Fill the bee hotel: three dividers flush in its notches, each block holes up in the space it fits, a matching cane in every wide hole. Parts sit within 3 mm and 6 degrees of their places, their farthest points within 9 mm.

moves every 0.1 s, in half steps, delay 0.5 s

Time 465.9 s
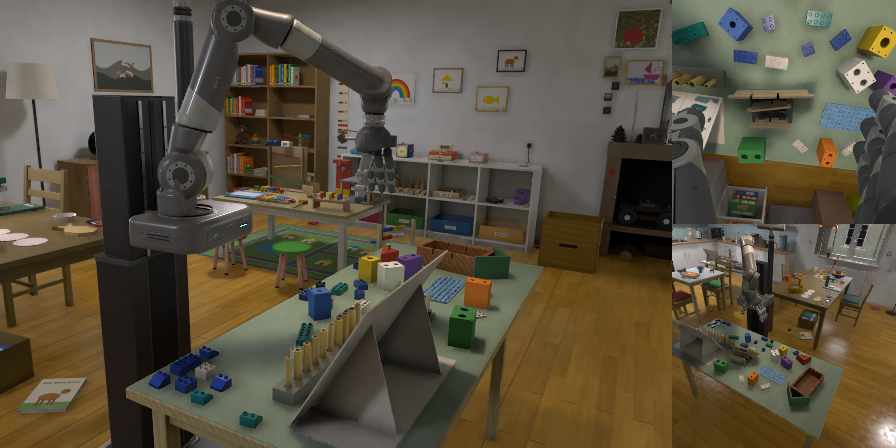C513 R525560607500600500540500592152t500408676i530590678m500590678r470590678e435455584

hold
B500500498
B499500494
B498500488
B497500482
B496500476
R501500498 B495500470
B494500465
R499500497 B493500460
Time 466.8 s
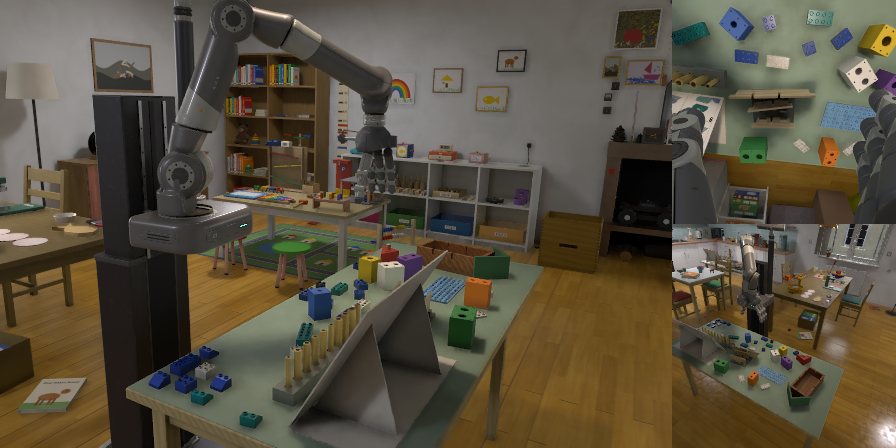C513 R525560606500600500541500591152t500408676i530590678m500590678r470590678e435455584

B492500455
B491500450
B491500445
B490501441
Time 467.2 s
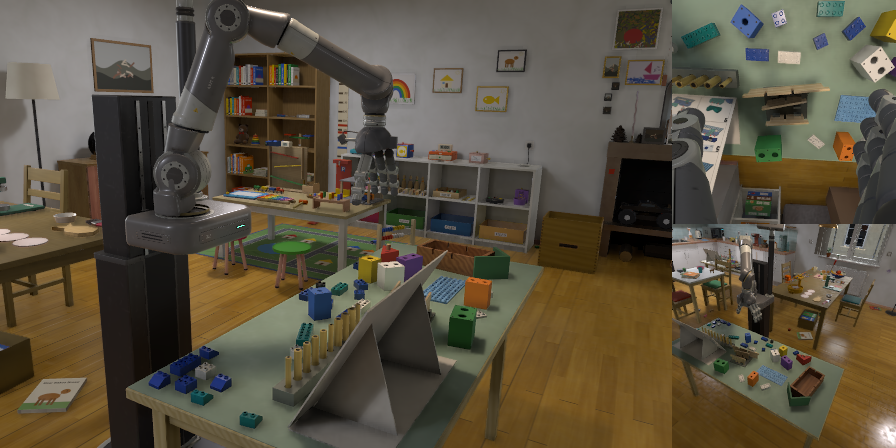C513 R524560596500600500548500588152t500408676i530590678m500590678r470590678e433455582

B489501436
B489501433
R498498499 B488501430
B487501427
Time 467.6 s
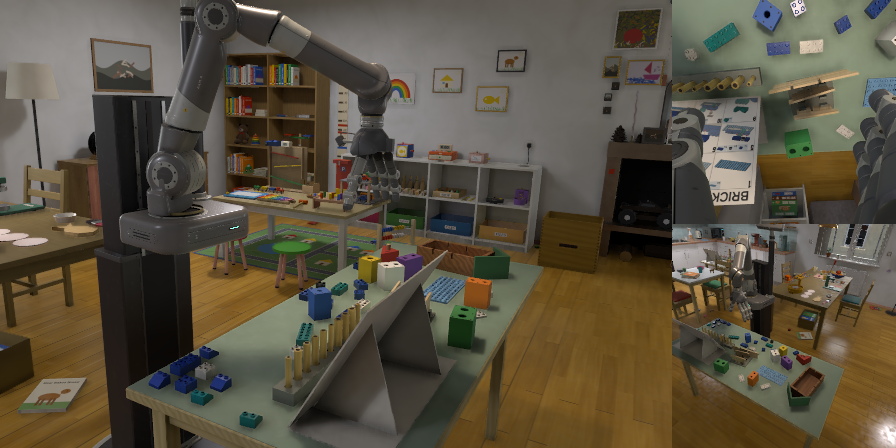C513 R520560578500600500560500580152t500408676i530590678m500590678r470590678e429455577

B487501425
B487501423
B486501420
B486501418
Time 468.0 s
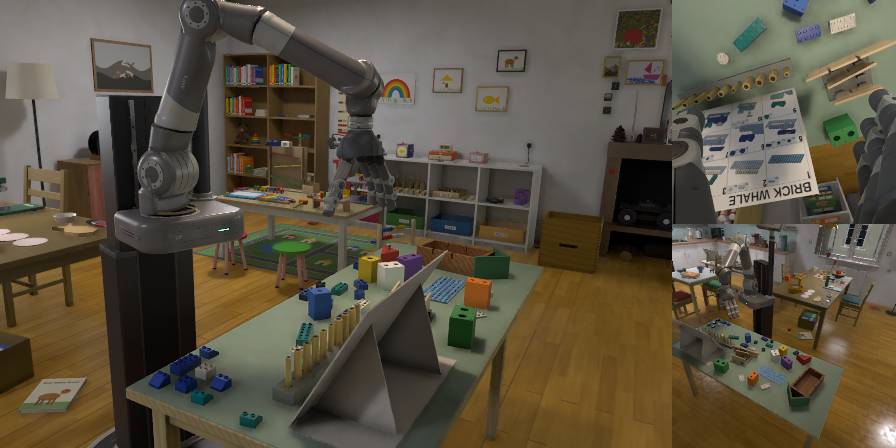C513 R512560554500600500575500566152t500408676i530590678m500590678r470590678e422455572

B486501417
B486501417
B486501417
B486501417
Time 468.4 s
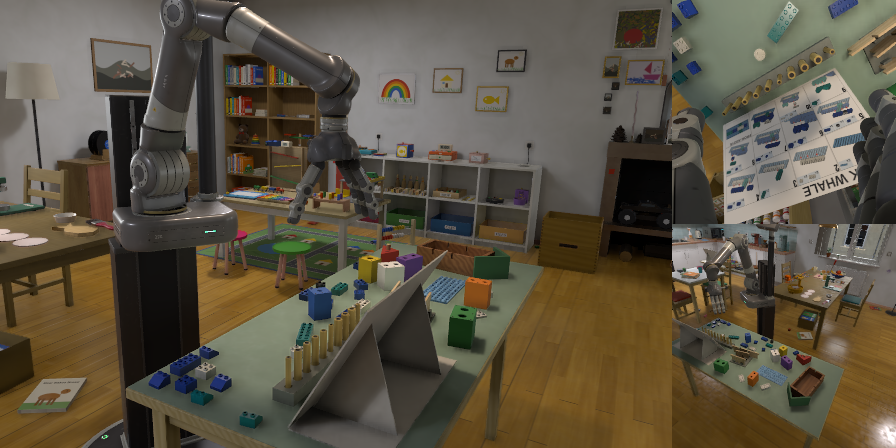C513 R495560530500600500589500546152t500408676i530590678m500590678r470590678e413455568

B486501417
B486501418
R500500500 B486501419
B486501422
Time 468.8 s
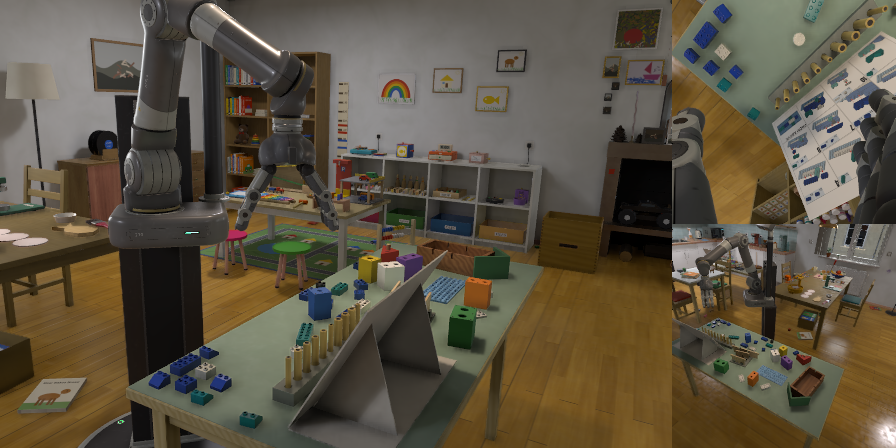C513 R472560508500600500597500522152t500408676i530590678m500590678r470590678e402455567

B487501424
B488501427
B488501430
B488501433
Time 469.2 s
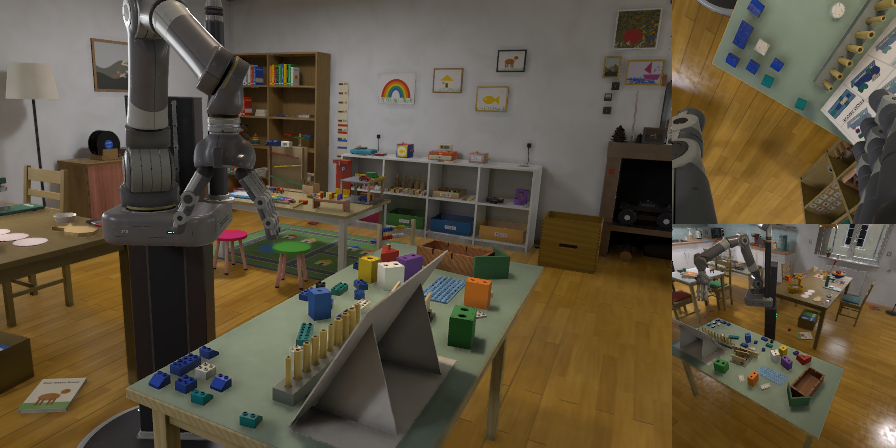C513 R444560493500600500600500497152t500408676i530590678m500590678r470590678e391455568

B489501436
B490501440
B491501445
R502500501 B491501450
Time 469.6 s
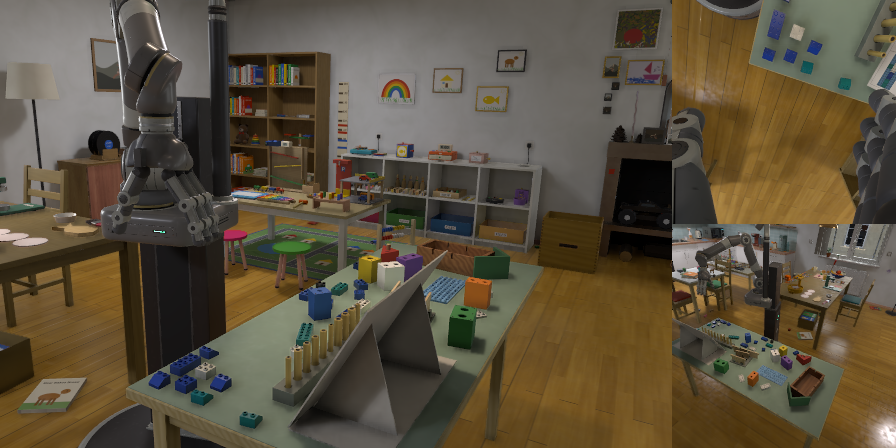C513 R415560486500600500596500474152t500408676i530590678m500590678r470590678e381455571

B492501455
B493501459
B494501464
B495501470
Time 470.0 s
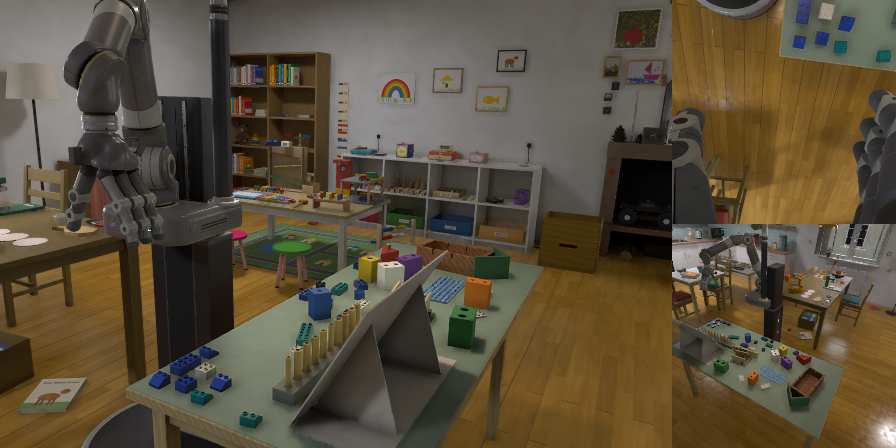C513 R391560486500600500590500455152t500408676i530590678m500590678r470590678e374455576

B496501476
R503500499 B497501482
B498501487
B499501493
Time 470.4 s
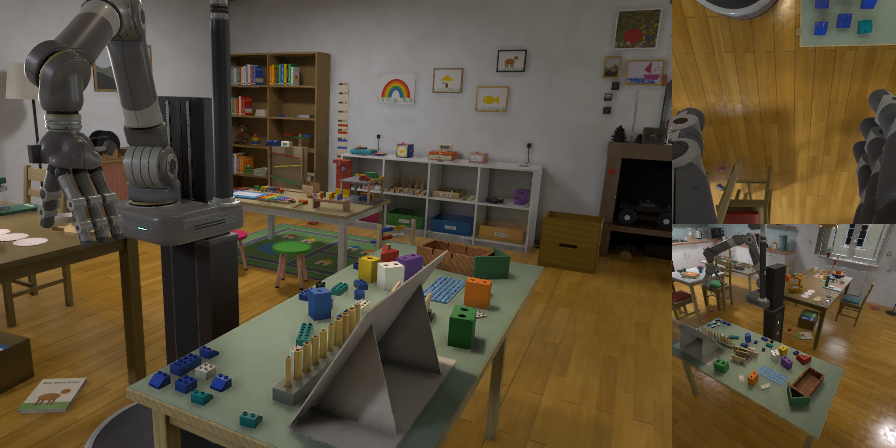C513 R375560488500600500583500444152t500408676i530590678m500590678r470590678e369455580

B498501497
B492501498
B483501496
B473501496
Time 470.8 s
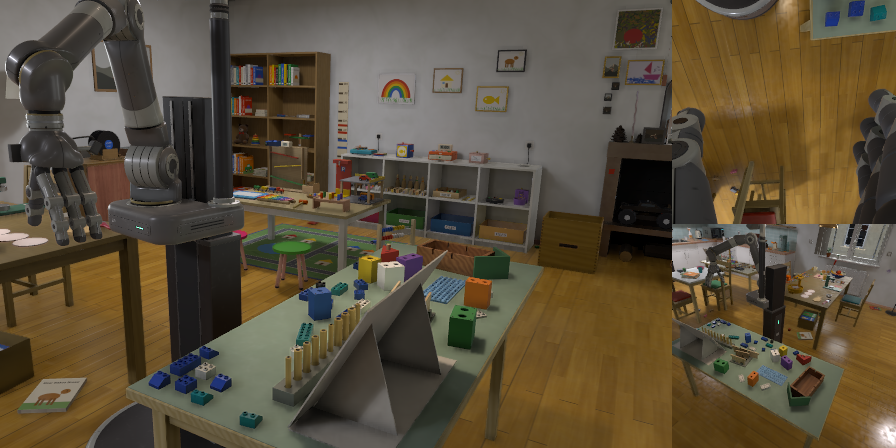C513 R367560491500600500578500438152t500408676i530590678m500590678r470590678e367455583

B464501497
B457500496
B450500494
B444500490
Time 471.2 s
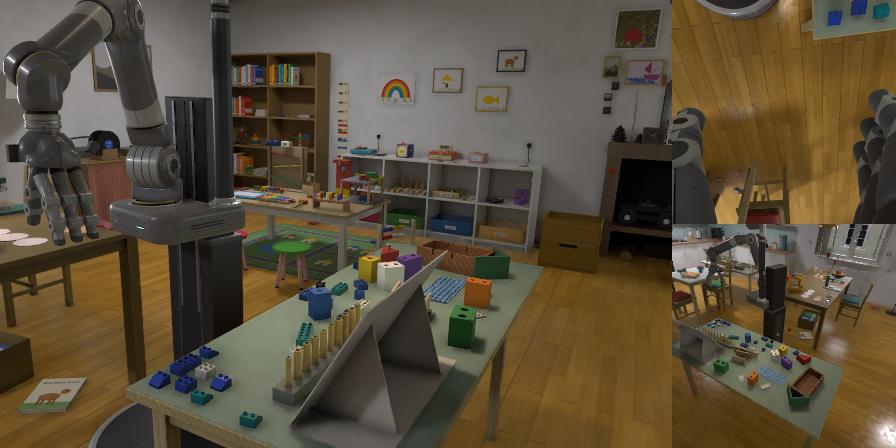C513 R365560492500600500577500437152t500408676i530590678m500590678r470590678e368455584

B439501488
B435501487
B433500487
B433500487
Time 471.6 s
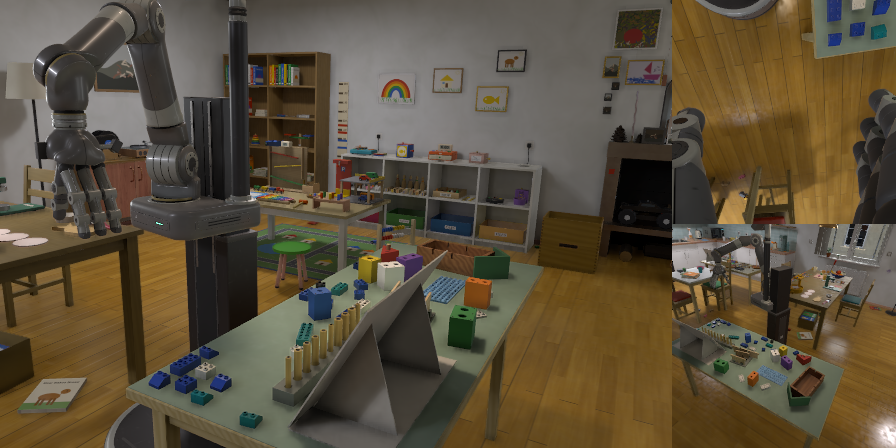C513 R373560506500600500576500435152t500408676i530590678m500590678r470590678e376455596

B433500485
B436500485
B439500485
B444500486
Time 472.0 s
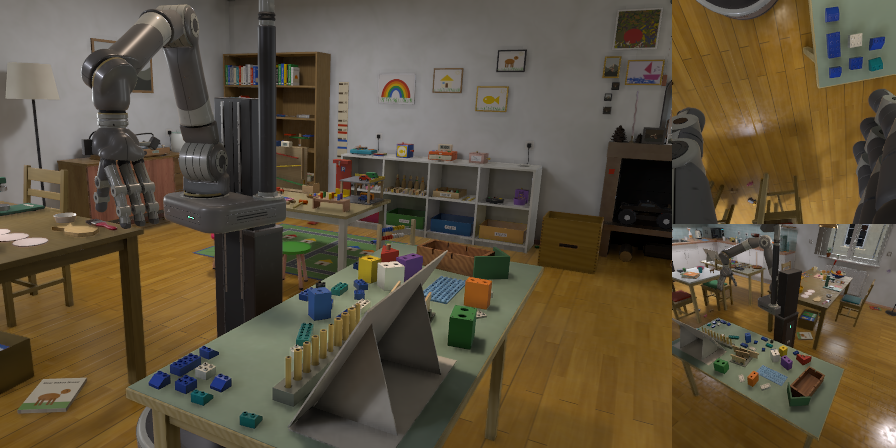C513 R385560528500600500572500431152t500408676i530590678m500590678r470590678e392455617

B449500487
B457500489
B464500490
B473500493
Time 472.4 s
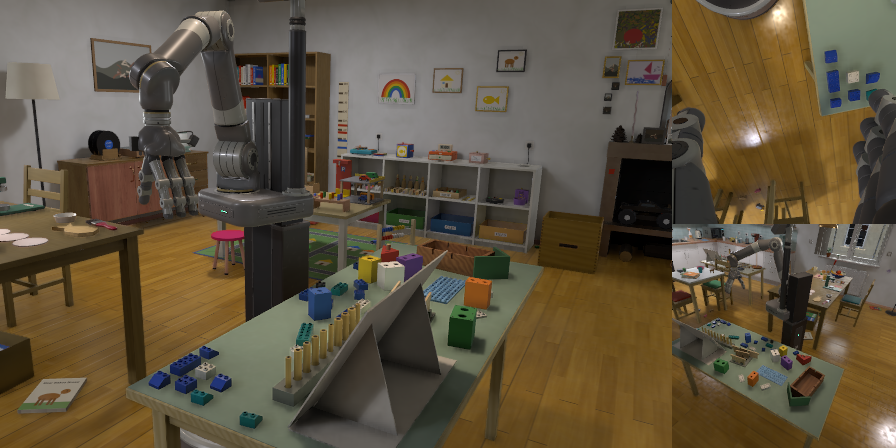C513 R400560550500600500569500428152t500408676i530590678m500590678r470590678e411455639

B482500495
B492500497
hold
hold
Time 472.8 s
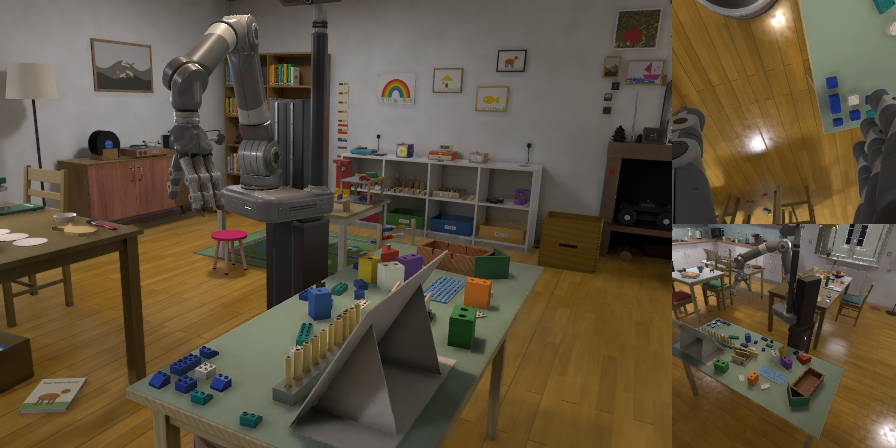C513 R412560566500600500567500426152t500408676i530590678m500590678r470590678e426455655

hold
hold
hold
hold
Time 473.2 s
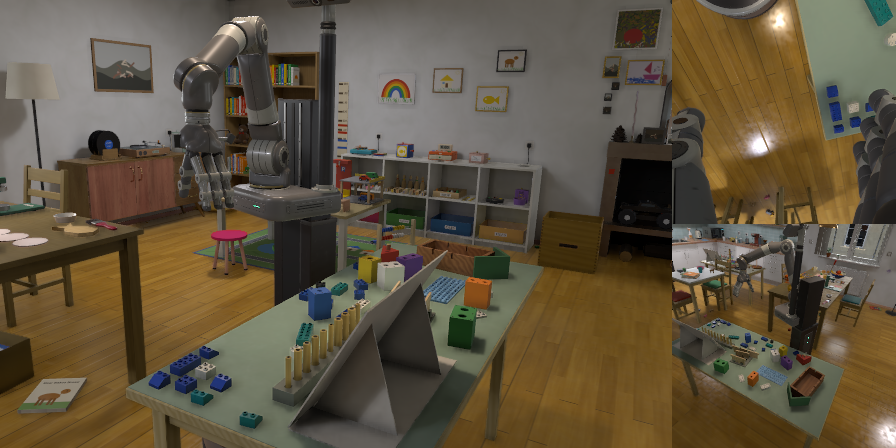C513 R415560571500600500566500425152t500408676i530590678m500590678r470590678e432455661

B500500503
B501500509
B502500517
B503500525
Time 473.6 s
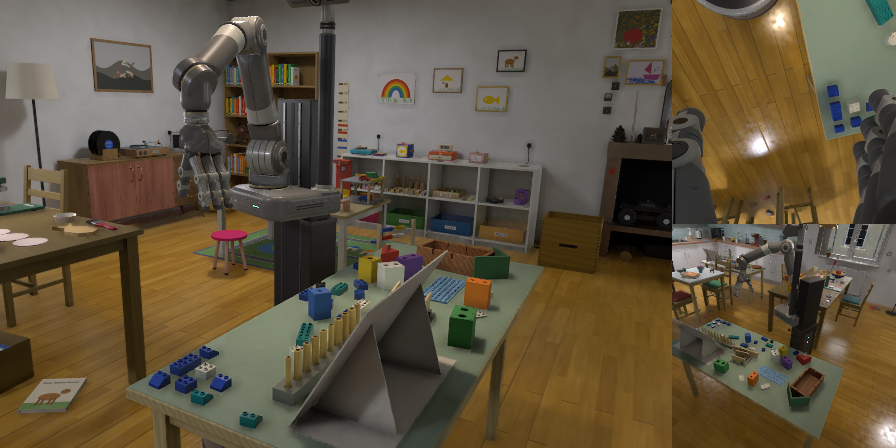C513 R415560571500600500566500425152t500408676i530590678m500590678r470590678e432455661

B504500532
R503500499 B504500539
B505500546
B506500552
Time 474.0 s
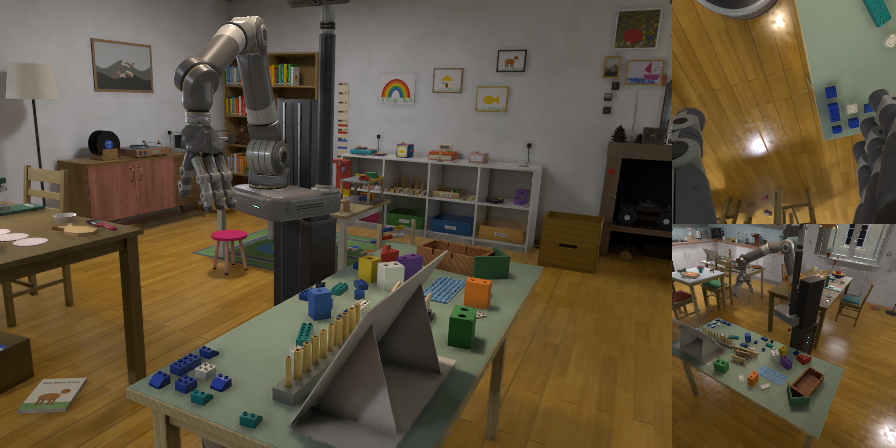C513 R417560570500600500567500426152t500408676i530590678m500590678r470590678e432455661

B507500558
B507500563
R502500501 B508500568
B508501572
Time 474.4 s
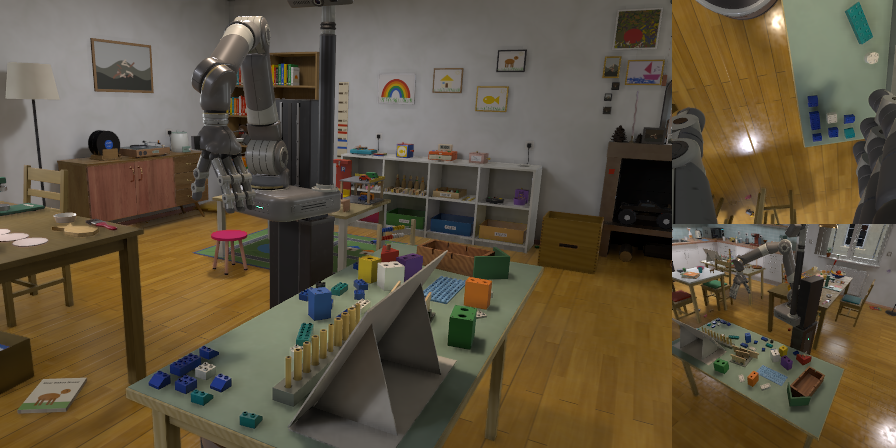C513 R430560565500600500575500434152t500408676i530590678m500590678r470590678e435455658

B508501575
B509501577
B509501579
B509501581
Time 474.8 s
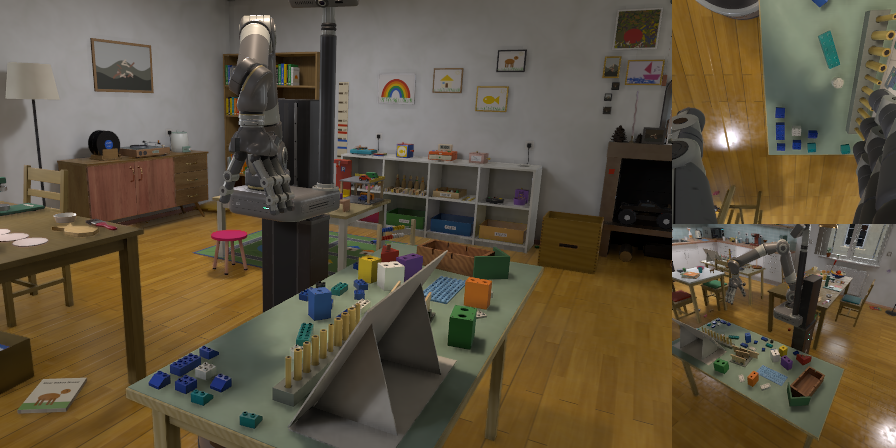C513 R453560561500600500586500448152t500408676i530590678m500590678r470590678e441455653

B509501581
B509501581
B509501579
B509501578
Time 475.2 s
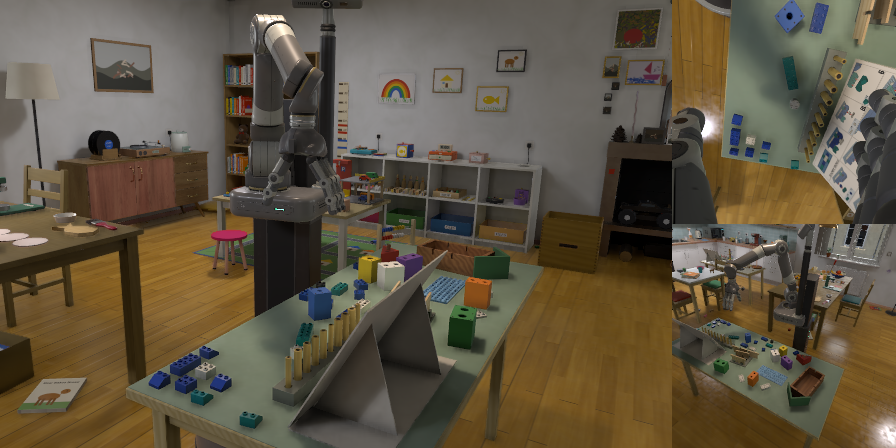C513 R483560562500600500595500470152t500408676i530590678m500590678r470590678e449455649

B509501575
B508501572
B508501568
B507501564
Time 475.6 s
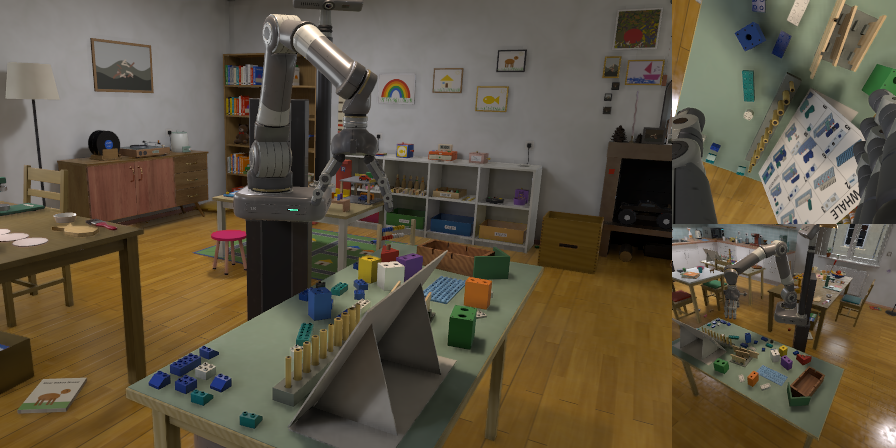C513 R514560571500600500600500495152t500408676i530590678m500590678r470590678e460455646

B506501558
B506501552
B505501547
B504500540
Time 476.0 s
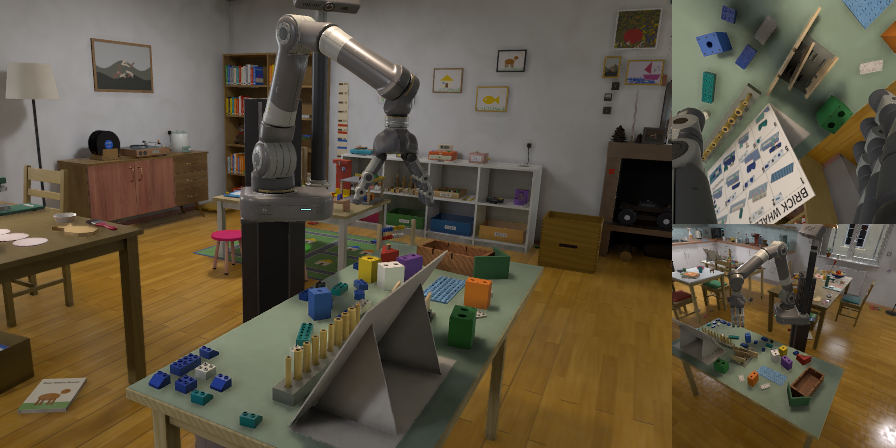C513 R540560585500600500598500518152t500408676i530590678m500590678r470590678e470455646

R498498499 B504500533
B503500526
R499500497 B502500518
R498500499 B501500510
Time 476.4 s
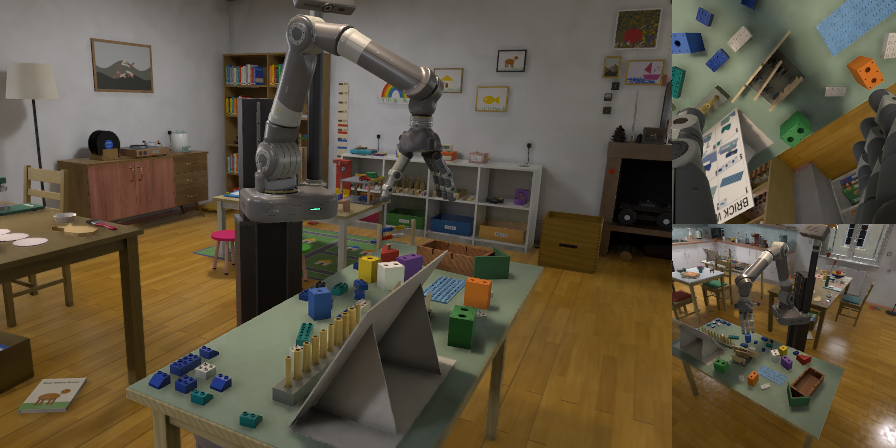C513 R556560600500600500594500535152t500408676i530590678m500590678r470590678e477455648

R498500499
hold
hold
hold
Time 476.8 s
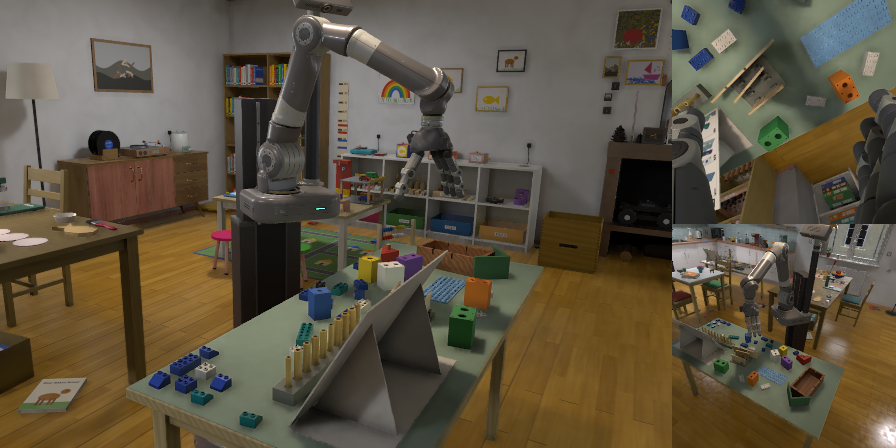C513 R564560609500600500590500543152t500408676i530590678m500590678r470590678e481455649

hold
hold
R500502500e504490498
Re506484494
Re508480495
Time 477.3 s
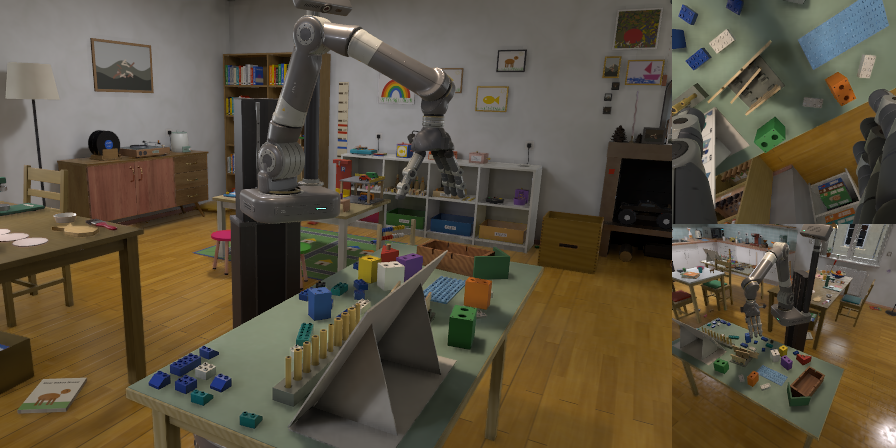C513 R565560610500600500590500544152t500408676i530590678m500590678r470590678e482455650

Re509478494
Re510472492
Re512470491
Re512468491
Re514468490
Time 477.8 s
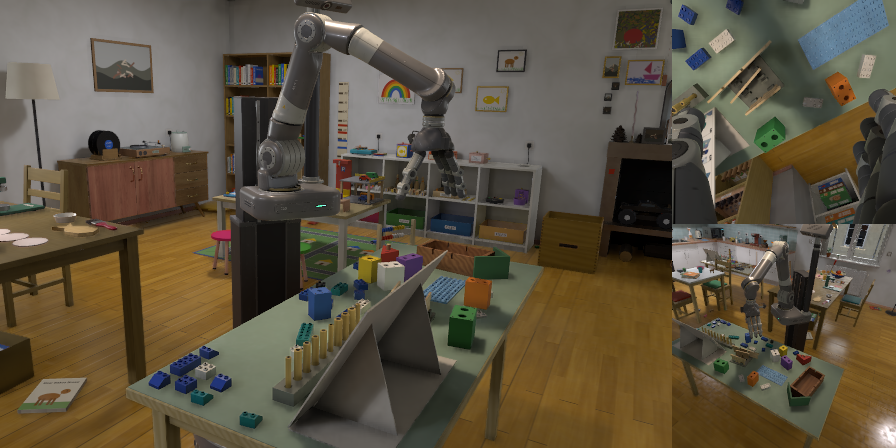C513 R565560610500600500590500544152t500408676i530590678m500590678r470590678e482453649

Re514466490
Re515466491
Re516468489
Re516468489
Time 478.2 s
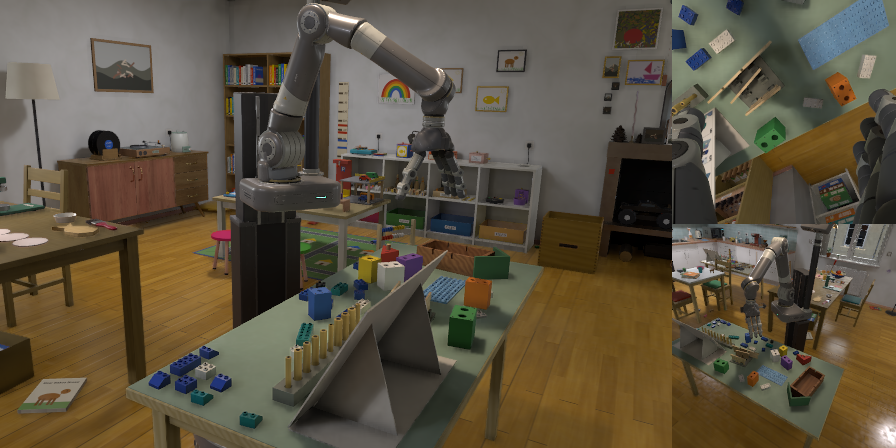C513 R565560610500600500590500544152t500408676i530590678m500590678r470590678e485448647

Re516468489
Re514472490
R500498500e512476491
Re511478493
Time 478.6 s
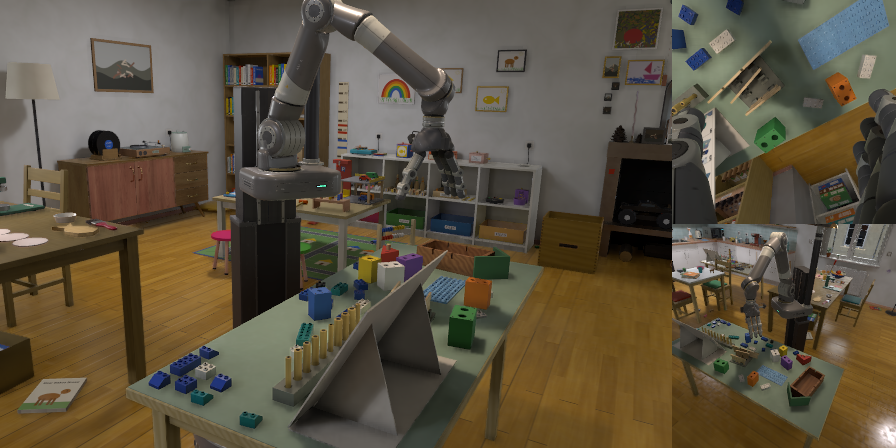C513 R565560610500600500590500544152t500408676i530590678m500590678r470590678e488440645

Re509482494
hold
R498498499e504492498
hold
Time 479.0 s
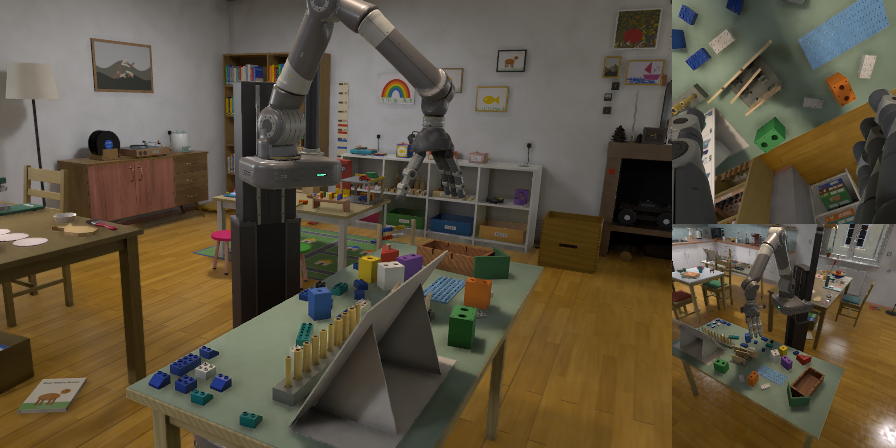C513 R565560610500600500590500544152t500408676i530590678m500590678r470590678e492434642

hold
hold
hold
R495510497500506500500t500505500i500494500m500494500r500494500
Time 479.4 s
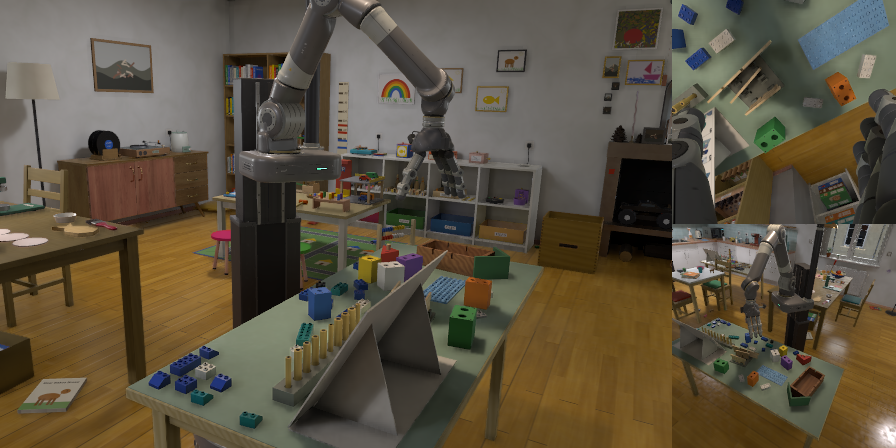C513 R565560610500600500590500544152t500408676i530590678m500590678r470590678e494430641

R486524492501510498500t500512500i500488500m500488500r500488500
R481538486500516496500
R474544481500520496500t500510499i500490499m500490499r500490499
R472548480500522496500t500508499i500489499m500489499r500489499
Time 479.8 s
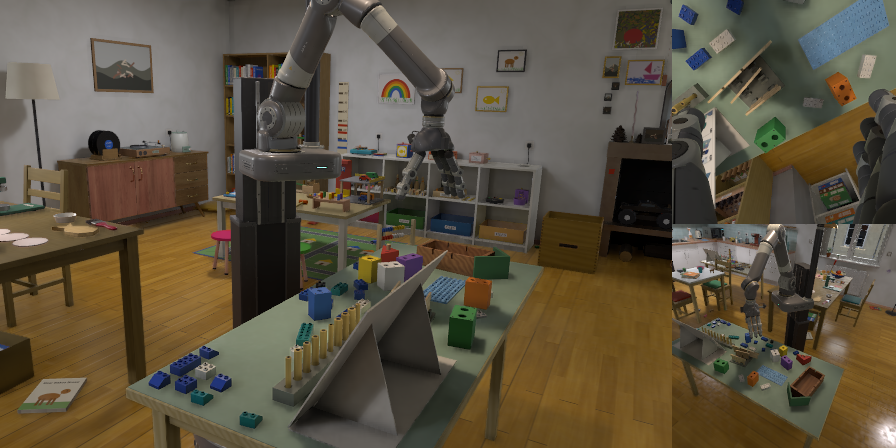C513 R565560610500600500590500544152t500408676i530590678m500590678r470590678e494429641

R472550480500522496500t500507500i500489500m500489500r500489500
R472548480500522496500t500506500i500488500m500488500r500488500
R472548480501524494500t500507500i500487500m500487500r500487500
R472550480503522495500t500507500i500488500m500488500r500488500
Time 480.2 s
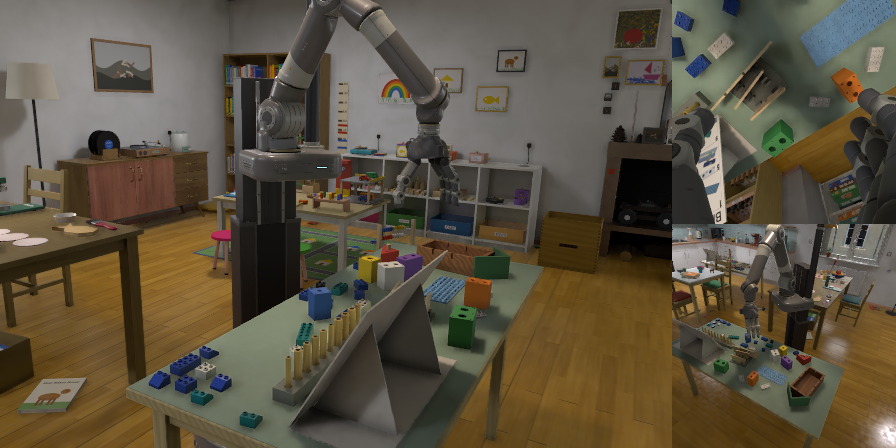C513 R562567607502600500594498535137t500419677i530579678m500579678r470579678e495430639

R474548481502522497500t500508499i500488500m500488500r500488500
R474550481502522497500t500509499i500488500m500488500r500488500
R473550483500522496500t500510499i500488500m500488500r500488500
R474550481500520496500t500511500i500488500m500488500r500488500
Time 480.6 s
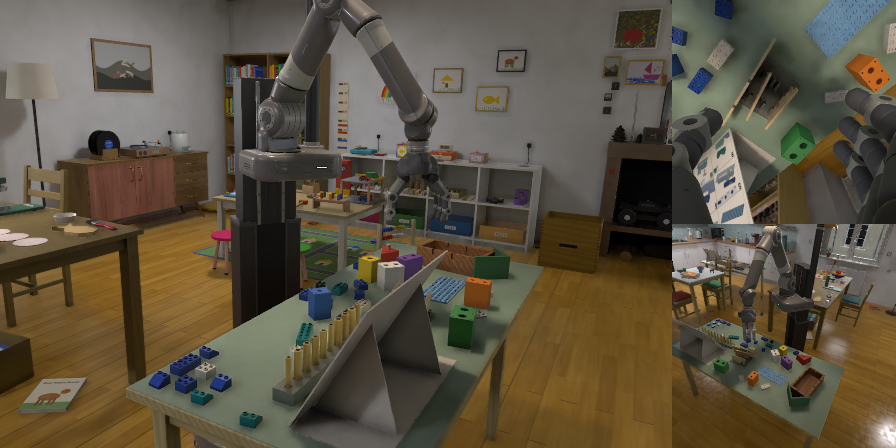C513 R556578603505600500598495519116t500426676i530565678m500565678r470565678e497432635

R475550484503520495500t500511500i500488500m500488500r500488500
R476552485503520495500t500511500i500488500m500488500r500488500
R477552484502518497500t500510500i500488500m500488500r500488500
R479552485502518497500t500512500i500488500m500488500r500488500
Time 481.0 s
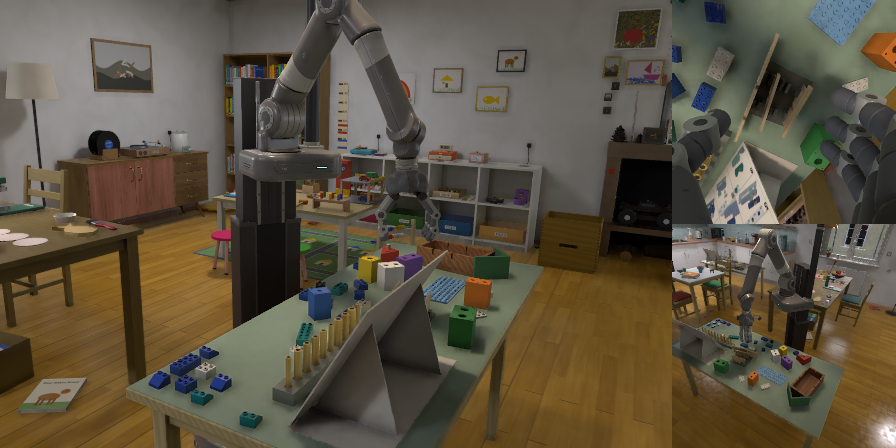C513 R550589599508600501600492501092t500435676i530551678m500551678r470551678e499437628

R481552486502518497500t500512500i500488500m500488500r500488500
R483554489502516497500t500512500i500488500m500488500r500488500
R486554492502516497500t500512500i500489500m500489500r500489500
R491552492502514497500t500512500i500495500m500495500r500495500
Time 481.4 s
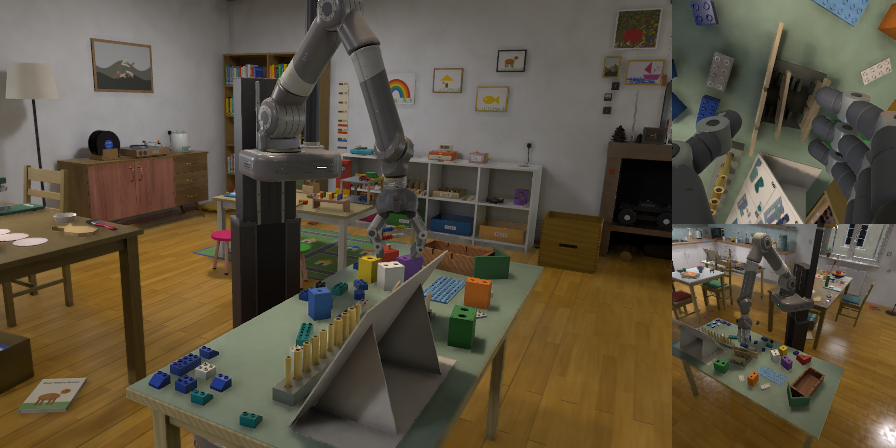C513 R544601595512599502598489485067t500447676i530537678m500537678r470537678e500442620

R493548496501510498500t500512500i500496500m500496500r500496500
R494534499t500512500i500498500m500498500r500498500
R498520499t500512500
Rt500502500i500498500m500498500r500498500
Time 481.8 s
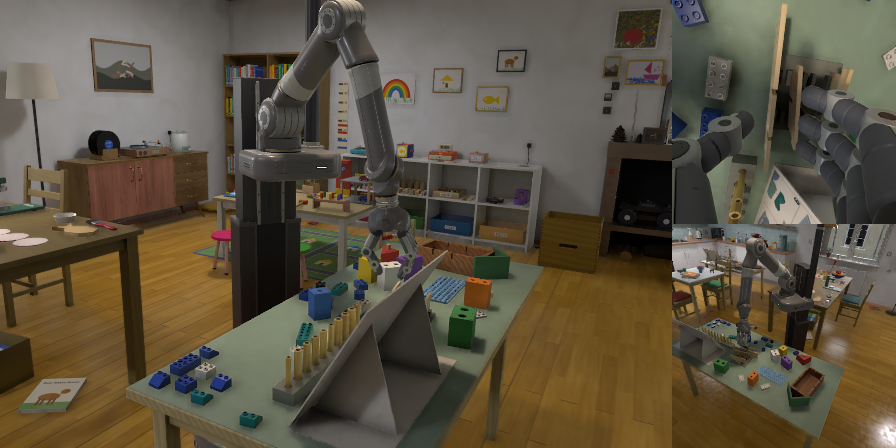C513 R540613593514599502595487472040t500459676i530523678m500523678r470523678e501450610

R500502500t500507497i500495498m500495498r500495498
Rt500502500i500499500m500499500r500499500
Rt500508498i500497499m500497499r500497499
Rt500512497i500495499m500495499r500495499
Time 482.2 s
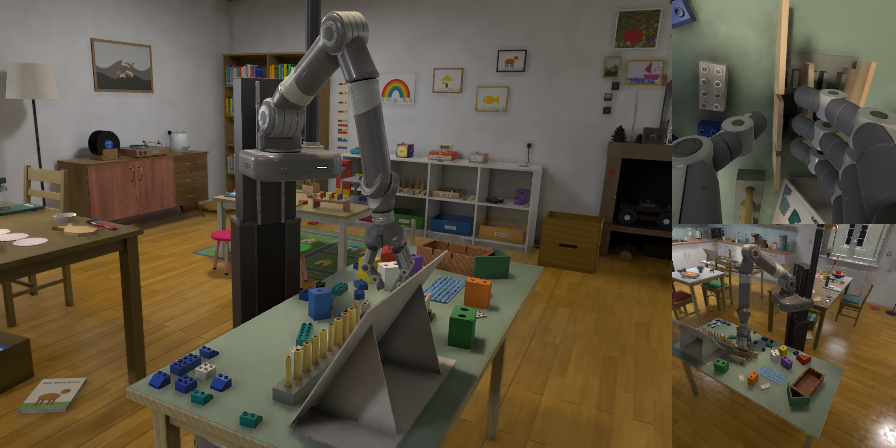C513 R539622592515599502593487466022t500472676i530518678m500518678r470518678e503459603

R499508502t500499501i500502501m500502501r500502501
R499518502t500502500i500500499m500500499r500500499
R500524500t500496502i500504501m500504501r500504501
R498524499t500501502i500497501m500497501r500497501
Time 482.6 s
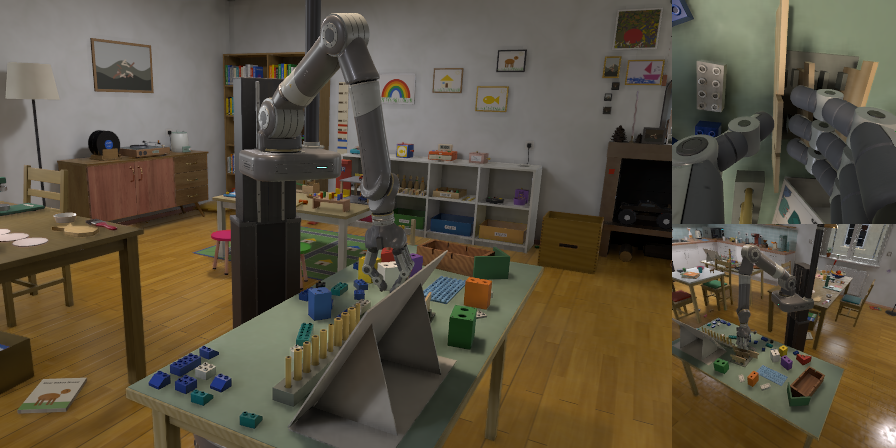C513 R539623591515599502593486466013t500478675i530515677m500515677r470515677e503460602

R497522501t500502501
R500514500
R500508500t500505500i500494500m500494500r500494500
R500502500i500494499m500494499r500494499
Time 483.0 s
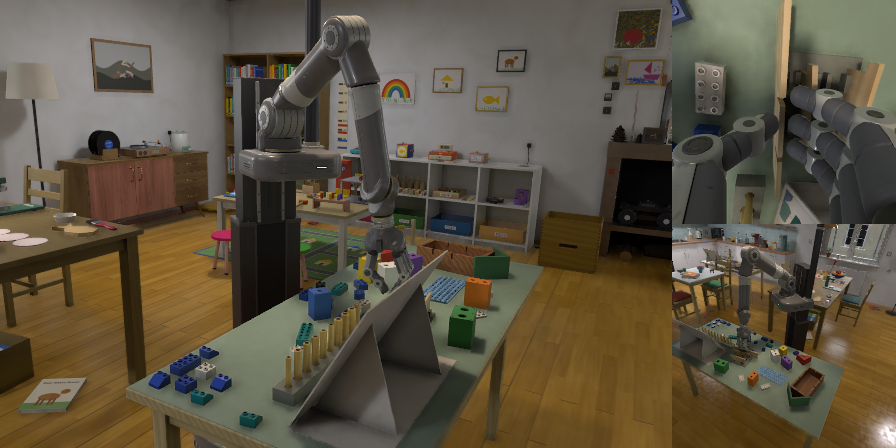C513 R539625592515599502593486466008t500482674i530514677m500514677r470514677e504461601

Rt500503499i500497499m500498499r500498499
Rt500510495i500495497m500495497r500495497
Rt500518491i500492496m500492496r500492496
Rt500520490i500490495m500490495r500490495
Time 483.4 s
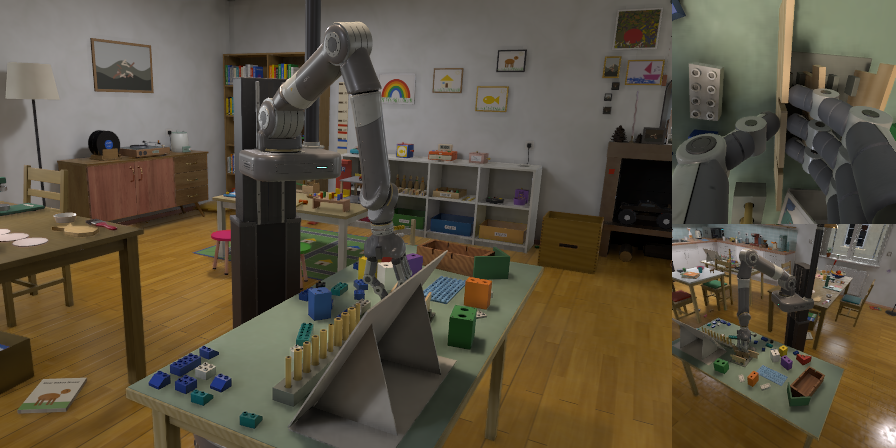C513 R539630592515599502593486466005t500484676i530512679m500512679r470512679e505465599

Ri500489495m500489495r500489495
hold
R500498500
R500488500
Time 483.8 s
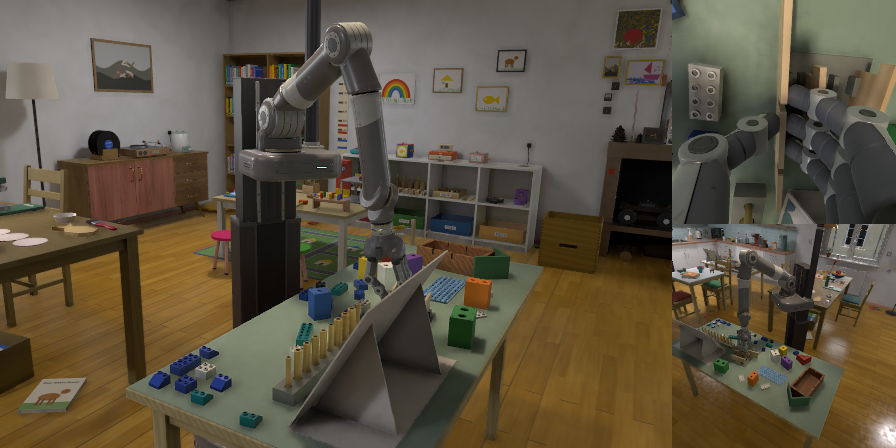C513 R539630592515599502593486466001t500485676i530510678m500510678r470510678e505466599

R500474500
R500454500
R502440504500502500500
R514434523500510500500
R526438545502520501500
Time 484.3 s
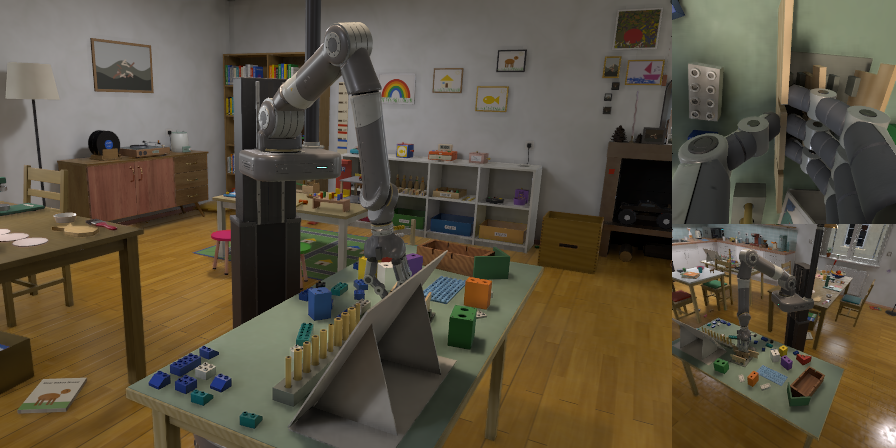C513 R539630592515599502593486466000t500486675i530510678m500510678r470510678e505465599

R539452566502528504500
R548466582501532506500
R555474586500536504500
R554480588501536503500e547484595
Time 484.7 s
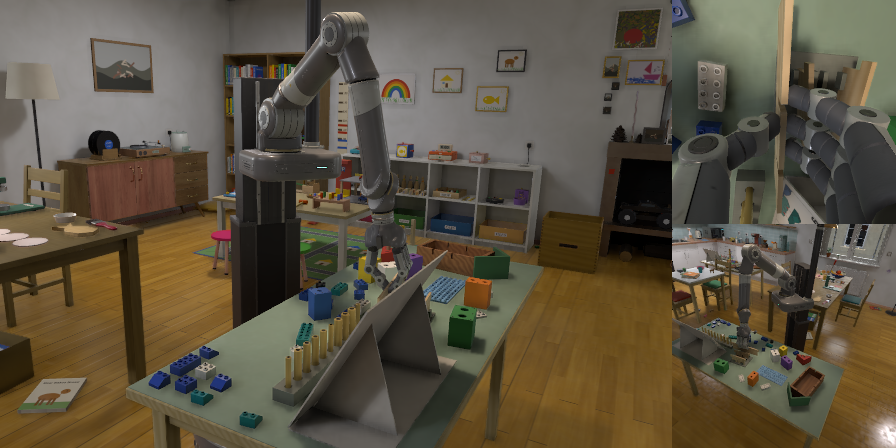C513 R539620592515599501593486466000t500486675i530510678m500510678r470510678e503457604

R553484589501536503500e539490588
R553488589501536503500e537496591
R557490590501536503500e534500594
R555492590501538503500e527504592
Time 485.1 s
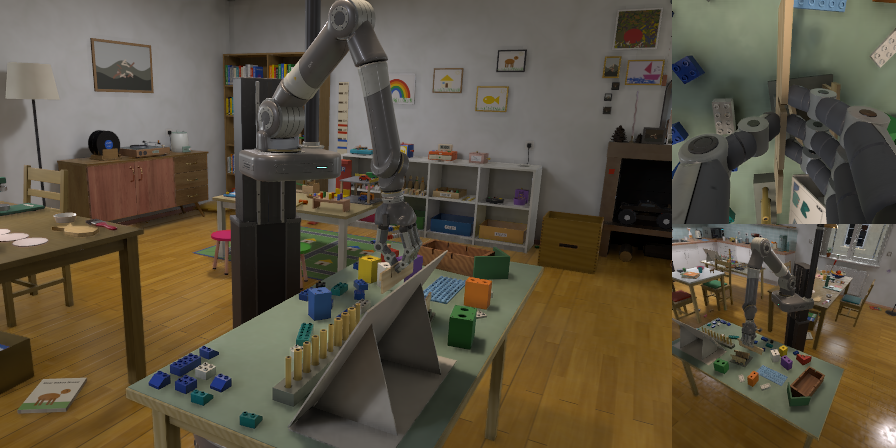C513 R547609605514599500585488448000t500486675i530510678m500510678r470510678e510447622

R554492588500538500500e523506592
R553492589500536500500e519510599
R555490590499536502500e516514604
R555490590497536501500
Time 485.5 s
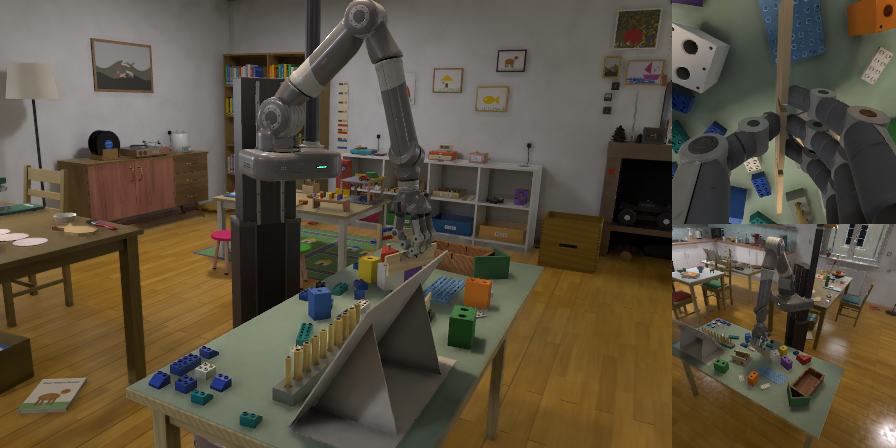C513 R559606625511599496567490427000t500486675i530510678m500510678r470510678e519445643

R555492590498536499500
R552496591498538499500
R552496591498538499500
R552498591498536499500
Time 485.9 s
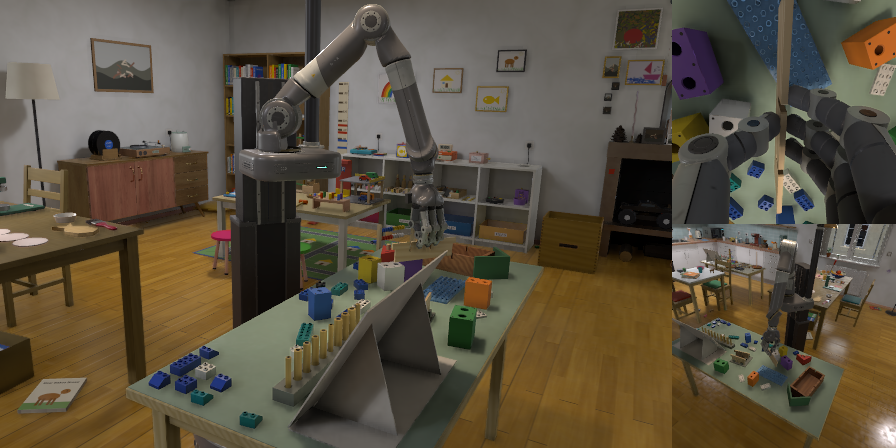C513 R572604644508599494544491410000t500486675i530510678m500510678r470510678e525446664

R550498590498536499500
R550500590498536499500
R552502591497536498500
R552506591497536498500
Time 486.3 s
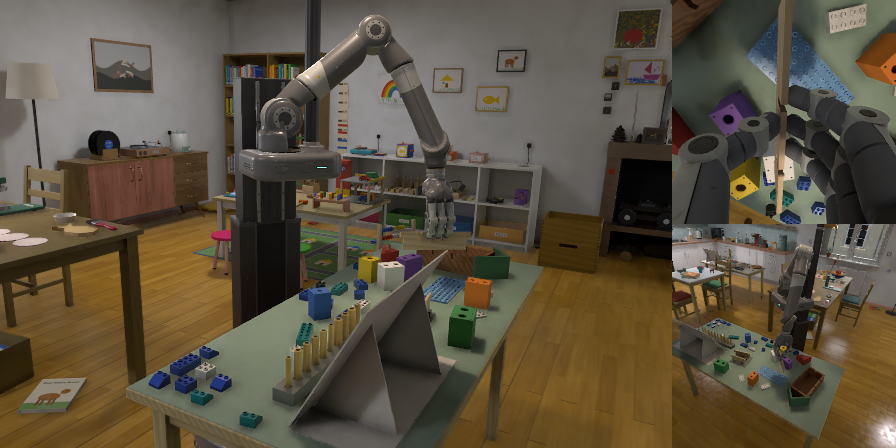C513 R584602664506599491516490402000t500486675i530510678m500510678r470510678e527451686

R549510587498534496500
R548514582498532496500
R535522564498526499500
R523528543498518499500
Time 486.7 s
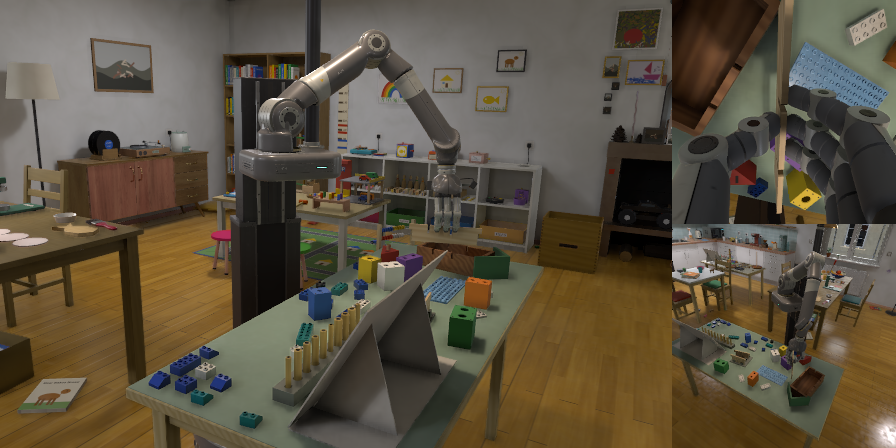C513 R596602685503599488488489401000t500486675i530510678m500510678r470510678e528461705

R512526519499508497500
R504518505
R500508500501500498500
R499502497
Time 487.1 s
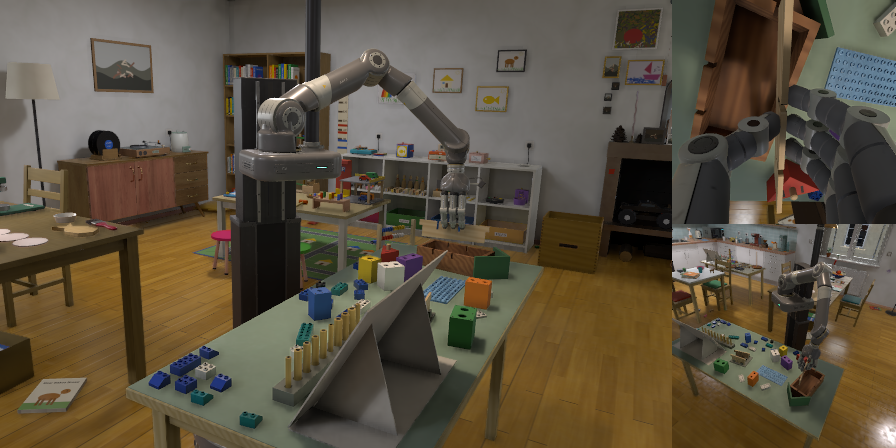C513 R607604704500599485462486409000t500486675i530510678m500510678r470510678e529475718

hold
hold
R498504499503500499500
R498510499
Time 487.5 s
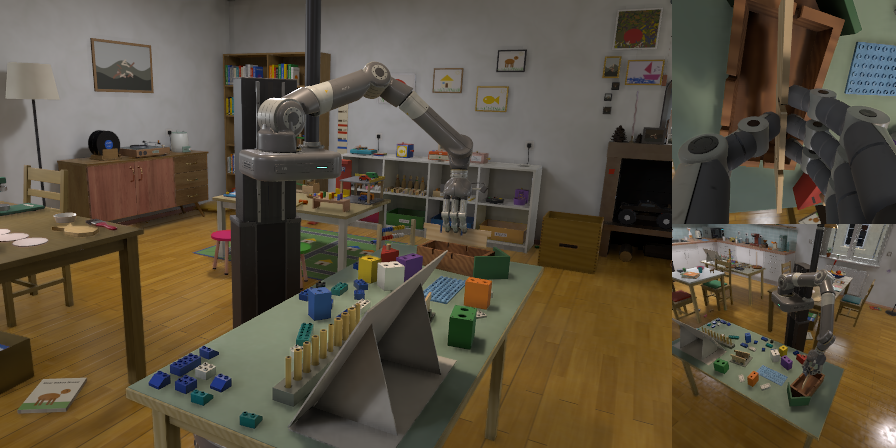C513 R610609710500599484454485412000t500486675i530510678m500510678r470510678e530483721

R498516496503500499500
R498516496504502498500
R498514499
R500510500
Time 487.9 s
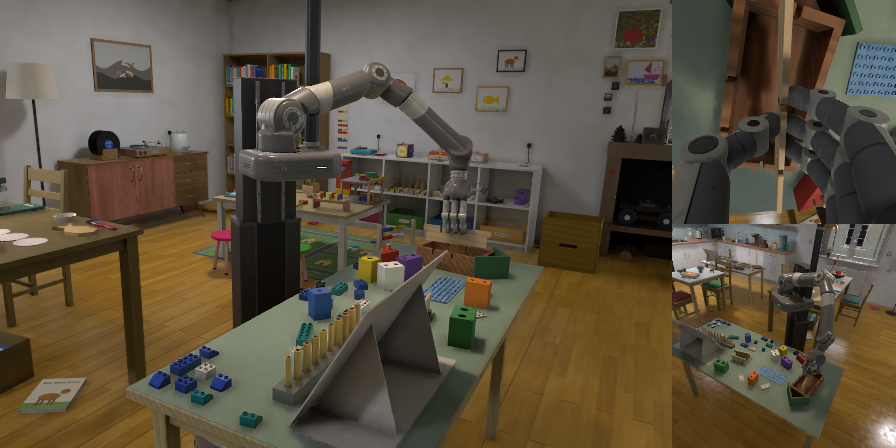C513 R610610710500599484454486412000t500486675i530510678m500510678r470510678e530483721

R500512500
R500514500
R498522499
R498530499
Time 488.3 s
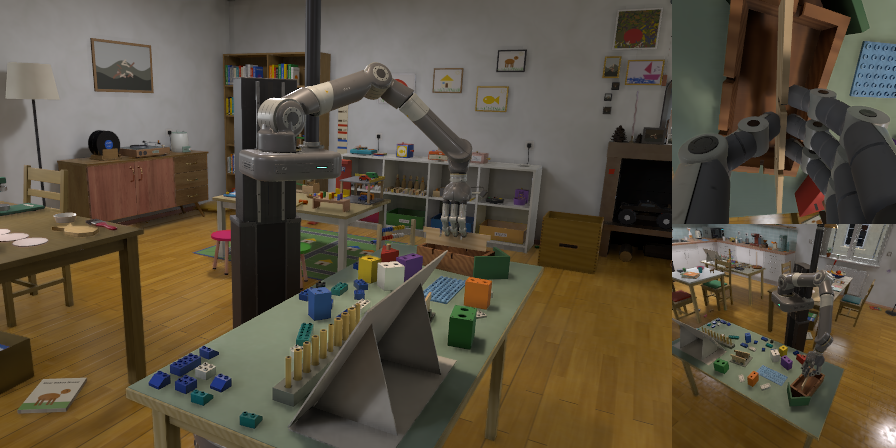C513 R610613709501599486453488412000t500486675i530510678m500510678r470510678e531484720

R500532500
R500526500
R498518499
R500510500
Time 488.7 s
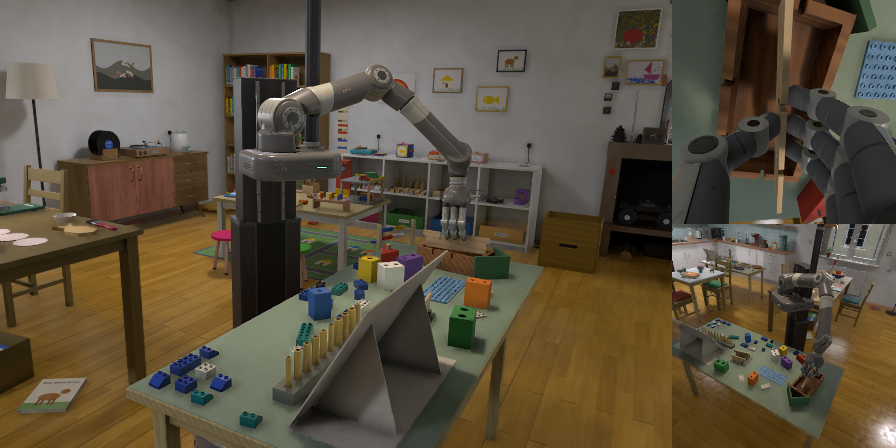C513 R610616709501599487453489412000t500486675i530510678m500510678r470510678e532486720

R500504500
hold
hold
R499500502500508500500
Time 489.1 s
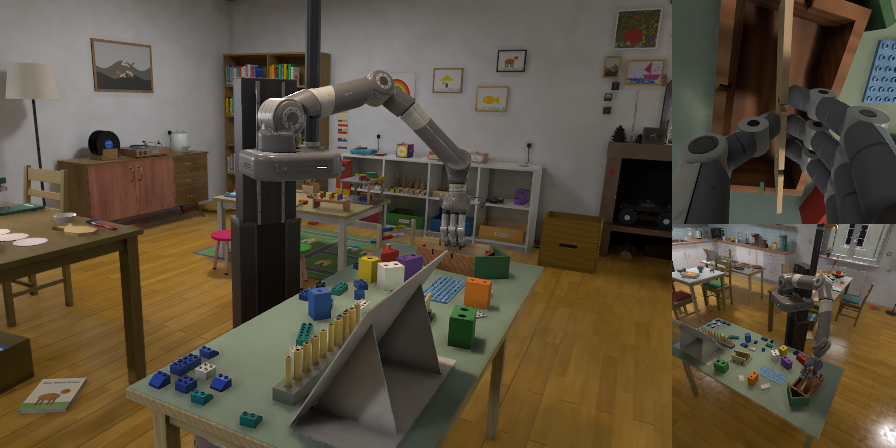C513 R610623709501599487453489412000t500486675i530510678m500510678r470510678e534490720

R499502502500518500500
R500504500500518500500
R500506500500516500500
R498506499500514500500
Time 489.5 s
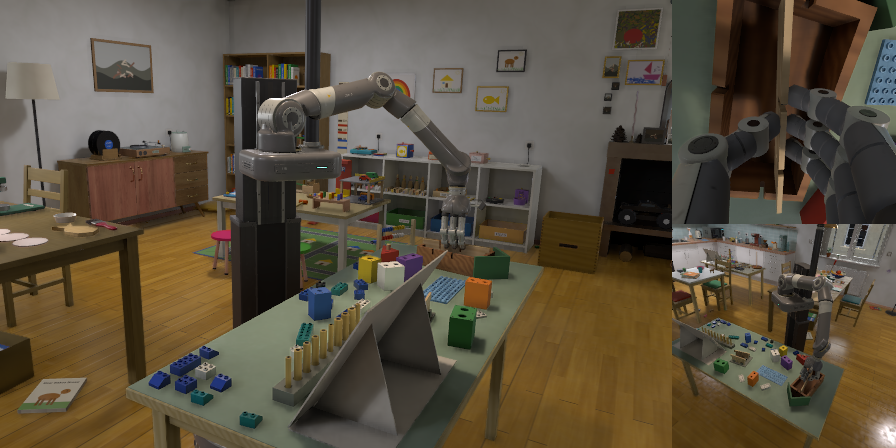C513 R610624709501599487453489412000t500486675i530510678m500510678r470510678e534491720

R498506499500510500500
R498506499500508500500
R498506499500508500500
R500508500
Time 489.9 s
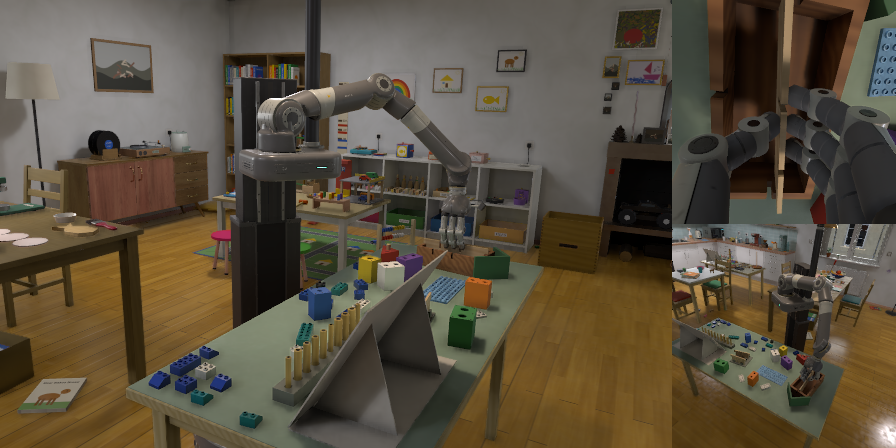C513 R610624710500599487445489418000t500486675i530510678m500510678r470509678e534493721

R498508499
R498512499
R498514499500498500500
R498512499
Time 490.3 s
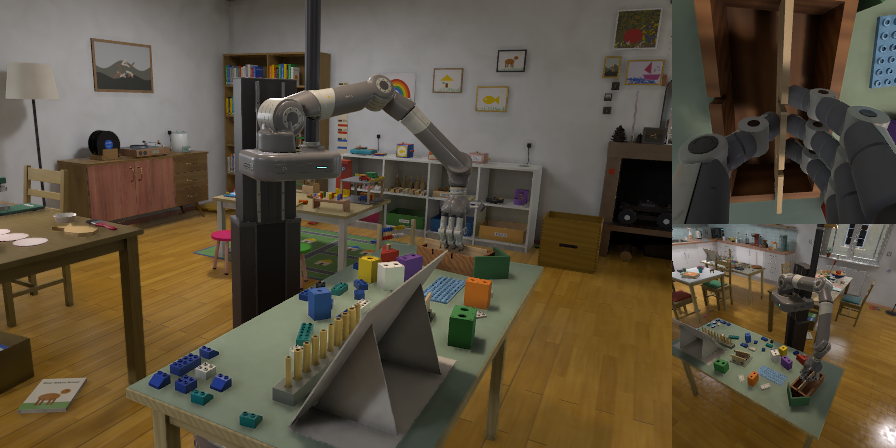C513 R610625710499599487438489423000t500486675i530509678m500510678r470510678e534494721

hold
hold
hold
R498512499
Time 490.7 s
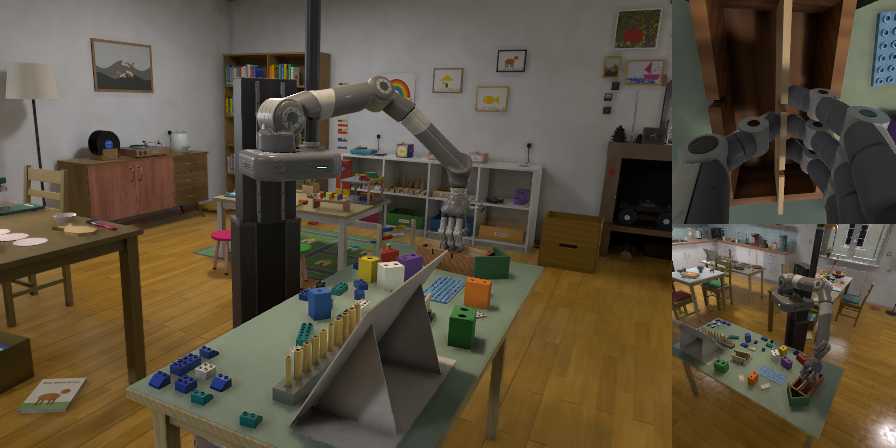C513 R610626710499599487436489424000t500486675i530509678m500510678r470510678e534495721

R498520499
R498524499
R498524499
hold
R498512499
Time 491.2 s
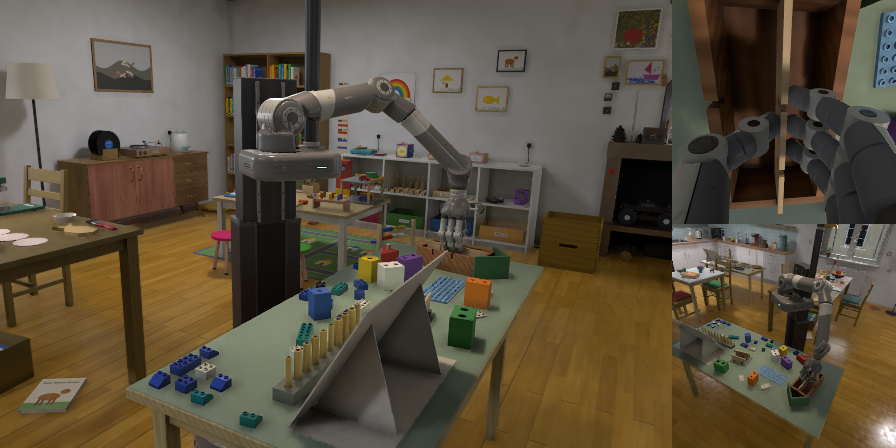C513 R610627710499599487437489423000t500486675i530509678m500510678r470510678e535495721

hold
hold
R498508499t500510496i500495498m500495498r500495498
R498504499t500501500i500499500m500499500r500499500
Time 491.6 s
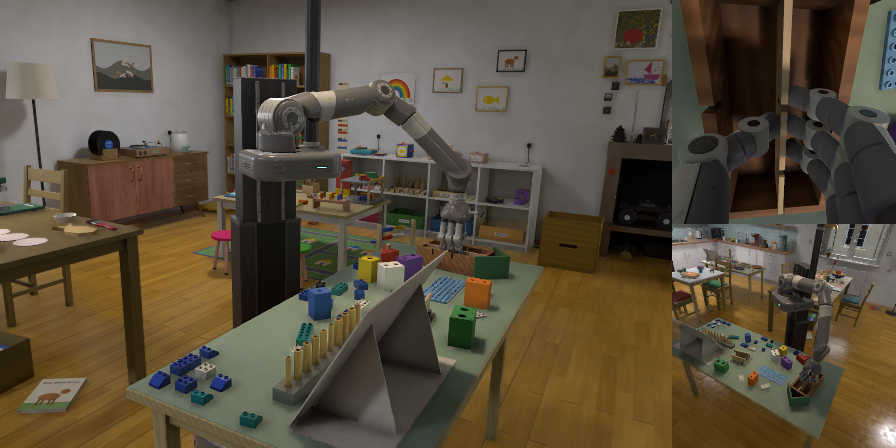C513 R610630710499599487437489423000t500487675i530510678m500510678r470510678e535498721

R498502499t500498500i500501500m500501500r500501500
R498496499t500497500i500503500m500502500r500502500
R498482499t500497500i500504500m500504500r500504500
R496464495499498502500t500501500i500499500m500500499r500499500
R489452477501490503500t500499500i500501500m500502500r500502500
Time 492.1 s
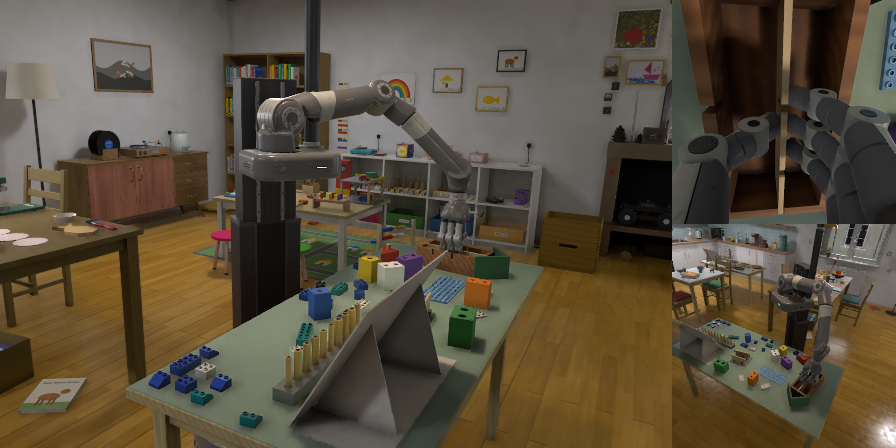C513 R610630710499599487437489423001t500486675i530510678m500510678r470511678e535498721

R479448454502480501500i500503500m500503500r500503500
R469460436502470501500
R461472426502464501500t500499500i500504500m500503500r500503500
R460484421501464503500t500499500
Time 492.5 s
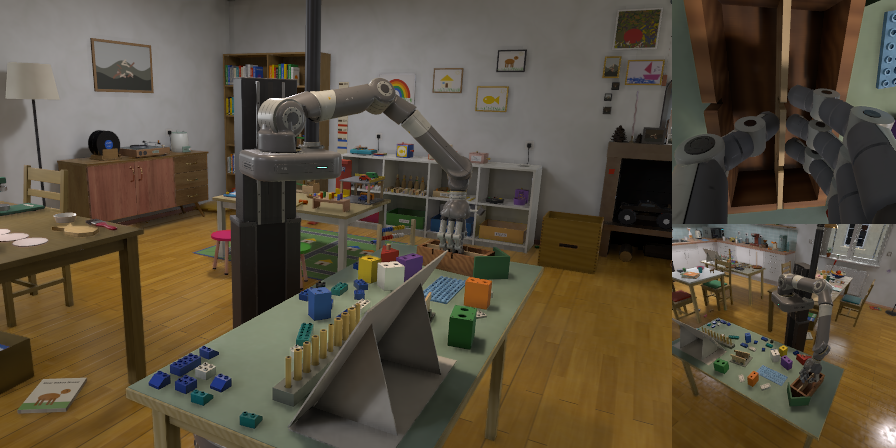C513 R610627710498599487437489423007t500483675i530513678m500513678r470513678e535496721

R459488418502464504500t500499501
R459492418502464504500t500499501
R461494419501464503500
R460498421499464502500t500499500
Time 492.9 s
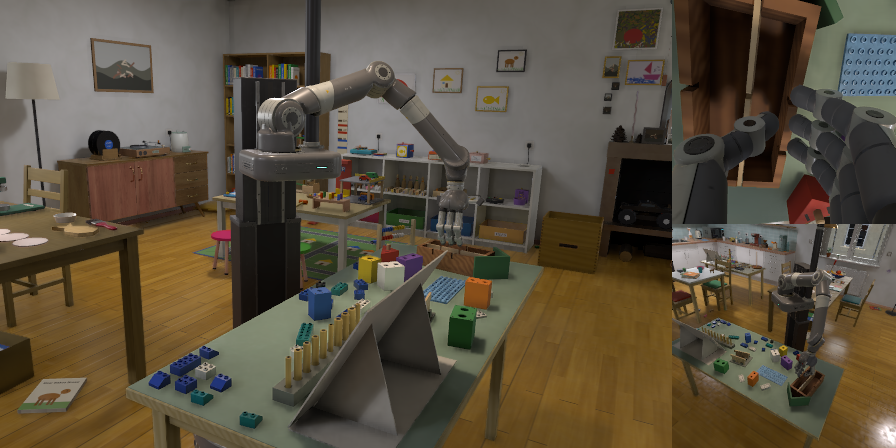C513 R604618699500599488452489413009t500483675i530515678m500515678r470516678e533483717

R460498421500464500500
R458498420502464501500
R459500418501464503500
R459500418499464502500
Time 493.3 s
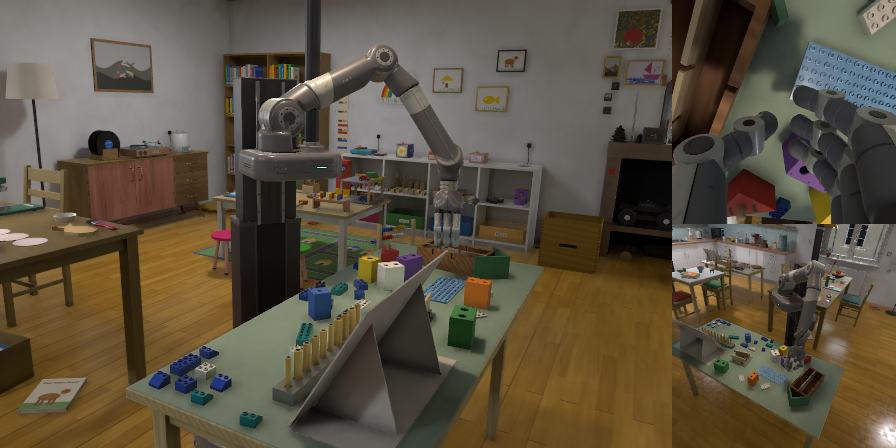C513 R595615681502599490478490403012t500481676i530517678m500517678r470517678e534470704

R460500421500466500500
R460500421502466501500
R461500419501464503500
R459500418499464502500
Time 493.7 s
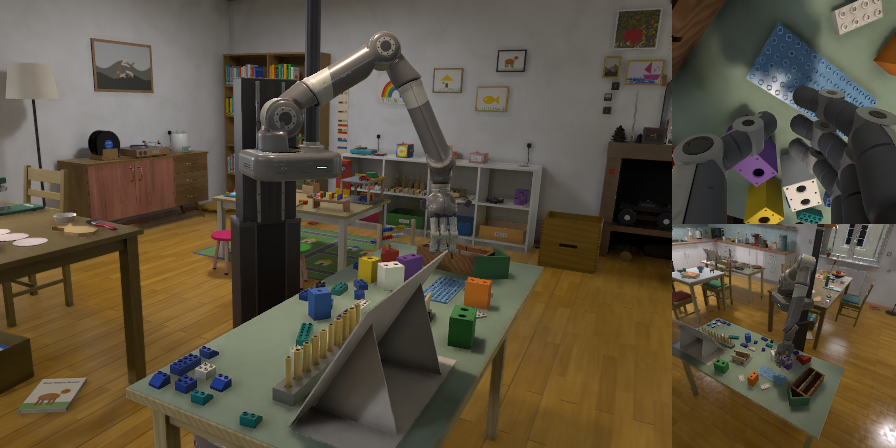C513 R586615663504599491507490401012t500481676i530517678m500517678r470517678e535462688

R460498421498464499500
R460498421500464500500
R459500418500464500500
R461502419498464499500
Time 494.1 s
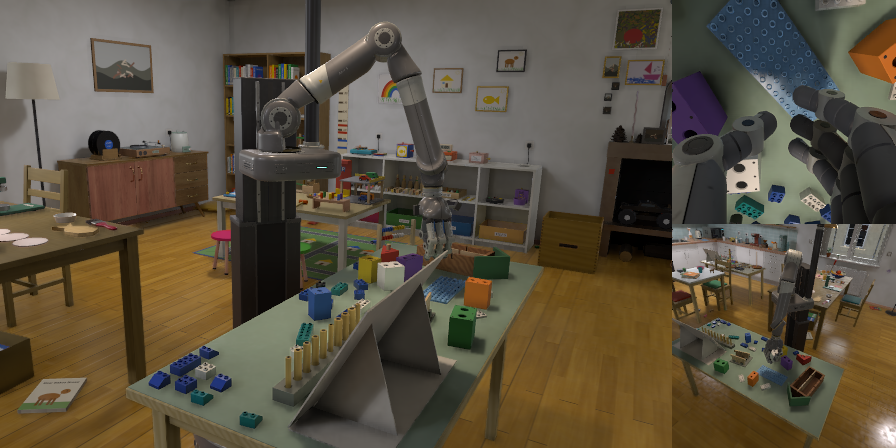C513 R577615645506600492534491406012t500481676i530517678m500517678r470517678e534457669

R460502421498464499500
R458502420498464499500
R459502418498464499500
R461504419498464499500
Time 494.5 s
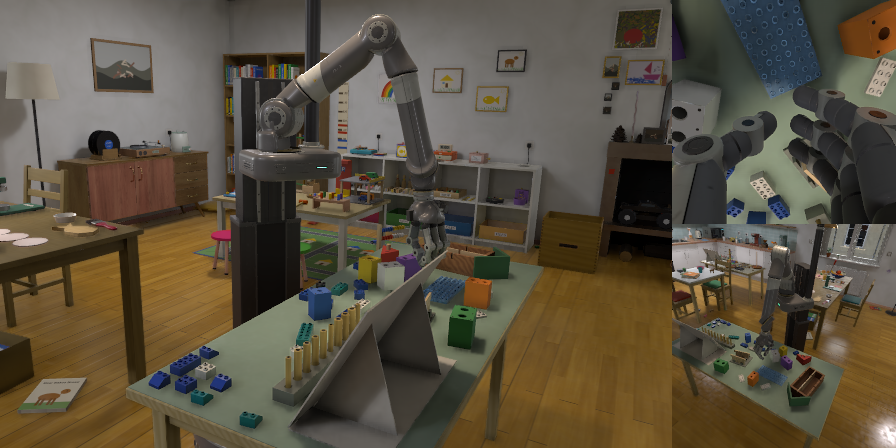C513 R568615627508599493559490420012t500481676i530517678m500517678r470517678e530454650

R460508421498464499500
R460512421498466499500
R462516425498468499500
R469520441498474499500
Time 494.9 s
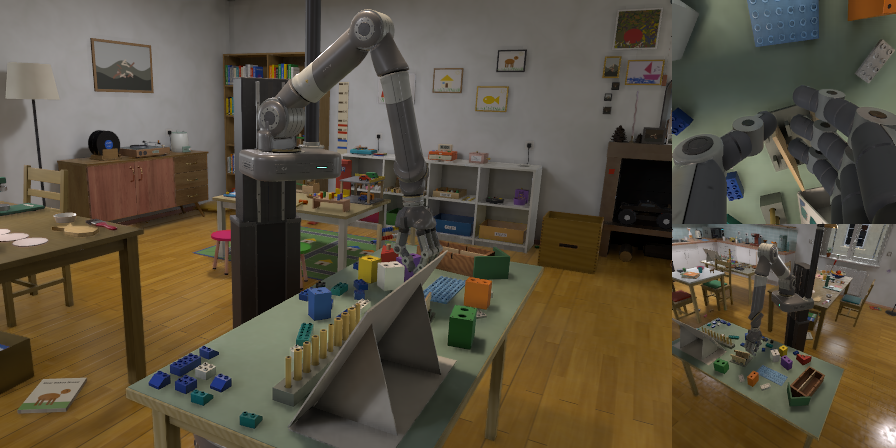C513 R559615610511599495579488440012t500481676i530517678m500517678r470517678e522454631

R479524459498480499500
R491522480
R497516493
R500508500
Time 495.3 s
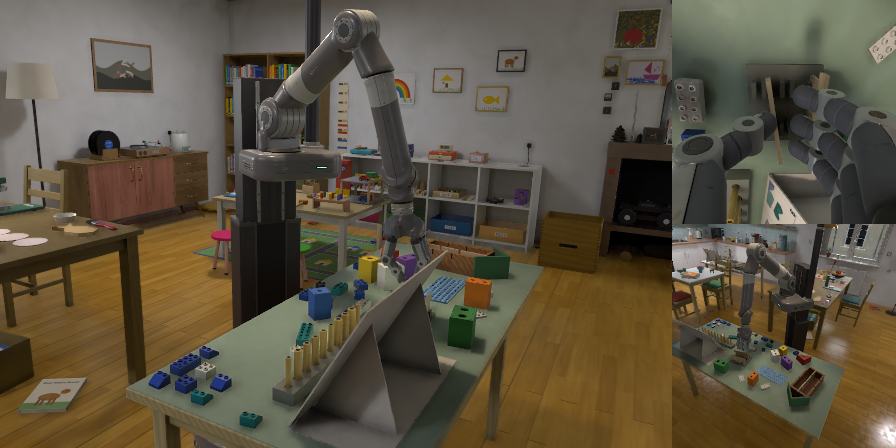C513 R550617592513599496592487464012t500481676i530517678m500517678r470517678e511456612

hold
hold
R500500500
hold
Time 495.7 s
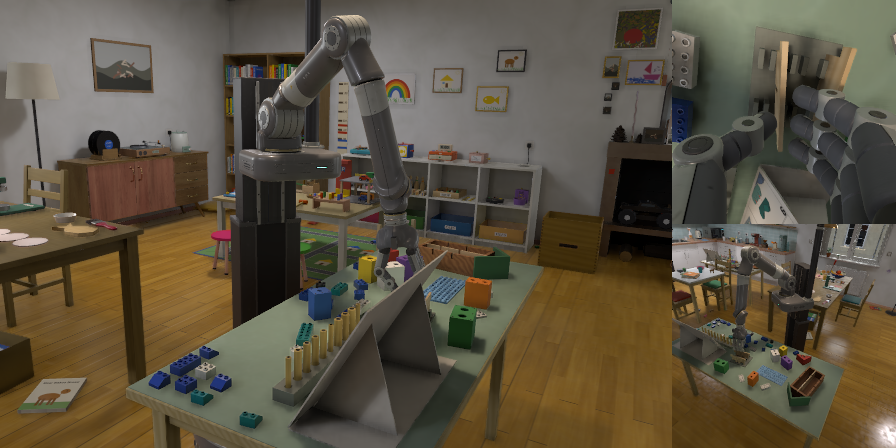C513 R546622584514599498596486476012t500481676i530517678m500517678r470517678e504461602

R501508498
R501518498498498499500
R501524498
R500524500500500500500t500504500i500496500m500497500r500496500
R500522500t500505500i500495500m500496500r500495500
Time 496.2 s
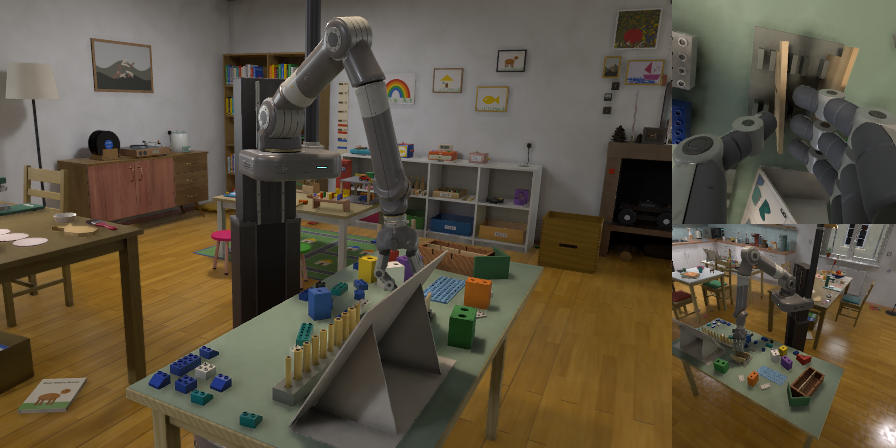C513 R546623584514599497596486475012t500481676i530517678m500517678r470517678e505462602

R500516500m500496500
Rt500505500i500495500m500496500r500495500
Rt500505500i500495500m500496500r500495500
R500500500t500499500i500499500m500496500r500499500
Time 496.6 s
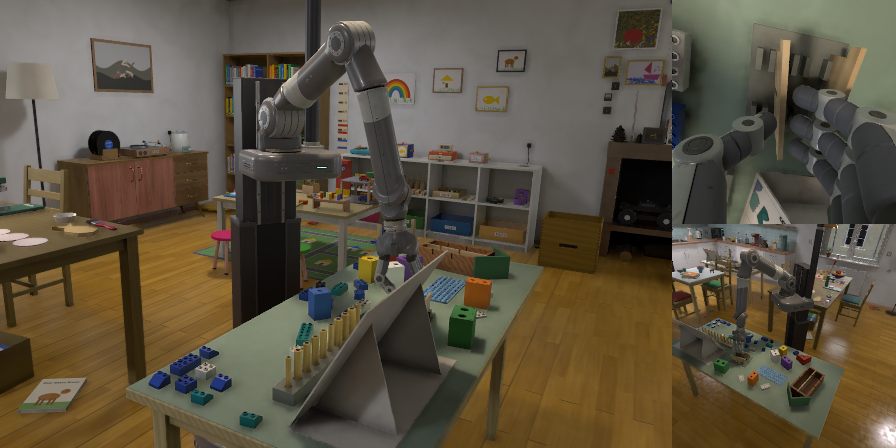C513 R546627584514599497596486476012t500481676i530517678m500517678r470517678e507465601

Rt500502499i500499499m500499500r500499499
Rt500509496i500495498m500497499r500495498
Rt500518492i500492496m500494497r500491496
Rt500522489i500489495m500490495r500488495
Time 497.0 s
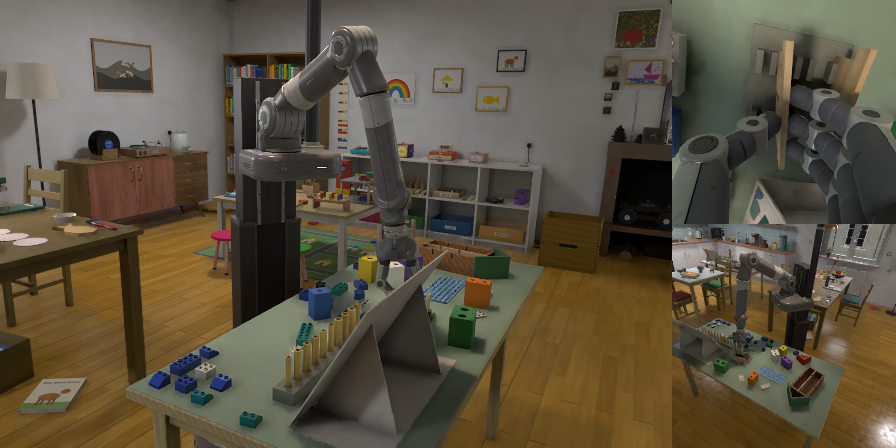C513 R546630584514599497596486476004t500485676i530512678m500512678r470512678e509467600

hold
R500498500i500489496
R500488500t500520491
R500472500
R498454499
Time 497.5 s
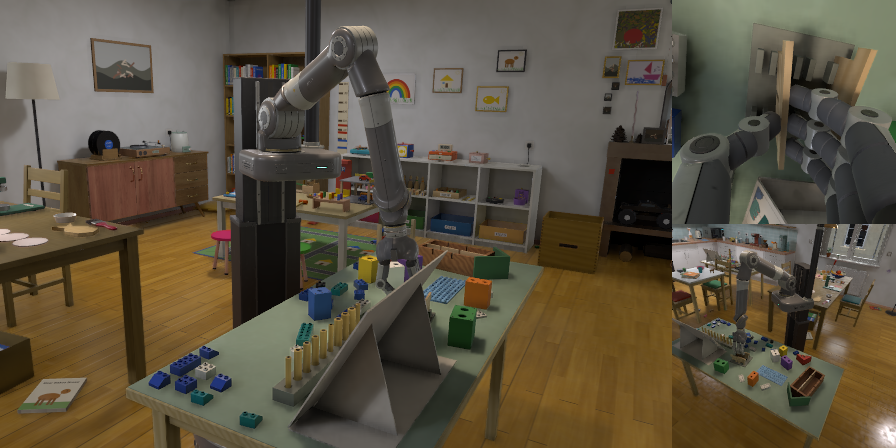C513 R546630584514599497596486476001t500487676i530511678m500511678r470511678e509467600

R501440503500498500500
R508436521499488502500
R517438541498478503500
R524452560500470504500
R527468566500466504500
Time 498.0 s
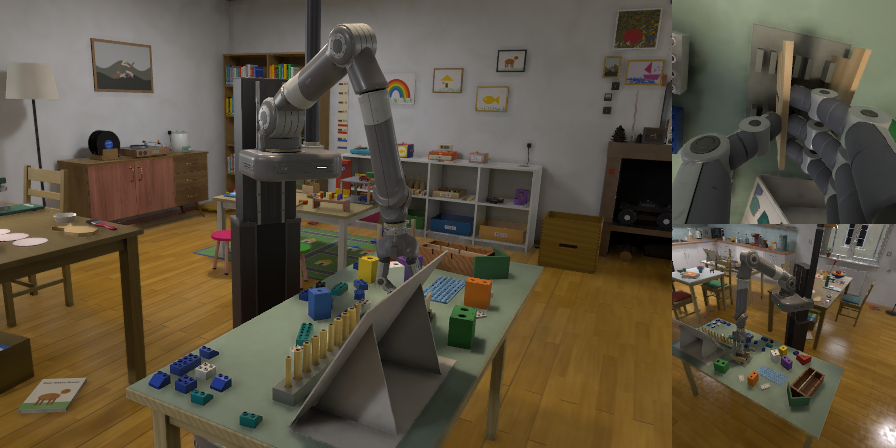C513 R546627584514599497596486476000t500487675i530511678m500511678r470510678e508465601

R528480569498464503500
R529484570498464503500
R530488573500464504500
R528490572500464504500
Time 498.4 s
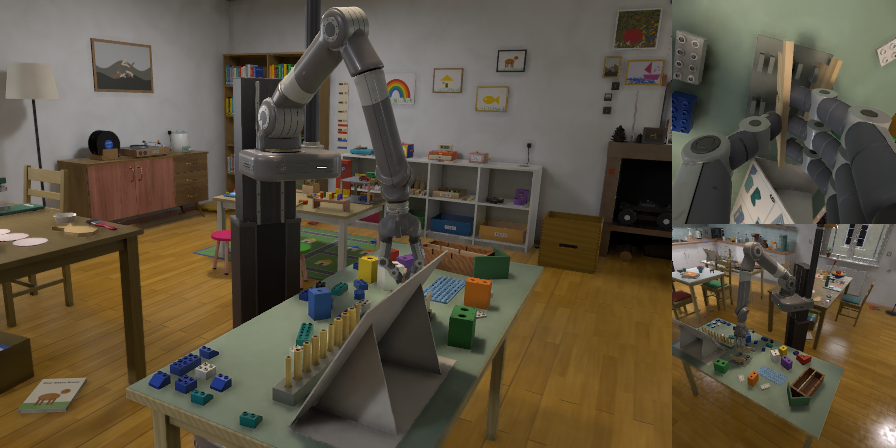C513 R548613589513599497598486485000t500487676i530511678m500511678r470510678e503454607

R528492569500464504500
R529492570500464504500
R529494570499464502500
R527496571499464502500
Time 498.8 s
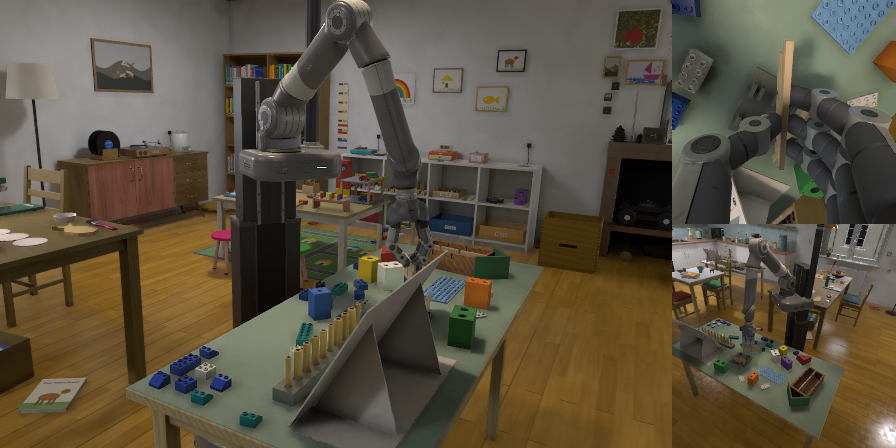C513 R554608604511599499599489512000t500487676i530511678m500511678r470510678e506449616

R528496572501464503500
R529496570501464503500
R529496570502464501500
R528496572502464501500
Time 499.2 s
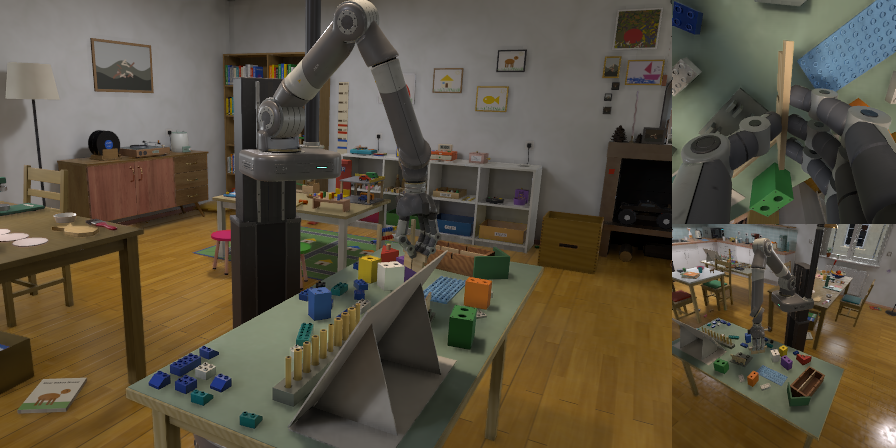C513 R561606620507600501592493539000t500487676i530511678m500511678r470510678e511449622

R528496572501464503500
R527498571501464503500
R528498572502464501500
R528498572502464501500
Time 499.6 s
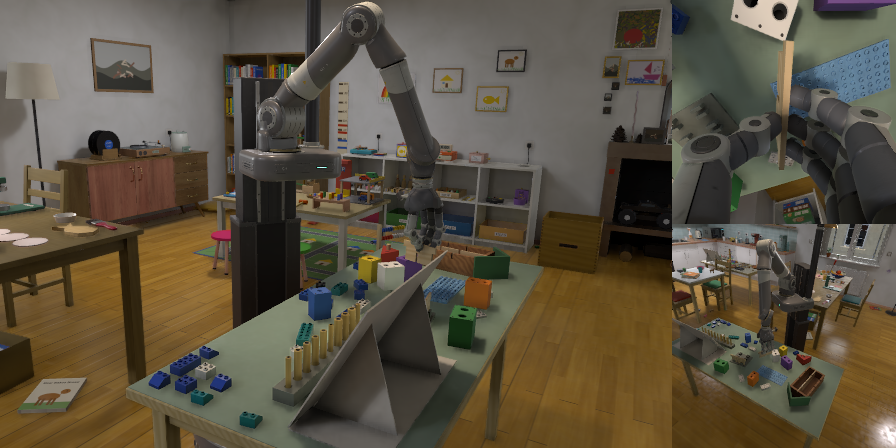C513 R568605636505600502577495563000t500487676i530511678m500511678r470510678e516449628

R529496570502466501500
R528496569503464502500
R527496571504464500500
R528498572503464499500
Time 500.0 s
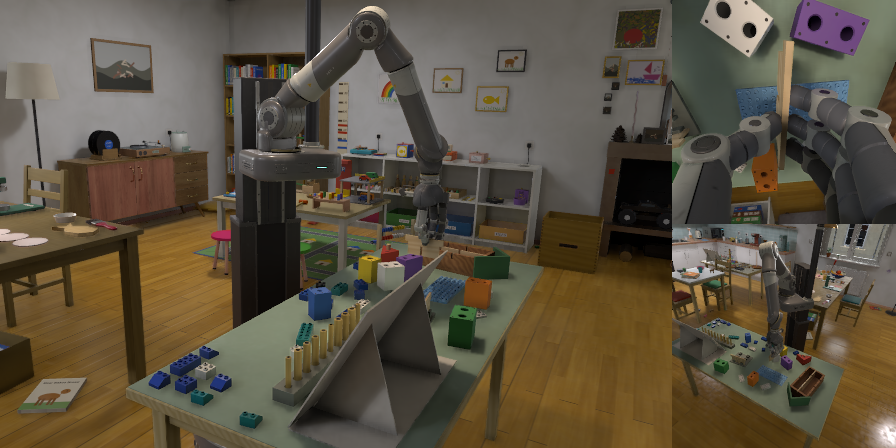C513 R574604652503600504557495582000t500487676i530511678m500511678r470510678e522452632

R529498570503464499500
R528498572503464499500
R529498570503464499500
R528500572504464500500
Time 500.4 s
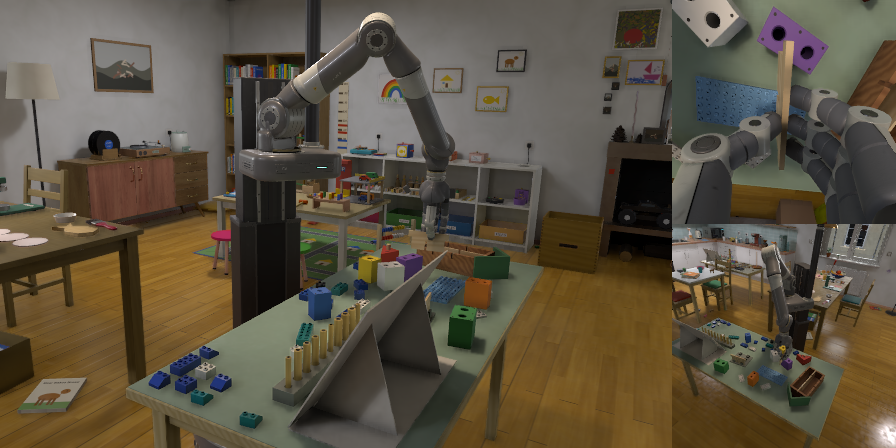C513 R581604668500600506532495595000t500487676i530511678m500511678r470510678e527456636

R528500572504464500500
R528502569503464499500
R528502569503466499500
R527504571506466499500
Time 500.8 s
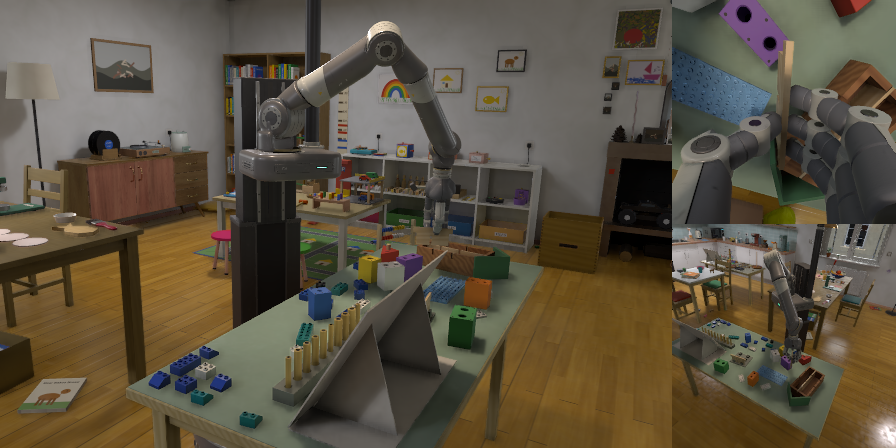C513 R587603683498600507504493600000t500487676i530511678m500511678r470510678e533461640

R528508572506464499500
R529512567506466499500
R522518556504472498500
R515522540504478498500
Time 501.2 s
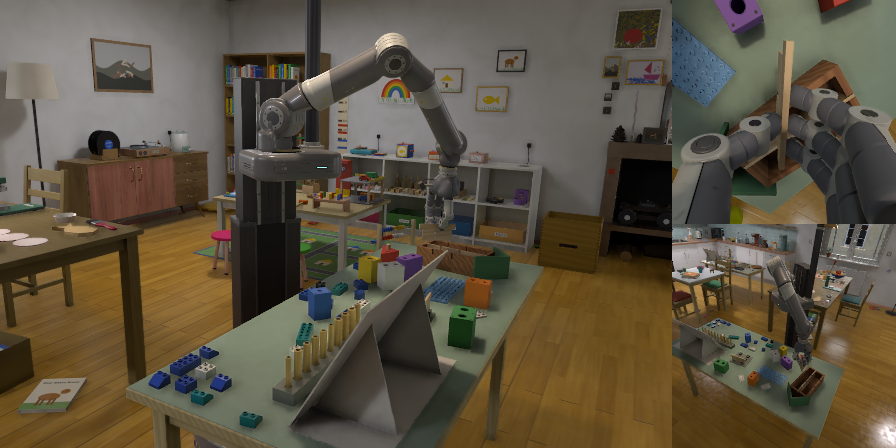C513 R594603699495599509476490597000t500487676i530511678m500511678r470510678e539469646

R508520521
R504514505500498500500
R500506500
hold
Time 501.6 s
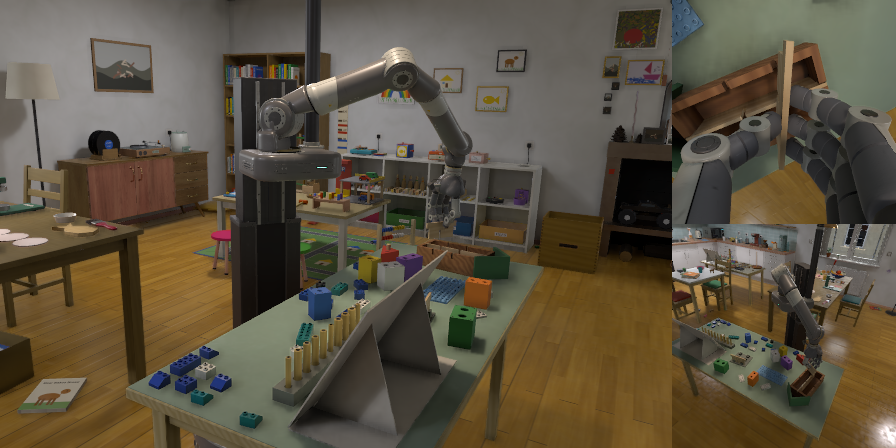C513 R600605715493599511451487586000t500487676i530511678m500511678r470510678e545479654

R498500499
hold
hold
R500504500
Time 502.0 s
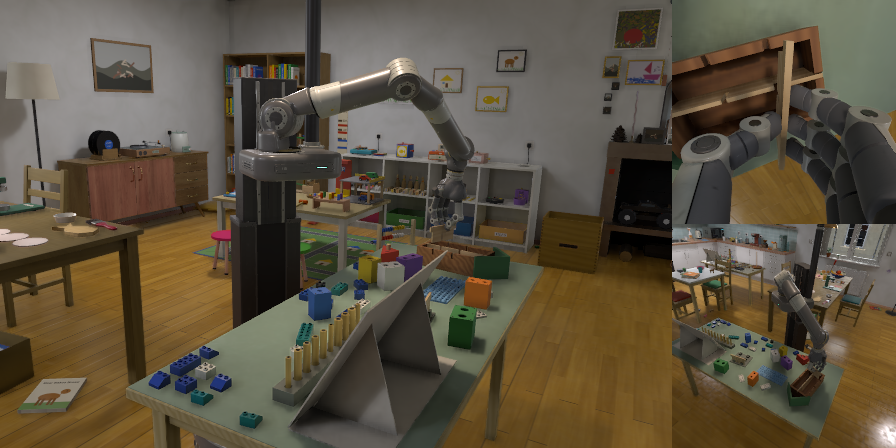C513 R603609720492599511443486581000t500487676i530511678m500511678r470510678e548484658

R500510500
R500514500498498499500
R500516500
R500514500
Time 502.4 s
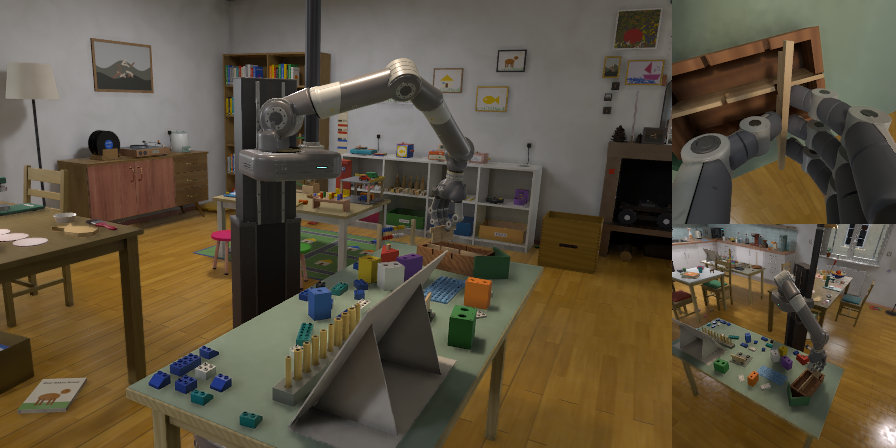C513 R603610720492599511443486581000t500487676i530511678m500511678r470510678e548485658

R501510498
R501506498
R498506499500498500500
R497508501500490500500
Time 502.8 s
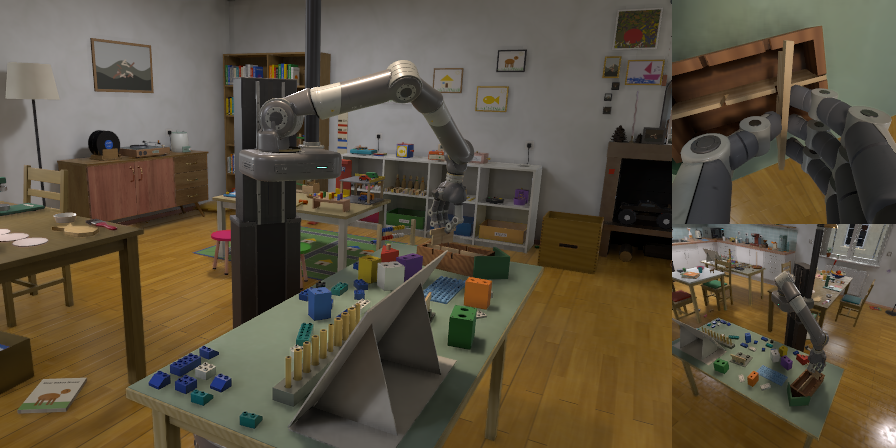C513 R603612721492599511442487581000t500487676i530511678m500511678r470510678e549486659

R498508503500480500500
R498508503500480500500
R499510502500484500500
R497514501
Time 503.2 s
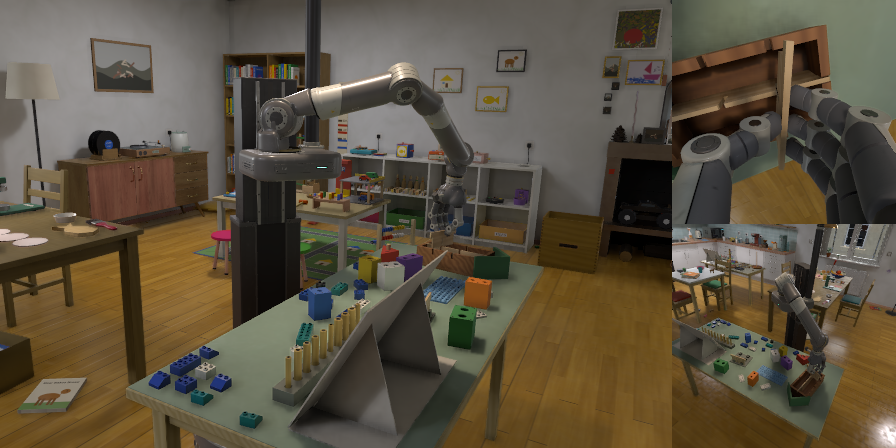C513 R603615720492599510442487580000t500487676i530511678m500511678r470510678e549487659

R497518501
R498520499
R498520499
R498514499
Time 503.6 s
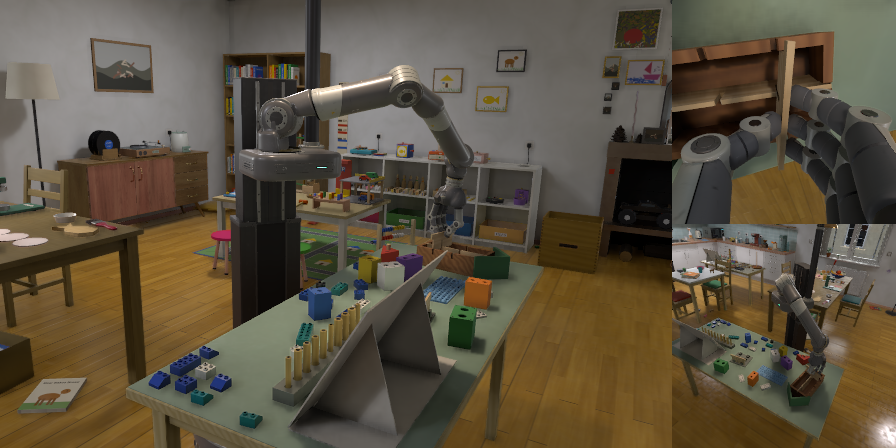C513 R602616721491599509433487573000t500487676i530511678m500511678r470510678e550489660

hold
hold
hold
R499506502501484498500
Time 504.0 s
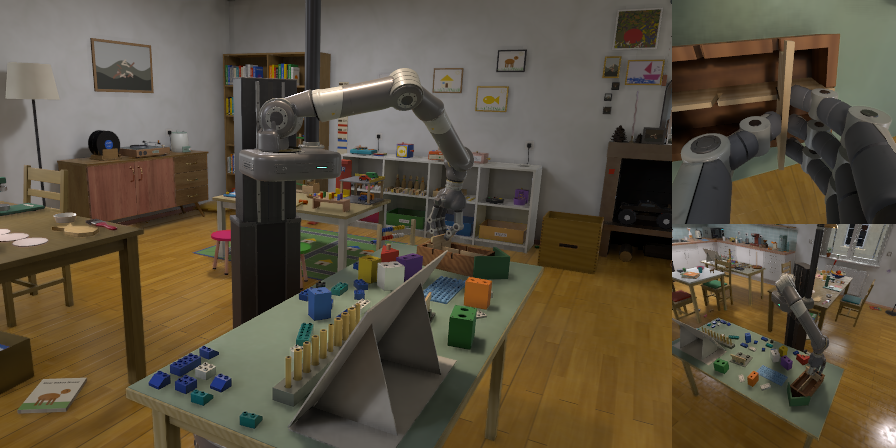C513 R602619721491599509431487571000t500487675i530511678m500511678r470510678e550491660

R496508502501472498500
R497508501501480498500
R498510499
R498512499
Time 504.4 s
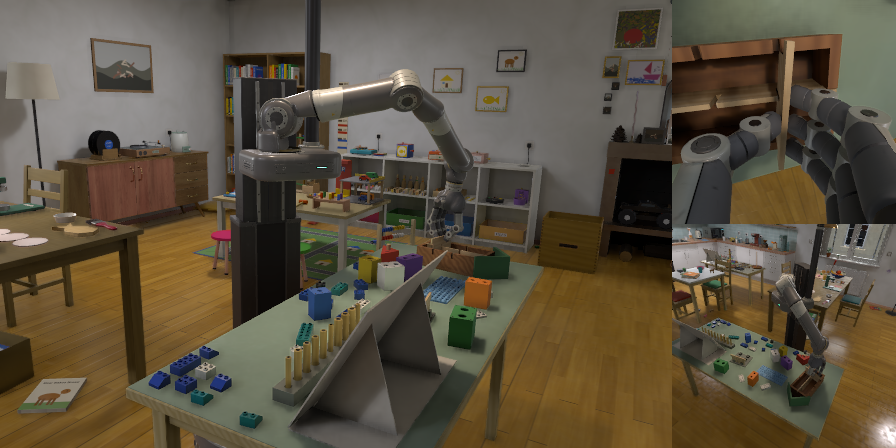C513 R602620721491599509431487571000t500487675i530511678m500511678r470510678e551492661

R498514499t500519491i500488495m500489496
R498514499
R498514499
R498514499
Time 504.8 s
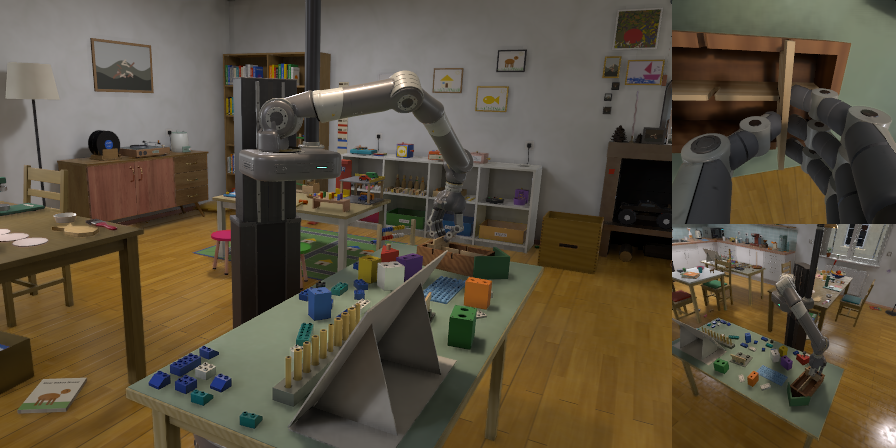C513 R602621721491599509422487561000t500487675i530511678m500511678r470510678e551493661

R500514500
R500514500
R498514499
R498514499
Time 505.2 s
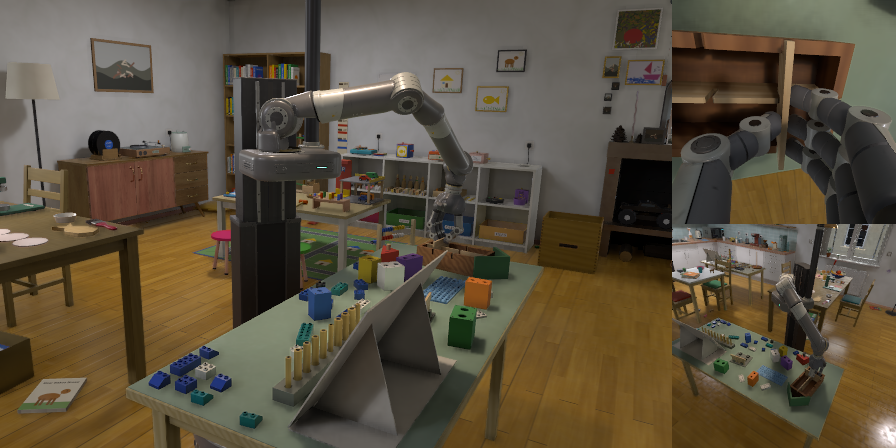C513 R602623721490599509422487561000t500487676i530511678m500511678r470510678e551494661

R498514499
hold
hold
hold
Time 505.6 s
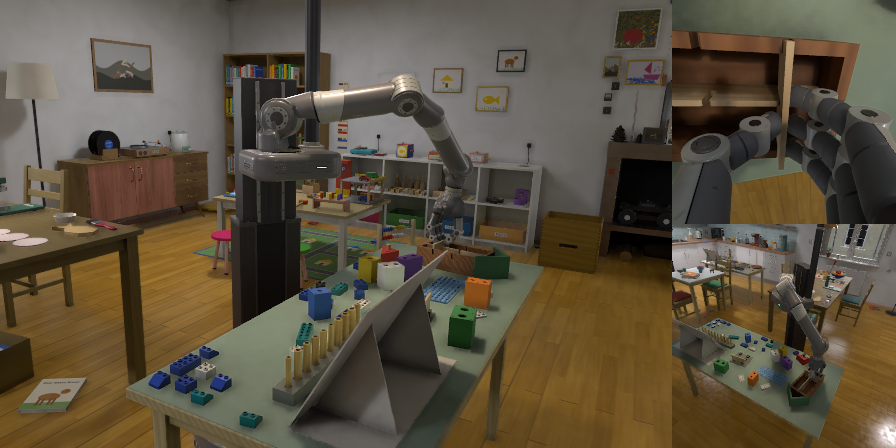C513 R602625721490599509422487561000t500487676i530511678m500511678r470510678e551496662

R499512497503500499500
R499520497
R498524499
R500524500501500498500
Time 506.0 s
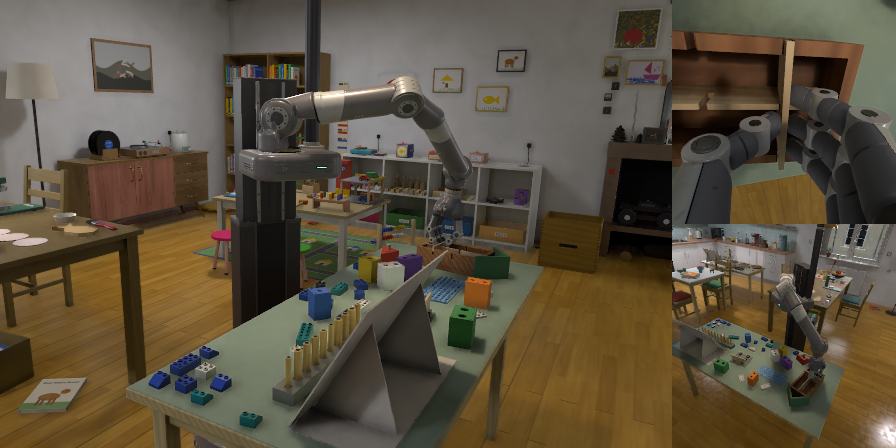C513 R602626721491599509422487561000t500487676i530511678m500511678r470510678e552497662

R498516499
hold
hold
R498508499t500509496i500494498m500494498r500494498
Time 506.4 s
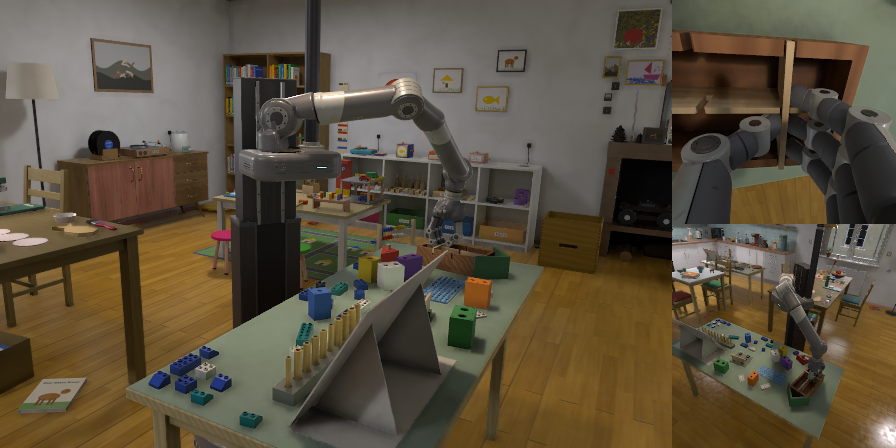C513 R602629721491599510422487561000t500487675i530511678m500511678r470510678e552499661

R498504499t500499500i500499500m500499500r500499500
R498502499t500498500i500501500m500501500r500501500
R499496497t500498500i500503500m500503500r500503500
R499482497t500497500i500504500m500504500r500504500
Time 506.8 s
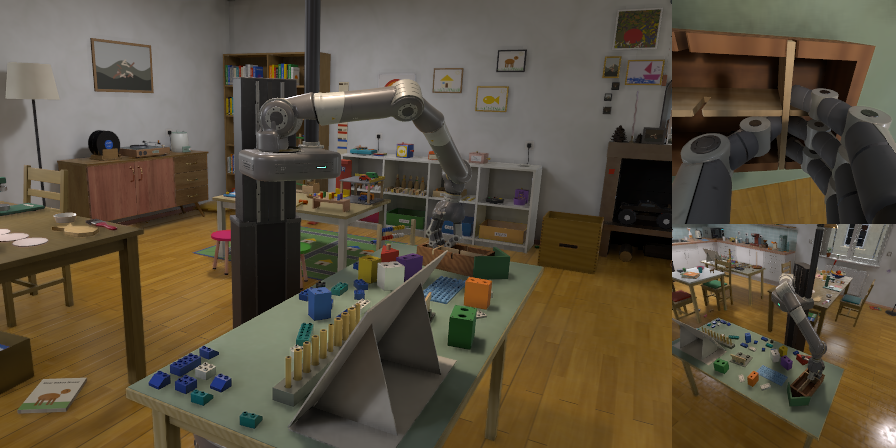C513 R602630721491599510422487561000t500488675i530511678m500511678r470510678e552500661

R499466497500502500500t500501500i500500499m500500499r500500499e496480488
R494454482497512501500t500498500i500503500m500503500r500504500
R489454465497524501500t500498500
R487462449497532501500t500497500
R482474442496534502500m500502500
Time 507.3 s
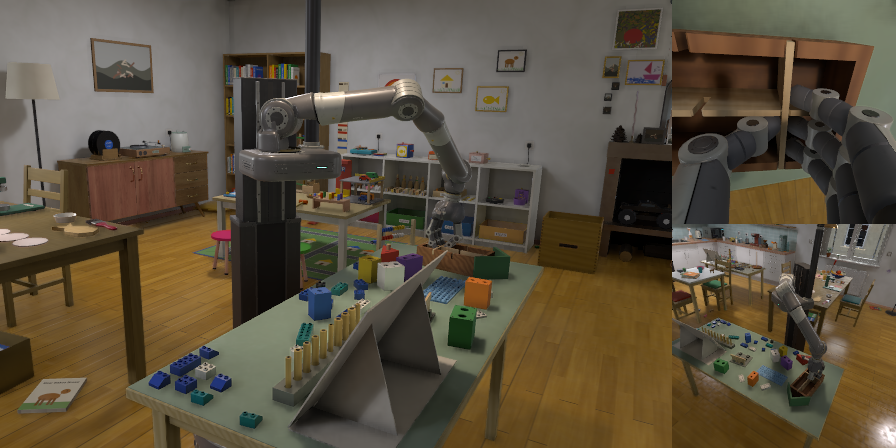C513 R602629721491599510421487561004t500485676i530513678m500512678r470512678e552499661

R483484440494534501500
R483488440494536501500t500499500
R483492440497536501500
R484494438497536501500
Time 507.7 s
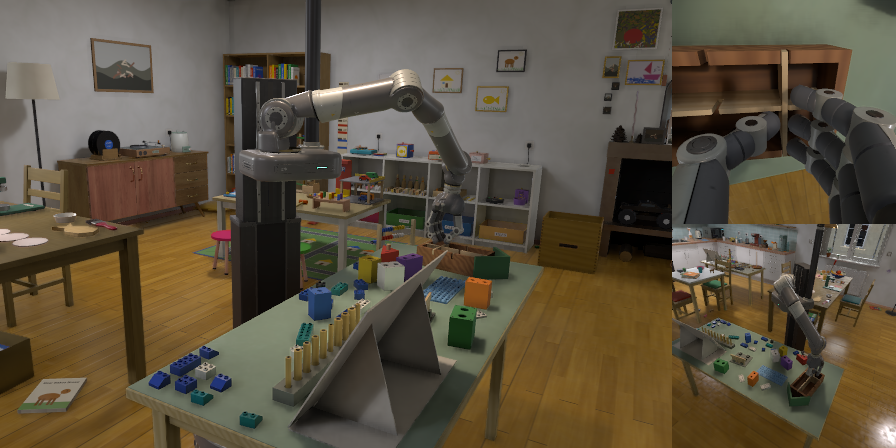C513 R601620717493599510428488568008t500483676i530515678m500515678r470515678e550491657

R483494440496536500500
R483496440494536501500
R483498440497536501500
R484500438497534501500
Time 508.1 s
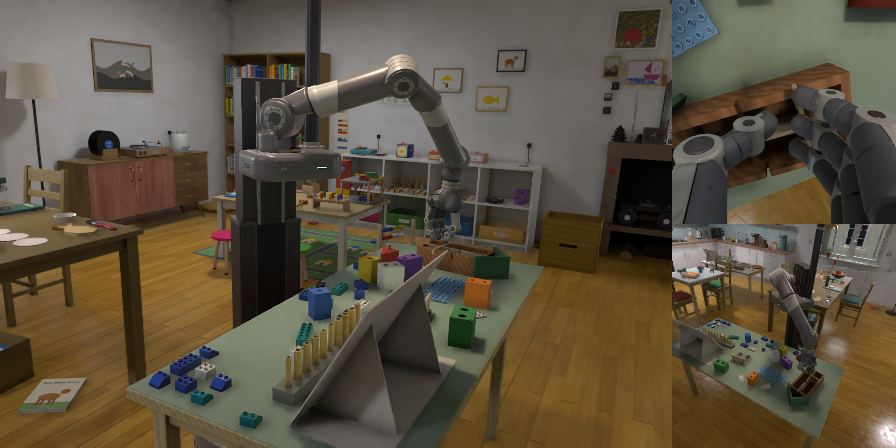C513 R597616704494600508449490585012t500481676i530517678m500517678r470517678e546481649

R481500439497534501500
R482498442497536501500
R483500440497536498500
R484500438497536498500
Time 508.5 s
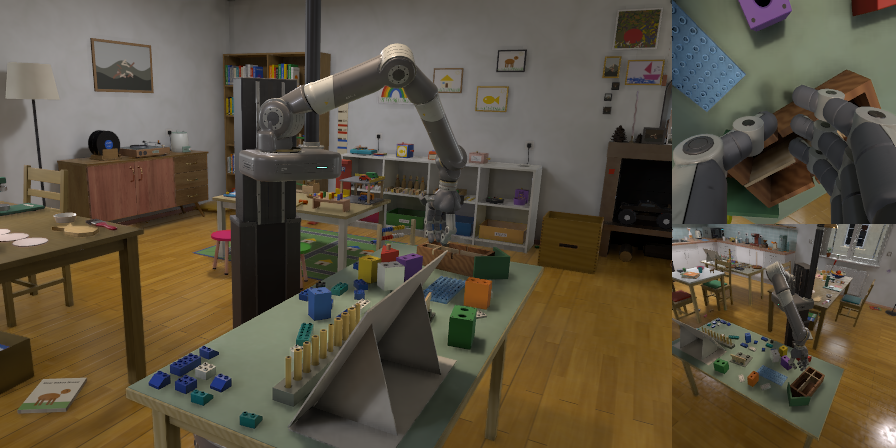C513 R593615691496600507475493596013t500481676i530517678m500517678r470517678e542475644

R481500439497536501500
R483500440497536501500
R483500440498534499500
R483500440498534499500
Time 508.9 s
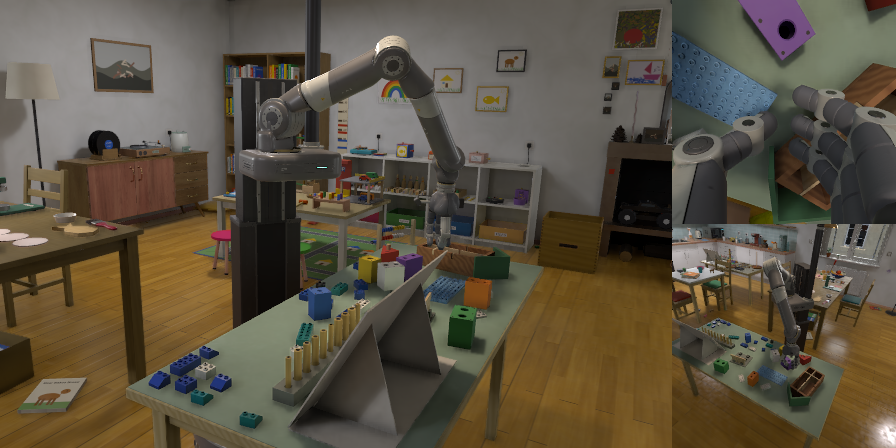C513 R589615677498600506502494600013t500481676i530517678m500517678r470517678e538470639

R483500440498536499500
R483500440499536497500
R481500439499536497500
R483498440498536499500
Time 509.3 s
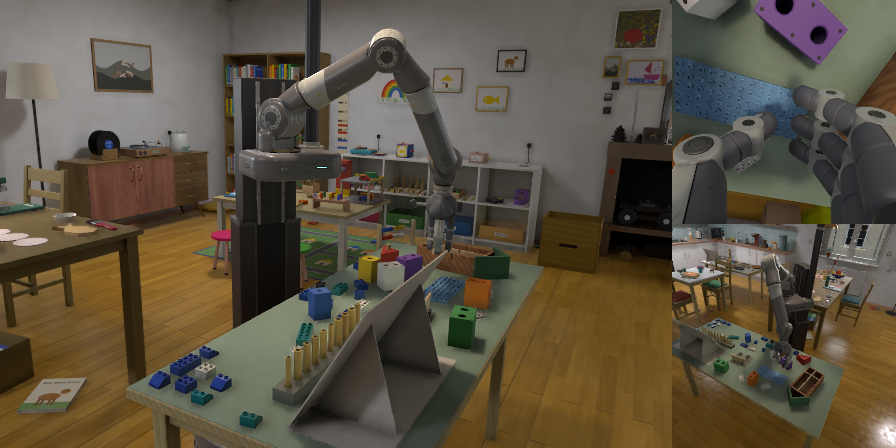C513 R585615664500600504530496595013t500481676i530517678m500517678r470517678e534465636

R483500440498536499500
R485500441499536497500
R484500438499536497500
R481498439499536497500
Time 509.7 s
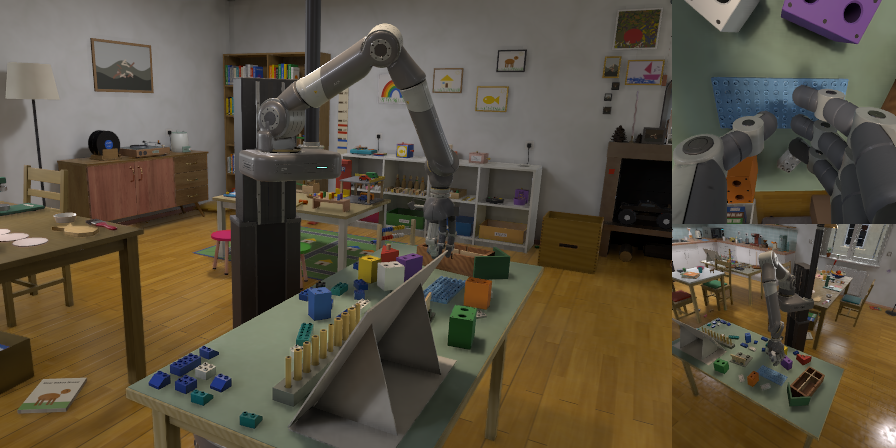C513 R582615650503600503555496584013t500481676i530517678m500517678r470517678e530462632

R480500441501534498500
R483500440501534498500
R484502438499536497500
R483502440499536497500
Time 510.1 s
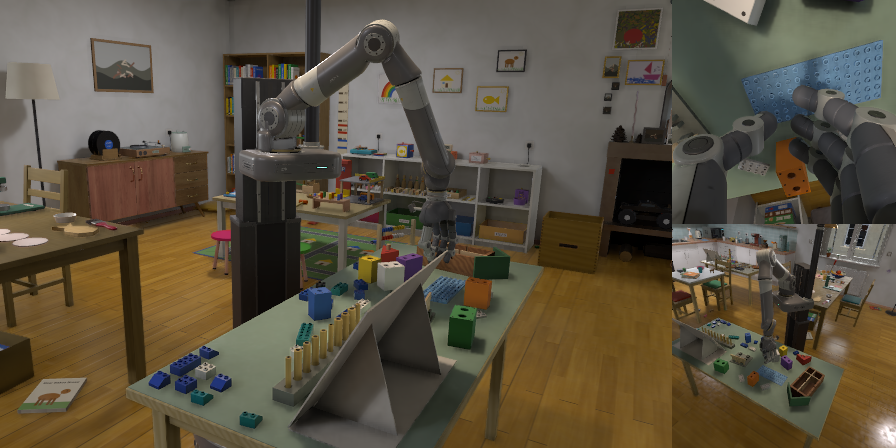C513 R578615637505600501576496565013t500481676i530517678m500517678r470517678e526460628

R483502440500536496500
R483500440500536496500
R483502440502536497500
R485504441502534497500
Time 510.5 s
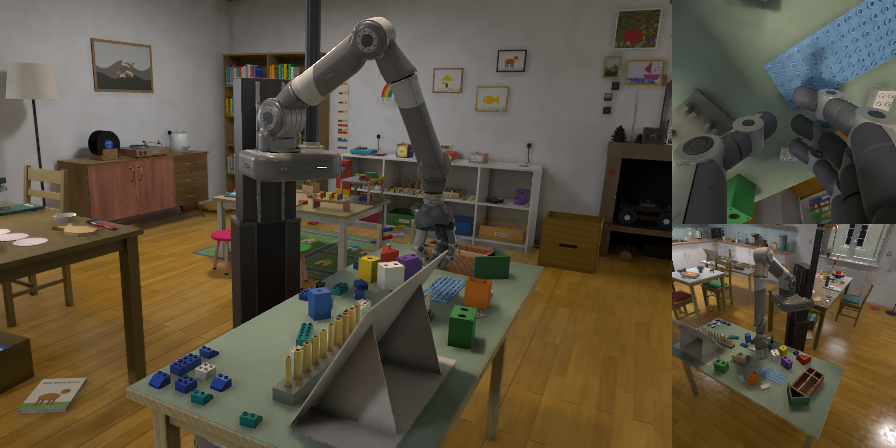C513 R574615623506600500591494542013t500481676i530517678m500517678r470517678e523459624

R483506440502534497500
R481506439500536496500
R481508439500536496500
R485512441502534497500
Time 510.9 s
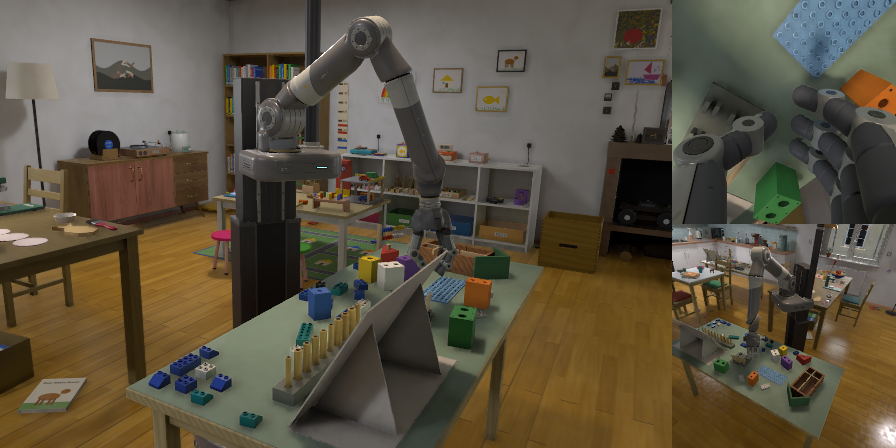C513 R570615610509600498599491515013t500481676i530517678m500517678r470517678e519459619

R487520449502530497500
R489524460502524497500
R494522480501514498500
R499516494498504499500
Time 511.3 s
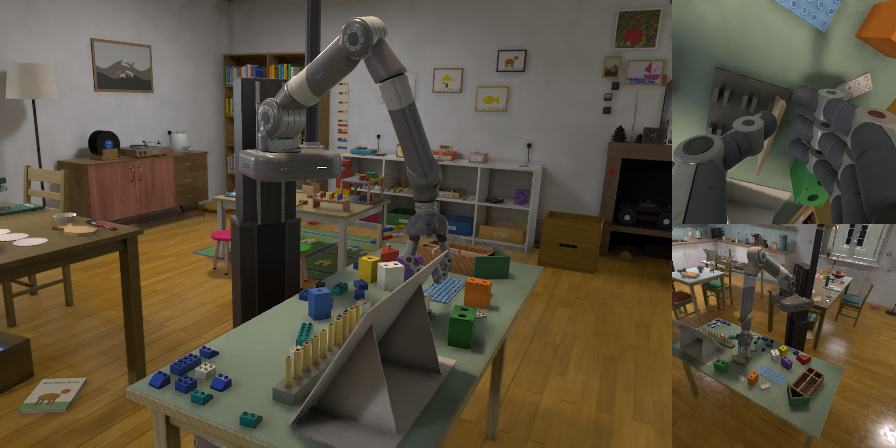C513 R566617596511599497599489487013t500481676i530517678m500517678r470517678e516460613

hold
hold
hold
R498500499
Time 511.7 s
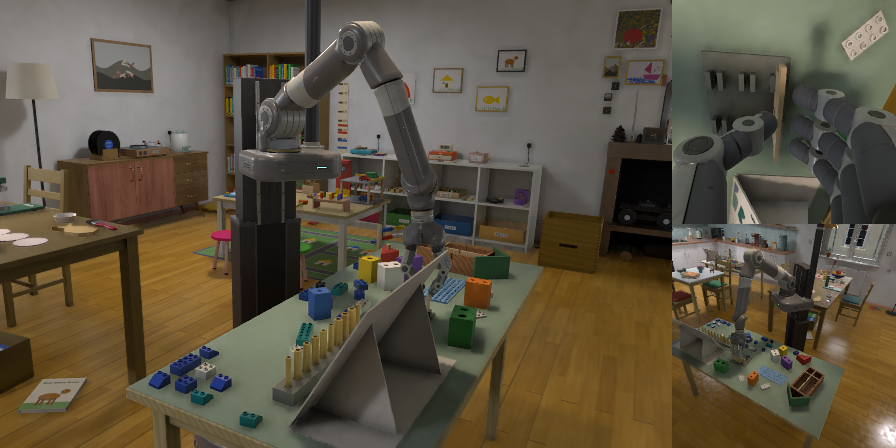C513 R563621585513599496593487465013t500481676i530517678m500517678r470517678e514464607

R500502500
R500508500
R498516499
R498524499
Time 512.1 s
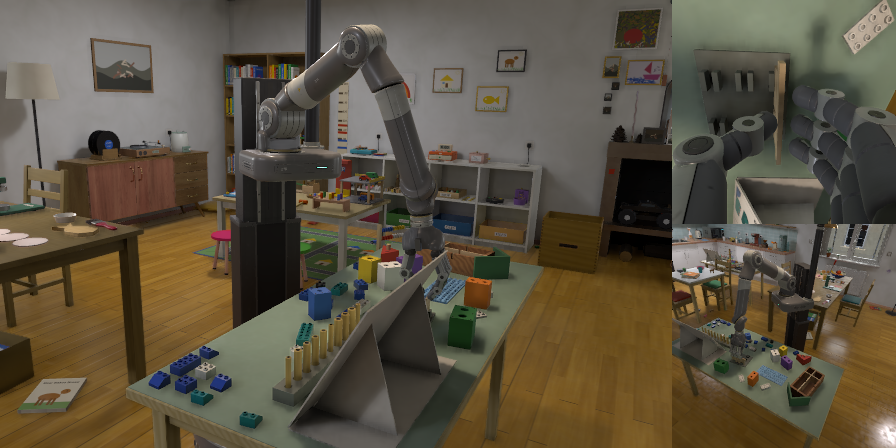C513 R563623585513599495592486463013t500481676i530517678m500517678r470517678e515466607

R500528500t500504500i500495500m500496500r500495500
R500522500t500505500m500495500r500494500
R500514500i500494500
Rt500505500i500494500m500495500r500494500
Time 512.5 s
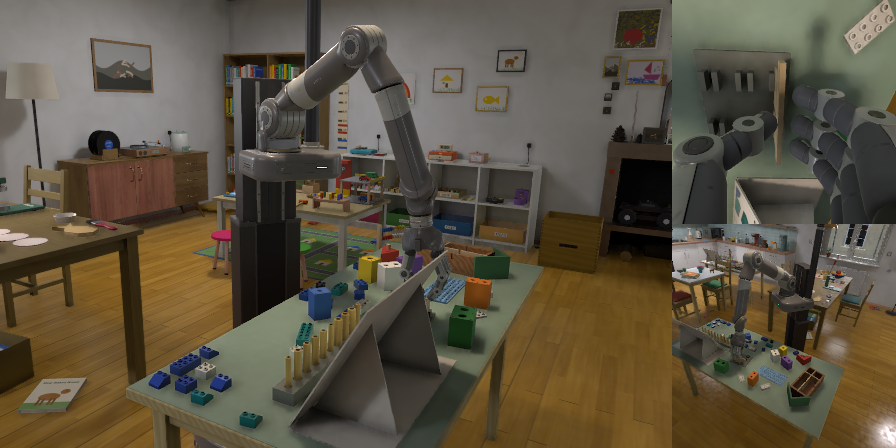C513 R563624585513599495592486463013t500481676i530517678m500517678r470517678e515466607

R500502500t500499500i500494500m500495500r500494500
Ri500499499m500495500r500499499
Rt500505498i500497498m500499499r500497498
Rt500515494i500494497m500497498r500494497
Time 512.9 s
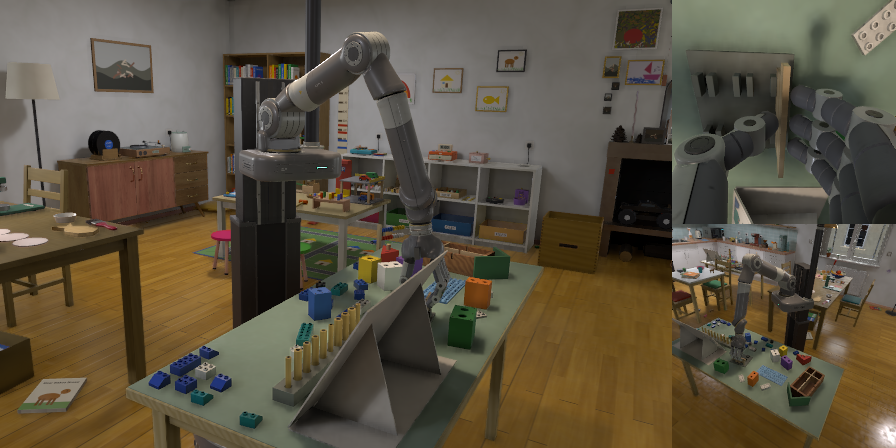C513 R563629584513599495592486463008t500483676i530514678m500515678r470514679e517470606

Rt500522490i500490496m500493496r500490496
Rt500522490i500489496m500491496r500489496
Ri500488495m500490496r500488495
R500498500
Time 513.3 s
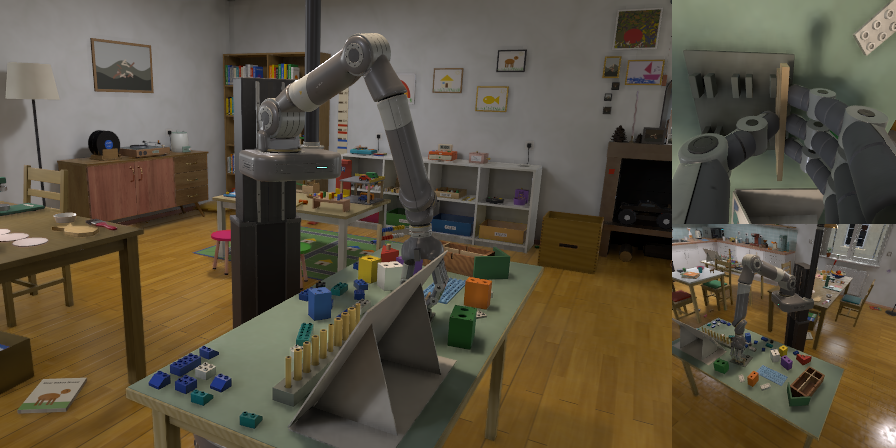C513 R563630584513599495592486463003t500483676i530510679m500510678r470510679e518471606

R500488500
R500472500
R500454500
R500440504
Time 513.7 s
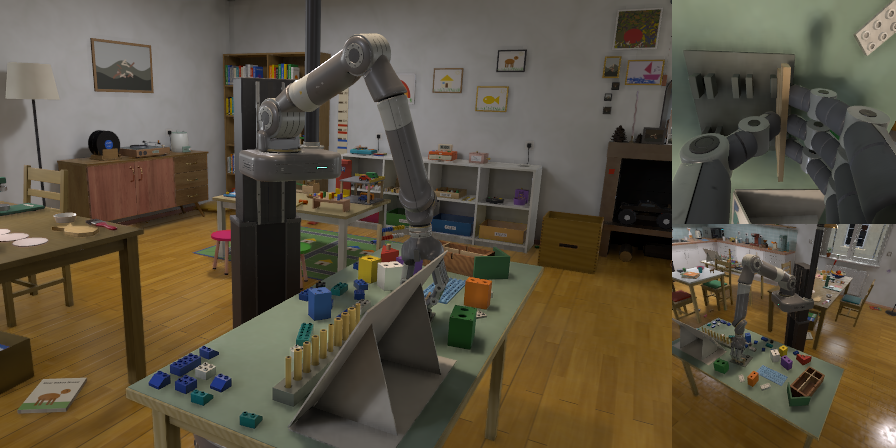C513 R563630584513599495592486463000t500487675i530510678m500510678r470510678e518471606

R507436523
R519440545
R529452570
R535466588
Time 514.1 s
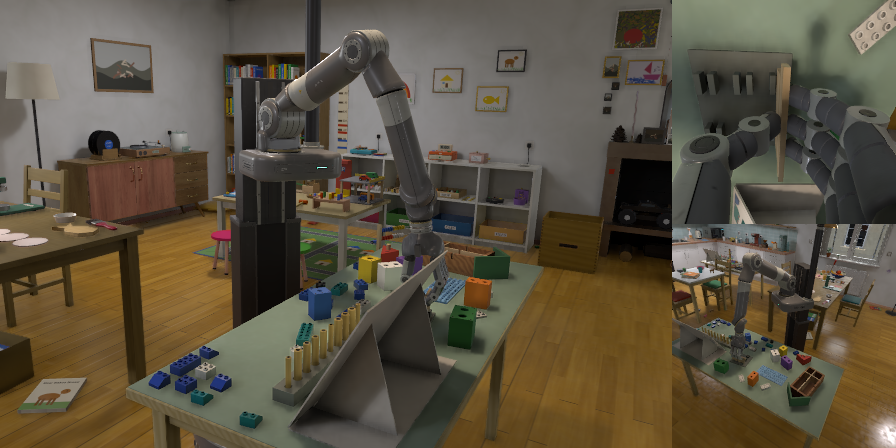C513 R563626584513599495592486463000t500487675i530510678m500510678r470510678e517469606

R538476594
R538482594
R538488594
R538492599
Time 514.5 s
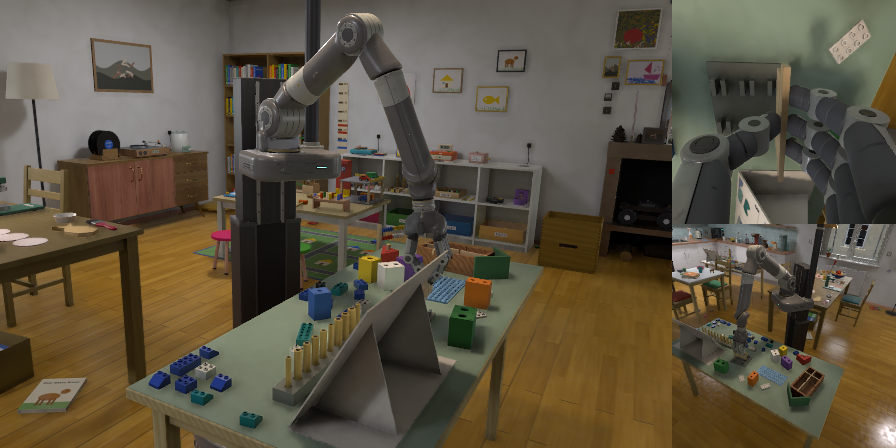C513 R566612591513599495592486463000t500487675i530510678m500510678r470510678e513458613

R539492597
R540492595
R540492595500502500500e522500563
R539492597
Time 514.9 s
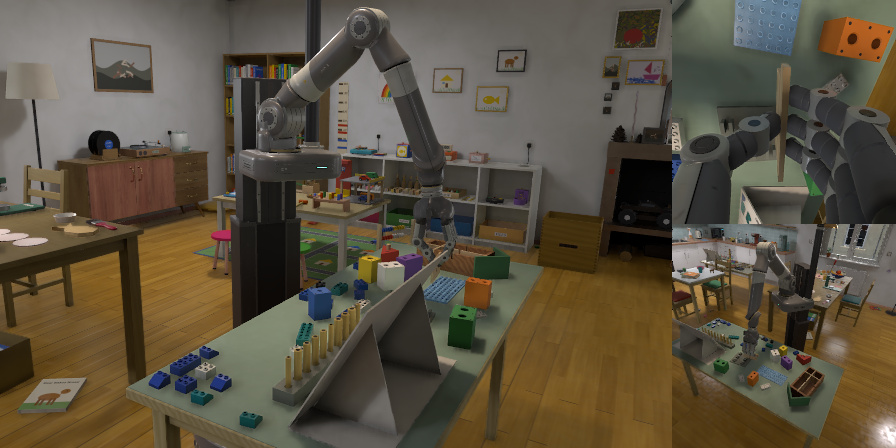C513 R575607612513599495592486463000t500487675i530510678m500510678r470510678e519452628

R539492597
R540492595
R538492594
R537490596
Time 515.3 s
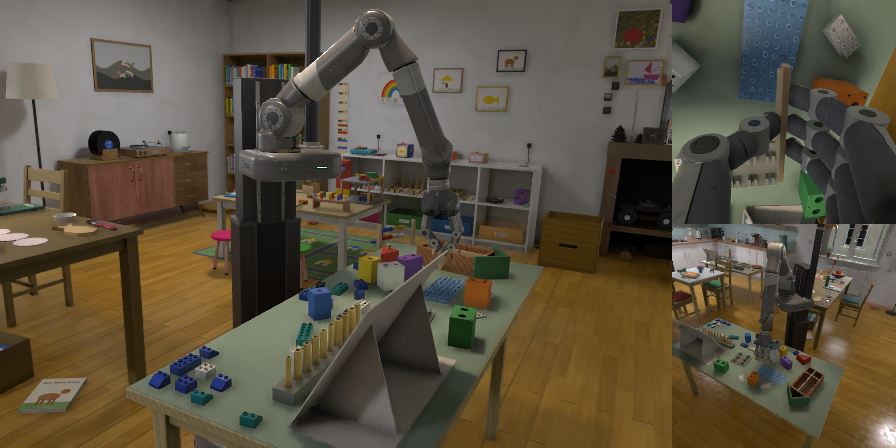C513 R583605634513599495592486463000t500487675i530510678m500510678r470510678e526451643

R539490597
R539492597
R540494595
R540496595
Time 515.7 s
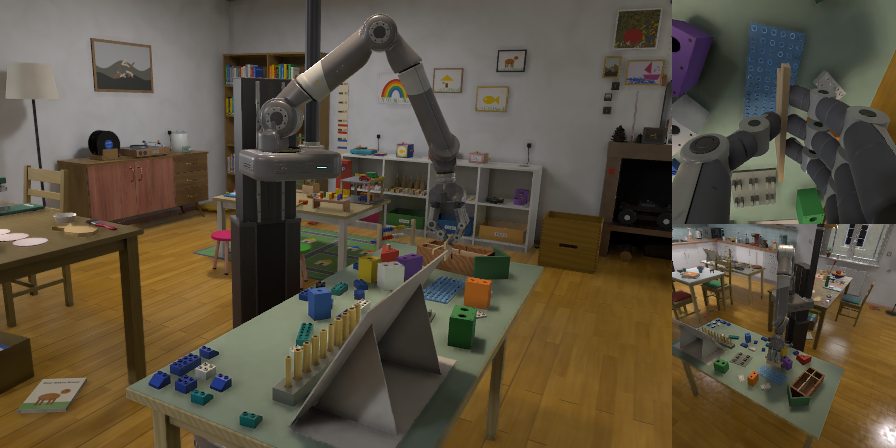C513 R593604655513599495592486462000t500487675i530510678m500510678r470510678e530452658

R539498597
R537502596501500498500
R537510591
R534518582
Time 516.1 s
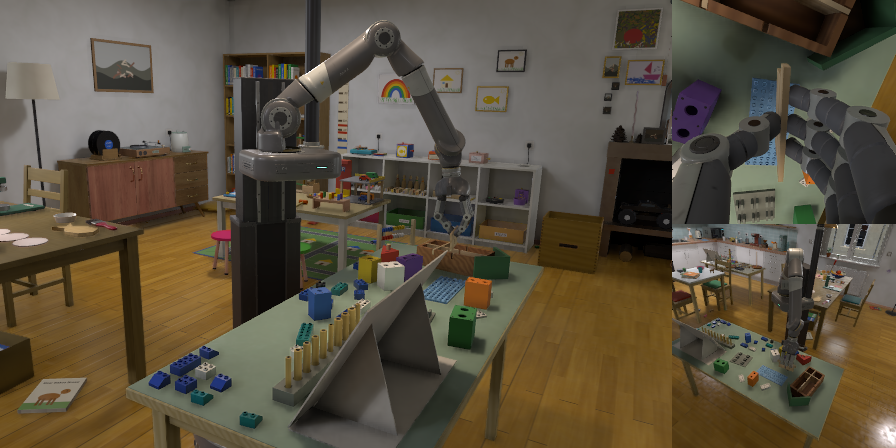C513 R601602677512599495592486462000t500487675i530510678m500510678r470510678e532455671

R526526561
R515532537
R505526515
R501516503
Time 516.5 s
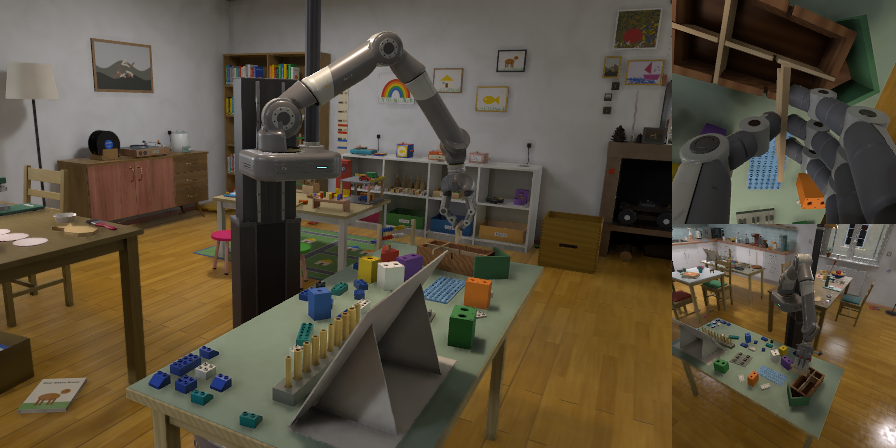C513 R610602698513599495592486462000t500487675i530510678m500510678r470510678e535461683

R500508500
hold
hold
R498498499500502500500
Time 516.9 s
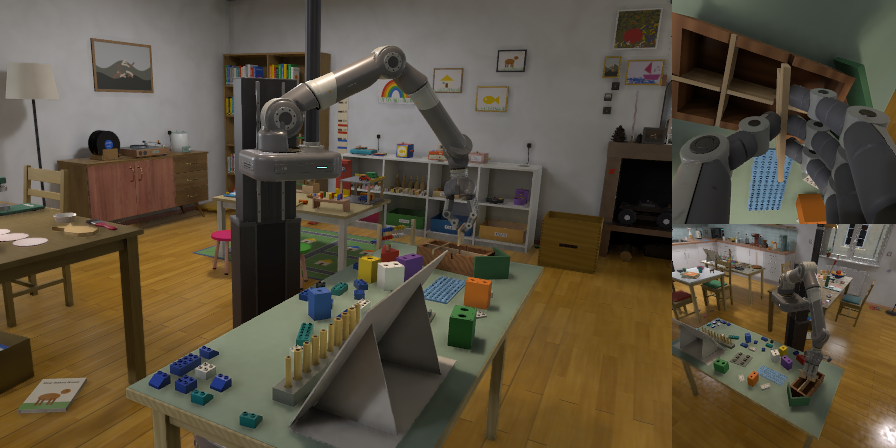C513 R615608710513599495592486462000t500487675i530510678m500510678r470510678e539470691

hold
hold
R500506500
R501512498
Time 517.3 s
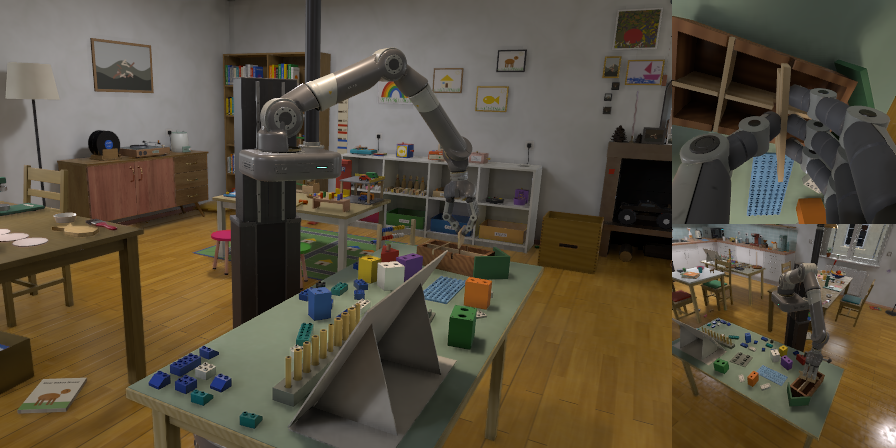C513 R616610710513599495592486462000t500487675i530510678m500510678r470510678e540472692

R499516497499498502500
R498516499
R500512500
R500508500
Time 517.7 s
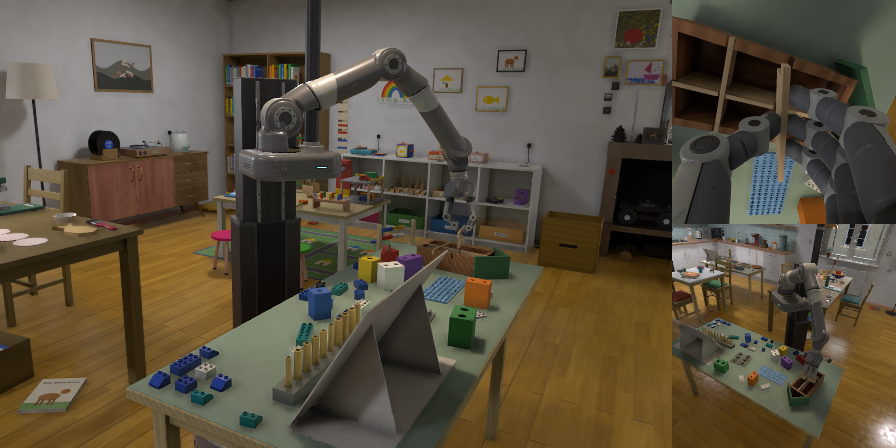C513 R615610710513599495591486461000t500487675i530510678m500510678r470510678e540472692

R500508500
R498508499500502500500
R500506500500512500500
R503506499500520500500
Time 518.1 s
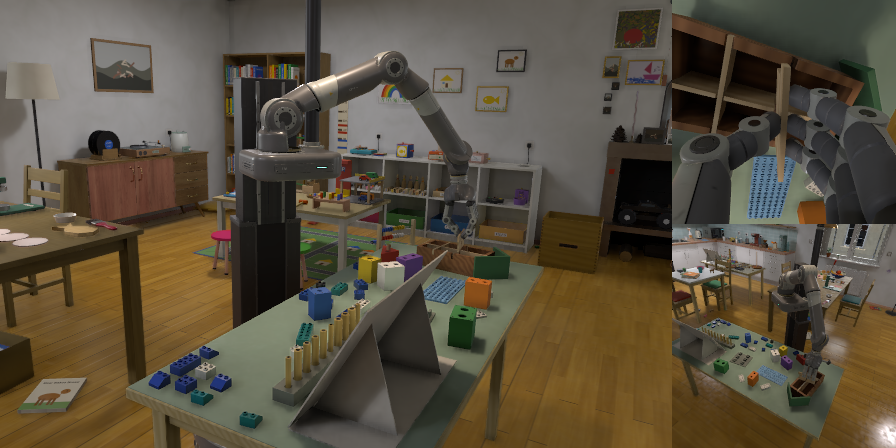C513 R615614710512599494592487462000t500487675i530510678m500510678r470510678e541474692

R502510501500520500500
R501512498500516500500
R501514498
R500516500
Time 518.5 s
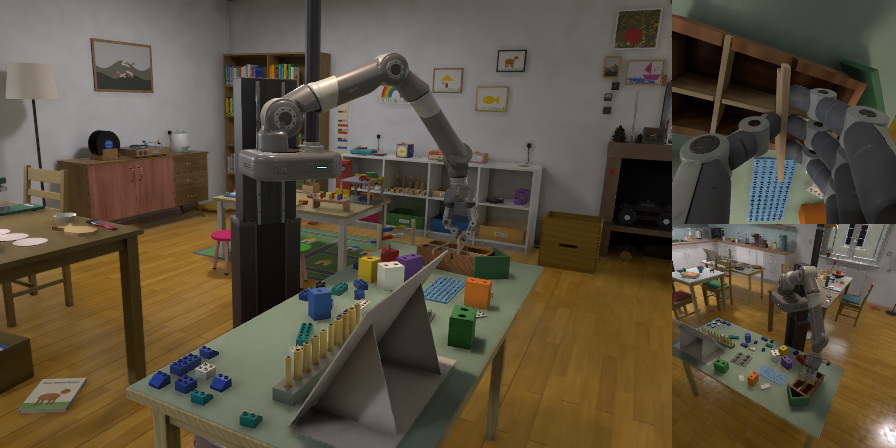C513 R615615710512599494591487461000t500487675i530510678m500510678r470510678e541475693

R498518499
R498518499
R500512500
hold
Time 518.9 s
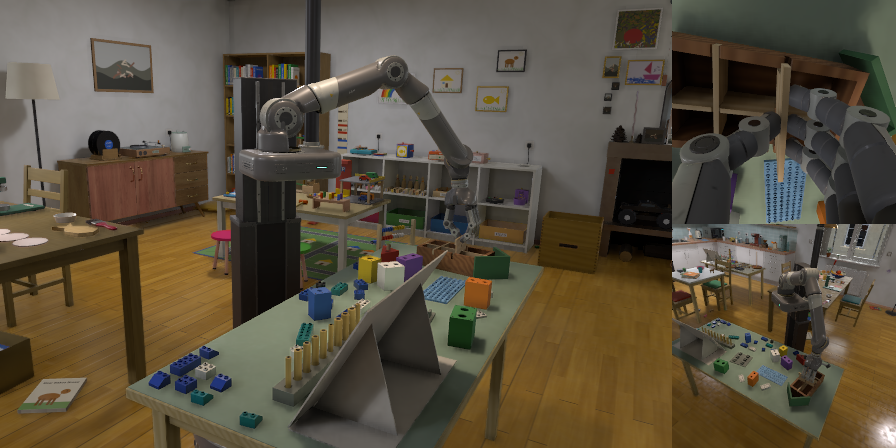C513 R616617709511599493585487449000t500487675i530510678m500510678r470510678e542478695

hold
R501504498501514498500
R501506498503526499500
R501508498503518499500
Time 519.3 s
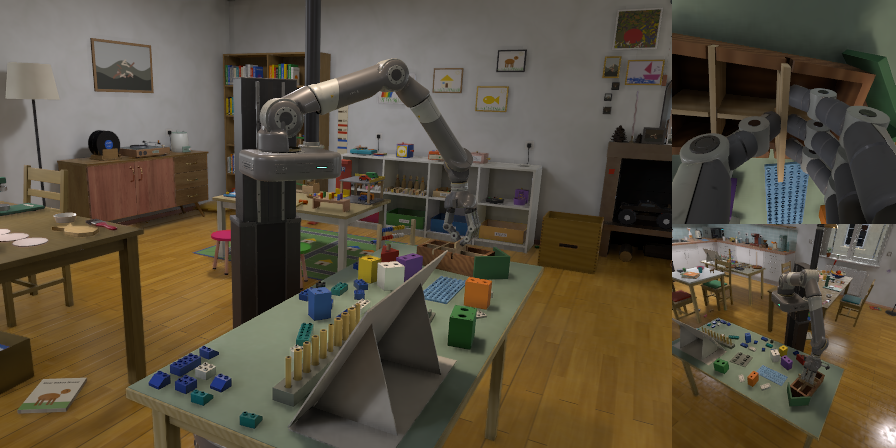C513 R616620709511599493585487449000t500487675i530510678m500510678r470510678e542480696

R500510500
R497512501
R497514501500500500500
R500514500
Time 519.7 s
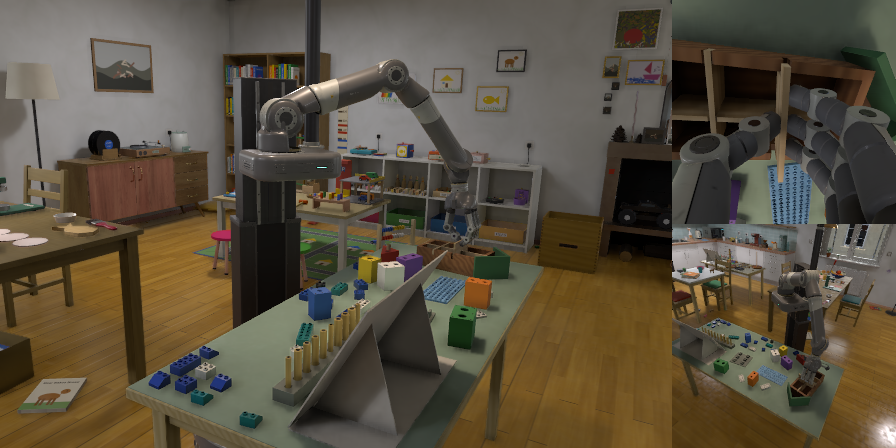C513 R616620709511599492581486443000t500487675i530510678m500510678r470510678e542480696

R500512500
R498512499
R498516499
R498518499m500489495r500489495
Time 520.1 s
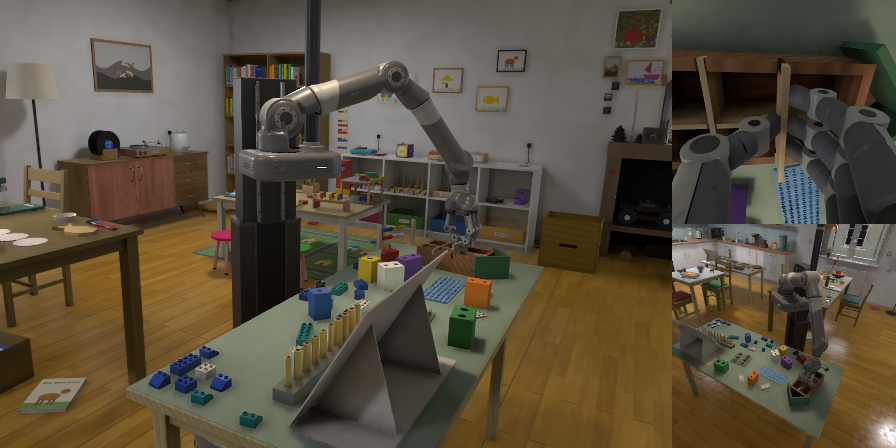C513 R616622709511599492578487438000t500487675i530510678m500510678r470510678e543482697

R499514497
R499512497
R500514500
hold
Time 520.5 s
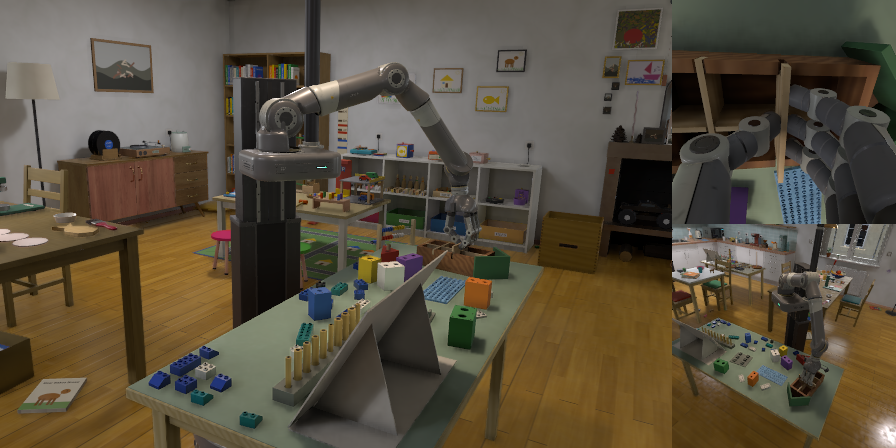C513 R616624709511599492578487438000t500487675i530510678m500510678r470510678e543483697

hold
hold
R499510497501500498500
R499518497502500497500
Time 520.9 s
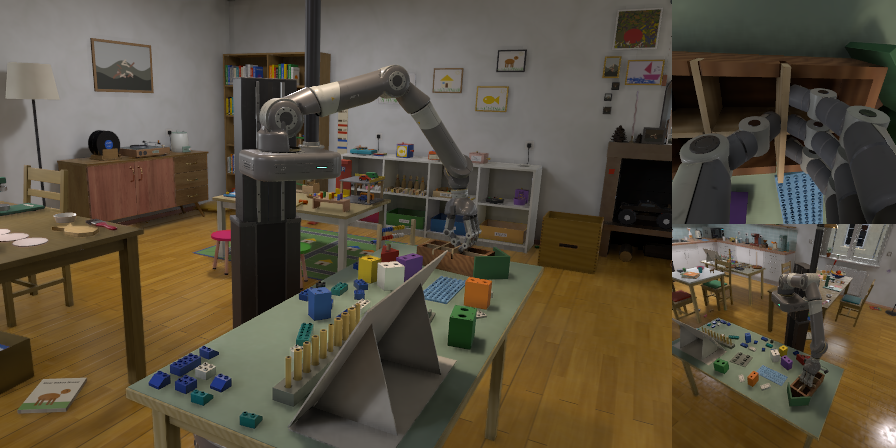C513 R616626709511599492578487438000t500487675i530510678m500510678r470510678e544485697

R498522499
R498524499
hold
R498512499
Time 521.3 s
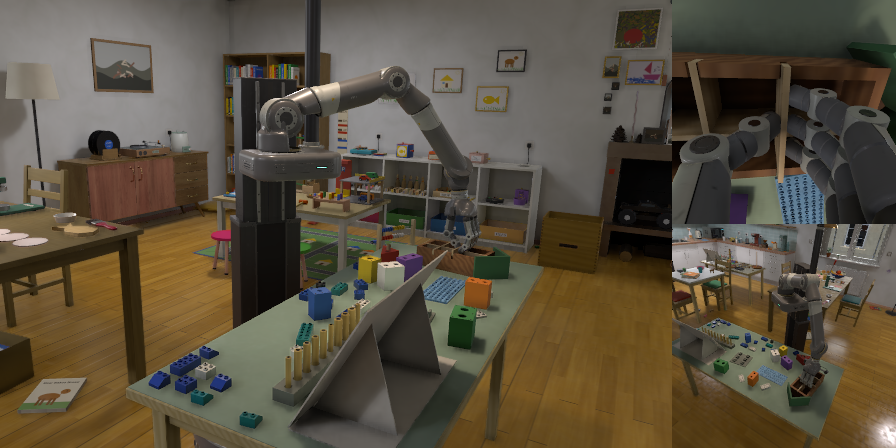C513 R616627709511599492577487438000t500487675i530510678m500510678r470510678e544486697

hold
hold
R500508500t500510496i500494498m500495498r500495498
R500504500t500499500i500499500m500499500r500499500
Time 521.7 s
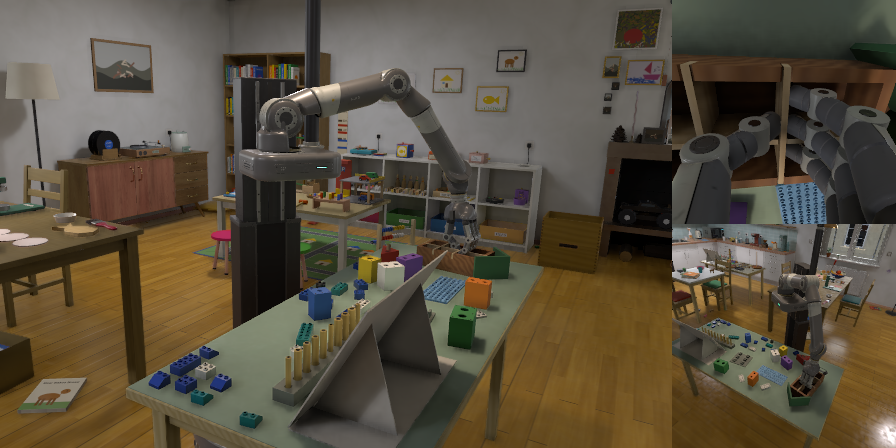C513 R616630709512599493577486438000t500487675i530510678m500510677r470510678e544487697

R500502500t500498500i500501500m500501500r500501500
R498496499t500497500i500503500m500503500r500503500
R498482499t500497500i500504500m500504500r500504500
R498466496t500501500i500500499m500500499r500500499
R486448482502502501500t500492500i500509500m500508500r500509500
R468438464502504501500t500484500i500516499m500516500r500516500
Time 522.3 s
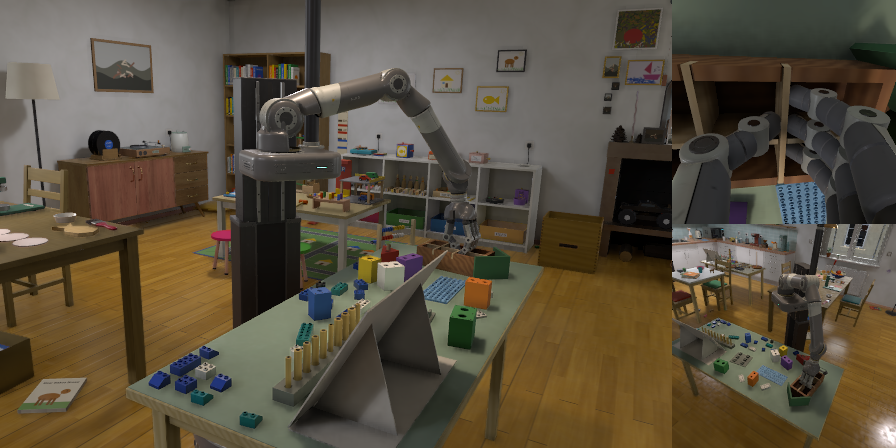C513 R616630709512599493577486438002t500485675i530511679m500511678r470511678e544487697

R452444444502506501500t500477500i500516500m500517501r500521501
R440458430501506503500t500482500i500518500m500518500r500518500
R434470421501508503500m500512500
R433476418501508503500
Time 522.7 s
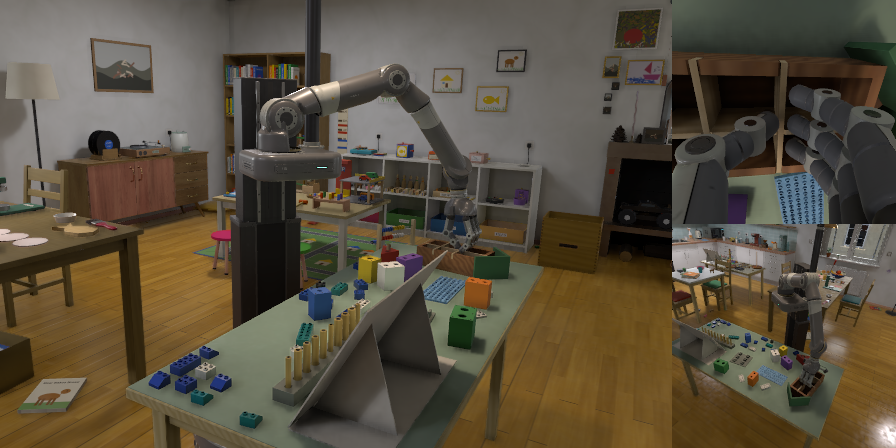C513 R616624709512599493577486438007t500483676i530513678m500513677r470513678e543484697

R433480418502508504500
R433484418502508504500
R434486417501508503500
R434486417501508503500
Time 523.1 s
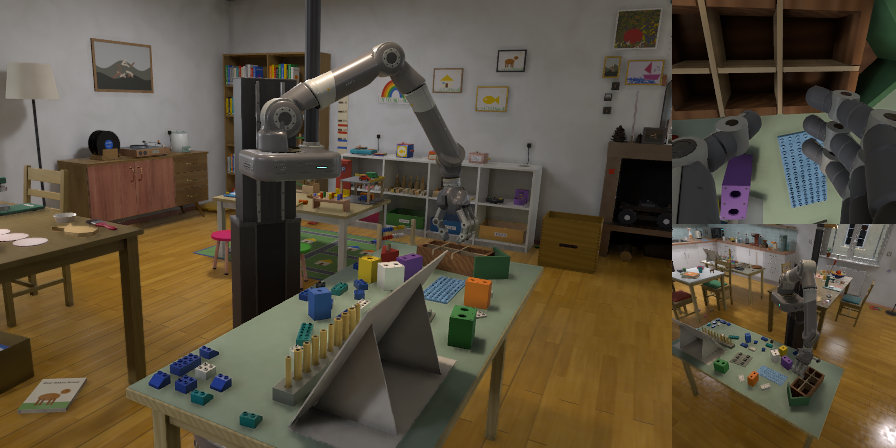C513 R604613696511599494574487434045t500463676i530532678m500532678r470534678e538468690

R431486417501508503500
R430486419501508503500
R429484421501508503500
R427482424501508503500
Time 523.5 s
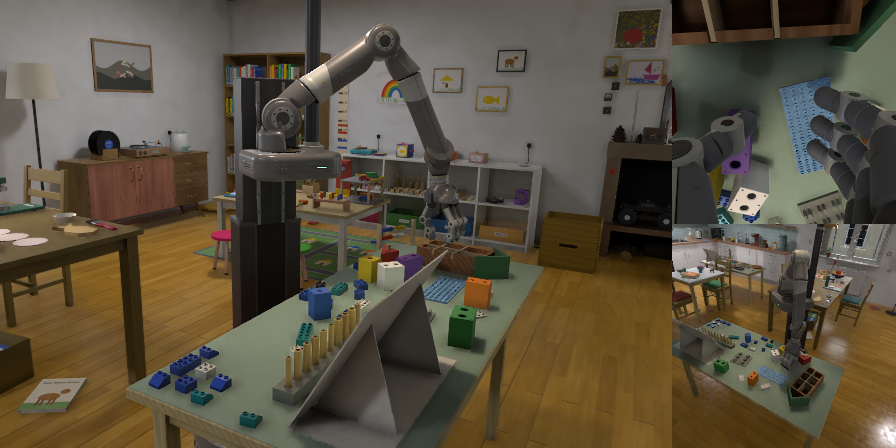C513 R589609677510599495570489430053t500460676i530537678m500537678r470537678e533456679

R423480426501508503500
R421480430501510503500
R420480432501510503500
R422478433501508503500
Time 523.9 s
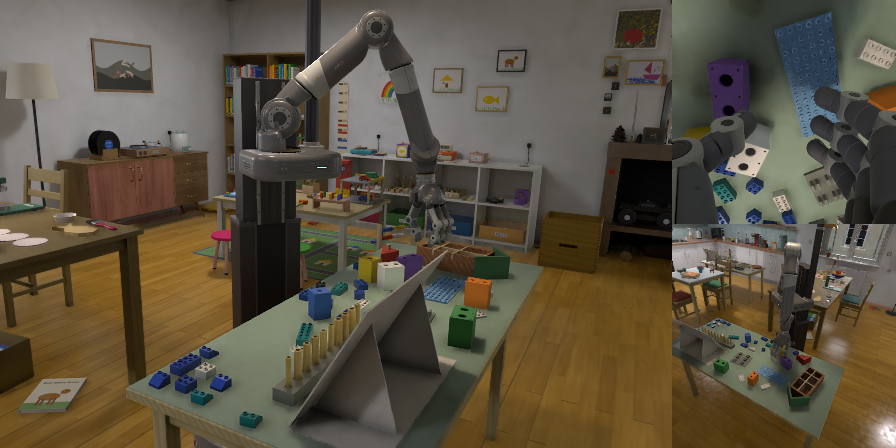C513 R574606659508600495566491425053t500460676i530537678m500537678r470537678e527448668

R421478434501508503500
R419478433501508503500
R418478430501508503500
R420480432501508503500
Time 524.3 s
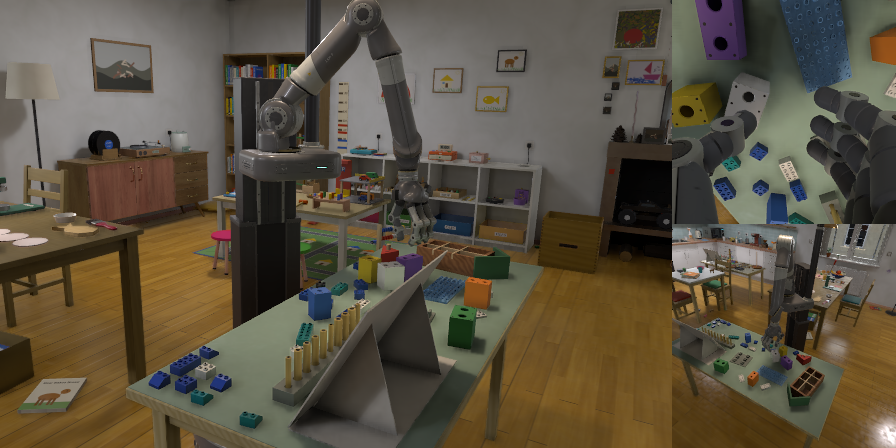C513 R556602643507600496561492421053t500460676i530537678m500537678r470537678e518441656

R420484432502508504500
R417488432502508504500
R418492430501508503500
R418498430501508503500
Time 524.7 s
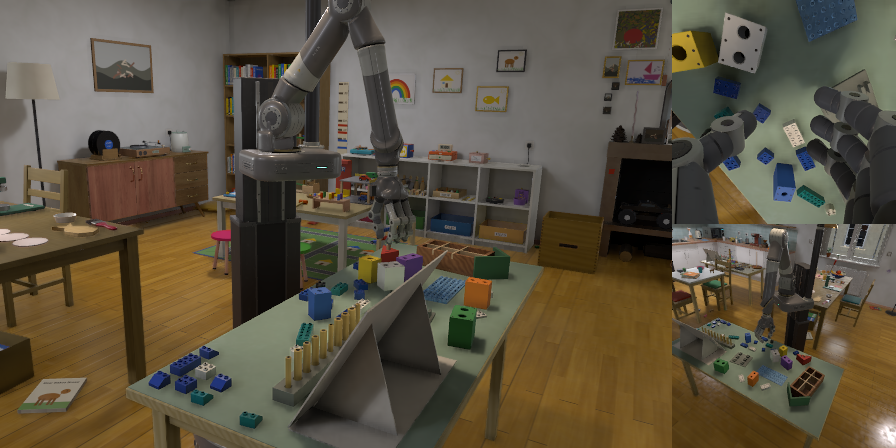C513 R538596629506600496556493417053t500460676i530537678m500537678r470537678e507435645

R420508432501508503500
R420520432501508503500
R424536436499508502500
R433552442499508502500
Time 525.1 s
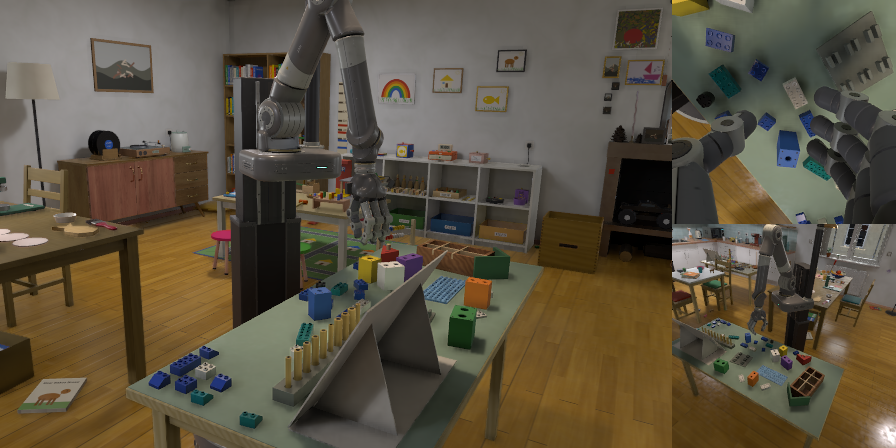C513 R520593614504600497551496414053t500460676i530537678m500537678r470537678e493431635

R446570455501506503500
R462582467499504502500
R478576482499504502500
R491560492
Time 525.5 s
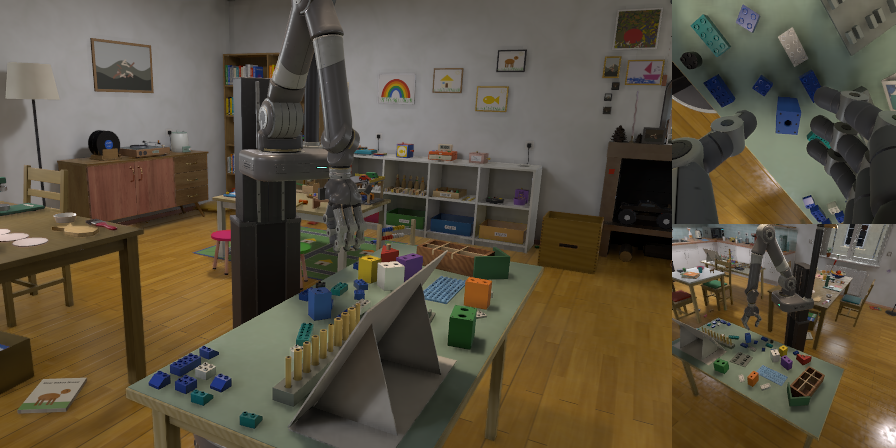C513 R502596599503600498546497411053t500460676i530537678m500537678r470537678e482432624

R498538499
R502522501497500501500
hold
hold
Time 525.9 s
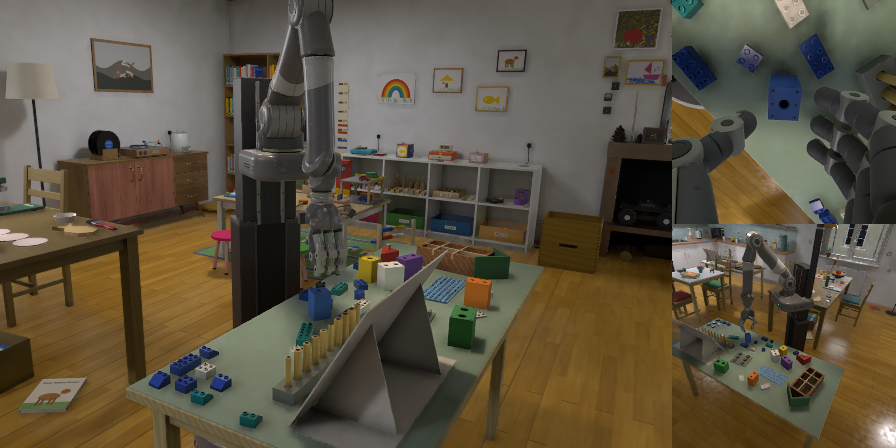C513 R491612590502600499542498409053t500460676i530537678m500537678r470537678e481443606

hold
R499500502
R500502500
R500508500
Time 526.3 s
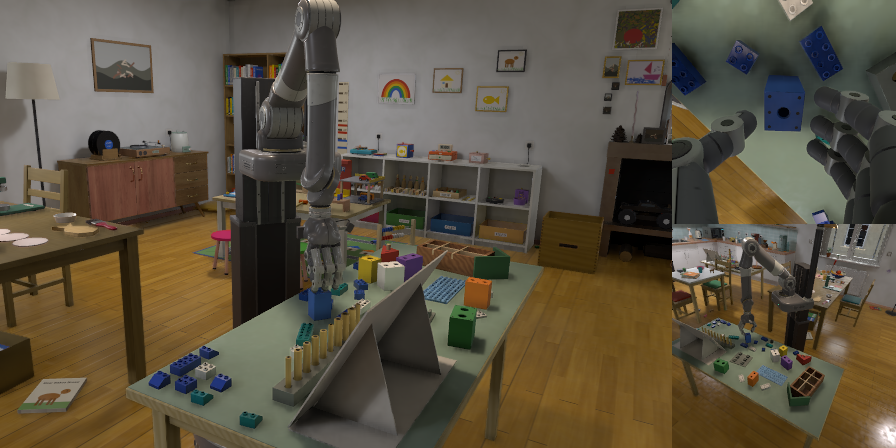C513 R490620589501600498541498409053t500460676i530537678m500537678r470537678e486452599

R503514499
R503522499
R500526500t500504500i500496500m500496500r500496500
R499522502t500505500i500495500r500495500
R500514500i500495500m500496500
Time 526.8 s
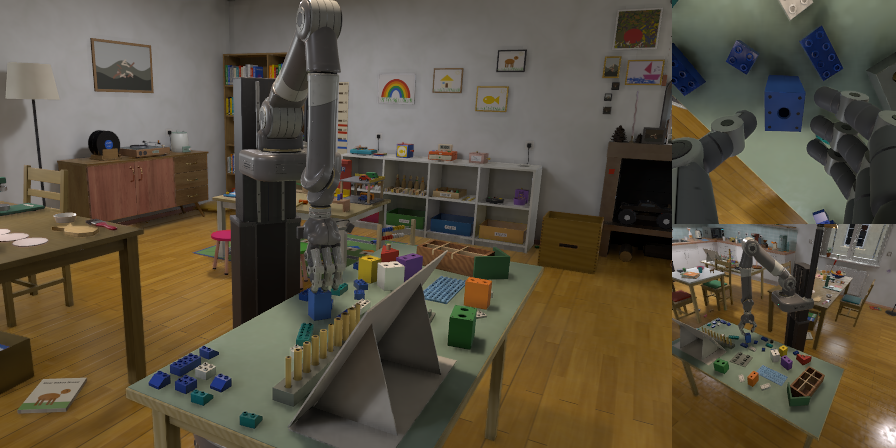C513 R490620589501600498541497409053t500460676i530537678m500537678r470537678e487452599

Rt500505500i500495500m500496500r500495500
Rt500505500i500495500m500496500r500495500
R500500500t500505500i500495500m500496500
Rt500499500i500495500m500500501r500495500
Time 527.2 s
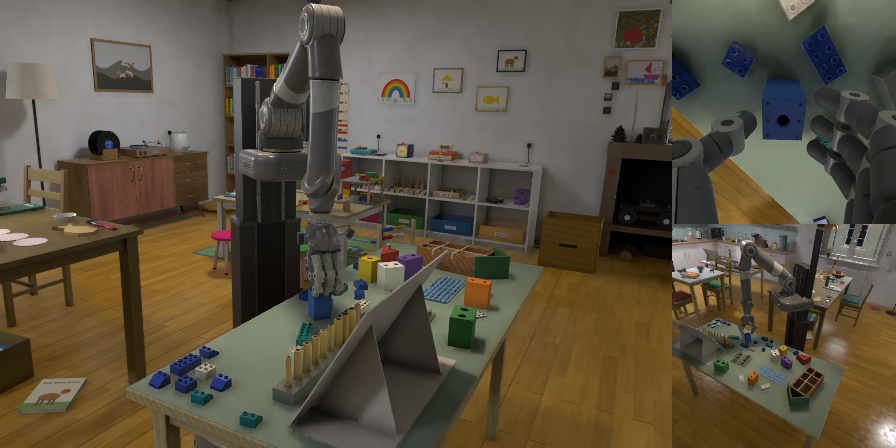C513 R491625589501600498541498409053t500461676i530537678m500537678r470537678e489457596

Rt500505499i500498500m500499500r500498500
Rt500513496i500494498m500494498r500495498
Rt500522493i500491497m500490497r500492497
Rt500522493i500489497m500490497r500490497
R500496500m500489497r500489497
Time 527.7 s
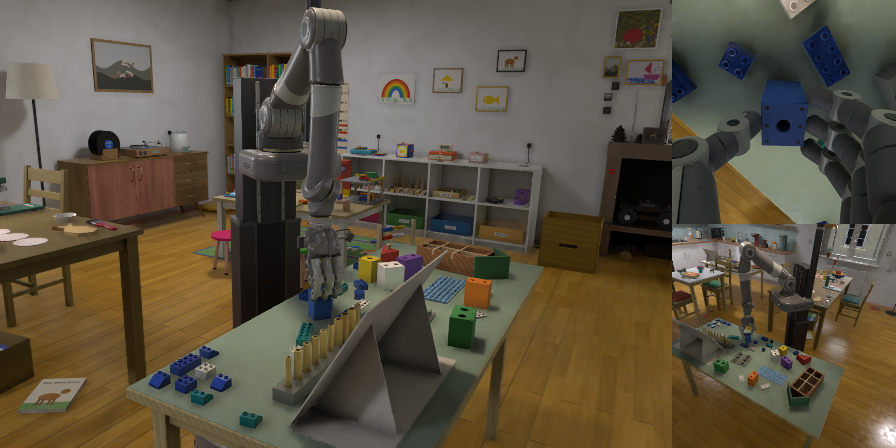C513 R491626589501600498541497409042t500466676i530529678m500531678r470529678e490459595

R500480500
R500460500i500488496
R504432505500496500500
R510412511500490500500
R519404523502484501500
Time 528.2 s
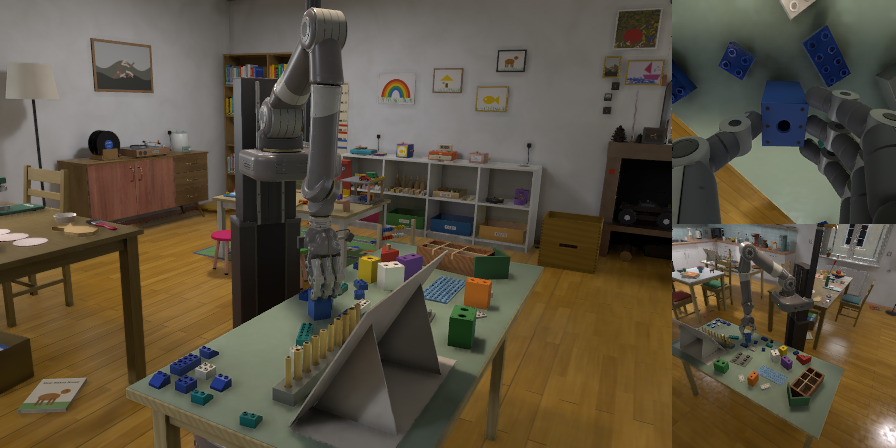C513 R491627589501600498541497409039t500468675i530529678m500531678r470529678e490459595

R532406536502478501500
R545420549500474500500e475438581
R556436561502470501500
R564452571502466501500
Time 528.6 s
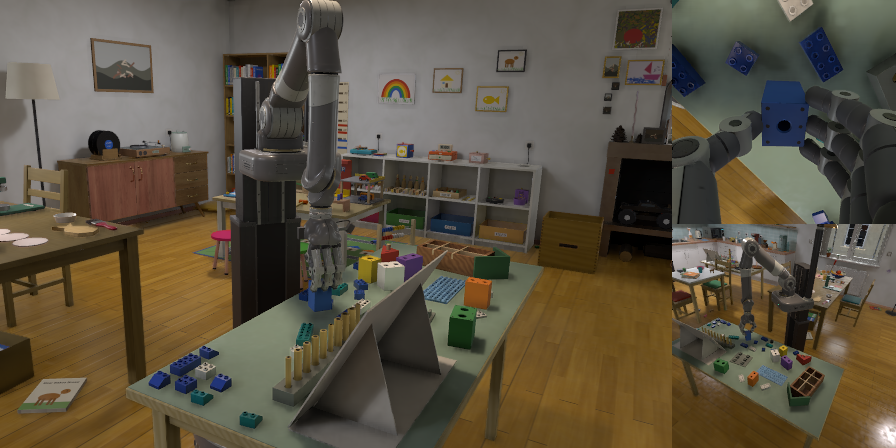C513 R491618589501600497542497410039t500468675i530528678m500530678r470529678e486450601

R570466577502464501500
R572480578502462501500
R574492579503462499500
R574500579503462499500
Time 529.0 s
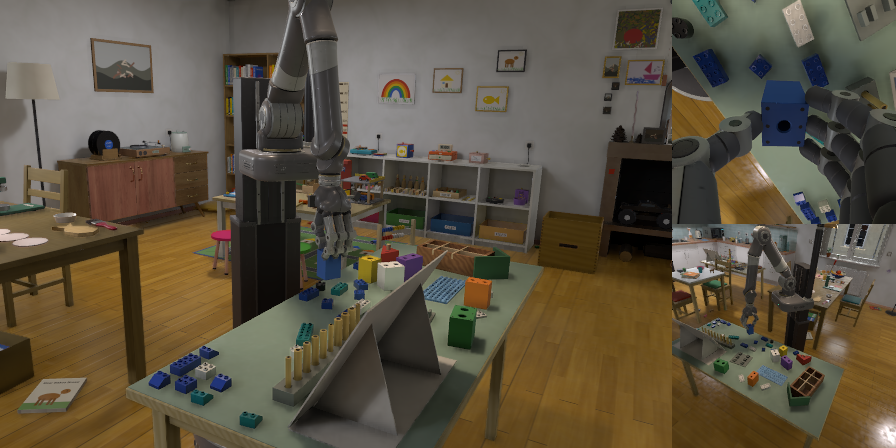C513 R498598597501600497556497417039t500468675i530528678m500530678r470529678e480433620

R572502578501462498500
R571504579501464498500
R570506581502464501500
R570506581502462501500
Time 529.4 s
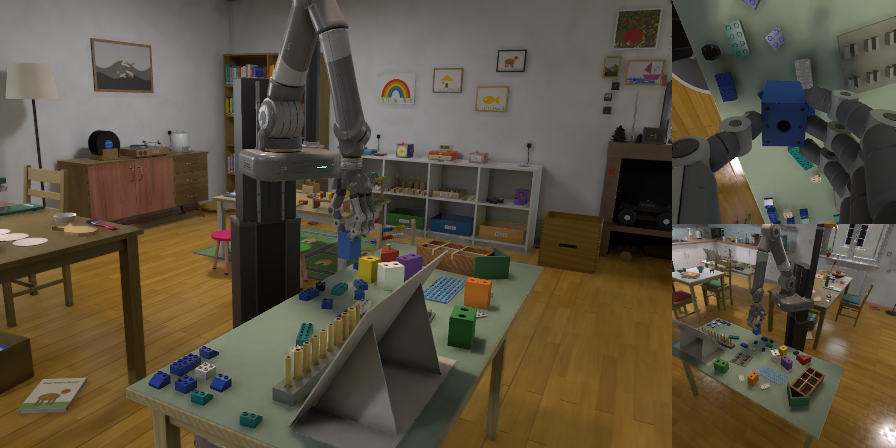C513 R513589613501600498577498436039t500468675i530528678m500530678r470529678e483428633

R567504582501462498500
R563500584501462498500
R558496588501464498500
R555494590501464498500
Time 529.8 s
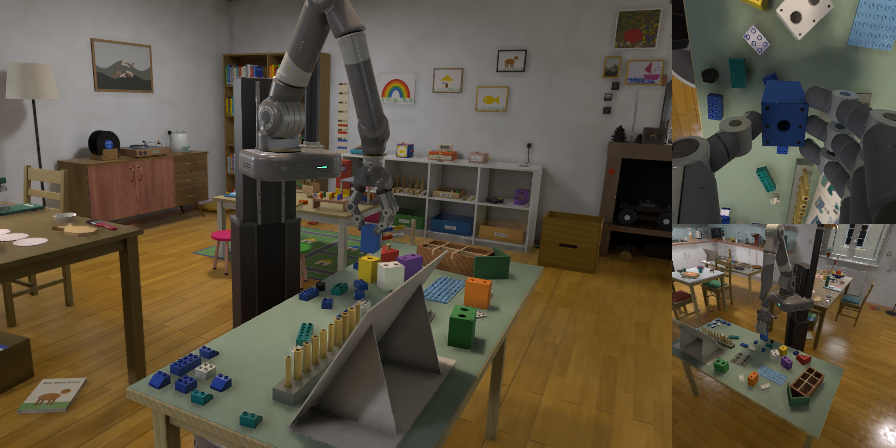C513 R529590631501600499592498460039t500468675i530528678m500530678r470529678e492429639

R551496593503462499500
R551496593503462499500
R552500591501464498500
R553504592501462498500
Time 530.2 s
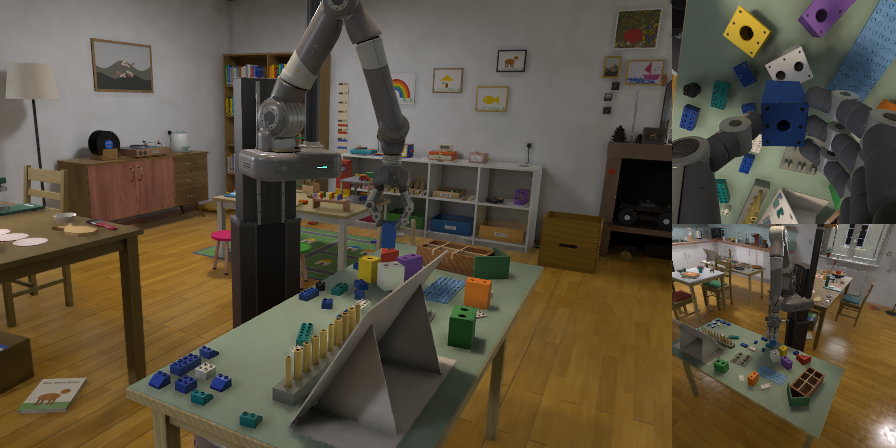C513 R544590649501600499599499489039t500468675i530528678m500530678r470529678e502432645

R556506591501462498500
R558510588501464498500
R558514588501464498500
R559516586501462498500
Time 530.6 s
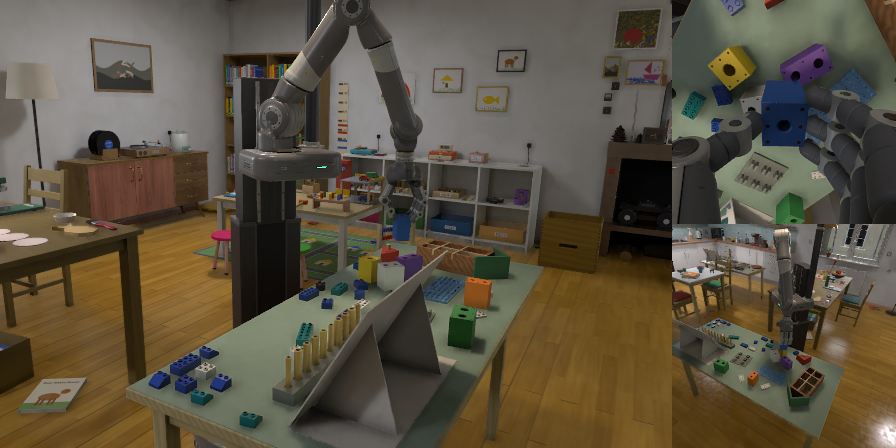C513 R556590669501600500598499517039t500468675i530528678m500530678r470529678e509435651

R559520586501462498500
R560526582501464498500
R556532577501466498500
R541536559501474498500
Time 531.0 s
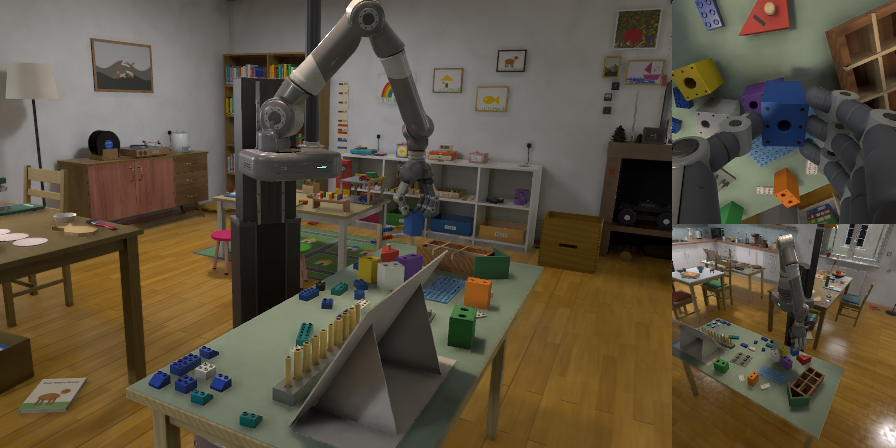C513 R569591690501600501589498545039t500468675i530528678m500530678r470529678e520442658

R526536537501484498500
R512526515502492497500
R503516502
hold
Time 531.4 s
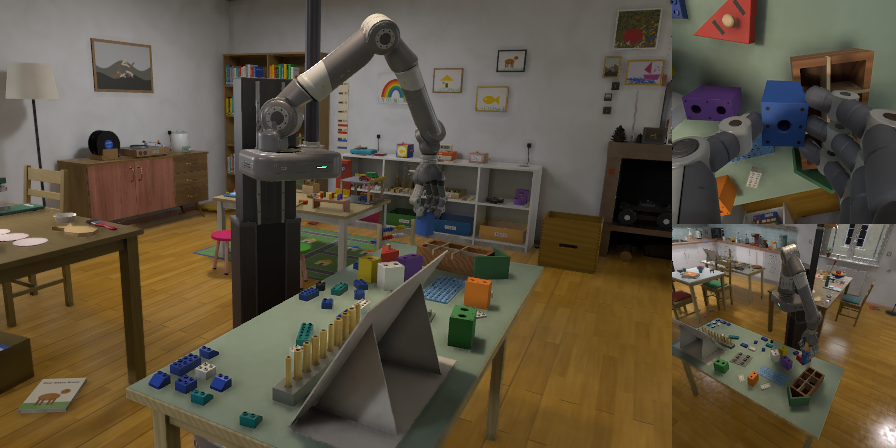C513 R583596709501600501573498569039t500468675i530528678m500530678r470529678e532453665

R498502499
hold
hold
R498508499
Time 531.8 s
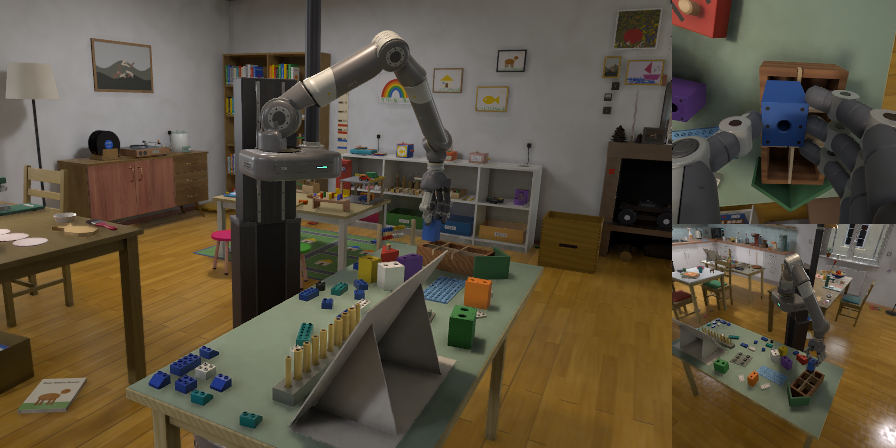C513 R590604718501600502562498578039t500468675i530528678m500530678r470529678e539463670

R498518496
R498520496
R500514500
R499514502
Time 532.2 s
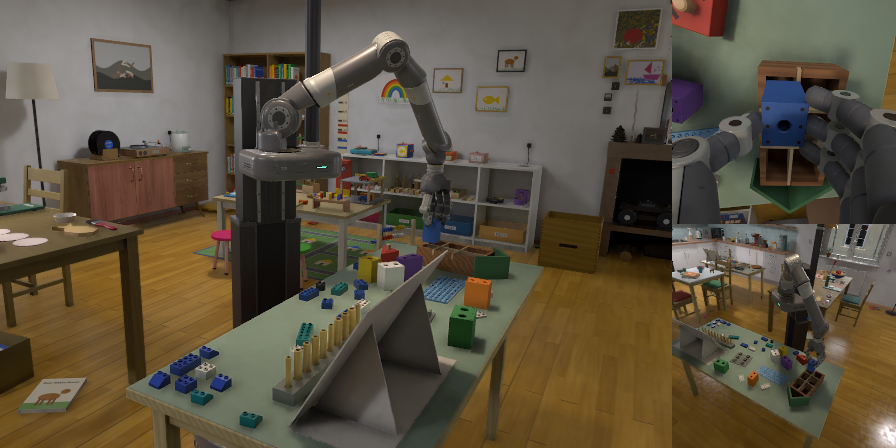C513 R590605718502600502562497578039t500468675i530528678m500530678r470529678e539464670

R500520500
R500536500
R500548500
R498550499
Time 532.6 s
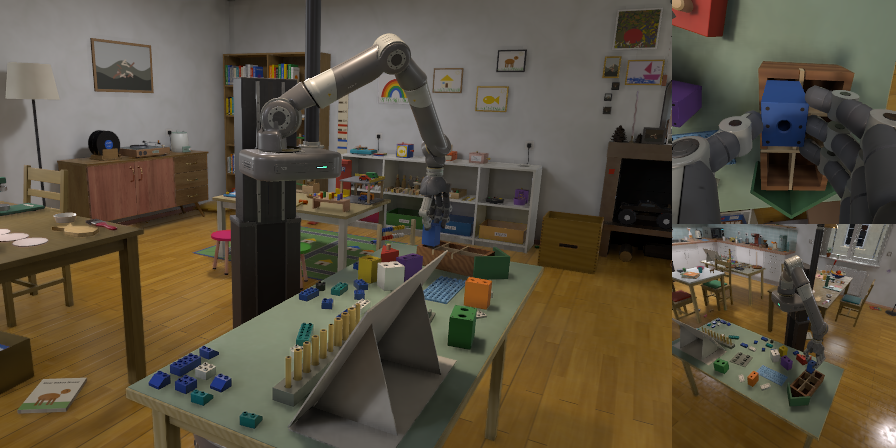C513 R589608717502600502562497578039t500468675i530528678m500530678r470529678e540465670

R498544499
R500532500
R500518500
R500506500
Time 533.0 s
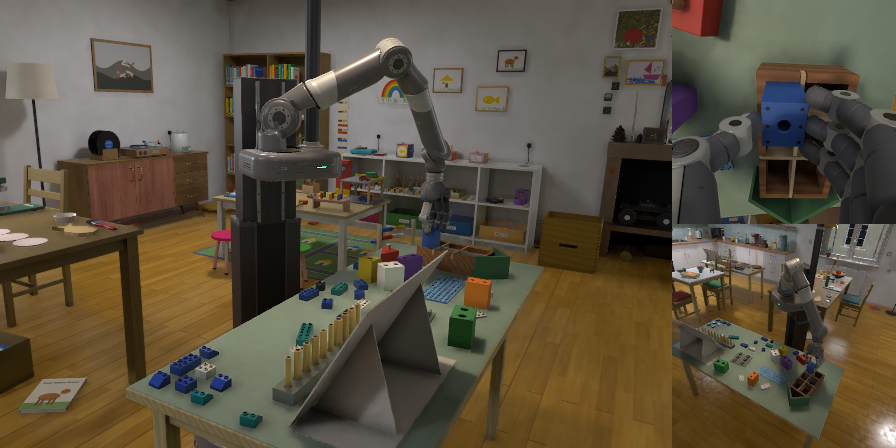C513 R589613717502600502562497578039t500468675i530528678m500530678r470529678e542469671

hold
R500500500
hold
Rt500516496i500491498m500492499r500492498
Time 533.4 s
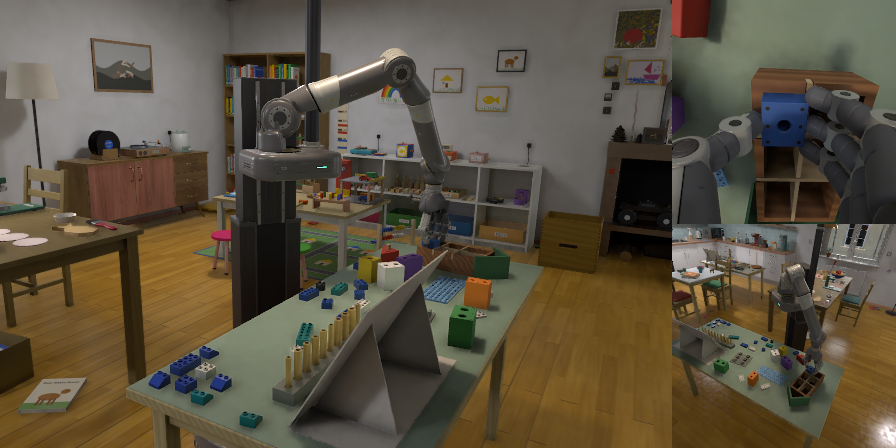C513 R589623717502600502562497578039t500468675i530528678m500530678r470529678e545476673

Rt500505499i500497500m500497500r500497500
Rt500499500i500501500m500501500r500501500
Rt500498500i500502500m500502500r500502500
Rt500497500i500503500m500503500r500503500
Ri500503500m500503500r500503500
hold
Ri500503500m500501500r500502500
R498498499t500499500r500502500
R498482499
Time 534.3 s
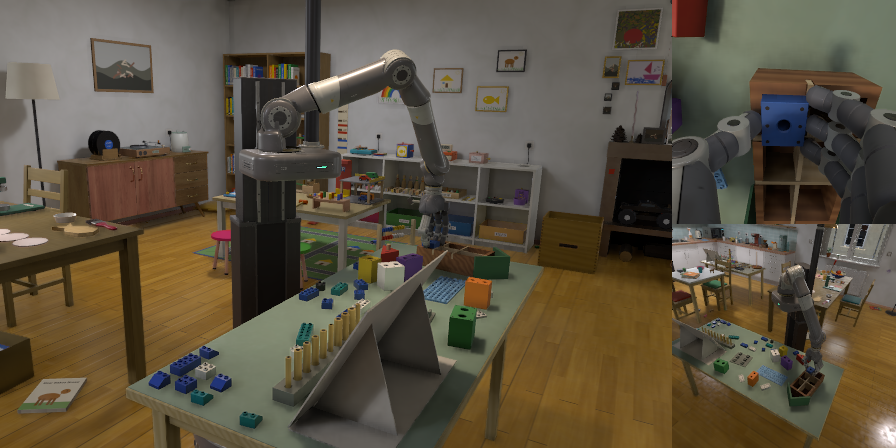C513 R589624717502600502562497578043t500466676i530530678m500532678r470530678e545476674

R497464498t500496500i500504500m500503500r500504500
R486442489500502500500t500494500i500506500m500506500r500506500
R471430475t500494500e467436470
R452430461499502502500r500504500e459430463
R439440450499502502500e455430463
R438450448500504500500
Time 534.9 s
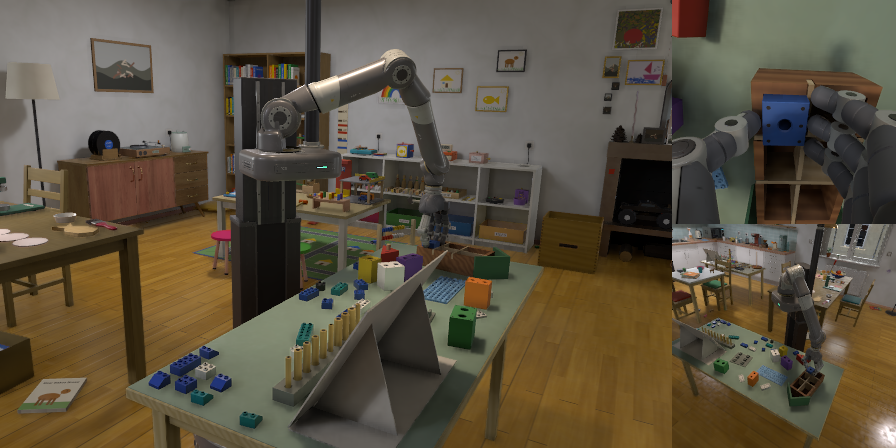C513 R589623717502600502562497578047t500464676i530534678m500534678r470534678e545475673

R440456449
R435456445499502502500
R430454442499504502500
R426454437
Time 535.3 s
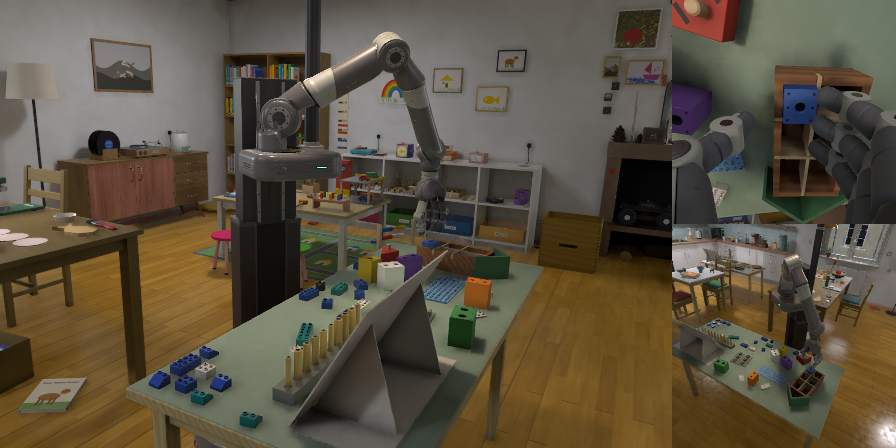C513 R583609712502600502563497577057t500459676i530540678m500540678r470539678e538462668

R424458436501502503500
R422468433501504503500
R422478433
R421500434499504502500
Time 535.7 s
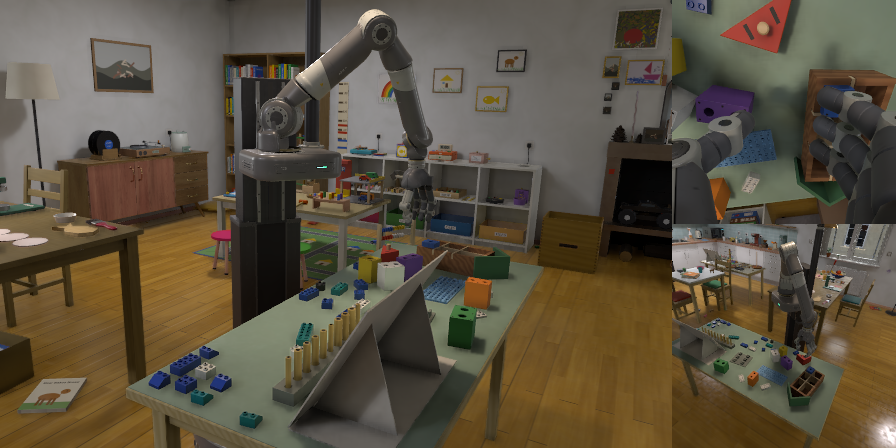C513 R569598701503600502565496576058t500458676i530540678m500540678r470540678e526447661

R423522438
R442544452499502502500
R463556465499502502500
R471560475499502502500
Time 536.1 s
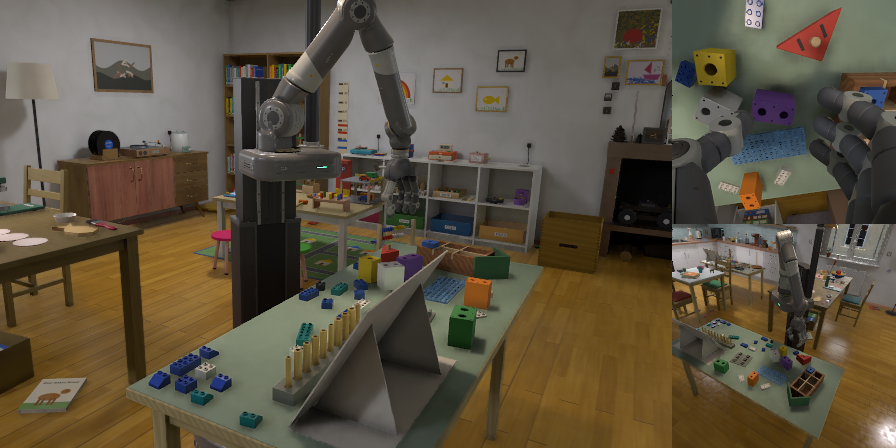C513 R552589686503600503567496574059t500458676i530540678m500540678r470540678e510435654

R481554486
R488548493
R492546495
R494546494
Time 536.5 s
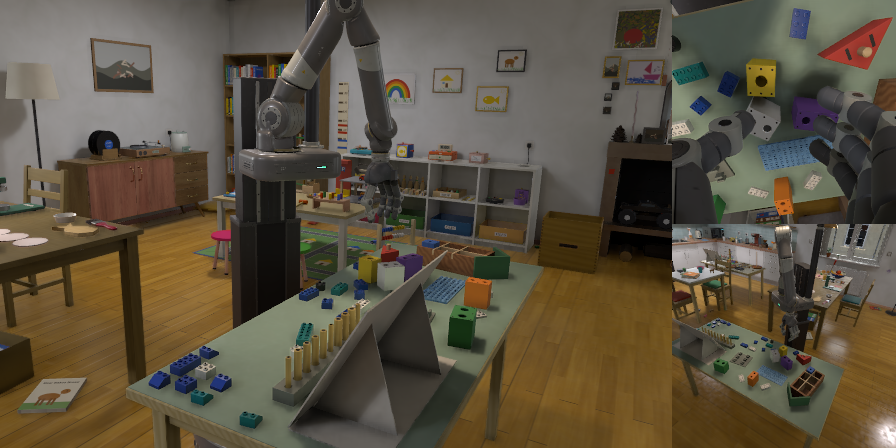C513 R536593673503600502568496573059t500458676i530540678m500540678r470540678e504432652

R496548495
R498550496
R501540498
R500524500
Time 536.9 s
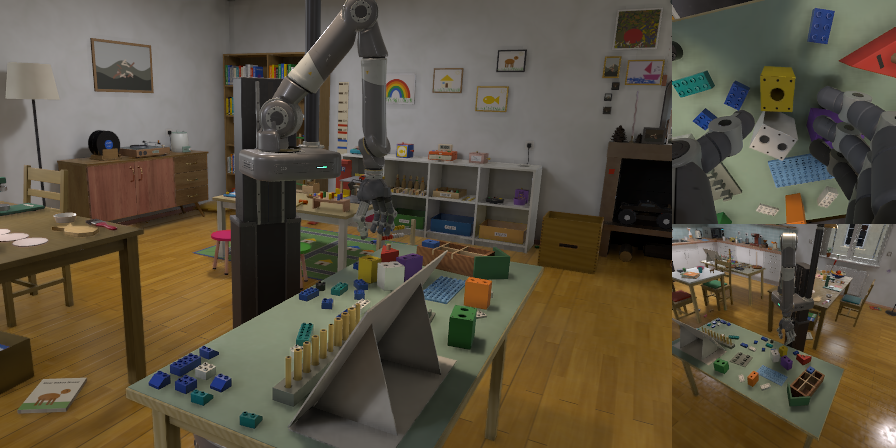C513 R531605670502600503569497572059t500458676i530540678m500540678r470540678e516438663

R498508499500502500500
hold
hold
R500500500
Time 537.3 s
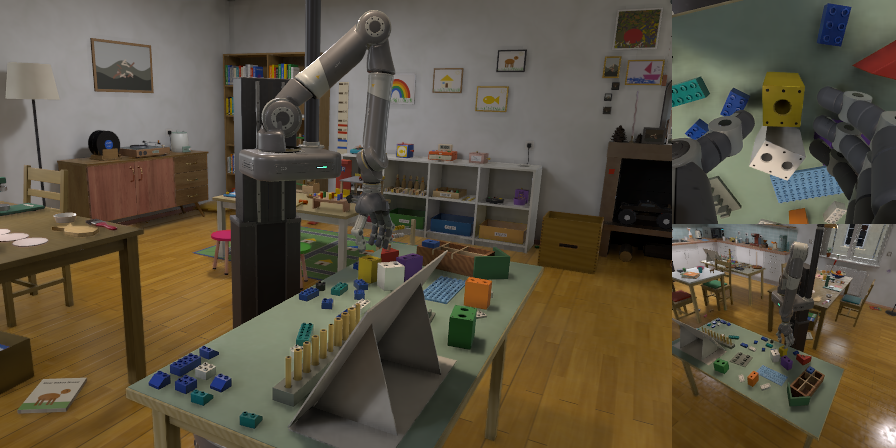C513 R530617669502600502569497572059t500458676i530540678m500540678r470540678e527449678

hold
R500508500
R502516501
R502522501
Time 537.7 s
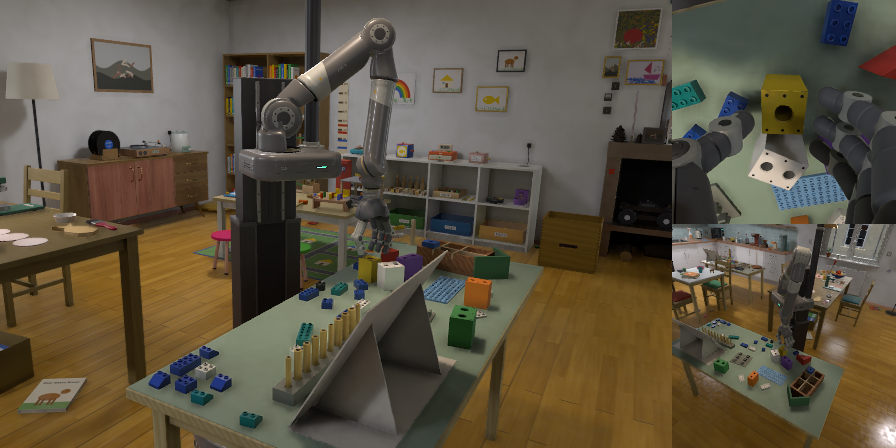C513 R530620668502600502570497572059t500458676i530540678m500540678r470540678e530453681

R500526500t500503500i500496500m500497500r500497500
R500522500t500505500i500495500m500495500r500495500
R500516500i500495500
R498508499t500505500i500494500m500495500r500495500
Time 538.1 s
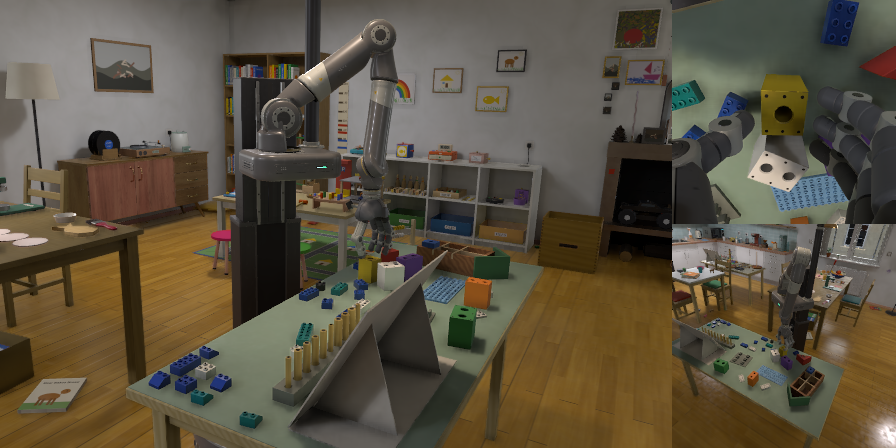C513 R530621668502600502570497572059t500458676i530540678m500540678r470540678e530453681

R498502499t500501500i500494500m500495500r500495500
Rt500499500i500494500m500495500r500495500
Ri500500499m500499500r500499500
Rt500509498i500497499m500498499r500498499
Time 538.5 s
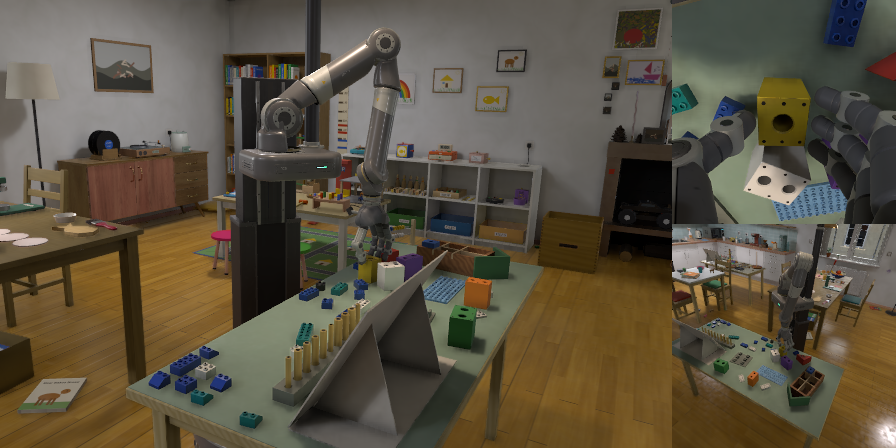C513 R530626669502600502570497572053t500460676i530537678m500537678r470537678e534459684

Rt500518496i500494498m500495499r500495499
Rt500524493i500489497m500490497r500491497
Rr500490498
R500496500t500521494i500487497m500488497r500488497
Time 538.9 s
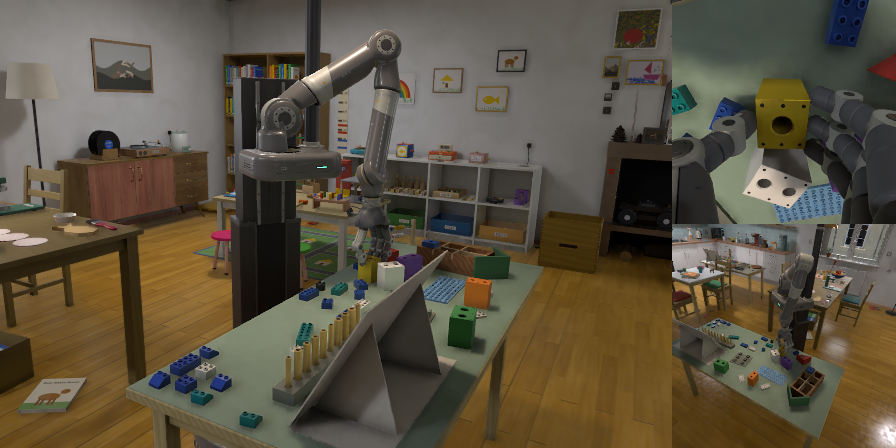C513 R530627669502600502570497572048t500461676i530532679m500533678r470533678e535460685

R500482500
R500462500
R501434503500506500500
R503414507500510500500
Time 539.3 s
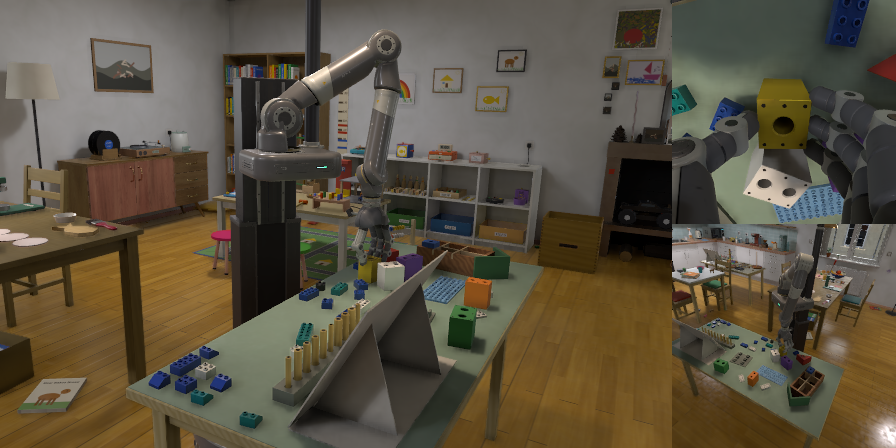C513 R530627669502600502570497572045t500465675i530532678m500533678r470533678e535461685

R506420506500512500500
R510436506499512502500
R514444508499510502500
R518444513500512500500
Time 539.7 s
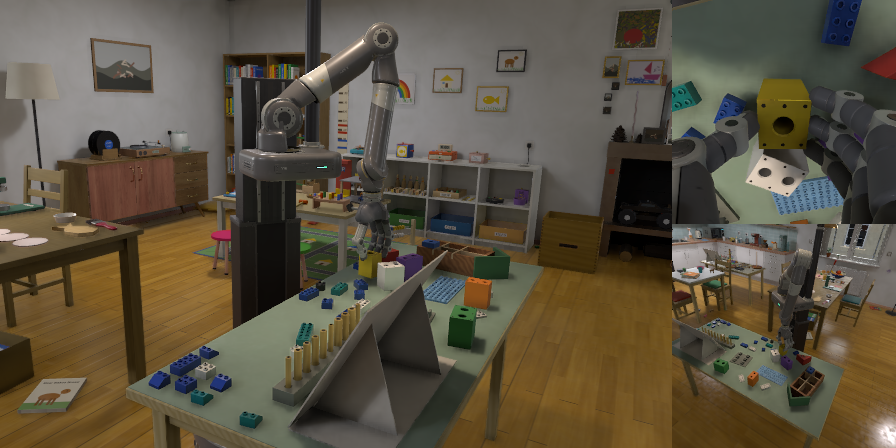C513 R530621669502600502570497571045t500465675i530532678m500533678r470533678e532456683

R531434526502520501500
R546428540502528501500
R555444551502534501500
R563466558502538501500
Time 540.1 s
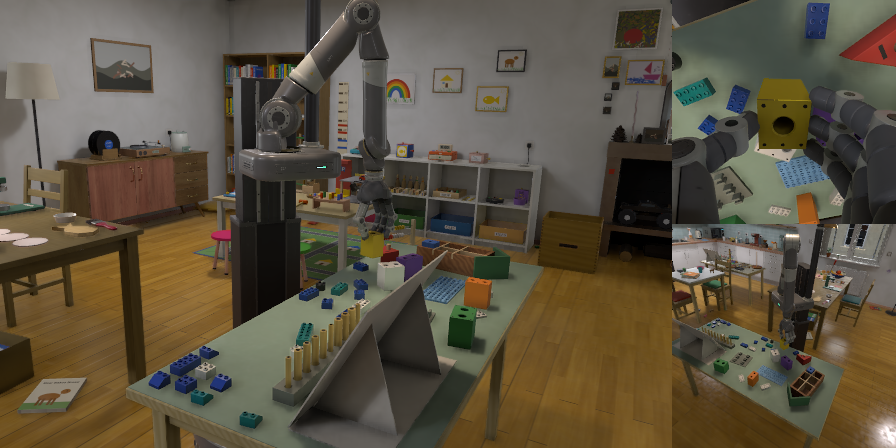C513 R532604670502600501576498565044t500465675i530532678m500533678r470533678e517439666

R565484559502538501500
R566496557500536500500
R564506556500536500500
R564512556501538498500
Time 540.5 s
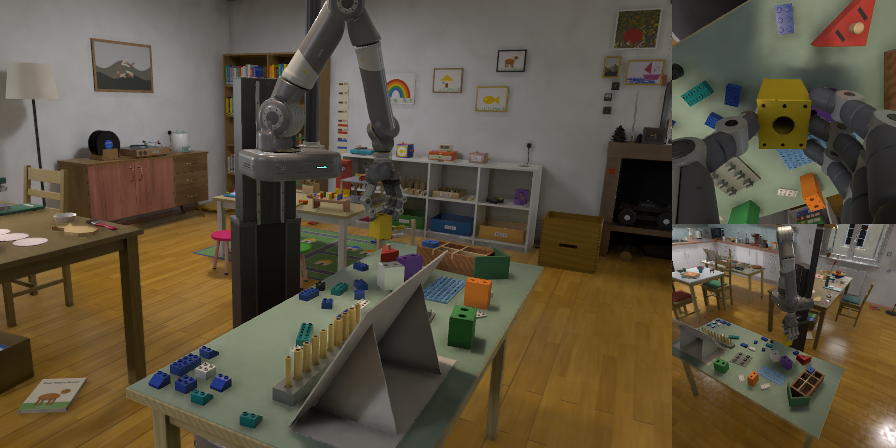C513 R540589677502600501586498551044t500465675i530532678m500533678r470533678e504431655

R564514556501538498500
R564510556501536498500
R564508556499536497500
R562506555499538497500
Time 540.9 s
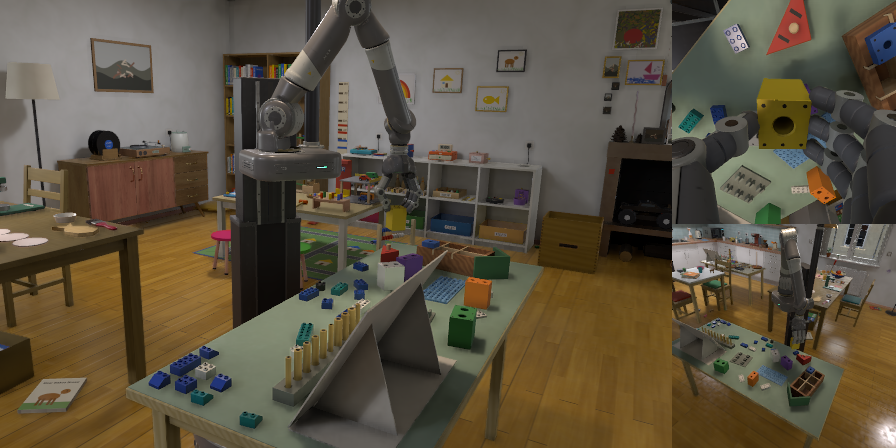C513 R555587689501600500597499524044t500465675i530532678m500533678r470533678e508433660

R561506557501536498500
R561506557501536498500
R561510557499538497500
R562514560499536497500
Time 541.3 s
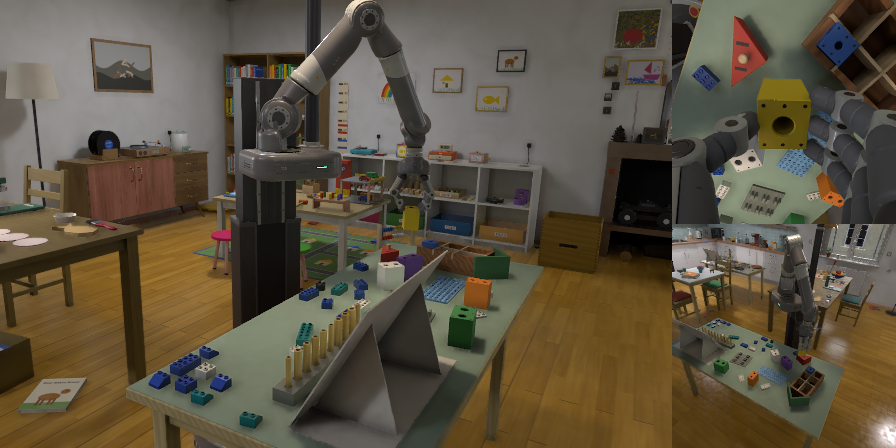C513 R569589702501600500600499495044t500465675i530532678m500533678r470533678e518440668

R562522560501536498500
R557532552501534498500
R541540540501526498500
R525540525499516497500
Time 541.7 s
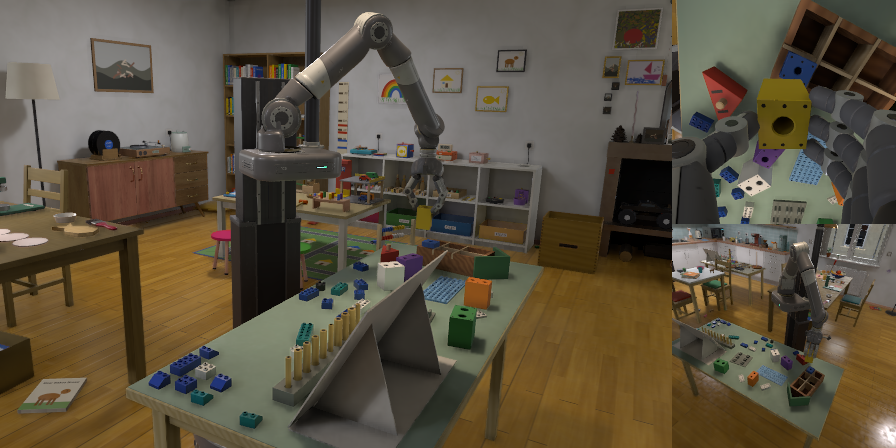C513 R583591714501600499594498466044t500465675i530532678m500533678r470533678e526448678

R511530509499508497500
R502516501
R498506499
hold
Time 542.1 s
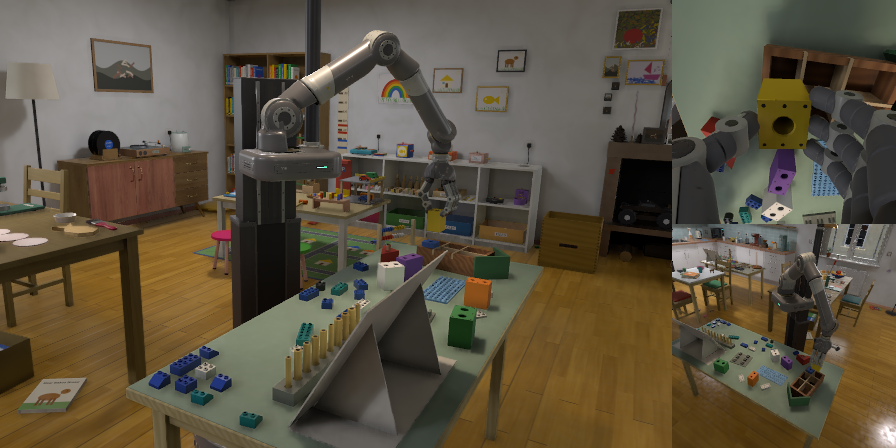C513 R596597726501600498582498442044t500465675i530532678m500533678r470533678e533459688

hold
hold
R498512499501502498500
R498526499499502497500
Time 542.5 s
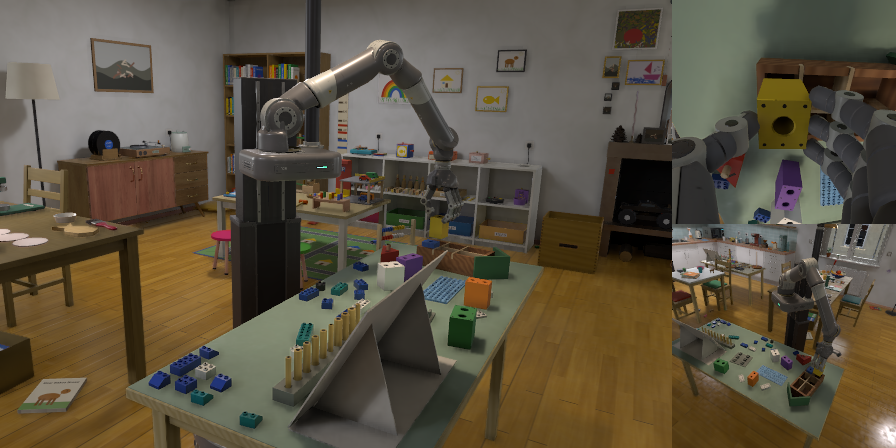C513 R599603729502600498578497438044t500465675i530532678m500533678r470533678e536466693

R497526501
R499520502
R498516499
R499518497
R500534500
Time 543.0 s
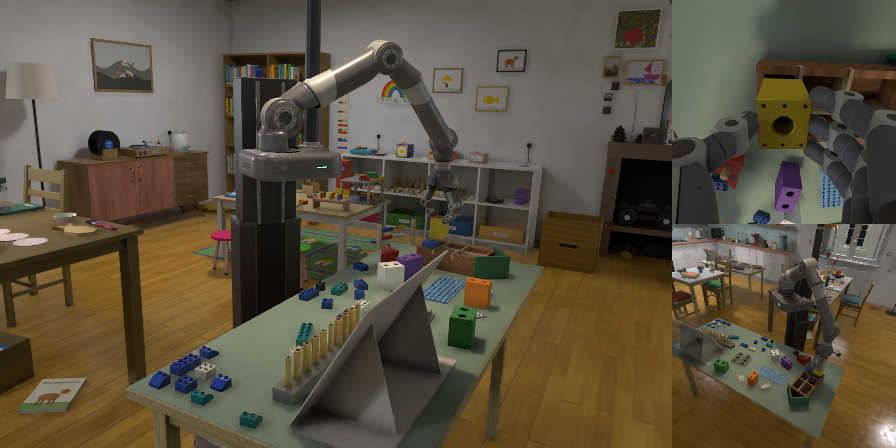C513 R599604729503600498578497437044t500465675i530532678m500533678r470533678e537466693

R500550500
R500552500
R500544500
R498530499
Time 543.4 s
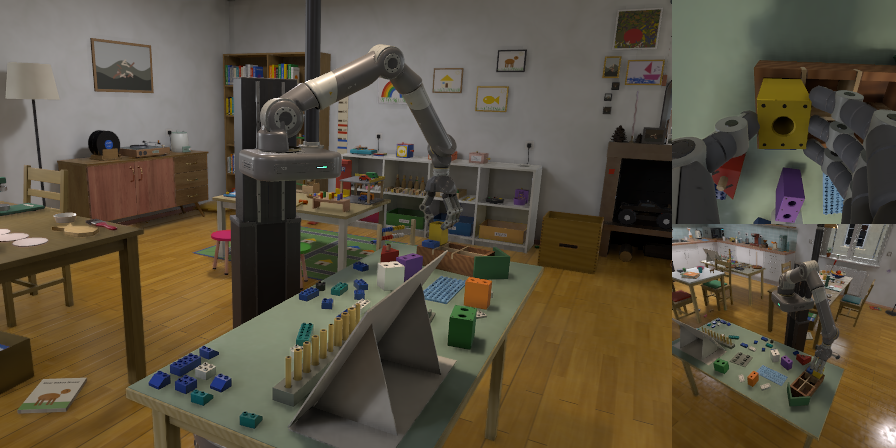C513 R598610729503600498578496437044t500465675i530532678m500533678r470533678e538469694

R500518500
hold
hold
R498500499
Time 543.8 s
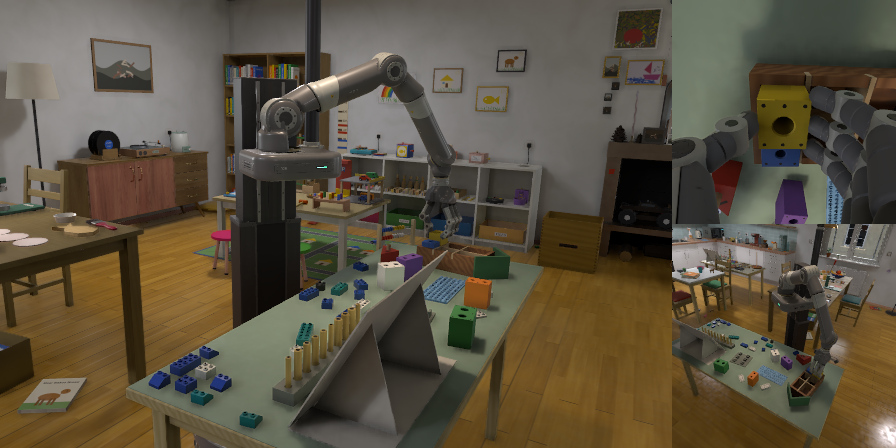C513 R598619729503600498578496437044t500465675i530532678m500533678r470533678e541476696

hold
hold
hold
Rt500510498i500494499m500494499r500494499
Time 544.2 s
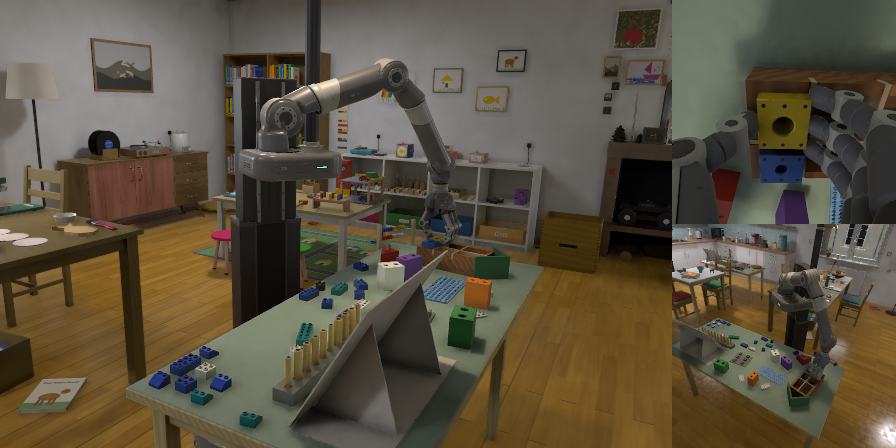C513 R598624729503600498578496437045t500465675i530532678m500533678r470533678e542480697

Rt500499500i500499500m500499500r500499500
Rt500498500i500501500m500502500r500502500
Rt500498500i500503500m500503500r500503500
Rt500498500i500503500m500503500r500503500
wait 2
Rr500501500
R500490500
R500474500
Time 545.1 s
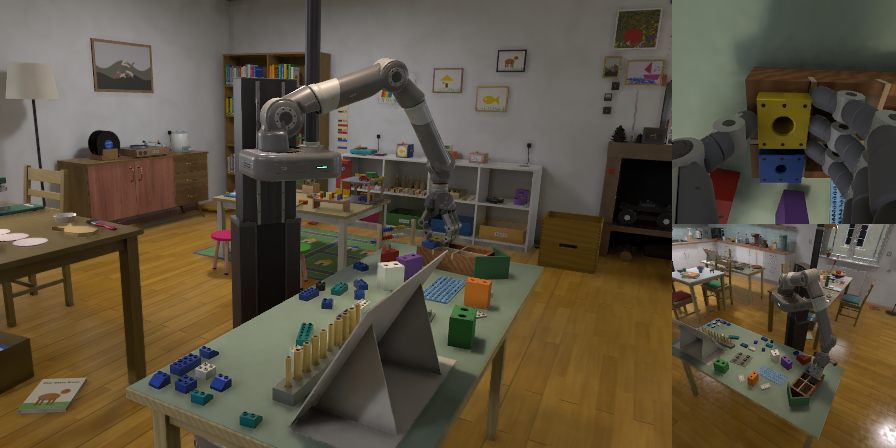C513 R598624729503600498578496437050t500462675i530534678m500535678r470535678e542479697

R495454490500502500500t500501500i500501500m500501500
R484442473t500500501
R470444450500504500500
R456456430502506501500t500499500i500501500
R447468418501508503500
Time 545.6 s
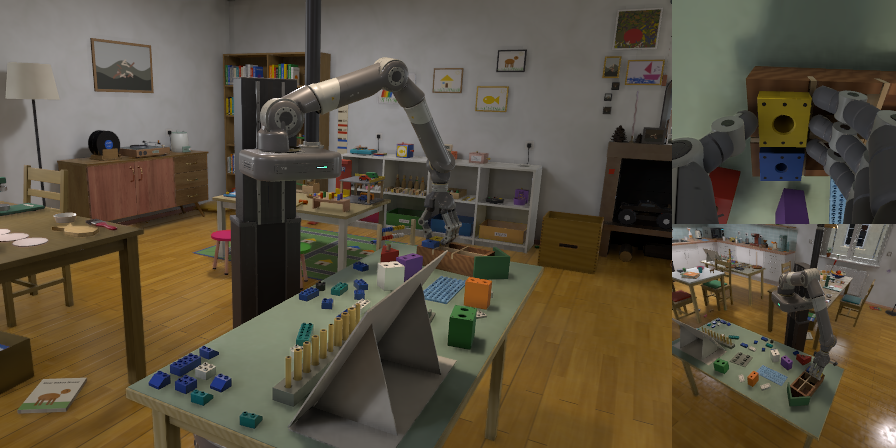C513 R598623729503600498578496437052t500461675i530536678m500536678r470537678e542479697

R445478414501508503500
R445488414499508502500
R446496412499508502500
R446502412499508502500
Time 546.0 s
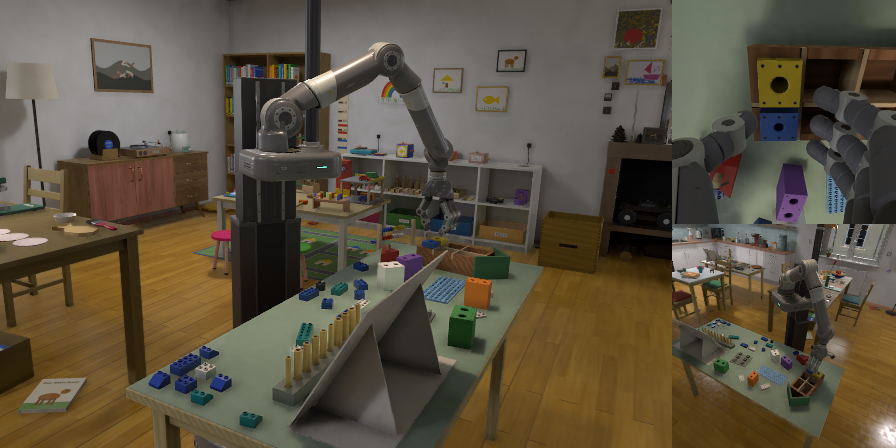C513 R593611721504600498576496435053t500461676i530536678m500537678r470537678e537467692

R444508411501508503500
R445516414501508503500
R449528419499508502500
R460538435500506500500
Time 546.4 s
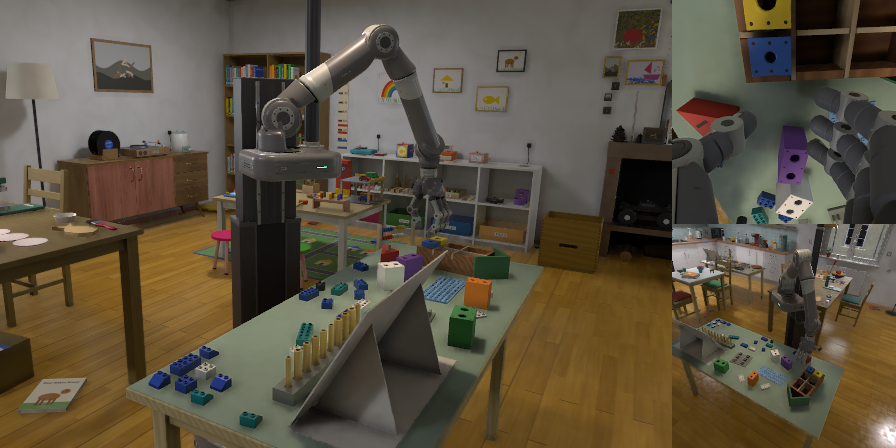C513 R581607702503600498572497431053t500460676i530537678m500537678r470537678e532455682

R475544461500504500500
R488538481
R496526495
R500514500
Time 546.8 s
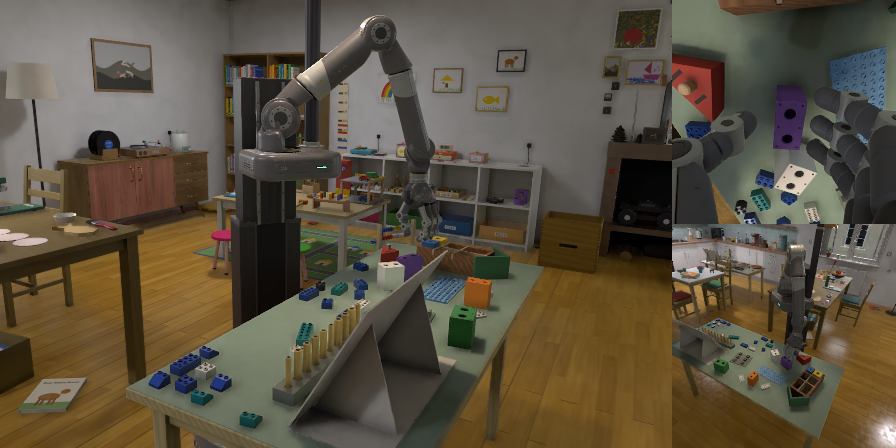C513 R569610683502600498568498426053t500460676i530537678m500537678r470537678e529450673

hold
hold
hold
hold
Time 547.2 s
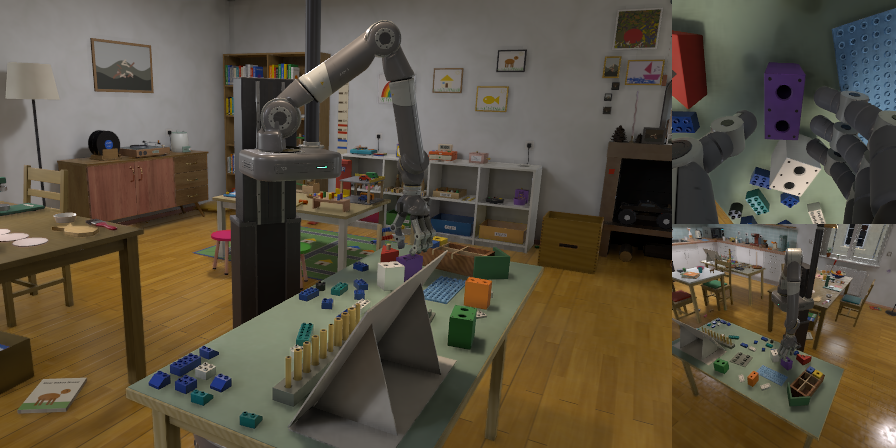C513 R564618675502600498566498425053t500460676i530537678m500537678r470537678e533455669

R500508500
R500516500
R500524500
R500526500t500504500i500496500m500496500r500496500
R499522502t500505500i500495500m500495500r500495500
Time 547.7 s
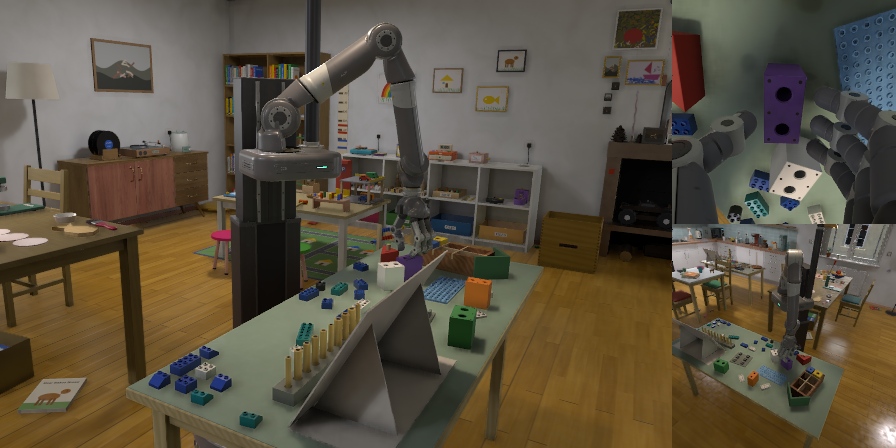C513 R564620675502600498566497425053t500460676i530537678m500537678r470537678e534456670

R499514502i500495500m500495500
R500506500t500505500i500495500m500495500r500495500
Rt500505500i500495500m500495500r500495500
Rt500505500i500495500m500495500r500495500
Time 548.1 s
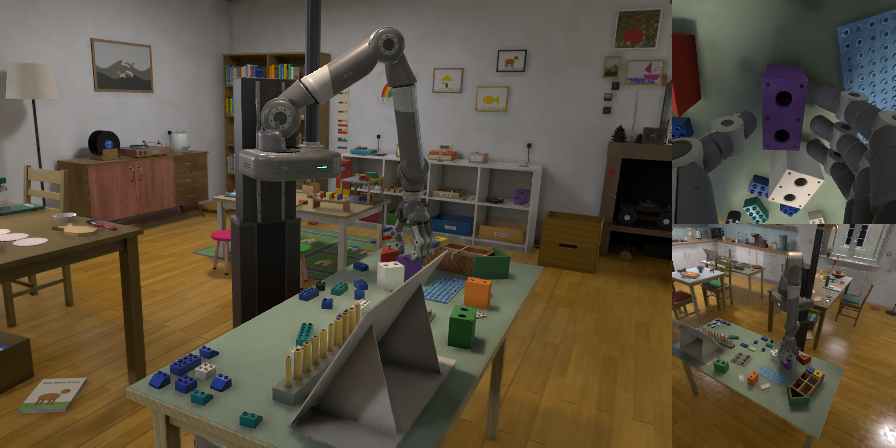C513 R564624675502600498566498425053t500460676i530537678m500537678r470537678e536459671

Rt500503499i500498499m500498499r500499499
Rt500511496i500495498m500495498r500495498
Rt500519494i500491497m500491497r500491497
Rt500522493i500489497m500490497r500490497
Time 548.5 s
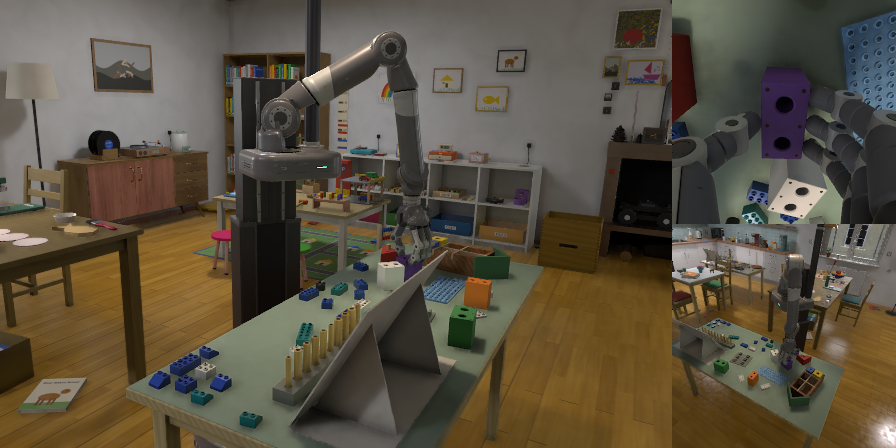C513 R564626675502600498566497425043t500465676i530531678m500531678r470531678e538462672

Rm500489497r500489497
R500496500i500489497
R500480500
R502460501500498500500
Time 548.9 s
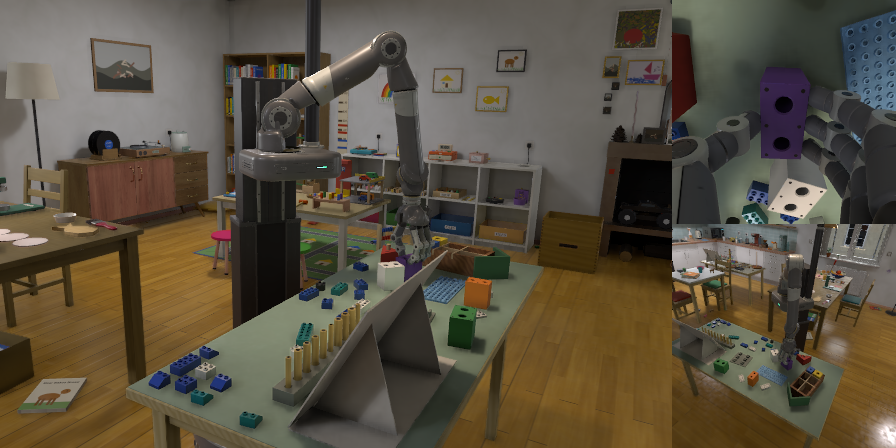C513 R564626675502600498566497425040t500467675i530530678m500530678r470530678e538462672

R511446505500488500500
R524440508499474502500e471462470
R534446509499466502500
R538458512502464501500
R540468515502464501500
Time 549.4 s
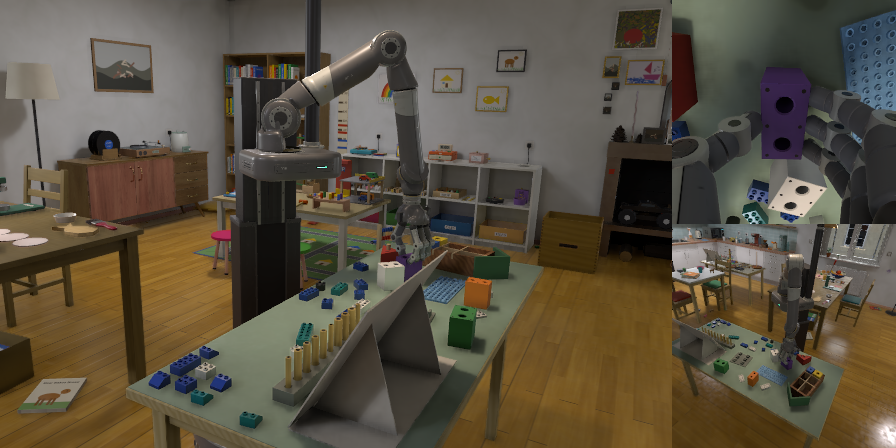C513 R564625675502600498566497425039t500468675i530530678m500530678r470530677e537460672

R538472514500464500500
R540474515500464500500
R541474514500464500500
R539476513500464500500
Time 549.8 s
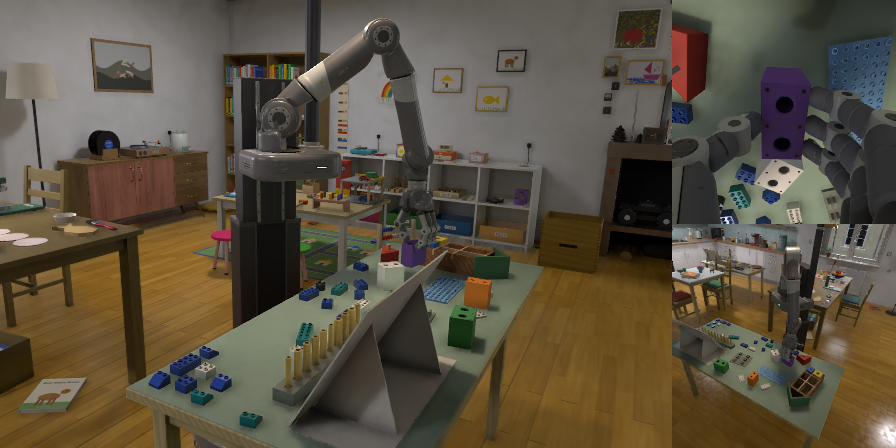C513 R569613677502600498577497437039t500468675i530530678m500530678r470530677e531453667

R539478513500464500500
R540478515502464501500
R540476515502466501500
R539478513500466500500
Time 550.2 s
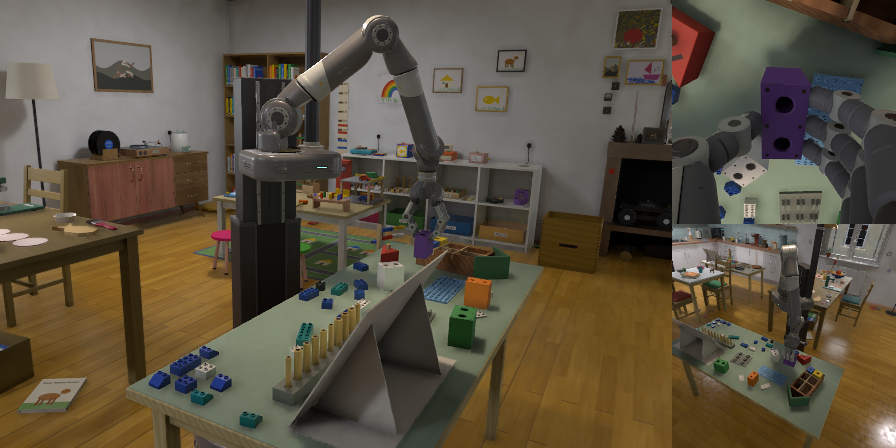C513 R578606680502600499592498461039t500468675i530530678m500530678r470530677e530452662

R538480514500464500500
R541480514500464500500
R541482514501464498500
R541488514501464498500
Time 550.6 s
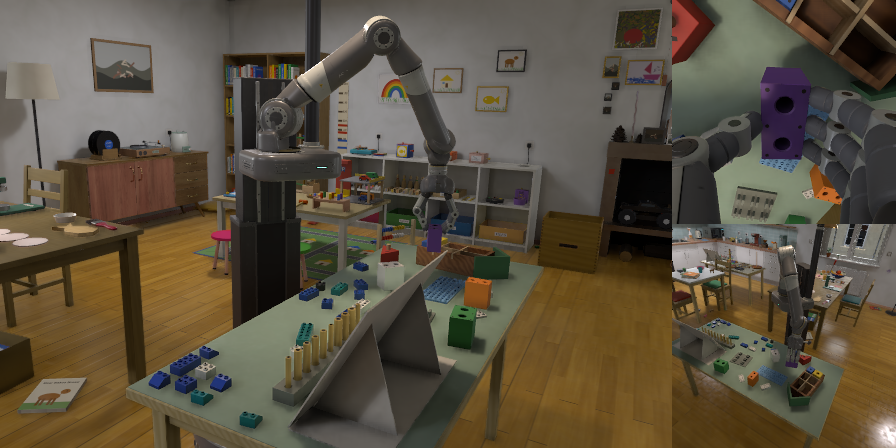C513 R587601683502600500599498488039t500468675i530530678m500530678r470530677e531453658

R540490515501464498500
R541492514500464500500
R540496515500464500500
R540500515501464498500
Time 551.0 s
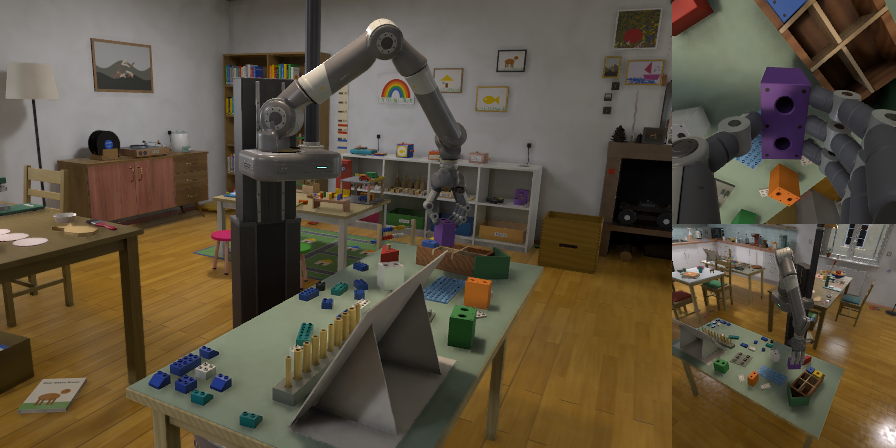C513 R596597686501600500599499516039t500468675i530530678m500530678r470530677e533456656

R540502515501464498500
R539508513499466497500
R538516512499466497500
R530528512501470498500
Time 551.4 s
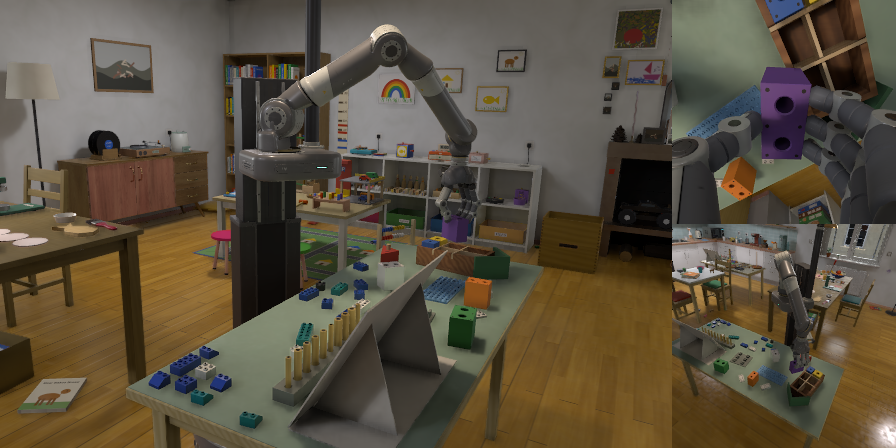C513 R605594689501600501590498543039t500468675i530530678m500530678r470530677e536461654

R521536508500478500500
R511530502500488500500
R504518500
R500506500
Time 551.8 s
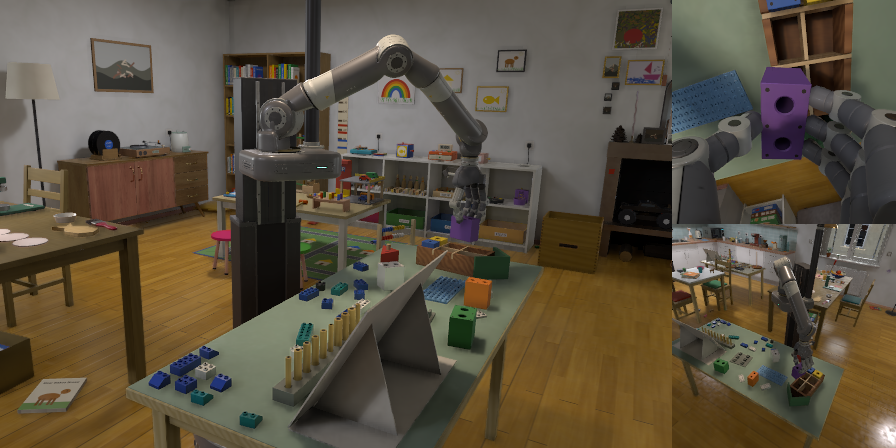C513 R614595692502600502575498566039t500468675i530530678m500530678r470530677e541469655

hold
hold
hold
R498512499
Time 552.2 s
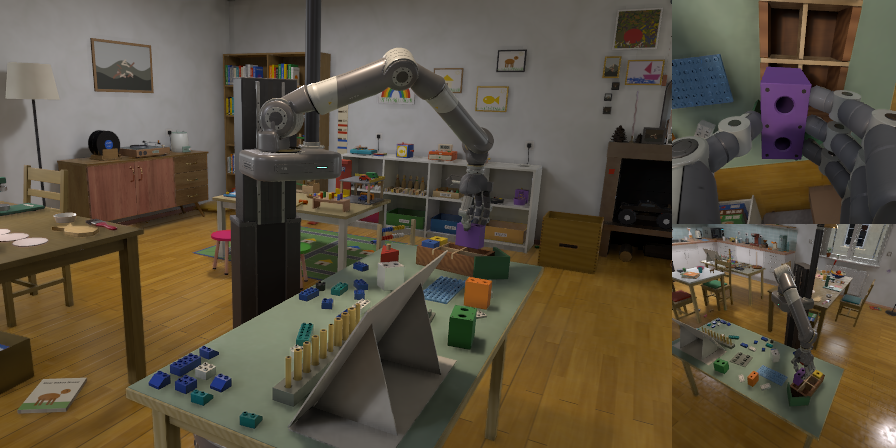C513 R619602694501600502562498578039t500468675i530530678m500530678r470530677e545477656

R498526499
R497526501
R499518502
R500516500501498498500
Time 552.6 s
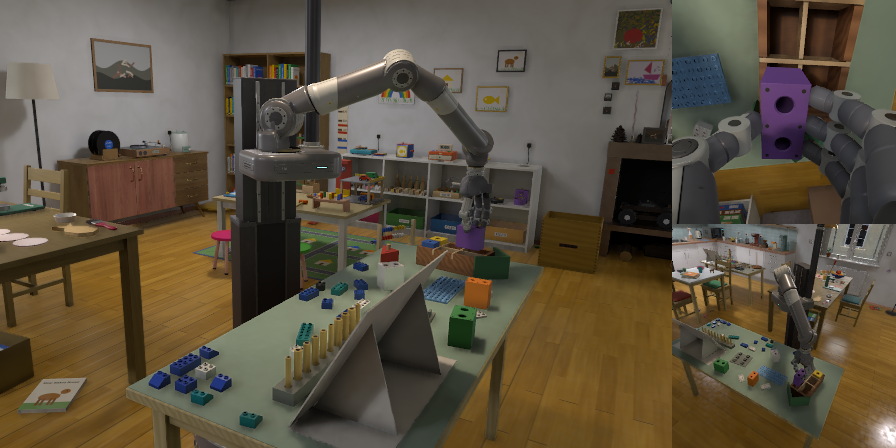C513 R619603694501600502562498578039t500468675i530530678m500530678r470530677e545478656

R500520500
R498534499500500500500
R498548499
R500552500
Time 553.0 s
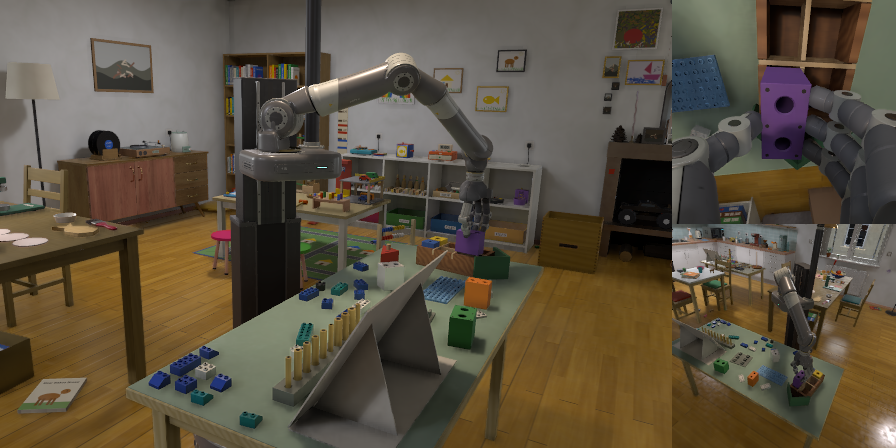C513 R619608694501600502563498578039t500468675i530530678m500530678r470530677e547480656

R500544500
R498530499
R498518499
R500506500
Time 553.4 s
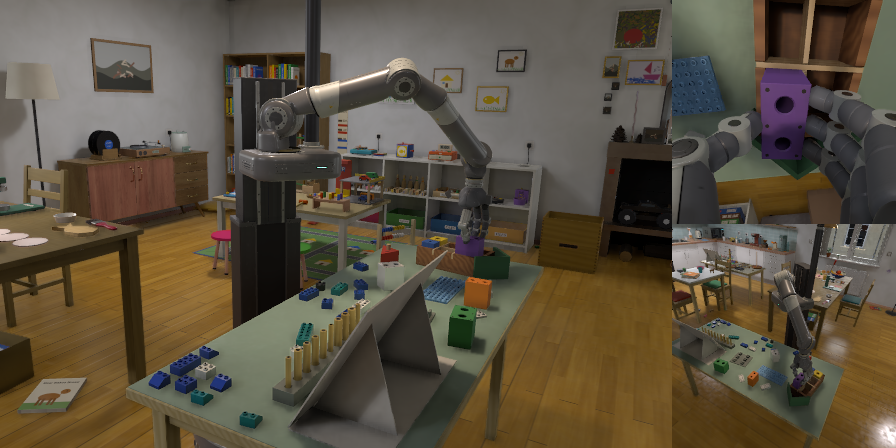C513 R619615694502600502562497578039t500468675i530530678m500530678r470530677e548484657

hold
hold
Rt500515496i500491498m500492498r500492498
Rt500505499i500497500m500497500r500497500
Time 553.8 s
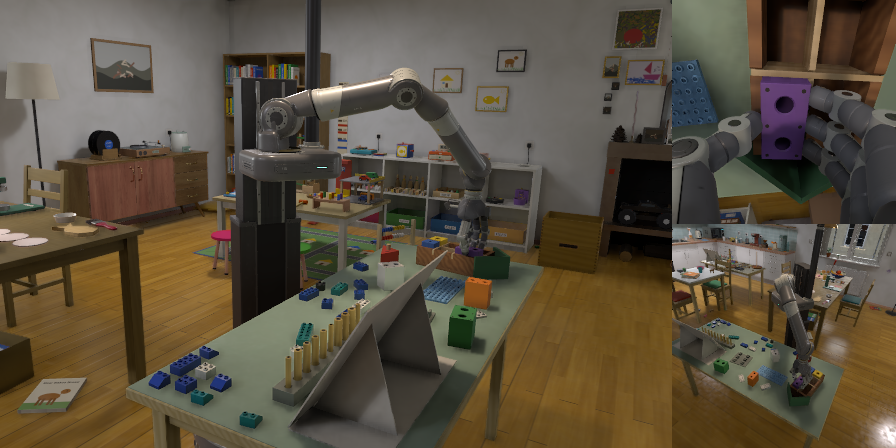C513 R619624694502600502562497578039t500468675i530530678m500530678r470530677e550491658

Rt500499500i500501500m500501500r500501500
Rt500498500i500502500m500502500r500502500
Rt500498500i500503500m500503500r500503500
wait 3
R500498500
R500482500
R498464496t500496500i500504500m500504500r500503500
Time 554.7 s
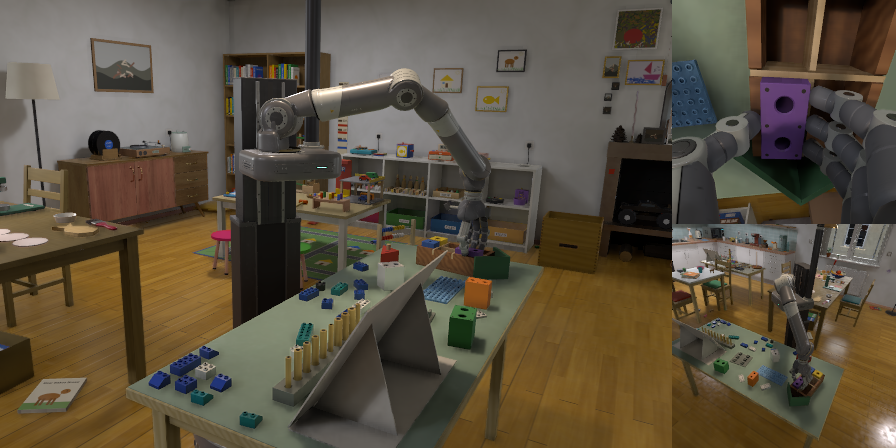C513 R619624694502600502562497578044t500465676i530532678m500532678r470532678e550491658

R493450474500498500500t500487500i500513500m500512500r500512500
R485448448t500479500i500521500m500521500r500521500e481454455
R480456422500496500500t500478500i500521500m500521500r500522500e475456438
R476472403500494500500m500515500
R473484396501492503500
R473490396501492503500
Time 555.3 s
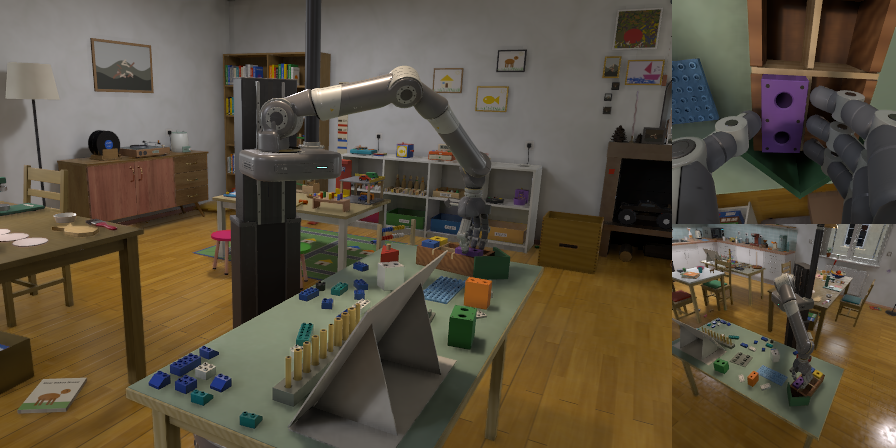C513 R619620694502600502562497578046t500464676i530534678m500534678r470534678e549488657

R473496396500494500500
R472498393500494500500i500501500
R472500393499494502500
R471502395499494502500
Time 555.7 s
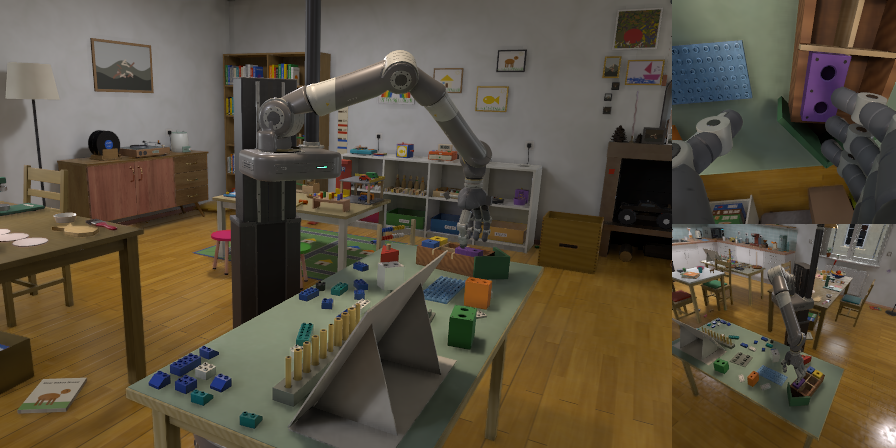C513 R615611678502600502559497580088t500444676i530555678m500555678r470555678e544478645

R473502399499494502500
R475502400500494500500
R473502399500494500500
R472502398500494500500
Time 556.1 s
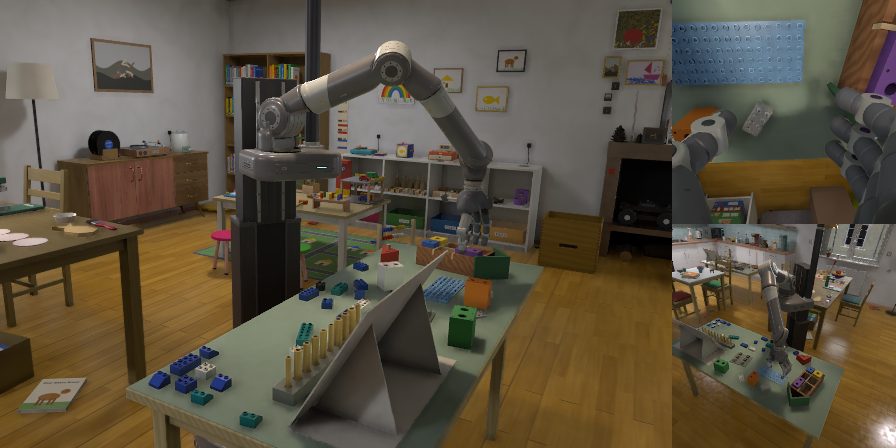C513 R608609655502600503555497584094t500440676i530558678m500558678r470558678e537474631

R473502396497494501500
R472502393497494501500
R474502394500494500500
R473504396500494500500
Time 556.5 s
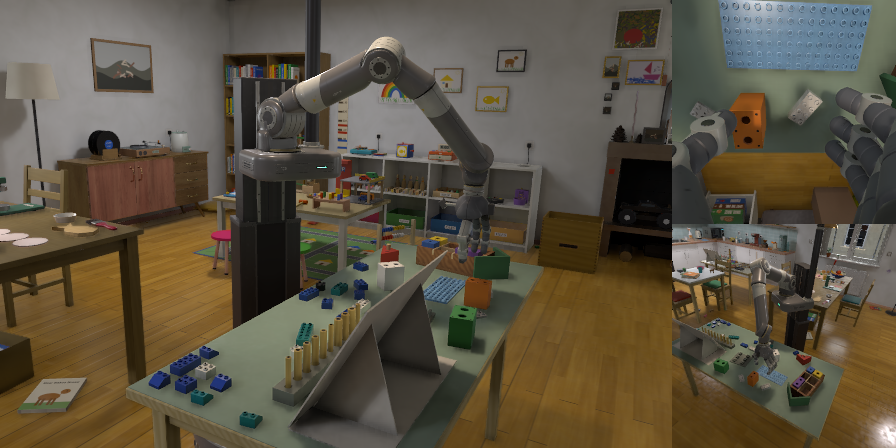C513 R602610632502600503550497586094t500440676i530558678m500558678r470558678e530474618

R471504395500494500500
R473504396500494500500
R474506394500494500500
R474510394498494499500
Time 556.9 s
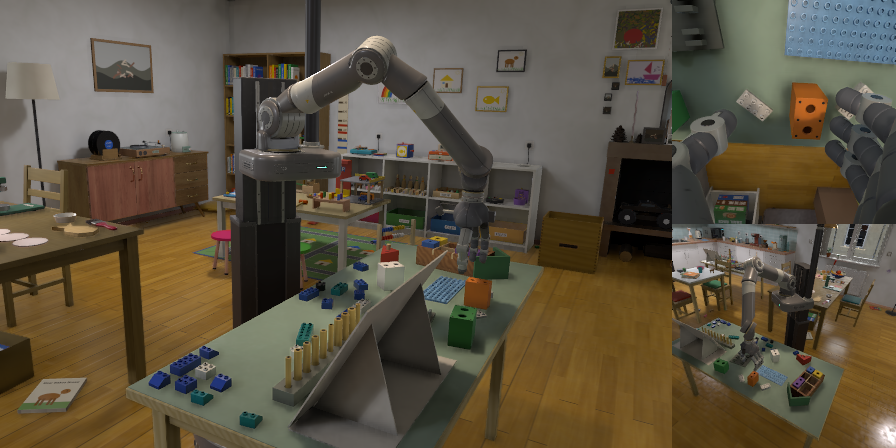C513 R596610608501600502546498589094t500440676i530558678m500558678r470558678e522475608

R473514399498494499500
R475516407499494502500
R480524426499496502500
R487528452498498499500
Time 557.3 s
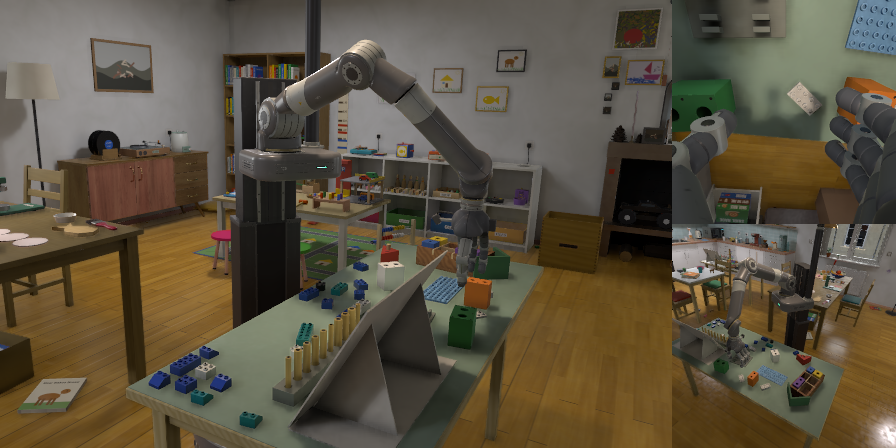C513 R589611585501600503542497591094t500440676i530558678m500558678r470558678e514479598

R493522477
R499514494
R502508501
hold
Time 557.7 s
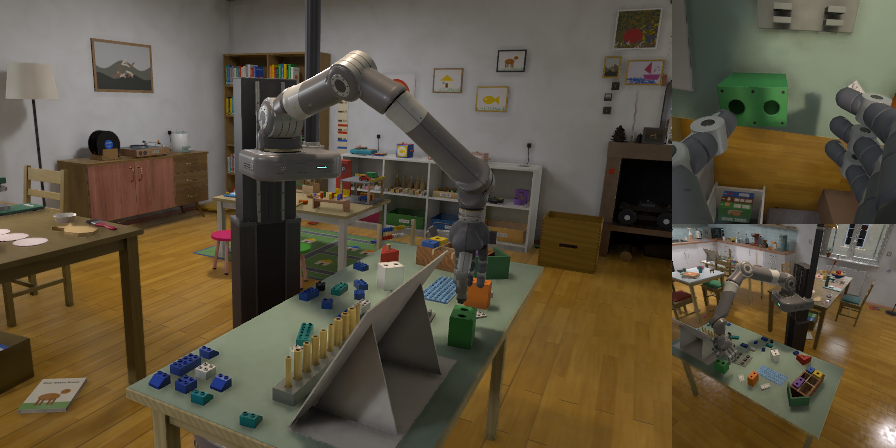C513 R583614563501600503537497593094t500440676i530558678m500558678r470558678e509487590

hold
hold
hold
R502510501
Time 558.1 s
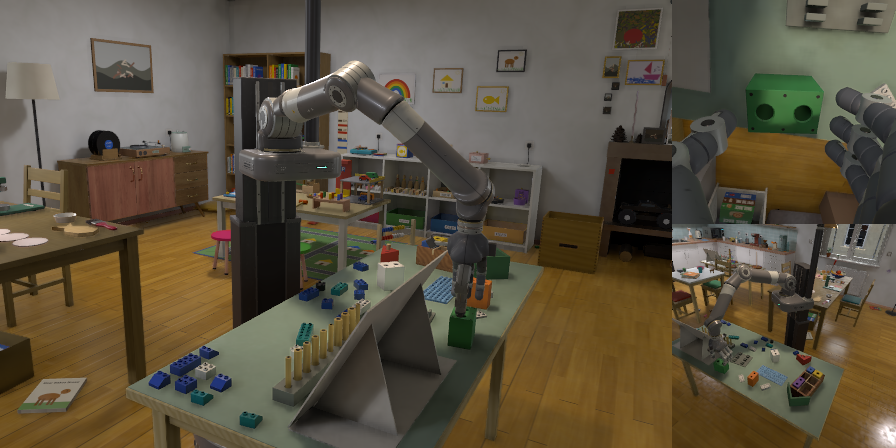C513 R581619556501600503536497593094t500440676i530558678m500558678r470558678e508492588

R502518501e499518494
R500524500
R498526499t500504500i500496500m500496500r500495500
R499524502t500505500i500495500m500495500
R500514500r500495500
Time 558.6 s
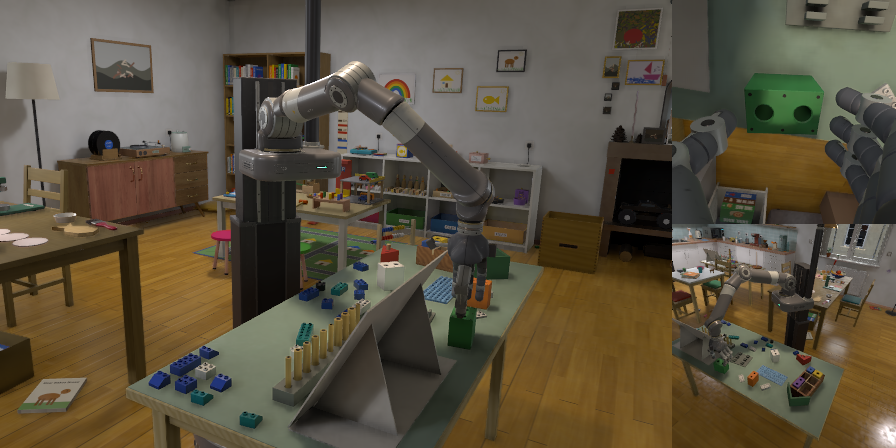C513 R582619556501600502536497593094t500440676i530558678m500558678r470558678e508492588

R500506500i500495500m500495500r500495500
R500502500t500505500i500495500m500495500r500495500
Ri500495500m500495500r500495500
Rt500500501i500499500m500501500r500500501
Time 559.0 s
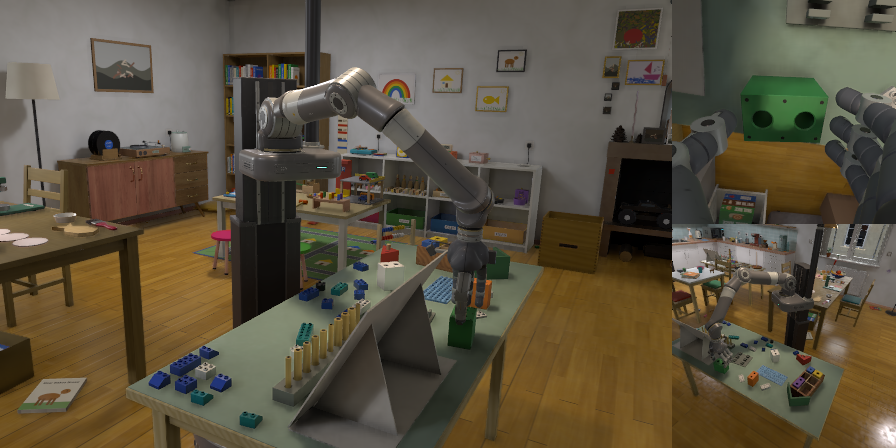C513 R582625556501600502536497593093t500440676i530558678m500557678r470557678e509496587

Rt500508500i500497500m500496500r500496500
Rt500517498i500492499m500492499r500492499
Rt500524497i500489499m500488499r500488499
Ri500488499m500488499r500488499
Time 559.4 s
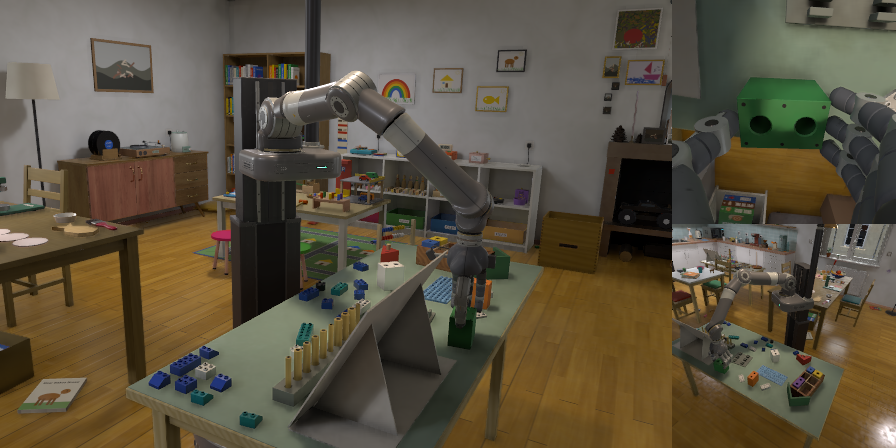C513 R582627556501600502536497593083t500445676i530551678m500551678r470551678e509498587

R500496500t500524497i500487499m500487499r500487499
R500480500
R501460503
R505442522500494500500r500487499
R512434545500488500500
R521440569499482502500
R525450584501480503500
R528460591502478501500
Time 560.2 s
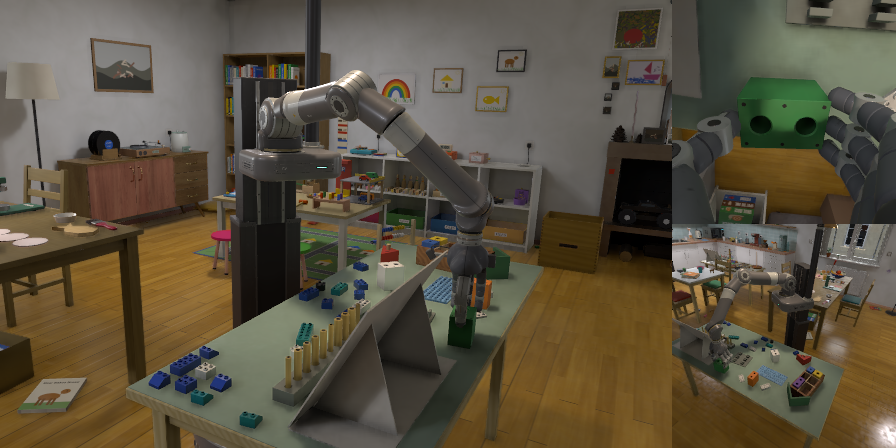C513 R582625556501600502536497593080t500447676i530550678m500551678r470550678e509497587

R527464592500478500500
R526468594500478500500
R529472598502476501500
R528474595502476501500
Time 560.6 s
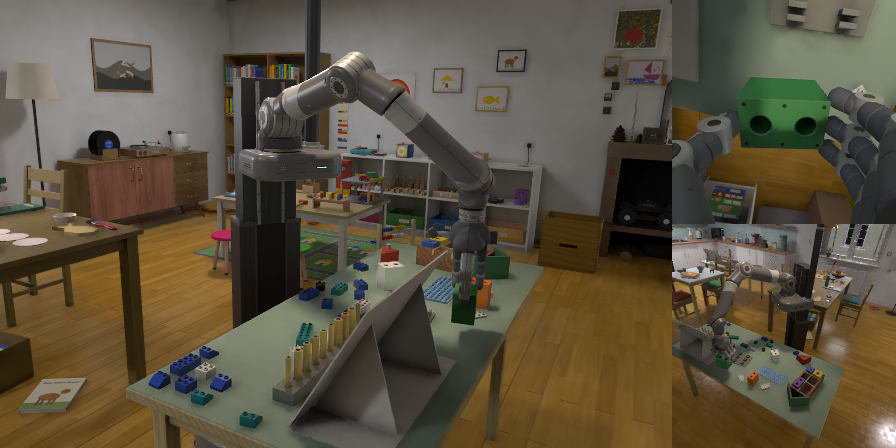C513 R584612565501600502528498596080t500447676i530550678m500551678r470550678e508485591

R528474595500478500500
R527478597500478500500
R529482598502476501500
R530490596502476501500e529502530
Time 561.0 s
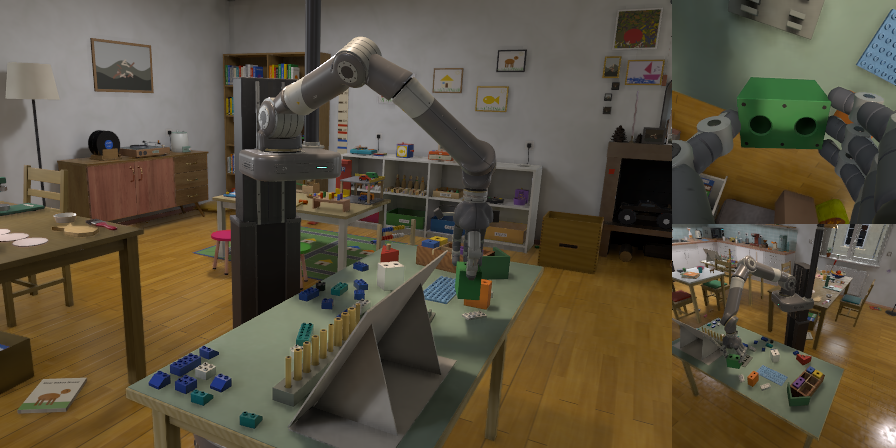C513 R591604586501600502512498599080t500447676i530550678m500551678r470550678e512476598

R531494597500476500500
R529496598500476500500
R529496601501476498500
R530496599501476498500
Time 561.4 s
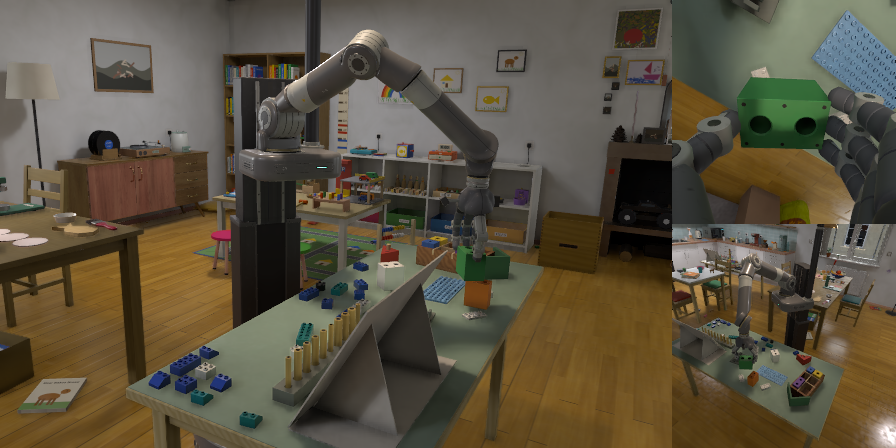C513 R597599607500600502493498600080t500447676i530550678m500551678r470550678e518471606

R530496596500476500500
R530496599500476500500
R529496601500478500500
R529496598500476500500
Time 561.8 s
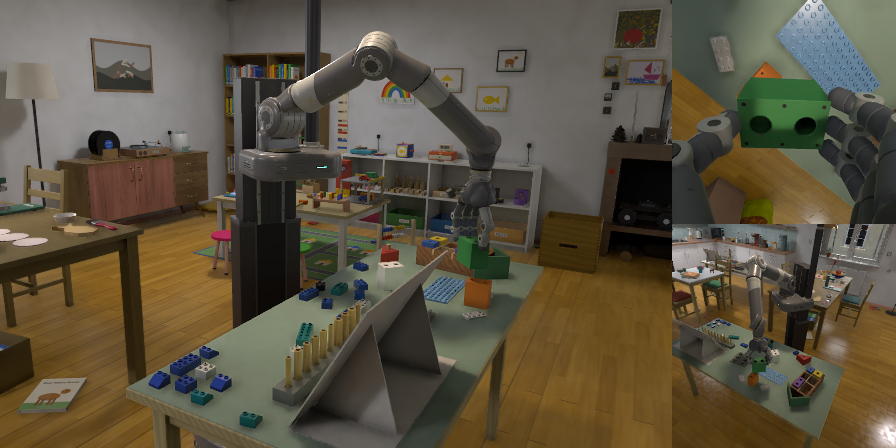C513 R604597629499600502475498597080t500447676i530550678m500551678r470550678e525471614

R529496598501476498500
R529498598501476498500
R529500598500476500500
R530502599500476500500
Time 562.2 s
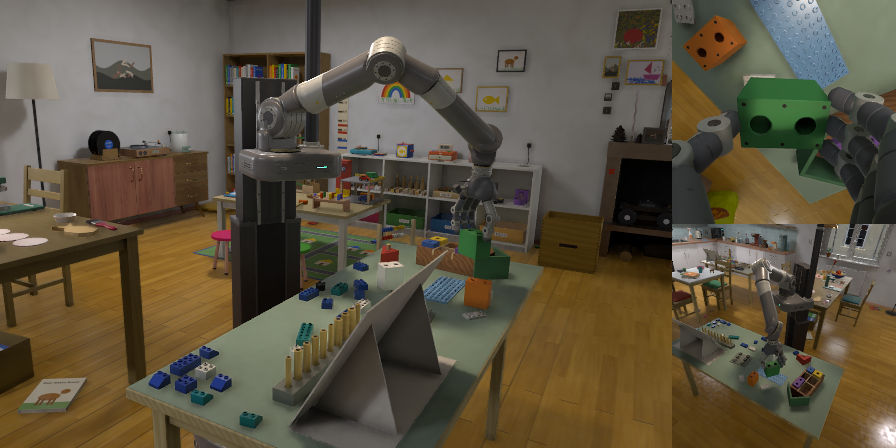C513 R611597651499600502457498590080t500447676i530550678m500551678r470550678e533474624

R529504598501478498500
R528506595501478498500
R526510587501480498500
R518518565500484500500e518544547
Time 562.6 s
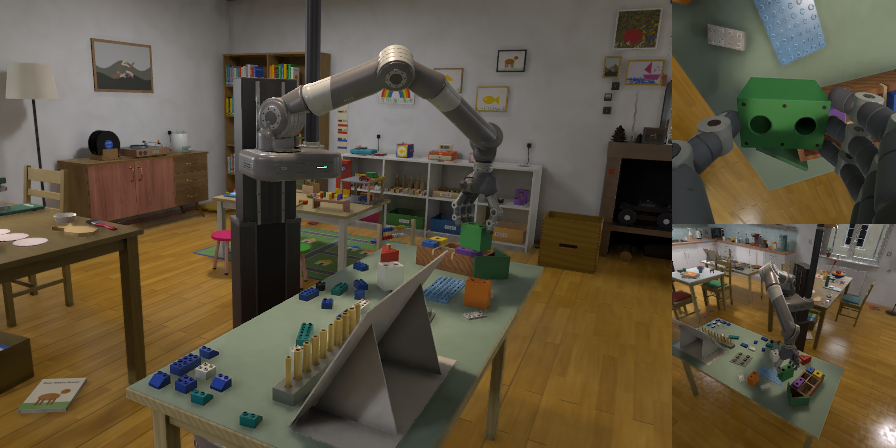C513 R618597673499600502441498581080t500447676i530550678m500551678r470550678e541478637

R511522542500488500500e513538532
R506520520
R503512507
R500506500501500498500
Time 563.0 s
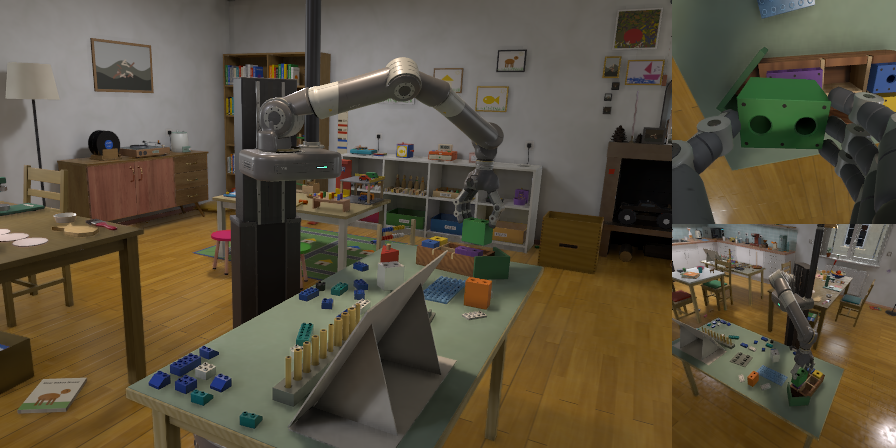C513 R625598695498600502428497569080t500447676i530550678m500550678r470550678e548486652

hold
R498498499
hold
hold
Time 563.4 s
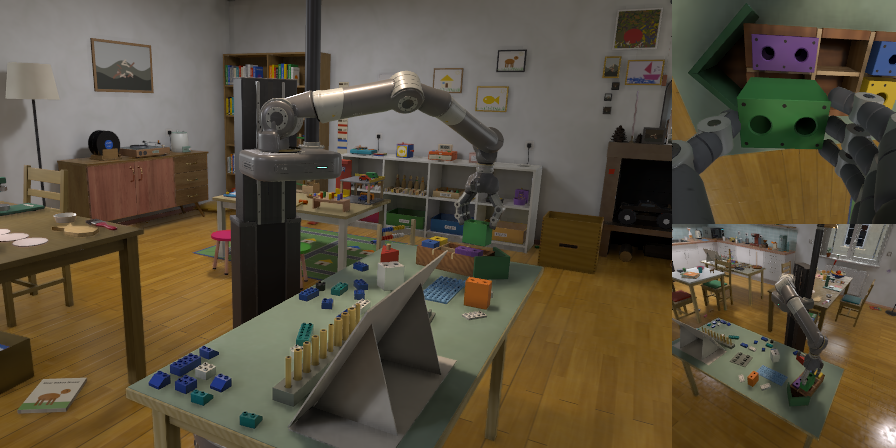C513 R628602705497600501422497562080t500447676i530550678m500550678r470550678e551494660

hold
R498512499
R497524498
R498526499
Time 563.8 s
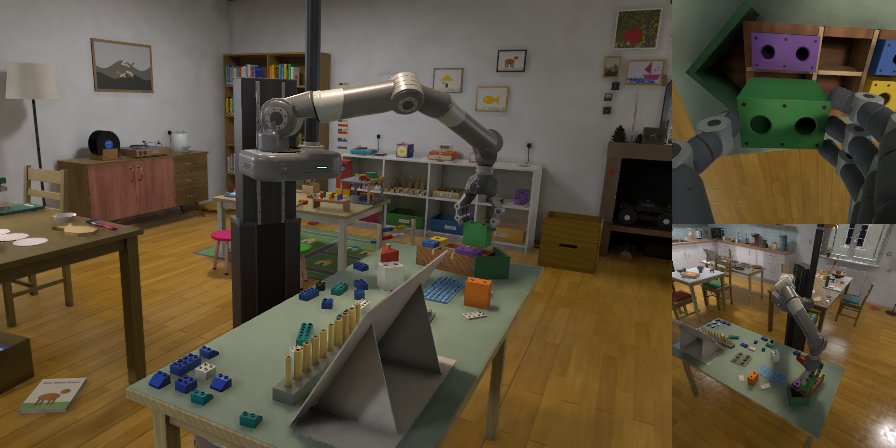C513 R628603705498600502422497562080t500447676i530550678m500550678r470550678e551494660

R500518500
R498516499
R498520499
R500534500
R500548500
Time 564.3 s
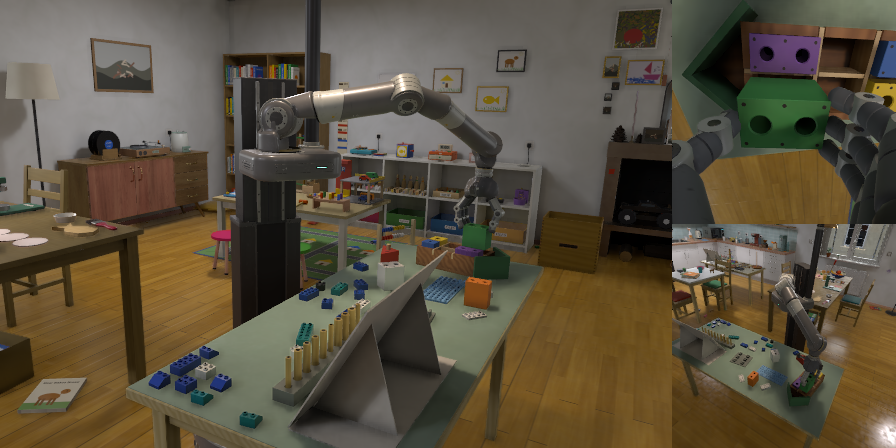C513 R628606705498600502422497562080t500447676i530550678m500550678r470550678e551496660

R500552500
R500544500
R498530499
R500518500
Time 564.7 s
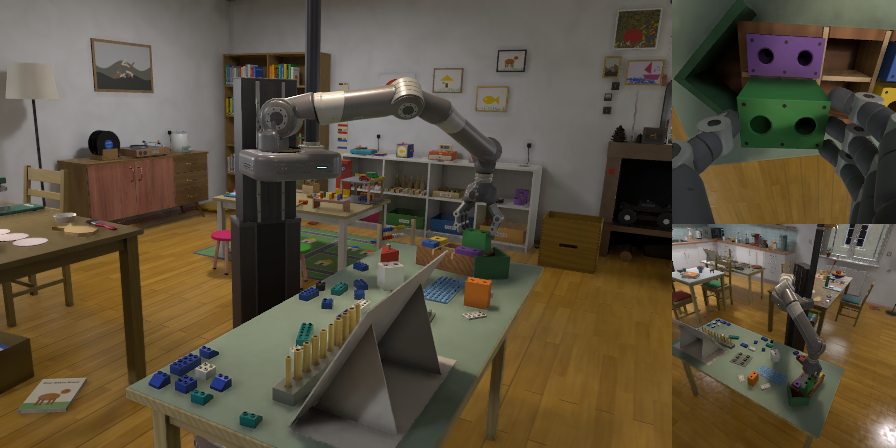C513 R628611705498600502422497562080t500447676i530550678m500550678r470550678e552499660

R500506500
hold
R498500499
hold
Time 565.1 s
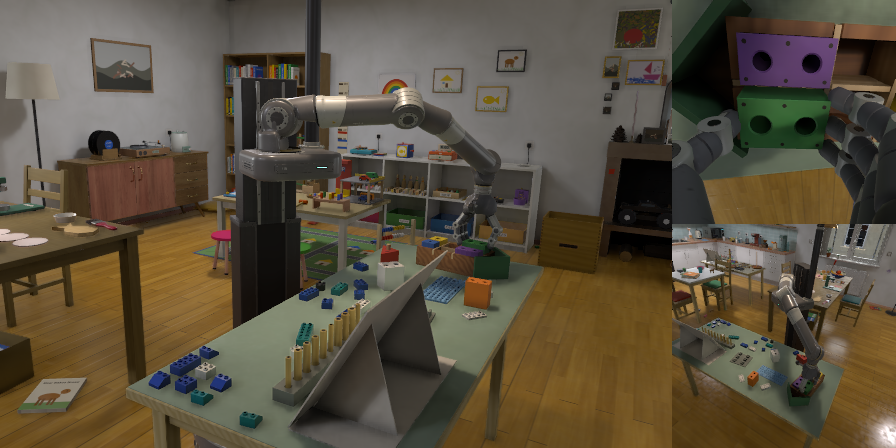C513 R628622705498600502422497562080t500447676i530550678m500551678r470550678e553506662

Rt500518498i500490499m500490499r500490499
Rt500506500i500497500m500497500r500497500
Rt500499500i500501500m500501500r500501500
Rt500498500i500502500m500502500r500502500
Rt500497500i500503500m500503500r500503500
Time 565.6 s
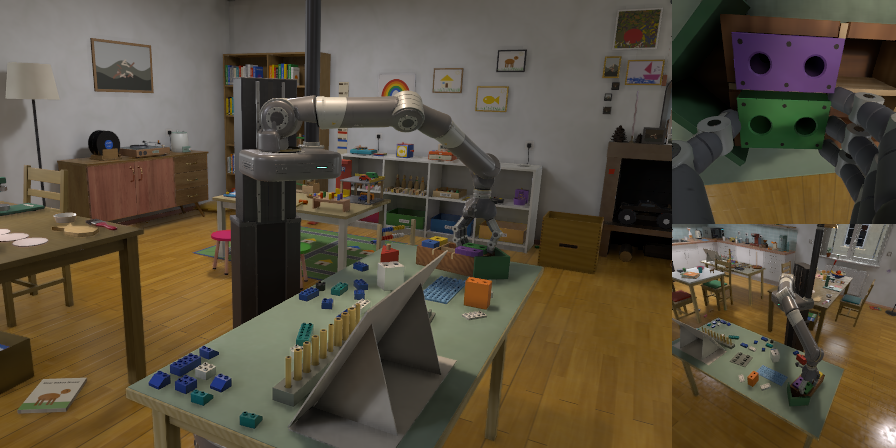C513 R628624705498600502422497562082t500446676i530551678m500551678r470551678e553508662

Rt500497500i500504500m500504500r500504500
Rt500497500i500503500m500503500r500503500
Rt500498500
R500498500t500499500
R500482500
R497464498t500505500i500496500m500496500r500496500
R482448487500504500500t500512500i500488500m500488500r500488500
R462442474500508500500t500512500
R441448459500512500500t500505500i500498500m500497500r500498500e477420434
R425460446500514500500t500502500i500498500m500498500r500498500
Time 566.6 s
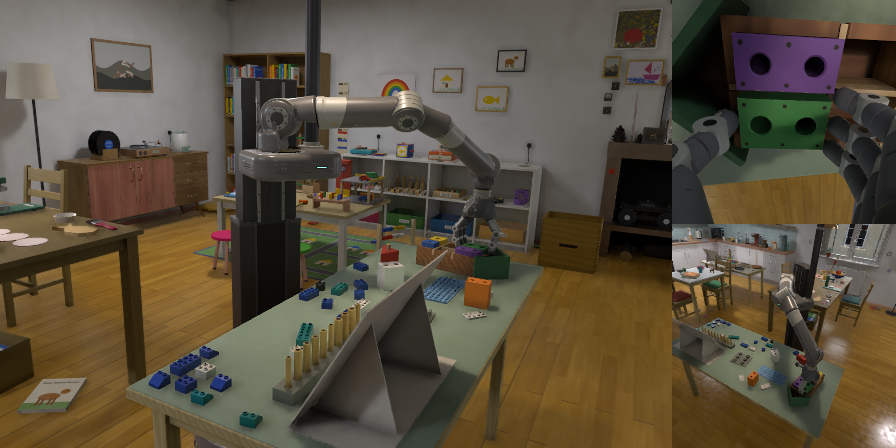C513 R628624705498600502422497562090t500442676i530555678m500555678r470555678e553508662

R418472442502516501500t500503500i500498500m500498500r500498500
R417480441501516503500t500511498i500492499m500493499r500492499
R415486440501516503500t500503500i500499500m500499500r500499500
R415490440501516503500t500509499i500495500m500495500r500495500
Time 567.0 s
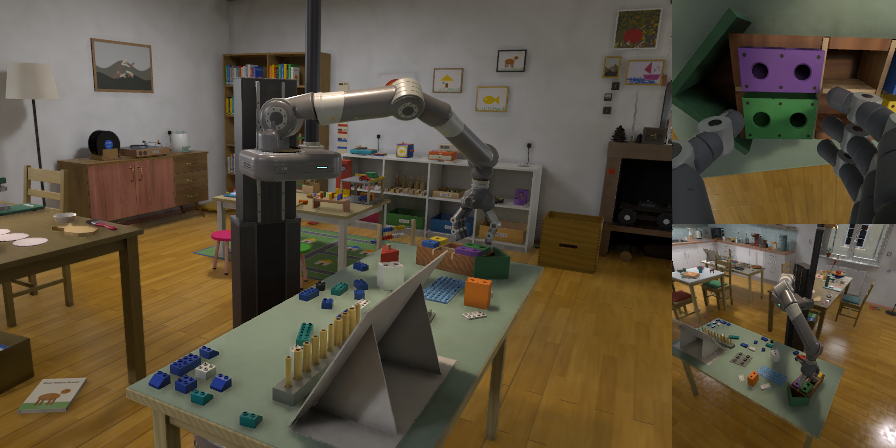C513 R624614702499600502424498565074t500450676i530547678m500547678r470547678e551496657

R414494442499518502500t500497501i500502501m500501501r500502501
R413498443499518502500i500501500m500501500r500501500e458458458
R413500443501516503500
R413502443501516503500
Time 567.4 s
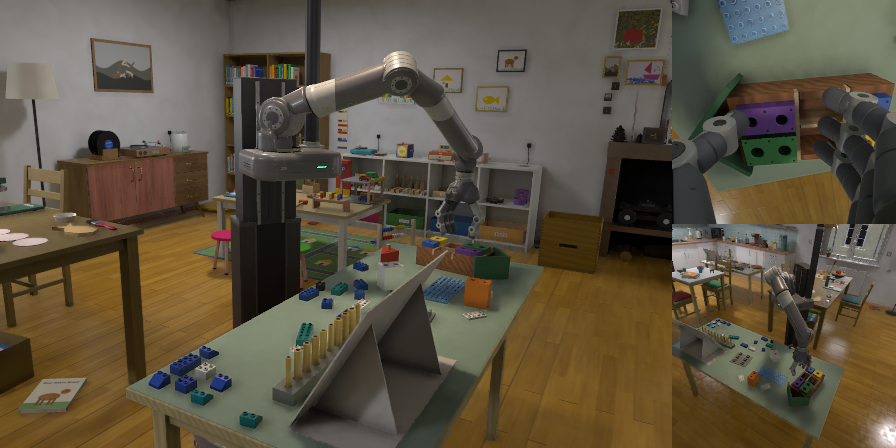C513 R607607690499600502432498573066t500454676i530544678m500544678r470544678e543479642

R413502443499516502500
R413504446499516502500
R414508445501516503500
R414514445502516501500
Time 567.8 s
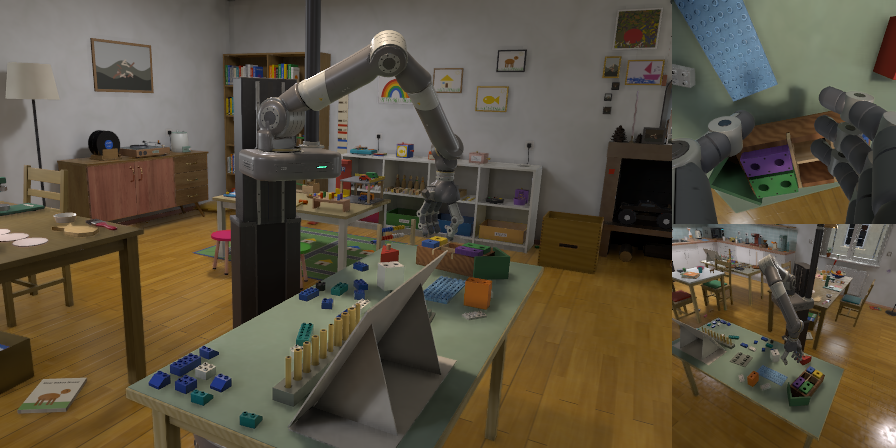C513 R587606678500600502442498582062t500457676i530542678m500542678r470542678e533467632

R419526448500516500500
R427538455499514502500
R451544469499510502500
R473544483
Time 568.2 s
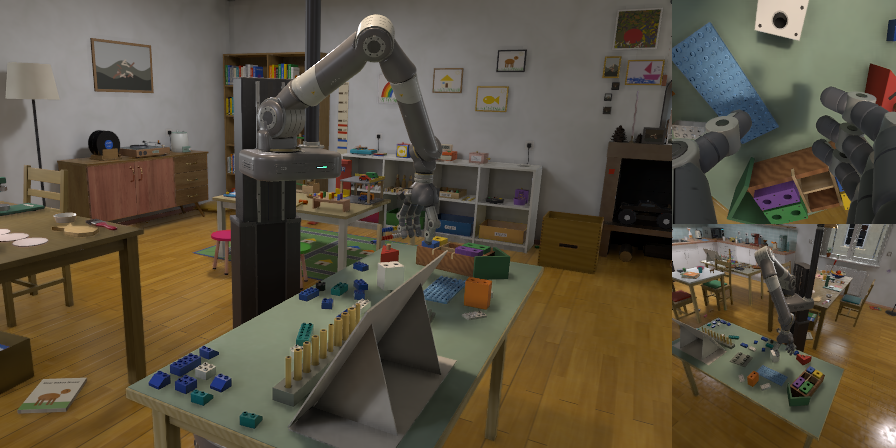C513 R568606665499600502453498588065t500455676i530543678m500543678r470543678e523458625

R487532494499502502500
R496520500
hold
R503502499
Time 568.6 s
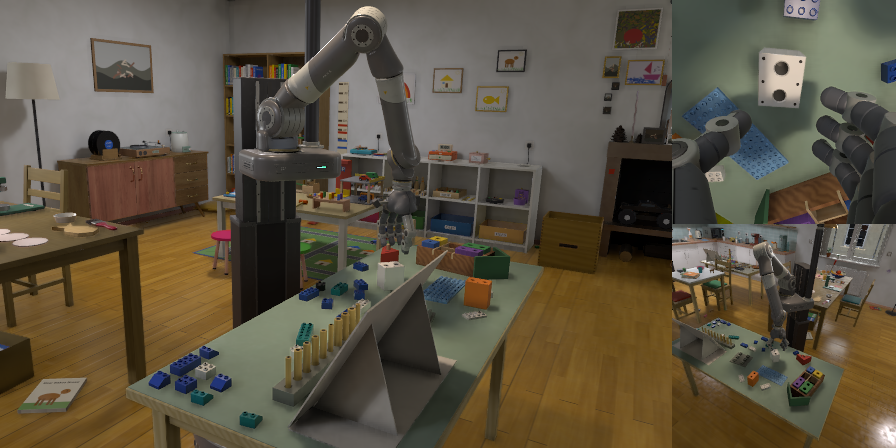C513 R550612654500600503464497593065t500455676i530543678m500543678r470543678e518454623

hold
R500500500
hold
R500508500
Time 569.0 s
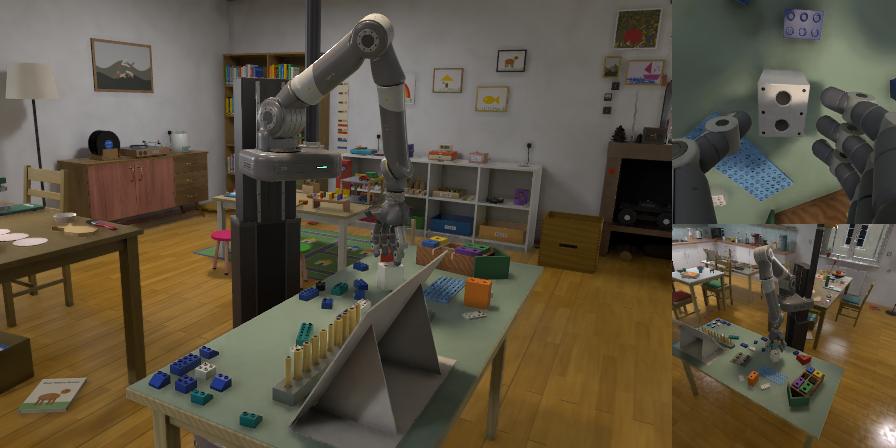C513 R546619652499600503466497594065t500455676i530543678m500543678r470543678e523458625

R500516500
R500522500
R500526500t500504500i500496500m500496500r500496500e516520501
R500522500t500505500i500495500m500495500r500495500
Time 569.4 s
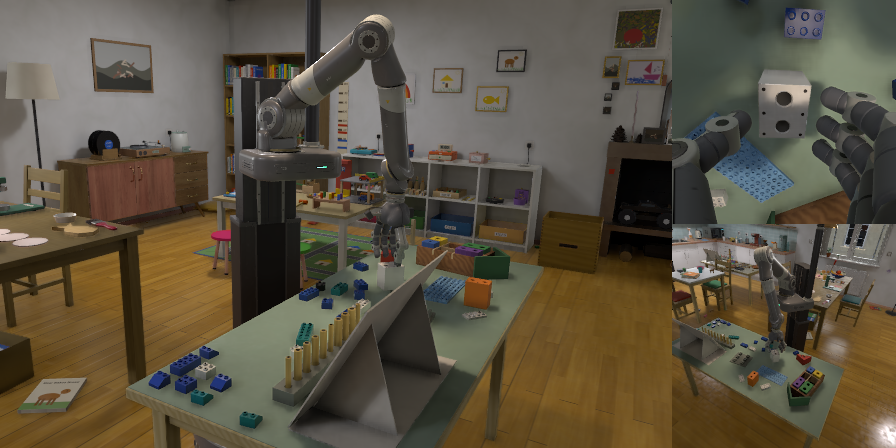C513 R546620652499600502466497594065t500455676i530543678m500543678r470543678e523458625

R498514499t500505500
R500506500t500505500i500495500m500495500r500495500
Rt500505500i500495500m500495500r500495500
Rt500505500i500495500m500495500r500495500
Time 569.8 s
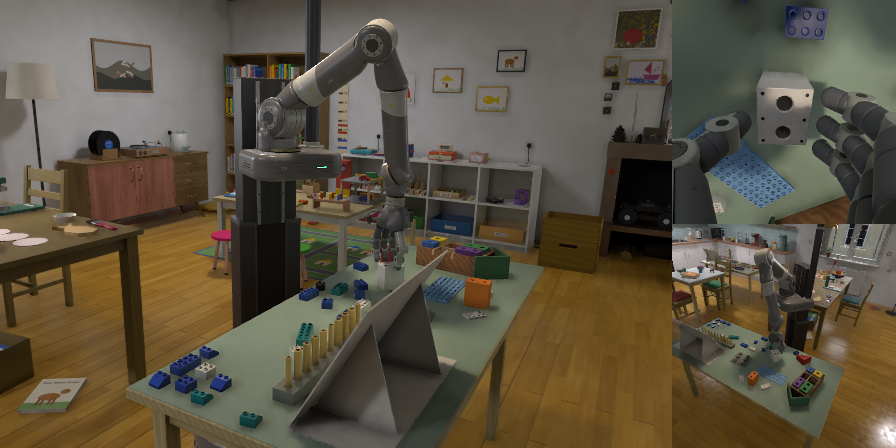C513 R546624652499600502466497594065t500455676i530543678m500543678r470543678e525461625

Rt500501500i500499500m500499500r500499500
Rt500509498i500496499m500497499r500496499
Rt500518495i500492498m500493498r500492498
Rt500523493i500489497m500489497r500489497
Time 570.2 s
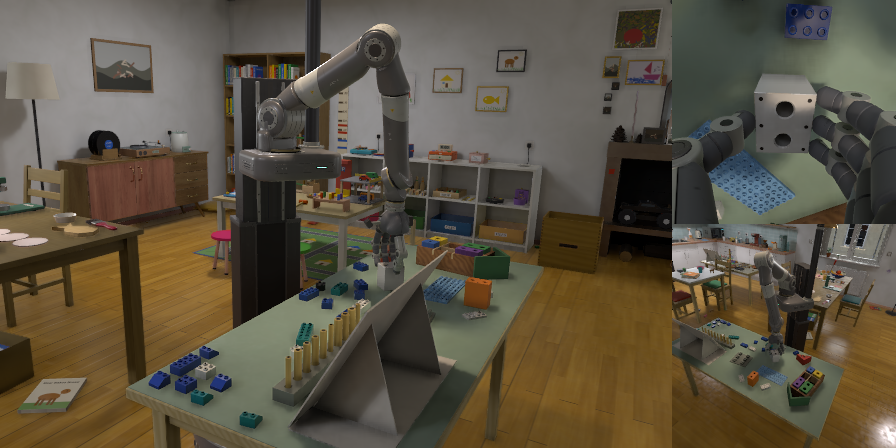C513 R546627652499600502466497594055t500460676i530538678m500538678r470538678e528464625

Rm500489498
R500496500t500522494i500488498m500488498r500488498
R500480500
R499460502
R508438510500506500500
R520422522500512500500
R538426538500518500500
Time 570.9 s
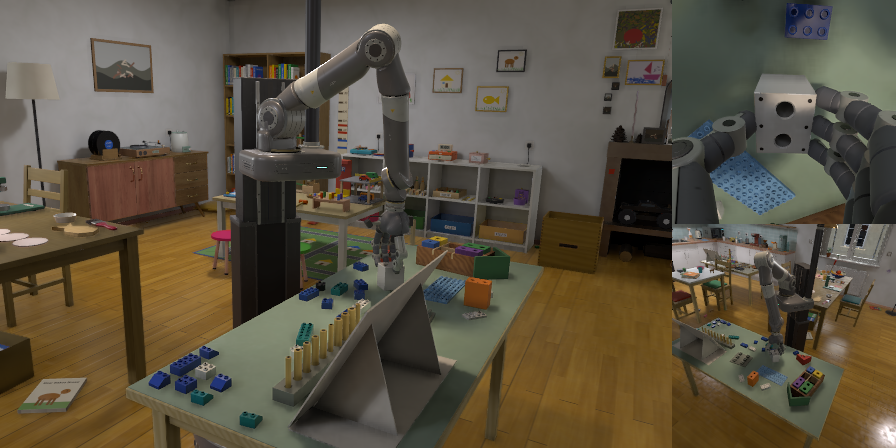C513 R546627652499600502466497594051t500462675i530536678m500536678r470536678e528464626

R553440554500524500500
R564456563500528500500
R568468568500530500500
R570476569502530501500
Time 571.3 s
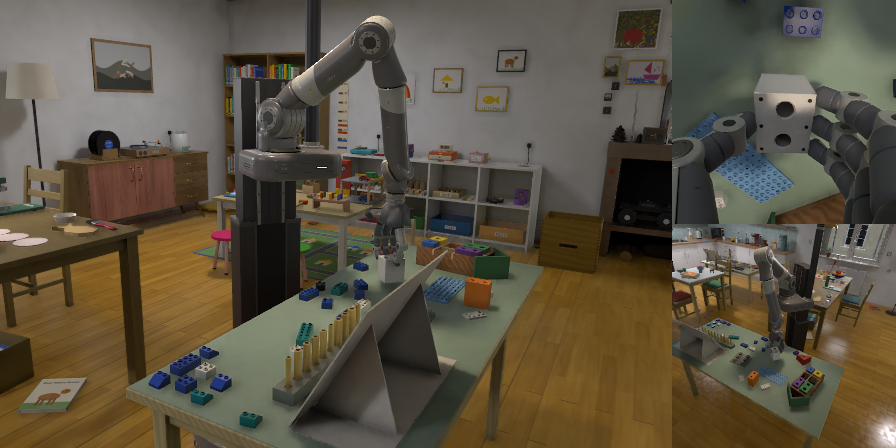C513 R547618653499600502468498595050t500462675i530536678m500536678r470536678e522457625

R572480570500530500500
R572484570501530498500
R571484572501530498500
R570482569500530500500
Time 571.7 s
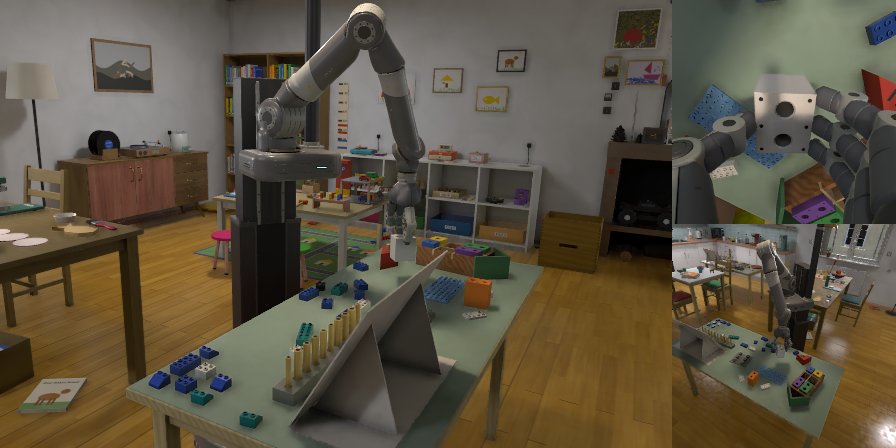C513 R558604664500600502485498599050t500462675i530536678m500536678r470536678e519451629

R572480570500530500500
R571480572501530498500e532526543
R568482573501530498500e531528545
R568490573499530497500e532532555
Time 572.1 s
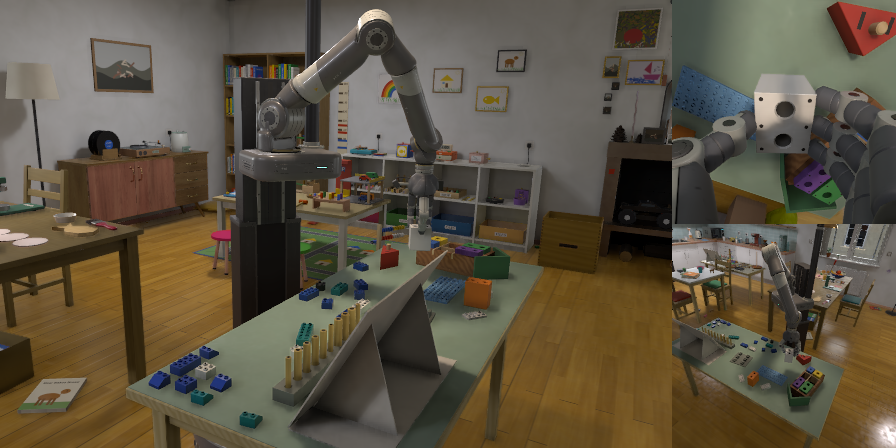C513 R574600679500600502509498600050t500462675i530536678m500536678r470536678e526454637

R567498574499530497500
R565506573501530498500
R558516566501528498500
R541528547501520498500
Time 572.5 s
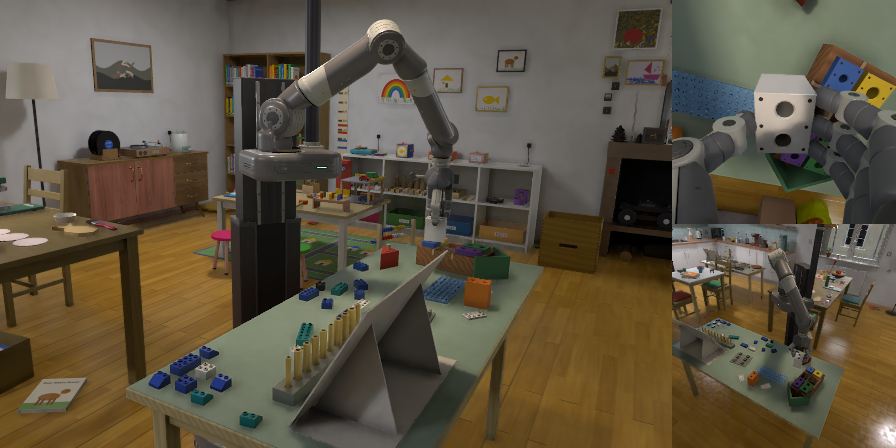C513 R590596695500600502532498595050t500462675i530536678m500536678r470536678e534460647

R524534526501512498500
R511528509
R502518501
R499508497
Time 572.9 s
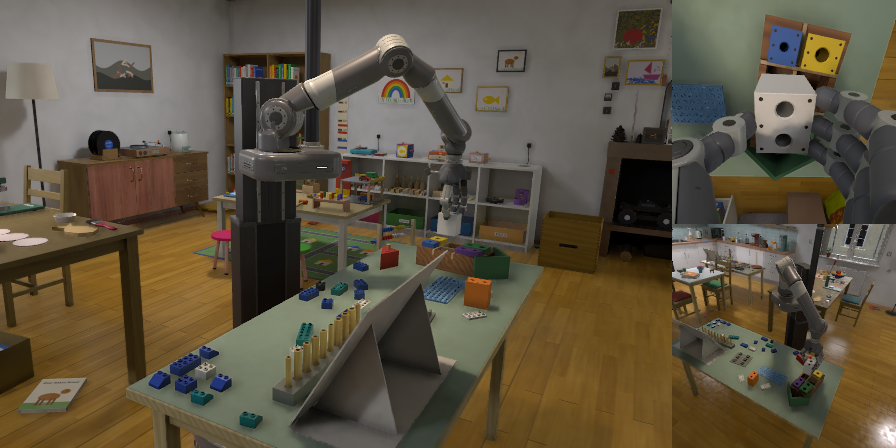C513 R605595711500600502553498585050t500462675i530536678m500536678r470536678e542469660

hold
hold
hold
hold
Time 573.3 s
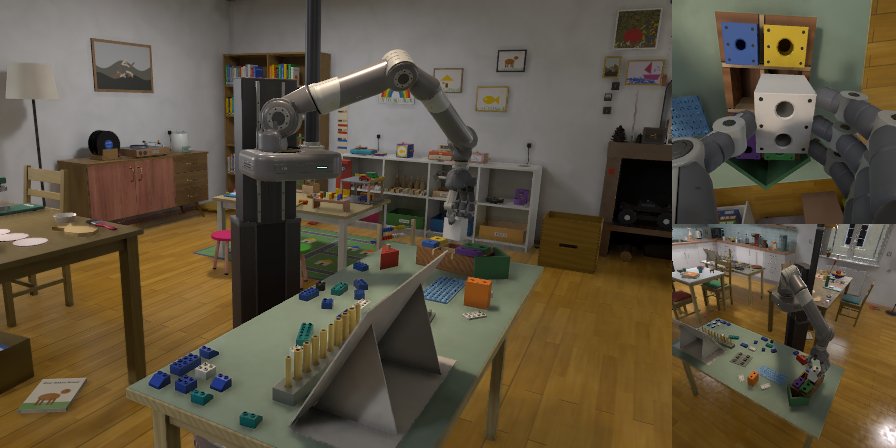C513 R612602719500600502562498578050t500462675i530536678m500536678r470536678e546478668

R497512501501500498500
R497526501
R498526499501500498500
R500518500
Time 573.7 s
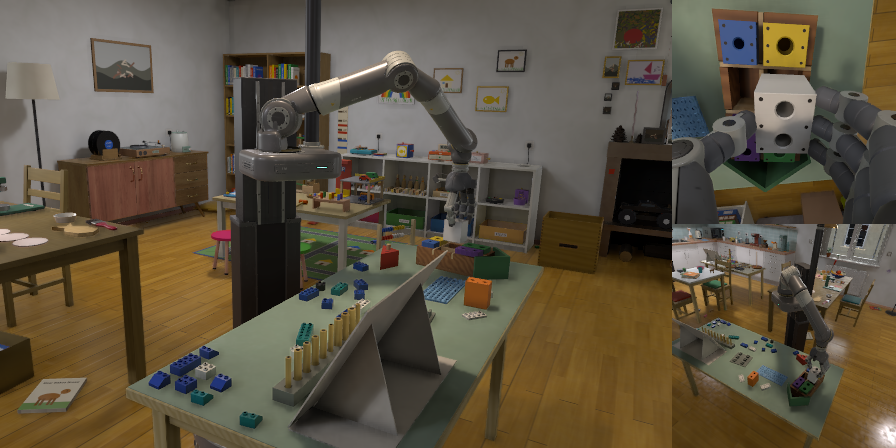C513 R612603718501600502562498578050t500462675i530536678m500536678r470536678e546478667

R498516499
R497520501
R500534500
R500548500
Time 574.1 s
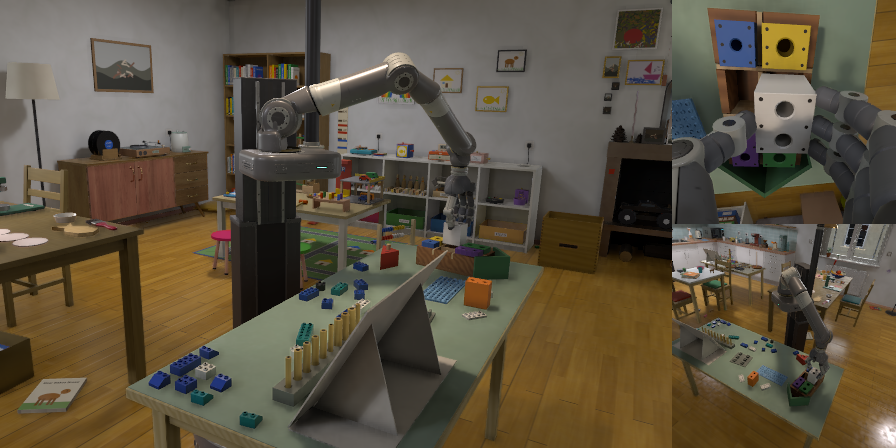C513 R611607718502600503562497578050t500462675i530536678m500536678r470536678e547479667

R499552502
R499544502
R498530499
R498518499
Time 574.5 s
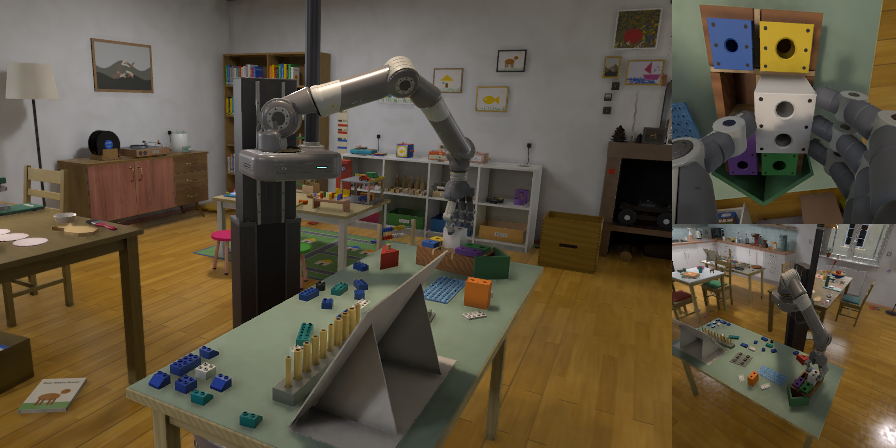C513 R611612718502600503562496578050t500462675i530536678m500536678r470536678e548482668

hold
R500500500
hold
R498500499
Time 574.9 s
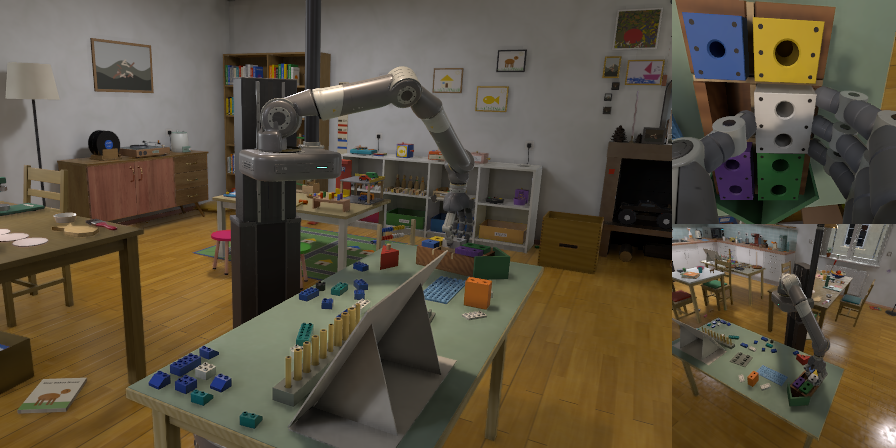C513 R611623719502600503562496578050t500462675i530536678m500536678r470536678e550489670

Rt500516496i500491498m500491498r500491498
Rt500505499i500497499m500497499r500497499
Rt500499500i500501500m500501500r500501500
Rt500498500i500502500m500502500r500502500
Rt500497500i500503500m500503500r500503500
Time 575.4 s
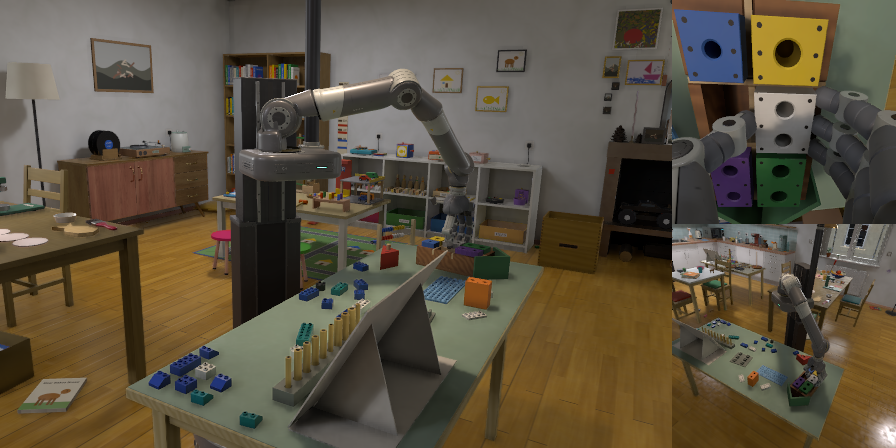C513 R612624718502600503562496578050t500462675i530536678m500536678r470536678e550491670

Rt500497500i500503500m500503500r500503500
hold
R500500500
R500498500
R500482500
R499464497t500503500i500497500m500497500r500497500
R499448476t500504500i500498500m500498500r500498500
R497444451500498500500t500503500i500497500m500497500r500497500
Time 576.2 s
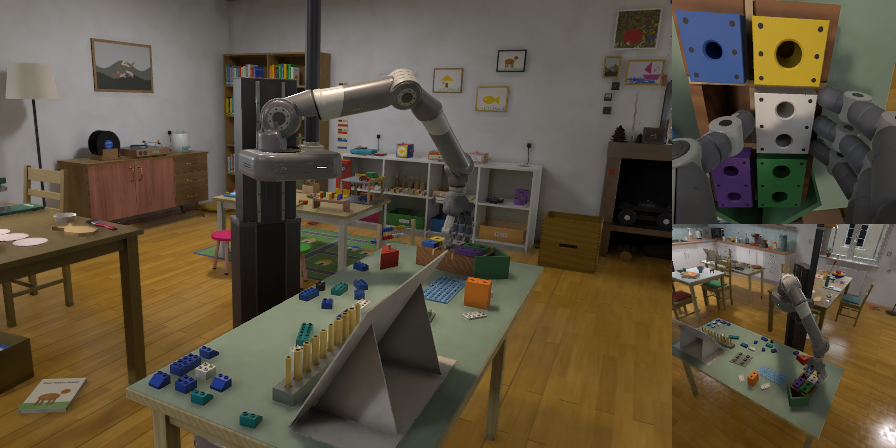C513 R611624718502600503562496578059t500458676i530540678m500540678r470540678e550491670

R498454423501496503500t500505500i500497500m500497500r500497500
R498470405501494503500t500500501i500499500m500499500r500499500e485472429
R498484397t500499500e484480427
R496490396500496500500e484484431
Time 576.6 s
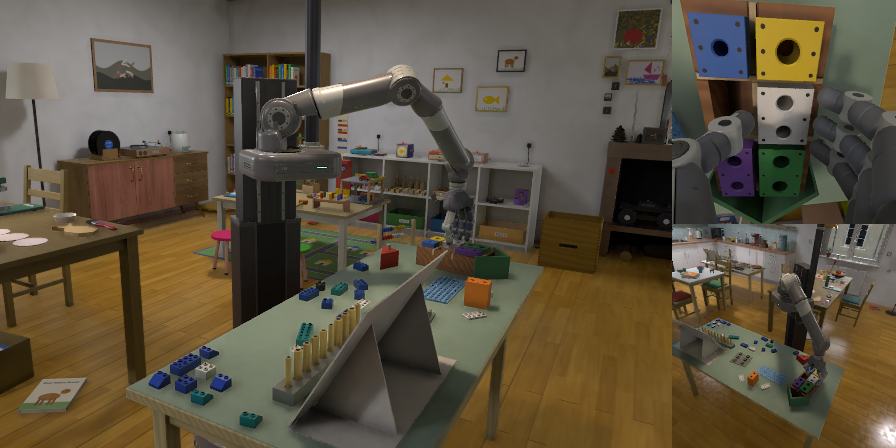C513 R611619718503600503562496578057t500459676i530540678m500540678r470540678e550488669

R496494396497494501500t500499500
R497496395499494502500
R497498395499496502500
R497498395500496500500
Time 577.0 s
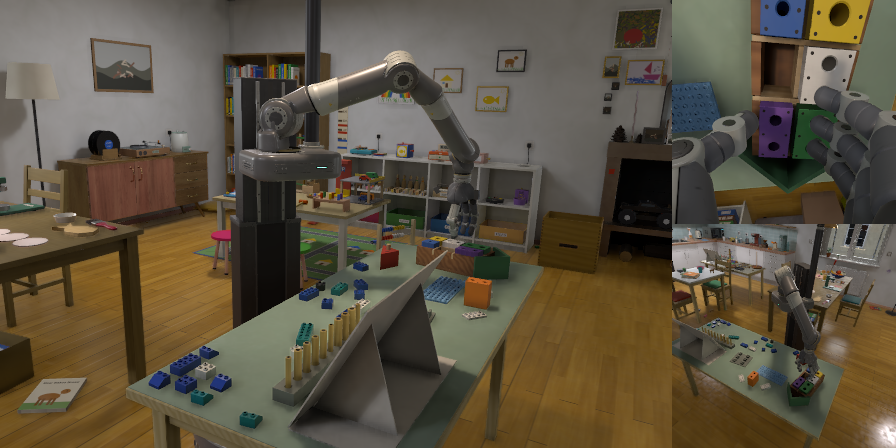C513 R611610700502600503559496580052t500462676i530537678m500537678r470537678e546479657

R496498396500494500500
R495496394
R495498394497496501500
R496500396497494501500
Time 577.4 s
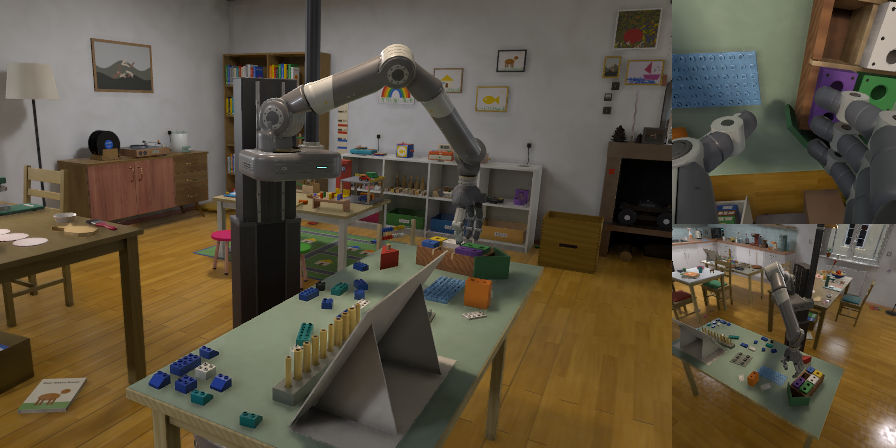C513 R610609677502600503556497583054t500460676i530537678m500537678r470537678e542476643

R498504397500494500500
R497508395500496500500
R495518398500496500500
R498526409500496500500
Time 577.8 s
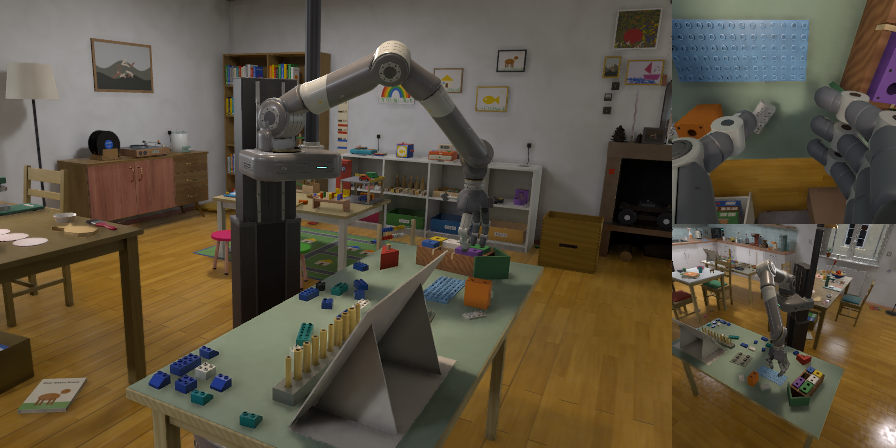C513 R609608653502600503553497585054t500460676i530537678m500537678r470537678e537475630

R499534433498496499500e494536468
R498538461
R500530486
R499518497
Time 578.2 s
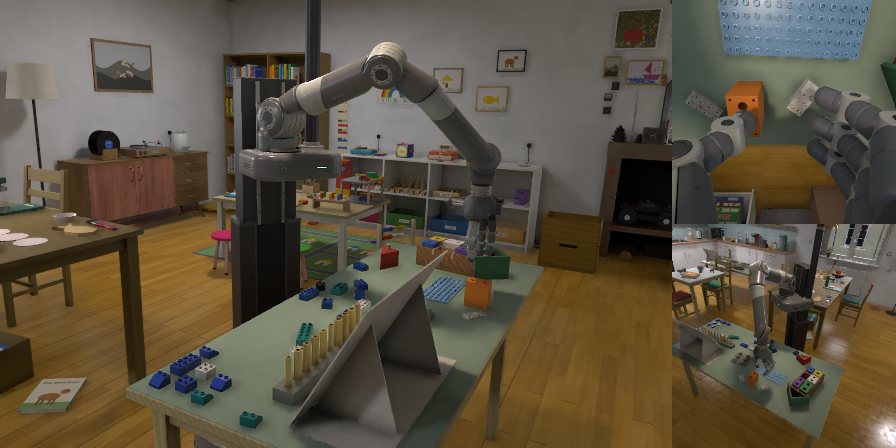C513 R608610630501600503550497587054t500460676i530537678m500537678r470537678e532477619

R500508500
hold
hold
R499500502
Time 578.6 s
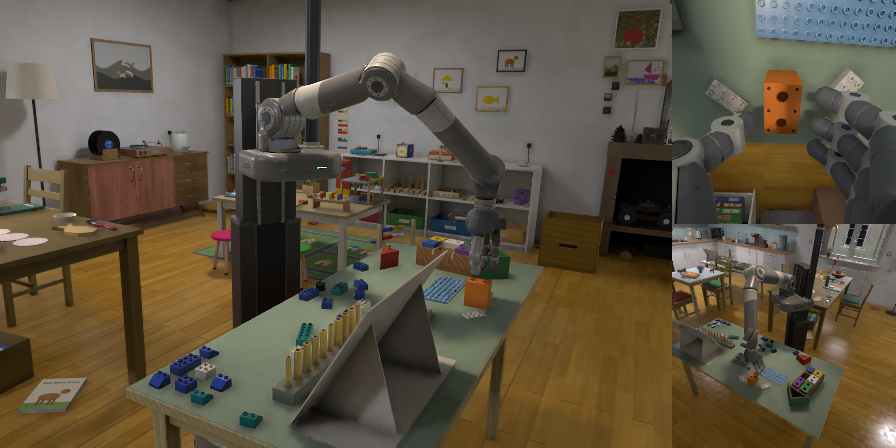C513 R607617617501600503548497588054t500460676i530537678m500537678r470537678e530485611

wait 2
R502508501
R503518499
R503524499
R500526500t500504500i500496500m500496500r500496500
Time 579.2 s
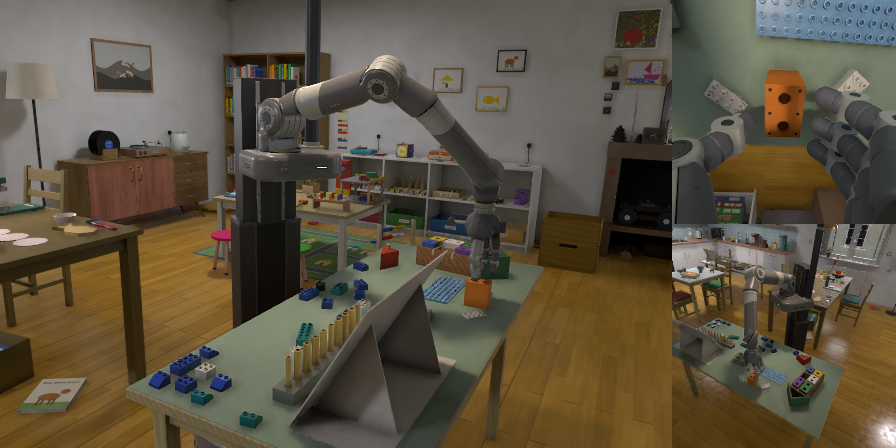C513 R607619617502600502548497588054t500460676i530537678m500537678r470537678e531486611

R500522500t500505500i500495500m500495500r500495500
R501514498500500500500t500505500i500495500r500495500
R498506499t500505500i500495500m500495500r500495500
R497502501t500505500i500495500m500495500r500495500
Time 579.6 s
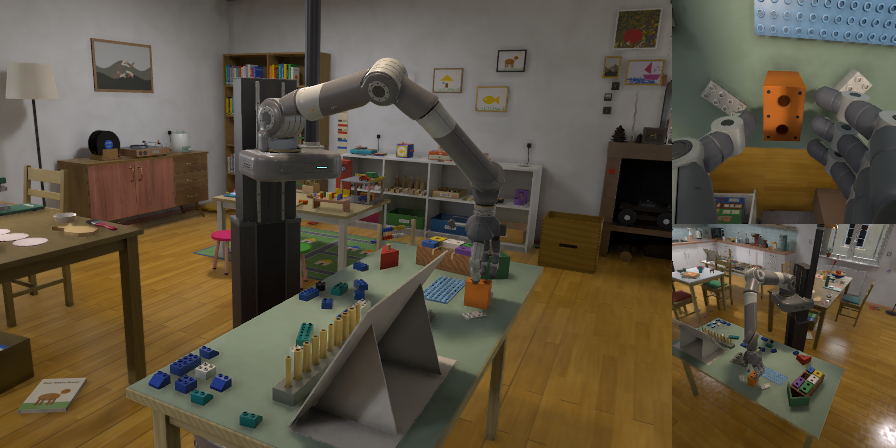C513 R607622617502600502548497588054t500460676i530537678m500537678r470537678e531488611

Rt500505500i500495500m500495500r500495500
Rt500501500i500499500m500499500r500499500
Rt500509497i500496499m500497499r500496499
Rt500517495i500493498m500493498r500492498
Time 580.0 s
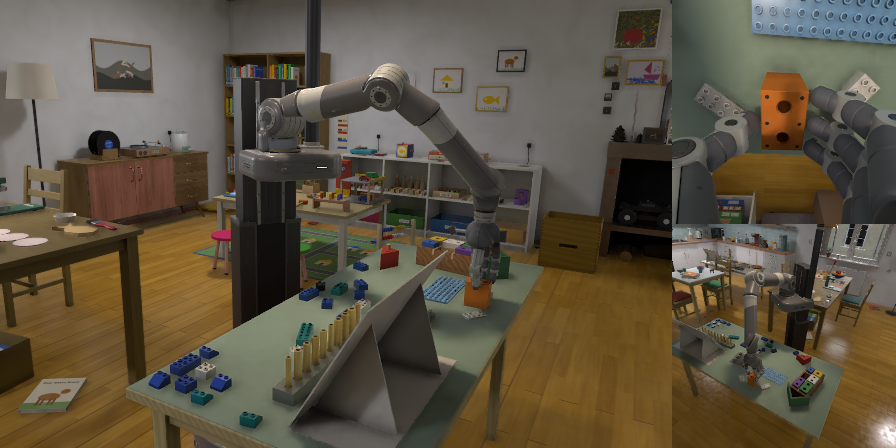C513 R608626617501600502548497588045t500465676i530533678m500533678r470533678e533491612

Rt500523492i500489497m500489497r500489497
R500500500t500521493
R500496500t500521493i500488497m500488497r500488497
R500480500
R500460504
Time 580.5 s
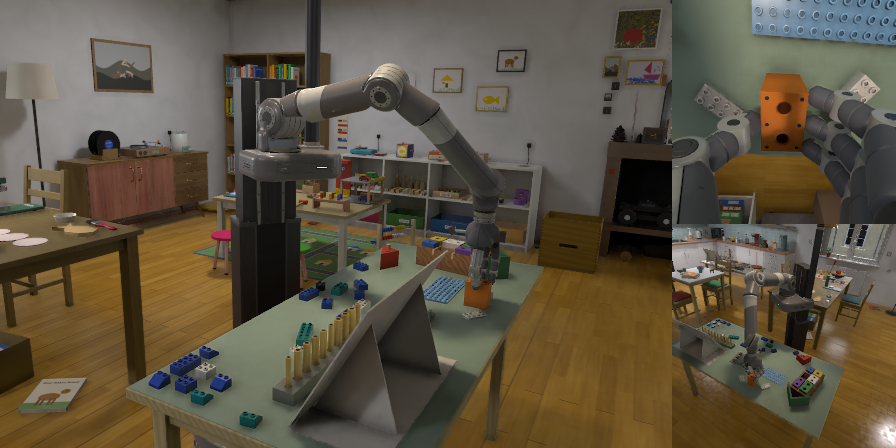C513 R607626617501600502548497588040t500467676i530530678m500531678r470530678e533491612

R499442525
R495432549500502500500
R496436575500504500500
R495448591499506502500
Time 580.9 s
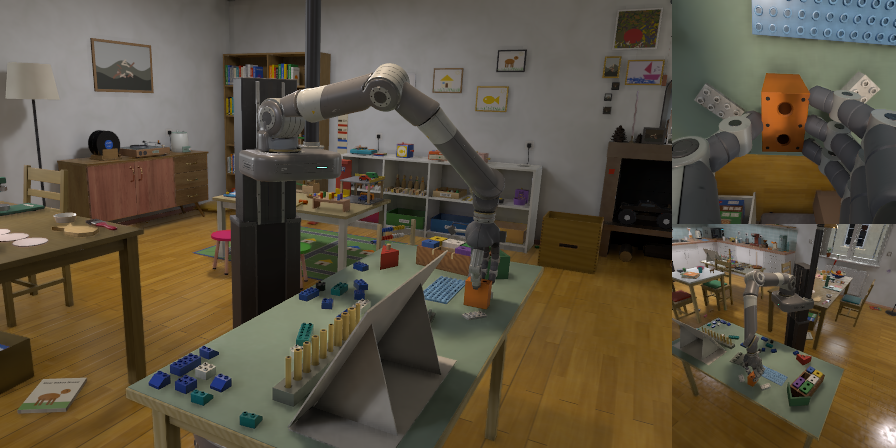C513 R607626617501600502548497588039t500468675i530530678m500530678r470530678e532491612

R493460599501506503500
R492466603502506501500e507466542
R492468603500506500500e509470543
R493466602500506500500
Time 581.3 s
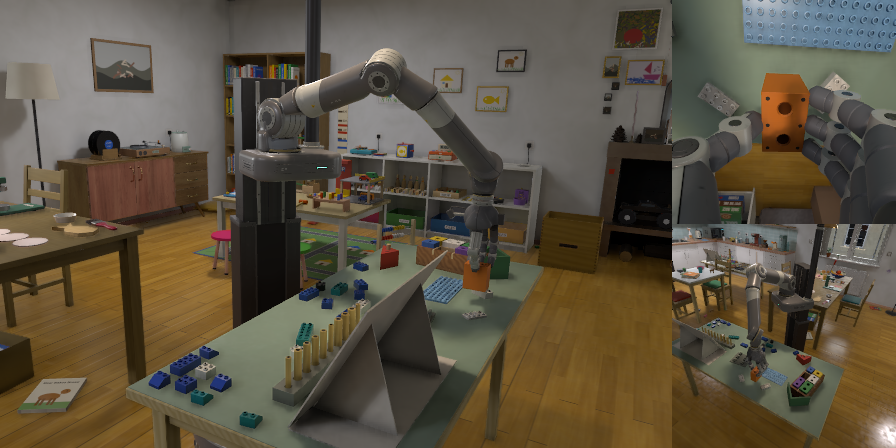C513 R607613624502600502549497587038t500468675i530530678m500530678r470530678e531482614

R494466605502506501500
R492466603502506501500
R492468603500504500500
R492472603500504500500
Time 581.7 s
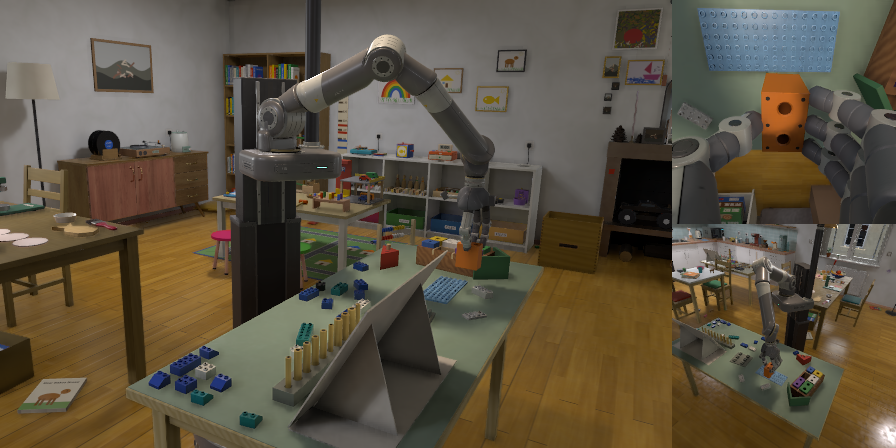C513 R606604647502600502553497585038t500468675i530530678m500530678r470530678e532472624

R493482606502506501500
R493490606502506501500
R492506603500506500500
R494520597500506500500
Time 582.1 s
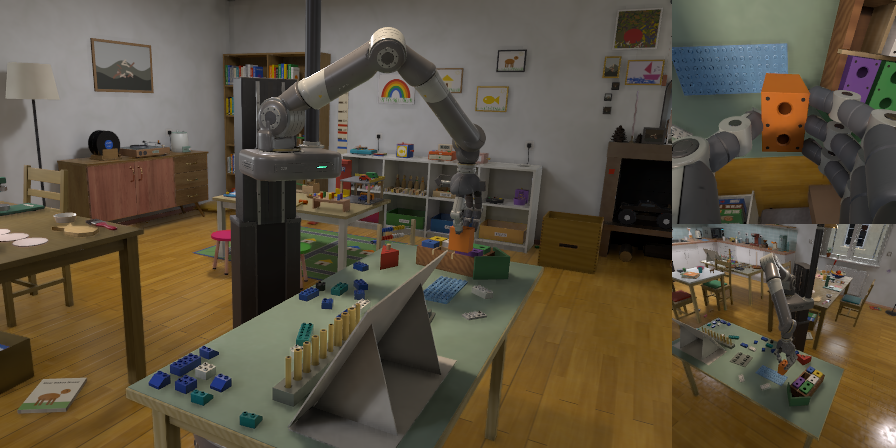C513 R605597670502600502557497582038t500468675i530530678m500530678r470530678e534465635

R496532571
R497538538
R498532515
R498518503
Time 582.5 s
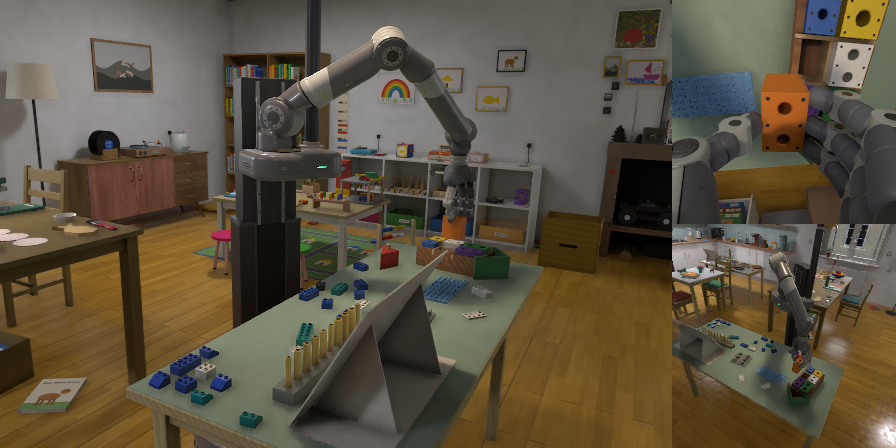C513 R603594693501600502560497580038t500468675i530530678m500530678r470530678e537463648

R498508499
hold
hold
hold
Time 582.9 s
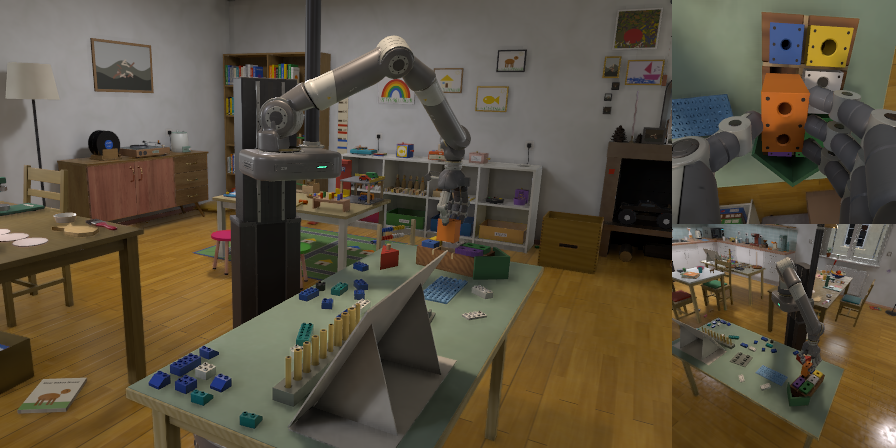C513 R603601707501600502562498579038t500468675i530530678m500530678r470530678e541468659

R501512498501502498500
R499526497502502497500
R498526499
R500520500
R500516500
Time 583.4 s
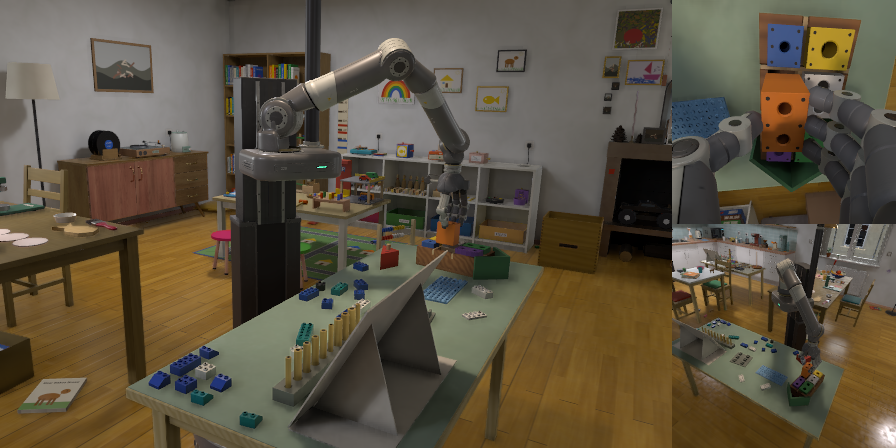C513 R602603707501600502562497579038t500468675i530530678m500530678r470530678e542470659

R500518500e506516494
R500526500
R498534499
R500532500
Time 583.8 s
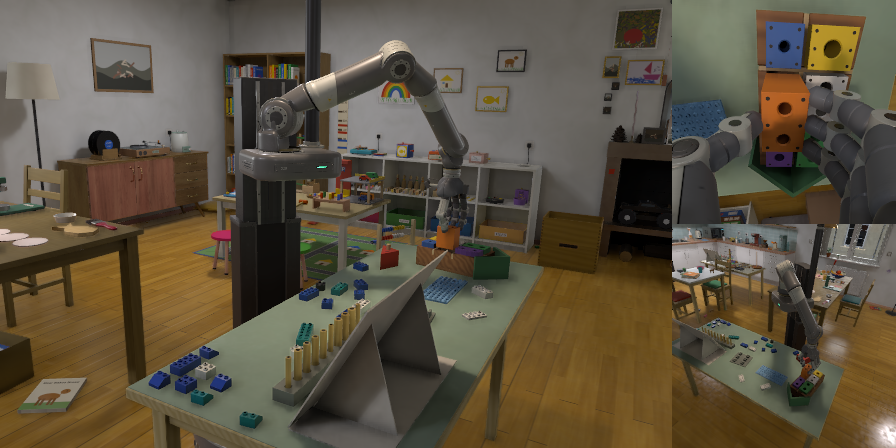C513 R603607707503600503562496578038t500468675i530530678m500530678r470530678e543472659

R499528502
R498520499
R498516499501500498500t500515496i500490498m500491498r500490498
R500512500508500495500t500505499i500497499m500497499r500497499
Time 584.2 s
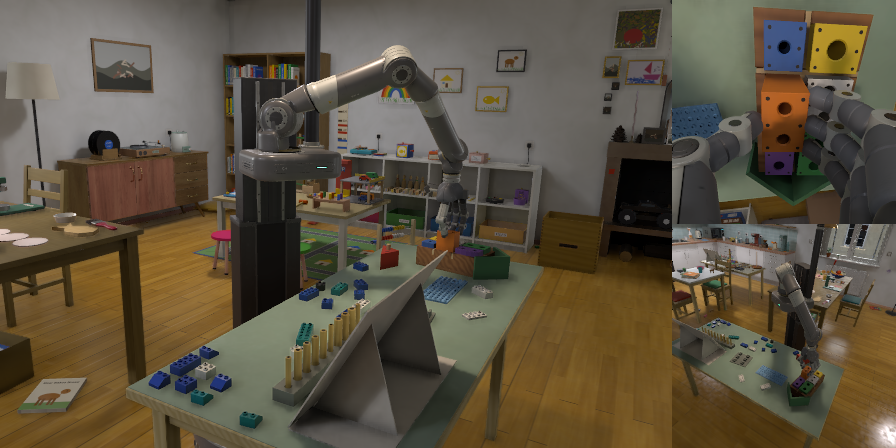C513 R603612707503600503562496578038t500468675i530530678m500530678r470530678e545476659

R500508500514500490500t500499500i500501500m500501500r500501500
R498506499518500486500i500501500r500501500
R498508499518500486500
R499506497516500489500
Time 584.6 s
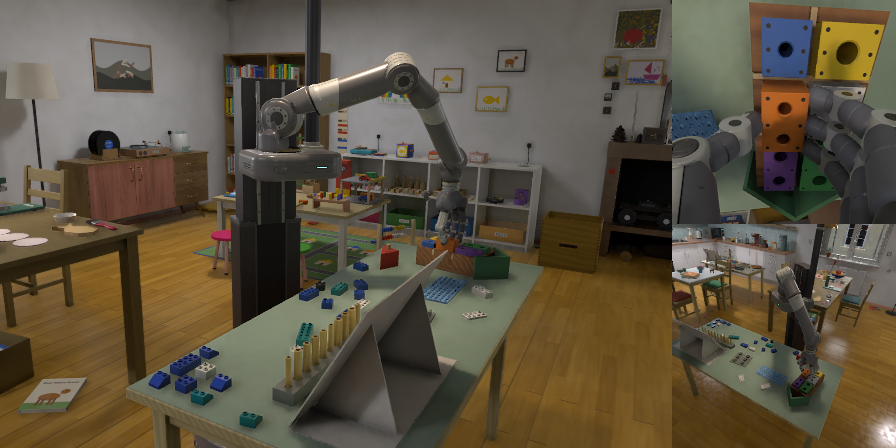C513 R603619707503600503562496578038t500468675i530530678m500530678r470530678e547480660

R498504499512500491500t500502500
R500504500506500494500
hold
Rt500503499
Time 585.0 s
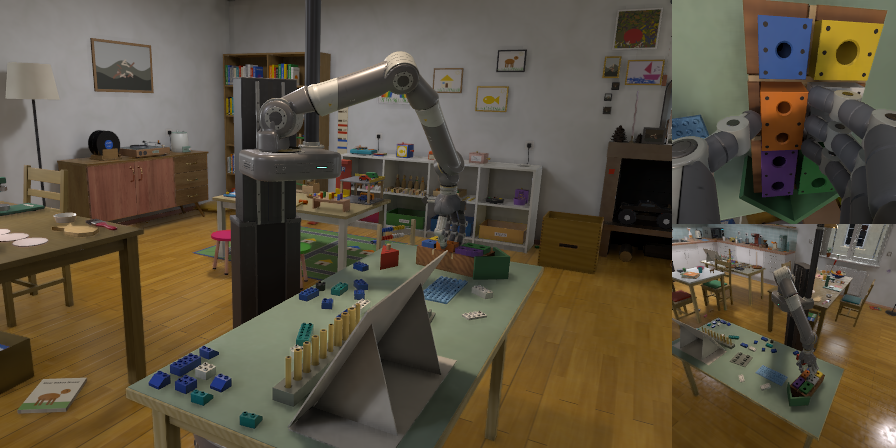C513 R603621707510599512562485577042t500466676i530531678m500531678r470531678e546479655

hold
Rt500500499i500504500m500504500r500504500
R501500503t500499499i500505500
Rt500499499i500505500m500503500r500504500
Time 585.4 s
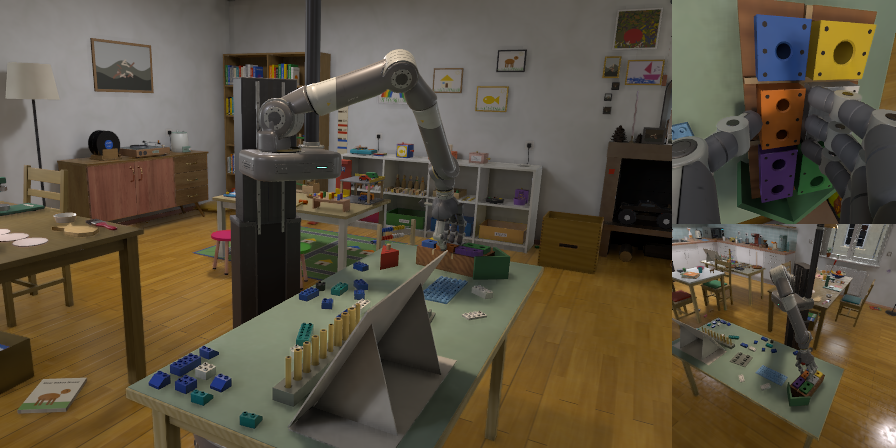C513 R602622707516597520560474575042t500466676i530531678m500531678r470531678e545478651

Rt500499500i500502500
R500496500
R500484500i500499500
R500472500
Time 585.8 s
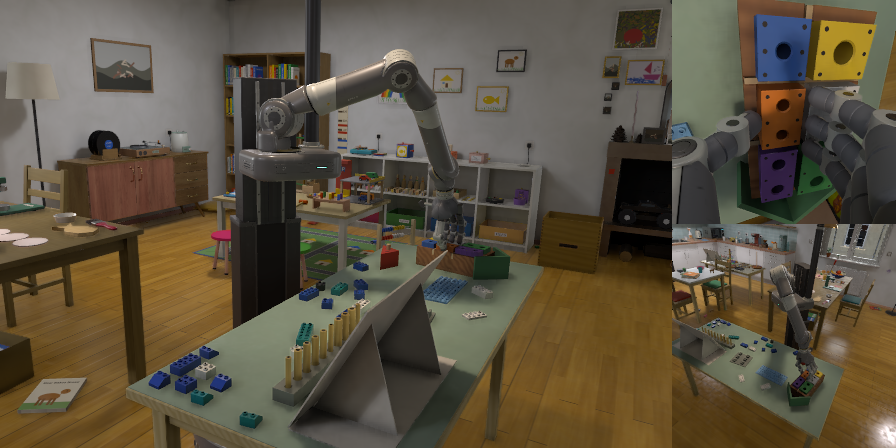C513 R602622707516596520560474575044t500466675i530532678m500533678r470532678e545478650

R500472500
R498482499
hold
R500498500t500499501
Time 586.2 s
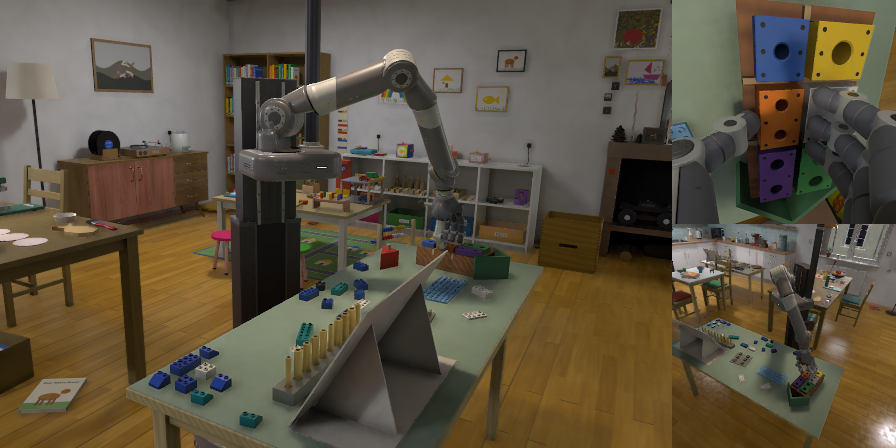C513 R603621707516597520560474575047t500464675i530535678m500535678r470535678e545478651

hold
hold
Ri500501500
Rt500492503i500512502m500508503r500512502
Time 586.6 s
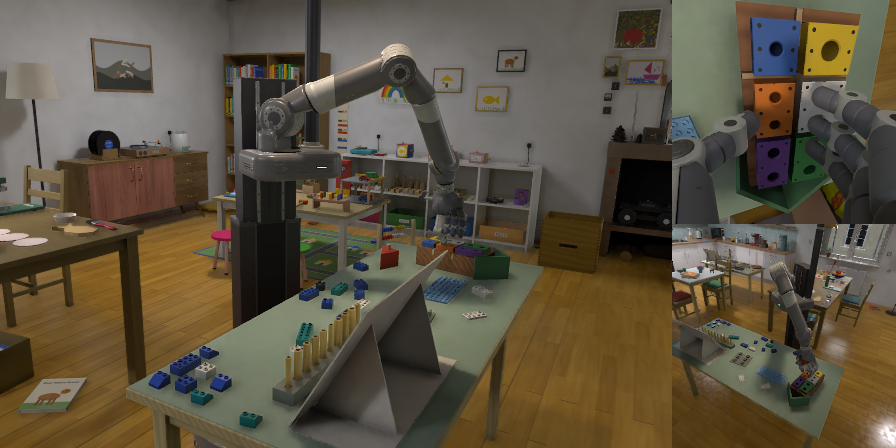C513 R603616707517596520560474575047t500464675i530535678m500535678r470535678e543475650

Rt500476505i500537503m500526504r500537503
Rt500456503i500571490m500542503r500571490
Rt500452498i500569484m500542499r500569483
Rt500467496i500552479m500532496r500548481
Rt500481495i500523486m500518496r500525485
Rt500490496i500510492m500509497r500514489
Rt500494498i500505496
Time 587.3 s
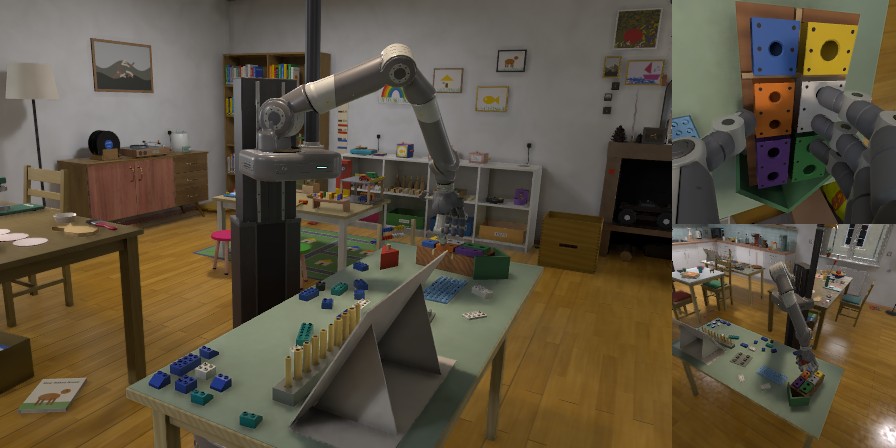C513 R603616707516597520560474575063t500456679i530547681m500543681r470547681e543475650

R498498499501498498500t500501498i500507494m500497499
R487496499500496500500t500511500m500489500
R474494500497494501500i500503497m500488500
R463492503494490501500t500510499m500489499
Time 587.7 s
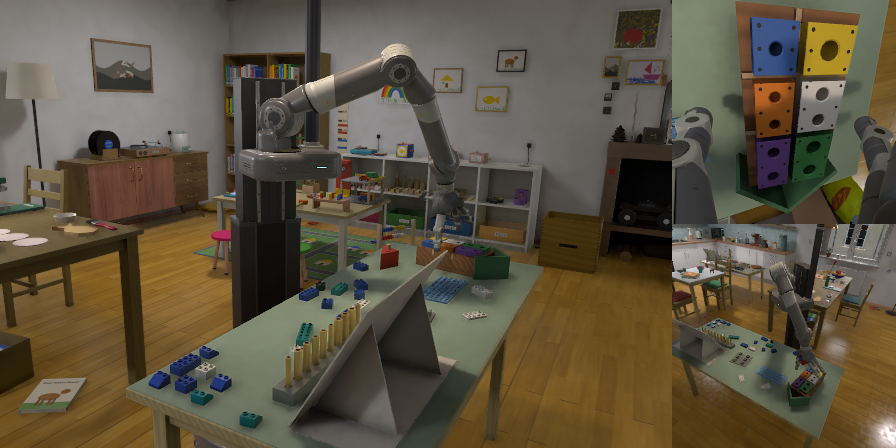C513 R603616707517597520560474575150t500413678i530618663m500587680r470616664e543475649

R455490505494488501500t500508499i500501499m500490499
R453490504496488502500t500507499m500489499
R451490503496486502500t500506500m500488500
R451490503493486503500t500507500m500487500
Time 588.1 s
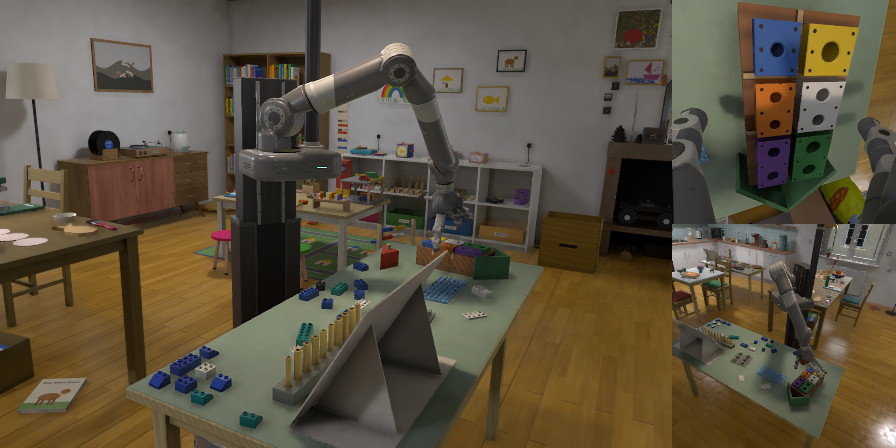C513 R602616707516596521559474576149t500412677i530623658m500585679r470624657e543474649

R453490504493488503500t500507500m500487501
R453490504494488501500t500508500m500487501
R452490501496486502500t500508500m500487500
R450490502495486504500t500509500m500488500
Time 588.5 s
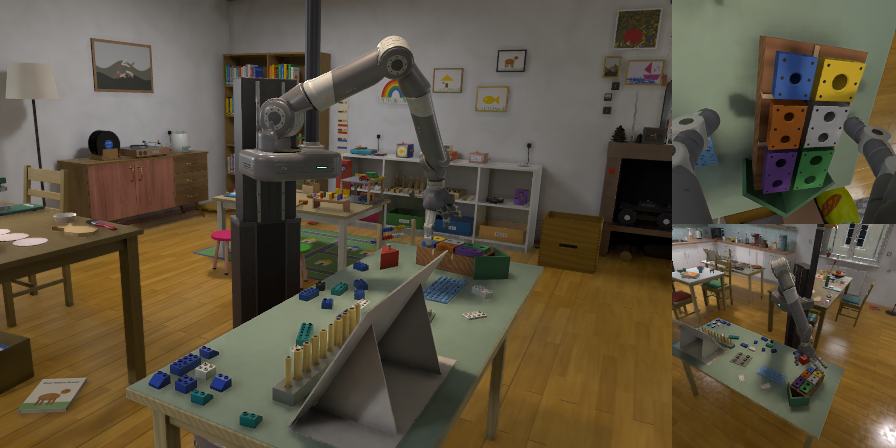C513 R592614708514597519553477582123t500424676i530625657m500571678r470624657e540468651

R451492503493488503500t500509500m500488500
R453494504493488503500t500510500m500488500
R452494505495486504500t500510500m500488500
R451496503496486502500t500510500m500488500
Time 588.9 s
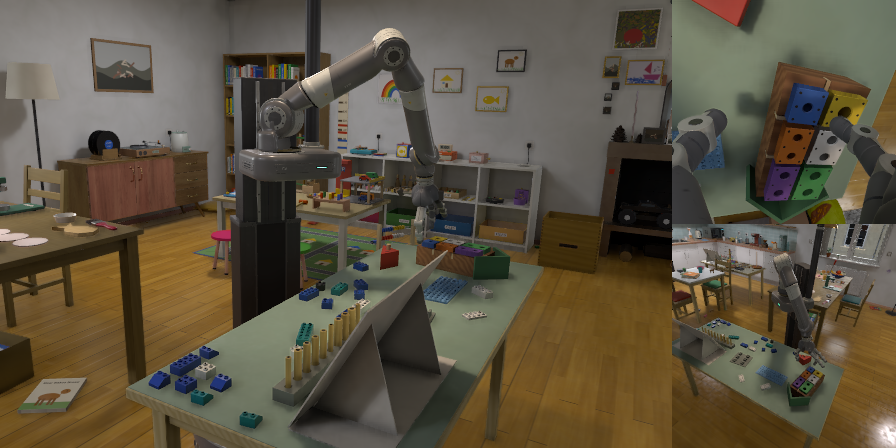C513 R582612709511598516544481588101t500431676i530625657m500556678r470624657e537463655

R451498503496486502500t500510500m500488500
R450502504495488504500t500511500m500488500
R451506503495488504500t500512500m500494500
R454514502496488502500t500512500m500495500
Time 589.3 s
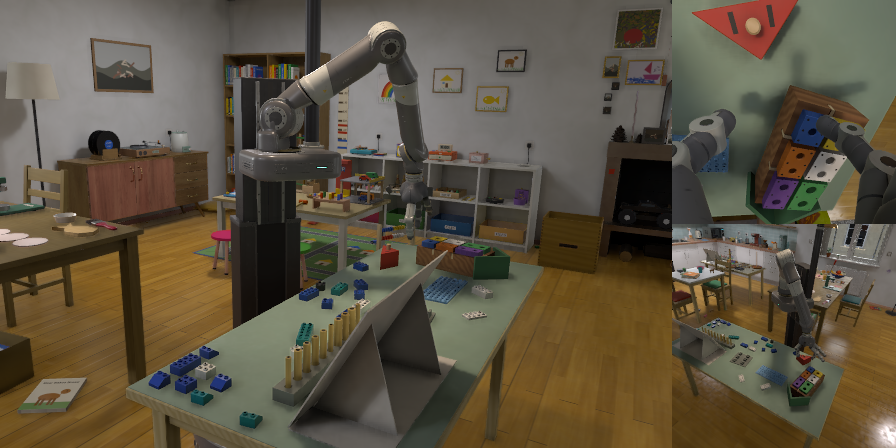C513 R571610709508599513535485592078t500440676i530625657m500542678r470624657e534458658

R458522502498488503500t500512500m500497500e507508519
R470530503498490503500t500513500e514518518
R481536500498494503500t500513500e517522525
R492530502t500502499m500497499e514518523
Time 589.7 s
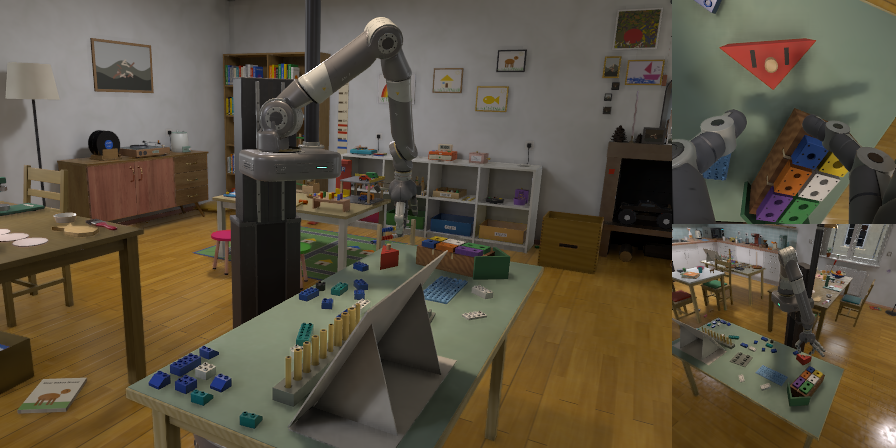C513 R560609710505599510526489596053t500451676i530625657m500528678r470624657e532454661

R497518501t500507498i500496503m500488496r500497503e508512514
R500508500t500503500i500499500m500499500r500501500e503506507
Rt500508498i500497502m500493497r500497503e501502503
Rt500501501i500503498m500507502r500501499
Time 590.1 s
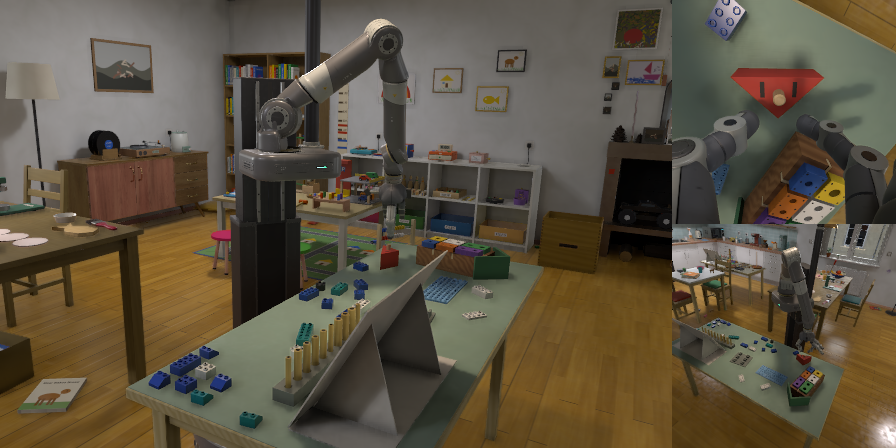C513 R551614711502600508517491598035t500464676i530625657m500523678r470624657e533456666

Rt500502500
R498500499
R498508499
R498516499m500501500
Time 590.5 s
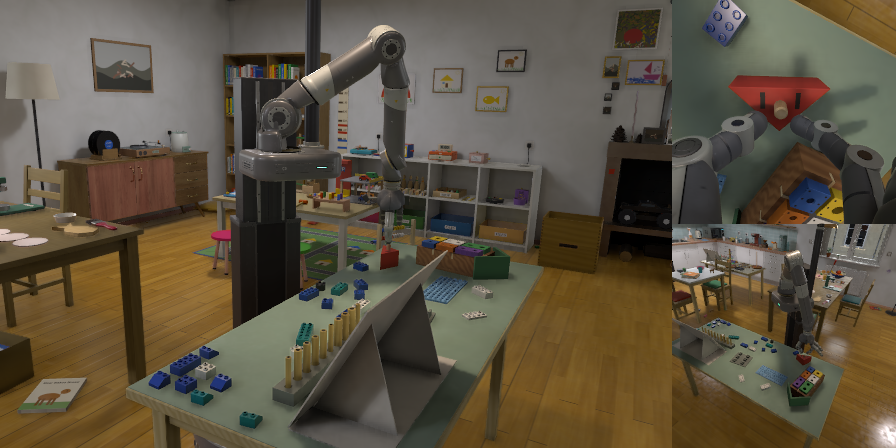C513 R550619711501600508516492598020t500472675i530622659m500515676r470624658e536459670

R500524500
R500526500t500503500m500496500e510516522
R500520500t500504500m500495500e506514520
R500514500e504508517
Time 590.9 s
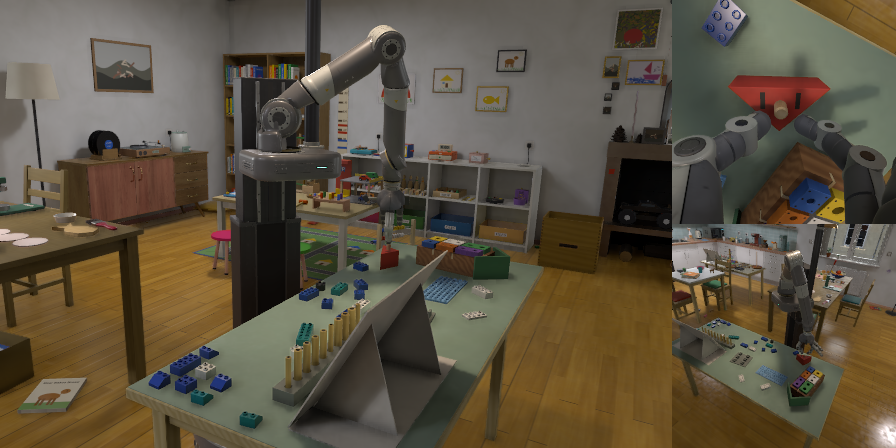C513 R550619711501600508516492598023t500475675i530625657m500521678r470624657e536459670

R500506500t500504500m500495500e501504510
Rt500504500m500495500e500500504
R500500500m500495500e500500500
Rt500502499m500494498r500500501e500500500
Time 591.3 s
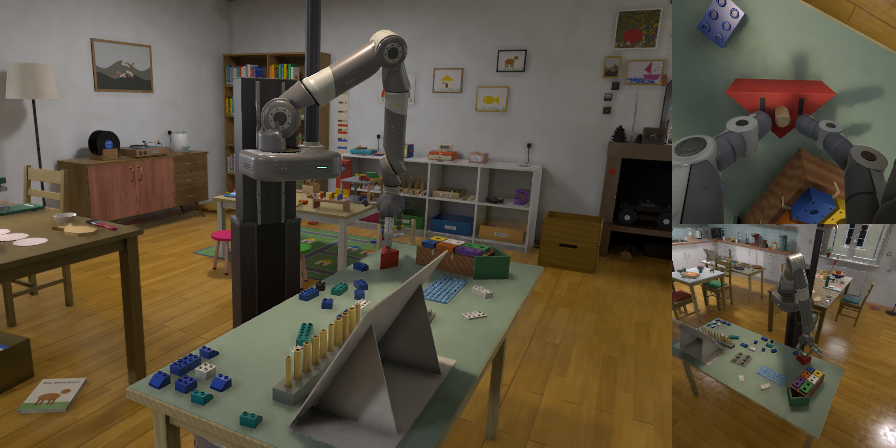C513 R550624711501600508516492598023t500476675i530624657m500522678r470624657e538462674

Rt500510496i500497503m500483492r500495505e500500500
Rt500517492i500493506m500472485r500493506e500500500
Rt500519491i500490508m500470484r500491508e500500500
Rt500520492i500492507r500491507e500498500
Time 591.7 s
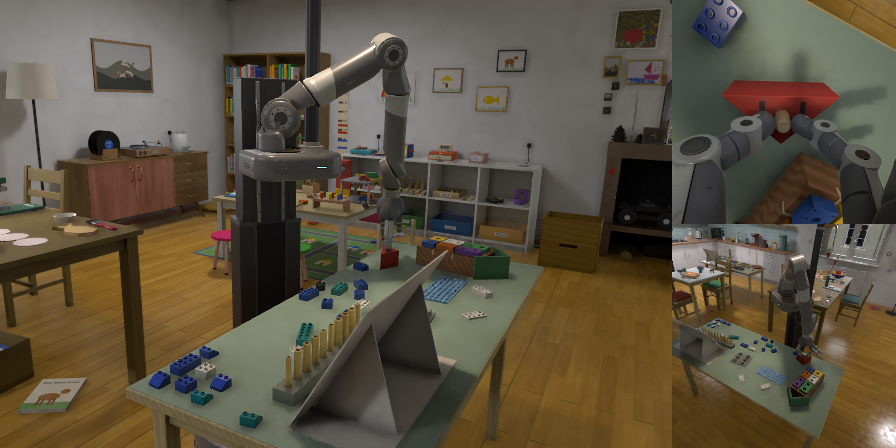C513 R550626711501600508516492598014t500480676i530624657m500517678r470624657e538463676

Ri500492506r500492506e500498500
Rt500519492i500492505r500492506e500498500
R500496500i500492505m500470485r500492505
R500480500i500492505
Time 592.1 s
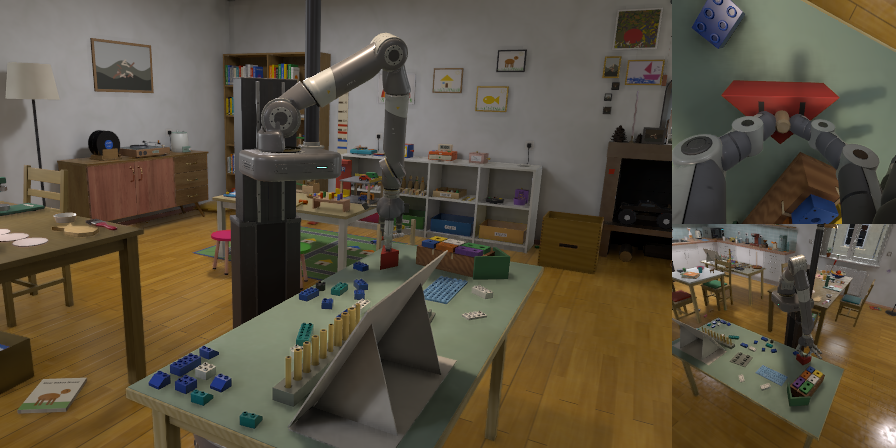C513 R550626711501600508516492598010t500481675i530622660m500514678r470621660e538463676

R501460498i500492505r500498501
R513438494500502500500i500493504r500496502
R530424490500506500500r500495503
R553426483500510500500
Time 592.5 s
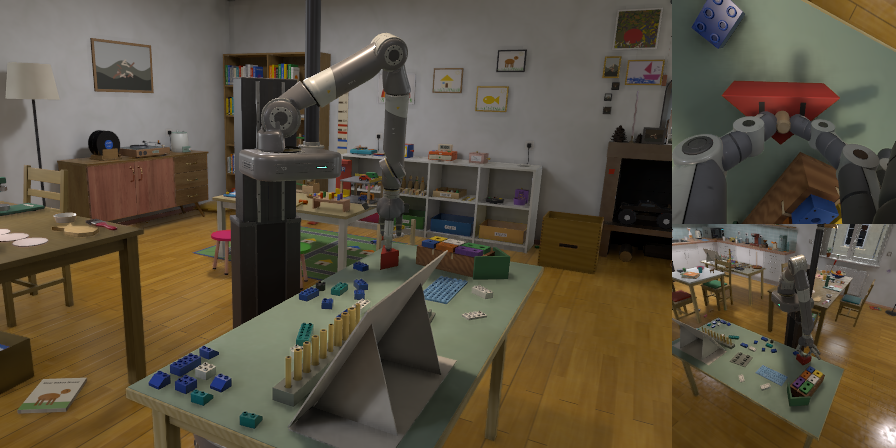C513 R550626711501600508516492598009t500482675i530612668m500514677r470612668e538463676

R570434478500512500500i500498501r500496502
R582444473500514500500
R588452472500514500500
R590460473500514500500i500498501r500498501
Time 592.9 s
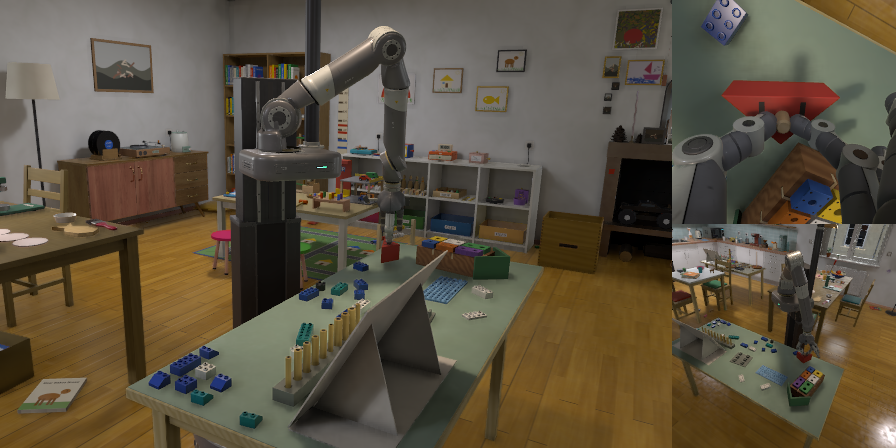C513 R551618710501600508517492598009t500482675i530602673m500514678r470606671e535458669

R591464474500514500500
R595472476500516500500
R597478476500516500500
R599482477500516500500
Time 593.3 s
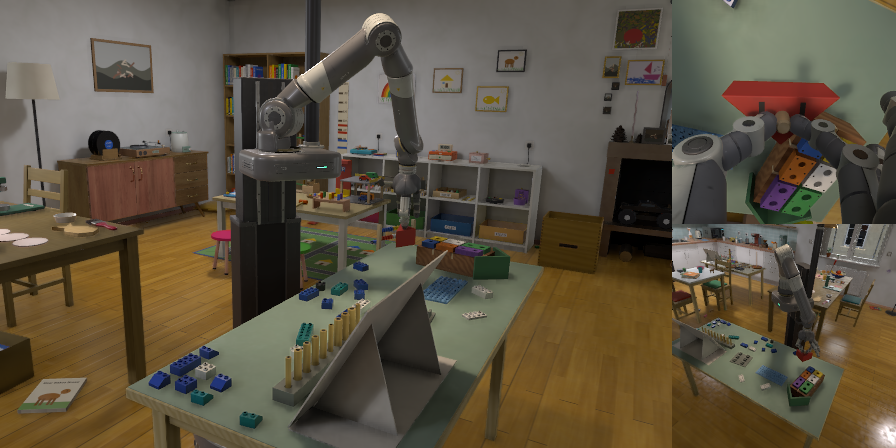C513 R566603705502600507526492596009t500482675i530599675m500514678r470600674e530453654

R599486477500516500500
R598490479499516497500
R600494480499516497500
R601502481499516497500
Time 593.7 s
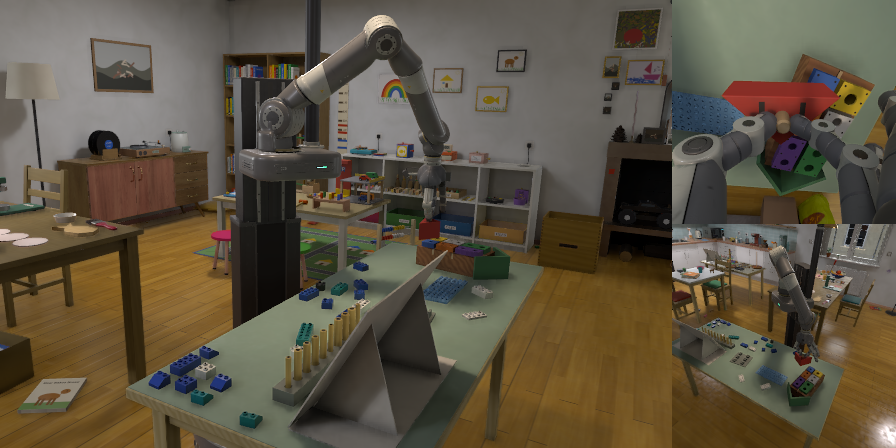C513 R586595699503600507536492593009t500482675i530598675m500514678r470598675e532457647

R600510480499514497500
R597518480501514498500
R588526484501514498500
R562536487499512497500
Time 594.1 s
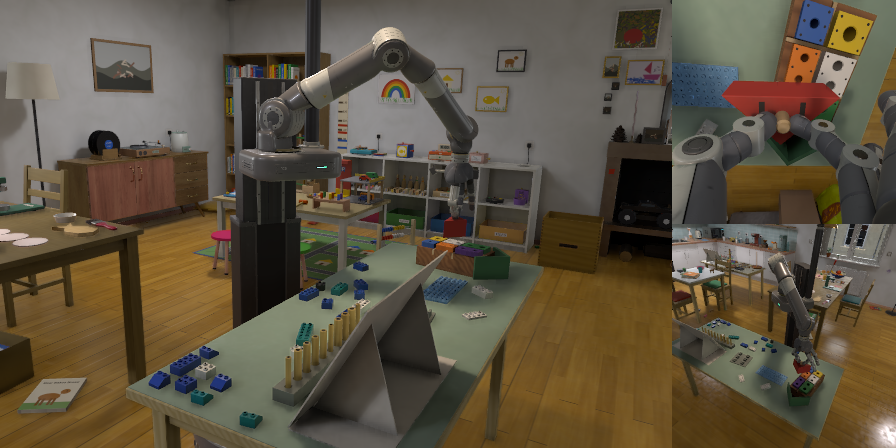C513 R608592694503600507548492588009t500482675i530598675m500514678r470598675e538465647

R536538494
R515530498499502497500
R504518498
R500506500
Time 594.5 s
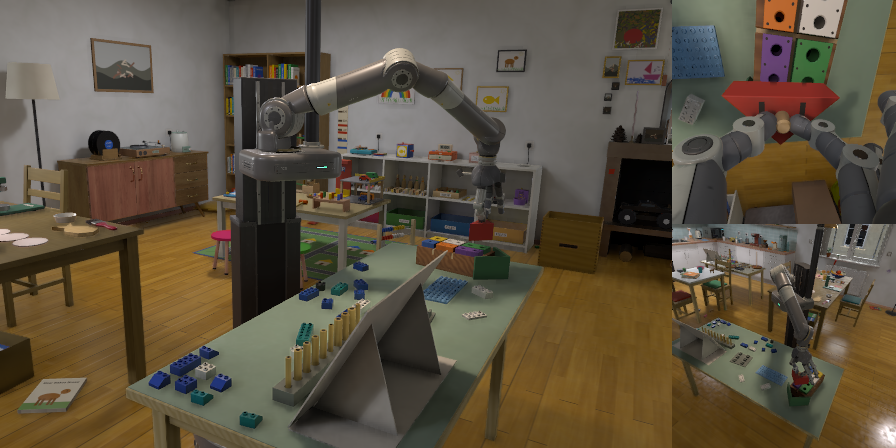C513 R630594689504600507557492582009t500482675i530598675m500514678r470598675e546480652

hold
hold
hold
R501506498
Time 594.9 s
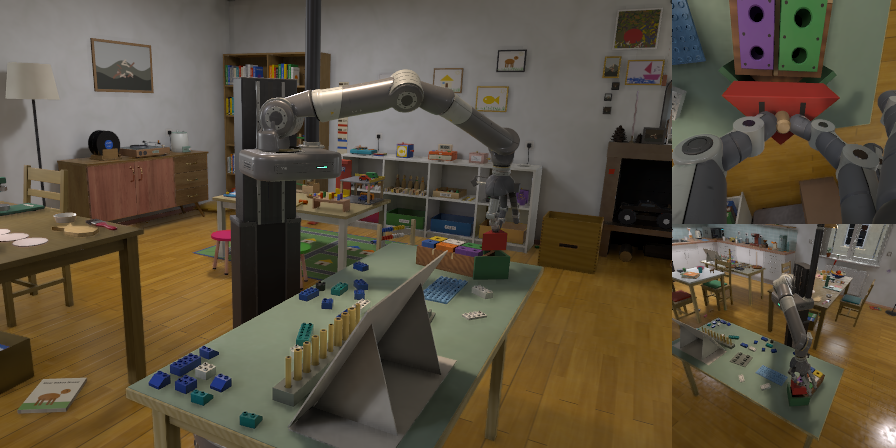C513 R640602688504600507562492578009t500482675i530598675m500514678r470598675e550493656

R500512500501500503500
R500512500
R500510500
R500510500
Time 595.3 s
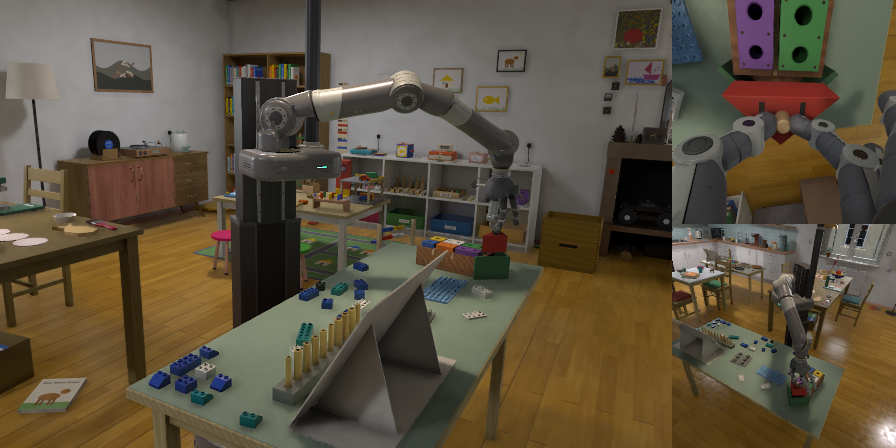C513 R640603688505600506562492578009t500482675i530598675m500514678r470598675e550493656

R498518499
R498542499
R498562499
R499564502
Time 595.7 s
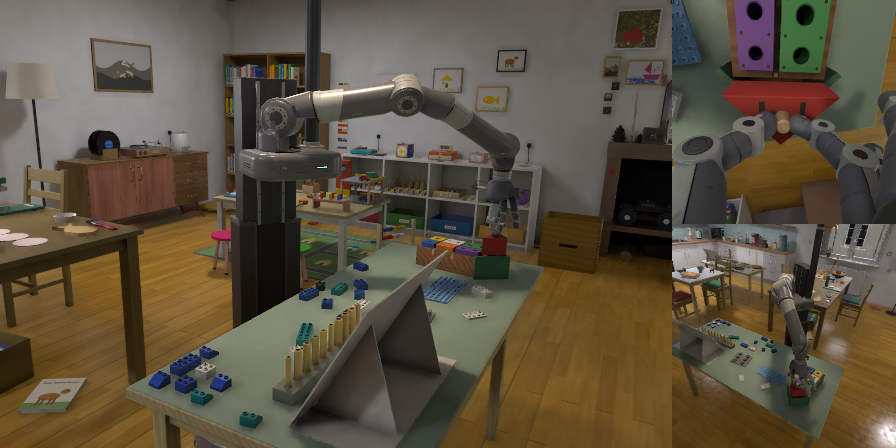C513 R640605687503600507562493578009t500482675i530598675m500514678r470598675e551496657

R500554500
R500538500
R500520500
R500508500
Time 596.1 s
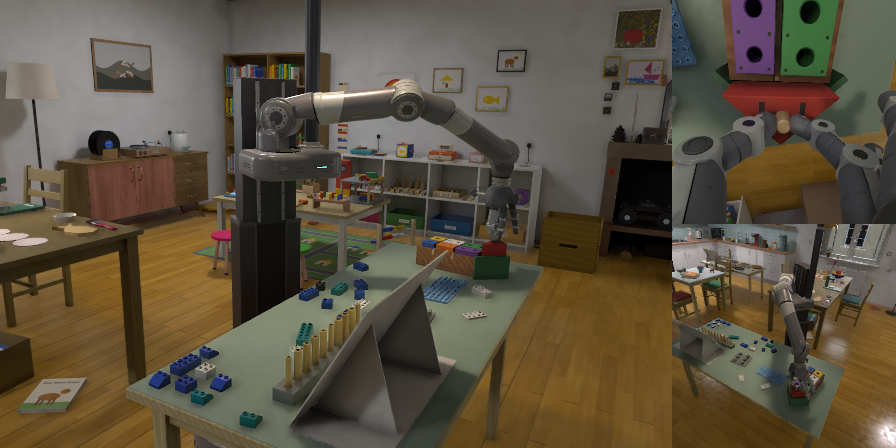C513 R640612687503600507562493578009t500482675i530598675m500514678r470598675e552500657

hold
hold
Rt500514494m500477489r500499500
Rt500505498m500492497
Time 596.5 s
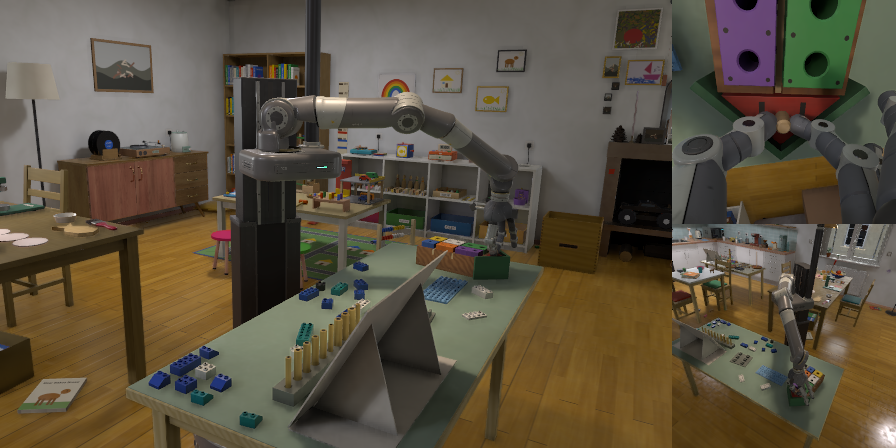C513 R640623687503600507562493578009t500482675i530598675m500514678r470598675e553509659

Rt500499500m500501500r500501500
Rt500498500m500502500r500501500
Rt500497500m500502500
hold
R500498500
R500482500t500500499e498490492
R497464498t500502500i500503498m500502500r500503498e494472482
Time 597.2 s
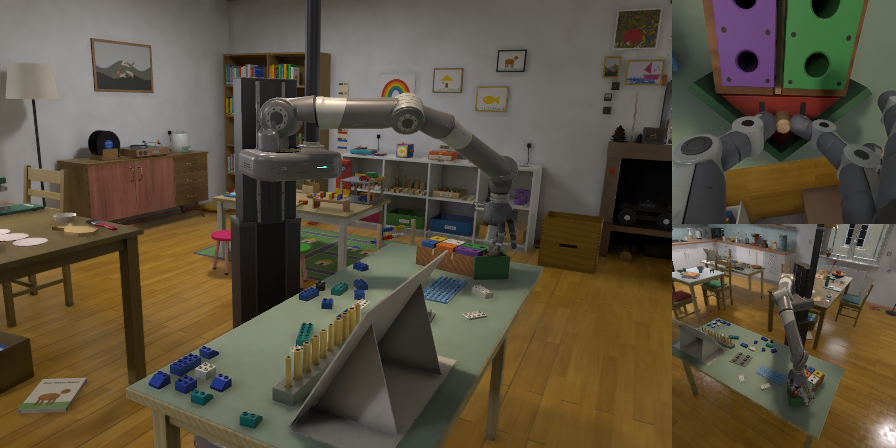C513 R640624687504600507562492578012t500480675i530598675m500516678r470598675e553509659

R481452481500504500500t500501500i500515491r500514492
R463448461500508500500t500500501i500520487r500520487
R444456439500512500500t500499501i500519487m500501500r500519487
R430472426500514500500i500514490r500511491
R426484421501514503500i500509493r500509493
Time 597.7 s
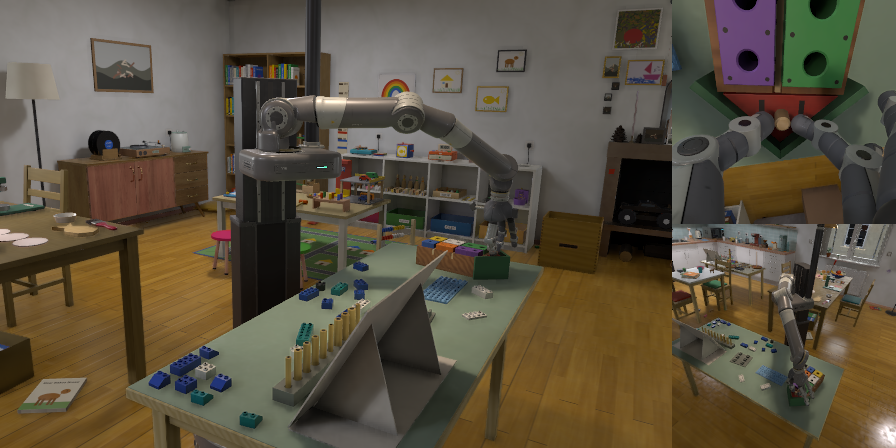C513 R640621687504600507562492578016t500478675i530598675m500518678r470598675e553508658

R425490420501514503500r500505496
R425494420499514502500i500502498r500505496
R425496420499514502500r500503497
R426498421499514502500i500501499
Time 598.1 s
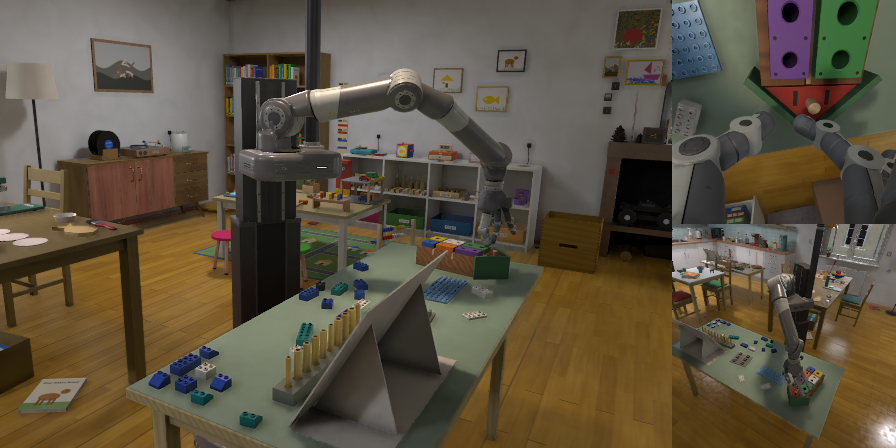C513 R631611677505600506567492573018t500478675i530617663m500519678r470617664e549492648

R426500421499516502500r500502498
R426500421502516501500r500504496
R425502420502514501500
R425502420499514502500e455474455
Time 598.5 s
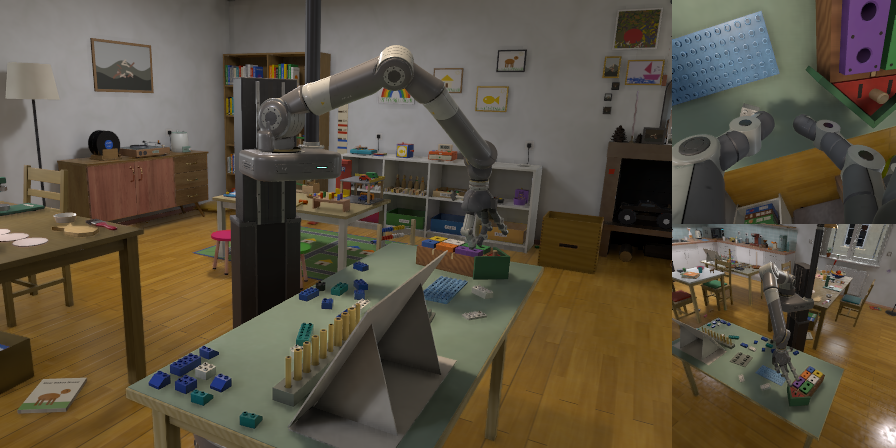C513 R614609660506600505575492566018t500478676i530624658m500520678r470623658e540477634

R425502423499514502500
R426500421500514500500r500503497
R425500420500516500500
R425498420499516502500
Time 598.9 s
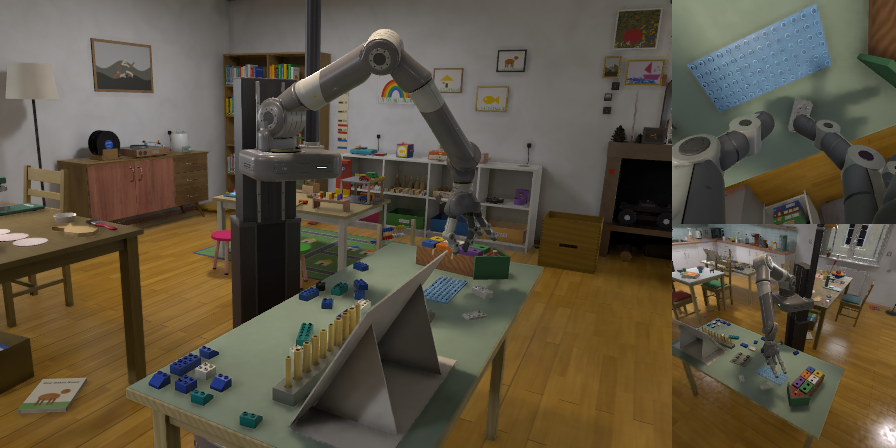C513 R597609643506600505582492556018t500478676i530625657m500520678r470622660e530468624

R426498421499514502500
R426498421500514500500r500503497
R425500420500514500500
R425500420500514500500
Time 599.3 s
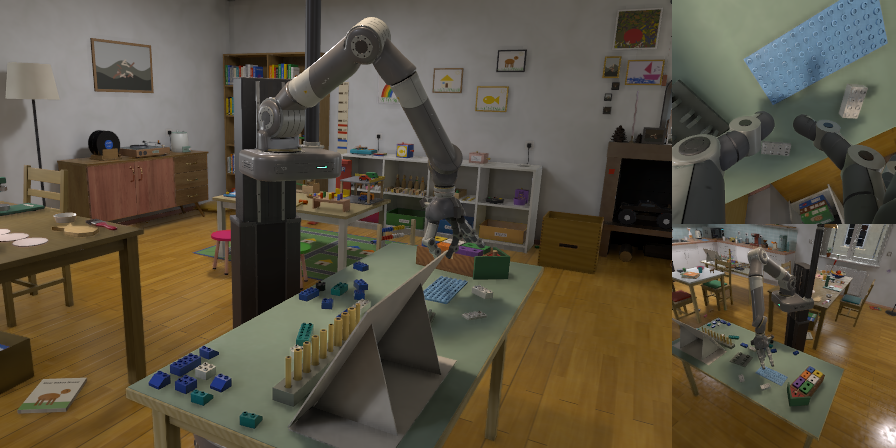C513 R580610625507600504588492547018t500478676i530625657m500520678r470622660e519462615

R426500421500516500500r500503497
R426500421500516500500
R426500421500514500500
R426502421500514500500r500503497
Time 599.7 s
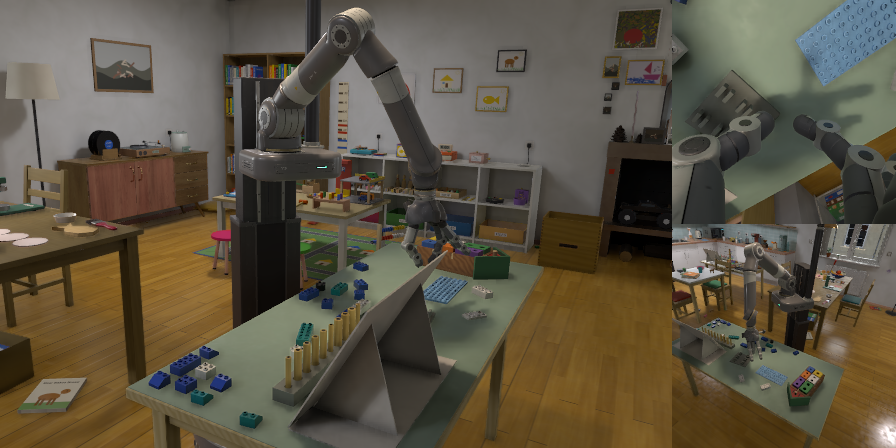C513 R563609608508600503593492536018t500478676i530625657m500520678r470621661e507457608

R426502421500514500500
R426504421500516500500r500503497
R426506421500516500500r500503497
R427510424500514500500r500503497
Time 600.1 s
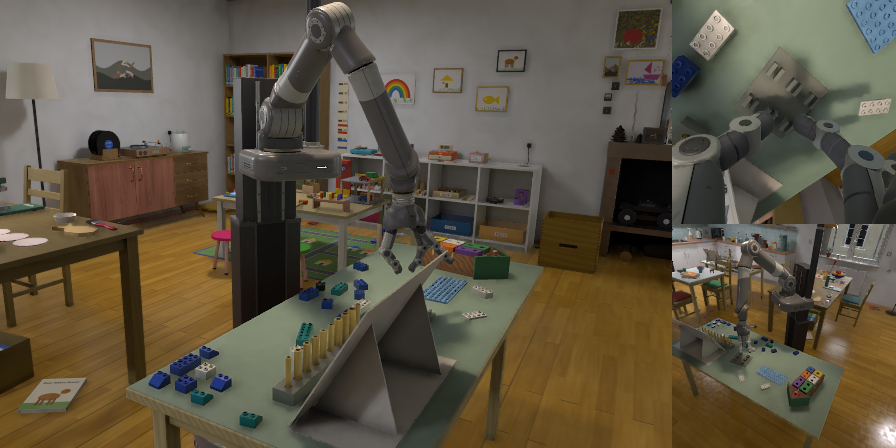C513 R547609590508600502596491525018t500478676i530625657m500520678r470619662e494455600

R433514430498512499500
R448520444498510499500r500505496
R465522462500508500500r500506495
R483522482
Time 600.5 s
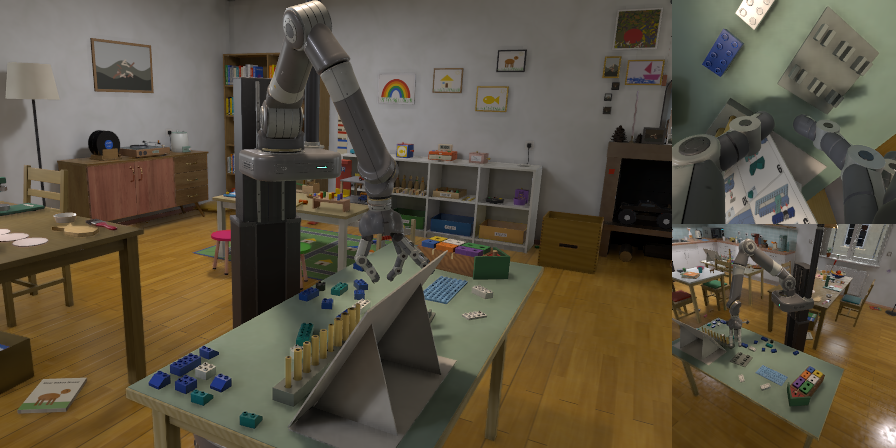C513 R530610573509600501599491514018t500478676i530625657m500520678r470617663e480456593

R496516495r500505496
R500508500r500505496
R502502501r500505496
Rr500503497
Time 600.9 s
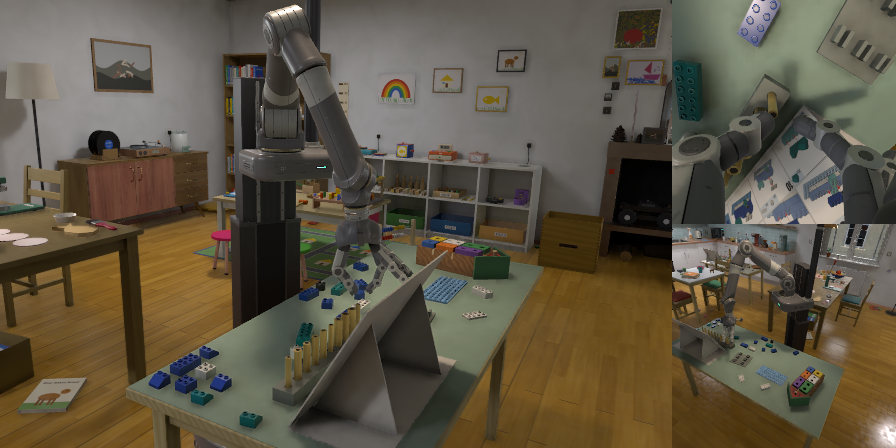C513 R516614559510600501599490505018t500478676i530625657m500520678r470617664e468460588

hold
R500500500r500502498
R500508500
R500516500
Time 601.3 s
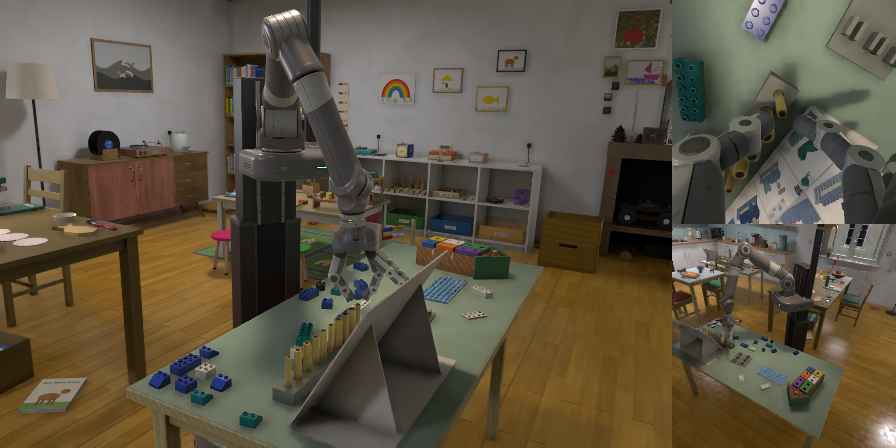C513 R515617557510600501599490504018t500478676i530625657m500520678r470622660e467463586

R500522500
R500526500t500504500m500496500
R500522500t500505500m500495500
R500514500
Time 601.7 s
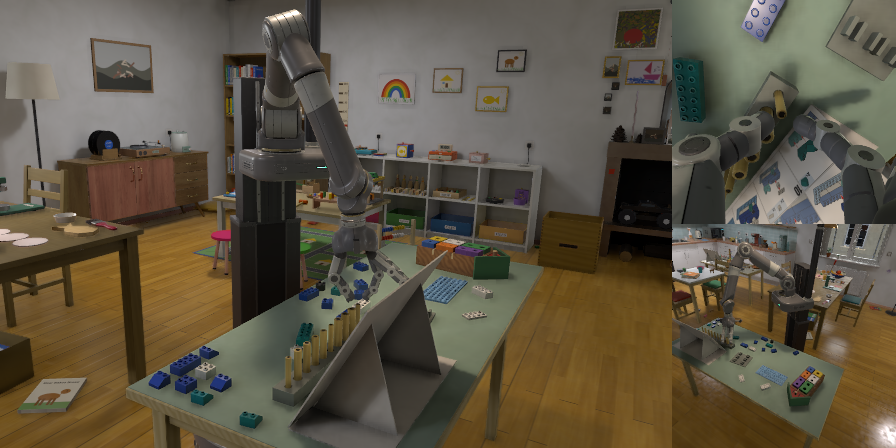C513 R515617557510600500599490504018t500478676i530625657m500520678r470624657e467463586

R499508502t500505500m500495500
Rt500505500m500495500
Rt500502499m500496498r500499500
Rt500505497i500495505m500489495r500495505
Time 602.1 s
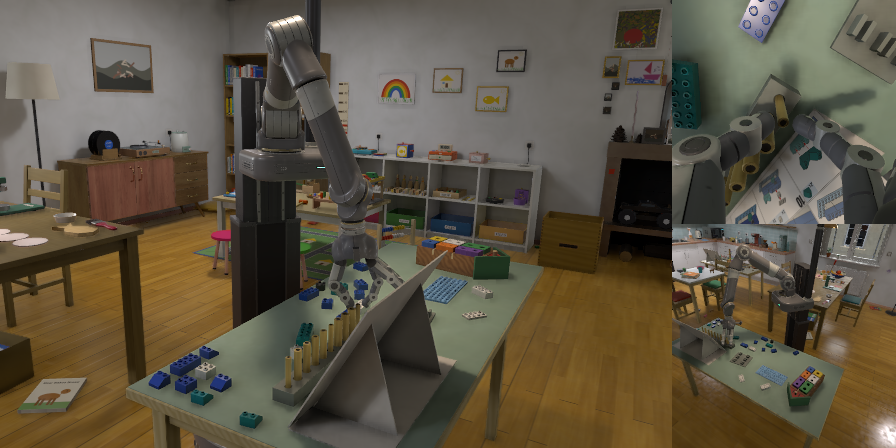C513 R515622557510600501599490504015t500479676i530625657m500518678r470625657e469466584

Rt500509496i500493506m500483492r500493506
Rt500510495i500493506r500492506
Rt500511496i500492506m500484493r500492506
Ri500492506r500492506
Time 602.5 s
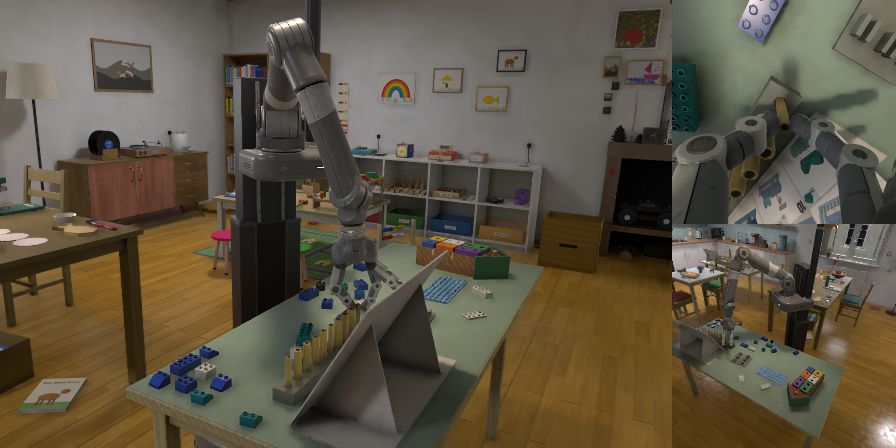C513 R515624558510600501599490504008t500483676i530625657m500515679r470625657e470468583

R500498500i500492506m500484493r500492505
R500488500i500492505r500492505
R500474500i500492505r500492505
R500454500i500493504r500492505e479470515
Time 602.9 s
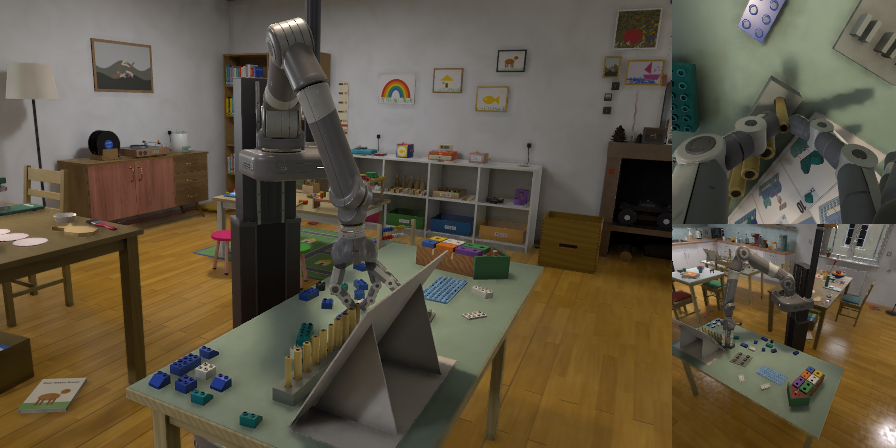C513 R515624558510600501599490504006t500484675i530618663m500513677r470617663e470467583

R502440504i500492504r500492505e475460522
R511440523500502500500r500492504e491454530
R524446548502504501500i500494503e512452538
R539458569502506501500i500494503e533454542
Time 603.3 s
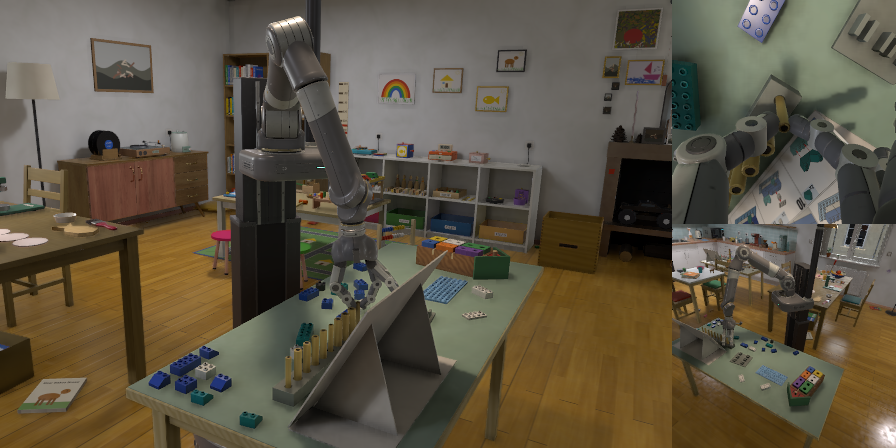C513 R515622557510600500599490504006t500484675i530608669m500513677r470607669e470467584

R547470583500508500500r500497501e547458546
R547478591500508500500e553464547
R548482593502508501500e557470549
R549486592502508501500e559474549
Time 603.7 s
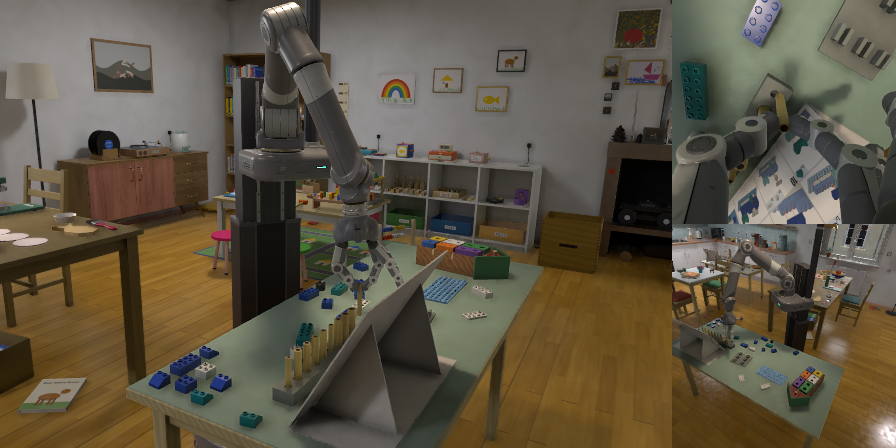C513 R517609561510600500599490503006t500484675i530600674m500513677r470598675e466458589

R551488593500506500500e558478550
R551490593500506500500
R548492593502508501500
R549492592502508501500
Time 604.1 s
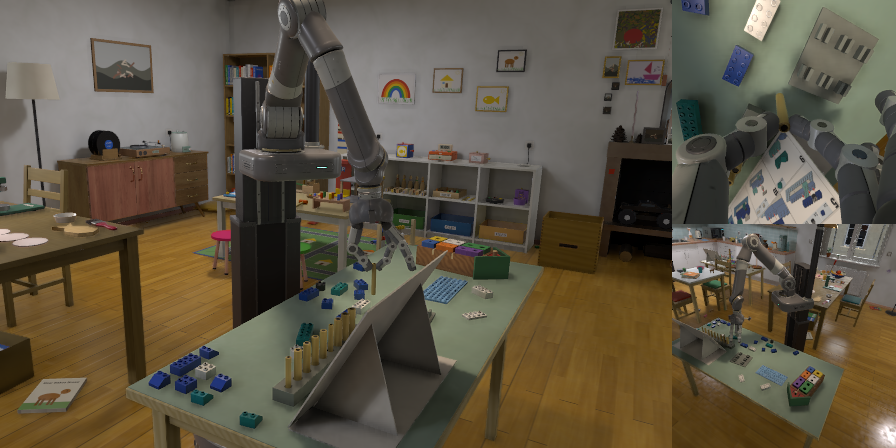C513 R527603580509600500600491497006t500484675i530595676m500513677r470595676e476448599

R549494592500508500500
R550494594501506498500
R550494594501506498500
R549492592500508500500
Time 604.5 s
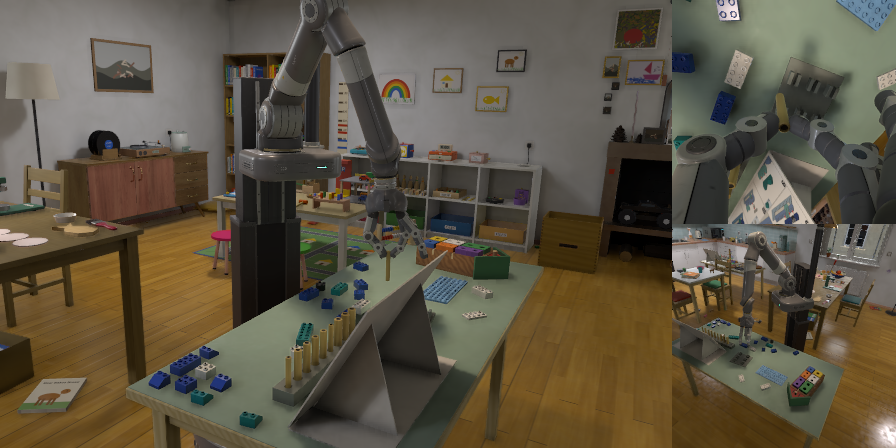C513 R539600600509600499599491492006t500484675i530595676m500513677r470594676e490443611

R548492589500508500500
R548494589500506500500
R547494588500506500500
R547494591501508498500
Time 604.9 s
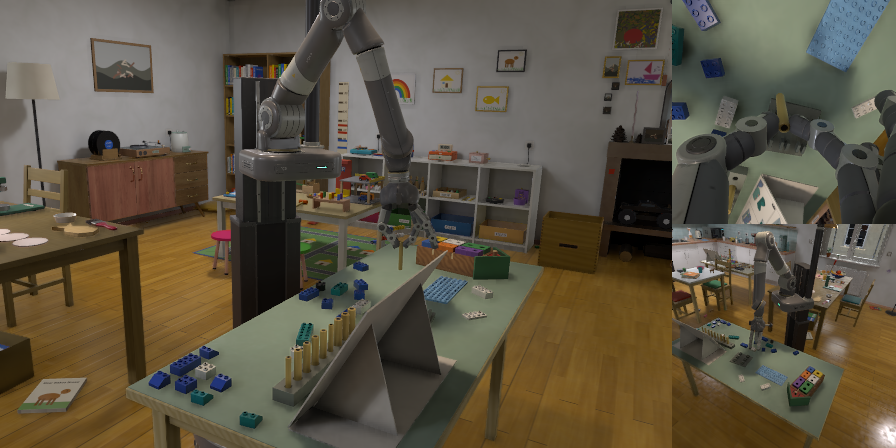C513 R550599621509600499599491486006t500484675i530595676m500513677r470594676e502440624

R549494592501508498500
R549492592500508500500
R549492592500508500500
R550494594501506498500
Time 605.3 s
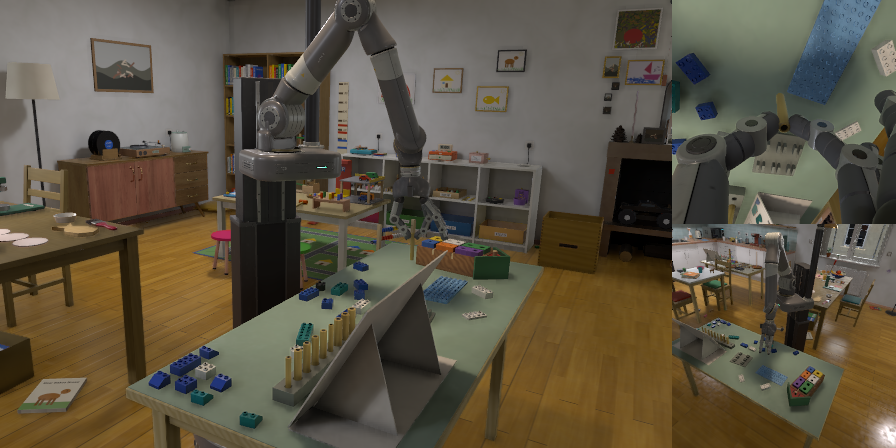C513 R561597641509600498598491480006t500484675i530595676m500513677r470594676e511439639

R549496592501506498500
R549496592500508500500
R551498593500508500500
R551500593500508500500
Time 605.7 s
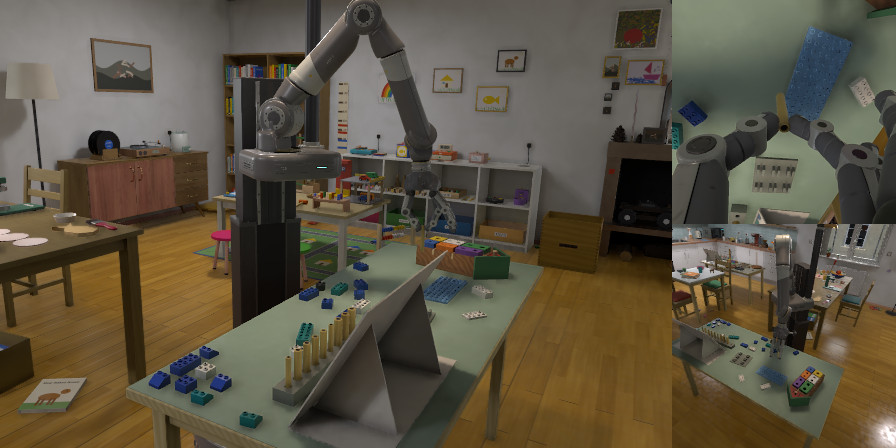C513 R572596661509600497596491474006t500484675i530595676m500513677r470594676e517441653

R549500592500508500500
R547504588501506498500
R543508583501506498500e525536539
R534514563501506498500
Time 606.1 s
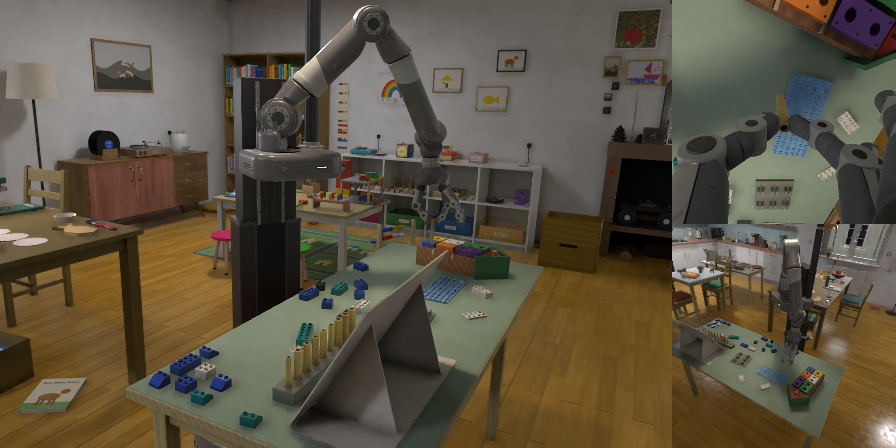C513 R584595682508600497594491468006t500484675i530595676m500513677r470594676e523444665

R523520543
R511520521
R504516505
hold
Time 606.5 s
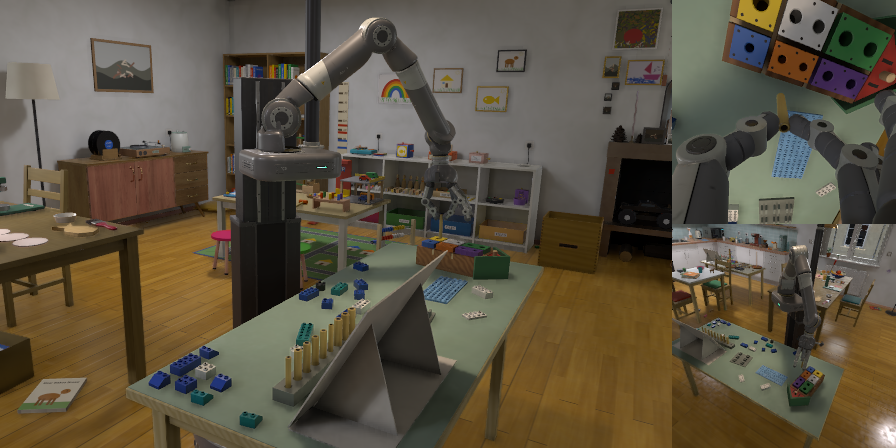C513 R595596702508600496592491463006t500484675i530595676m500513677r470594676e529451677

hold
hold
hold
R498506499502500504500
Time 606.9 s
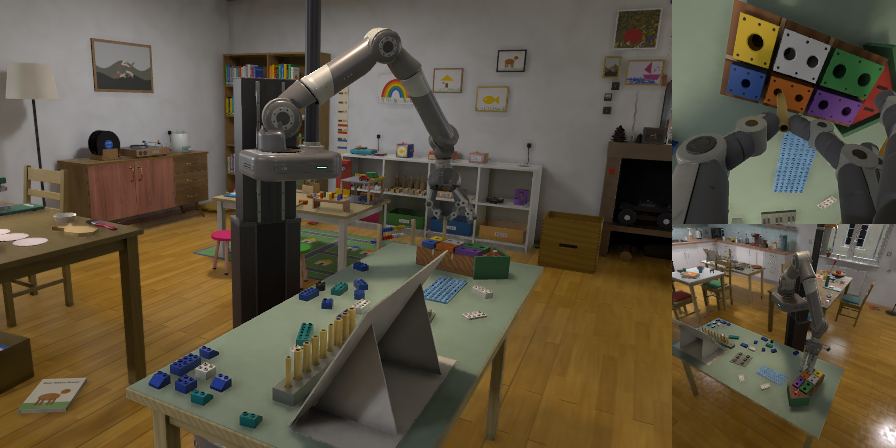C513 R599600710508600496591491461006t500484675i530595676m500513677r470594676e533458682

R498512499503500507500
R498514499
R498512499
R500512500
R500518500
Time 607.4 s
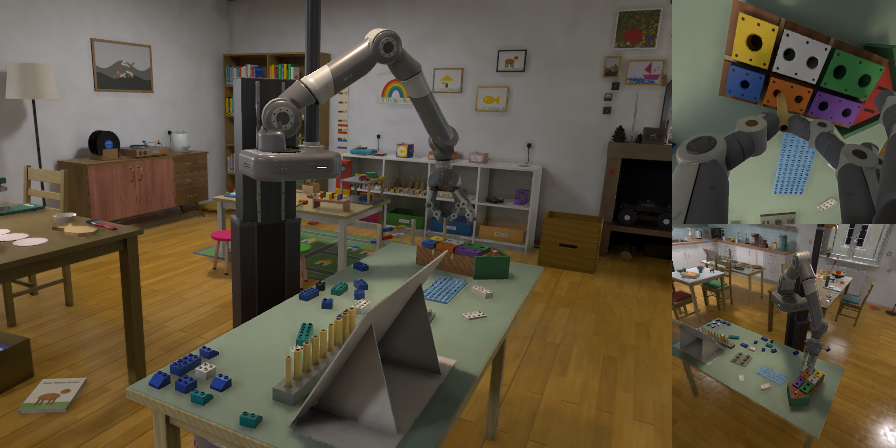C513 R599600710509600496591491461006t500484675i530595676m500513677r470594676e534458682

R500536500
R500554500
R500556500
R498548499
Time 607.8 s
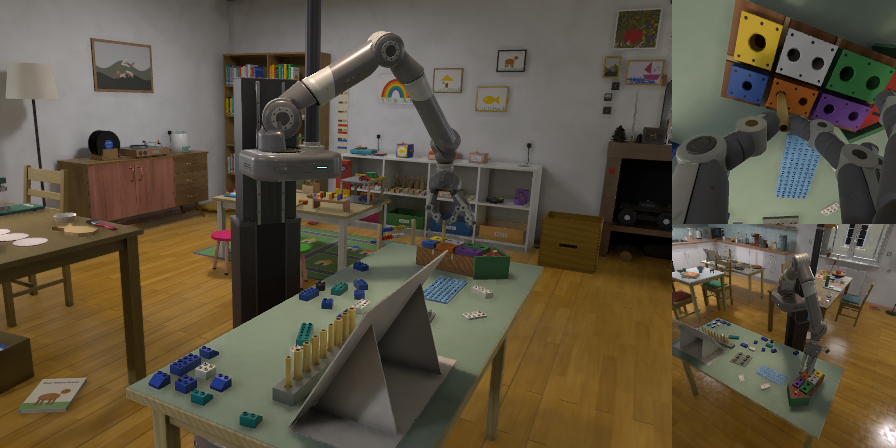C513 R599603710505600498592494461006t500484675i530595676m500513677r470594676e536461681

R498532499
R498518499
R500508500
hold
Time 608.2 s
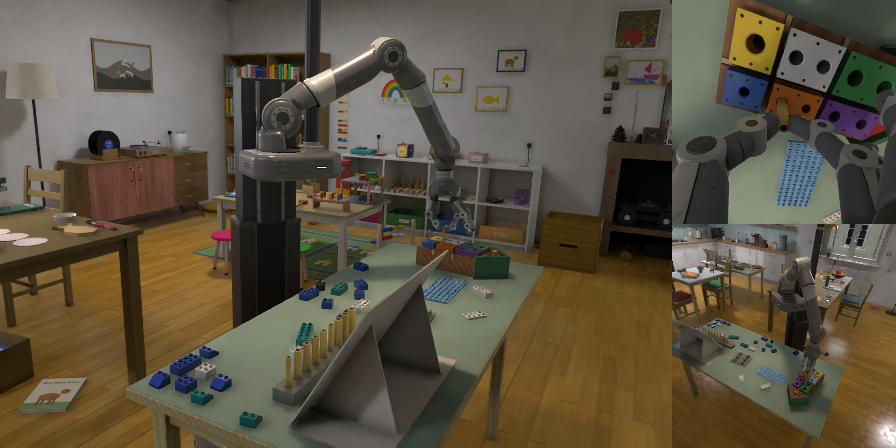C513 R599611710505600498592494461006t500484675i530595676m500513677r470594676e539466682

hold
Rt500508497m500488495
Rt500503499m500496499
Rt500499500m500501500
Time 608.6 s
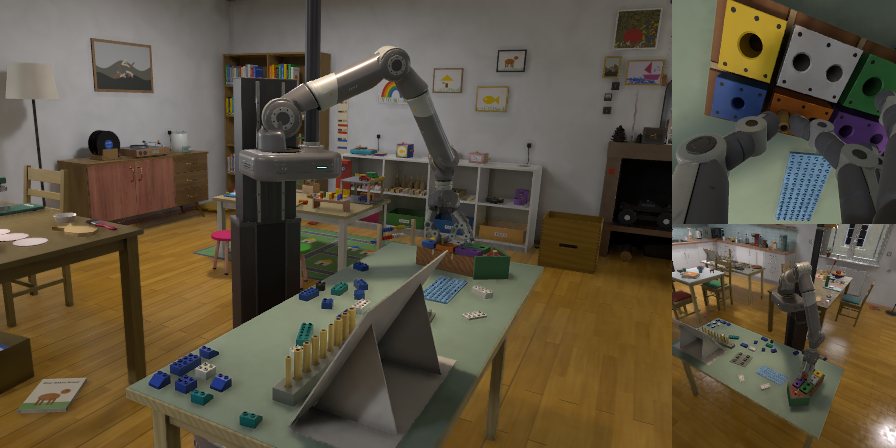C513 R599619710505600498592494461006t500484675i530595676m500513677r470594676e542471684

Rt500498500m500502500
Rt500497500m500502500
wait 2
Rt500499500i500508496m500501500r500509496
R500496500t500499500i500517491r500517491
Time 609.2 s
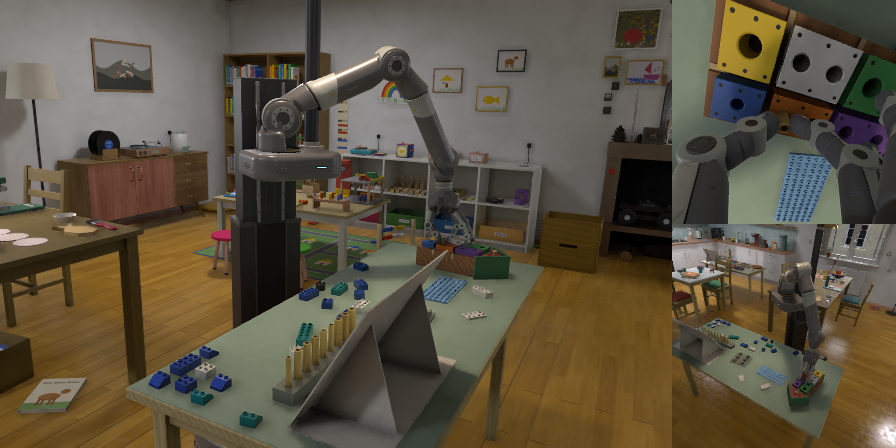C513 R599619710506600498592494461008t500484675i530595676m500515678r470594676e542471684

R500482500t500499500i500523486m500502500r500517491
R498464496t500496500i500519487m500505500r500516489
R488448478500496500500t500493500m500507500r500515489
R475442456502494501500i500508493r500512491
R464454433502492501500i500505495m500503500
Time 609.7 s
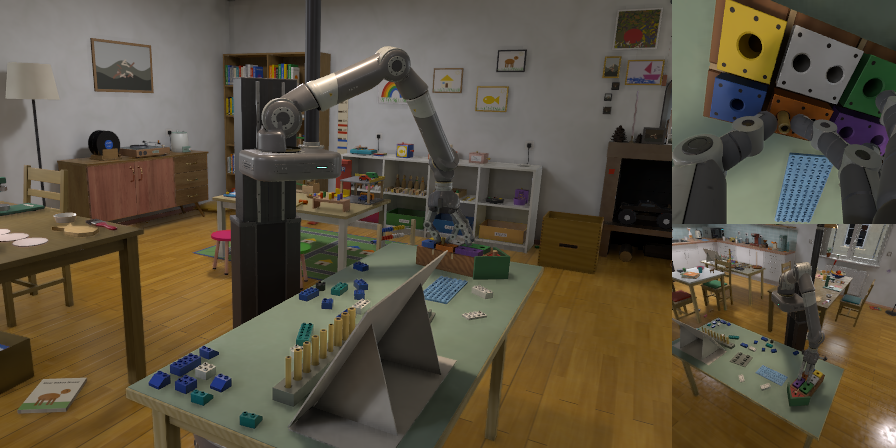C513 R599619710506600498592494461013t500481675i530598675m500517678r470598675e542472684

R456470416500490500500r500503497
R451482408499488502500i500502498
R451488408499488502500
R451494408499488502500r500504496
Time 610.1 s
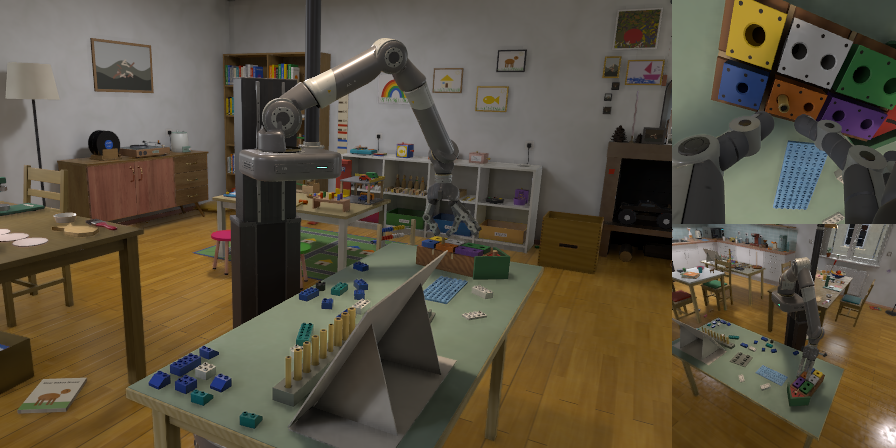C513 R597610707506600498592494462022t500477676i530620661m500522678r470619662e539466682

R451498408500488500500
R449500407500488500500
R449500407499488502500
R451502408499490502500
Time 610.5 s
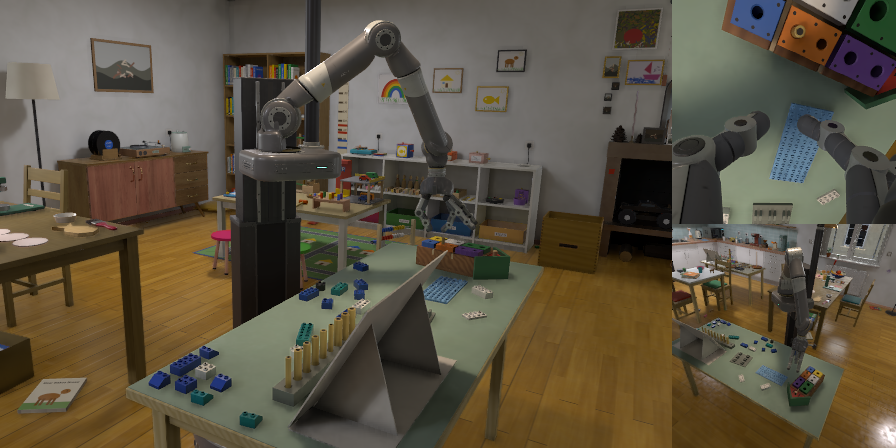C513 R587604688506600499595494470027t500474676i530624657m500524678r470622660e532454670

R451504408499490502500
R451504408500488500500
R451506408500488500500
R449506407499488502500
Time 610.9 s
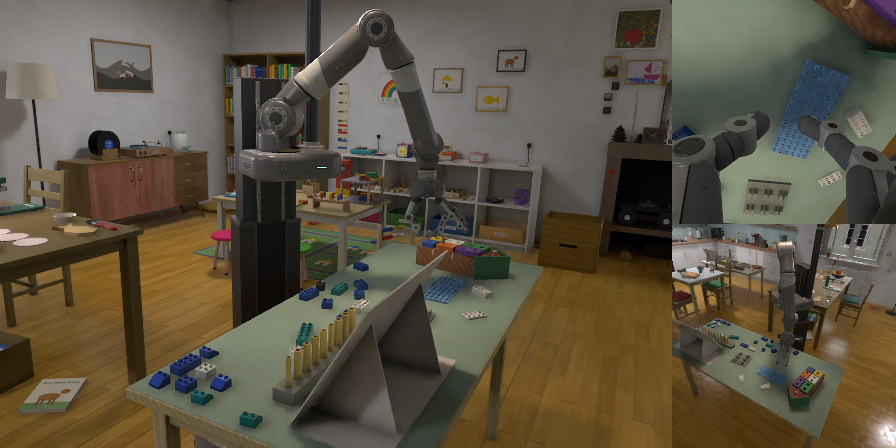C513 R576604668507600499598493480027t500474676i530624657m500524678r470622660e526448657

R451504408499488502500
R453504409500490500500
R453504412500490500500
R454504415500490500500
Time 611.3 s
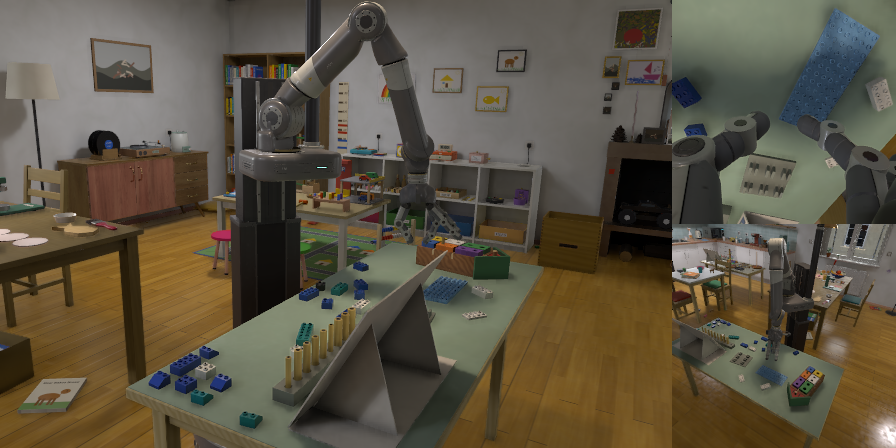C513 R565604647507600500599493489027t500474676i530624657m500524678r470622660e520445644

R454504415500490500500
R452504411500490500500
R451504408500488500500
R451502408500488500500
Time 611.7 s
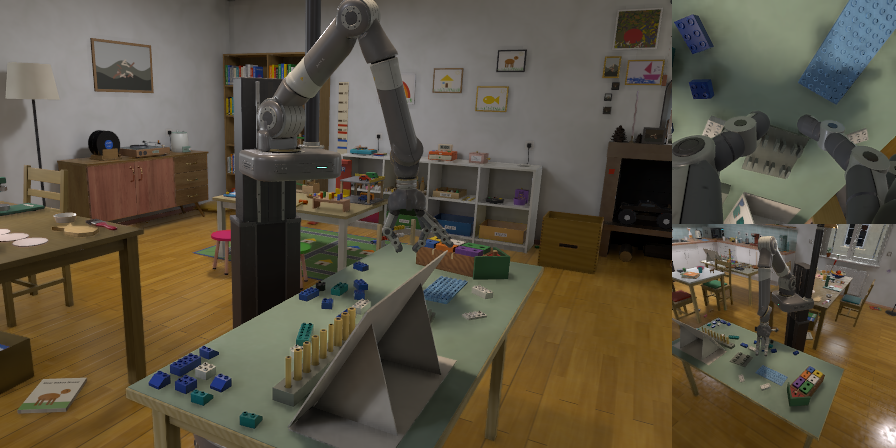C513 R554605627507600500600493497027t500474676i530624657m500524678r470622660e512445629

R452504407499488502500
R451506408498490499500
R451506408498490499500e428520446
R449506407500488500500e427526447
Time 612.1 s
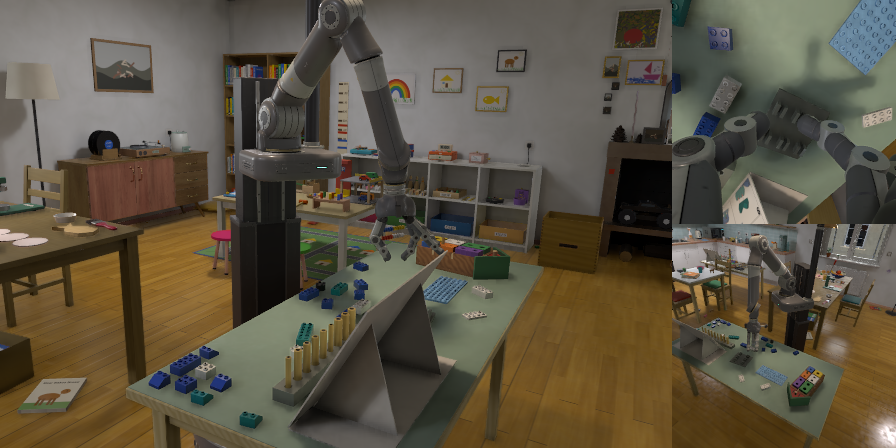C513 R543606608507600501600493506027t500474676i530624657m500524678r470622660e501446615

R452506407500488500500e431528455
R453510409500488500500
R451512408498488499500
R452514411498490499500
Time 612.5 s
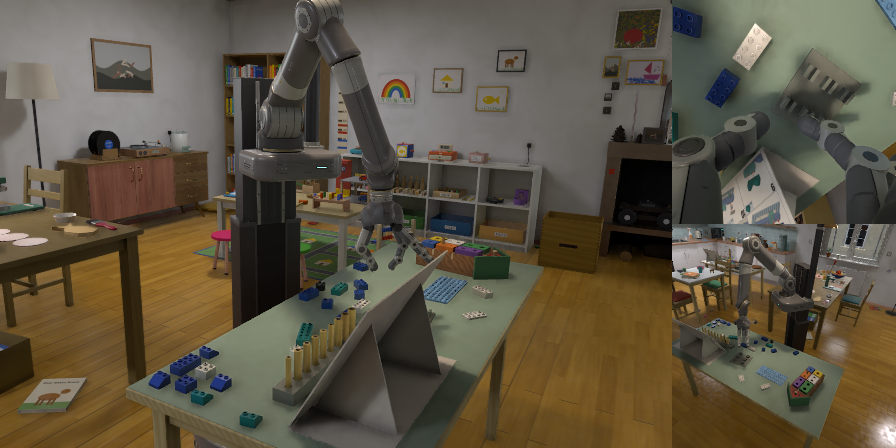C513 R532607587507600501599493515027t500474676i530624657m500524678r470622660e487450602

R456518419500490500500
R468522438500492500500
R479524459498496499500
R489522479
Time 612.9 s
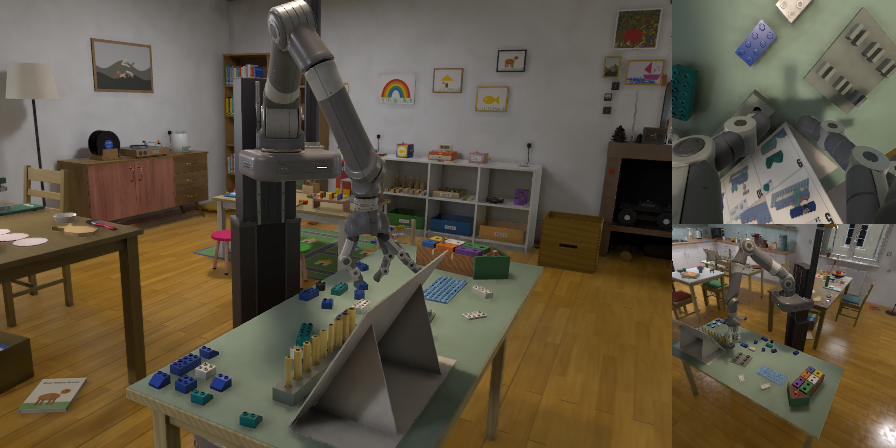C513 R521609567507600502597493525027t500474676i530624657m500524678r470622660e470456591

R497516493
R500508500
R500502500
hold
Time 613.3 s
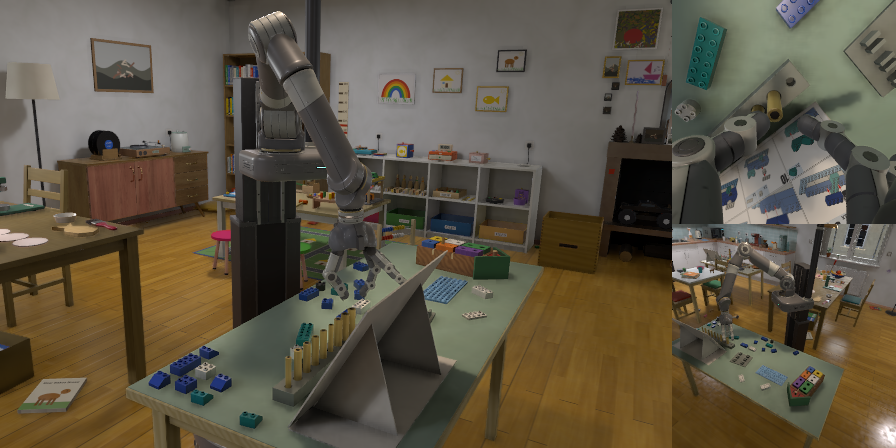C513 R512614551507600503595492531027t500474676i530624657m500524678r470622660e460464584

hold
R502508501
R502516501
R503522499
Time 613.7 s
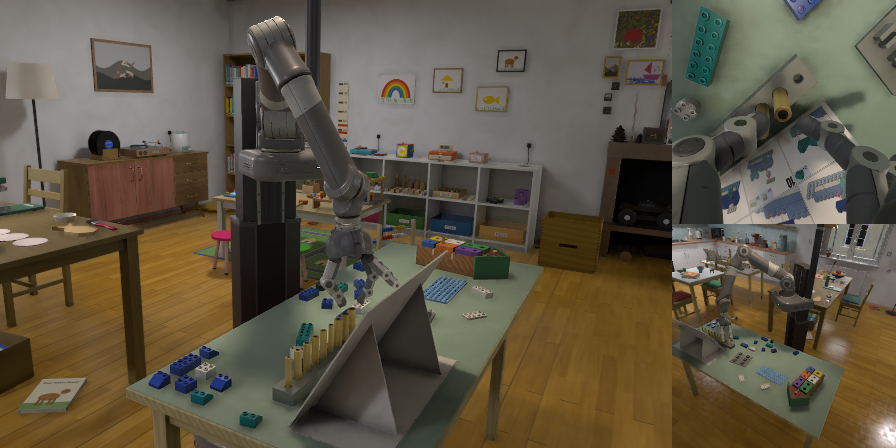C513 R511617549507600502595492531027t500474676i530624657m500524678r470622660e459468582

R503526499t500504500m500496500r500503497
R500522500m500495500
R499514502t500504500
R499508502t500504500m500495500
Rt500504500m500495500
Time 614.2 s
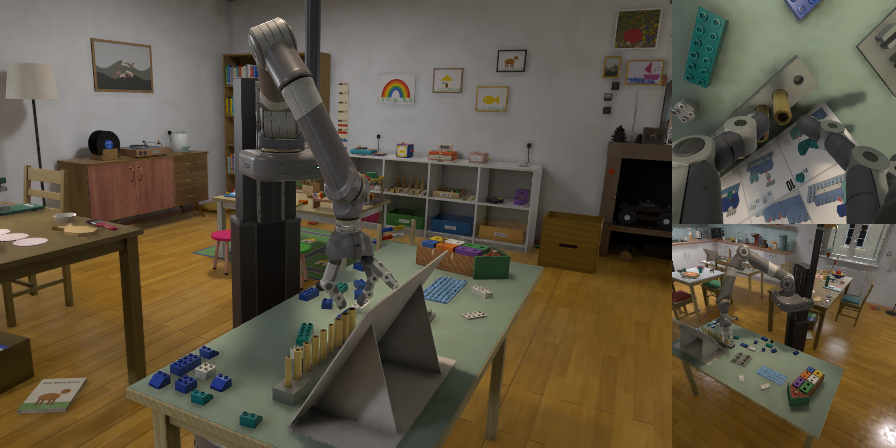C513 R511619550507600502595492531027t500474676i530624657m500524678r470622660e460469582

Rt500501500m500499500
Rt500503499i500499502m500494498r500503497
Rt500507497i500496504m500487494r500499500
Rt500511496i500493506m500482492r500495504
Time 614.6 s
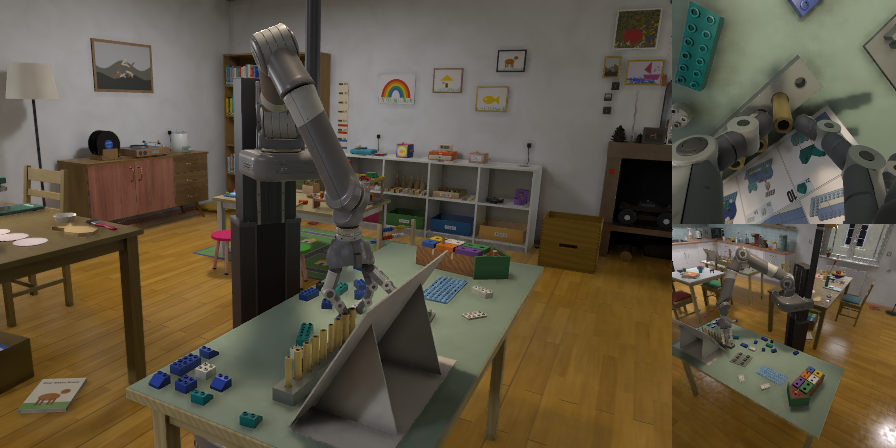C513 R511623549507600502595492531020t500477676i530624657m500520678r470621660e461472580

Ri500493506m500484493r500493505
Rt500511496i500492506m500484493r500495504
R500498500i500492506m500484494r500497502
R500486500i500492506r500499500
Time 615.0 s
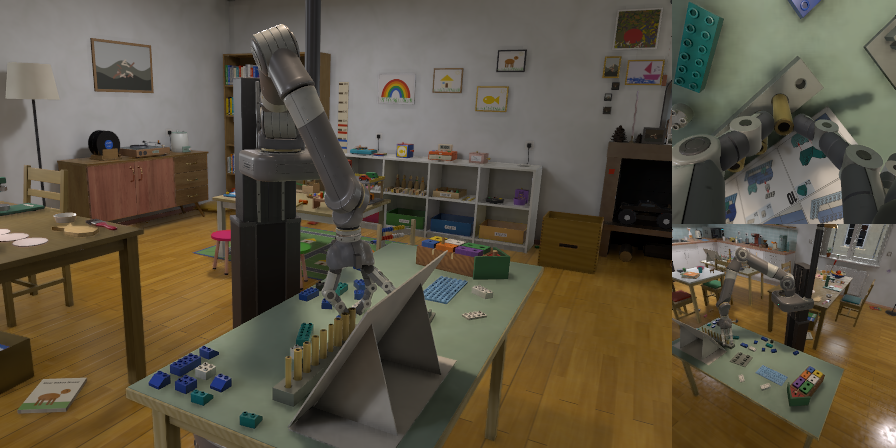C513 R511623550507600502595492531017t500478676i530624657m500518678r470621661e461472580

R500472500i500492505r500499501
R500456500i500492505r500496502
R502442504i500492505r500494503
R513436520502502501500i500492505r500496502
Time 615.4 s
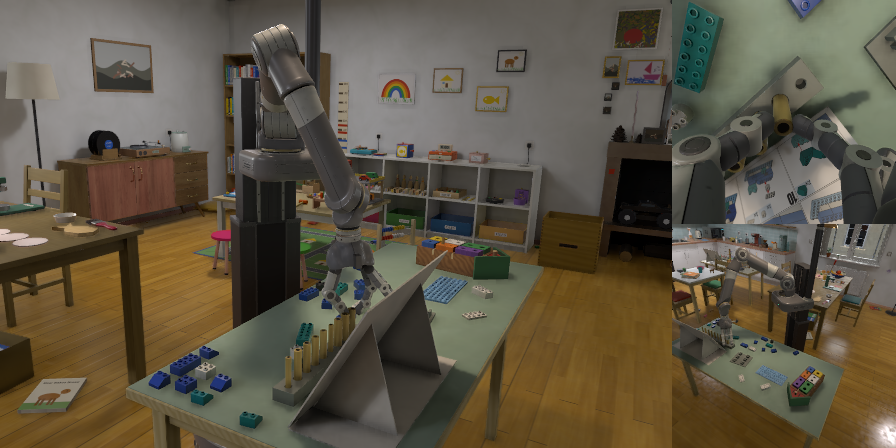C513 R511624550507600502595492531014t500479675i530617663m500517677r470610669e462472580

R530440542502506501500i500493504r500495503
R544454562499508502500i500496502r500494503
R554468576499510502500
R559476584502510501500
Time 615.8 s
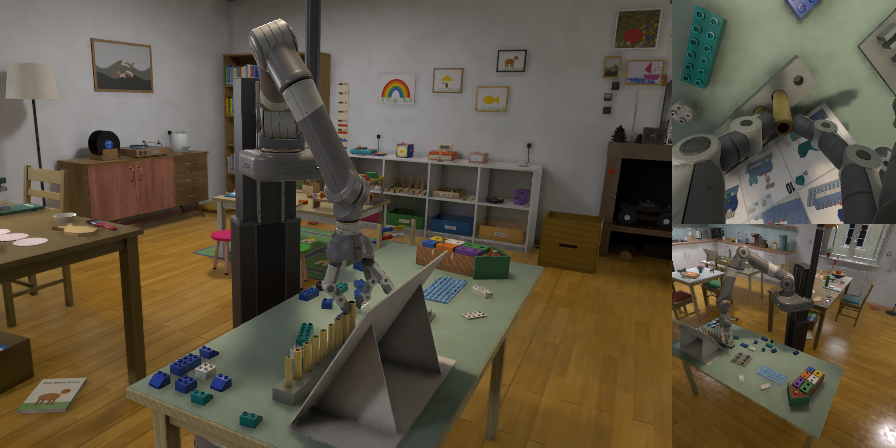C513 R511618550507600502595492531014t500479675i530607670m500517677r470608670e460468582

R558480585502510501500i500498500r500497501
R556486584500510500500e550474533
R558488585500512500500i500498501r500497501
R559490586503512499500i500498501
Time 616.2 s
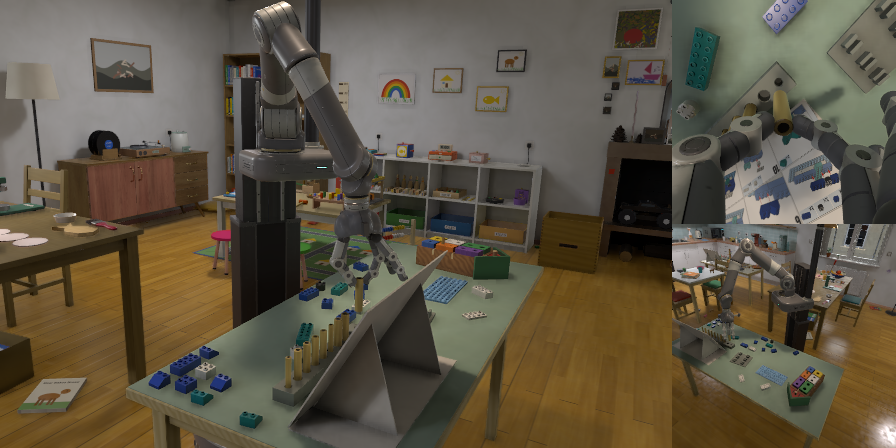C513 R517605558507600502596493528014t500479675i530599675m500517677r470601674e463457589

R560492585501510498500
R559492586500510500500
R559494586500510500500
R558494585500510500500
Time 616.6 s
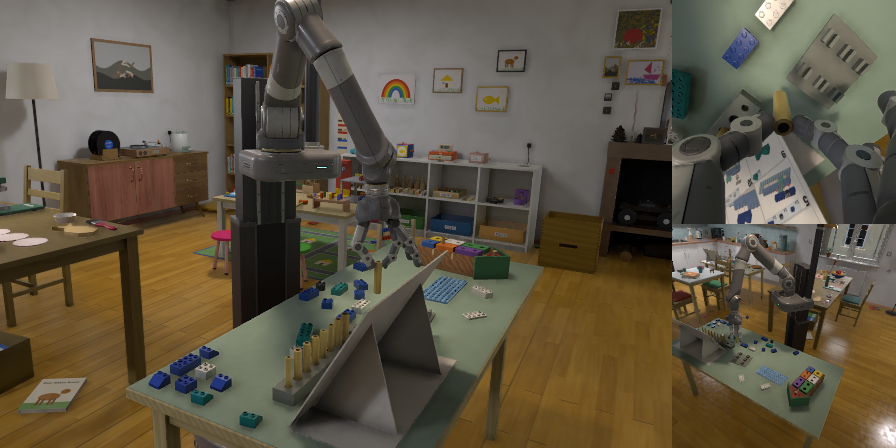C513 R530601576507600501598493520014t500479675i530597675m500517677r470596676e475449598

R558494585503510499500
R558494585503510499500
R559492584500512500500
R560492585500512500500
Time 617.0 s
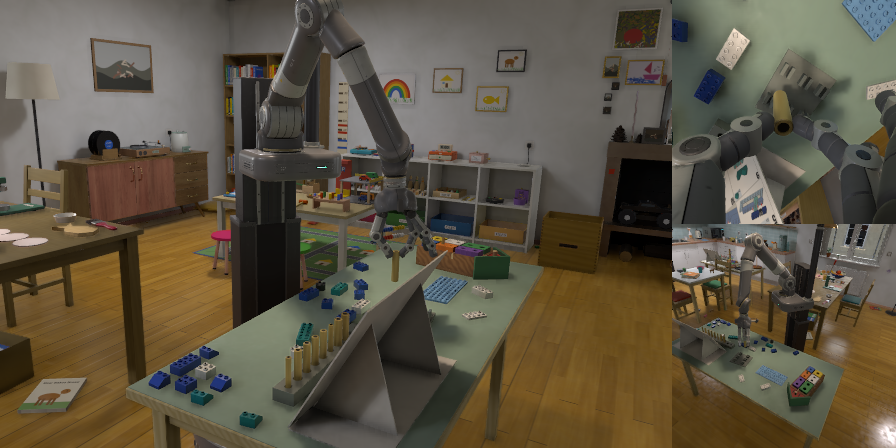C513 R544599595507600500599493511014t500479675i530595676m500517677r470594676e488446607

R559492586500510500500
R559490584501510498500
R558490585501510498500
R558492585500510500500
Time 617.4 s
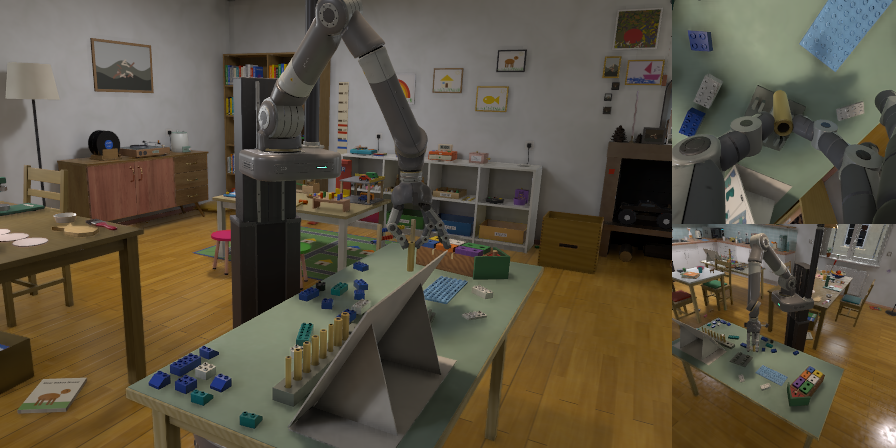C513 R557597614507600501600493503014t500479675i530595676m500517677r470594676e501444617

R558492585500510500500e539512548
R558492585501510498500e536514544
R559490584499512497500e535516545
R558492585498512499500
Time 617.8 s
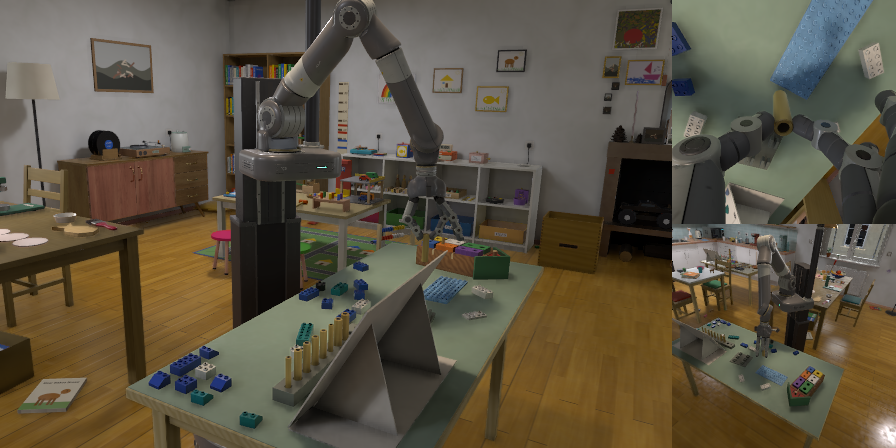C513 R571596633507600500600493494014t500479675i530595676m500517677r470594676e511444629

R559492586500510500500
R560492585501510498500
R558494585501510498500
R558494585501510498500
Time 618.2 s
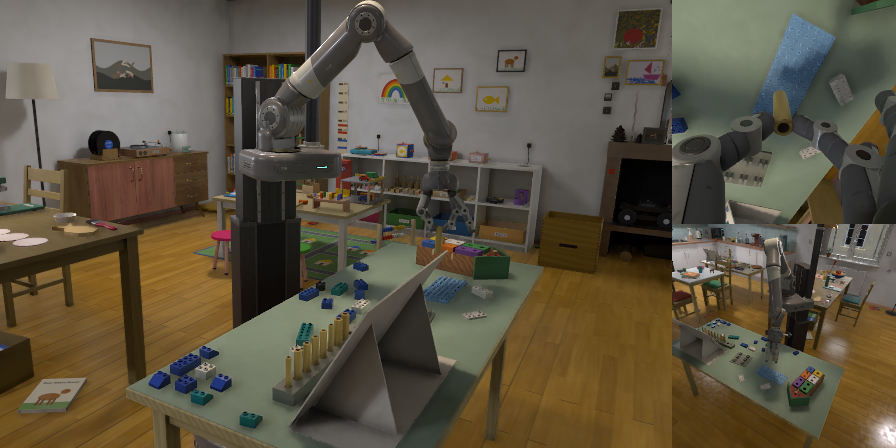C513 R584594652507600499599493485014t500479675i530595676m500517677r470594676e520447640

R559496584501512498500
R559498584501512498500
R558498585499510497500
R557502583499510497500
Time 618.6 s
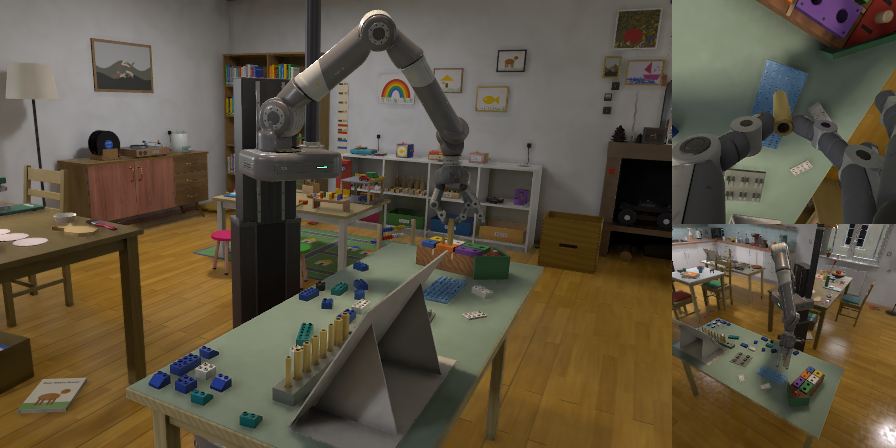C513 R598592671507600498597493477014t500479675i530595676m500517677r470594676e528452650

R551506577501510498500
R540514558500508500500
R528518539
R513518520501502498500
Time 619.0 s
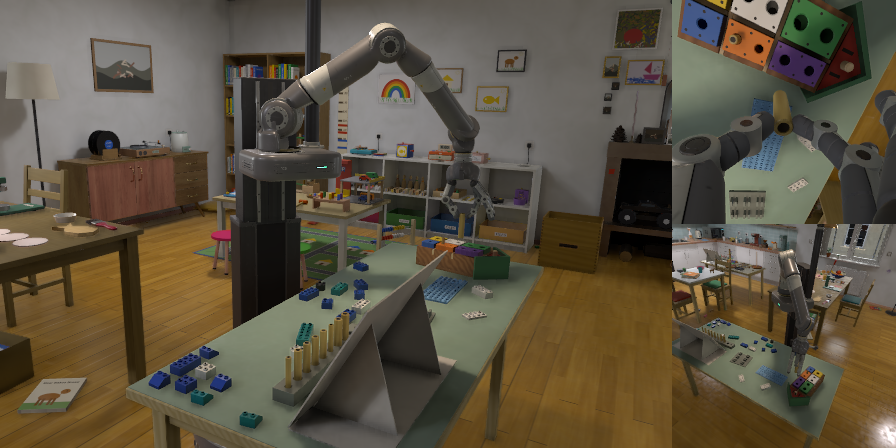C513 R611591690506600498594493468014t500479675i530595676m500517677r470594676e536459662

R504514505
R499508497
hold
hold
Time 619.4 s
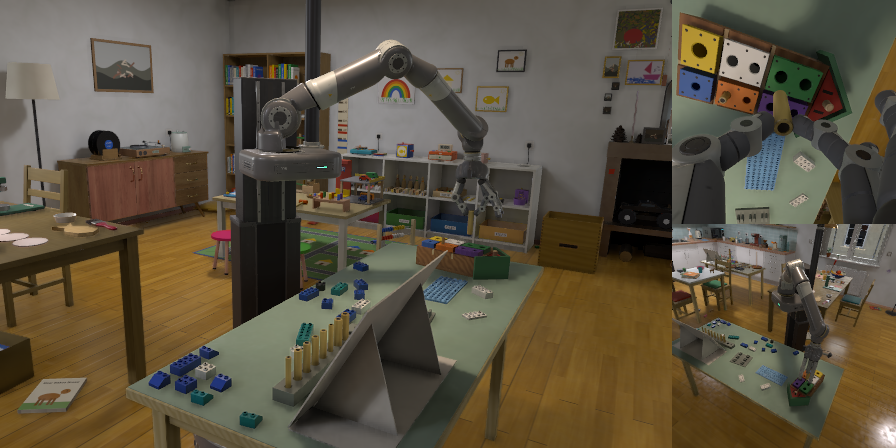C513 R622593706506600497592493461014t500479675i530595676m500517677r470594676e542470674

hold
hold
R497516501
R497532501499500502500
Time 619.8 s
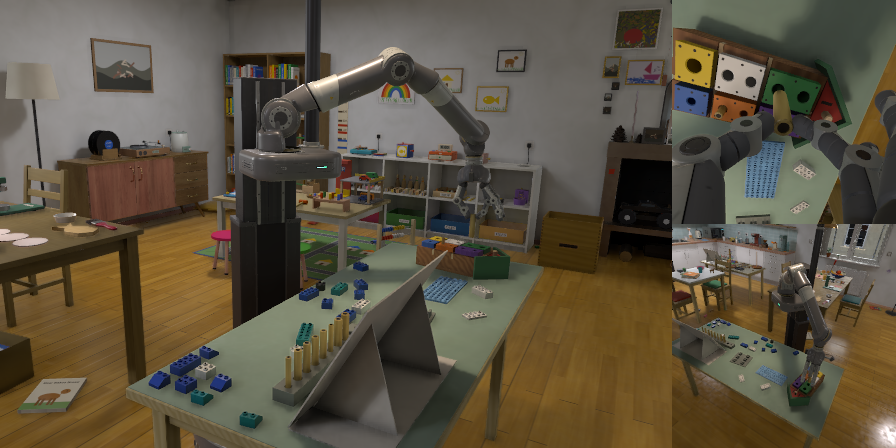C513 R624596709507600497591493460014t500479675i530595676m500517677r470594676e544474676

R500534500
R500524500
R500518500
R498522499
R500538500
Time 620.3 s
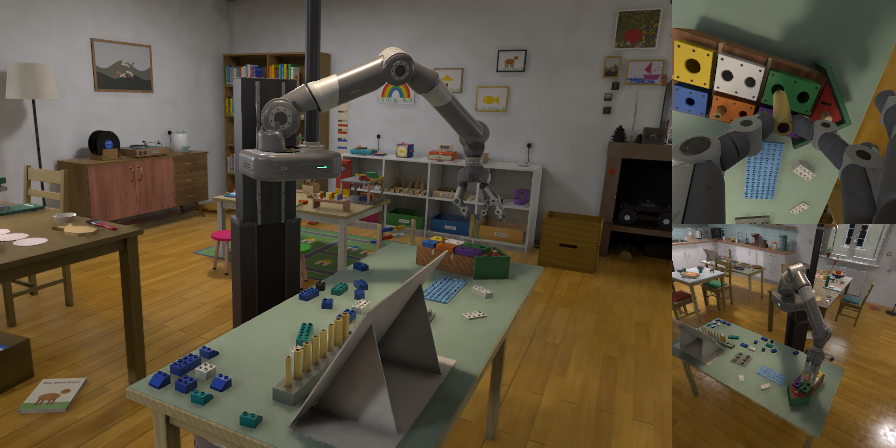C513 R624597709507600497591493460014t500479675i530595676m500517677r470594676e544474676

R500552500
R499554502
R499548502
R498534499
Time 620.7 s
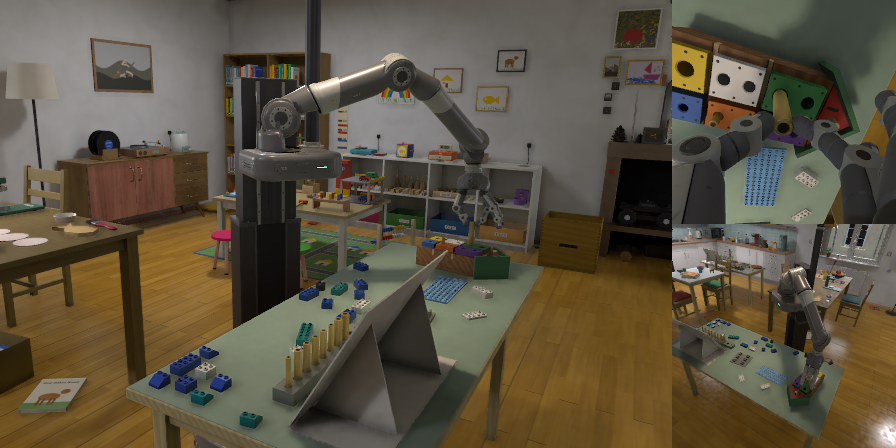C513 R624604709506600497592493460014t500479675i530595676m500517677r470594676e546478677

R498520499
R500506500
hold
hold
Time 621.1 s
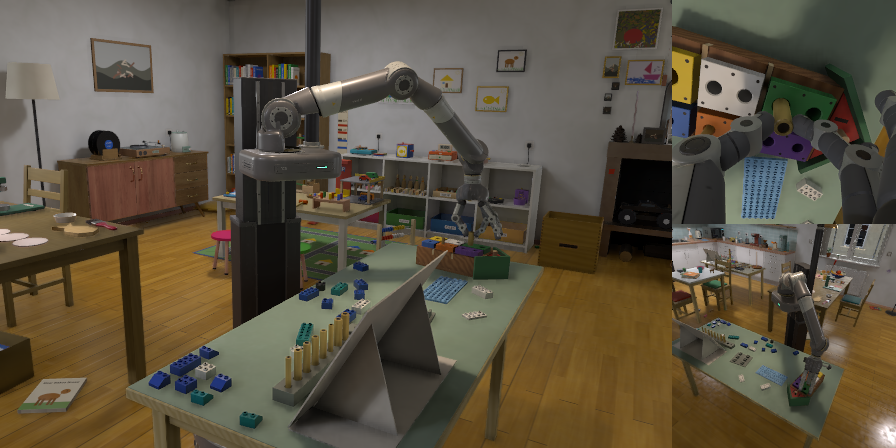C513 R624614709506600497592494460014t500479675i530595676m500517677r470594676e548485678

Rt500505498m500492497
Rt500499500m500499500
Rt500498500m500501500
Rt500497500m500503500
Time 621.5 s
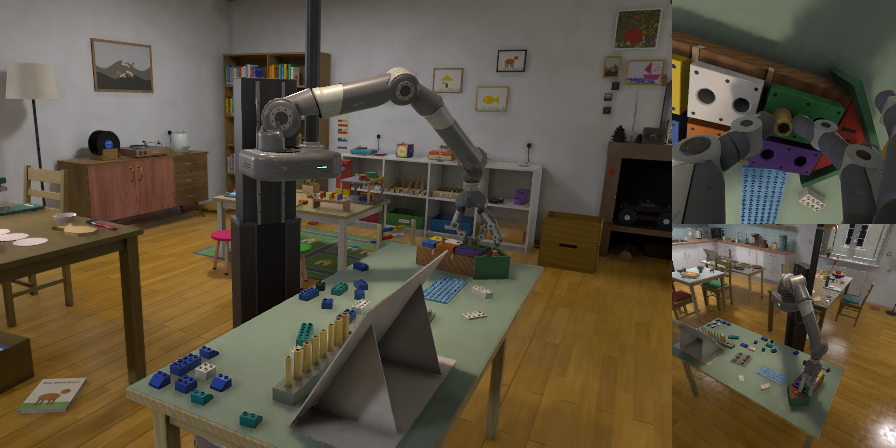C513 R624619709506600497592493460014t500479675i530595676m500517677r470594676e549489678

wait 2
R500490500i500507497m500502500r500507497
R500474500i500517491m500502500r500518490
R491458488502506501500t500498500i500522486m500503500r500523486
R478446467502514501500i500520486m500503500r500521486e485444467
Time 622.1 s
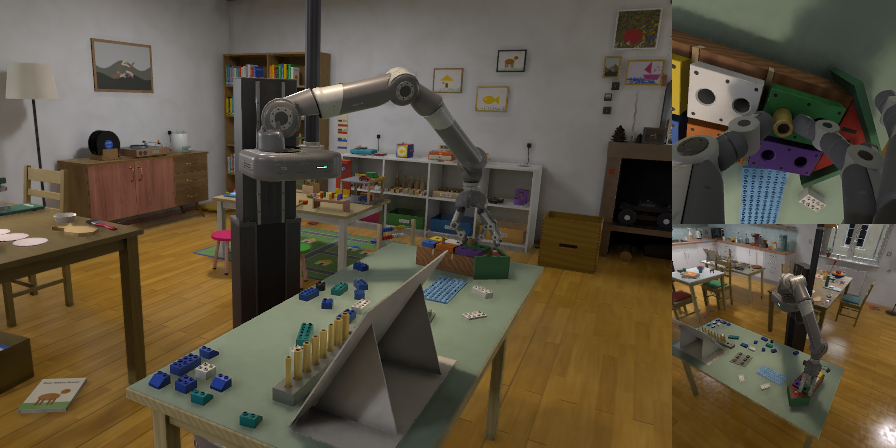C513 R624619709506600497592493460019t500477675i530595676m500519678r470594676e549489678

R464450447502524501500i500513490r500514490
R453464431502532501500i500509493r500508493
R447478422502536501500r500504496
R445484421503536502500
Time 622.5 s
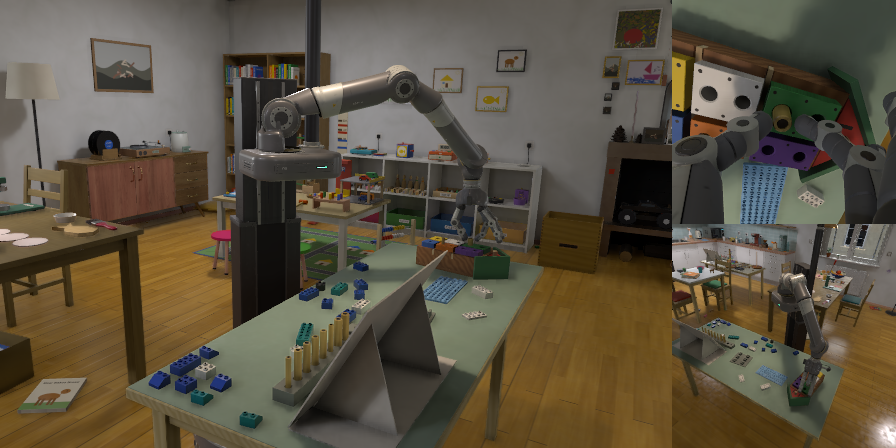C513 R624615709506600497591493460022t500476675i530605671m500521678r470605671e549487678

R445488419502536504500i500501499
R445492419501536503500r500501499
R445494421501538503500
R446496424501536503500
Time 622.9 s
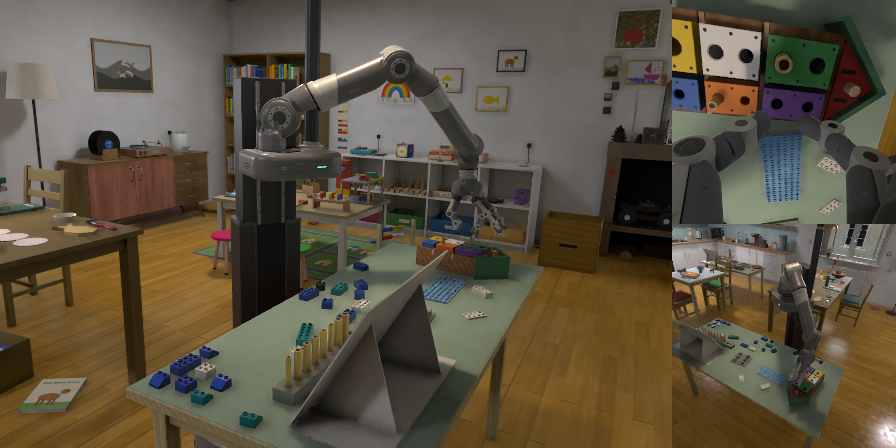C513 R615606696506600497581494442026t500474675i530623659m500524678r470622659e544473670

R445496421502536501500
R446498420502536501500
R446500420501536503500
R445500421501536503500
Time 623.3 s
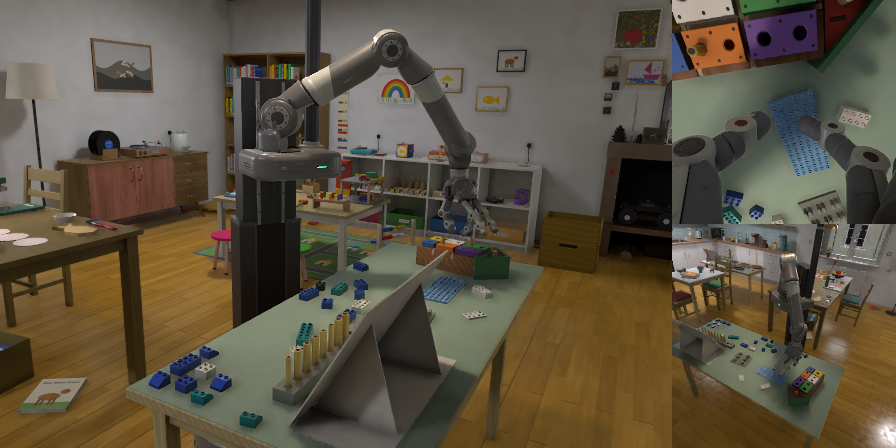C513 R602604678504600498562496421026t500474675i530624657m500524678r470624657e538462662

R445502421501536503500
R445504421501536503500
R445506421501536503500
R446504420499536502500e478490460
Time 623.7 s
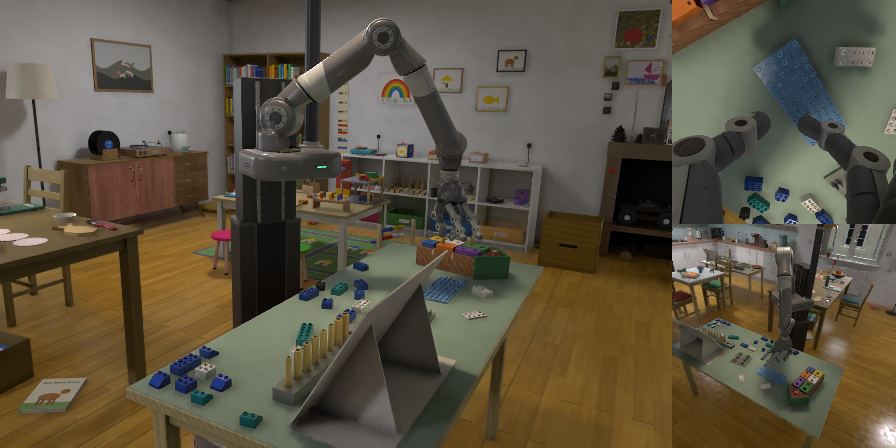C513 R590603661503600498537497407026t500474675i530624657m500524678r470624657e532454655

R448504421500536500500
R445506421500536500500
R445504421499536502500
R448502421499536502500
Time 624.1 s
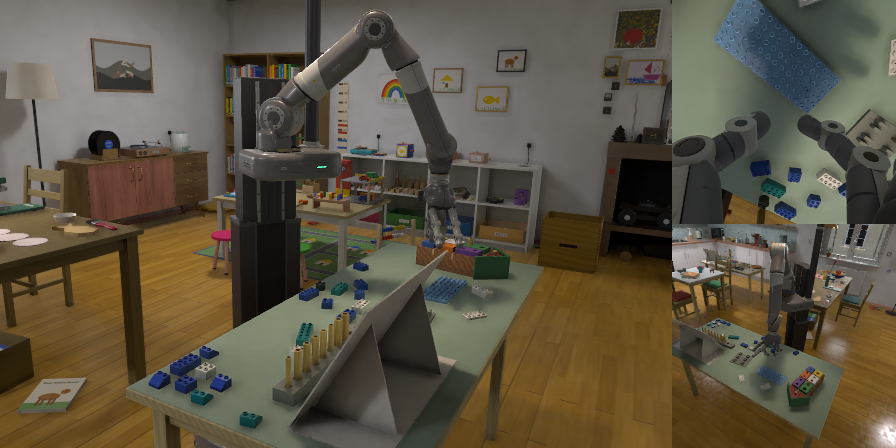C513 R578604643501600499510498400026t500474675i530624657m500524678r470624657e527450648

R446504420501536503500
R444504420501536503500
R444504420499536502500
R445502421499536502500
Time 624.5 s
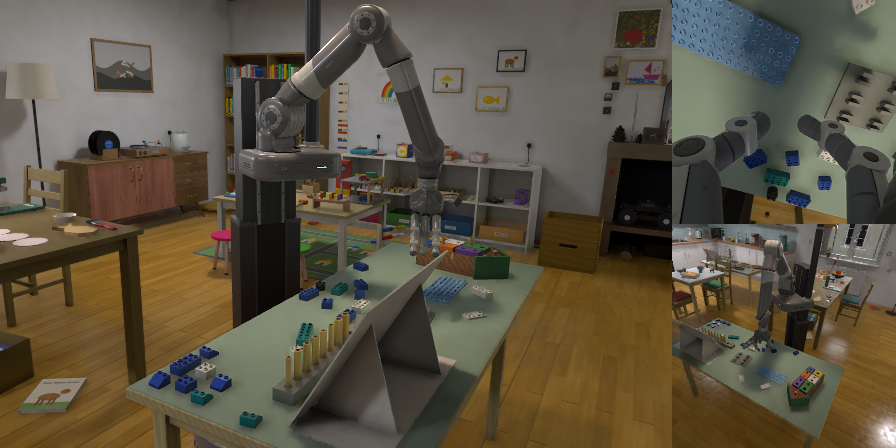C513 R565605626500600499481499402026t500474675i530624657m500524678r470624657e522449639

R447502422499536502500
R446504420499536502500
R445504421499536502500
R445504421497536501500
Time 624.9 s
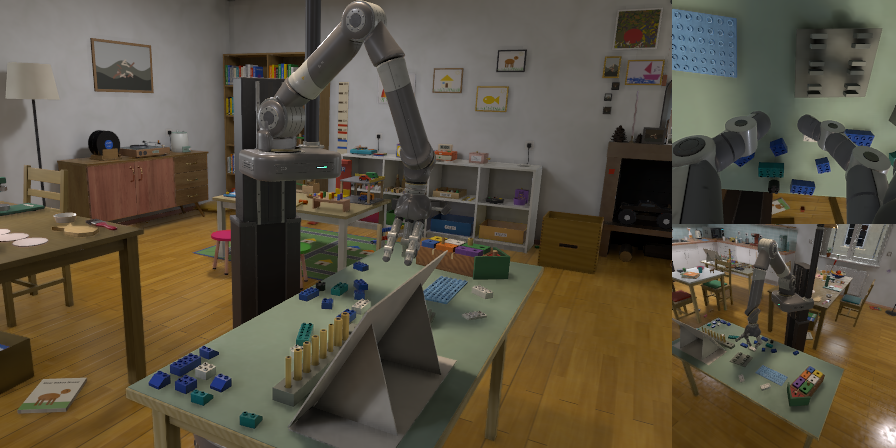C513 R553606608498600499454498411026t500474675i530624657m500524678r470624657e517448630

R447504422496536502500
R446506420498536503500e478514460
R448506421499536502500
R444506420499536502500
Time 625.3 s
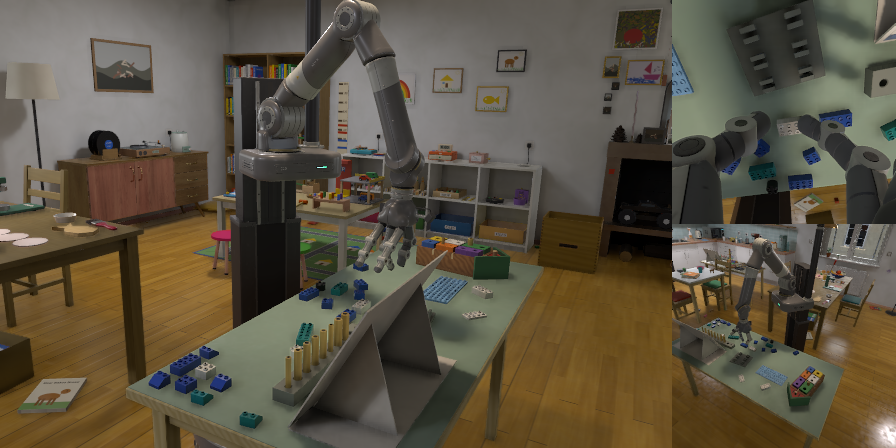C513 R541607591497600500431498427026t500474675i530624657m500524678r470624657e511449622

R445508421497536501500
R447510422496536502500
R448512421496536502500
R449516423497536501500
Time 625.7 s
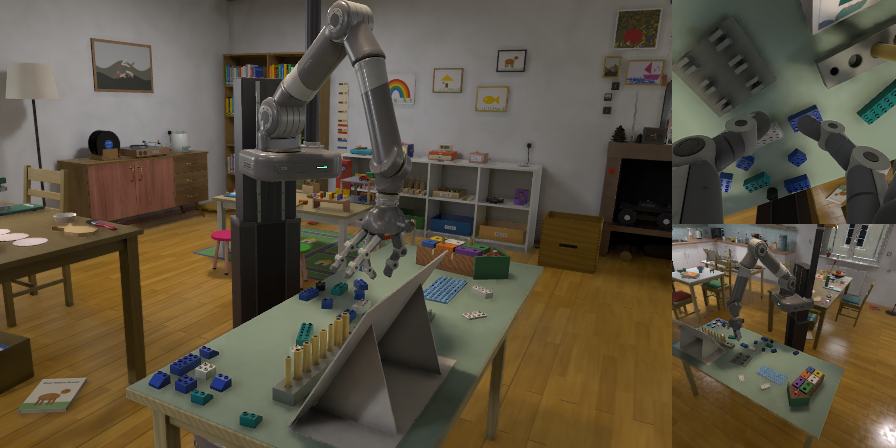C513 R529608573495600500414495449026t500474675i530624657m500524678r470624657e506451613

R452520433497530501500
R465522450497522501500
R480522471499514502500
R493520489499506502500
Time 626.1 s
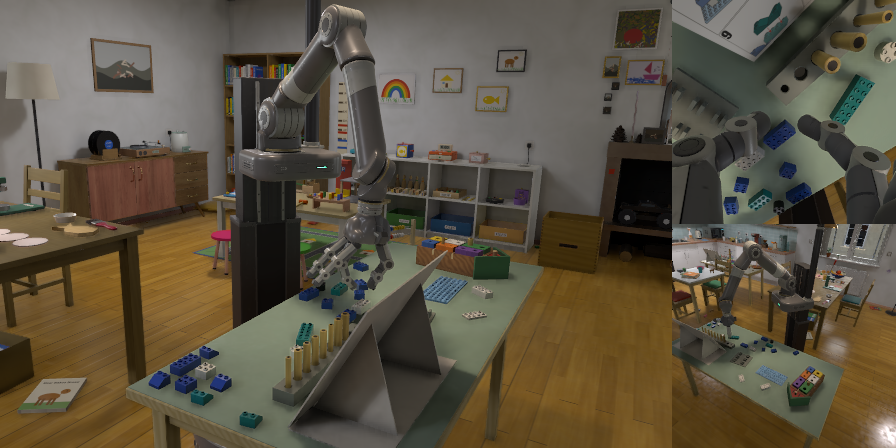C513 R516610556494600500403494476026t500474675i530624657m500524678r470624657e502456605

R499512497
hold
hold
R503508499
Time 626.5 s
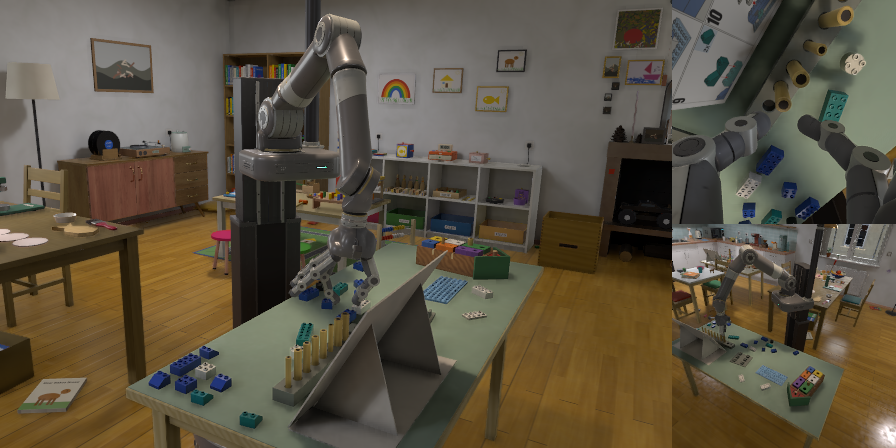C513 R507614542493600500400493497026t500474675i530624657m500524678r470624657e499463597

R506518499
R503524499
R500526500t500503500m500497500
R500522500m500496500
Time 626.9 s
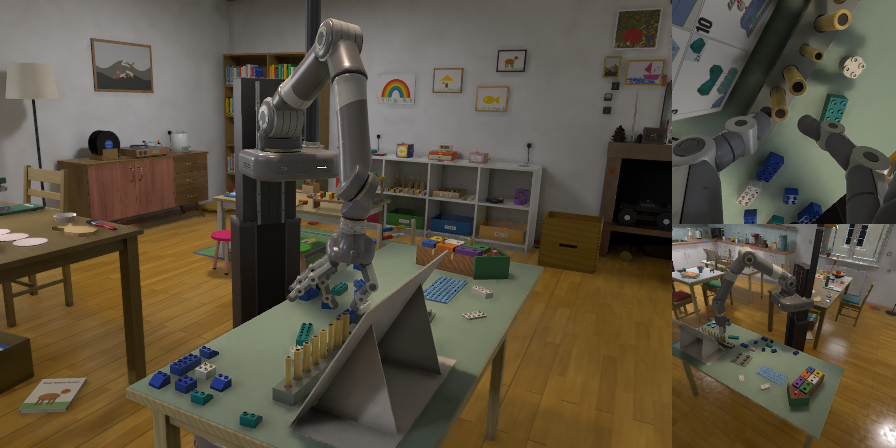C513 R507617542493600500400493498026t500474675i530624657m500524678r470624657e500465595

R500514500t500504500
R500508500t500504500m500496500
R500502500m500496500
Rt500504500m500496500
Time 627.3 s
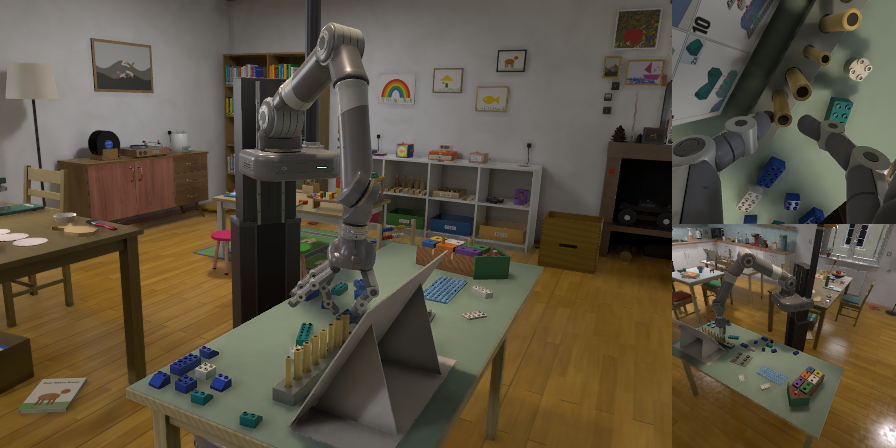C513 R507621542492600500400492498026t500474675i530624657m500524678r470624657e501468594

Rt500501500m500498499
Rt500505498i500496504m500491496r500497503
Rt500509497i500493506m500485494r500495505
Rt500510496i500493506m500484493r500493506
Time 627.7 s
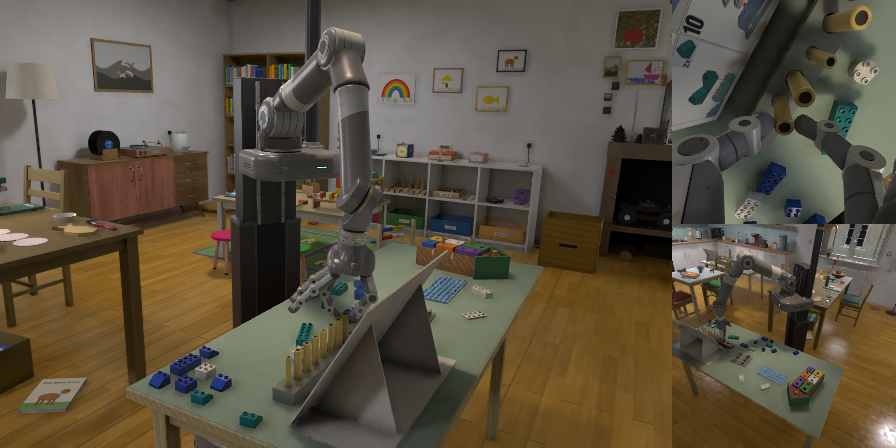C513 R507624541492600500400492498018t500478675i530624657m500520678r470624657e501471593

Rt500510496i500492506m500484494r500492506
R500498500i500492506r500492506
R500488500i500492506r500492506
R500474500i500492505r500492505
R499454502i500492505r500492505
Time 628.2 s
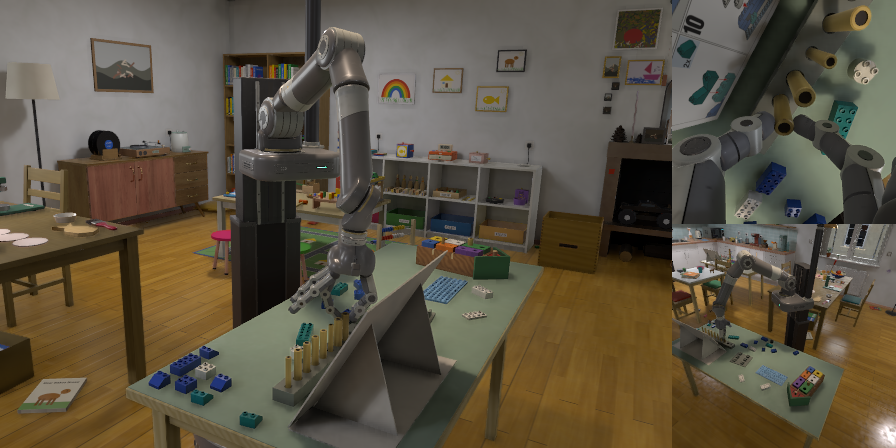C513 R507624541492600500400492498015t500480675i530622660m500518677r470623659e501471593

R502440504i500492505r500492505e486454522
R515436521500494500500i500492505r500492505
R532442543500486500500r500492505
R551456565503480499500i500497502r500493504
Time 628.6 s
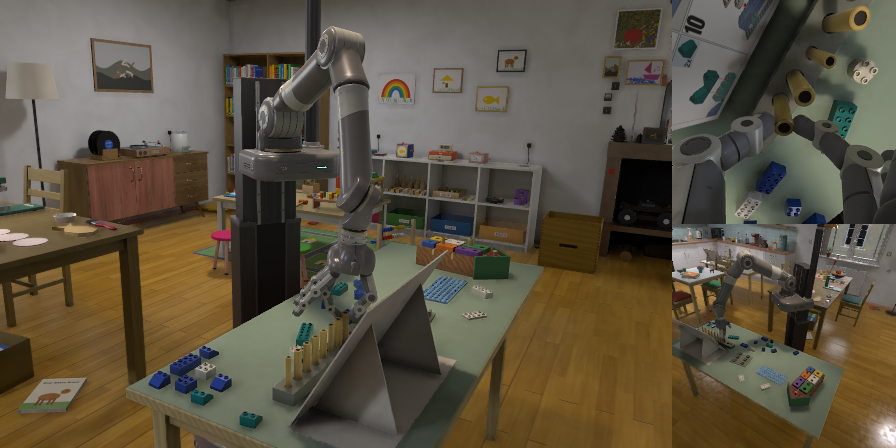C513 R507623541493600500400493498014t500480675i530612667m500518677r470613666e501470593

R560468577503476499500
R563478584500476500500
R565482585500476500500i500501499
R565486585503474499500
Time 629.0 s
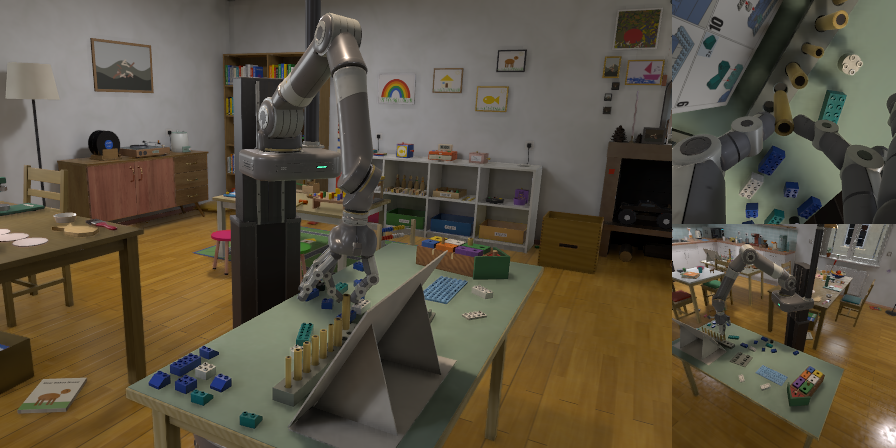C513 R508611543493600499400493496014t500480675i530603673m500518677r470604672e499460599

R565490585503474499500
R565494585501476498500i500499500r500499500
R567494586501476498500i500497501
R565494585502474501500e520492543
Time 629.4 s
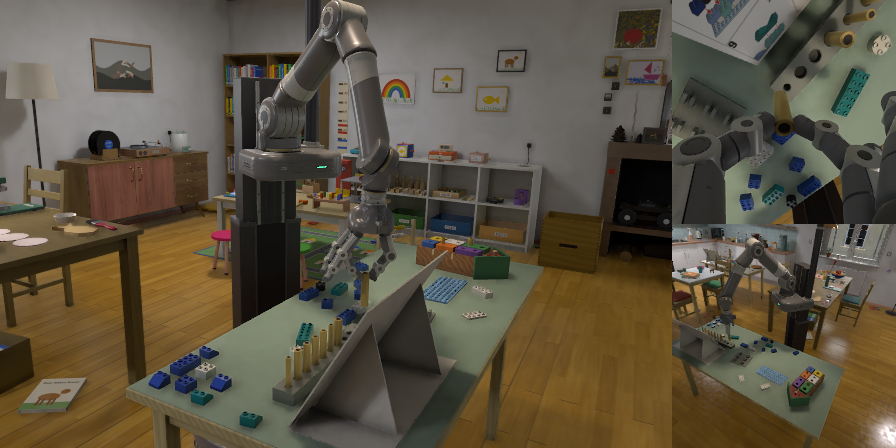C513 R521603559494600498402493479014t500480675i530600675m500518677r470598676e503451610

R565494585502474501500i500496502r500498500
R565496585501476498500
R564496587501476498500
R566494588501474498500
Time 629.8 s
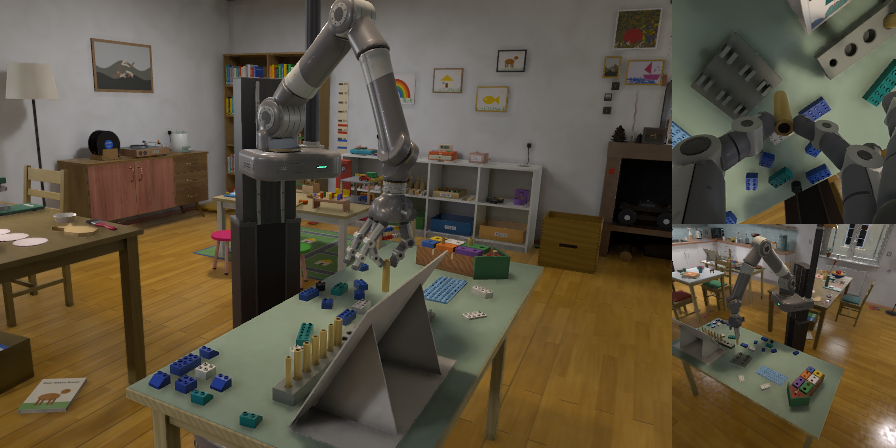C513 R536600578495600498408494461014t500480675i530601674m500518677r470597676e509447622

R565492585501474498500
R565490585500476500500
R565490585500476500500
R567490586501474498500
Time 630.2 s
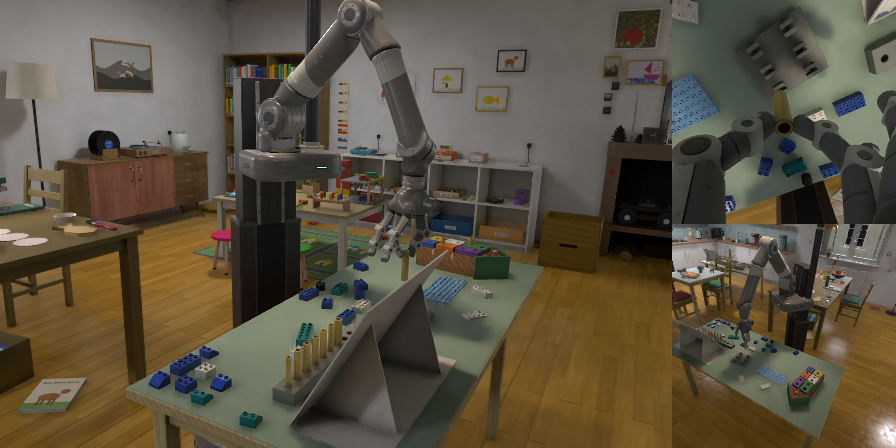C513 R551599597495600497418494443014t500480675i530597676m500518677r470594676e515445632

R565492585501474498500
R563490584500476500500
R565490585500476500500e520512536
R565490585498474499500e522516533
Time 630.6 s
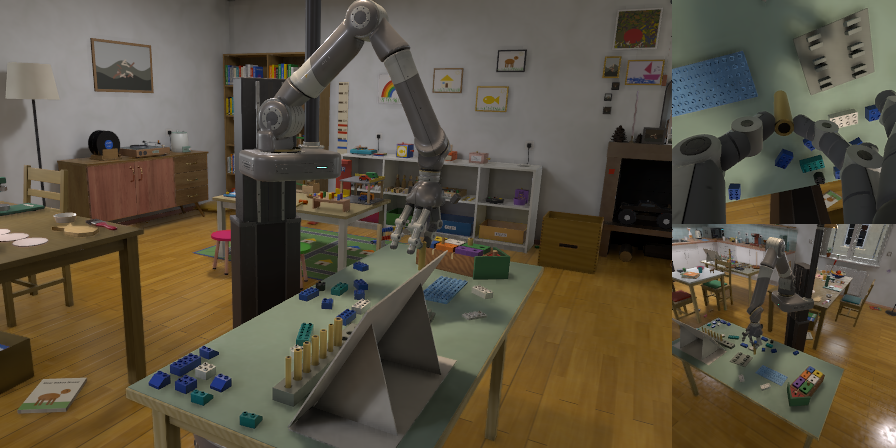C513 R566597616496600496430495429014t500480675i530596676m500518677r470594676e520445643

R565492585499474497500
R567492586501476498500
R565492585500476500500
R565492585500474500500
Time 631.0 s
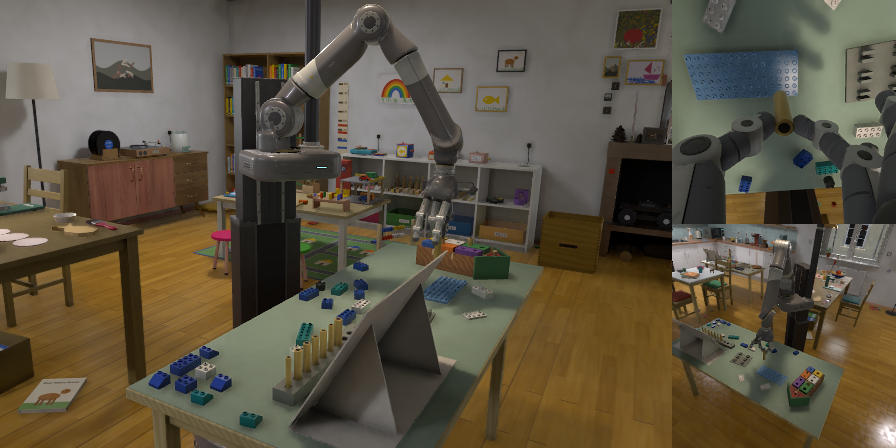C513 R581595635497600496446495416014t500480675i530596676m500518677r470594676e525447653

R564492587500474500500
R565494585498474499500
R565494585499476497500
R565496585501476498500
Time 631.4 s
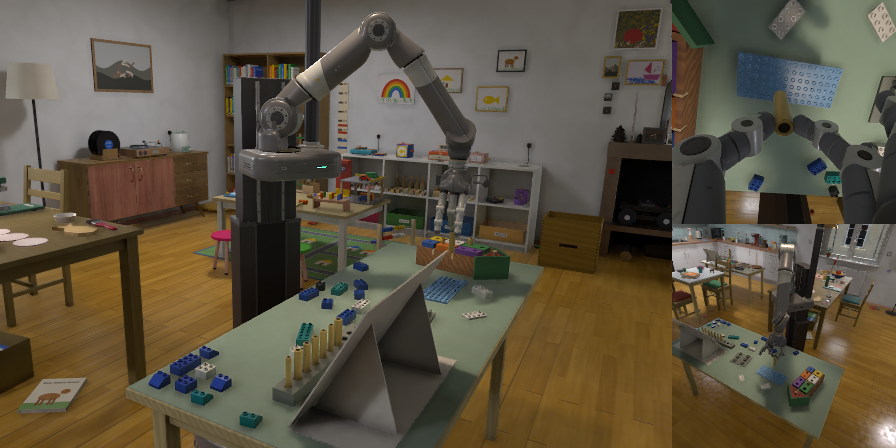C513 R595593654498600495463495407014t500480675i530596676m500518677r470594676e530451661

R565498585500474500500
R564502582500476500500
R560506577498478499500
R546514559499482497500
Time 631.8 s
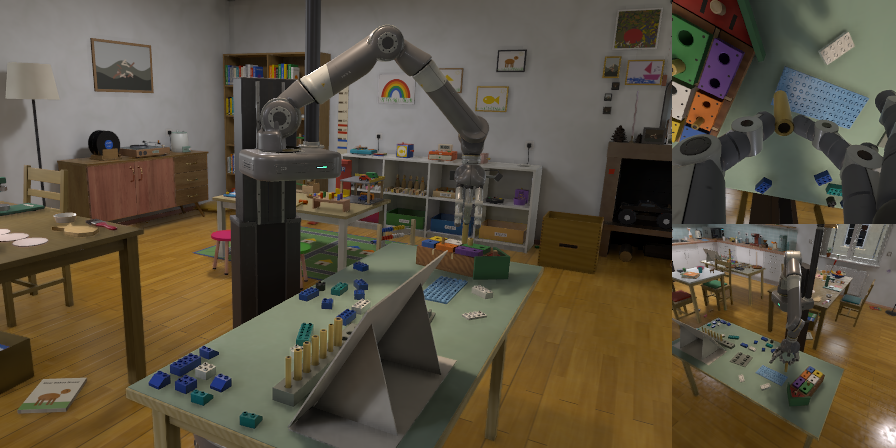C513 R610592673499600494482494402014t500480675i530596676m500518677r470594676e536459670

R530518540501488498500
R514518518501494498500
R506514506
R500508500
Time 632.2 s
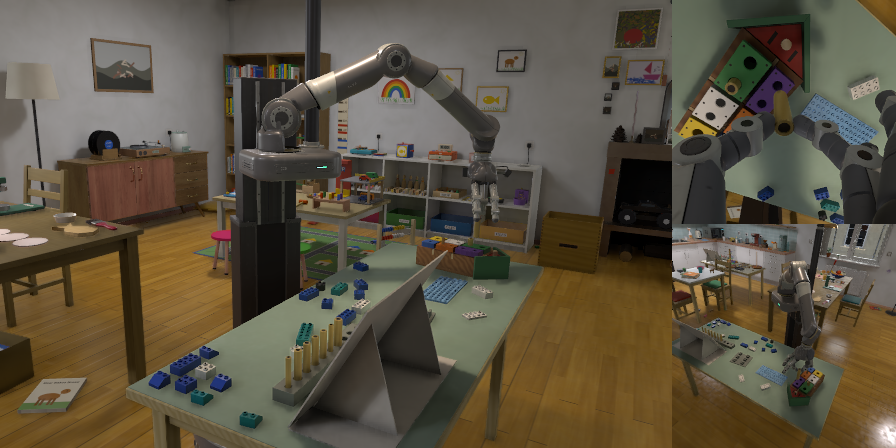C513 R625591692500600493501493400014t500480675i530596676m500518677r470594676e543471678

hold
hold
hold
R497516501
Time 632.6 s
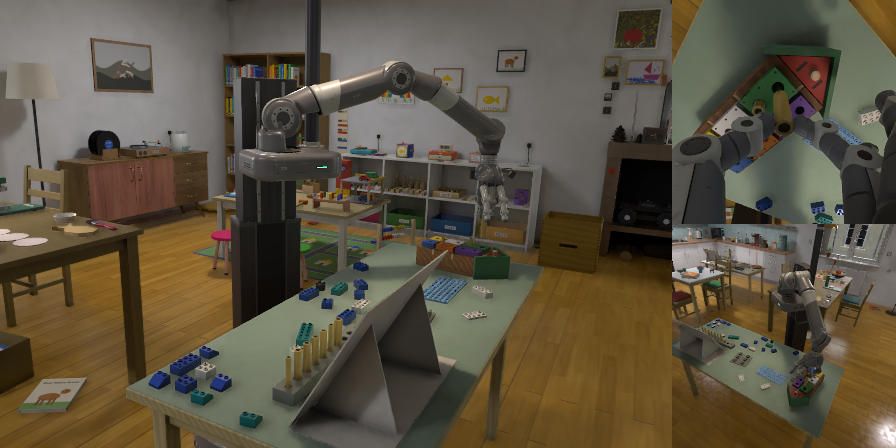C513 R633595702501600493511493401014t500480675i530596676m500518677r470594676e546482684

R497534501
R497536501
R500526500
R500518500
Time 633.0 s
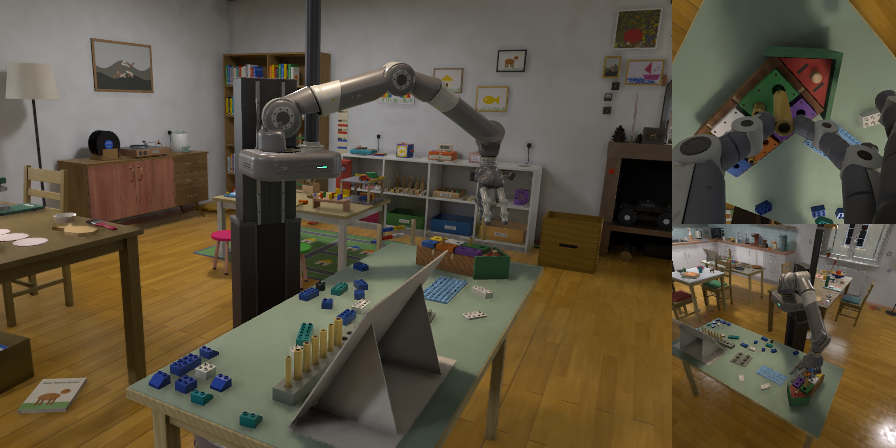C513 R633596702501600493511493401014t500480675i530596676m500518677r470594676e547483684

R500520500
R500538500
R500552500
R498556499
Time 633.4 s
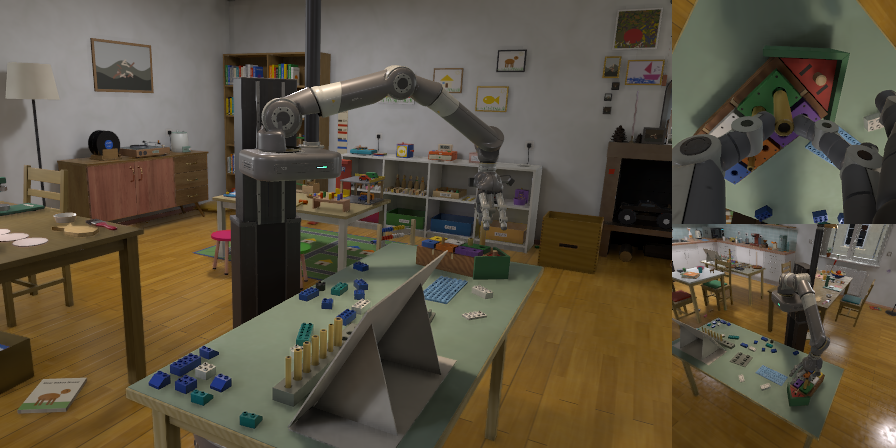C513 R632602702501600493511493401014t500480675i530596676m500518677r470594676e547486684

R500546500
R500532500
R498520499
R500508500
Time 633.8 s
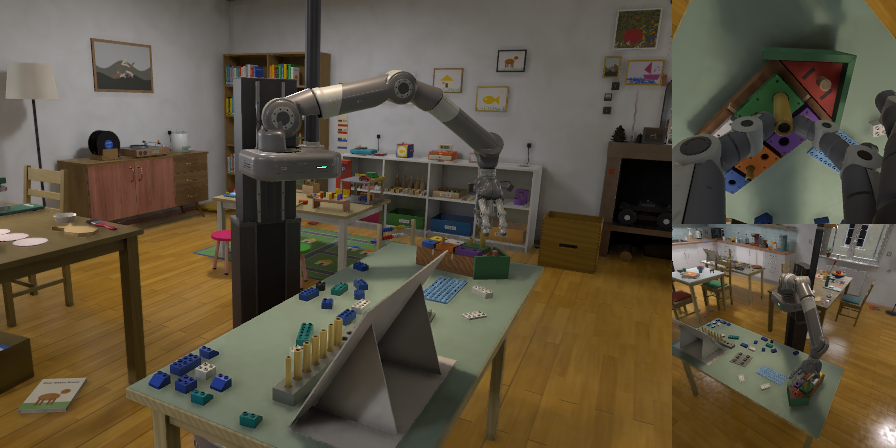C513 R633608702501600493511493401014t500480675i530596676m500518677r470594676e549490684

hold
hold
R498502499502500501500t500505499m500492498
Rt500499500m500499500
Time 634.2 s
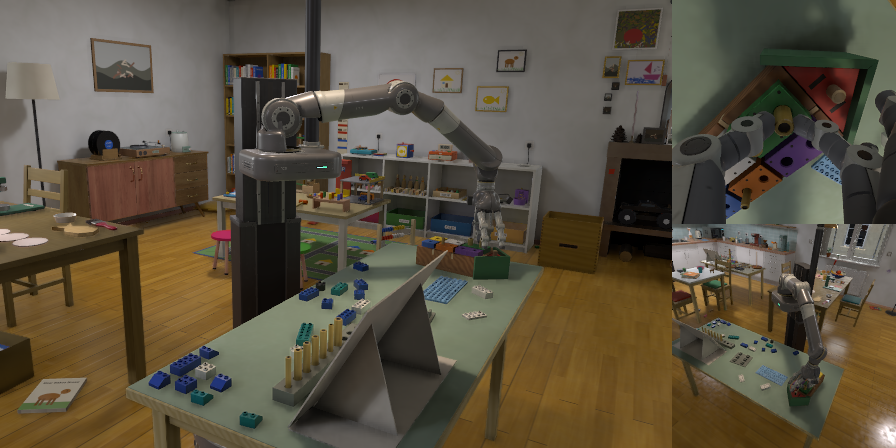C513 R632618702501600493511493401014t500480675i530596676m500518677r470594676e550498685

Rt500498500m500501500
Rt500498500m500502500
hold
Ri500502499r500502499
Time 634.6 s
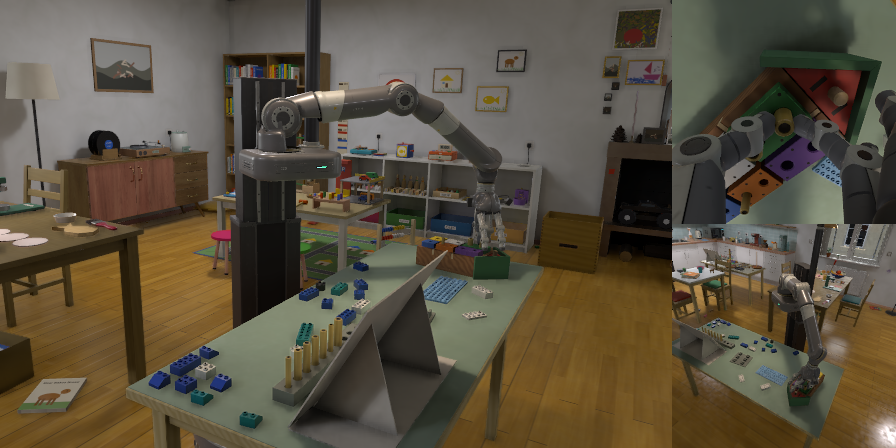C513 R633619702501600493511493401014t500480675i530596676m500518677r470594676e550498685

R500490500t500499500
R500474500
R491458488500502500500t500498500m500502500
R475448468500508500500i500507496r500507497e488432474
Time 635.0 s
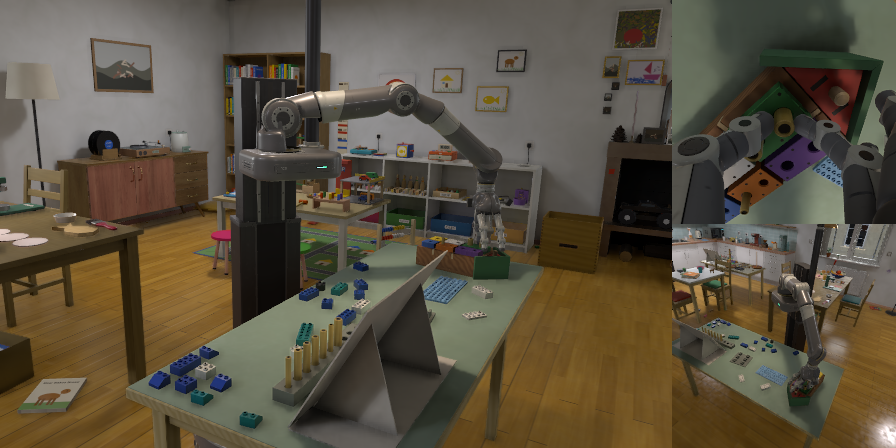C513 R632619702501600494511494401018t500478675i530596676m500520678r470594676e550498685

R460452447500514500500t500498500i500517490m500503500r500514492
R446464429500516500500t500498500r500521488
R437480419502518501500i500516489r500519488
R435488415502520501500i500513490m500501500r500515490
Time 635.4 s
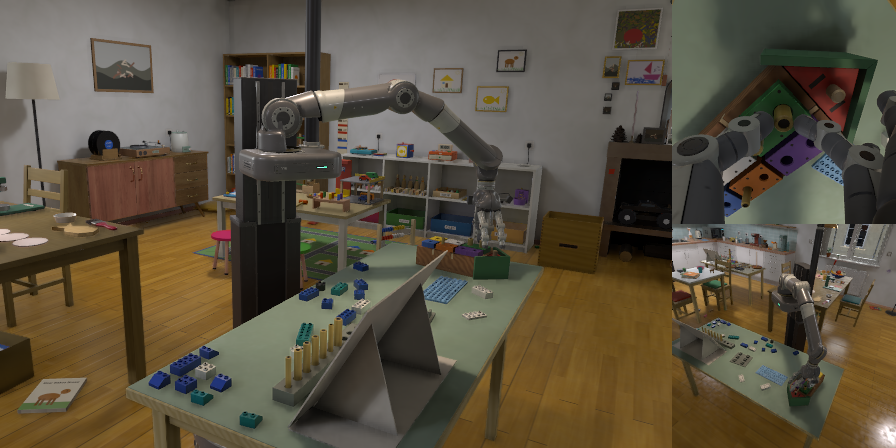C513 R632616702501600494511494401019t500477675i530597676m500520678r470596675e550496685

R436492413499522502500t500499501i500510492r500509493
R435494415499522502500i500507494
R435498415501520503500r500502498
R436500413502520501500
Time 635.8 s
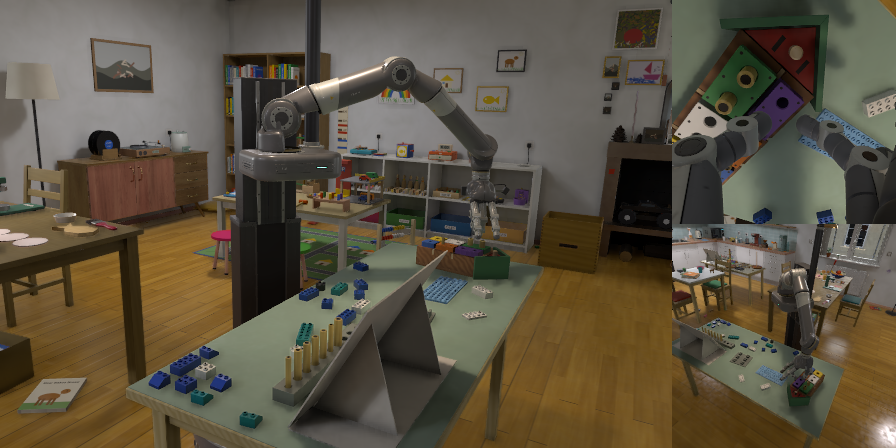C513 R622607689501600494500494400024t500475675i530612667m500523678r470612667e546479678

R436500413500520500500r500502498
R435500415499520502500r500503497
R437502416501520503500
R438502414501520503500e477478450
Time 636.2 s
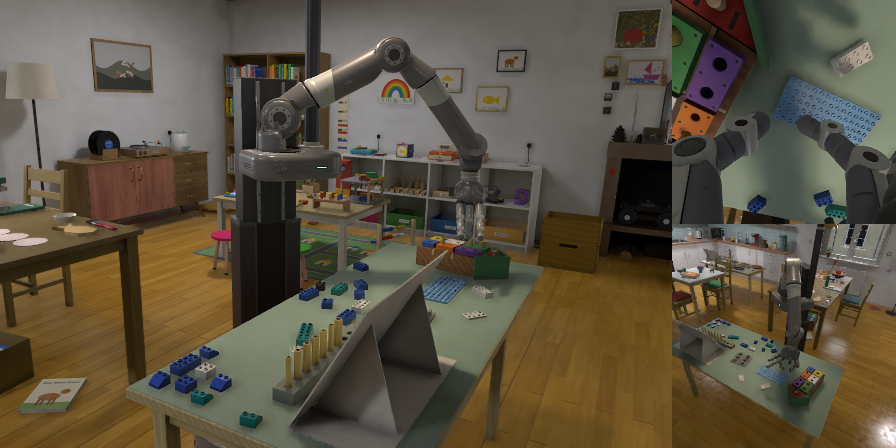C513 R608605670500600494484494401026t500474676i530623658m500523678r470623658e540466669

R436500413499520502500r500504496e477478450
R435498415500520500500e475478454
R436498418500520500500e475482456
R435500415499520502500
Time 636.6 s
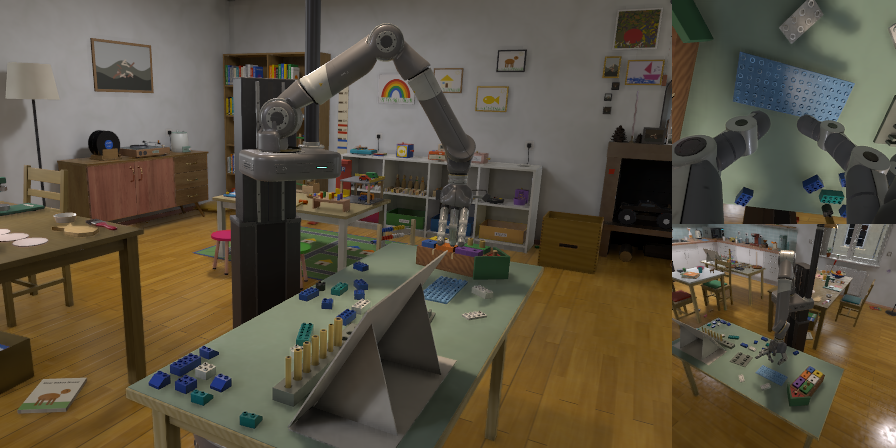C513 R593605651499600495469495405026t500474676i530624657m500524678r470622659e535458660

R436502413499520502500
R435504415500520500500
R435502415500520500500
R435502415499520502500
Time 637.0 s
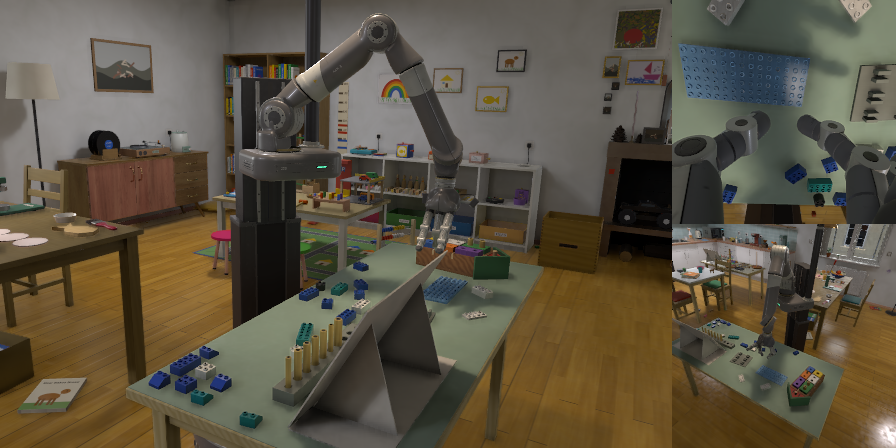C513 R579605632498600496455495411026t500474676i530624657m500524678r470622659e529453649

R437502416499520502500
R437504416500520500500
R435504415500520500500
R435504415499522502500
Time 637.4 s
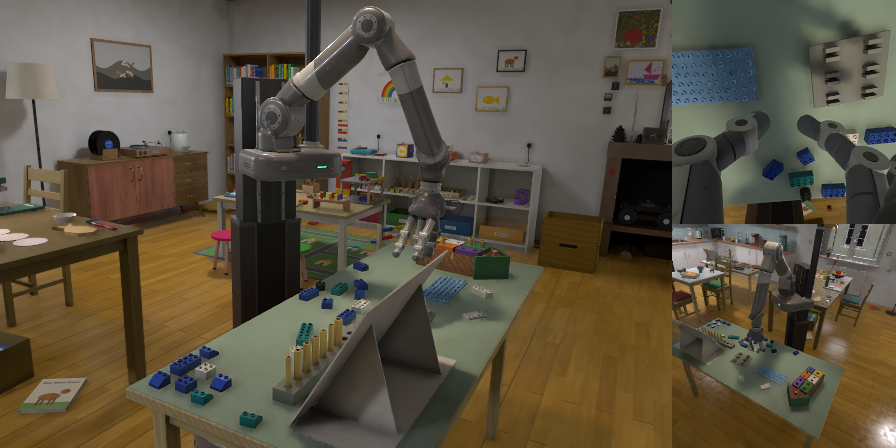C513 R564606613497600496441495419026t500474676i530624657m500524678r470622659e524451638

R438502414499520502500e466508448
R437504416499520502500
R435504415500520500500
R437504416500520500500
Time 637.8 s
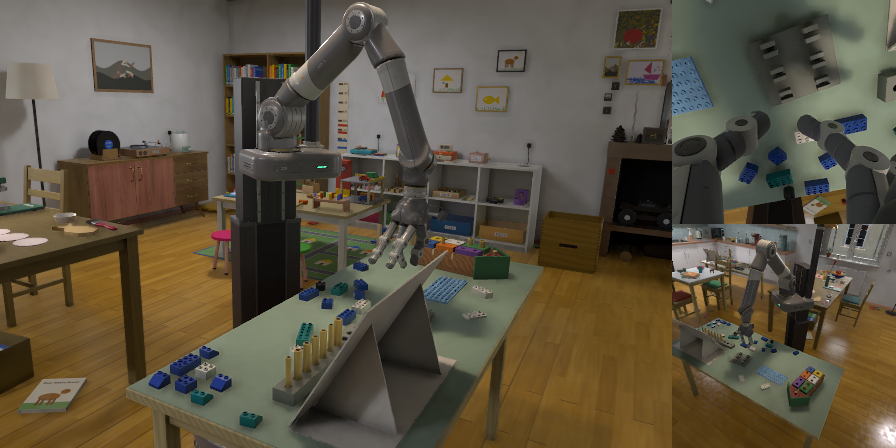C513 R550607595496600496429495429026t500474676i530624657m500524678r470622659e517450627

R437506416499520502500
R435508415499520502500
R436508413497520501500
R437510416497520501500
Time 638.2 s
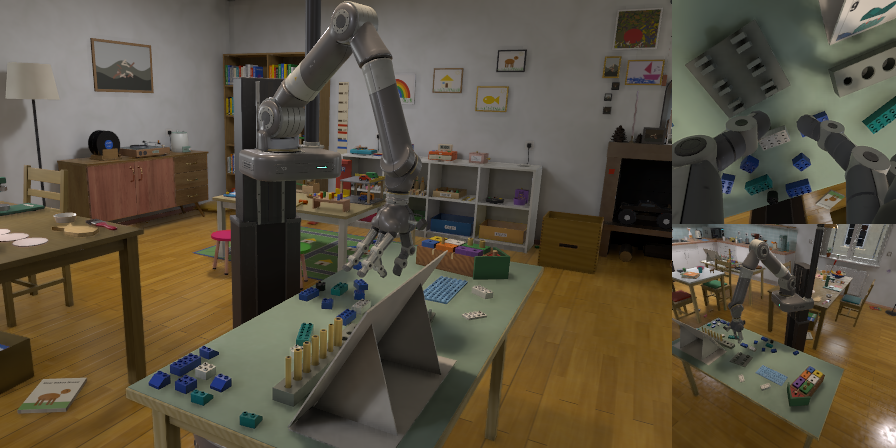C513 R535608576495600497419494442026t500474676i530624657m500524678r470622659e510451616

R438512417499520502500
R439516420499520502500e463532453
R449518431498516499500e467532458
R461522450498512499500e481530470
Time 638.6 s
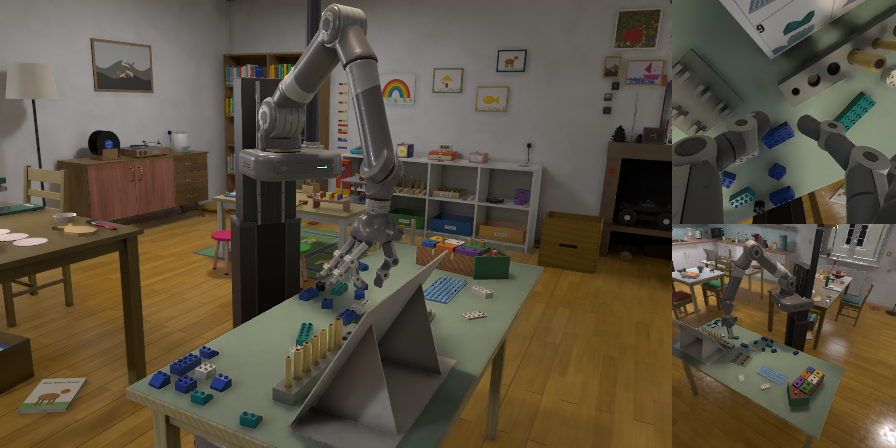C513 R521609557494600498411493455026t500474676i530624657m500524678r470622659e502455606

R478522470497508501500
R493518489
R499512497
hold
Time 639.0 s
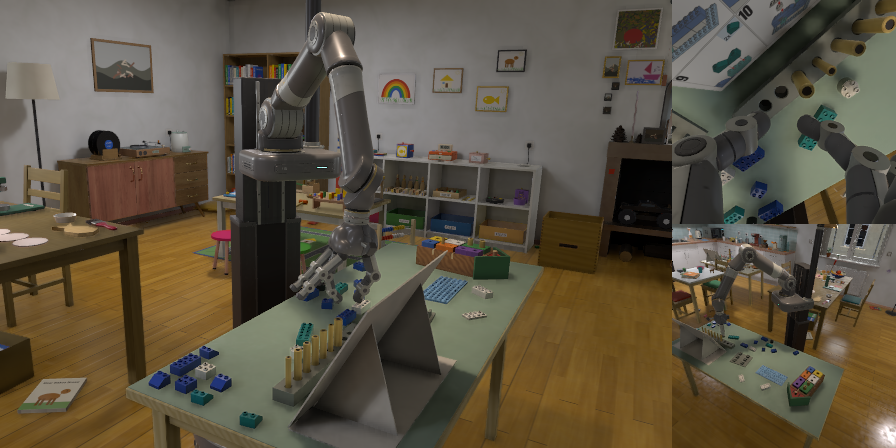C513 R507612539493600498405492469026t500474676i530624657m500524678r470622659e495461595

R499500502500500500500
hold
hold
R502508501
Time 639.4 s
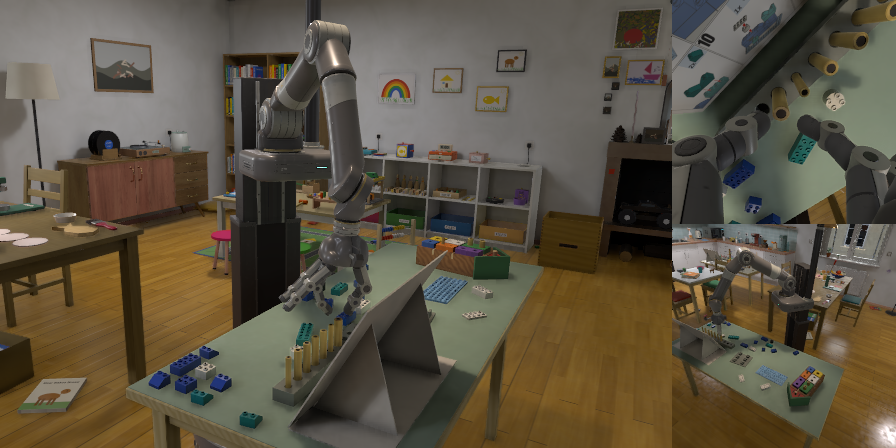C513 R503617533493600498404492474026t500474676i530624657m500524678r470622659e492467590

R503516499
R503524499
R502526501t500505500m500497501r500503498
R499522502t500506500m500496501
R500514500m500496500
R501506498t500506500m500494500
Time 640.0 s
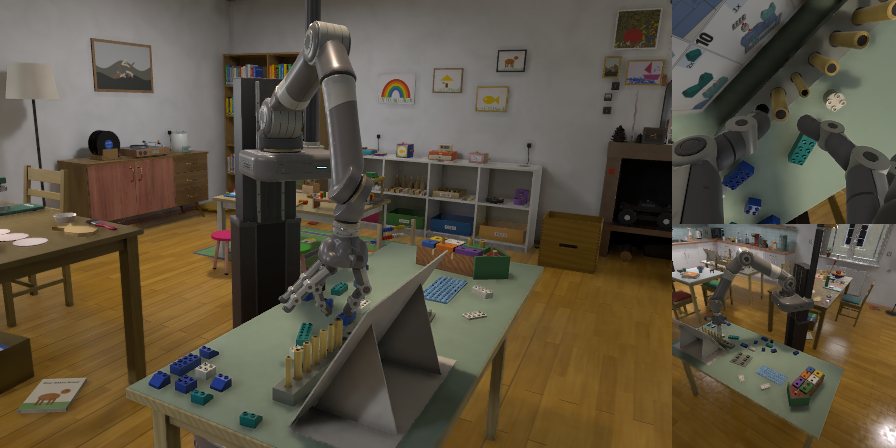C513 R503617534493600498404492474026t500474676i530624657m500524678r470622659e492468590

Rt500506500m500494500
Rt500503499m500495499
Rt500506497i500496504m500489495r500495505
Rt500510495i500493506m500482492r500493506
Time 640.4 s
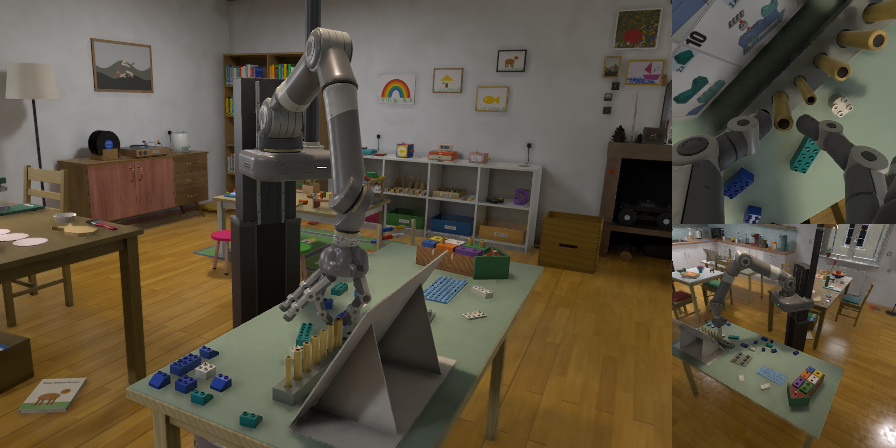C513 R503623534493600498404492474022t500477676i530624657m500522678r470623658e494472588

Rt500511495i500493506m500482492r500493506
Rt500512495i500492506m500482492r500492506
Ri500492506m500482493r500492506
R500498500i500492506r500492506
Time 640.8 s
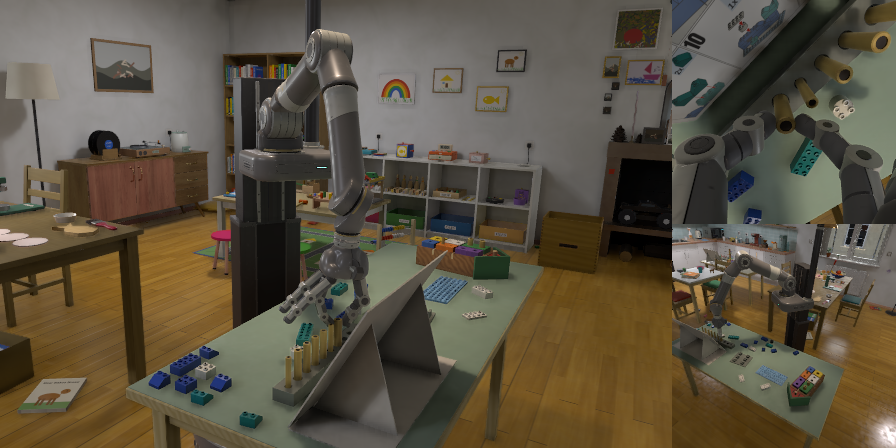C513 R503624534493600498404492474016t500481677i530624657m500520679r470625657e494472588

R500488500i500492505r500492505
R500474500i500492505r500492505
R500454500i500492505r500492505
R501440506500498500500i500492505r500492505
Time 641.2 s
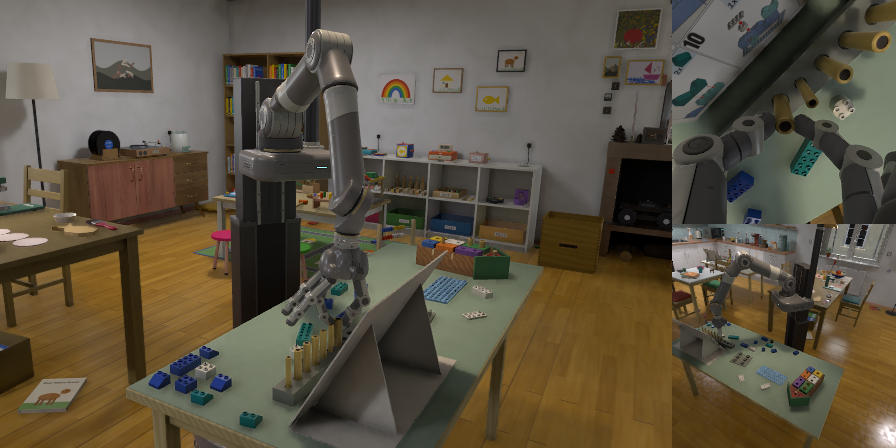C513 R503624534493600498404492474014t500481676i530617663m500518678r470617663e494472588

R510436525500492500500i500492504
R523440550503486499500
R536454574503480499500
R542470587502474501500i500497501
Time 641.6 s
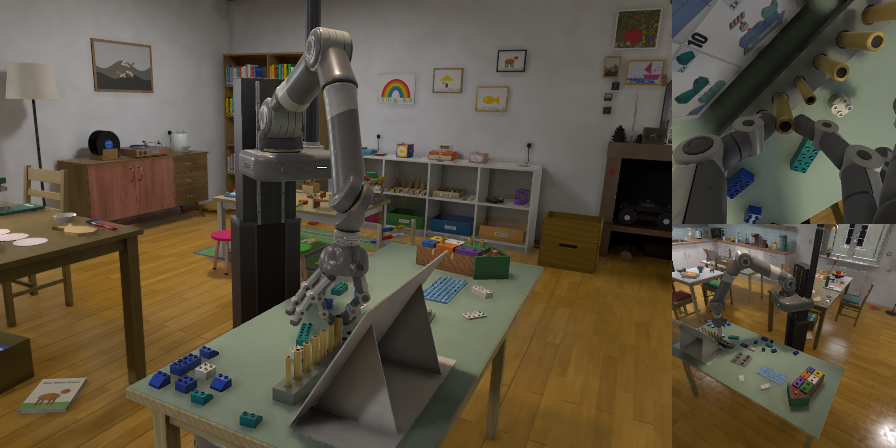C513 R503621534493600498404492474014t500481676i530607670m500518678r470607670e493470589

R544480596502472501500
R548486598503472499500e510464544
R548490598503472499500
R546492597503474499500
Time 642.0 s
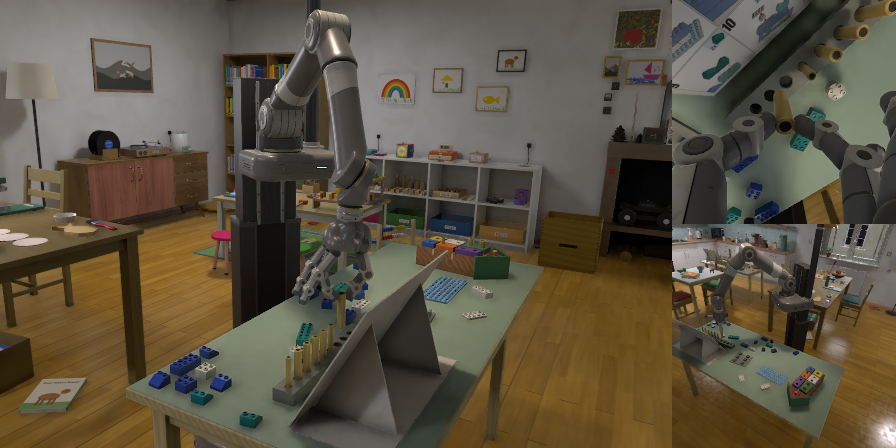C513 R506608539494600498405493468014t500481676i530598675m500518678r470600675e492459597

R547494600503474499500
R547496600501472498500
R545498598501472498500
R546498597503472499500
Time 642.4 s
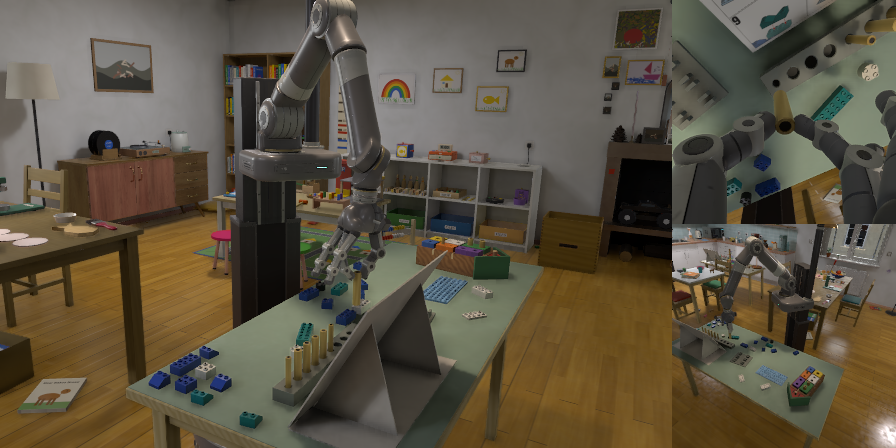C513 R516602560494600497414493449014t500481676i530595676m500518678r470599675e496449608

R548500598503472499500
R548498598501474498500
R546496597501474498500
R545492598502472501500
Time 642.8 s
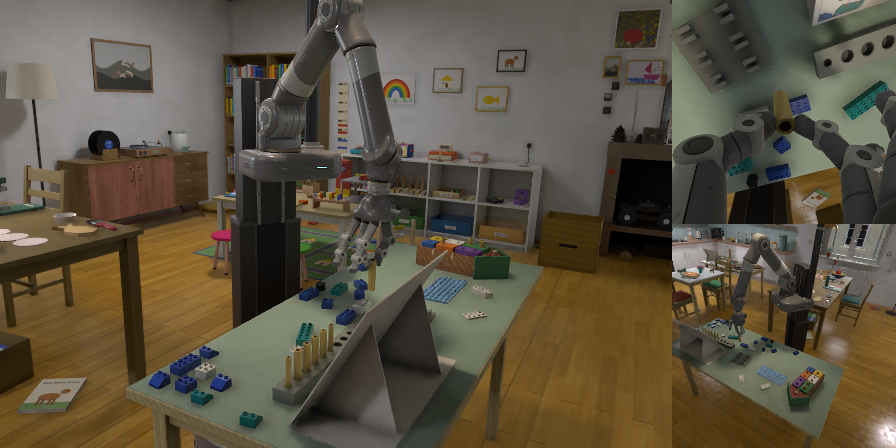C513 R527601582496600496427494432014t500481676i530595676m500518678r470599675e501444619

R546492597502472501500
R548490598501472498500
R547490600501472498500e514494549
R546490597500472500500e514496549
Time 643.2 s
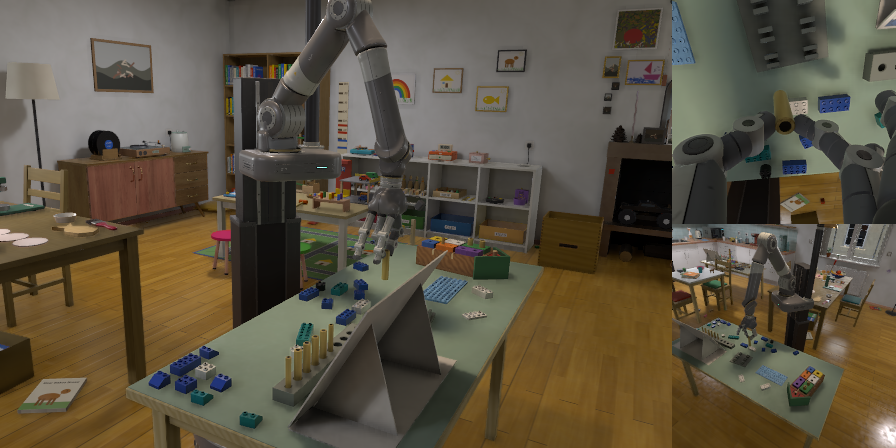C513 R537601603497600496443495418014t500481676i530595676m500518678r470599675e507441630

R546490597500474500500e514498549
R548490598501472498500
R546490597501472498500
R546490597501472498500
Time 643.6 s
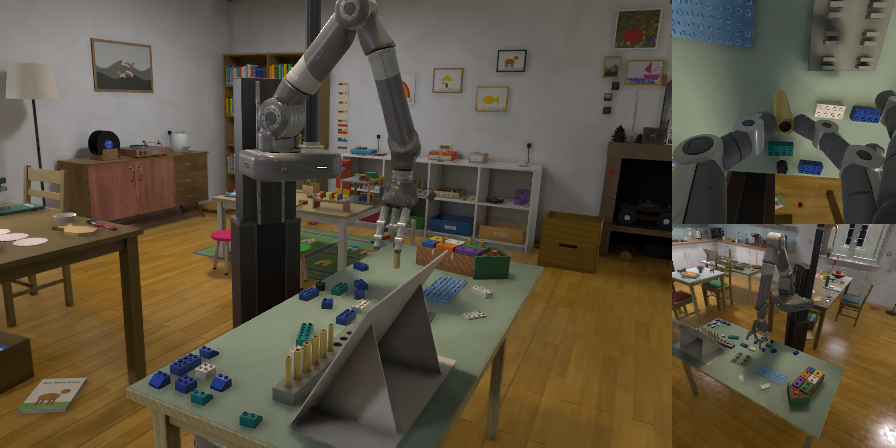C513 R548599625498600496462496408014t500481676i530595676m500518678r470599675e512439643

R545490598500472500500
R548490598500472500500
R548492598501474498500
R548492598501474498500
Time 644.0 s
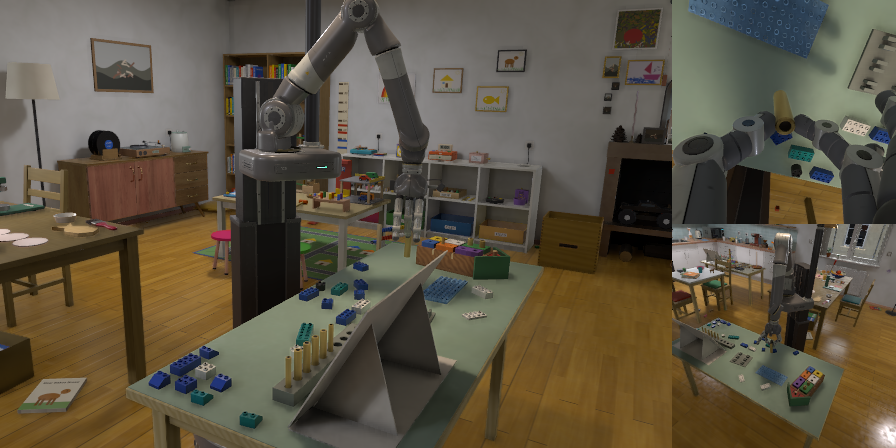C513 R559597647499600495483495402014t500481676i530595676m500518678r470599675e515439654

R546492597500472500500
R545492598498472499500
R546492597498472499500
R546494597498472499500
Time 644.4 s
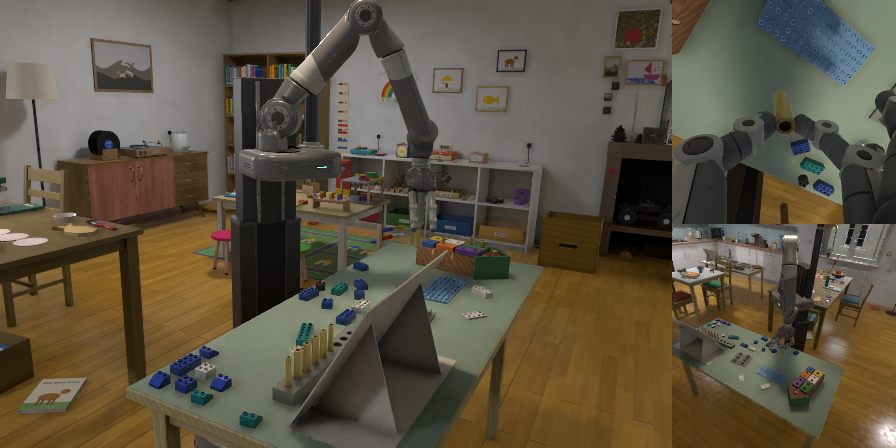C513 R569594669500600495504495400014t500481676i530595676m500518678r470599675e519440665

R548496598501472498500e526534535
R548498598501472498500e527536533
R545500594498474499500e526540537
R541504589498476499500
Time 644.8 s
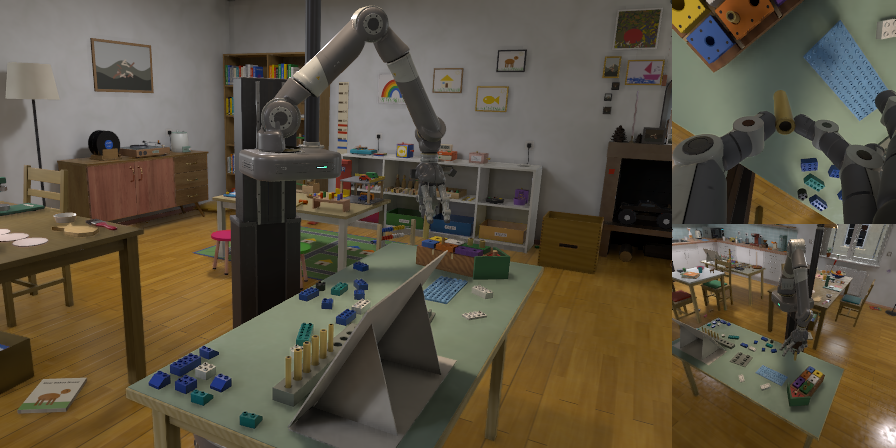C513 R580593691502600495525494403014t500481676i530595676m500518678r470599675e523444674

R532512569501480498500
R523518547501486498500
R510518522
R503514507501498498500
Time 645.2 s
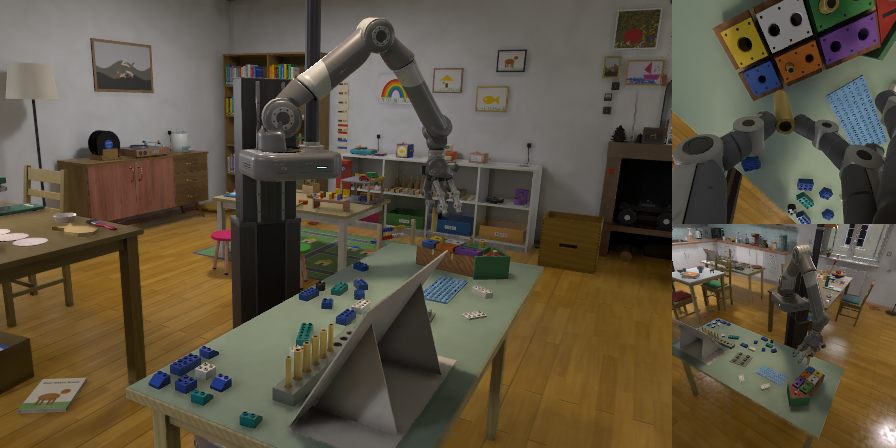C513 R591592712503600495545494411014t500481676i530595676m500518678r470599675e528452683

hold
R499502497
R498500499500500500500
hold
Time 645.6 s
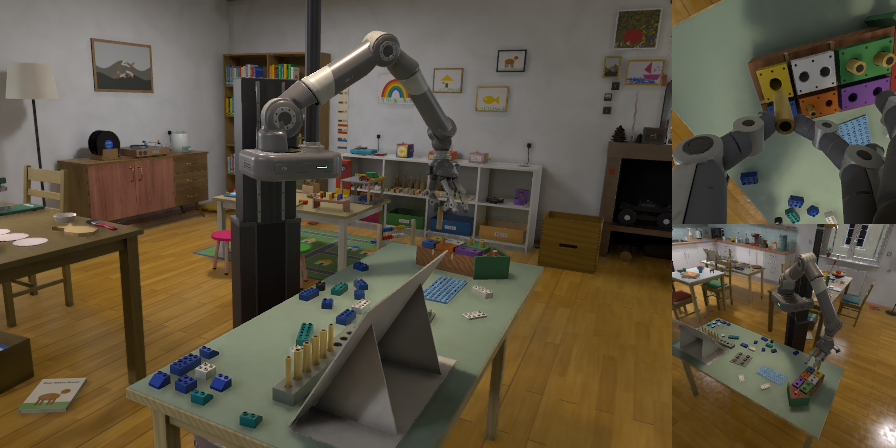C513 R598594728504600494559493419014t500481676i530595676m500518678r470599675e534461690

R498502499
R496518500501500498500
R491532499502500497500
R493532500
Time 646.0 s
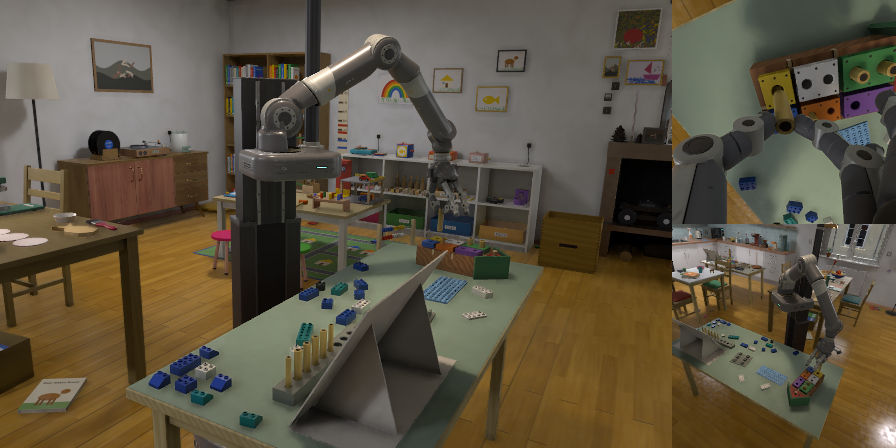C513 R599596729505600494559493420014t500481676i530595676m500518678r470599675e534462691

R497524501
R500520500
R500522500
R500536500
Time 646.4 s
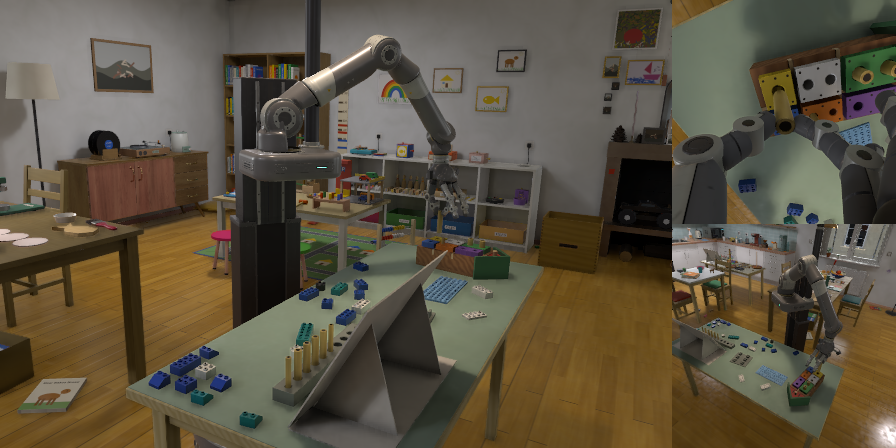C513 R598599729505600495559493420014t500481676i530595676m500518678r470599675e535463691

R500552500
R498556499
R500548500
R500532500
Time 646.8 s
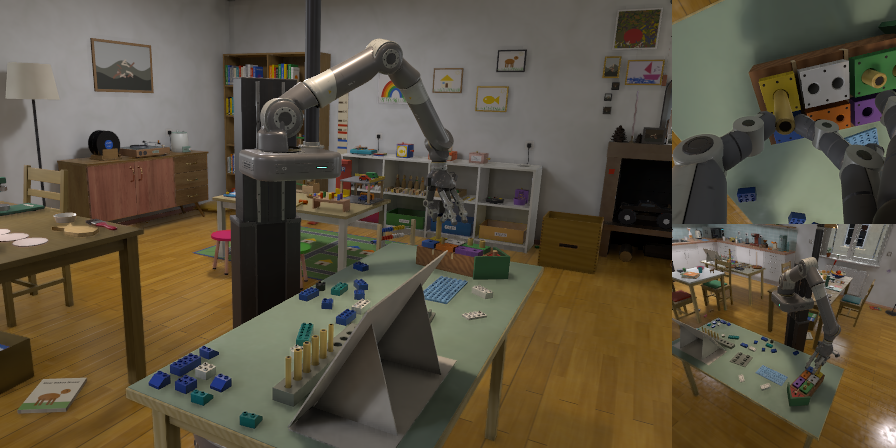C513 R598605729506600495559493420014t500481676i530595676m500518678r470599675e536465692

R498518499
R500508500
hold
hold
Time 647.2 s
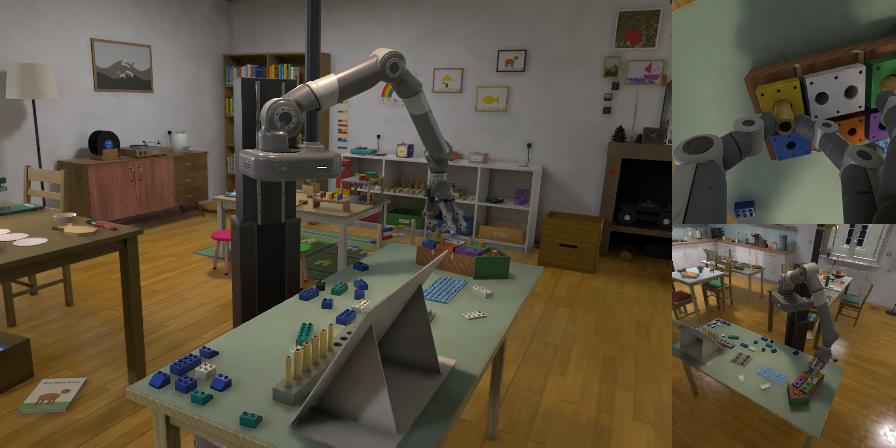C513 R598616729506600495559493420014t500481676i530595676m500518678r470599675e539472694

Rt500506498m500490497
Rt500499500m500499500
Rt500498500m500501500
Rt500497500m500503500
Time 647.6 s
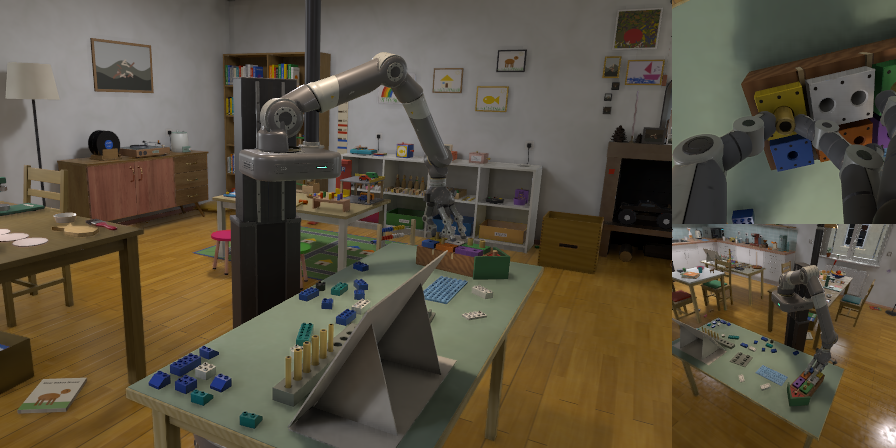C513 R598619729506600495559493420014t500481675i530595676m500518678r470599675e540475695

Rt500497500m500503500
hold
Rt500497500
hold
R498490499t500497501
R498472499t500497501
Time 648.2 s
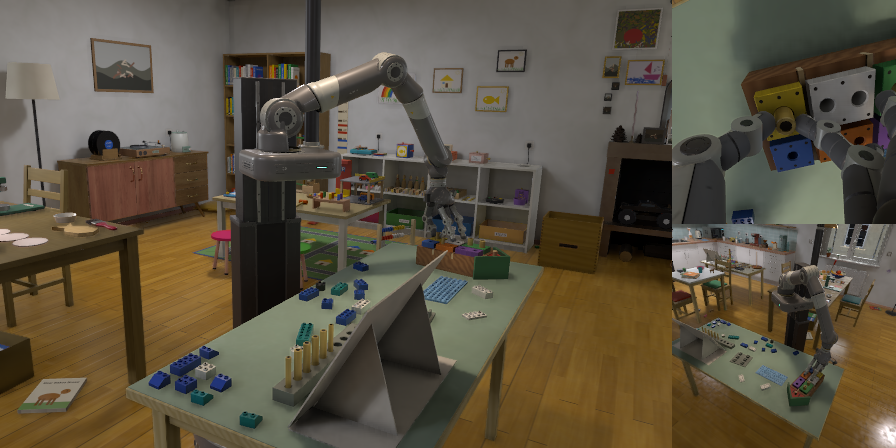C513 R598619729506600495559493420018t500479675i530595676m500521678r470599675e540475695

R494456487501504498500t500499500i500529481m500496499r500525482
R483448463500510500500t500504499i500526484m500491497r500522485
R471454437500518500500t500501500i500525483m500497499r500521484
R462468417502524501500t500505499i500506496m500494498r500505496
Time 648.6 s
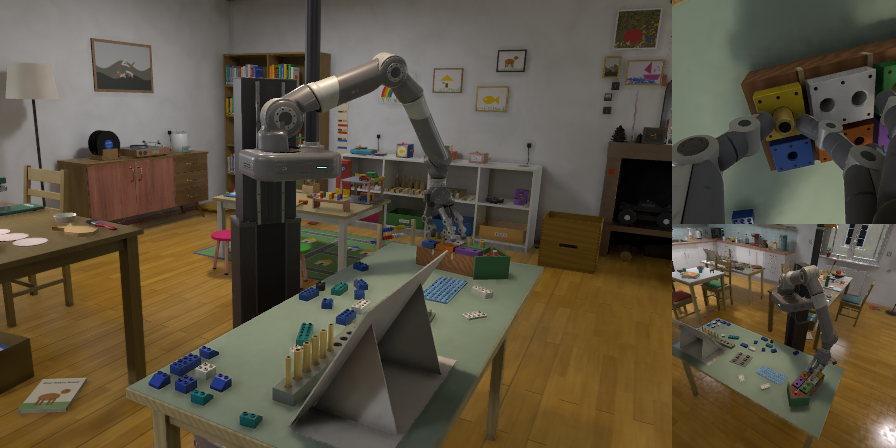C513 R598619729506600495559493420021t500478675i530595676m500522678r470599675e541475695

R456480407502526501500t500500501i500504496m500503502r500505496
R455488402501528503500
R454492403501528503500
R453496405502528501500i500505496m500502500e485470448
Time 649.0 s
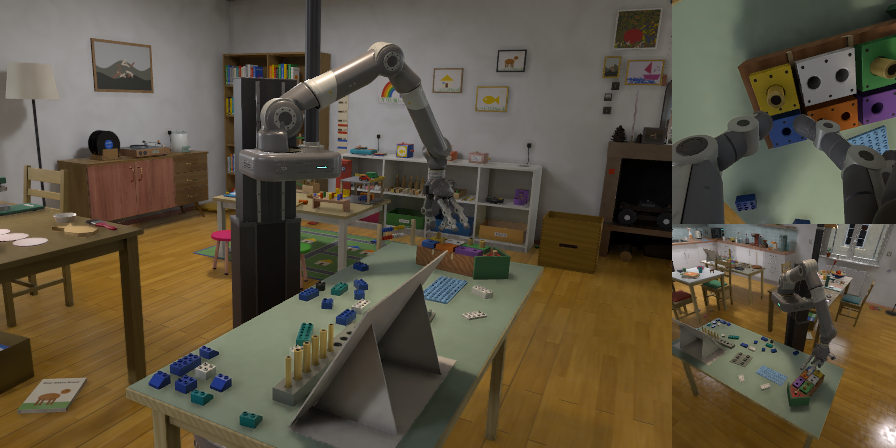C513 R595610724506600495555492417017t500477675i530618662m500517677r470619662e537467692

R454498403502528501500i500505496e486474447
R455500402501526503500
R454500403501526503500i500503497
R453502405501528503500
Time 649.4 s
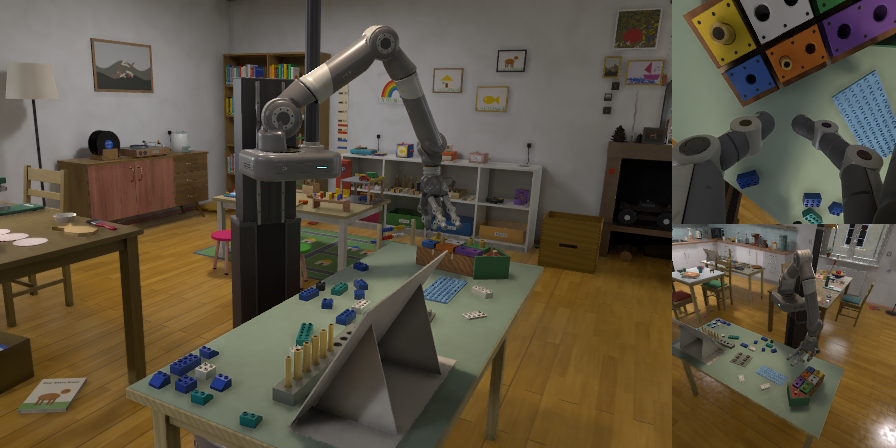C513 R585606703505600495536494407017t500478676i530620661m500519678r470625657e532456683

R454502403501528503500
R455502402502528501500
R454500403502528501500
R454500403499528502500
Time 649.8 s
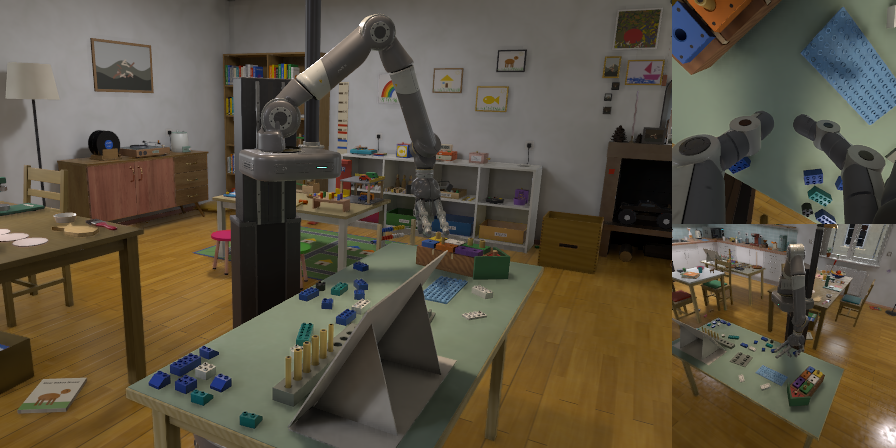C513 R575605681503600496516495401019t500478676i530624658m500520678r470625657e528450672

R454500403499526502500
R456500404499526502500
R455500402501528503500
R454502403501528503500
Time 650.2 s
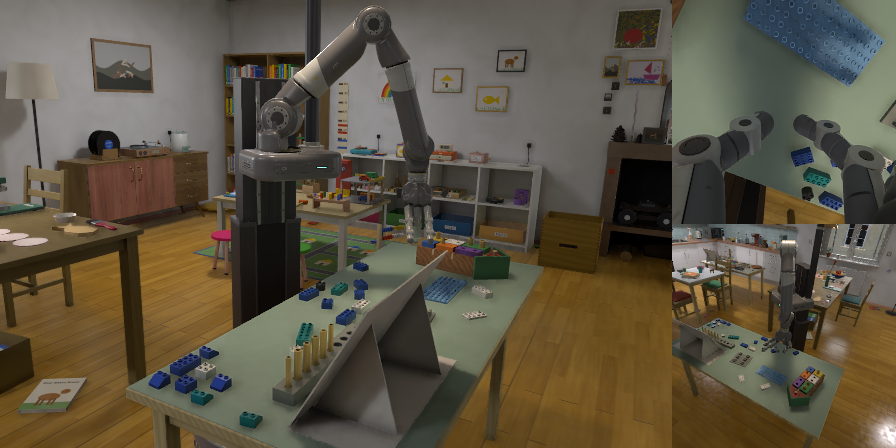C513 R564606660502600497494497400019t500478676i530625657m500520678r470625657e525446661

R452502402499528502500
R453502405499528502500
R454502403499526502500
R455504402499526502500e469506436
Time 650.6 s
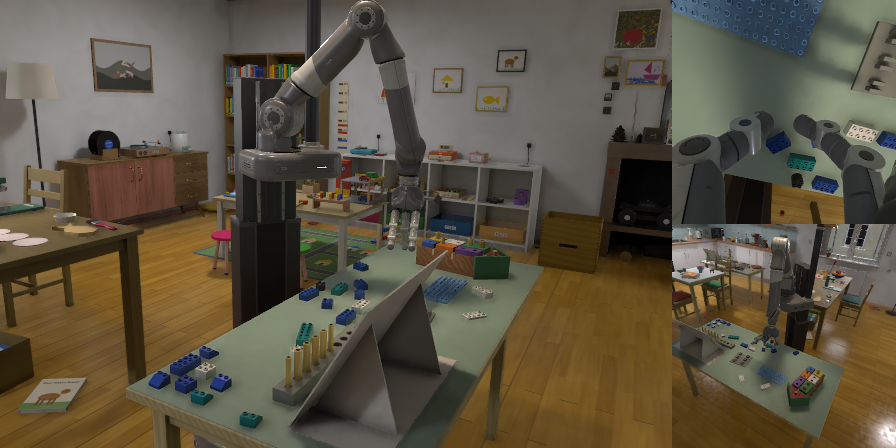C513 R554606639500600496474497404019t500478676i530625657m500520678r470625657e520444649

R454504403499528502500
R454502403499528502500
R454502403499528502500
R454504403499528502500
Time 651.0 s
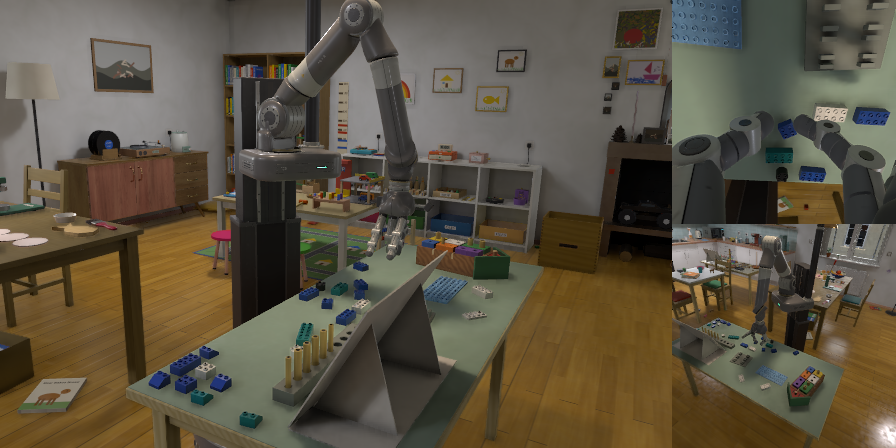C513 R543606617498600497454496412019t500478676i530625657m500520678r470625657e515444636

R454504403497526501500
R453504405497526501500
R455504406499528502500
R454504403499528502500
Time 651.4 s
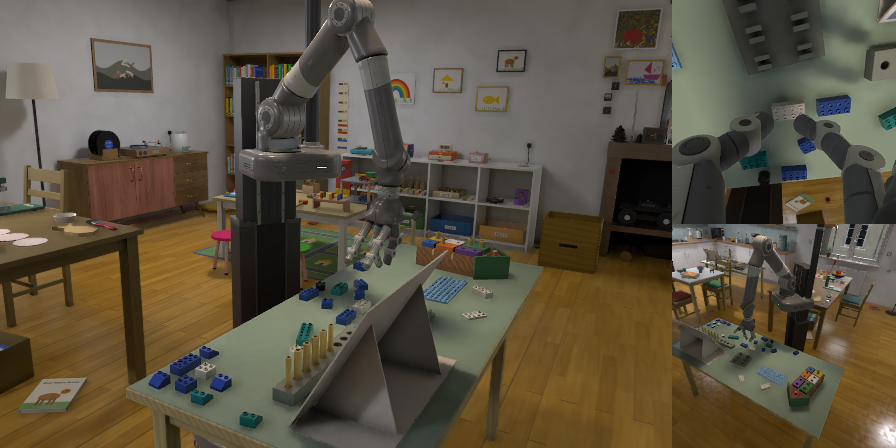C513 R533607595496600498436496423019t500478676i530625657m500520678r470625657e508446622

R455506402497528501500
R454506403496526502500
R455508406498526503500e477532457
R456508404497528501500
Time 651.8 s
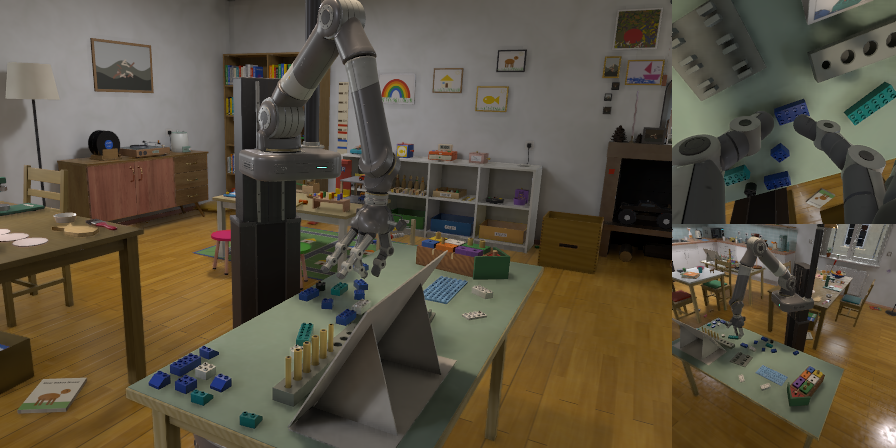C513 R522608574495600498421495439019t500478676i530625657m500520678r470625657e501449611

R454512403497528501500
R456514407496526502500
R464518421496522502500
R472522443497516501500
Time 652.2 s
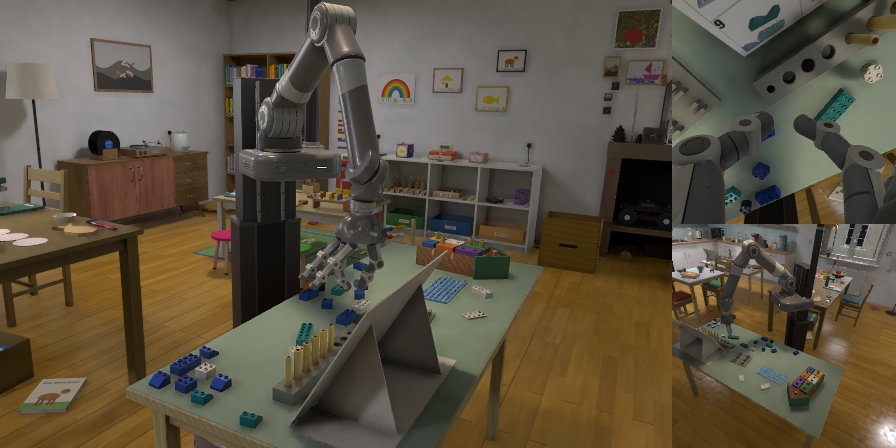C513 R512609552493600498410493457019t500478676i530625657m500520678r470625657e496455601

R483522466498510499500
R492518486
R499512497
R502506501
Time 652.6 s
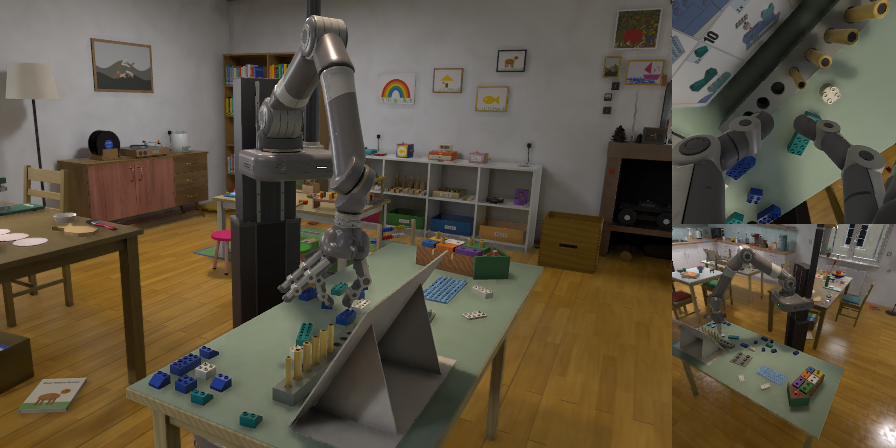C513 R502612532491600499403491477019t500478676i530625657m500520678r470625657e491464592

hold
hold
R501506503
R502516504499500502500
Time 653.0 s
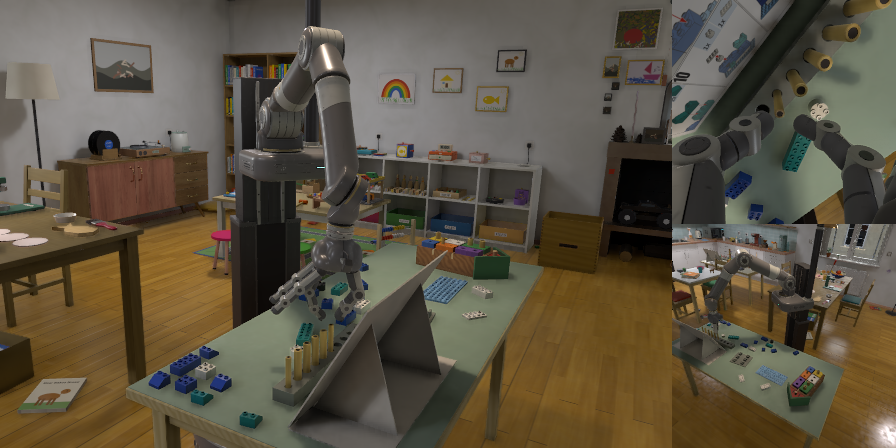C513 R498617525491600499402491483019t500478676i530625657m500520678r470625657e489471587

R502524501
R500526500t500505500m500496500
R500522500m500495500
R500514500t500506500
R500508500t500506500m500495500
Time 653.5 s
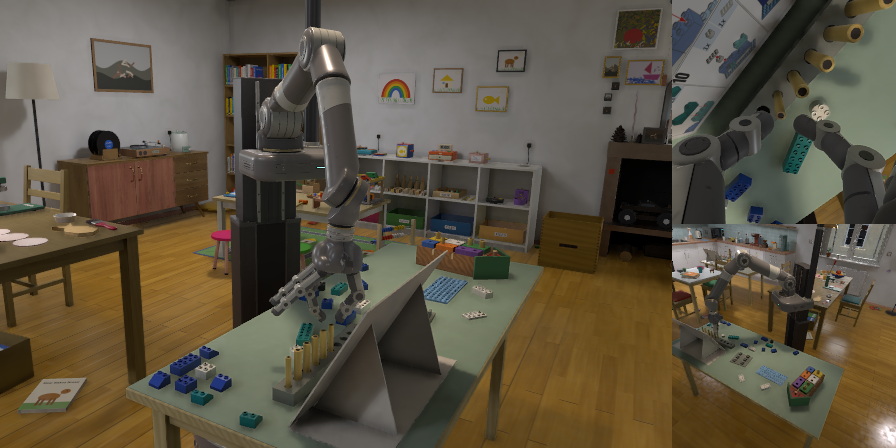C513 R499618526491600498402491483019t500478676i530625657m500520678r470625657e489471587

Rt500506500m500495500
Rt500503498i500499501m500495498r500499501
R499500502t500506497i500494505m500489495r500496503
Rt500509495i500493506m500482491r500492507
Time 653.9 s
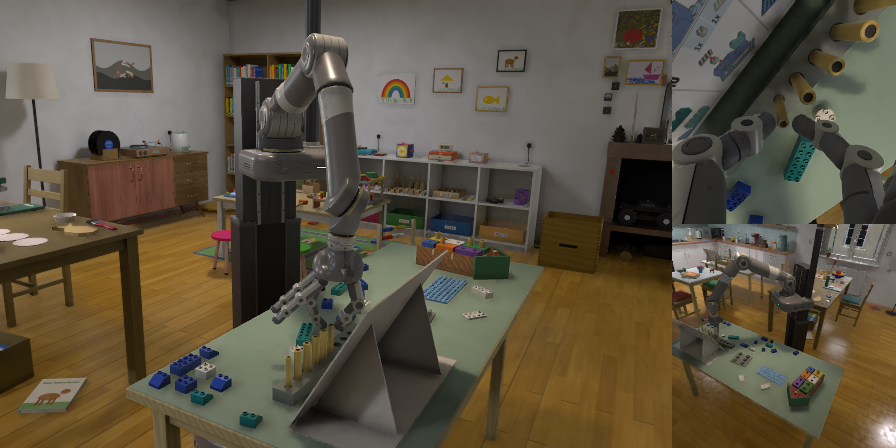C513 R499623526490600498402490483014t500480676i530625657m500517678r470625657e491475585

Rt500510495i500493506r500492506
Rt500511495i500492506m500482492r500492506
Rt500511496i500492506m500483493r500492506
R500498500i500492506r500492505
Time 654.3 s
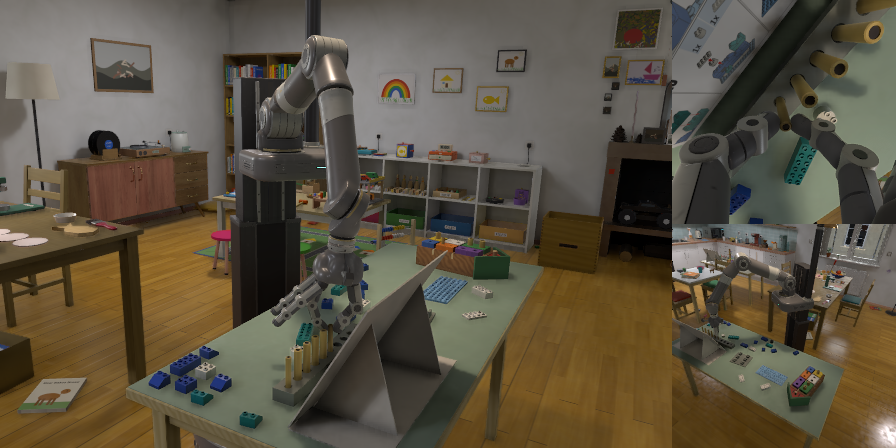C513 R499624526491600498402490483008t500484677i530625657m500516679r470625657e491476585

R500488500i500492505r500492505
R500474500i500492505r500492505
R500454500i500492505r500492505
R502440504i500492505r500492505
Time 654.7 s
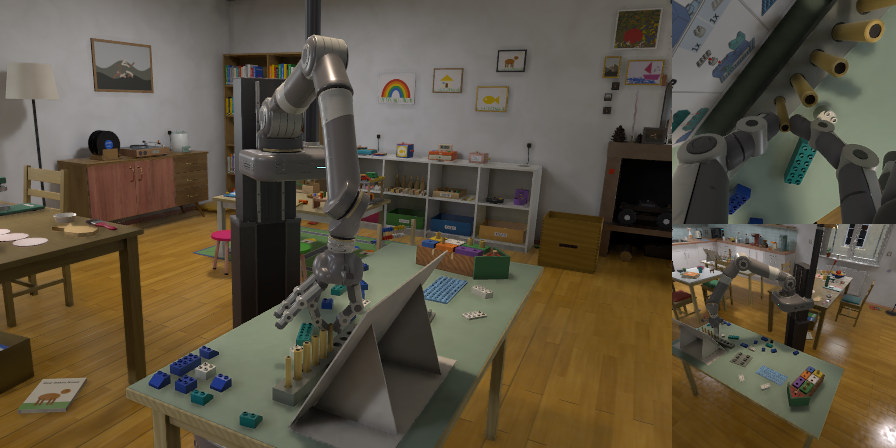C513 R499624526491600498402490483006t500484675i530617663m500514677r470616664e491476585

R512438522500494500500r500493504
R525446546501488498500e498444534
R542458569503484499500e505446541
R548470582502480501500
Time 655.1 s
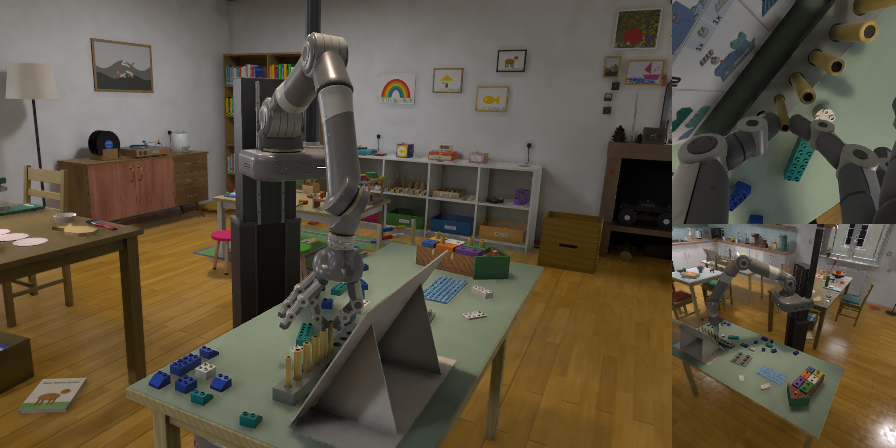C513 R499621526491600498402490483006t500485675i530607670m500514678r470607670e491474586

R553480589502478501500
R553484589503478499500
R551488588503480499500
R551492588501480498500
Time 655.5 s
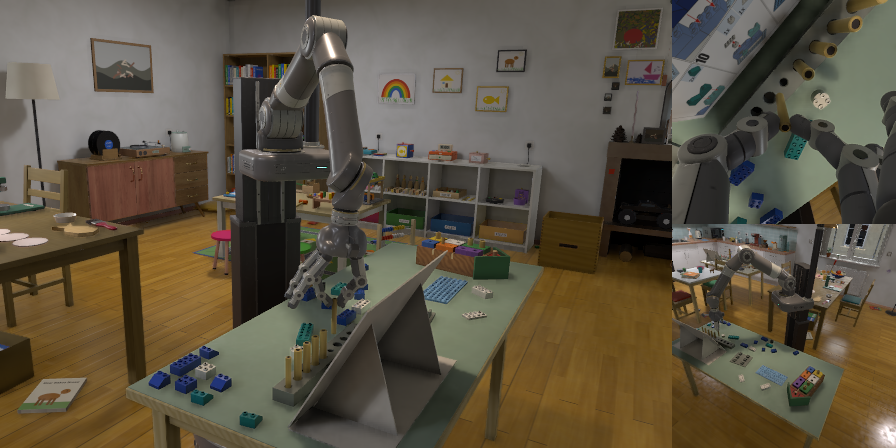C513 R502608531492600497403491478006t500485676i530600675m500514678r470599675e490462592

R553494589501478498500
R553494592503478499500
R553494589502478501500
R553496589500478500500
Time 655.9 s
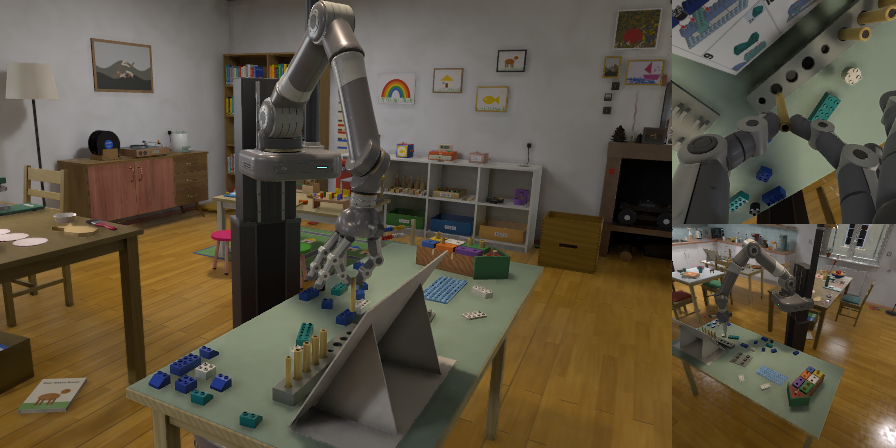C513 R513603550492600497408491463006t500485676i530599675m500514678r470598675e495453603

R555496590501478498500e521486541
R552496591503480499500e520488540
R551492588503480499500e521488546
R553490589500478500500e522488549
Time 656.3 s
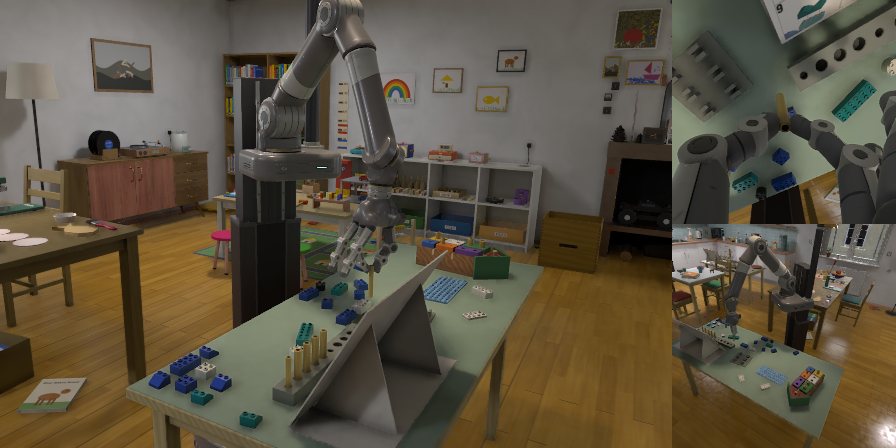C513 R525601570493600496415492448006t500485676i530599675m500514678r470598675e501447613

R552490591500478500500
R551490588501478498500
R553490589503478499500
R552490591500480500500
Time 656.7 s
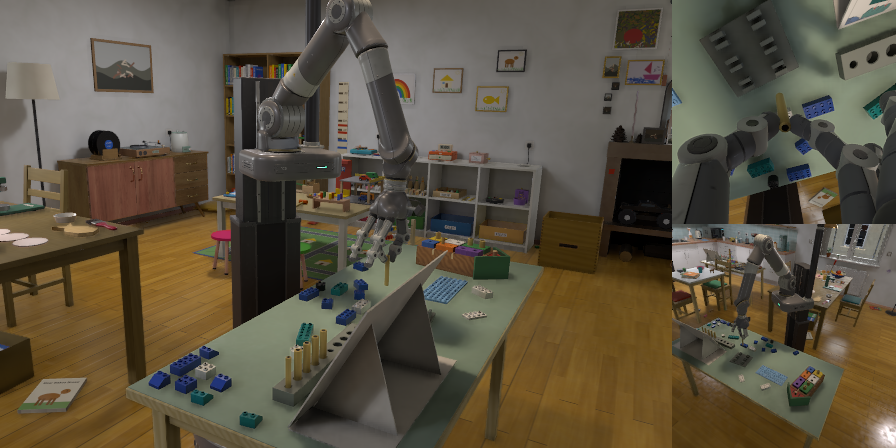C513 R537600590494600495425493435006t500485676i530599675m500514678r470598675e507444624

R553492589500478500500
R553492589500478500500
R551490588500480500500
R552490591501478498500
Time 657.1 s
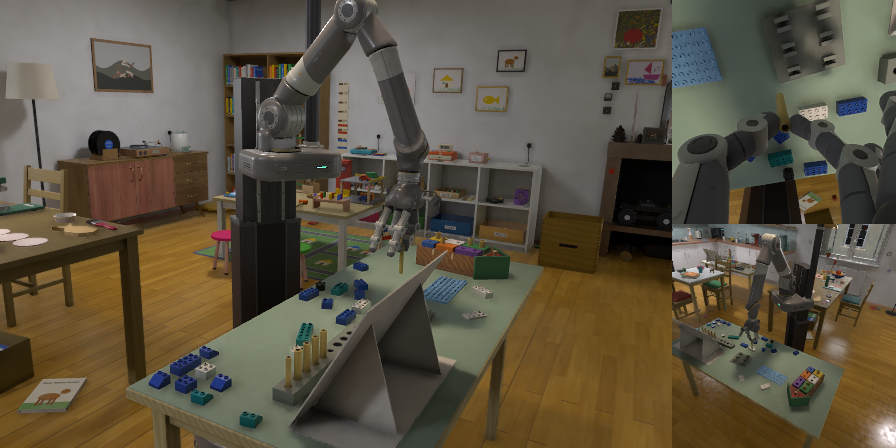C513 R549598610496600494437493423006t500485676i530599675m500514678r470598675e512442635

R552492591501478498500
R553492589500478500500
R553492589500478500500
R553492589500478500500e518514535
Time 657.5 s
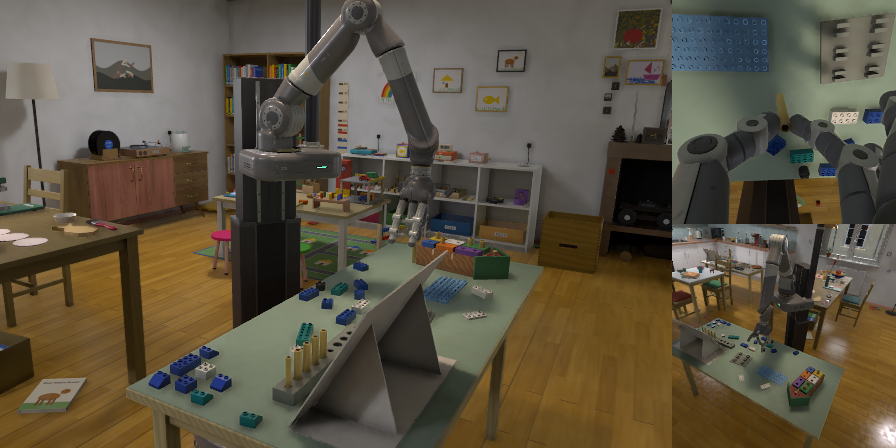C513 R561596630496600494451493413006t500485676i530599675m500514678r470598675e516441647

R553492589500478500500e519518533
R553492589500478500500e520520536
R553494592501478498500e523522538
R553496589499478497500e523524538
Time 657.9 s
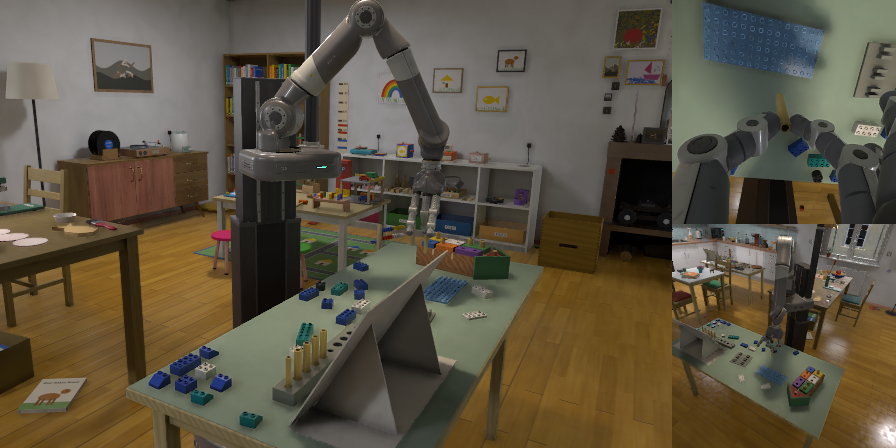C513 R573594650498600493466493406006t500485676i530599675m500514678r470598675e521443657

R551496588498480499500
R551498588500480500500
R551502585500478500500
R546506581500480500500
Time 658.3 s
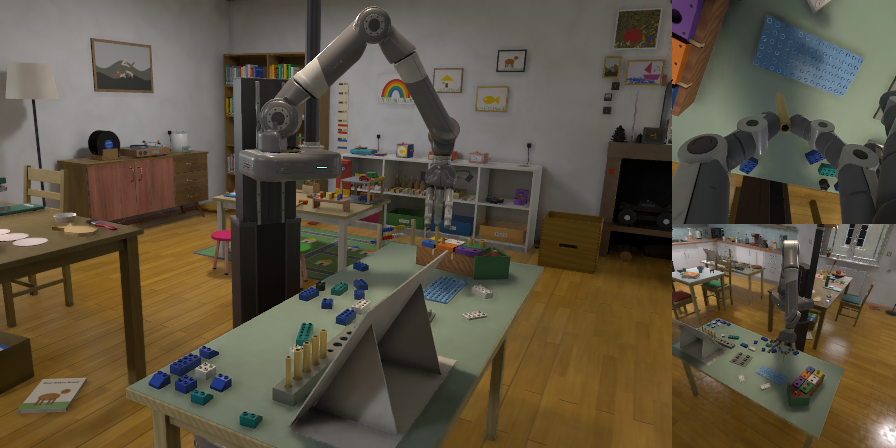C513 R585592670498600492482492402006t500485676i530599675m500514678r470598675e525446665

R536512563500486500500
R526518542501490498500
R512518519501494498500
R502514504
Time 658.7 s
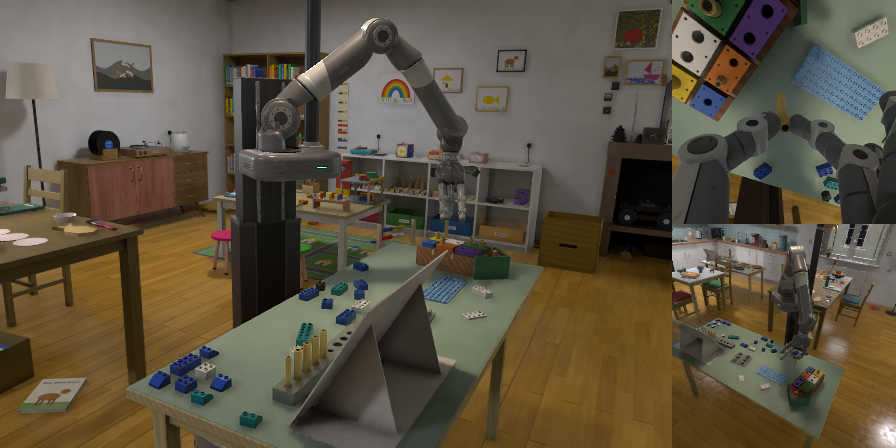C513 R597592690500600491498491400006t500485676i530599675m500514678r470598675e531453674

R500508500
hold
hold
hold
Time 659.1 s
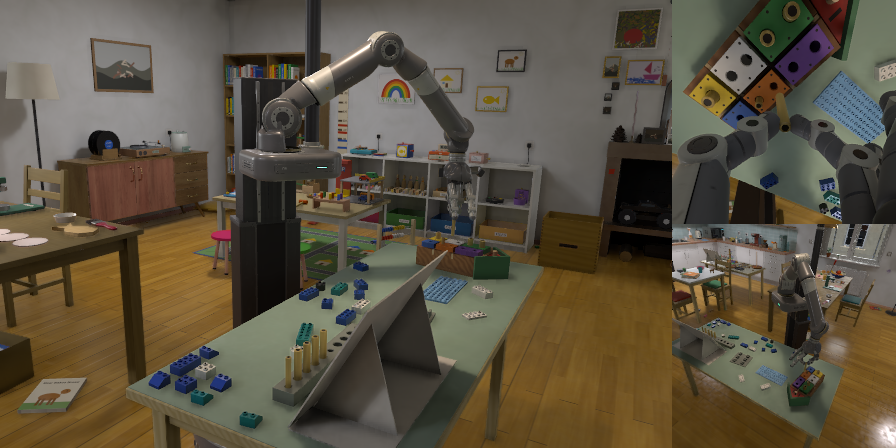C513 R606594704500600491511491401006t500485676i530599675m500514678r470598675e536461681

hold
R496518500
R494534499
R494534499501500498500
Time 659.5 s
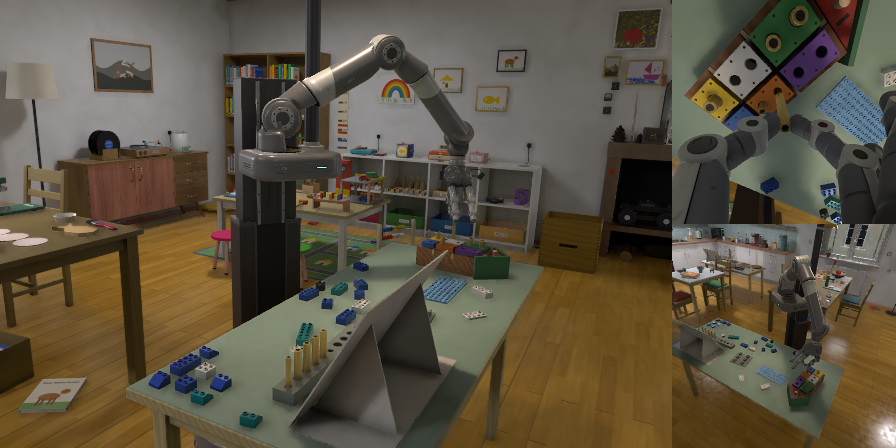C513 R606596705501600491511491401006t500485676i530599675m500514678r470598675e537463682

R497524501
R498520499
R500522500
R500536500
R500552500
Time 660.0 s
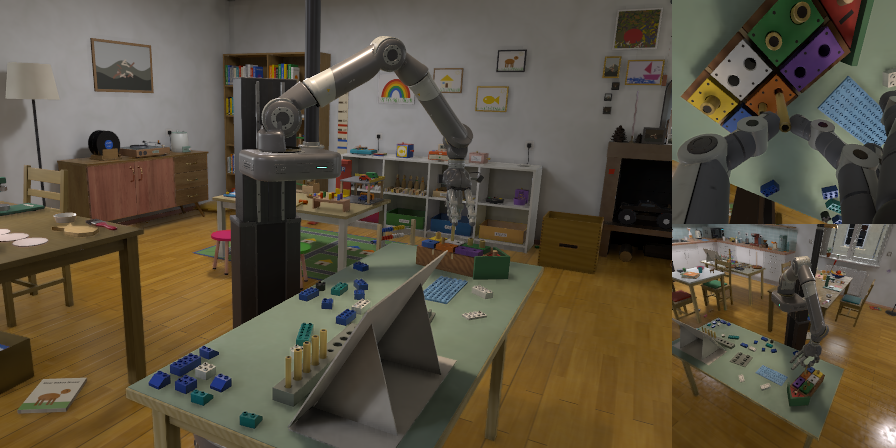C513 R606600704501600491511491401006t500485676i530599675m500514678r470598675e538465682

R500554500
R499548502
R498534499
R498518499
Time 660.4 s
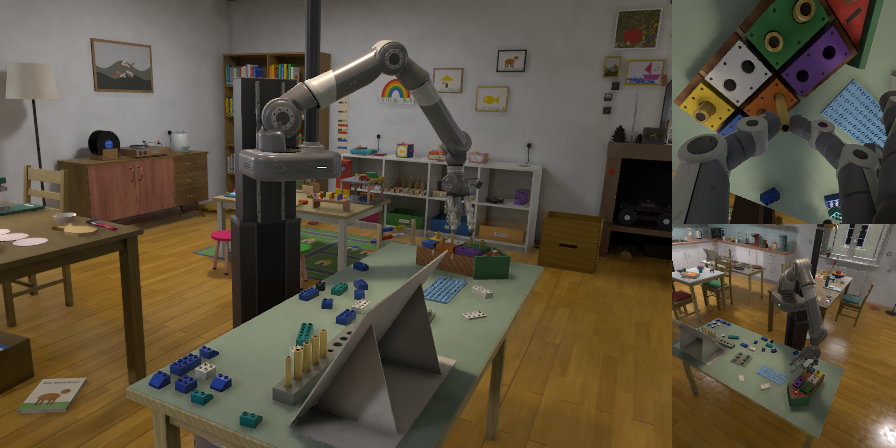C513 R606605704502600492511492401006t500485676i530599675m500514678r470598675e540467683

R500508500
hold
hold
Rt500505498m500491496
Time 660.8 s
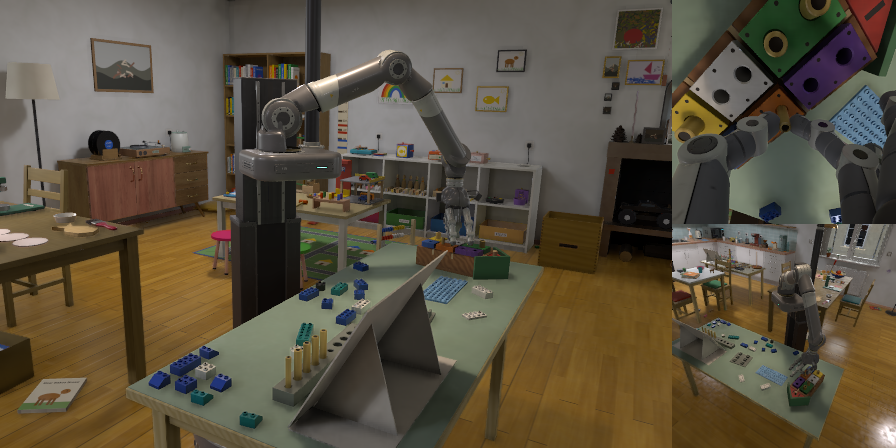C513 R606617704501600492511492401006t500485676i530599675m500514678r470598675e543475684

Rt500499500m500499500
Rt500498500m500501500
Rt500497500m500502500
Rt500497500m500502500
hold
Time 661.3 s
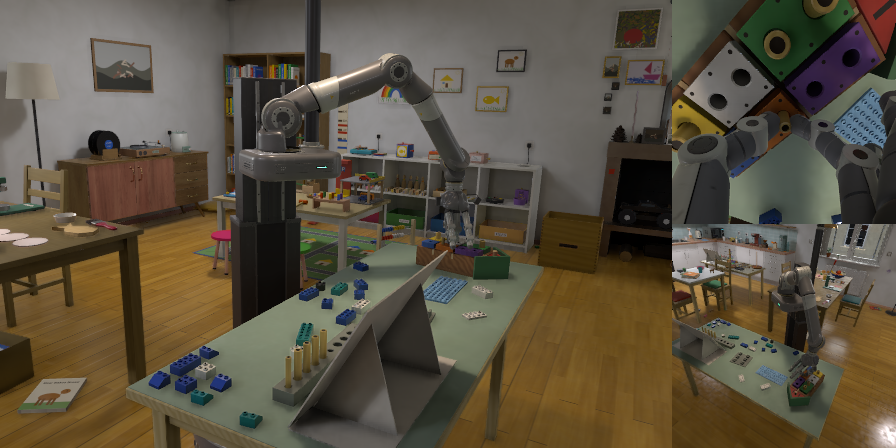C513 R606619705502600492511492401007t500485675i530599675m500515678r470598675e544477685

Rt500497501m500501500
Rt500497501
R498490499t500496501e500496496
R498472499e494482491
R494456487500504500500t500494501i500510494m500504500r500510494e485464486
R479448466500508500500i500514491r500516490e479448477
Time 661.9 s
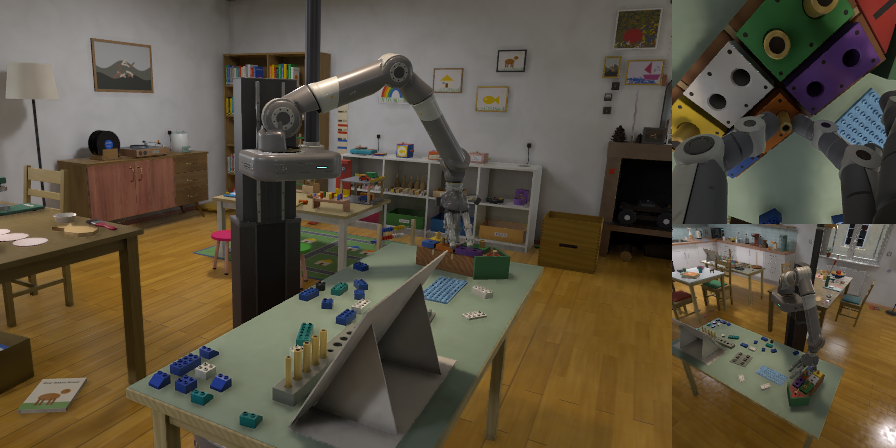C513 R606619704502600492511492401011t500483675i530599675m500517678r470598675e544477685

R464452440500514500500i500515491r500520487e474440465
R454466419500520500500t500498500i500514490r500516489
R448480409502524501500i500513490r500512491
R446488405502524501500r500507494
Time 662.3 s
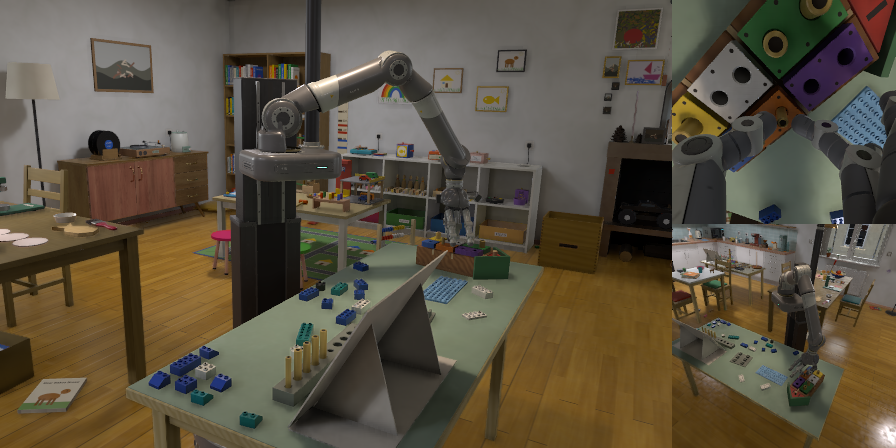C513 R606615704502600492511492401014t500480676i530599675m500518678r470598675e543475684

R444492404502524501500i500506495
R445496407502524501500
R445498407500522500500r500503497
R445500407499522502500i500501499r500504496
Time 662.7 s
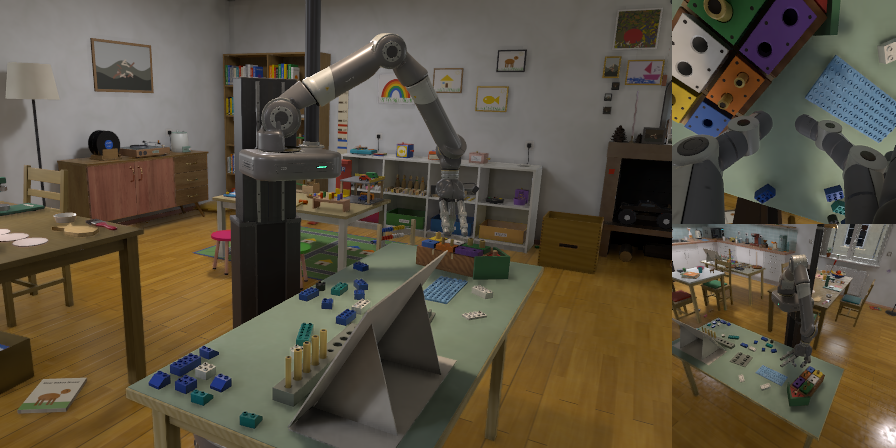C513 R597607690501600492498492400022t500476676i530616664m500522678r470619662e538462677

R446500405502524501500
R444502404502524501500
R446502405500524500500r500505496
R445502407499524502500i500502498e478490444
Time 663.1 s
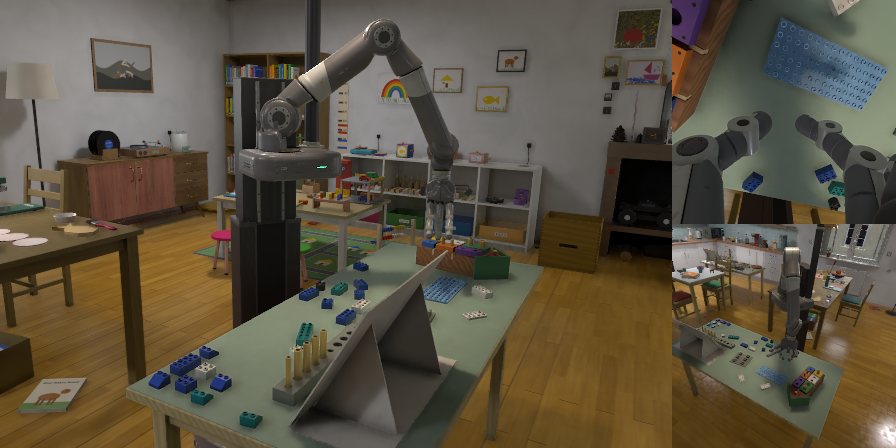C513 R584605669500600493480493402022t500476676i530624658m500522678r470621660e532454666

R445500407499524502500r500503497e476492440
R446500405500524500500e475492445
R446500405502522501500e474494446
R445502407502522501500e474496444
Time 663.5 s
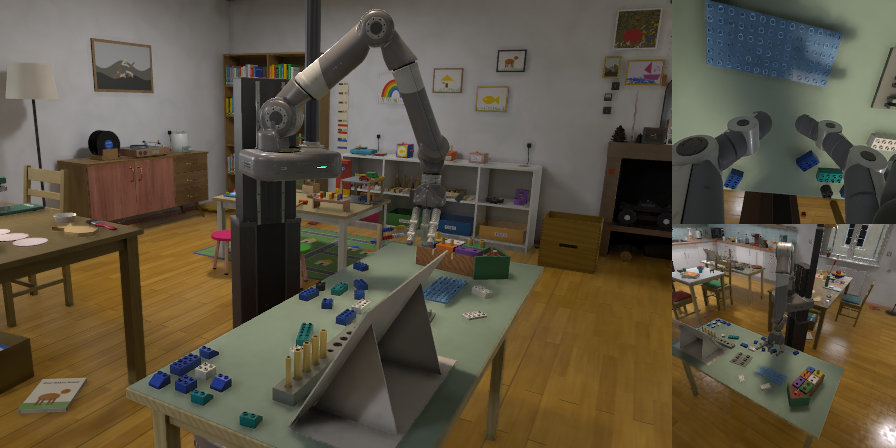C513 R572605648499600494463494407022t500476676i530623658m500522678r470622660e527449656

R445502407500524500500e472498443
R446502405500524500500
R446502405499524502500
R446502405499524502500
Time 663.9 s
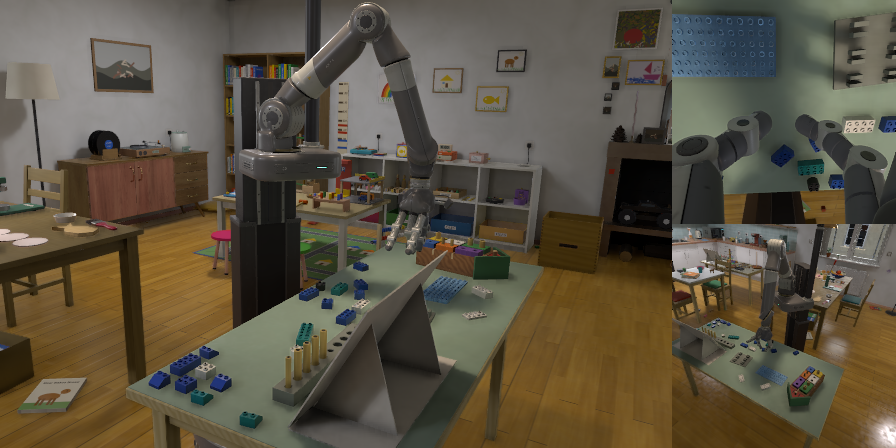C513 R560606627498600495446494416022t500476676i530623659m500522678r470625657e522447643

R446502405500524500500
R445504407500522500500
R445504407499522502500
R448502406499524502500
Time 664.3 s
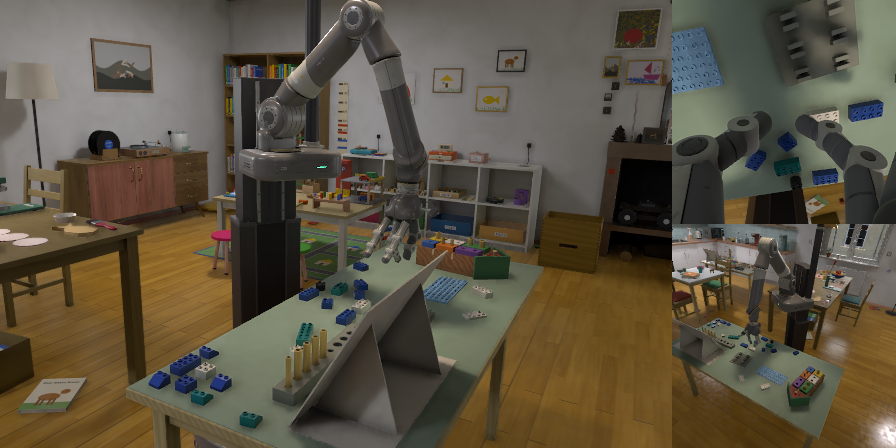C513 R547606606497600496432495427022t500476676i530623659m500522678r470625657e515447630

R446502405499524502500
R443504406499524502500e461518450
R445504407500524500500e461520450
R445504407500522500500e466522456
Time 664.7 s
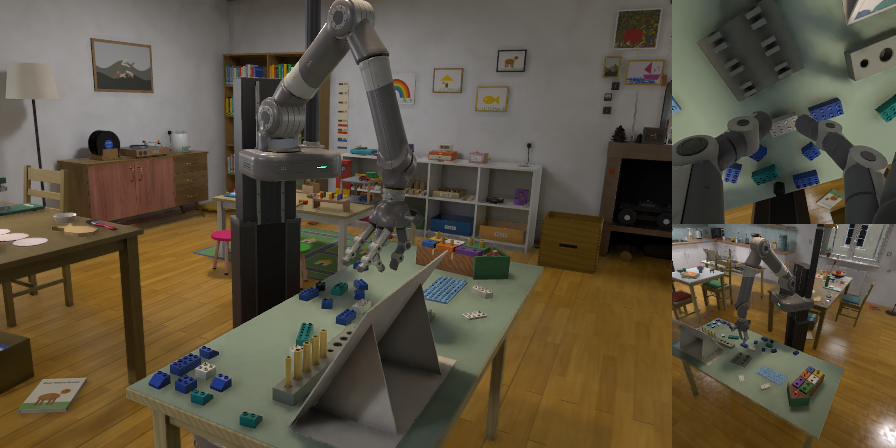C513 R535607585495600497420495440022t500476676i530623659m500522678r470625657e508448618

R445506407499522502500e470526458
R446508405497524501500e470530458
R448508406497524501500e471532459
R447510408499524502500
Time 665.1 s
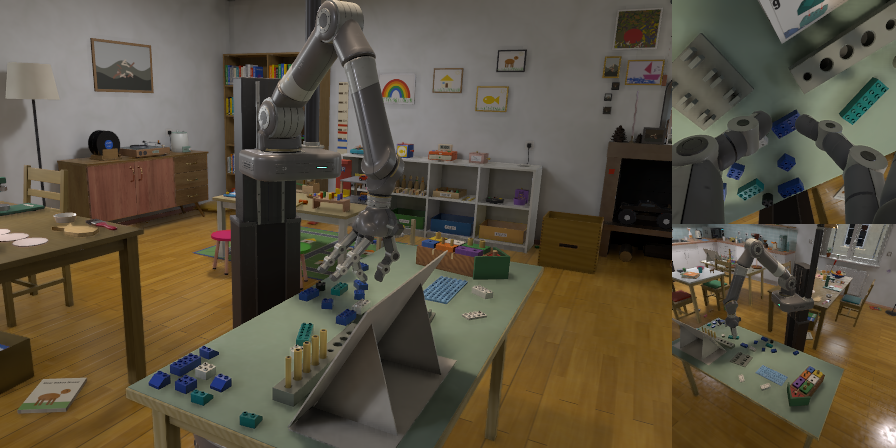C513 R522608564494600498410494456022t500476676i530623659m500522678r470625657e500452607

R447512408499522502500
R447514411497522501500
R456518423497520501500
R467522444497514501500
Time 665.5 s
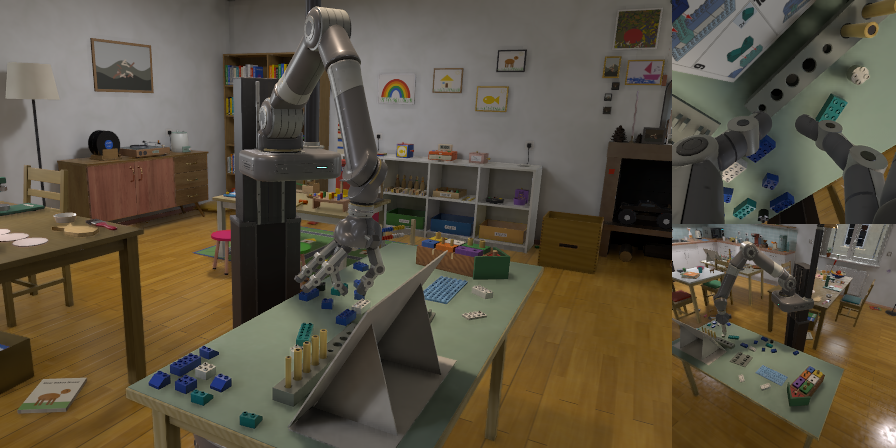C513 R510609544493600499404493473022t500476676i530623659m500522678r470625657e492458597

R481524467499508502500
R492520486
R499512497498500499500
R502504501
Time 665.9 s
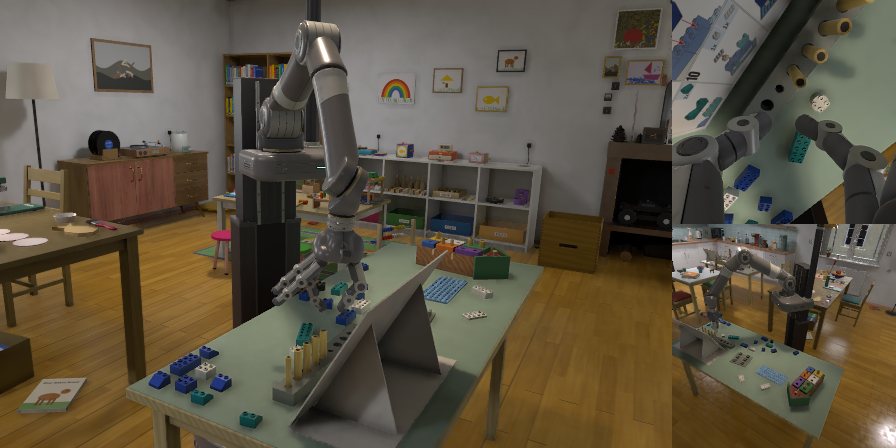C513 R498612524492600500401492491022t500476676i530623659m500522678r470625657e487467588

hold
hold
hold
R502508501
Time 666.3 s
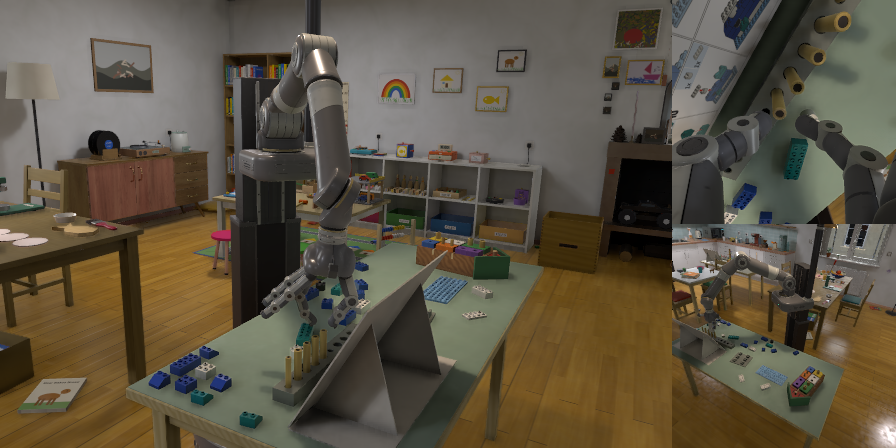C513 R494617517491600500400491496023t500476676i530623659m500522678r470625657e485475583

R502516501
R503524499
R503526499t500505500i500502498m500496500
R500520500m500495500
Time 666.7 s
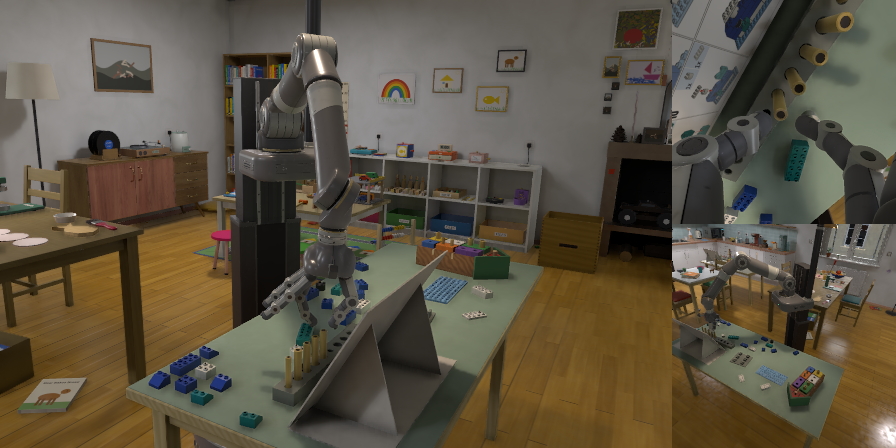C513 R494617518492600500400492496023t500476676i530623659m500522678r470625657e485475583

R500514500t500505500
R500506500t500505500m500495500
R500502500t500505500m500495500
Rt500502499m500496499r500499501
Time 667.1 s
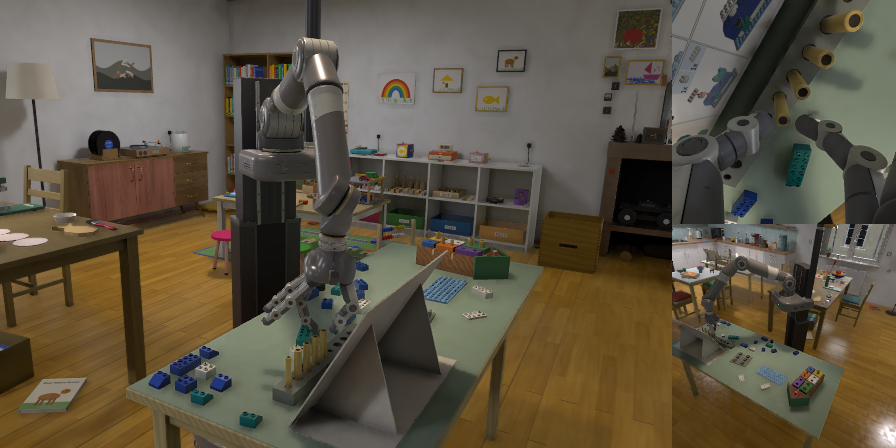C513 R495621518492600500400492496022t500476676i530623659m500522678r470625657e485478582

Rt500506497i500499500m500489495r500494505
Rt500510495i500495504m500483492r500493506
Rt500511495i500492506m500483492r500493506
Rt500512495i500493505m500483493r500492506
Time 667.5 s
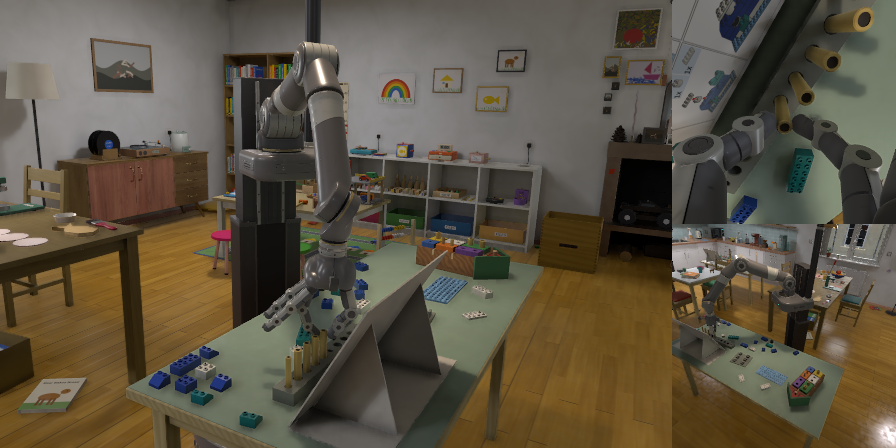C513 R495624518492600500400492496013t500481676i530622659m500517678r470625657e486480581

Rt500511496i500496503r500492506
R500498500i500499501r500492506
R500488500r500492505
R500474500i500501499r500492505
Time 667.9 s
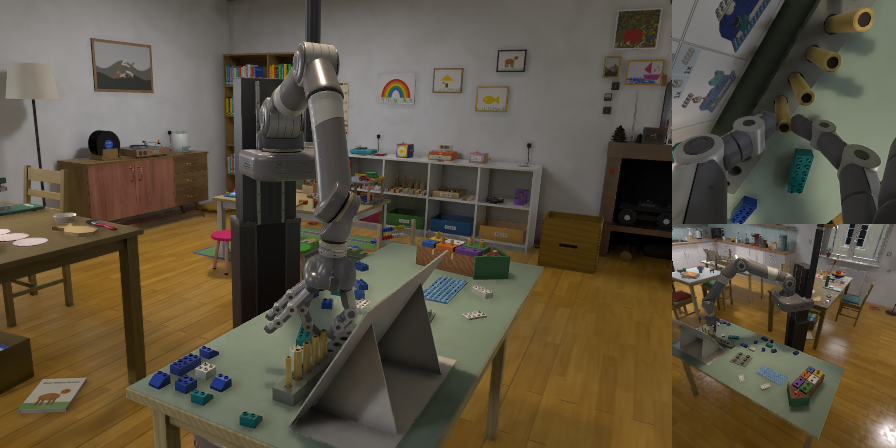C513 R495624518492600500400492496010t500482676i530616664m500515678r470620661e486480581

R500454500r500492505
R501440506500498500500r500492505
R516440524500492500500i500497502r500493504e496446526
R534446544503486499500i500495503r500496502
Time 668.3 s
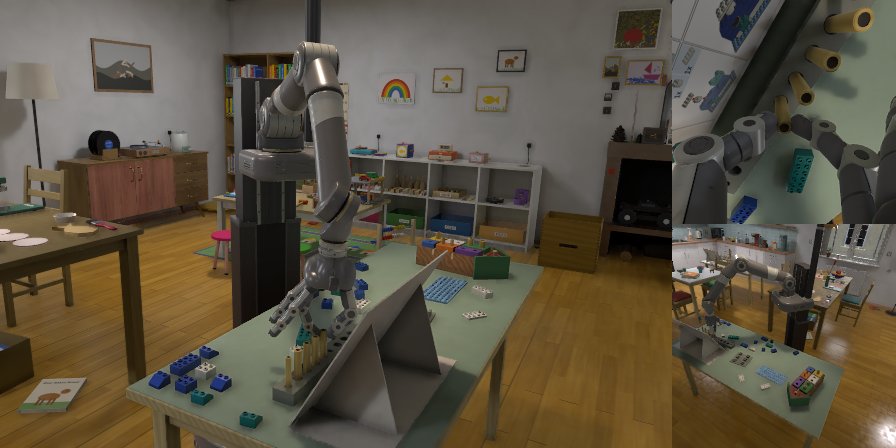C513 R495623518492600500400492496010t500482675i530608670m500515678r470611668e486480581

R549458566503480499500
R559472579501474498500i500498501r500499500
R564480587501472498500i500498501r500498501
R561484587503474499500
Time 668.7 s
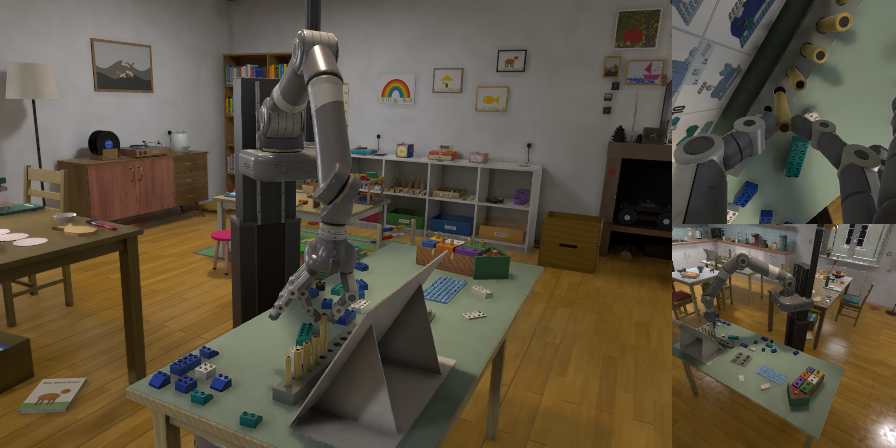C513 R495613518492600499400492495010t500482675i530608670m500515678r470602674e485473584

R561488587502474501500i500498501r500497501
R564492587502472501500
R566492588503472499500
R562492586501474498500i500498501r500499500e520478536
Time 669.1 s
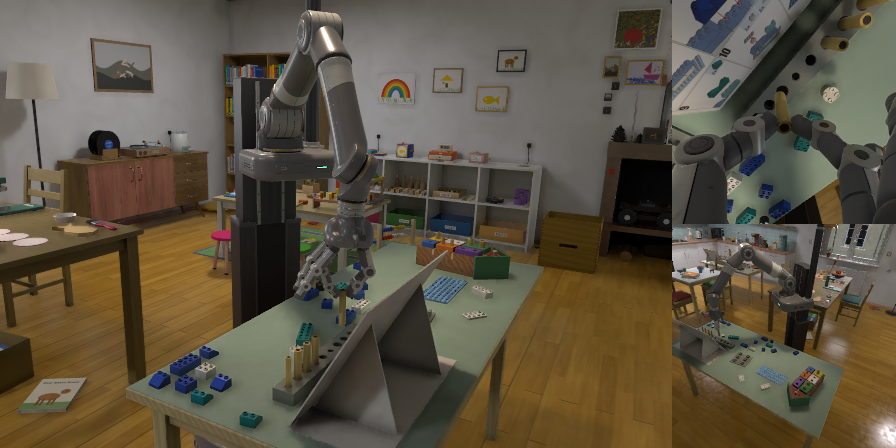C513 R507604534493600498403493478010t500482675i530604673m500515678r470598675e488461593

R562494586501474498500
R564496587503474499500
R563498588503472499500
R564496587501472498500i500498501
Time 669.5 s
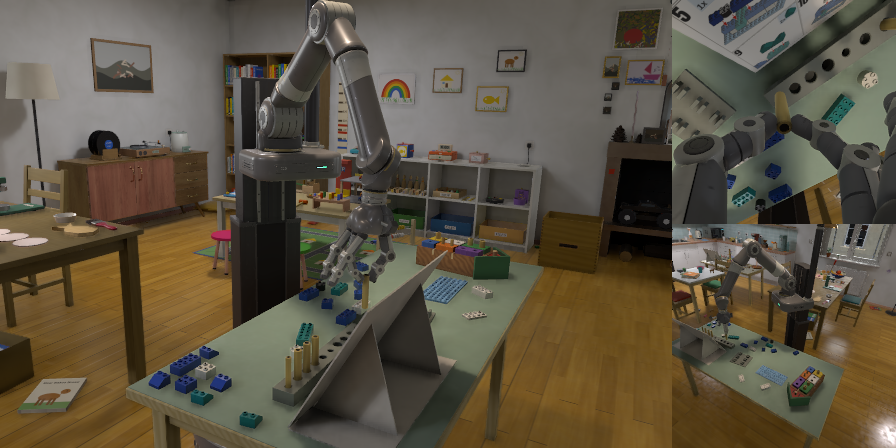C513 R521602553494600498410493457010t500482675i530602673m500515678r470595676e495453603

R561494587501474498500
R563494588501474498500
R564492587501472498500
R564490587500472500500e525496539
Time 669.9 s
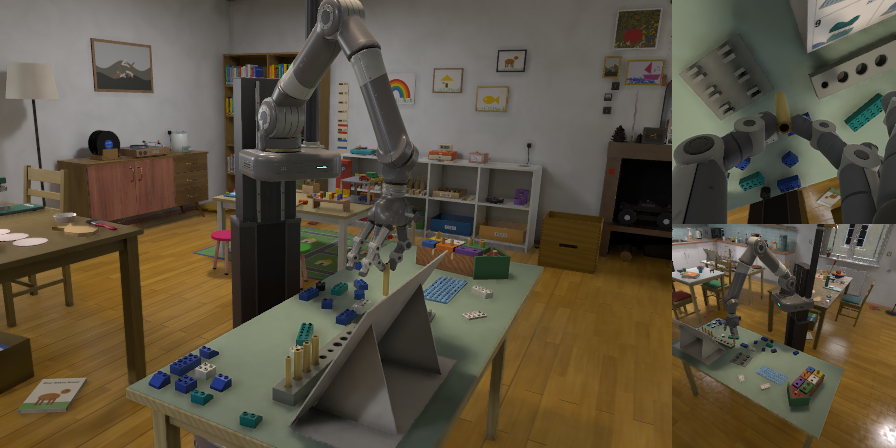C513 R536601572495600497420494440010t500482675i530601674m500515678r470594676e501449611

R562490586500474500500
R562490586501474498500
R562490586501474498500
R564490587500472500500
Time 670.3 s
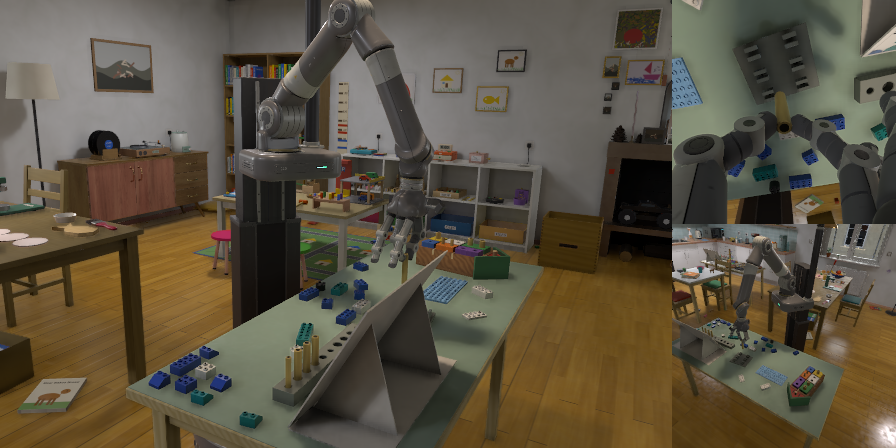C513 R550600592497600497435495424010t500482675i530599675m500515678r470594676e508446621

R564490587500472500500
R562492586500474500500
R562490586498472499500
R563490588498472499500
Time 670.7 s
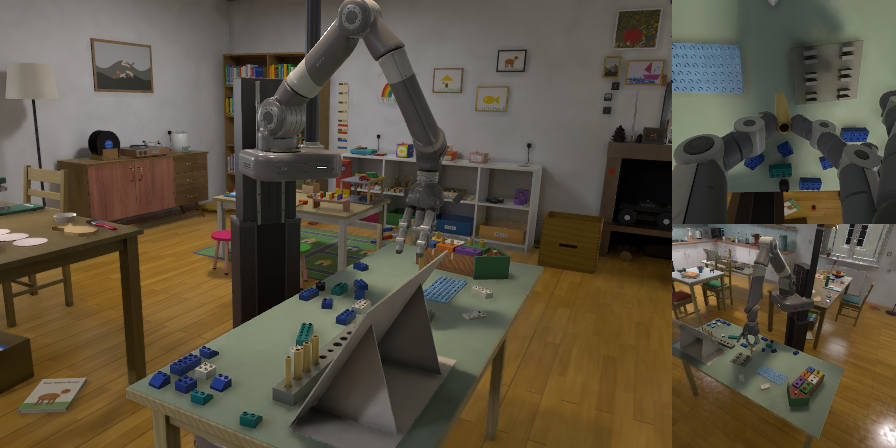C513 R564597611498600496452496413010t500482675i530599675m500515678r470594676e514445630

R563490588500474500500e525516532
R562492586501474498500e527520529
R565492585499472497500e528520534
R564492587498472499500e532524536
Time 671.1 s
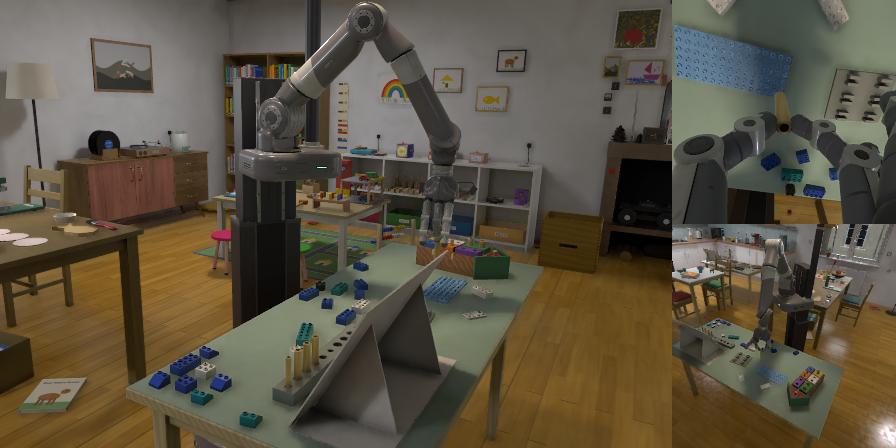C513 R579595630499600495471495404010t500482675i530599675m500515678r470594676e520447640

R563492588500472500500e531528538
R562494586500474500500e531532538
R562496586498474499500e532538539
R562498586498472499500
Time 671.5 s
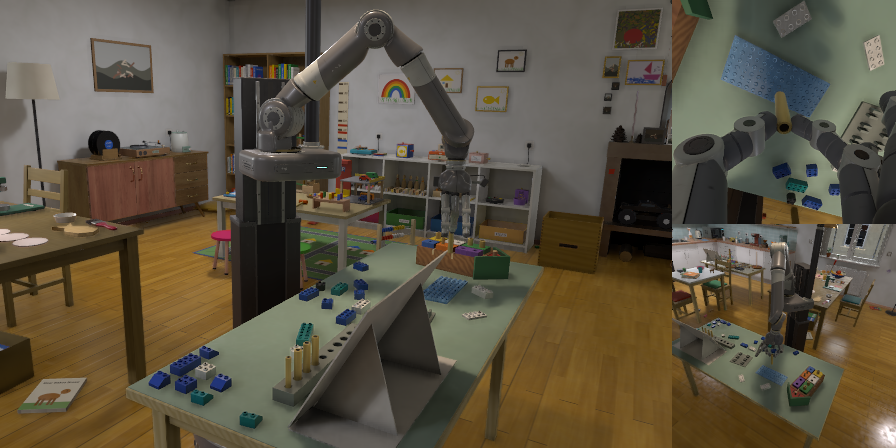C513 R593593649500600494492494400010t500482675i530599675m500515678r470594676e526450648

R560500585498474499500
R556504580498476499500
R544512562498480499500
R530518542501486498500
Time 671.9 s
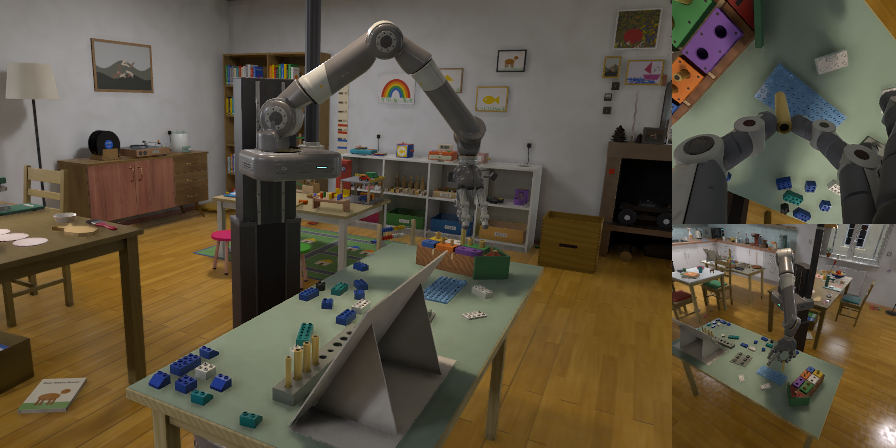C513 R608592669501600493513493401010t500482675i530599675m500515678r470594676e533456656

R516518519
R504514505
hold
R498502499
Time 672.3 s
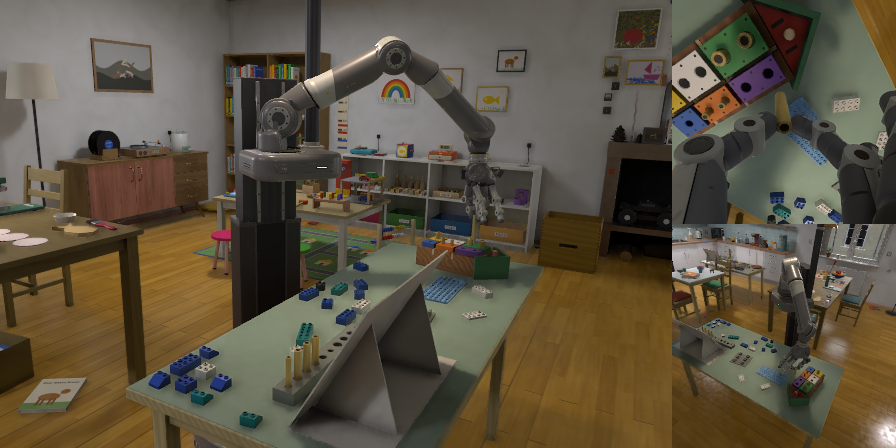C513 R621592687502600492532492406010t500482675i530599675m500515678r470594676e541466666

hold
hold
R497518498
R495534497502500501500
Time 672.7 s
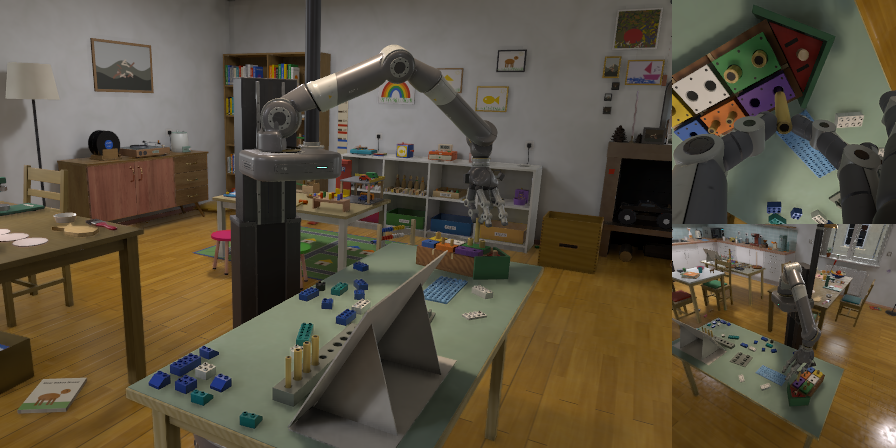C513 R624596691503600493536492407010t500482675i530599675m500515678r470594676e544472669

R497536498
R501524498
R499520502
R499520502
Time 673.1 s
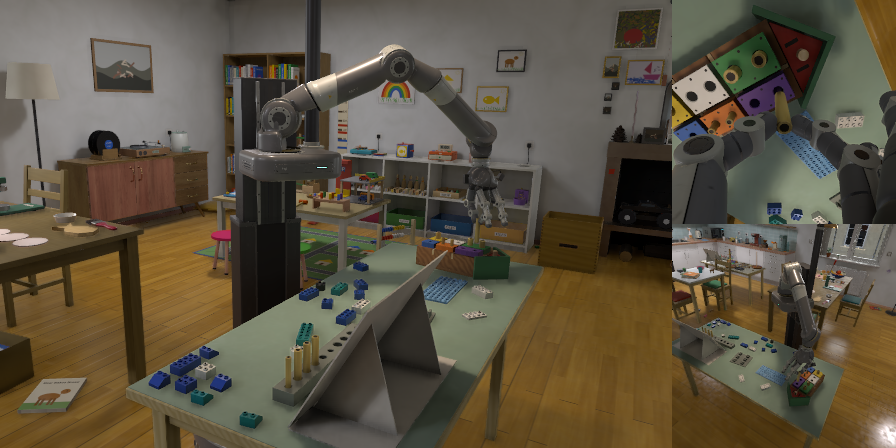C513 R624596691503600493536492407010t500482675i530599675m500515678r470594676e544472669

R500536500
R501552498
R498556499
R500548500
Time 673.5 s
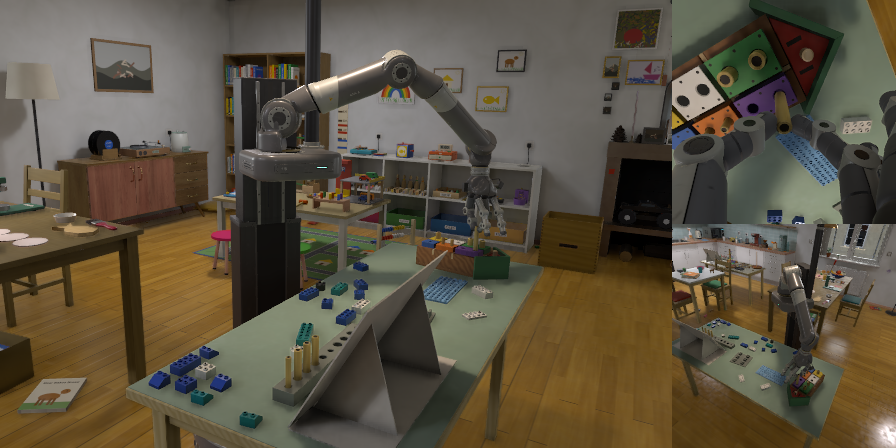C513 R623604690503600494536493407010t500482675i530599675m500515678r470594676e545476669

R500532500
R498520499
hold
hold
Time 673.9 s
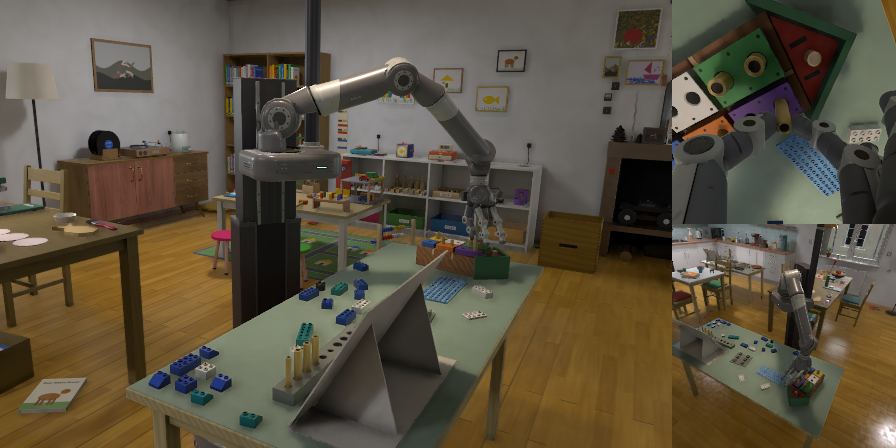C513 R623613690502600494536493407010t500482675i530599675m500515678r470594676e548482670

hold
Rt500508497i500499500m500487495
Rt500503499m500496499
Rt500499500i500501500m500501500
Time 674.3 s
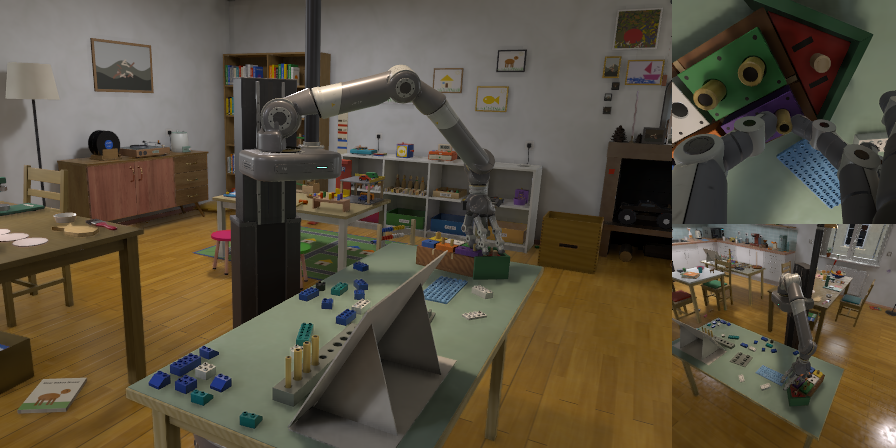C513 R623619690503600494536493407010t500482675i530599675m500515677r470594676e549487670

Rt500498500i500501500m500502500
Rt500497500m500503500
hold
Rt500498500m500501500
Rt500498500
R500498500
R500482500t500498500
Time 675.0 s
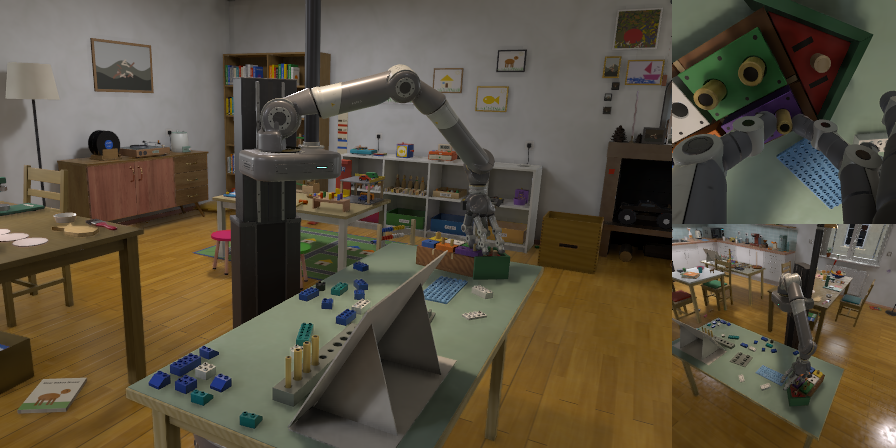C513 R623619690503600494536493407013t500481676i530600675m500517678r470594676e549487670

R498462496t500498500i500506497m500502500r500507497e491472488
R485446479500506500500i500513492r500516491
R471442459501514498500i500514491m500502500r500517491
R455452439503520499500i500511492m500502500r500516490
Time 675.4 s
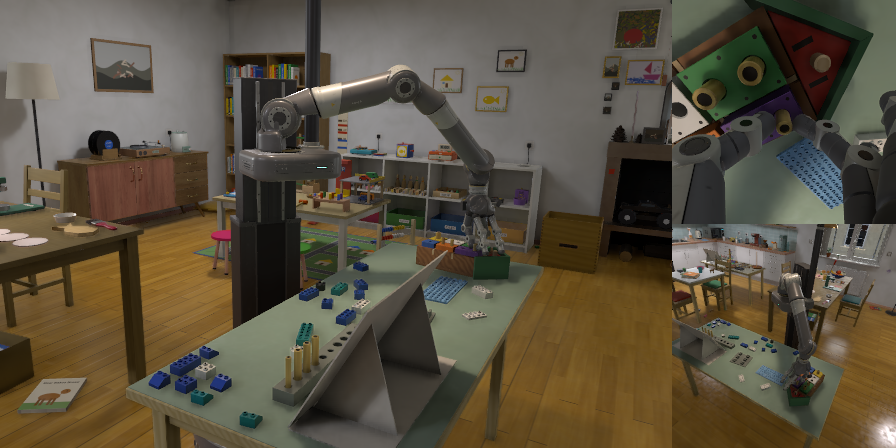C513 R623619690503600494536493407017t500479675i530599675m500519678r470594676e549487670

R443468422502524501500t500499500i500512491r500514490
R438482414501526503500i500511491r500513490
R438490414501526503500i500509492
R438494414502526501500
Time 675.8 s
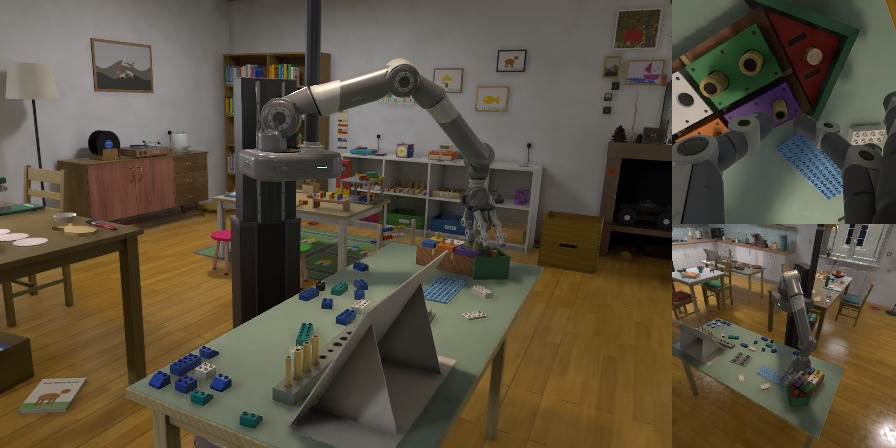C513 R622612688503600493534493406020t500477675i530604672m500520678r470600674e547481668

R439498413502526501500r500502498
R437500412502526501500i500502499
R438502414502526501500e473476453
R438504414501526503500e473480453
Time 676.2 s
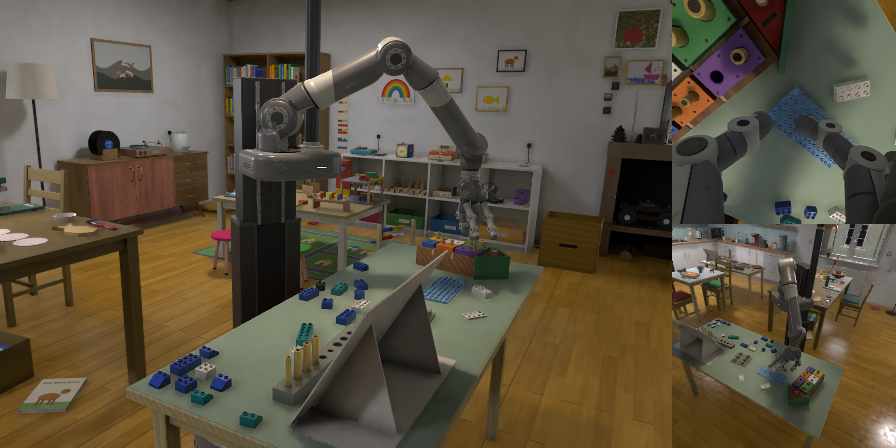C513 R610604672502600494518494402022t500476675i530619662m500522678r470619662e540466659

R436506413501526503500e474484458
R438506414500526500500e473484460
R438504414500526500500
R439504413499526502500
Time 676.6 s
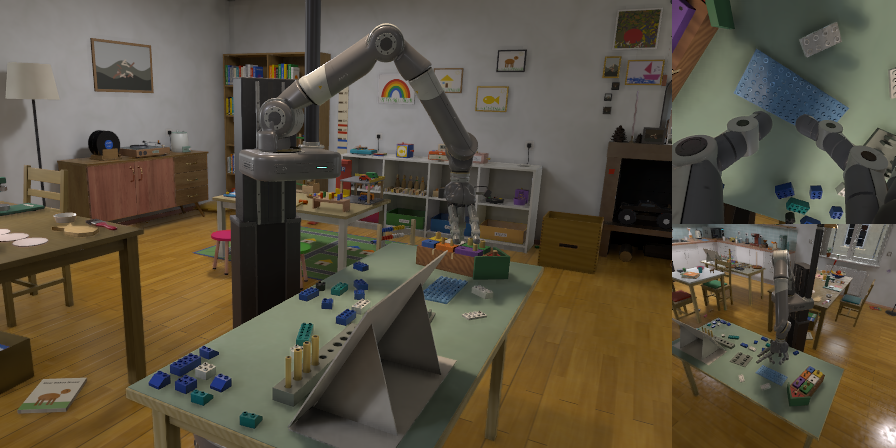C513 R596604653501600495497495400023t500476675i530624657m500522678r470624657e533458650

R437504412501526503500
R438502414502526501500
R437502412500528500500
R436502413499526502500
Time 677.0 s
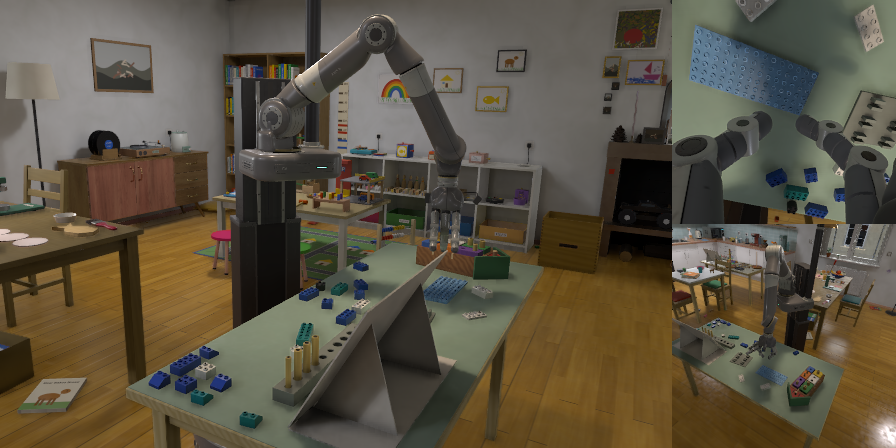C513 R582605634500600496477496403023t500476675i530625657m500522678r470624657e527454640

R438502414499526502500
R439502413499526502500e464500452
R438502414500526500500
R436502413500526500500
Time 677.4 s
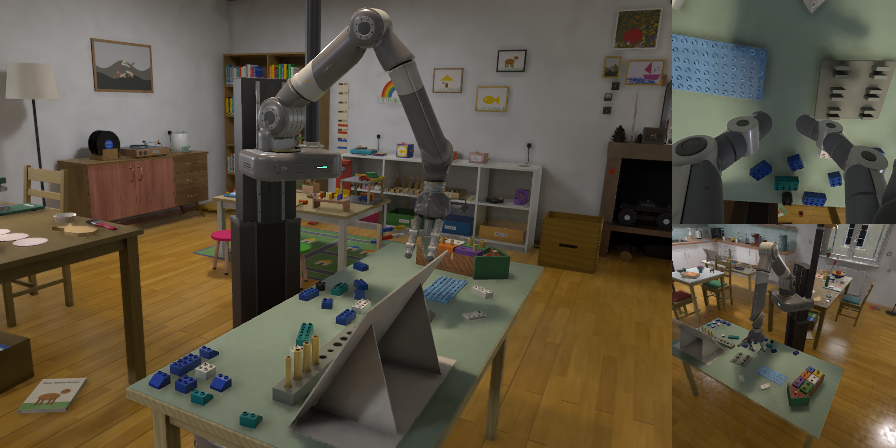C513 R568606615499600497458496409023t500476675i530625657m500522678r470624657e520451630

R438502414499526502500
R440502415499526502500
R439504413499526502500
R437504412499528502500
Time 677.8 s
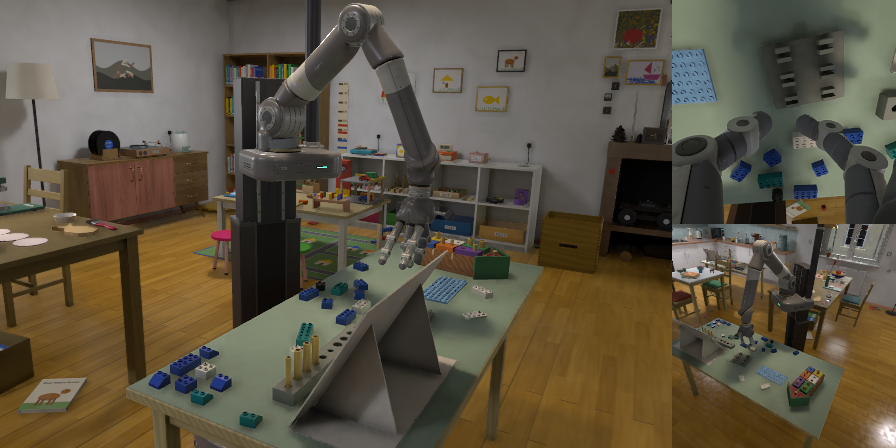C513 R554606596497600497440496420023t500476675i530625657m500522678r470624657e513451620

R438502414499526502500
R438502414499526502500
R436504413499526502500e461520457
R439506413500526500500e461524457
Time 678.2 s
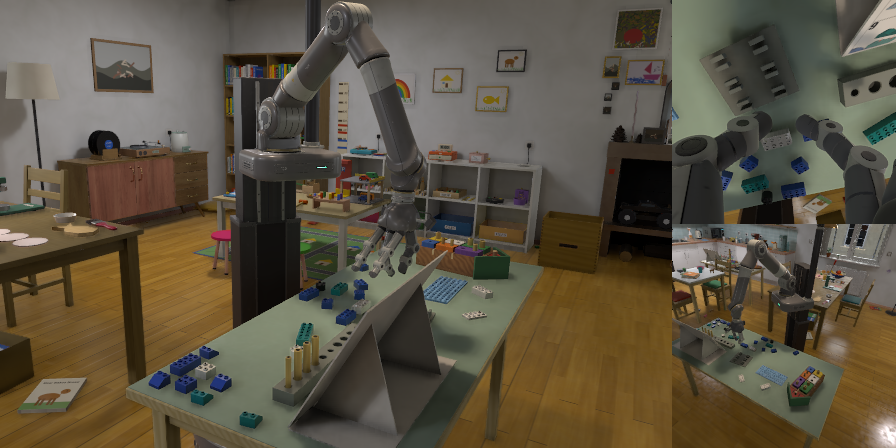C513 R540607577496600497425495434023t500476675i530625657m500522678r470624657e505452611

R439506413500526500500e468526461
R438506414499526502500e471528463
R438506414496526502500e472530466
R436508413497526501500
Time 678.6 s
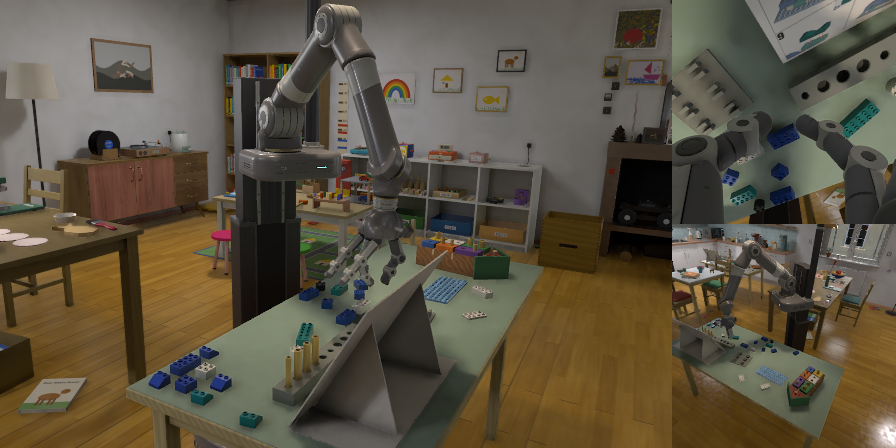C513 R525607558494600498413494451023t500476675i530625657m500522678r470624657e498455602

R438510414497526501500
R441514416499526502500
R444516423499524502500
R457520440497518501500
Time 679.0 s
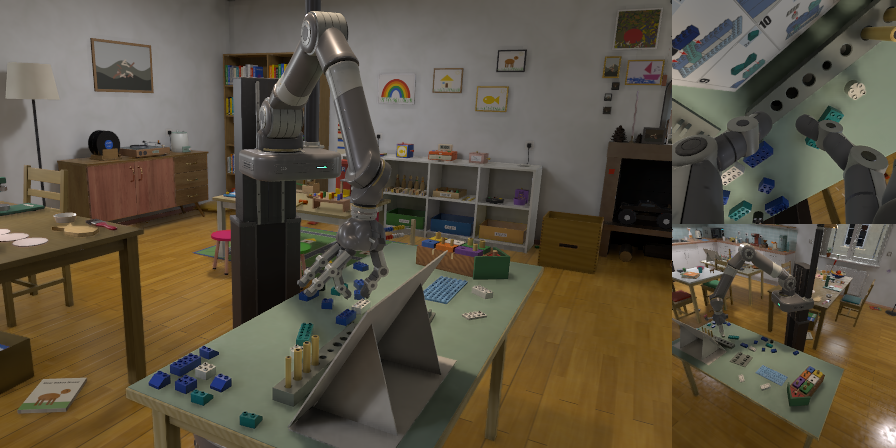C513 R511609538494600500405494469023t500476675i530625657m500522678r470624657e490461593

R470522458497512501500
R485522479497506501500
R497516493
R500508500
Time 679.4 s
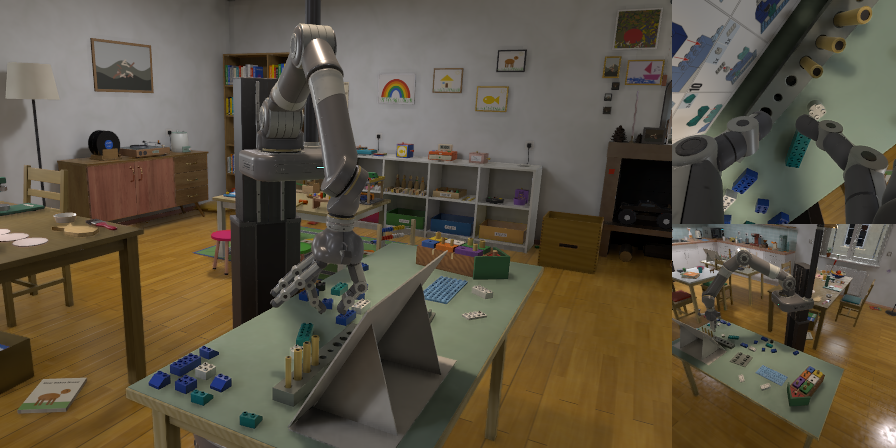C513 R497611519492600500401493489023t500476675i530625657m500522678r470624657e483471585

hold
hold
hold
R503506499
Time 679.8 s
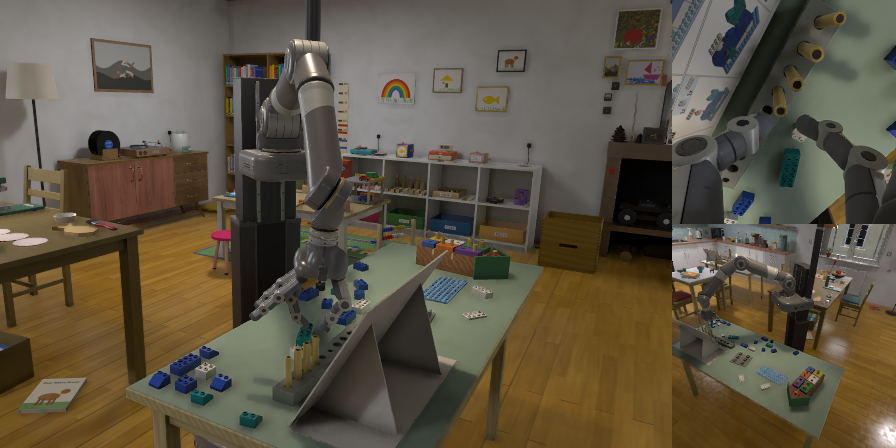C513 R490616510492600501400492500023t500476675i530625657m500522678r470624657e481479580

R504514500
R503524502
R502526501t500503500m500496500
R500522500t500504500m500495500
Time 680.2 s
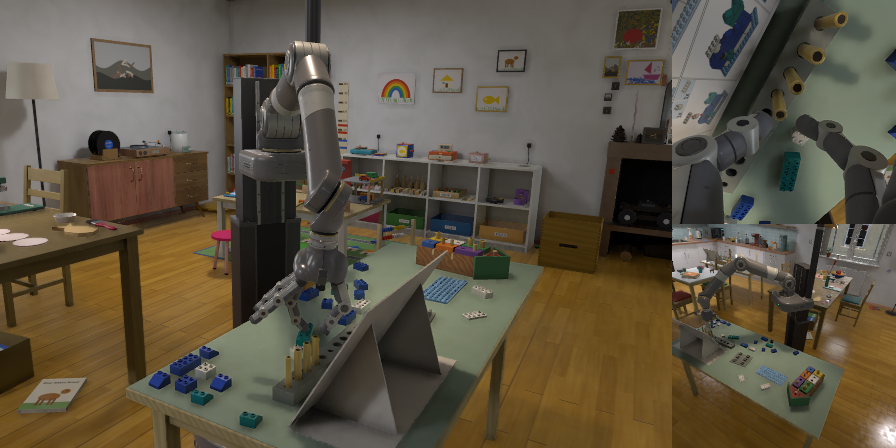C513 R490617510492600500400492500023t500476675i530625657m500522678r470624657e481480580

R498514499
R500508500t500504500m500495500
Rt500504500m500495500
Rt500501501m500499500
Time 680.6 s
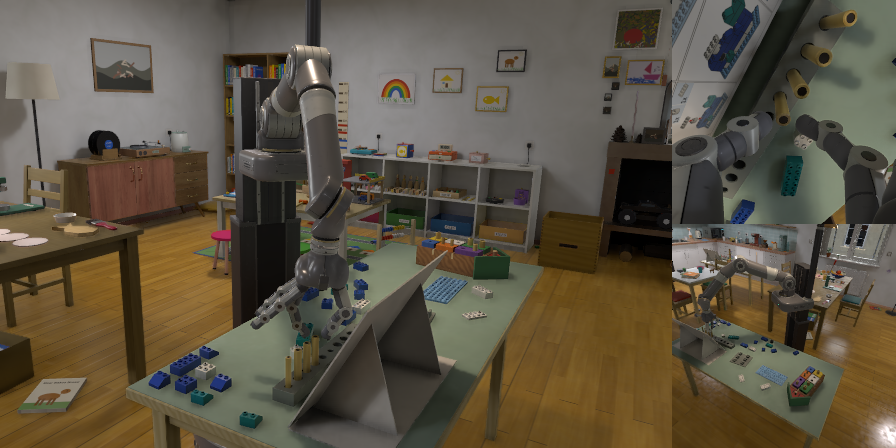C513 R491621510492600500400492500023t500476675i530625657m500522678r470624657e482482579

Rt500502499i500499501m500494497r500499501
Rt500507497i500495504m500487494r500495505
Rt500510495i500492507m500483492r500493506
Rt500510496i500492507m500484494r500492506
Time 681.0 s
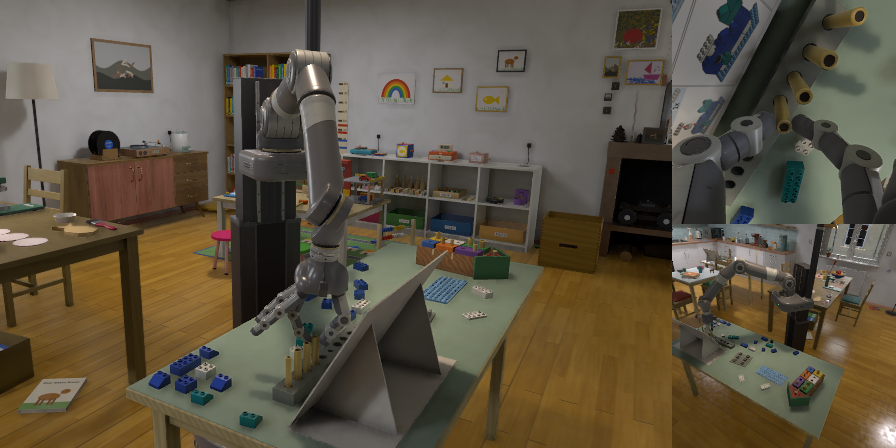C513 R491624510492600500400492500014t500480675i530625657m500517678r470624657e482485578

Rt500510496i500492506m500484494r500492506
Ri500492506r500492506
Ri500493505r500492505
Ri500492505r500492505
Ri500493504r500492505
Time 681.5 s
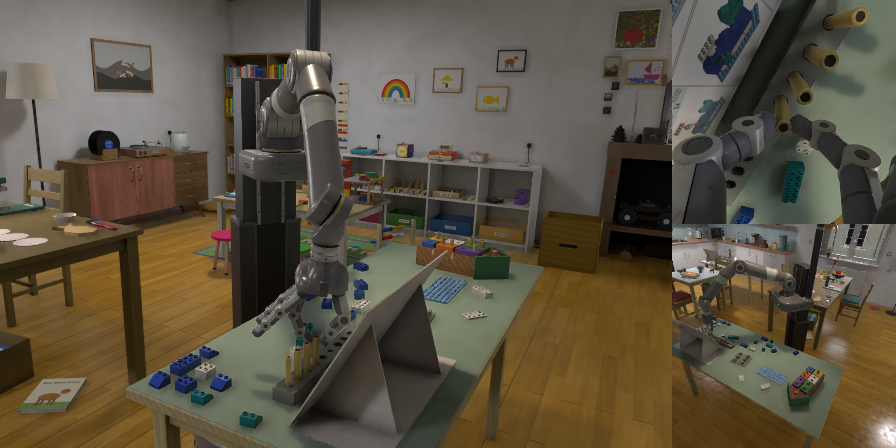C513 R491624510492600500400492500011t500481675i530621660m500515677r470621660e482485578

Ri500494503r500492505
Ri500494503r500492505
Ri500494503r500493504
R500498500i500493503
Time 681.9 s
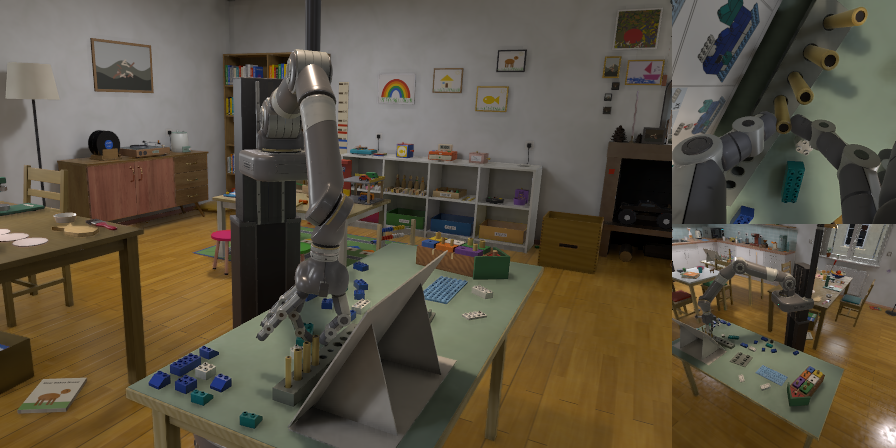C513 R491624510492600500400492500010t500481675i530612668m500515677r470611667e482485578

R500488500
R500474500i500495502
R500454500
R502440504
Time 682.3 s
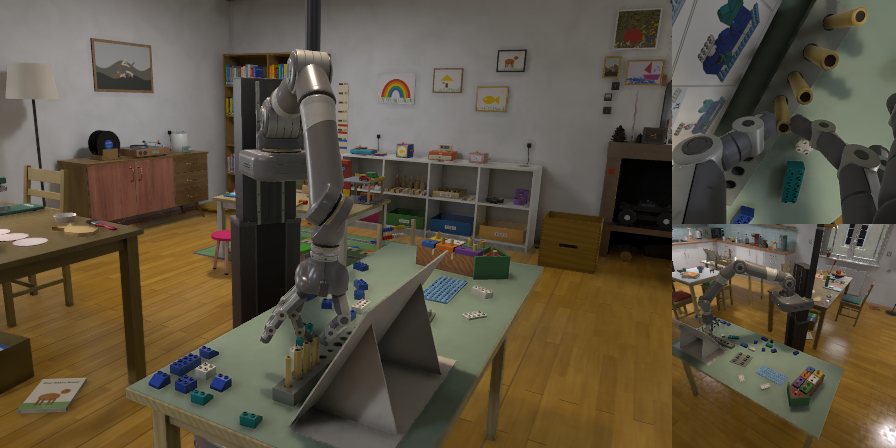C513 R491624510492600500400492500010t500481675i530603672m500515677r470602673e482485578

R513440525500494500500e497444524
R529448548500486500500
R544460570503478499500
R557472583503474499500
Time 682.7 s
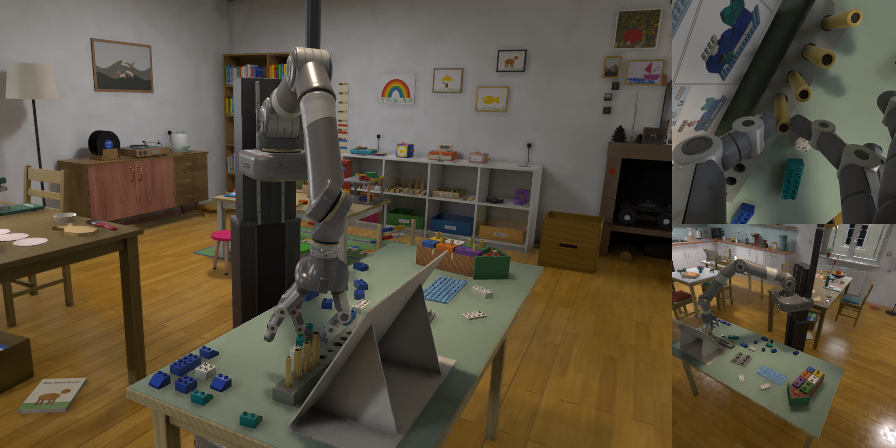C513 R491621510492600500400492500010t500481675i530596675m500515677r470598675e482483579

R558480588503474499500
R559484591503474499500
R557488590501474498500
R557490590501474498500
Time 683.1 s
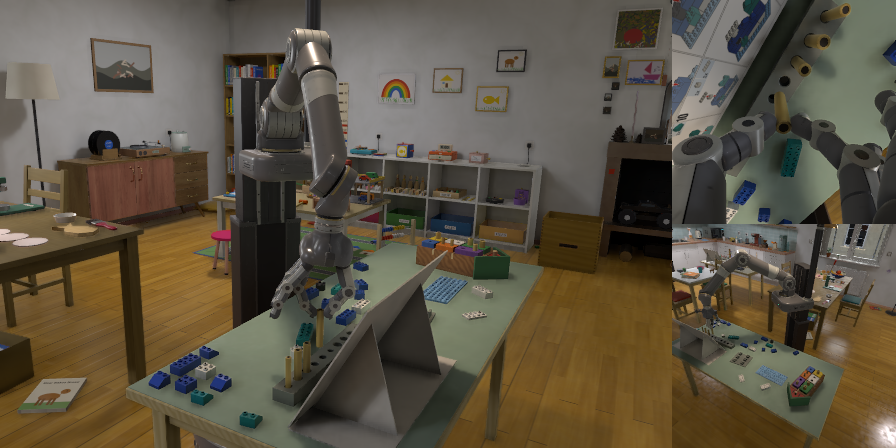C513 R494608515492600499400492495010t500481675i530595676m500515677r470598675e482470584

R557492590503474499500e522470537
R559492591503474499500e522474537
R559494591502474501500e523476538
R557494590500474500500e528478539
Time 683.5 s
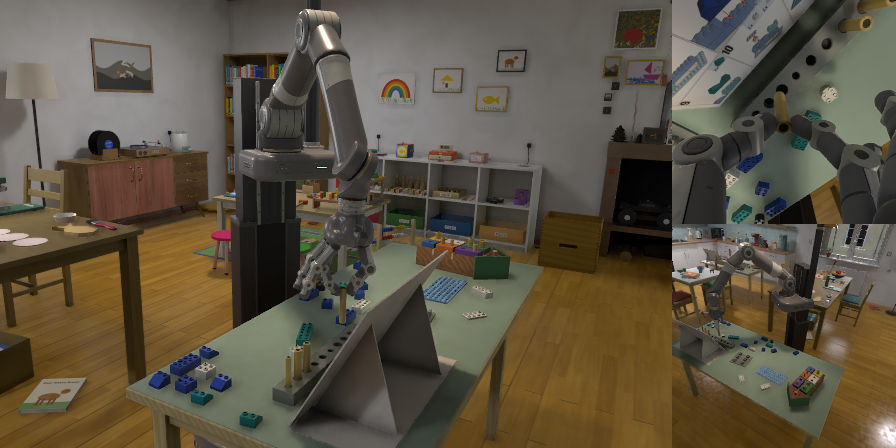C513 R507603534493600498404493474010t500481675i530595676m500515677r470598676e487459594

R557494590501474498500
R557494590503474499500
R559494591503474499500
R559494591501474498500
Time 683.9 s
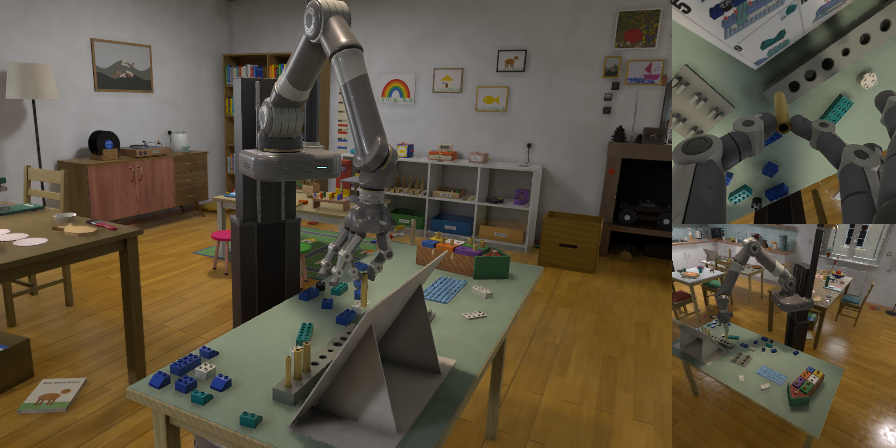C513 R520601554495600498411494455010t500481675i530595676m500515677r470598676e493451603

R557492590501474498500
R557490590500474500500
R557490590500474500500
R558490588501474498500
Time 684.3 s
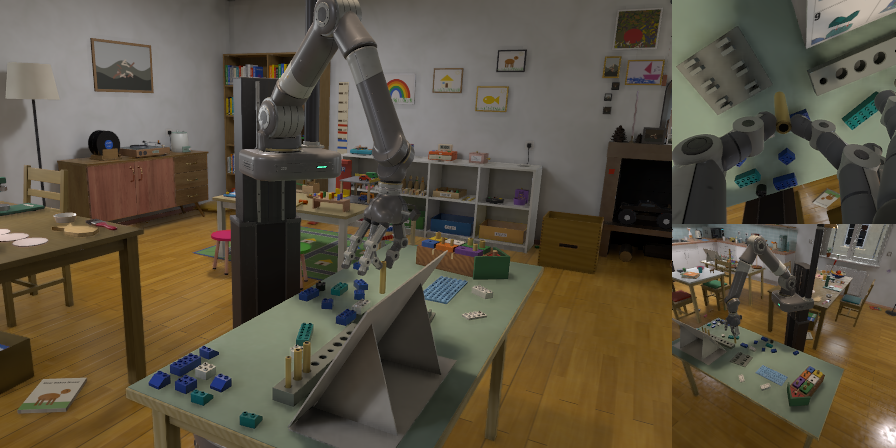C513 R533600574495600497422494438010t500481675i530595676m500515677r470598676e499447612

R553492582501476498500e518496535
R549492577500476500500e519500533
R553492582500476500500e523500535
R557492587500474500500e525502539
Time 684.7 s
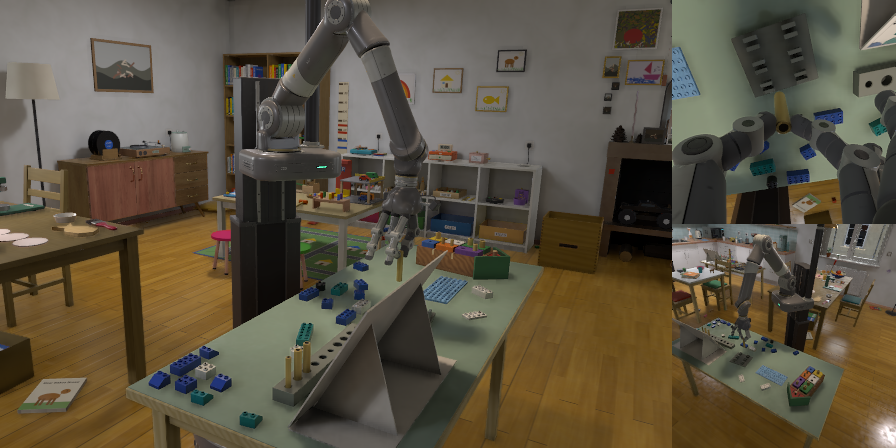C513 R546598594497600496436495424010t500481675i530595676m500515677r470598676e506444623

R557492590500474500500e524504541
R557492590500474500500e524506541
R559490591501474498500e525508539
R559492591501474498500e526510537
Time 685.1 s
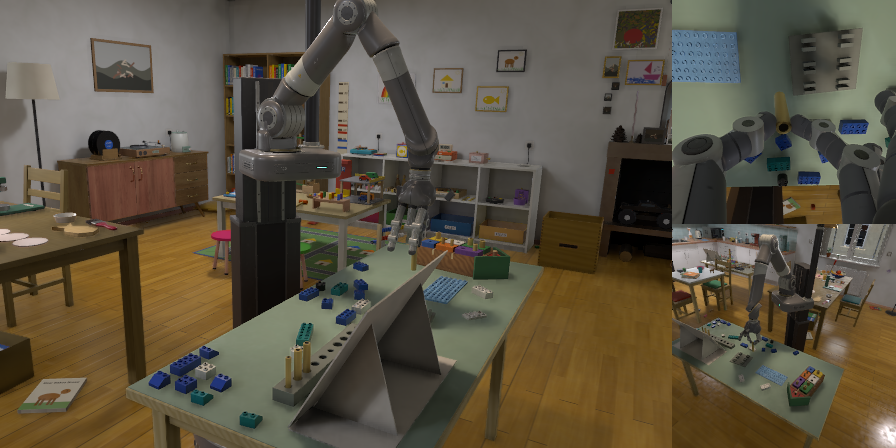C513 R559596612498600495452495413010t500481675i530595676m500515677r470598676e511443632

R557492590498474499500e528514539
R557492590498474499500
R557492590500472500500
R557494590500472500500
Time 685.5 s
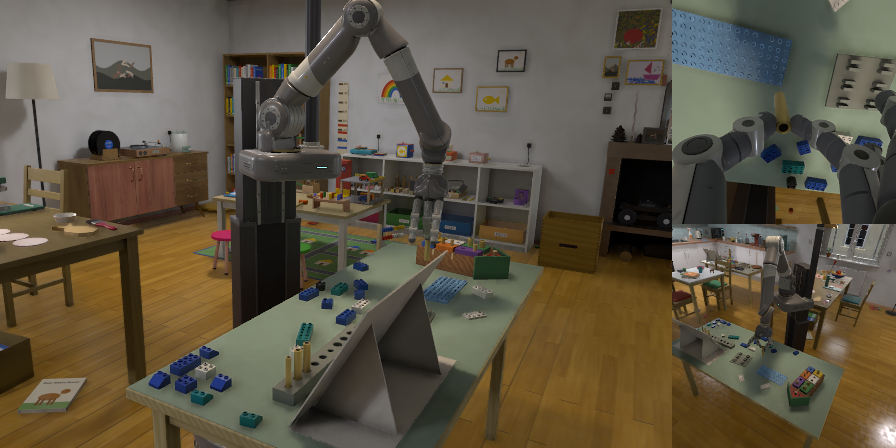C513 R572594632499600495470494405010t500481675i530595676m500515677r470598676e517444641

R559496591498474499500
R559496591498474499500
R557496590500474500500
R558498588500474500500
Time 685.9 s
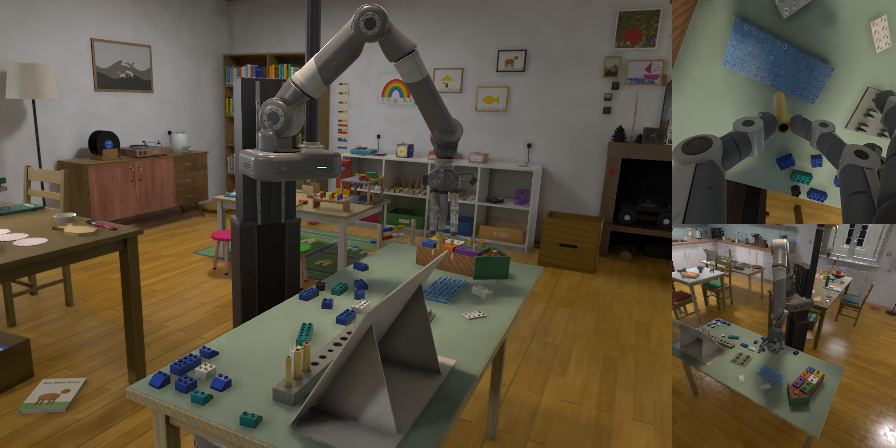C513 R585593652500600494490494401010t500481675i530595676m500515677r470598676e523446650

R557502587498474499500
R552506584498476499500
R540512565499480497500e525540527
R527516543501486498500
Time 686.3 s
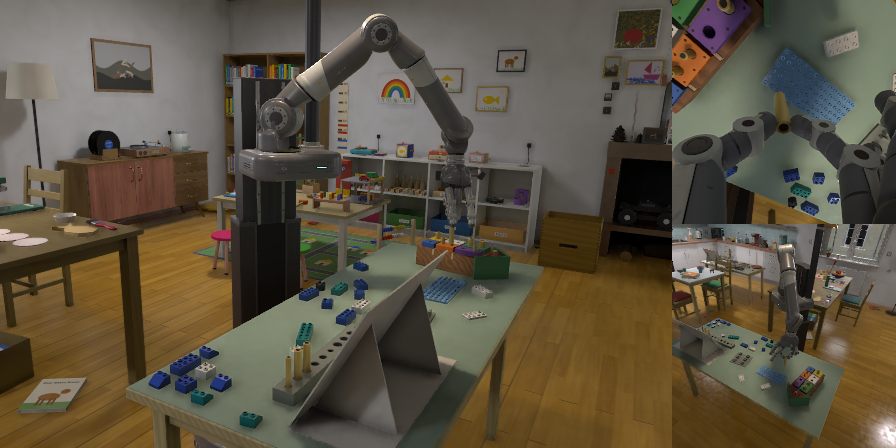C513 R598591672501600493511493401010t500481675i530595676m500515677r470598676e530452659

R513516520
R504514505
R500510500
hold
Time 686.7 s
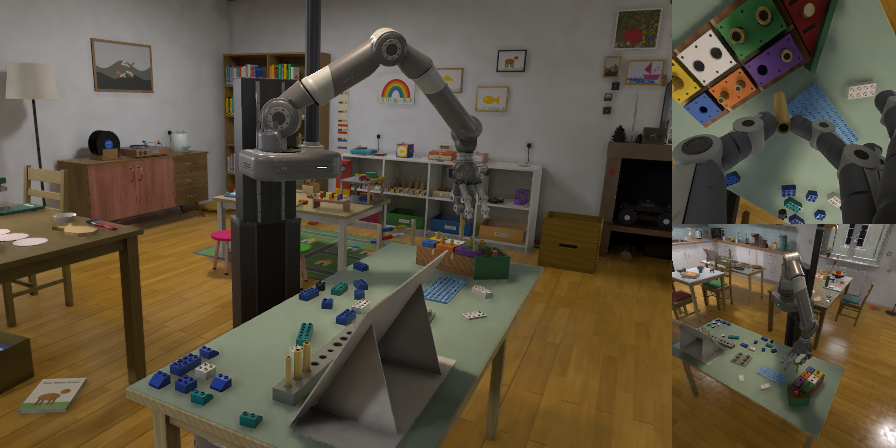C513 R611592691502600492530492405010t500481675i530595676m500515677r470598676e538462668

hold
hold
R495516497
R492534497503500499500
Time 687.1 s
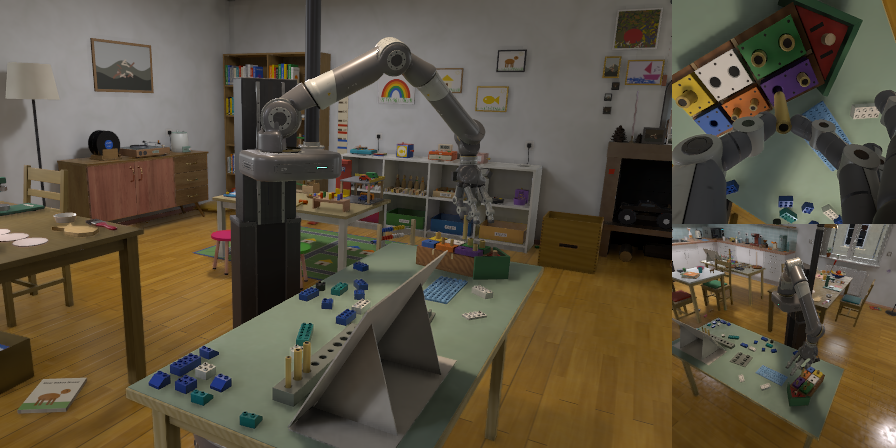C513 R615595697503600493536492407010t500481675i530595676m500515677r470598676e541467671

R494536499
R498526499
R500520500
R500520500
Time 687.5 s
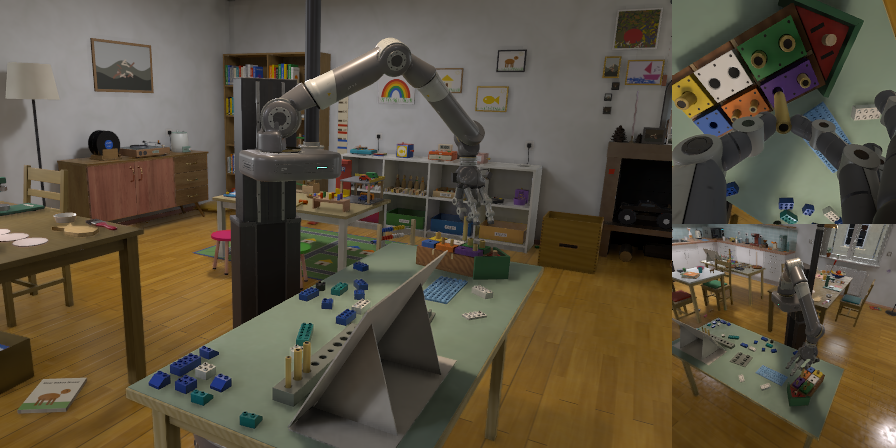C513 R615596697503600493536492407010t500481675i530595676m500515677r470598676e541467671

R500536500
R500552500
R500556500
R500548500
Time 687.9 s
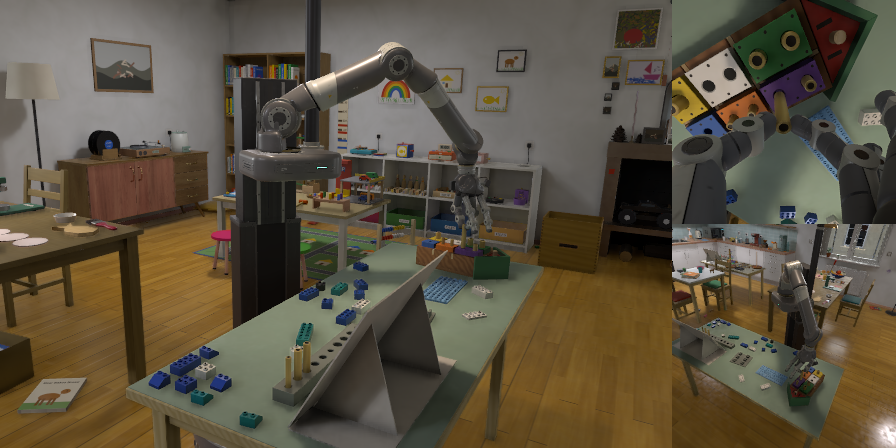C513 R614604697503600494536493407010t500481675i530595676m500515677r470598676e543470670

R498532499
R498518499
R500508500
hold
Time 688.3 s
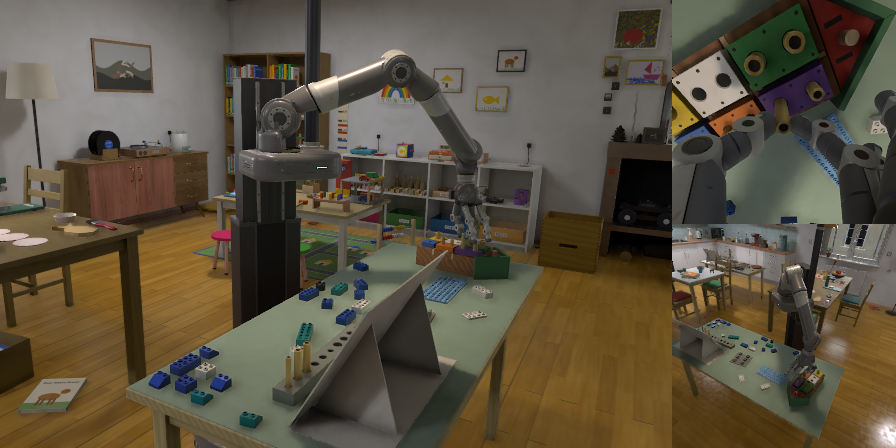C513 R614613697503600494536493407010t500481675i530595676m500515677r470598676e545476671

hold
Rt500505498m500492497
Rt500499500m500499500
Rt500498500m500501500
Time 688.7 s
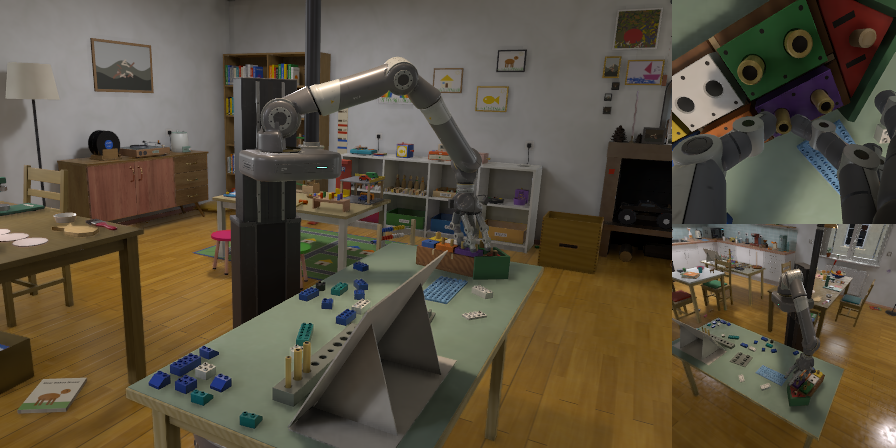C513 R614619697503600494536493407010t500481675i530595676m500515677r470598676e547481672

Rt500498500m500502500
hold
Rt500499500
R500490500t500499500
R500472500
R490462486500504500500t500498500i500502499m500503500r500502499
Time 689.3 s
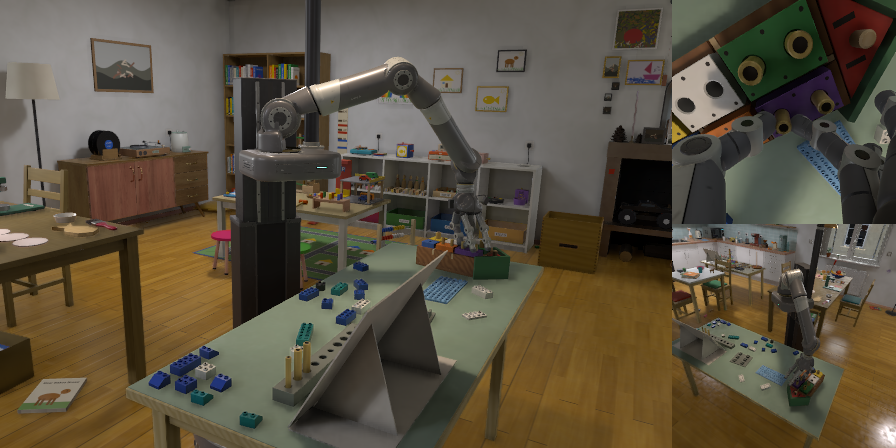C513 R614619697503600494536493407013t500480675i530595676m500516678r470598676e547481672

R474462463500510500500i500515492m500504500r500514492
R461468438500516500500i500517491r500517490e479448459
R451476420502522501500t500499501i500517490r500516490
R445484414502524501500t500499501i500515490r500512491
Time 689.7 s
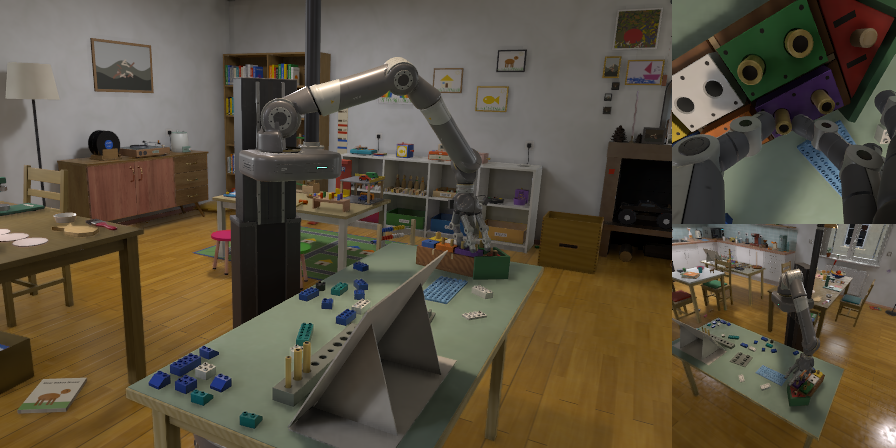C513 R614619697503600494536493407015t500479675i530595676m500517678r470598676e547481672

R443488413502524501500i500513490r500508493
R443490413502524501500i500510492r500508493
R443492410502526501500r500509492
R443492410502526501500r500507493
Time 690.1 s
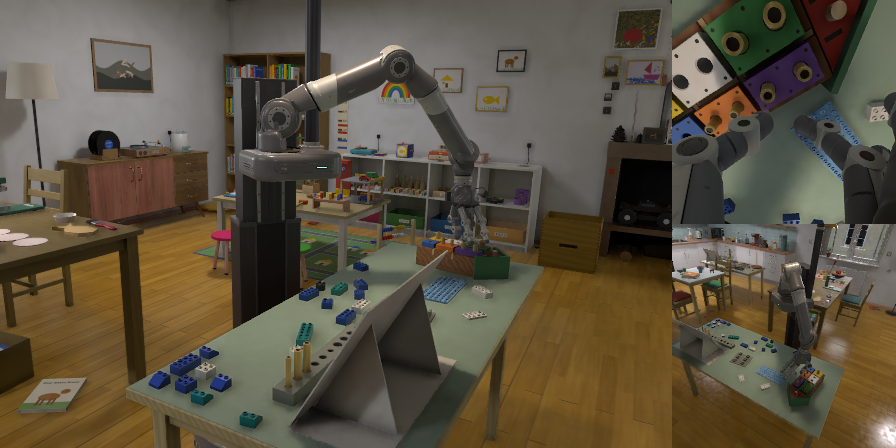C513 R609611690503600493529493405020t500477675i530606671m500521678r470608670e543471667

R444492411501524503500
R444494411501524503500i500501499r500504496
R443496413500524500500r500503497
R442496412500524500500r500503497e468482452
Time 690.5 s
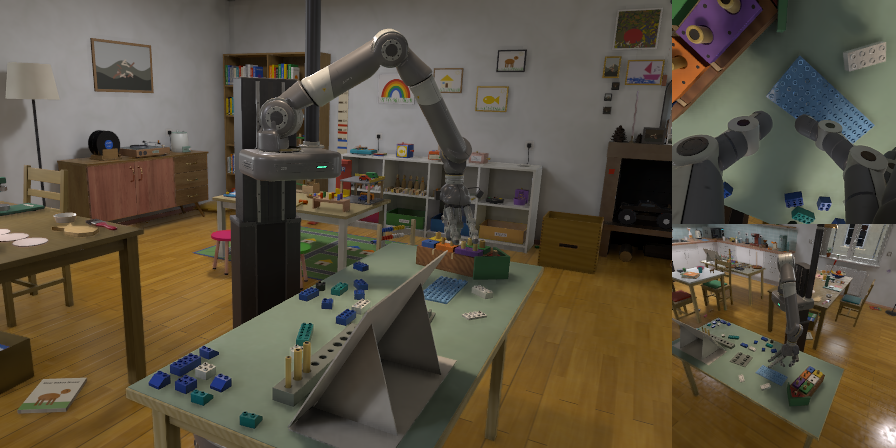C513 R597608670502600495511494401022t500476676i530622659m500521678r470617664e537461657

R443496413501524503500
R444498411501526503500r500503497
R444500411500526500500r500506495
R443502413500524500500
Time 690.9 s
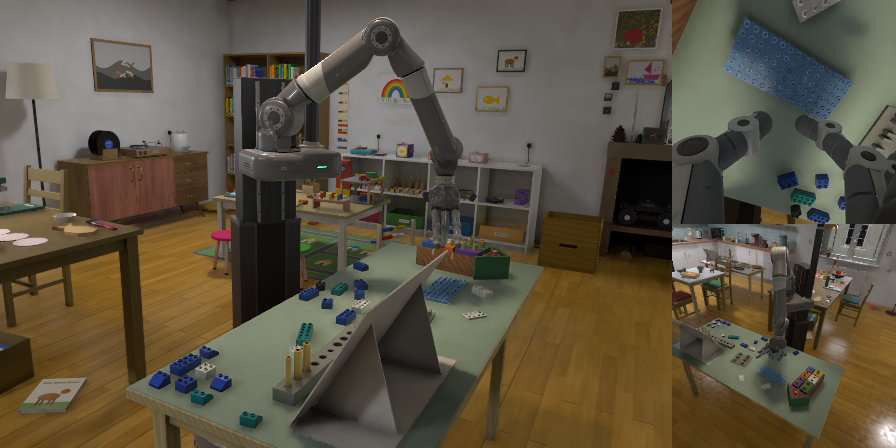C513 R584606651501600495492496400022t500476676i530624657m500521678r470620661e530454648

R442504412501524503500
R443506410501524503500
R443506410500524500500
R443504410500526500500
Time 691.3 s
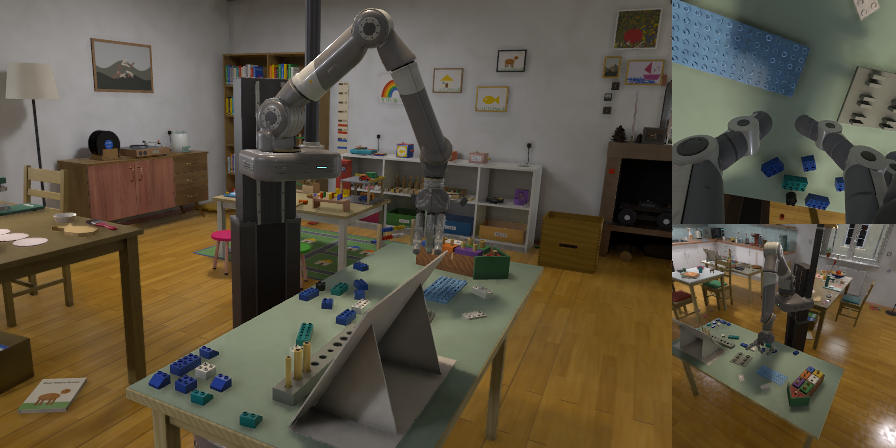C513 R571606631499600496473496404022t500476676i530625657m500521678r470618663e523450637

R443500413499526502500e464502452
R445502414499524502500
R445502414500524500500
R443502413500524500500
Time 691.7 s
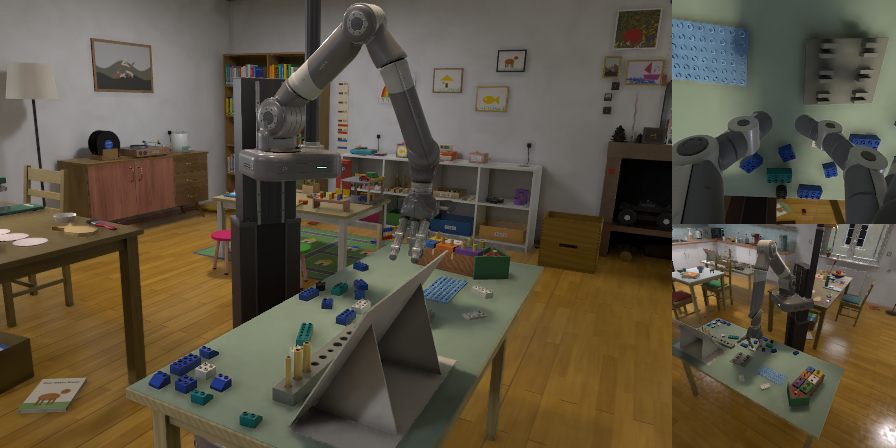C513 R558606612498600497455496411022t500476676i530625657m500521678r470624658e516449627

R444500411499524502500
R444502411499524502500
R444502411499524502500
R442502412499526502500
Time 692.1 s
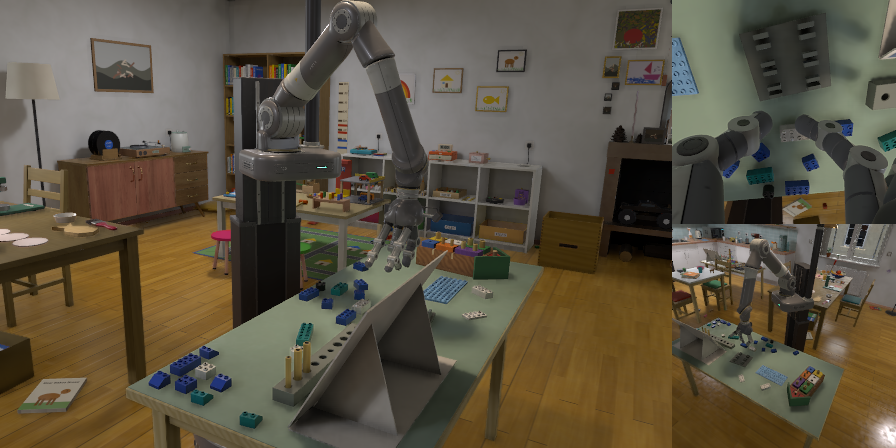C513 R545607592497600497438496421022t500476676i530625657m500521678r470624657e508450616

R444502411499524502500
R444502411499524502500e462520460
R443504413499524502500
R443504410497524501500
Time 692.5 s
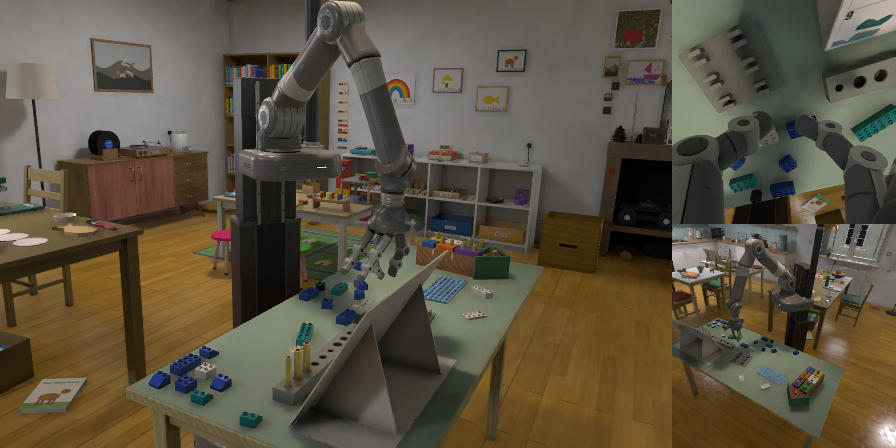C513 R533607573496600498425496434022t500476676i530625657m500521678r470624657e500452607

R444504411497524501500
R446504412499526502500
R443506413499526502500
R443508413497524501500
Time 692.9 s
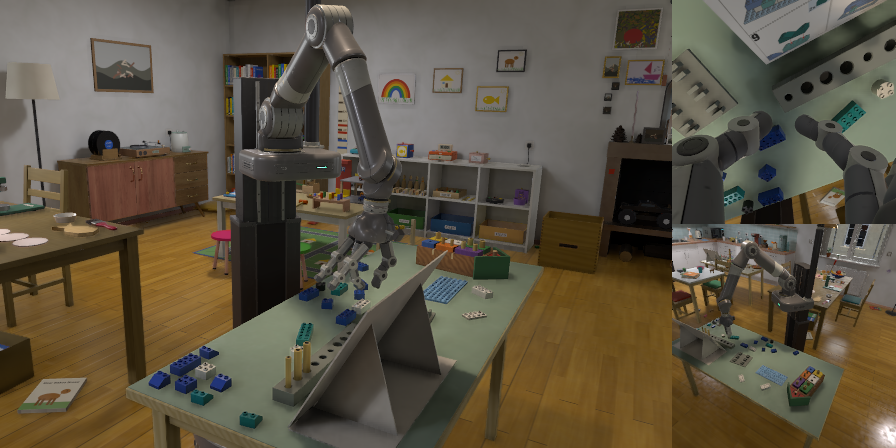C513 R520608553494600499414495450022t500476676i530625657m500521678r470624657e492456598

R444508411497524501500
R445510414497524501500
R447514418497522501500e472554466
R454518429499520502500
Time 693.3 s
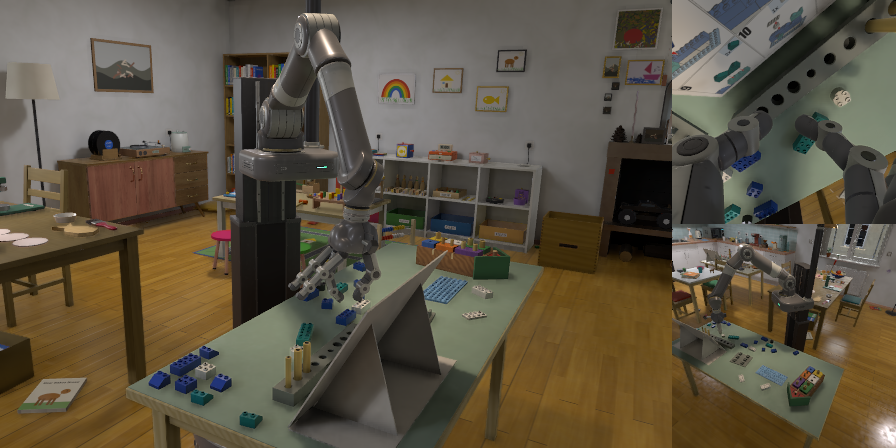C513 R507609533493600499406493468022t500476676i530625657m500521678r470624657e485463590

R465520446499514502500
R481520467497508501500
R493518489
R498512499
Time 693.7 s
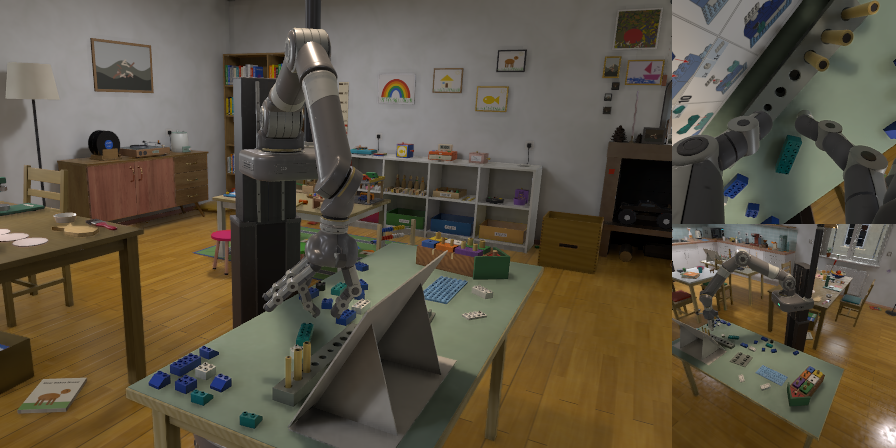C513 R494611514493600500401493486022t500476676i530625657m500521678r470624657e480473582

R500506500
hold
hold
hold
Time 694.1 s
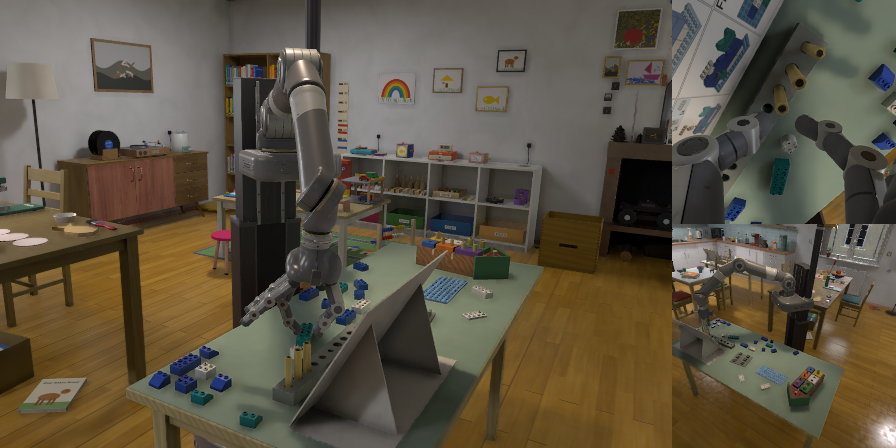C513 R486615502492600501400492498022t500476676i530625657m500521678r470624657e476484577

R502506501
R502514501
R502522501
R502526501t500504500m500497501
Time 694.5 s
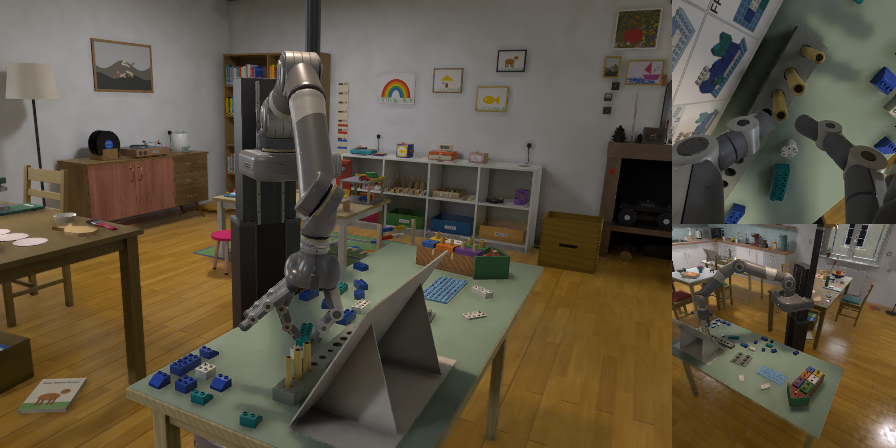C513 R486617502492600500400492498022t500476676i530625657m500521678r470624657e476486577

R500524500t500505500m500496501
R501514498t500505500m500496500
R500506500t500505500m500494500
Rt500505500m500494500
Rt500502499m500496499
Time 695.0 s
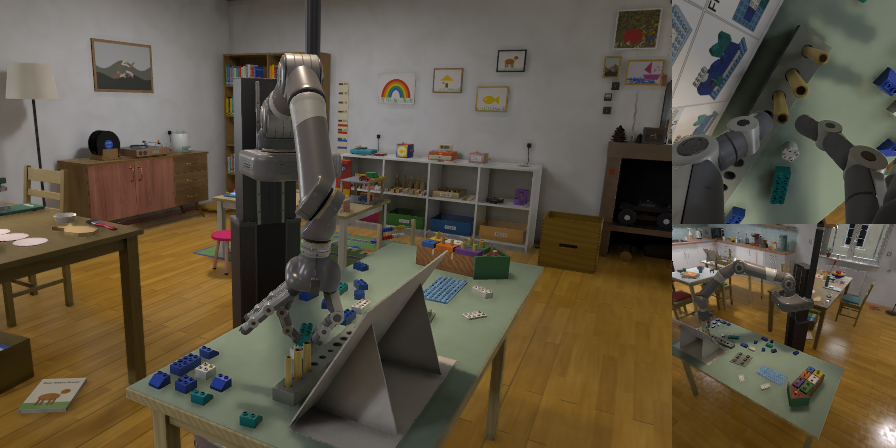C513 R486620502492600500400492498022t500476676i530625657m500521678r470624657e477487576

Rt500506497i500495504m500490495r500498502
Rt500510495i500493506m500484492r500494505
Rt500511495i500493506m500483492r500490508
R500500500t500512496i500492506m500483493r500491507
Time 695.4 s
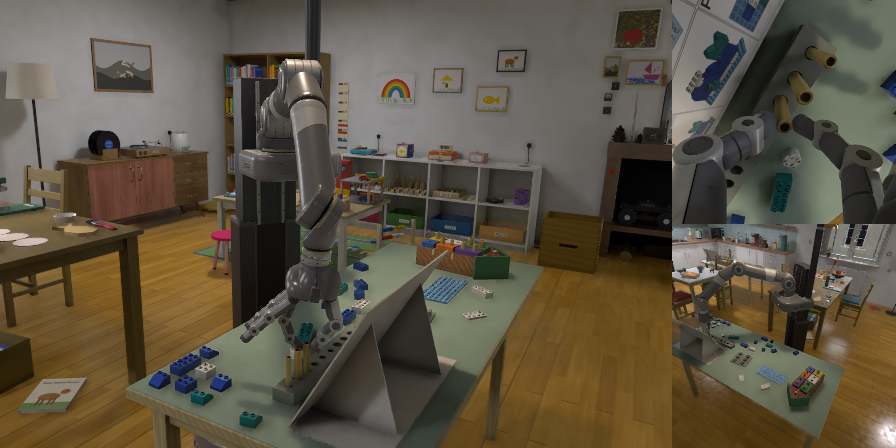C513 R486623502492600500400492498013t500481676i530625657m500517679r470624657e477490575

Rt500511496i500492506r500492506
R500498500i500492506r500492505
R500488500i500492505r500492505
R500474500i500492505r500492505
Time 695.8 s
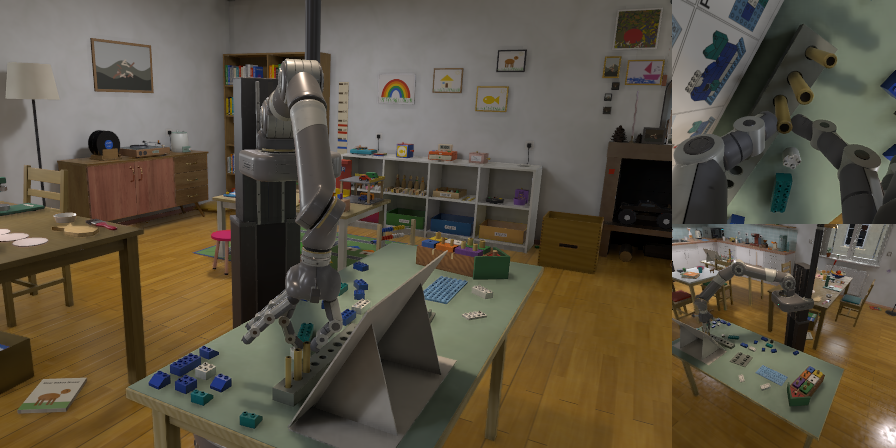C513 R486624502492600500400492498010t500482675i530620661m500516678r470621660e477490575

R500454500i500492505r500492505
R502440504i500492505r500492505
R513440525500494500500i500492504r500493503
R528448550501488498500
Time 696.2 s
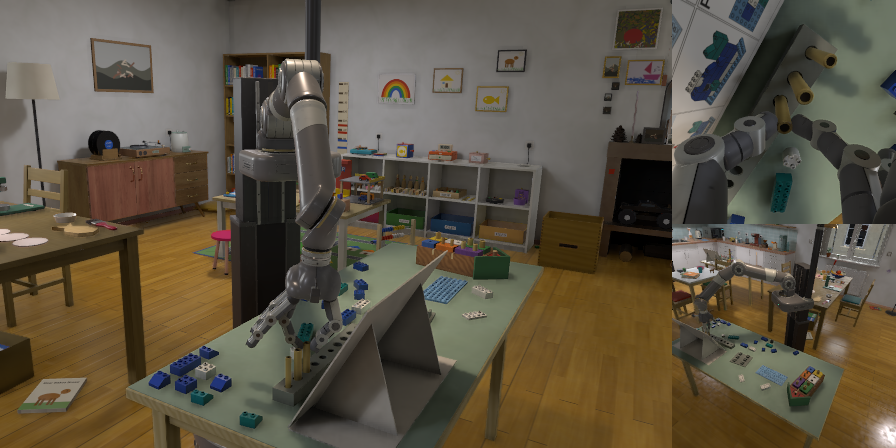C513 R486623502492600500400492498010t500482675i530611667m500516678r470610668e477490575

R540460572501482498500e508428536
R547472588502478501500i500496501r500497501e512434538
R548482593502476501500e518440539
R552486594503476499500
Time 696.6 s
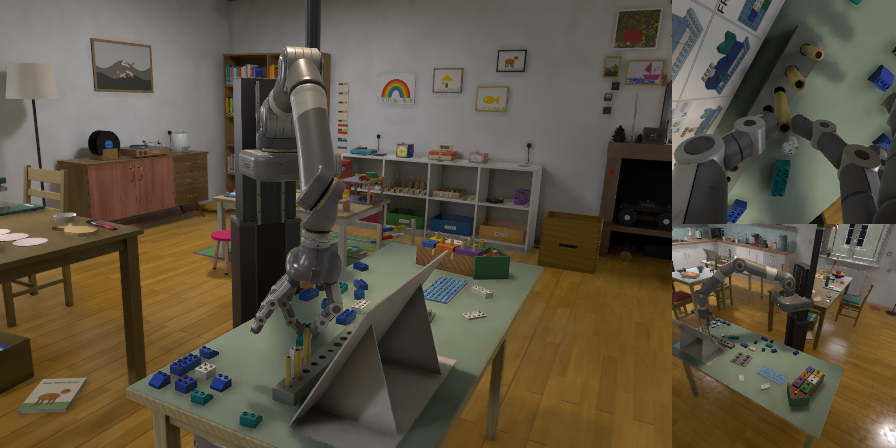C513 R487613503492600499400492497010t500482675i530602673m500516678r470601674e477483578

R551488595503476499500
R550492594503478499500
R550494594503478499500
R550494594503476499500
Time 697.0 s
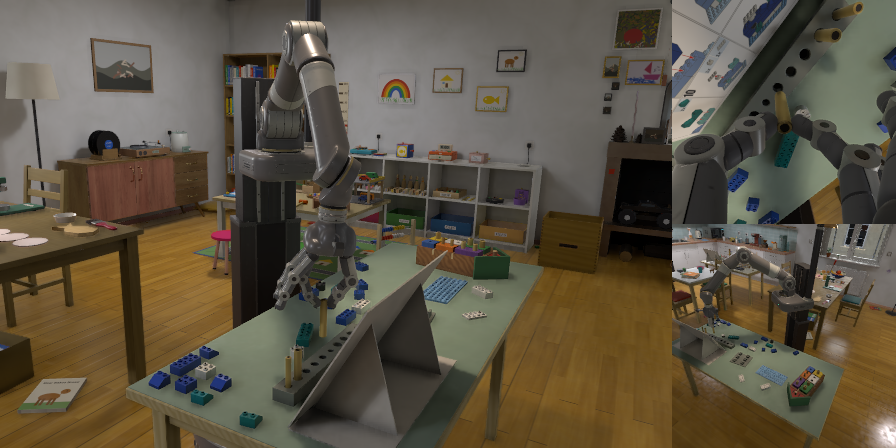C513 R496605519493600498402492483010t500482675i530595676m500516678r470597675e479467585

R551494595501476498500
R551494595501478498500
R550496594503478499500
R551496593503476499500e522480537
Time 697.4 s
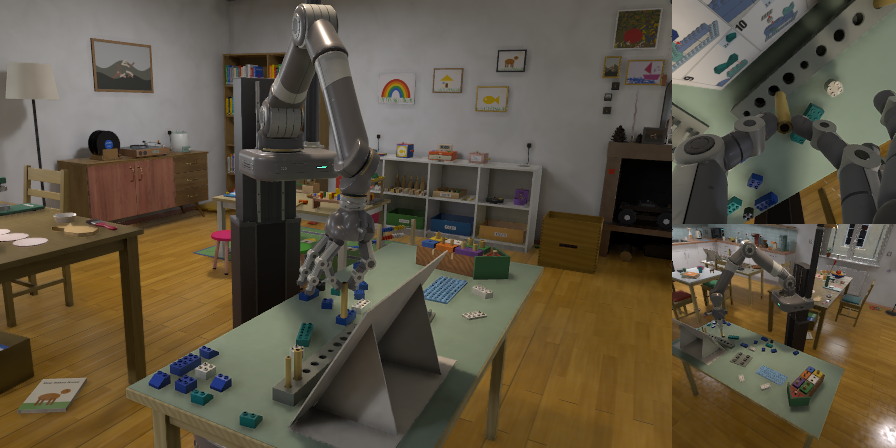C513 R508603540494600498406493465010t500482675i530594676m500516678r470595676e484456595

R551496593501476498500e523482538
R550494594500476500500e527482543
R551492595502476501500
R550492594503476499500
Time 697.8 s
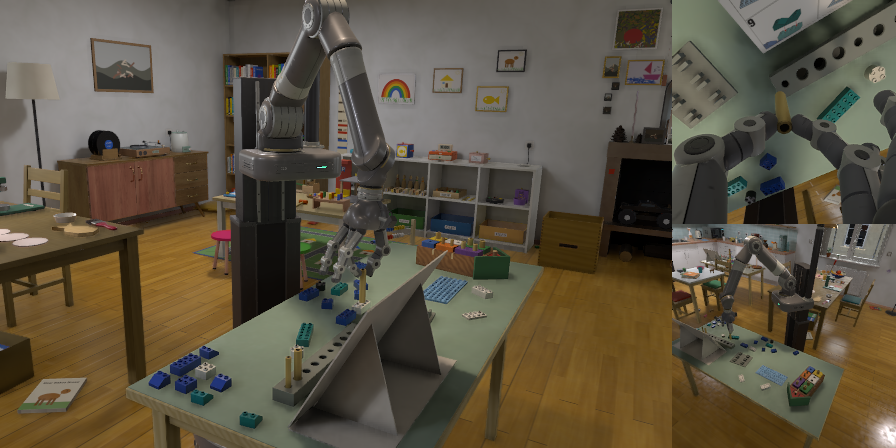C513 R519601561495600497414494449010t500482675i530594676m500516678r470595676e491449604

R550492594501478498500
R550492594501478498500
R551492595500476500500
R550492594500476500500
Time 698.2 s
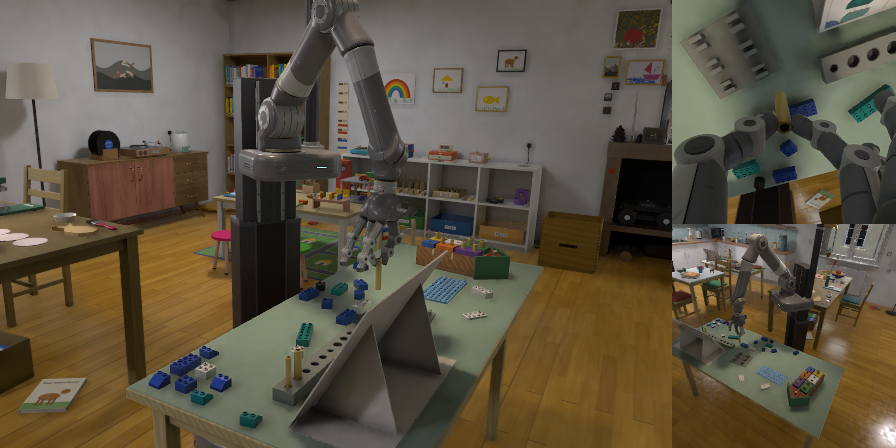C513 R531600582496600497426494433010t500482675i530594676m500516678r470595676e497445614

R551492593501476498500
R551490593501476498500
R551492593500476500500
R552492594500478500500e524502541
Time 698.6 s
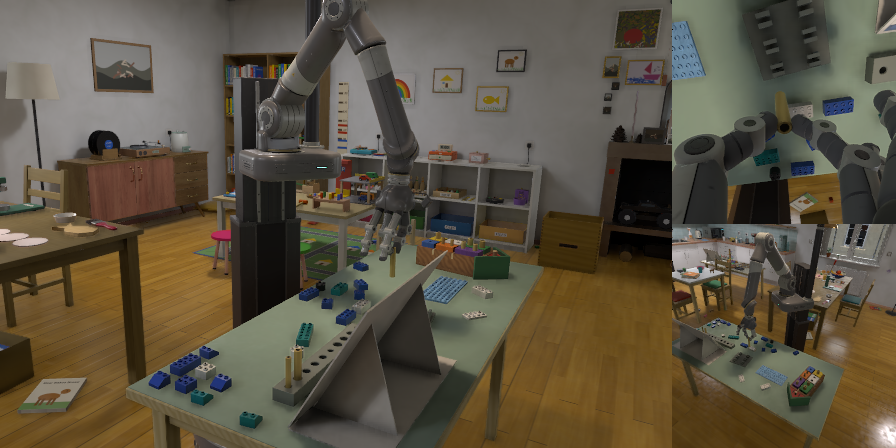C513 R543598603497600496439495421010t500482675i530594676m500516678r470595676e503441624

R551492595500478500500e522504537
R551492593501476498500
R551492593501476498500
R550492594500476500500
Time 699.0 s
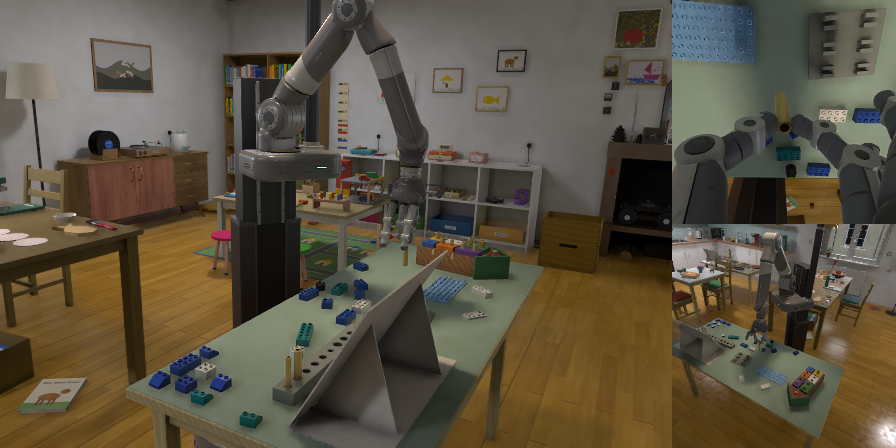C513 R554596624498600495454495411010t500482675i530594676m500516678r470595676e510440636

R550492594500476500500
R551492593500476500500
R551492593500476500500
R551494595500478500500
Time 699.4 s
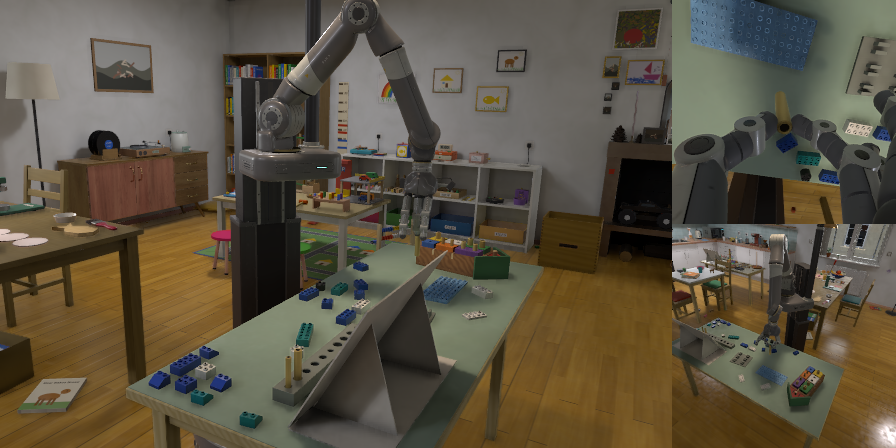C513 R566595645499600495471495404010t500482675i530594676m500516678r470595676e515441646

R551494595499478497500
R551494593499476497500
R551494593498476499500
R550496594500476500500e532536536
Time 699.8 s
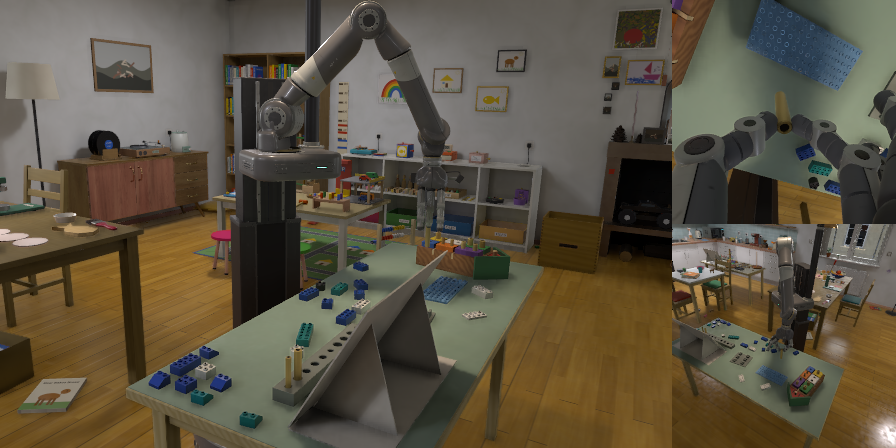C513 R578593666500600494489494401010t500482675i530594676m500516678r470595676e521443655

R551498595500476500500e532538536
R551500593498476499500e530542542
R549502592498478499500
R546506585501480498500
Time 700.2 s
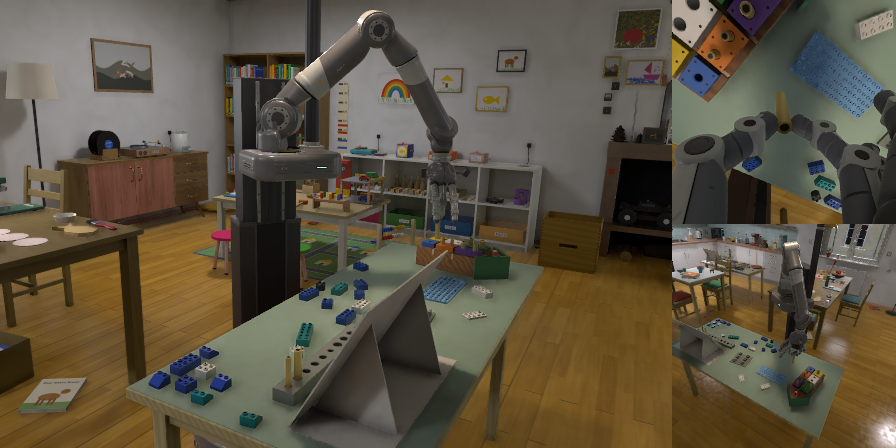C513 R589592687501600493507493400010t500482675i530594676m500516678r470595676e527448665

R536512567501482498500
R525516546500488500500
R513516525501494498500
R504514505
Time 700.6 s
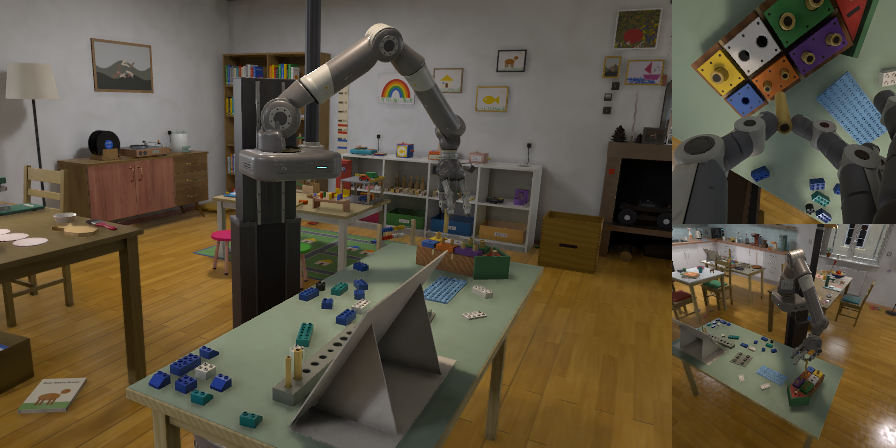C513 R601591708502600492525492404010t500482675i530594676m500516678r470595676e534457674

R499508497
hold
hold
hold
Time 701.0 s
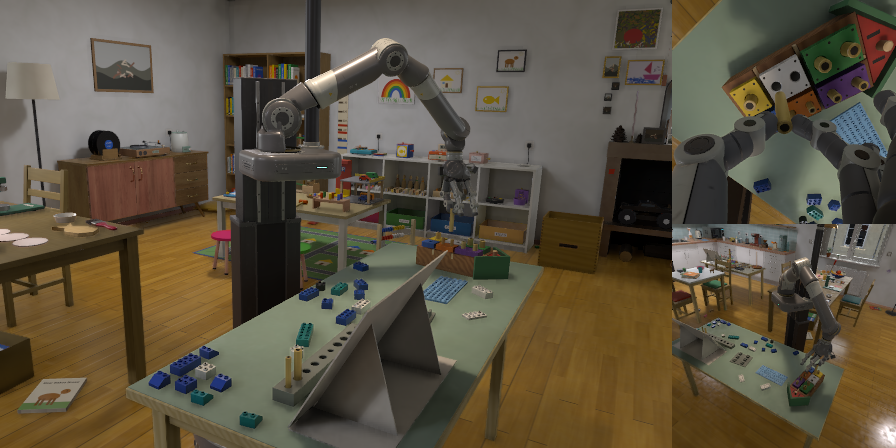C513 R608594721502600493536492407010t500482675i530594676m500516678r470595676e539467682

R497516501
R494534501
R496534502
R499526502
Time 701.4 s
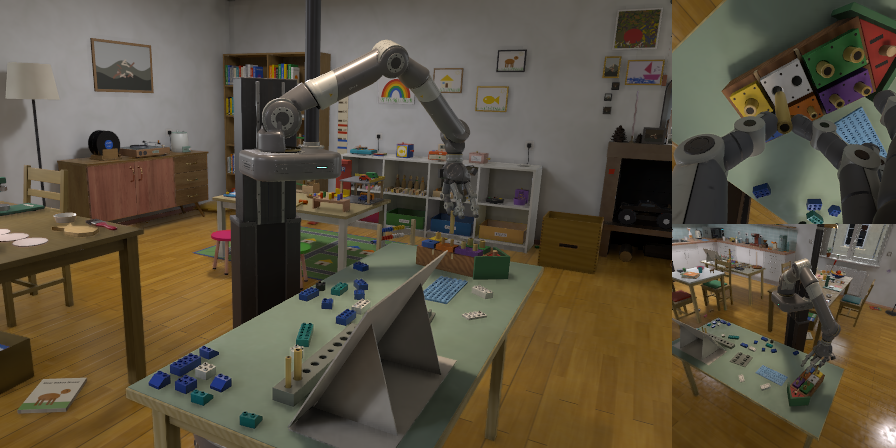C513 R609596721503600493537492407010t500482675i530594676m500516678r470595676e540468683

R500520500500500500500
R501522498
R501536498
R498552499
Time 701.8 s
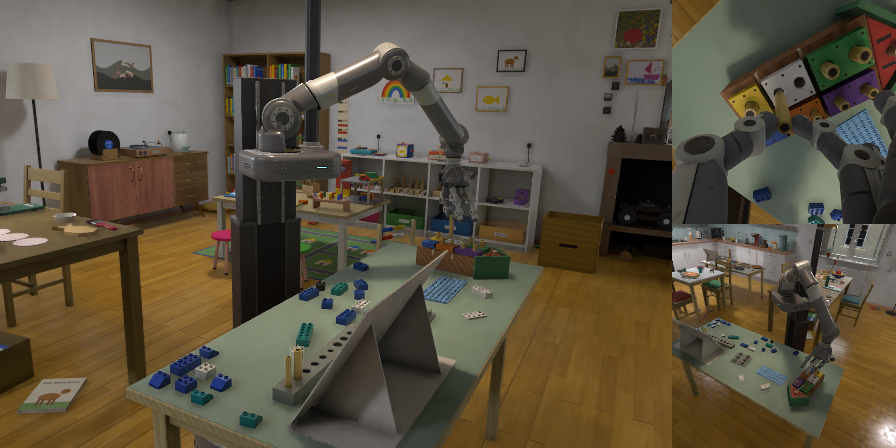C513 R608601722503600493537492407010t500482675i530594676m500516678r470595676e541470683

R498554499
R499548502
R499534502
R500520500500500500500
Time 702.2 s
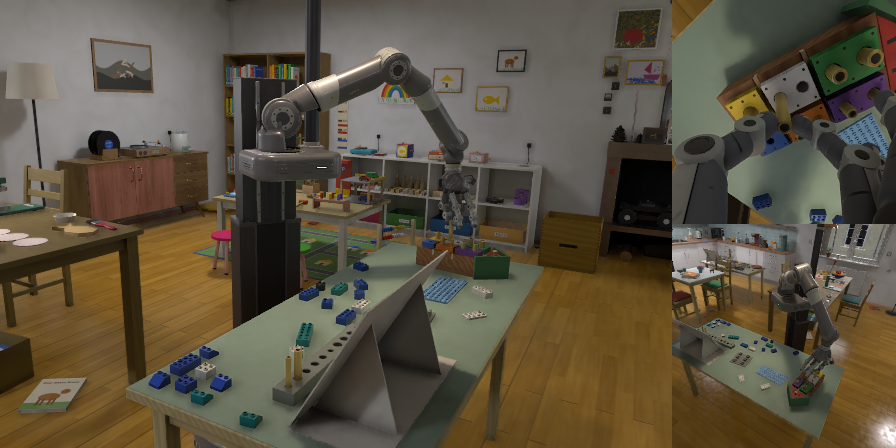C513 R608606722503600493537492407010t500482675i530594676m500516678r470595676e542473684

hold
R498502499
hold
hold
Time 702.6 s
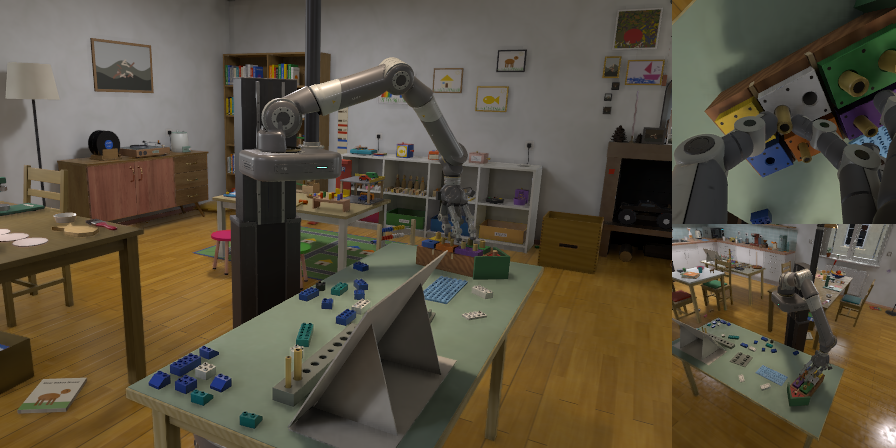C513 R608617722503600493537492407010t500482675i530594676m500516678r470595676e545481686

Rt500506498m500491497
Rt500501500m500499500
Rt500498500m500501500
Rt500497500m500502500
Rt500497500m500502500
Ri500502499r500502499
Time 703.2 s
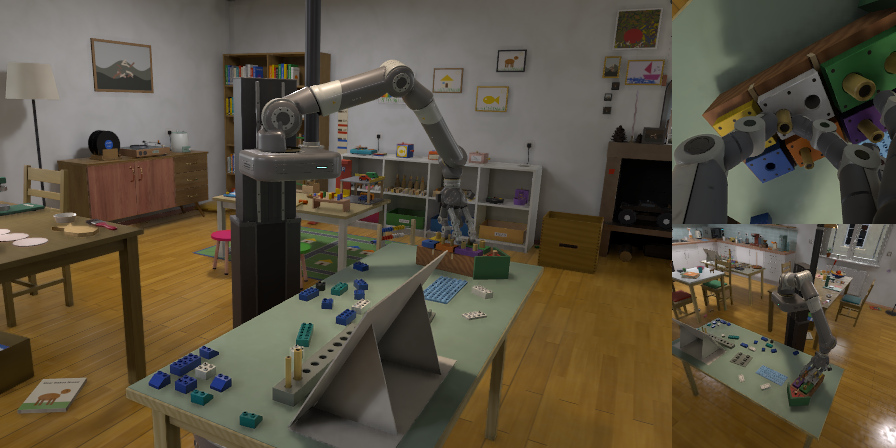C513 R608619722503600493537492407010t500482675i530594676m500516678r470595676e546482687

Rt500498500i500504498m500501500r500504498
Rt500498500
R500490500t500498500
R500472500
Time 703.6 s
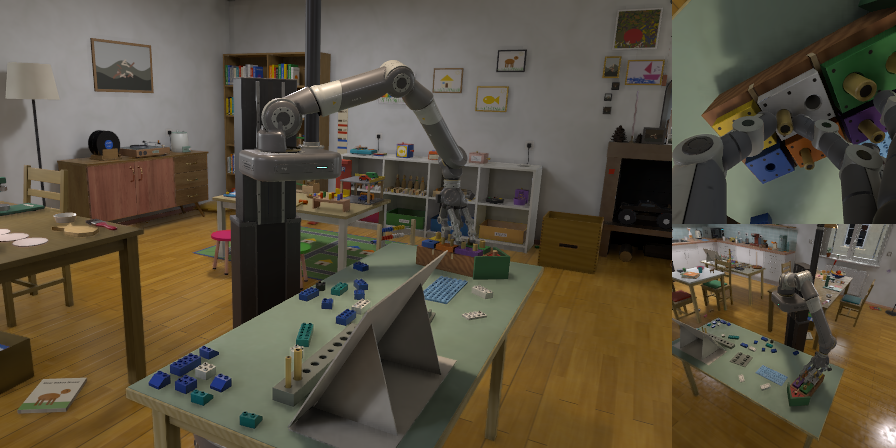C513 R608619722503600493537492407016t500480675i530594676m500519678r470595676e546483687

R492458486500502500500t500498500i500511494m500502500r500511494
R478454463502508501500i500515492r500518489e486450465
R467458439502514501500i500520488m500502500r500519488e482440453
R456468419502520501500t500499500r500515489e477440450
R452480411500522500500i500511492r500509493e475444449
R449486407500522500500i500508494r500506495e475452449
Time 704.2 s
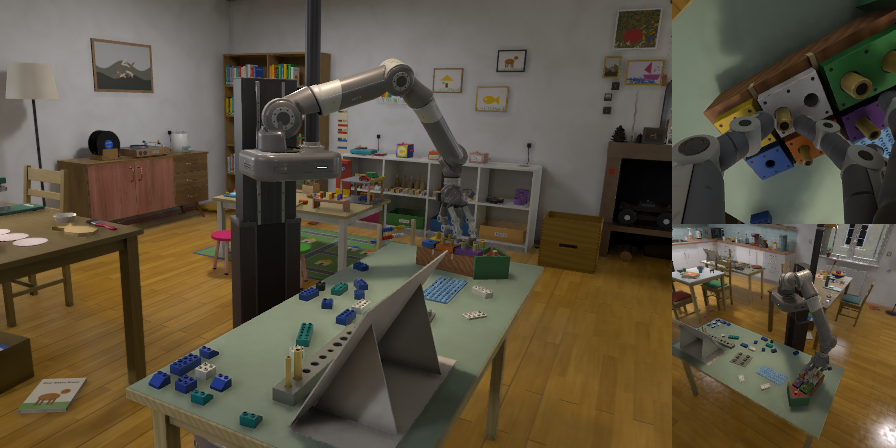C513 R608616722503600493537492407018t500478676i530597674m500520678r470599674e545481686

R450490406502522501500r500504497e476456452
R449494405502522501500i500503497
R450494406501522503500
R449496407501522503500
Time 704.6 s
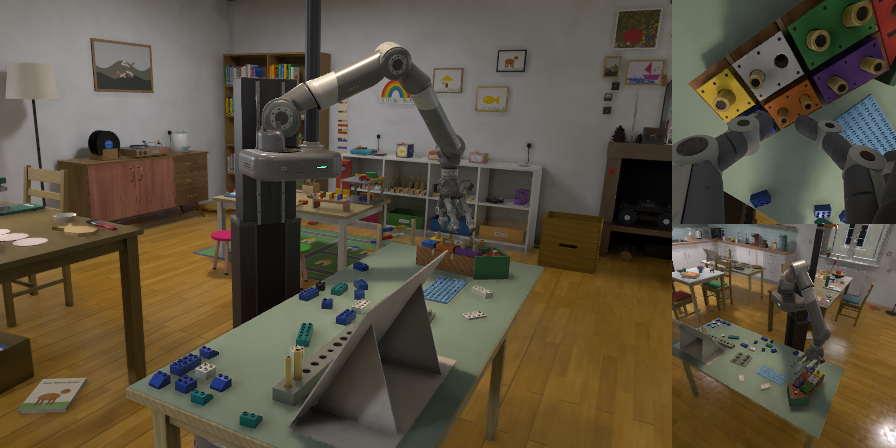C513 R601608709502600494527493404022t500476676i530616664m500521678r470618662e541468677

R450498406500520500500
R450500406500520500500
R449500407499522502500
R449502407499522502500
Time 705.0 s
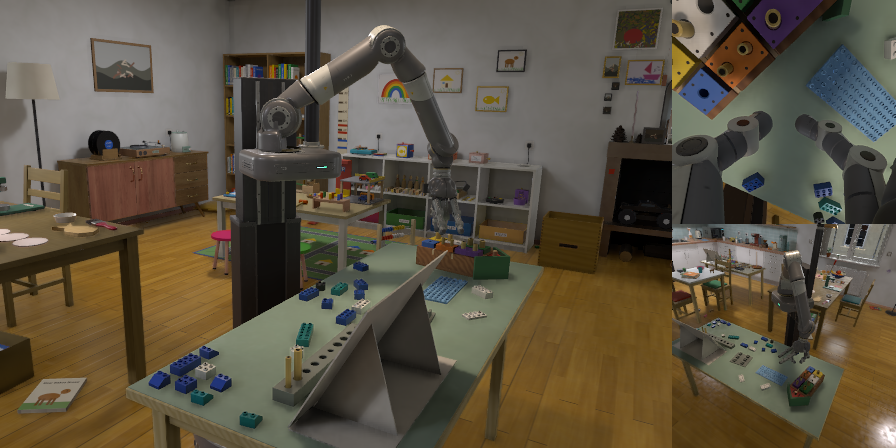C513 R590605689502600494510494401022t500476676i530624658m500522678r470625657e535457667

R449502407502522501500
R449502405502522501500e475490442
R450502406500522500500e475492445
R451506408499522502500
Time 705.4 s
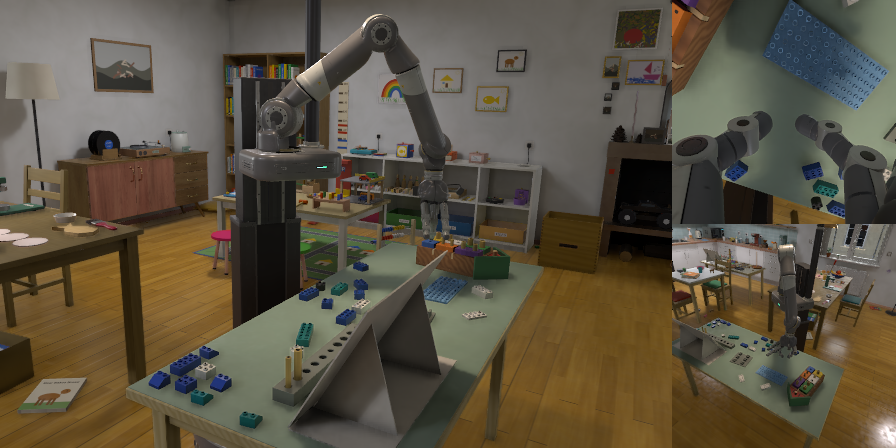C513 R578605668501600495494495400022t500476676i530624657m500522678r470625657e529451657

R449506407499522502500
R449506405500522500500
R450504406500522500500
R449502407499522502500
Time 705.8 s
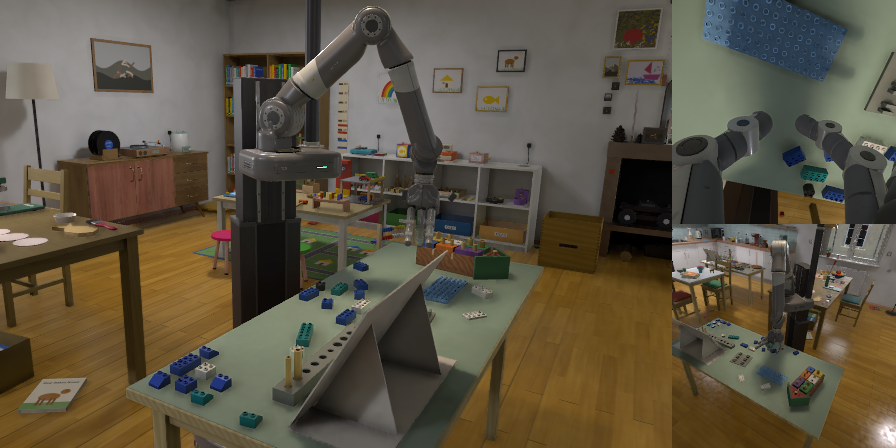C513 R566605647499600496477496403022t500476676i530624657m500522678r470625657e523448646

R449502407499522502500
R449500407500522500500
R450500406500522500500
R450502406499522502500e459508444
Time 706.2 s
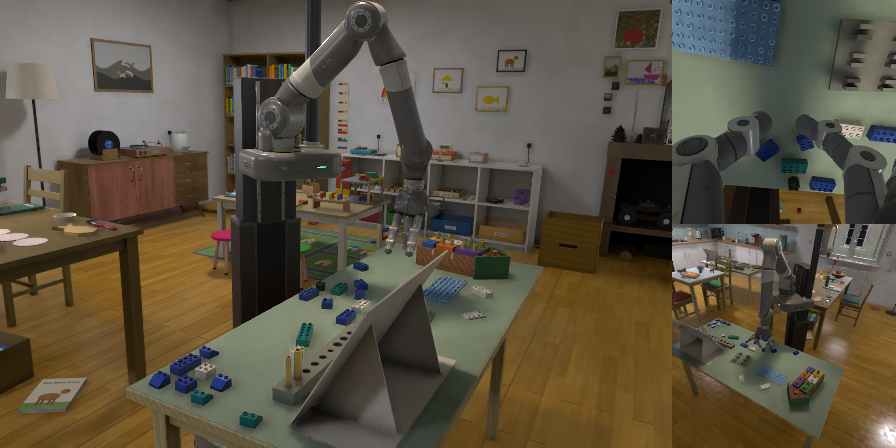C513 R555607626498600496461496408022t500476676i530624657m500522678r470625657e518447635

R449502407499522502500
R449502407500520500500
R450500406500522500500
R450500406499522502500
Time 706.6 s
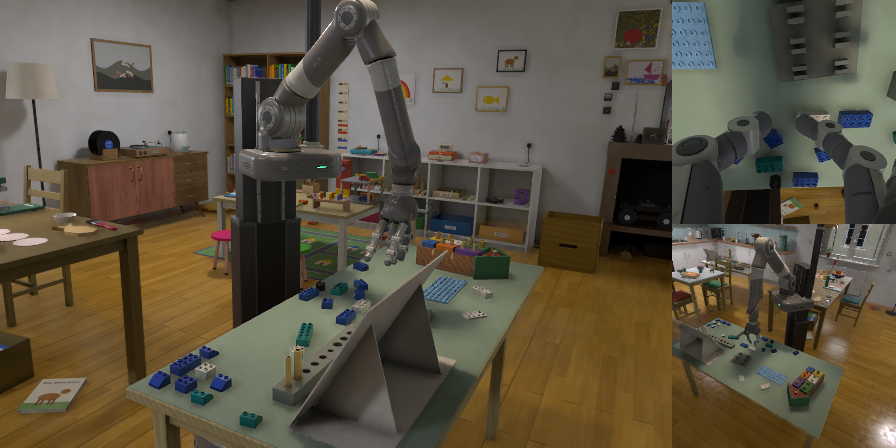C513 R544607606497600497445496416022t500476676i530624657m500522678r470625657e510447623

R449502407499522502500
R451504408499522502500
R450502406497520501500
R449502407497522501500
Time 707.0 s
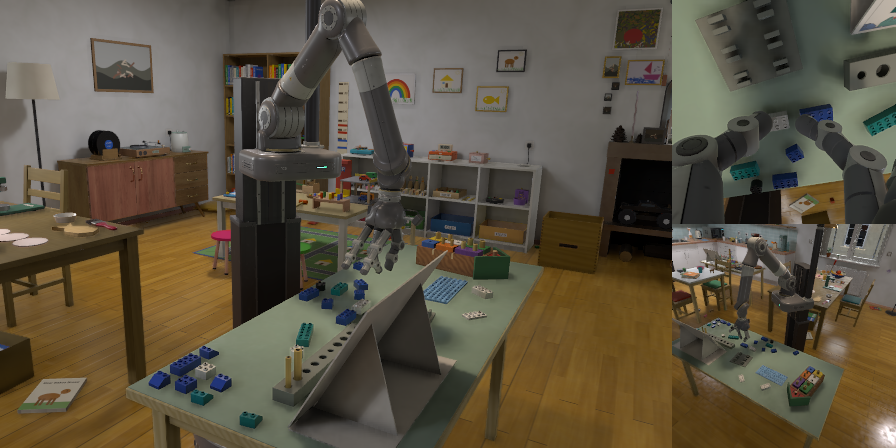C513 R532607585496600497432495427022t500476676i530624657m500522678r470625657e500449611

R449502407499522502500e460526461
R450504406499522502500
R450504406498522499500
R449502407498522499500
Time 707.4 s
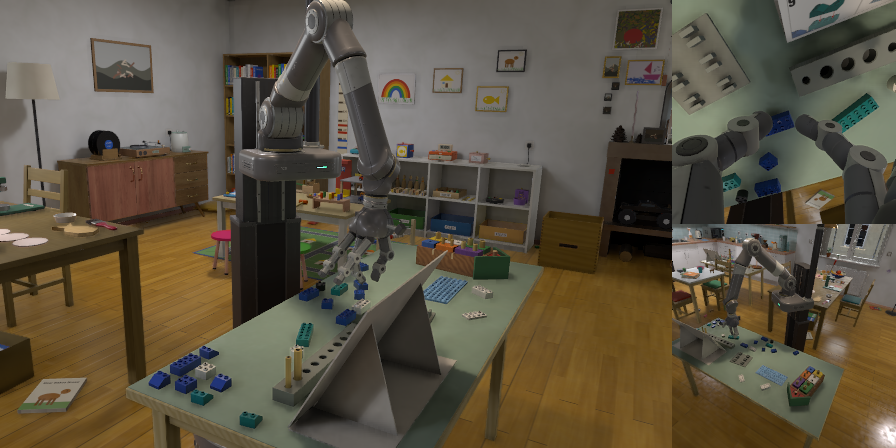C513 R521608564495600498421495439022t500476676i530624657m500522678r470625657e492453601

R449504407499522502500
R449506407499520502500
R452508407497520501500
R450508406497522501500
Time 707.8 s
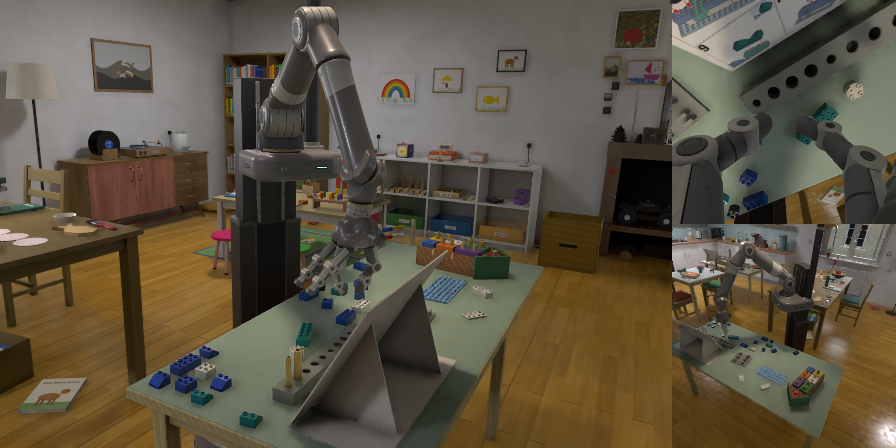C513 R509609543494600498412494454022t500476676i530624657m500522678r470625657e484459593

R451510408497522501500
R452512411496520502500
R459516423497518501500e480564471
R469520443497514501500e481558477
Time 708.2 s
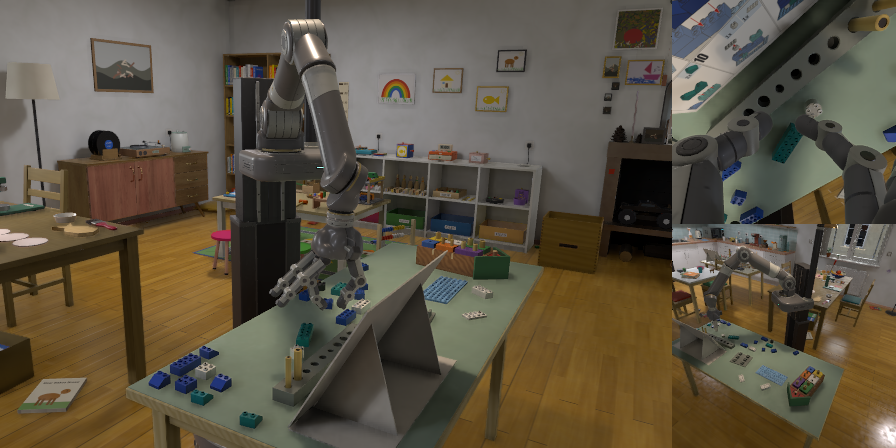C513 R498610523493600500405493469022t500476676i530624657m500522678r470625657e478468585

R482522465497508501500
R494520487
R499512497
hold
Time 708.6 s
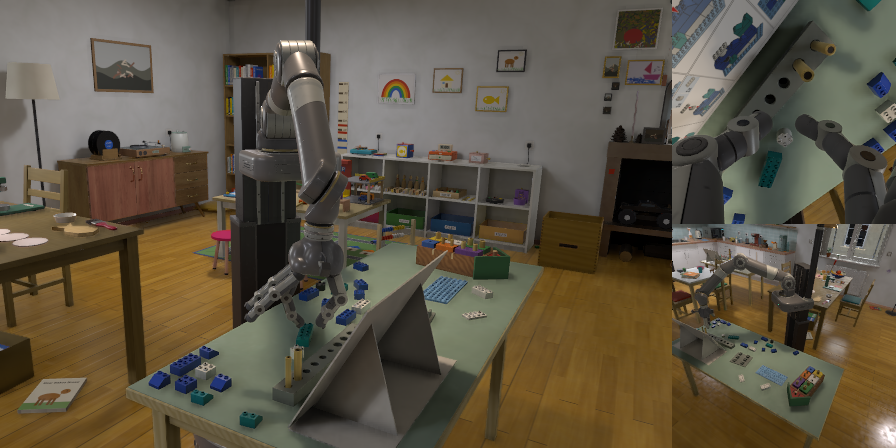C513 R486612502492600500401492485022t500476676i530624657m500522678r470625657e474481578

hold
hold
R502506501
R504514500
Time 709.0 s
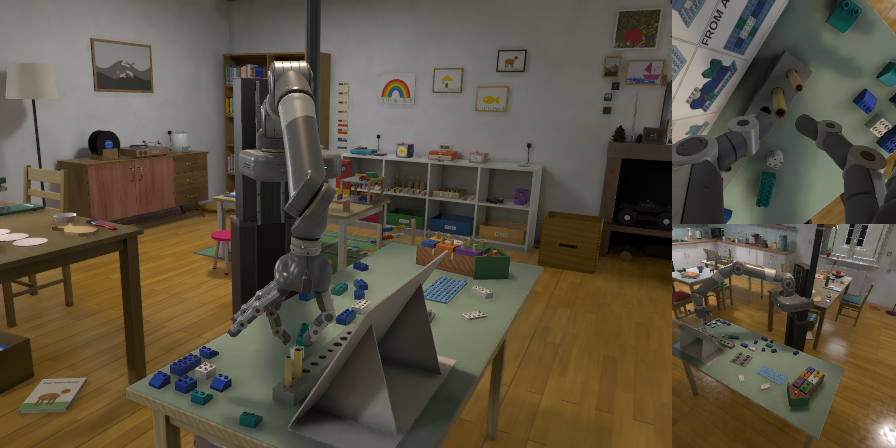C513 R482616494492600500401492492022t500476676i530624657m500522678r470625657e471492574

R503524499
R500528500t500504500m500495500
R499522502
R500514500t500504500m500495500
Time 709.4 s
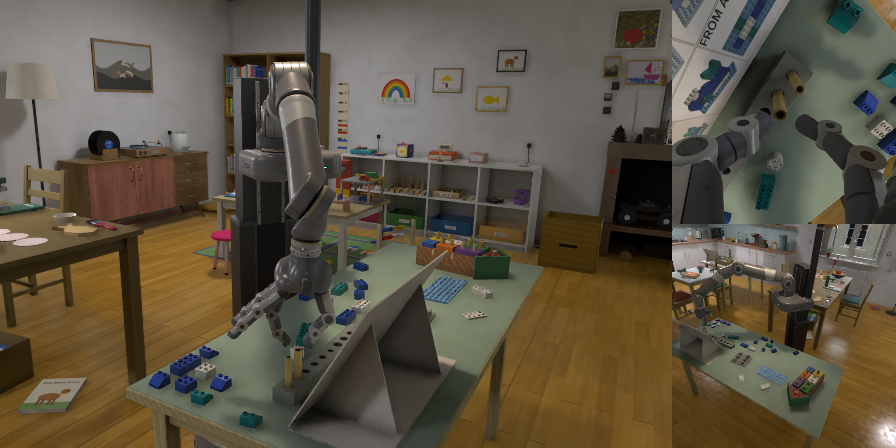C513 R482617494492600499401492492022t500476676i530624657m500522678r470625657e471492574

Rt500504500m500494500
Rt500504500m500494500
Rt500501499m500496498
Rt500505497i500496504m500490495r500495504
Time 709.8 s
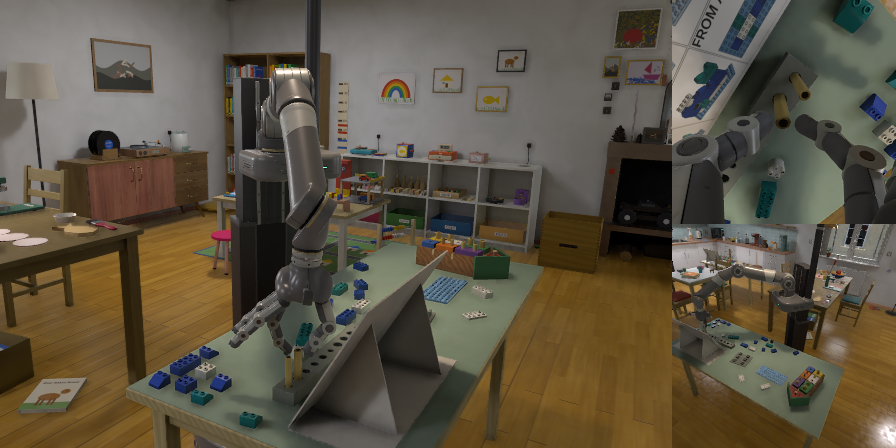C513 R482622494492600499401492492019t500477676i530624657m500520678r470625657e472495573

Rt500510496i500493506m500484492r500493506
Rt500511496i500493506m500484493r500493506
R500500500i500492506r500492506
Ri500492506r500492506
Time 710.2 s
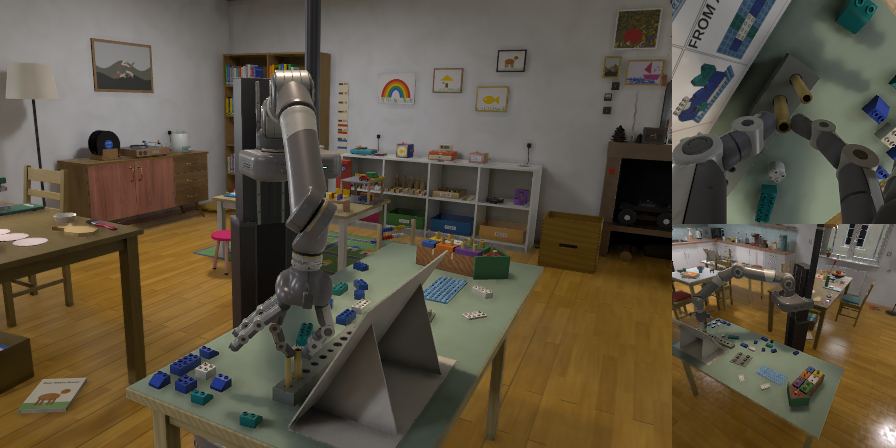C513 R482623494492600499401492492012t500480676i530624657m500516679r470625657e472497573

R500498500i500492506r500492506
R500488500i500492505r500492505
R500474500i500492505r500492505
R500454500i500492505r500492505
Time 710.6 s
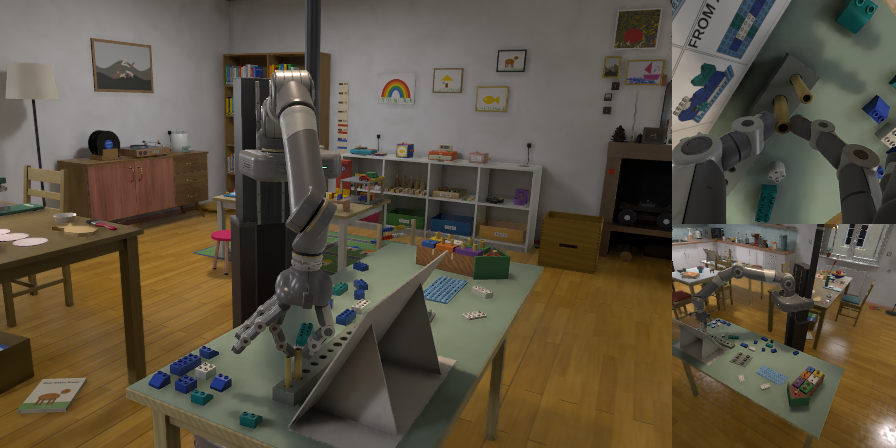C513 R482624494492600499401492492010t500481675i530618662m500514677r470618662e472497573

R502440504i500492505r500492505
R513438525500496500500i500492504r500493504
R527444547503490499500
R542456569503486499500
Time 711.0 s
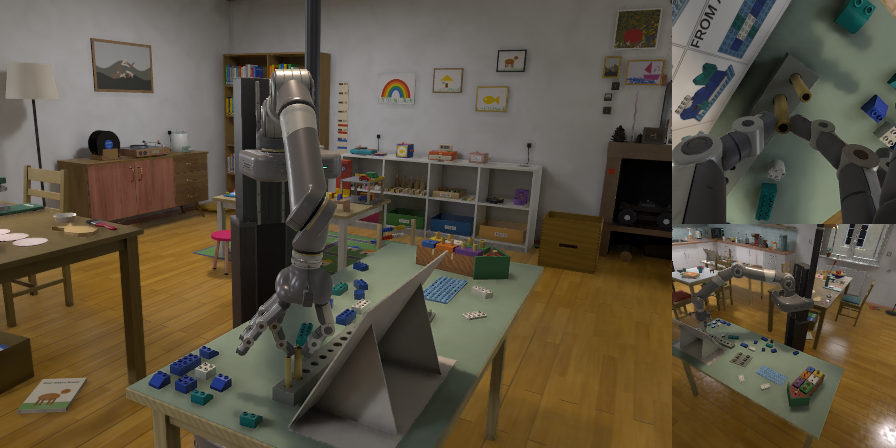C513 R482622494492600499401492492010t500481675i530609669m500515677r470608669e472496573

R550468583500482500500i500496501
R552476591500482500500e516430538
R552480591503482499500
R552484591503480499500
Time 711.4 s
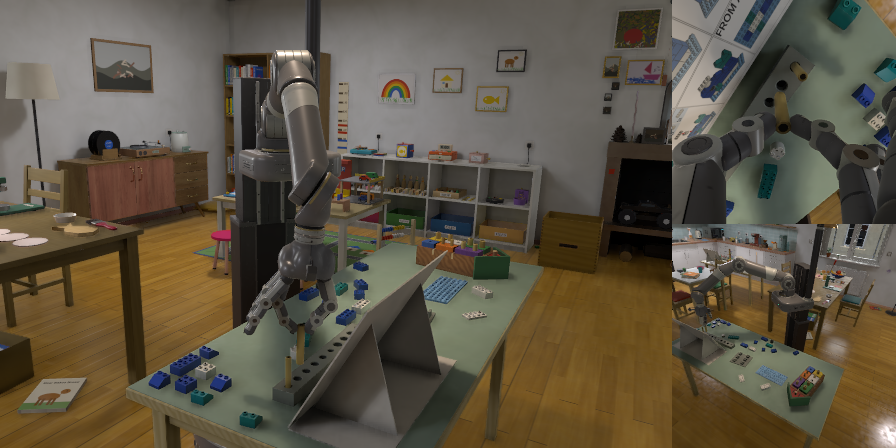C513 R484609497492600499401492490010t500481675i530599674m500515677r470600675e472485576

R555488590503482499500
R555490590503482499500
R552492591503480499500
R552492591502482501500
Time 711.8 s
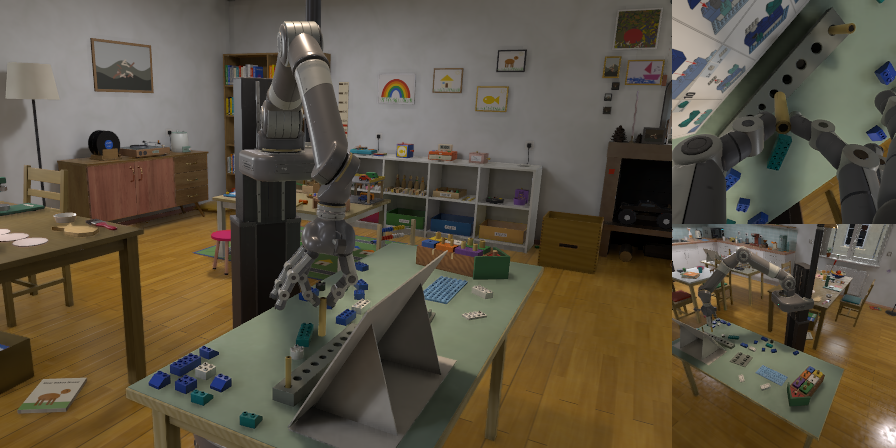C513 R495602516493600497403492477010t500481675i530594676m500515677r470599675e476468584

R553492592500482500500e524468536
R555494590501482498500e520472536
R552494591503482499500e524476536
R552496591503482499500
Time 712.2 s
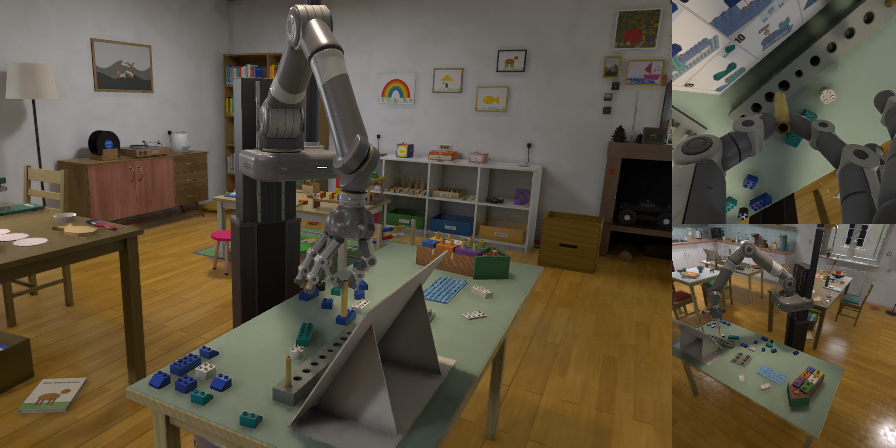C513 R508600536494600497407493463010t500481675i530594676m500515677r470599675e481457593

R555496590501480498500
R553498592502480501500
R552498591502482501500
R551498593501482498500
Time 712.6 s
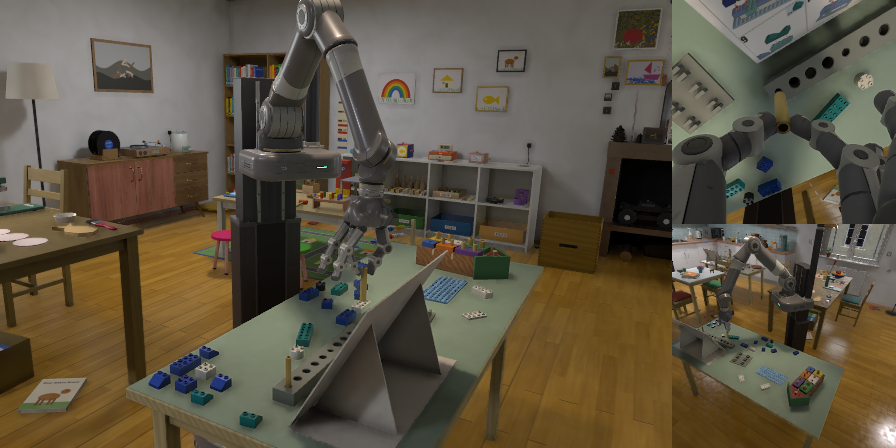C513 R519598556495600497414494450010t500481675i530594676m500515677r470599675e487449602

R552496591501480498500
R552494591500482500500
R553494592500482500500e529492541
R555494590500480500500
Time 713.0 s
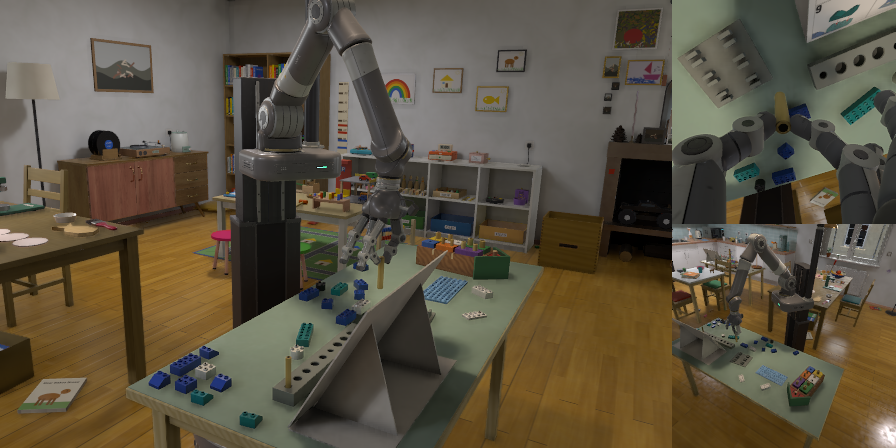C513 R532598576495600496422494438010t500481675i530594676m500515677r470599675e494445611

R553494589503480499500
R553492592503482499500
R553492592500482500500
R553494592500482500500
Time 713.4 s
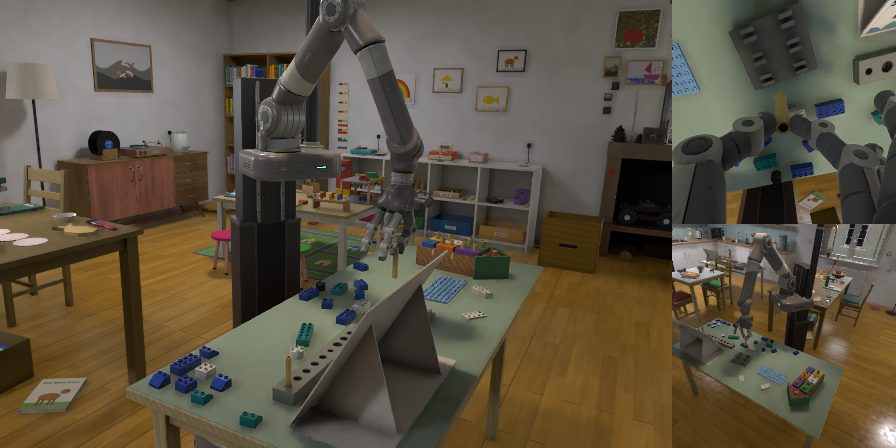C513 R544597597496600495432494427010t500481675i530594676m500515677r470599675e502442621

R552494591501482498500
R551494588501480498500e524506536
R553492589500480500500e526508537
R553492592500482500500e528512539
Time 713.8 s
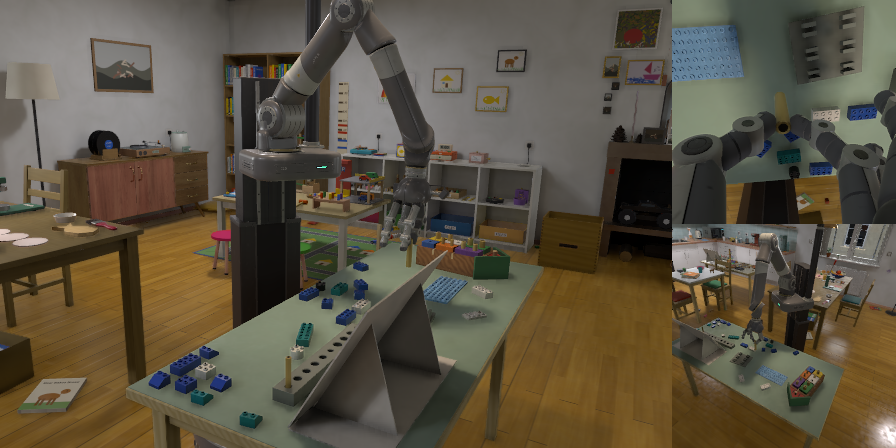C513 R556595617497600495443494418010t500481675i530594676m500515677r470599675e508441631

R553494592500482500500e528514539
R552494591500482500500e528516539
R553494589501482498500e528518539
R555494590499480497500e530520540
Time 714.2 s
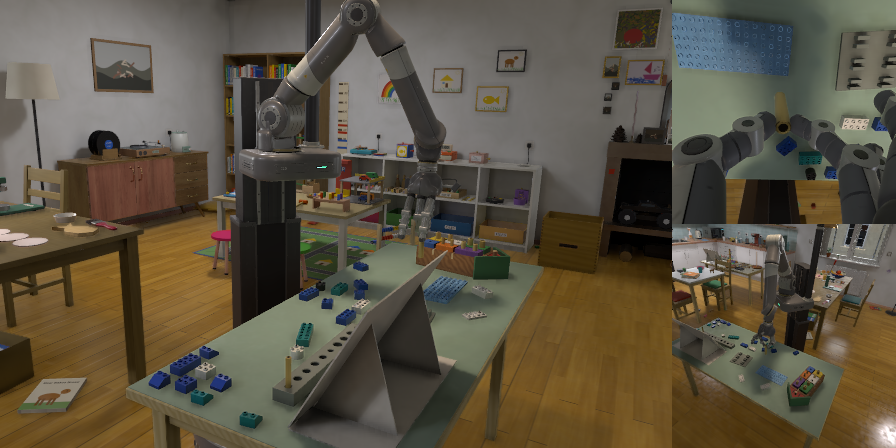C513 R568594637498600495456494410010t500481675i530594676m500515677r470599675e515442640

R553496592498480499500e531524538
R553496592500482500500
R552496591500482500500
R553496589500480500500
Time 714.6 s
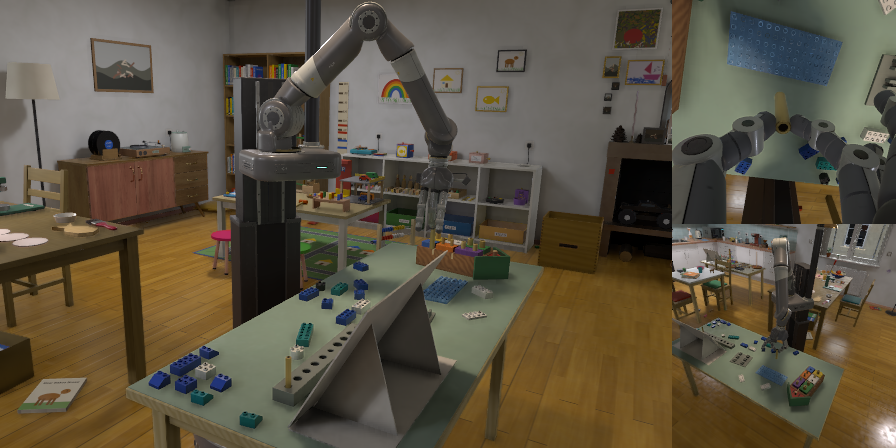C513 R580592657498600494469494405010t500481675i530594676m500515677r470599675e521445649

R552498591501480498500
R552500591501482498500
R552500591498482499500
R551502588498482499500
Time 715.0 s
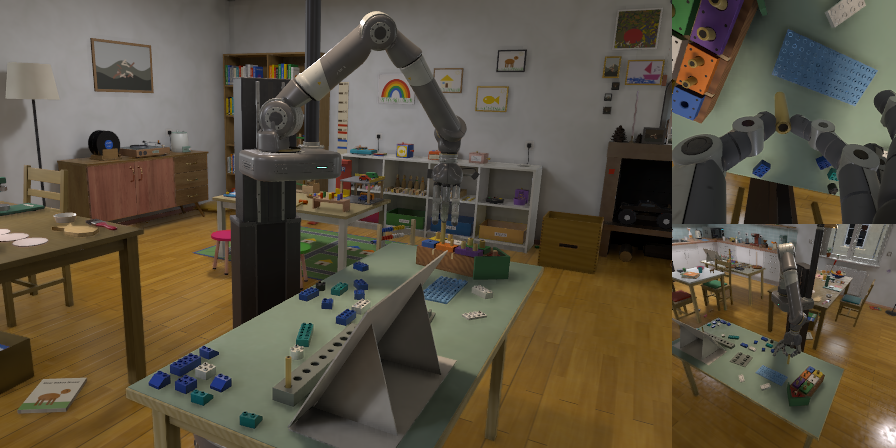C513 R592591678499600493483493402010t500481675i530594676m500515677r470599675e528450658

R547506583500482500500
R540514565501486498500
R526518545501490498500
R512518522
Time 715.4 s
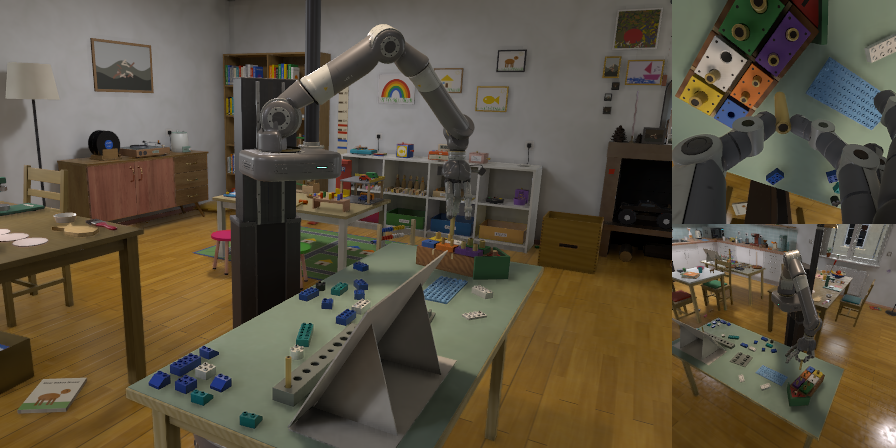C513 R604591698500600493498493400010t500481675i530594676m500515677r470599675e535458668

R503514507
R500508500
hold
hold
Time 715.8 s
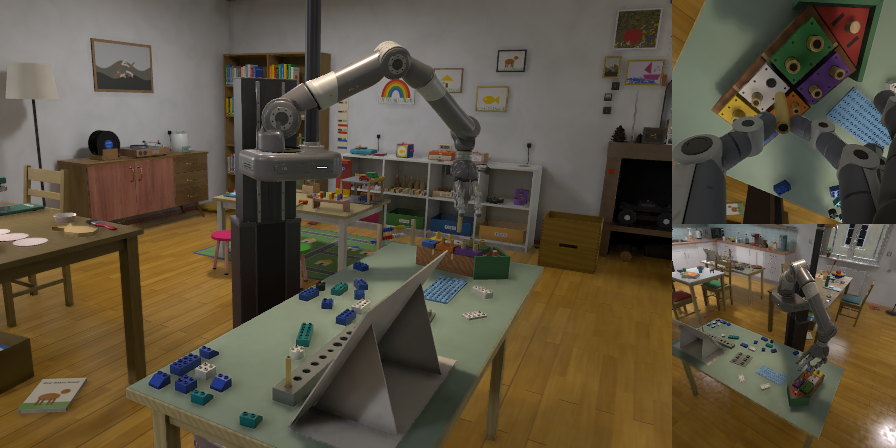C513 R614593714500600492510492401010t500481675i530594676m500515677r470599675e541469679

hold
hold
R498518496
R497534498503500499500
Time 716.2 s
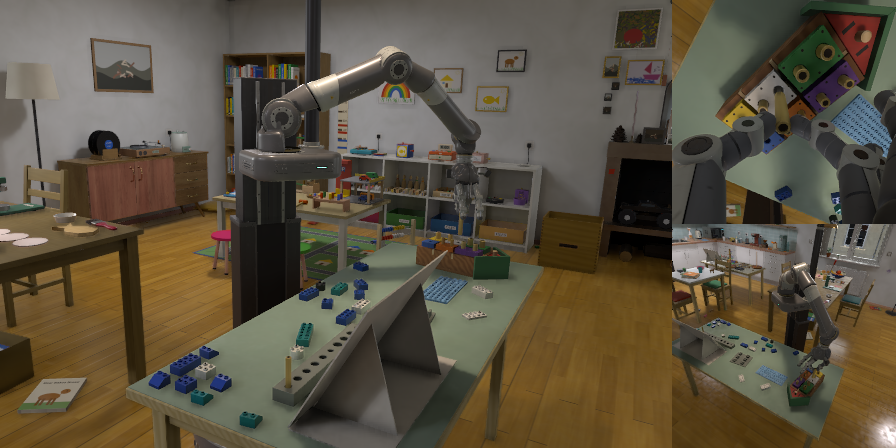C513 R615596716501600492511492401010t500481675i530594676m500515677r470599675e543473681

R497534498
R498524499
R498520499e508514495
R500522500
R500536500
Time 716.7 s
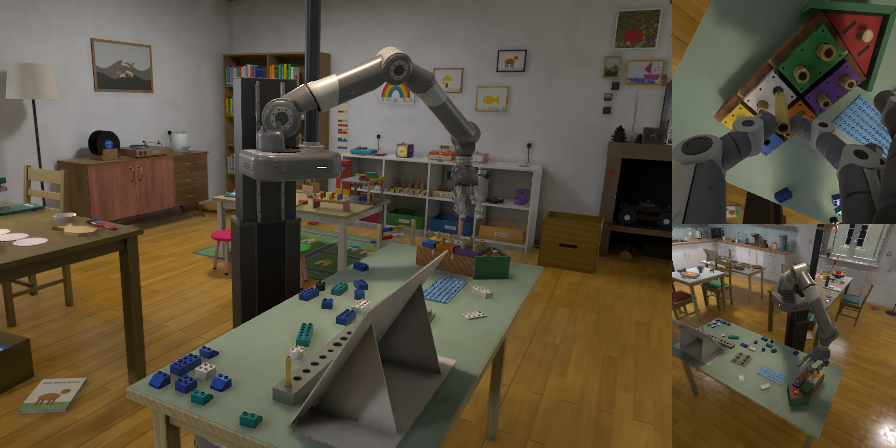C513 R615599716501600493511493401010t500481675i530594676m500515677r470599675e543473681

R500554500
R500556500
R500548500
R498532499
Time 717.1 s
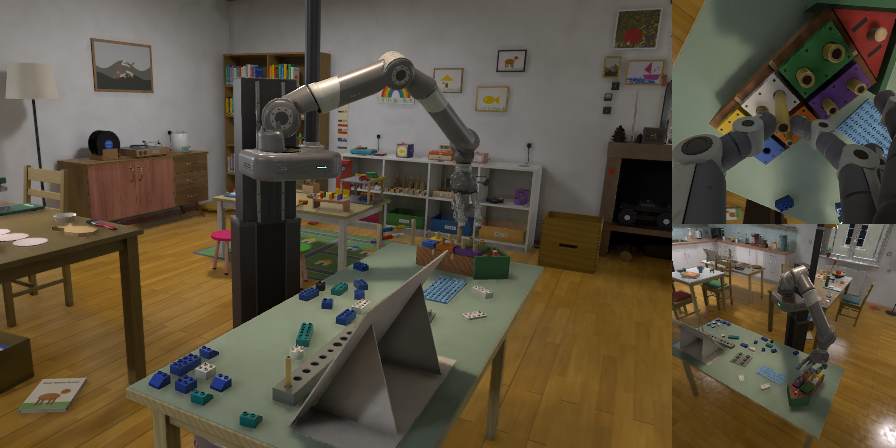C513 R615604716501600494511493401010t500481675i530594676m500515677r470599675e545477680

R498518499
hold
R499510497
hold
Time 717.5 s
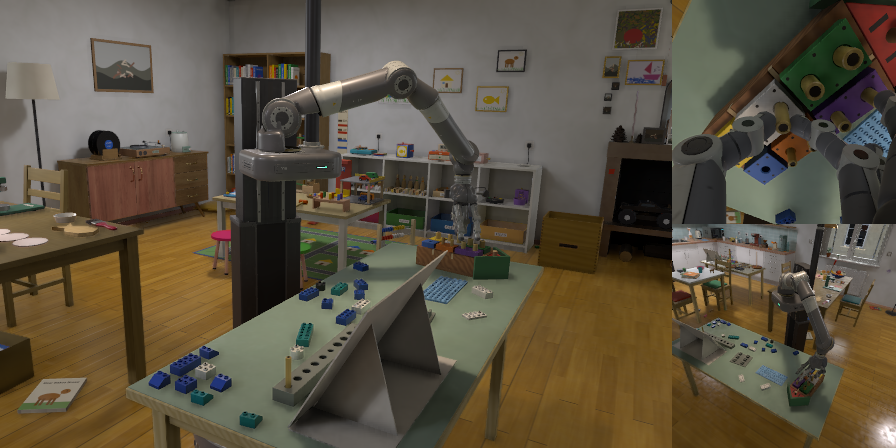C513 R615615716501600494511494401010t500481675i530594676m500515677r470599675e547484681

hold
R498506496t500508497i500498502m500489496r500499500
R498502496t500503499i500499501m500496499
R498488496t500499500i500500499m500501500r500501500
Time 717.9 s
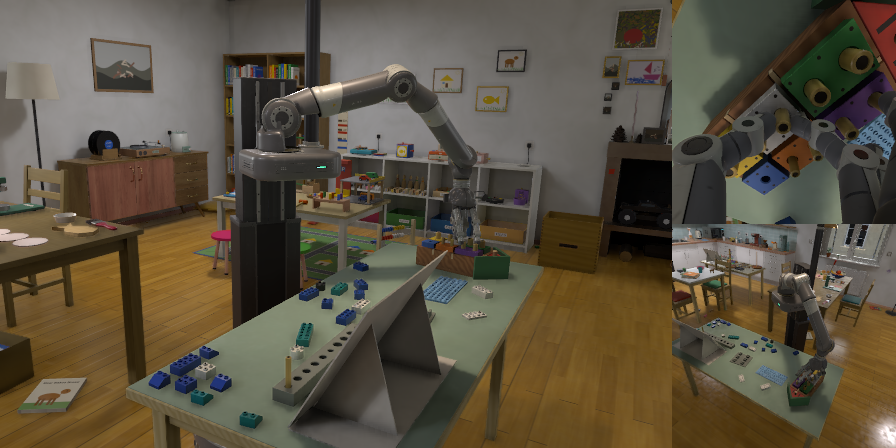C513 R615618716502600492512492401010t500481675i530598674m500515677r470599675e548486683

R495472492i500501499r500501500
R484460473t500498500i500501499m500501499
R466456448
R451462427502502501500t500499500i500502499m500502500r500501499e477432443
R442472415i500508496m500503500r500507496e472434438
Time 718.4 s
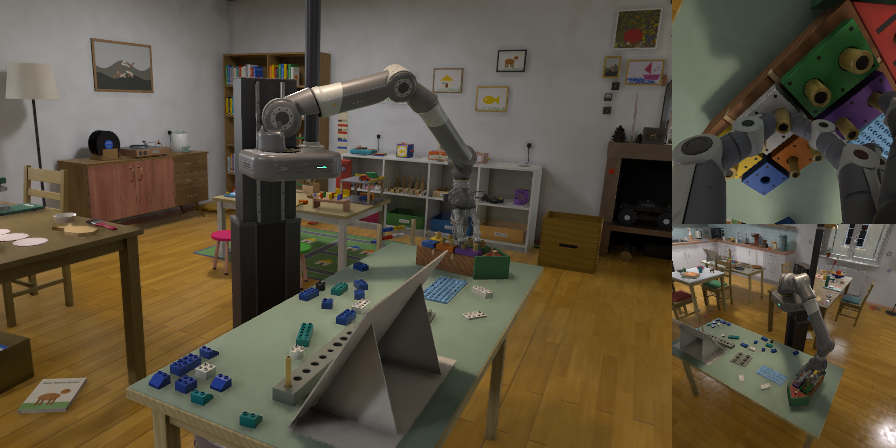C513 R615618716502600492512491401011t500481675i530598675m500515678r470597675e548486683

R438480410i500517491r500514491e471440444
R438484410499502502500i500516491r500516490e469444448
R438486410i500517489m500501501r500515489e470452450
R438488410499502502500i500511491r500513490e468456452
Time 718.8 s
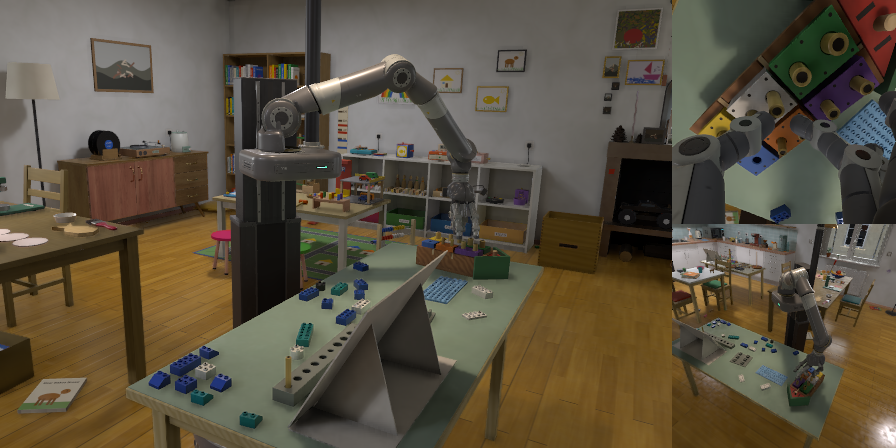C513 R611611710502600493511493401014t500479675i530598674m500516677r470599675e545477678

R438490410i500508493r500510492
R438492410499502502500i500503497
R438494410i500505496
R437494412500502500500i500505496
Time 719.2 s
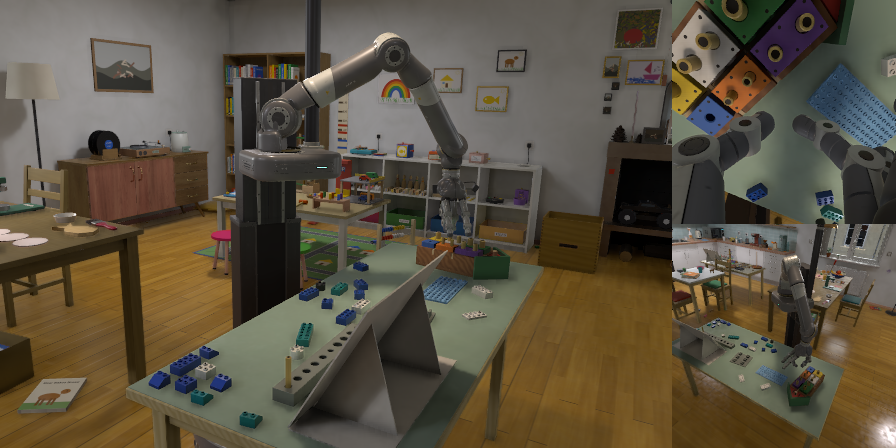C513 R598606691502600494510494401017t500478675i530612667m500519677r470610668e538463665

R435494411i500505496
R437494409499502502500
R438494410499502502500e463480453
R437496412e461482452
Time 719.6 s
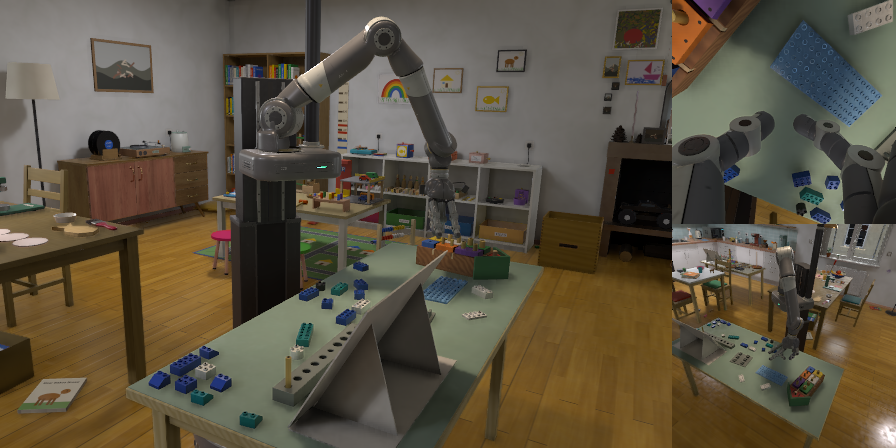C513 R584604671502600493509493401018t500478675i530619662m500520678r470624658e530453655

R435498411499502502500e462484455
R437500412e464488456
R441504409500502500500e466492456
R443506406500504500500e467498451
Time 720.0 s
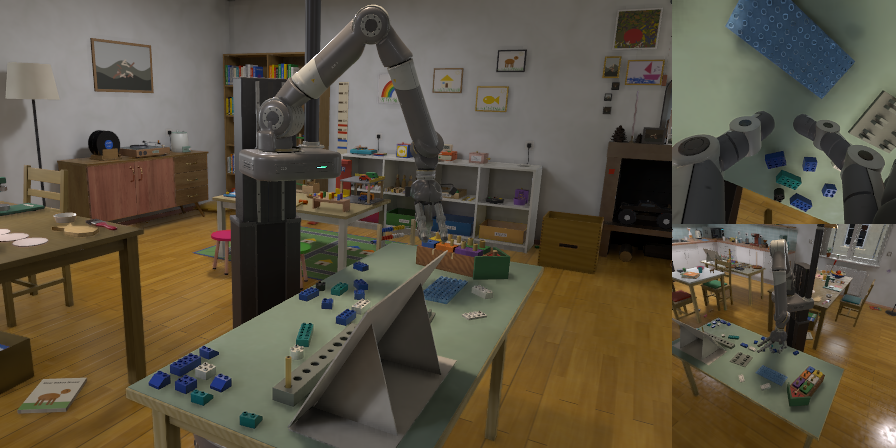C513 R569602651502600493508493401018t500478675i530624658m500520678r470625657e522446646

R447506403e467502447
R450506403497502501500e464504445
R450506403e459506444
R451504404
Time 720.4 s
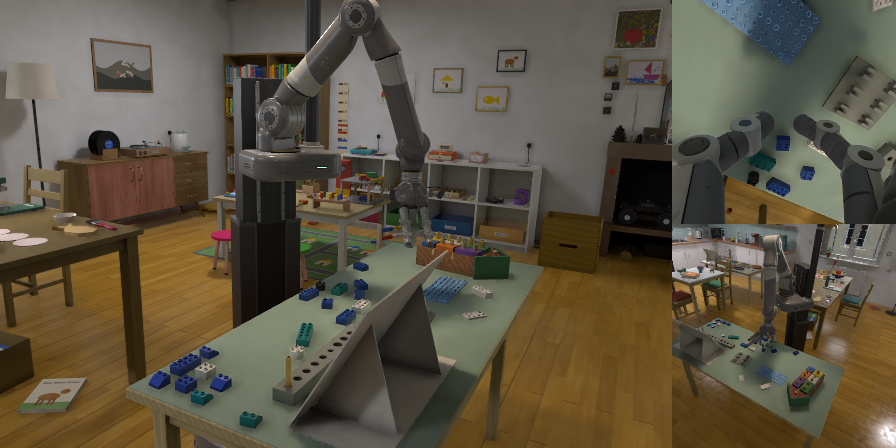C513 R555602631501600493507493400018t500478675i530625657m500520678r470625657e513443635

R450504403500502500500
R450504403
R452504402498502499500
R450504403497502501500
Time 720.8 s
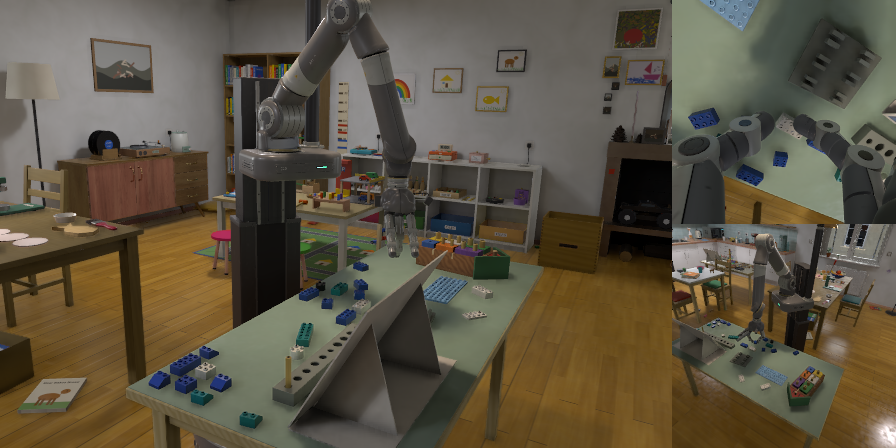C513 R543603610501600493505493400018t500478675i530625657m500520678r470624657e505443623

R450504403499502502500
R450504403500502500500
R450506403498502499500
R452504402
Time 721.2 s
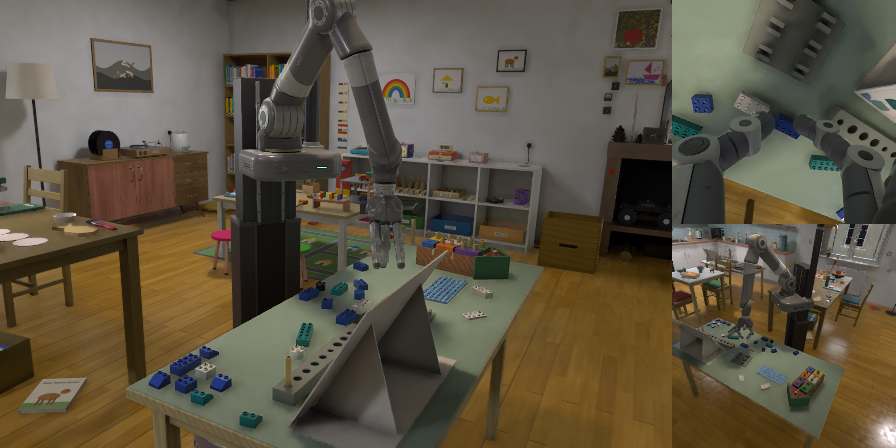C513 R532604589501600493504493400018t500478675i530625657m500520678r470624657e494445610

R451504404498502499500e444530458
R451506404500504500500e444534461
R450506403e449536464
R451504404497502501500e455536467
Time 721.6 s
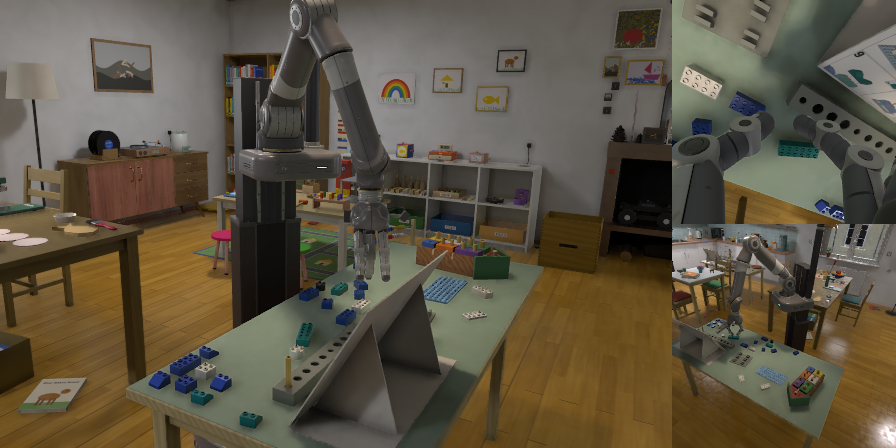C513 R520605567501600493503493400018t500478675i530625657m500520678r470624657e481449600

R450506403
R450508403
R450508403498502499500
R451508401
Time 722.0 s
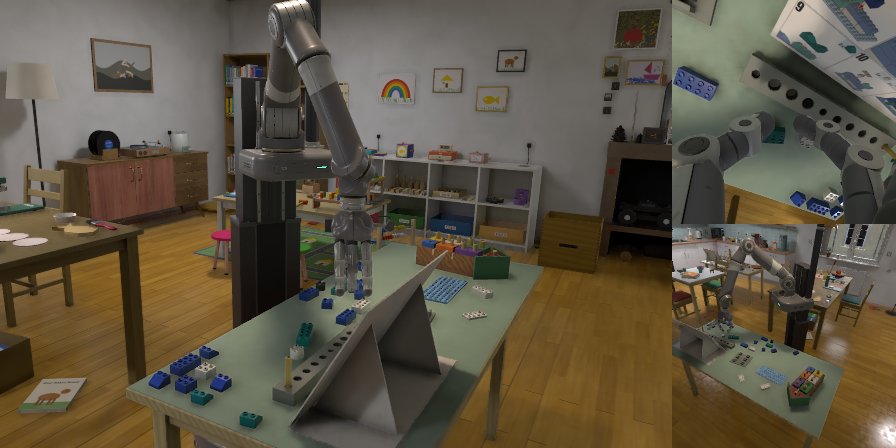C513 R509607545501600492501492400018t500478675i530625657m500520678r470624657e469456590

R452510402498502499500
R453512405
R452514407497502501500
R454516410
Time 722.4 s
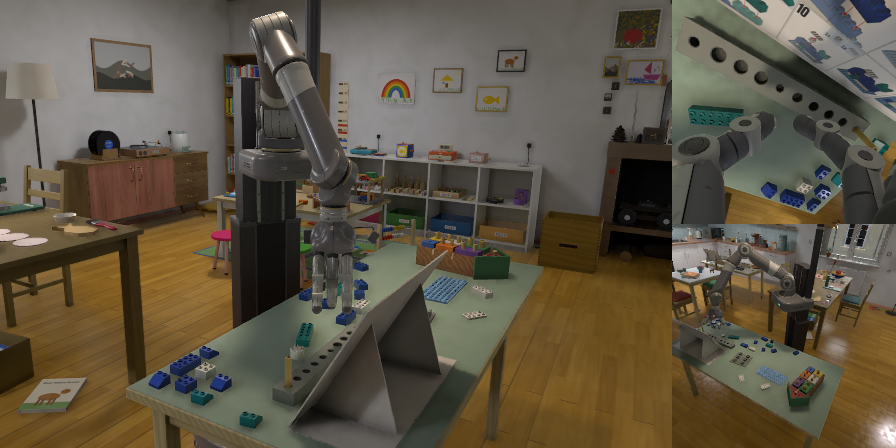C513 R498608524501600492500492400018t500478675i530625657m500520678r470624657e459465583

R464520428497502501500
R474524451
R487522475
R498516492
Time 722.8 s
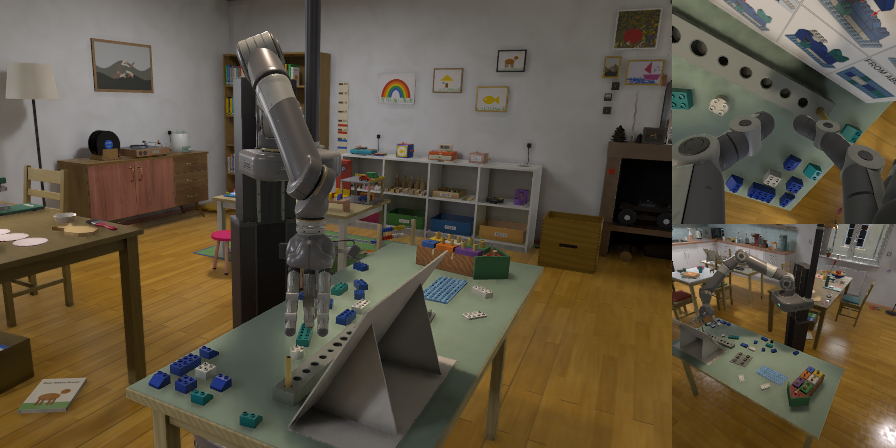C513 R486610502501600492499492400018t500478675i530625657m500520678r470624657e453479577

R503508499
hold
hold
R500508500
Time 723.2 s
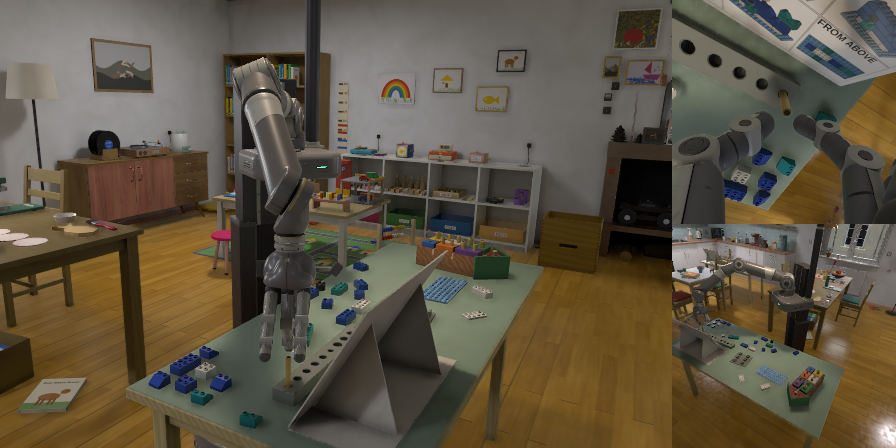C513 R478615486501600492497492400018t500478675i530625657m500520678r470624657e452493572

R501516503
R501524503
R500526500t500503501m500495500
R500522500t500504501
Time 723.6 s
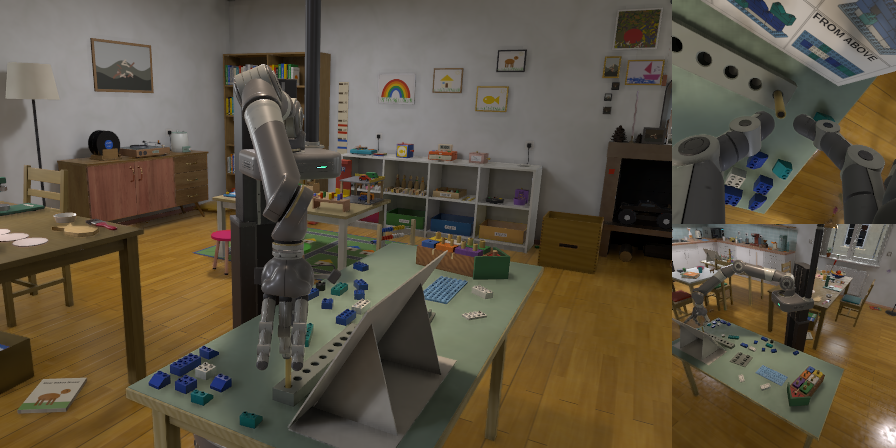C513 R478617485501600491497491400018t500478675i530625657m500520678r470624657e452496572

R500516500m500494500e497514498
R500506500499500502500t500505500m500494500e497508498
Rt500506500m500494500
Rt500503499m500496498
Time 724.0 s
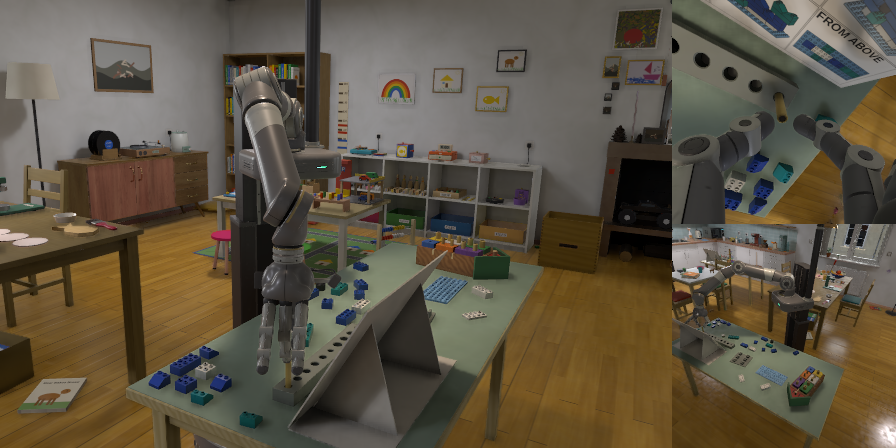C513 R478620486501600491497491400018t500478675i530625657m500520678r470624657e452498571

Rt500507497i500496503m500489495r500497502
Rt500510495i500493506m500483491r500493506
Rt500511495i500493506m500482492r500493506
Rt500512495i500492506m500481492r500492506
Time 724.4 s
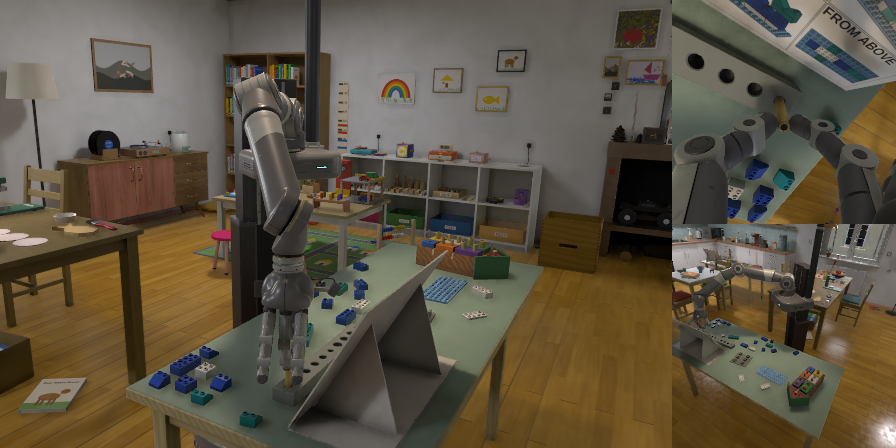C513 R478624486500600491497491400009t500482676i530625657m500515679r470624657e452501571

Ri500492506m500482492r500492506
R500498500i500492506r500492506
R500488500i500492505r500492505
R500474500i500492505r500492505
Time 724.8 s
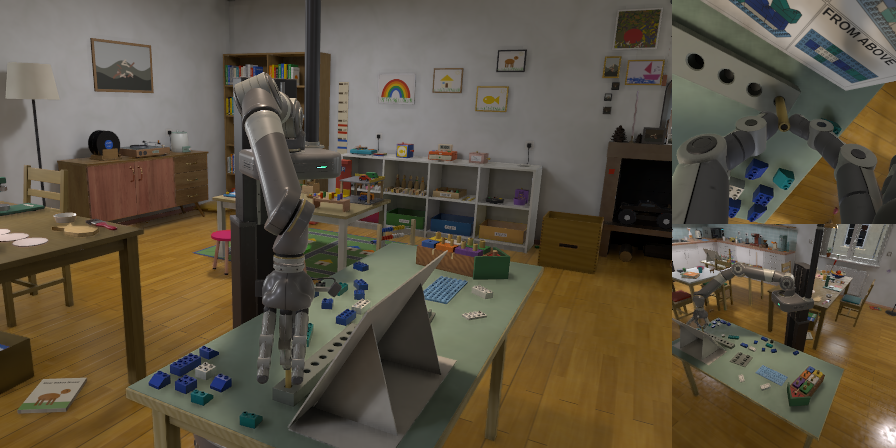C513 R478624486500600490497490400006t500483676i530621660m500513678r470621660e452501571

R500454500i500492505r500493504
R502440504i500492505r500493504
R512440526500498500500
R522450551503496499500i500496502r500494503
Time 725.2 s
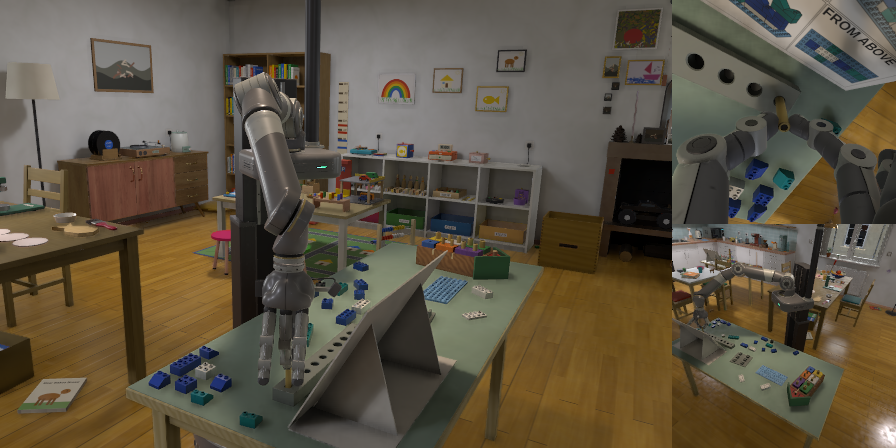C513 R478624486500600490497490400006t500484676i530612667m500513678r470612667e452501571

R533462572503494499500
R541472586502492501500
R544480596502492501500i500498501r500497501
R546484597500492500500e510438530
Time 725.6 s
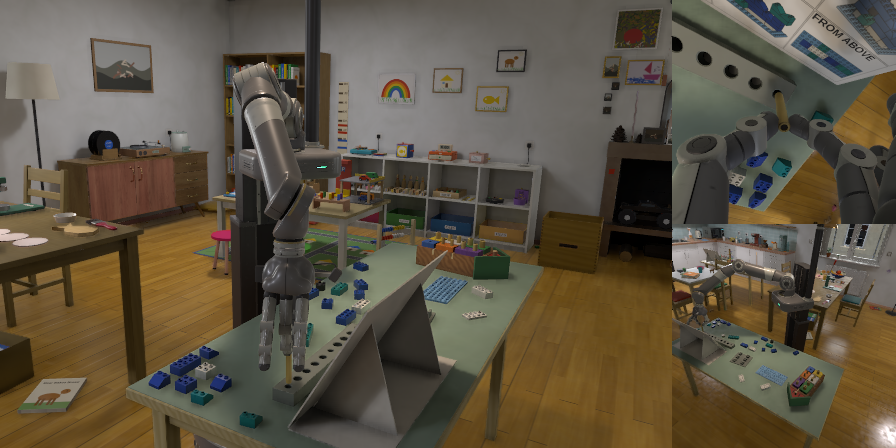C513 R478615486500599490497490401006t500484676i530603673m500513678r470604672e452493572

R544488596500492500500r500497501
R542490595503492499500
R547492595503492499500
R546494597502492501500
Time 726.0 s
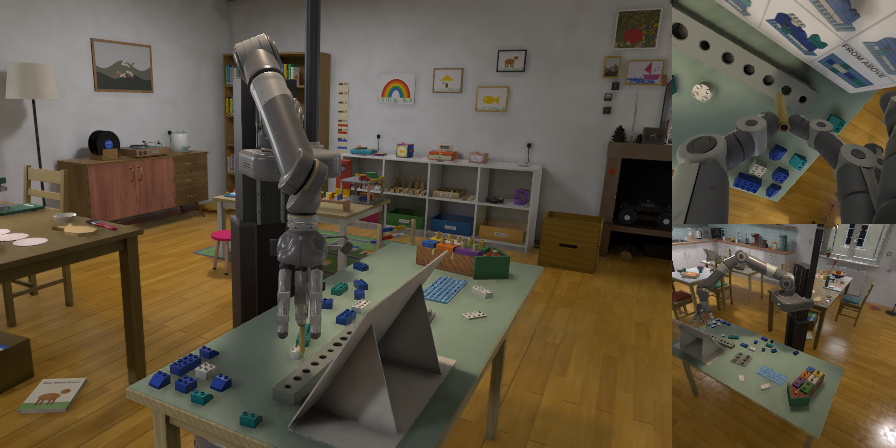C513 R485606501501600490502490400006t500484676i530599675m500513678r470598675e452476578

R544496596502492501500
R544496596503494499500
R544496596503492499500
R544496596502492501500e537472532
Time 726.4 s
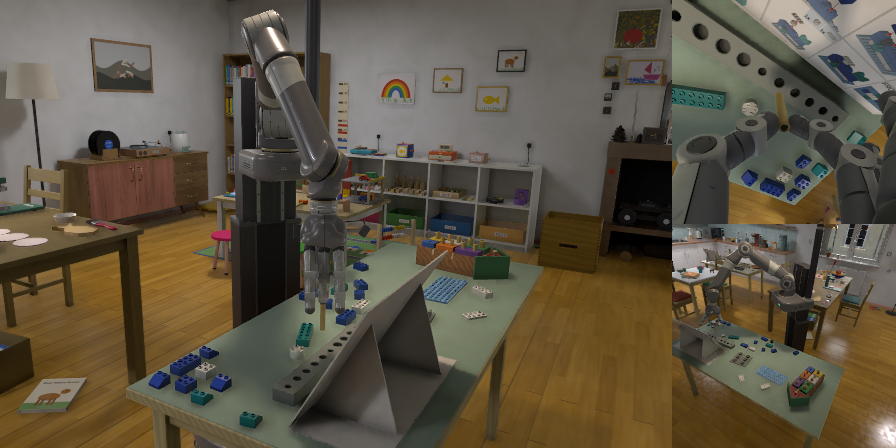C513 R495603522501599490508490401006t500484676i530598676m500513678r470595676e456462585

R544496596502492501500
R545498594502492501500
R545498594500492500500
R546498597501492498500
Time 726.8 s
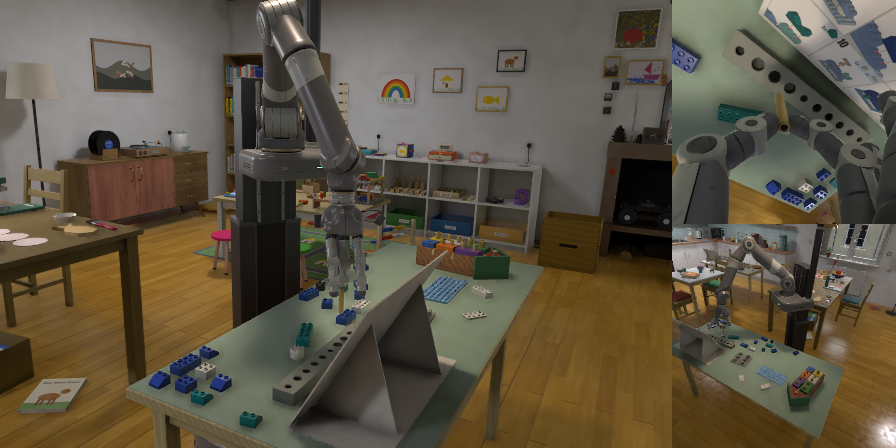C513 R505602543502600490514490401006t500484676i530598676m500513678r470595676e464453592

R544496596503492499500
R545494594502492501500
R544494596502492501500
R544492596500492500500
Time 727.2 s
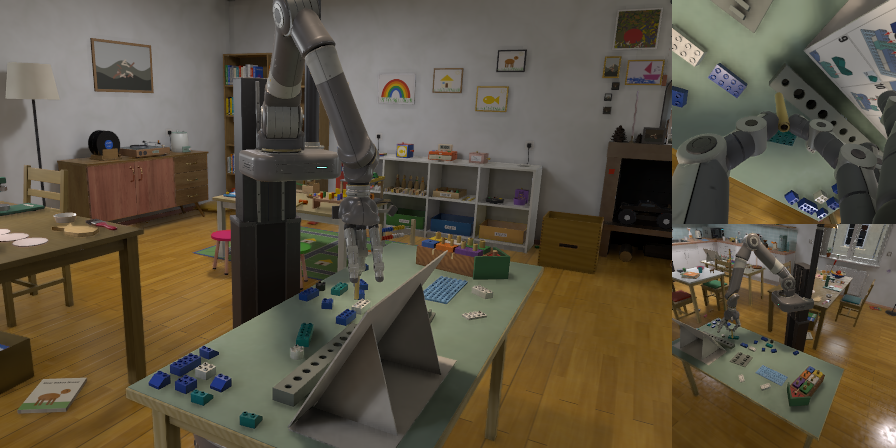C513 R516601564502600491520491402006t500484676i530598676m500513678r470595676e474447600

R544492596500492500500e541486547
R542492592502492501500
R541494589503492499500
R542494587501494498500
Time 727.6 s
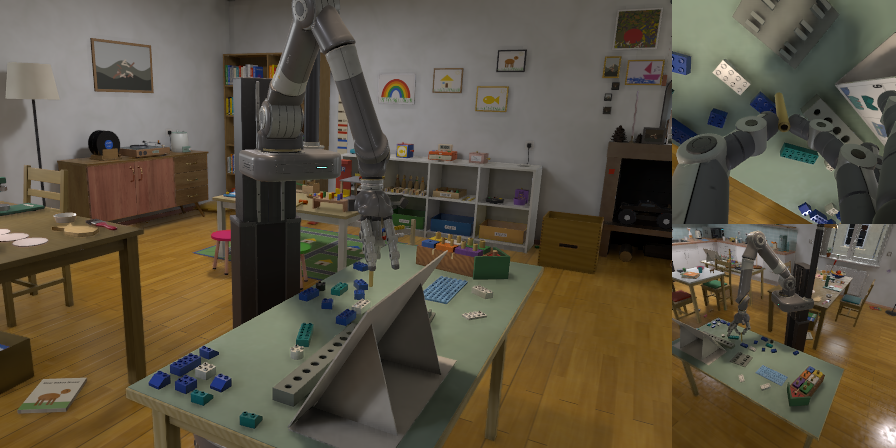C513 R526600586503600491526491404006t500484676i530598676m500513678r470595676e486442610

R542492592500494500500
R542492595500492500500
R544492596502492501500
R545492594503492499500
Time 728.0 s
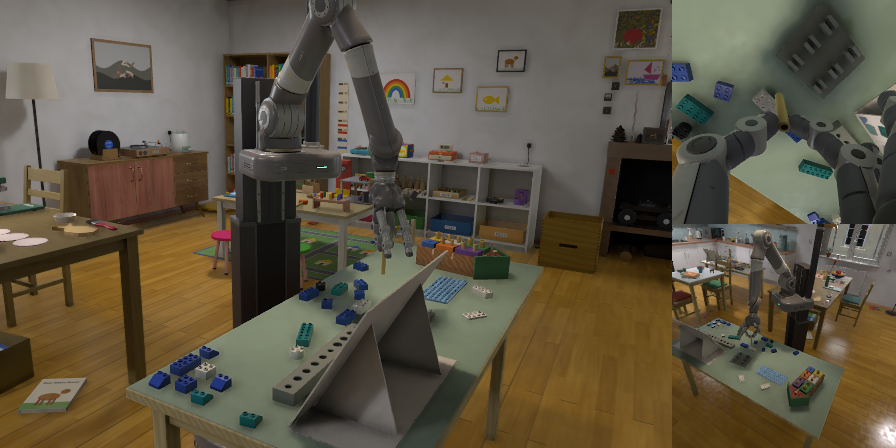C513 R536598607503600491532491406006t500484676i530598676m500513678r470595676e496439621

R545492594501492498500
R544492596500492500500e528506539
R544492596500492500500e528508534
R542492595500492500500e527510536
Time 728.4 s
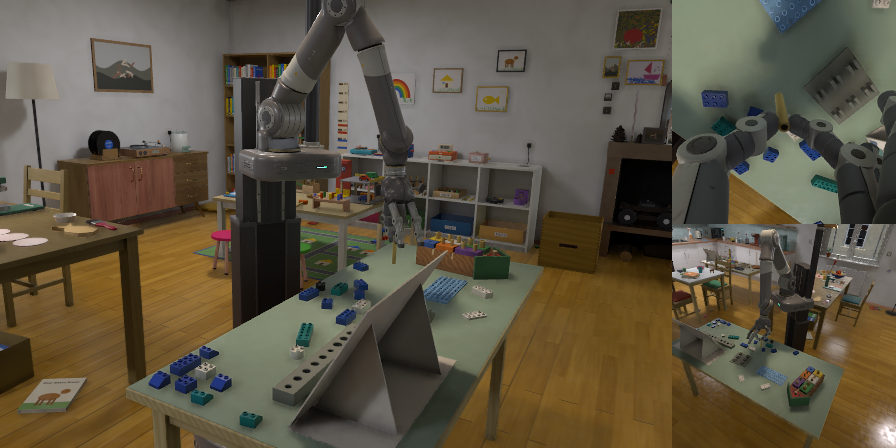C513 R546597627503600491537491407006t500484676i530598676m500513678r470595676e504437633

R544492596501492498500
R544494596501490498500
R545494594500492500500
R545494594500492500500
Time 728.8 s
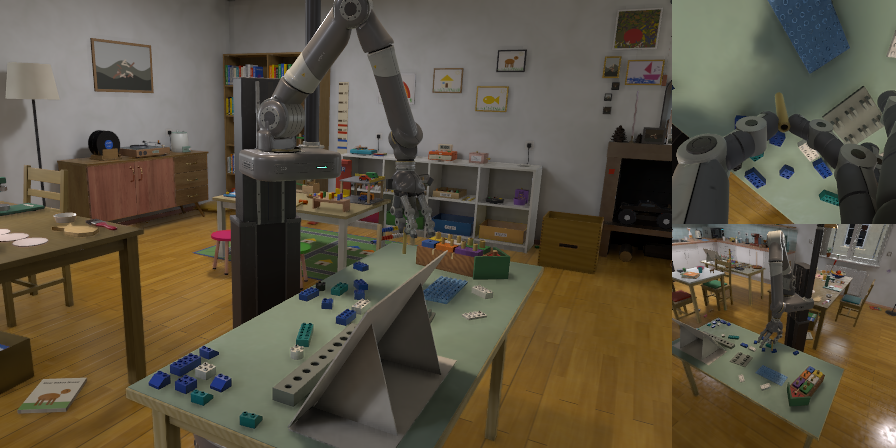C513 R556595648504600492542491410006t500484676i530598676m500513678r470595676e510438642

R544496596501492498500
R544496596501492498500
R544496596500492500500
R544498596500492500500
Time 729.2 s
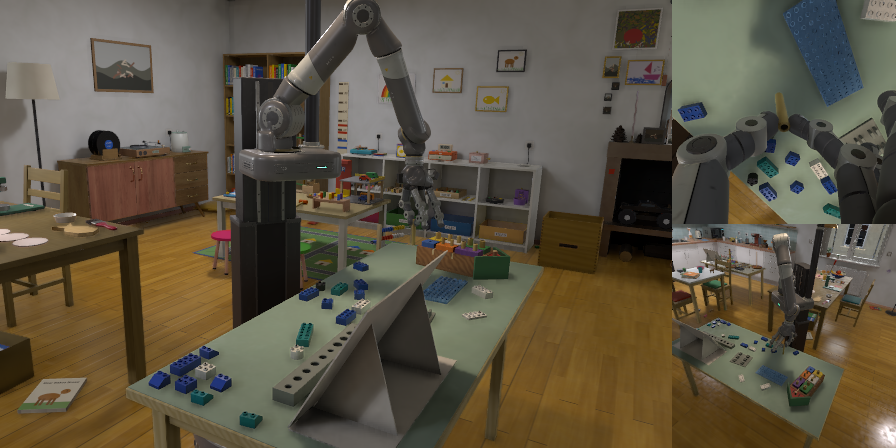C513 R566593669505600492548491413006t500484676i530598676m500513678r470595676e517440651

R542502592501492498500e533536537
R539506585501492498500
R532512567501494498500
R522516549501496498500
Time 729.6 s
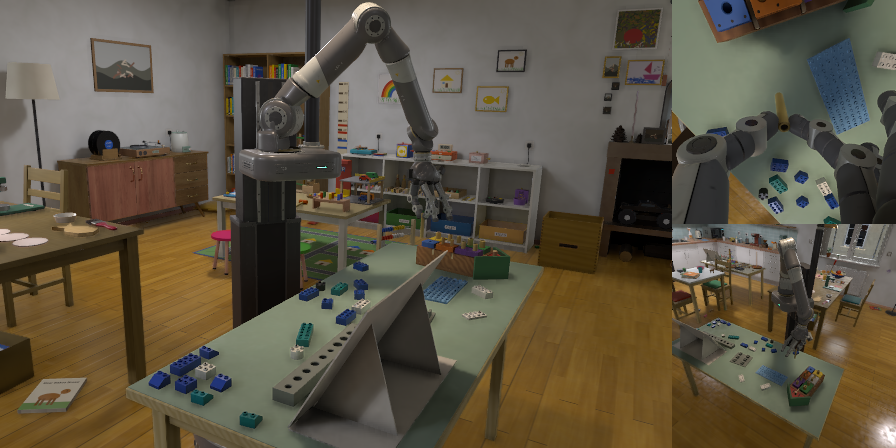C513 R576592691505600492553491416006t500484676i530598676m500513678r470595676e524445660

R511516523
R504514505
R500508500
hold
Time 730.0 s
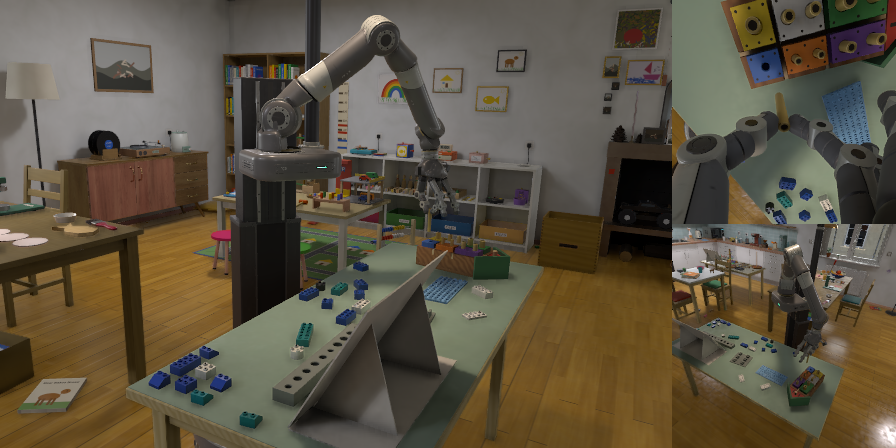C513 R586593711505600492558491419006t500484676i530598676m500513678r470595676e531453669

R498500499
hold
hold
hold
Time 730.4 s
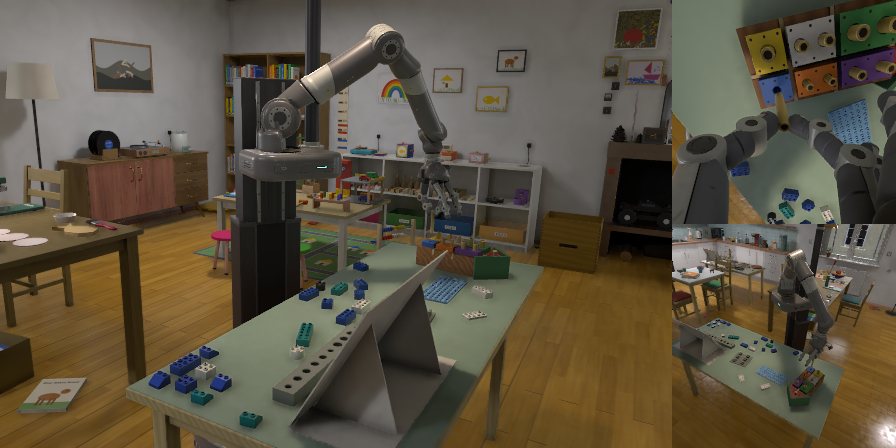C513 R589596718506600492559490420006t500484676i530598676m500513678r470595676e535458674

R498516499
R497532498
R498534499502500501500
R498526499
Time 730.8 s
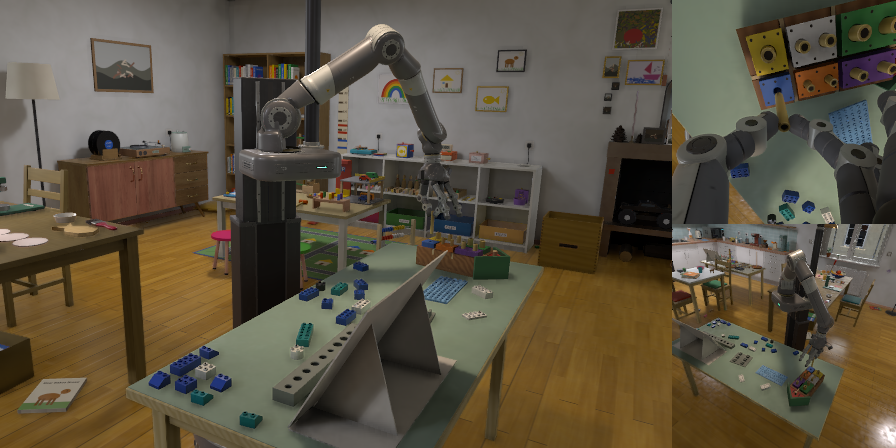C513 R589597718506600493559490420006t500484676i530598676m500513678r470595676e535458674

R498520499
R498522499
R500536500
R500552500
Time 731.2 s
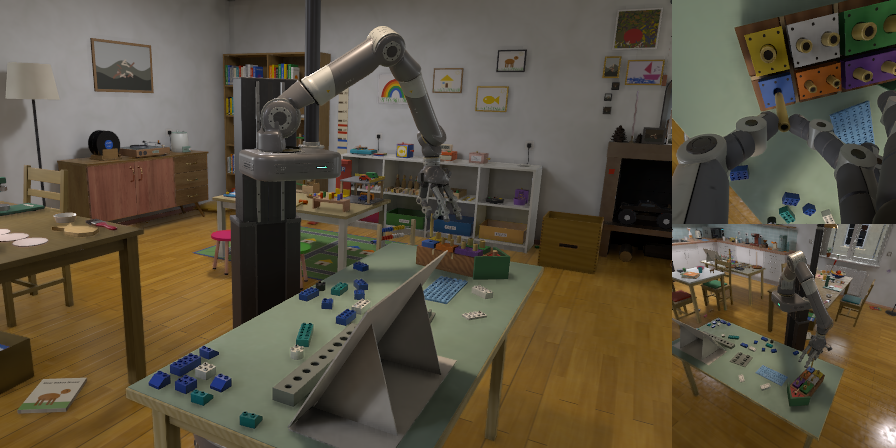C513 R589600717506600493559491420006t500484676i530598676m500513678r470595676e536460674

R500556500
R500546500
R500532500
R498520499
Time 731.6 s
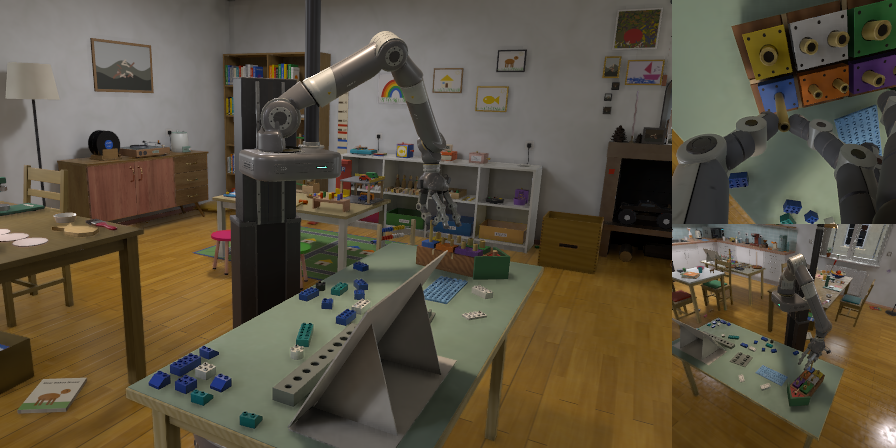C513 R589606717506600493559491420006t500484676i530598676m500513678r470595676e538463675

R500508500
hold
hold
Rt500506498m500491497
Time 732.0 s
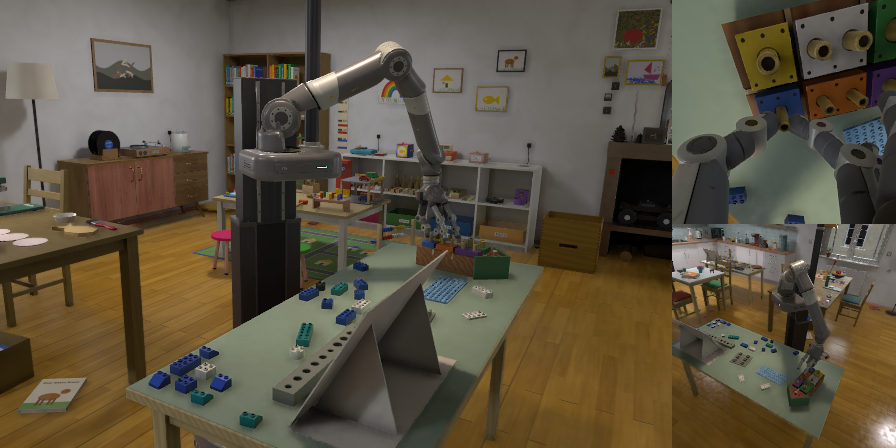C513 R589617717505600493559491420006t500484676i530598676m500513678r470595676e542471678

Rt500501500m500499500
Rt500498500m500501500
Rt500497500m500502500
Rt500496500m500503499
Rt500496500
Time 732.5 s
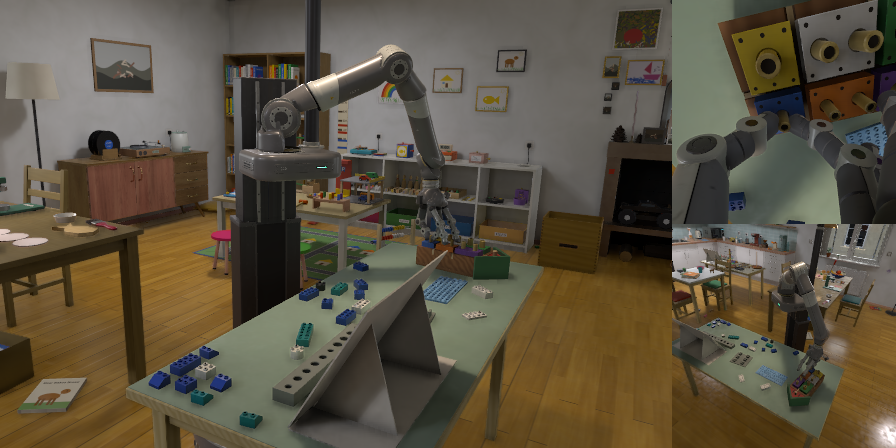C513 R589619717506600494559491420006t500484676i530598676m500513678r470595676e543472679

hold
Rt500496501m500501500
R498496499t500496501
R497488501t500496501
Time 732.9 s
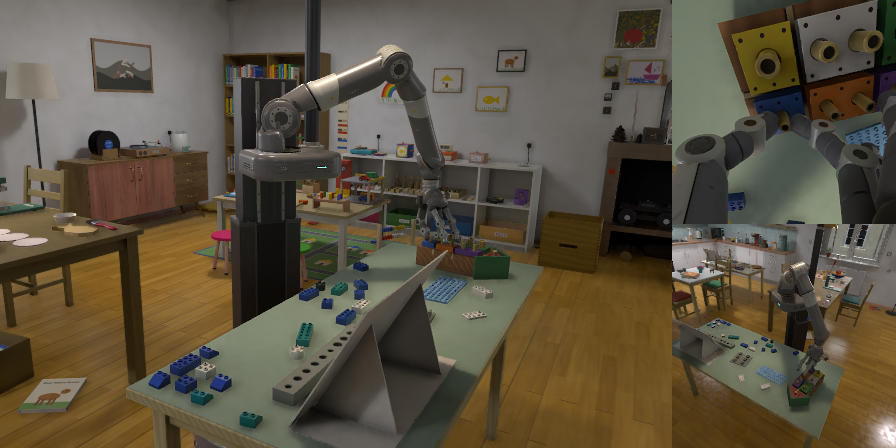C513 R589619717506600494559491420010t500483675i530598676m500516679r470595676e543472679

R499472502t500499500i500506497m500501500r500507497e492482490
R500456500i500515491r500516491e488474485
R501442498t500492500i500516490m500510500r500517491e482464484
R498428499t500484500i500515490m500518500r500516490e476456482
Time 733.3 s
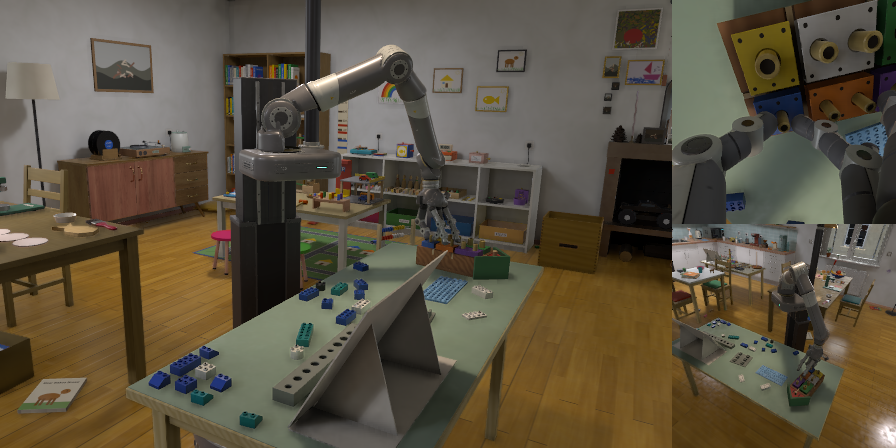C513 R589619717506600494559491420013t500481675i530598676m500518678r470595676e543472679

R500422500t500476500i500514490m500525500r500515489e473452483
R500428500t500479500i500511491m500520500r500512491e473458486
R500442500t500486500e480470487
R500462500i500504496r500504496
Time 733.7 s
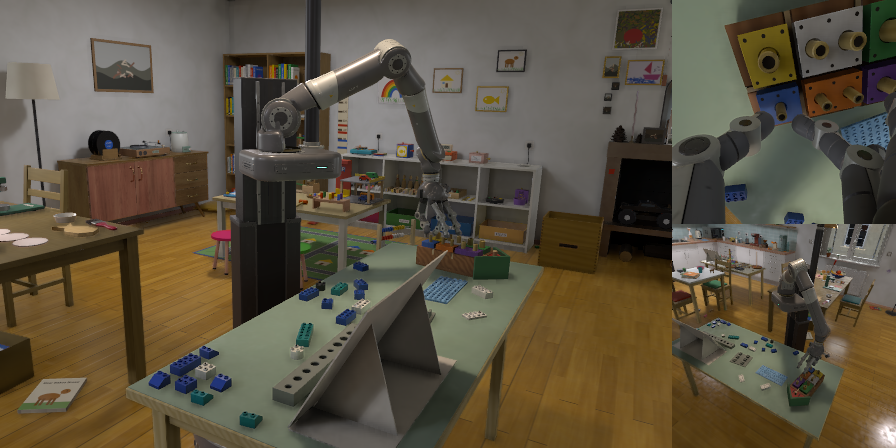C513 R589612717506600493559491420017t500478676i530606671m500518678r470604672e541468677

R500480500r500502498
hold
hold
hold
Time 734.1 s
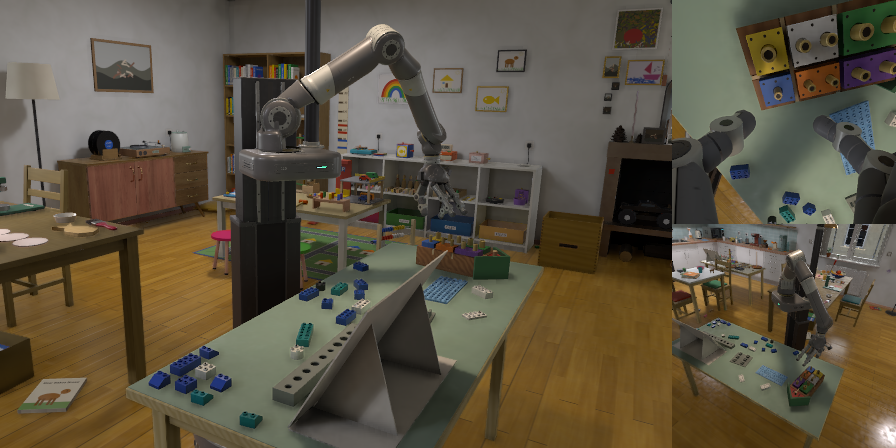C513 R589596717506600494559491420062t500457676i530622660m500542678r470622660e535458673

hold
hold
hold
hold
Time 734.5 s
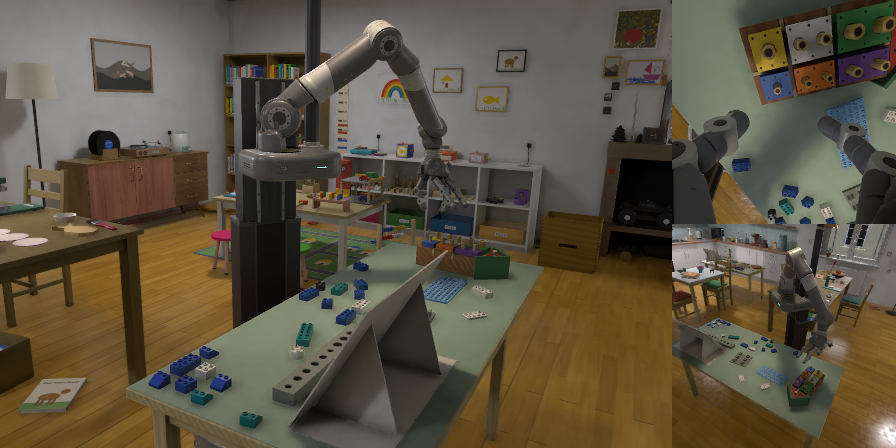C513 R589592717506600494559491420069t500453676i530624657m500545678r470624657e533455672

hold
hold
hold
hold
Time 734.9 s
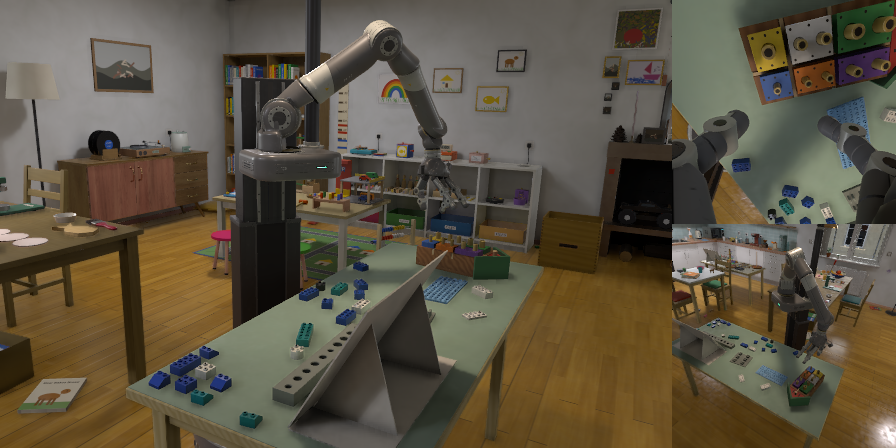C513 R589592717506600493559491420069t500453676i530624657m500545678r470625657e533455672

hold
hold
hold
hold
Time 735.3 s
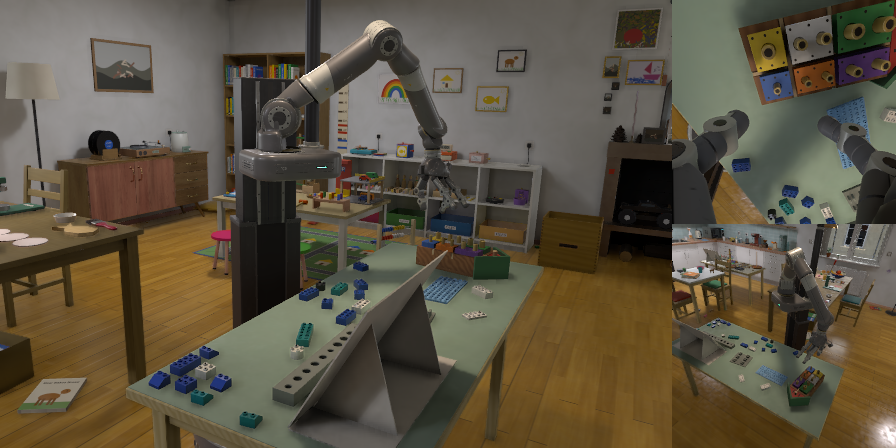C513 R589592717506600493559491420069t500453676i530624657m500545678r470625657e533455672

done
